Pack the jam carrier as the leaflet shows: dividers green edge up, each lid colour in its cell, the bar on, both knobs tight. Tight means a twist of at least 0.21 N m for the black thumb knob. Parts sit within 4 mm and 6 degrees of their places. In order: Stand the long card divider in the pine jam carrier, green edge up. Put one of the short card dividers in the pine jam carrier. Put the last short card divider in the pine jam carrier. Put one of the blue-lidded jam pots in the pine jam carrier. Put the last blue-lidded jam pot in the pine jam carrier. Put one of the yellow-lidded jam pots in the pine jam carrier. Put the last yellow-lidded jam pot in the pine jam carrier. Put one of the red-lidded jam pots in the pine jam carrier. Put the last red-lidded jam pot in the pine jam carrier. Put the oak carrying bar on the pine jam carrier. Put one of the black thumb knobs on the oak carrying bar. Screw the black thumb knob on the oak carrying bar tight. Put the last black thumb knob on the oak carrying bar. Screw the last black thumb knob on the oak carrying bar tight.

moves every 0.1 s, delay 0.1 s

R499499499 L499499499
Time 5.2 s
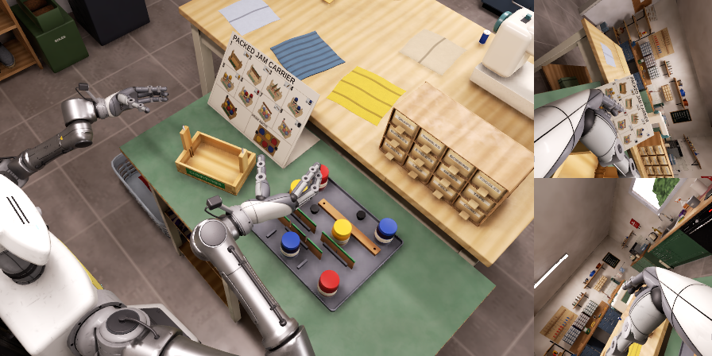C557 R508693383527495596596499473104t509490633i525612635m507613635r489613631e513717273 L411750484597489477474463411104t509510633i525388635m507387635r489387631e288796442

R499498499 L499498499
R499494499e501496501 L499494499e501495501
R499488499e500490501 L500488499e501489500
R499483499e500484501 L500483499e501484500
R499480499e500481501 L499479499e501481501
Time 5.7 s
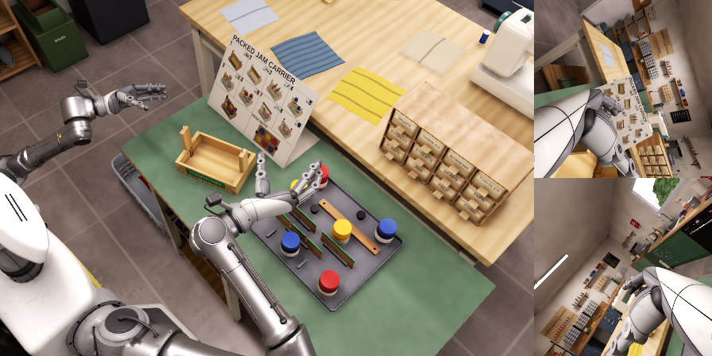C557 R508689383527495596596498473104t509490633i525612635m507613635r489613631e513715273 L411747484597489477474463411104t509510633i525388635m507387635r489387631e288793442

R499475499e500480502 L499475499e502478503
R499474499e501480502 L499475499e502477503
R499476499e501480501 L499476499e501478502
R499479498e500481500 L499479499e501480500
R499480498e500481500 L500479499e501480500
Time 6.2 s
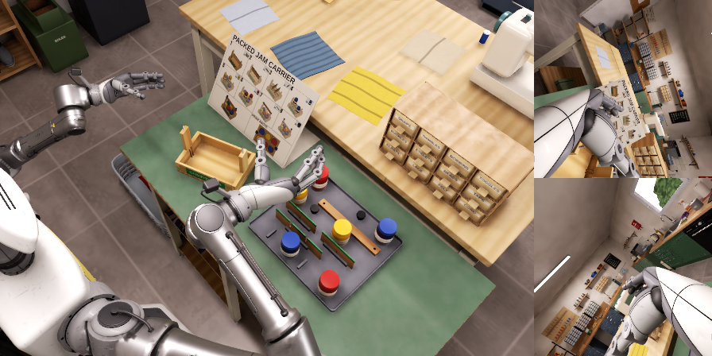C557 R508677383527496596596498473104t509490633i525612635m507613635r489613631e513704274 L411734484597490477475463410104t509510633i525388635m507387635r489387631e288782443

R499479499e501480501 L500479499e501479500
R500478499e501479501 L499477499e501478501
R499477499e500479501 L499477499e501479501
R499478499e501480501 L499479499e501480501
R499480499e501482501 L499480499e501481500
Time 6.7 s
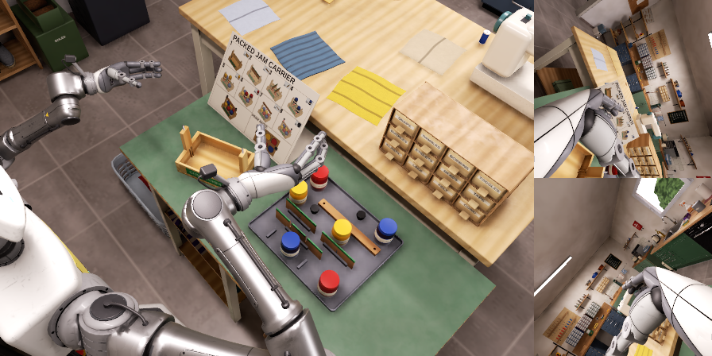C557 R508666383527496596596498473104t509490633i525612635m507613635r489613631e513693274 L411723484597489477474463411104t509510633i525388635m507387635r489387631e288770443

R499480499e501482501 L499479499e501480500
R499478499e501480501 L500478499e501479501
R499478499e500480501 L500478499e501479501
R499478499e500480501 L499478499e501480501
R499479498e501481501 L499479499e501480500
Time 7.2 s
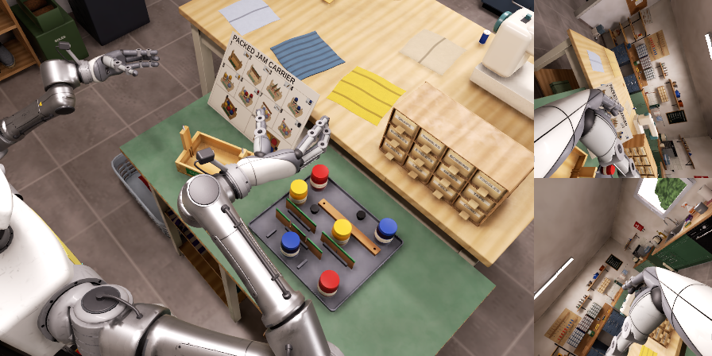C557 R508655383527496596596498473104t509490633i525612635m507613635r489613631e513682274 L411712484597489477474463411104t509510633i525388635m507387635r489387631e288759443

R499479498e501481501 L499479499e501479500
R499479499e501480501 L499478499e501479500
R499478499e500479501 L499478499e501479501
R499479499e500480501 L499479499e501480501
R499482499e501482501 L499482499e501482499
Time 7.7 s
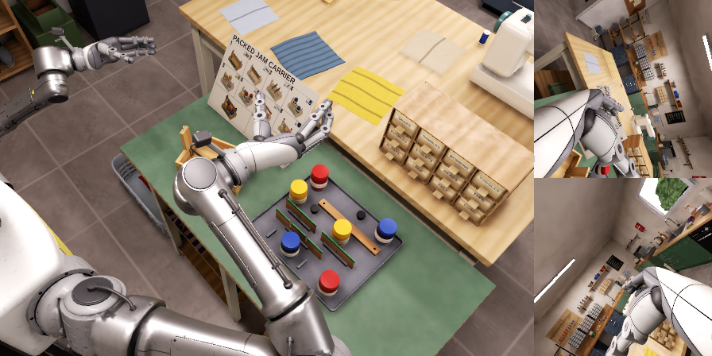C557 R508644383527496596596498473104t509490633i525612635m507613635r489613631e513670274 L411701484597490477475463411104t509510633i525388635m507387635r489387631e288748443

R499486499e501484500 L499486499e501484497
R499492498 L500492499e501490498
hold
R500499499 L499499499
hold
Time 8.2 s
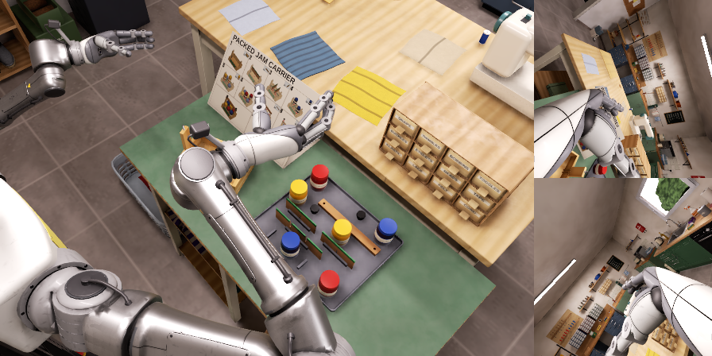C557 R508639383527496596596498473104t509490633i525612635m507613635r489613631e513663273 L411697484597489477474463411104t509510633i525388635m507387635r489387631e288742442

hold
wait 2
Rr500493501
Rr499465497
Ri501500500r500435471
Rr500442448
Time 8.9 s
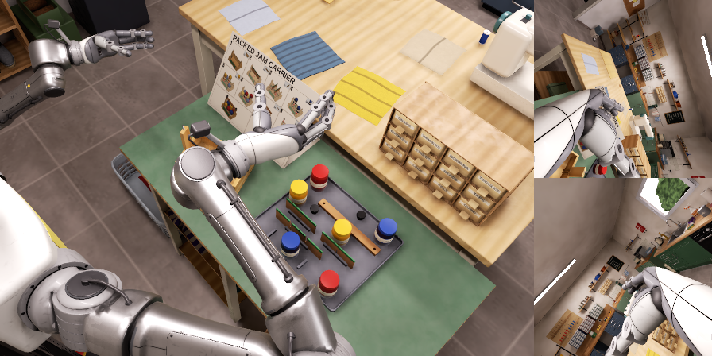C557 R508639383527496596596498473104t509490633i525612635m507613635r488601632e513664273 L411696484597489477474463411104t509510633i525388635m507387635r489387631e288742442

Rr503470446
Rr501494472
Rr501499492
Rr500500496
Rt501505501i500496501m500497500r500500496
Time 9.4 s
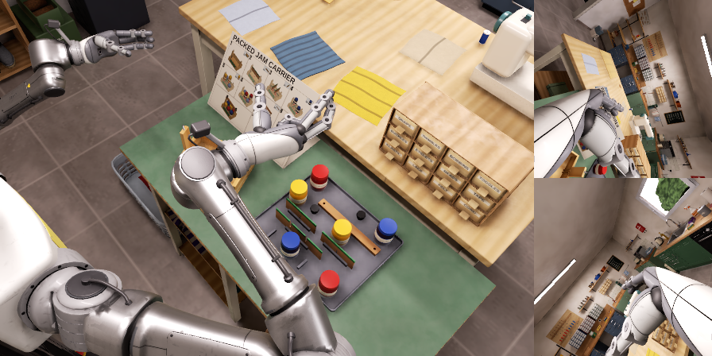C557 R508639383527496596596498473104t509490633i526612635m507613635r489543576e513664273 L411696484597489477474463411104t509510633i525388635m507387635r489387631e288742442

Rt501508501i500493501m500493500
R499498499t502511500i500490500m500490500
Rt502510500i500490500m500489500
Rt502510500i500491499m500490500
Rt502509500i500491500m500490500
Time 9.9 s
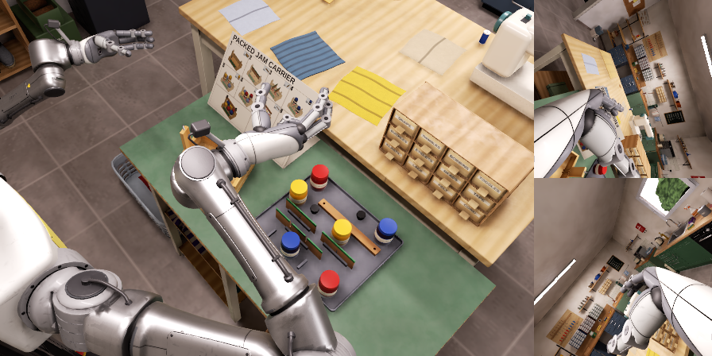C557 R508639383527496596596498473084t511502634i526601636m506602635r489543572e513663273 L411696484597489477474463411104t509510633i525388635m507387635r489387631e288742442

Rt502510500i500490500m500489500
Rt502511500i500489500m500489500
Rt502510500i500489500m500489500
Rt502510500i500489500m500489500
Rt501509500i500489500m500489500
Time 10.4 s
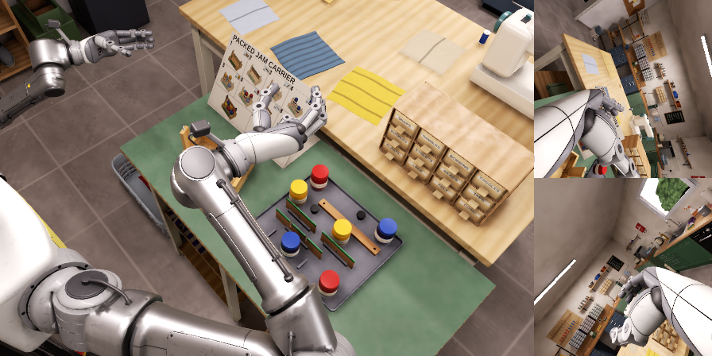C557 R508639383527496596596498473052t513517634i526585636m506586635r489543572e513663273 L411696484597489477474463411104t509510633i525388635m507387635r489387631e288742442

Rt501509500i500489500m500489500
Rt501509500i500489500m500489500
Rt501509500i500494500m500495500
Rt500503500i500496500m500495500
Rt500503500i500498500
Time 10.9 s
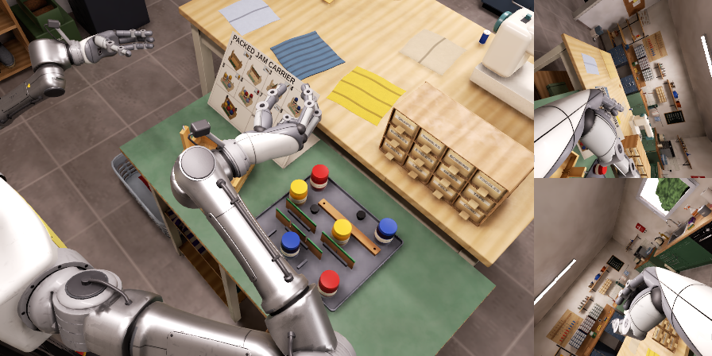C557 R508639383527496596596498473022t515531634i526569636m506569635r489543572e513663273 L411696484597489477474463411104t509510633i525388635m507387635r489387631e288742442

Ri500497499m500498499
Rt501512497i499493498m500494498r500500498
Rt500501500i499500500m501500500r500500499
Rt500504499i500499500m500498500
Rt499496502i501504501m500503501r500500501
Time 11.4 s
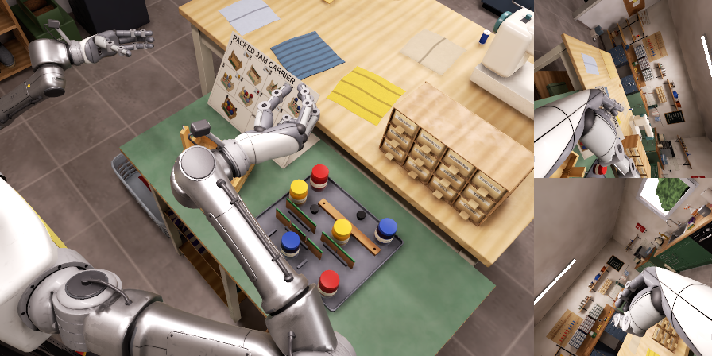C557 R508639383527496596596498473009t517539633i525563634m507564634r489543570e513663273 L411696484597489477474463411104t509510633i525388635m507387635r489387631e288742442

hold
hold
Rt500499500
hold
R498499497
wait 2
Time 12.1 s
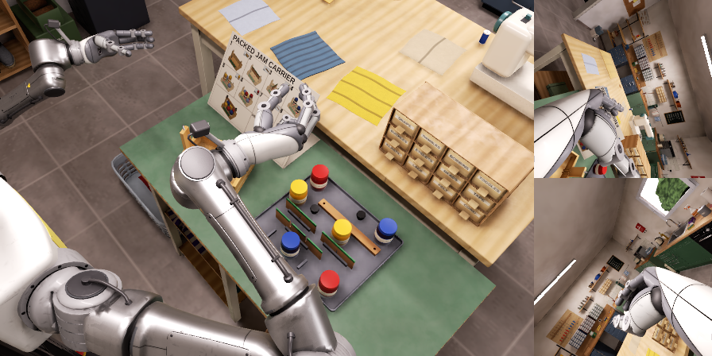C557 R508639383527495596596498473016t516535634i526567635m507567635r489543571e513663273 L411696484597489477474463411104t509510633i525388635m507387635r489387631e288742442

hold
R499499499
B501500507
B502501521
B503503537
B505504551
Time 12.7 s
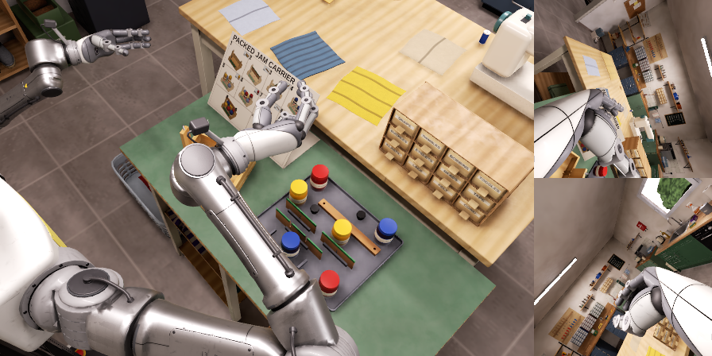C557 R506639387525495597597499475016t516534634i526567635m507567635r489543571e514663277 L407696485597490479477464410104t509510633i525388635m507387635r489387631e285742440

B506504561
B506504568
B506505571
B507505569
B506504563
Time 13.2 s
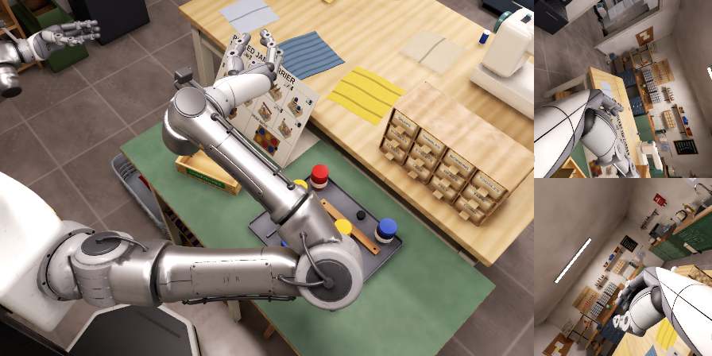C557 R488639422502496600600499498016t516534634i526567635m507567635r489543571e521663316 L370697495599490502498463407104t509510633i525388635m507387635r489387631e261742423

B505503554
B504503541
B502502525
hold
hold
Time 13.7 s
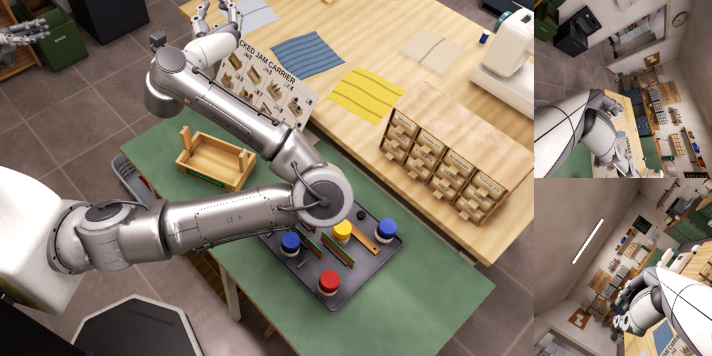C557 R469639445485496599599498515016t516534634i526567635m507567635r489543571e520663347 L340697496598489519514463408104t509510633i525388635m507387635r489387631e245742406

hold
hold
hold
hold
hold
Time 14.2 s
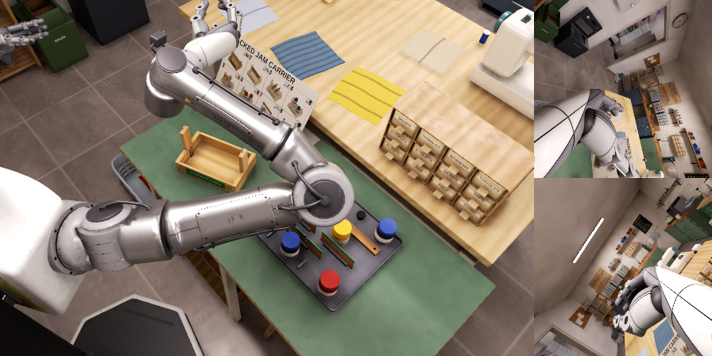C557 R469639445485496599599499515016t516534634i526567635m507567635r489543571e520663347 L340696496598490519514463408104t509510633i525388635m507387635r489387631e245742406

hold
hold
hold
hold
R499500499
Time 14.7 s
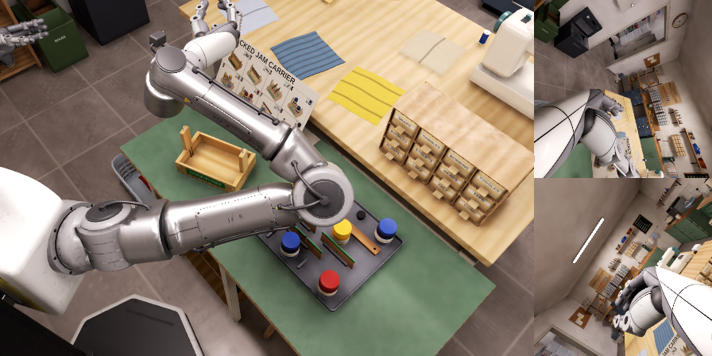C557 R469639444485496599599498515016t516534634i526567635m507567635r489543571e520663347 L340696496598489519514463408104t509510633i525388635m507387635r489387631e245742406

R496503500499498502500
R492507503497495504500
R487512505496492507500
R481516506495489510500
R475519507493485514500
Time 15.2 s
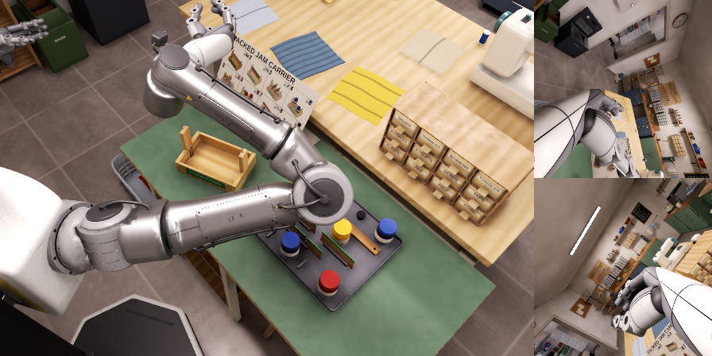C557 R465643447477498597597507524016t516534634i526567635m507567635r489543571e520665348 L340696496598489519514463408104t509510633i525388635m507387635r489387631e245742406

R469521506492482518500
R463522503491480522500
R458521500490478526500e500520510
R455516496489477530500e500522510
R453508490488475535500e499526510
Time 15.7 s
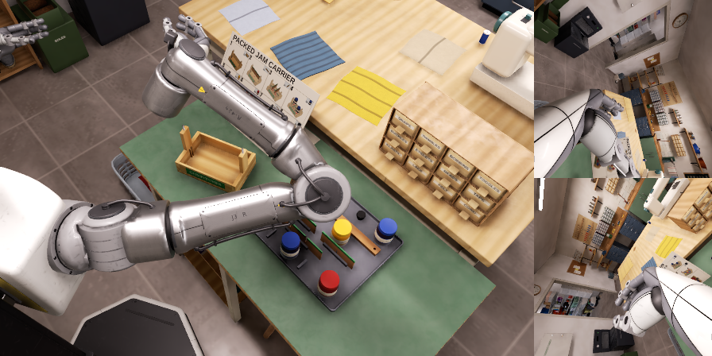C557 R445654449445497584573548549016t516534634i526567635m507567635r489543571e520673354 L340696496598490519514463408104t509510633i525388635m507387635r489387631e245742406

R454498485487474541500e499531509
R458488482487474546500e497534509
R464477481487474552500e497540508
R474470482488475555500e494544508
R486470488491478554500e493546505
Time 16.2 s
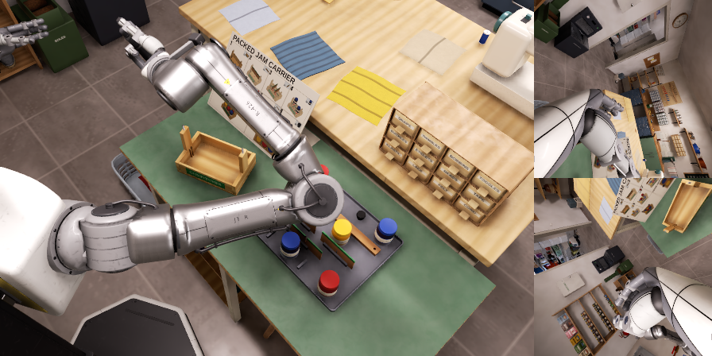C557 R422648440430459559488587547016t516534634i526567635m507567635r489543571e519688359 L340696496598489519514463408104t509510633i525388635m507387635r489387631e245742406

R499476496493483552500e491547503
R512482504494488551500e489548502
R525490512493493551500e487550502
R539500520490498552500
R550513526488503552500e482550498
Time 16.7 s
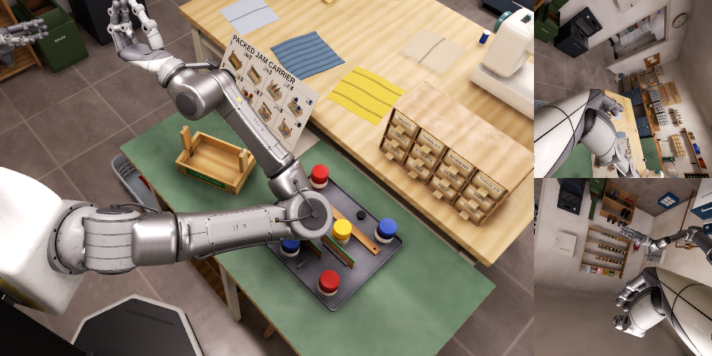C557 R429636442479420557413542526016t516534634i526567635m507567635r489543571e515709359 L340697496598489519514463408104t509510633i525388635m507387635r489387631e245742406

R558528530486507552500
R563548533482511550500
R563567531479515547500e480542490
R560584526477518545500e479540489
R554598518474520542500
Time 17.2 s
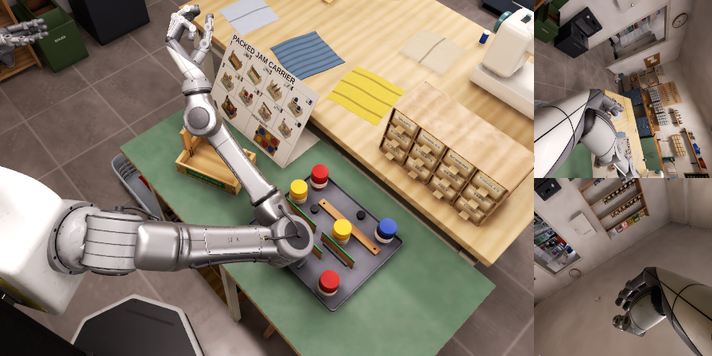C557 R464661460552457574415468541016t516534634i526567635m507567635r489543571e507731355 L340696496598490519514463408104t509510633i525388635m507387635r489387631e245742406

R548608506472521540500
R549616491472522544500e475537480
R555618473474525551500e473537472
R560610457480528555500e470535465
R554594447487528553500e470531464
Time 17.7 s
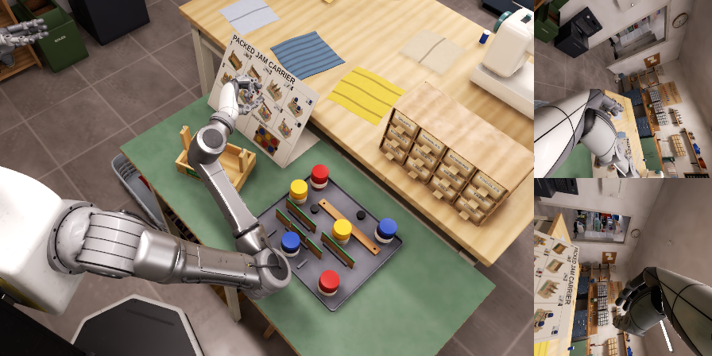C557 R493723456575547547478451584016t516534634i526567635m507567635r489543571e495751343 L339697496598489519514463408104t509510633i525388635m507387635r489387631e245742406

R545580442491528548500e472526465
R533569441492528541500e474520469
R524560442493526535500e476515471
R516551446494523530500e478512474
R510542451495521525500e481509478
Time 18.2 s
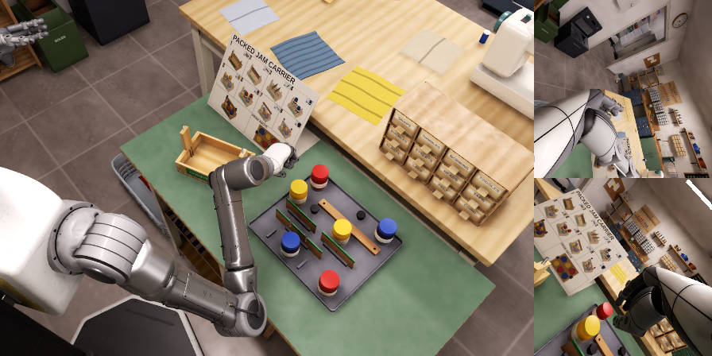C557 R511765425529595510551476583016t516534634i526567635m507567635r489543571e480763323 L340696496598490519514463408104t509510633i525388635m507387635r489387631e245742406

R506533458495518520500e485506482
R504524466496514514500e489504486
R502516476497510510500
R501509485498506506500
hold
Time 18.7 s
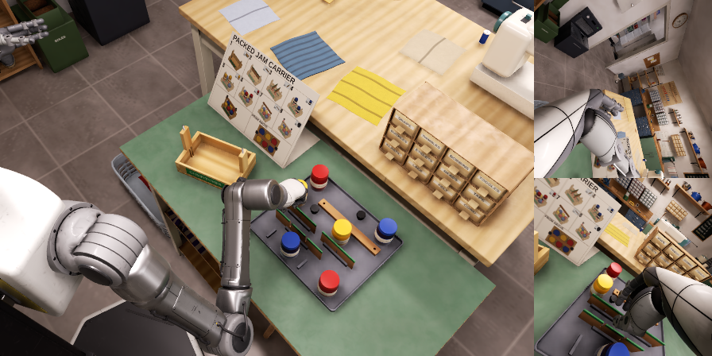C557 R512779407501600501574499567016t516534634i526567635m507567635r489543571e472767313 L340696496598489519514463408104t509510633i525388635m507387635r489387631e245742406

hold
R500499499
hold
R500500499
R500507504
R501517510
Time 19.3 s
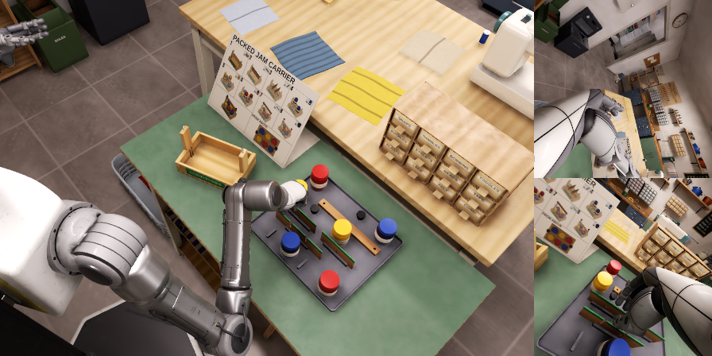C557 R512780406500600500575500566016t516534634i526567635m507567635r489543571e472767312 L340696496598489519514463408104t509510633i525388635m507387635r489387631e245742406

R501530510
R500540506501499500500
R499543501
R500540498
R500532498
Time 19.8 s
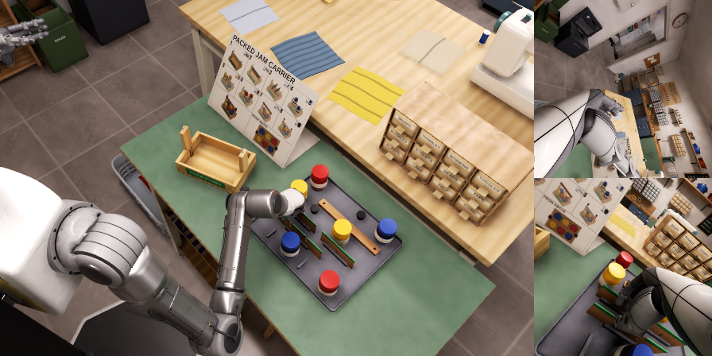C557 R513798410500600500574500567016t516534634i526567635m507567635r489543571e466770313 L340696496598489519514463408104t509510633i525388635m507387635r489387631e245742406

R500523499
R500512499
hold
hold
hold
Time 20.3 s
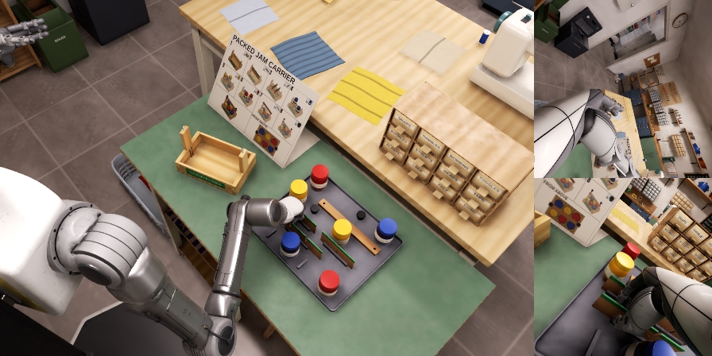C557 R513807410500600500574500567016t516534634i526567635m507567635r489543571e462771311 L340696496598489519514463408104t509510633i525388635m507387635r489387631e245742406

Rt501504500i500497500m500497500
Rt501505500i500495500m500495500
Rt501505500i500495500
Rt501505500i500494500m500495500
Rt501504500i500494500m500495500
Rt501504500i499494500m500495500
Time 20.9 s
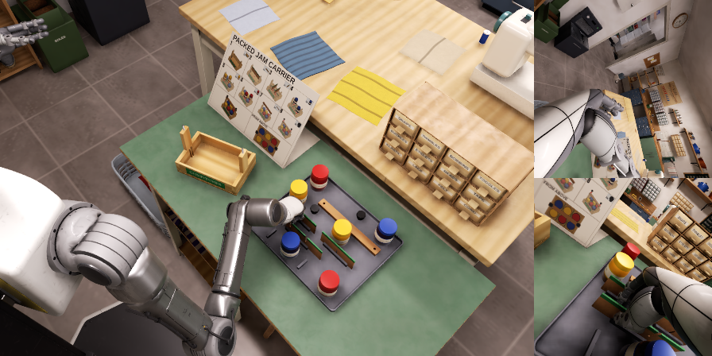C557 R513807410500600500574500567005t517540634i526561636m507562635r489543571e462771311 L340696496598489519514463408104t509510633i525388635m507387635r489387631e245742406

Rt501504500i499495500m500495500
Rt500504499i499498499m500499499
Rt501508497i499496498m500498498r500500498
Rt501511495i499496497m500497497r500500497
Rt501510496i499495498r500500497
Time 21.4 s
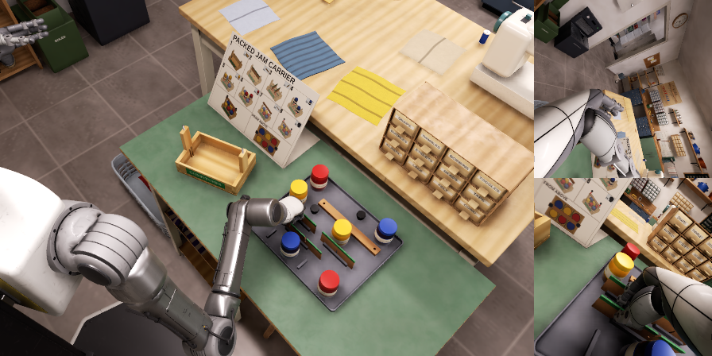C557 R513807410500600500574500567000t517542635i526558636m507558635r489543571e462771311 L340696496598489519514463408104t509510633i525388635m507387635r489387631e245742406

Rt501510497i499493498m500495498r500500497
R499494499t501510497r500500497
R499483499t501510497r500500497
R498469500t501511497r500500497e512496504
R494458502t501511497i498494498r500501497e516495508
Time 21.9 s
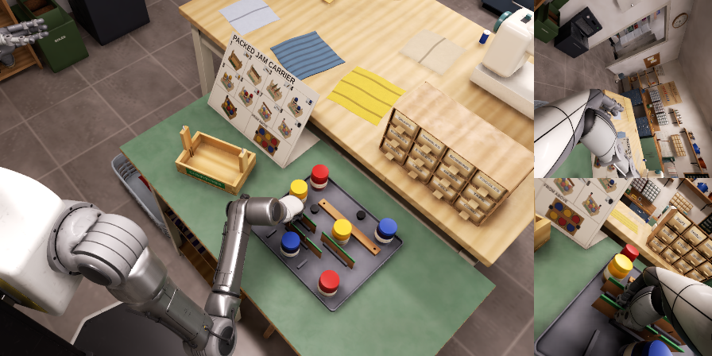C557 R512804410500600501574500567000t517543634i527557636m507558635r489543566e463771311 L340696496598489519514463408104t509510633i525388635m507387635r489387631e245742406

R486454507e514497515
R474458513t501510497m499495498r500501497e507500524
R464467518499499500500t501510497r500501498
R456477522t501510497r500501498
R453486525t501511496r500501499
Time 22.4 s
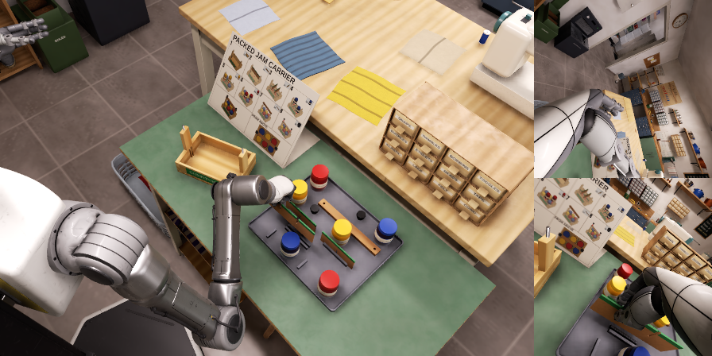C557 R502783415500600501574499567000t517543635i526557636m507558635r489545561e467771319 L340696496598489519514463408104t509510633i525388635m507387635r489387631e245742406

R452491528
R453494530500499501500
R456495533t501510497r500501500
R459495536500499500500e486501542
R462495539500499500500e487498544
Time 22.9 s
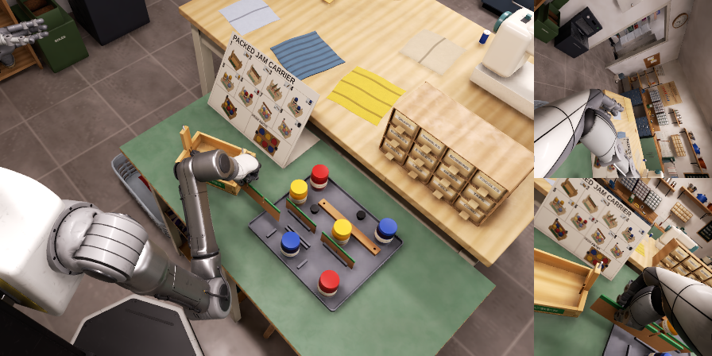C557 R478779430500600500574500568000t517543634i526557636m507558636r489546561e458775338 L339696496598489519514463408104t509510633i525388635m507387635r489387631e245742406

R465496541500499501500e486496545
R468495543500499501500t501511496
R470495544e493489544
R471495545500499500500e501485543
R473497546t501510497e504482542
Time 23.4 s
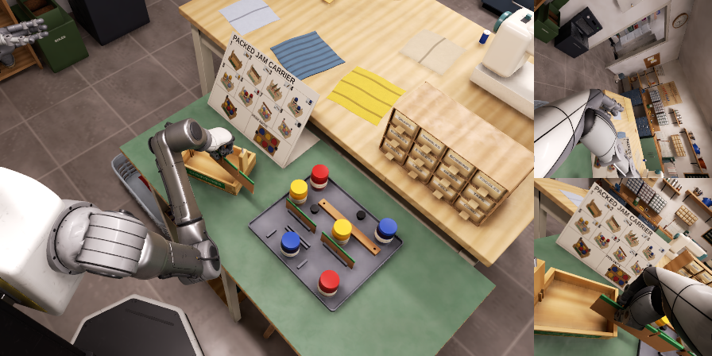C557 R459776453500600499573500568000t517543634i526557636m507558636r489547561e451772362 L339697496598489519514463408104t509510633i525388635m507387635r489387631e245742406

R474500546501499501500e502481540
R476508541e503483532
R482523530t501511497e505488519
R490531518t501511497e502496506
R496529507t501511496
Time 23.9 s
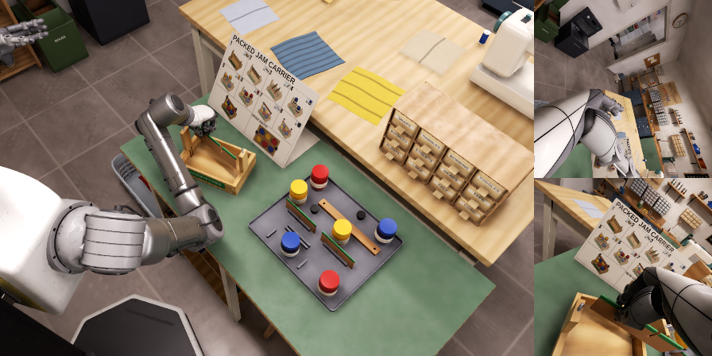C557 R445781476501600499572500569000t517543635i526557636m507558636r489547561e453763380 L339697496598489519514463408104t509510633i525388635m507387635r489387631e245742406

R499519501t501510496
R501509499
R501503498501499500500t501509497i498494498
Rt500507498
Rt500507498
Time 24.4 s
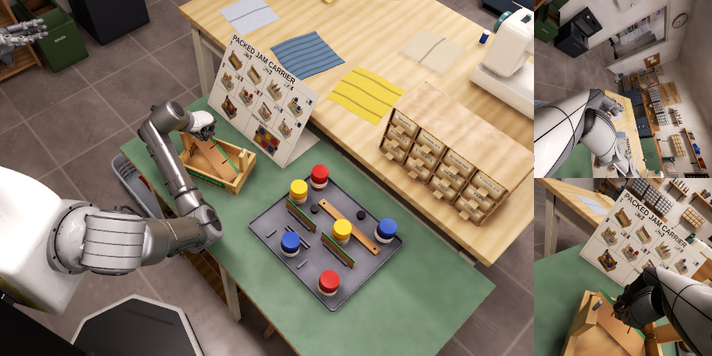C557 R444789478500600500572500570000t518546633i526556636m507555634r489547561e452764379 L339696496598489519514463408104t509510633i525388635m507387635r489387631e245742406

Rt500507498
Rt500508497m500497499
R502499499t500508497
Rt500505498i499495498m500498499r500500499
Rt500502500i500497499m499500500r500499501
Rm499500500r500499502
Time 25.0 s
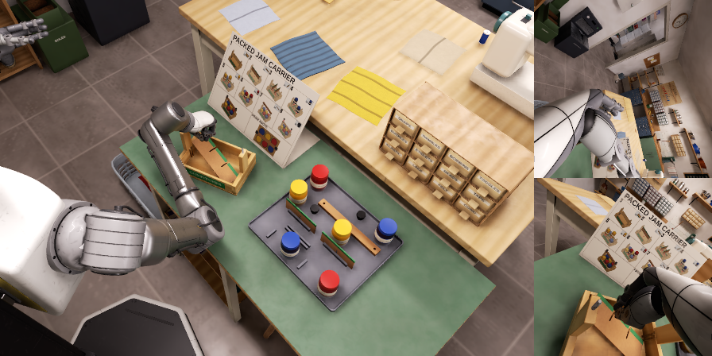C557 R444790478500600500572500570000t518546634i526556636m507554634r489547560e452764379 L339697496598489519514463408104t509510633i525388635m507387635r489387631e245742406

Rt500502499m500501500r500499504
Ri499498499m501500500r500499503
R504502496500501502500t499495500i500504500m501507501r500499503
R508505492501502504500t496480501i502519502m501521502r500499505
R510506491501502504500t495470501i501528502m500531501r500499506
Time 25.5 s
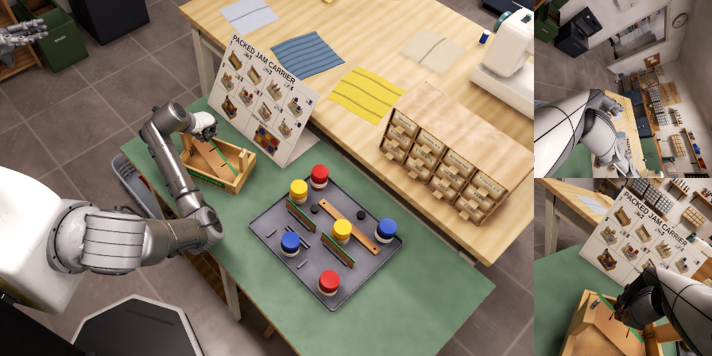C557 R445790477498600500572501569000t517543634i526558636m507559635r489545565e453764378 L339697496598489519514463408104t509510633i525388635m507387635r489387631e245742406

R511506491501501504500t496472500i499523500r500499506
R511506491500501505500i498517498m499515499
R511506491500502505500
R510506491501502504500
R510507491501501504500m500501500
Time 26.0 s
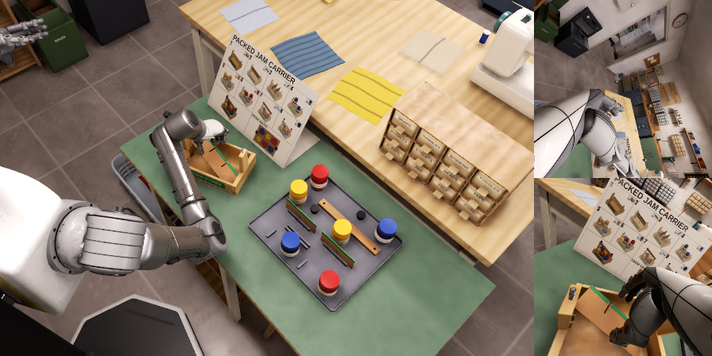C557 R450794473490599501574507567060t512512634i526588636m507589635r489543572e455767373 L339697496598489519514463408104t509510633i525388635m507387635r489387631e245742406

R510507491501501505500
R510507491500502505500
R511506491500502504500
R510506491501502504500e507501491
R510507491501502504500
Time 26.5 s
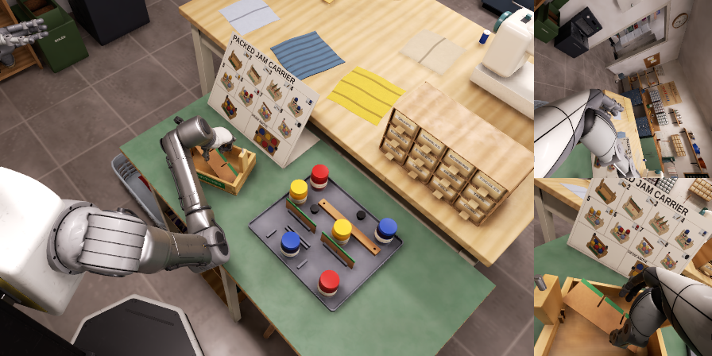C557 R455798469482598502575512565061t512512634i526589636m507590635r489543572e457769367 L339697496598489519514463408104t509510633i525388635m507387635r489387631e245742406

R510506492501501504500
R507503494500501503500
hold
hold
hold
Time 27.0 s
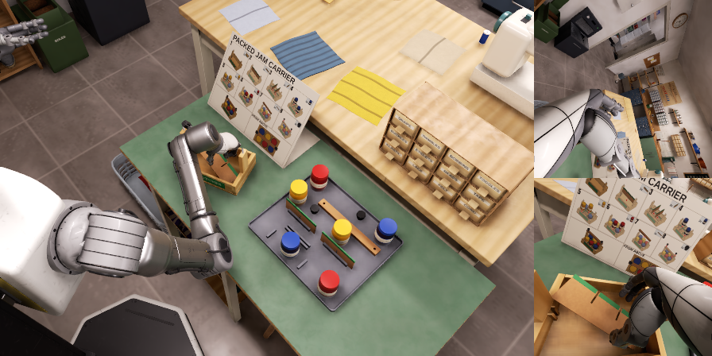C557 R458800467477597503576516564061t512512634i526589636m507590635r489543572e459769363 L339696496598489519514463408104t509510633i525388635m507387635r489387631e245742406

hold
R500506500
R499511501501499500500
R498513502
R498513502
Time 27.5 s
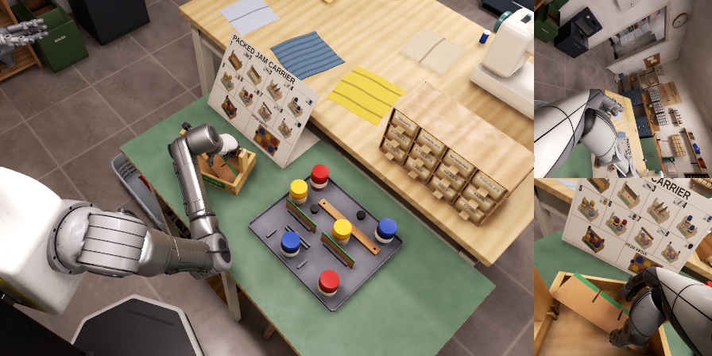C557 R458803467477597503575515564061t512512634i526589636m507590635r489543572e458770362 L339697496598489519514463408104t509510633i525388635m507387635r489387631e245742406

R498513502
R497512501
R497510500500500501500
R498507499
R499504499499500501500
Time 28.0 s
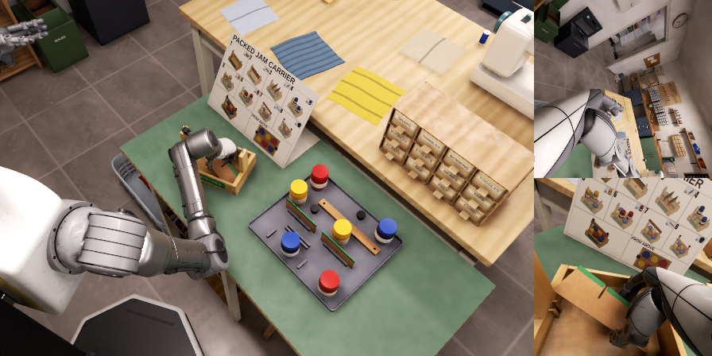C557 R456810469477597503575516564061t512512634i526589636m507590635r489543572e456770362 L339697496598489519514463408104t509510633i525388635m507387635r489387631e245742406

R499502499499499502500
R499501499499499502500
R499501498498500502500
R499501497498500502500
R499500497499499502500
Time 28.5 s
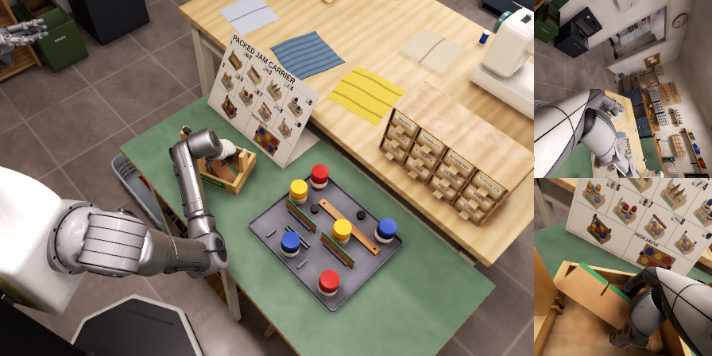C557 R455811468474596500574520564061t512512634i526589636m507590635r489543572e456770363 L339697496598489519514463408104t509510633i525388635m507387635r489387631e245742406

R498500497499499502500
R498499498498500502500
R499499498498500502500
R499499498499499502500
hold
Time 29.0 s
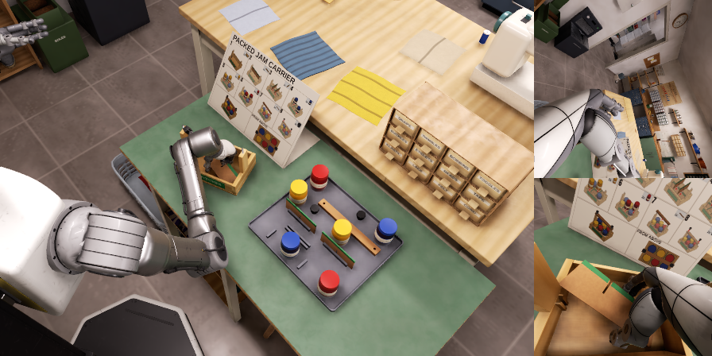C557 R454812467470595497572525565061t512512634i526589636m507590635r489543572e456770364 L339697496598489519514463408104t509510633i525388635m507387635r489387631e245742406

R500499498
hold
hold
R501496498500501501500
R501493497500502502500
R501491496500502502500
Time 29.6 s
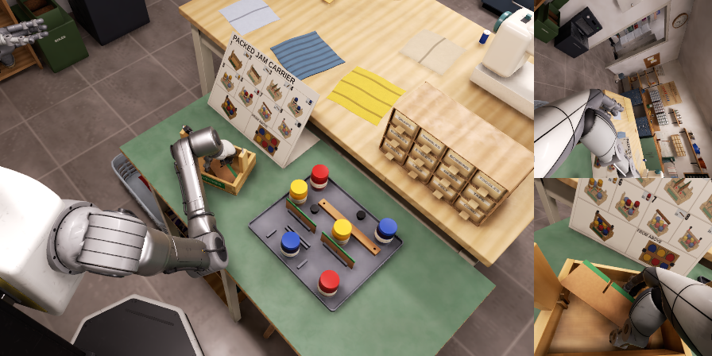C557 R453811467469595497572526564061t512512634i526589636m507590635r489543572e456770364 L339697496598489519514463408104t509510633i525388635m507387635r489387631e245742406

R501491496
R500491496501501501500
R500491495
R500491494501500501500
R499491495
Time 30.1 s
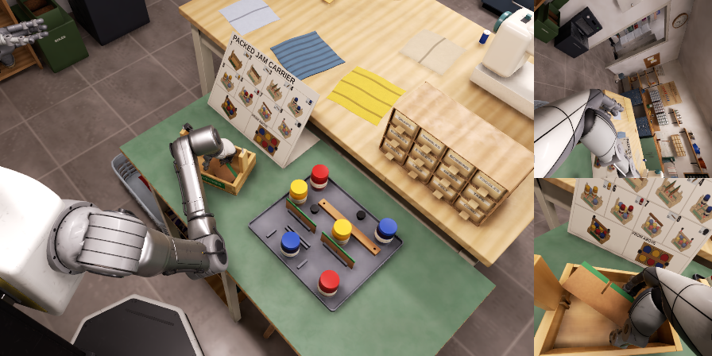C557 R453806465467594499573527563062t512512634i526589636m507590635r489543572e456771362 L339697496598489519514463408104t509510633i525388635m507387635r489387631e245742406

R499492495501500501500
R499493495501500501500
R499496496
Re504499500
R500499499
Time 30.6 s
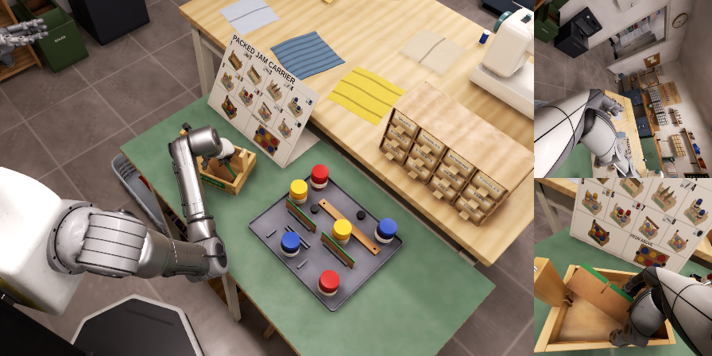C557 R452803463466594500573527563062t512512634i526589636m507590635r489543572e456771361 L339696496598489519514463408104t509510633i525388635m507387635r489387631e245742406

hold
hold
hold
R501497498501500501500t501504500i500497500m500496500
R501495497t501507500i500493500m500493500
R500495496502501501500t502510500i500490500m500490500
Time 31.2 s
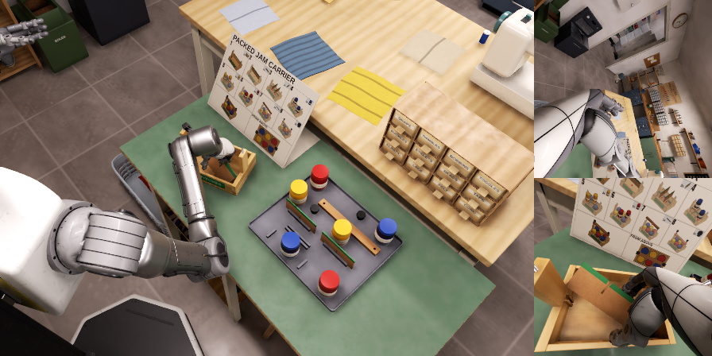C557 R452803463465594500572527564060t512512634i526589636m507589635r489543572e457771360 L339697496598489519514463408104t509510633i525388635m507387635r489387631e245742406

R500496496t502511500i500489500m500489500
R500496497502500501500t500503500i500498500m500498500
R500496497t501513497i499493499m500493498r500500498
Rt500500499i500497500m500498500r500500499
Rt500502500m500497500
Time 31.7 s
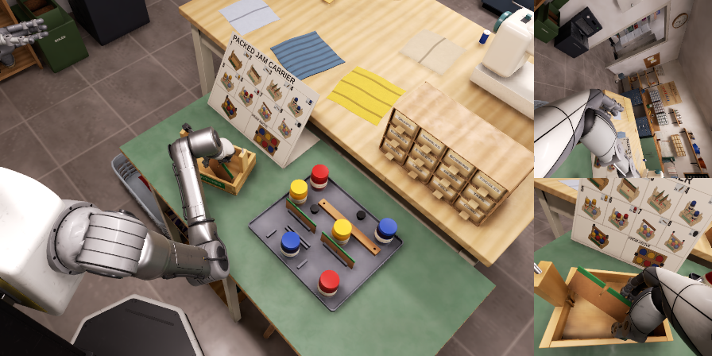C557 R452801462464593503572526564037t514525634i526578635m507578635r489543571e457772358 L339697496598489519514463408104t509510633i525388635m507387635r489387631e245742406

Rt500507499i500496499m500497499
Rt500498501i500499500m500499500r500500501
Rt500499500
Rt499496501i500502501
Ri500501500
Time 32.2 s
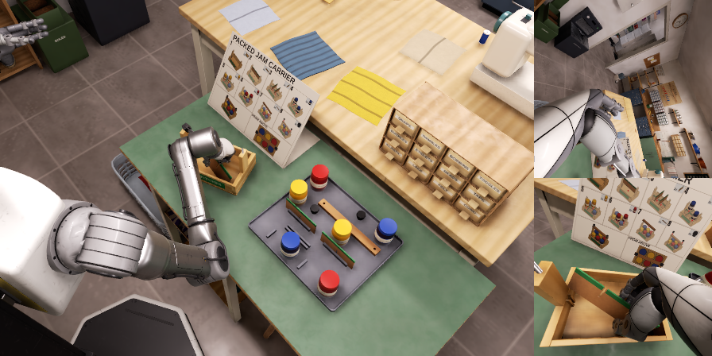C557 R452801462464593503572526564030t515528634i525573635m507574635r489543571e457772358 L339697496598489519514463408104t509510633i525388635m507387635r489387631e245742406

hold
Rt500501500i500497500m500498500
R501499499t501505500i500495500m500495500
Ri500495500
R502499499i500495500m500495500
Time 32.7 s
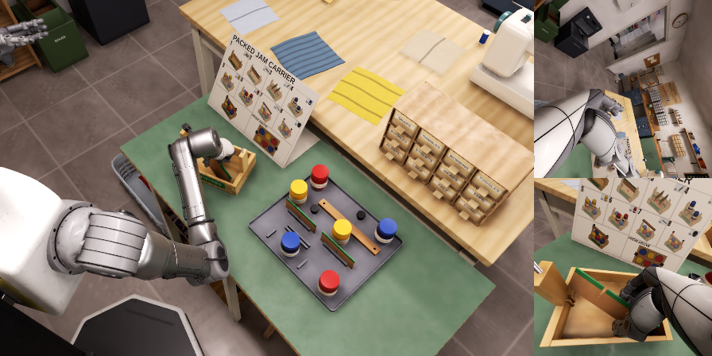C557 R452801462464593503572526564028t515528634i525572636m507572635r489543571e457772358 L339697496598489519514463408104t509510633i525388635m507387635r489387631e245742406

Rt500503500i500495500m500495500
R502499500t500503500i500495500m500495500
Rt501503500i500494500m500495500
Rt501504500i500495500m500495500
R501500500i500494500m500495500
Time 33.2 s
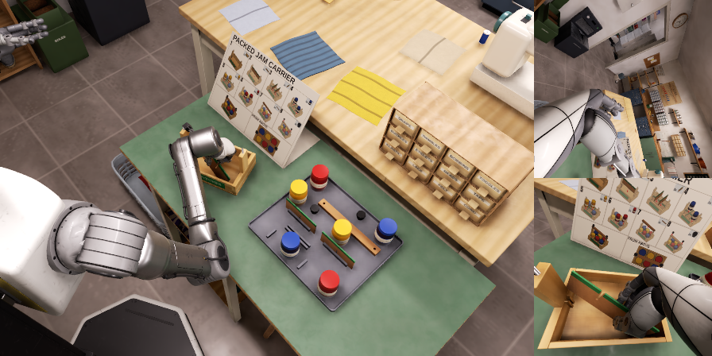C557 R453801462464593503572526564014t516534634i526564636m506564635r489543571e457771359 L339697496598489519514463408104t509510633i525388635m507387635r489387631e245742406

R502500500t501504500i500494500m500495500
Rt501504500i500494500m500495500
Rm500495500
R501499499t501504500
Rt500502500i499497499m500500499
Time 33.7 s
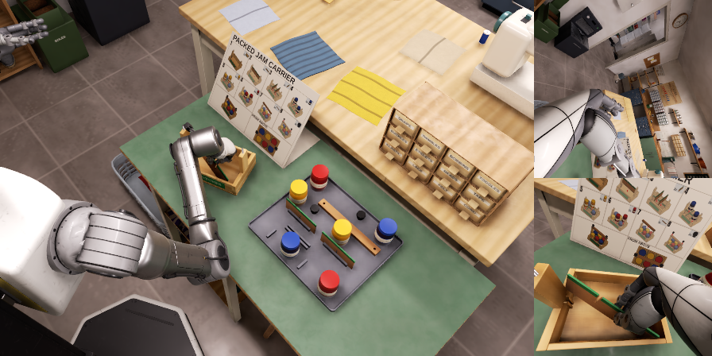C557 R453801463464593503572526564002t517539634i526556636m507557635r489543571e457771359 L339697496598489519514463408104t509510633i525388635m507387635r489387631e245742406

Rt500506498i499495498m500498498r500500498
Rt501509496i498494497m500496497r500500497
Rt501509497r500500497
Rt501510497i499494498m500496499r500500497
Rt501509497r500500497
R501498499t500509497r500500497
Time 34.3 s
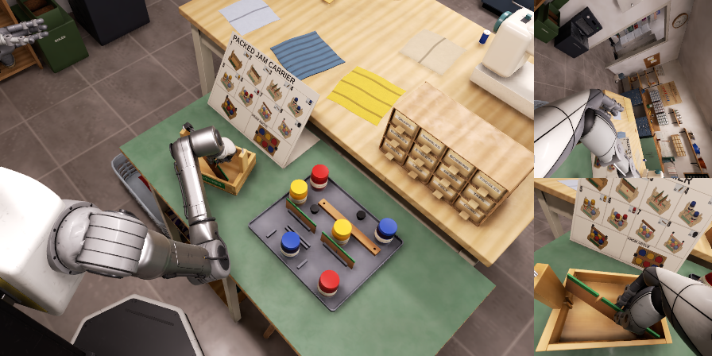C557 R453801463464593503573526564000t517540634i526555635m507555634r489544568e457771359 L339697496598489519514463408104t509510633i525388635m507387635r489387631e245742406

R503494500t500509497i498494498r500500497
R504490502t501510497r500501497
R504488503499499497500
R503488503498498494500t501510497r500501497
R502489503498497492500
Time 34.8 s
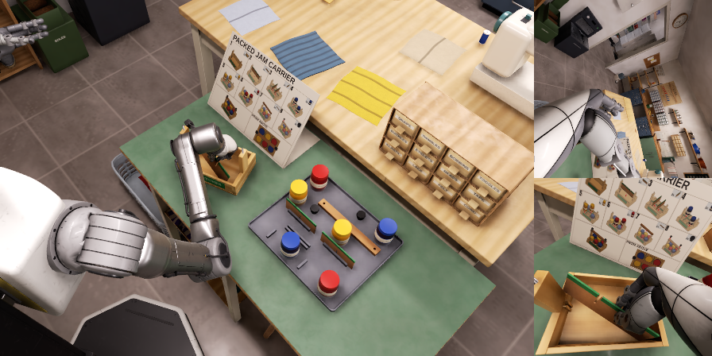C557 R455797464465594503573525564000t517540634i526555636m507555635r489544563e458770361 L339696496598489519514463408104t509510633i525388635m507387635r489387631e245742406

R502490503498497491500
R502490503497497491500t501509497r500501499
R502490503497497492500
R502491503498497492500
R501492502498497492500
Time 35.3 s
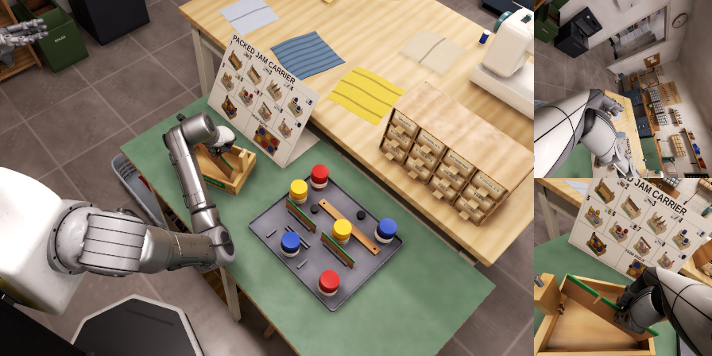C557 R456792466480598497572517567000t517540634i526555636m507555635r489546561e461767367 L339696496598489519514463408104t509510633i525388635m507387635r489387631e245742406

R501492502498497493500
R501493501498498494500
R501496501
hold
hold
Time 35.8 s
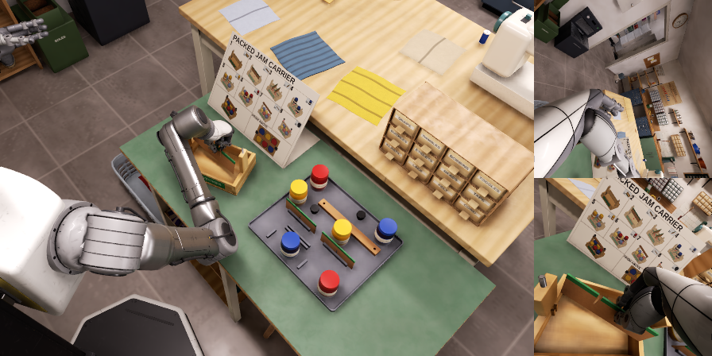C557 R457789467492599493571511569000t517540634i526555636m507555635r489546561e462765371 L339697496598489519514463408104t509510633i525388635m507387635r489387631e245742406

hold
R500500498502500498500
R500500498503500497500
R499501497504501496500
R499501498504501496500
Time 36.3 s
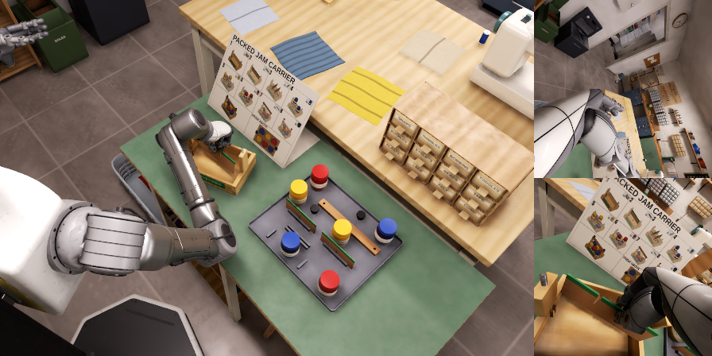C557 R457790467495600496572507569000t517540634i526555636m507555635r489546561e462765370 L339697496598489519514463408104t509510633i525388635m507387635r489387631e245742406

R500501498503501496500
R500501498503501495500
R500501498504501495500
R500501498504500496500
R500501498502496497500t501509497m499496497r500501499
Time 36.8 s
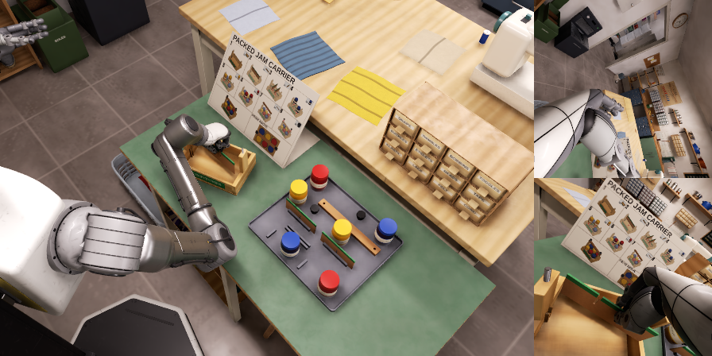C557 R457791467504600502573496568000t517540634i526555636m507555635r489546561e461767367 L339697496598489519514463408104t509510633i525388635m507387635r489387631e245742406

R501501499501492499500e511497495
R502502500501488500500
R502502500501485500500
R502501500500485501500
R501501500500486501500
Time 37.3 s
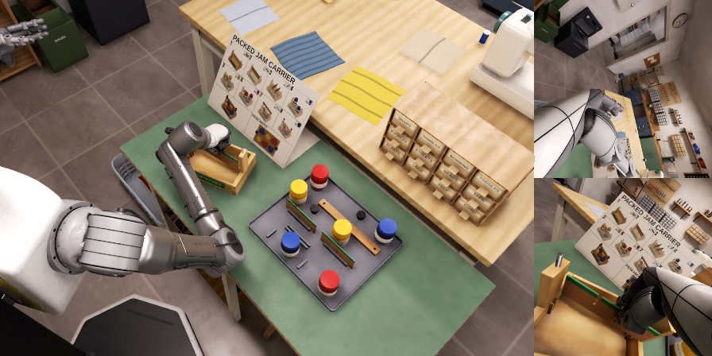C557 R457792468505600505558493581000t517540634i526555636m506555634r489547560e467766363 L339697496598489519514463408104t509510633i525388635m507387635r489387631e245742406

R501501500500489500500
R501500500501492500500
hold
R501499499500498501500
hold
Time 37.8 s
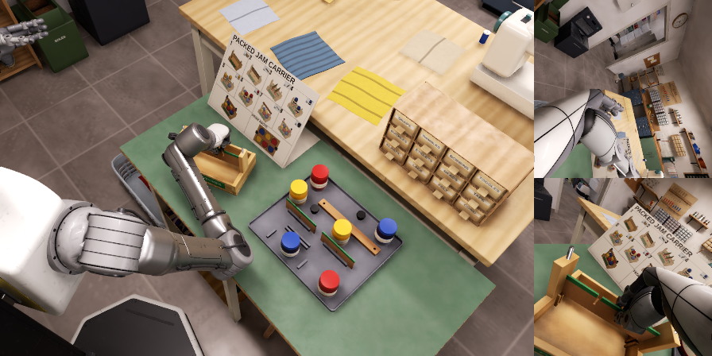C557 R457792468504600505546493589000t517540634i526555636m506555634r489547560e472764361 L339697496598489519514463408104t509510633i525388635m507387635r489387631e245742406

hold
R501500498501500501500
R501501498
R502502499501500501500
R502503499501500502500
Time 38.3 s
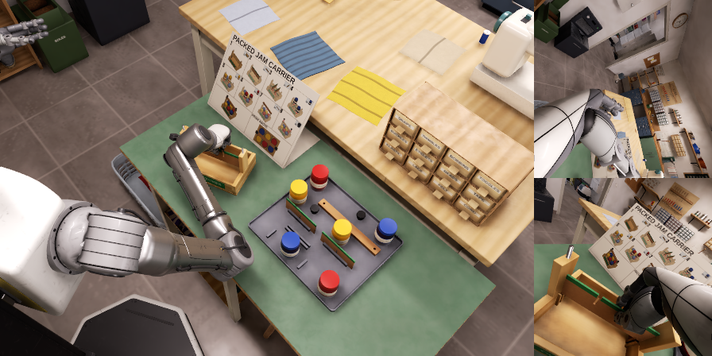C557 R457793468503600506545494589000t517540634i526555636m506555634r489547560e472764360 L339696496598489519514463408104t509510633i525388635m507387635r489387631e245742406

R501505499
R501507499
R500511498t500509497m500496498
R500513498t500509497e499501498
R500515499t500509497e499501498
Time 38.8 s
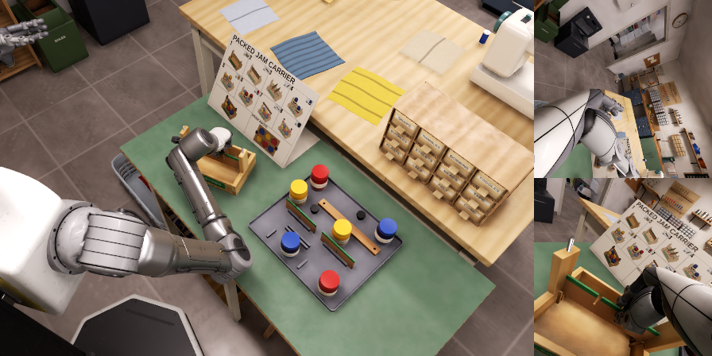C557 R457797468501600506545494589000t517540634i526555636m507555634r489547560e471765359 L339697496598489519514463408104t509510633i525388635m507387635r489387631e245742406

R501516499t500509497e498502498
R501517498t500509497e496503498
R500514499t500509497e496502498
R500508499t500509497e498501500
Rt500509497
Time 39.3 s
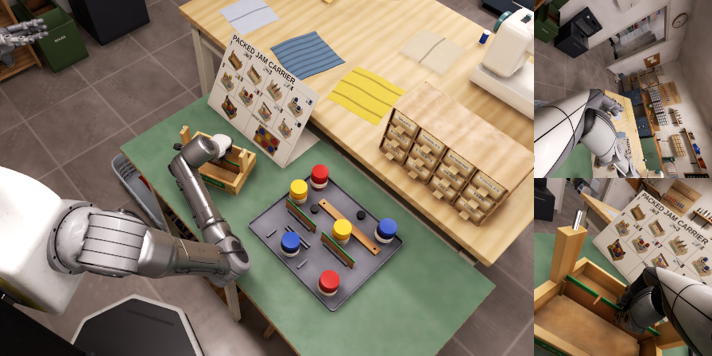C557 R457805468501600506545494589000t517540634i526555636m507555634r489547560e470766357 L339696496598489519514463408104t509510633i525388635m507387635r489387631e245742406

Rt500509497
Rt500509497
Rt500509497
Rt500509497
Rt500505499i499497499m500498499
Rt500501500i500499500m500499500
Rt500499500i500501500m500501500
hold
Rt500499500i500504501m500501500
Rt500499500i500503500m500502500
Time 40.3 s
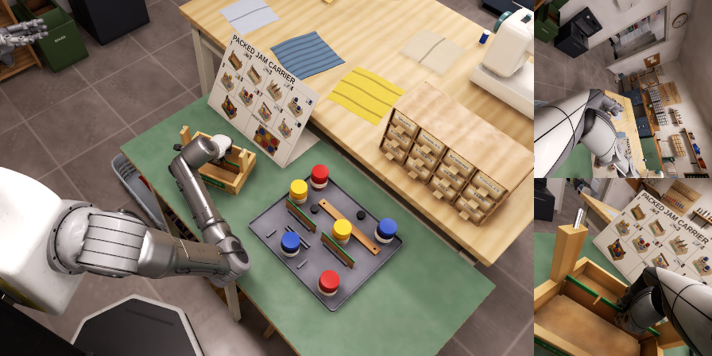C557 R457806468501600506545494589001t517538634i526554636m507556634r489547560e470766357 L339697496598489519514463408104t509510633i525388635m507387635r489387631e245742406

Rt499495500i501509500m500506500r500500501
Rt499493500i501513499m500509500r500498505
Rt499495500i500514499m500508501
Rt500498500i500507499r500499506
Rt500501500i499501500r500499506
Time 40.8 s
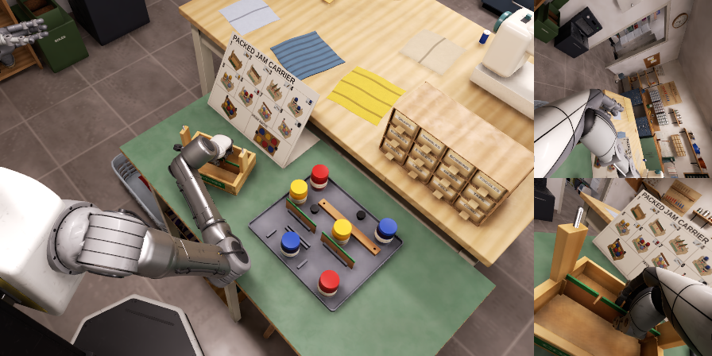C557 R457806468501600506545494589019t515532634i526568635m507566635r489545564e470766357 L339696496598489519514463408104t509510633i525388635m507387635r489387631e245742406

Rt500502500i500498500r500499506
Rt500503500r500499504
hold
hold
hold
R501487499
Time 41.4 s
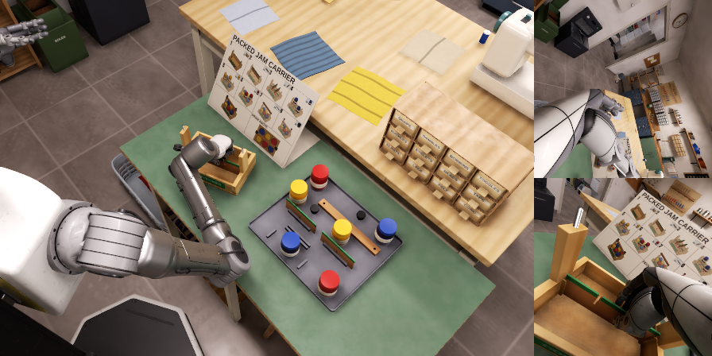C557 R457806468501600506545494589016t516535634i526567635m507566635r489544571e470766357 L339696496598489519514463408104t509510633i525388635m507387635r489387631e245742406

R501474498
R502461495
R504453490500501500500
R507452480500502500500e514492499
R511458469499503500500e516493490
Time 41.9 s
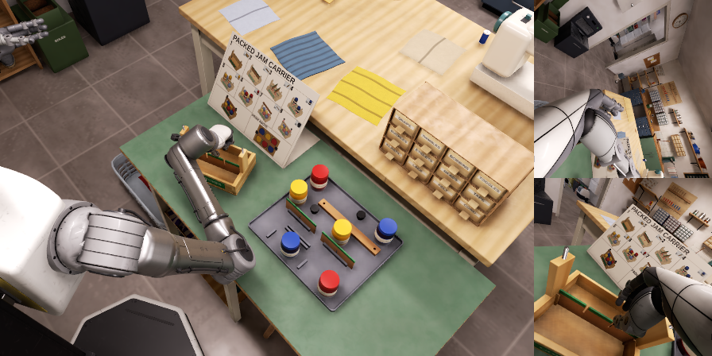C557 R459788465501600507546493588015t516535634i526567635m507566635r489544571e473764358 L339697496598489519514463408104t509510633i525388635m507387635r489387631e245742406

R515469458498504500500e516496478
R518481452498505500500e513499468
R519494448498505501500e511501458
R519502447498505501500e509500452
R519506446498505500500e507499448
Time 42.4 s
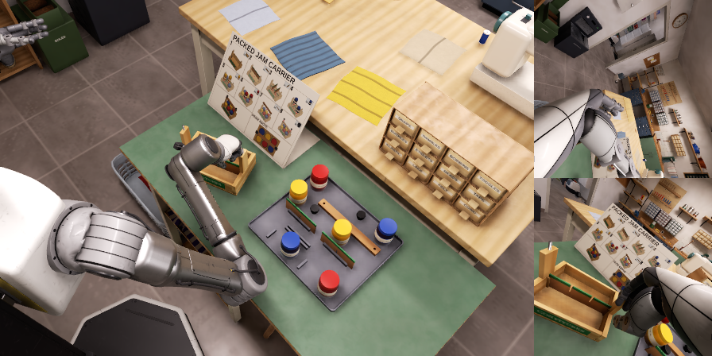C557 R467777442501600506553495585015t516535634i526567635m507566635r489544571e481763344 L339696496598489519514463408104t509510633i525388635m507387635r489387631e245742406

R521508447499505500500e505496447
R526509451499506500500e505493447
R533509456498506500500e506488451
R541509466498506500500e508485460
R548510476498506501500e510484469
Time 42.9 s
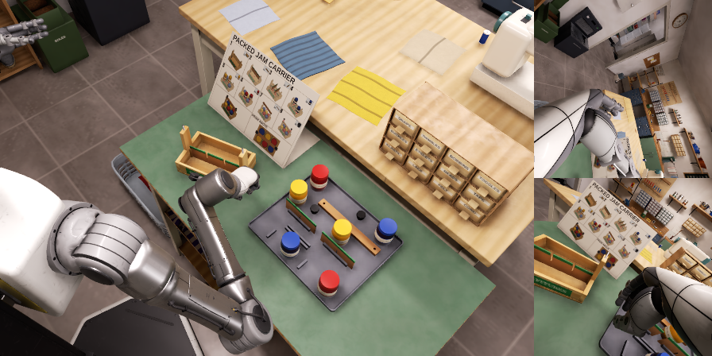C557 R481781417501600504561496579015t516535634i526567635m507566635r489544571e484760315 L339696496598489519514463408104t509510633i525388635m507387635r489387631e245742406

R553509485499507500500e511484480
R554508491499507500500
R555508494499506500500
R554508494499506500500
R551507495500505499500
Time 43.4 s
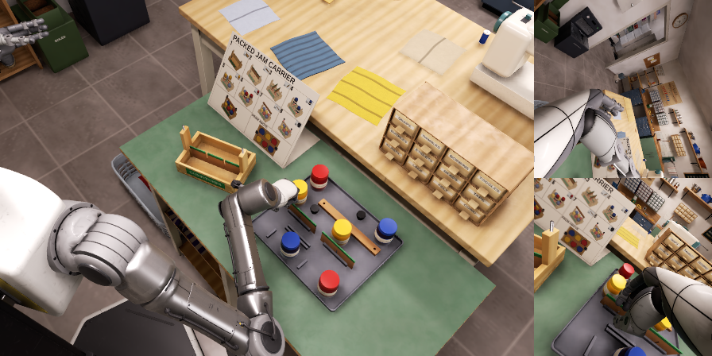C557 R510786411500600501570499572015t516535634i526567635m507566635r489544571e490751304 L340696496598490519514463408104t509510633i525388635m507387635r489387631e245742406

R547506495500505499500
R537505496499504499500
R525503497500503499500
R512501499
hold
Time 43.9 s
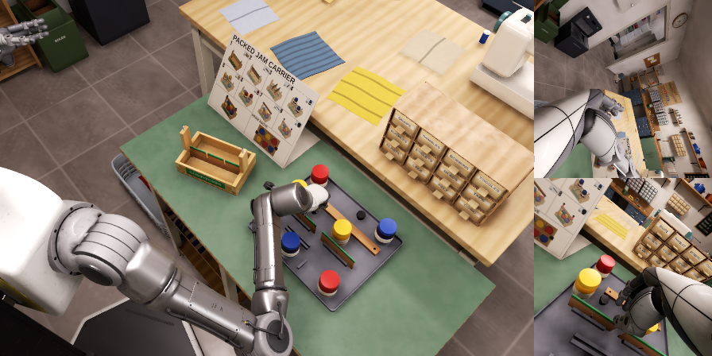C557 R529789409500600500575500567015t516535634i526567635m507566635r489544571e494747305 L340696496598490519514463408104t509510633i525388635m507387635r489387631e245742406

hold
R499499499
hold
hold
R499499500
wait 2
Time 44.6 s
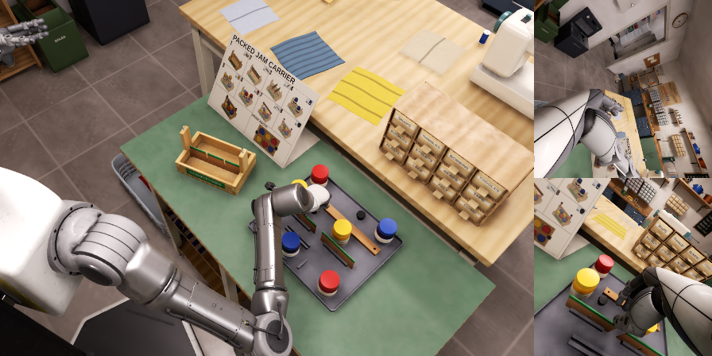C557 R530789409500600501575499566015t516535634i526567635m507566635r489544571e494748305 L340696496598490519514463408104t509510633i525388635m507387635r489387631e245742406

hold
R499510499499500500500e500501502
R499521499499500501500
R499530499
R499533499
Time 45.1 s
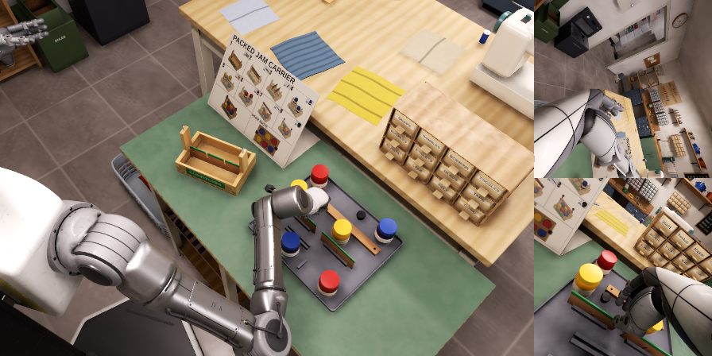C557 R529795410500600500575501566015t516535634i526567635m507566635r489544571e493748305 L340696496598490519514463408104t509510633i525388635m507387635r489387631e245742406

R499529499
R499520499
R499510499
hold
hold
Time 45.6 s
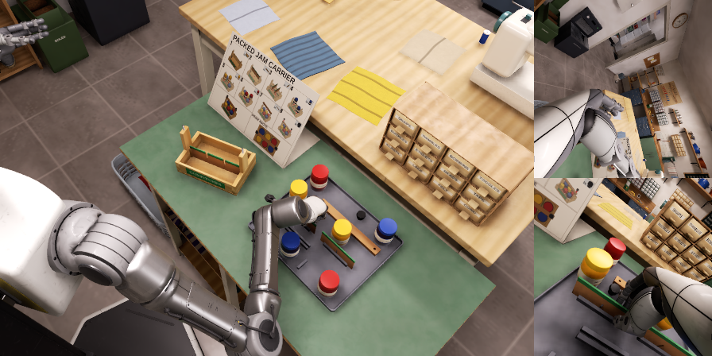C557 R529807410499600500575501567015t516535634i526567635m507566635r489544571e488753307 L340696496598490519514463408104t509510633i525388635m507387635r489387631e245742406

hold
Rt500502500i500497500m500496500
Rt501503500i500496500m500495500
Ri500495500m500495500
Rt500503500i500495500m500495500
Rt500503501i500495500m500495500
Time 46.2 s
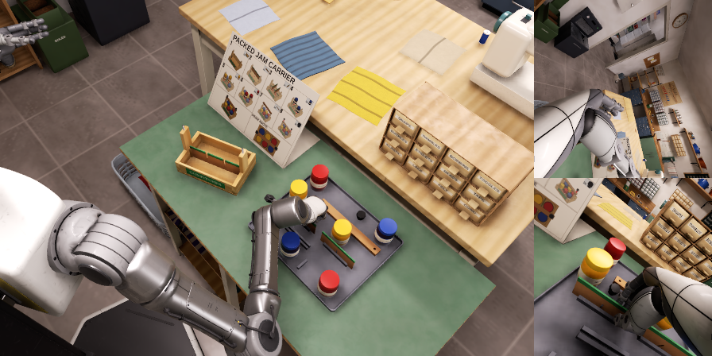C557 R529807410500600500575501566008t516538634i526563635m507561635r489544571e488753306 L340696496598490519514463408104t509510633i525388635m507387635r489387631e245742406

Rt500503501i500495500m500494500
Rt501504500i500495500
Rt501506500m500500499
Rt500504498i499499499m499497498
Rt501508497i498497498m499495497r500500498
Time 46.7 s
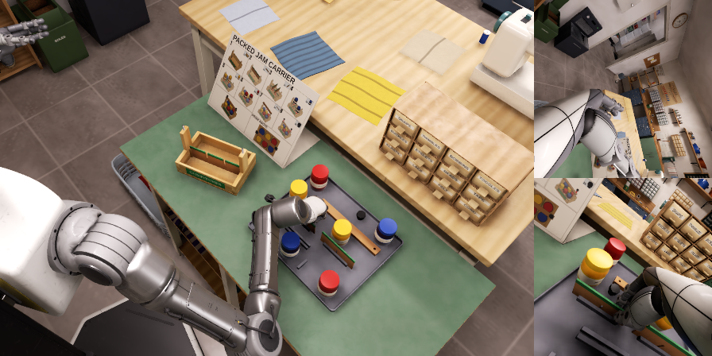C557 R529807410500600500575500566000t517541635i526557636m507558636r489544571e488753307 L340696496598490519514463408104t509510633i525388635m507387635r489387631e245742406

R500493499t501511496i498495498m499492497r500500497
R500481499t501510497m500493497r500500497
R493473500500497500500t501510497i499495498r500500497
R482471502500492500500t501510497r500500497
R471476504500487500500t500510497m499495498r500500497
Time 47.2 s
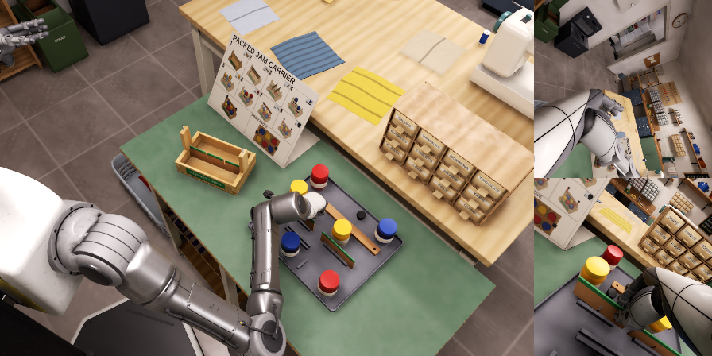C557 R527799410500600500573500569000t517542634i525557635m507556635r489544567e490751305 L340696496598489519514463408104t509510633i525388635m507387635r489387631e245742406

R464485505499484500500t500510497r500500497e509488495
R460492506500482500500t500510497r500501497
R460494506500481501500t500510497r500501497
R460494506500481501500t500510496
R459494507500481501500t500510496r500501498
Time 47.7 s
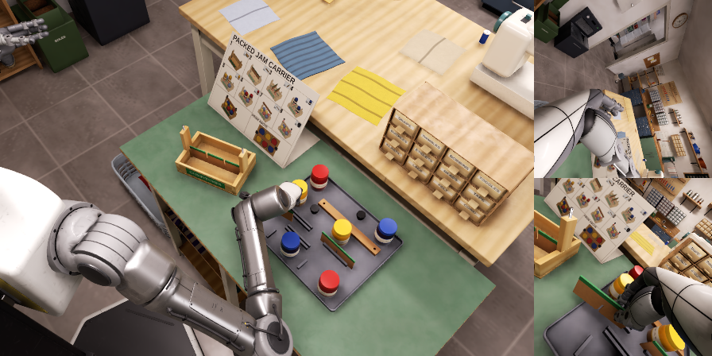C557 R508793413501600499548500588000t517542634i525557635m507556636r489545562e494746302 L340696496598489519514463408104t509510633i525388635m507387635r489387631e245742406

R460494508500481501500t500510496
R462493511500481501500t500510497r500501499
R464493514500481501500t500510497r500501499
R465494517500481501500t500510497
R467494519500481501500t500510497
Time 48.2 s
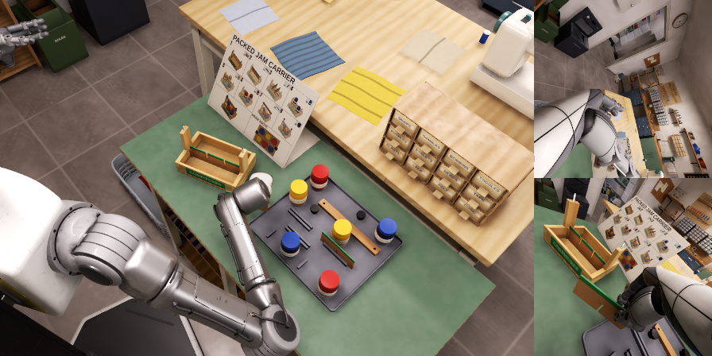C557 R488790419501600499516501599000t517542634i525557635m507556636r489546560e498743306 L340696496598489519514463408104t509510633i525388635m507387635r489387631e246742406

R469494522500481501500t499510497
R471493526500481501500t499510497
R473493530500481501500t499510497
R475493533501481501500t499510497
R476493536501481501500t499510497
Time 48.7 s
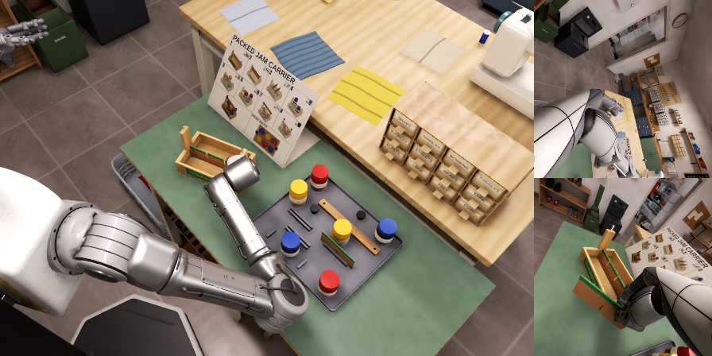C557 R472787433501600499481501598000t517542634i525557635m507556636r489546560e503741323 L340696496598490519514463408104t509510633i525388635m507387635r489387631e246742406

R478493538500481501500t499510497
R480493541500481500500t499510497
R481493544501481500500t499510497
R481493546501481501500t499510497
R482492545501481501500t499510497
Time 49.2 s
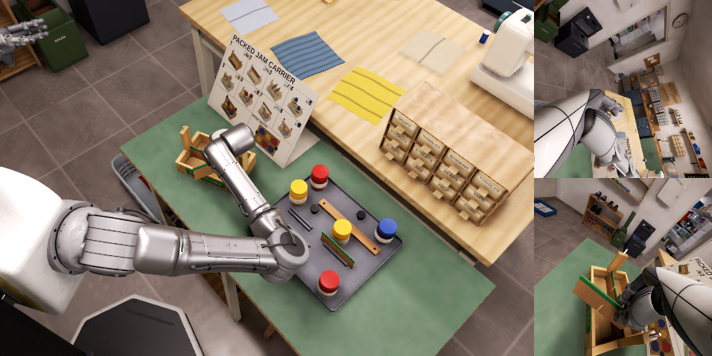C557 R461784455501600499449502586000t517542634i525557635m507556636r489546560e505737349 L340696496598490519514463408104t509510633i525388635m507387635r489387631e245742406

R482492545501482501500t498510497
R483495543500483500500t498510497
R484501538500484500500t498509497
R489508527501488500500t498509496
R495515513501494500500t498510496
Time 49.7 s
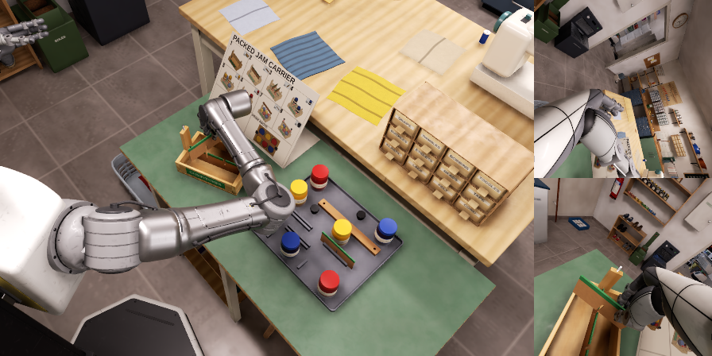C557 R452783477501600499424502565000t517542635i525557635m507556636r489546560e497731377 L339697496598489519514463408104t509510633i525388635m507387635r489387631e245742406

R499515502t498510497
Rt498510497
Rt498510497
R500499499t498510497
Rt498510497
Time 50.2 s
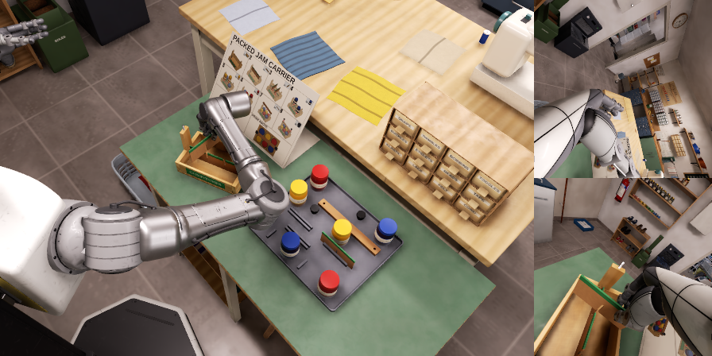C557 R451788479501600499422501563000t517542634i525557635m507556636r489546560e494733381 L340696496598489519514463408104t509510633i525388635m507387635r489387631e245742406

R500500500501499501500t498510497
R500500499502498501500t497510497
R500501499502498501500t497509497
R500501499502498501500t497509497
R500502499502497502500t497510497
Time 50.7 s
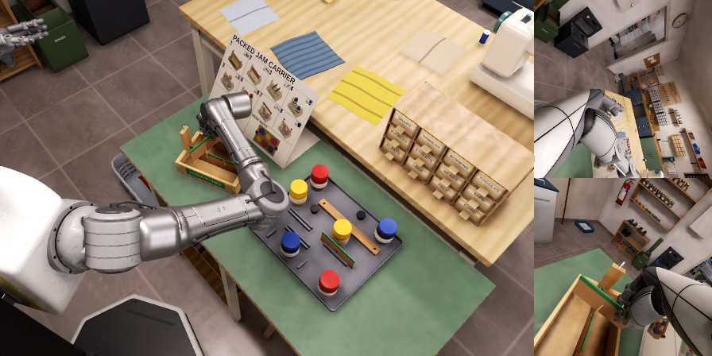C557 R451789480500600501421499561000t517542635i525557635m507556636r489546560e494733381 L339696496598489519514463408104t509510633i525388635m507387635r489387631e245742406

R499502499502497502500t497510497
R499503499502498501500t497510497
R500505499501498501500t497510497
R501508499t497509497
R500509499t497509497
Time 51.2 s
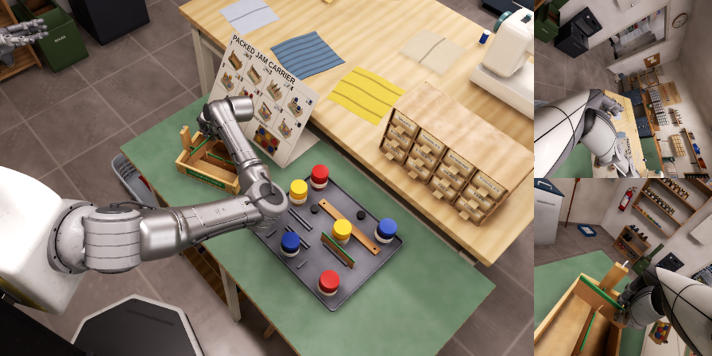C557 R451791480497600504418495557000t517542635i525557635m507556636r489546560e493734380 L339696496598489519514463408104t509510633i525388635m507387635r489387631e245742406

R500508499501499500500t497510497i499496499
R500506499501497500500t496510497
R499504499500495500500t496509496
R498502500500493500500t496509496i499495498
R498502500500493500500t496509497
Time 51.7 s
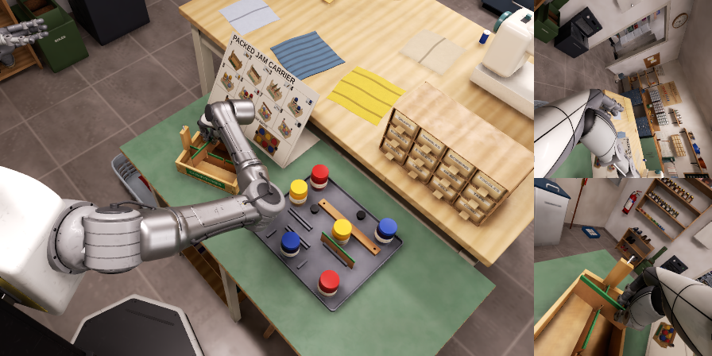C557 R450795480497600504415495553000t517542634i525558636m507556636r489546560e492735381 L339696496598489519514463408104t509510633i525388635m507387635r489387631e245742406

R498501500500493500500t496509497m500496498
R499501500500492500500t496510497
R498500500500492500500t496510497
R498503499500494500500t496510497m499496498
R499508499500496500500t496510497
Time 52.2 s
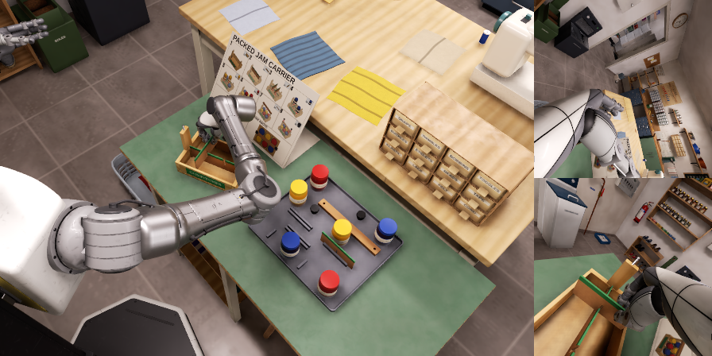C557 R449796481496600504409495540000t517542634i525557635m507556636r489546560e489734386 L339696496598489519514463408104t509510633i525388635m507387635r489387631e245742406

R500512499500497500500t496510497
R500515499t496510497
R500516499t496509497
R500515499t496509497
R501511499t496509497
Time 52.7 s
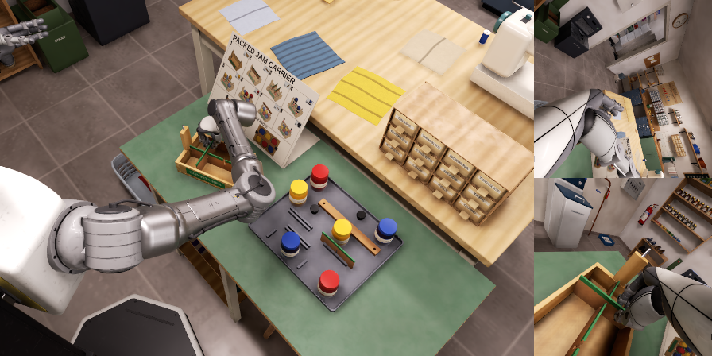C557 R449804481496600504407495537000t517542635i526557635m507556636r489546560e486736388 L339697496598489519514463408104t509510633i525388635m507387635r489387631e245742406

R500505498t496509497
Rt496509497
Rt496509497
Rt496509497
Rt498505498i500498499m500498499
Rt500499500i500499500m500499500
Ri500501500m500501500
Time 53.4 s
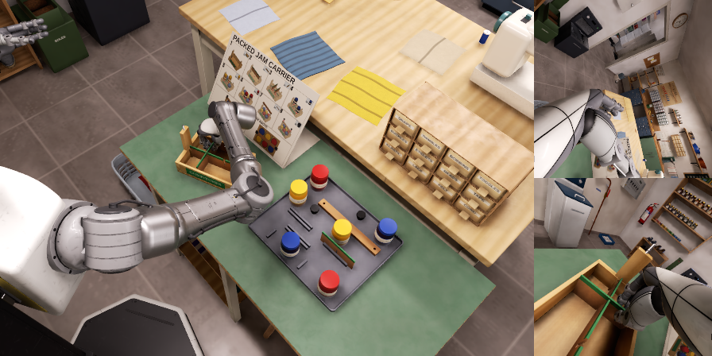C557 R449806481496600504407495537000t517541634i526558635m507556636r489546560e485737388 L339697496598489519514463408104t509510633i525388635m507387635r489387631e245742406

hold
Rt500499500i500502500m500502500
Ri500502500m500502500
Rt499495500i500505500m500505500r500500501
Rt499494500i500507500m500509500r500498505
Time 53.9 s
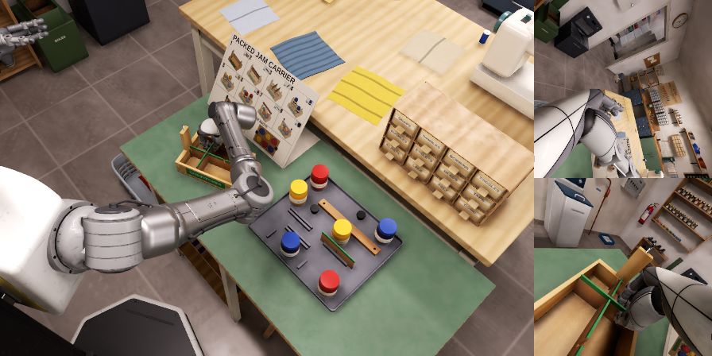C557 R449806481496600504407495537004t517539635i526560635m507559636r489546560e485738388 L339697496598489519514463408104t509510633i525388635m507387635r489387631e245742406

Rt499496500r500497507
Rr500497507
Rr500499506
Rr500500504
hold
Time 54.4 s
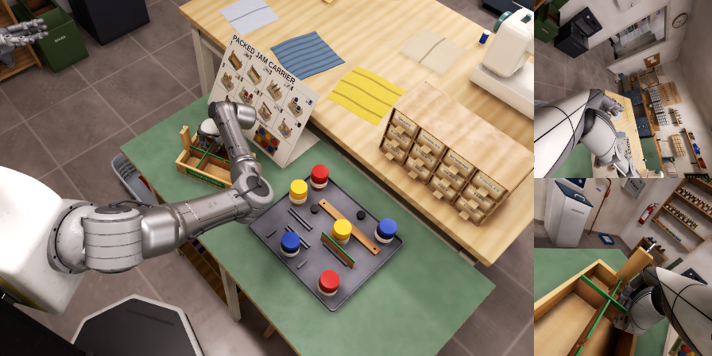C557 R449806481496600504407495537016t516534635i526566635m507567636r489543569e485738388 L339696496598489519514463408104t509510633i525388635m507387635r489387631e245742406

Rr500500501
Rr500500501
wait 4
R501499499
hold
hold
hold
R500486498
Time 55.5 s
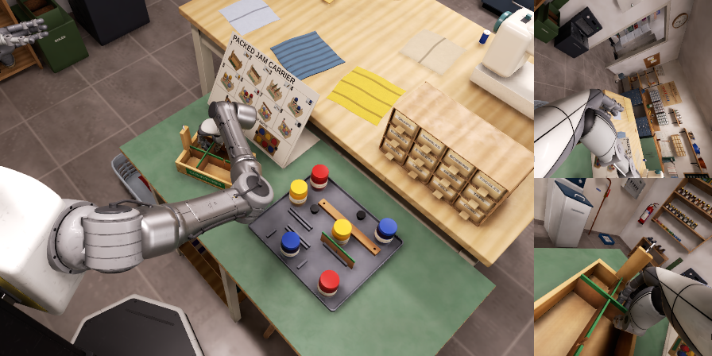C557 R449806481496600504407495537016t516534635i526566635m507567636r489543571e485737388 L339696496598489519514463408104t509510633i525388635m507387635r489387631e245742406

R501472497
R503459493500502500500
R506453488500505500500
R511453478499508500500
R515459467499512501500
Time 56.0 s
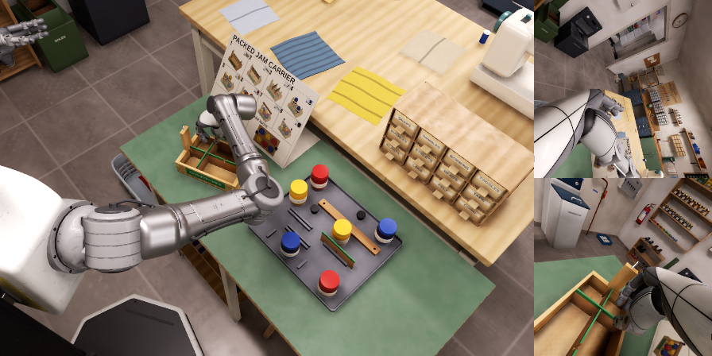C557 R450791478497600504409495540016t516534635i526566635m507567636r489543571e492733383 L339697496598489519514463408104t509510633i525388635m507387635r489387631e245742406

R519470458499516501500
R522481452499518501500
R523491450499519501500
R523498450499519501500
R523502450499519501500
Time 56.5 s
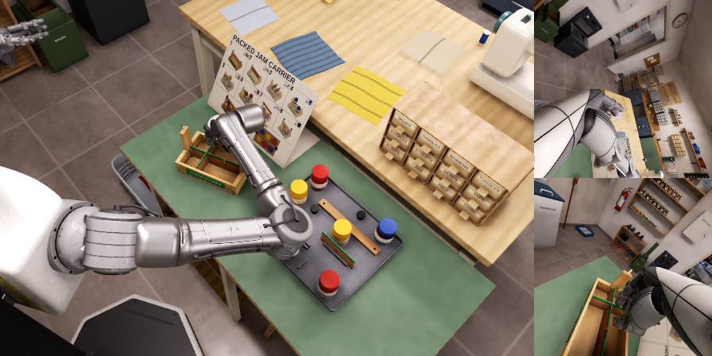C557 R460777457498600504424495565016t516534635i526566635m507567636r489543571e508728357 L340696496598489519514463408104t509510633i525388635m507387635r489387631e245741406

R523504450499519500500
R523506450499519500500
R523506450499519500500
R523506450499520500500
R523506451499520500500
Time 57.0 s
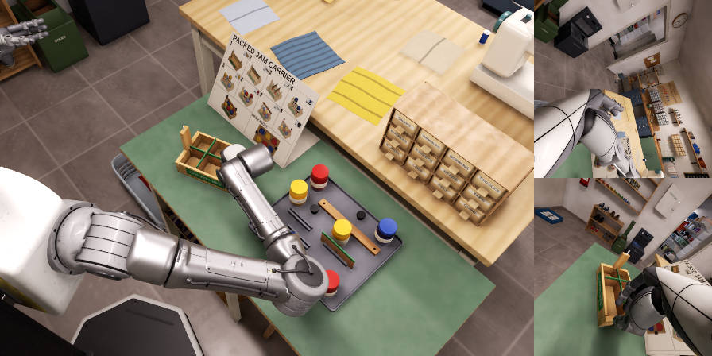C557 R473779431498600504451496587016t516534635i526566635m507567636r489543571e513725324 L340696496598489519514463408104t509510633i525388635m507387635r489387631e245741406

R526506453499519500500
R529506457499519500500
R533506463499520500500
R538506469499520499500
R542506473499520499500
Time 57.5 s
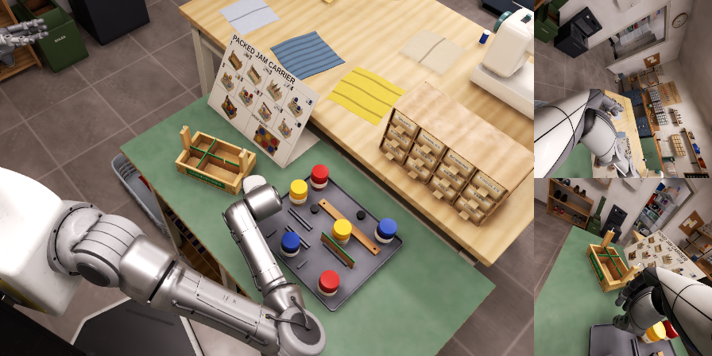C557 R487781408499600504485496599016t516534635i526566635m507567636r489543571e508721296 L340696496598489519514463408104t509510633i525388635m507387635r489387631e245741406

R545506477499519500500
R547506479499519500500
R548506480499520499500
R548506480499520499500
R548506481499520499500
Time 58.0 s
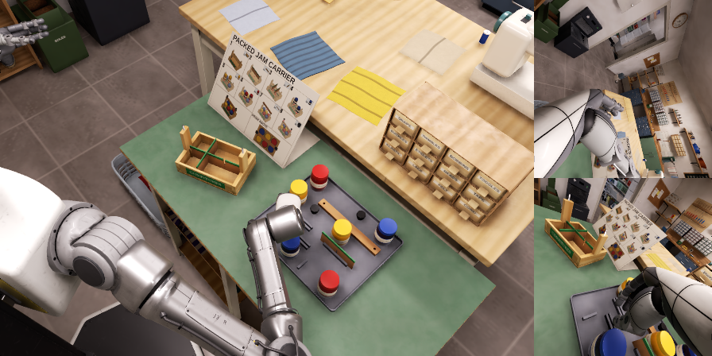C557 R511784397499600503520497598016t516534635i526566635m507567636r489543571e501721283 L340696496598490519514463408104t509510633i525388635m507387635r489387631e245742406

R548506481499520499500
R548505480499520499500
R549505480499520499500
R548506481499520499500
R545505482499519499500
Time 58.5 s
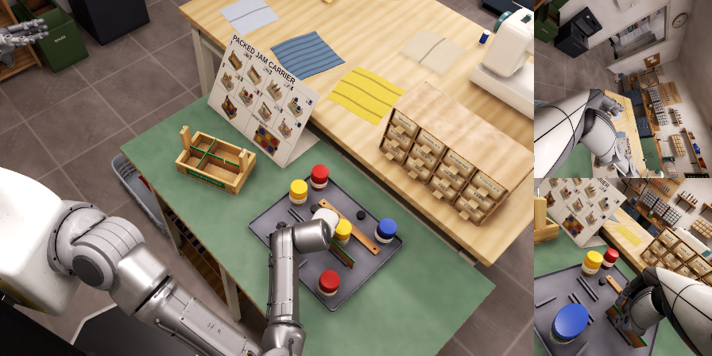C557 R536787387499600502553499585016t516534635i526566635m507567636r489543571e498725280 L340696496598490519514463408104t509510633i525388635m507387635r489387631e245742406

R541505483499517499500
R533503486499514499500
R523502489499510499500
R512501493
hold
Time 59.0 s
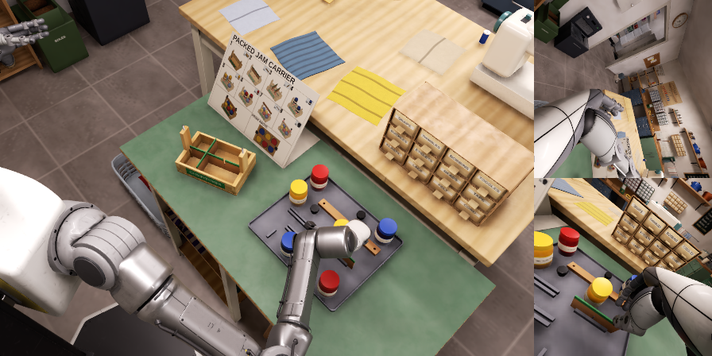C557 R555789380500600501574500568016t516534635i526566635m507567636r489543571e497729283 L340696496598490519514463408104t509510633i525388635m507387635r489387631e245742406

hold
hold
R499499499500501500500
R500501499
R499510500
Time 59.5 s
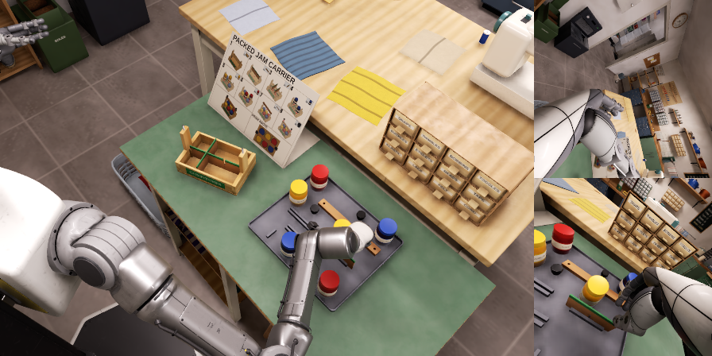C557 R556789379500600500575500566016t516534635i526566635m507567636r489543571e497729284 L340696496598490519514463408104t509510633i525388635m507387635r489387631e245742406

R499520501
R499529500
R499534499
R499529499
R499520499500500500500
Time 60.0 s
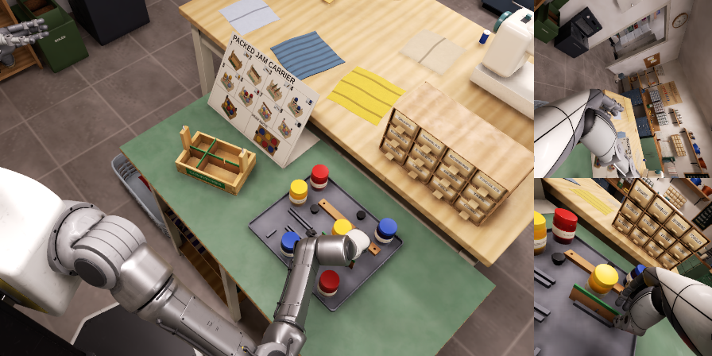C557 R556803380500600500575500566016t516534635i526566635m507567636r489543571e494736287 L340696496598490519514463408104t509510633i525388635m507387635r489387631e246742406

R499510499
hold
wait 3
R499499500
hold
R499498500
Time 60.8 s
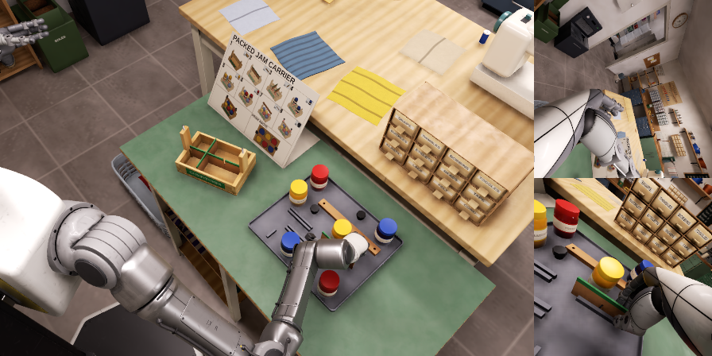C557 R556807380500600500575500566016t516534635i526566635m507567636r489543571e492739288 L340696496598490519514463408104t509510633i525388635m507387635r489387631e245742406

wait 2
R499499499
Rt501503500i500498500m500497500
Rt501506500i500495500m500494500
Rt501506500i500495500
Rt501506500i500494500m500494499
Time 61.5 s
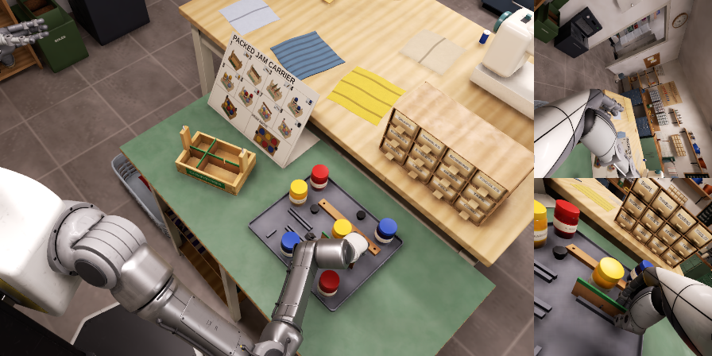C557 R556807380500600500575500566011t516537635i526565636m507565636r489543571e492739288 L340696496598490519514463408104t509510633i525388635m507387635r489387631e246742406

Rt501505500i500494500m500494500
Rt501505500i500494500m500494500
Rt500503499i499499499m500499499
Rt501508496i499498498m500498497r500500498
R499498499t501512495i499497498m500497497r500500497
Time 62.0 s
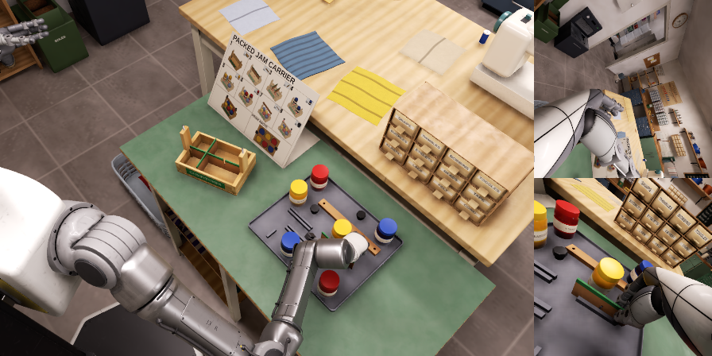C557 R556807380500600500575500566000t517542635i526558636m507558636r489543571e493739288 L340696496598490519514463408104t509510633i525388635m507387635r489387631e246742406

R499487499t501510496r500500497
R497475501500499500500t501509497i499495498m499495498r500500497
R488467507500495500500t500508497r500500497
R476465514500490500500t500508497r500500497
R466471520500485500500t500509497m500496498r500500497
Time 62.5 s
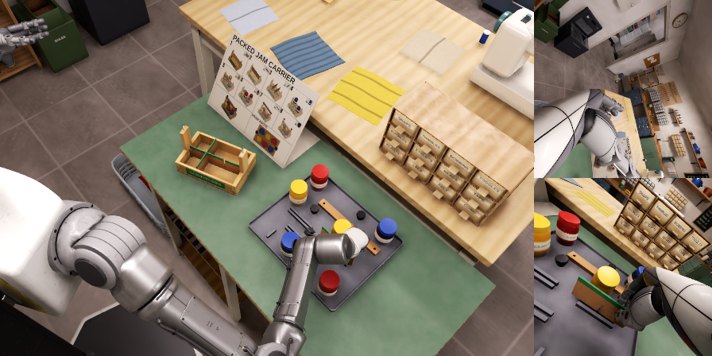C557 R554798381500600500573500568000t517544634i526559635m507558635r489543567e495735286 L340696496598490519514463408104t509510633i525388635m507387635r489387631e245742406

R460477525500482500500
R458481526500481501500t500509497r500501497
R457481526500480501500t500509497r500501497
R457481526500480501500t500509497
R458481527500481501500t500509497r500501498
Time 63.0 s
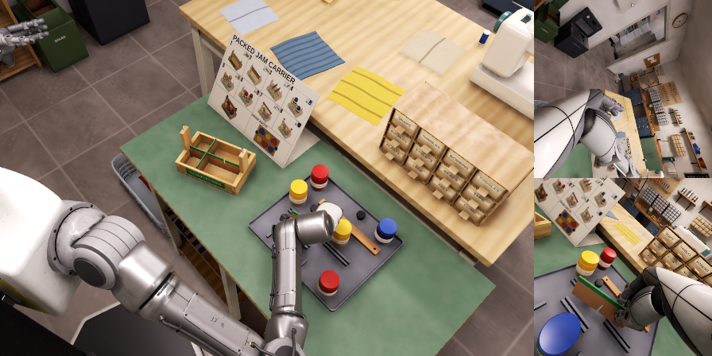C557 R534786394501600500548500588000t517543634i526559635m507558635r489544562e500726286 L340696496598490519514463408104t509510633i525388635m507387635r489387631e246742406

R459481528500481501500t500509497r500502499
R459481529500480501500t500509497
R461480531500480501500t500509497
R462480532501481501500t500509497
R463480533501481501500t500509497
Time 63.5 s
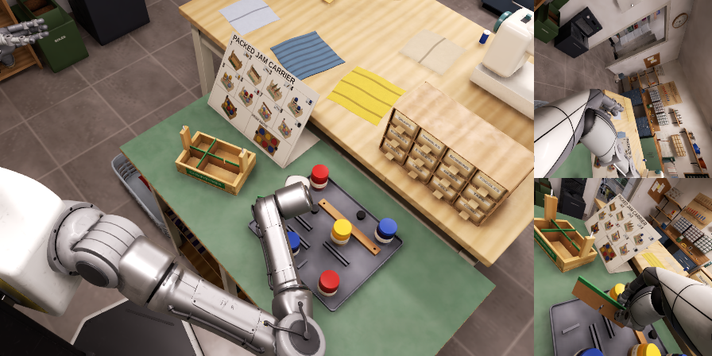C557 R513776409501600499515501599000t517543634i526559635m507558635r489546561e509719296 L340696496598490519514463408104t509510633i525388635m507387635r489387631e246742406

R465481534500480501500t500509497
R467480536500480501500t500509497
R467480538501481501500t500509497
R468480539501481501500t500509497
R470480541500480501500t500509497
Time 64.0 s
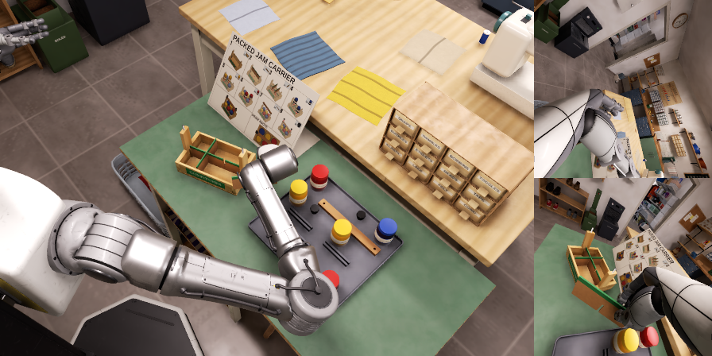C557 R495767428501600499480501598000t517543634i526559635m507558635r489546561e516716317 L340696496598490519514463408104t509510633i525388635m507387635r489387631e246742406

R471480542500480501500t500509497
R472481543501481501500t500509497
R472486543501481500500t500509497
R473493543501481500500t500509497
R474505542500482500500t500509497
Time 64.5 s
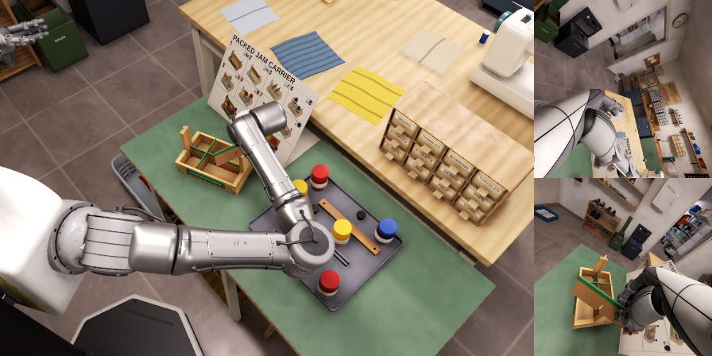C557 R479758451501600499447501585000t517543634i526559635m507558635r489546561e516717346 L340696496598490519514463408104t509510633i525388635m507387635r489387631e246742406

R475517539500483500500t500509497
R479532532501485500500t500509497
R485543523501489500500t500509497
R491548513501494500500t500509497
R496546506501497500500t500509497
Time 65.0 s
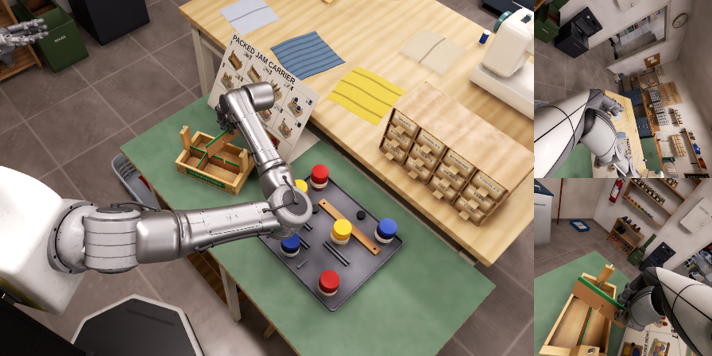C557 R468771470500600499424501565000t517543634i526559635m507558635r489546561e505724370 L339697496598489519514463408104t509510633i525388635m507387635r489387631e245742406

R499537501t500509497
R500527499t500509497
R500514498t500509497
Rt499509497
Rt499509497
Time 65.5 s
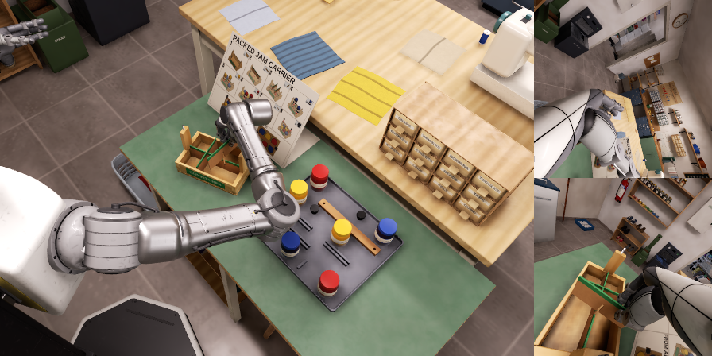C557 R466788472500600499422501563000t517543634i526559635m507558635r489546561e500732372 L340696496598490519514463408104t509510633i525388635m507387635r489387631e245742406

Rt499509497
Rt499509497
Rt499509497i499496499
R501500499501500501500t499509497
R501501499502499502500t499509497
R501502498502498503500t499508497
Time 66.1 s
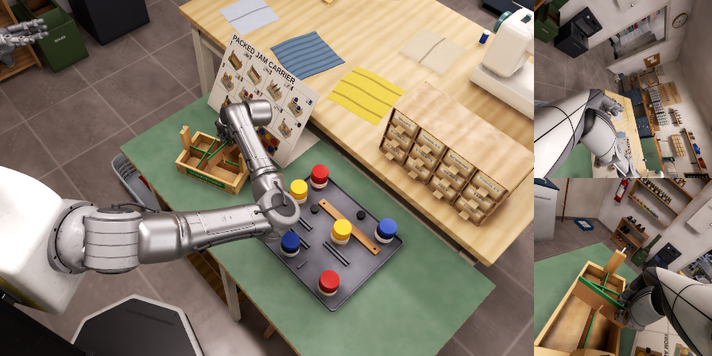C557 R466788472500600500423500563000t517543634i526559635m507558635r489546561e500732372 L340696496598489519514463408104t509510633i525388635m507387635r489387631e245742406

R501503498502498503500t499508497
R502504499501498502500t499509497
R501505499501499502500t499509497
R500507499501499502500t499509497
R500509499t499508497
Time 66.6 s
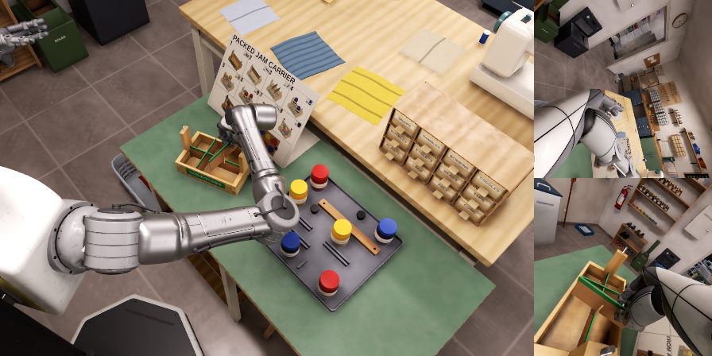C557 R467790472495600503421495561000t517543634i526559635m507558635r489546561e499733371 L340696496598489519514463408104t509510633i525388635m507387635r489387631e245742406

R500509499500499500500t499508497
R500508499500498499500t499508497
R499505500501496500500t499509497
R498502500501493500500t499509497
R498501500500492500500t499508497
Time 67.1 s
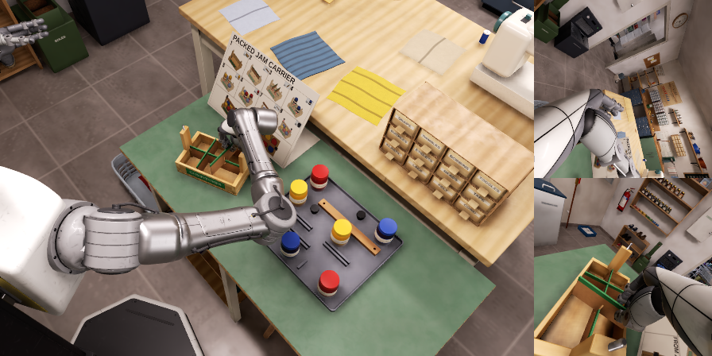C557 R467795472494600503419494558000t517543634i526559635m507558635r489546561e498735372 L340696496598489519514463408104t509510633i525388635m507387635r489387631e245742406

R498501500500493500500t499508497
R498502500500493500500t499508498
R498501500500492500500t499508498
R498503500500493500500t499508498
R499507500500495500500t499509497
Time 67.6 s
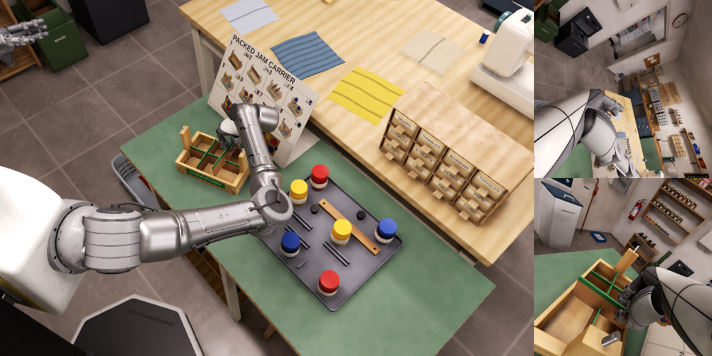C557 R466796473494600503411493546000t517543634i526559635m507558635r489546561e496734377 L340696496598489519514463408104t509510633i525388635m507387635r489387631e245742406

R499512499500497500500t499508497
R500515499t499508497
R500516499t499508497
R500516499t499508497
R500512499500500499500t499508497
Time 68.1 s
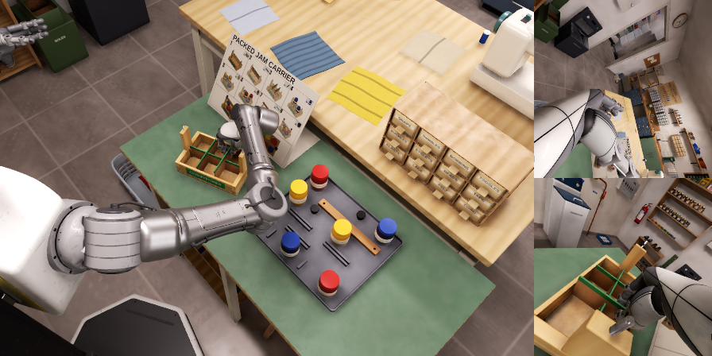C557 R465803473494600502409493541000t517543634i526559635m507558635r489546561e492736379 L340696496598489519514463408104t509510633i525388635m507387635r489387631e245742406

Rt499508497
Rt498508497
Rt498508498
Rt498508498
Rt498508497
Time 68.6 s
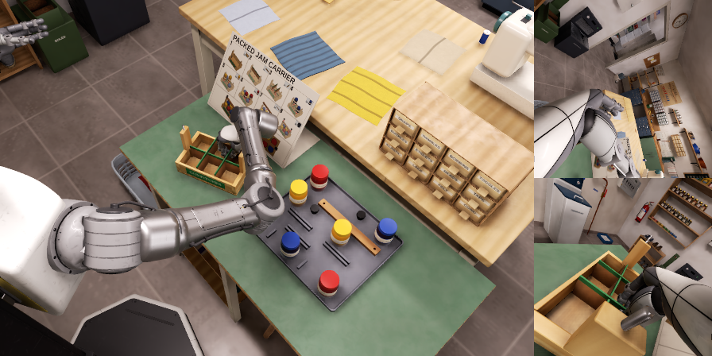C557 R465806473494600502409494541000t517543634i526559635m507558635r489546561e491737380 L339696496598489519514463408104t509510633i525388635m507387635r489387631e245742406

Rt498508497
R501500498t498508497i499495498
Rt498508497
Rt498508498
R500500499t498508498
Rt498508498
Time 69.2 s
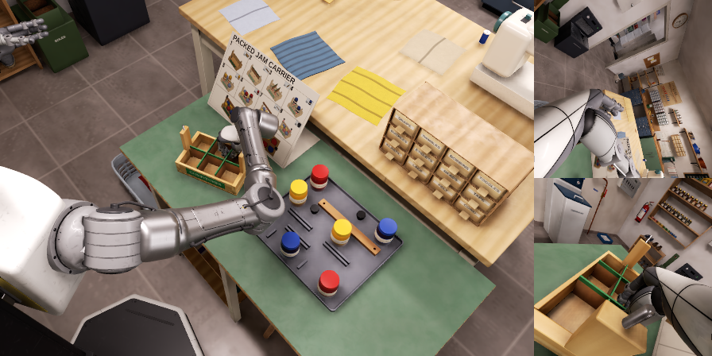C557 R466806473494600502409494541000t517543634i526558635m507558635r489546561e491737380 L339696496598489519514463408104t509510633i525388635m507387635r489387631e245742406

Rt499506498i499497499m500498499
Rt500502499i500499500m500499500
Rt500499500i500501500m500501500
hold
Rt500499500i500501500m500501500
Rt500499500i500501500m500501500
Rt500497500i500503500m500503500
Rt499493500i500507500m500507500r500499503
Rt498490500i500510500m500510500r500498506
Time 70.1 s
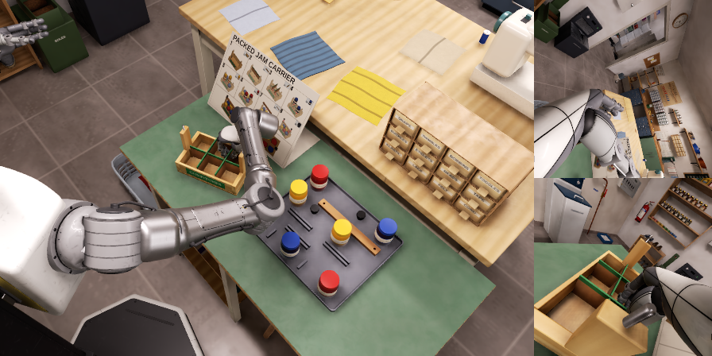C557 R466807473495600502409494541004t517541634i526561635m507560635r489546561e491737380 L340696496598489519514463408104t509510633i525388635m507387635r489387631e245742406

Rt498489500i500511500m500512500r500497507
Rt498489500i500511500m500512501r500499506
Rt498489500i500511500m500511501r500499505
Rt498488500i500511500m500511500r500500503
Rt498488500i500511500m500511500
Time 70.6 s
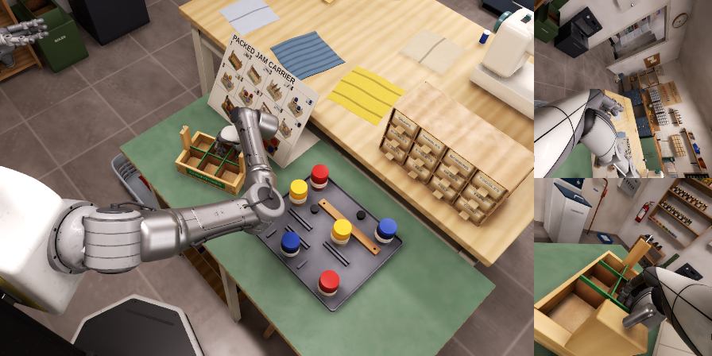C557 R466807473494600502409494541036t514525634i526577635m507577636r489544569e491737380 L340696496598489519514463408104t509510633i525388635m507387635r489387631e245742406

Rt498490500i500510500m500510500
hold
hold
hold
hold
hold
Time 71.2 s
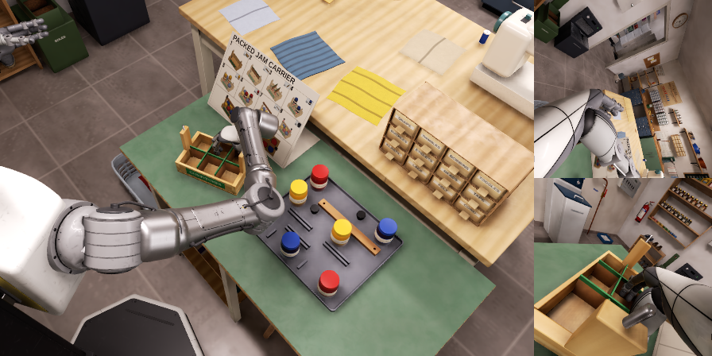C557 R466807473494600502409494541062t512512634i526590635m507590636r489543571e491737380 L340696496598489519514463408104t509510633i525388635m507387635r489387631e245742406

R500487499
R500473498
R501460497
R501452495501501500500
R501447492502501500500
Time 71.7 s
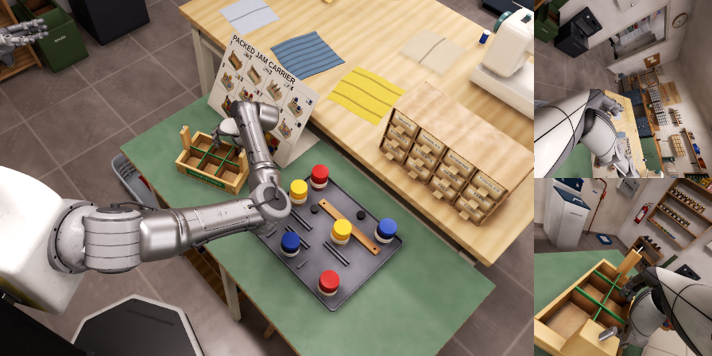C557 R466794473495600503409494541062t512512634i526590635m507590636r489543571e495734378 L340696496598489519514463408104t509510633i525388635m507387635r489387631e245742406

R503446488503502499500e522479485
R505448480505503498500e525479475
R507453472507505497500
R510464461510507495500
R512477453512508494500
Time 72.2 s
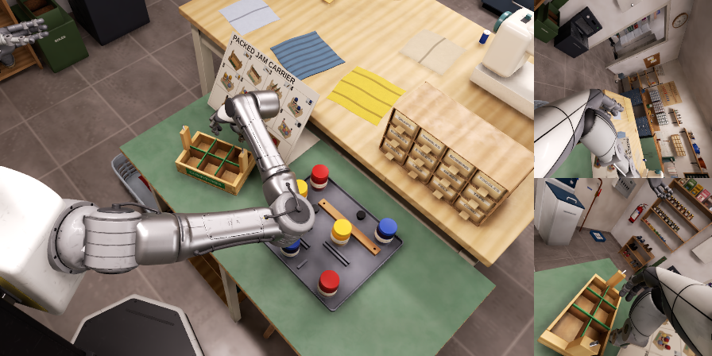C557 R468768463501599513412494547062t512512634i526590635m507590636r489543571e508724365 L340697496598489519514463408104t509510633i525388635m507387635r489387631e245742406

R512492449513509493500
R512504448514509493500
R512512448514509493500
R513515448514509493500e490511424
R514517448513510492500e480518424
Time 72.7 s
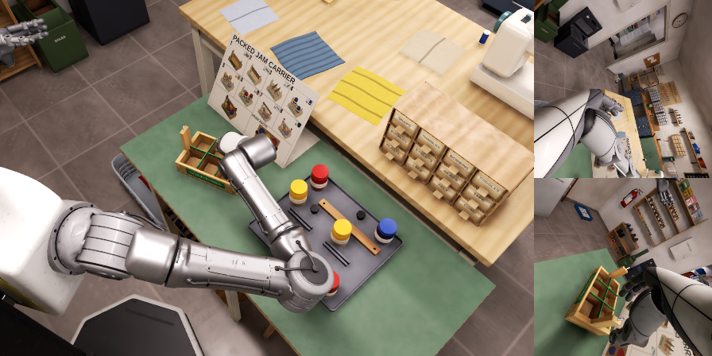C557 R476767438517592535420492559062t512512634i526590635m507590636r489543571e515721327 L340696496598490519514463408104t509510633i525388635m507387635r489387631e245742406

R516518449512511492500e472521426
R522518451509512493500e467519433
R527519454505513494500e465517441
R531519459501515496500
R535521461498516497500
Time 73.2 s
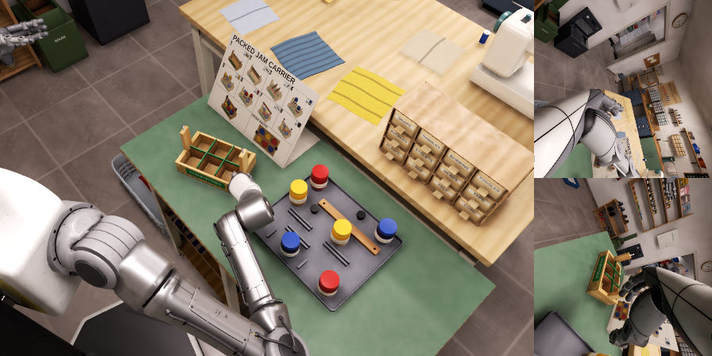C557 R487775413535583544433490573062t512512634i526590635m507590636r489543571e501729290 L340696496598489519514463408104t509510633i525388635m507387635r489387631e245741406

R537520463497516497500
R538520465496516497500
R536519467495516498500
R533517469496515499500
R526513475497512498500
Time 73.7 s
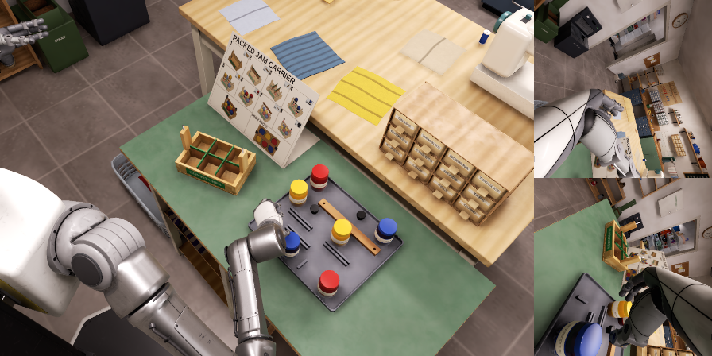C557 R507785394547584527455496589062t512512634i526590635m507590636r489543571e489732274 L340696496598489519514463408104t509510633i525388635m507387635r489387631e245742406

R518510482497509498500
R510505490
hold
hold
hold
R499511499
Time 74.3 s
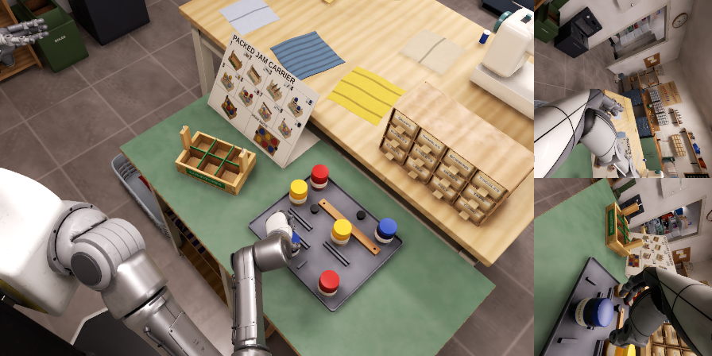C557 R514788388551584519465500594062t512512634i526590635m507590636r489543571e484734271 L340696496598490519514463408104t509510633i525388635m507387635r489387631e246742406

R499522499e489516504
R500524499
R500519499
R499512499
hold
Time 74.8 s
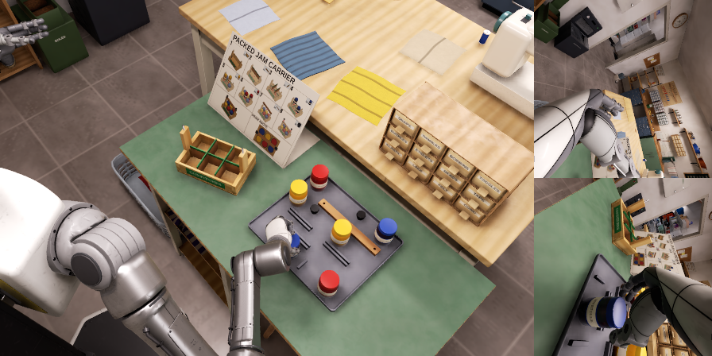C557 R514798388551584519465500594062t512512634i526590635m507590636r489543571e480739272 L340696496598490519514463408104t509510633i525388635m507387635r489387631e246742406

hold
hold
Rt501504500i500496500m500496500
R500499499t501506500i500495500m500495500
Ri500495500m500495500
Rt501504500i500495500m500495500
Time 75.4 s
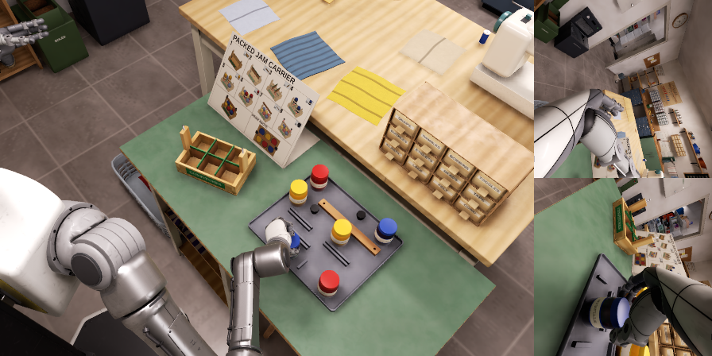C557 R514799388551584519465500594056t513515634i526587635m507587636r489543571e479740272 L340696496598490519514463408104t509510633i525388635m507387635r489387631e246742406

Rt500499500i500495500m500495500
Rt500500499i499500500m500499500
Rt501509499i499497500m500497499r500500499
Rt502519497i499494499m499494498r500500497
Rt502524496i499490498m499490497
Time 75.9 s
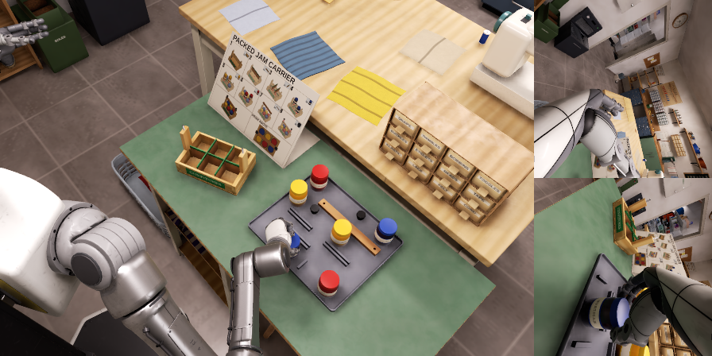C557 R514799388551584519465500594051t513517634i525584636m507584636r489543570e479740272 L340696496598489519514463408104t509510633i525388635m507387635r489387631e246742406

Rt501522496r500500497
Rt501522496i499488498m500489497r500500497
Rt501522496r500500497
R499493500t501522496r500500497
R497482502t501523496i499489499r500501497
R490474512t501523496r500501497
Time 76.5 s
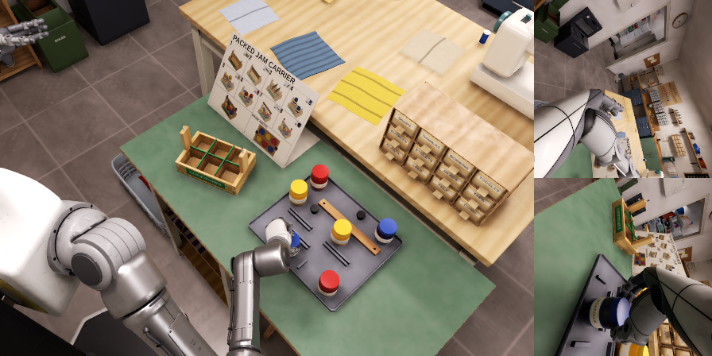C557 R514797388551584519465500594049t513518634i526583635m507583635r489544564e480740272 L340696496598490519514463408104t509510633i525388635m507387635r489387631e246742406

R480471525t501523496
R472471535t501522495r500501498
R470472539t501522495
R469472540500500500500t501522495r500501499
R469471539t501522495r499502499
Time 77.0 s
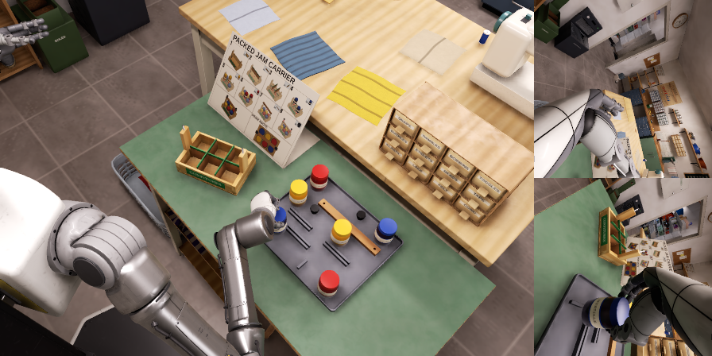C557 R502783404551584519465500594049t513518634i526583636m507583635r489545561e484745283 L340696496598490519514463408104t509510633i525388635m507387635r489387631e246742406

R469471538t501522496
R469472538t501522496e507519556
R469472539t501522496e505518561
R469471539t501522496e504513564
R469471539t500522496
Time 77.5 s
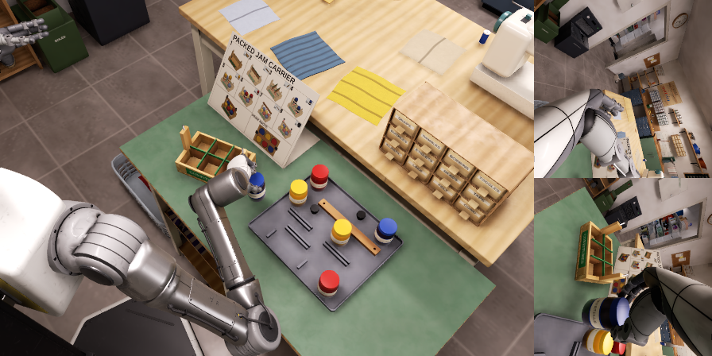C557 R486769425551584519465500594049t513518634i526583636m507583635r488547560e488755311 L340696496598490519514463408104t509510633i525388635m507387635r489387631e245742406

R469471539t500522496
R470473539t500522496
R469476540t500522496
R472493535t500522496
R477519527t500522496i499489498
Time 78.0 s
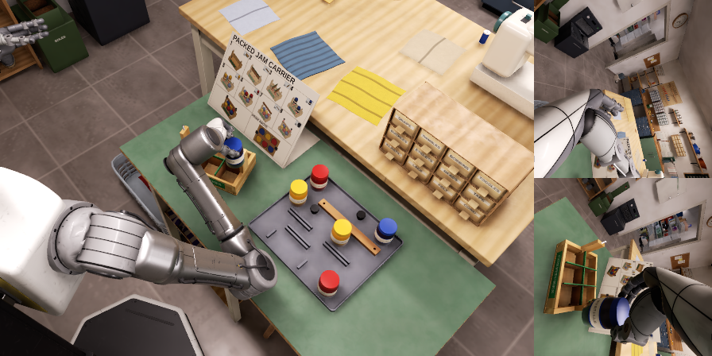C557 R469756447551584519465500594049t513518634i526583636m507583635r488547560e487758346 L340696496598489519514463408104t509510633i525388635m507387635r489387631e245742406

R486539516t500522496
R494547505t500522496
R499543499t500522495
R501533497t500522495
R501520497t500522495
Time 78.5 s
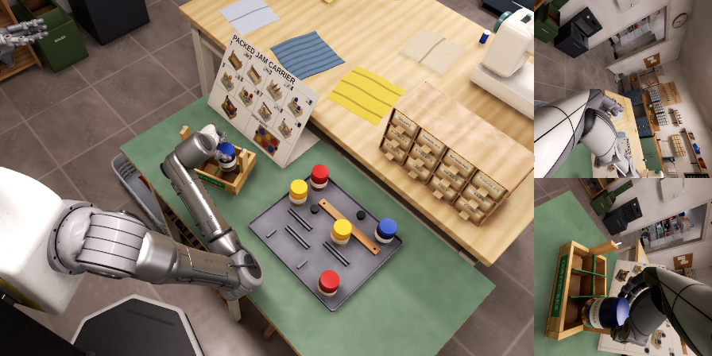C557 R464776454551584518465501594049t513518634i526583635m507583635r488547560e478764347 L339696496598489519514463408104t509510633i525388635m507387635r489387631e245742406

R501509498t500522495
Rt500522496
Rt500522496
Rt500522496
R500498498t500522496
R500499498t500522496
R500506499501500501500t500522496
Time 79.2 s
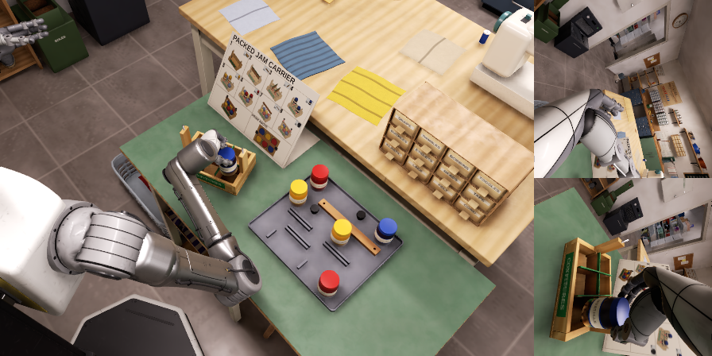C557 R464780453551584519465500594049t513518634i526583635m507583635r488547560e477765344 L339696496598489519514463408104t509510633i525388635m507387635r489387631e245742406

R501514499501500502500t500522496
R501521498501500502500t500522496
R500525498t500522495
R500525498t500522496
R500521499t500522496
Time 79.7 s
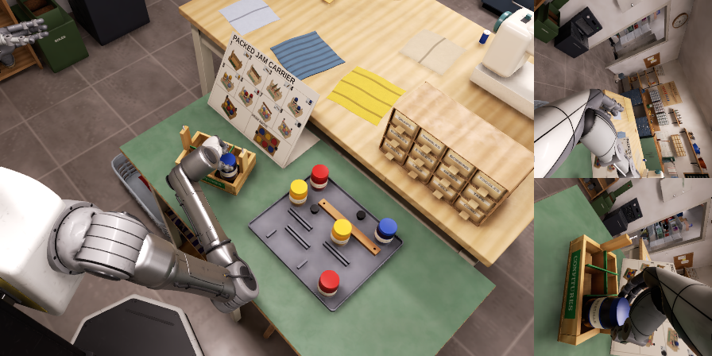C557 R464789453549585520465498594049t513518634i526583635m507583635r488547560e475767340 L340697496598489519514463408104t509510633i525388635m507387635r489387631e245742406

R499517499t500522496
R499512499t499522496
R500505498t499522496
Rt499522496
Rt499522496
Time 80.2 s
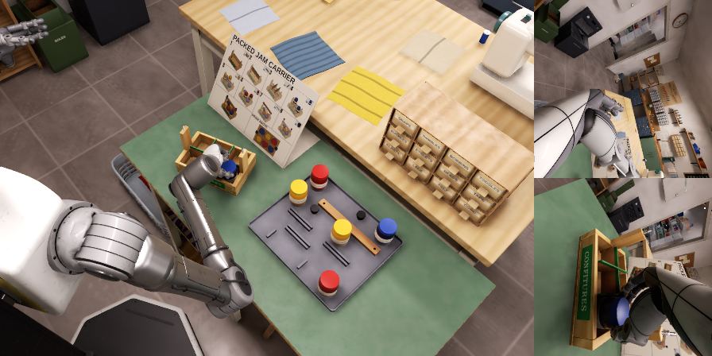C557 R464798453549585520465498594049t513518634i526583635m507583635r488547560e472768338 L339697496598489519514463408104t509510633i525388635m507387635r489387631e245742406

Rt499522496
R500500499t499517497i499492499m500492498
Rt500506500i500497500m500497500
R500499499t500499500i500501500m500501500
hold
Rt500499500i500501500m500501500
Ri500501500
Rt500497500i500503500m500502500
Rt499495500i500506500m500506500r500498503
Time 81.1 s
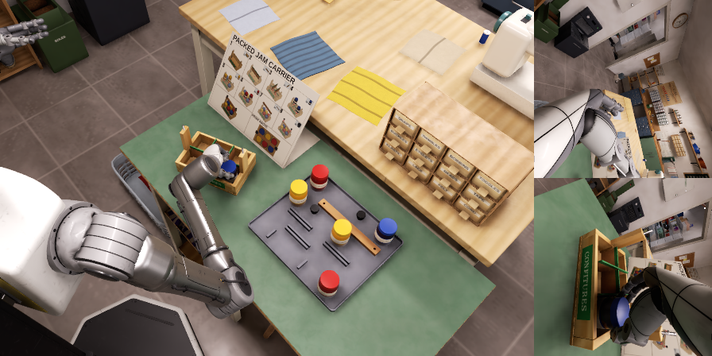C557 R464798453549585520465498594054t513516634i526586636m507586636r488547560e472769338 L339697496598489519514463408104t509510633i525388635m507387635r489387631e245742406

Ri500504500r500499505
Rm500503500r501499506
Rt500499500i499500500r501499506
Rr500499505
Rr500498504
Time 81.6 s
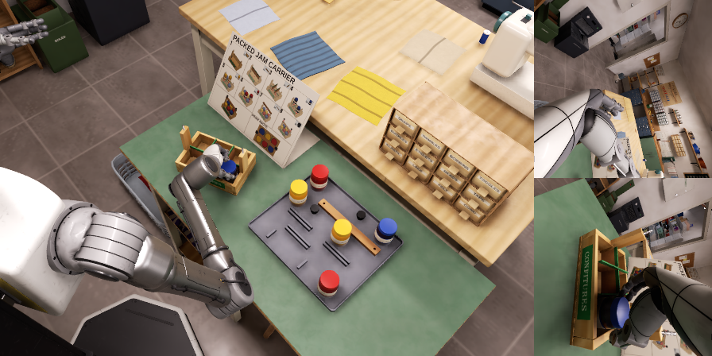C557 R464798453549585520465498594063t512511634i526590636m507591636r489545568e472768338 L339697496598489519514463408104t509510633i525388635m507387635r489387631e245742406

Rr500499503
hold
R501498499
R501488499
R501476498
R504463496
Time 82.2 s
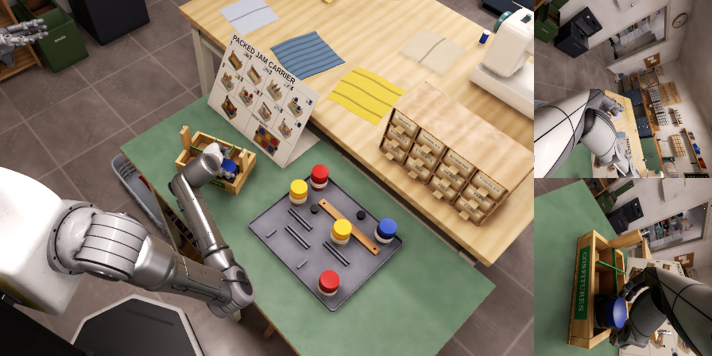C557 R464794453549585520465498594063t512511634i525590636m507591636r489544571e473768338 L339696496598489519514463408104t509510633i525388635m507387635r489387631e245742406

R508456493501500500500
R516455487502500501500t500501500
R525459481504500501500
R535470474505500501500
R541482469506501501500
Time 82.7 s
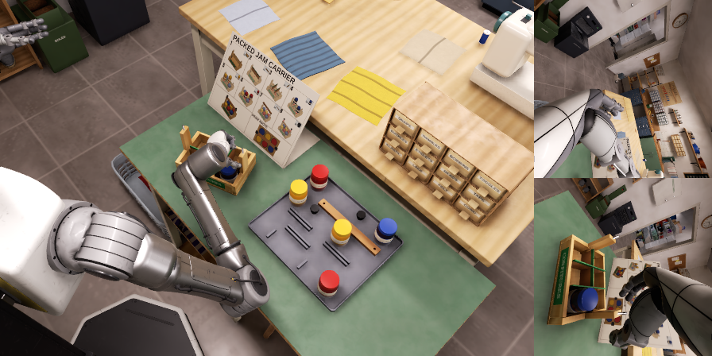C557 R472773447548584524465493593063t512512634i525590636m507591636r489544571e482762337 L339697496598489519514463408104t509510633i525388635m507387635r489387631e245742406

R543494466506501501500
R544502466506500501500
R544507467506500501500
R544509467506500501500
R544510467506500501500
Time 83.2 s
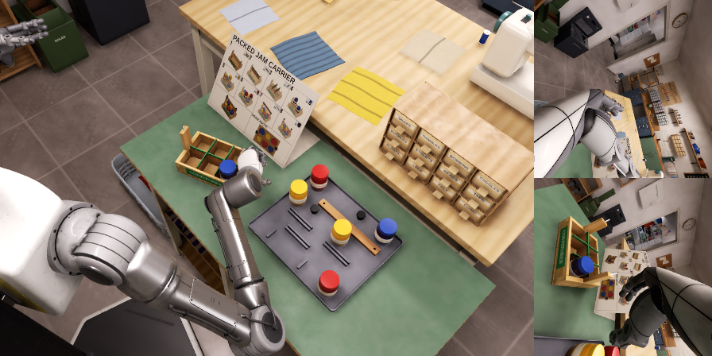C557 R495772431546582533465482592062t512512634i525590636m507591636r489544571e490753309 L340696496598489519514463408104t509510633i525388635m507387635r489387631e245742406

R544510468506501501500
R545509471504501502500
R547509475501502502500
R549508480498503503500
R550508483496504504500
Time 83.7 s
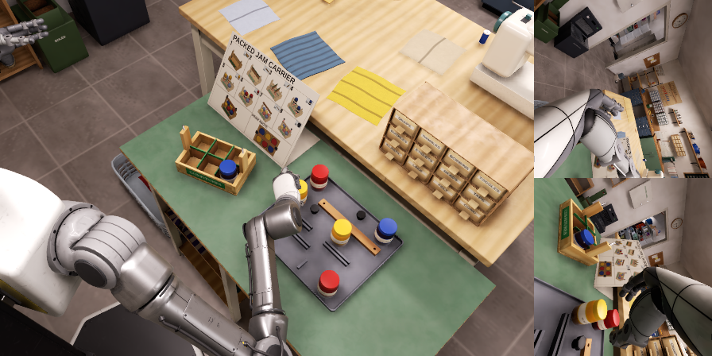C557 R520777416544582538467475591062t512512634i525590636m507591636r489544571e494739289 L340696496598489519514463408104t509510633i525388635m507387635r489387631e245742406

R551507486495504505500
R551507488494505505500
R551506488493505505500e527459517
R551506488492505505500e527455522
R550506489492504505500e527450530
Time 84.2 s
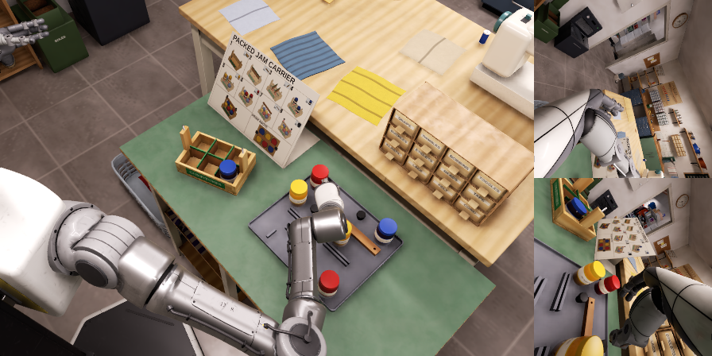C557 R547782409538589525477482596062t512512634i525590636m507591636r489544571e508717292 L340696496598490519514463408104t509510633i525388635m507387635r489387631e245742406

R551506489492505505500e524452536
R554504488492506505500e515474533
R553504488493506505500e507503528
R546505489493504506500e503520528
R542506490493503505500e501523531
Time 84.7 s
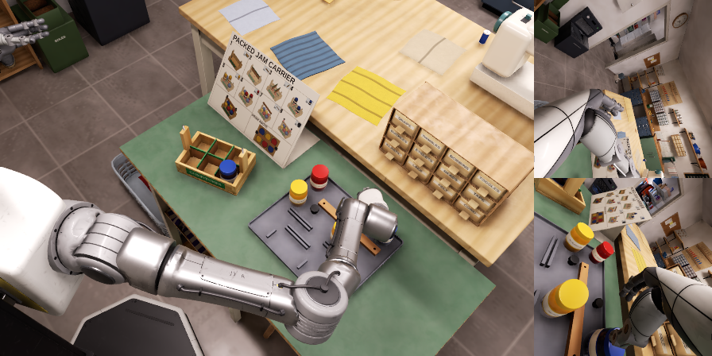C557 R576786403531595510487494599062t512512634i525590636m507591636r489544571e518701308 L340697496598490519514463408104t509510633i525388635m507387635r489387631e246742406

R532504493495503504500
R521503495496503503500
R509501497
hold
hold
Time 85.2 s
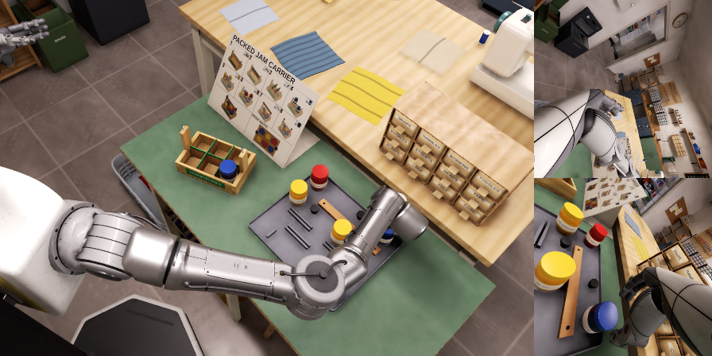C557 R589789400525597503490500600062t512512634i525590636m507591636r489544571e518709320 L340696496598490519514463408104t509510633i525388635m507387635r489387631e245742406

R499499499
hold
hold
hold
hold
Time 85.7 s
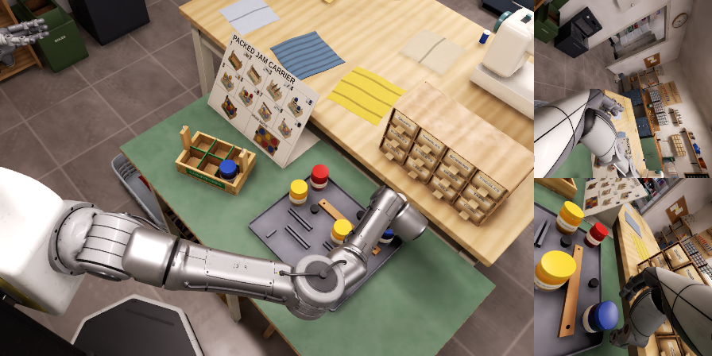C557 R589789400525597502491500600062t512512634i525590636m507591636r489544571e518710321 L340696496598490519514463408104t509510633i525388635m507387635r489387631e245742406

R497497499
hold
hold
hold
R498510500
R497520499
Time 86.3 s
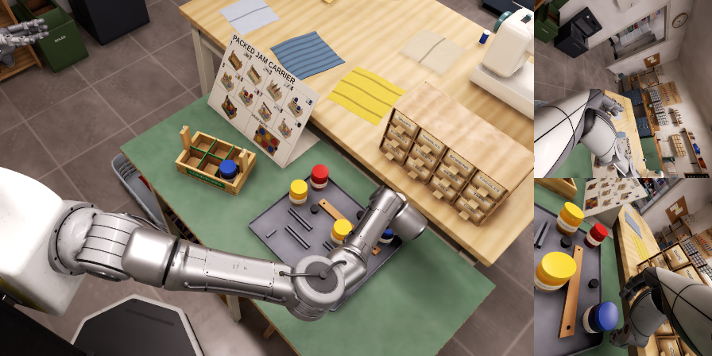C557 R588788400526597502491500600062t512512634i525590636m507591636r489544571e518709320 L340696496598490519514463408104t509510633i525388635m507387635r489387631e245742406

R498523499500499499500
R499518499
R499509499
R498502499
hold
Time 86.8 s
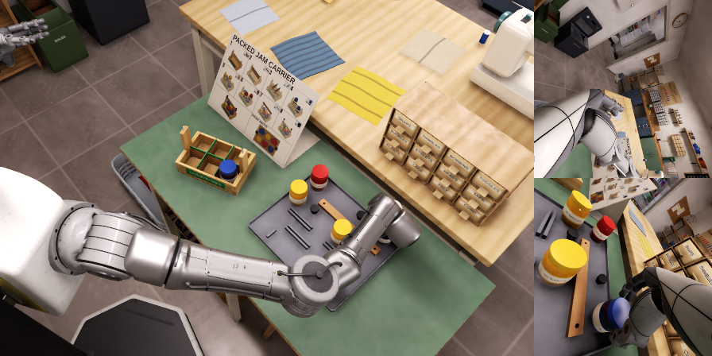C557 R588798400526597503490500599062t512512634i525590636m507591636r489544571e516716323 L340696496598490519514463408104t509510633i525388635m507387635r489387631e245742406

hold
Rt500501500i500499500m500498500
Rt501504500i500496500m500495500
Ri500495500m500495500
Rt501504500i500495500m500495500
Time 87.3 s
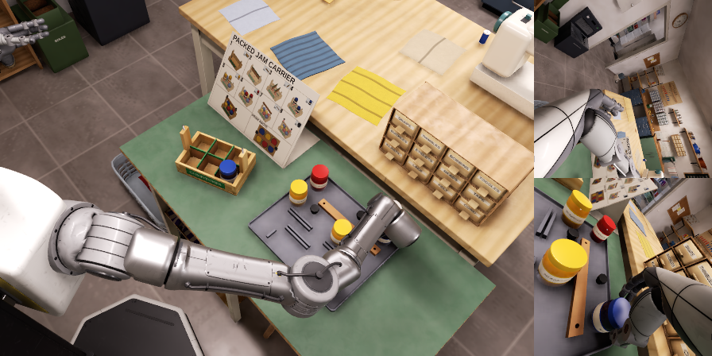C557 R588798400526596503490500599058t513514634i525588636m507588636r489544571e516716323 L340696496598490519514463408104t509510633i525388635m507387635r489387631e245742406

Rt501504500i500495500m500494500
Rt501504500i500495500m500494500
Rt500499500i500495500m500499500
Rt500505500i500498500m500497499
Rt501514498i500495499m500494498r500500497
Rt502523496i499492498m499490497
Rt502523496i499490498m499490497r500500497
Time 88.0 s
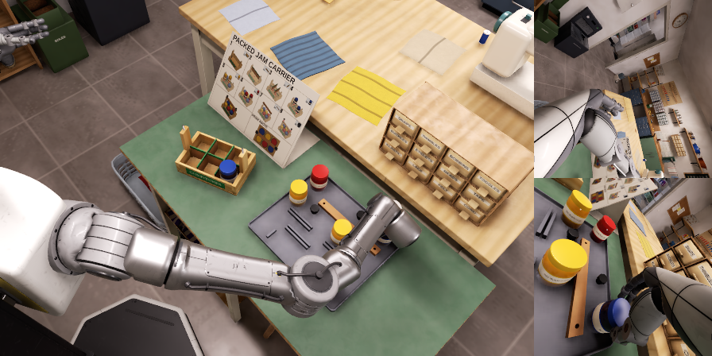C557 R588798400526596503490500599049t513517634i526582636m507583636r489544570e516716323 L340696496598490519514463408104t509510633i525388635m507387635r489387631e245742406

Rt502523496i499488498m499488497r500500497
R499496500t502523496r500500497
R499486500t502523496r500500497
R498473500t502523495m500488497r500501497
R495459503t502523495r500501497e507471488
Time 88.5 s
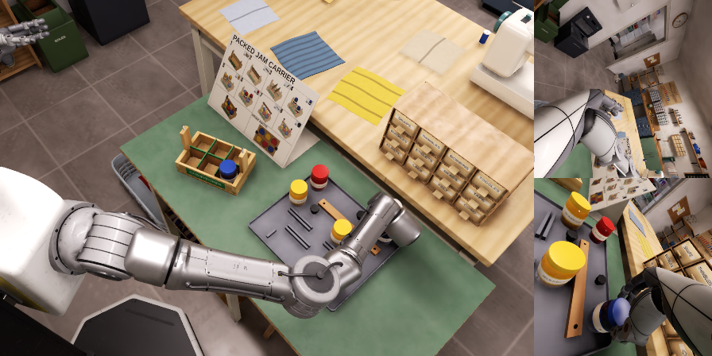C557 R588795400526596503490500599048t513518634i526582635m506582635r489544565e517715323 L340696496598490519514463408104t509510633i525388635m507387635r489387631e245742406

R490450508t502523495r500501497e508464488
R483449516t501523495r500501497
R475455524t501523496
R469465531t501523496r500501498
R465475536500500501500t501523496r500501499
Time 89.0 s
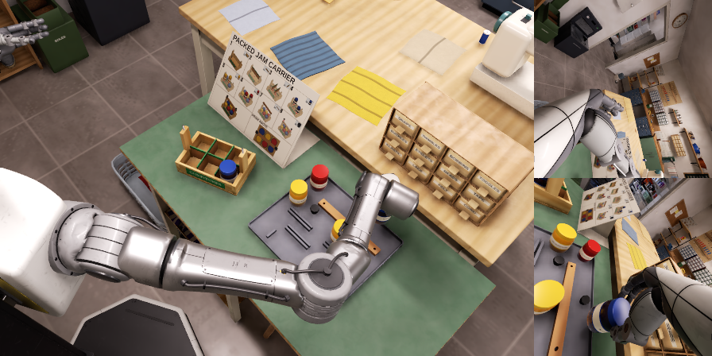C557 R580773408527596502490500599048t513518634i526582635m507582635r489546561e520698316 L340696496598490519514463408104t509510633i525388635m507387635r489387631e245742406

R463483538t501523495
R462489539t501523495
R460495540t501523495
R460498540t501523495
R459499539t501523495
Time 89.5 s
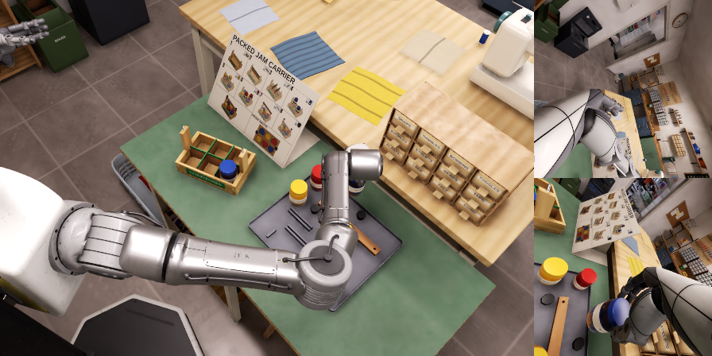C557 R560767429526597502490501600048t513518634i526582635m507582635r489546560e521697322 L340696496598490519514463408104t509510633i525388635m507387635r489387631e245742406

R458499538t501523495
R456500536t501523496m500488497
R455500534t501523496
R454500532t501523495i498489498
R453499530t501523495
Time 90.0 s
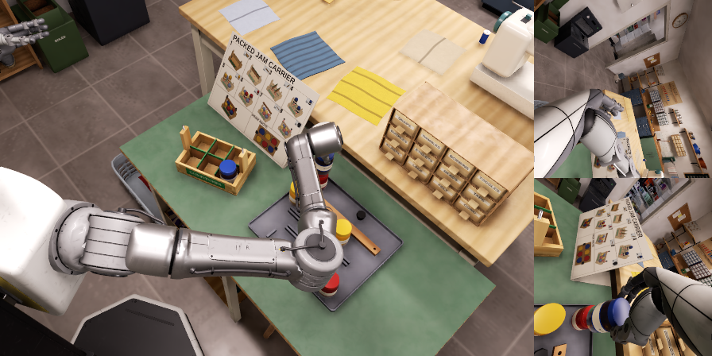C557 R538769449526597502490501600048t513518634i526582635m507582636r489546560e519709335 L340696496598490519514463408104t509510633i525388635m507387635r489387631e245742406

R452499528t501523495
R450500526t501523496
R449500524t501523496
R448500522t501523496
R448500520t501523495
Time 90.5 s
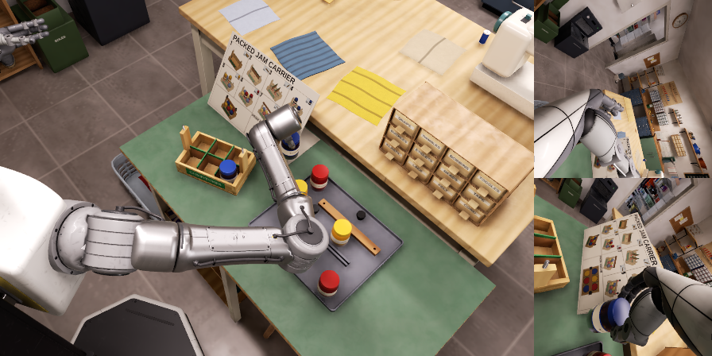C557 R512770464526597502490500600048t513518634i526582635m507582636r489546560e514721349 L340696496598490519514463408104t509510633i525388635m507387635r489387631e245742406

R447499519t501523495
R446500516t501523495
R446500515t501523495
R446500514t501523495
R446500513t501523496
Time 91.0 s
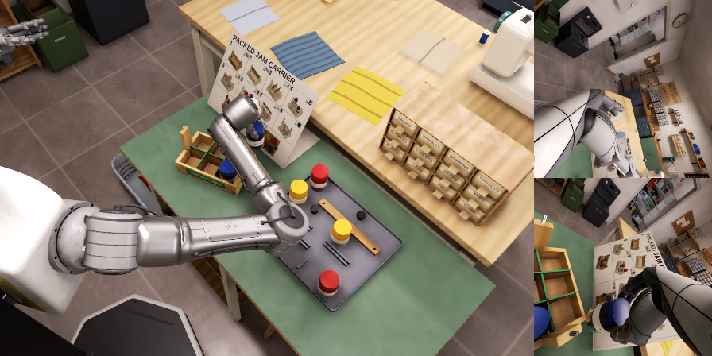C557 R484771474526597502490500600048t513518634i526582635m507582636r489546560e505731363 L340696496598490519514463408104t509510633i525388635m507387635r489387631e245742406

R446500512t501523496e476512530
R446500512t501523496e474511531
R445500513t501523495e472511532
R447502512t501523495e470511530
R452505511t501523495e470510526
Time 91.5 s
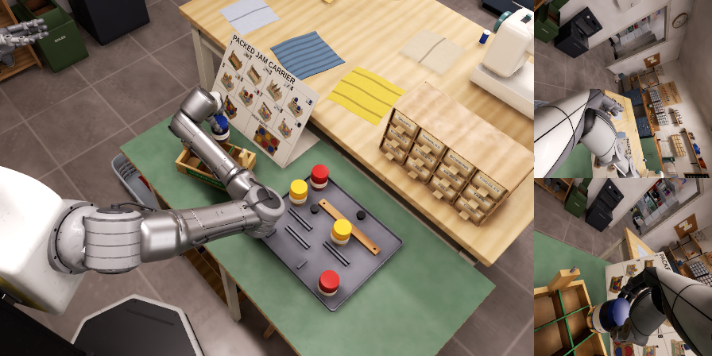C557 R455772481526597502490500600048t513518634i526582635m507582636r489546560e492738378 L340697496598489519514463408104t509510633i525388635m507387635r489387631e245742406

R459510509t501523495e473510520
R475515505t501523495
R490517501t501523496
R499512498t501523496
Rt501523496
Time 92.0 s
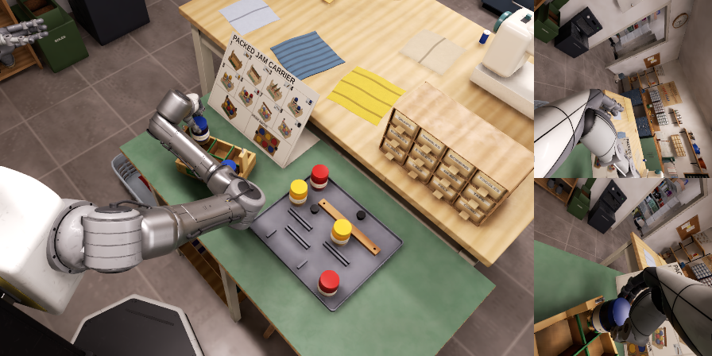C557 R440779485526597502490501600048t513518634i526582635m507582636r489546560e480743386 L339697496598489519514463408104t509510633i525388635m507387635r489387631e245742406

Rt501523495
Rt501523495
Rt501523495
Rt501523495
R502498499t501523495
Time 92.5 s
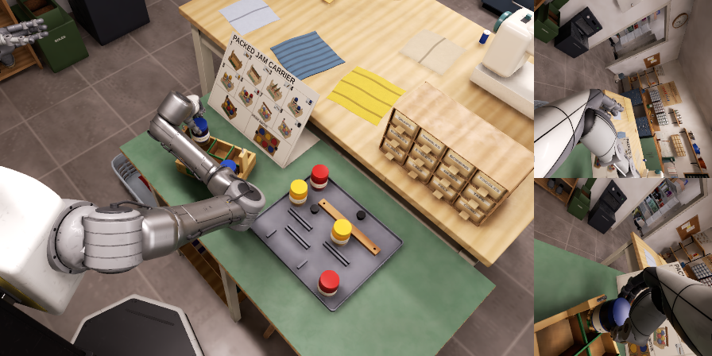C557 R440780484526597502490500599048t513518634i526582635m507582636r489546560e480744386 L339697496598489519514463408104t509510633i525388635m507387635r489387631e245742406

R503498498t501523496
Rt501523496
Rt501523495
Rt501523495
Rt501523495
R500501499t500523495
R500509499t500523496
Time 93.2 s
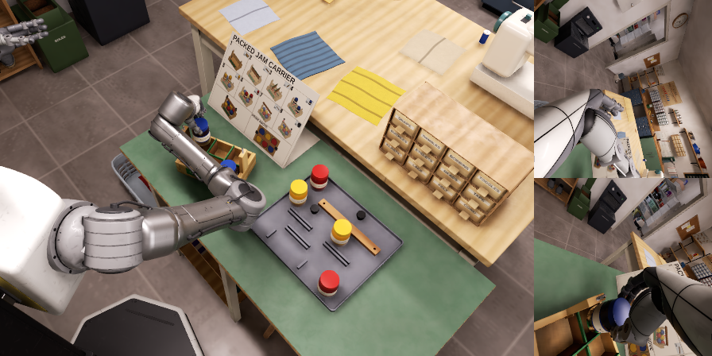C557 R441780484526597502490500599048t513518634i526582635m507582636r489546560e480744386 L339697496598489519514463408104t509510633i525388635m507387635r489387631e245742406

R500517499501500499500t500523496
R500523499t500523495
R500526499t500523495
R500524498t500523495
R501520498t500523495
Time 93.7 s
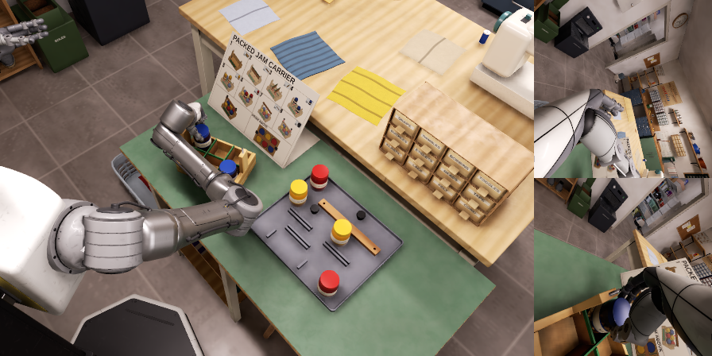C557 R441790485527596503490500599048t513518634i526582635m507582636r489546560e478748384 L339697496598489519514463408104t509510633i525388635m507387635r489387631e245742406

R501515498t500523495
R500509499t500523495
Rt500523495
Rt500523495
Rt500523496
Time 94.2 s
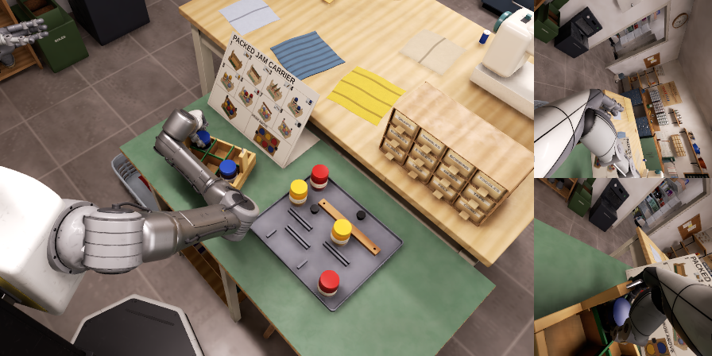C557 R441797485527596503490500599048t513518634i525582635m507582636r489546560e476750382 L339696496598489519514463408104t509510633i525388635m507387635r489387631e245742406

Rt500523496
R501500498t500514498i499493499m500493498
Rt500502500i500499500m500499500
Rt500499500i500501500m500501500
hold
Ri500501500m500501500
Rt500499500i500501500m500501500
Rt499496500i500504500m500504500
Rt499494500i500507500m500507500r500498504
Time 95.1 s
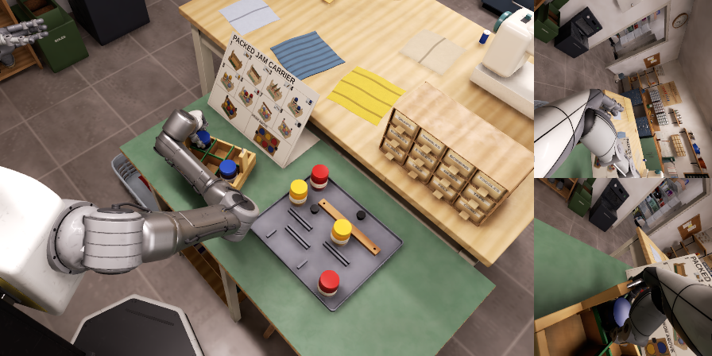C557 R441798485527596503490500599053t513515634i526584635m507585636r489546560e476751382 L339697496598489519514463408104t509510633i525388635m507387635r489387631e245742406

Rt499496500r500497507
Rt500499500i500503500m500503500r500497507
Rr500499506
Rm500499500r500500505
hold
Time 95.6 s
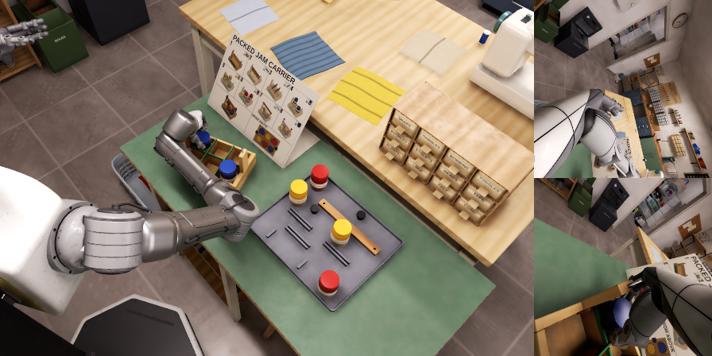C557 R441798485527596503490500599063t512511634i526590635m507591636r489543569e476751382 L339697496598489519514463408104t509510633i525388635m507387635r489387631e245742406

hold
R501487499e505493504
R502475495501500500500
R509472481505498500500
R518477466509497500500
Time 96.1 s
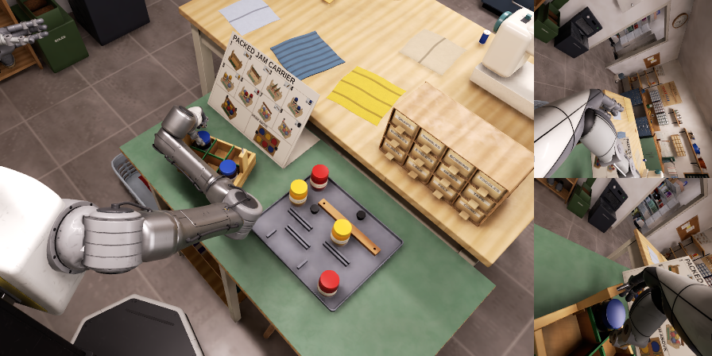C557 R441791483527596505489498599063t512511634i526590635m507590636r489543571e478749382 L339697496598489519514463408104t509510633i525388635m507387635r489387631e245742406

R525486454512496499500
R527496449513496499500
R528502447514495499500
R528503447514495499500e522499423
R528503447514495499500
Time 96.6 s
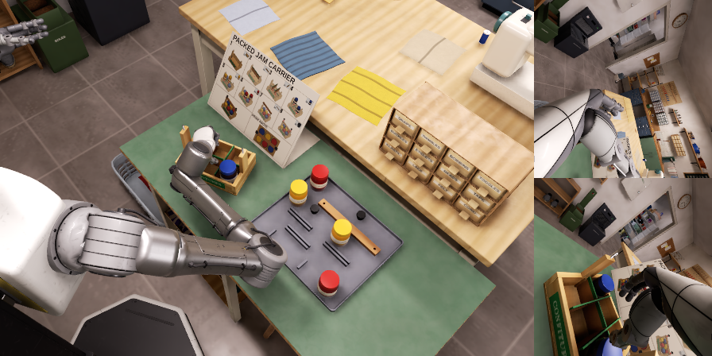C557 R455786460527592529481476595063t512511634i526590635m507590636r489543571e493751352 L340696496598489519514463408104t509510633i525388635m507387635r489387631e245742406

R528502447514495499500
R532503451511496498500
R538503458507498497500
R546503470501501495500
R551503481496504494500e518471484
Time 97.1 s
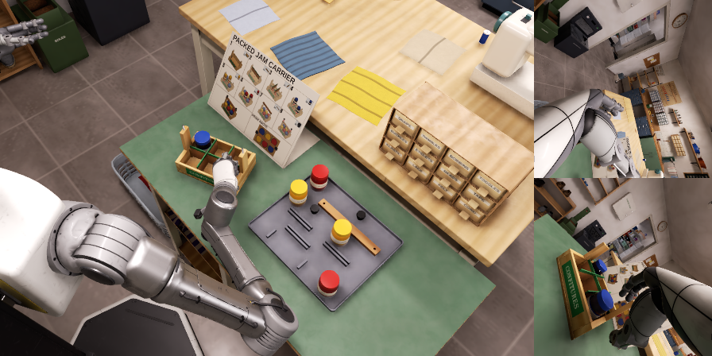C557 R472787436527584547474459588063t512511634i526590635m507590636r489543571e497746313 L339696496598489519514463408104t509510633i525388635m507387635r489387631e245742406

R554502492491506493500
R555501500488507492500
R554500503486508492500
R554499504485509491500
R550498504486508492500
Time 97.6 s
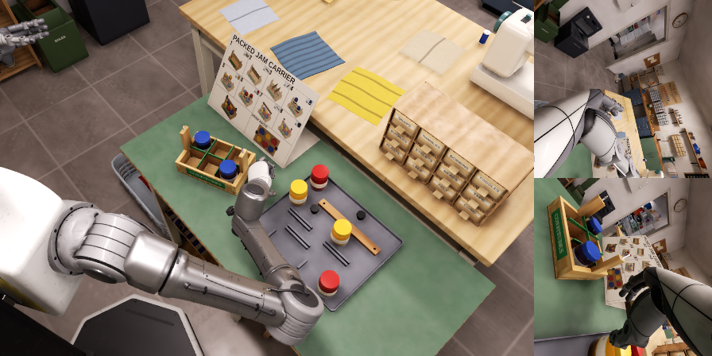C557 R502788434543586526481480596063t512511634i526590635m507590636r489543571e509729314 L340697496598490519514463408104t509510633i525388635m507387635r489387631e246742406

R546499503488507493500
R536499502490506494500
R525499501493504496500
R512499500496502498500
hold
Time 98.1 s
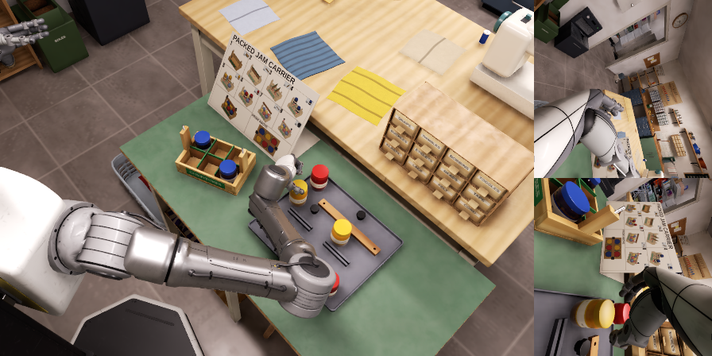C557 R522789435553584506490500600063t512511634i526590635m507590636r489543571e516718325 L340696496598490519514463408104t509510633i525388635m507387635r489387631e245742406

hold
hold
hold
R500499500
R500505500
R499516499501500499500
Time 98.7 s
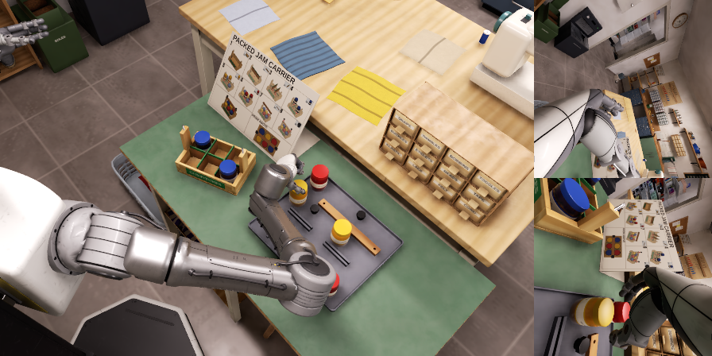C557 R522789435554584505490500600063t512511634i526590635m507590636r489543571e516718326 L340696496598490519514463408104t509510633i525388635m507387635r489387631e245742406

R499522499e493517503
R499522499
R499515499
R499507499
hold
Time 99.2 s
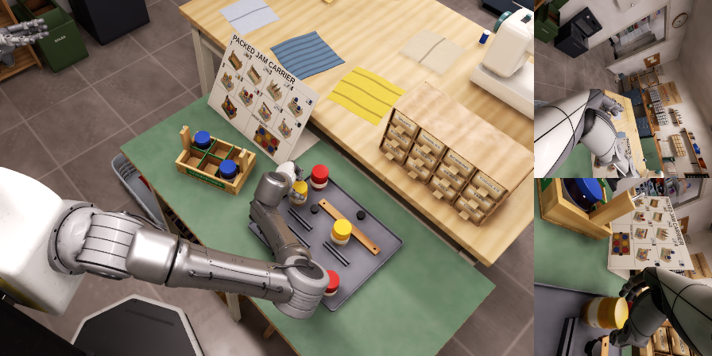C557 R522798435554584505490500600063t512511634i526590635m507590636r489543571e513725326 L340696496598490519514463408104t509510633i525388635m507387635r489387631e245742406

R499499499
hold
hold
hold
R498499499
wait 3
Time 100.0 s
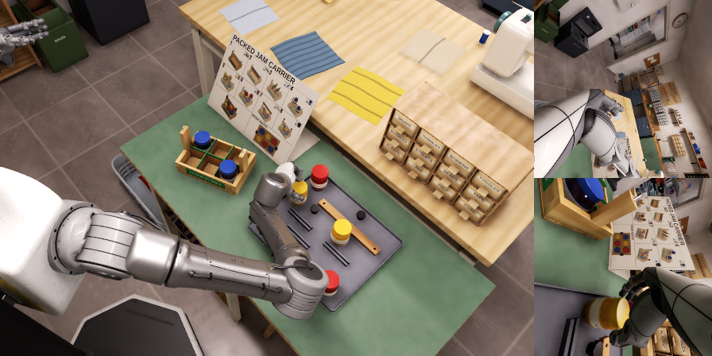C557 R521799435554584506490500600063t512511634i526590635m507590636r489543571e513725326 L340696496598490519514463408104t509510633i525388635m507387635r489387631e245742406

Rt501503500i500497500m500496500
Rt501505500i500495500m500494500
Ri500495500
Rt501504500i500495500m500494499
Rt501504500i500495500m500494499
Rt500499500i500495500m500499500
Rt500504500i500498500m500498500
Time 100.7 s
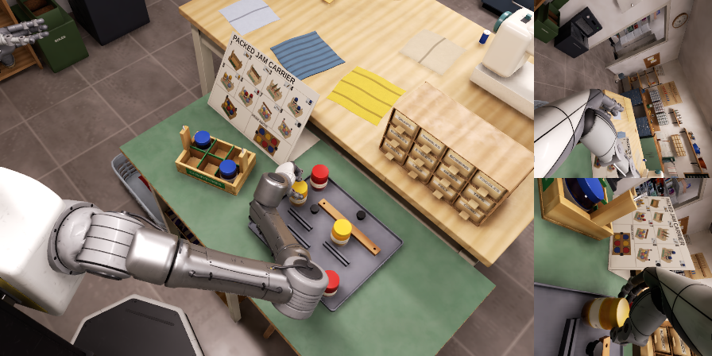C557 R522799435554584506490500600051t513515634i526583636m507583636r489543571e513725326 L340696496598490519514463408104t509510633i525388635m507387635r489387631e245742406

R500499499t501513498i499496499m500495498r500500498
Rt502522496i499492498m500490497r500500497
Rt502523496i499490498m500490497r500500497
Rt502522496i499489498m500488497r500500497
Rt501522496r500500497
R499493500t501522496m499488497r500500497
R499482501t501522496r500501497
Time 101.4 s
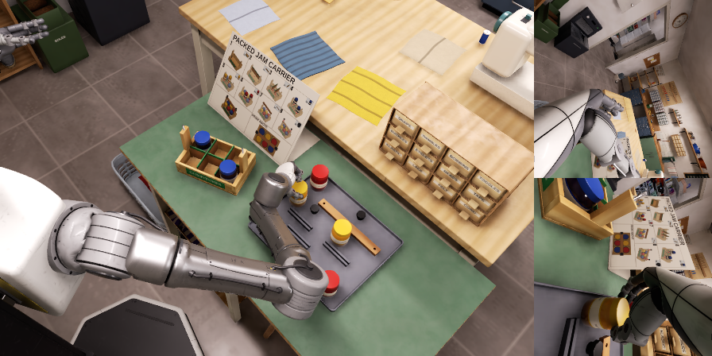C557 R522799435554584505490500600049t513518634i526582635m507583635r489543567e513725326 L340696496598490519514463408104t509510633i525388635m507387635r489387631e245742406

R495471509t501522496r500501497
R488466521500501500500t501522496r500501497
R481471534t501522496r500501497
R477481544500502500500t501522496
R475487548500502500500t501522496r500501499
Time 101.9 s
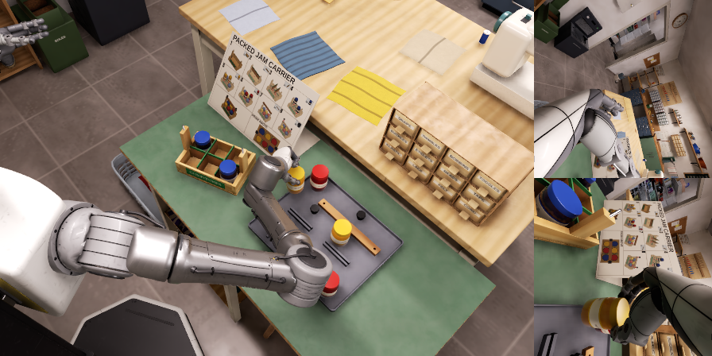C557 R518787443554584505491500600049t513518634i526582635m506582635r489545562e515722333 L340696496598490519514463408104t509510633i525388635m507387635r489387631e245742406

R473489548500502500500t501523496r500502499e486514552
R470488545500502499500t501523496e484512551
R465488540501502499500t501522496e481512549
R460488534501502500500t501522496e479512544
R455487528501503500500t501522496e477511541
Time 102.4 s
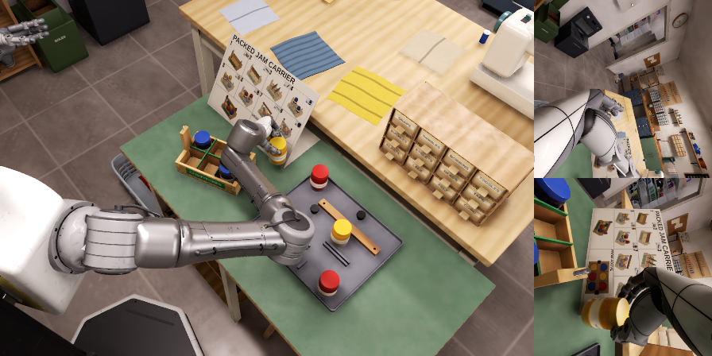C557 R503782468555584502496500600048t513518634i526582635m506582635r489547560e507729359 L340697496598490519514463408104t509510633i525388635m507387635r489387631e245742406

R450487520t501522496e476511537
R447488511500502500500t501522496e476511532
R446489504500502500500t501522496e476511528
R446489500500502500500t501522496e475511526
R449493498500502500500t501522496e474512524
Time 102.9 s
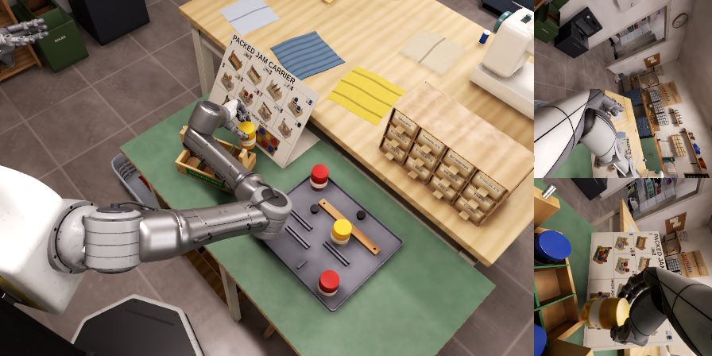C557 R476776478555584500500500600048t513518634i526582635m506582635r489547560e495735377 L340697496598489519514463408104t509510633i525388635m507387635r489387631e245742406

R453498498500502500500t501522496e474512522
R465507498500502500500t501522496e478511515
R483514498t501522496
R496514498t501522496
R500507498t501522496
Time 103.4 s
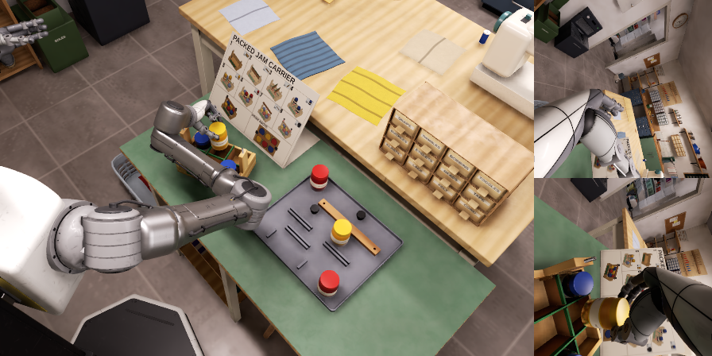C557 R456778477555584498504500600049t513518634i526582635m506582635r489547560e484741385 L339697496598489519514463408104t509510633i525388635m507387635r489387631e245742406

Rt501522496
Rt501522496
Rt501522496
R501503499t501522496
R501510499499500500500t500522496
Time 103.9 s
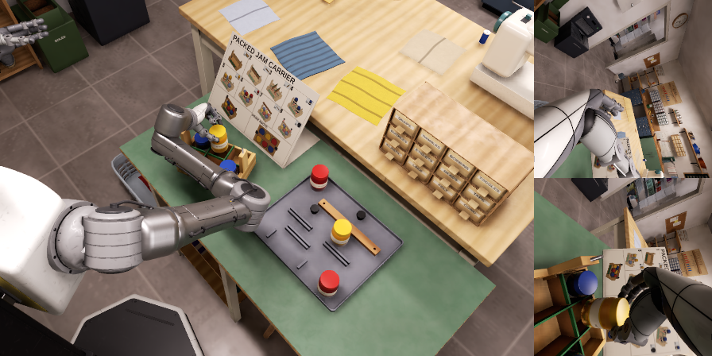C557 R456780477555584499503500600049t513518634i526582635m506582635r489547560e483742384 L339697496598489519514463408104t509510633i525388635m507387635r489387631e245742406

R501518498499500501500t500522496
R501524498t500522496
R501525499t500522496
R500523499t500522496
R500518498t500522496e496504500
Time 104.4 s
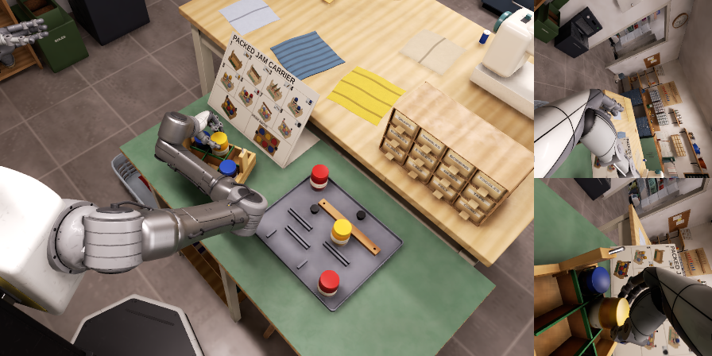C557 R456791477554584497504501600049t513518634i526582635m506582635r489547560e481746382 L339697496598489519514463408104t509510633i525388635m507387635r489387631e245742406

R500513498t500522496
R501507499t500522496
Rt500522496
Rt500522496
Rt500522496
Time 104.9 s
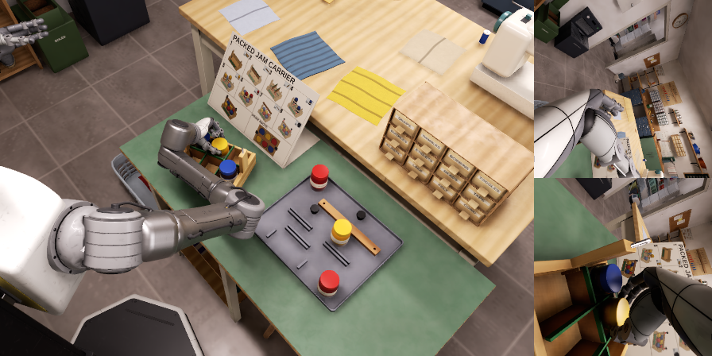C557 R456798477554584498503501600048t513518634i526582635m506582635r489547560e480747382 L339696496598489519514463408104t509510633i525388635m507387635r489387631e245742406

Rt500522496
Rt500522496
Rt500522496
R501499498t500522496
Rt500522496
Rt500522496
Rt500522496
Rt500522496m500489498
R501500498t500517497i499492499m500492498
Rt500506500i500497500m500497500
Rt500499500i500501500m500500499
Rm500501500
R501500499t500499500i500501500
Ri500501500m500501500
Rt500497500i500503500m500503500
Rt499494500i500507500m500506500r500498503
Rt499496500i500505500r500497507
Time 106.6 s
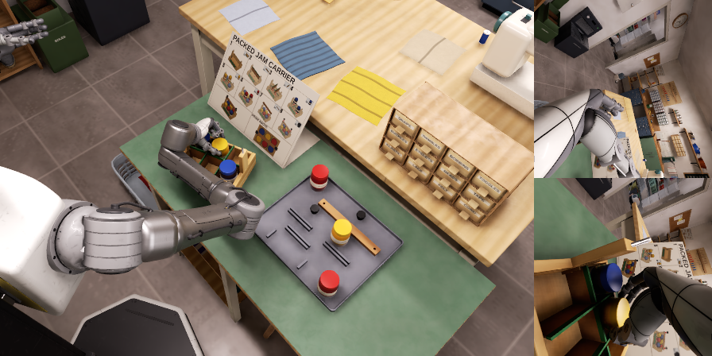C557 R456798477554584498503501600054t513515634i526585635m507585635r489547560e480747381 L339697496598489519514463408104t509510633i525388635m507387635r489387631e245742406

Rm500503500r500497507
Rr500498507
Rt500501500
Rr500500503
hold
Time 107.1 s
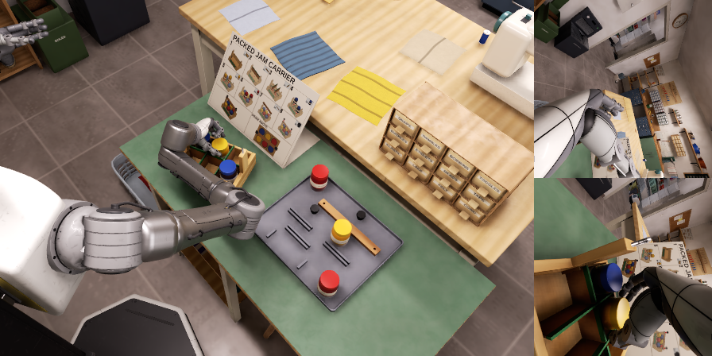C557 R456798477554584498503501600063t512511634i526590635m507590635r489543569e480747381 L339697496598489519514463408104t509510633i525388635m507387635r489387631e245742406

Rr500500501
R501497499
R501488499
R501476498
R503463496
R507455493500501500500e514483504
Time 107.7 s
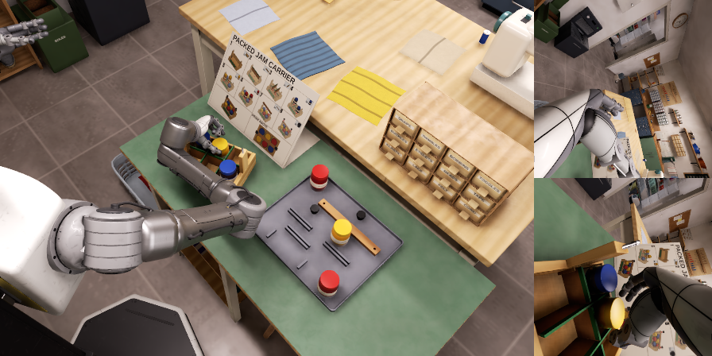C557 R457793477554584498503501600062t512512634i526590635m507590635r489543571e481746382 L339697496598489519514463408104t509510633i525388635m507387635r489387631e245742406

R516454487
R524459481499502500500
R533470474499503500500
R538482469500504500500
R542493466500504499500e528490465
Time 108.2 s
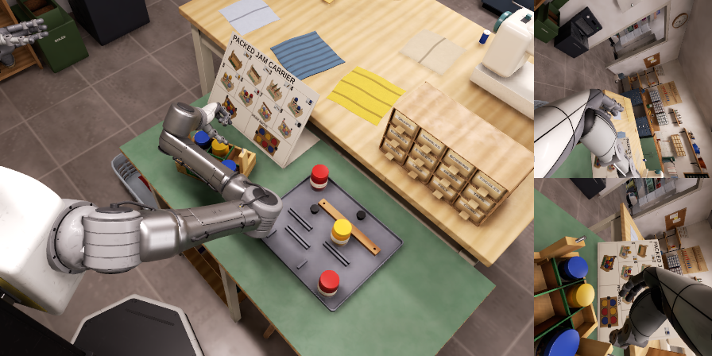C557 R466772469554584497506501600062t512512634i526590635m507590635r489543571e492738377 L339697496598489519514463408104t509510633i525388635m507387635r489387631e245742406

R542501465500503499500e526489462
R542506465499503500500e523490460
R541508466499504500500e520490460
R541509467500504500500e518489460
R542510467500504499500e517486459
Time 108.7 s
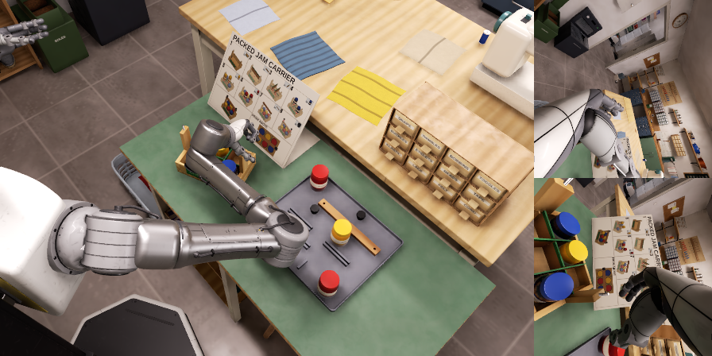C557 R488773451554584493512501599062t512512634i526590635m507590635r489543571e506733355 L340696496598489519514463408104t509510633i525388635m507387635r489387631e245742406

R541510466500503499500
R541509466500503500500
R540509466500503500500
R540509466500504500500
R540509467500504500500
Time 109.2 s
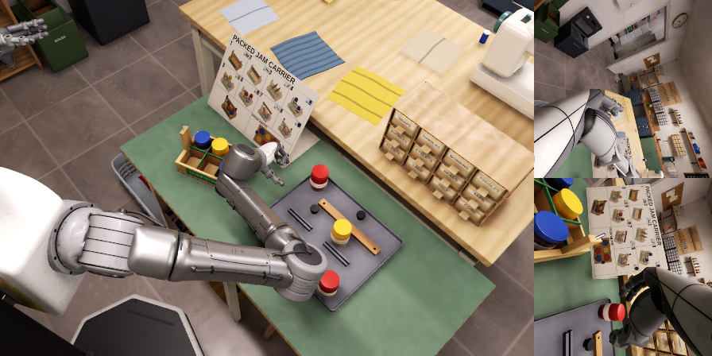C557 R510778434553584490517501598062t512512634i526590635m507590635r489543571e514724333 L340696496598489519514463408104t509510633i525388635m507387635r489387631e245742406

R541509467500503499500e507476469
R541509466500503499500
R541509466501503500500
R540509466501503500500
R540508467500503500500
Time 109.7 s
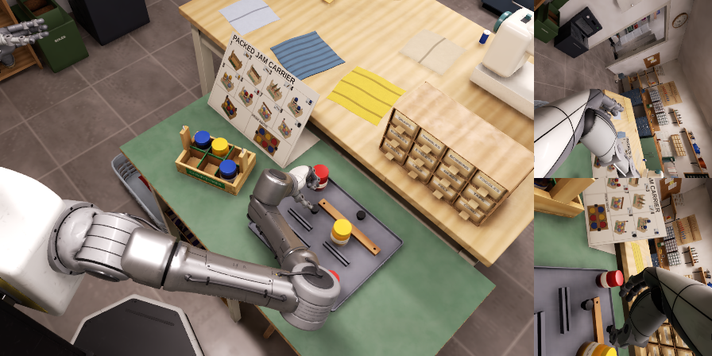C557 R532783416553584487523500597062t512512634i526590635m507590635r489543571e517712316 L340696496598490519514463408104t509510633i525388635m507387635r489387631e245742406

R538508469500503500500
R534508472500503499500
R525506478500503499500
R517503484
R509501491
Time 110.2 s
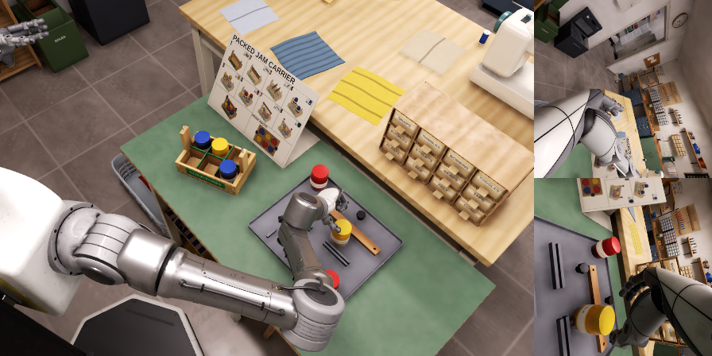C557 R551788401552584484528500596062t512512634i526590635m507590635r489543571e516705306 L340696496598490519514463408104t509510633i525388635m507387635r489387631e245742406

hold
hold
hold
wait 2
R498498499
R497498500
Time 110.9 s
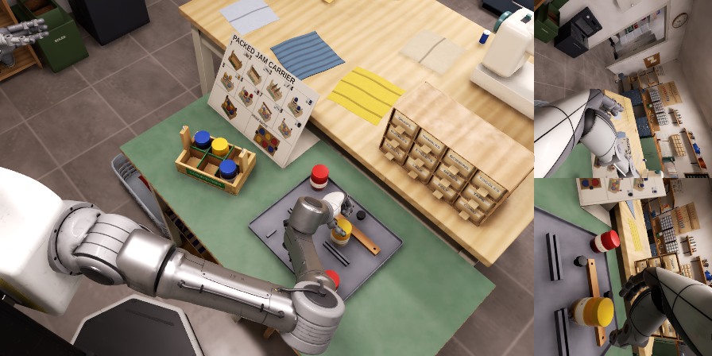C557 R553789399552584484529500596062t512512634i526590635m507590635r489543571e516705305 L340696496598490519514463408104t509510633i525388635m507387635r489387631e245742406

hold
R499499499
hold
R500501499
R500510499e499508503
R499520499
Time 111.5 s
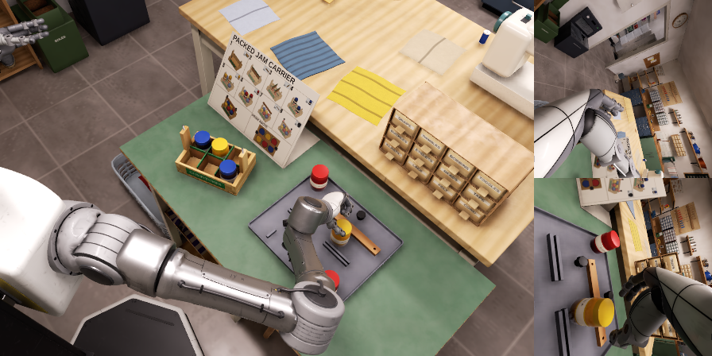C557 R553789399552584484529500596062t512512634i526590635m507590635r489543571e516705305 L340696496598490519514463408104t509510633i525388635m507387635r489387631e245742406

R499523499
R499519499501500500500
R499510499
R499503499
R499499499500500500500
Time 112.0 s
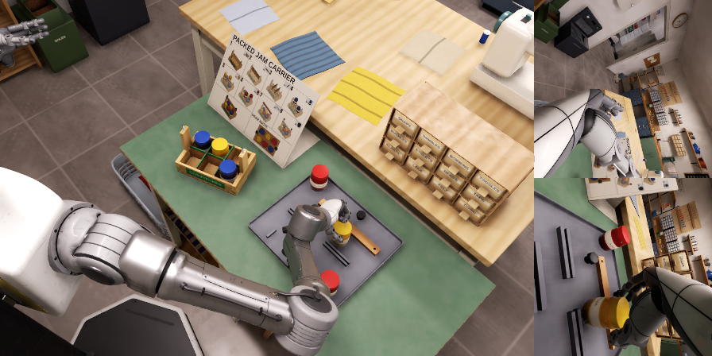C557 R553799399552584484529500596062t512512634i526590635m507590635r489543571e514713306 L340696496598490519514463408104t509510633i525388635m507387635r489387631e245742406

hold
Rt500501500i500498500m500498500
Rt501504500i500494500m500495500
hold
Rt501504500i500495500m500495500
Rt501504500i499500500m500495500
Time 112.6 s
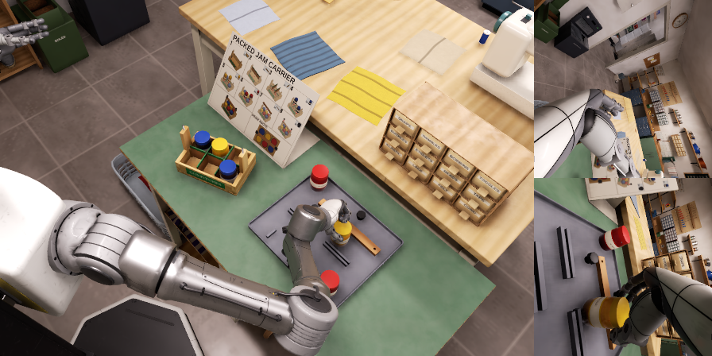C557 R553799399552584484529500596054t513515634i526585635m507585635r489543571e514713306 L340696496598490519514463408104t509510633i525388635m507387635r489387631e245742406

Rt501504500m500495500
Rt500500499i500499500m500499500
Rt500508499i500495500m500496499r500500499
Rt501516497i499491499m500492497r500500497
Rt501522496i499489499m500489497
Rt501521496r500500497
Rt501522496i499488498m500489497r500500497
R499497499t501521496r500500497
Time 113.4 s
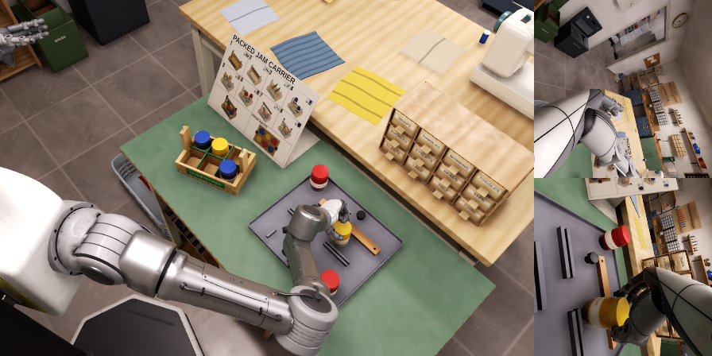C557 R553799399552584484529500596049t513518634i526584635m507583635r489543568e514713306 L340696496598490519514463408104t509510633i525388635m507387635r489387631e245742406

R498487500t501521496r500500497
R496476501500499500500t501522496r500501497
R483468505500494500500t501522496r500501497
R467467508500489500500t501522496
R455475511500485500500t501522496r500501498e504480499
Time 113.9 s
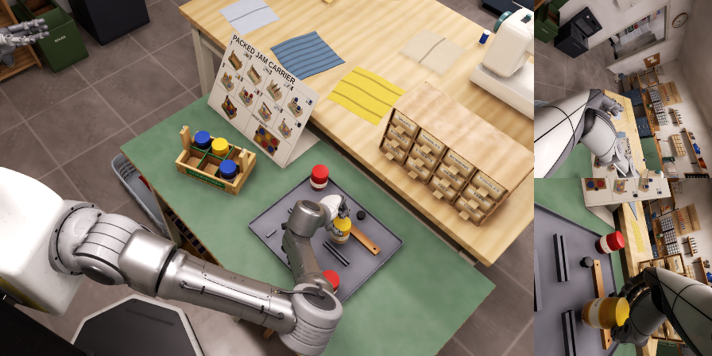C557 R550791400552584486526500597048t513518634i526583635m507582635r489544563e516706305 L340696496598490519514463408104t509510633i525388635m507387635r489387631e245742406

R449485514500482500500t501522496e503489503
R447489515500481500500t501522496r500501499
R447489516500481500500t501522496r500502499
R448490515500481501500t501522496
R448490515500481501500t501522496
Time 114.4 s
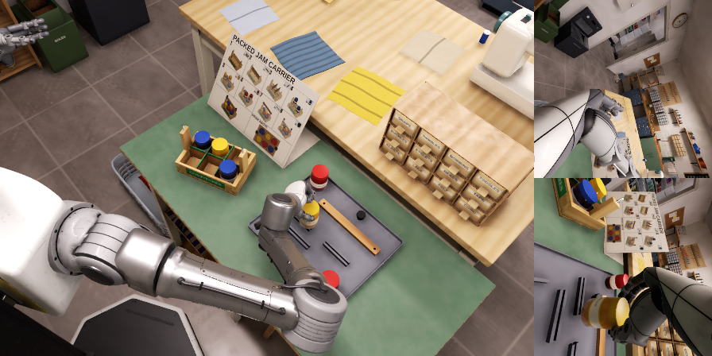C557 R525783408555584503495500600048t513518634i526583635m507582635r489546561e517701305 L340696496598490519514463408104t509510633i525388635m507387635r489387631e245742406

R448490516500481501500t501522496
R449490518500481501500t501522496
R451490521501481501500t501522496
R452490522501481501500t501522496e503507523
R453489523500481501500t501522496e504505527
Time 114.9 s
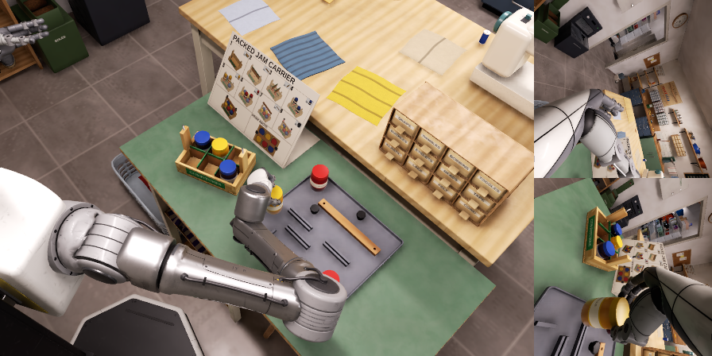C557 R498778418550584521461500592048t513518634i526583635m507582635r489547560e518704311 L340696496598490519514463408104t509510633i525388635m507387635r489387631e245742406

R454489524500481500500t501522496e503507531
R455490526500481501500t501522496e503506534
R456489528500481501500t501522496
R457489530500481501500t501522496
R459489531500481501500t501522496
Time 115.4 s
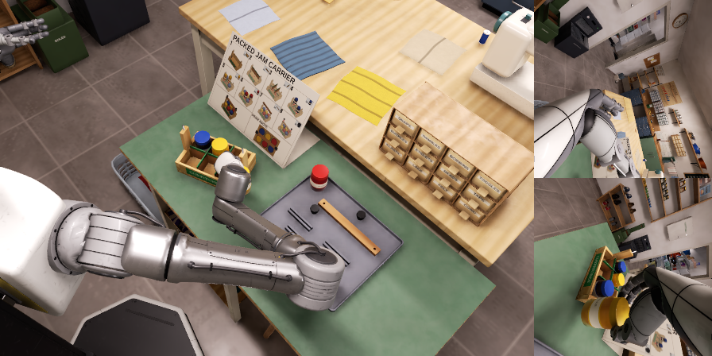C557 R474774433540584537432500574048t513518634i526583635m507582635r489547560e519707327 L340696496598490519514463408104t509510633i525388635m507387635r489387631e245742406

R461489532500481501500t501522496
R461489533501481501500t501522496
R461489534501481501500t501522496
R462489534500481501500t501522496
R462491534500481501500t501522496
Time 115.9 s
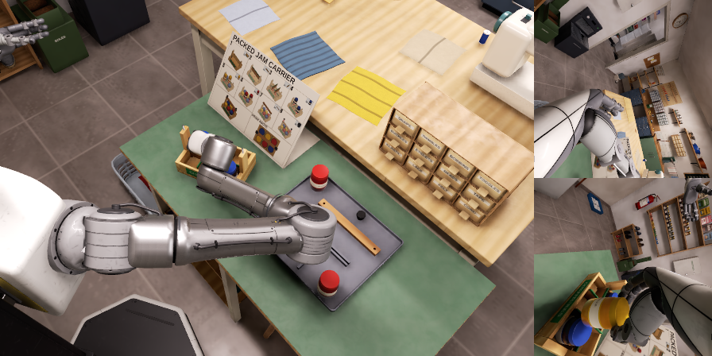C557 R453769451525584548411500546048t513518634i526583635m507582635r489547560e518707351 L340696496598490519514463408104t509510633i525388635m507387635r489387631e245742406

R464497533500482501500t501522496
R471512526500485500500t501522496
R479525518500490500500t501522496
R489528509500494501500t501522496
R496522502t501522496
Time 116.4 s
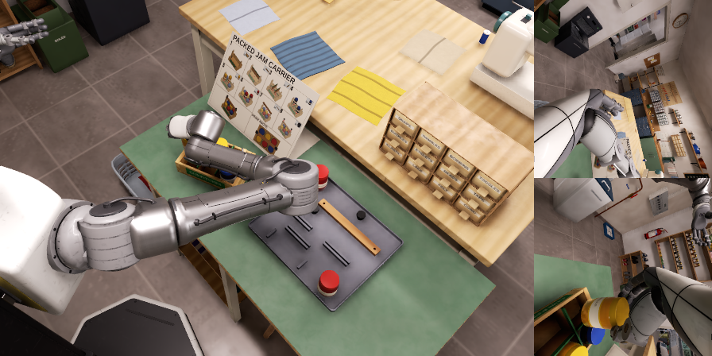C557 R435774467510584553402500519048t513518634i526583635m507582635r489547560e511704375 L339697496598489519514463408104t509510633i525388635m507387635r489387631e245742406

R500512498t501522496
Rt501522496m499490498
Rt501522496
Rt501522496
Rt501522496
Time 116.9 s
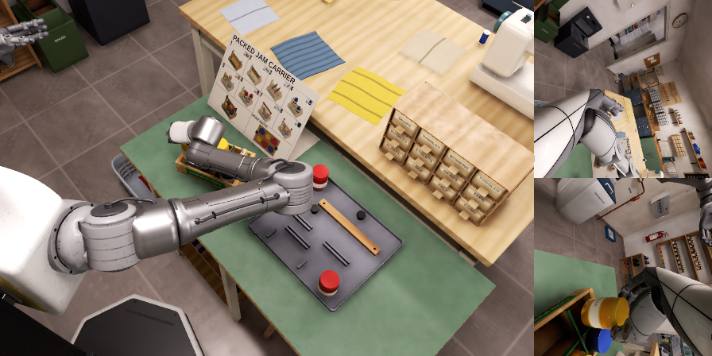C557 R434780468508584553401499517048t513518634i526583635m506582635r489547560e509707377 L340696496598489519514463408104t509510633i525388635m507387635r489387631e245742406

Rt501522496
Rt501522496
R501498498t501522496
Rt501522496
Rt501522496
Rt501522496
Rt501522496
R500502499501500499500t501522496m500490497
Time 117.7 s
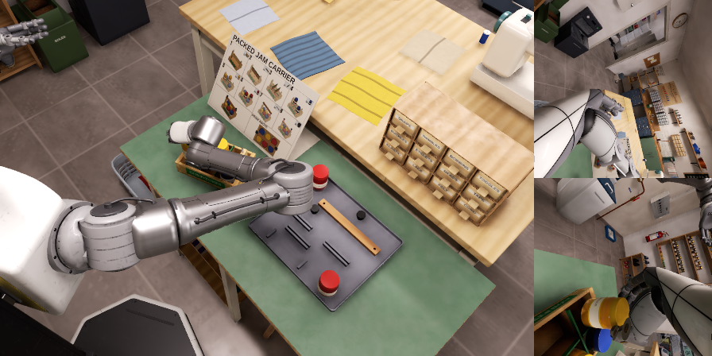C557 R434780468508584553401499517048t513518634i526583635m506582635r489547560e509707376 L340697496598489519514463408104t509510633i525388635m507387635r489387631e245742406

R499510498t500522496
R499519498t500522496
R499525498t500522496
R500525499t500522496
R500523498t500522496
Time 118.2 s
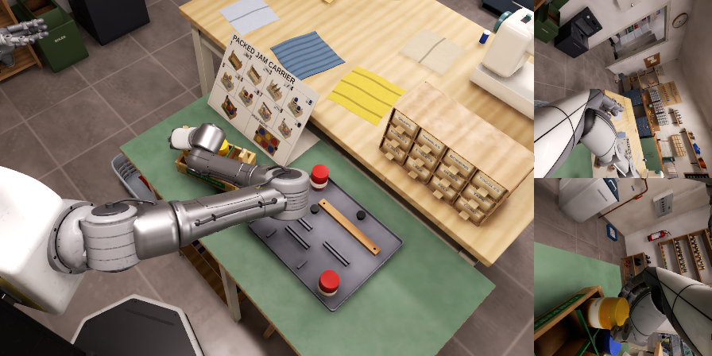C557 R434789468509584554401500517048t513518634i526583635m507582635r489547560e507713376 L340697496598489519514463408104t509510633i525388635m507387635r489387631e245742406

R500518498t500522496
R499514498t500522496
R499507498t500522496
Rt500522496
Rt500522496
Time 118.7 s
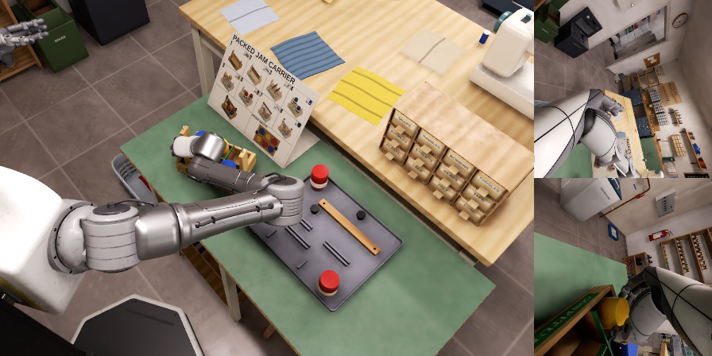C557 R434797468509584554401500517048t513518634i526583635m507582635r489547560e505720376 L340696496598489519514463408104t509510633i525388635m507387635r489387631e245742406

R501499499t500522496
Rt500522496
R500500499t500511499i500494500m500495499
Rt500499500i500499500m500499500
Ri500501500m500501500
hold
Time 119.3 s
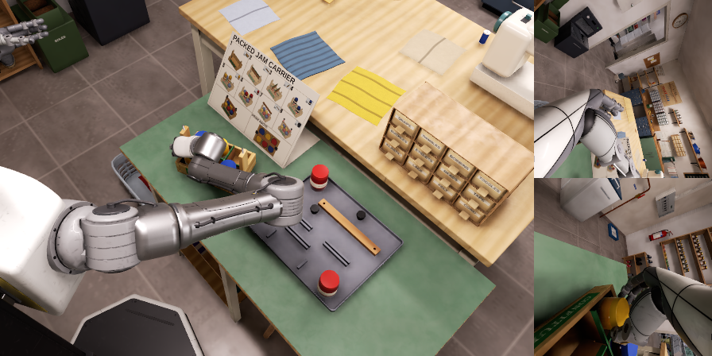C557 R434798468509584554401500517051t513516634i526584635m507583635r489547560e505720376 L339696496598489519514463408104t509510633i525388635m507387635r489387631e245742406

Rt500500499i500501500m500501500
Rt500499500i500501500m500501500
Rt499496500i500505500m500505500
Rt499495500i500506500m500507500r500498505
Rt499497500m500505500
Ri500501500r500499506
Rr500499506
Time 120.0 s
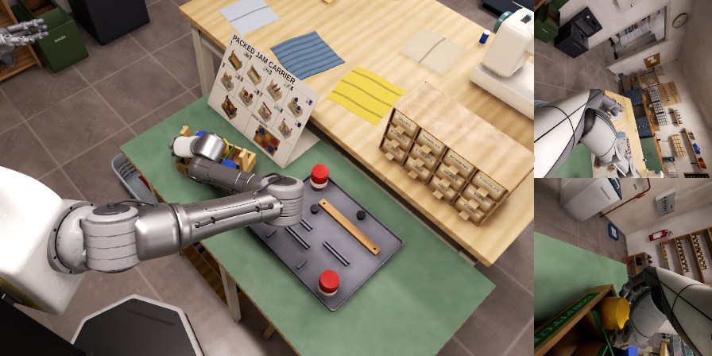C557 R434798468509584554401500517063t512511634i526591635m507590635r489545565e505720376 L339696496598489519514463408104t509510633i525388635m507387635r489387631e245742406

Rr500499505
Rr500499504
hold
hold
R501486498
R503474496500501500500
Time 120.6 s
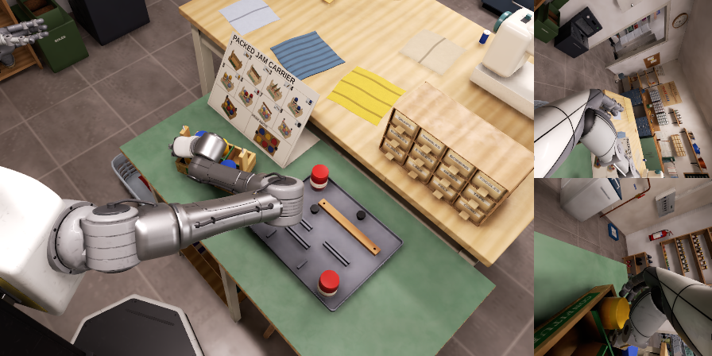C557 R434798468509584554401500517063t512511634i526590635m507590635r489544571e505720376 L339696496598489519514463408104t509510633i525388635m507387635r489387631e245742406

R512471488499507500500
R522475478499513501500
R531484470499516501500
R535492467499518501500
R535497466499519502500
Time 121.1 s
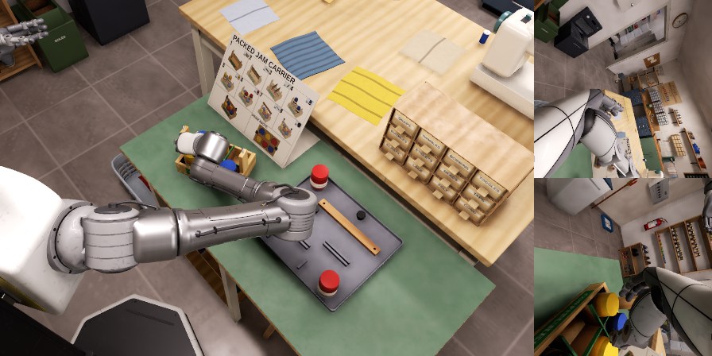C557 R443786460516585551405499532063t512511634i526590635m507590635r489544571e511717363 L339696496598489519514463408104t509510633i525388635m507387635r489387631e245742406

R535498467499519502500
R535498467499519501500
R536498467499519501500
R538498471499520501500
R541497476499520500500e503494466
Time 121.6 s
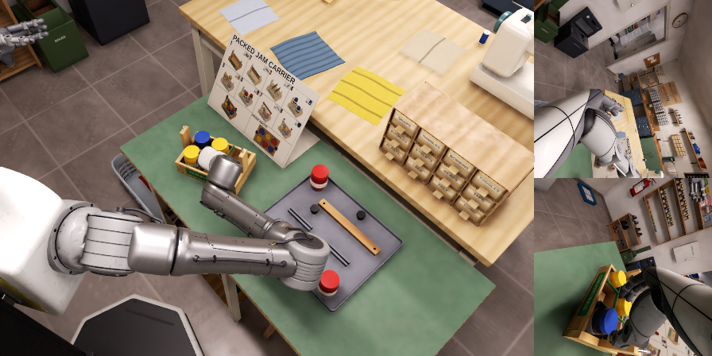C557 R462784443529587541422497562063t512511634i526590635m507590635r489544571e515720337 L340696496598489519514463408104t509510633i525388635m507387635r489387631e245742406

R544497484499519500500
R548498493499519501500
R551498502499519501500
R553498508499518501500
R554497513499518501500
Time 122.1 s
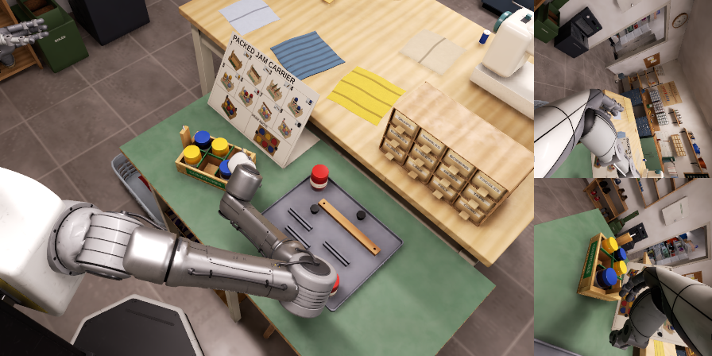C557 R487783436539588527448497585063t512511634i526590635m507590635r489544571e516717324 L340696496598490519514463408104t509510633i525388635m507387635r489387631e245742406

R554497515499517500500
R554497515499517500500
R554496515499517500500
R553496515499517501500
R552497515499517501500
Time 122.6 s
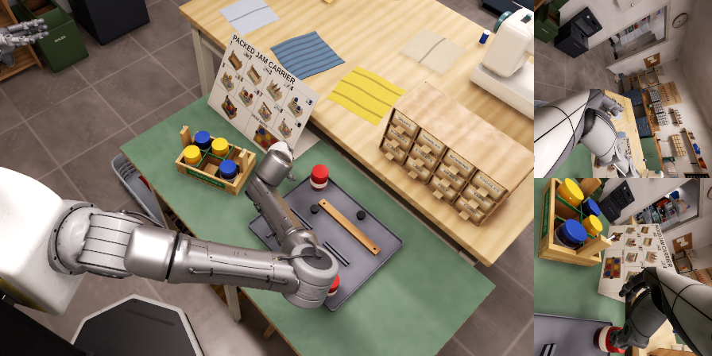C557 R516782443543590511477499597063t512511634i526590635m507590635r489544571e517715329 L340696496598490519514463408104t509510633i525388635m507387635r489387631e245742406

R548502514499516500500
R542508512500514500500
R527515507500509500500
R512518502e495511511
R503512500
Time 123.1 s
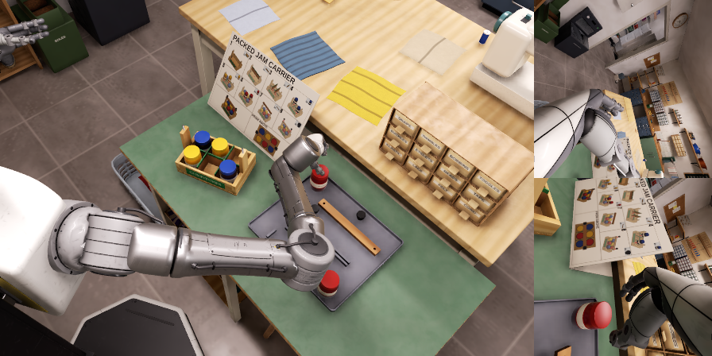C557 R539785449542591499503500600063t512511634i526590635m507590635r489544571e516718339 L340697496598490519514463408104t509510633i525388635m507387635r489387631e245742406

hold
hold
hold
hold
hold
R498499500
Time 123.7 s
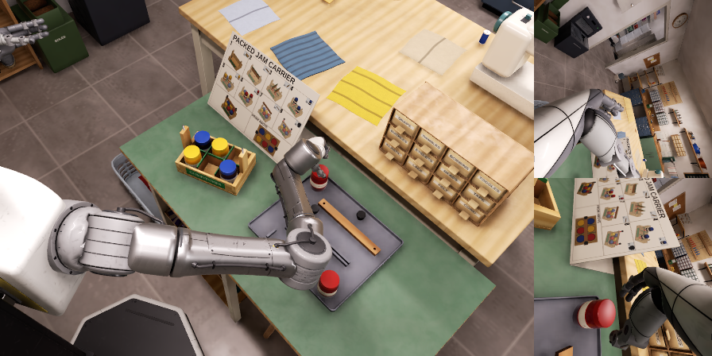C557 R540788449543590499503500600063t512511634i526590635m507590635r489544571e515720340 L340696496598490519514463408104t509510633i525388635m507387635r489387631e245742406

hold
hold
hold
R499510499
R500521498500501500500
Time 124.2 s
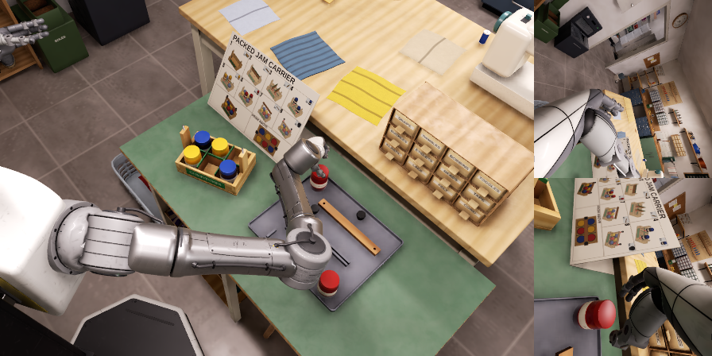C557 R540789450543590499503500600063t512511634i526590635m507590635r489544571e515720340 L340696496598490519514463408104t509510633i525388635m507387635r489387631e245742406

R500524498
R499519499
R499511499
hold
hold
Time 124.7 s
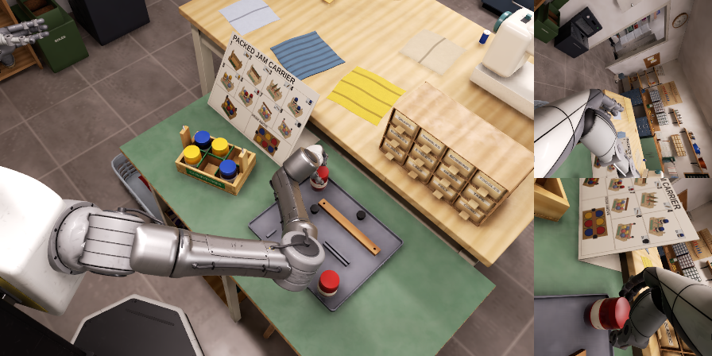C557 R540798450542591498504500600063t512511634i526590635m507590635r489544571e512726341 L340696496598490519514463408104t509510633i525388635m507387635r489387631e245742406

hold
Rt501504500i500496500m500496500
Rt501505500i500495500m500495500
Rt501505500i500495500m500495500
Rt501504500i500495500m500495500
Rt501504500i500495500m500495500
Ri499500500m500498500
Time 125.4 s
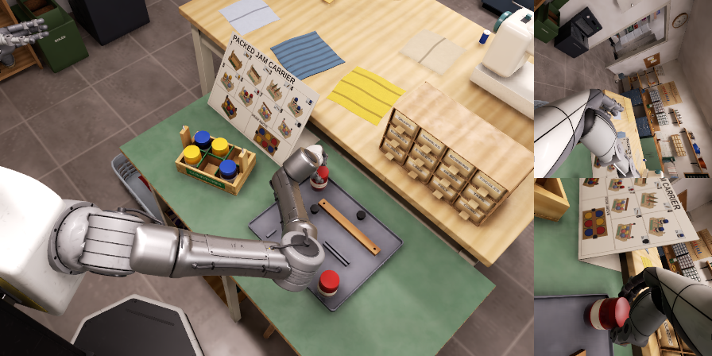C557 R540798450543590498504500600052t513516634i526585635m507584636r489544571e512727341 L340696496598490519514463408104t509510633i525388635m507387635r489387631e245742406

Rt500507500i499497500m500497499r500500499
Rt501515498i499493499m500494498r500500497
Rt501522496i499489498m500490497
Rt501521496r500500497
Rt501522496i499487498m500488497r500500497
Rt501522496r500500497
R498493498t501522496r500500497
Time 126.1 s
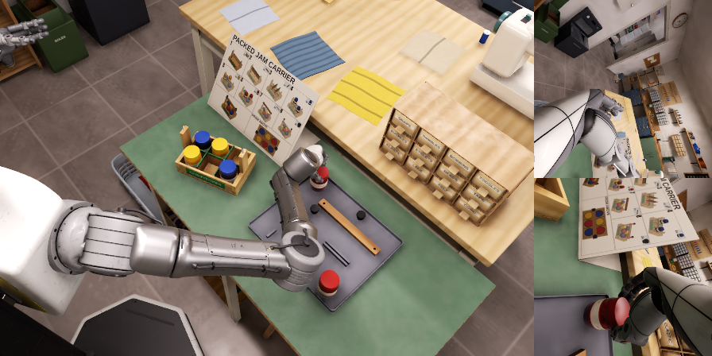C557 R540798450543590498504500600048t513518634i526583635m507583635r489544567e512727341 L340696496598490519514463408104t509510633i525388635m507387635r489387631e245742406

R495483497t501522496r500501497
R485477494500499500500t501522495i499489498r500501497
R467478489500498500500t501522495r500501497
R455481484500497500500t501522496
R450483482500497500500t501522496r500501498
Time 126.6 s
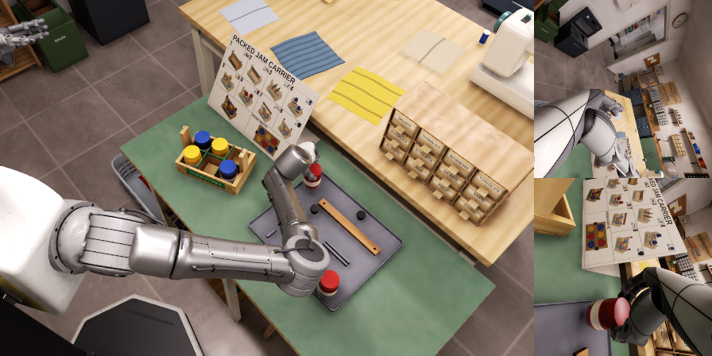C557 R531791446543590499502500600048t513518634i526583635m507582635r489545562e514723337 L340696496598490519514463408104t509510633i525388635m507387635r489387631e245742406

R450483483500497500500t501522496
R450484483500497501500t501523496m499490498r500501499e501497492
R449484484499497501500t501523496
R449483486499496500500t501522496
R448482489499496500500t501522495m500489497
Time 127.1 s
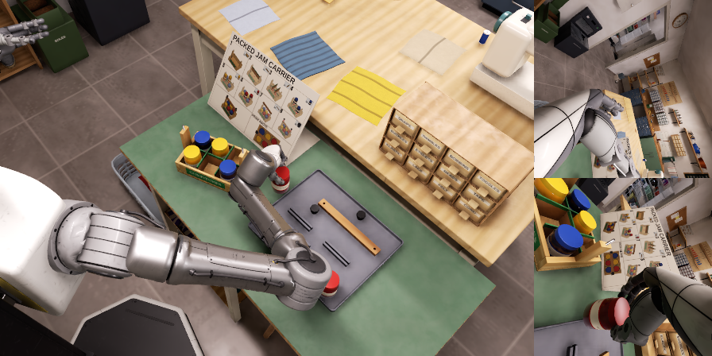C557 R504782438542591502496500600048t513518634i526583635m506582635r489546560e514722330 L340696496598490519514463408104t509510633i525388635m507387635r489387631e245741406

R447481493500496500500t501522495
R448480499500496500500t501522495
R449479505499496500500t501522496
R451478512499496501500t501522496e491513539
R453478520500496501500t501522496e489512546
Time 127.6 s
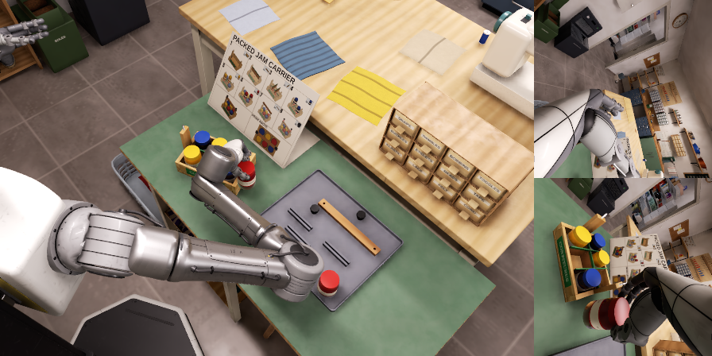C557 R478773437542590505489500599048t513518634i526583635m507582635r489546560e511728336 L340696496598489519514463408104t509510633i525388635m507387635r489387631e245742406

R457478527500496500500t501522496
R461478532500495500500t501522495
R463486534500495500500t501522495
R464499534500496500500t501522495
R470514528500496501500t501522496
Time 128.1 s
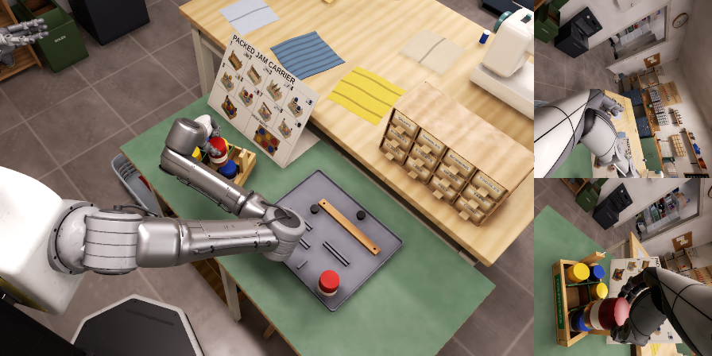C557 R456764454542590508481500598048t513518634i526583635m507582635r489546560e503734361 L340697496598489519514463408104t509510633i525388635m507387635r489387631e245742406

R481529518t501522496
R491534508t501522496e488514501
R497529502501499500500t501522496
R500518499t501522496
R500508498t501522496
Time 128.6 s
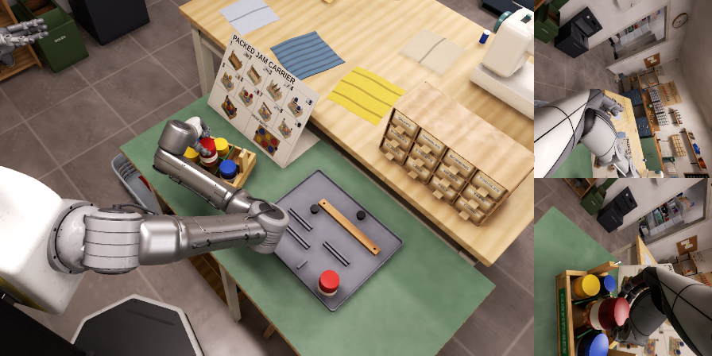C557 R449779461542590509478501598048t513518634i526583635m507582635r489546560e495741369 L339696496598489519514463408104t509510633i525388635m507387635r489387631e245742406

R500501498t501522496
Rt501522496
Rt501522496
Rt501522496
Rt501522496
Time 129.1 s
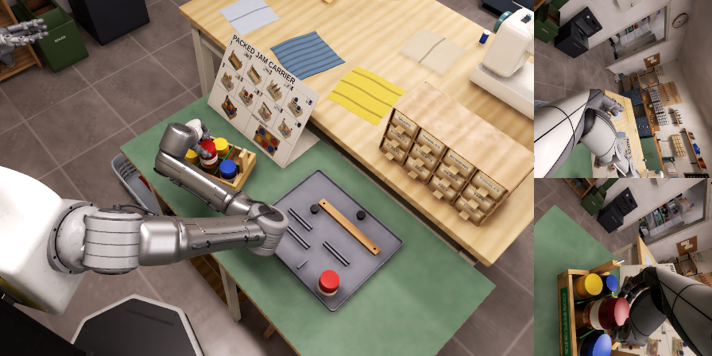C557 R449780461541591509478500597048t513518634i526583635m507582635r489546560e494742368 L339697496598489519514463408104t509510633i525388635m507387635r489387631e245742406

R501498498t501522496
Rt501522496
Rt501522496
Rt501522495
Rt501522495
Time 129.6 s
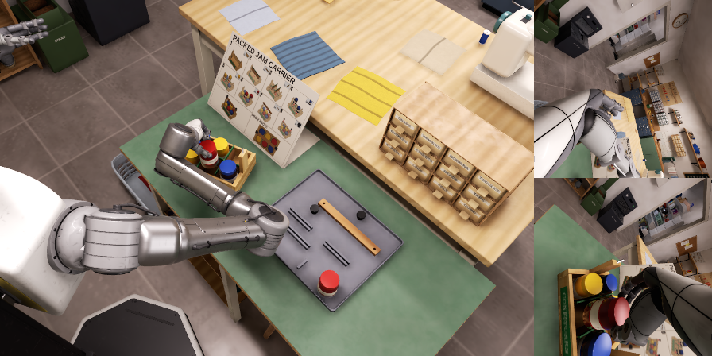C557 R449780461541591509478500597048t513518634i526583635m507582635r489546560e494742368 L339697496598489519514463408104t509510633i525388635m507387635r489387631e245742406

R500499499t501522496
R500506499501500500500t501522496
R500515499501500499500t501522496
R500522499501500499500t501522496
R500525499t501522496
R500525499t501522496
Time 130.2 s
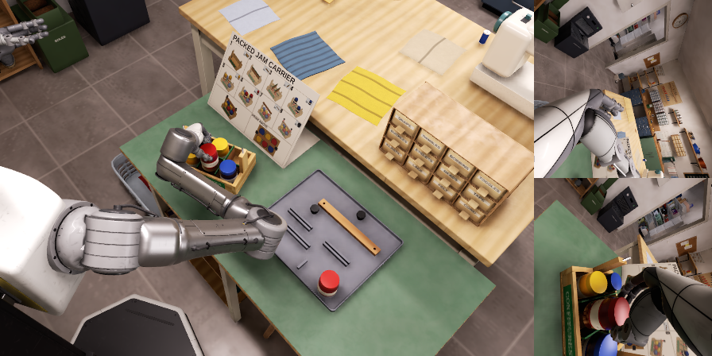C557 R449786461542590510478500597048t513518634i526583635m507582635r489546560e493745366 L339697496598489519514463408104t509510633i525388635m507387635r489387631e245742406

R500521499t501522496
R500516498t501522496
R500510498t501522496e499502499
R500505498t501522496
Rt501522496
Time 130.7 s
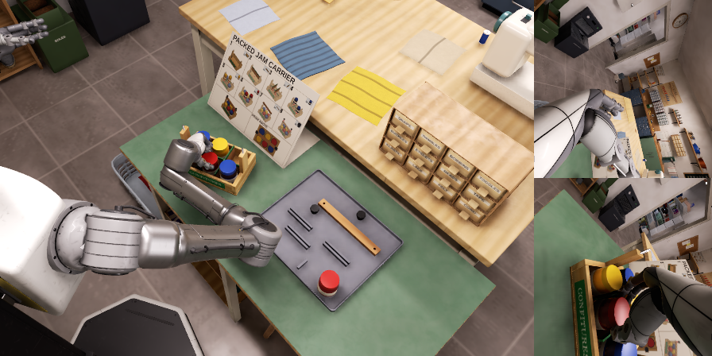C557 R449797461542590510478499597048t513518634i526583635m507582635r489546560e490749364 L339697496598489519514463408104t509510633i525388635m507387635r489387631e245742406

Rt501522496
Rt501522496
R501499499t501517497i499492499m500492498
Rt500506500i500497500m500497500
Rt500499500i500501500m500501500
hold
Ri500501500m500501500
Rt500499500i500501500
Rt500497500i500503500m500503500
Rt499494500i500506500m500507500r500499503
Rt499495500i499505500m500506499r500498506
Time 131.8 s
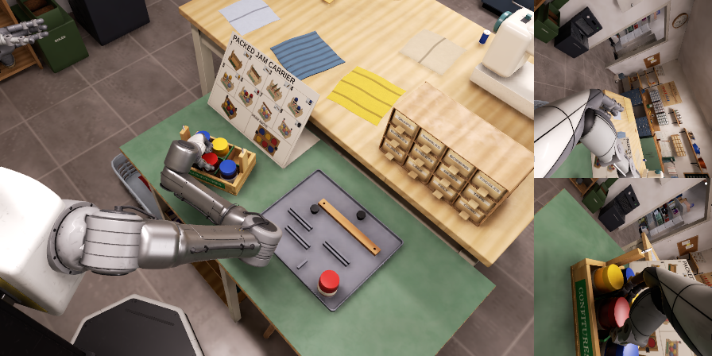C557 R449797461542590510478499597054t513515634i527586635m507585636r489546560e490749364 L339697496598489519514463408104t509510633i525388635m507387635r489387631e245742406

Rt500498500i499502500r500497507
Rr500498507
hold
Rr500500503
Rm500499500
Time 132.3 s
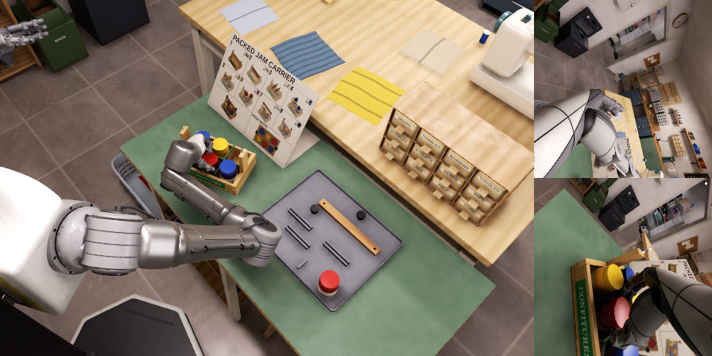C557 R449797461542590510478499597063t512512634i526590635m507591635r489543569e490749364 L339697496598489519514463408104t509510633i525388635m507387635r489387631e245742406

hold
R500497499r500500501
R500488499
R501476498
R504463496500501500500
R507455492500503501500e513483505
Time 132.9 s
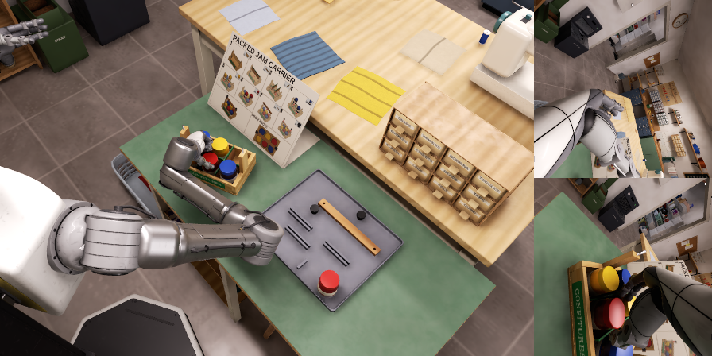C557 R449792461542590511477499597062t512512634i526590635m507590635r489543571e492747364 L339697496598489519514463408104t509510633i525388635m507387635r489387631e245742406

R514455484500506501500e516482499
R521460476500509501500e517484490
R529471468500512502500e518488479
R533482463500514502500e517491470
R536493460500515501500e516494463
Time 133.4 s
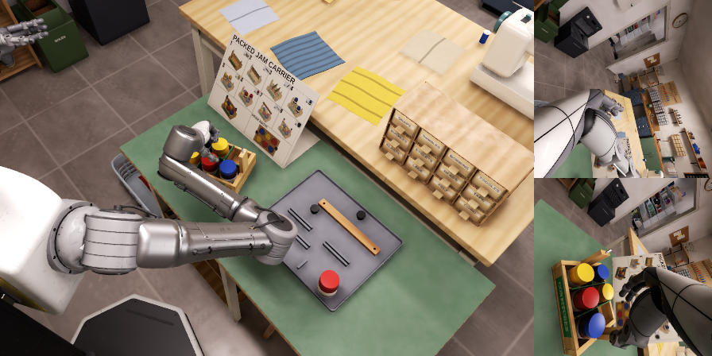C557 R458772452541591506490498599062t512512634i526590635m507590635r489543571e500739360 L339697496598489519514463408104t509510633i525388635m507387635r489387631e245742406

R537500459500515501500e514494460
R537505459500515502500e512494457
R536507460501515502500e510492456
R536509460501515501500e508490456
R536509459500515501500e507487457
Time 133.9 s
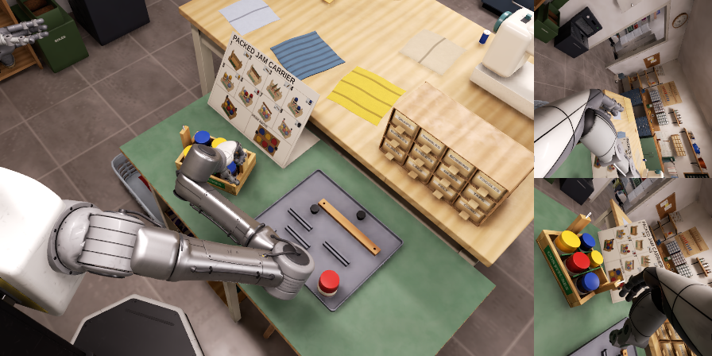C557 R477772430537593497516496599062t512512634i526590635m507590635r489543571e508735337 L340696496598489519514463408104t509510633i525388635m507387635r489387631e245742406

R535509460500515502500
R536509460500515502500
R536509460500515501500
R536509460500515501500
R535509460501515501500e501477464
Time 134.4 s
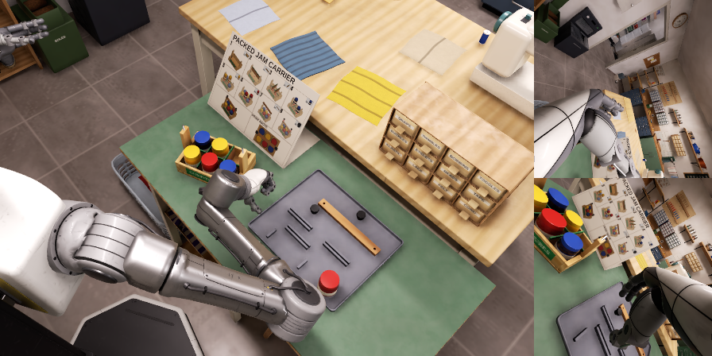C557 R496777409532594488543497590062t512512634i526590635m507590635r489543571e510727313 L340696496598489519514463408104t509510633i525388635m507387635r489387631e245742406

R535508460501515501500
R535508460501514501500
R536508460500514501500
R536508460500514501500
R535508460501515502500
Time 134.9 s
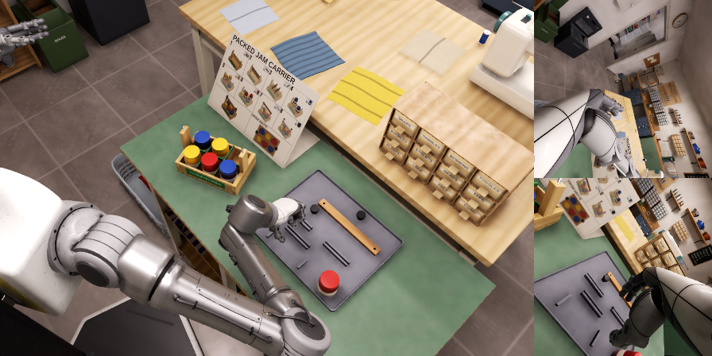C557 R515782388525595482565497576062t512512634i526590635m507590635r489543571e510714294 L340696496598489519514463408104t509510633i525388635m507387635r489387631e245742406

R535508460501515502500e494481477
R535508460500514501500e494483480
R533508463500513501500e493488482
R530507466501513501500e493492485
R523505473500510500500
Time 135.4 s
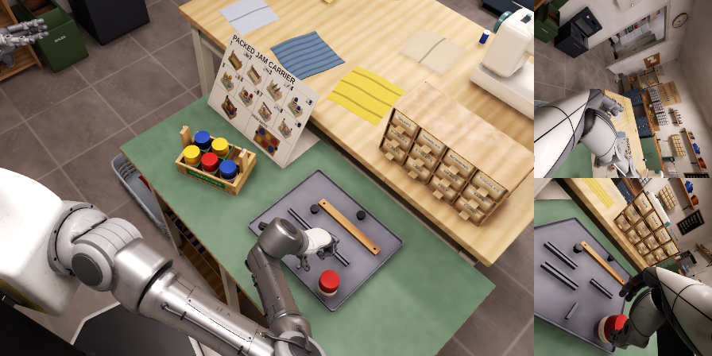C557 R533787367515596478583500556062t512512634i526590635m507590635r489543571e506704281 L340696496598489519514463408104t509510633i525388635m507387635r489387631e245742406

R516503481500507500500
R507501491
R502499496
hold
hold
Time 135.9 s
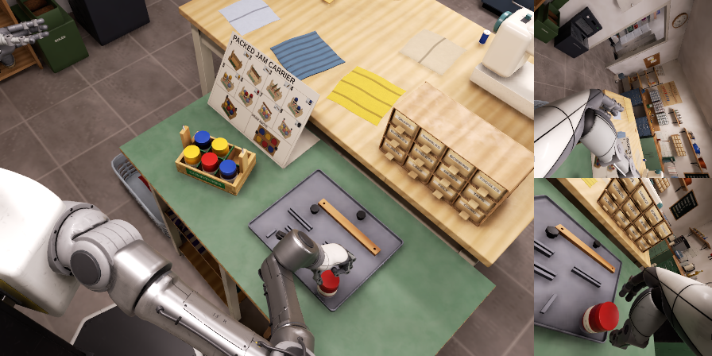C557 R541788359511597477588501547062t512512634i526590635m507590635r489543571e504702277 L340696496598490519514463408104t509510633i525388635m507387635r489387631e245742406

hold
hold
R498500500
hold
R498499500
hold
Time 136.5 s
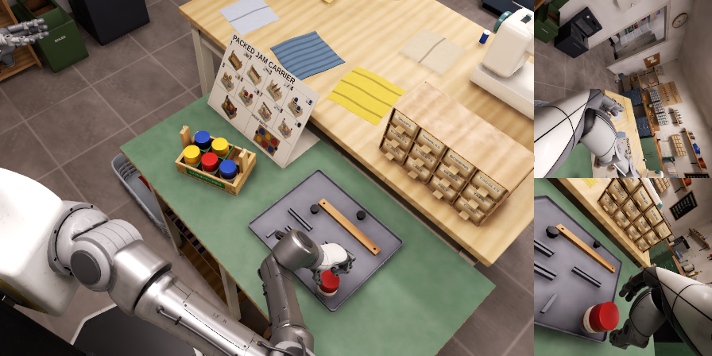C557 R541789359512597477588500547062t512512634i526590635m507590635r489543571e504702277 L340696496598490519514463408104t509510633i525388635m507387635r489387631e245742406

hold
hold
R500510499
R500521499500500499500
R500524499
R499519499
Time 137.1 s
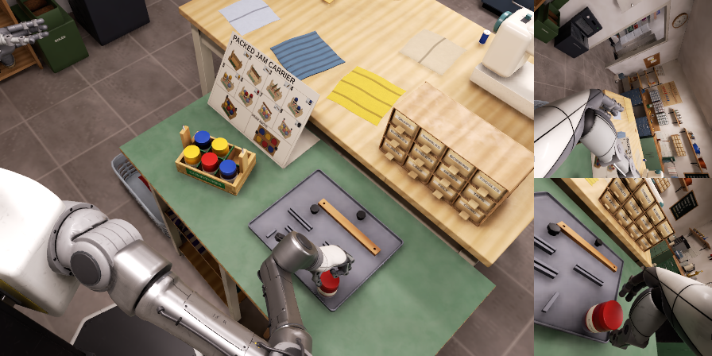C557 R541793359512597477588500547062t512512634i526590635m507590635r489543571e503707278 L340696496598490519514463408104t509510633i525388635m507387635r489387631e245742406

R499510499
hold
hold
Rt500502500i500498500m500499500
Rt501505500i500495500m500495500
Ri500495500
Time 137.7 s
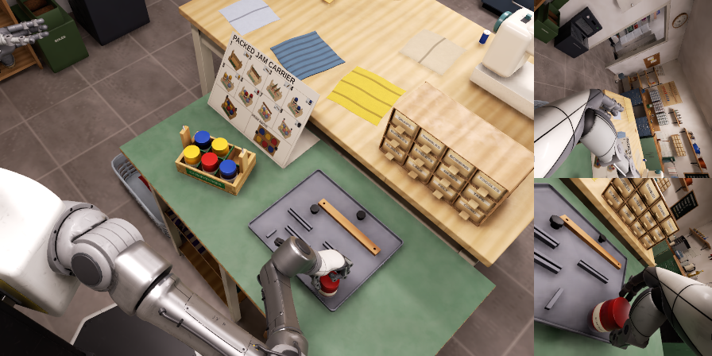C557 R541798359513597477588500547062t512512634i526590635m507590635r489543571e502712278 L340696496598490519514463408104t509510633i525388635m507387635r489387631e245742406

Rt501505500i500495500m500495500
Rt501504500i500495500m500495500
Rt500499500i500495500
Rt500503500i500498500m500499500
Rt501512498i499495499m500496499r500501498
Rt502522497i499492499m499493498r500500497
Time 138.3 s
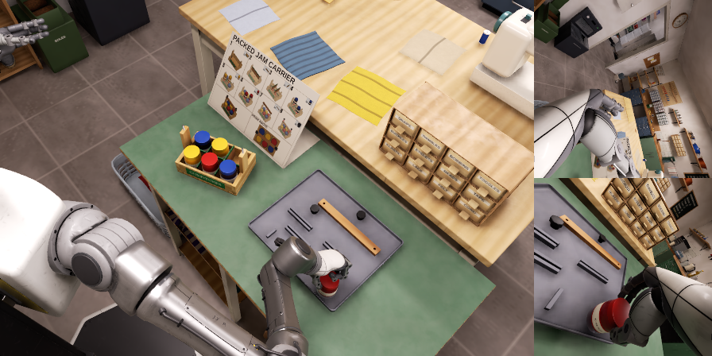C557 R541798359513597477588500547051t513516634i526583636m507583635r489543571e502712278 L340696496598490519514463408104t509510633i525388635m507387635r489387631e245742406

Rt502523496i499491499m499491498r500500497
Rt502523496i499488499m500489498r500500497
Rt501522496i499487498r500500497
R500498499t501522496m500489497r500500497
R498489501t501522496i499488498r500500497e505489503
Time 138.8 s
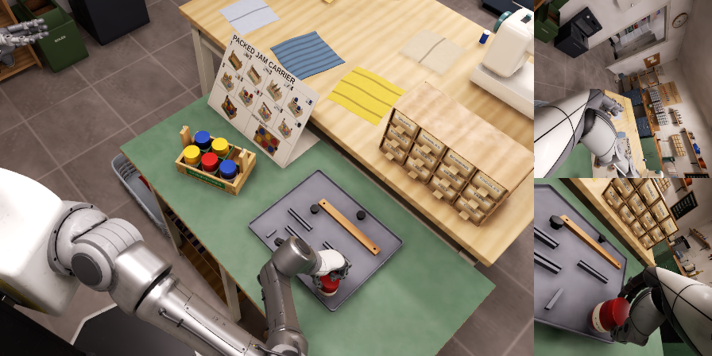C557 R541798359513597477588500547048t513518634i526583636m507583635r489544566e502712278 L340696496598490519514463408104t509510633i525388635m507387635r489387631e245742406

R495479506t501523496r500501497
R487475520t501523495r500501497
R478475533t501523495r500501497
R473476542t501523495r500501498
R473476544t501523495
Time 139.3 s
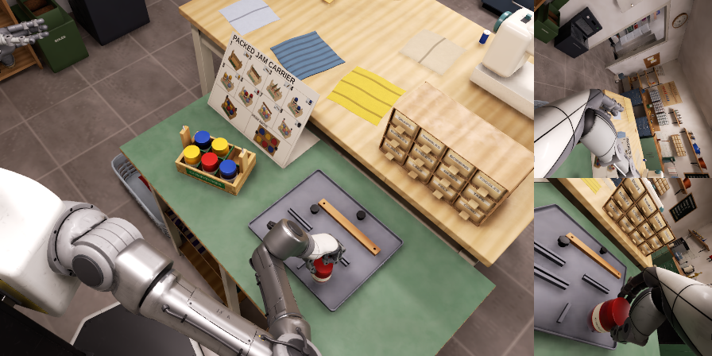C557 R534788369513597478588499547048t513518634i526582636m507582635r489545562e505709282 L340696496598490519514463408104t509510633i525388635m507387635r489387631e246742406

R472477544t501522496r500502499e512518538
R472477543t501522496e511519542
R473477542t501522496e508521545
R472477543t501523496e505523548
R472477544t501523495e503523552
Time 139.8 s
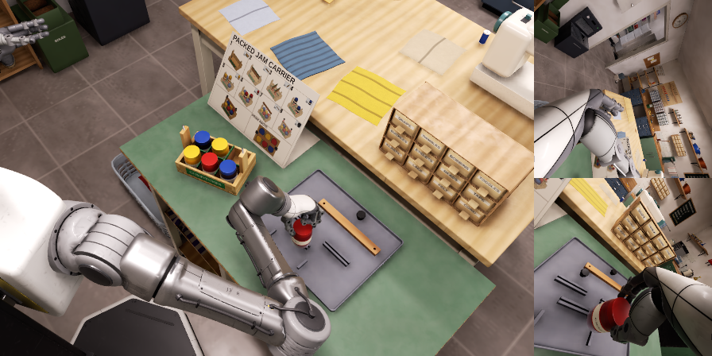C557 R520777392513596477588499547048t513518634i526582636m507582635r489547560e511719302 L340696496598490519514463408104t509510633i525388635m507387635r489387631e245742406

R472477543t501523495e501522554
R473477543t501523495e498519556
R472477543t501522496e496516559
R472477543t501522496e496507560
R472477543t501522496e506481561
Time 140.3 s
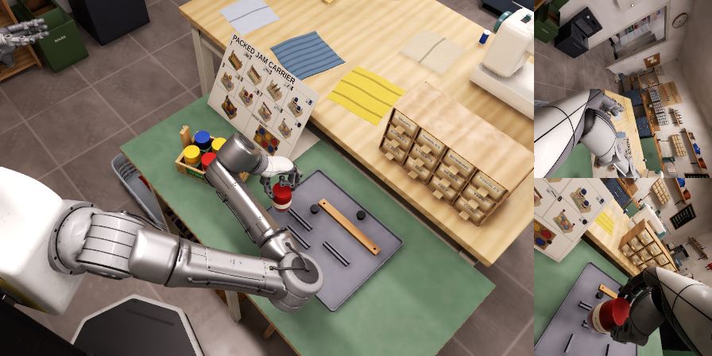C557 R506766416513597477588499547048t513518634i526582636m507582635r489547560e511730331 L340697496598490519514463408104t509510633i525388635m507387635r489387631e245742406

R473477543t501522496e513457561
R474476542t501523496e510451559
R474476542t501523496e501456558
R473476542t501523496e494461556
R473477542t501523495e489467553
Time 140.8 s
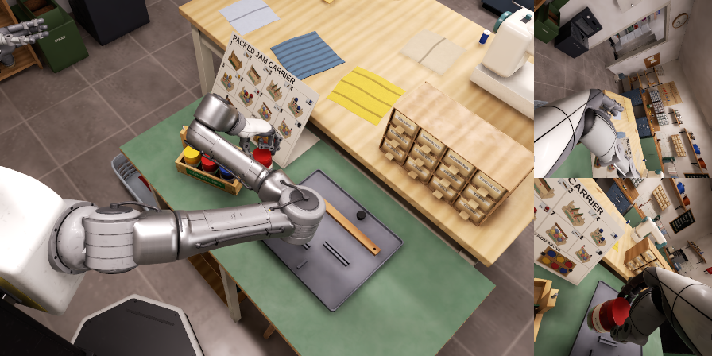C557 R492755439513596477588499547048t513518634i526582636m507582635r489547560e513713362 L340696496598490519514463408104t509510633i525388635m507387635r489387631e245742406

R473477542t501523495e483472552
R472480543t501523495e480473549
R472486543t501522496i498488498e477469548
R475505538t501522496e477474541
R480524531t501522496e477483534
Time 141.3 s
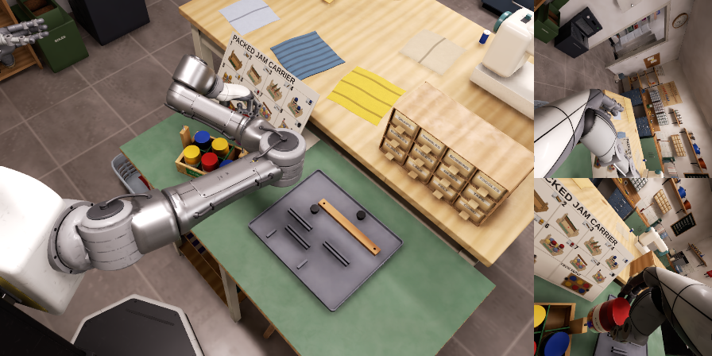C557 R477747463513596477588499547048t513518634i526582636m507583635r489547560e504697389 L340697496598489519514463408104t509510633i525388635m507387635r489387631e245742406

R488541518t501523495e483497521
R495549508t501523495e487514512
R500551501t501523495e491526504
R501547498t501522496e492527502
R501538497t501522496
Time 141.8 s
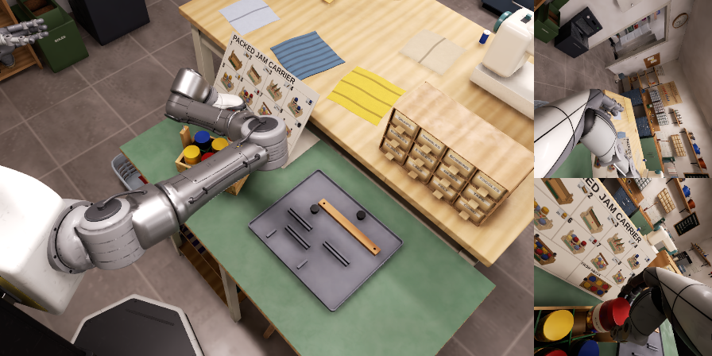C557 R472770471513596476588500547048t513518634i526582636m507583635r489547560e496697400 L339696496598489519514463408104t509510633i525388635m507387635r489387631e245742406

R500526497t501522496
R500512497t501523495
R500504497t501523495
R500499498t501523496
Rt501522496
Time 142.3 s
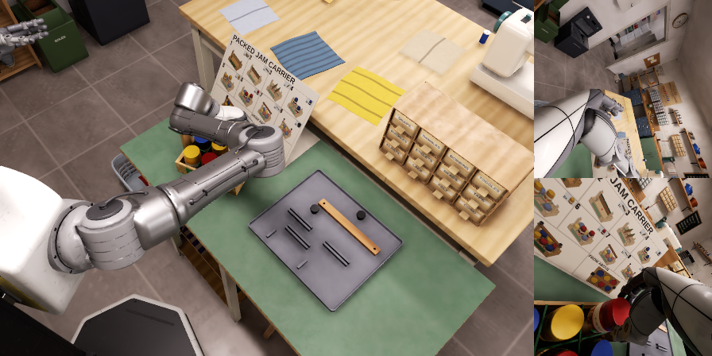C557 R472780470513597477588500547048t513518634i526582636m507583635r489547560e494704400 L339696496598489519514463408104t509510633i525388635m507387635r489387631e245742406

Rt501522496
Rt501523495
R501498498t501523495
Rt501523496
Rt501522496
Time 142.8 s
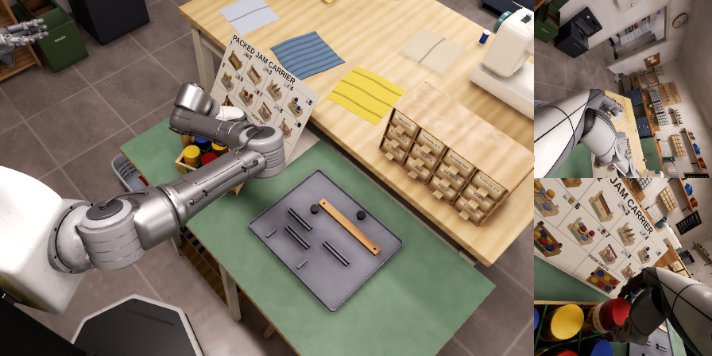C557 R472780470513597477588500547048t513518634i526582636m507582635r489547560e494705399 L339697496598489519514463408104t509510633i525388635m507387635r489387631e245742406

Rt501522496
Rt501523495
Rt501523495
R501503499t500523496
R501510499499500501500t500522496
R501518499t500522496
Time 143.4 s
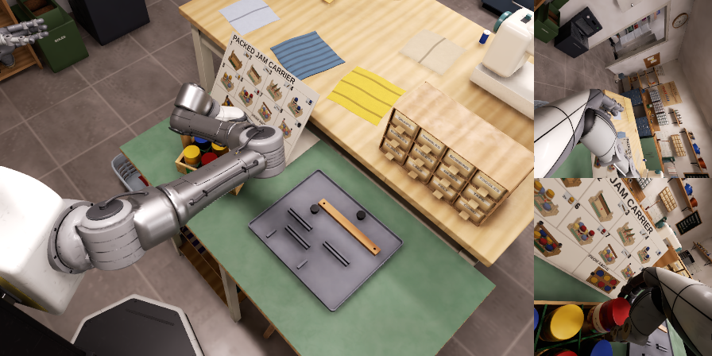C557 R473780470513597477588500547048t513518634i526582636m507582635r489547560e494705399 L339697496598489519514463408104t509510633i525388635m507387635r489387631e245742406

R501524499t500523495m501490497
R500526499t500523495e492514502
R499523499t500523496e492512503
R500517498t500523496e494510501
R500513498t500523496e495509500
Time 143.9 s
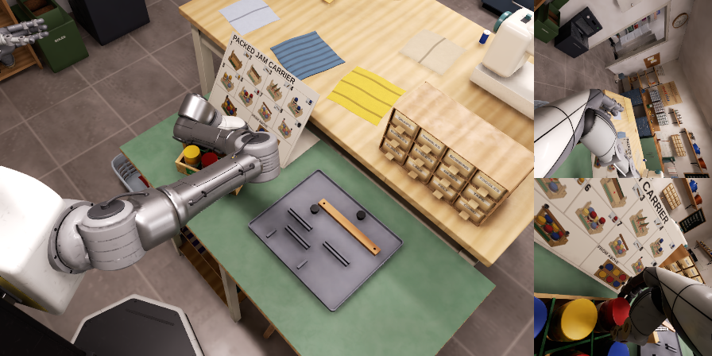C557 R473793470512596476588501547048t513518634i526582636m508583635r489547560e491711400 L340697496598489519514463408104t509510633i525388635m507387635r489387631e245742406

R500507499t500523495e496505501
Rt500523495
Rt500523495
Rt500523495
Rt501523495
R501500499t500512498i499494499m500495499
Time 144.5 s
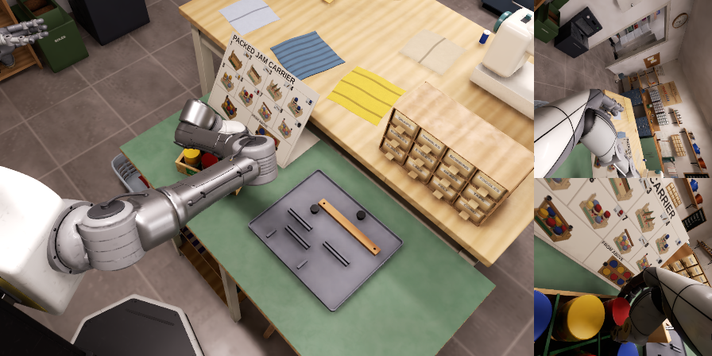C557 R473797470512596476588501547048t513518634i526582636m508583635r489547560e490714400 L339697496598489519514463408104t509510633i525388635m507387635r489387631e245742406

Rt500500501i500500501m500499500
Rt500499500i500501500m500501500
Ri500501500
Ri500501500m500502500
Rt500501500i500502500
Rt499497500i500505500m500505500
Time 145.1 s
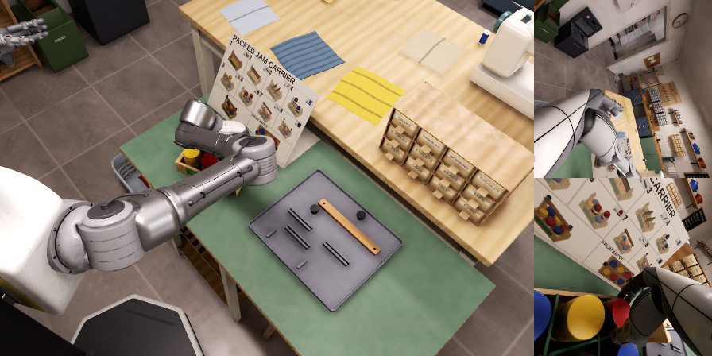C557 R473797470512596476588501547053t513515634i526584636m508584635r489547560e490714400 L339697496598489519514463408104t509510633i525388635m507387635r489387631e245742406

Rt499495500i500506500m500506500r500498505
Rt499495499m499505500r500497507
Rt500498499r500497507
R500499498t500501500r500499506
hold
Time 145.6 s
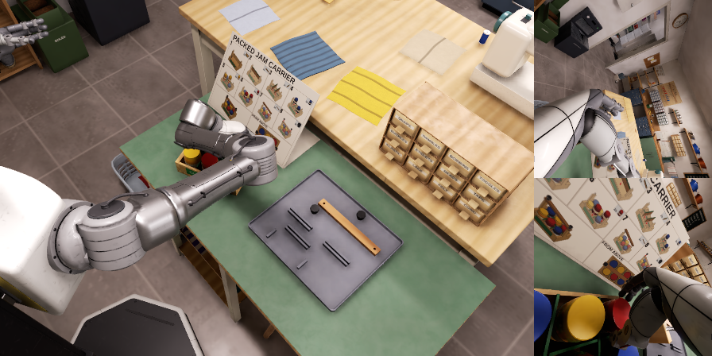C557 R473797470512596476588501547064t512510634i526590636m507590635r489544567e490714400 L339697496598489519514463408104t509510633i525388635m507387635r489387631e245742406

Rr500500503
hold
hold
R501487499
R501473499
R502460497501500500500
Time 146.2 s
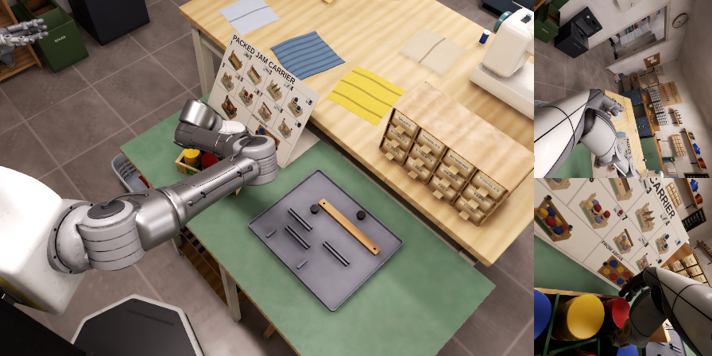C557 R473796470512596476588501547062t512512634i526590636m507590635r489543571e490713400 L339697496598489519514463408104t509510633i525388635m507387635r489387631e245742406

R505453494502499499500e515474495
R512449490505498497500e520470489
R519451485507497496500e525471480
R527464477511496495500e529479469
R534479472514496493500e530487460
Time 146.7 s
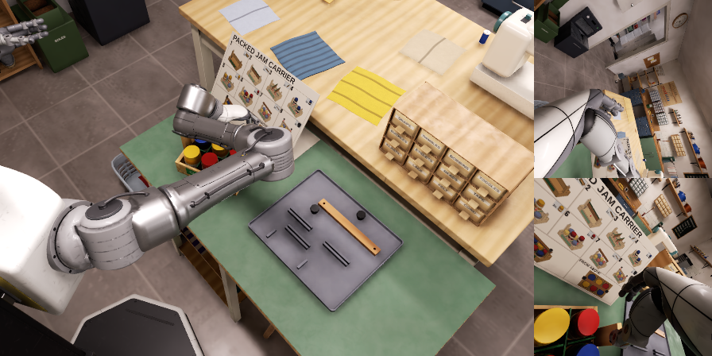C557 R477772467516597484587494550062t512512634i526590636m507590635r489543571e501700393 L339697496598489519514463408104t509510633i525388635m507387635r489387631e245742406

R537494469515495492500e528494455
R538505468515495491500
R538514468516495491500
R537519469516495492500
R537521469516494492500e512508458
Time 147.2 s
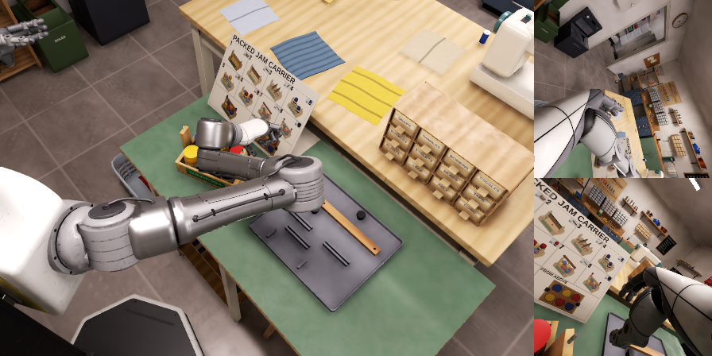C557 R497769453530594513579467552062t512512634i526590636m507590635r489543571e515697370 L340696496598489519514463408104t509510633i525388635m507387635r489387631e245742406

R538521468516494492500e510506459
R539522467513494494500e508504461
R541523466509495496500e507499464
R543522467504496500500e506492468
R544521468498497504500
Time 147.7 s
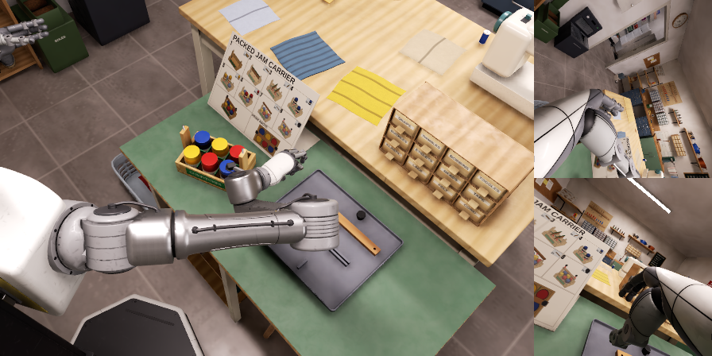C557 R517779438539584538569446549062t512512634i526590636m507590635r489543571e520699348 L340696496598490519514463408104t509510633i525388635m507387635r489387631e245742406

R544519470493497508500
R543518471490498510500
R543518470488498511500e502481484
R543518471487498511500e501481488
R543517471487498511500e501488493
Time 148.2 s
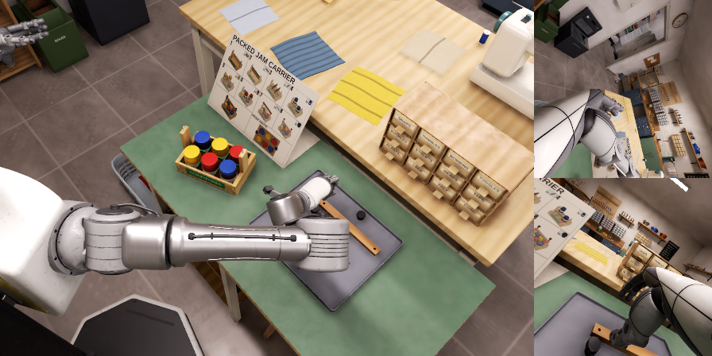C557 R540791422525593528573463558062t512512634i526590636m507590635r489543571e522690335 L340696496598490519514463408104t509510633i525388635m507387635r489387631e245742406

R542518472487499511500
R541517473487499511500
R537515475489498510500
R528511480491499508500
R519507487494499505500
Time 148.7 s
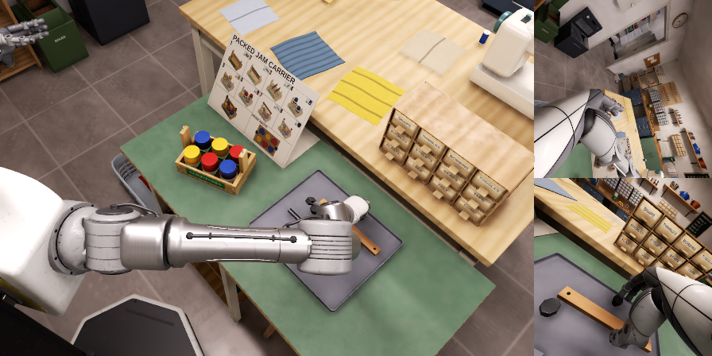C557 R562802407505600506575492566062t512512634i526590636m507590635r489543571e522688332 L340696496598490519514463408104t509510633i525388635m507387635r489387631e245742406

R509503494497499502500
hold
R499498499
hold
hold
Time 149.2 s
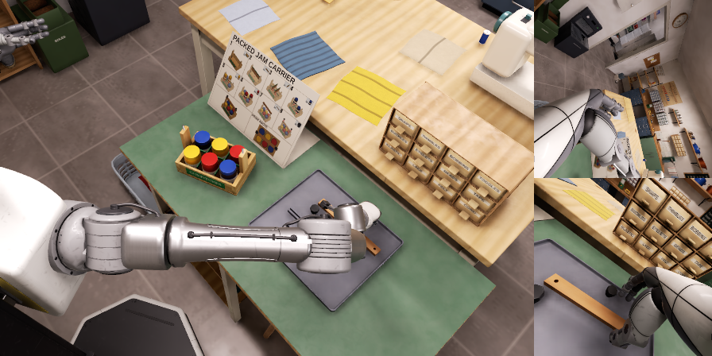C557 R567804403499600501575500567062t512512634i526590636m507590635r489543571e522689333 L340696496598490519514463408104t509510633i525388635m507387635r489387631e245742406

hold
hold
R498499500
hold
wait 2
R499506499t501503500i499498499m500497500
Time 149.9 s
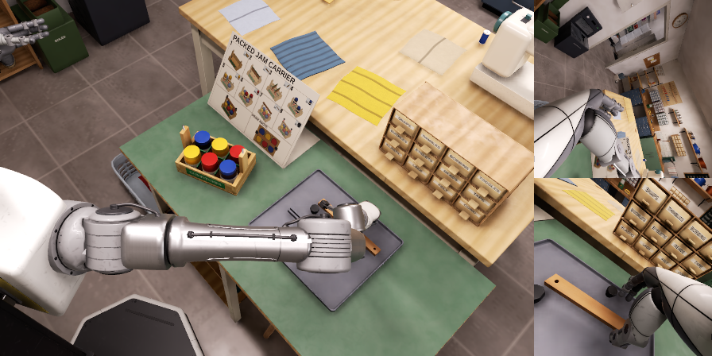C557 R567804404500600501575500567062t512512634i526590636m507590635r489543571e522689334 L340696496598490519514463408104t509510633i525388635m507387635r489387631e245742406

R499514498499501499500t501506500i499494499m500493500
R499519498t502509500i500491500m500490500
R499520499t501504500i500495500m500495500
R499517499500500500500t501504500i500495500m500496500
R499512499i500498500
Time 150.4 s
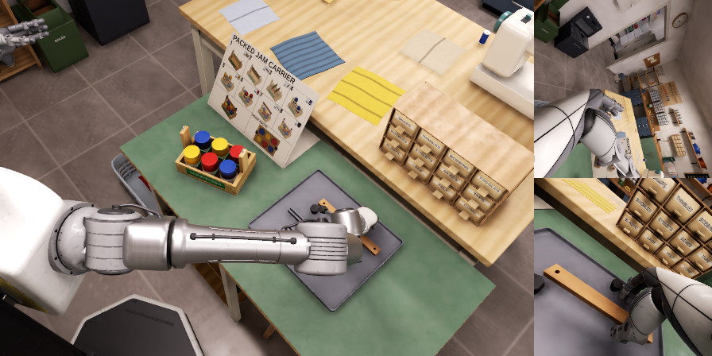C557 R567813403500600499575500566046t513519634i526582635m507582635r489543571e522696335 L340696496598490519514463408104t509510633i525388635m507387635r489387631e245742406

R499506499t501513498i499493499m500493498r500500498
Rt500501500i500499500m500499500r499500500
Rt500499500r500500501
Rr500500501
hold
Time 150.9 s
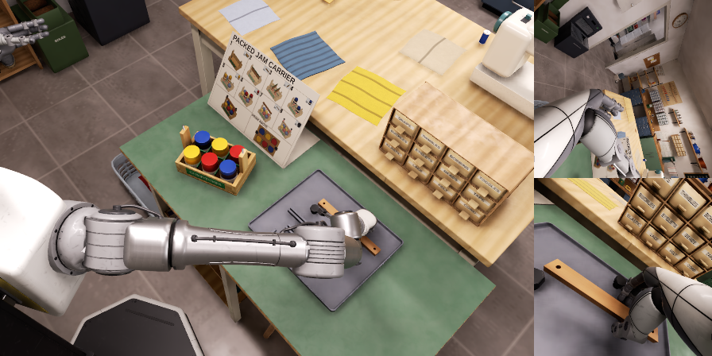C557 R567815403500600500575500566040t514523634i525579635m507579635r489543571e521700335 L340696496598490519514463408104t509510633i525388635m507387635r489387631e245742406

hold
Rt500501500
Rt500505500i500498500m500498500r500500499
Rt500502500i500499500m500499500r501500500
Rt500502500m500499500r501500500
Rt500507499i500496500m500496499r500500499
Rt500501500i500499500m500499500r499500500
Rt500506499i500497499m500497499r499500499
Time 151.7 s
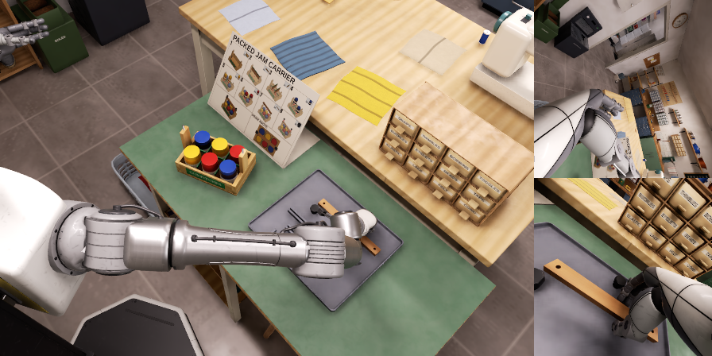C557 R567815403500600500575500566032t515528634i525576635m507576635r490543571e521700335 L340696496598490519514463408104t509510633i525388635m507387635r489387631e245742406

Rt499496501i500501500m500501501r500500501
hold
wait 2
Rt501505501i501497501m500497501
Rm501497501
Rt501506501m501497501
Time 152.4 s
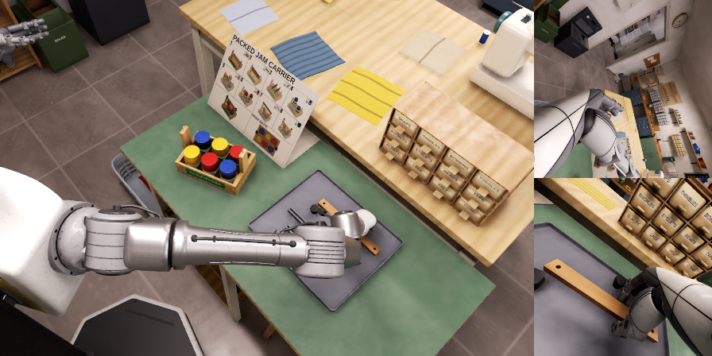C557 R567815403500600500575500566034t514526635i526576636m507576636r489543571e521700335 L340696496598490519514463408104t509510633i525388635m507387635r489387631e245742406

Rt501508500i501497501m500497501
Rt502509499i501497500m500497500
Rt502510498m500497500
Rt502512497i500497500m500497500
Rt502512497
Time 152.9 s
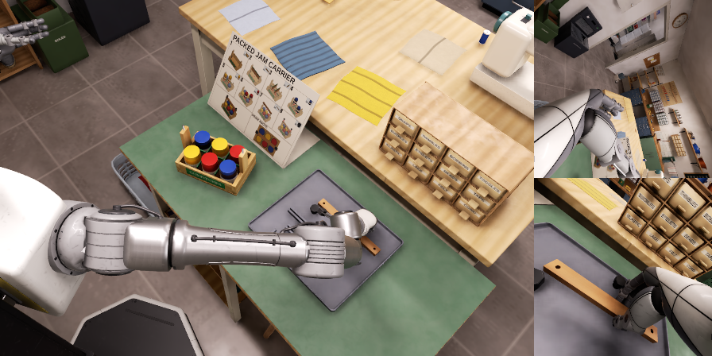C557 R567815403500600500575500566023t516534635i528573637m507573637r489543571e521699335 L340696496598490519514463408104t509510633i525388635m507387635r489387631e245742406

Rt502512497
hold
R499500500t502512497
hold
R499498500
R499488500
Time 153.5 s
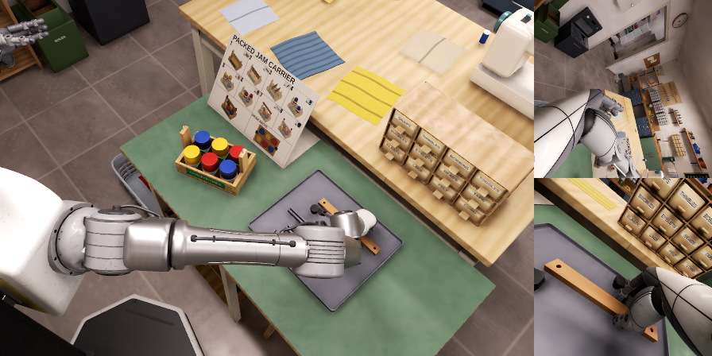C557 R567815403500600500575500566022t516536635i528574638m507574638r489543571e521699335 L340696496598490519514463408104t509510633i525388635m507387635r489387631e245742406

R497476502e503476504
R490466512500499500500t502510498e503466510
R482465522500497500500t502511497m500496499e502465518
R474470532500496500500t502512497e501472523
R471477539500496500500m500496500e499479527
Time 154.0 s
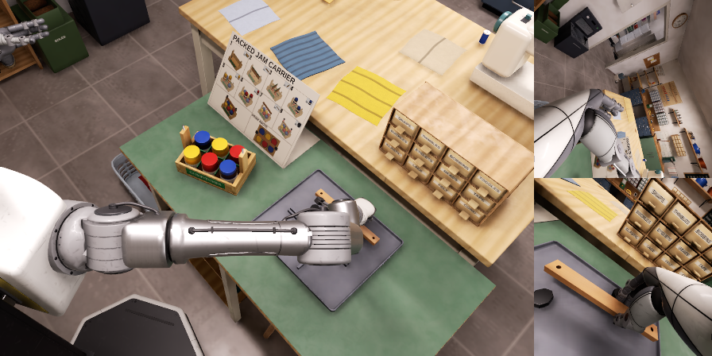C557 R563803408500600500574500567022t516537635i528575638m508575638r489543571e522687338 L340696496598490519514463408104t509510633i525388635m507387635r489387631e245742406

R468481542500495500500e497484531 Le501498501
R468482542500495500500t502512497e496486531 Le500499502
R467482540500495500500e496491525
R466480539500495500500e495490525
R463481537500495500500e495493523
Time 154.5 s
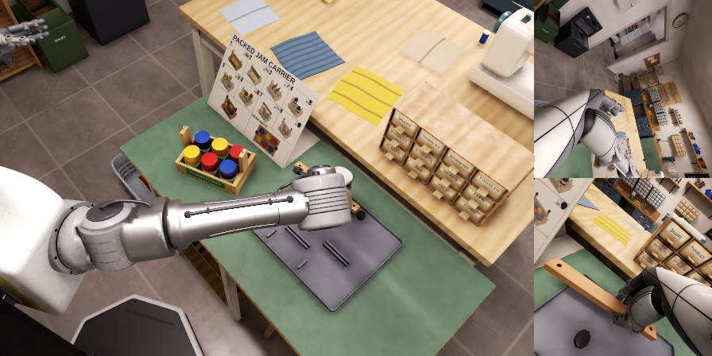C557 R547793430500600500568500573021t516538635i528576638m508576640r489543571e521678351 L340697496598490519514463408104t509510633i525388635m507387635r489387631e245741406

R461481535500495500500e495495521
R458481532500495500500e494493522
R457481528500495500500e494493520
R454482525500495500500e494495519
R452482522500495500500e494494518
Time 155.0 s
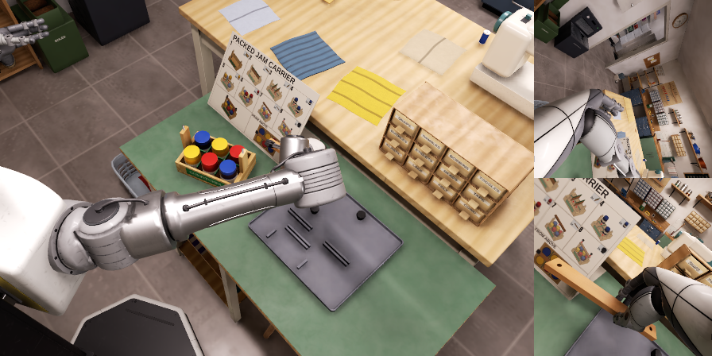C557 R526784448501600500561500579021t516538635i528576638m508576640r489543571e518674362 L340697496598490519514463408104t509510633i525388635m507387635r489387631e245742406

R451482519500496500500
R450483516500496500500
R449483513500495501500e490492523
R448483511500495501500
R448484509500496500500
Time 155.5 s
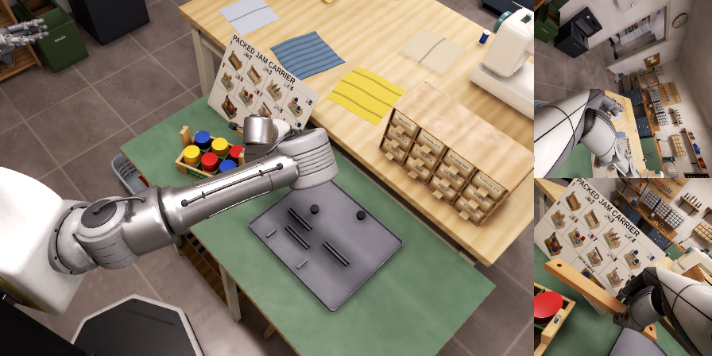C557 R500775458500600500554499584021t516538635i528576638m508576640r489543571e515670371 L340696496598489519514463408104t509510633i525388635m507387635r489387631e245742406

R448484508499496500500
R448484508499496500500e485492528
R448485508500496500500e484492528
R451490507500496501500e483497528
R458498506500496501500e485503525
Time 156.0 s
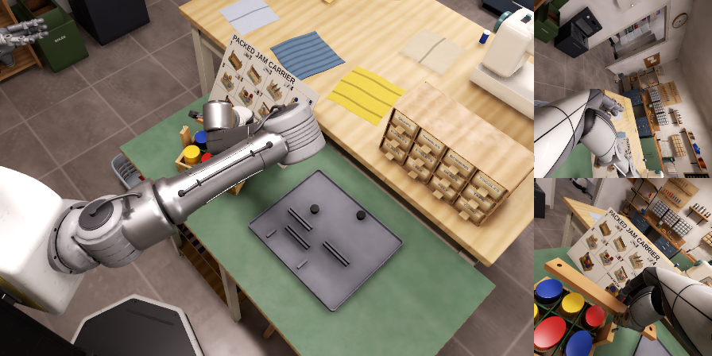C557 R472767463501600500548500588021t516538635i528576638m508576640r489543571e508666384 L340696496598489519514463408104t509510633i525388635m507387635r489387631e245741406

R474507504e489509519
R489515500500499500500e492513513
R498512499e498510505
hold
hold
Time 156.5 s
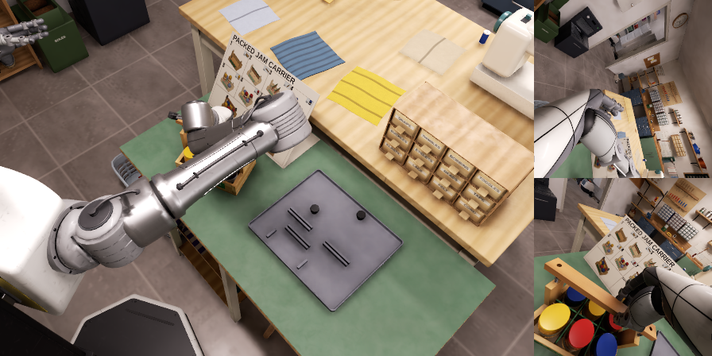C557 R460771465501600500544500590021t516538635i528576638m508576640r489543571e503670392 L339697496598489519514463408104t509510633i525388635m507387635r489387631e245741406

hold
hold
hold
hold
R501499498
R501499498
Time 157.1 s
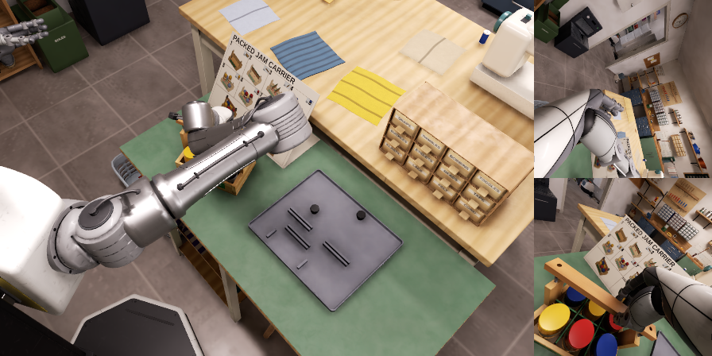C557 R460771465500600500544500590021t516538635i528576638m508576640r489543571e503670392 L339697496598489519514463408104t509510633i525388635m507387635r489387631e245741406

hold
hold
R500500498501500499500
R499500498502500498500
R499500497503500498500
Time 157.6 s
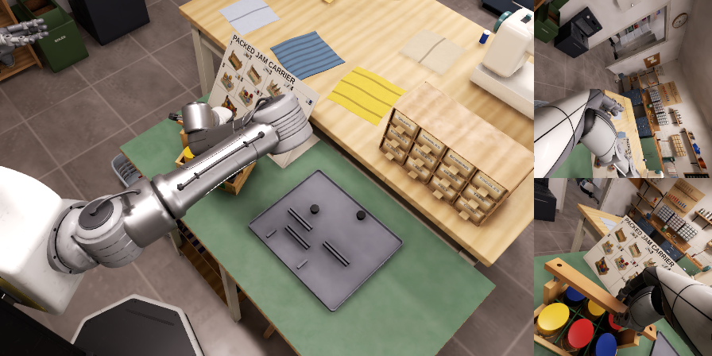C557 R460771465501600501544499590021t516538635i528576638m508576640r489543571e504670392 L339696496598489519514463408104t509510633i525388635m507387635r489387631e245741406

R500500497503500498500
R500500497
R500501498502500499500
R500501498503500498500
R499501497503500498500
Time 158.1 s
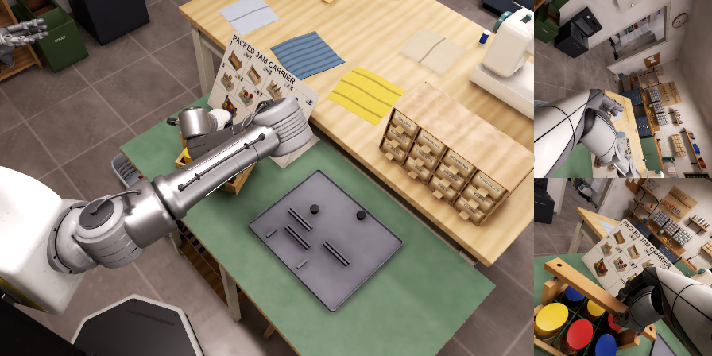C557 R460771465504600505544494590021t516538635i528576638m508576640r489543571e504673392 L339696496598489519514463408104t509510633i525388635m507387635r489387631e245741406

R499502497
R500504498501500499500
R500506499
R500507499
R500507499
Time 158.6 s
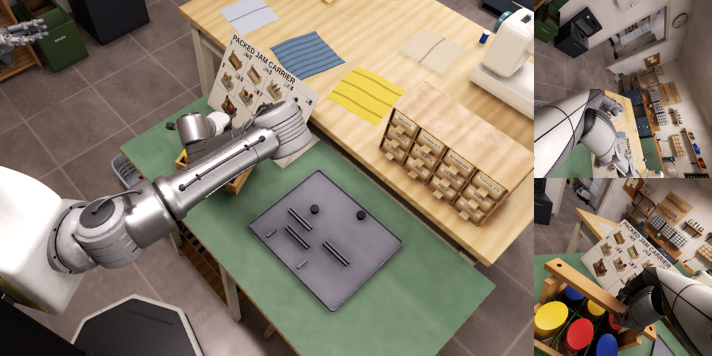C557 R460774464507600507544490589021t516538635i528576638m508576640r489543571e504676392 L339696496598489519514463408104t509510633i525388635m507387635r489387631e245741406

R500508499
R500509498e498504504
R500508498
R500505499
hold
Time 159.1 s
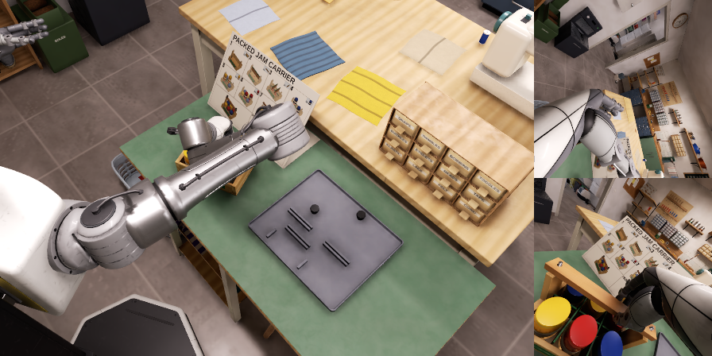C557 R460779464507600507544491589021t516538635i528576638m508576640r489543571e503679393 L339697496598489519514463408104t509510633i525388635m507387635r489387631e245742406

hold
Rt501503499i499496499m500496499
Rt500501500i500498500m500499500
Rt500499500i500501500m500501500
hold
Ri500501500m500501500
R501499499t500499500i500501500m500501500
Rt500497500i500503500m500503500
Rt499492499i499503499m499503498
Rt499491499i498502498m499502497
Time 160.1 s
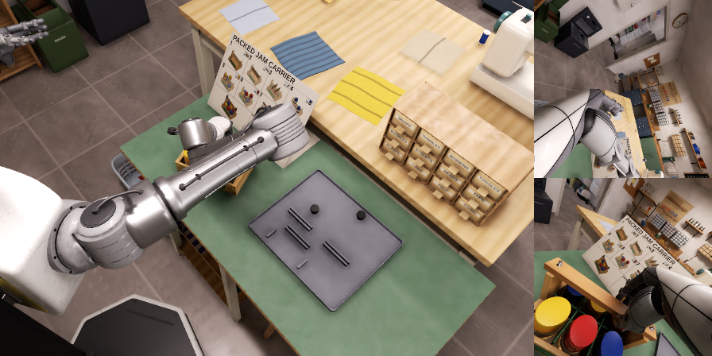C557 R460779464507600507544491589028t516535635i528579638m508579640r489543571e503679393 L339696496598489519514463408104t509510633i525388635m507387635r489387631e245741406

Rt498490499i498502498m499503497
Rt499491500i499504499m499504498
Ri499502499m500502498
Rt499497500i499500500m500499499
hold
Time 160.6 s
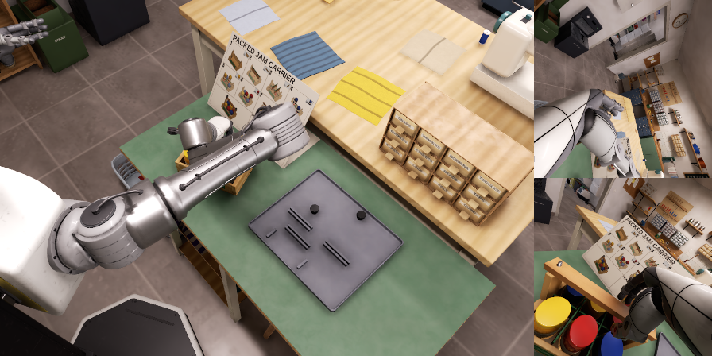C557 R460779464507600507544491589044t514521635i525582636m507582635r489543571e503679393 L339696496598489519514463408104t509510633i525388635m507387635r489387631e245741406

Ri500499500
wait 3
R500497499 L500497498
R500490499e499492501 L500490498e502492502
R500482499e499484501 L500481499e502483502
R500476498e499478501 L501475498e502477503
R500475498e500477501 L501474498e501477503
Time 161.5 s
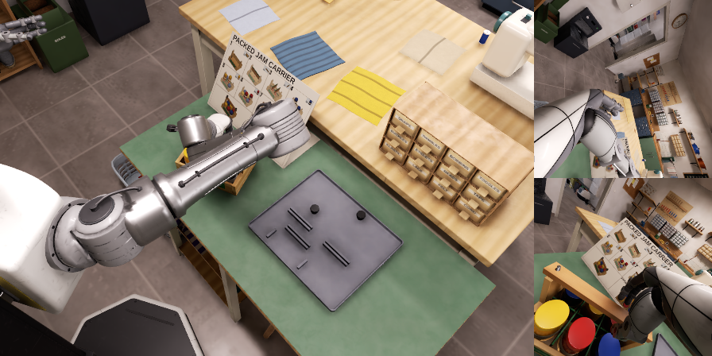C557 R460775464507600507544490589043t514521635i526581636m507581635r489543571e503675393 L339692496598489519514463408104t509510633i525388635m507387635r489387631e245738406

R500476499e499478501 L500476498e501477503
R500481499e499482502 L500482499e501480500
R500489499e499489502 L500490499e502488499
hold
hold
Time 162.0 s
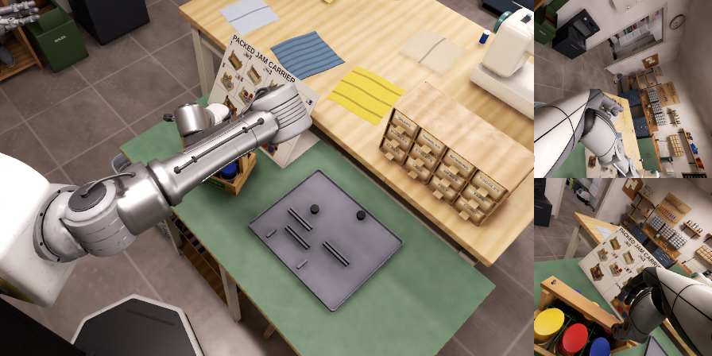C557 R460764464507600507544490589043t514521635i526581636m507581635r489543571e503665393 L339682496598489519514463408104t509510633i525388635m507387635r489387631e245727406

hold
hold
hold
L500500498
Re500501500 L500503498e501504503
R501498499e500502499 L501507499e501508503
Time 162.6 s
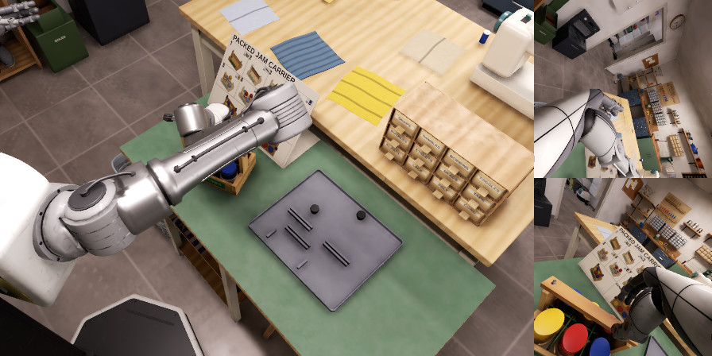C557 R460764464507600507544491589043t514521635i526581636m507581635r489543571e503665393 L339682496598489519514463408104t509510633i525388635m507387635r489387631e245727406

Re501503499 L501510499e501512503
Re501503498 L500512499e501514502
Re501505498 L500516498e501517502
Re500505498 L500517498e501519502
Re500505497 L500519498e501520502
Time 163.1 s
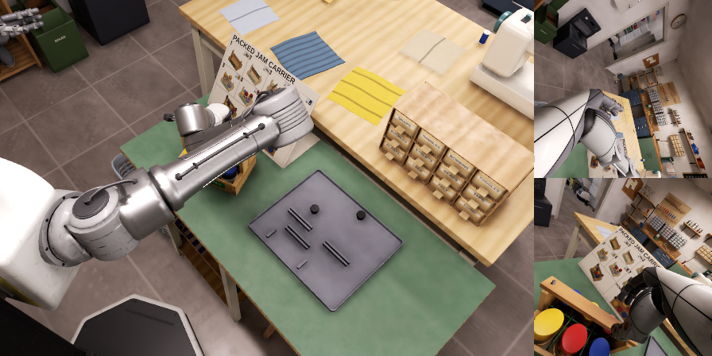C557 R460764464507600507544490589043t514521635i526581636m507581635r489543571e504666392 L339689496598489519514463408104t509510633i525388635m507387635r489387631e245734406

Re500506497 L500519499e501520502
R500499499e500506497 L500519499e501520502
Re500506497 L501517498e501519503
Re500505497 L500515498e501517503
R500500498e499505498 L500512498e501514502
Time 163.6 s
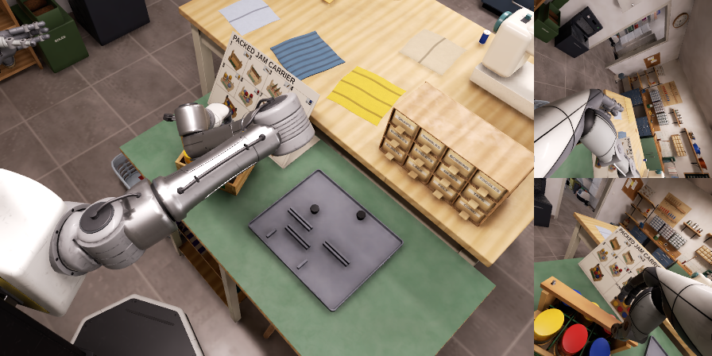C557 R460764464506600508544490589043t514521635i526581636m507581635r489543571e504669389 L339700496598489519514463408104t509510633i525388635m507387635r489387631e245745406

Re499504499 L500509499e501511502
L501507499e502507502
Le501504501
L500500498
hold
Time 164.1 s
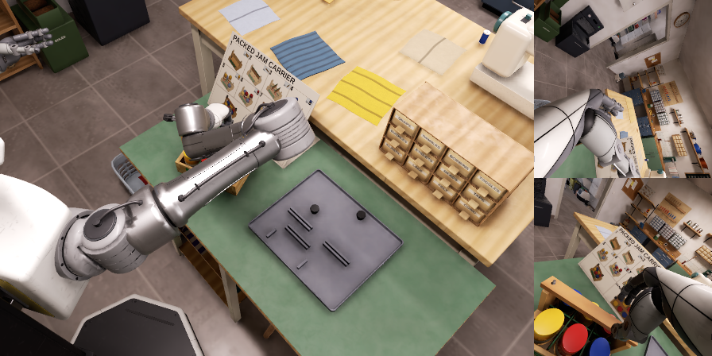C557 R460764464507600507544490589043t514521635i526581636m507581635r489543571e505671388 L340705496598489519514463408104t509510633i525388635m507387635r489387631e245750406

hold
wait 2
R500500500
R498500501499499500500e501506501
R497500502498498500500e501511501
R496500503498497500500e504514499
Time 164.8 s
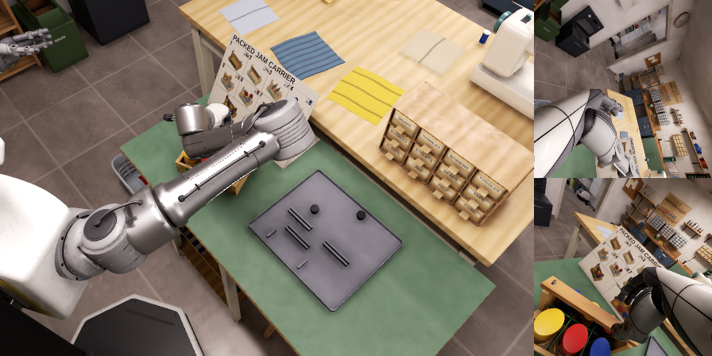C557 R459765465506600507543491590043t514521635i526581636m507581635r489543571e505672388 L339705496598489519514463408104t509510633i525388635m507387635r489387631e245750406

R495500504498496501500e503518499
R494500505498495501500e504521498
R495500505497494501500e505526496
R497498506497494501500e506530494
R501498506496494501500e507531493
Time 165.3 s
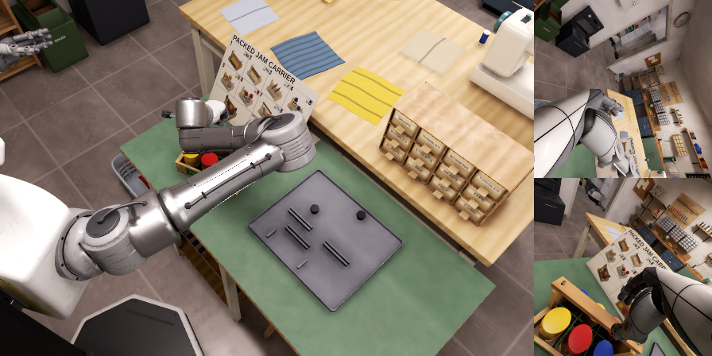C557 R457765467505600502536496593043t514521635i526581636m507581635r489543571e507681387 L339705496598489519514463408104t509510633i525388635m507387635r489387631e245750406

R505498505496493502500e507533489 Le502501502
R508497503496492502500e507534486
R514496502496492503500e506536484
R520496500497493503500e507537479
R527496497497493503500e506537477
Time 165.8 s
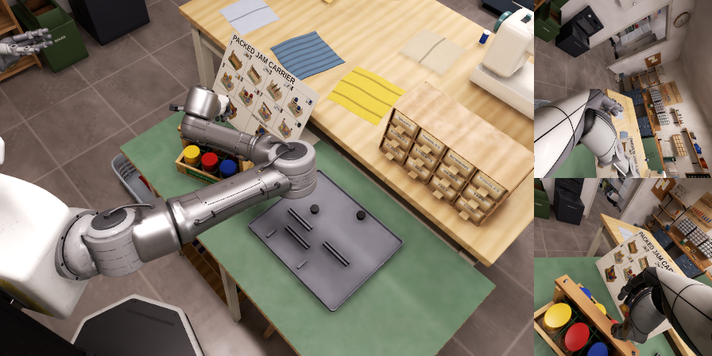C557 R460764470502600494523505597043t514521635i526581636m507581635r489543571e511698380 L339705496598489519514463408104t509510633i525388635m507387635r489387631e245750406

R533495493497492503500e505536474
R538496490498492503500e504535471
R544497485499493503500e503533469
R548497481500493503500e502531468
R551497477500493502500e501528466
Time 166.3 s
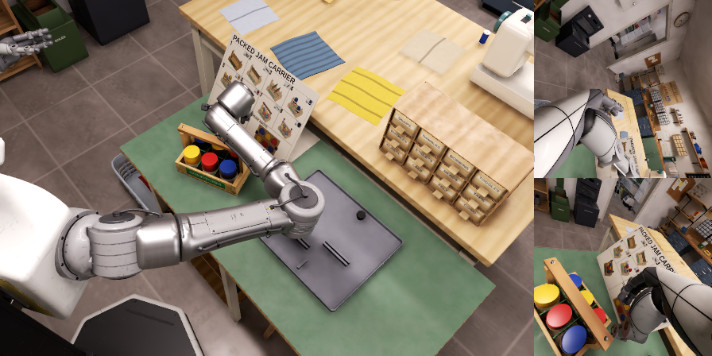C557 R478762466497599489509511599043t514521635i526581636m507581635r489543571e514716365 L339705496598490519514463408104t509510633i525388635m507387635r489387631e245750406

R552497472501493501500e500524466
R553498469502494501500e500520465
R552498466502495501500e499517466
R551497464502495500500e498515468
R547497463503495499500e497512470
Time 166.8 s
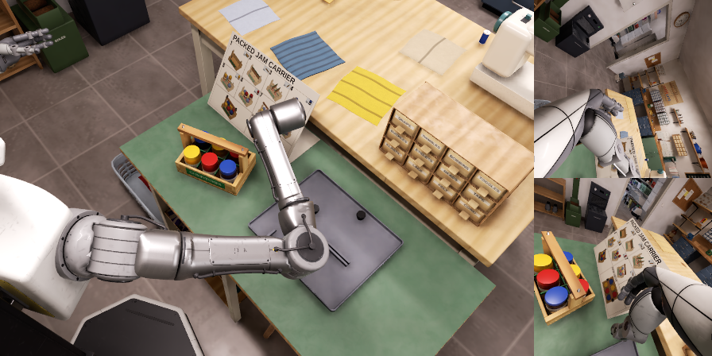C557 R506761451494599491497508600043t514521635i526581636m507581635r489543571e515728344 L340705496598490519514463408104t509510633i525388635m507387635r489387631e245750406

R542497464503496498500e497509472
R538496465503496498500e497507475
R533495468502497498500e498505479
R527496472502498497500e498503482
R521496477502498497500e498502486
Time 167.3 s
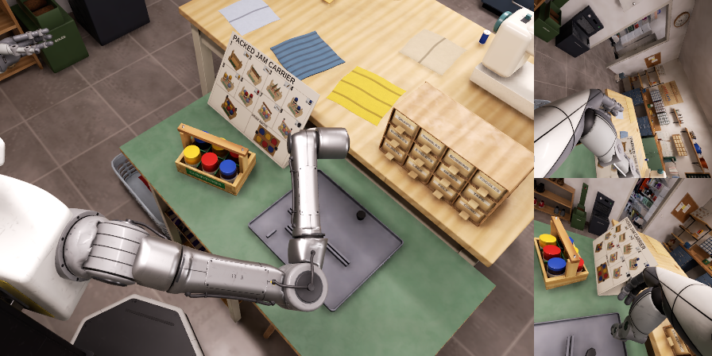C557 R528760433497600498489502599043t514521635i526581636m507581635r489543571e513733328 L340705496598490519514463408104t509510633i525388635m507387635r489387631e245750406

R515496482501498498500e499500490
R509497488e500500495
R504498494
R501499498500500500500
hold
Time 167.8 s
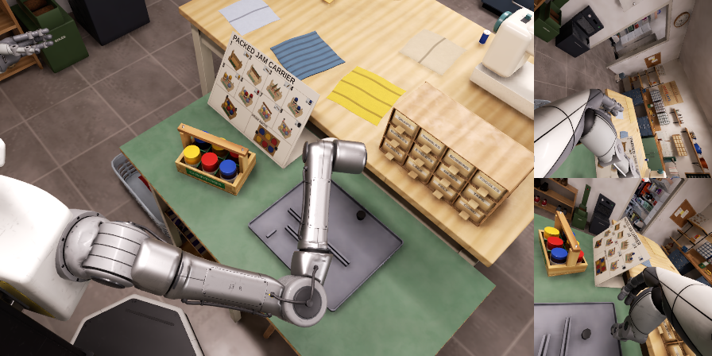C557 R536759425500600500487500599043t514521635i526581636m507581635r489543571e512734322 L340705496598490519514463408104t509510633i525388635m507387635r489387631e245750406

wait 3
R498498499
hold
hold
R498499500
hold
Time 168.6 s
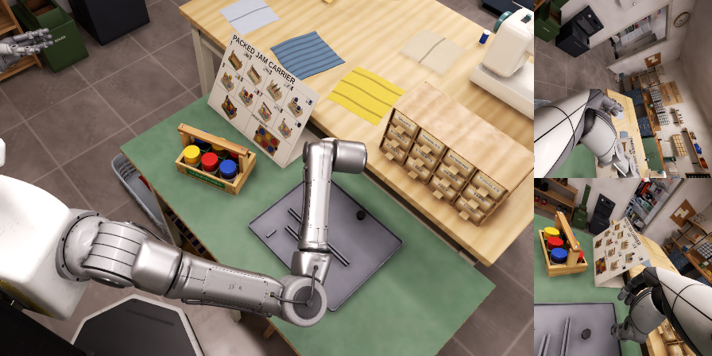C557 R536758425500600500487500599043t514521635i526581636m507581635r489543571e512734322 L340705496598490519514463408104t509510633i525388635m507387635r489387631e245750406

R499499499
R499503499500499499500t500502500i500497500m500497500
R499511499501496499500t501507499r500500499
R499523499501495500500t500502500i500499500m500499500r499500500
R500538499500497500500i500499500m500499500r499500500
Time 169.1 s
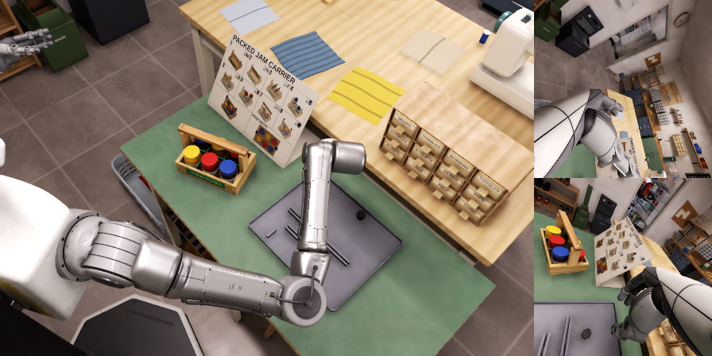C557 R536761425500600500484500599039t514523634i526579636m507579635r489543571e512735322 L340705496598490519514463408104t509510633i525388635m507387635r489387631e245750406

R500550499r500500501
R499555499t500499500
R499555499
R499555499
R499554499
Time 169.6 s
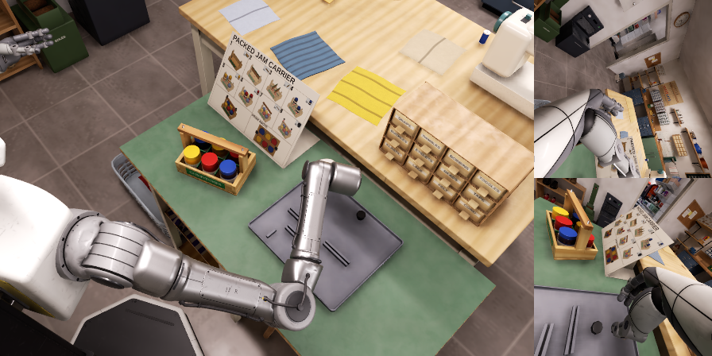C557 R536786425500600500482500598038t514524634i526578636m507578635r489543572e506745322 L340705496598490519514463408104t509510633i525388635m507387635r489387631e245750406

R499550499
R499542499
R499531499
R499519499
R499508499
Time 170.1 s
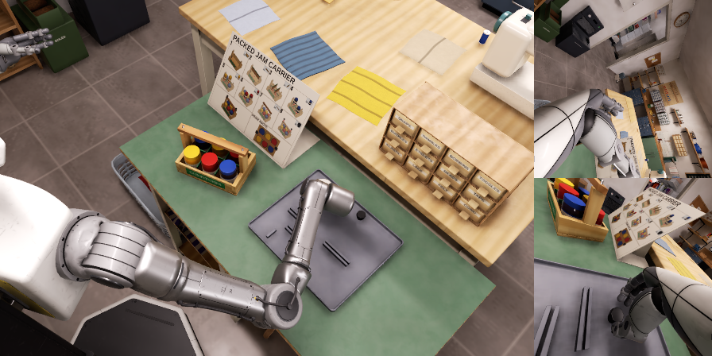C557 R536811425500600500482500598038t514524634i526578636m507578635r489543572e500754325 L340705496598490519514463408104t509510633i525388635m507387635r489387631e245750406

hold
hold
Rt500502500i500498500m500499500
Rt501506500i500495500m500495500
Ri500495500
Rt501505500i500495500m500495500
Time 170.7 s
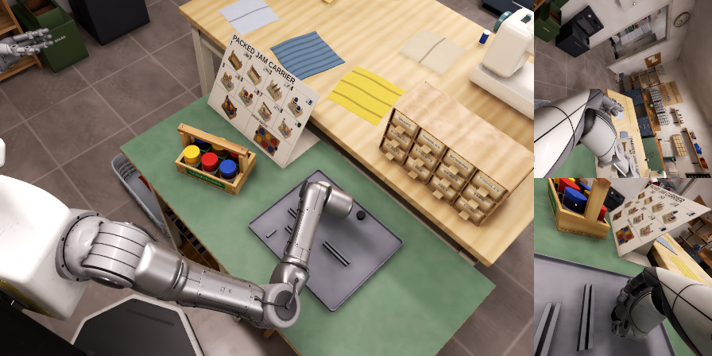C557 R536813425500600500482500598032t515527634i526575636m507575635r489543572e499755325 L340705496598490519514463408104t509510633i525388635m507387635r489387631e245750406

Rt501505500i500495500m500495500
Ri500495500m500495500
Rt500500499i500499500m500495500
Rt501507498i499496499m500497499r500500499
Rt502516495i499493497m500495497r500500497
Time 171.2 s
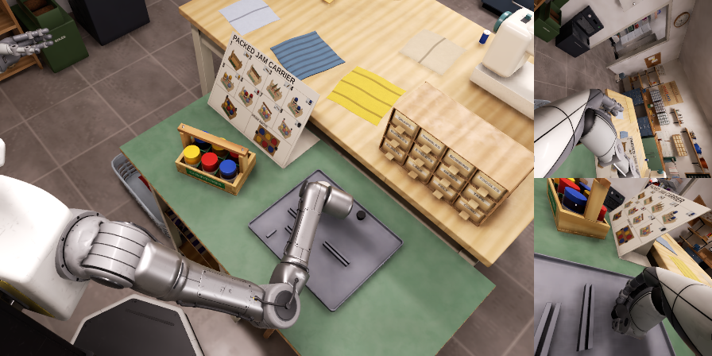C557 R536813425500600500482500598025t515529634i526570636m507570636r489543572e499755325 L340705496598490519514463408104t509510633i525388635m507387635r489387631e245750406

Rt502524493i499490497m499492496
Rt502522493r500500497
Rt502521493i498490497m499491496r500500497
R499498499t502520494i498489497r500500497
R498489501500499500500t501519494r500500497
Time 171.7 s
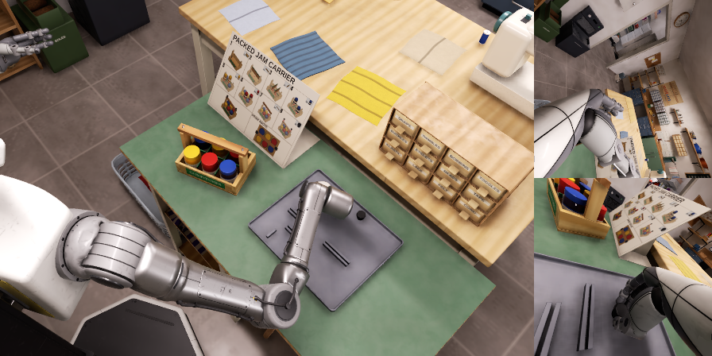C557 R536813425500600500482500598021t516533634i526570635m506570635r489544567e499755325 L340705496598490519514463408104t509510633i525388635m507387635r489387631e245750406

R495479505500497500500t501520494r500501497
R485476517500492500500t501520494r500501497
R474480529500486500500t501520494r500501497
R467481537500482500500t501520494r500501497
R466481539500481500500t501520494
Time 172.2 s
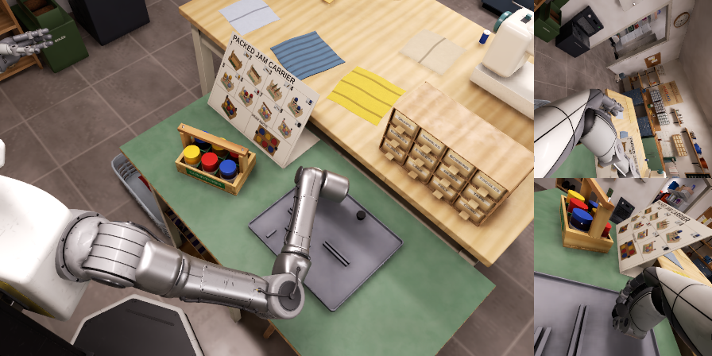C557 R528804434501600500467500594021t516532634i526570635m506570635r489545562e502752330 L340705496598490519514463408104t509510633i525388635m507387635r489387631e245750406

R466480539500481500500t501520494r500501498
R465480538500481500500t501520494r500501499
R465480537500481501500t501520494
R465480536500482501500t501520494
R463480533501482500500t501520494
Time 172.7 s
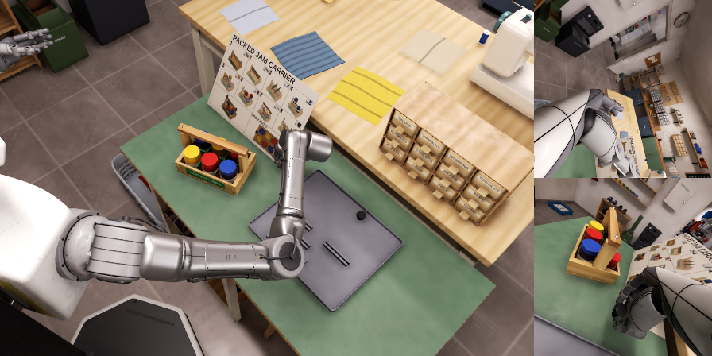C557 R510795454500600500436500577021t516532634i526570635m506570635r489546560e502748352 L340705496598489519514463408104t509510633i525388635m507387635r489387631e245750406

R462480530501481500500t501520494
R461480527500481500500t500520494
R460480525500481500500t500520494
R458481521500482500500t500520494
R457481518500482501500t500520494
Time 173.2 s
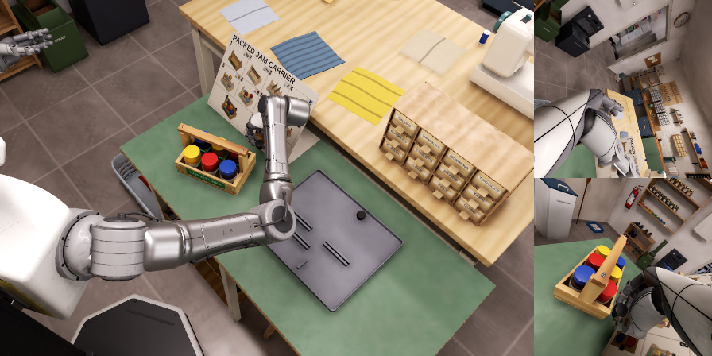C557 R489785470501600501414501551021t516532634i526570635m506570635r489546560e498743373 L340705496598489519514463408104t509510633i525388635m507387635r489387631e245750406

R456481515500481500500t500520494
R454480513500481500500t500520494
R453480509500481500500t500520494
R452481507500481501500t500520494
R451481505499482501500t500520494
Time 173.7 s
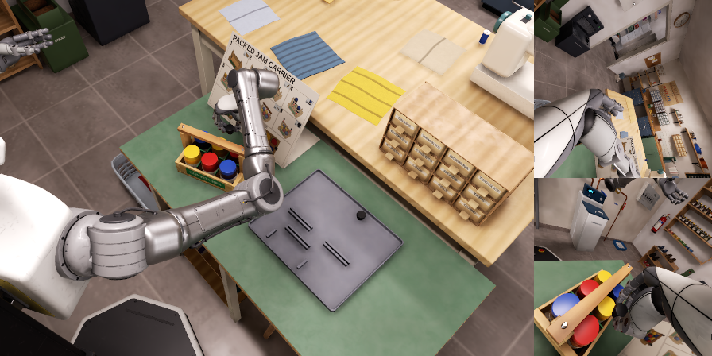C557 R465775478501600501402501518021t516532634i526570635m506570635r489546560e491738389 L339705496598489519514463408104t509510633i525388635m507387635r489387631e245750406

R451481503499482500500t500520494
R451481503500481500500t500520494
R450481503500481500500t500520494
R453486503500482501500t500520494
R458493502500485501500t499520494e479486523
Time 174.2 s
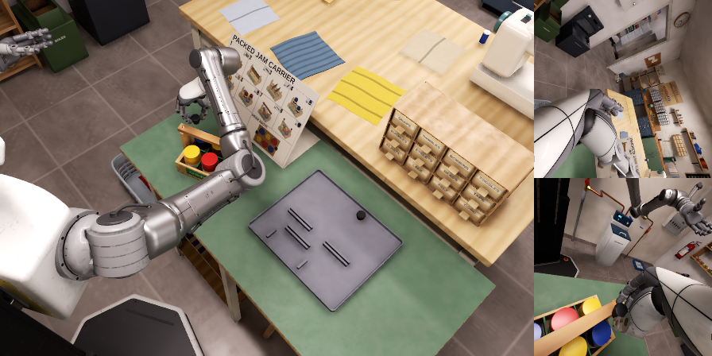C557 R438765480501600501401501483021t516532634i526570635m506570635r489546560e479733403 L339705496598489519514463408104t509510633i525388635m507387635r489387631e245750406

R473505501500490500500t499520493m501492497e486490515
R489513499500495500500t499520493e491499506
R498512498t499520493e495503502 L502499498
Rt499520494
R501500499t499520494m499491497
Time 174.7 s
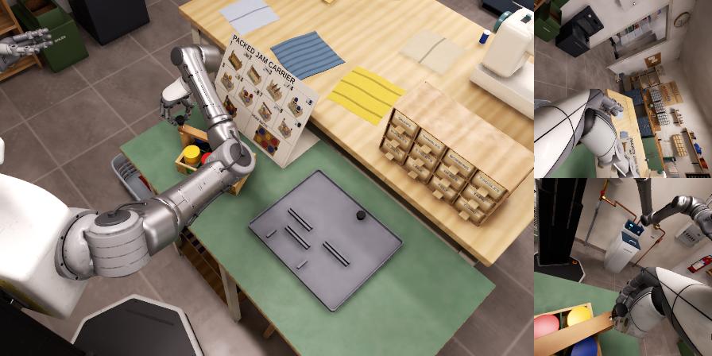C557 R428769481501600500404501470021t516532634i526570635m507570635r489546560e473731409 L339705496598489519514463408104t509510633i525388635m507387635r489387631e245750406

Rt499520494
Rt499520494
Rt499520494
R502499498t499520494
R503499497t499520494
Rt499520494
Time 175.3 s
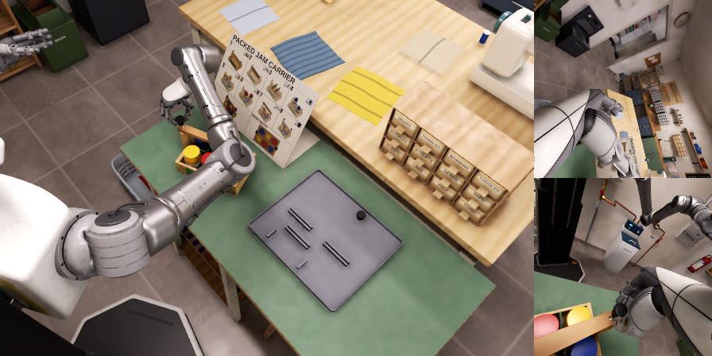C557 R428769481501600501404501471021t516532634i526570635m507570635r489546560e473731409 L339705496598489519514463408104t509510633i525388635m507387635r489387631e245750406

Rt499520494
Rt499520493
Rt499520493
R500500499t499520493 L501498498
Rt499519494e497497501 L501496498e501496502
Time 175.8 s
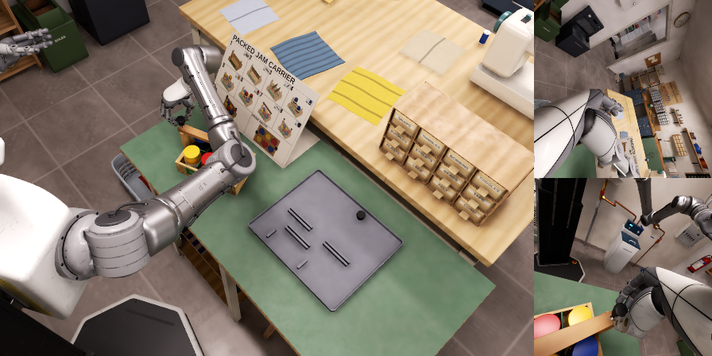C557 R429769481501600501404501471021t516532634i526570635m507570635r489546560e473731409 L339705496598489519514463408104t509510633i525388635m507387635r489387631e245750406

Rt499519494e496495501 L501492499e501492502
R501500498t499519494e496493500 L501488498e501489502
Rt499519494e496491500 L501485498e501486502
Rt499519494e495489500 L501483498e501483501
Rt498519494e494487500 L501481498e502482501
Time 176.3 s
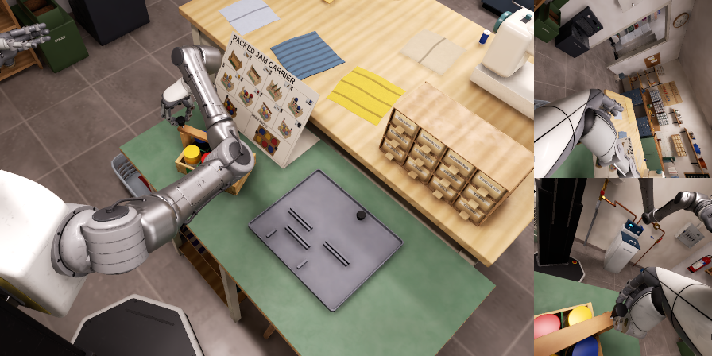C557 R429769481501600500404501471021t516532634i526570635m507570635r489546560e473728408 L339699496598489519514463408104t509510633i525388635m507387635r489387631e245746406

Rt498519494e494486500 L500480498e502481501
Rt498519494e494486500 L500479499e501480502
Rt498519494e493486500 L501479499e501480502
Rt498519494e493486500 L501480498e501481502
R501498498t498519494e494487501 L501481498e501482502
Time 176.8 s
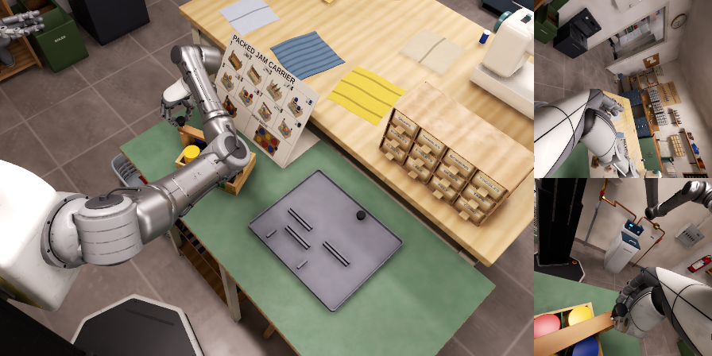C557 R429769481500600500404501471021t516532634i526570635m507570635r489546560e470722407 L339689496598489519514463408104t509510633i525388635m507387635r489387631e245735406

Rt498519494e494489501 L501484498e501485502
Rt498519494e495491501 L501487498e502488502
R500498499t498519494 L501490498e502492502
Rt498519494i498488496
Rt498519494
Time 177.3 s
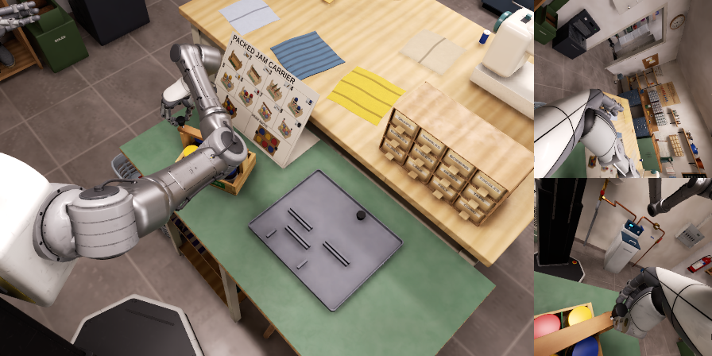C557 R429769481500600500404501471021t516532634i526570635m507570635r489546560e468717407 L339682496598489519514463408104t509510633i525388635m507387635r489387631e245728406

R501499498t498519494
Rt498519494
Rt498519494i498489497
Rt498520494
R501500499t498519494
R502502499500500502500t498519494
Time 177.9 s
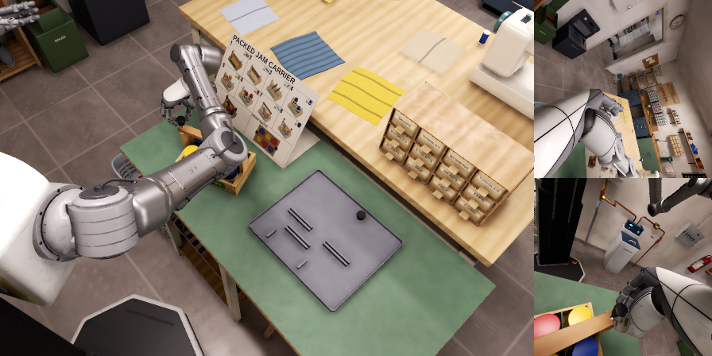C557 R429769481501600501404501471021t516532634i525570635m507570635r489546560e469716406 L339682496598489519514463408104t509510633i525388635m507387635r489387631e245728406

R503503499t498519494
R503504499500500502500t498519494
R502504499t498519494
R501505499t498519494
R500504499t498519494
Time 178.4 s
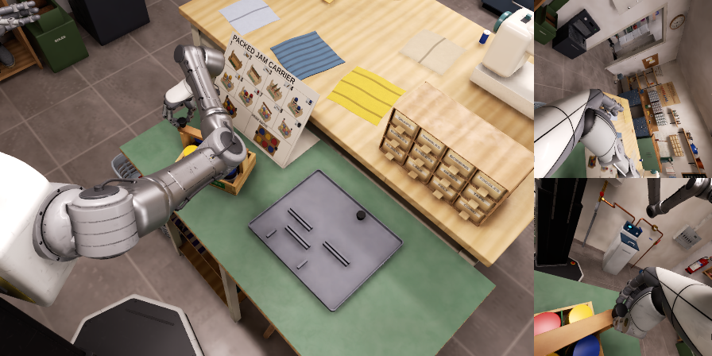C557 R430771481498600500404498471021t516532634i525570635m507570635r489546560e468717407 L339682496598489519514463408104t509510633i525388635m507387635r489387631e245728406

Rt497519494
Rt497519493
Rt497519493
Rt497519494
R501499498501507500500t497517495i499490497m500492497
R501500498501520500500t497516496m500493497
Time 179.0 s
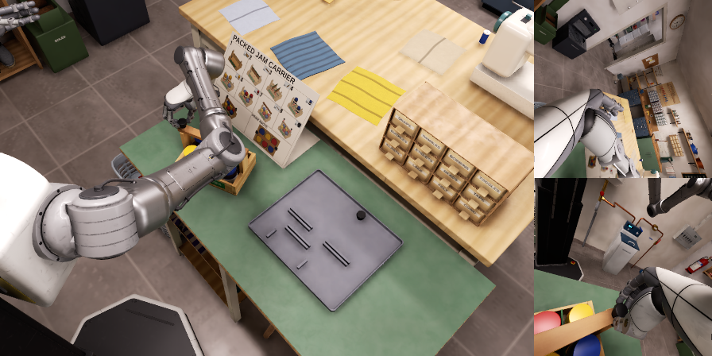C557 R429773481498600500404498471021t516532634i525570635m507570635r489546560e467717407 L339682496598489519514463408104t509510633i525388635m507387635r489387631e245728406

R501500498500534500500t496515496i499491497 L501498498
R501500498500545500500t496514496m500494498
R501500498501551500500t496514496i498492498
R501500497501553500500t496514496
R500500497501554500500t496514496i498493498m500494498e489538462
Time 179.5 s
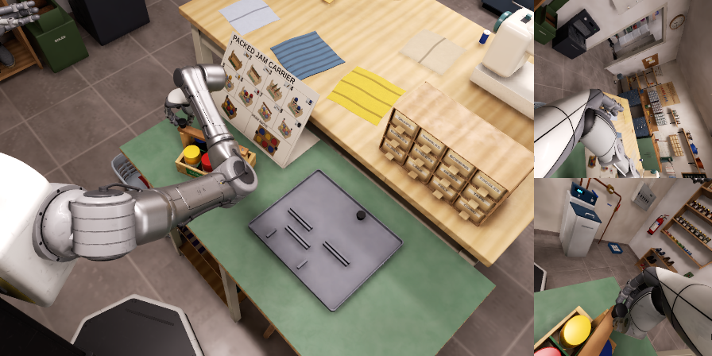C557 R429773481500600501406499534022t515531634i526569635m507570635r489546560e475729391 L339682496598489519514463408104t509510633i525388635m507387635r489387631e245727406

R500501498501554500500t496513496
R500500498501554500500t496513496
R500500498501554500500t496513497e451534485
R500501499501554499500t496512497
R499500498500554499500t496513497i499492498e462511506
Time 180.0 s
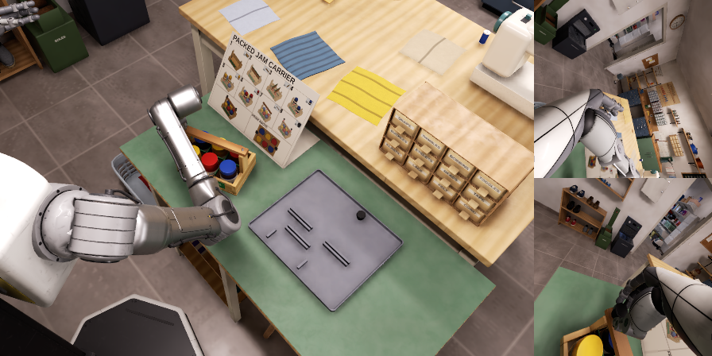C557 R429773481500600501476499597022t515532634i525570635m508570635r489546560e461748376 L339682496598489519514463408104t509510633i525388635m507387635r489387631e245727406

R499501498500554499500t496513496m499495498e486494519
R499501499500554498500t496512497m499494498e496484530
R500500499500549498500t496512497e488483533
R500500499500541499500t496512497
R500500499499528499500t496513496i499493498
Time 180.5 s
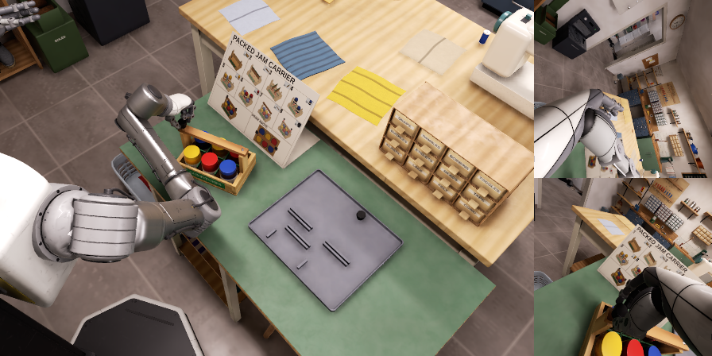C557 R429773481502600501566498575022t515531634i526569635m507570635r489546560e450747385 L340682496598489519514463408104t509510633i525388635m507387635r489387631e246728406

R500500498499513499500t496514496
Rt496513496
R501500498t496513496
Rt496513497
Rt498506498i499496499m500497499
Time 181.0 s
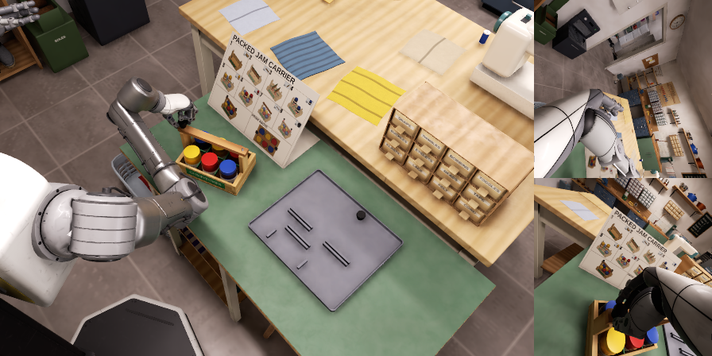C557 R429773481502600500583498556022t515531634i526569635m507570635r489546560e443746389 L339682496598489519514463408104t509510633i525388635m507387635r489387631e246728406

Rt500501500i500500501m500500501
R501500499500499500500t500499500i500501500m500501500
R501500498500498500500
R501500498500492500500t500499500i500501499m500501499e511499498
R501500498500482500500t500499500i500501500m500501500
R501499498500470500500t499495500i500505500m500505500
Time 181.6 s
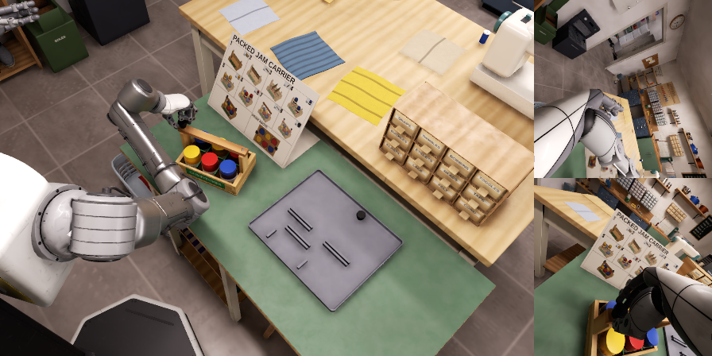C557 R429773481503600500580498560025t515530634i526571635m507572635r489546560e445746388 L339682496598489519514463408104t509510633i525388635m507387635r489387631e246728406

R501499498500458501500i500505500m500506500r500498505e545496483
R501499498500451501500m500504500r500499506
R501498498500448501500i499501500r500500507
R501498498500448501500r500499506e553474491
R501498499500448502500r500499505
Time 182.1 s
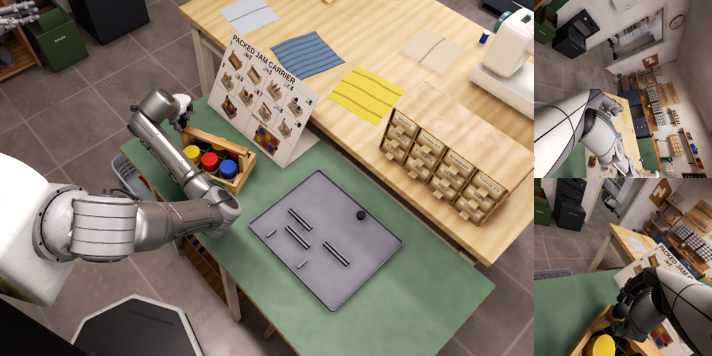C557 R429773481504600501517499599036t514525634i526577635m507577635r489545566e467743381 L339682496598489519514463408104t509510633i525388635m507387635r489387631e245728406

R501498499500448502500
R502497499500448502500
R502497499500448502500
R502497500499449502500e511456531
R501496500499449501500
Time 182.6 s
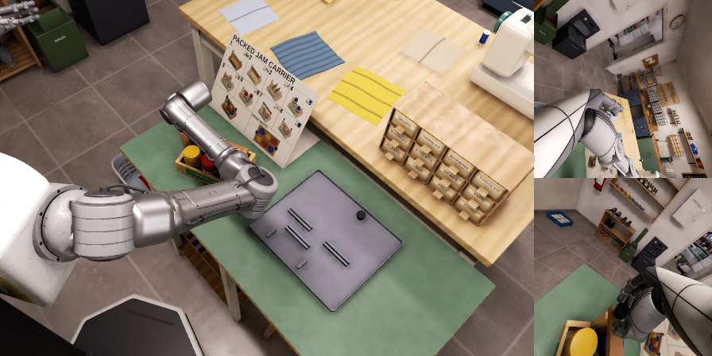C557 R429774480503600502429500570036t514525634i525576635m507577635r489544571e489721386 L339682496598489519514463408104t509510633i525388635m507387635r489387631e245727406

R499496500499448501500
R499496500498448501500
R499496500498449501500
R498496500498453501500
R498497499498460500500
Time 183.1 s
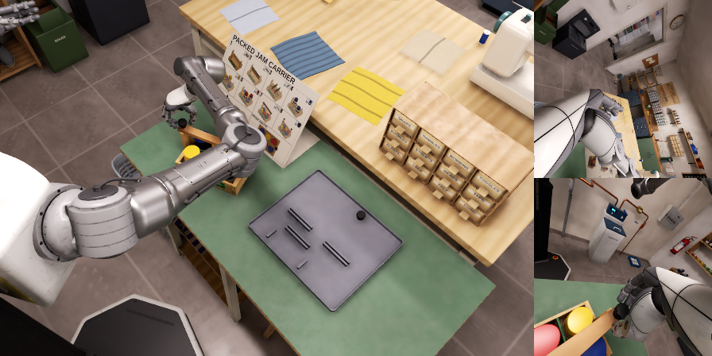C557 R429773481500600502401501484036t514525634i525576635m507577635r489544571e479707405 L339682496598489519514463408104t509510633i525388635m507387635r489387631e245728406

R498497498498473499500
R499497498499488499500
hold
hold
hold
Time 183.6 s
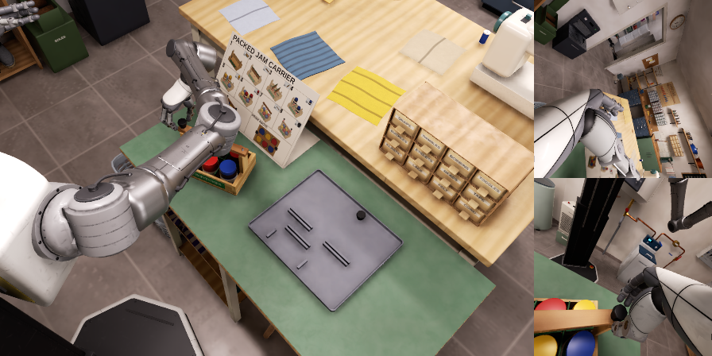C557 R429773481500600500416500447036t514525634i525576635m507577635r489544571e467703415 L339682496598489519514463408104t509510633i525388635m507387635r489387631e245728406

Rt501504500i500497500m500496500
Rt501505500i500495500m500495500
Rt501505500i500495500m500495500
Rt500500499i500495500m500495500
Rt500499500i500495500m500495500
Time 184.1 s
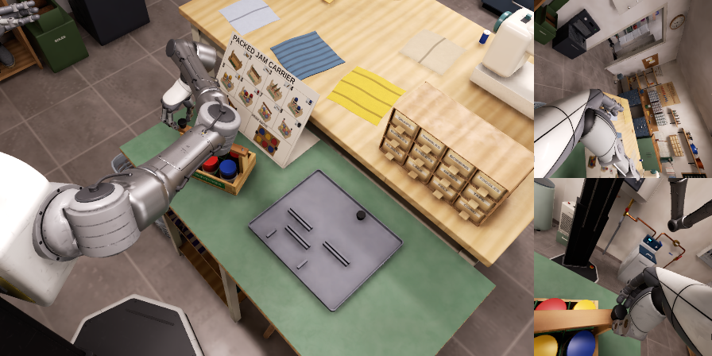C557 R429773481500600500415500447029t515527635i525572635m507572635r489544571e466703415 L339682496598489519514463408104t509510633i525388635m507387635r489387631e245727406

Ri500495500m500495500
Ri500495500m500495500
Ri500500499m500497500
Rt501507499i500497499m500498499
Rt501513497i499495498m500496497r500500497
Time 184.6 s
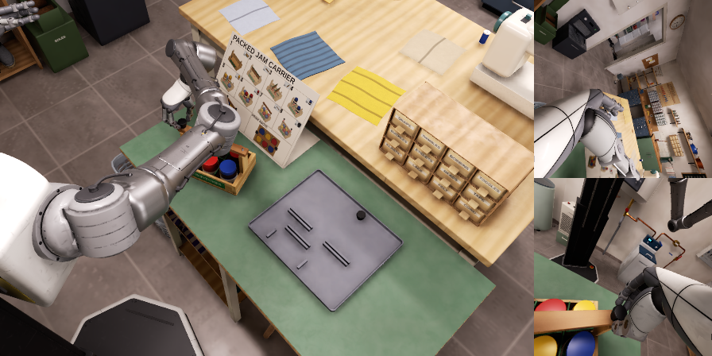C557 R428772481500600500415500447025t514526635i526567635m507567636r489544571e466703415 L339682496598489519514463408104t509510633i525388635m507387635r489387631e245727406

Rt501514497i499493498m500495497
Rt501510498i499495499r500500497
R501499498500507500500t500509498r500500497
R501499498500519500500t501510498r500500497
R501499499501534500500t501510497i499494498r500500497
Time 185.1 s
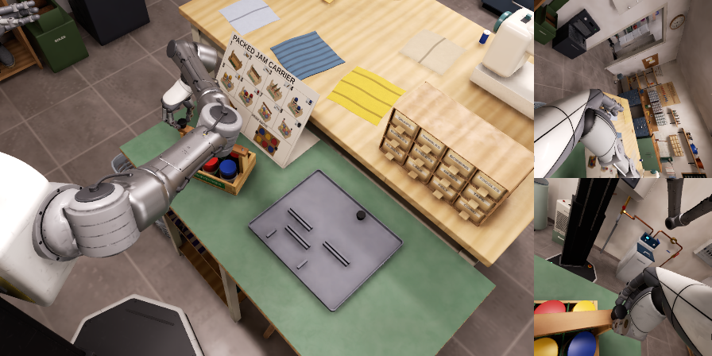C557 R429773481500600500412500453023t515528634i526567636m507567635r489544567e467704414 L339682496598489519514463408104t509510633i525388635m507387635r489387631e245728406

R501500499501546500500t501512497m499494498r500501497
R502500499501552501500t501513497i499493498r500501497e539515462
R503500499501554501500t501514497m499493498r500501497
R502500499501555500500t501513497
R502500499501555501500t500513497i498492497m500493497r500501498
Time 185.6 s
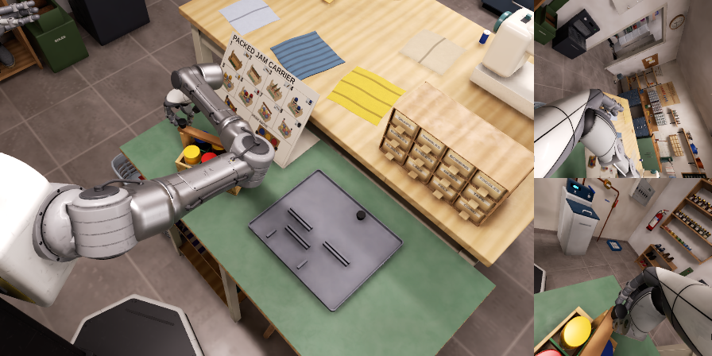C557 R429773481501600499407502538022t515529634i526567636m506567635r489545562e486710397 L339682496598489519514463408104t509510633i525388635m507387635r489387631e245727406

R501500499502555501500t500512497e499537469
R501500499502554500500t500513497r500501499
R502500499501555500500t500513497
R502500499501555500500t500513497
R502500499501555499500t500513497
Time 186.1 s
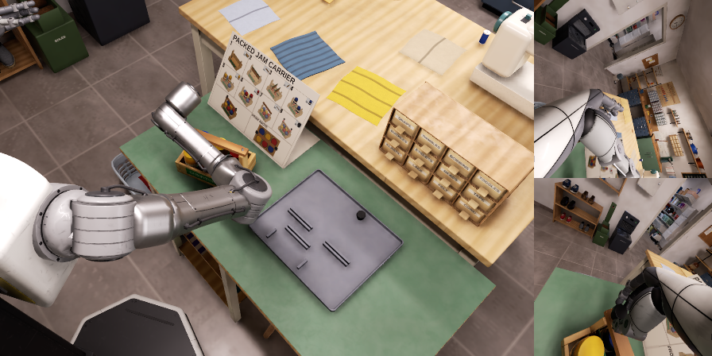C557 R429773482499600499482501598022t515529634i526567635m507567635r489546560e484728383 L339682496598489519514463408104t509510633i525388635m507387635r489387631e245727406

R502500498501555498500t500513497
R502499498500551498500t500514497i499492498
R502499498500542498500t500514497
R502499498500528498500t500514496e471504514
R501499498500513499500t500514496i498493498m500495498
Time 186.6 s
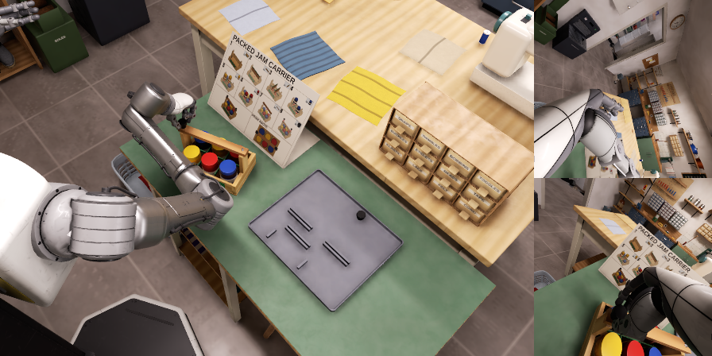C557 R430773481499600500563501578022t515528634i526567635m507566635r489546560e459743386 L339682496598489519514463408104t509510633i525388635m507387635r489387631e246727406

R501499498500504499500t500514496
Rt500514497
Rt500514497
Rt500507499i499496499m500497499
Rt500500499i501500500m500499500
R502500498500499500500t500499500i500501500m500501500
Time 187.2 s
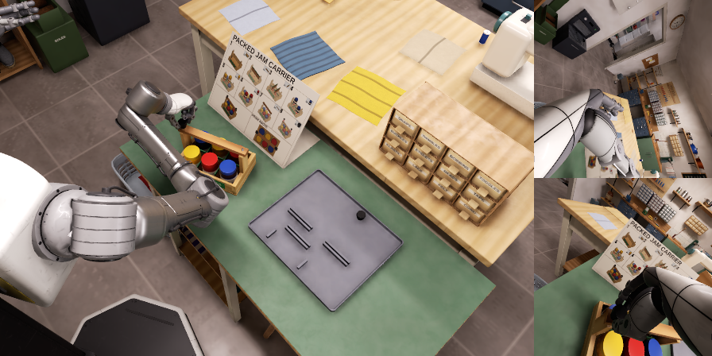C557 R430773481500600500568500573023t515528634i526567635m507567635r489546560e456743388 L339682496598489519514463408104t509510633i525388635m507387635r489387631e245728406

R501500498500498500500
R501499499500492500500t500499500i499501500m500501500
R500499499500482500500i500501500m500502500
R500499499500469500500t499496500i500505500m500505500r500500501
R501499499500457501500i500508500m500508500r500498505e544484488
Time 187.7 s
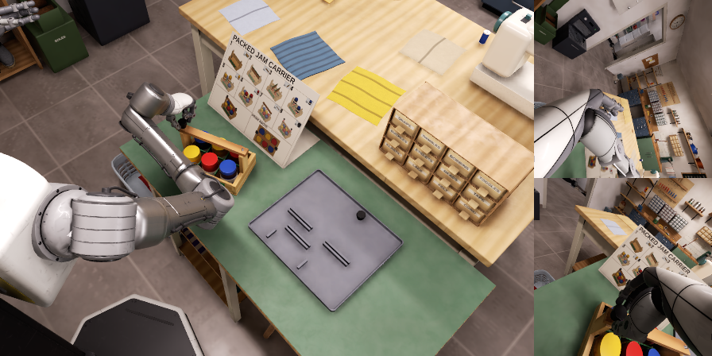C557 R430773481501600499553500585027t514526634i526569636m507569635r489546560e460742386 L339682496598489519514463408104t509510633i525388635m507387635r489387631e245728406

R501499499500450501500t500498500m500507500r500497507
R500498498500447501500t500501500r500497507
R500498498500447502500r500499506
R499497499500448502500
R500497499500448502500t500501500
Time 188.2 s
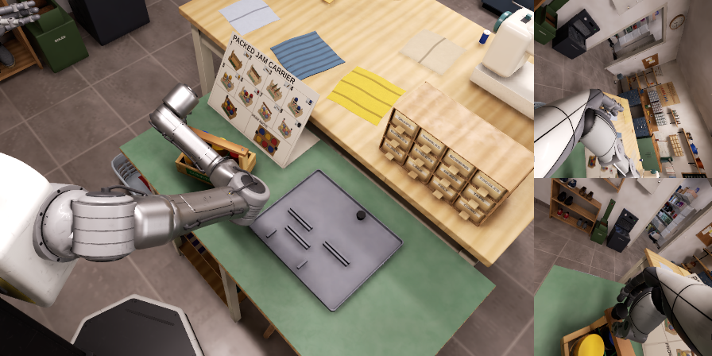C557 R429773481502600499464502593036t514524634i526577636m507576635r489543570e482730383 L339682496598489519514463408104t509510633i525388635m507387635r489387631e245727406

R500498499500448502500r500500501
R501497499499448502500
R501496499499448502500
R499496499499447502500
R498496498499447502500
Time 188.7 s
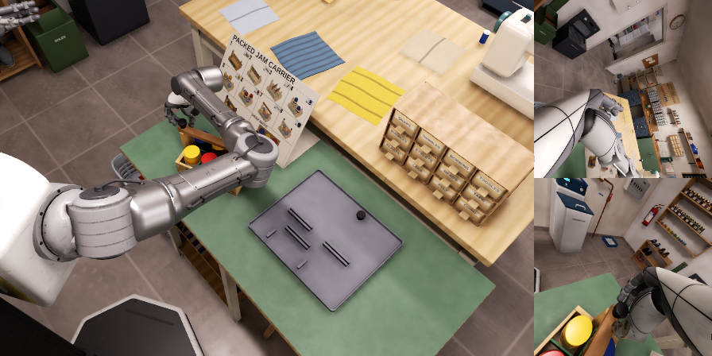C557 R430773481502600501403502525036t514525634i526577636m507576635r489543571e488709396 L340682496598489519514463408104t509510633i525388635m507387635r489387631e245728406

R498497498499447501500
R498497498499448501500
R498497498498452500500
R499497497498460499500
R500497497499473499500
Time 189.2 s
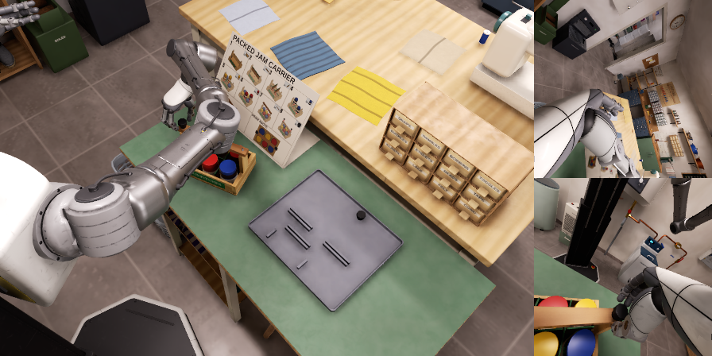C557 R429773481499600501421500438036t514525634i526577636m507576635r489543571e466702416 L339682496598489519514463408104t509510633i525388635m507387635r489387631e245728406

R500498497500487499500
hold
hold
hold
Rt501504500i500496500m500497500
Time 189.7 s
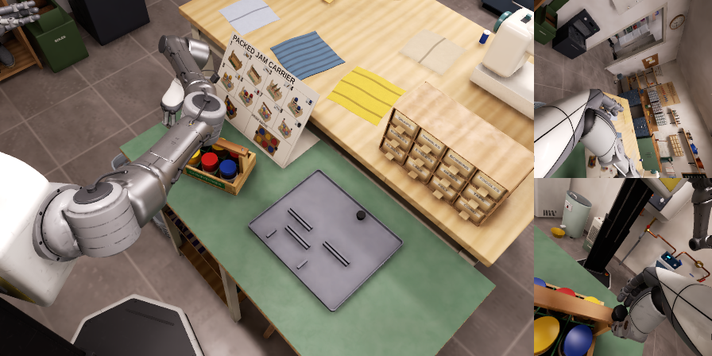C557 R429773481500600500433500425036t514525634i526577636m507576635r489543571e458700420 L340682496598489519514463408104t509510633i525388635m507387635r489387631e245728406

Rt501505500i500494500m500495500
Rt501505500
Rt500499500i500494500m500495500
Rt500499500i500494500m500495500
Ri500494500m500495500
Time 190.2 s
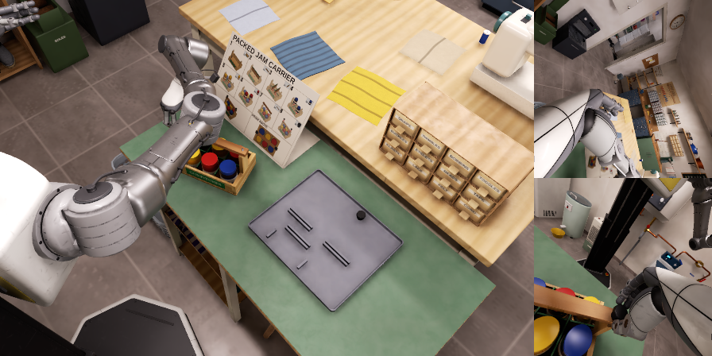C557 R429773481500600500433500425027t515527634i526569636m507570635r489543571e458700420 L339682496598489519514463408104t509510633i525388635m507387635r489387631e245727406

Ri500499500m500495500
Rt500504499i500497499m500499499
Rt501509498i499495498m500498498r500500499
Rt501512498i499493498m500496498r500500497
R501499498500507500500t501511498i499494498
R501498498500519500500t501510498r500500497
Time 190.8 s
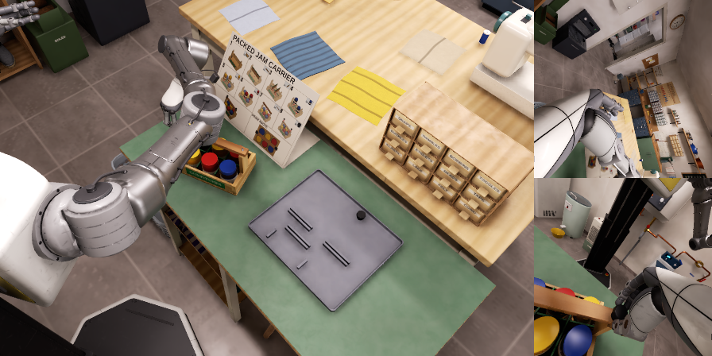C557 R429773481500600500433500425023t515528634i526567636m507568635r489543570e458700420 L339682496598489519514463408104t509510633i525388635m507387635r489387631e245727406

R501499498500533500500t500510498m499495498r500500497e532507483
R501499499500544500500t501511497i498493498m499494498r500500497
R501499499501550501500t501513497i498492498r500500497
R501499499501552501500t501514496m500493497r500501497
R501499499501553501500t501513496i499491497r500501497e540512461
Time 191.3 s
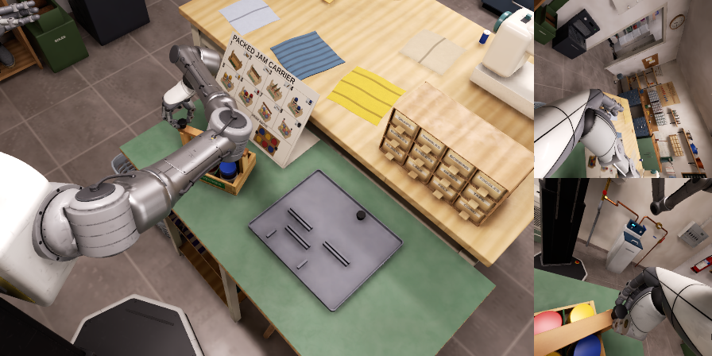C557 R429773481502600499402501478022t515529634i526567636m506567635r489543565e476705409 L339682496598489519514463408104t509510633i525388635m507387635r489387631e245727406

R502500499501553501500t500513497r500501497
R502500499501553501500t500513497r500501498
R501499499502552501500t500513497
R501499498502552501500t500513497r500502499
R501499498502553500500t500513497e483547477
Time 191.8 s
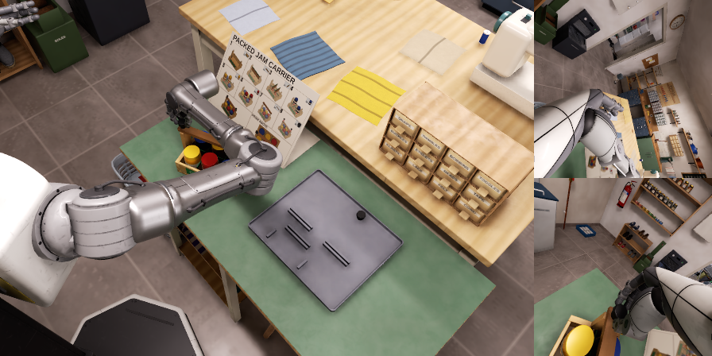C557 R429773481501600498426502568022t515529634i527567635m507567635r489545561e491712390 L339682496598489519514463408104t509510633i525388635m507387635r489387631e245727406

R501499499501553500500t500513497
R501499499501553500500t500513497
R501499499501553499500t500513497
R501499499501553498500t500513497m500494498
R501499498500548498500t500514497e453520515
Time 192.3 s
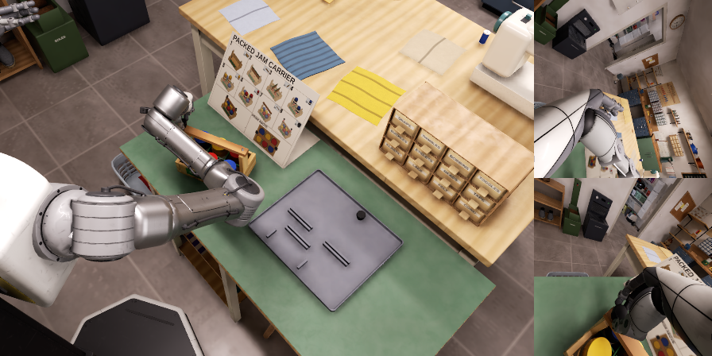C557 R429773482499600499513501599022t515529634i527566635m507567635r489547560e477734384 L339682496598489519514463408104t509510633i525388635m507387635r489387631e245727406

R501499498500540499500t500514496
R501499498500527499500t500514497
R501499498500513499500t500514497
Rt500511497i498493498m500495498
Rt500509498i498494499m500496499
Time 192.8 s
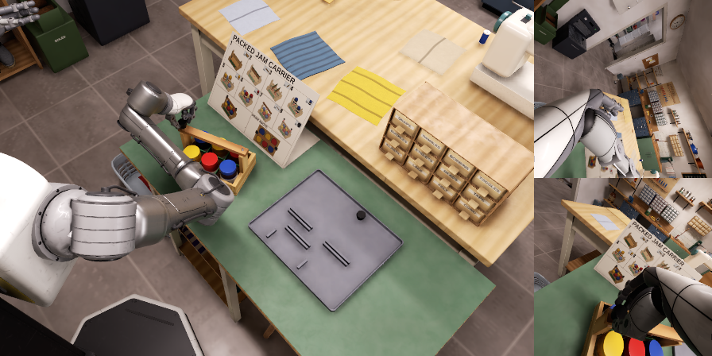C557 R429773481499600500567501574022t515529634i527566635m507567635r489547560e460741388 L339682496598489519514463408104t509510633i525388635m507387635r489387631e246728406

Rt500509498
Rt500505499i499497499m500498499
Rt500501500i500500499m500500499
Rt500499500
R501499499500499500500i500501500m500501500
R501499499500492500500t500499500m500501500
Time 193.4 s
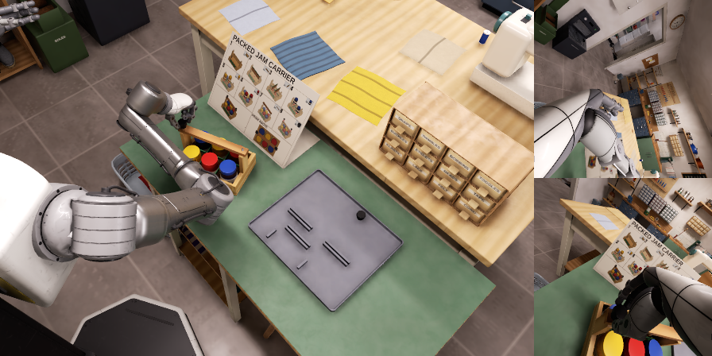C557 R429773481500600500567500574025t515527634i527568635m507568635r489547560e459741389 L339682496598489519514463408104t509510633i525388635m507387635r489387631e245728406

R500499499501481500500t500499500i500501500e521493494
R500499498501469500500t499496500i500505500m500505500
R501499498500456500500t499495500i500508500m500507501r500498505
R501499498500449501500t500497500r500497507
R500498499500447502500t500500499i499504500m500504500r500497507e546467495
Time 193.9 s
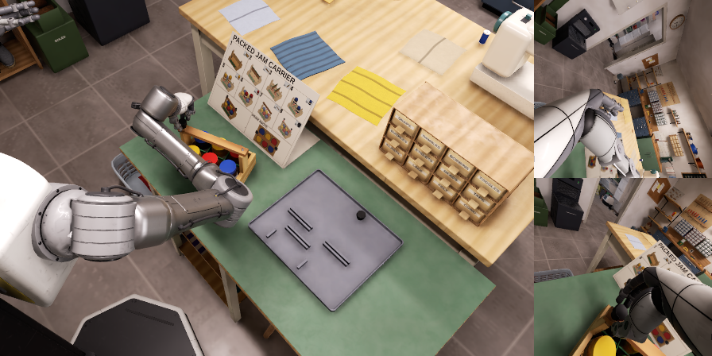C557 R429773481501600499520500598035t514523635i526574636m507574635r489545563e472737385 L339682496598489519514463408104t509510633i525388635m507387635r489387631e245727406

R499498499500447502500t500502500r500499506
R500498499500447502500
R501498499500448502500r500500503
R501497499500449502500t500501500
R501497499500450502500
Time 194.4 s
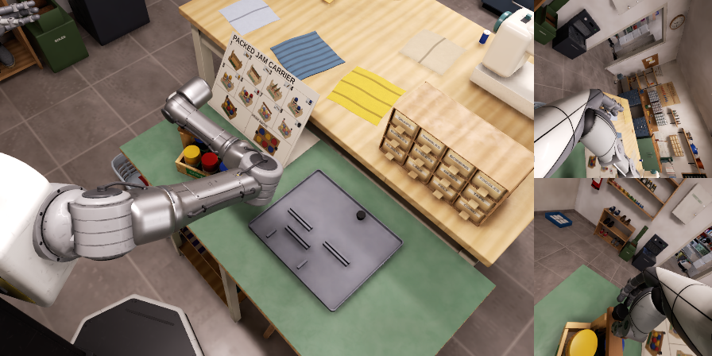C557 R429774481502600500431502572036t514524634i525577636m507577635r489543571e491716388 L339682496598489519514463408104t509510633i525388635m507387635r489387631e245727406

R501497499500449502500
R499496498499447502500
R497496498499446501500
R497497498499447501500
R499497498499447500500
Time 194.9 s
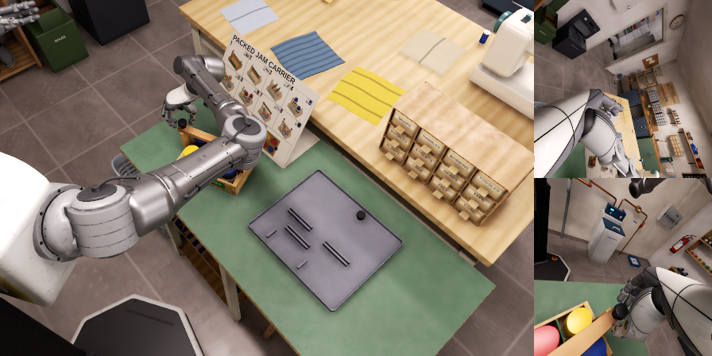C557 R429773481500600501401501485036t514525634i525577636m507577635r489543571e482703405 L340682496598489519514463408104t509510633i525388635m507387635r489387631e245728406

R499498497499451500500
R499498497499458499500
R499498497499471499500
R500498497499486499500
hold
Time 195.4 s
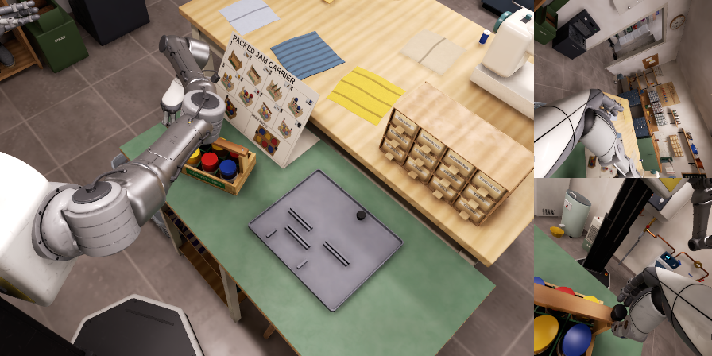C557 R429773481499600500435500424036t514525634i525577636m507577635r489543571e458699420 L339682496598489519514463408104t509510633i525388635m507387635r489387631e245728406

R501499497500499499500
hold
hold
R500498498
hold
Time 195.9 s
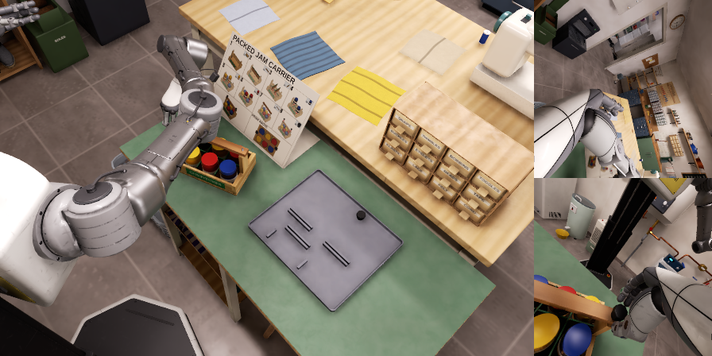C557 R429773481500600500436500423036t514525634i525577636m507577635r489543571e456699421 L339682496598489519514463408104t509510633i525388635m507387635r489387631e245728406

hold
hold
R500498497t501504500i500496500m500497500
Rt501506500i500494500m500495500
hold
Rt500500499i500494500m500495500
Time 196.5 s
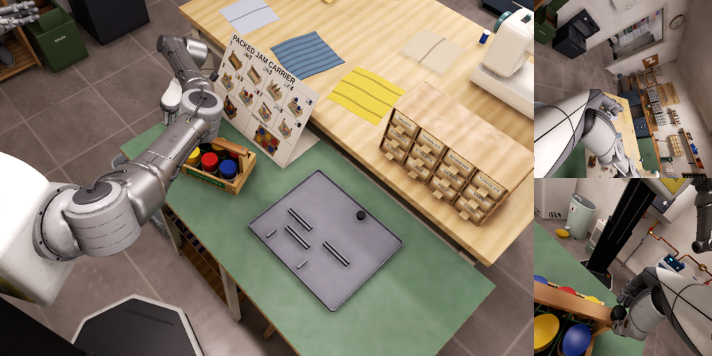C557 R429772481500600500436500423029t515527635i525572636m507573635r489543571e457699421 L339682496598489519514463408104t509510633i525388635m507387635r489387631e245727406

Ri500494500m500495500
Ri500494500m500495500
Ri500499499m500495500
Rt500500501i500500499m500495500
Rm500498500
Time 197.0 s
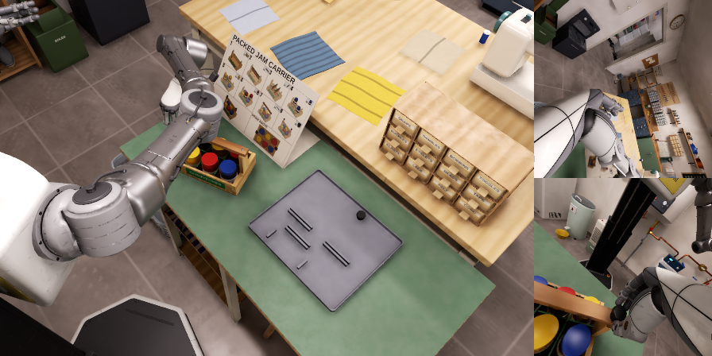C557 R428772481500600500436500423025t515526634i526567636m507567635r489543571e457699421 L339682496598489519514463408104t509510633i525388635m507387635r489387631e245727406

Rt500505499i499495499m500499499r500500499
Rt501508498i499494499m499497498r500500497
Rt500507498
R501499498500506500500t500507499i499494499m500496498r500500497
R501499498500519500500t500509498m500495498r500500497
R502499498501532500500t500509498i499494498r500500497e534505485
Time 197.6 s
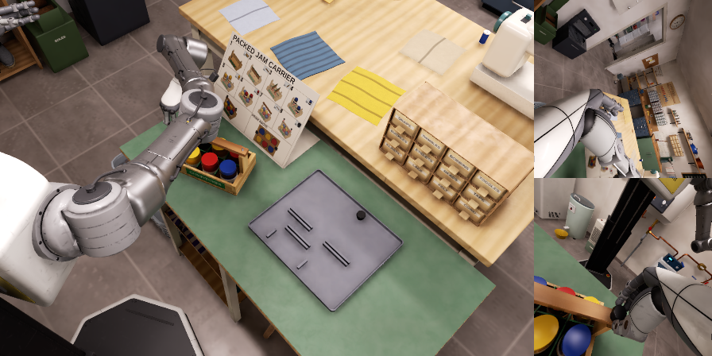C557 R428772481500600500434500425023t515527634i526566635m506566635r489543568e458699421 L339682496598489519514463408104t509510633i525388635m507387635r489387631e245728406

R502499499501544500500t500511498i499493498r500500497
R502500499501551500500t500512497m500495498r500501497
R502499499501554501500t500513497i499492498r500501497
R503500499501554501500t500512497r500501497e543508462
R503500498501553501500t500512497i498491497r500501498
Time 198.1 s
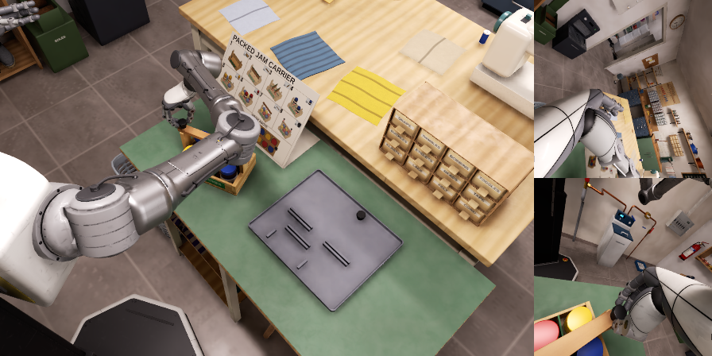C557 R428773481502600500400502494022t515528634i526566636m507566635r489544563e481703406 L339682496598489519514463408104t509510633i525388635m507387635r489387631e245727406

R502500497501552501500t500511497r500501498e525517465
R502500497501552501500t500511497m499494498r500501499e511535465
R502500497501553501500t500511497r500502499
R502500497502554500500t500511497
R502500497502554499500t499511498
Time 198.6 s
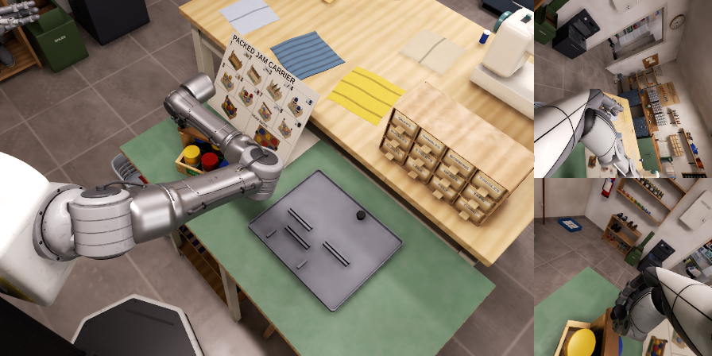C557 R429772482500600498438502578022t515529634i526567636m506566635r489546561e491715388 L339682496598489519514463408104t509510633i525388635m507387635r489387631e245728406

R501500497501554499500t499510498
R501500497501554499500t499510498
R501500497500555499500t499510498i498489497
R501500497500551499500t499511497
R501500497500543498500t499511497
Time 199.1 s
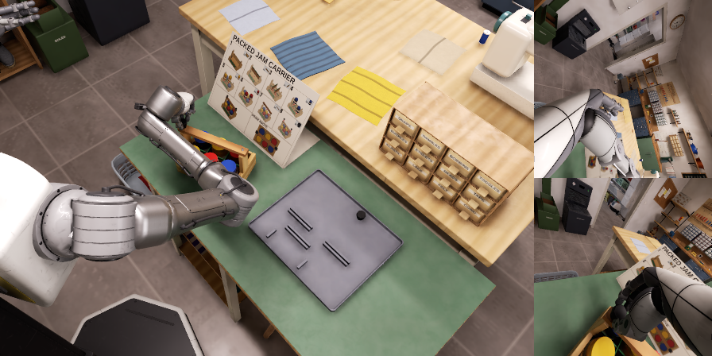C557 R430772482499600500532501595022t515528634i526567636m506566635r489547560e473736385 L339682496598489519514463408104t509510633i525388635m507387635r489387631e245728406

R501500497499531498500t499511497
R500500497499516498500t499511497
Rt499512497
Rt499512497
R501499497500500500500t498511497m501496498
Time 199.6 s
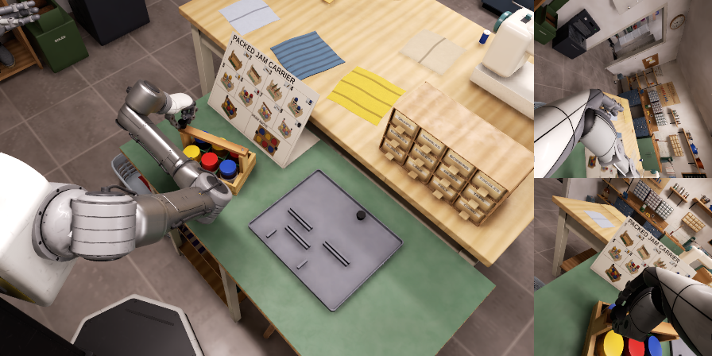C557 R430773481500600500571500571021t515528634i526566636m506565635r489547560e459741389 L339682496598489519514463408104t509510633i525388635m507387635r489387631e246728406

Rt498511497
R500500497t498511497
Rt499507498i499494498m500497499
Rt500501500i500499500m499499500
R500499497499499500500t500499500i500501500m499500500
R500500498499498500500m500501500
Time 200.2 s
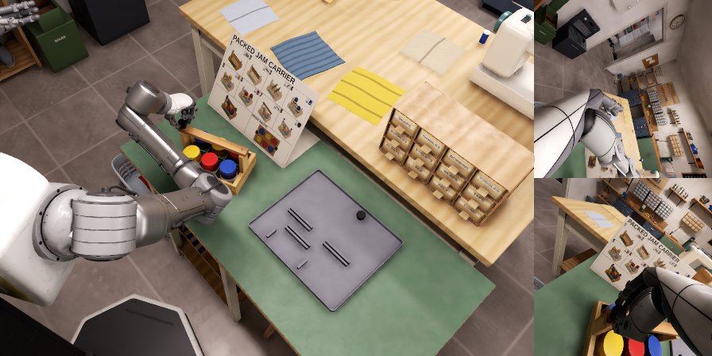C557 R430773481500600500571500570023t515528634i526567636m507566635r489547560e459741389 L339682496598489519514463408104t509510633i525388635m507387635r489387631e245728406

R500500498500494500500t500499500i499500500e508496500
R500500498500484500500t500499500i499500500m500501500
R501500499500471500500t499496500i500503500m500504500
R500500499500459501500t499495500i500509499m500510500r500498504
R500499499500451501500t499497500i500510498r500499505e546477488
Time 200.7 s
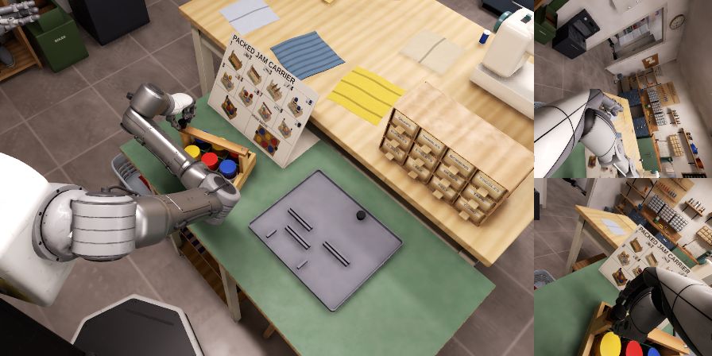C557 R430773481501600499552500585027t515526634i525570636m507569635r489547560e466739387 L339682496598489519514463408104t509510633i525388635m507387635r489387631e245728406

R500498499500447501500i500506499m500505500r500499506
R501498499500447502500t500502500i500501500r500499506
R500498499500447502500i500498501r500499505
R500498499500447502500r500498504
R500498499500448502500i500499500
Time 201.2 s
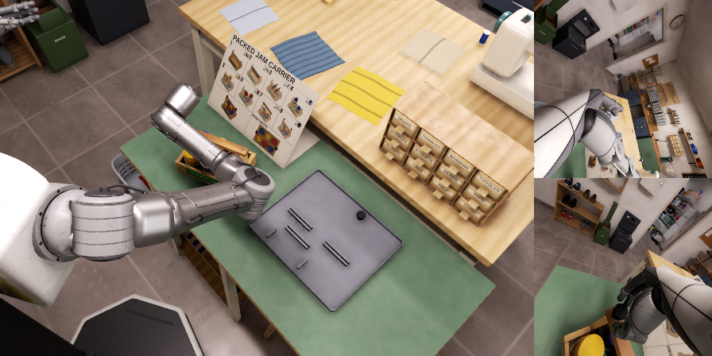C557 R429773481502600499461502592037t514524634i526578635m507577635r489545569e487723385 L339682496598489519514463408104t509510633i525388635m507387635r489387631e245727406

R502497500500449502500
R501497500499448502500e487472534
R499496499499447502500
R497496498499447502500
R498496498499447501500
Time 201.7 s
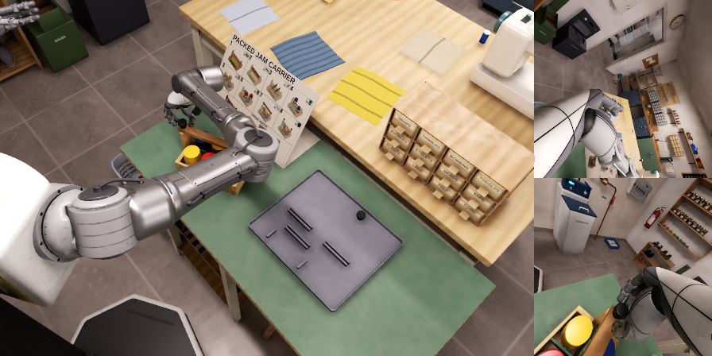C557 R429774481502600500402501522036t514524634i526577635m507577635r489543571e487705400 L339682496598489519514463408104t509510633i525388635m507387635r489387631e245728406

R498497497499446501500
R499498497499450500500
R499498497499458500500
R499498497499470499500
R500498497499484499500
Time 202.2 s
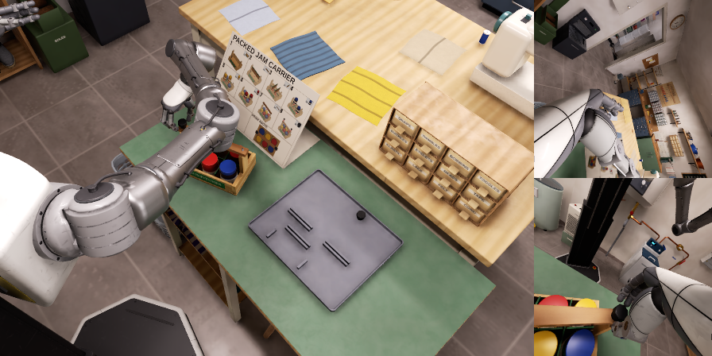C557 R429773481499600501422500437036t514524634i526577635m507577635r489543571e464701417 L339682496598489519514463408104t509510633i525388635m507387635r489387631e245728406

hold
R501498498
hold
hold
hold
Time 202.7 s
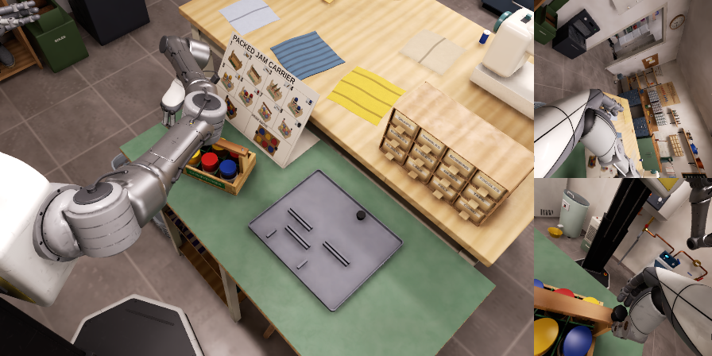C557 R429773481499600500432499427036t514524634i526577635m507577635r489543571e459699420 L340682496598489519514463408104t509510633i525388635m507387635r489387631e245728406

Ri500499500m500499500
Rt501503500i500495500m500495500
Rt501504500
Ri500495500m500495500
Rt500499500i500495500m500495500
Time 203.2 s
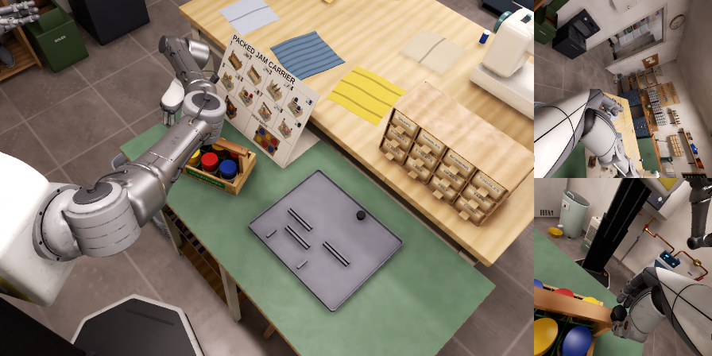C557 R429773481500600500432500427031t515526634i526573635m507573635r489543571e458699420 L339682496598489519514463408104t509510633i525388635m507387635r489387631e245728406

Ri500495500m500495500
Ri500495500m500495500
Ri500495500m500495500
Ri500497500m500495500
Rt500504500i500498499m500498499
Rt501510498i499496498m500497497r500501498
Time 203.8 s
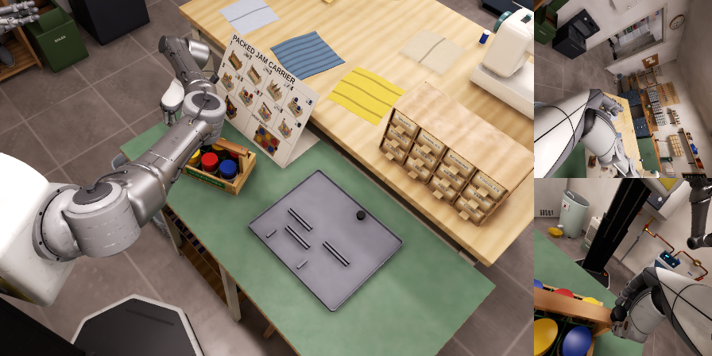C557 R428773480500600500432500427025t514525634i526566636m507565636r489543571e458699420 L339682496598489519514463408104t509510633i525388635m507387635r489387631e245728406

Rt501515497i499493498m500494497r500500497
R501499498500501500500t501514497i499493498m500493497r500500497
R501499498500510500500t501514497i499492497m499492497r500500497e507498496
R501499498500523500500t501513497i498492497r500500497
R501499498500537500500t501514497r500500497
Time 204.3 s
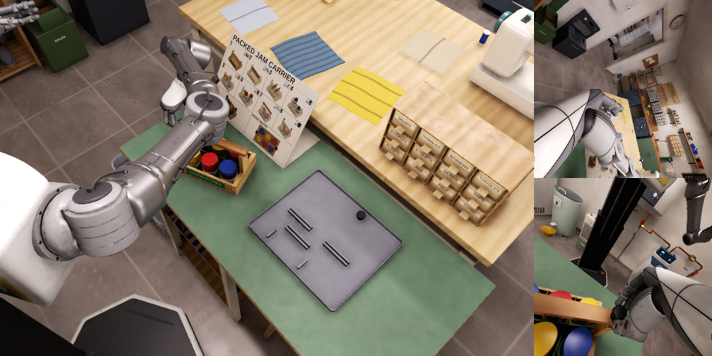C557 R428773481500600500425500434022t515527634i526565635m507565635r489544567e460699419 L339682496598489519514463408104t509510633i525388635m507387635r489387631e245728406

R501499499500547500500t501514497r500501497
R501499499501551500500t501514497m500494498r500501497e548510465
R501499499501552501500t500514497i499492498r500501497
R502500499501552501500t500514497r500501497
R502500499501551501500t500513497
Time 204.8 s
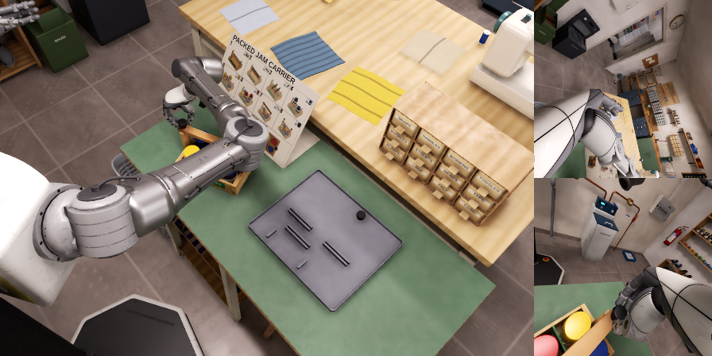C557 R428773481501600499401501514022t515528634i526566635m506565635r489545562e483703404 L339682496598489519514463408104t509510633i525388635m507387635r489387631e245727406

R501500498501551501500t500513497m500493497r500501499e518525466
R501500498502552501500t500513497r500501499e505540466
R501500498502552501500t500513497
R501500498501552500500t500513496
R501500498501553500500t500513497
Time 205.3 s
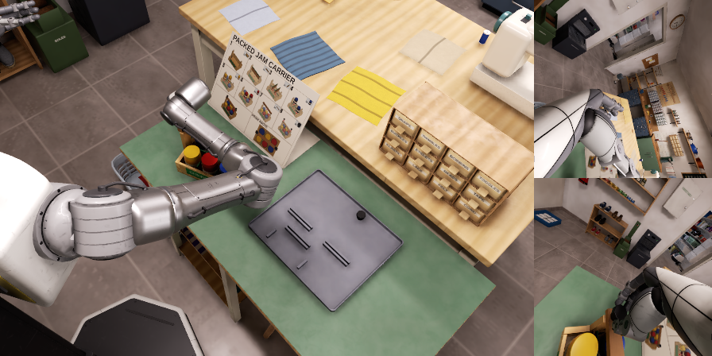C557 R429773482500600499453501588022t515528634i526566636m506565635r489546560e491717387 L339682496598489519514463408104t509510633i525388635m507387635r489387631e245727406

R501500498501553499500t500513497
R501500498501553499500t500513497
R501500498501553499500t500513497
R501499498500547499500t500513497
R500499498500538498500t500514497
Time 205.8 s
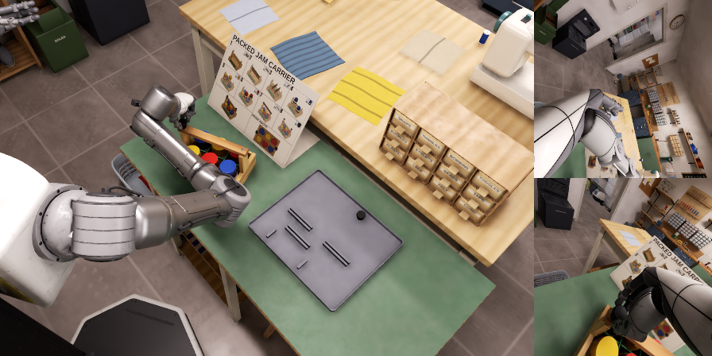C557 R430773482499600501545500589022t515527634i526566636m506565635r489546560e471737385 L339682496598489519514463408104t509510633i525388635m507387635r489387631e245727406

R500499498500524498500t500514497m500494498
R500499498t499514497
Rt499514497
Rt499514496
Rt499512497
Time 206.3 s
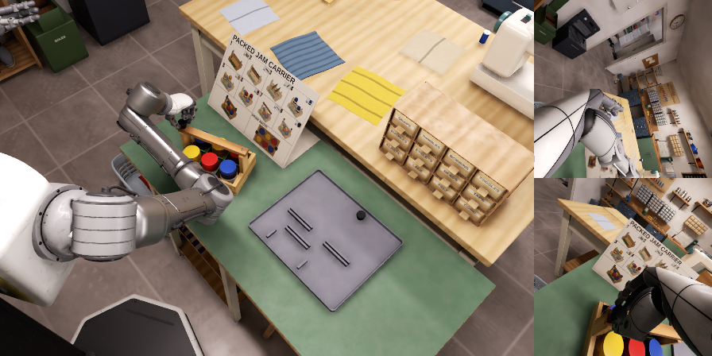C557 R430773482500600501568499573022t515528634i526566636m507565635r489546560e459741389 L339682496598489519514463408104t509510633i525388635m507387635r489387631e245728406

Rt500505499i499497499m500497499
Rt500499500i500501500m500501500
hold
R500500499500498500500t500499500i500501500m500501500
R500500499500490500500m500501500
R500499499500479501500t500498500i500502500m500502500e523493494
R501499499500466501500t499495500i500506500m500506500r500499502
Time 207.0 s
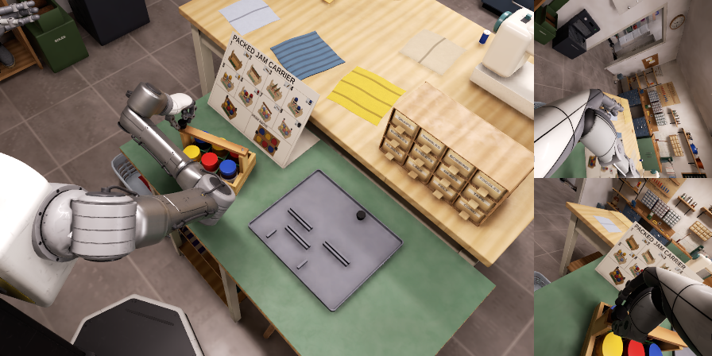C557 R429773482501600500560499580026t514526634i526568636m507568636r489546560e461741388 L339682496598489519514463408104t509510633i525388635m507387635r489387631e245727406

R501499499500455501500i500509500m500511499r500499505
R501499499500449501500t500498500m500508500r500499507e547473491
R500498499500448501500t500501500m500504500r500499506
R500498498500448502500t500502500i499501500r500499505
R500498498500447502500t500503500m500499500r500499504
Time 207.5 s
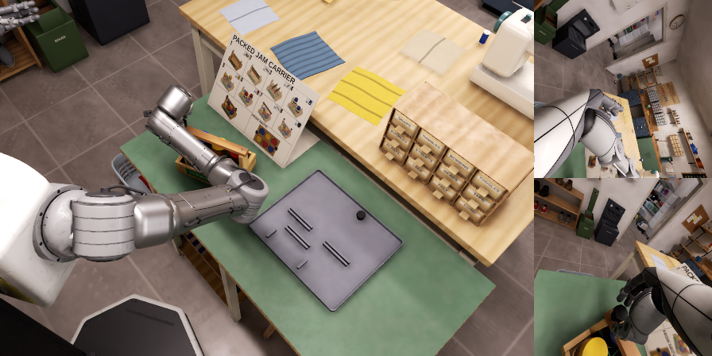C557 R429773482502600499480501598039t514522634i526577636m507578636r489545567e482729384 L340682496598489519514463408104t509510633i525388635m507387635r489387631e245727406

R501498499500448502500r500499503
R501498499500450502500
R501498499500450502500
R501497499499449501500
R499496498499447502500
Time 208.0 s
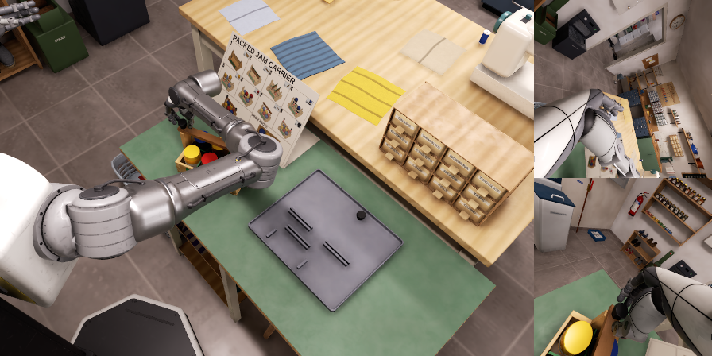C557 R429774482501600501409501541036t514525634i525577636m507577636r489543571e491707394 L339682496598489519514463408104t509510633i525388635m507387635r489387631e245728406

R498496498499447502500
R498497497499447501500
R499497497499447500500
R499498497499452500500
R499498497499461499500
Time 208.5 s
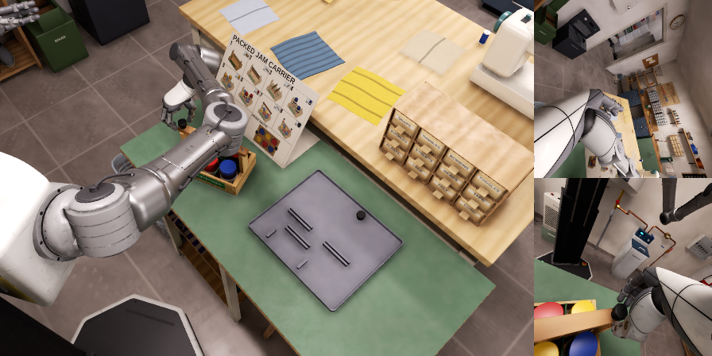C557 R429773481499600501414500449036t514525634i525577636m507577636r489543571e471701413 L339682496598489519514463408104t509510633i525388635m507387635r489387631e245728406

R500498496499474499500
hold
R501498497499497499500
hold
hold
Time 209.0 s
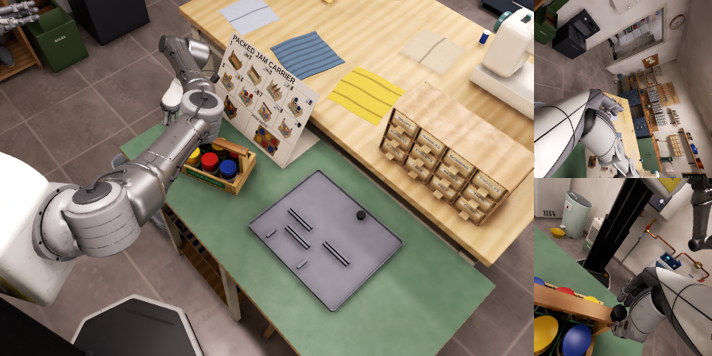C557 R429773481499600500434499425036t514525634i525577636m507577636r489543571e457699421 L339682496598489519514463408104t509510633i525388635m507387635r489387631e245728406

hold
hold
hold
R501500497
hold
hold
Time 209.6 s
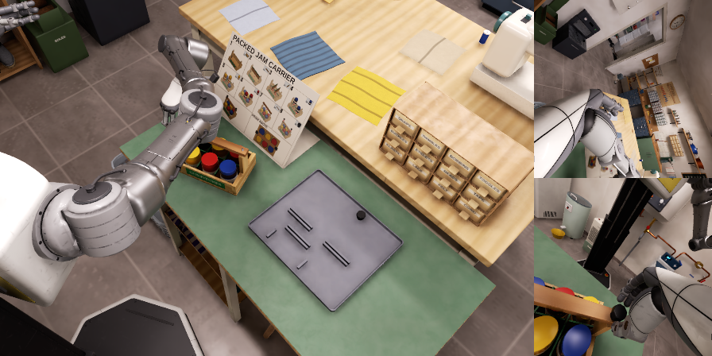C557 R428773481500600499434499425036t514525634i525577636m507577636r489543571e457699421 L339682496598489519514463408104t509510633i525388635m507387635r489387631e245727406

Ri500498500m500499500
Rt501503500i500495500m500496500
Rt501505500i500494500m500495500
Ri500493500m500495500
Rt500499500i500493500m500495500
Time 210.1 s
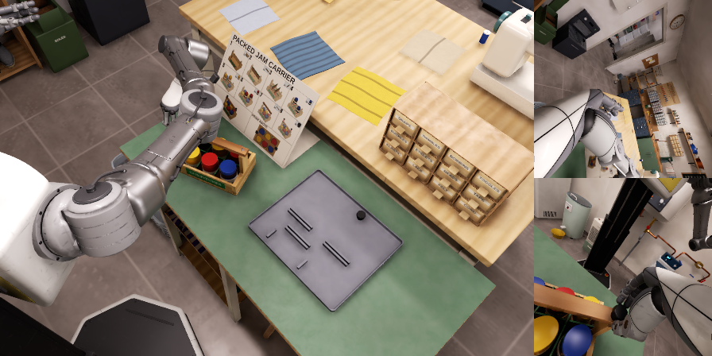C557 R429773481500600499434499425029t515527634i525572636m507573636r489543571e457699421 L339682496598489519514463408104t509510633i525388635m507387635r489387631e245728406

Ri500493500m500495500
Ri500498500m500495500
Ri500499499m500494500
Rm500494500
Rt500504500i500495499m500498499
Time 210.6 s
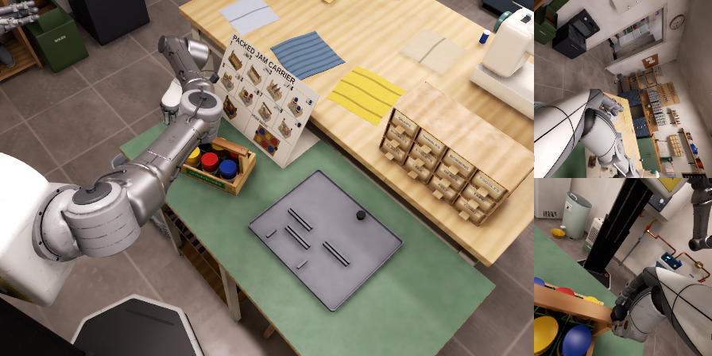C557 R428773481499600499434499425025t514525634i526568636m507566636r489543571e457699421 L339682496598489519514463408104t509510633i525388635m507387635r489387631e245728406

Rt501510498i499492498m500496497r500500498
Rt501515496i499490497m500494496r500500497
Rt501515496i498490497r500500497
R501499498500508500500t501514497m500493497r500500497
R501499498500521500500t501514497r500500497e520502491
R501499499501534500500t501514497r500500497
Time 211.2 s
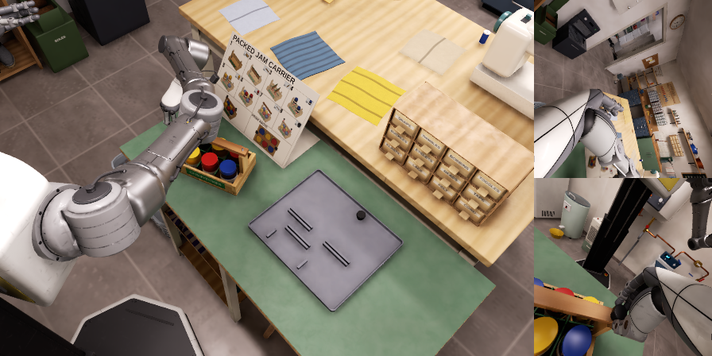C557 R428773481500600499431499428022t515527634i526566636m507565635r489543568e458699420 L339682496598489519514463408104t509510633i525388635m507387635r489387631e245728406

R502499499501545500500t501514496r500501497
R502499499501552500500t501514497r500501497
R502499499500554501500t501514497r500501497e548509463
R503499499501553501500t501514497m499494498r500501497
R503500499501552500500t501514497
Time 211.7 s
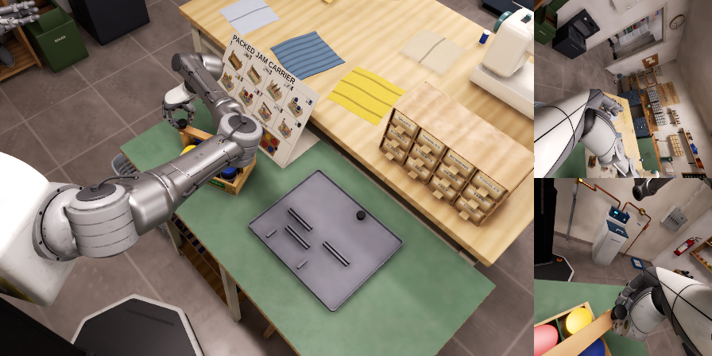C557 R428773481501600499400501500022t515527634i526566636m507565635r489545563e482704405 L339682496598489519514463408104t509510633i525388635m507387635r489387631e245727406

R502500498501551501500t501513497r500501499e521521465
R502500498502551501500t501513497r500502499e508538464
R502500498502553501500t501513497
R502500498502554500500t501513497i498489497
R501500498501554500500t501513497
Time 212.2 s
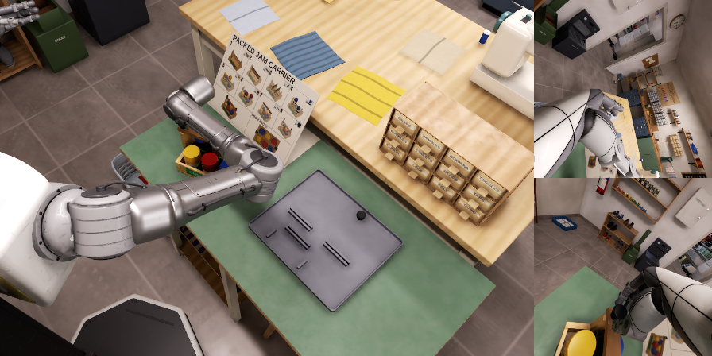C557 R429773482500600499442501581022t515528634i526566636m506566635r489547560e491716387 L339682496598489519514463408104t509510633i525388635m507387635r489387631e245727406

R501500498501553499500t500513497
R501500498501553499500t500513497
R501500498501554499500t500514497
R501499497500549499500t500514497m500495498
R501499497500540498500t500514496e458511517
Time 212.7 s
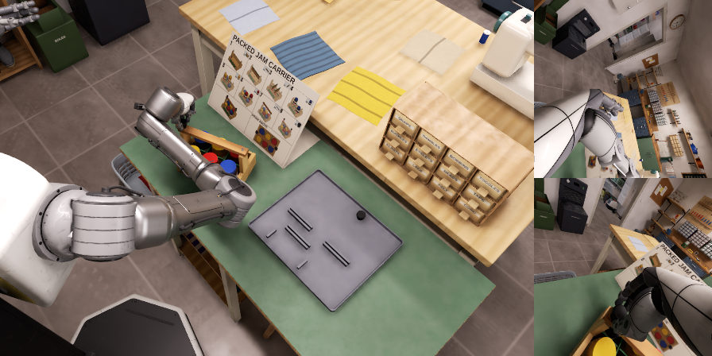C557 R430773482499600500535500594022t515527634i526566636m506565635r489547560e471737384 L339682496598489519514463408104t509510633i525388635m507387635r489387631e245727406

R500499498500527498500t500514496
R500499498500513499500t500514496
Rt500514496
Rt500514496
Rt500514497i498490496
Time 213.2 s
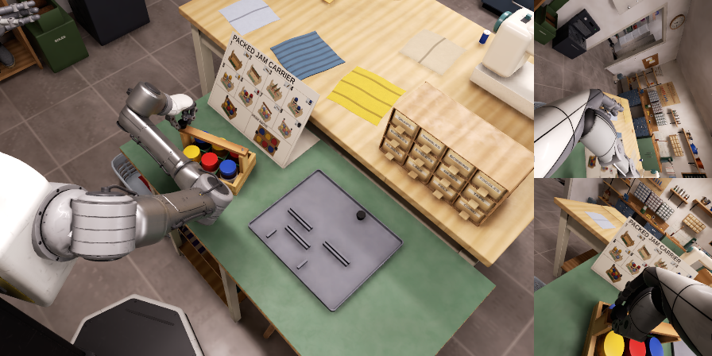C557 R430773481500600501570500572022t515527634i526566636m506565635r489547560e459741389 L339682496598489519514463408104t509510633i525388635m507387635r489387631e246727406

Rt500507499i499495498m500498499
Rt500500501i500500501m500499500
Rt500499500i500501500m500501500
R500499498500499500500
R500500499500492500500t500499499i500501499m500501499
R501500499500481500500m500501500
R501499499500468500500t499495500i499505500m500505500r500500501e533489491
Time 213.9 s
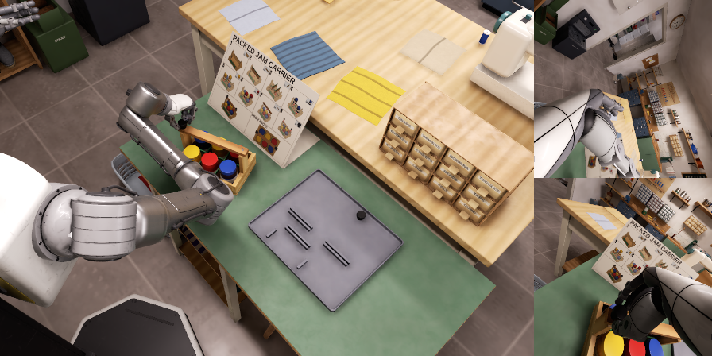C557 R430773481501600500566499575025t515526634i526568636m506567635r489547560e460741388 L339682496598489519514463408104t509510633i525388635m507387635r489387631e245727406

R501499499500456500500t499495500i499509500m500511500r500498505
R500498499500449501500t499497500m500509499
R500498499500447502500m500505500r500499506
R500498499500447502500t500502500r500499506e542459503
R500498499500446502500t500503500r500499505
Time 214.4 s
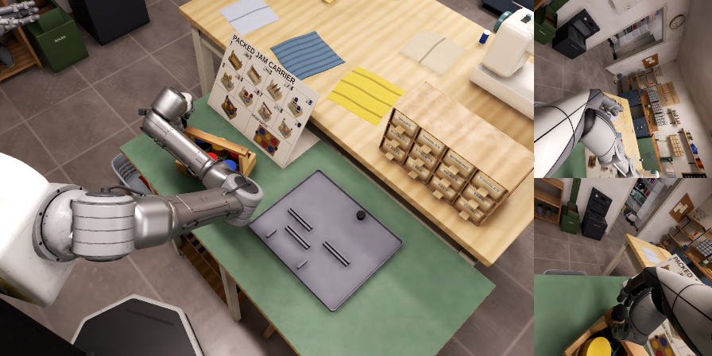C557 R429774482501600500494500600039t514521634i525577636m506577635r489545565e481731383 L339682496598489519514463408104t509510633i525388635m507387635r489387631e245727406

R501498499500447502500i500500499r500498504
R501498499500449502500t500502500r500499502e512453527
R501497499499450502500
R500496499499450501500
R498495498499449502500
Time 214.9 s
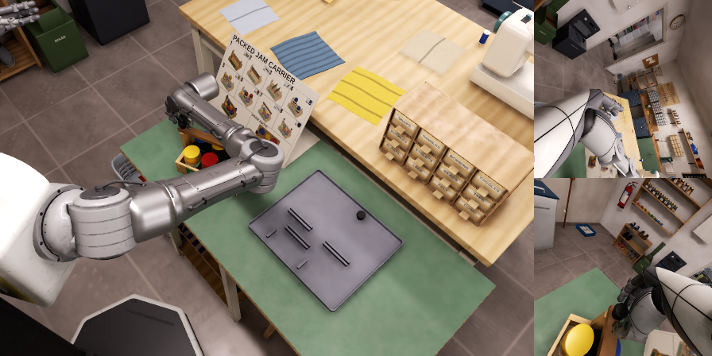C557 R429774481502600500415501552036t514524634i525577635m506577635r489543571e491707394 L339682496598489519514463408104t509510633i525388635m507387635r489387631e245728406

R498497497499447502500
R499497498499446501500
R499497497499446500500
R498497497499450500500
R499498497498458499500
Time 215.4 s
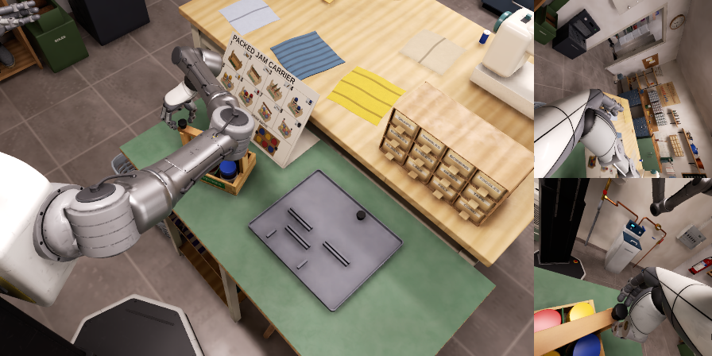C557 R429774481500600501408500460036t514525634i525577635m506577635r489543571e472702413 L339682496598489519514463408104t509510633i525388635m507387635r489387631e245728406

R500498497499470499500
R501498496499484499500
hold
hold
hold
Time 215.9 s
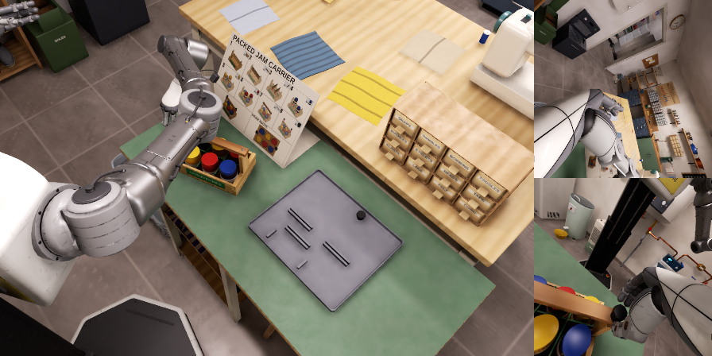C557 R429773481499600500436499423036t514525634i525577635m506577635r489543571e457699421 L339682496598489519514463408104t509510633i525388635m507387635r489387631e245728406

Rt500502500i500499500m500497500
Rt501504500i500496500m500495500
Rm500495500
Rt500499500i500496500m500495500
Ri500496500m500495500
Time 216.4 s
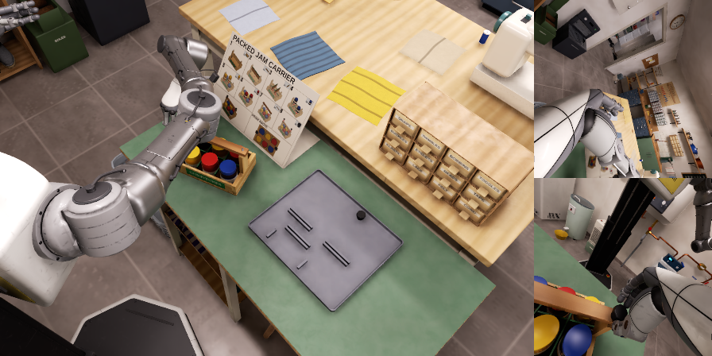C557 R429773481500600499436499423031t515527634i525574635m506573635r489543571e456699421 L339682496598489519514463408104t509510633i525388635m507387635r489387631e245728406

Rm500495500
Ri500496500m500495500
Ri500496500m500495499
Ri500496500m500500499
Ri500496500
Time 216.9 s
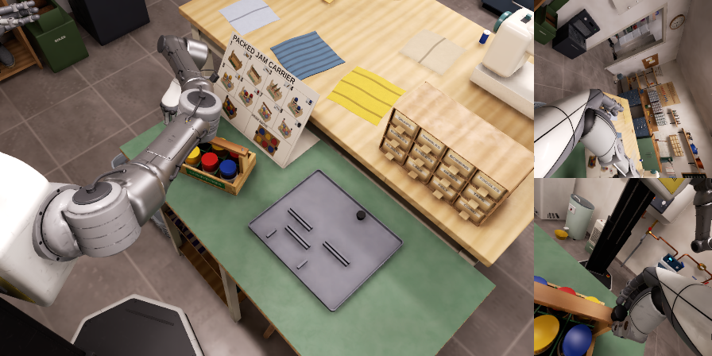C557 R429773481500600499436499423026t514525634i525568635m506567636r489543571e456699421 L339682496598489519514463408104t509510633i525388635m507387635r489387631e245728406

Rt500501500i500501500m500499499
Rt500507499i500498499m500495499r500500499
Rt501509499i500497499r500500497
Rt500507499
R500499498500505500500t500507499m500495498r500500497
R500499498500517500500t500509498i499496499m500494498r500500497e515501494
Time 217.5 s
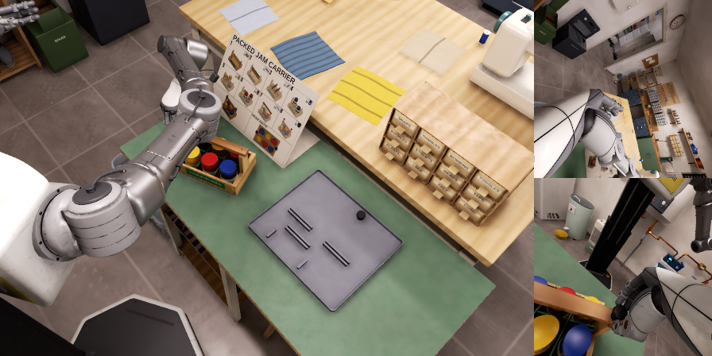C557 R429773481500600499435499424023t515527634i526567635m507566635r489543568e456699421 L339682496598489519514463408104t509510633i525388635m507387635r489387631e245728406

R501499499501530500500t500509498r500500497
R501499499501543500500t501512498i499495499m500493498r500500497
R502499499501551501500t501512497i499494498r500501497e551511466
R502499499501554501500t501514497i499493498m500492497r500501497
R502500499501554501500t501514497r500501497
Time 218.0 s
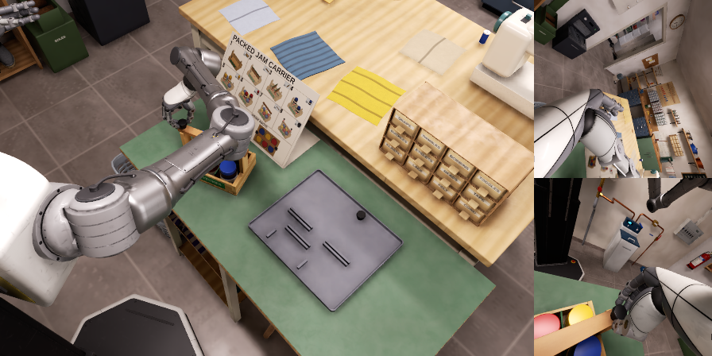C557 R428773481501600499401501483022t515528634i526567635m507566636r489544564e475702411 L339682496598489519514463408104t509510633i525388635m507387635r489387631e245727406

R502500499501553501500t501514497
R502500498501551501500t501514497r500501498e527513467
R501500498501550501500t501514497m499491497e514529466
R501500498501551501500t501513497r500502499
R501500498502553500500t501514497
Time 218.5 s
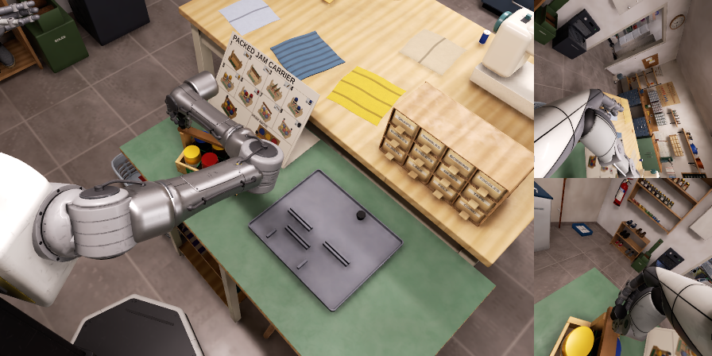C557 R429773482500600498429501570022t515528634i526566635m507566636r489545560e492709392 L339682496598489519514463408104t509510633i525388635m507387635r489387631e245727406

R501500498502554500500t501514496m499491496
R501500498501554500500t501514497
R501500498501554499500t501514497
R501500498501554498500t501513497
R501500498500552499500t501514497
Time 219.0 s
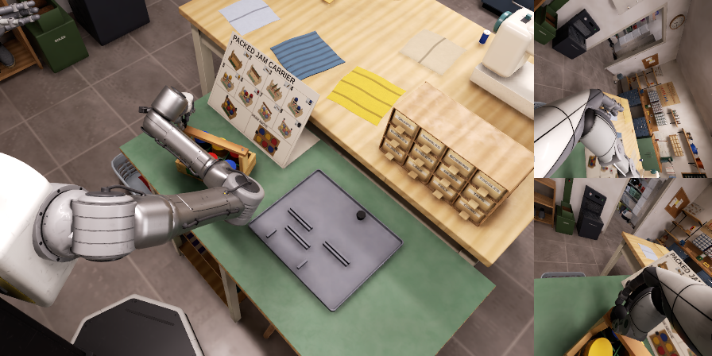C557 R430773482499600500519500598021t515528634i526566635m506565635r489547560e479732384 L339682496598489519514463408104t509510633i525388635m507387635r489387631e245727406

R500500498500544499500t501514497
R500499498500534498500t501514496m500492497
R500499498500519498500t501514496
Rt501514496
Rt501514497
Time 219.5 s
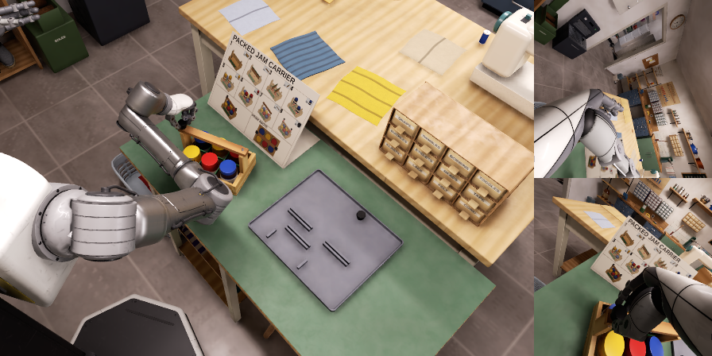C557 R430773481500600501571500570022t515528634i526566635m506565636r489547560e459741389 L339682496598489519514463408104t509510633i525388635m507387635r489387631e246727406

Rt501514497
Rt501514497
Rt501514496
R500499499t501514496
R500500500t501514496
Rt501514497
Rt501515496
Rt501515496
Rt501514497
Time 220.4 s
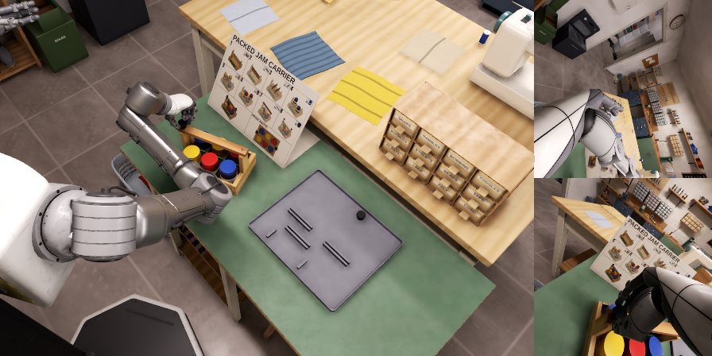C557 R430773482500600501571499570022t515527634i526566635m506565635r489547560e458741389 L339682496598489519514463408104t509510633i525388635m507387635r489387631e245727406

Rt501507499i499497500m500496499
Rt500499500i500501500m500500501
Rm500501500
R499500499500499500500
R499499499500491500500t500500499i500501500m500501500e511496499
R500499499500480501500t500499500i500502500m500502500
R500499499500467501500t499495500i500506500m500506499r500499501
R501499499500456501500i500509500m500511499r500498505e544482487
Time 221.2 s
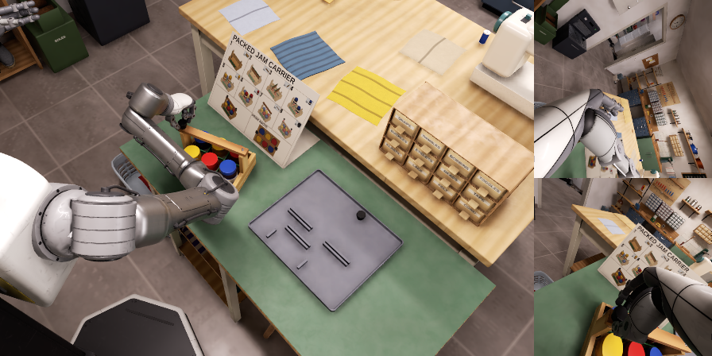C557 R429773482500600500555500583027t514525634i526568635m506568636r489547560e463739388 L339682496598489519514463408104t509510633i525388635m507387635r489387631e245728406

R501499499500449501500t500497500i500507500m500510499r500497507
R501499499500447501500t500501500m500505500r500497507
R500498499501447502500r500499506
R500498498500447502500t500503500m500499500
R500498498500448502500
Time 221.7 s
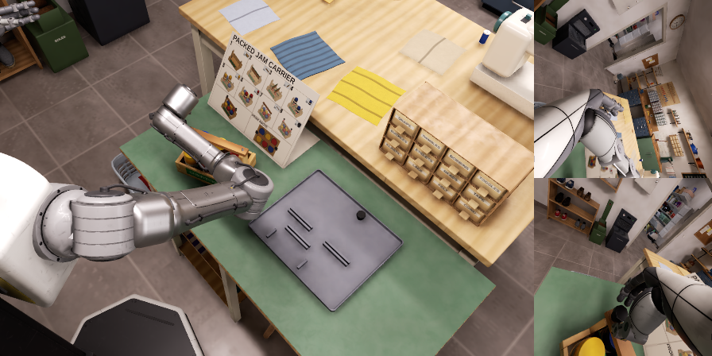C557 R429774482501600500466500594038t514523634i526576635m506578635r489543569e485726384 L339682496598489519514463408104t509510633i525388635m507387635r489387631e245727406

R501497499500449502500r500500501
R501497499500450502500
R501497499500450502500
R499496498499449502500
R498496498499448501500
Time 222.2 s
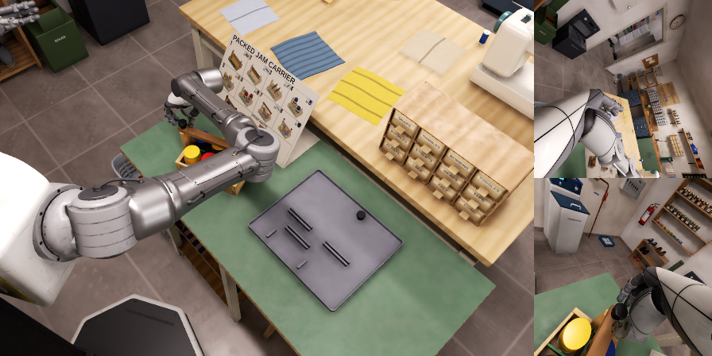C557 R429774482500600501404500529036t514524634i526576635m506577635r489543571e490705397 L339682496598489519514463408104t509510633i525388635m507387635r489387631e245727406

R498497498499447501500
R499498497499447500500
R499497497499451500500
R500497497499459500500
R500497496499471499500
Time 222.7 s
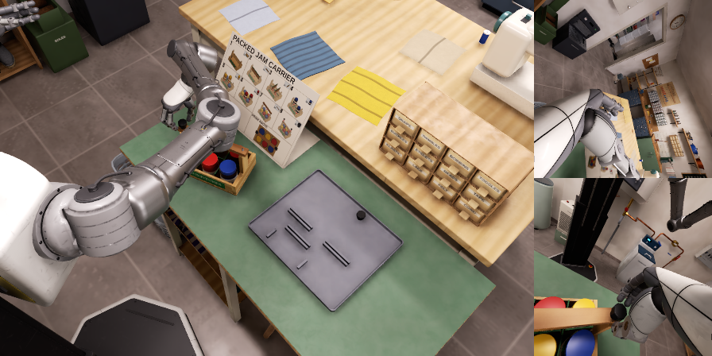C557 R428773481498600501419499441036t514524634i526576635m506577635r489543571e467700416 L339682496598489519514463408104t509510633i525388635m507387635r489387631e245727406

R501498496499485499500
hold
R501499497500500499500
hold
hold
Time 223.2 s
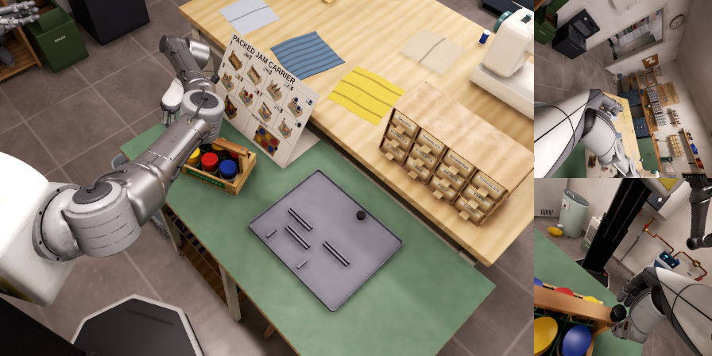C557 R428773481499600500432499427036t514524634i526576635m506577635r489543571e458699421 L339682496598489519514463408104t509510633i525388635m507387635r489387631e245728406

hold
hold
hold
R502499497
hold
hold
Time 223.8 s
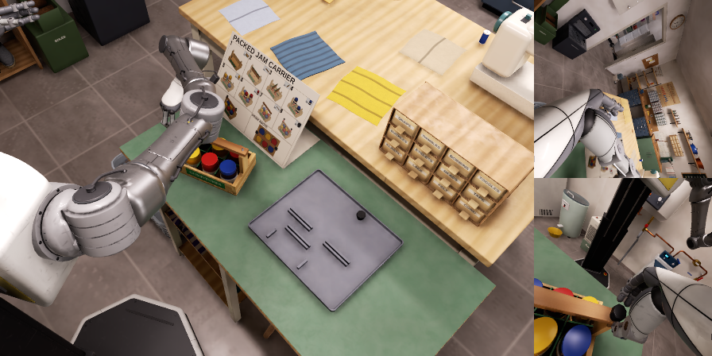C557 R428773481499600500432499427036t514524634i526576635m506577635r489543571e458699420 L339682496598489519514463408104t509510633i525388635m507387635r489387631e245727406

hold
Ri500499500
Rt501504500i500495500m500496500
hold
Ri500495500m500496500
Rt500499500i500495500m500496500
Ri500495500m500496500
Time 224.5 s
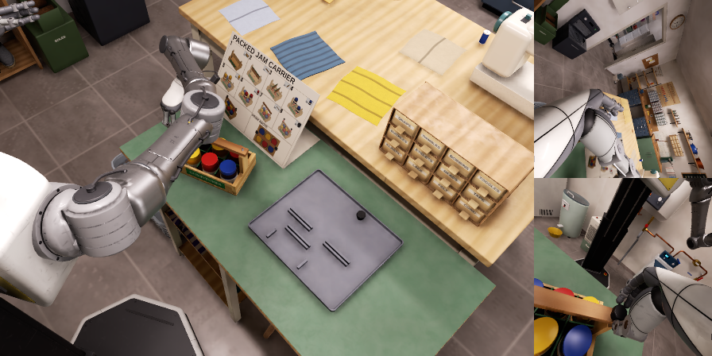C557 R429773481499600500432499427029t515527634i526571635m506573635r489543571e458699420 L339682496598489519514463408104t509510633i525388635m507387635r489387631e245727406

Ri500495500m501496500
Ri500497500m501496500
Ri499500500m500496500
Rm500495500
Rt500502500i499498499m500499500
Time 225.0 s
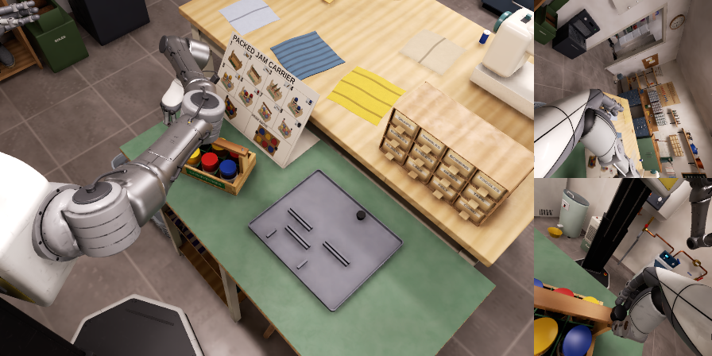C557 R429773481499600500432499427025t515526634i526568636m507567635r489543571e458699420 L339682496598489519514463408104t509510633i525388635m507387635r489387631e245727406

Rt500507499i500494499m500498499r500500499
Rt501512498i499492498m499496498r500500497
Rt501510498i499493498
R501499498500501500500t501510498i499493498m500495498r500500497
R500499498500511500500t500509498r500500497
R500499498500524500500t500509498r500500497e525503488
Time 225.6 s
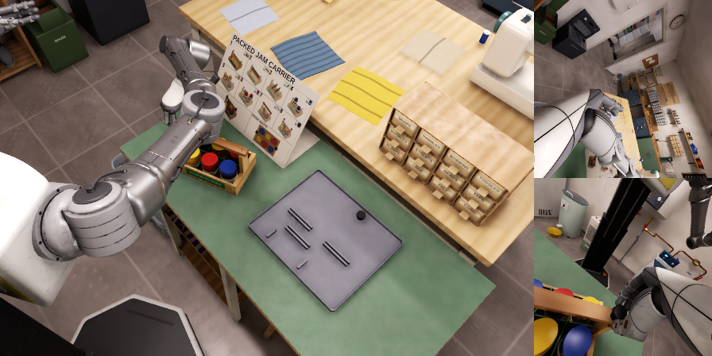C557 R428773481499600500430499428022t515528634i526566636m507566635r489543567e458699420 L339682496598489519514463408104t509510633i525388635m507387635r489387631e245727406

R501499498501538500500t500510498i498493498r500500497
R501499498501547500500t501512497i498492498m499495498r500501497
R502499499501551501500t501514497r500501497e548510464
R502499499501553501500t501514497i499491498m500494498
R502500499501553501500t501514497i499491497r500501498
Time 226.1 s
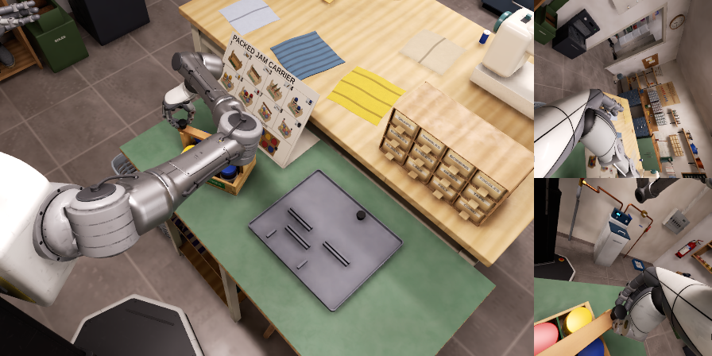C557 R429773481501600500400501497022t515528634i526567636m506566635r489544562e479702407 L339682496598489519514463408104t509510633i525388635m507387635r489387631e245727406

R502500498501552501500t501513497i498490497e529513465
R501500498501551501500t501513497r500501499e516528465
R501500498501550501500t501513497r499502499
R501500497502551501500t501513497
R501500497502552500500t501513497
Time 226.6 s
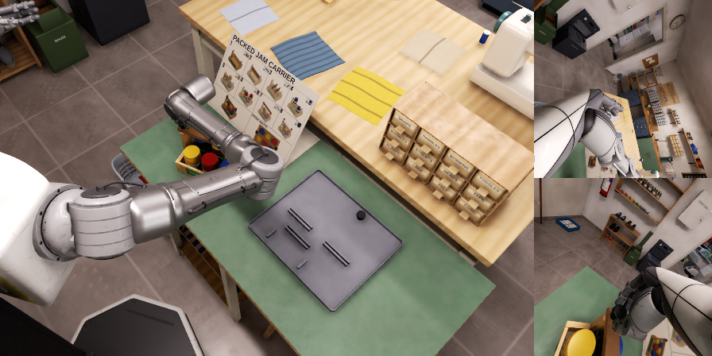C557 R429773482500600499439501579021t515529634i526566636m507566635r489546560e492712390 L339682496598489519514463408104t509510633i525388635m507387635r489387631e245727406

R501500498501553499500t501513497
R500500498501553499500t500513496i498489496
R500500498501553499500t500513496
R501500498500552499500t500513496
R500500497500546499500t501513497i498490497
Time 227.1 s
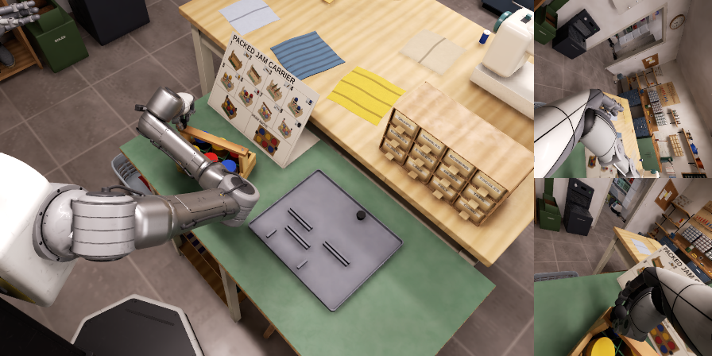C557 R430773482499600500530500596021t515528634i526566636m507566635r488547560e476734384 L339682496598489519514463408104t509510633i525388635m507387635r489387631e245727406

R500499497500537498500t501514497m499495498
R500499497499523498500t501514497
Rt501514497
R500499498500502499500t500513497
Rt500513497
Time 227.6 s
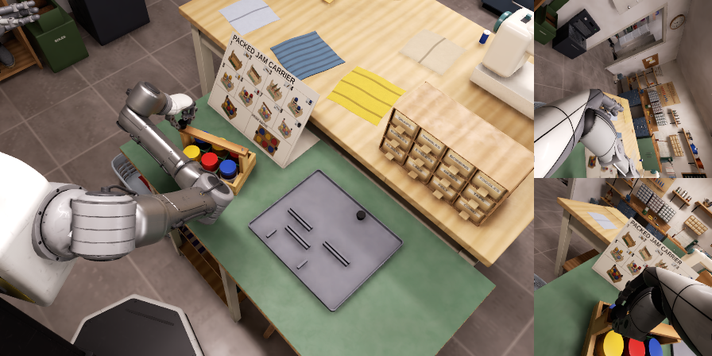C557 R430773481501600500568500573021t515529634i526566636m506566635r488547560e460741389 L339682496598489519514463408104t509510633i525388635m507387635r489387631e246728406

Rt500511497i498491497m500495498
Rt500505499i499496499m500498499
Rt500499500i500501500m500501500
R500499498500499500500
R500500498500497500500t500499500i500501500m500501500
R501500498500488500500t500499500e514495498
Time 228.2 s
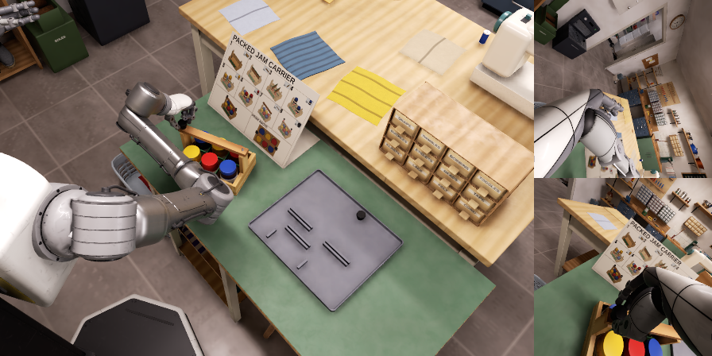C557 R429773481501600500568499573025t515527634i526568636m506568636r488547560e459741389 L339682496598489519514463408104t509510633i525388635m507387635r489387631e245727406

R501499499500477500500t500498500i500502500m500502500
R500499499500464501500t499495500i500506499m500508500r500499502
R500499499500453501500t499495500i500510499m500509500r501497506e545479488
R501499499500448501500t500497500i500507499r501497507
R501499499500446501500t500501500i500503500m500502500r501498507
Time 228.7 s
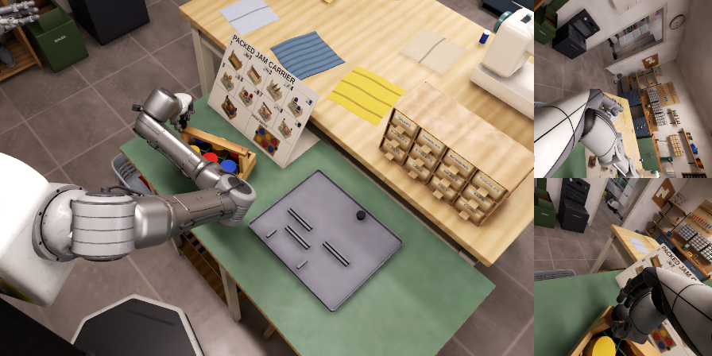C557 R429774481502600500514500599037t514522634i526576635m506576635r489545564e474735385 L339682496598489519514463408104t509510633i525388635m507387635r489387631e245727406

R500498499500446502500i500499500r500499505
R500498499500446502500t500502500
R501497499500448502500r500500502
R502497499500450502500t500501500
R501497499499451502500
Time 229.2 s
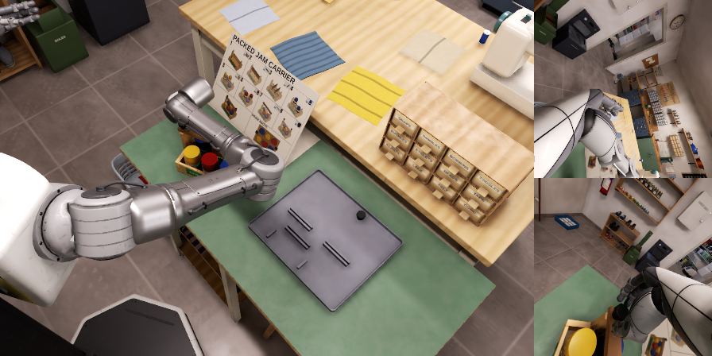C557 R429774481502600501426501567036t514524634i526577635m506577635r489543571e492713389 L339682496598489519514463408104t509510633i525388635m507387635r489387631e245727406

R499496499499450501500
R498496499499448501500
R498496499499446501500
R498497498499445501500
R498497498499445500500
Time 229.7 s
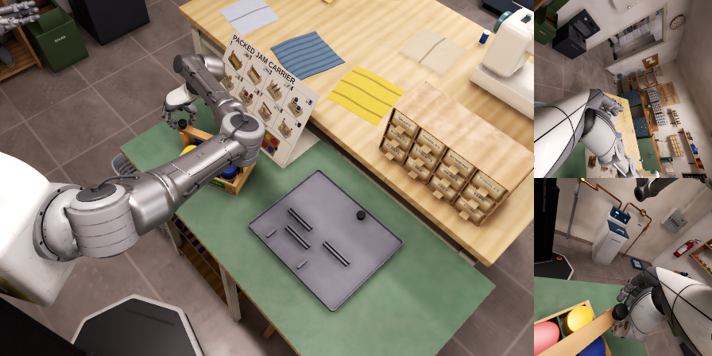C557 R429774481500600502402500479036t514525634i526577635m506577635r490543571e481702406 L339682496598489519514463408104t509510633i525388635m507387635r489387631e245727406

R499498497498450499500
R499498497498459499500
R499497496499472499500
R500497497499487499500
hold
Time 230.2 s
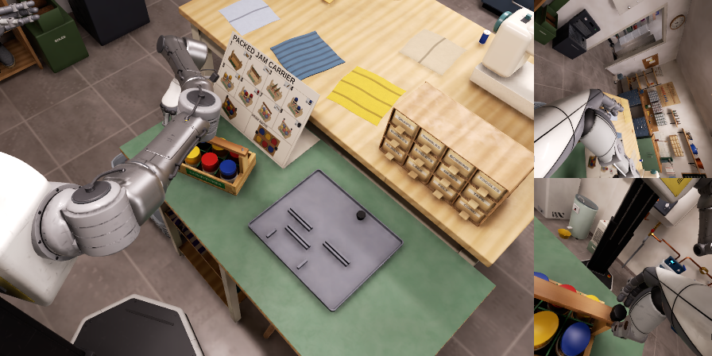C557 R428773481499600500440500420036t514525634i526577635m506577635r490543571e456698421 L339682496598489519514463408104t509510633i525388635m507387635r489387631e245727406

hold
hold
Rt500503500i500497500m500496500
Rt501504500i500495500m500495500
Rt501504500m500495500
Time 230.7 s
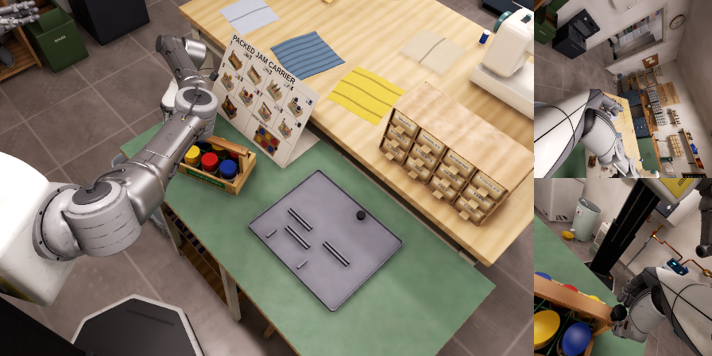C557 R429773481499600500441499419033t515526634i526575635m506575636r490543571e454698422 L339682496598489519514463408104t509510633i525388635m507387635r489387631e245727406

Rt500499500i500495500m500495500
Ri500495500m501495500
Ri500495500m501495500
Ri500495500m500495500
Ri500497500m500499500
Rt501512497i499495498m499494497r500500499
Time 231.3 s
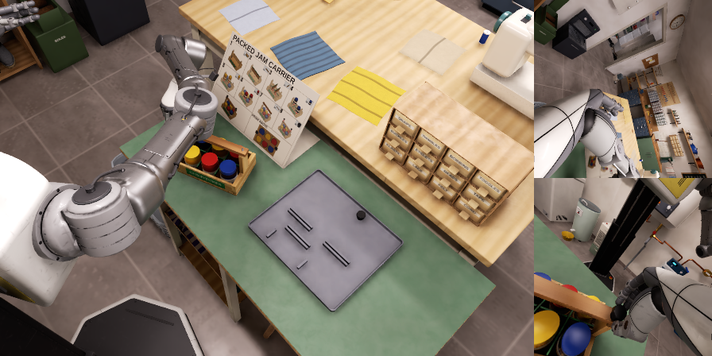C557 R428773481499600499441499419025t514525634i526567636m507566636r490543571e454698422 L339682496598489519514463408104t509510633i525388635m507387635r489387631e245727406

Rt502525493i498490496m499489494r500500497
Rt503533489i497485494m499485492
Rt503531489r500500497
R501498497501507500500t503531489i497484494m500485493r500500497
R501499497501520500500t503530489r500500497e522503492
R501499498500534500500t502530489r500500497
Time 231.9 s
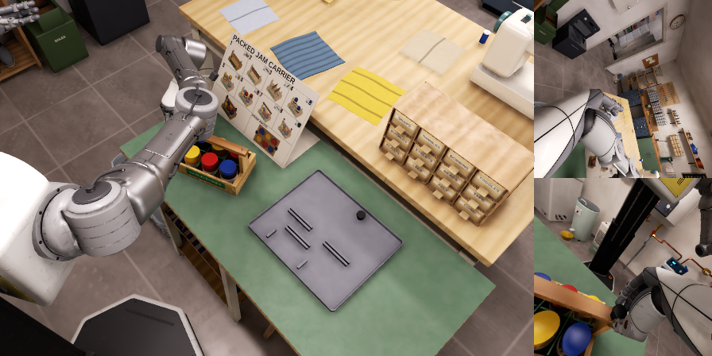C557 R429773481500600500438500422020t515529634i526566635m507565635r490544567e456698421 L339682496598489519514463408104t509510633i525388635m507387635r489387631e245727406

R501499499500546500500t502531489r500501497
R501499499501553501500t502530489r500501497e554510466
R502499499501555501500t502530489r500501497
R502500499500554501500t502530489
R502500499501553501500t502530489r499501498
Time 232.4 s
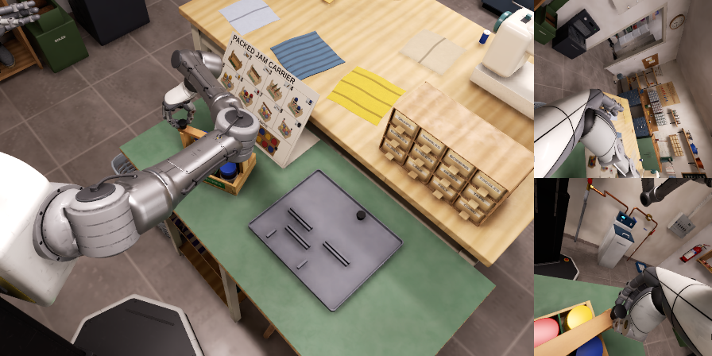C557 R429773481501600500400501492020t515529634i526566635m508565635r490545562e480702407 L339682496598489519514463408104t509510633i525388635m507387635r489387631e245727406

R502500498501552501500t502530489e528513466
R501500498501551501500t502530489r500502499e511538463
R502500498501552501500t502530489e496554463
R502499498502554500500t502531489r500501500
R501499498502553500500t502530489
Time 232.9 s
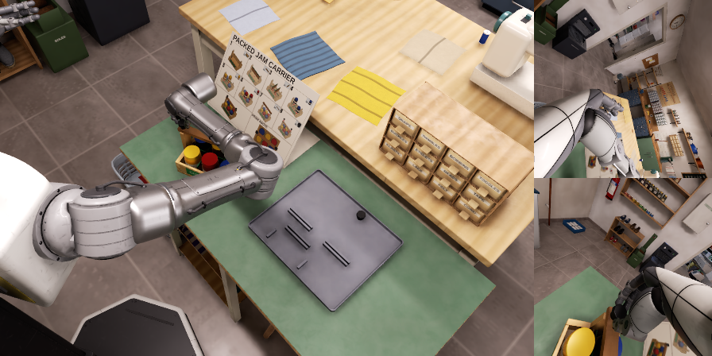C557 R429773482500600498435502576020t515529634i526566635m508566635r489547560e491715388 L339682496598489519514463408104t509510633i525388635m507387635r489387631e245727406

R501499498502546500500t502530489
R501499498501534499500t502530489
R501499498501519499500t502530489
Rt502530489
Rt502531489
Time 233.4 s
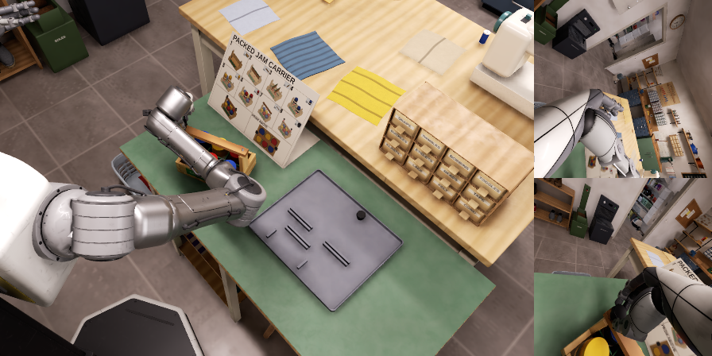C557 R430773482500600500497500600020t515529634i527566635m508566635r489547560e480732382 L339682496598489519514463408104t509510633i525388635m507387635r489387631e245727406

Rt502531489
Rt501520494i498490497m498490496
Rt500505499i499498499m499497499
Rt500499500i500501500m500501500
hold
Rt500499500i500501500m501501500
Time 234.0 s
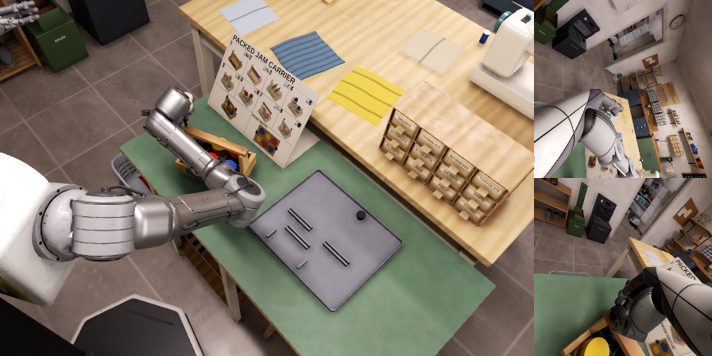C557 R430773482500600500499500600024t515528634i527568635m508567635r489547560e480732382 L339682496598489519514463408104t509510633i525388635m507387635r489387631e245727406

hold
Rt500497500i500503500m500503500
Rt499493500i500509500m500510500r500498504
Ri499511500m499513500r500497507
Rt500497500i498507500m499508500r500497507
Rt500501500r500499506
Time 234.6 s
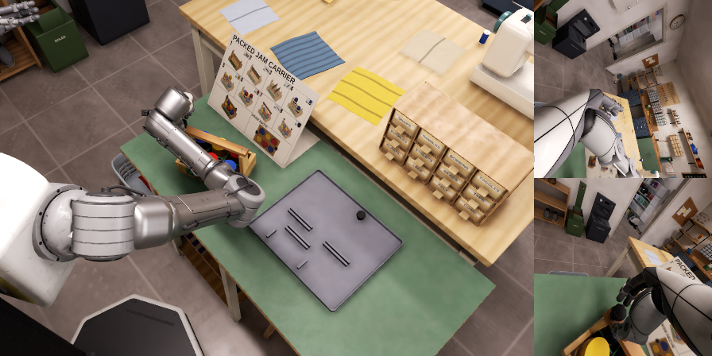C557 R430773482500600500499500600041t514521634i527578635m508579635r489544565e480733382 L339682496598489519514463408104t509510633i525388635m507387635r489387631e245727406

Rm499499500r500500504
Rr500500503
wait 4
R500500500
hold
hold
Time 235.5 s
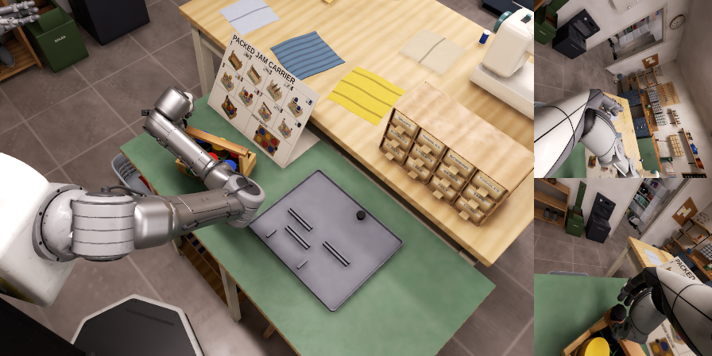C557 R430774482500600500499500600040t514522634i525579635m507579635r489543571e479733383 L339682496598489519514463408104t509510633i525388635m507387635r489387631e245727406

hold
R502487498
R505476498t500505499i500498499m500497499
R520476496504502498500t500501500i500499500m500499500
R537484493508504497500t500504500i500498500m500498500
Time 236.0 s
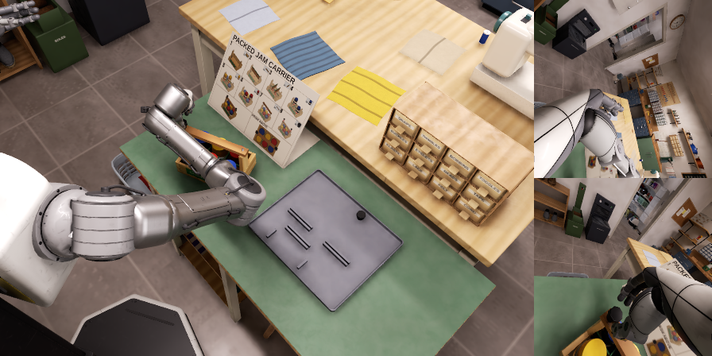C557 R430769482500600501499499600039t514523634i525578635m507578635r489543571e481731383 L339682496598489519514463408104t509510633i525388635m507387635r489387631e245727406

R548497490510505496500t500510499i500495500m500495499r500501497
R553508489511506495500t500499500i500500501m500501500r500500501
R554513489512506495500i500502500e516507462
R554514490512506495500e513507462
R554514490512506495500e509508463
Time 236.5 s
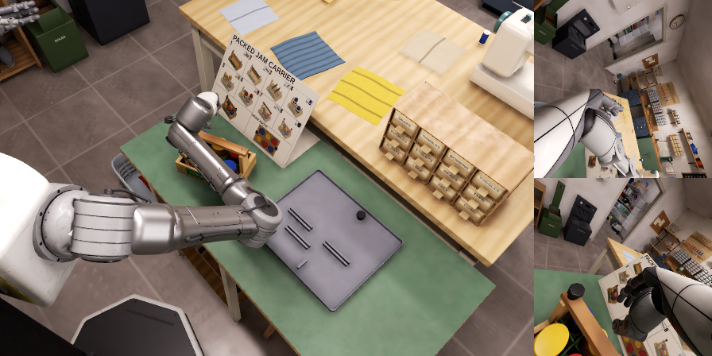C557 R454768479509598518508482598034t515527634i525576636m507577635r489543571e491732367 L340682496598489519514463408104t509510633i525388635m507387635r489387631e245727406

R554515490512506494500e504510464
R554515490513506494500e499512465
R555514490513506495500
R554514490513506495500
R554515490512506494500
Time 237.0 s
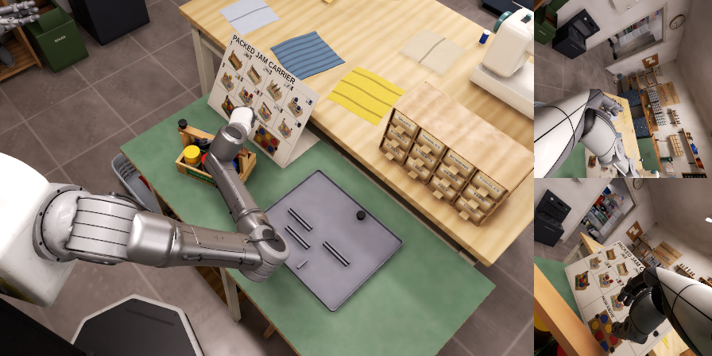C557 R483774475520591537515460590038t514524634i525578635m507578635r489543572e493737348 L339682496598489519514463408104t509510633i525388635m507387635r489387631e245727406

R553515488511506494500
R552515486510506496500e477522485
R551516481506506499500e484515488
R550516476502507501500e494506489
R547514472498507503500
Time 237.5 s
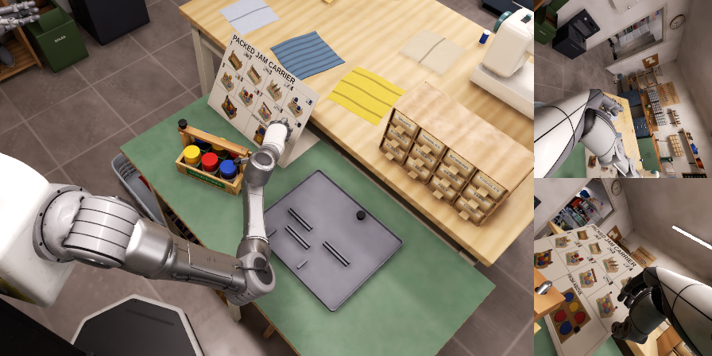C557 R511782469530582549521444580038t514524634i525578635m507578635r489543572e485746338 L339682496598489519514463408104t509510633i525388635m507387635r489387631e245727406

R545513469494507506500
R543512467492506508500
R542512465490506509500
R541512464489507509500
R541511465489507509500
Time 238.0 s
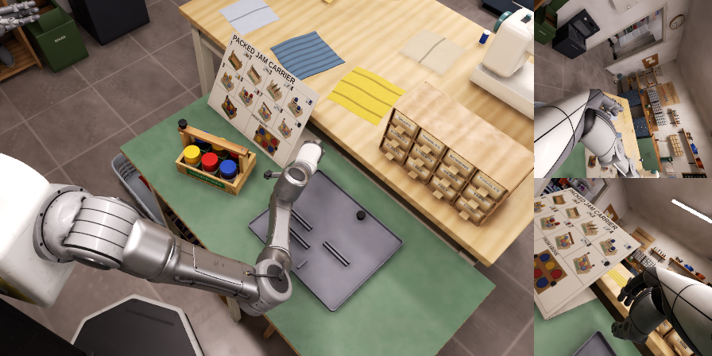C557 R535790453526589537536456582038t514524634i525578635m507578635r489543572e496737330 L340682496598489519514463408104t509510633i525388635m507387635r489387631e245727406

R540511466489506509500e530459499
R540511465489506509500e529458504
R541511464489507509500
R541511464489507509500
R538510467490506509500
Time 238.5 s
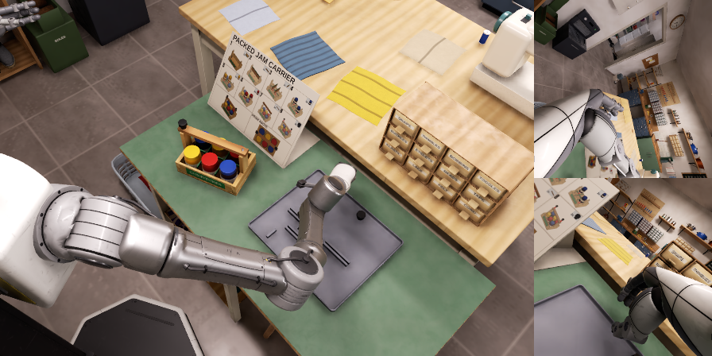C557 R557797434513598516552480583038t514524634i525578635m507578635r489543572e510717329 L340682496598490519514463408104t509510633i525388635m507387635r489387631e245728406

R535509470490505508500
R527506476492505506500
R519503483495504504500
R508501490497502502500
hold
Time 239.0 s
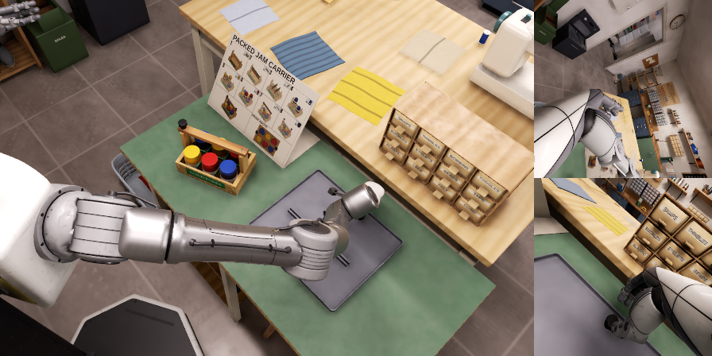C557 R573803419500600501560499580038t514524634i525578635m507578635r489543572e517702338 L340682496598490519514463408104t509510633i525388635m507387635r489387631e245728406

hold
R498499500
hold
R499500500
R498503500500502500500
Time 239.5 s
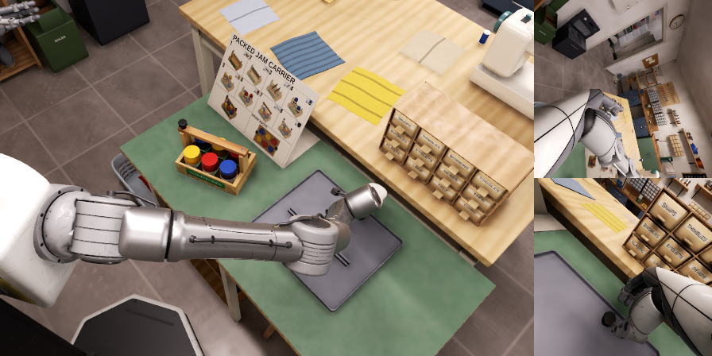C557 R574803418500600500561500579038t514524634i525578635m507578635r489543572e517701340 L340682496598490519514463408104t509510633i525388635m507387635r489387631e245728406

R497508501500505500500
R498515500
R498519500500502500500
R499518500
R499513500
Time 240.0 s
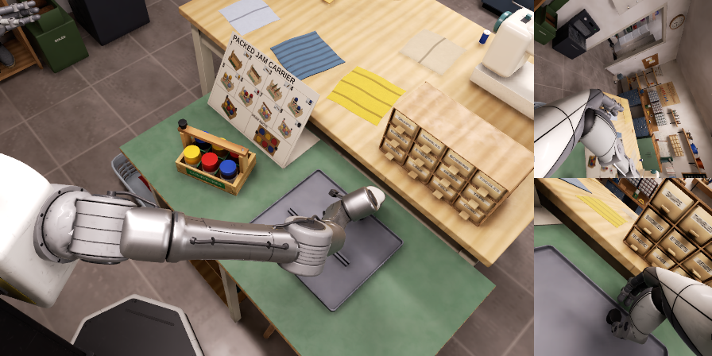C557 R574809419499600500565501576038t514524634i525578635m507578635r489543572e514707342 L340682496598490519514463408104t509510633i525388635m507387635r489387631e245727406

R499505499
R499500499
hold
hold
hold
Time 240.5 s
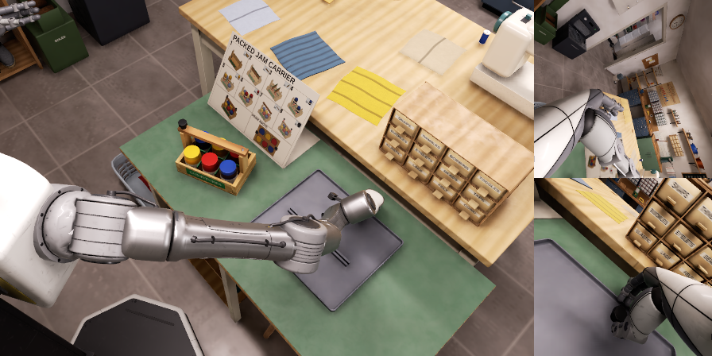C557 R574813419499600500565501576038t514524634i525578635m507578635r489543572e513710344 L340682496598490519514463408104t509510633i525388635m507387635r489387631e245728406

hold
R497499500
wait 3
Rt500503500i500498500m500497500
Rt501504500i500496500m500495500
hold
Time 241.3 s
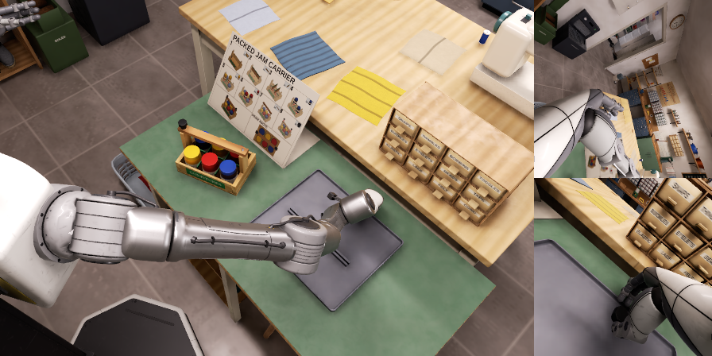C557 R573813419499600500565500576035t514525634i525577635m507576635r489543572e513711344 L340682496598490519514463408104t509510633i525388635m507387635r489387631e245728406

Rt501503500i500496500m500495500
Rt500503500i500497500m500495500
Ri500496500
Rt500500501m500500501
Rt500498500i500496500m500501500
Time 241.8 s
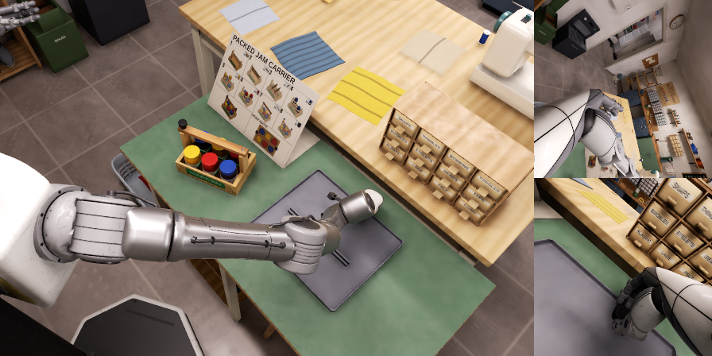C557 R573813419499600500565501576026t515529634i525571635m507570636r489543572e513711344 L340682496598490519514463408104t509510633i525388635m507387635r489387631e245728406

Ri500496500
hold
Ri500496500
R498498499i500496500
Rt500502500i500501500m500499500
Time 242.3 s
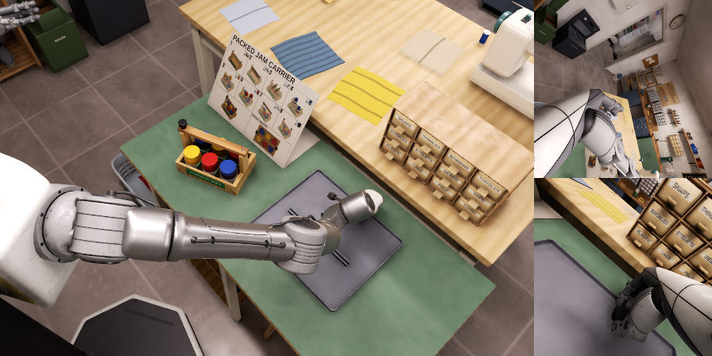C557 R573813419499600500565501576026t515526634i526566635m507571635r489543572e513711344 L340682496598490519514463408104t509510633i525388635m507387635r489387631e245728406

Rt501509499i500499499m500496499r500500498
Rt501512498i499497499m500495498r500500497
Rt501509498r500500497
Rt500509498i499493498m500495498r500500497
Rt500511497i499492497m499494498r500500497
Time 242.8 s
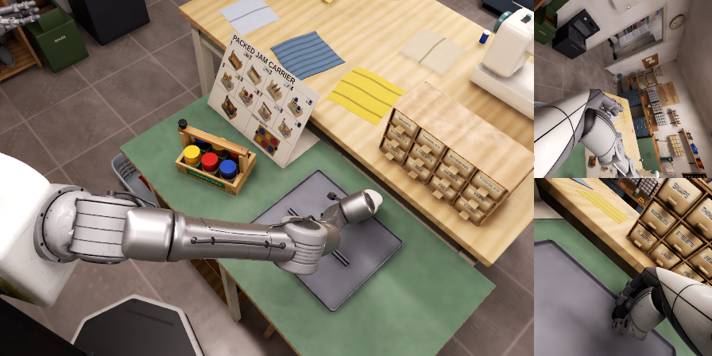C557 R573813419499600500565501576022t515530634i525567636m507569635r489543569e513711344 L340682496598490519514463408104t509510633i525388635m507387635r489387631e245728406

R498493500t500513497r500500497
R497483500500499499500t501515497i499491498m500493498r500501497
R492478501500494499500t501516496m500493498r500501497
R483482505500488500500t501517495i498491497r500501497
R478486508500484501500t501519494i498490496m499491496r500501497
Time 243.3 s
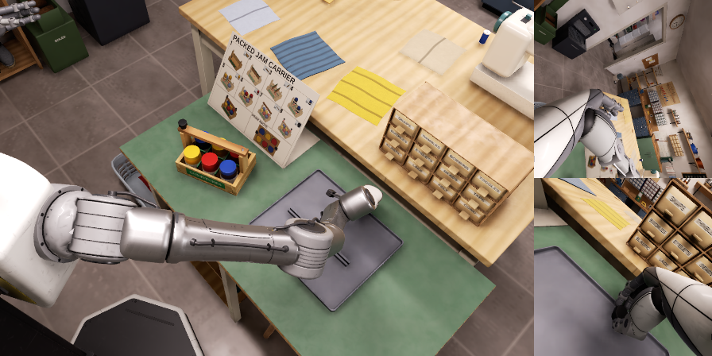C557 R571807420501600500560500580021t515530634i526565636m507569635r489544564e515707340 L340682496598490519514463408104t509510633i525388635m507387635r489387631e245728406

R475488509500482501500t501521494i498489496m500490496
R475487509500481501500t501520494r500501498
R474487508500481501500t501520494r500501498
R475486507500481500500t501520494r500501499
R474487507500481500500t501520494
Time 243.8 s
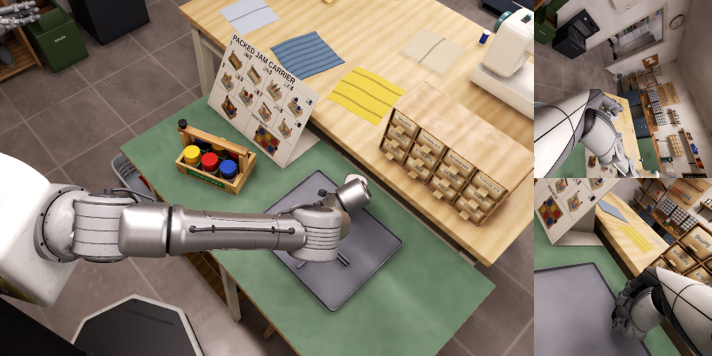C557 R559801425500600500531500595020t515530634i526565635m507568635r489546560e519694343 L340682496598490519514463408104t509510633i525388635m507387635r489387631e245728406

R474487508500481501500t501520494e502472527
R475487508499482501500t501520494e500475525
R474487507499481501500t501520494e499477525
R474487508500481501500t501520494
R475486508500481501500t501520494
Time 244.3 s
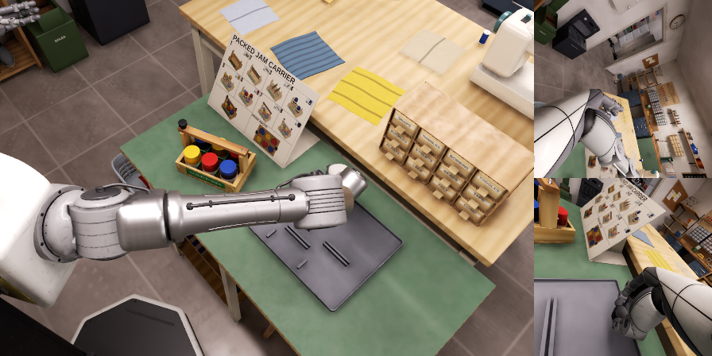C557 R546795430501600499496501600020t515530634i526565635m507568635r489546560e520681352 L340682496598490519514463408104t509510633i525388635m507387635r489387631e245728406

R475487508500481500500t501520494
R475487509500481500500t501520494
R475487509499481501500t501520494
R476486509499481501500t501520494m499491497
R476487509500481501500t501520494e496496514
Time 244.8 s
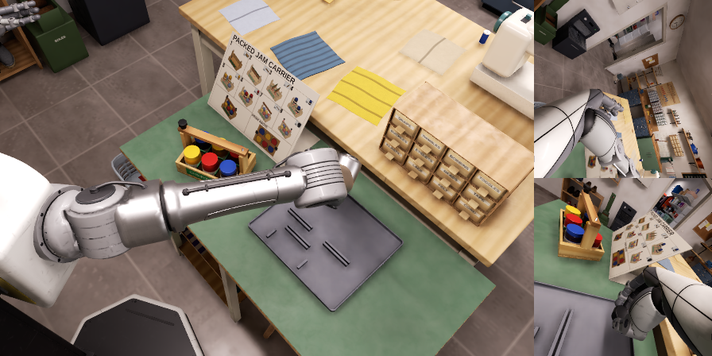C557 R534788435501600499463501593021t515530634i526565635m507568635r489546560e519673360 L340682496598490519514463408104t509510633i525388635m507387635r489387631e245728406

R475487509500481501500t501520494e497500511
R475487508499481501500t501520494i497489496e496499513
R476487508499481500500t501520494e495497514
R476487509500481500500t501520494e496500515
R476487510500481501500t501520494e495502515
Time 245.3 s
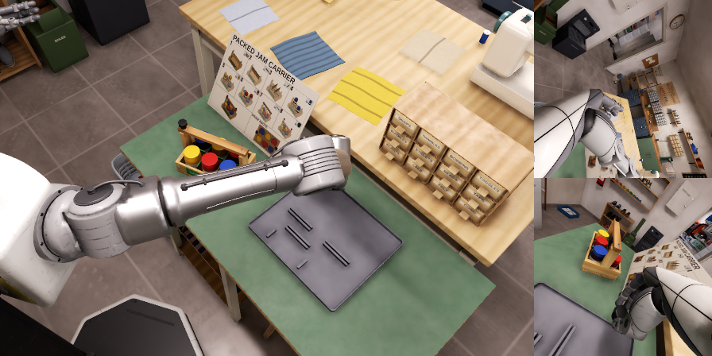C557 R521782439502600499433502575021t515530634i525565635m507568635r489546560e517670366 L340682496598490519514463408104t509510633i525388635m507387635r489387631e245727406

R476487509499481501500t501520494e494502514
R475487508499481501500t501520494e494502514
R476488508500481501500t501520494
R476488509500481500500t501520494
R475486510500481500500t501520494
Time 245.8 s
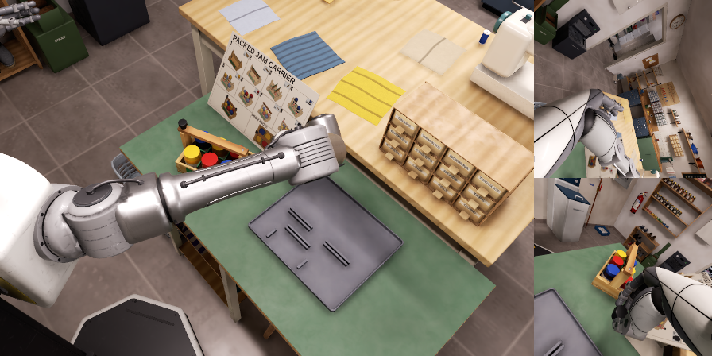C557 R509776444501600500412501547021t515530634i525565635m507568635r489546560e515670371 L340682496598490519514463408104t509510633i525388635m507387635r489387631e245728406

R475487509499481500500t501520494e491502519
R476487509499482500500t501520494
R476487508499482501500t500520494
R476487509500481501500t500520494
R476488509500481500500t500520494
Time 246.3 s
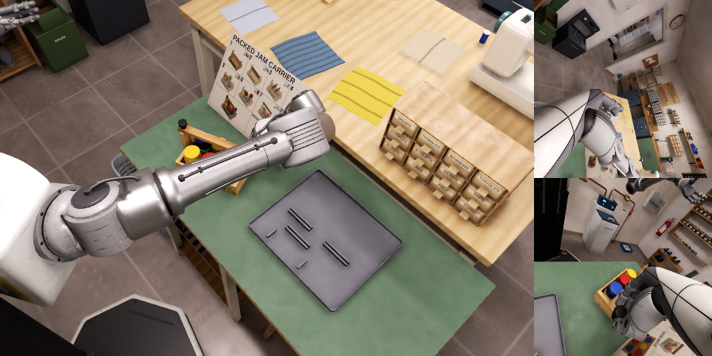C557 R496770449501600500401501515021t515530634i525565635m507568635r489546560e511668381 L340682496598490519514463408104t509510633i525388635m507387635r489387631e245727406

R475488509499482500500t500520494
R476487508499482500500t500520494
R477487508500482500500t500520494
R477491507500482500500t500520494
R478496507499483500500t500520494
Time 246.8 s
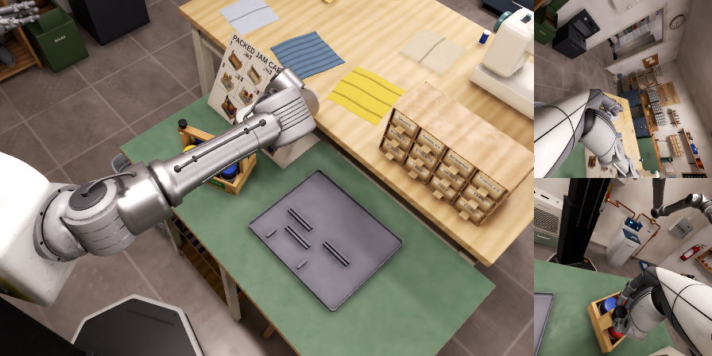C557 R483764454502600500402502480021t515530634i525565635m507568635r489546560e504666391 L340682496598489519514463408104t509510633i525388635m507387635r489387631e245728406

R483505505499487500500t500520494
R491514502500493500500t500520494
R497515500t500520494
Rt500520494
Rt499520494
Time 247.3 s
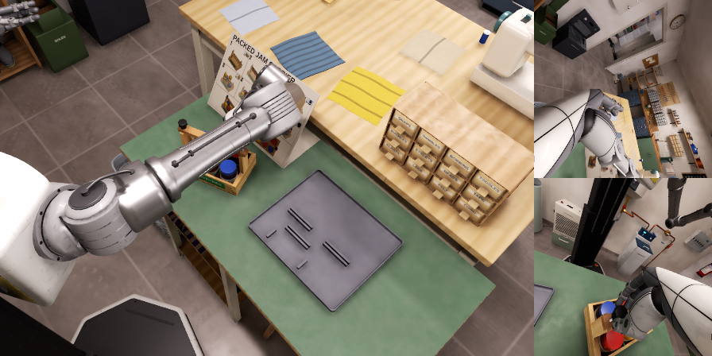C557 R477769457502600500406502465021t515530634i525565635m507568635r489546560e499670399 L339682496598489519514463408104t509510633i525388635m507387635r489387631e245727406

R500499498t499520494
Rt499520494
Rt499520494
Rt499520494
R501499499t499520494
Rt499520494
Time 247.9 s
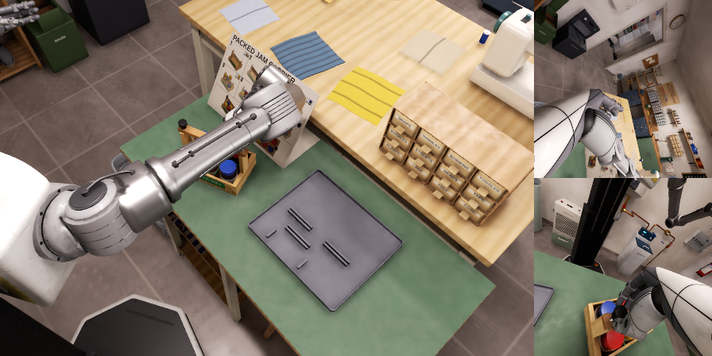C557 R477769456502600500406502465021t515530634i525565635m507568635r489546560e499670399 L339682496598489519514463408104t509510633i525388635m507387635r489387631e245727406

Rt499520494
R500499498t499520494
Rt499520494
Rt499520494
R501501499500500501500t499520494
R502504499499500501500t499520494
R501505498t498520494
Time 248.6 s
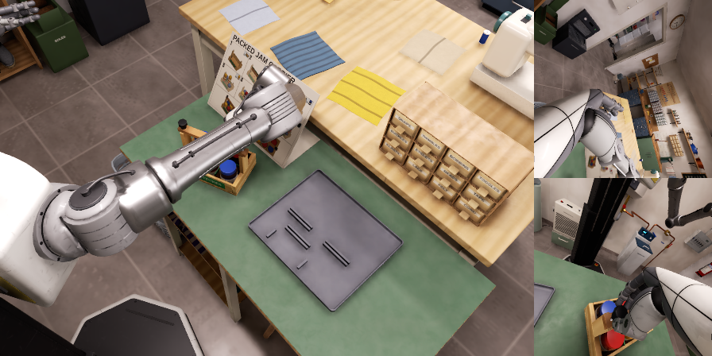C557 R478769456501600500406501465021t515530634i525565635m507568635r489546560e499670399 L339682496598489519514463408104t509510633i525388635m507387635r489387631e245727406

R500505498t498520494
R499505499t498520494
R499504499t498520493
Rt498520493
Rt498521494
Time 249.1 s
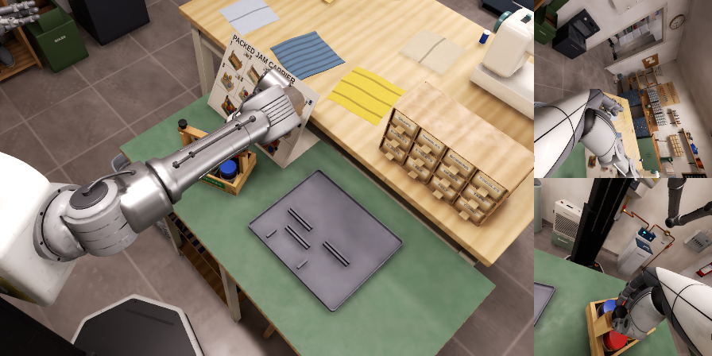C557 R478772456501600499406500465021t515530634i525565635m507568635r489546560e498673399 L340682496598489519514463408104t509510633i525388635m507387635r489387631e245727406

Rt498521494m500492497
Rt498521494
R500500499500502500500t498520494i499490497
R500500499500512500500t497518495i499491497m500493497
R500500499500525500500t497517495m500494497e512494485
R499500498501538500500t497516496i498492498m500494498
R499500499501547500500t497515496
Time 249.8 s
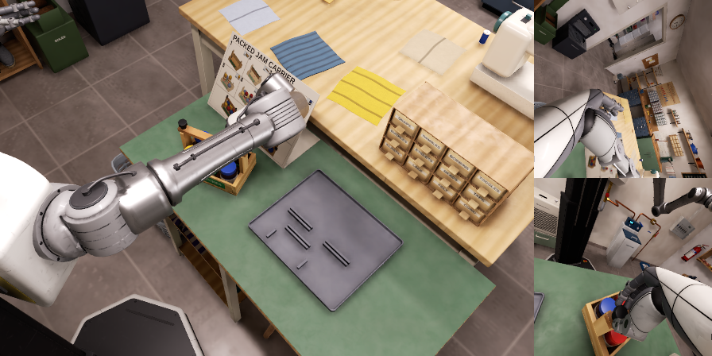C557 R478772457501600498401501490021t515529634i526565635m507568635r489546560e501672396 L339682496598489519514463408104t509510633i525388635m507387635r489387631e245728406

R500500499501550500500t497515496i498493498m499495499
R500500499501551501500t497515496
R500500500501552501500t497515496
R500500500501552500500t497515496m500495498
R500500500501551500500t497515496
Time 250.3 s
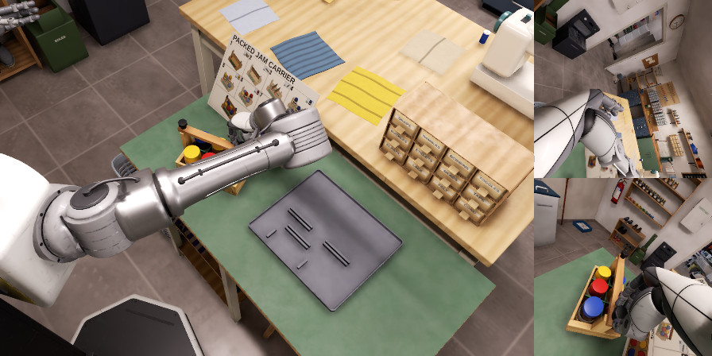C557 R477772457499600499432501573021t515529634i525565635m507568635r489546560e512666379 L339682496598489519514463408104t509510633i525388635m507387635r489387631e245728406

R500500500501551500500t497514496
R500500500500551500500t497514496
R500500500500551499500t497514496
R501500500500551499500t497514496
R501500499500551499500t497515496e488510525
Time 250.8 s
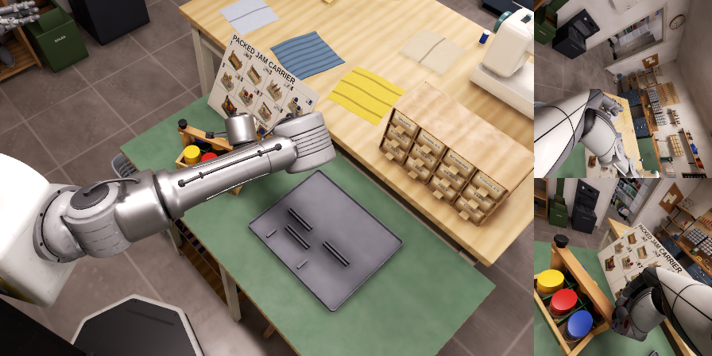C557 R478772458498600500518501598021t515529634i525565635m507568635r489546560e513665375 L340682496598489519514463408104t509510633i525388635m507387635r489387631e245728406

R501500499500552499500t497515496m500496499
R501500499500551498500t496515497e479512536
R501500499499551499500t496515496
R501500499499550499500t496515496e476513534
R501500498499543499500t496515496i499494498
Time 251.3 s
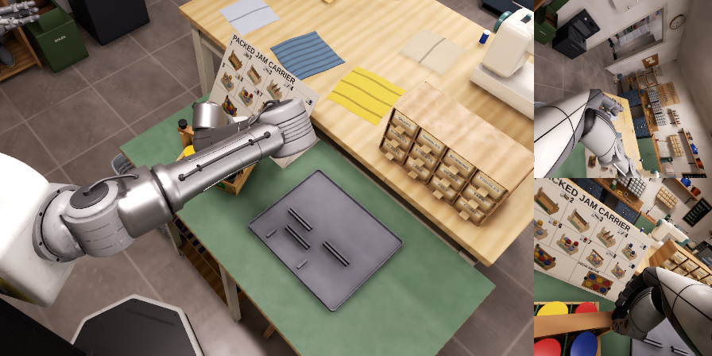C557 R478772458498600502590501543021t515528634i525564635m507568635r489546560e506671389 L339682496598489519514463408104t509510633i525388635m507387635r489387631e245728406

R500500498499533498500t496515496
R500500498499519499500t496515496
Rt496514496
Rt496514496
Rt496514496
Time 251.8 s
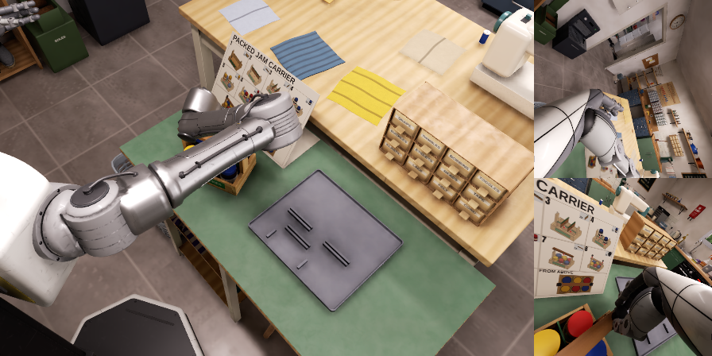C557 R479772458500600501600500504021t515529634i526565635m507568635r489546560e500675397 L339682496598489519514463408104t509510633i525388635m507387635r489387631e245727406

Rt497511497i499495498m500496498
Rt499503499i500498499m500499499
Rt500499500i500501500m500501500
R500500499500499500500
R500500499500497500500t500499500m500501500
R500500499500488500500t500499500i500501500m500501500e503495497
R500500499500477500500t500497500i500503500m500503500
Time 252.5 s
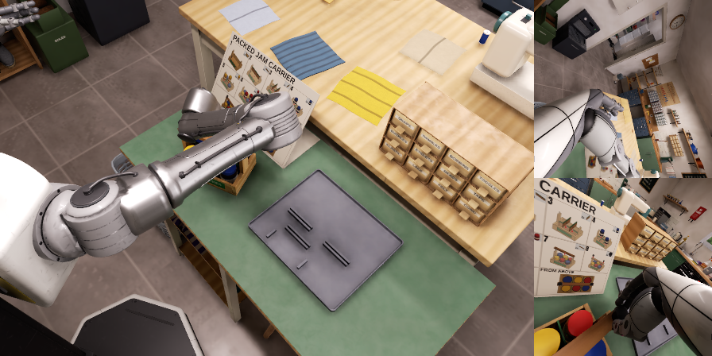C557 R478772458500600501600500506025t515527634i526567635m507570635r489546560e500675397 L339682496598489519514463408104t509510633i525388635m507387635r489387631e245727406

R500500499500465500500t499494500i500509500m500507500r500499503
R501500499500456500500t499496500i500510500m500506500r500498506e518490476
R501500498500451501500t500499500i500507500r500497507
R500499498500451501500r500498507e519489471
R500499498501451501500t500502500
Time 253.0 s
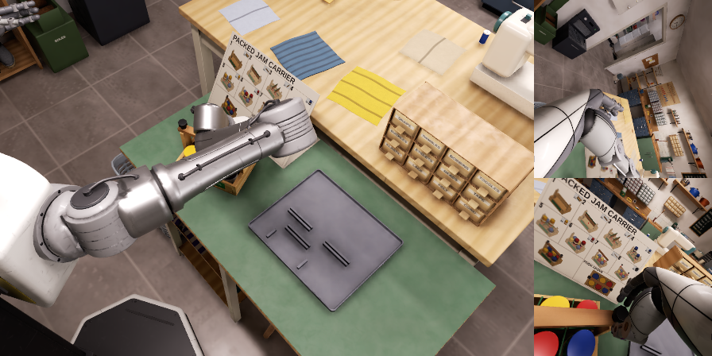C557 R478773458500600499575500566038t514523634i526577635m507577635r489544566e507670387 L339682496598489519514463408104t509510633i525388635m507387635r489387631e245728406

R500499499501451501500r500500503e514489475
R501499498500458501500
R500499498500468501500
R500499498500482501500r500500501
hold
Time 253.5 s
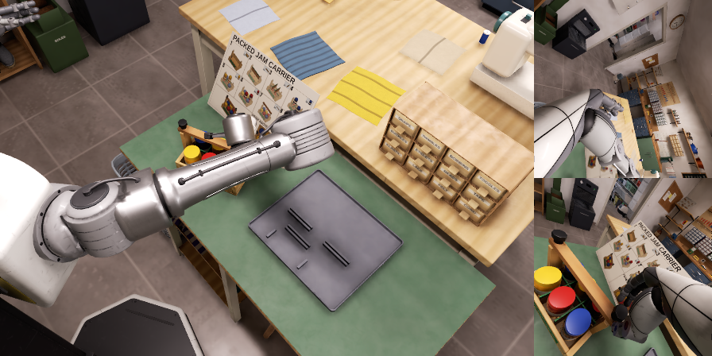C557 R478773458501600499506501600036t514524634i526577635m507577635r489543571e513665376 L340682496598489519514463408104t509510633i525388635m507387635r489387631e245727406

hold
hold
Rt500501500i500498500m500498500
Rt501504500i500495500m500495500
Ri500495500
Rt501504500i500495500m500495500
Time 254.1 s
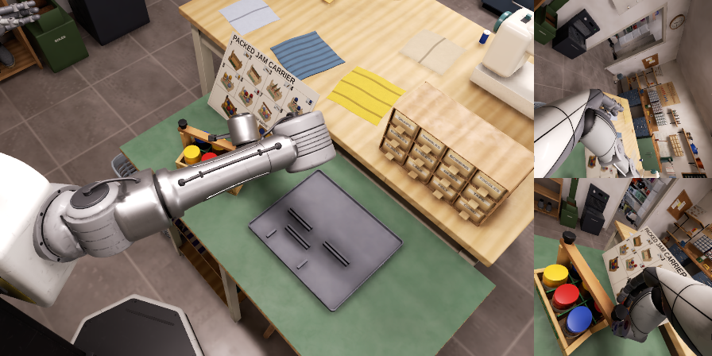C557 R478773458501600499501501600031t515527634i526574636m507574635r489543571e513665375 L340682496598489519514463408104t509510633i525388635m507387635r489387631e245728406

Rt500499500i500495500m500495500
Ri500495500m500495500
Ri500494500m500495500
Ri500499500m500499500
Rt500506499i499497499m499498499r500500499
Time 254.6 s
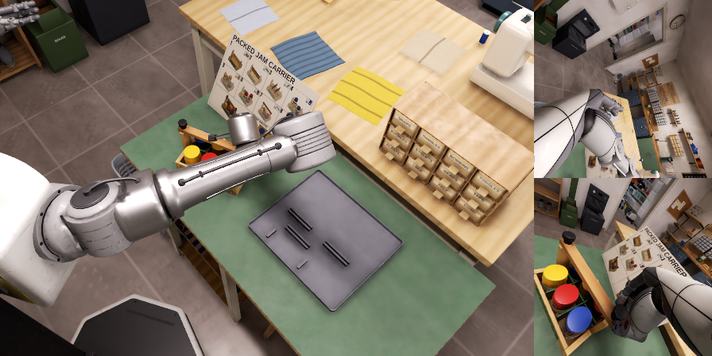C557 R478773458501600499501501600025t515526634i526567636m507568636r489543571e513665376 L340682496598489519514463408104t509510633i525388635m507387635r489387631e245728406

Rt501512498i499495498m499496498r500500497
R500500499500502500500t501515497i499493498m499494497
R500499499500512500500t501513497m500494497r500500497
R500499499500524500500t501514497i499492498m500493498r500500497
R500500499500537500500t501514497r500500497e492507516
R500500499500545500500t501514497r500501497e487507526
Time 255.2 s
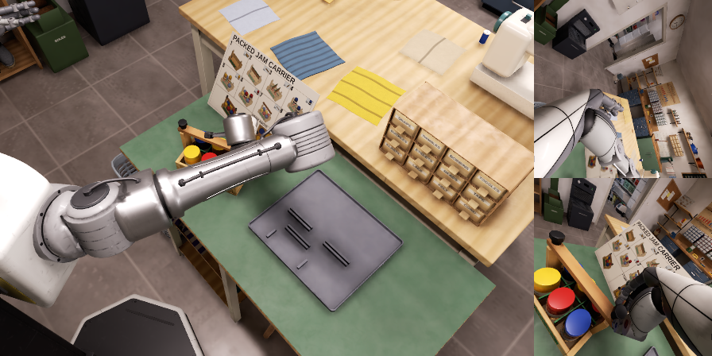C557 R478773458500600499518501598022t515529634i526567636m507567635r489543567e513666377 L340682496598490519514463408104t509510633i525388635m507387635r489387631e245728406

R500500499500549499500t501515497r500501497
R499500499500550499500t501515496r500501497e480511533
R499500499500550499500t501515496m500495498r500501497
R499500499499548499500t501515496
R499500499499541499500t501515496r500501498e479511527
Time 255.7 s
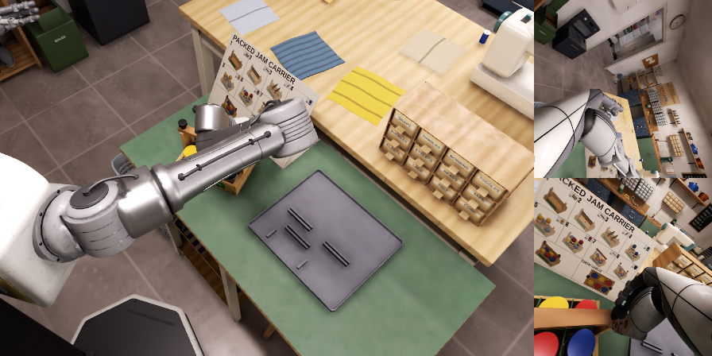C557 R479773457498600500587501549022t515528634i526566636m507566635r489545563e505671390 L340682496598489519514463408104t509510633i525388635m507387635r489387631e245728406

R499500499499532499500t500515497r500501498
R499500500499519499500t500515497r500502499
R499500500t500515496
Rt500515496
Rt500514496i498492497
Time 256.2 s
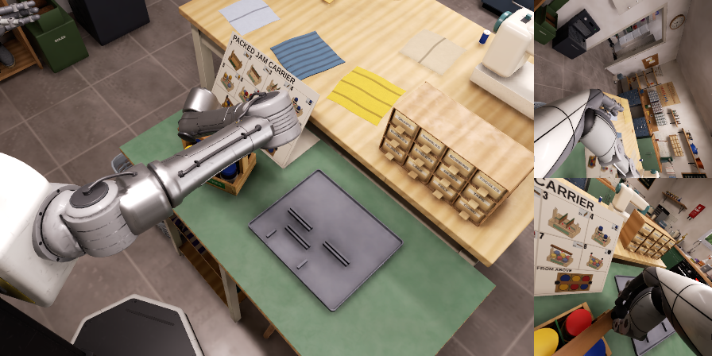C557 R479773457499600499600501503021t515529634i526566636m507567635r489547560e499674398 L339682496598489519514463408104t509510633i525388635m507387635r489387631e245727406

Rt500511497i498494498m500495498
Rt500504499i500498499m500498499
Rt500499500i501500500m500501500
R499499500501499500500i500501500
R500499500501496500500t500499500i500501500m500501500
R500500500500487500500t500499500m500501500
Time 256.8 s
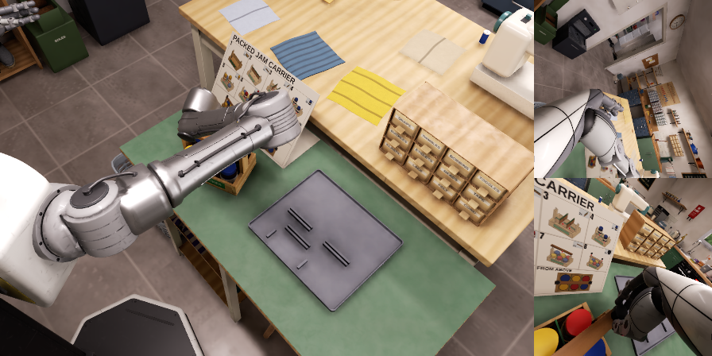C557 R479773457500600499600500504024t515527634i527568636m507568635r489547560e499674398 L339682496598489519514463408104t509510633i525388635m507387635r489387631e245727406

R500500500500476500500t500497500i500503500m500503500
R500499500500463501500t499494500i500508500m500509500r500498503e514490483
R500499499501453501500t499495500i499508500m500509500r500497506
R500499498501448501500t500499500m500505500r500497507e521488470
R500499498501448501500t500502500r500499507
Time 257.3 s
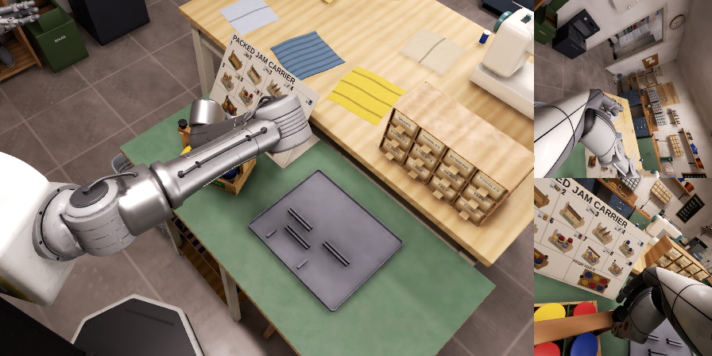C557 R478773458500600499585501553037t514522634i526575636m507576636r489545563e505670390 L339682496598489519514463408104t509510633i525388635m507387635r489387631e245727406

R500499499501448501500e518491470
R500499499501449501500t500502500r500500503
R500499499501455502500
R500499498501466502500e505496489
R500499498501481501500
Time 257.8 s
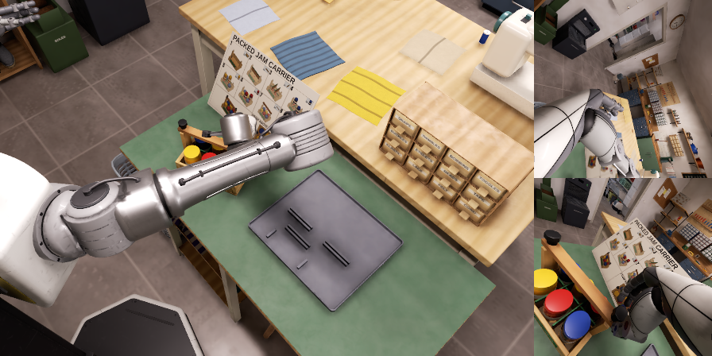C557 R478773458501600499510501600036t514524634i526577636m507577636r489544571e513666376 L340682496598490519514463408104t509510633i525388635m507387635r489387631e245727406

R500499499500493501500
hold
Rr500500501
Rt500501500i500497500m500498500
Rt501505500i500494500m500495500
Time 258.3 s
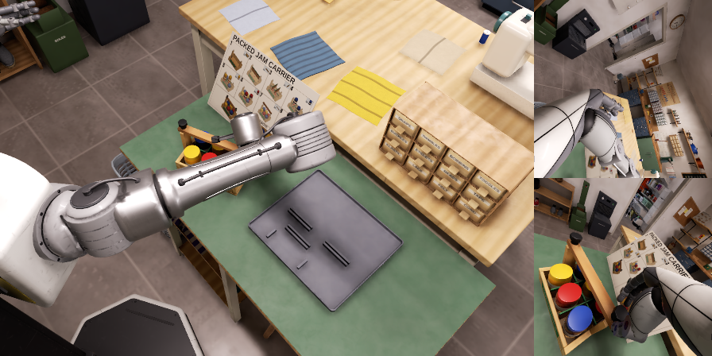C557 R478773458500600499493501600036t514525634i526577636m507577636r489544571e514665375 L340682496598489519514463408104t509510633i525388635m507387635r489387631e245727406

Rm500495500
Rt500499500i500494500m500495500
R500499499t500499500i500494500m500495500
Ri500494500m500495500
Ri500494500m500494500
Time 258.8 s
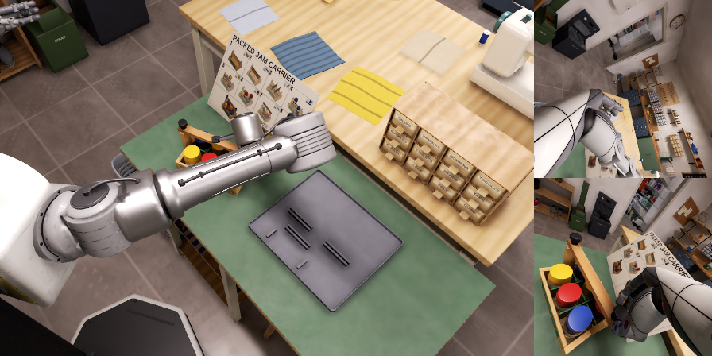C557 R478773458500600500493500600027t514525634i526568636m507569636r489544572e514665375 L340682496598489519514463408104t509510633i525388635m507387635r489387631e245727406

Ri500499500m500494500
Rm500494500
Rt501506499i499496499m500498499r500500499
Rt501512498i499492498m500497498r500500497
Rt502517496i499490497m500494496
R500499498500502500500t501511498i499493498m500495498r500500497
R500499499500512500500t501511498m500495498r500500497
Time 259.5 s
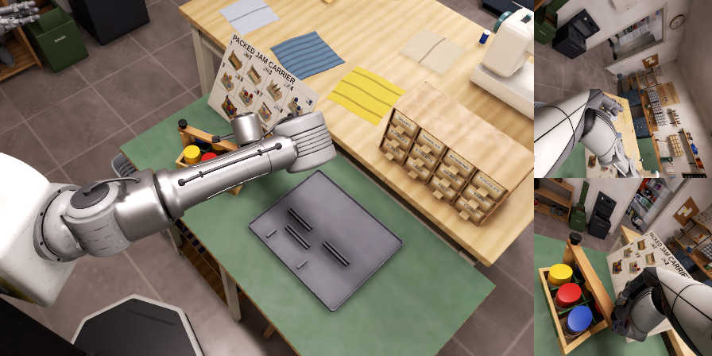C557 R478773458500600500493500600022t515527634i526565636m507565636r489544569e514665375 L340682496598489519514463408104t509510633i525388635m507387635r489387631e245728406

R500499499500525500500t501511498r500500497
R500499499500538500500t501513497i498492497m499494497r500500497
R500499499500547499500t501514497r500501497e489509523 Le501499502
R500499498500550499500t501515496i498491497m499493497r500501497
R500499498500551499500t501515496m500494497r500501497e480510534
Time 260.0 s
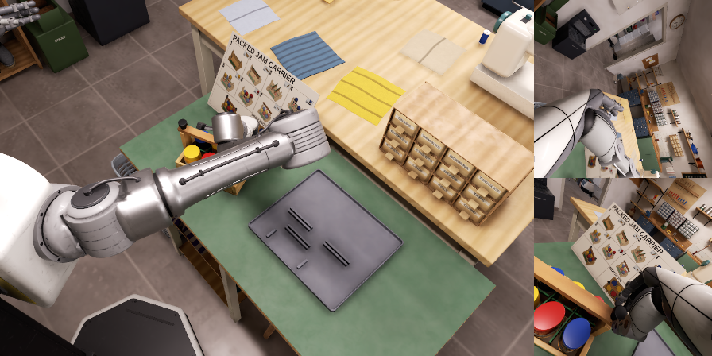C557 R479773458499600500551501586022t515527634i526565636m506565635r489544564e511667380 L340682496598490519514463408104t509510633i525388635m507387635r489387631e245727406

R500499498499551499500t501515496r500501497
R499499498499550499500t501515496e477512533
R499499498499543499500t501515496r500501498
R499499498499533498500t501515496r500501499
R499499499499519499500t501515496
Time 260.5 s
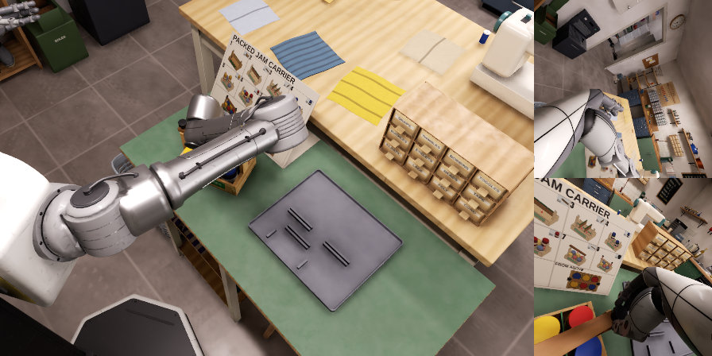C557 R479773457499600500598501517022t515527634i526565636m507565635r489546560e502673394 L340682496598489519514463408104t509510633i525388635m507387635r489387631e245727406

R499499499t501515497
Rt501515497
Rt501515497
Rt500511498i499493498m500495498
Rt500504499i500498499m500498499
Rt500499500i500501500m500501500
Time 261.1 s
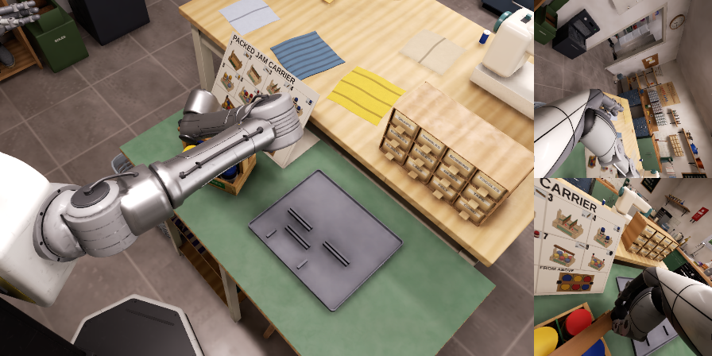C557 R479773457500600500600501507022t515527634i526565636m507566635r489546560e500675396 L340682496598489519514463408104t509510633i525388635m507387635r489387631e245727406

R499499499500499500500
R500499500500497500500t500499500i499500500e498497503
R500499500500488500500t500499500i499500500m500500499
R499499500500476500500t500497500i500503500m500503500
R500499499500463500500t499494499i500508499m500509499r500499503e515492481
R500499499500454500500t499496500i500511499m500511500r500499506
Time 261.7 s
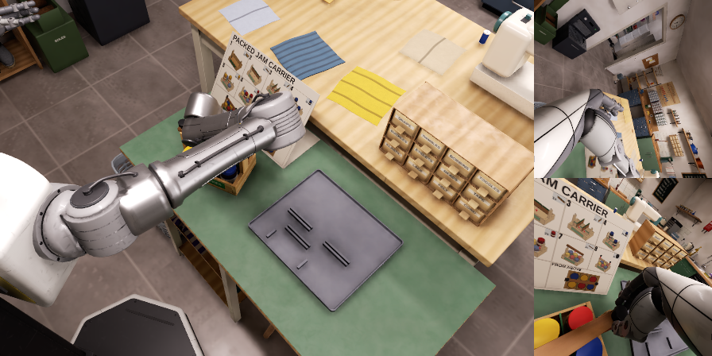C557 R479773458500600499597500525027t514525634i526568636m507569635r489546560e502673395 L339682496598489519514463408104t509510633i525388635m507387635r489387631e245727406

R500499499501450501500t500499500i500507499m500508500r500499506e520489471
R500499499501449501500t500502500i500503500m500502500r500499506
R500499498501449501500t500503500m500499500r500499505e517489471
R500499498500450501500t500503500m500498500r500498504
R500499498500457501500i500499500
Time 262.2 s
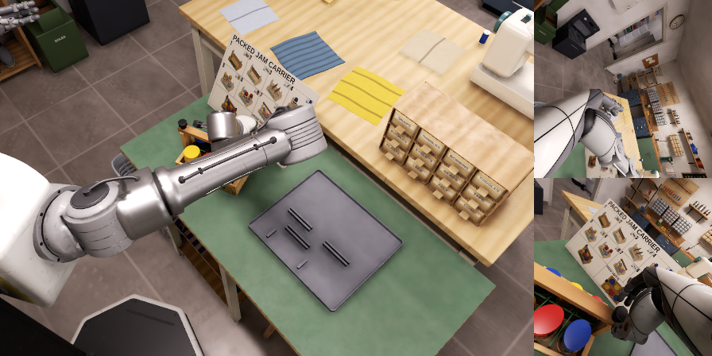C557 R478773458501600499541500591038t514523634i526577635m507578635r489544569e511667381 L340682496598489519514463408104t509510633i525388635m507387635r489387631e245727406

R500499498500467502500
R501499498500482502500r500500501
R501499499501494501500
hold
hold
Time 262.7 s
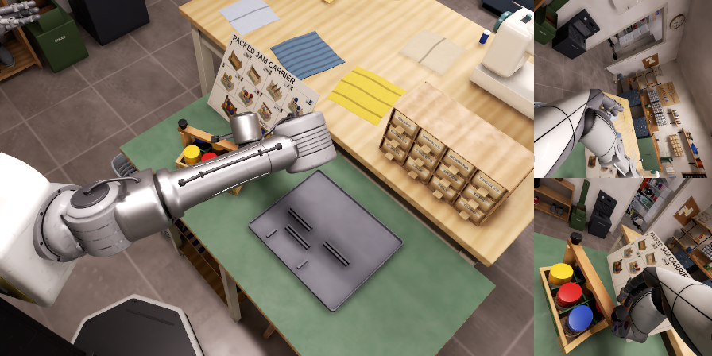C557 R478773458501600499492501600036t514525634i526576635m507577635r489543571e514665375 L340682496598489519514463408104t509510633i525388635m507387635r489387631e245727406

Rt500501500i500499500m500499500
Rt501504500i500495500m500496500
Rm500496500
Rt501504500i500495500m500496500
Rt500499500i500495500m500496500
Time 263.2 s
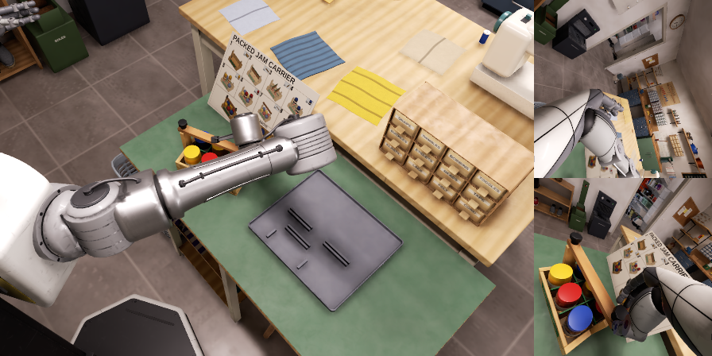C557 R478773458501600500493500600029t515527634i526572635m507573635r489543571e514665375 L340682496598489519514463408104t509510633i525388635m507387635r489387631e245727406

Ri500495500m500496500
Ri500495500m500496500
Ri500495500m500496500
Ri500495500m500496500
Ri499500500m500495500
Rt500505499i499498499m500499499
R500499498t501511498i499495498m500498498r500500498
Rt501515497i499492497m500496497r500500497
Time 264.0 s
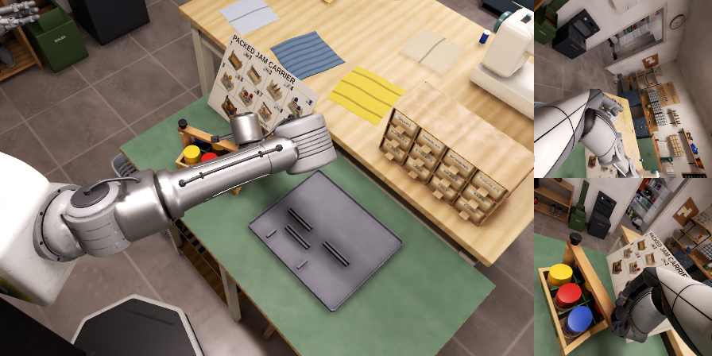C557 R478773458501600500493500600024t514525634i526566636m507566636r489543571e514665375 L340682496598489519514463408104t509510633i525388635m507387635r489387631e245727406

Rt501511498i499494498m500496498r500500497
R500499499500502500500t500510498i499493498m500495498r500500497
R500499499500512500500t500509498r500500497e496498508
R500499500500525500500t500510498r500500497
R501499500500539500500t500511498r500501497
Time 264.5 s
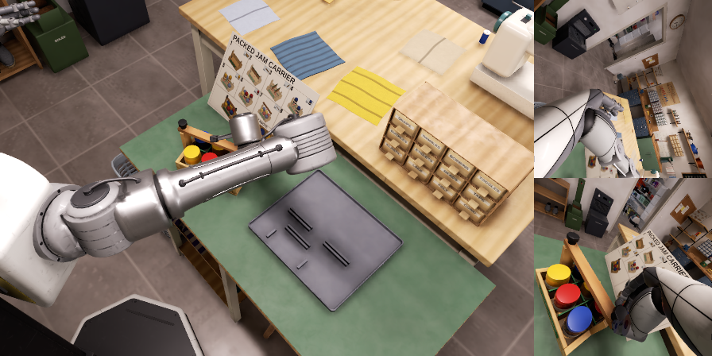C557 R478773458501600500500500600022t515527634i526565635m507566635r489543567e514665375 L340682496598489519514463408104t509510633i525388635m507387635r489387631e245727406

R501499499500548500500t501513497i498493498r500501497
R501499499499552499500t501515497m499495499r500501497e483509531
R500499499499552499500t501515496m499495498r500501497
R500499499499553499500t501515496i499492497e476511537
R501499498499552499500t501515496r500501498
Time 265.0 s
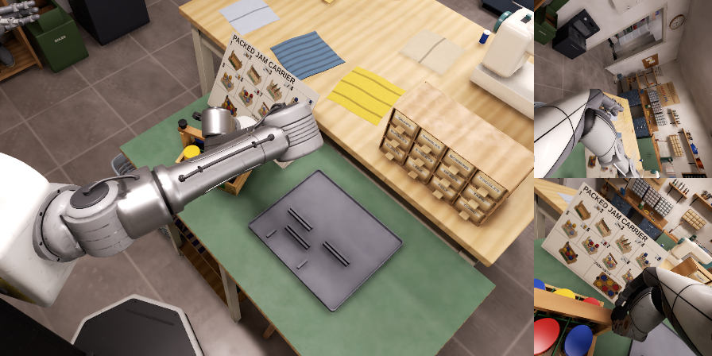C557 R479773458499600499574501567022t515527634i526564636m506565635r489545562e508669386 L340682496598489519514463408104t509510633i525388635m507387635r489387631e245727406

R500499498499544498500t501515496r500502499
R499499498499534498500t501516496i498493498e481509523
R499499499499520499500t501515497
Rt500515497
R500499499500501500500t500514497
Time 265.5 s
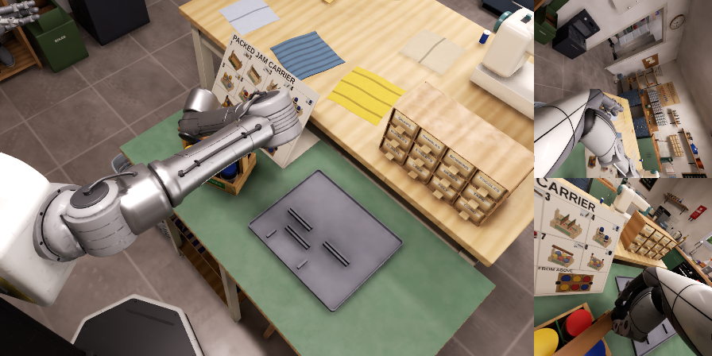C557 R479773457499600499600501503022t515527634i526565636m506566635r489547560e499674398 L339682496598489519514463408104t509510633i525388635m507387635r489387631e245727406

Rt500512497
Rt500507498i499495498m500497499
Rt500502500i500498500m500499500
Rt500501500i500501500m500501500
R500499499500499500500t500499500
R500499499500496500500i500501500m500501500
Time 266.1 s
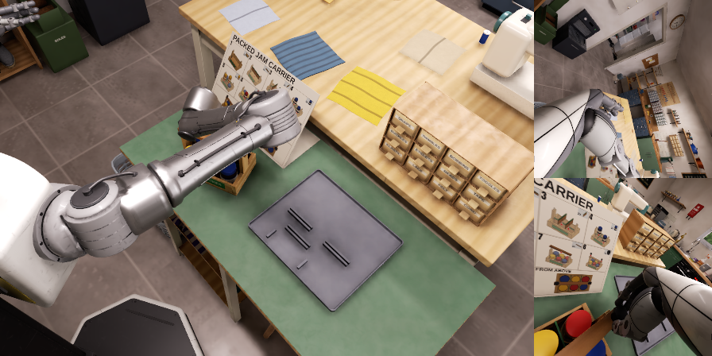C557 R479773457499600499600501502024t515526634i526566636m506567635r489547560e499674398 L339682496598489519514463408104t509510633i525388635m507387635r489387631e245727406

R500500500500487500500t500499500i500501500m500501500
R500500500501476500500t500498500i500503500m500503500
R500500499501463500500t499495500i500508500m500509500r500499503e516491480
R501499498501453501500t499496500i500509500r500497507
R500499498500449501500t500499500m501505500r500497507e521489469
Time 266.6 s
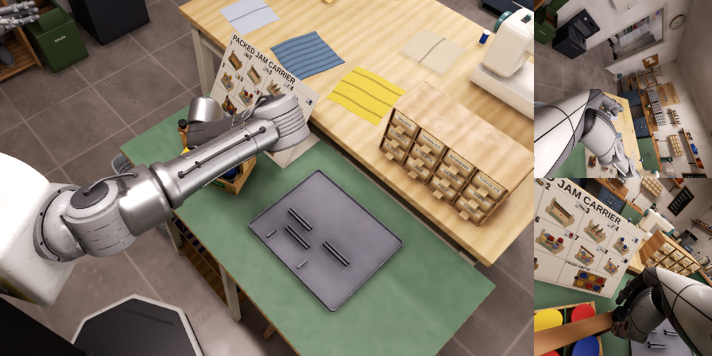C557 R479773458500600499590500544034t514523634i526572636m506573635r489546562e503672393 L339682496598489519514463408104t509510633i525388635m507387635r489387631e245728406

R500499498501448501500t500502500r500498507e519487470
R499500499501448501500
R499500498501449501500t500502500r500500503
R500499498501456501500
R500499497501466502500
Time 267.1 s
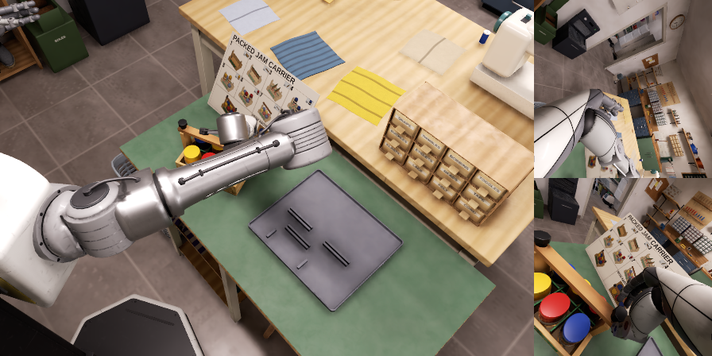C557 R478773458502600499518500598036t514524634i526577636m507576635r489544571e512666379 L340682496598489519514463408104t509510633i525388635m507387635r489387631e245727406

R500499498500481502500
R501499499500493501500
R500499499
hold
Rt500502500i499496499m500499500
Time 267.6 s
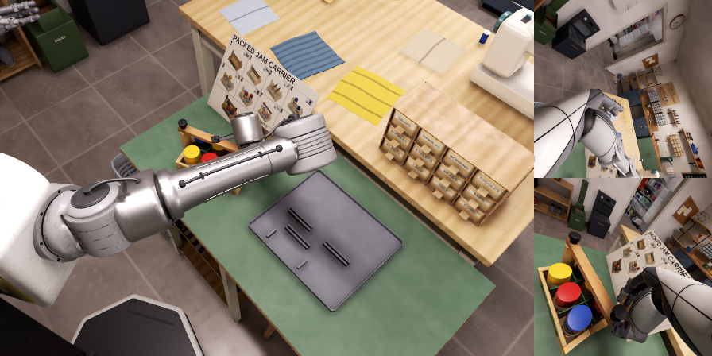C557 R478773458501600499494501600036t514524634i526577636m507576635r489544571e514665375 L340682496598489519514463408104t509510633i525388635m507387635r489387631e245727406

Rt501505500i499493499m500495500
Rt501505500
Rt501505500i500496500m500495500
Rt500499500i500496500m500495500
Rm500495500
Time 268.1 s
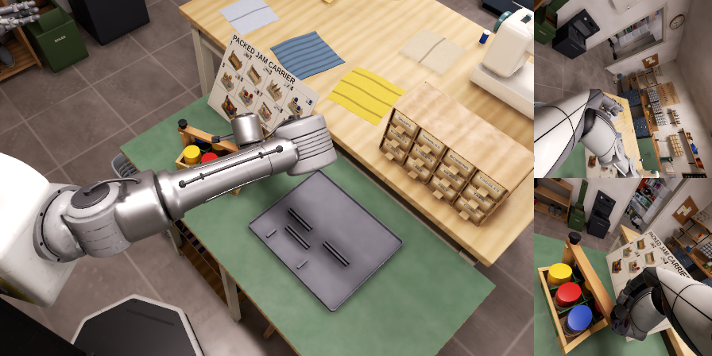C557 R478773458500600499494501600026t515528635i525570635m507571635r489544571e514665374 L340682496598489519514463408104t509510633i525388635m507387635r489387631e245727406

Ri500496500m500495500
Ri500501500m500495500
Rt500502500i501500500m499500500
Rt501508498i500498499m500499499
Rt501514497i499495499m500496498r500500497
Rt501509498i499496499m500496498
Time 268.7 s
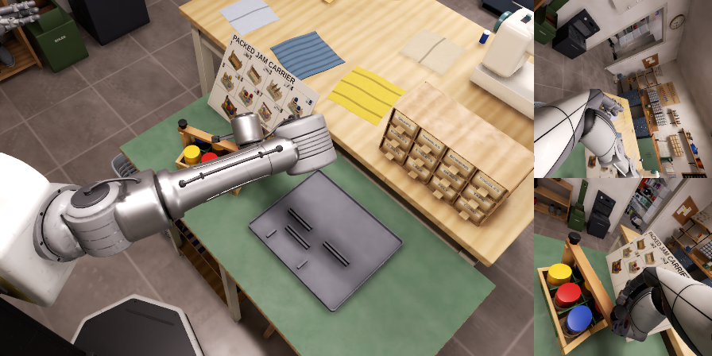C557 R478773458500600500494501600024t515527634i526568635m506567635r489544571e514665374 L340682496598489519514463408104t509510633i525388635m507387635r489387631e245727406

R499499500500502500500t500509498i499495499m500495498r500500497
R500499500500513500500t500510498r500500497e498500506
R500499499500525500500t500511498r500500497
R500499499500538500500t501513497r500500497e493505516
R500499499500547500500t501514497i499495498m499495498r500501497
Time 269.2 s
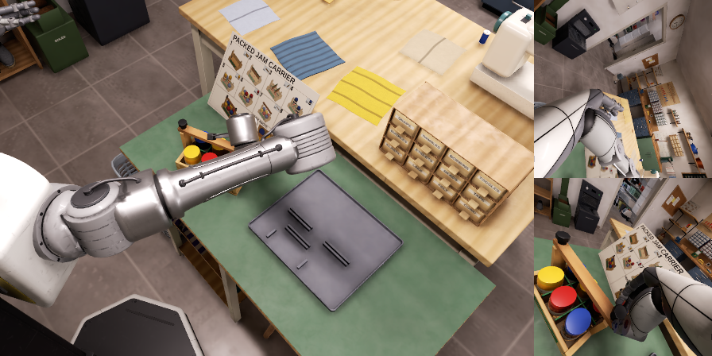C557 R479773458500600499512501599022t515528634i526567635m507566635r489544566e513666376 L340682496598489519514463408104t509510633i525388635m507387635r489387631e245727406

R500499498500551499500t501515496i499494498m499494497r500501497e484510530
R500499498500551498500t501515496r500501497
R500499498499551498500t501515497m500494498e477510536
R499499498499550499500t500515496m500495498r500501498
R499499498499543499500t500515496
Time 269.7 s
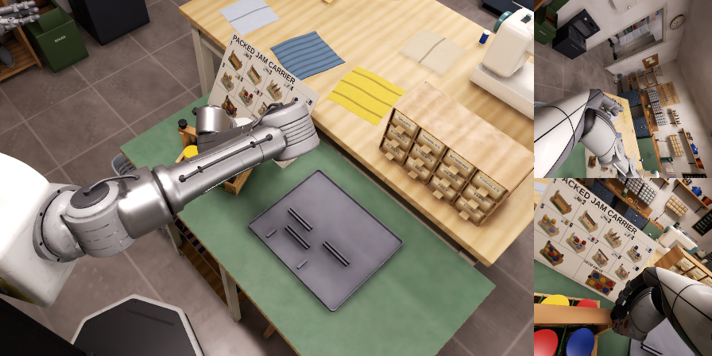C557 R479773457499600500585501552022t515528634i526567635m506565634r489545562e506671389 L339682496598489519514463408104t509510633i525388635m507387635r489387631e245727406

R499499498499533499500t500514496r500502499e483509521
R500499498499519499500t500514497
R500499499t500514497
Rt500514497
Rt500514497
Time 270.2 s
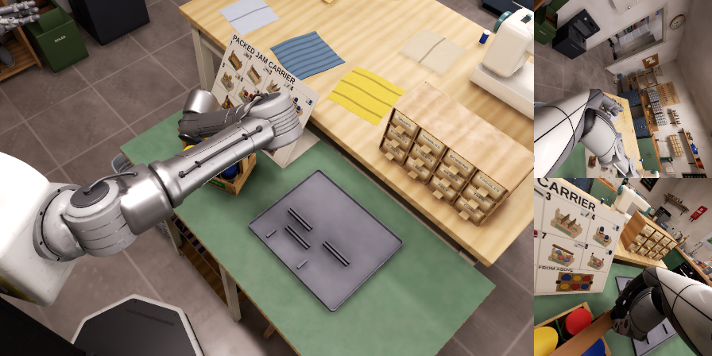C557 R479773457499600500600501505022t515529634i526567635m507566635r489547560e500674397 L339682496598489519514463408104t509510633i525388635m507387635r489387631e245727406

Rt500510497i499495498m500495498
Rt500503499i500498499m500498499
Rt500499500i500501500m500501500
R500499499501499500500
R500499499501496500500i500501500m500501500
R500499499500487500500t500499500i500501500m500501500
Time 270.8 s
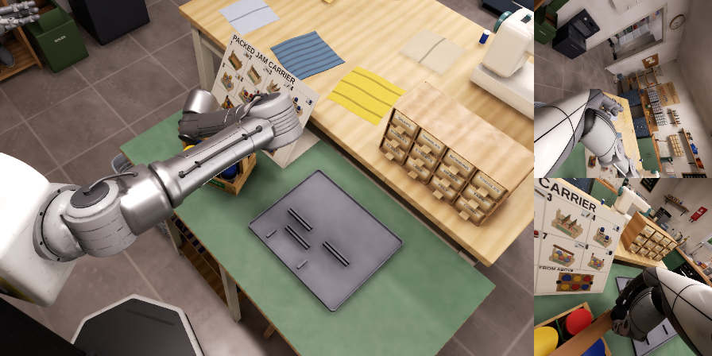C557 R479773457500600500600500507025t515527634i526569635m507567635r489547560e500674397 L339682496598489519514463408104t509510633i525388635m507387635r489387631e245727406

R500499499500476500500t500497500i500503500m500503500
R501499499500464500500t499495500i500507500m500509500r500498503e513491484
R501500499500455500500t499497500m500509500r500497507
R500499499501450501500t500499500m500506500r500497507e520489471
R500499499501448501500t500502500r500499507
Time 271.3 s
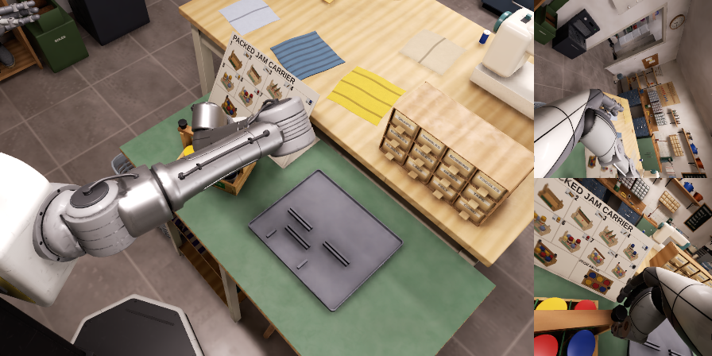C557 R479773458501600499579500561037t514523634i526575635m507577635r489544565e505671390 L339682496598489519514463408104t509510633i525388635m507387635r489387631e245727406

R500499499501448501500e518489471
R500500498500450501500r500500503
R500499498500457501500
R500499499500466501500
R500499499501481502500
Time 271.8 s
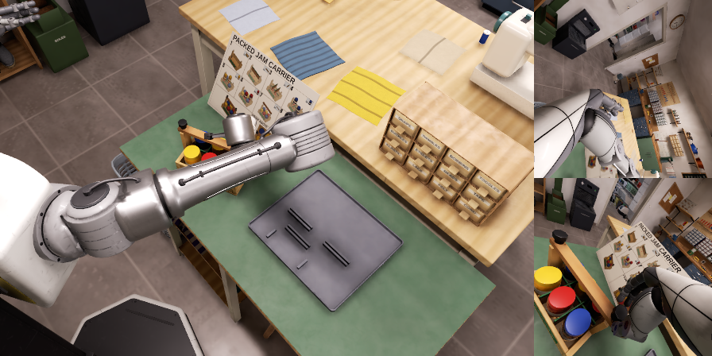C557 R478773458502600499504501600036t514525634i526576635m507577635r489544571e513665377 L340682496598489519514463408104t509510633i525388635m507387635r489387631e245727406

hold
hold
R500498499500500500500
hold
R500499499
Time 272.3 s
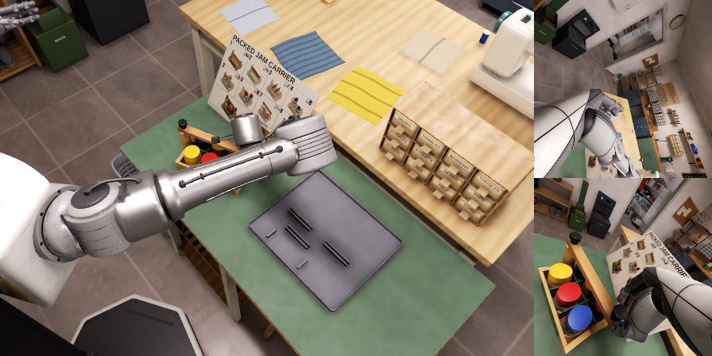C557 R478773458501600500493500600036t514525634i526576635m507577635r489544571e514665374 L340682496598489519514463408104t509510633i525388635m507387635r489387631e245727406

R500500499t500502500i500499500m500499500
Rt501505500i500496500m500496500
Rt501505500
Rt501505500i500496500m500496500
Rt500499500i500496500m500496500
Ri500496500m500496500
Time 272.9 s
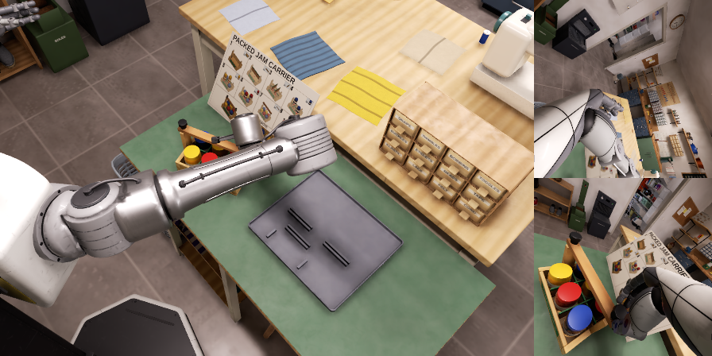C557 R478773458501600500493500600028t515528635i526572635m507573635r489544571e514665374 L340682496598489519514463408104t509510633i525388635m507387635r489387631e245727406

Ri500496500m500496500
Ri500496500m500495500
Rt500501500i500495500
Ri499500500m500495500
Rt501505499i499499499m500499499
Rt501511498i499496499m500497499r500500499
Rt501515496i499493498m500495497r500500497
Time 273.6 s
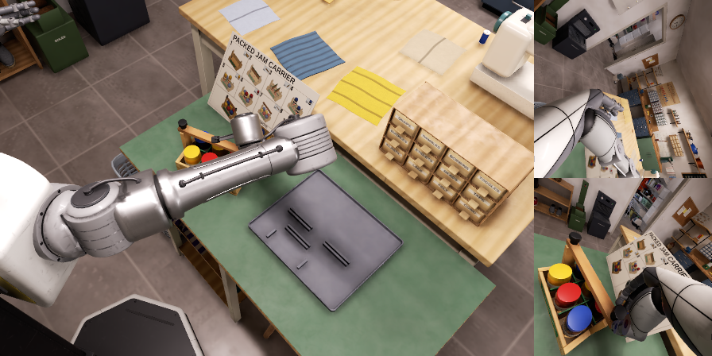C557 R478773458501600500493500600024t515527634i525568635m507567635r489544571e514665374 L340682496598489519514463408104t509510633i525388635m507387635r489387631e245727406

Rt501511497i499494498m500495498
R500499499500502500500t501511498i499493498r500500497
R500499499500513500500t501511498m500495498r500500497e498499506
R500499499500526500500t501511498r500500497
R500499499500538500500t501513497m500494498r500501497e493504517
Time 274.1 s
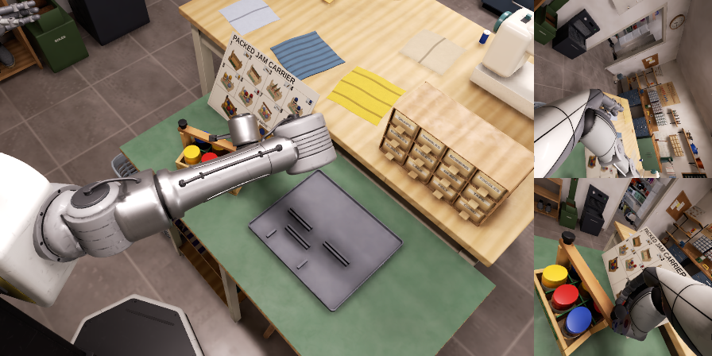C557 R478773458500600500506500600022t515528634i526567635m507566635r489544566e514665375 L340682496598489519514463408104t509510633i525388635m507387635r489387631e245727406

R500499499500546500500t501514497i499493498r500501497
R499499499500550499500t501516496i499492498m499493497r500501497e484511530
R499499498499551499500t501516496r500501497
R499499498499551499500t501516496e477511536
R499499499499550499500t501516496r500501498
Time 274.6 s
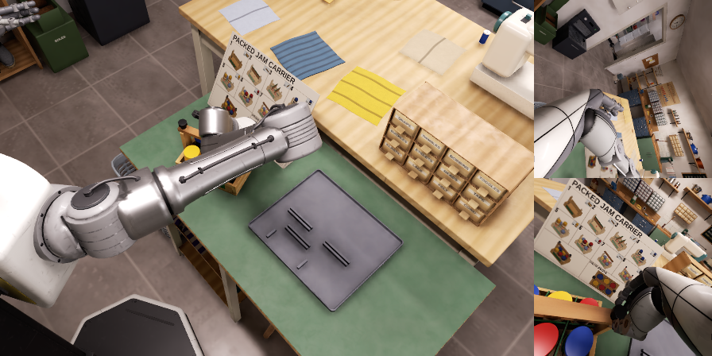C557 R479773457499600500580501560021t515528634i526566636m506566635r489545561e508670386 L340682496598489519514463408104t509510633i525388635m507387635r489387631e245728406

R499499499499543498500t501516496m500494498r500501499
R499499499499534499500t501516496e482509522
R499499499499519499500t501516496
Rt501516496
R499499499500501500500t501516496
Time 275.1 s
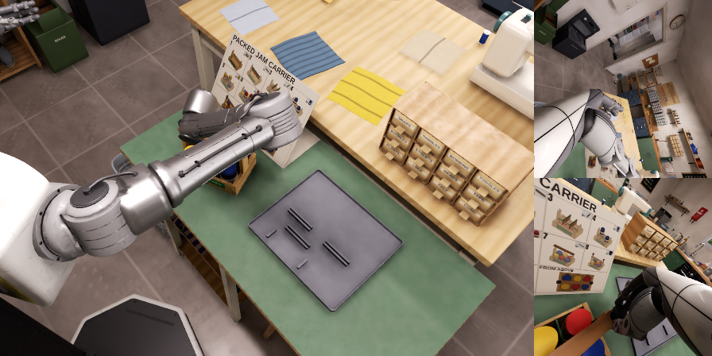C557 R479773457500600499600500506021t515529634i526566636m507566635r489546560e500674397 L340682496598489519514463408104t509510633i525388635m507387635r489387631e245727406

Rt501515496
Rt500511497i498494498m500495498
Rt500504499i499498499m500498499
Rt500499500i501500500m500501500
R499499500500499500500i501500500
R500499500500496500500t500499500i500501500m500501500
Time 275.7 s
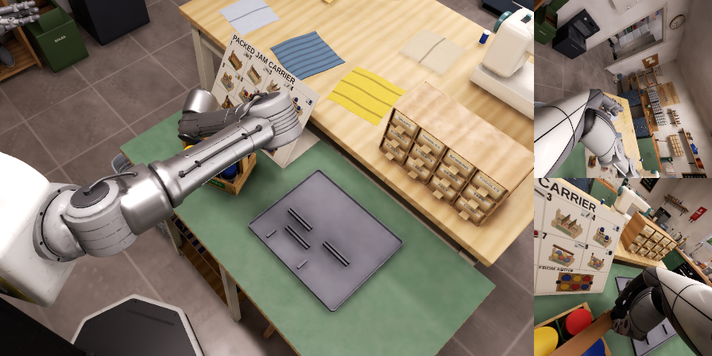C557 R479773457500600499600500506023t515528634i526568636m507567635r489546560e499674397 L340682496598489519514463408104t509510633i525388635m507387635r489387631e245727406

R500500499500487500500t500499500
R500500499500476500500t499497500i499503500m500503500
R500500499500463501500t499494500i500508500m500509500r500499503e514491483
R500499500501454501500t499496500i500508500m500510499r500499506
R500499499501450501500t500499500m500506500r500499506e521490469
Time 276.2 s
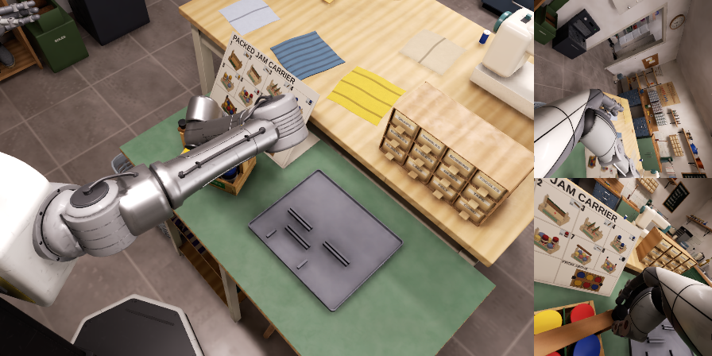C557 R478773458500600499592500539031t514524634i526571636m507572636r489546561e503672393 L339682496598489519514463408104t509510633i525388635m507387635r489387631e245727406

R501499498501449501500t500502500i499502500m500501500r500499506e520490469
R500500498501448501500r500499505
R500500499501449501500r500498504e514491475
R501499499500457502500
R500499499500467502500
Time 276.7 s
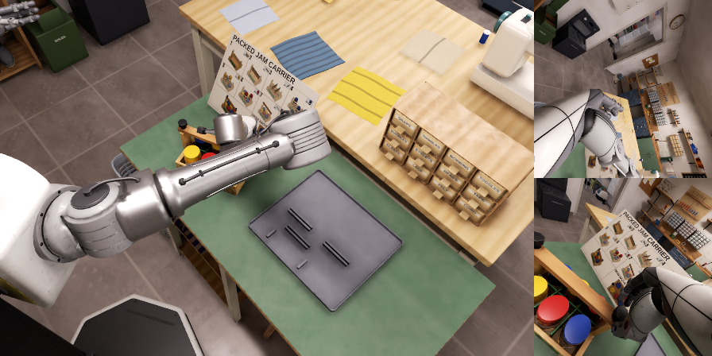C557 R478773458501600499523500597037t514524634i526577636m507577635r489544570e512666378 L340682496598489519514463408104t509510633i525388635m507387635r489387631e245727406

R500499499501481502500
R501498499501493501500
R501499498
hold
hold
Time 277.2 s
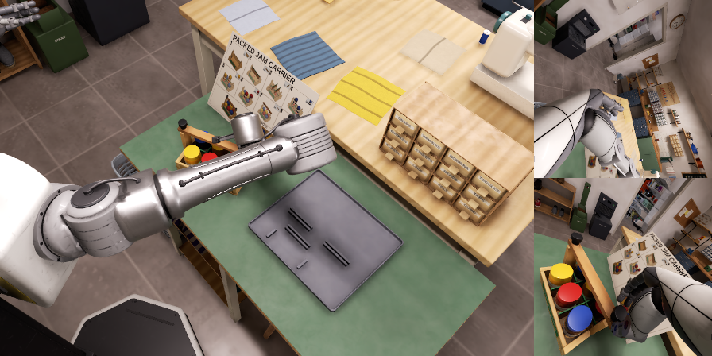C557 R478773458500600500491500600036t514524634i526577636m507577635r489543571e514665375 L340682496598489519514463408104t509510633i525388635m507387635r489387631e245727406

hold
Rt501504500i500495500m500496500
Rt501506500i500493500m500495500
Ri500493500m500495500
Rt500500499i500493500m500495500
Rt500499500i500493500m500495500
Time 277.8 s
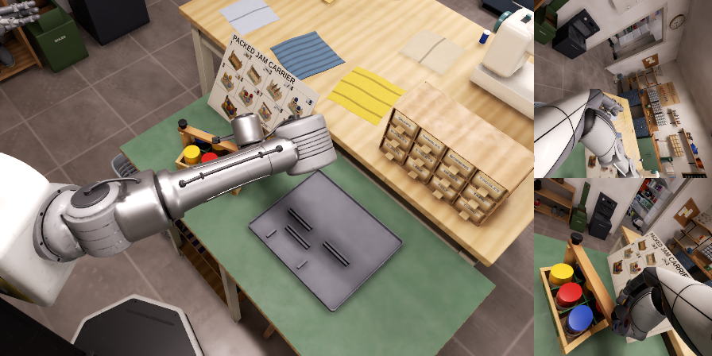C557 R478773458500600500492500600028t515527635i526571636m507572635r489543571e514665374 L340682496598489519514463408104t509510633i525388635m507387635r489387631e245727406

Ri500493500m500495500
Ri500498499m500495500
Rm500495500
Rt501503500i500498499m500499500
Rt501509498i499493498m500498498
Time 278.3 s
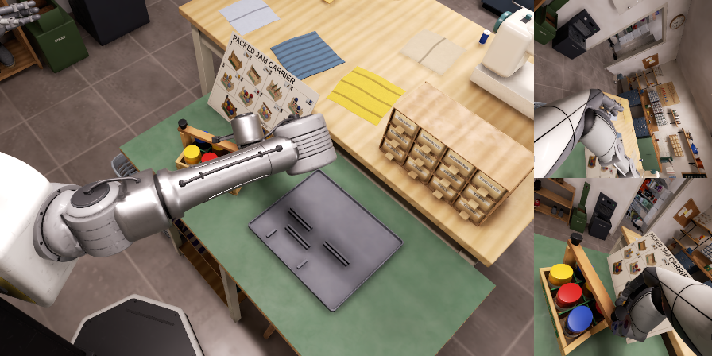C557 R478773458500600500492500600025t514525635i526566636m507566636r489543571e514665375 L340682496598489519514463408104t509510633i525388635m507387635r489387631e245727406

Rt501513497i499491498m500496497r500500497
Rt501512497m500494497
R500499499500506500500t501511498i498491498r500500497
R500499499500517500500t501512498r500500497
R500499499500528500500t501512497r500500497e495502511
R500499499500538500500t501514497i498491497r500501497
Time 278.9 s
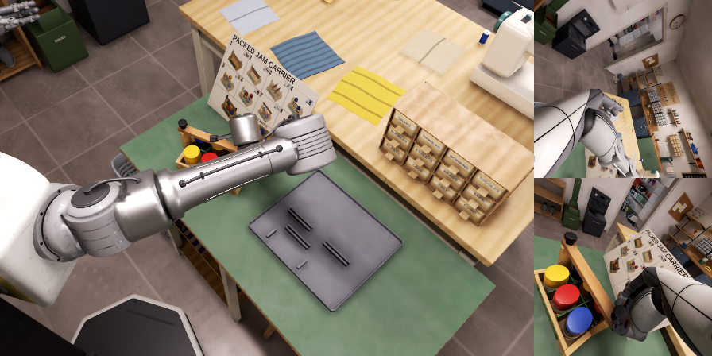C557 R478773458500600500503500600022t515527634i526564636m507566635r489543567e514666375 L340682496598489519514463408104t509510633i525388635m507387635r489387631e245727406

R500499499500544499500t501516496i498490497m500494498r500501497
R500499499499546499500t501517496r500501497e485510528
R500499499499546499500t501517496r500501497e482508531
R499499499500546499500t501516496m499494497
R499499498500546499500t501517496r500501498e478510532
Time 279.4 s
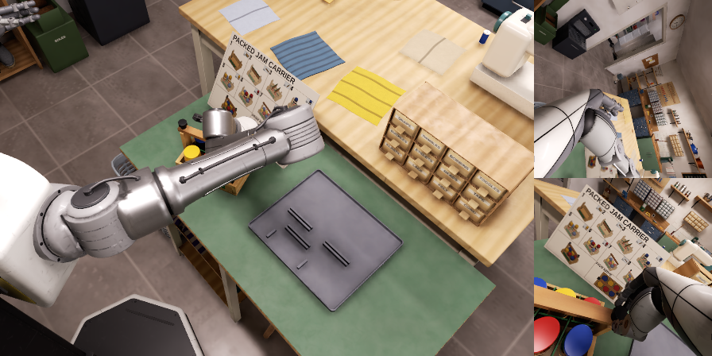C557 R479773458499600500572501569022t515527634i526564636m507565635r489544562e508670385 L340682496598490519514463408104t509510633i525388635m507387635r489387631e245727406

R499500498499546499500t501517496r500502499
R499499499499542499500t501516496
R499499499499535499500t501516496
R499499499499523499500t501516496e486505516
R499499499499511500500t501516496
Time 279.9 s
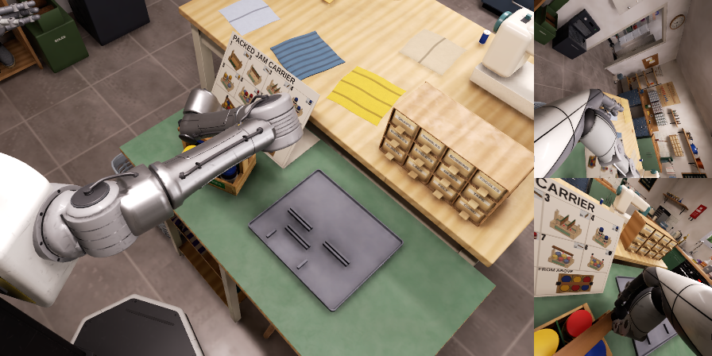C557 R479773457499600501600501499022t515527634i526564636m506566635r489547560e499676397 L340682496598489519514463408104t509510633i525388635m507387635r489387631e245727406

Rt501516496
Rt501516496
Rt501516496
Rt500508498i499495498m500497499
Rt500499500i500499500m500499500
R499499500500499500500i500501500m500501500
R499499500500498500500t500499500
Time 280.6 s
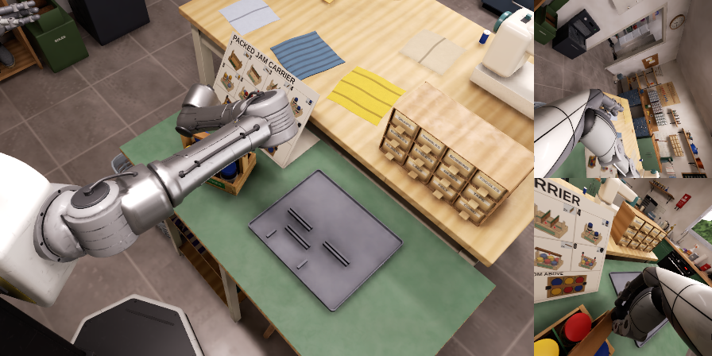C557 R479773457500600500599500490024t515526634i526566637m506567636r489547560e498675399 L340682496598489519514463408104t509510633i525388635m507387635r489387631e245727406

R499500500500492500500i500501500m500501500
R500500500501482500500t500499500
R500499500501469500500t499495500i499504499m500505499
R500499499500457500500t499494500i499509499m500509499r500498505e518489478
R500499499500450501500t499497500i499510499m500510499r500497507
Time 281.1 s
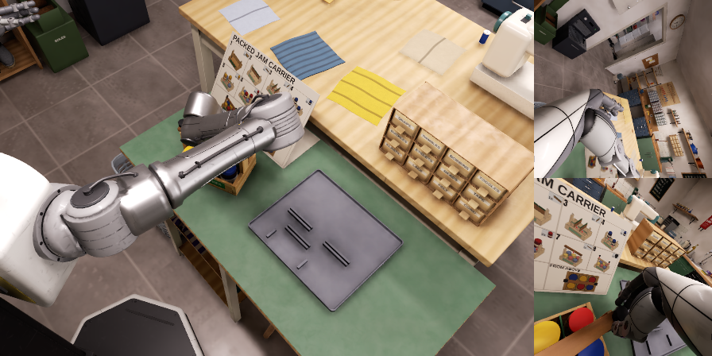C557 R478773458500600500597500525030t514523634i526569636m506571635r489547561e501674396 L339682496598489519514463408104t509510633i525388635m507387635r489387631e245728406

R500499499500448501500t500501500m501505501r500497507e521486470
R499500498501447501500i500502500m501500501r500499506
R499499499501447501500t501503500e518489470
R500500499501447501500m500499500
R500498499501447502500r500500501
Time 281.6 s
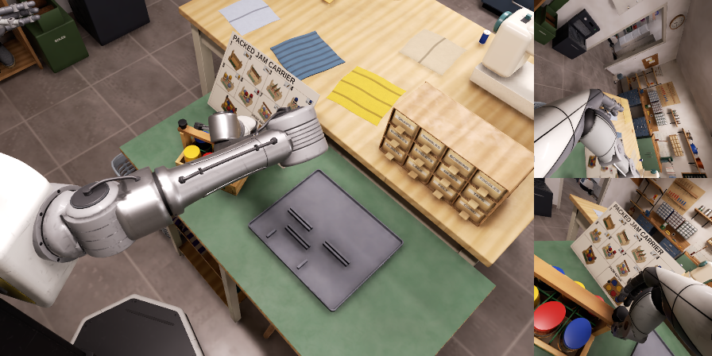C557 R478773458501600499535500594037t514524634i525577636m507577636r489544570e511668382 L340682496598489519514463408104t509510633i525388635m507387635r489387631e245727406

R500498498500447502500
R500498498500448501500
R500498499500448501500
R500498499500447502500e493507515
R501499499499448502500
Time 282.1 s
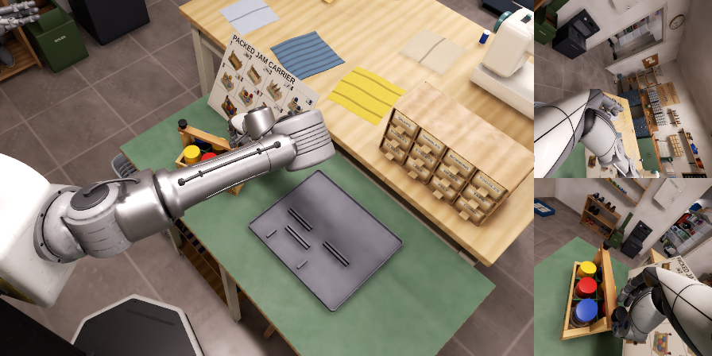C557 R477773458502600500442501582037t514524634i525577636m507577636r489543571e513664376 L340682496598490519514463408104t509510633i525388635m507387635r489387631e245728406

R501500498499448501500
R500498499499452501500
R500497499499460500500
R499497499499474500500
R499498499499488500500
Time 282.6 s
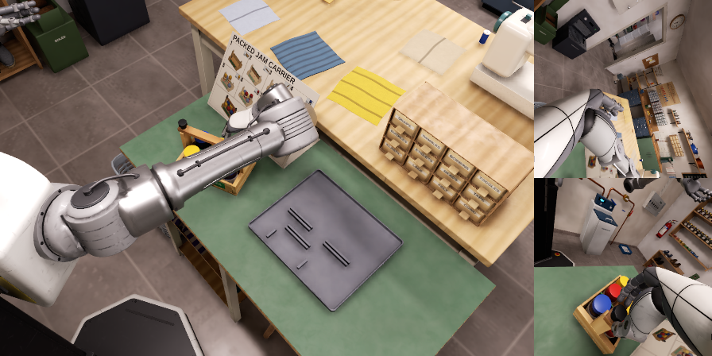C557 R477773457501600501401501512036t514524634i525577636m507577636r489543571e506670389 L340682496598490519514463408104t509510633i525388635m507387635r489387631e245727406

hold
hold
hold
Rt501504500i500496500m500496500
Rt501506500i500494500m500494500
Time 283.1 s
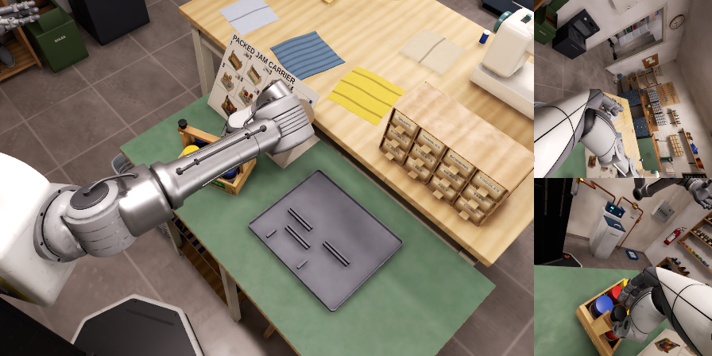C557 R477773457501600500400501506036t514524634i525577636m507577636r489543571e504671391 L340682496598490519514463408104t509510633i525388635m507387635r489387631e245727406

Ri500494500
Rt500500499i500494500m500494500
Ri500494500m500494500
Rt500499500i500494500m500494500
Ri500494499m500494499
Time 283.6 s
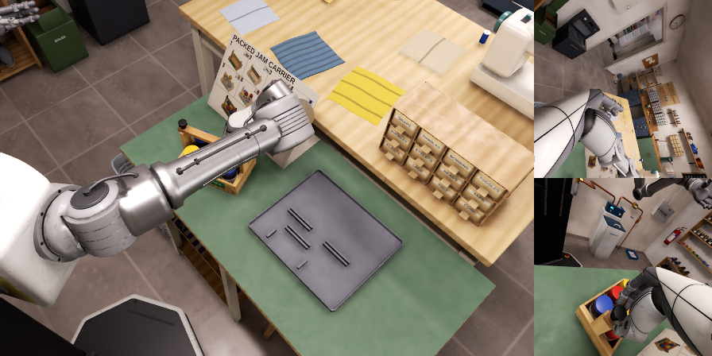C557 R477773457501600500400501506025t514526634i525567636m507567636r489543571e504671391 L340682496598489519514463408104t509510633i525388635m507387635r489387631e245727406

Ri500499499m500497499
Rt501507499i500497499
Rt501513497i499495498m499496498r500500497
Rt502517496i499492498m499494497
Rt501515496r500500497
R500499499500507500500t501515496i498491497m500492497r500500497
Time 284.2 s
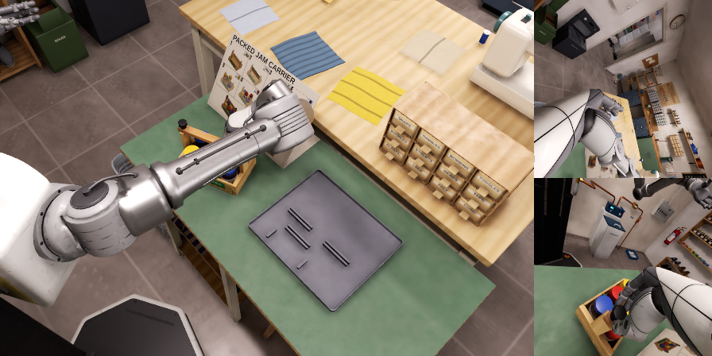C557 R477773457501600500400501506022t515527634i526565635m506565635r489544569e504671391 L340682496598489519514463408104t509510633i525388635m507387635r489387631e245727406

R500499500500519500500t501515496r500500497
R500499500501533500500t501515497r500500497
R501499500501544500500t501515497m500494498r500501497
R502499500501550500500t501516497r500501497
R502499500501553500500t501516496i499492498r500501497
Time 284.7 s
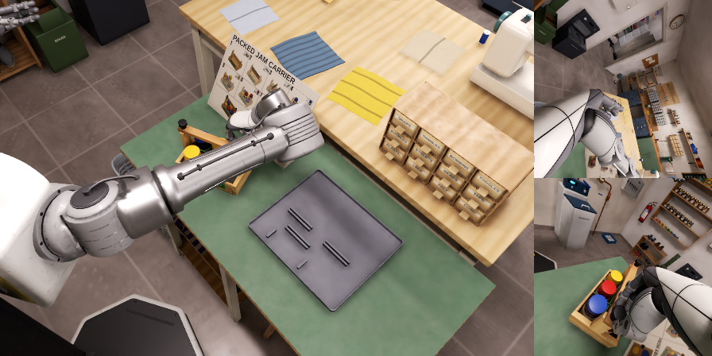C557 R477773458501600499412501548021t515527634i526565635m507564635r489544564e510668383 L340682496598489519514463408104t509510633i525388635m507387635r489387631e245727406

R502499500501553500500t501516496
R501499500500553500500t501515496r500501498
R501499499500553500500t501515496i498491497
R501500499501553499500t501516496r500502499
R501500498500553499500t501516496
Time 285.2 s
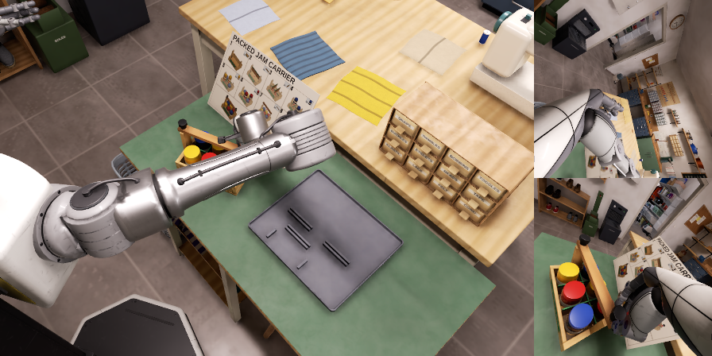C557 R478773458499600499490501600021t515526634i526564636m507564635r489545561e513664376 L340682496598489519514463408104t509510633i525388635m507387635r489387631e245727406

R501499498500553499500t501516496i498493498
R501500498500553499500t501517496e484512529
R501500498499553499500t501516496
R500500498499553498500t501516496e477512535
R500500498499553498500t501516496e475512535
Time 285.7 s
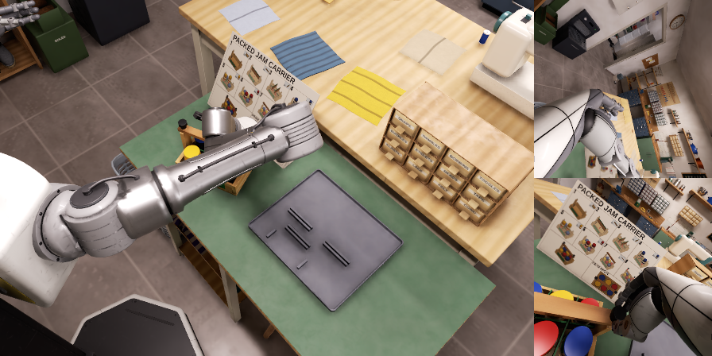C557 R479773458498600500577502564021t515526634i525564636m507563635r489547560e508669386 L339682496598489519514463408104t509510633i525388635m507387635r489387631e245727406

R500500498499548499500t501516496
R499499498499540499500t501517496
R499499498499527499500t501517496e485506517
R499500499499513499500t501517496
Rt501516496
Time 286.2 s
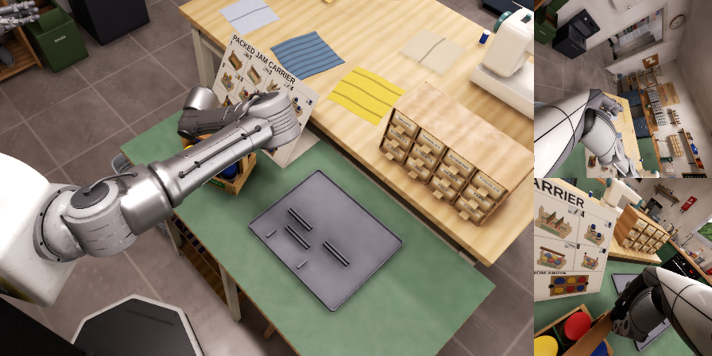C557 R479773457499600501600501492021t515526634i525564636m507564635r489547560e499675398 L339682496598489519514463408104t509510633i525388635m507387635r489387631e245728406

Rt501516496
Rt501516496i499492497
Rt501516496
Rt501512497i499494498m500496498
Rt500504499i499498499m500499499
R501499500500499501500t500499500i499500500m500501500
Ri500501500
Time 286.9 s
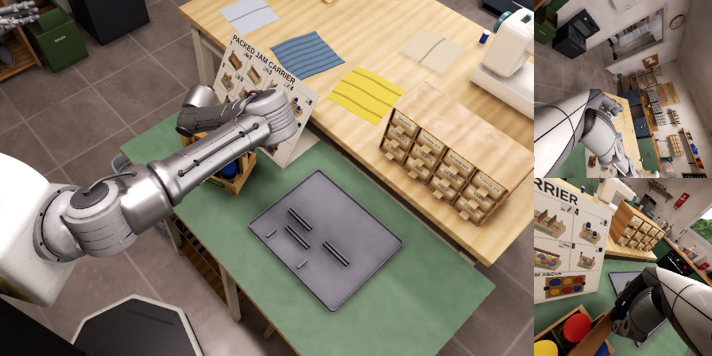C557 R479773457500600500599500489023t515526634i526565636m507565635r489547560e497675400 L339682496598489519514463408104t509510633i525388635m507387635r489387631e245727406

R500499499500496500500t500499500i500501500m500501500
R500500499501487500500i500501500m500501500
R501500500501476500500t500497500i500503500m500503500
R501499500500463500500t499494500i500508500m500509500r500499503e513492485
R501499500500454500500i500510500m500512500r500497506
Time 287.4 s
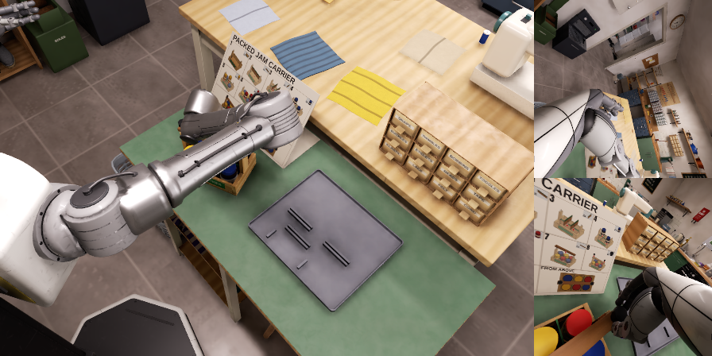C557 R479773458500600500599500515028t514523634i526568636m507568636r489547560e500674397 L339682496598489519514463408104t509510633i525388635m507387635r489387631e245727406

R500499500501449501500t500498500m500508500r500497507e521487471
R500499499501448501500t500502500i500503500r500498507
R500499499501448501500t501503500
R499500499501448502500t501503500r500500503e517491471
R499499499501448502500t501503500r500500502
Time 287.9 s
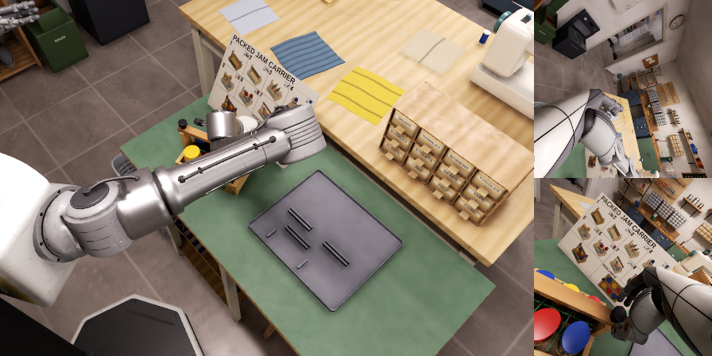C557 R479773458501600499547501588039t514522634i526577636m507577636r489543570e510668383 L339682496598489519514463408104t509510633i525388635m507387635r489387631e245727406

R499499499501448501500
R500499498500448501500
R499499498500448502500t500501500
R499498499500448502500
R499499499500448502500e492510516 Le501501502
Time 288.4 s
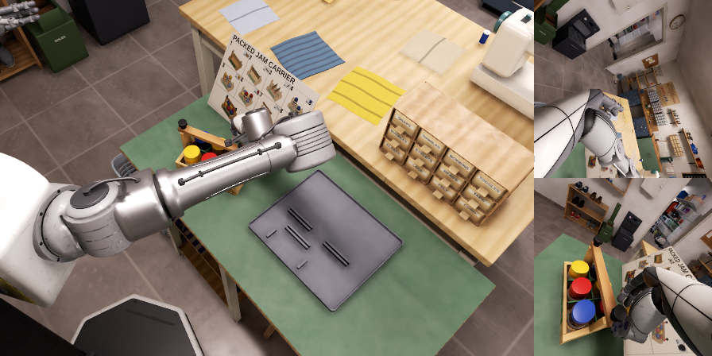C557 R478773458501600499454501589037t514524634i526577636m507577636r489543571e513665376 L340682496598490519514463408104t509510633i525388635m507387635r489387631e245727406

R499498498500448501500
R500499497500450501500
R499498498499457501500
R499499498499467501500
R499498499499482500500
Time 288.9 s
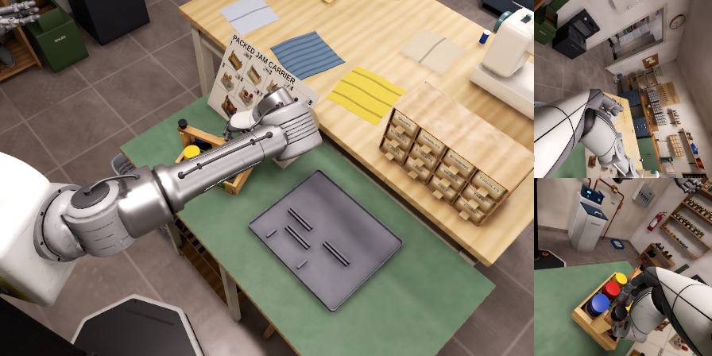C557 R478773457500600500403500522036t514524634i526577636m507577636r489543571e508670386 L340682496598490519514463408104t509510633i525388635m507387635r489387631e245727406

R500498499499494500500
hold
R500499499500500500500
Rt500501500i500497500m500498500
Rt501504500i500494500m500494500
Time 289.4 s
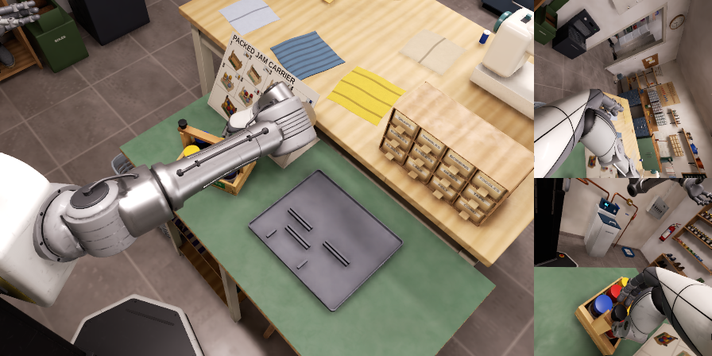C557 R478773457500600500401500512036t514524634i526577636m507577636r489543571e505671390 L340682496598489519514463408104t509510633i525388635m507387635r489387631e245727406

Ri500494500
Rt501504500i500493500m500494500
Rt501504500i500494500m500494500
Rt500499500i500493500m500494500
Ri500498499m500494500
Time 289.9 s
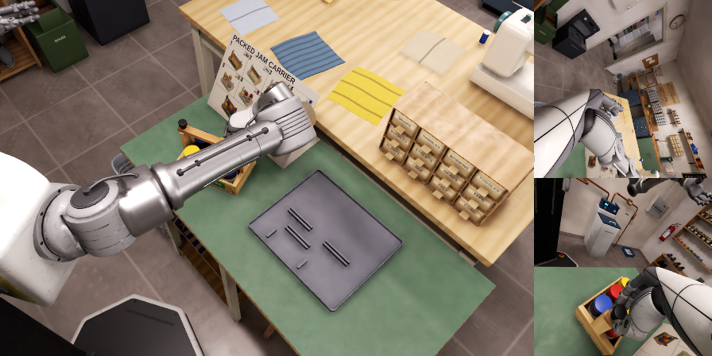C557 R478773457500600500401500512024t515528634i526568636m507568636r489543571e505671390 L340682496598489519514463408104t509510633i525388635m507387635r489387631e245727406

Rt500504499i499496499m500498499
Rt501512498i499495498m500497498r500500498
Rt502516497i499493498m499496497r500500497
R500499499500502500500t501515497r500500497
R500499499500512500500t501514497i498491498m499494498r500500497
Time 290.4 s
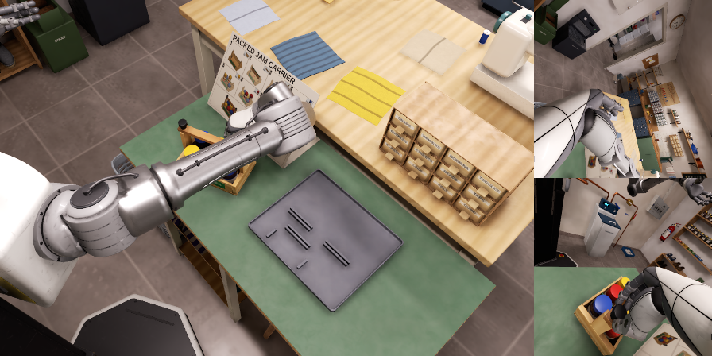C557 R478773457500600500401500512022t515529634i526567636m507567635r489543569e505671390 L340682496598489519514463408104t509510633i525388635m507387635r489387631e245727406

R500499499500525500500t501514497m500494498r500500497
R500500499500538500500t501514496i498490497r500500497
R500500499501547500500t501516496r500501497
R500500499501551500500t501516496r500501497
R500500499501551500500t501516496r500501497
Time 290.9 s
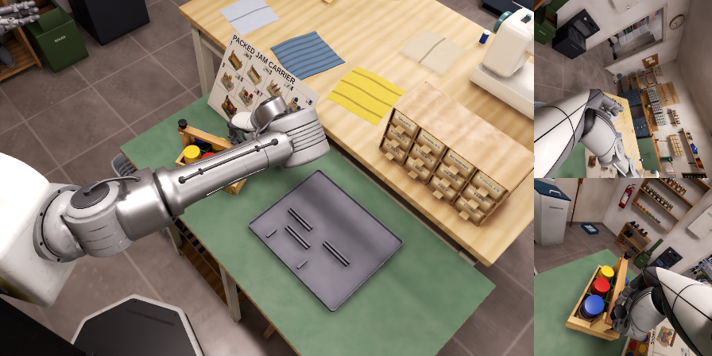C557 R478773458500600499426501567021t515529634i526566636m507566635r489544564e511667380 L340682496598489519514463408104t509510633i525388635m507387635r489387631e245727406

R500500499501552500500t501516496r500501497
R500500499500552500500t501516496
R500500499500551500500t501516496r500501498
R499500498500551499500t501516496r500501499
R499500498500551499500t501516496r500501499
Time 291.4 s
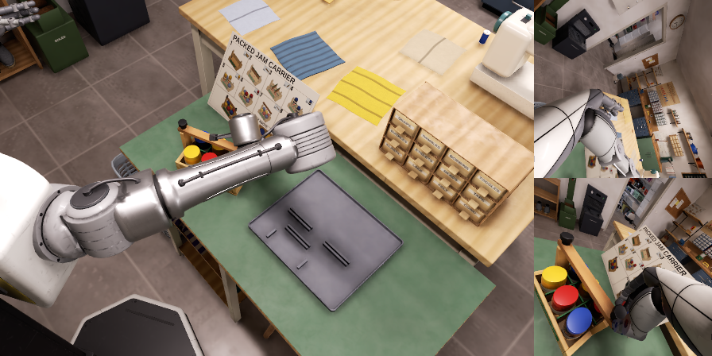C557 R478773458499600500511501599021t515528634i526566636m507566635r489546561e513665375 L340682496598489519514463408104t509510633i525388635m507387635r489387631e245727406

R499500498500551499500t501516496e486513527
R499500499500551499500t501516496
R499500499499551498500t501516496e477511537
R499500499499551498500t501516496
R498500499499550499500t501516496e476514532
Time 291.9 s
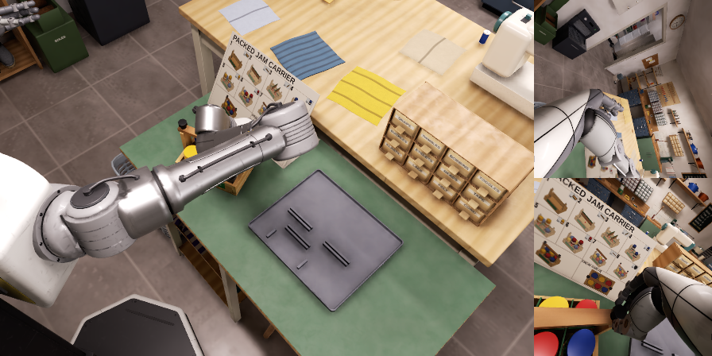C557 R479773457499600501587501549021t515528634i526566636m507566635r489546560e507671388 L340682496598489519514463408104t509510633i525388635m507387635r489387631e245727406

R499500499499543499500t501516496
R499500499499534499500t501516496
R499500499499520499500t501516496
Rt501516496e493500508
Rt501516496
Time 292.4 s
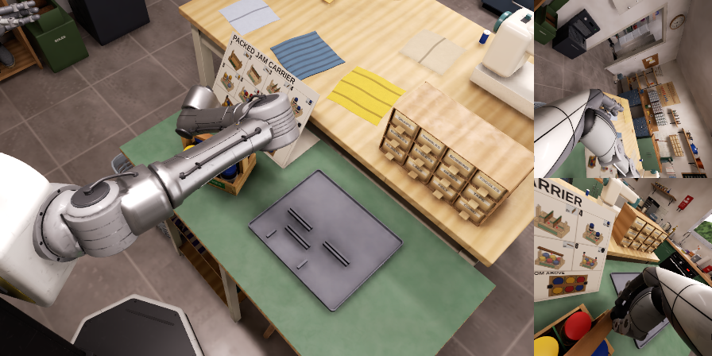C557 R479773457500600500600500491021t515529634i526566636m507566635r489546560e499677398 L339682496598489519514463408104t509510633i525388635m507387635r489387631e245728406

Rt501516496
Rt501512497i499493498m500496499
Rt500504499i500498499m500499499
Rt500499500i499500500m500500499
R500500500501499500500i499500500m500501500
R500500500501496500500t500499500i500501500
R500499499500487500500t500499500m500501500
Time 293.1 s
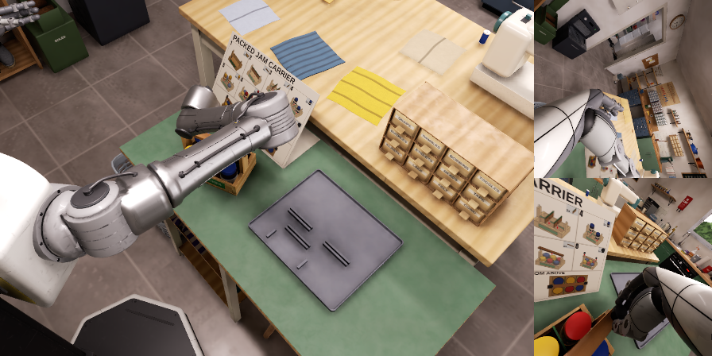C557 R479773457500600500600500493024t515527634i526568636m507568635r489546560e498676399 L339682496598489519514463408104t509510633i525388635m507387635r489387631e245728406

R500499499500475500500t500497500i500503500m500503500
R500499500500462500500t499494500i500508500m500509500r500499503e515492482
R500500500500453501500t499496500i499509499m500510500r500499506e519487476
R501499499501449501500t500499500i500506499m500506500r500499507
R501499498501447501500t500502500i500501500m500501500r500499506e522489467
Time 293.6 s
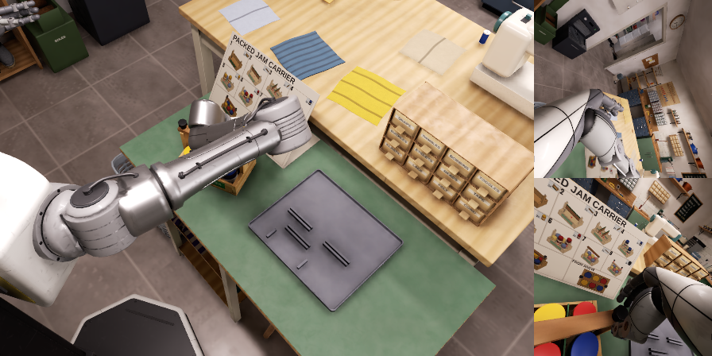C557 R478773458500600499585500552038t514522634i526577636m507577635r489545564e504672392 L339682496598489519514463408104t509510633i525388635m507387635r489387631e245727406

R500499498501447501500r500499505
R500500498501447501500r500499504e516489472
R500500498500447501500
R500499498500447501500
R501499499500447502500
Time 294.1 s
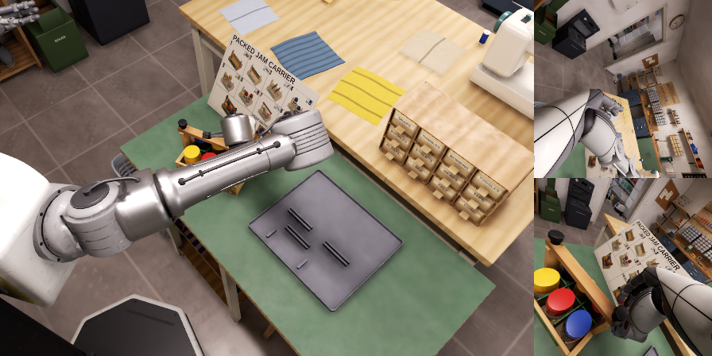C557 R478773458501600499504501600036t514524634i526576636m507577635r489544571e513666377 L340682496598489519514463408104t509510633i525388635m507387635r489387631e245727406

R501499498500448502500
R500498499500448502500
R500499499500447501500
R500499499500448501500e486514527
R499498499499449501500
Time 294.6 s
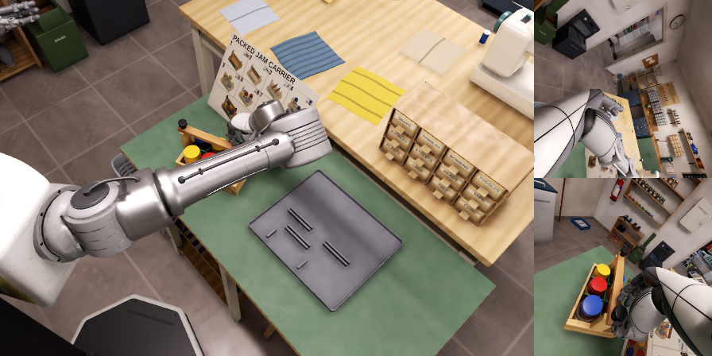C557 R478773458501600501420501560036t514524634i526576636m507577635r489544571e512666379 L340682496598490519514463408104t509510633i525388635m507387635r489387631e245727406

R499498499499456500500
R500499499499466500500
R500499499499481500500
hold
hold
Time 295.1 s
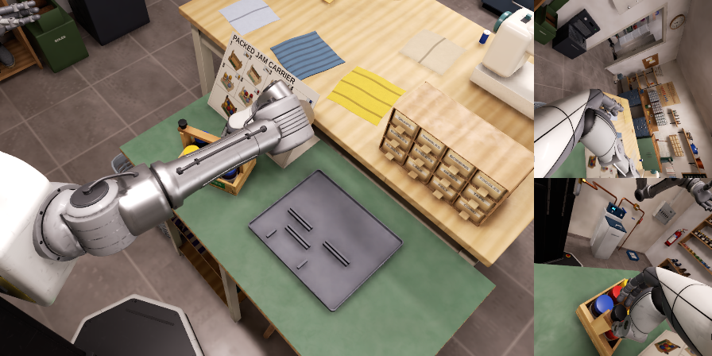C557 R478773457500600500400500504036t514524634i526576636m507577635r489544571e504671391 L340682496598489519514463408104t509510633i525388635m507387635r489387631e245727406

hold
Rt500502500i500496500m500498500
Rt501506500i500493500m500495500
Ri500493500
Rt500501500i500493500m500495500
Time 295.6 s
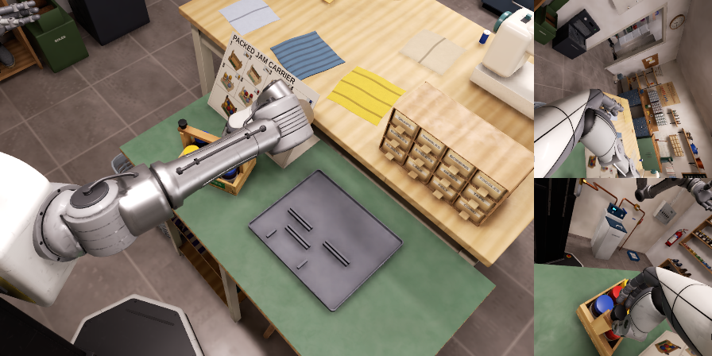C557 R478773457501600500400501504029t515527635i526572636m507574635r489544571e504671392 L340682496598490519514463408104t509510633i525388635m507387635r489387631e245727406

Ri500493500m500495500
Ri499493500m500495500
Ri499498499m500495500
Rm500495500
Rm500495500
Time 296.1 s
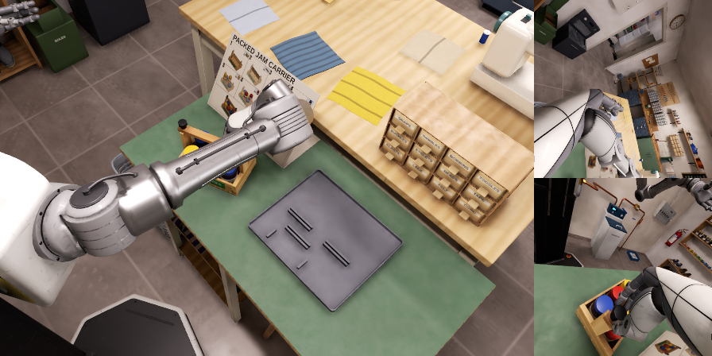C557 R477773457501600500400501504024t514526635i526566636m506566636r489544571e504671392 L339682496598489519514463408104t509510633i525388635m507387635r489387631e245727406

Rt501505499i500495499m500499499
Rt501511498i499493498m500497498r500500498
Rt501513497i499492498m500496497r500500497
R500499499500502500500t501512498r500500497
R500499499500513500500t501512497i499492498r500500497
R500499499500526500500t501512497m500495498r500500497
R501499499500539500500t501513497r500500497
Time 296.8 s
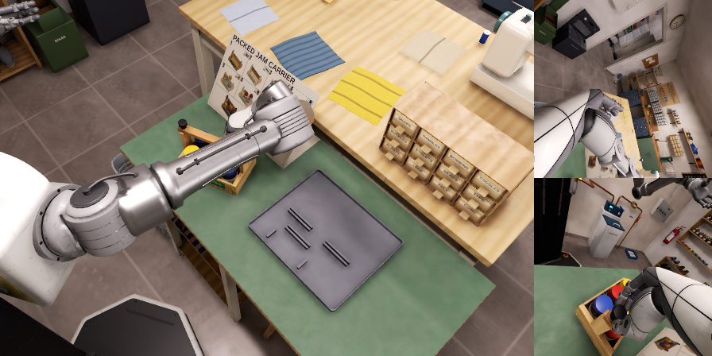C557 R477773458501600500401501512022t515527634i526566636m507565635r489544568e505671390 L340682496598489519514463408104t509510633i525388635m507387635r489387631e245727406

R501499499500548500500t501515497i498491497m500494498r500501497
R501499499501552500500t501516496r500501497
R501499499501553500500t501516496r500501497
R501499498501553500500t501516496r500501497
R500499498501553500500t501516496
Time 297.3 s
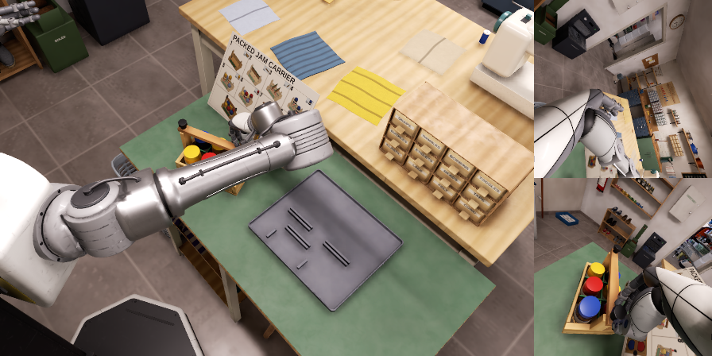C557 R478773458500600499443501582021t515527634i527565636m507565635r489545563e513666377 L340682496598489519514463408104t509510633i525388635m507387635r489387631e245727406

R500499498501553500500t501516496i498491497r500501498
R500499498500554500500t502516496
R500499498500554499500t502516496
R499499498500553499500t502516496e485510529
R499499498500553499500t502516496
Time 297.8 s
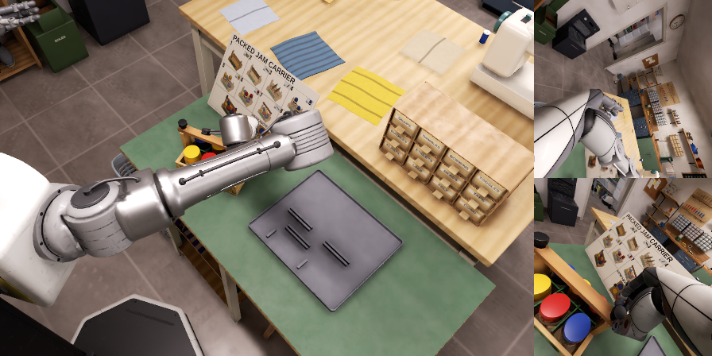C557 R479773458499600500536501593021t515528634i527565636m507565635r489546560e512667379 L340682496598490519514463408104t509510633i525388635m507387635r489387631e245727406

R499499498499553499500e477512537
R499499498499553499500
R499499498499551499500e476513532
R499499498499544499500
R498499498499535499500
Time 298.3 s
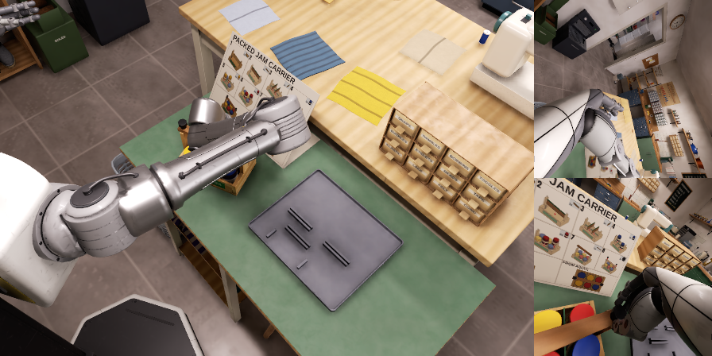C557 R479773457498600501597501524021t515528634i527565636m507565635r489546560e502673394 L340682496598489519514463408104t509510633i525388635m507387635r489387631e245727406

R498499499499520499500
R499499499
hold
hold
Rt501508499i499495499m500497499
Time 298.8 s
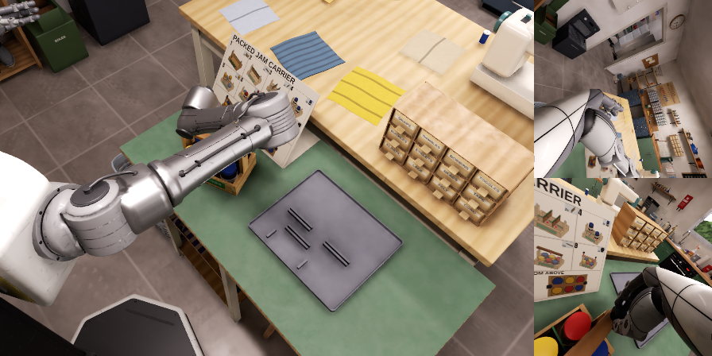C557 R479773457500600500600500492021t515528634i527566636m507565635r489546560e498676399 L340682496598489519514463408104t509510633i525388635m507387635r489387631e245727405

Rt500499500i500499500m500499500
R499499499500499500500i500501500m500501500
R500500499500497500500
R500500500500487500500t500499500i500501500m500501500e502495499
R500499500500476500500m500501500
R500499500500463501500t499495500i500505500m500505500r500500501
R501499500501453501500t499494500i499510499m500511499r500498505e519489476
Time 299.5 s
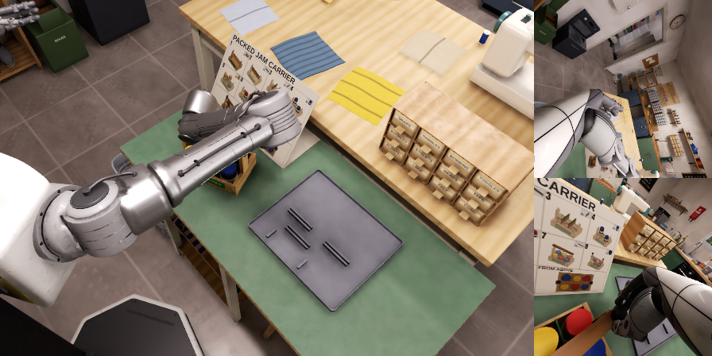C557 R479773457500600500599500511026t514526634i527568636m507568636r489546560e500674397 L339682496598489519514463408104t509510633i525388635m507387635r489387631e245728406

R501500499501448501500t500497500i499509499m500511499r500497507
R500499498501448501500t500501500i499505500m500505500r500497507
R500500498500448501500i499501500r500499506e519491469
R500500499501448501500t500503500i500499500r500500504e516489473
R500499499501448501500m500499500
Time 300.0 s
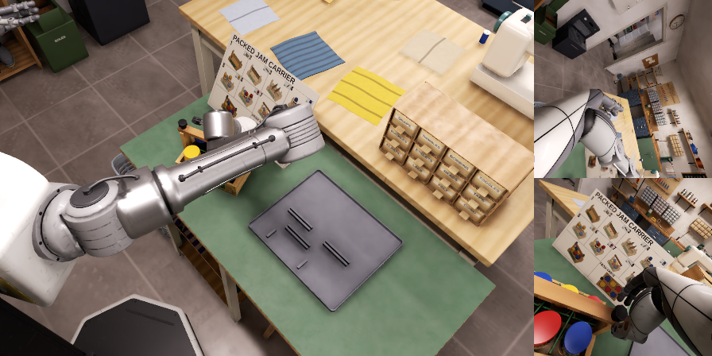C557 R478773458501600499552501585039t514523634i526578636m507578635r489543568e510668383 L340682496598489519514463408104t509510633i525388635m507387635r489387631e245727406

R500499499500448502500r500500501
R500499499500448502500r500500501
R500499499500448502500
R500499498500448502500
R500499499500448501500
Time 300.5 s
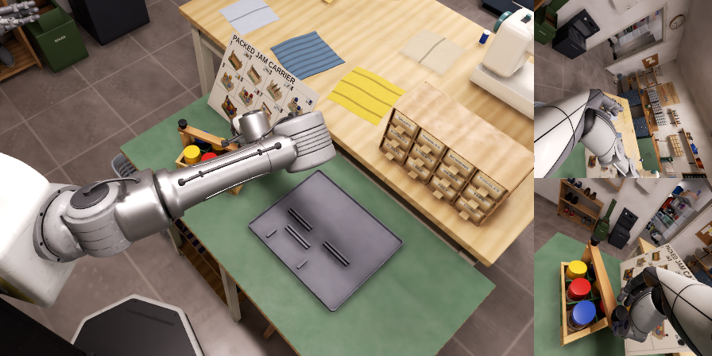C557 R478774458501600499459501591036t514525634i526577636m507577635r489543571e513665376 L340682496598490519514463408104t509510633i525388635m507387635r489387631e245727406

R500499499500448501500e487514526
R500498499499450501500
R500498498499457501500
R499498499499466501500
R499499499499481500500
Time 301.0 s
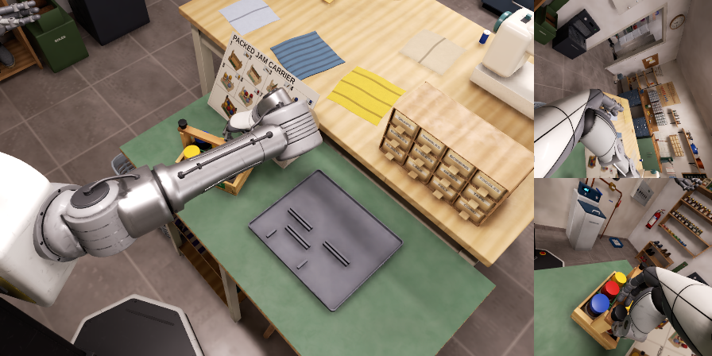C557 R478773457501600500403501524036t514525634i526577636m507577635r489543571e507670387 L340682496598490519514463408104t509510633i525388635m507387635r489387631e245727406

hold
hold
Rt500502500i500497500m500498500
Rt501506500i500494500m500495500
hold
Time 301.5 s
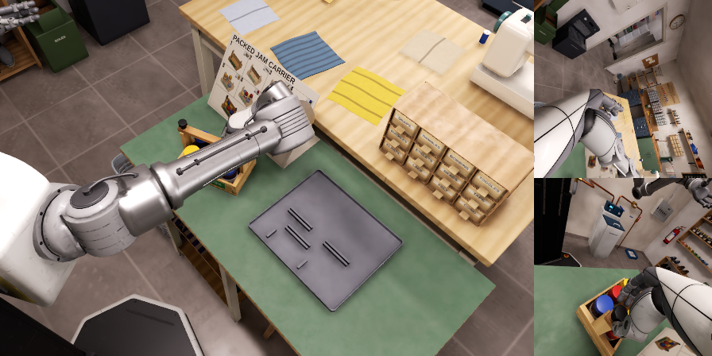C557 R477773457501600500400501507035t514525634i526576636m507577635r489543571e505671391 L340682496598489519514463408104t509510633i525388635m507387635r489387631e245727406

Rt500501500i500494500m500495500
Ri500494500m500495500
Ri500494500m500495500
Ri500494500m500495500
Ri499499500m500495500
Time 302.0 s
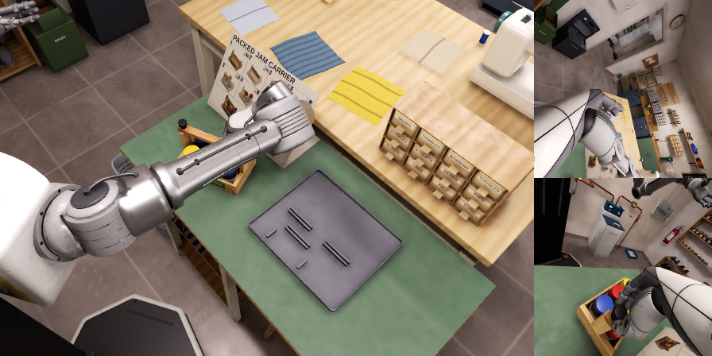C557 R477773457501600500400501507025t515526635i526567636m507568635r489543571e504671391 L340682496598489519514463408104t509510633i525388635m507387635r489387631e245727406

Rm500497500
Rt501509498i499495498m500498498r500500499
Rt501514497i499492498m499496498r500500497
Rt501513497
R500499499500502500500t501512497r500500497
R500499499500512500500t501512497r500500497
R500499500500524500500t501512498m500496498r500500497
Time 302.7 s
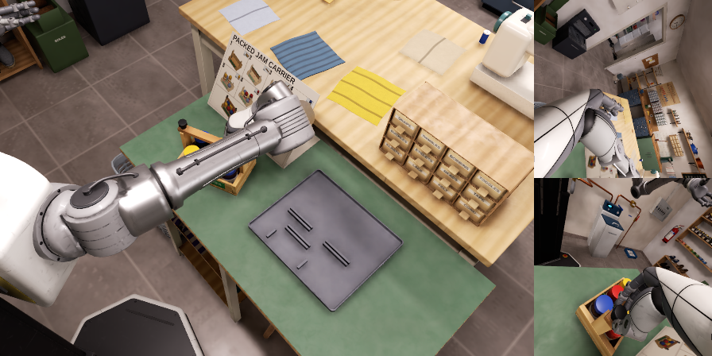C557 R477773457501600499401501511022t515528634i526566636m506566635r489543568e505671391 L340682496598489519514463408104t509510633i525388635m507387635r489387631e245727406

R500499500500537500500t501512497i499492497m500496498r500501497
R500499500501546500500t501514497m500495498r500501497
R501499499501550500500t501515496i498492497r500501497
R501499499501550500500t501517496i498491497m500495498r500501497
R500499499501550500500t501516496
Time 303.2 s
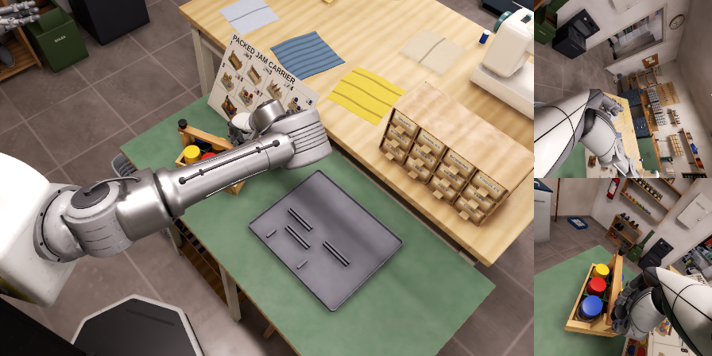C557 R478773458500600499435501576022t515528634i526565636m507566635r489544563e512667379 L340682496598489519514463408104t509510633i525388635m507387635r489387631e245727406

R500499499501550500500t501516496r500501498
R500499499500551500500t501516496r500501499
R500499499500551500500t501516496r500501499
R500499499500550499500t501516496
R500499499500550499500t501516496e488510526
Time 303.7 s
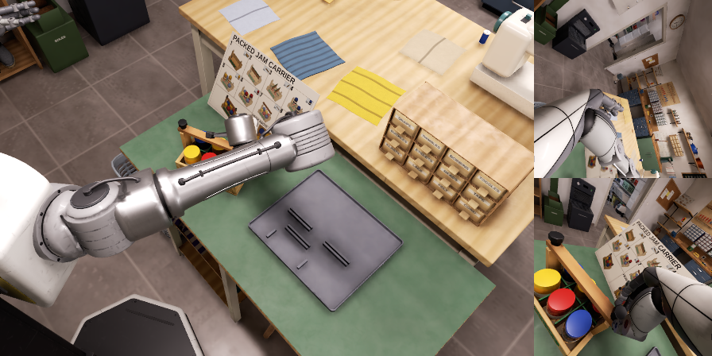C557 R478773458498600499522501597021t515528634i527565636m507566635r489546560e513665377 L340682496598489519514463408104t509510633i525388635m507387635r489387631e245727406

R500499498500550499500t501516496
R500499498499550498500t501516496e479510535
R500500498499550498500t501516496
R499499498499549499500t500516496e477512532
R499499498499542499500t500516496
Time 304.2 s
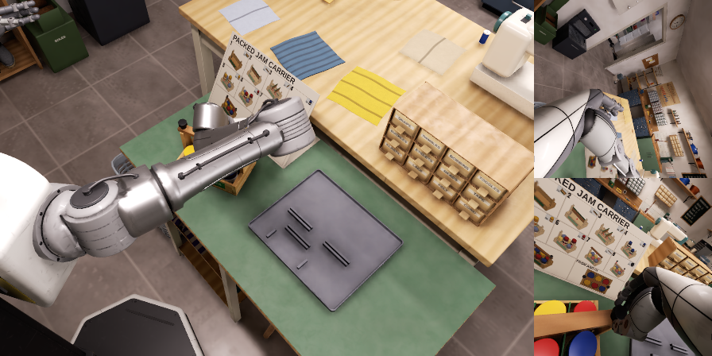C557 R479773457499600501591501542021t515528634i527565636m507566635r489546560e505671390 L339682496598489519514463408104t509510633i525388635m507387635r489387631e245727406

R499500499499532499500t500516496
R499499499499519499500t500516496e488505514
Rt500516496
Rt500516496
Rt500516496
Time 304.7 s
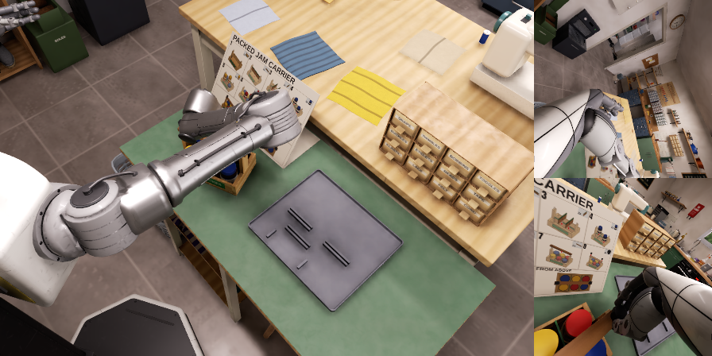C557 R479773457500600500600500503021t515528634i527565636m507566635r489546560e499674398 L340682496598489519514463408104t509510633i525388635m507387635r489387631e245727406

Rt500512497i498493498m500496498
Rt500504499i499498499m500499499
Rt500499500i500501500m500501500
R500499499501499500500
R500499499501496500500t500499500
R500500499500487500500t500499500i500501500m500501500
R500500499500476500500t500497500i500503500m500503500
R500499500500463501500t499495500i500509499m500510500r500499503e514490483
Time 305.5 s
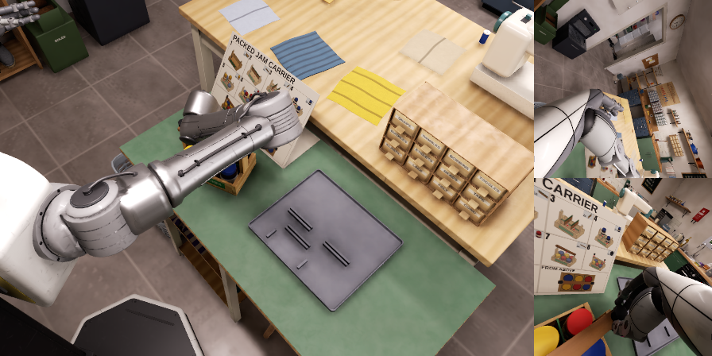C557 R479773457500600500599500512025t515526634i527567636m507568635r489546560e500674397 L339682496598489519514463408104t509510633i525388635m507387635r489387631e245727406

R500499500500453501500i499510500m500510500r500498506
R500499499501448501500t500499500i499507500m500506500r500497507e521489470
R500499498501447501500t500502500i499502500m500501500r500498507
R500499499501447501500e517491470
R500499499501447501500t500502500r500500503
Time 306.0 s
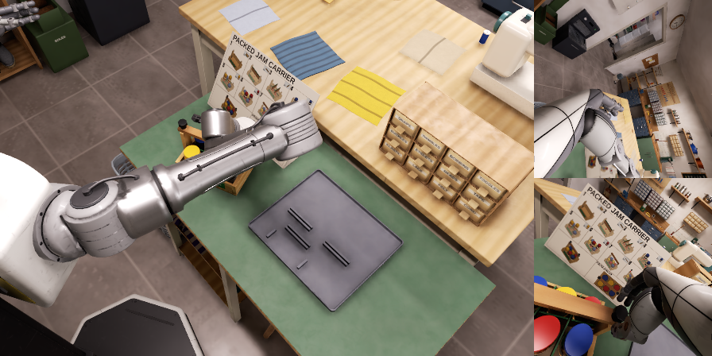C557 R478773458500600499558501581039t514522634i526577636m507577635r489543568e509668384 L339682496598489519514463408104t509510633i525388635m507387635r489387631e245727406

R499499499501447501500
R499499498501447501500t500501500
R500499498500448502500r500500501
R501498498500449502500
R500498498500456501500
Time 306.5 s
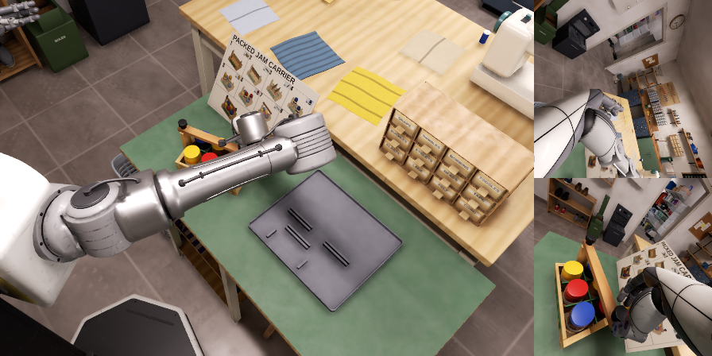C557 R478774458501600500466501594036t514524634i526577635m507577635r489543571e514665375 L340682496598489519514463408104t509510633i525388635m507387635r489387631e245727406

R500499498500466501500e495510513
R499499499499481501500
hold
R500498499500499501500
hold
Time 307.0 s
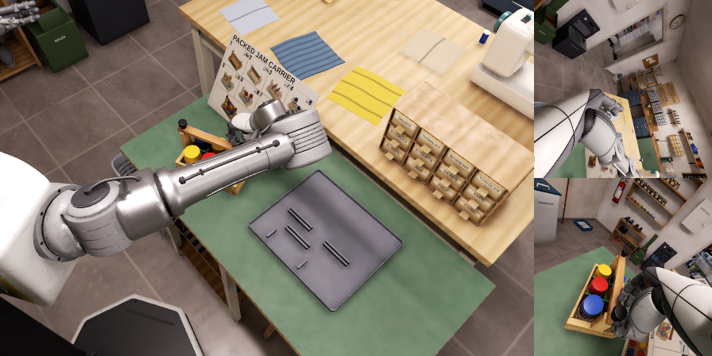C557 R478773458501600499424501565036t514525634i526577635m507577635r489543571e512667379 L340682496598490519514463408104t509510633i525388635m507387635r489387631e245727406

hold
hold
R499499500
hold
R498499500
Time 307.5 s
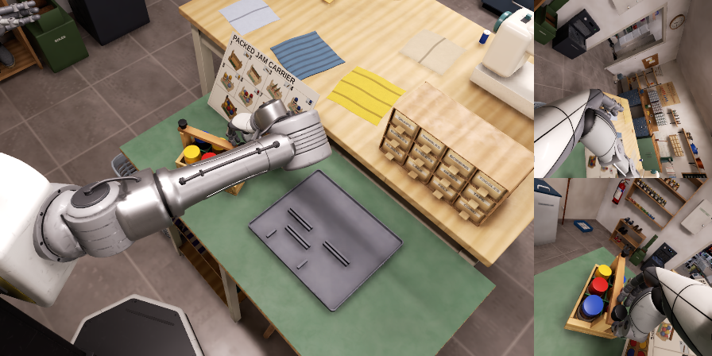C557 R478773458500600500424500565036t514525634i526577635m507577635r489543571e512668379 L340682496598490519514463408104t509510633i525388635m507387635r489387631e245727406

hold
hold
hold
Rt501504500i500496500m500497500
R500499499t501505500i500495500m500495500
Rt500501500i500495500m500495500
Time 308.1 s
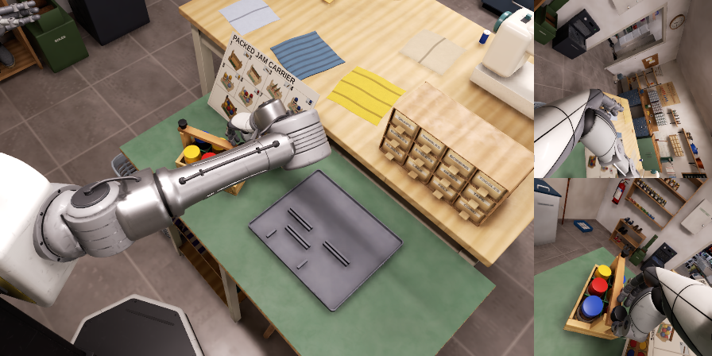C557 R477773458500600500424500565033t514525634i526575635m507575635r489543571e512668379 L340682496598489519514463408104t509510633i525388635m507387635r489387631e245727406

Ri500495500m500495500
Ri500495500m500495500
Ri500495500m500495500
Ri500494500m500495500
Ri500494500m500495500
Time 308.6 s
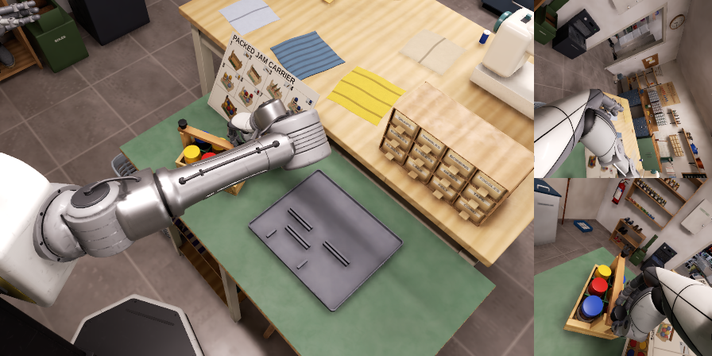C557 R478773458500600500424500565026t514525634i526567636m507567635r489543571e512668379 L340682496598489519514463408104t509510633i525388635m507387635r489387631e245727406

Ri500499500m500495500
Rt501510498i499496498m500497498
Rt502523494i498491496m499493496r500501497
Rt503527493i498488496m499491495r500500497
R500499499500507500500t502525493r500500497
R500499500500519499500t502524493m500490495r500500497
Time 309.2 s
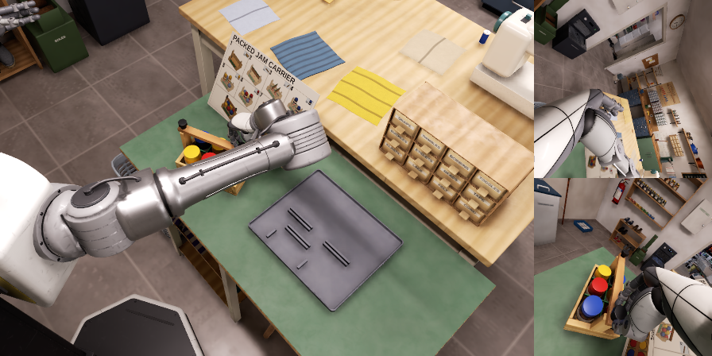C557 R478773458500600500425500566021t515528634i526565635m506565635r489543569e512668379 L340682496598489519514463408104t509510633i525388635m507387635r489387631e245727406

R500499500500532499500t502524493r500500497
R501499500500543500500t502526492i497487495m500489495r500500497
R501499500501550500500t503529490i497485494m499488494r500501497
R501499500501552499500t503532489i496484494m499487494r500501497
R501499499500552499500t503534488i496484494m499486494r500501497e494501514
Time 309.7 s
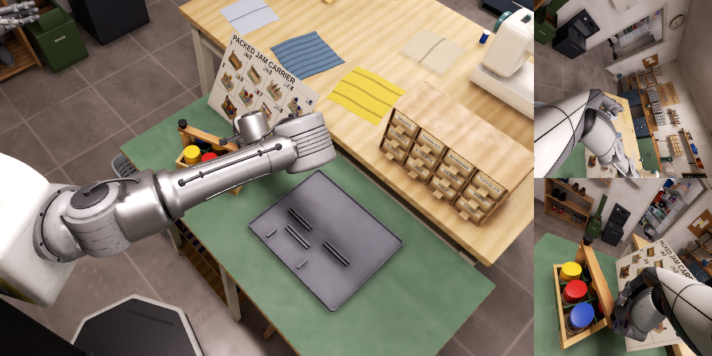C557 R478773458499600499486500599020t515528634i527564635m506564634r489544564e514665375 L340682496598489519514463408104t509510633i525388635m507387635r489387631e245727406

R501499499500551499500t503533488m500487494r500501497
R501499499500547499500t503533488e488507525
R500499498500540499500t503534488r500501499
R500499499500527499500t503534488r500502499
R500499499500513499500t503533488
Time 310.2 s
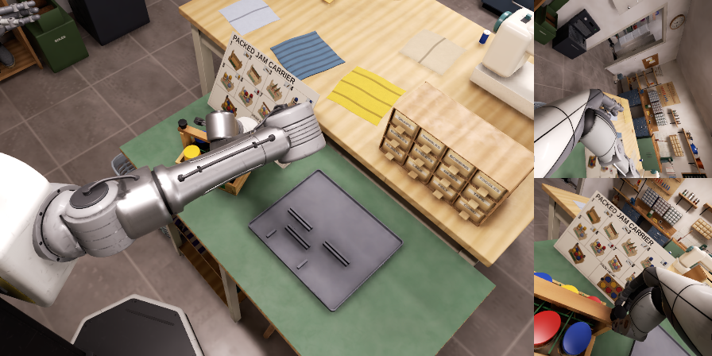C557 R479773458499600500563501578020t515528634i526564635m508564635r489546561e510667383 L339682496598489519514463408104t509510633i525388635m507387635r489387631e245727406

Rt503534488
Rt503534488
Rt503533488
Rt503533488
Rt503533488
Rt503533488
Rt503533488
Rt503533488
Rt503533488
Rt503534488
Rt502526492i497488496m499490496
Rt501509498i499496499m499496499
Rt500499500i500501500m500501500
hold
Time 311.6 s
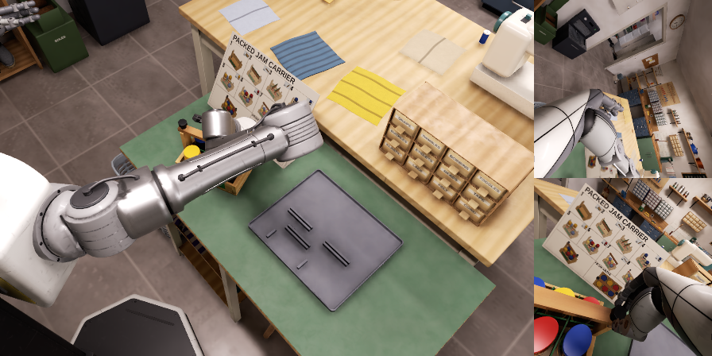C557 R479773458500600500567500575021t515527634i527564636m508564635r489547560e508668385 L340682496598489519514463408104t509510633i525388635m507387635r489387631e245727406

R500500499i500501500
Rt500500499i500501500m500501500
Rt500498500i500503500m500503500
Rt499496500i499509500m500510500r500498503
Rt499494500i499512500m500512500r500499505
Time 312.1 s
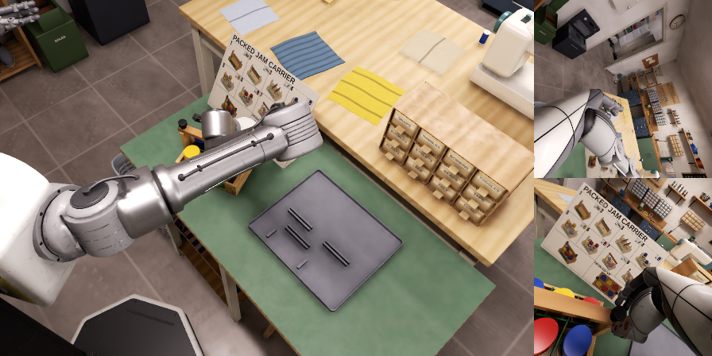C557 R479773458500600500568500574027t514524634i527567636m508568635r489547560e508668385 L340682496598489519514463408104t509510633i525388635m507387635r489387631e245727406

Rt499497500r500499506
Rt500500499m499504500r500499506
Rt500503500r500499505
Rr500498504
Rr500499503
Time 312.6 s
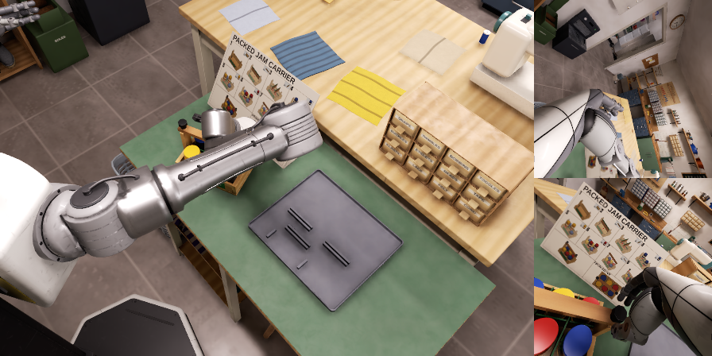C557 R479773458500600500568500574041t514522634i526579636m507578635r489545569e508669385 L340682496598489519514463408104t509510633i525388635m507387635r489387631e245727406

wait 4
R500499498
hold
hold
hold
R500488499t500497500i500503500m500503500e500488502
R498475499t499494500i500507500m500507500
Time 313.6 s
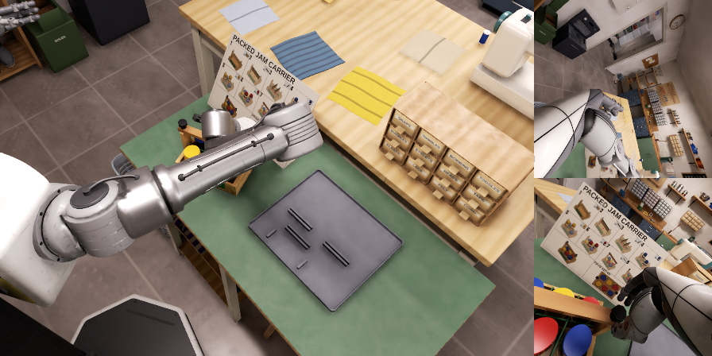C557 R479773458500600500568500574040t514523634i526579636m507578635r489544571e508669385 L340682496598489519514463408104t509510633i525388635m507387635r489387631e245727406

R489465499504500500500t499491500i500509500m500510500
R477463498508500499500
R464468498513500498500e497500505
R455477498517500498500e493509514
R450482499518500498500
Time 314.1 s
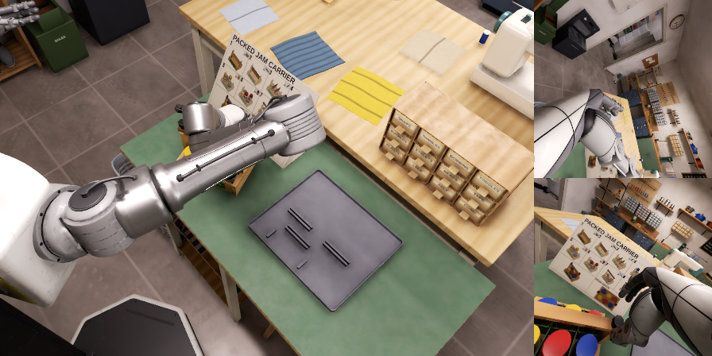C557 R468756458502599515568488573058t513514634i526588636m507589635r489544571e509662384 L340682496598489519514463408104t509510633i525388635m507387635r489387631e245727406

R450483500518500498500
R452484499518500499500e480525527
R456486498516500499500e477523528
R465489498513500499500
R476492499509500499500e488521512
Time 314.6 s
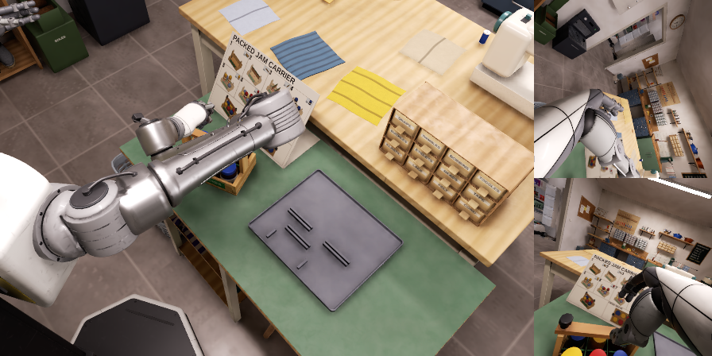C557 R444747459504590544567465565059t512513634i526588636m507589635r489544571e501672396 L339682496598489519514463408104t509510633i525388635m507387635r489387631e245727406

R488496499505500500500e493515505
R497499498502500500500e498507501
R500500499
hold
hold
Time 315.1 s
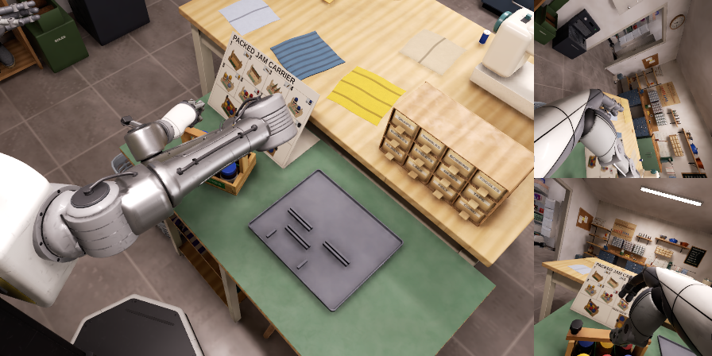C557 R439746459505587549567460563059t512513634i526588636m507589635r489544571e497679399 L339682496598489519514463408104t509510633i525388635m507387635r489387631e245728406

hold
hold
hold
hold
hold
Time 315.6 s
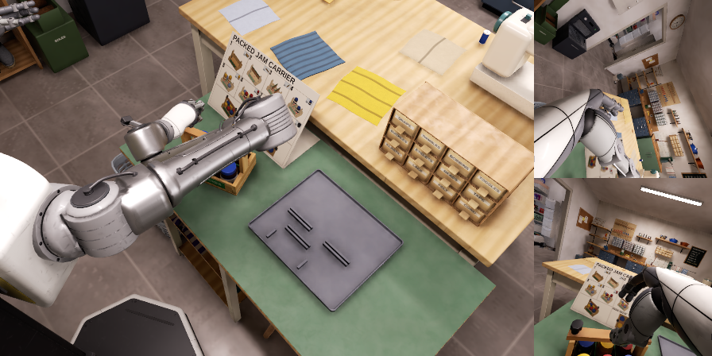C557 R439746460505587549567460563059t512513634i526588636m507589635r489544571e497679399 L339682496598489519514463408104t509510633i525388635m507387635r489387631e245728406

hold
hold
hold
hold
hold
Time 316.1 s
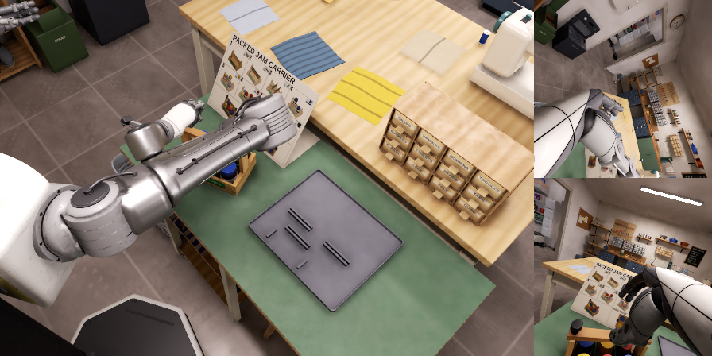C557 R439746460505587549567460563059t512513634i526588636m507589635r489544571e497679399 L339682496598489519514463408104t509510633i525388635m507387635r489387631e245728406

done
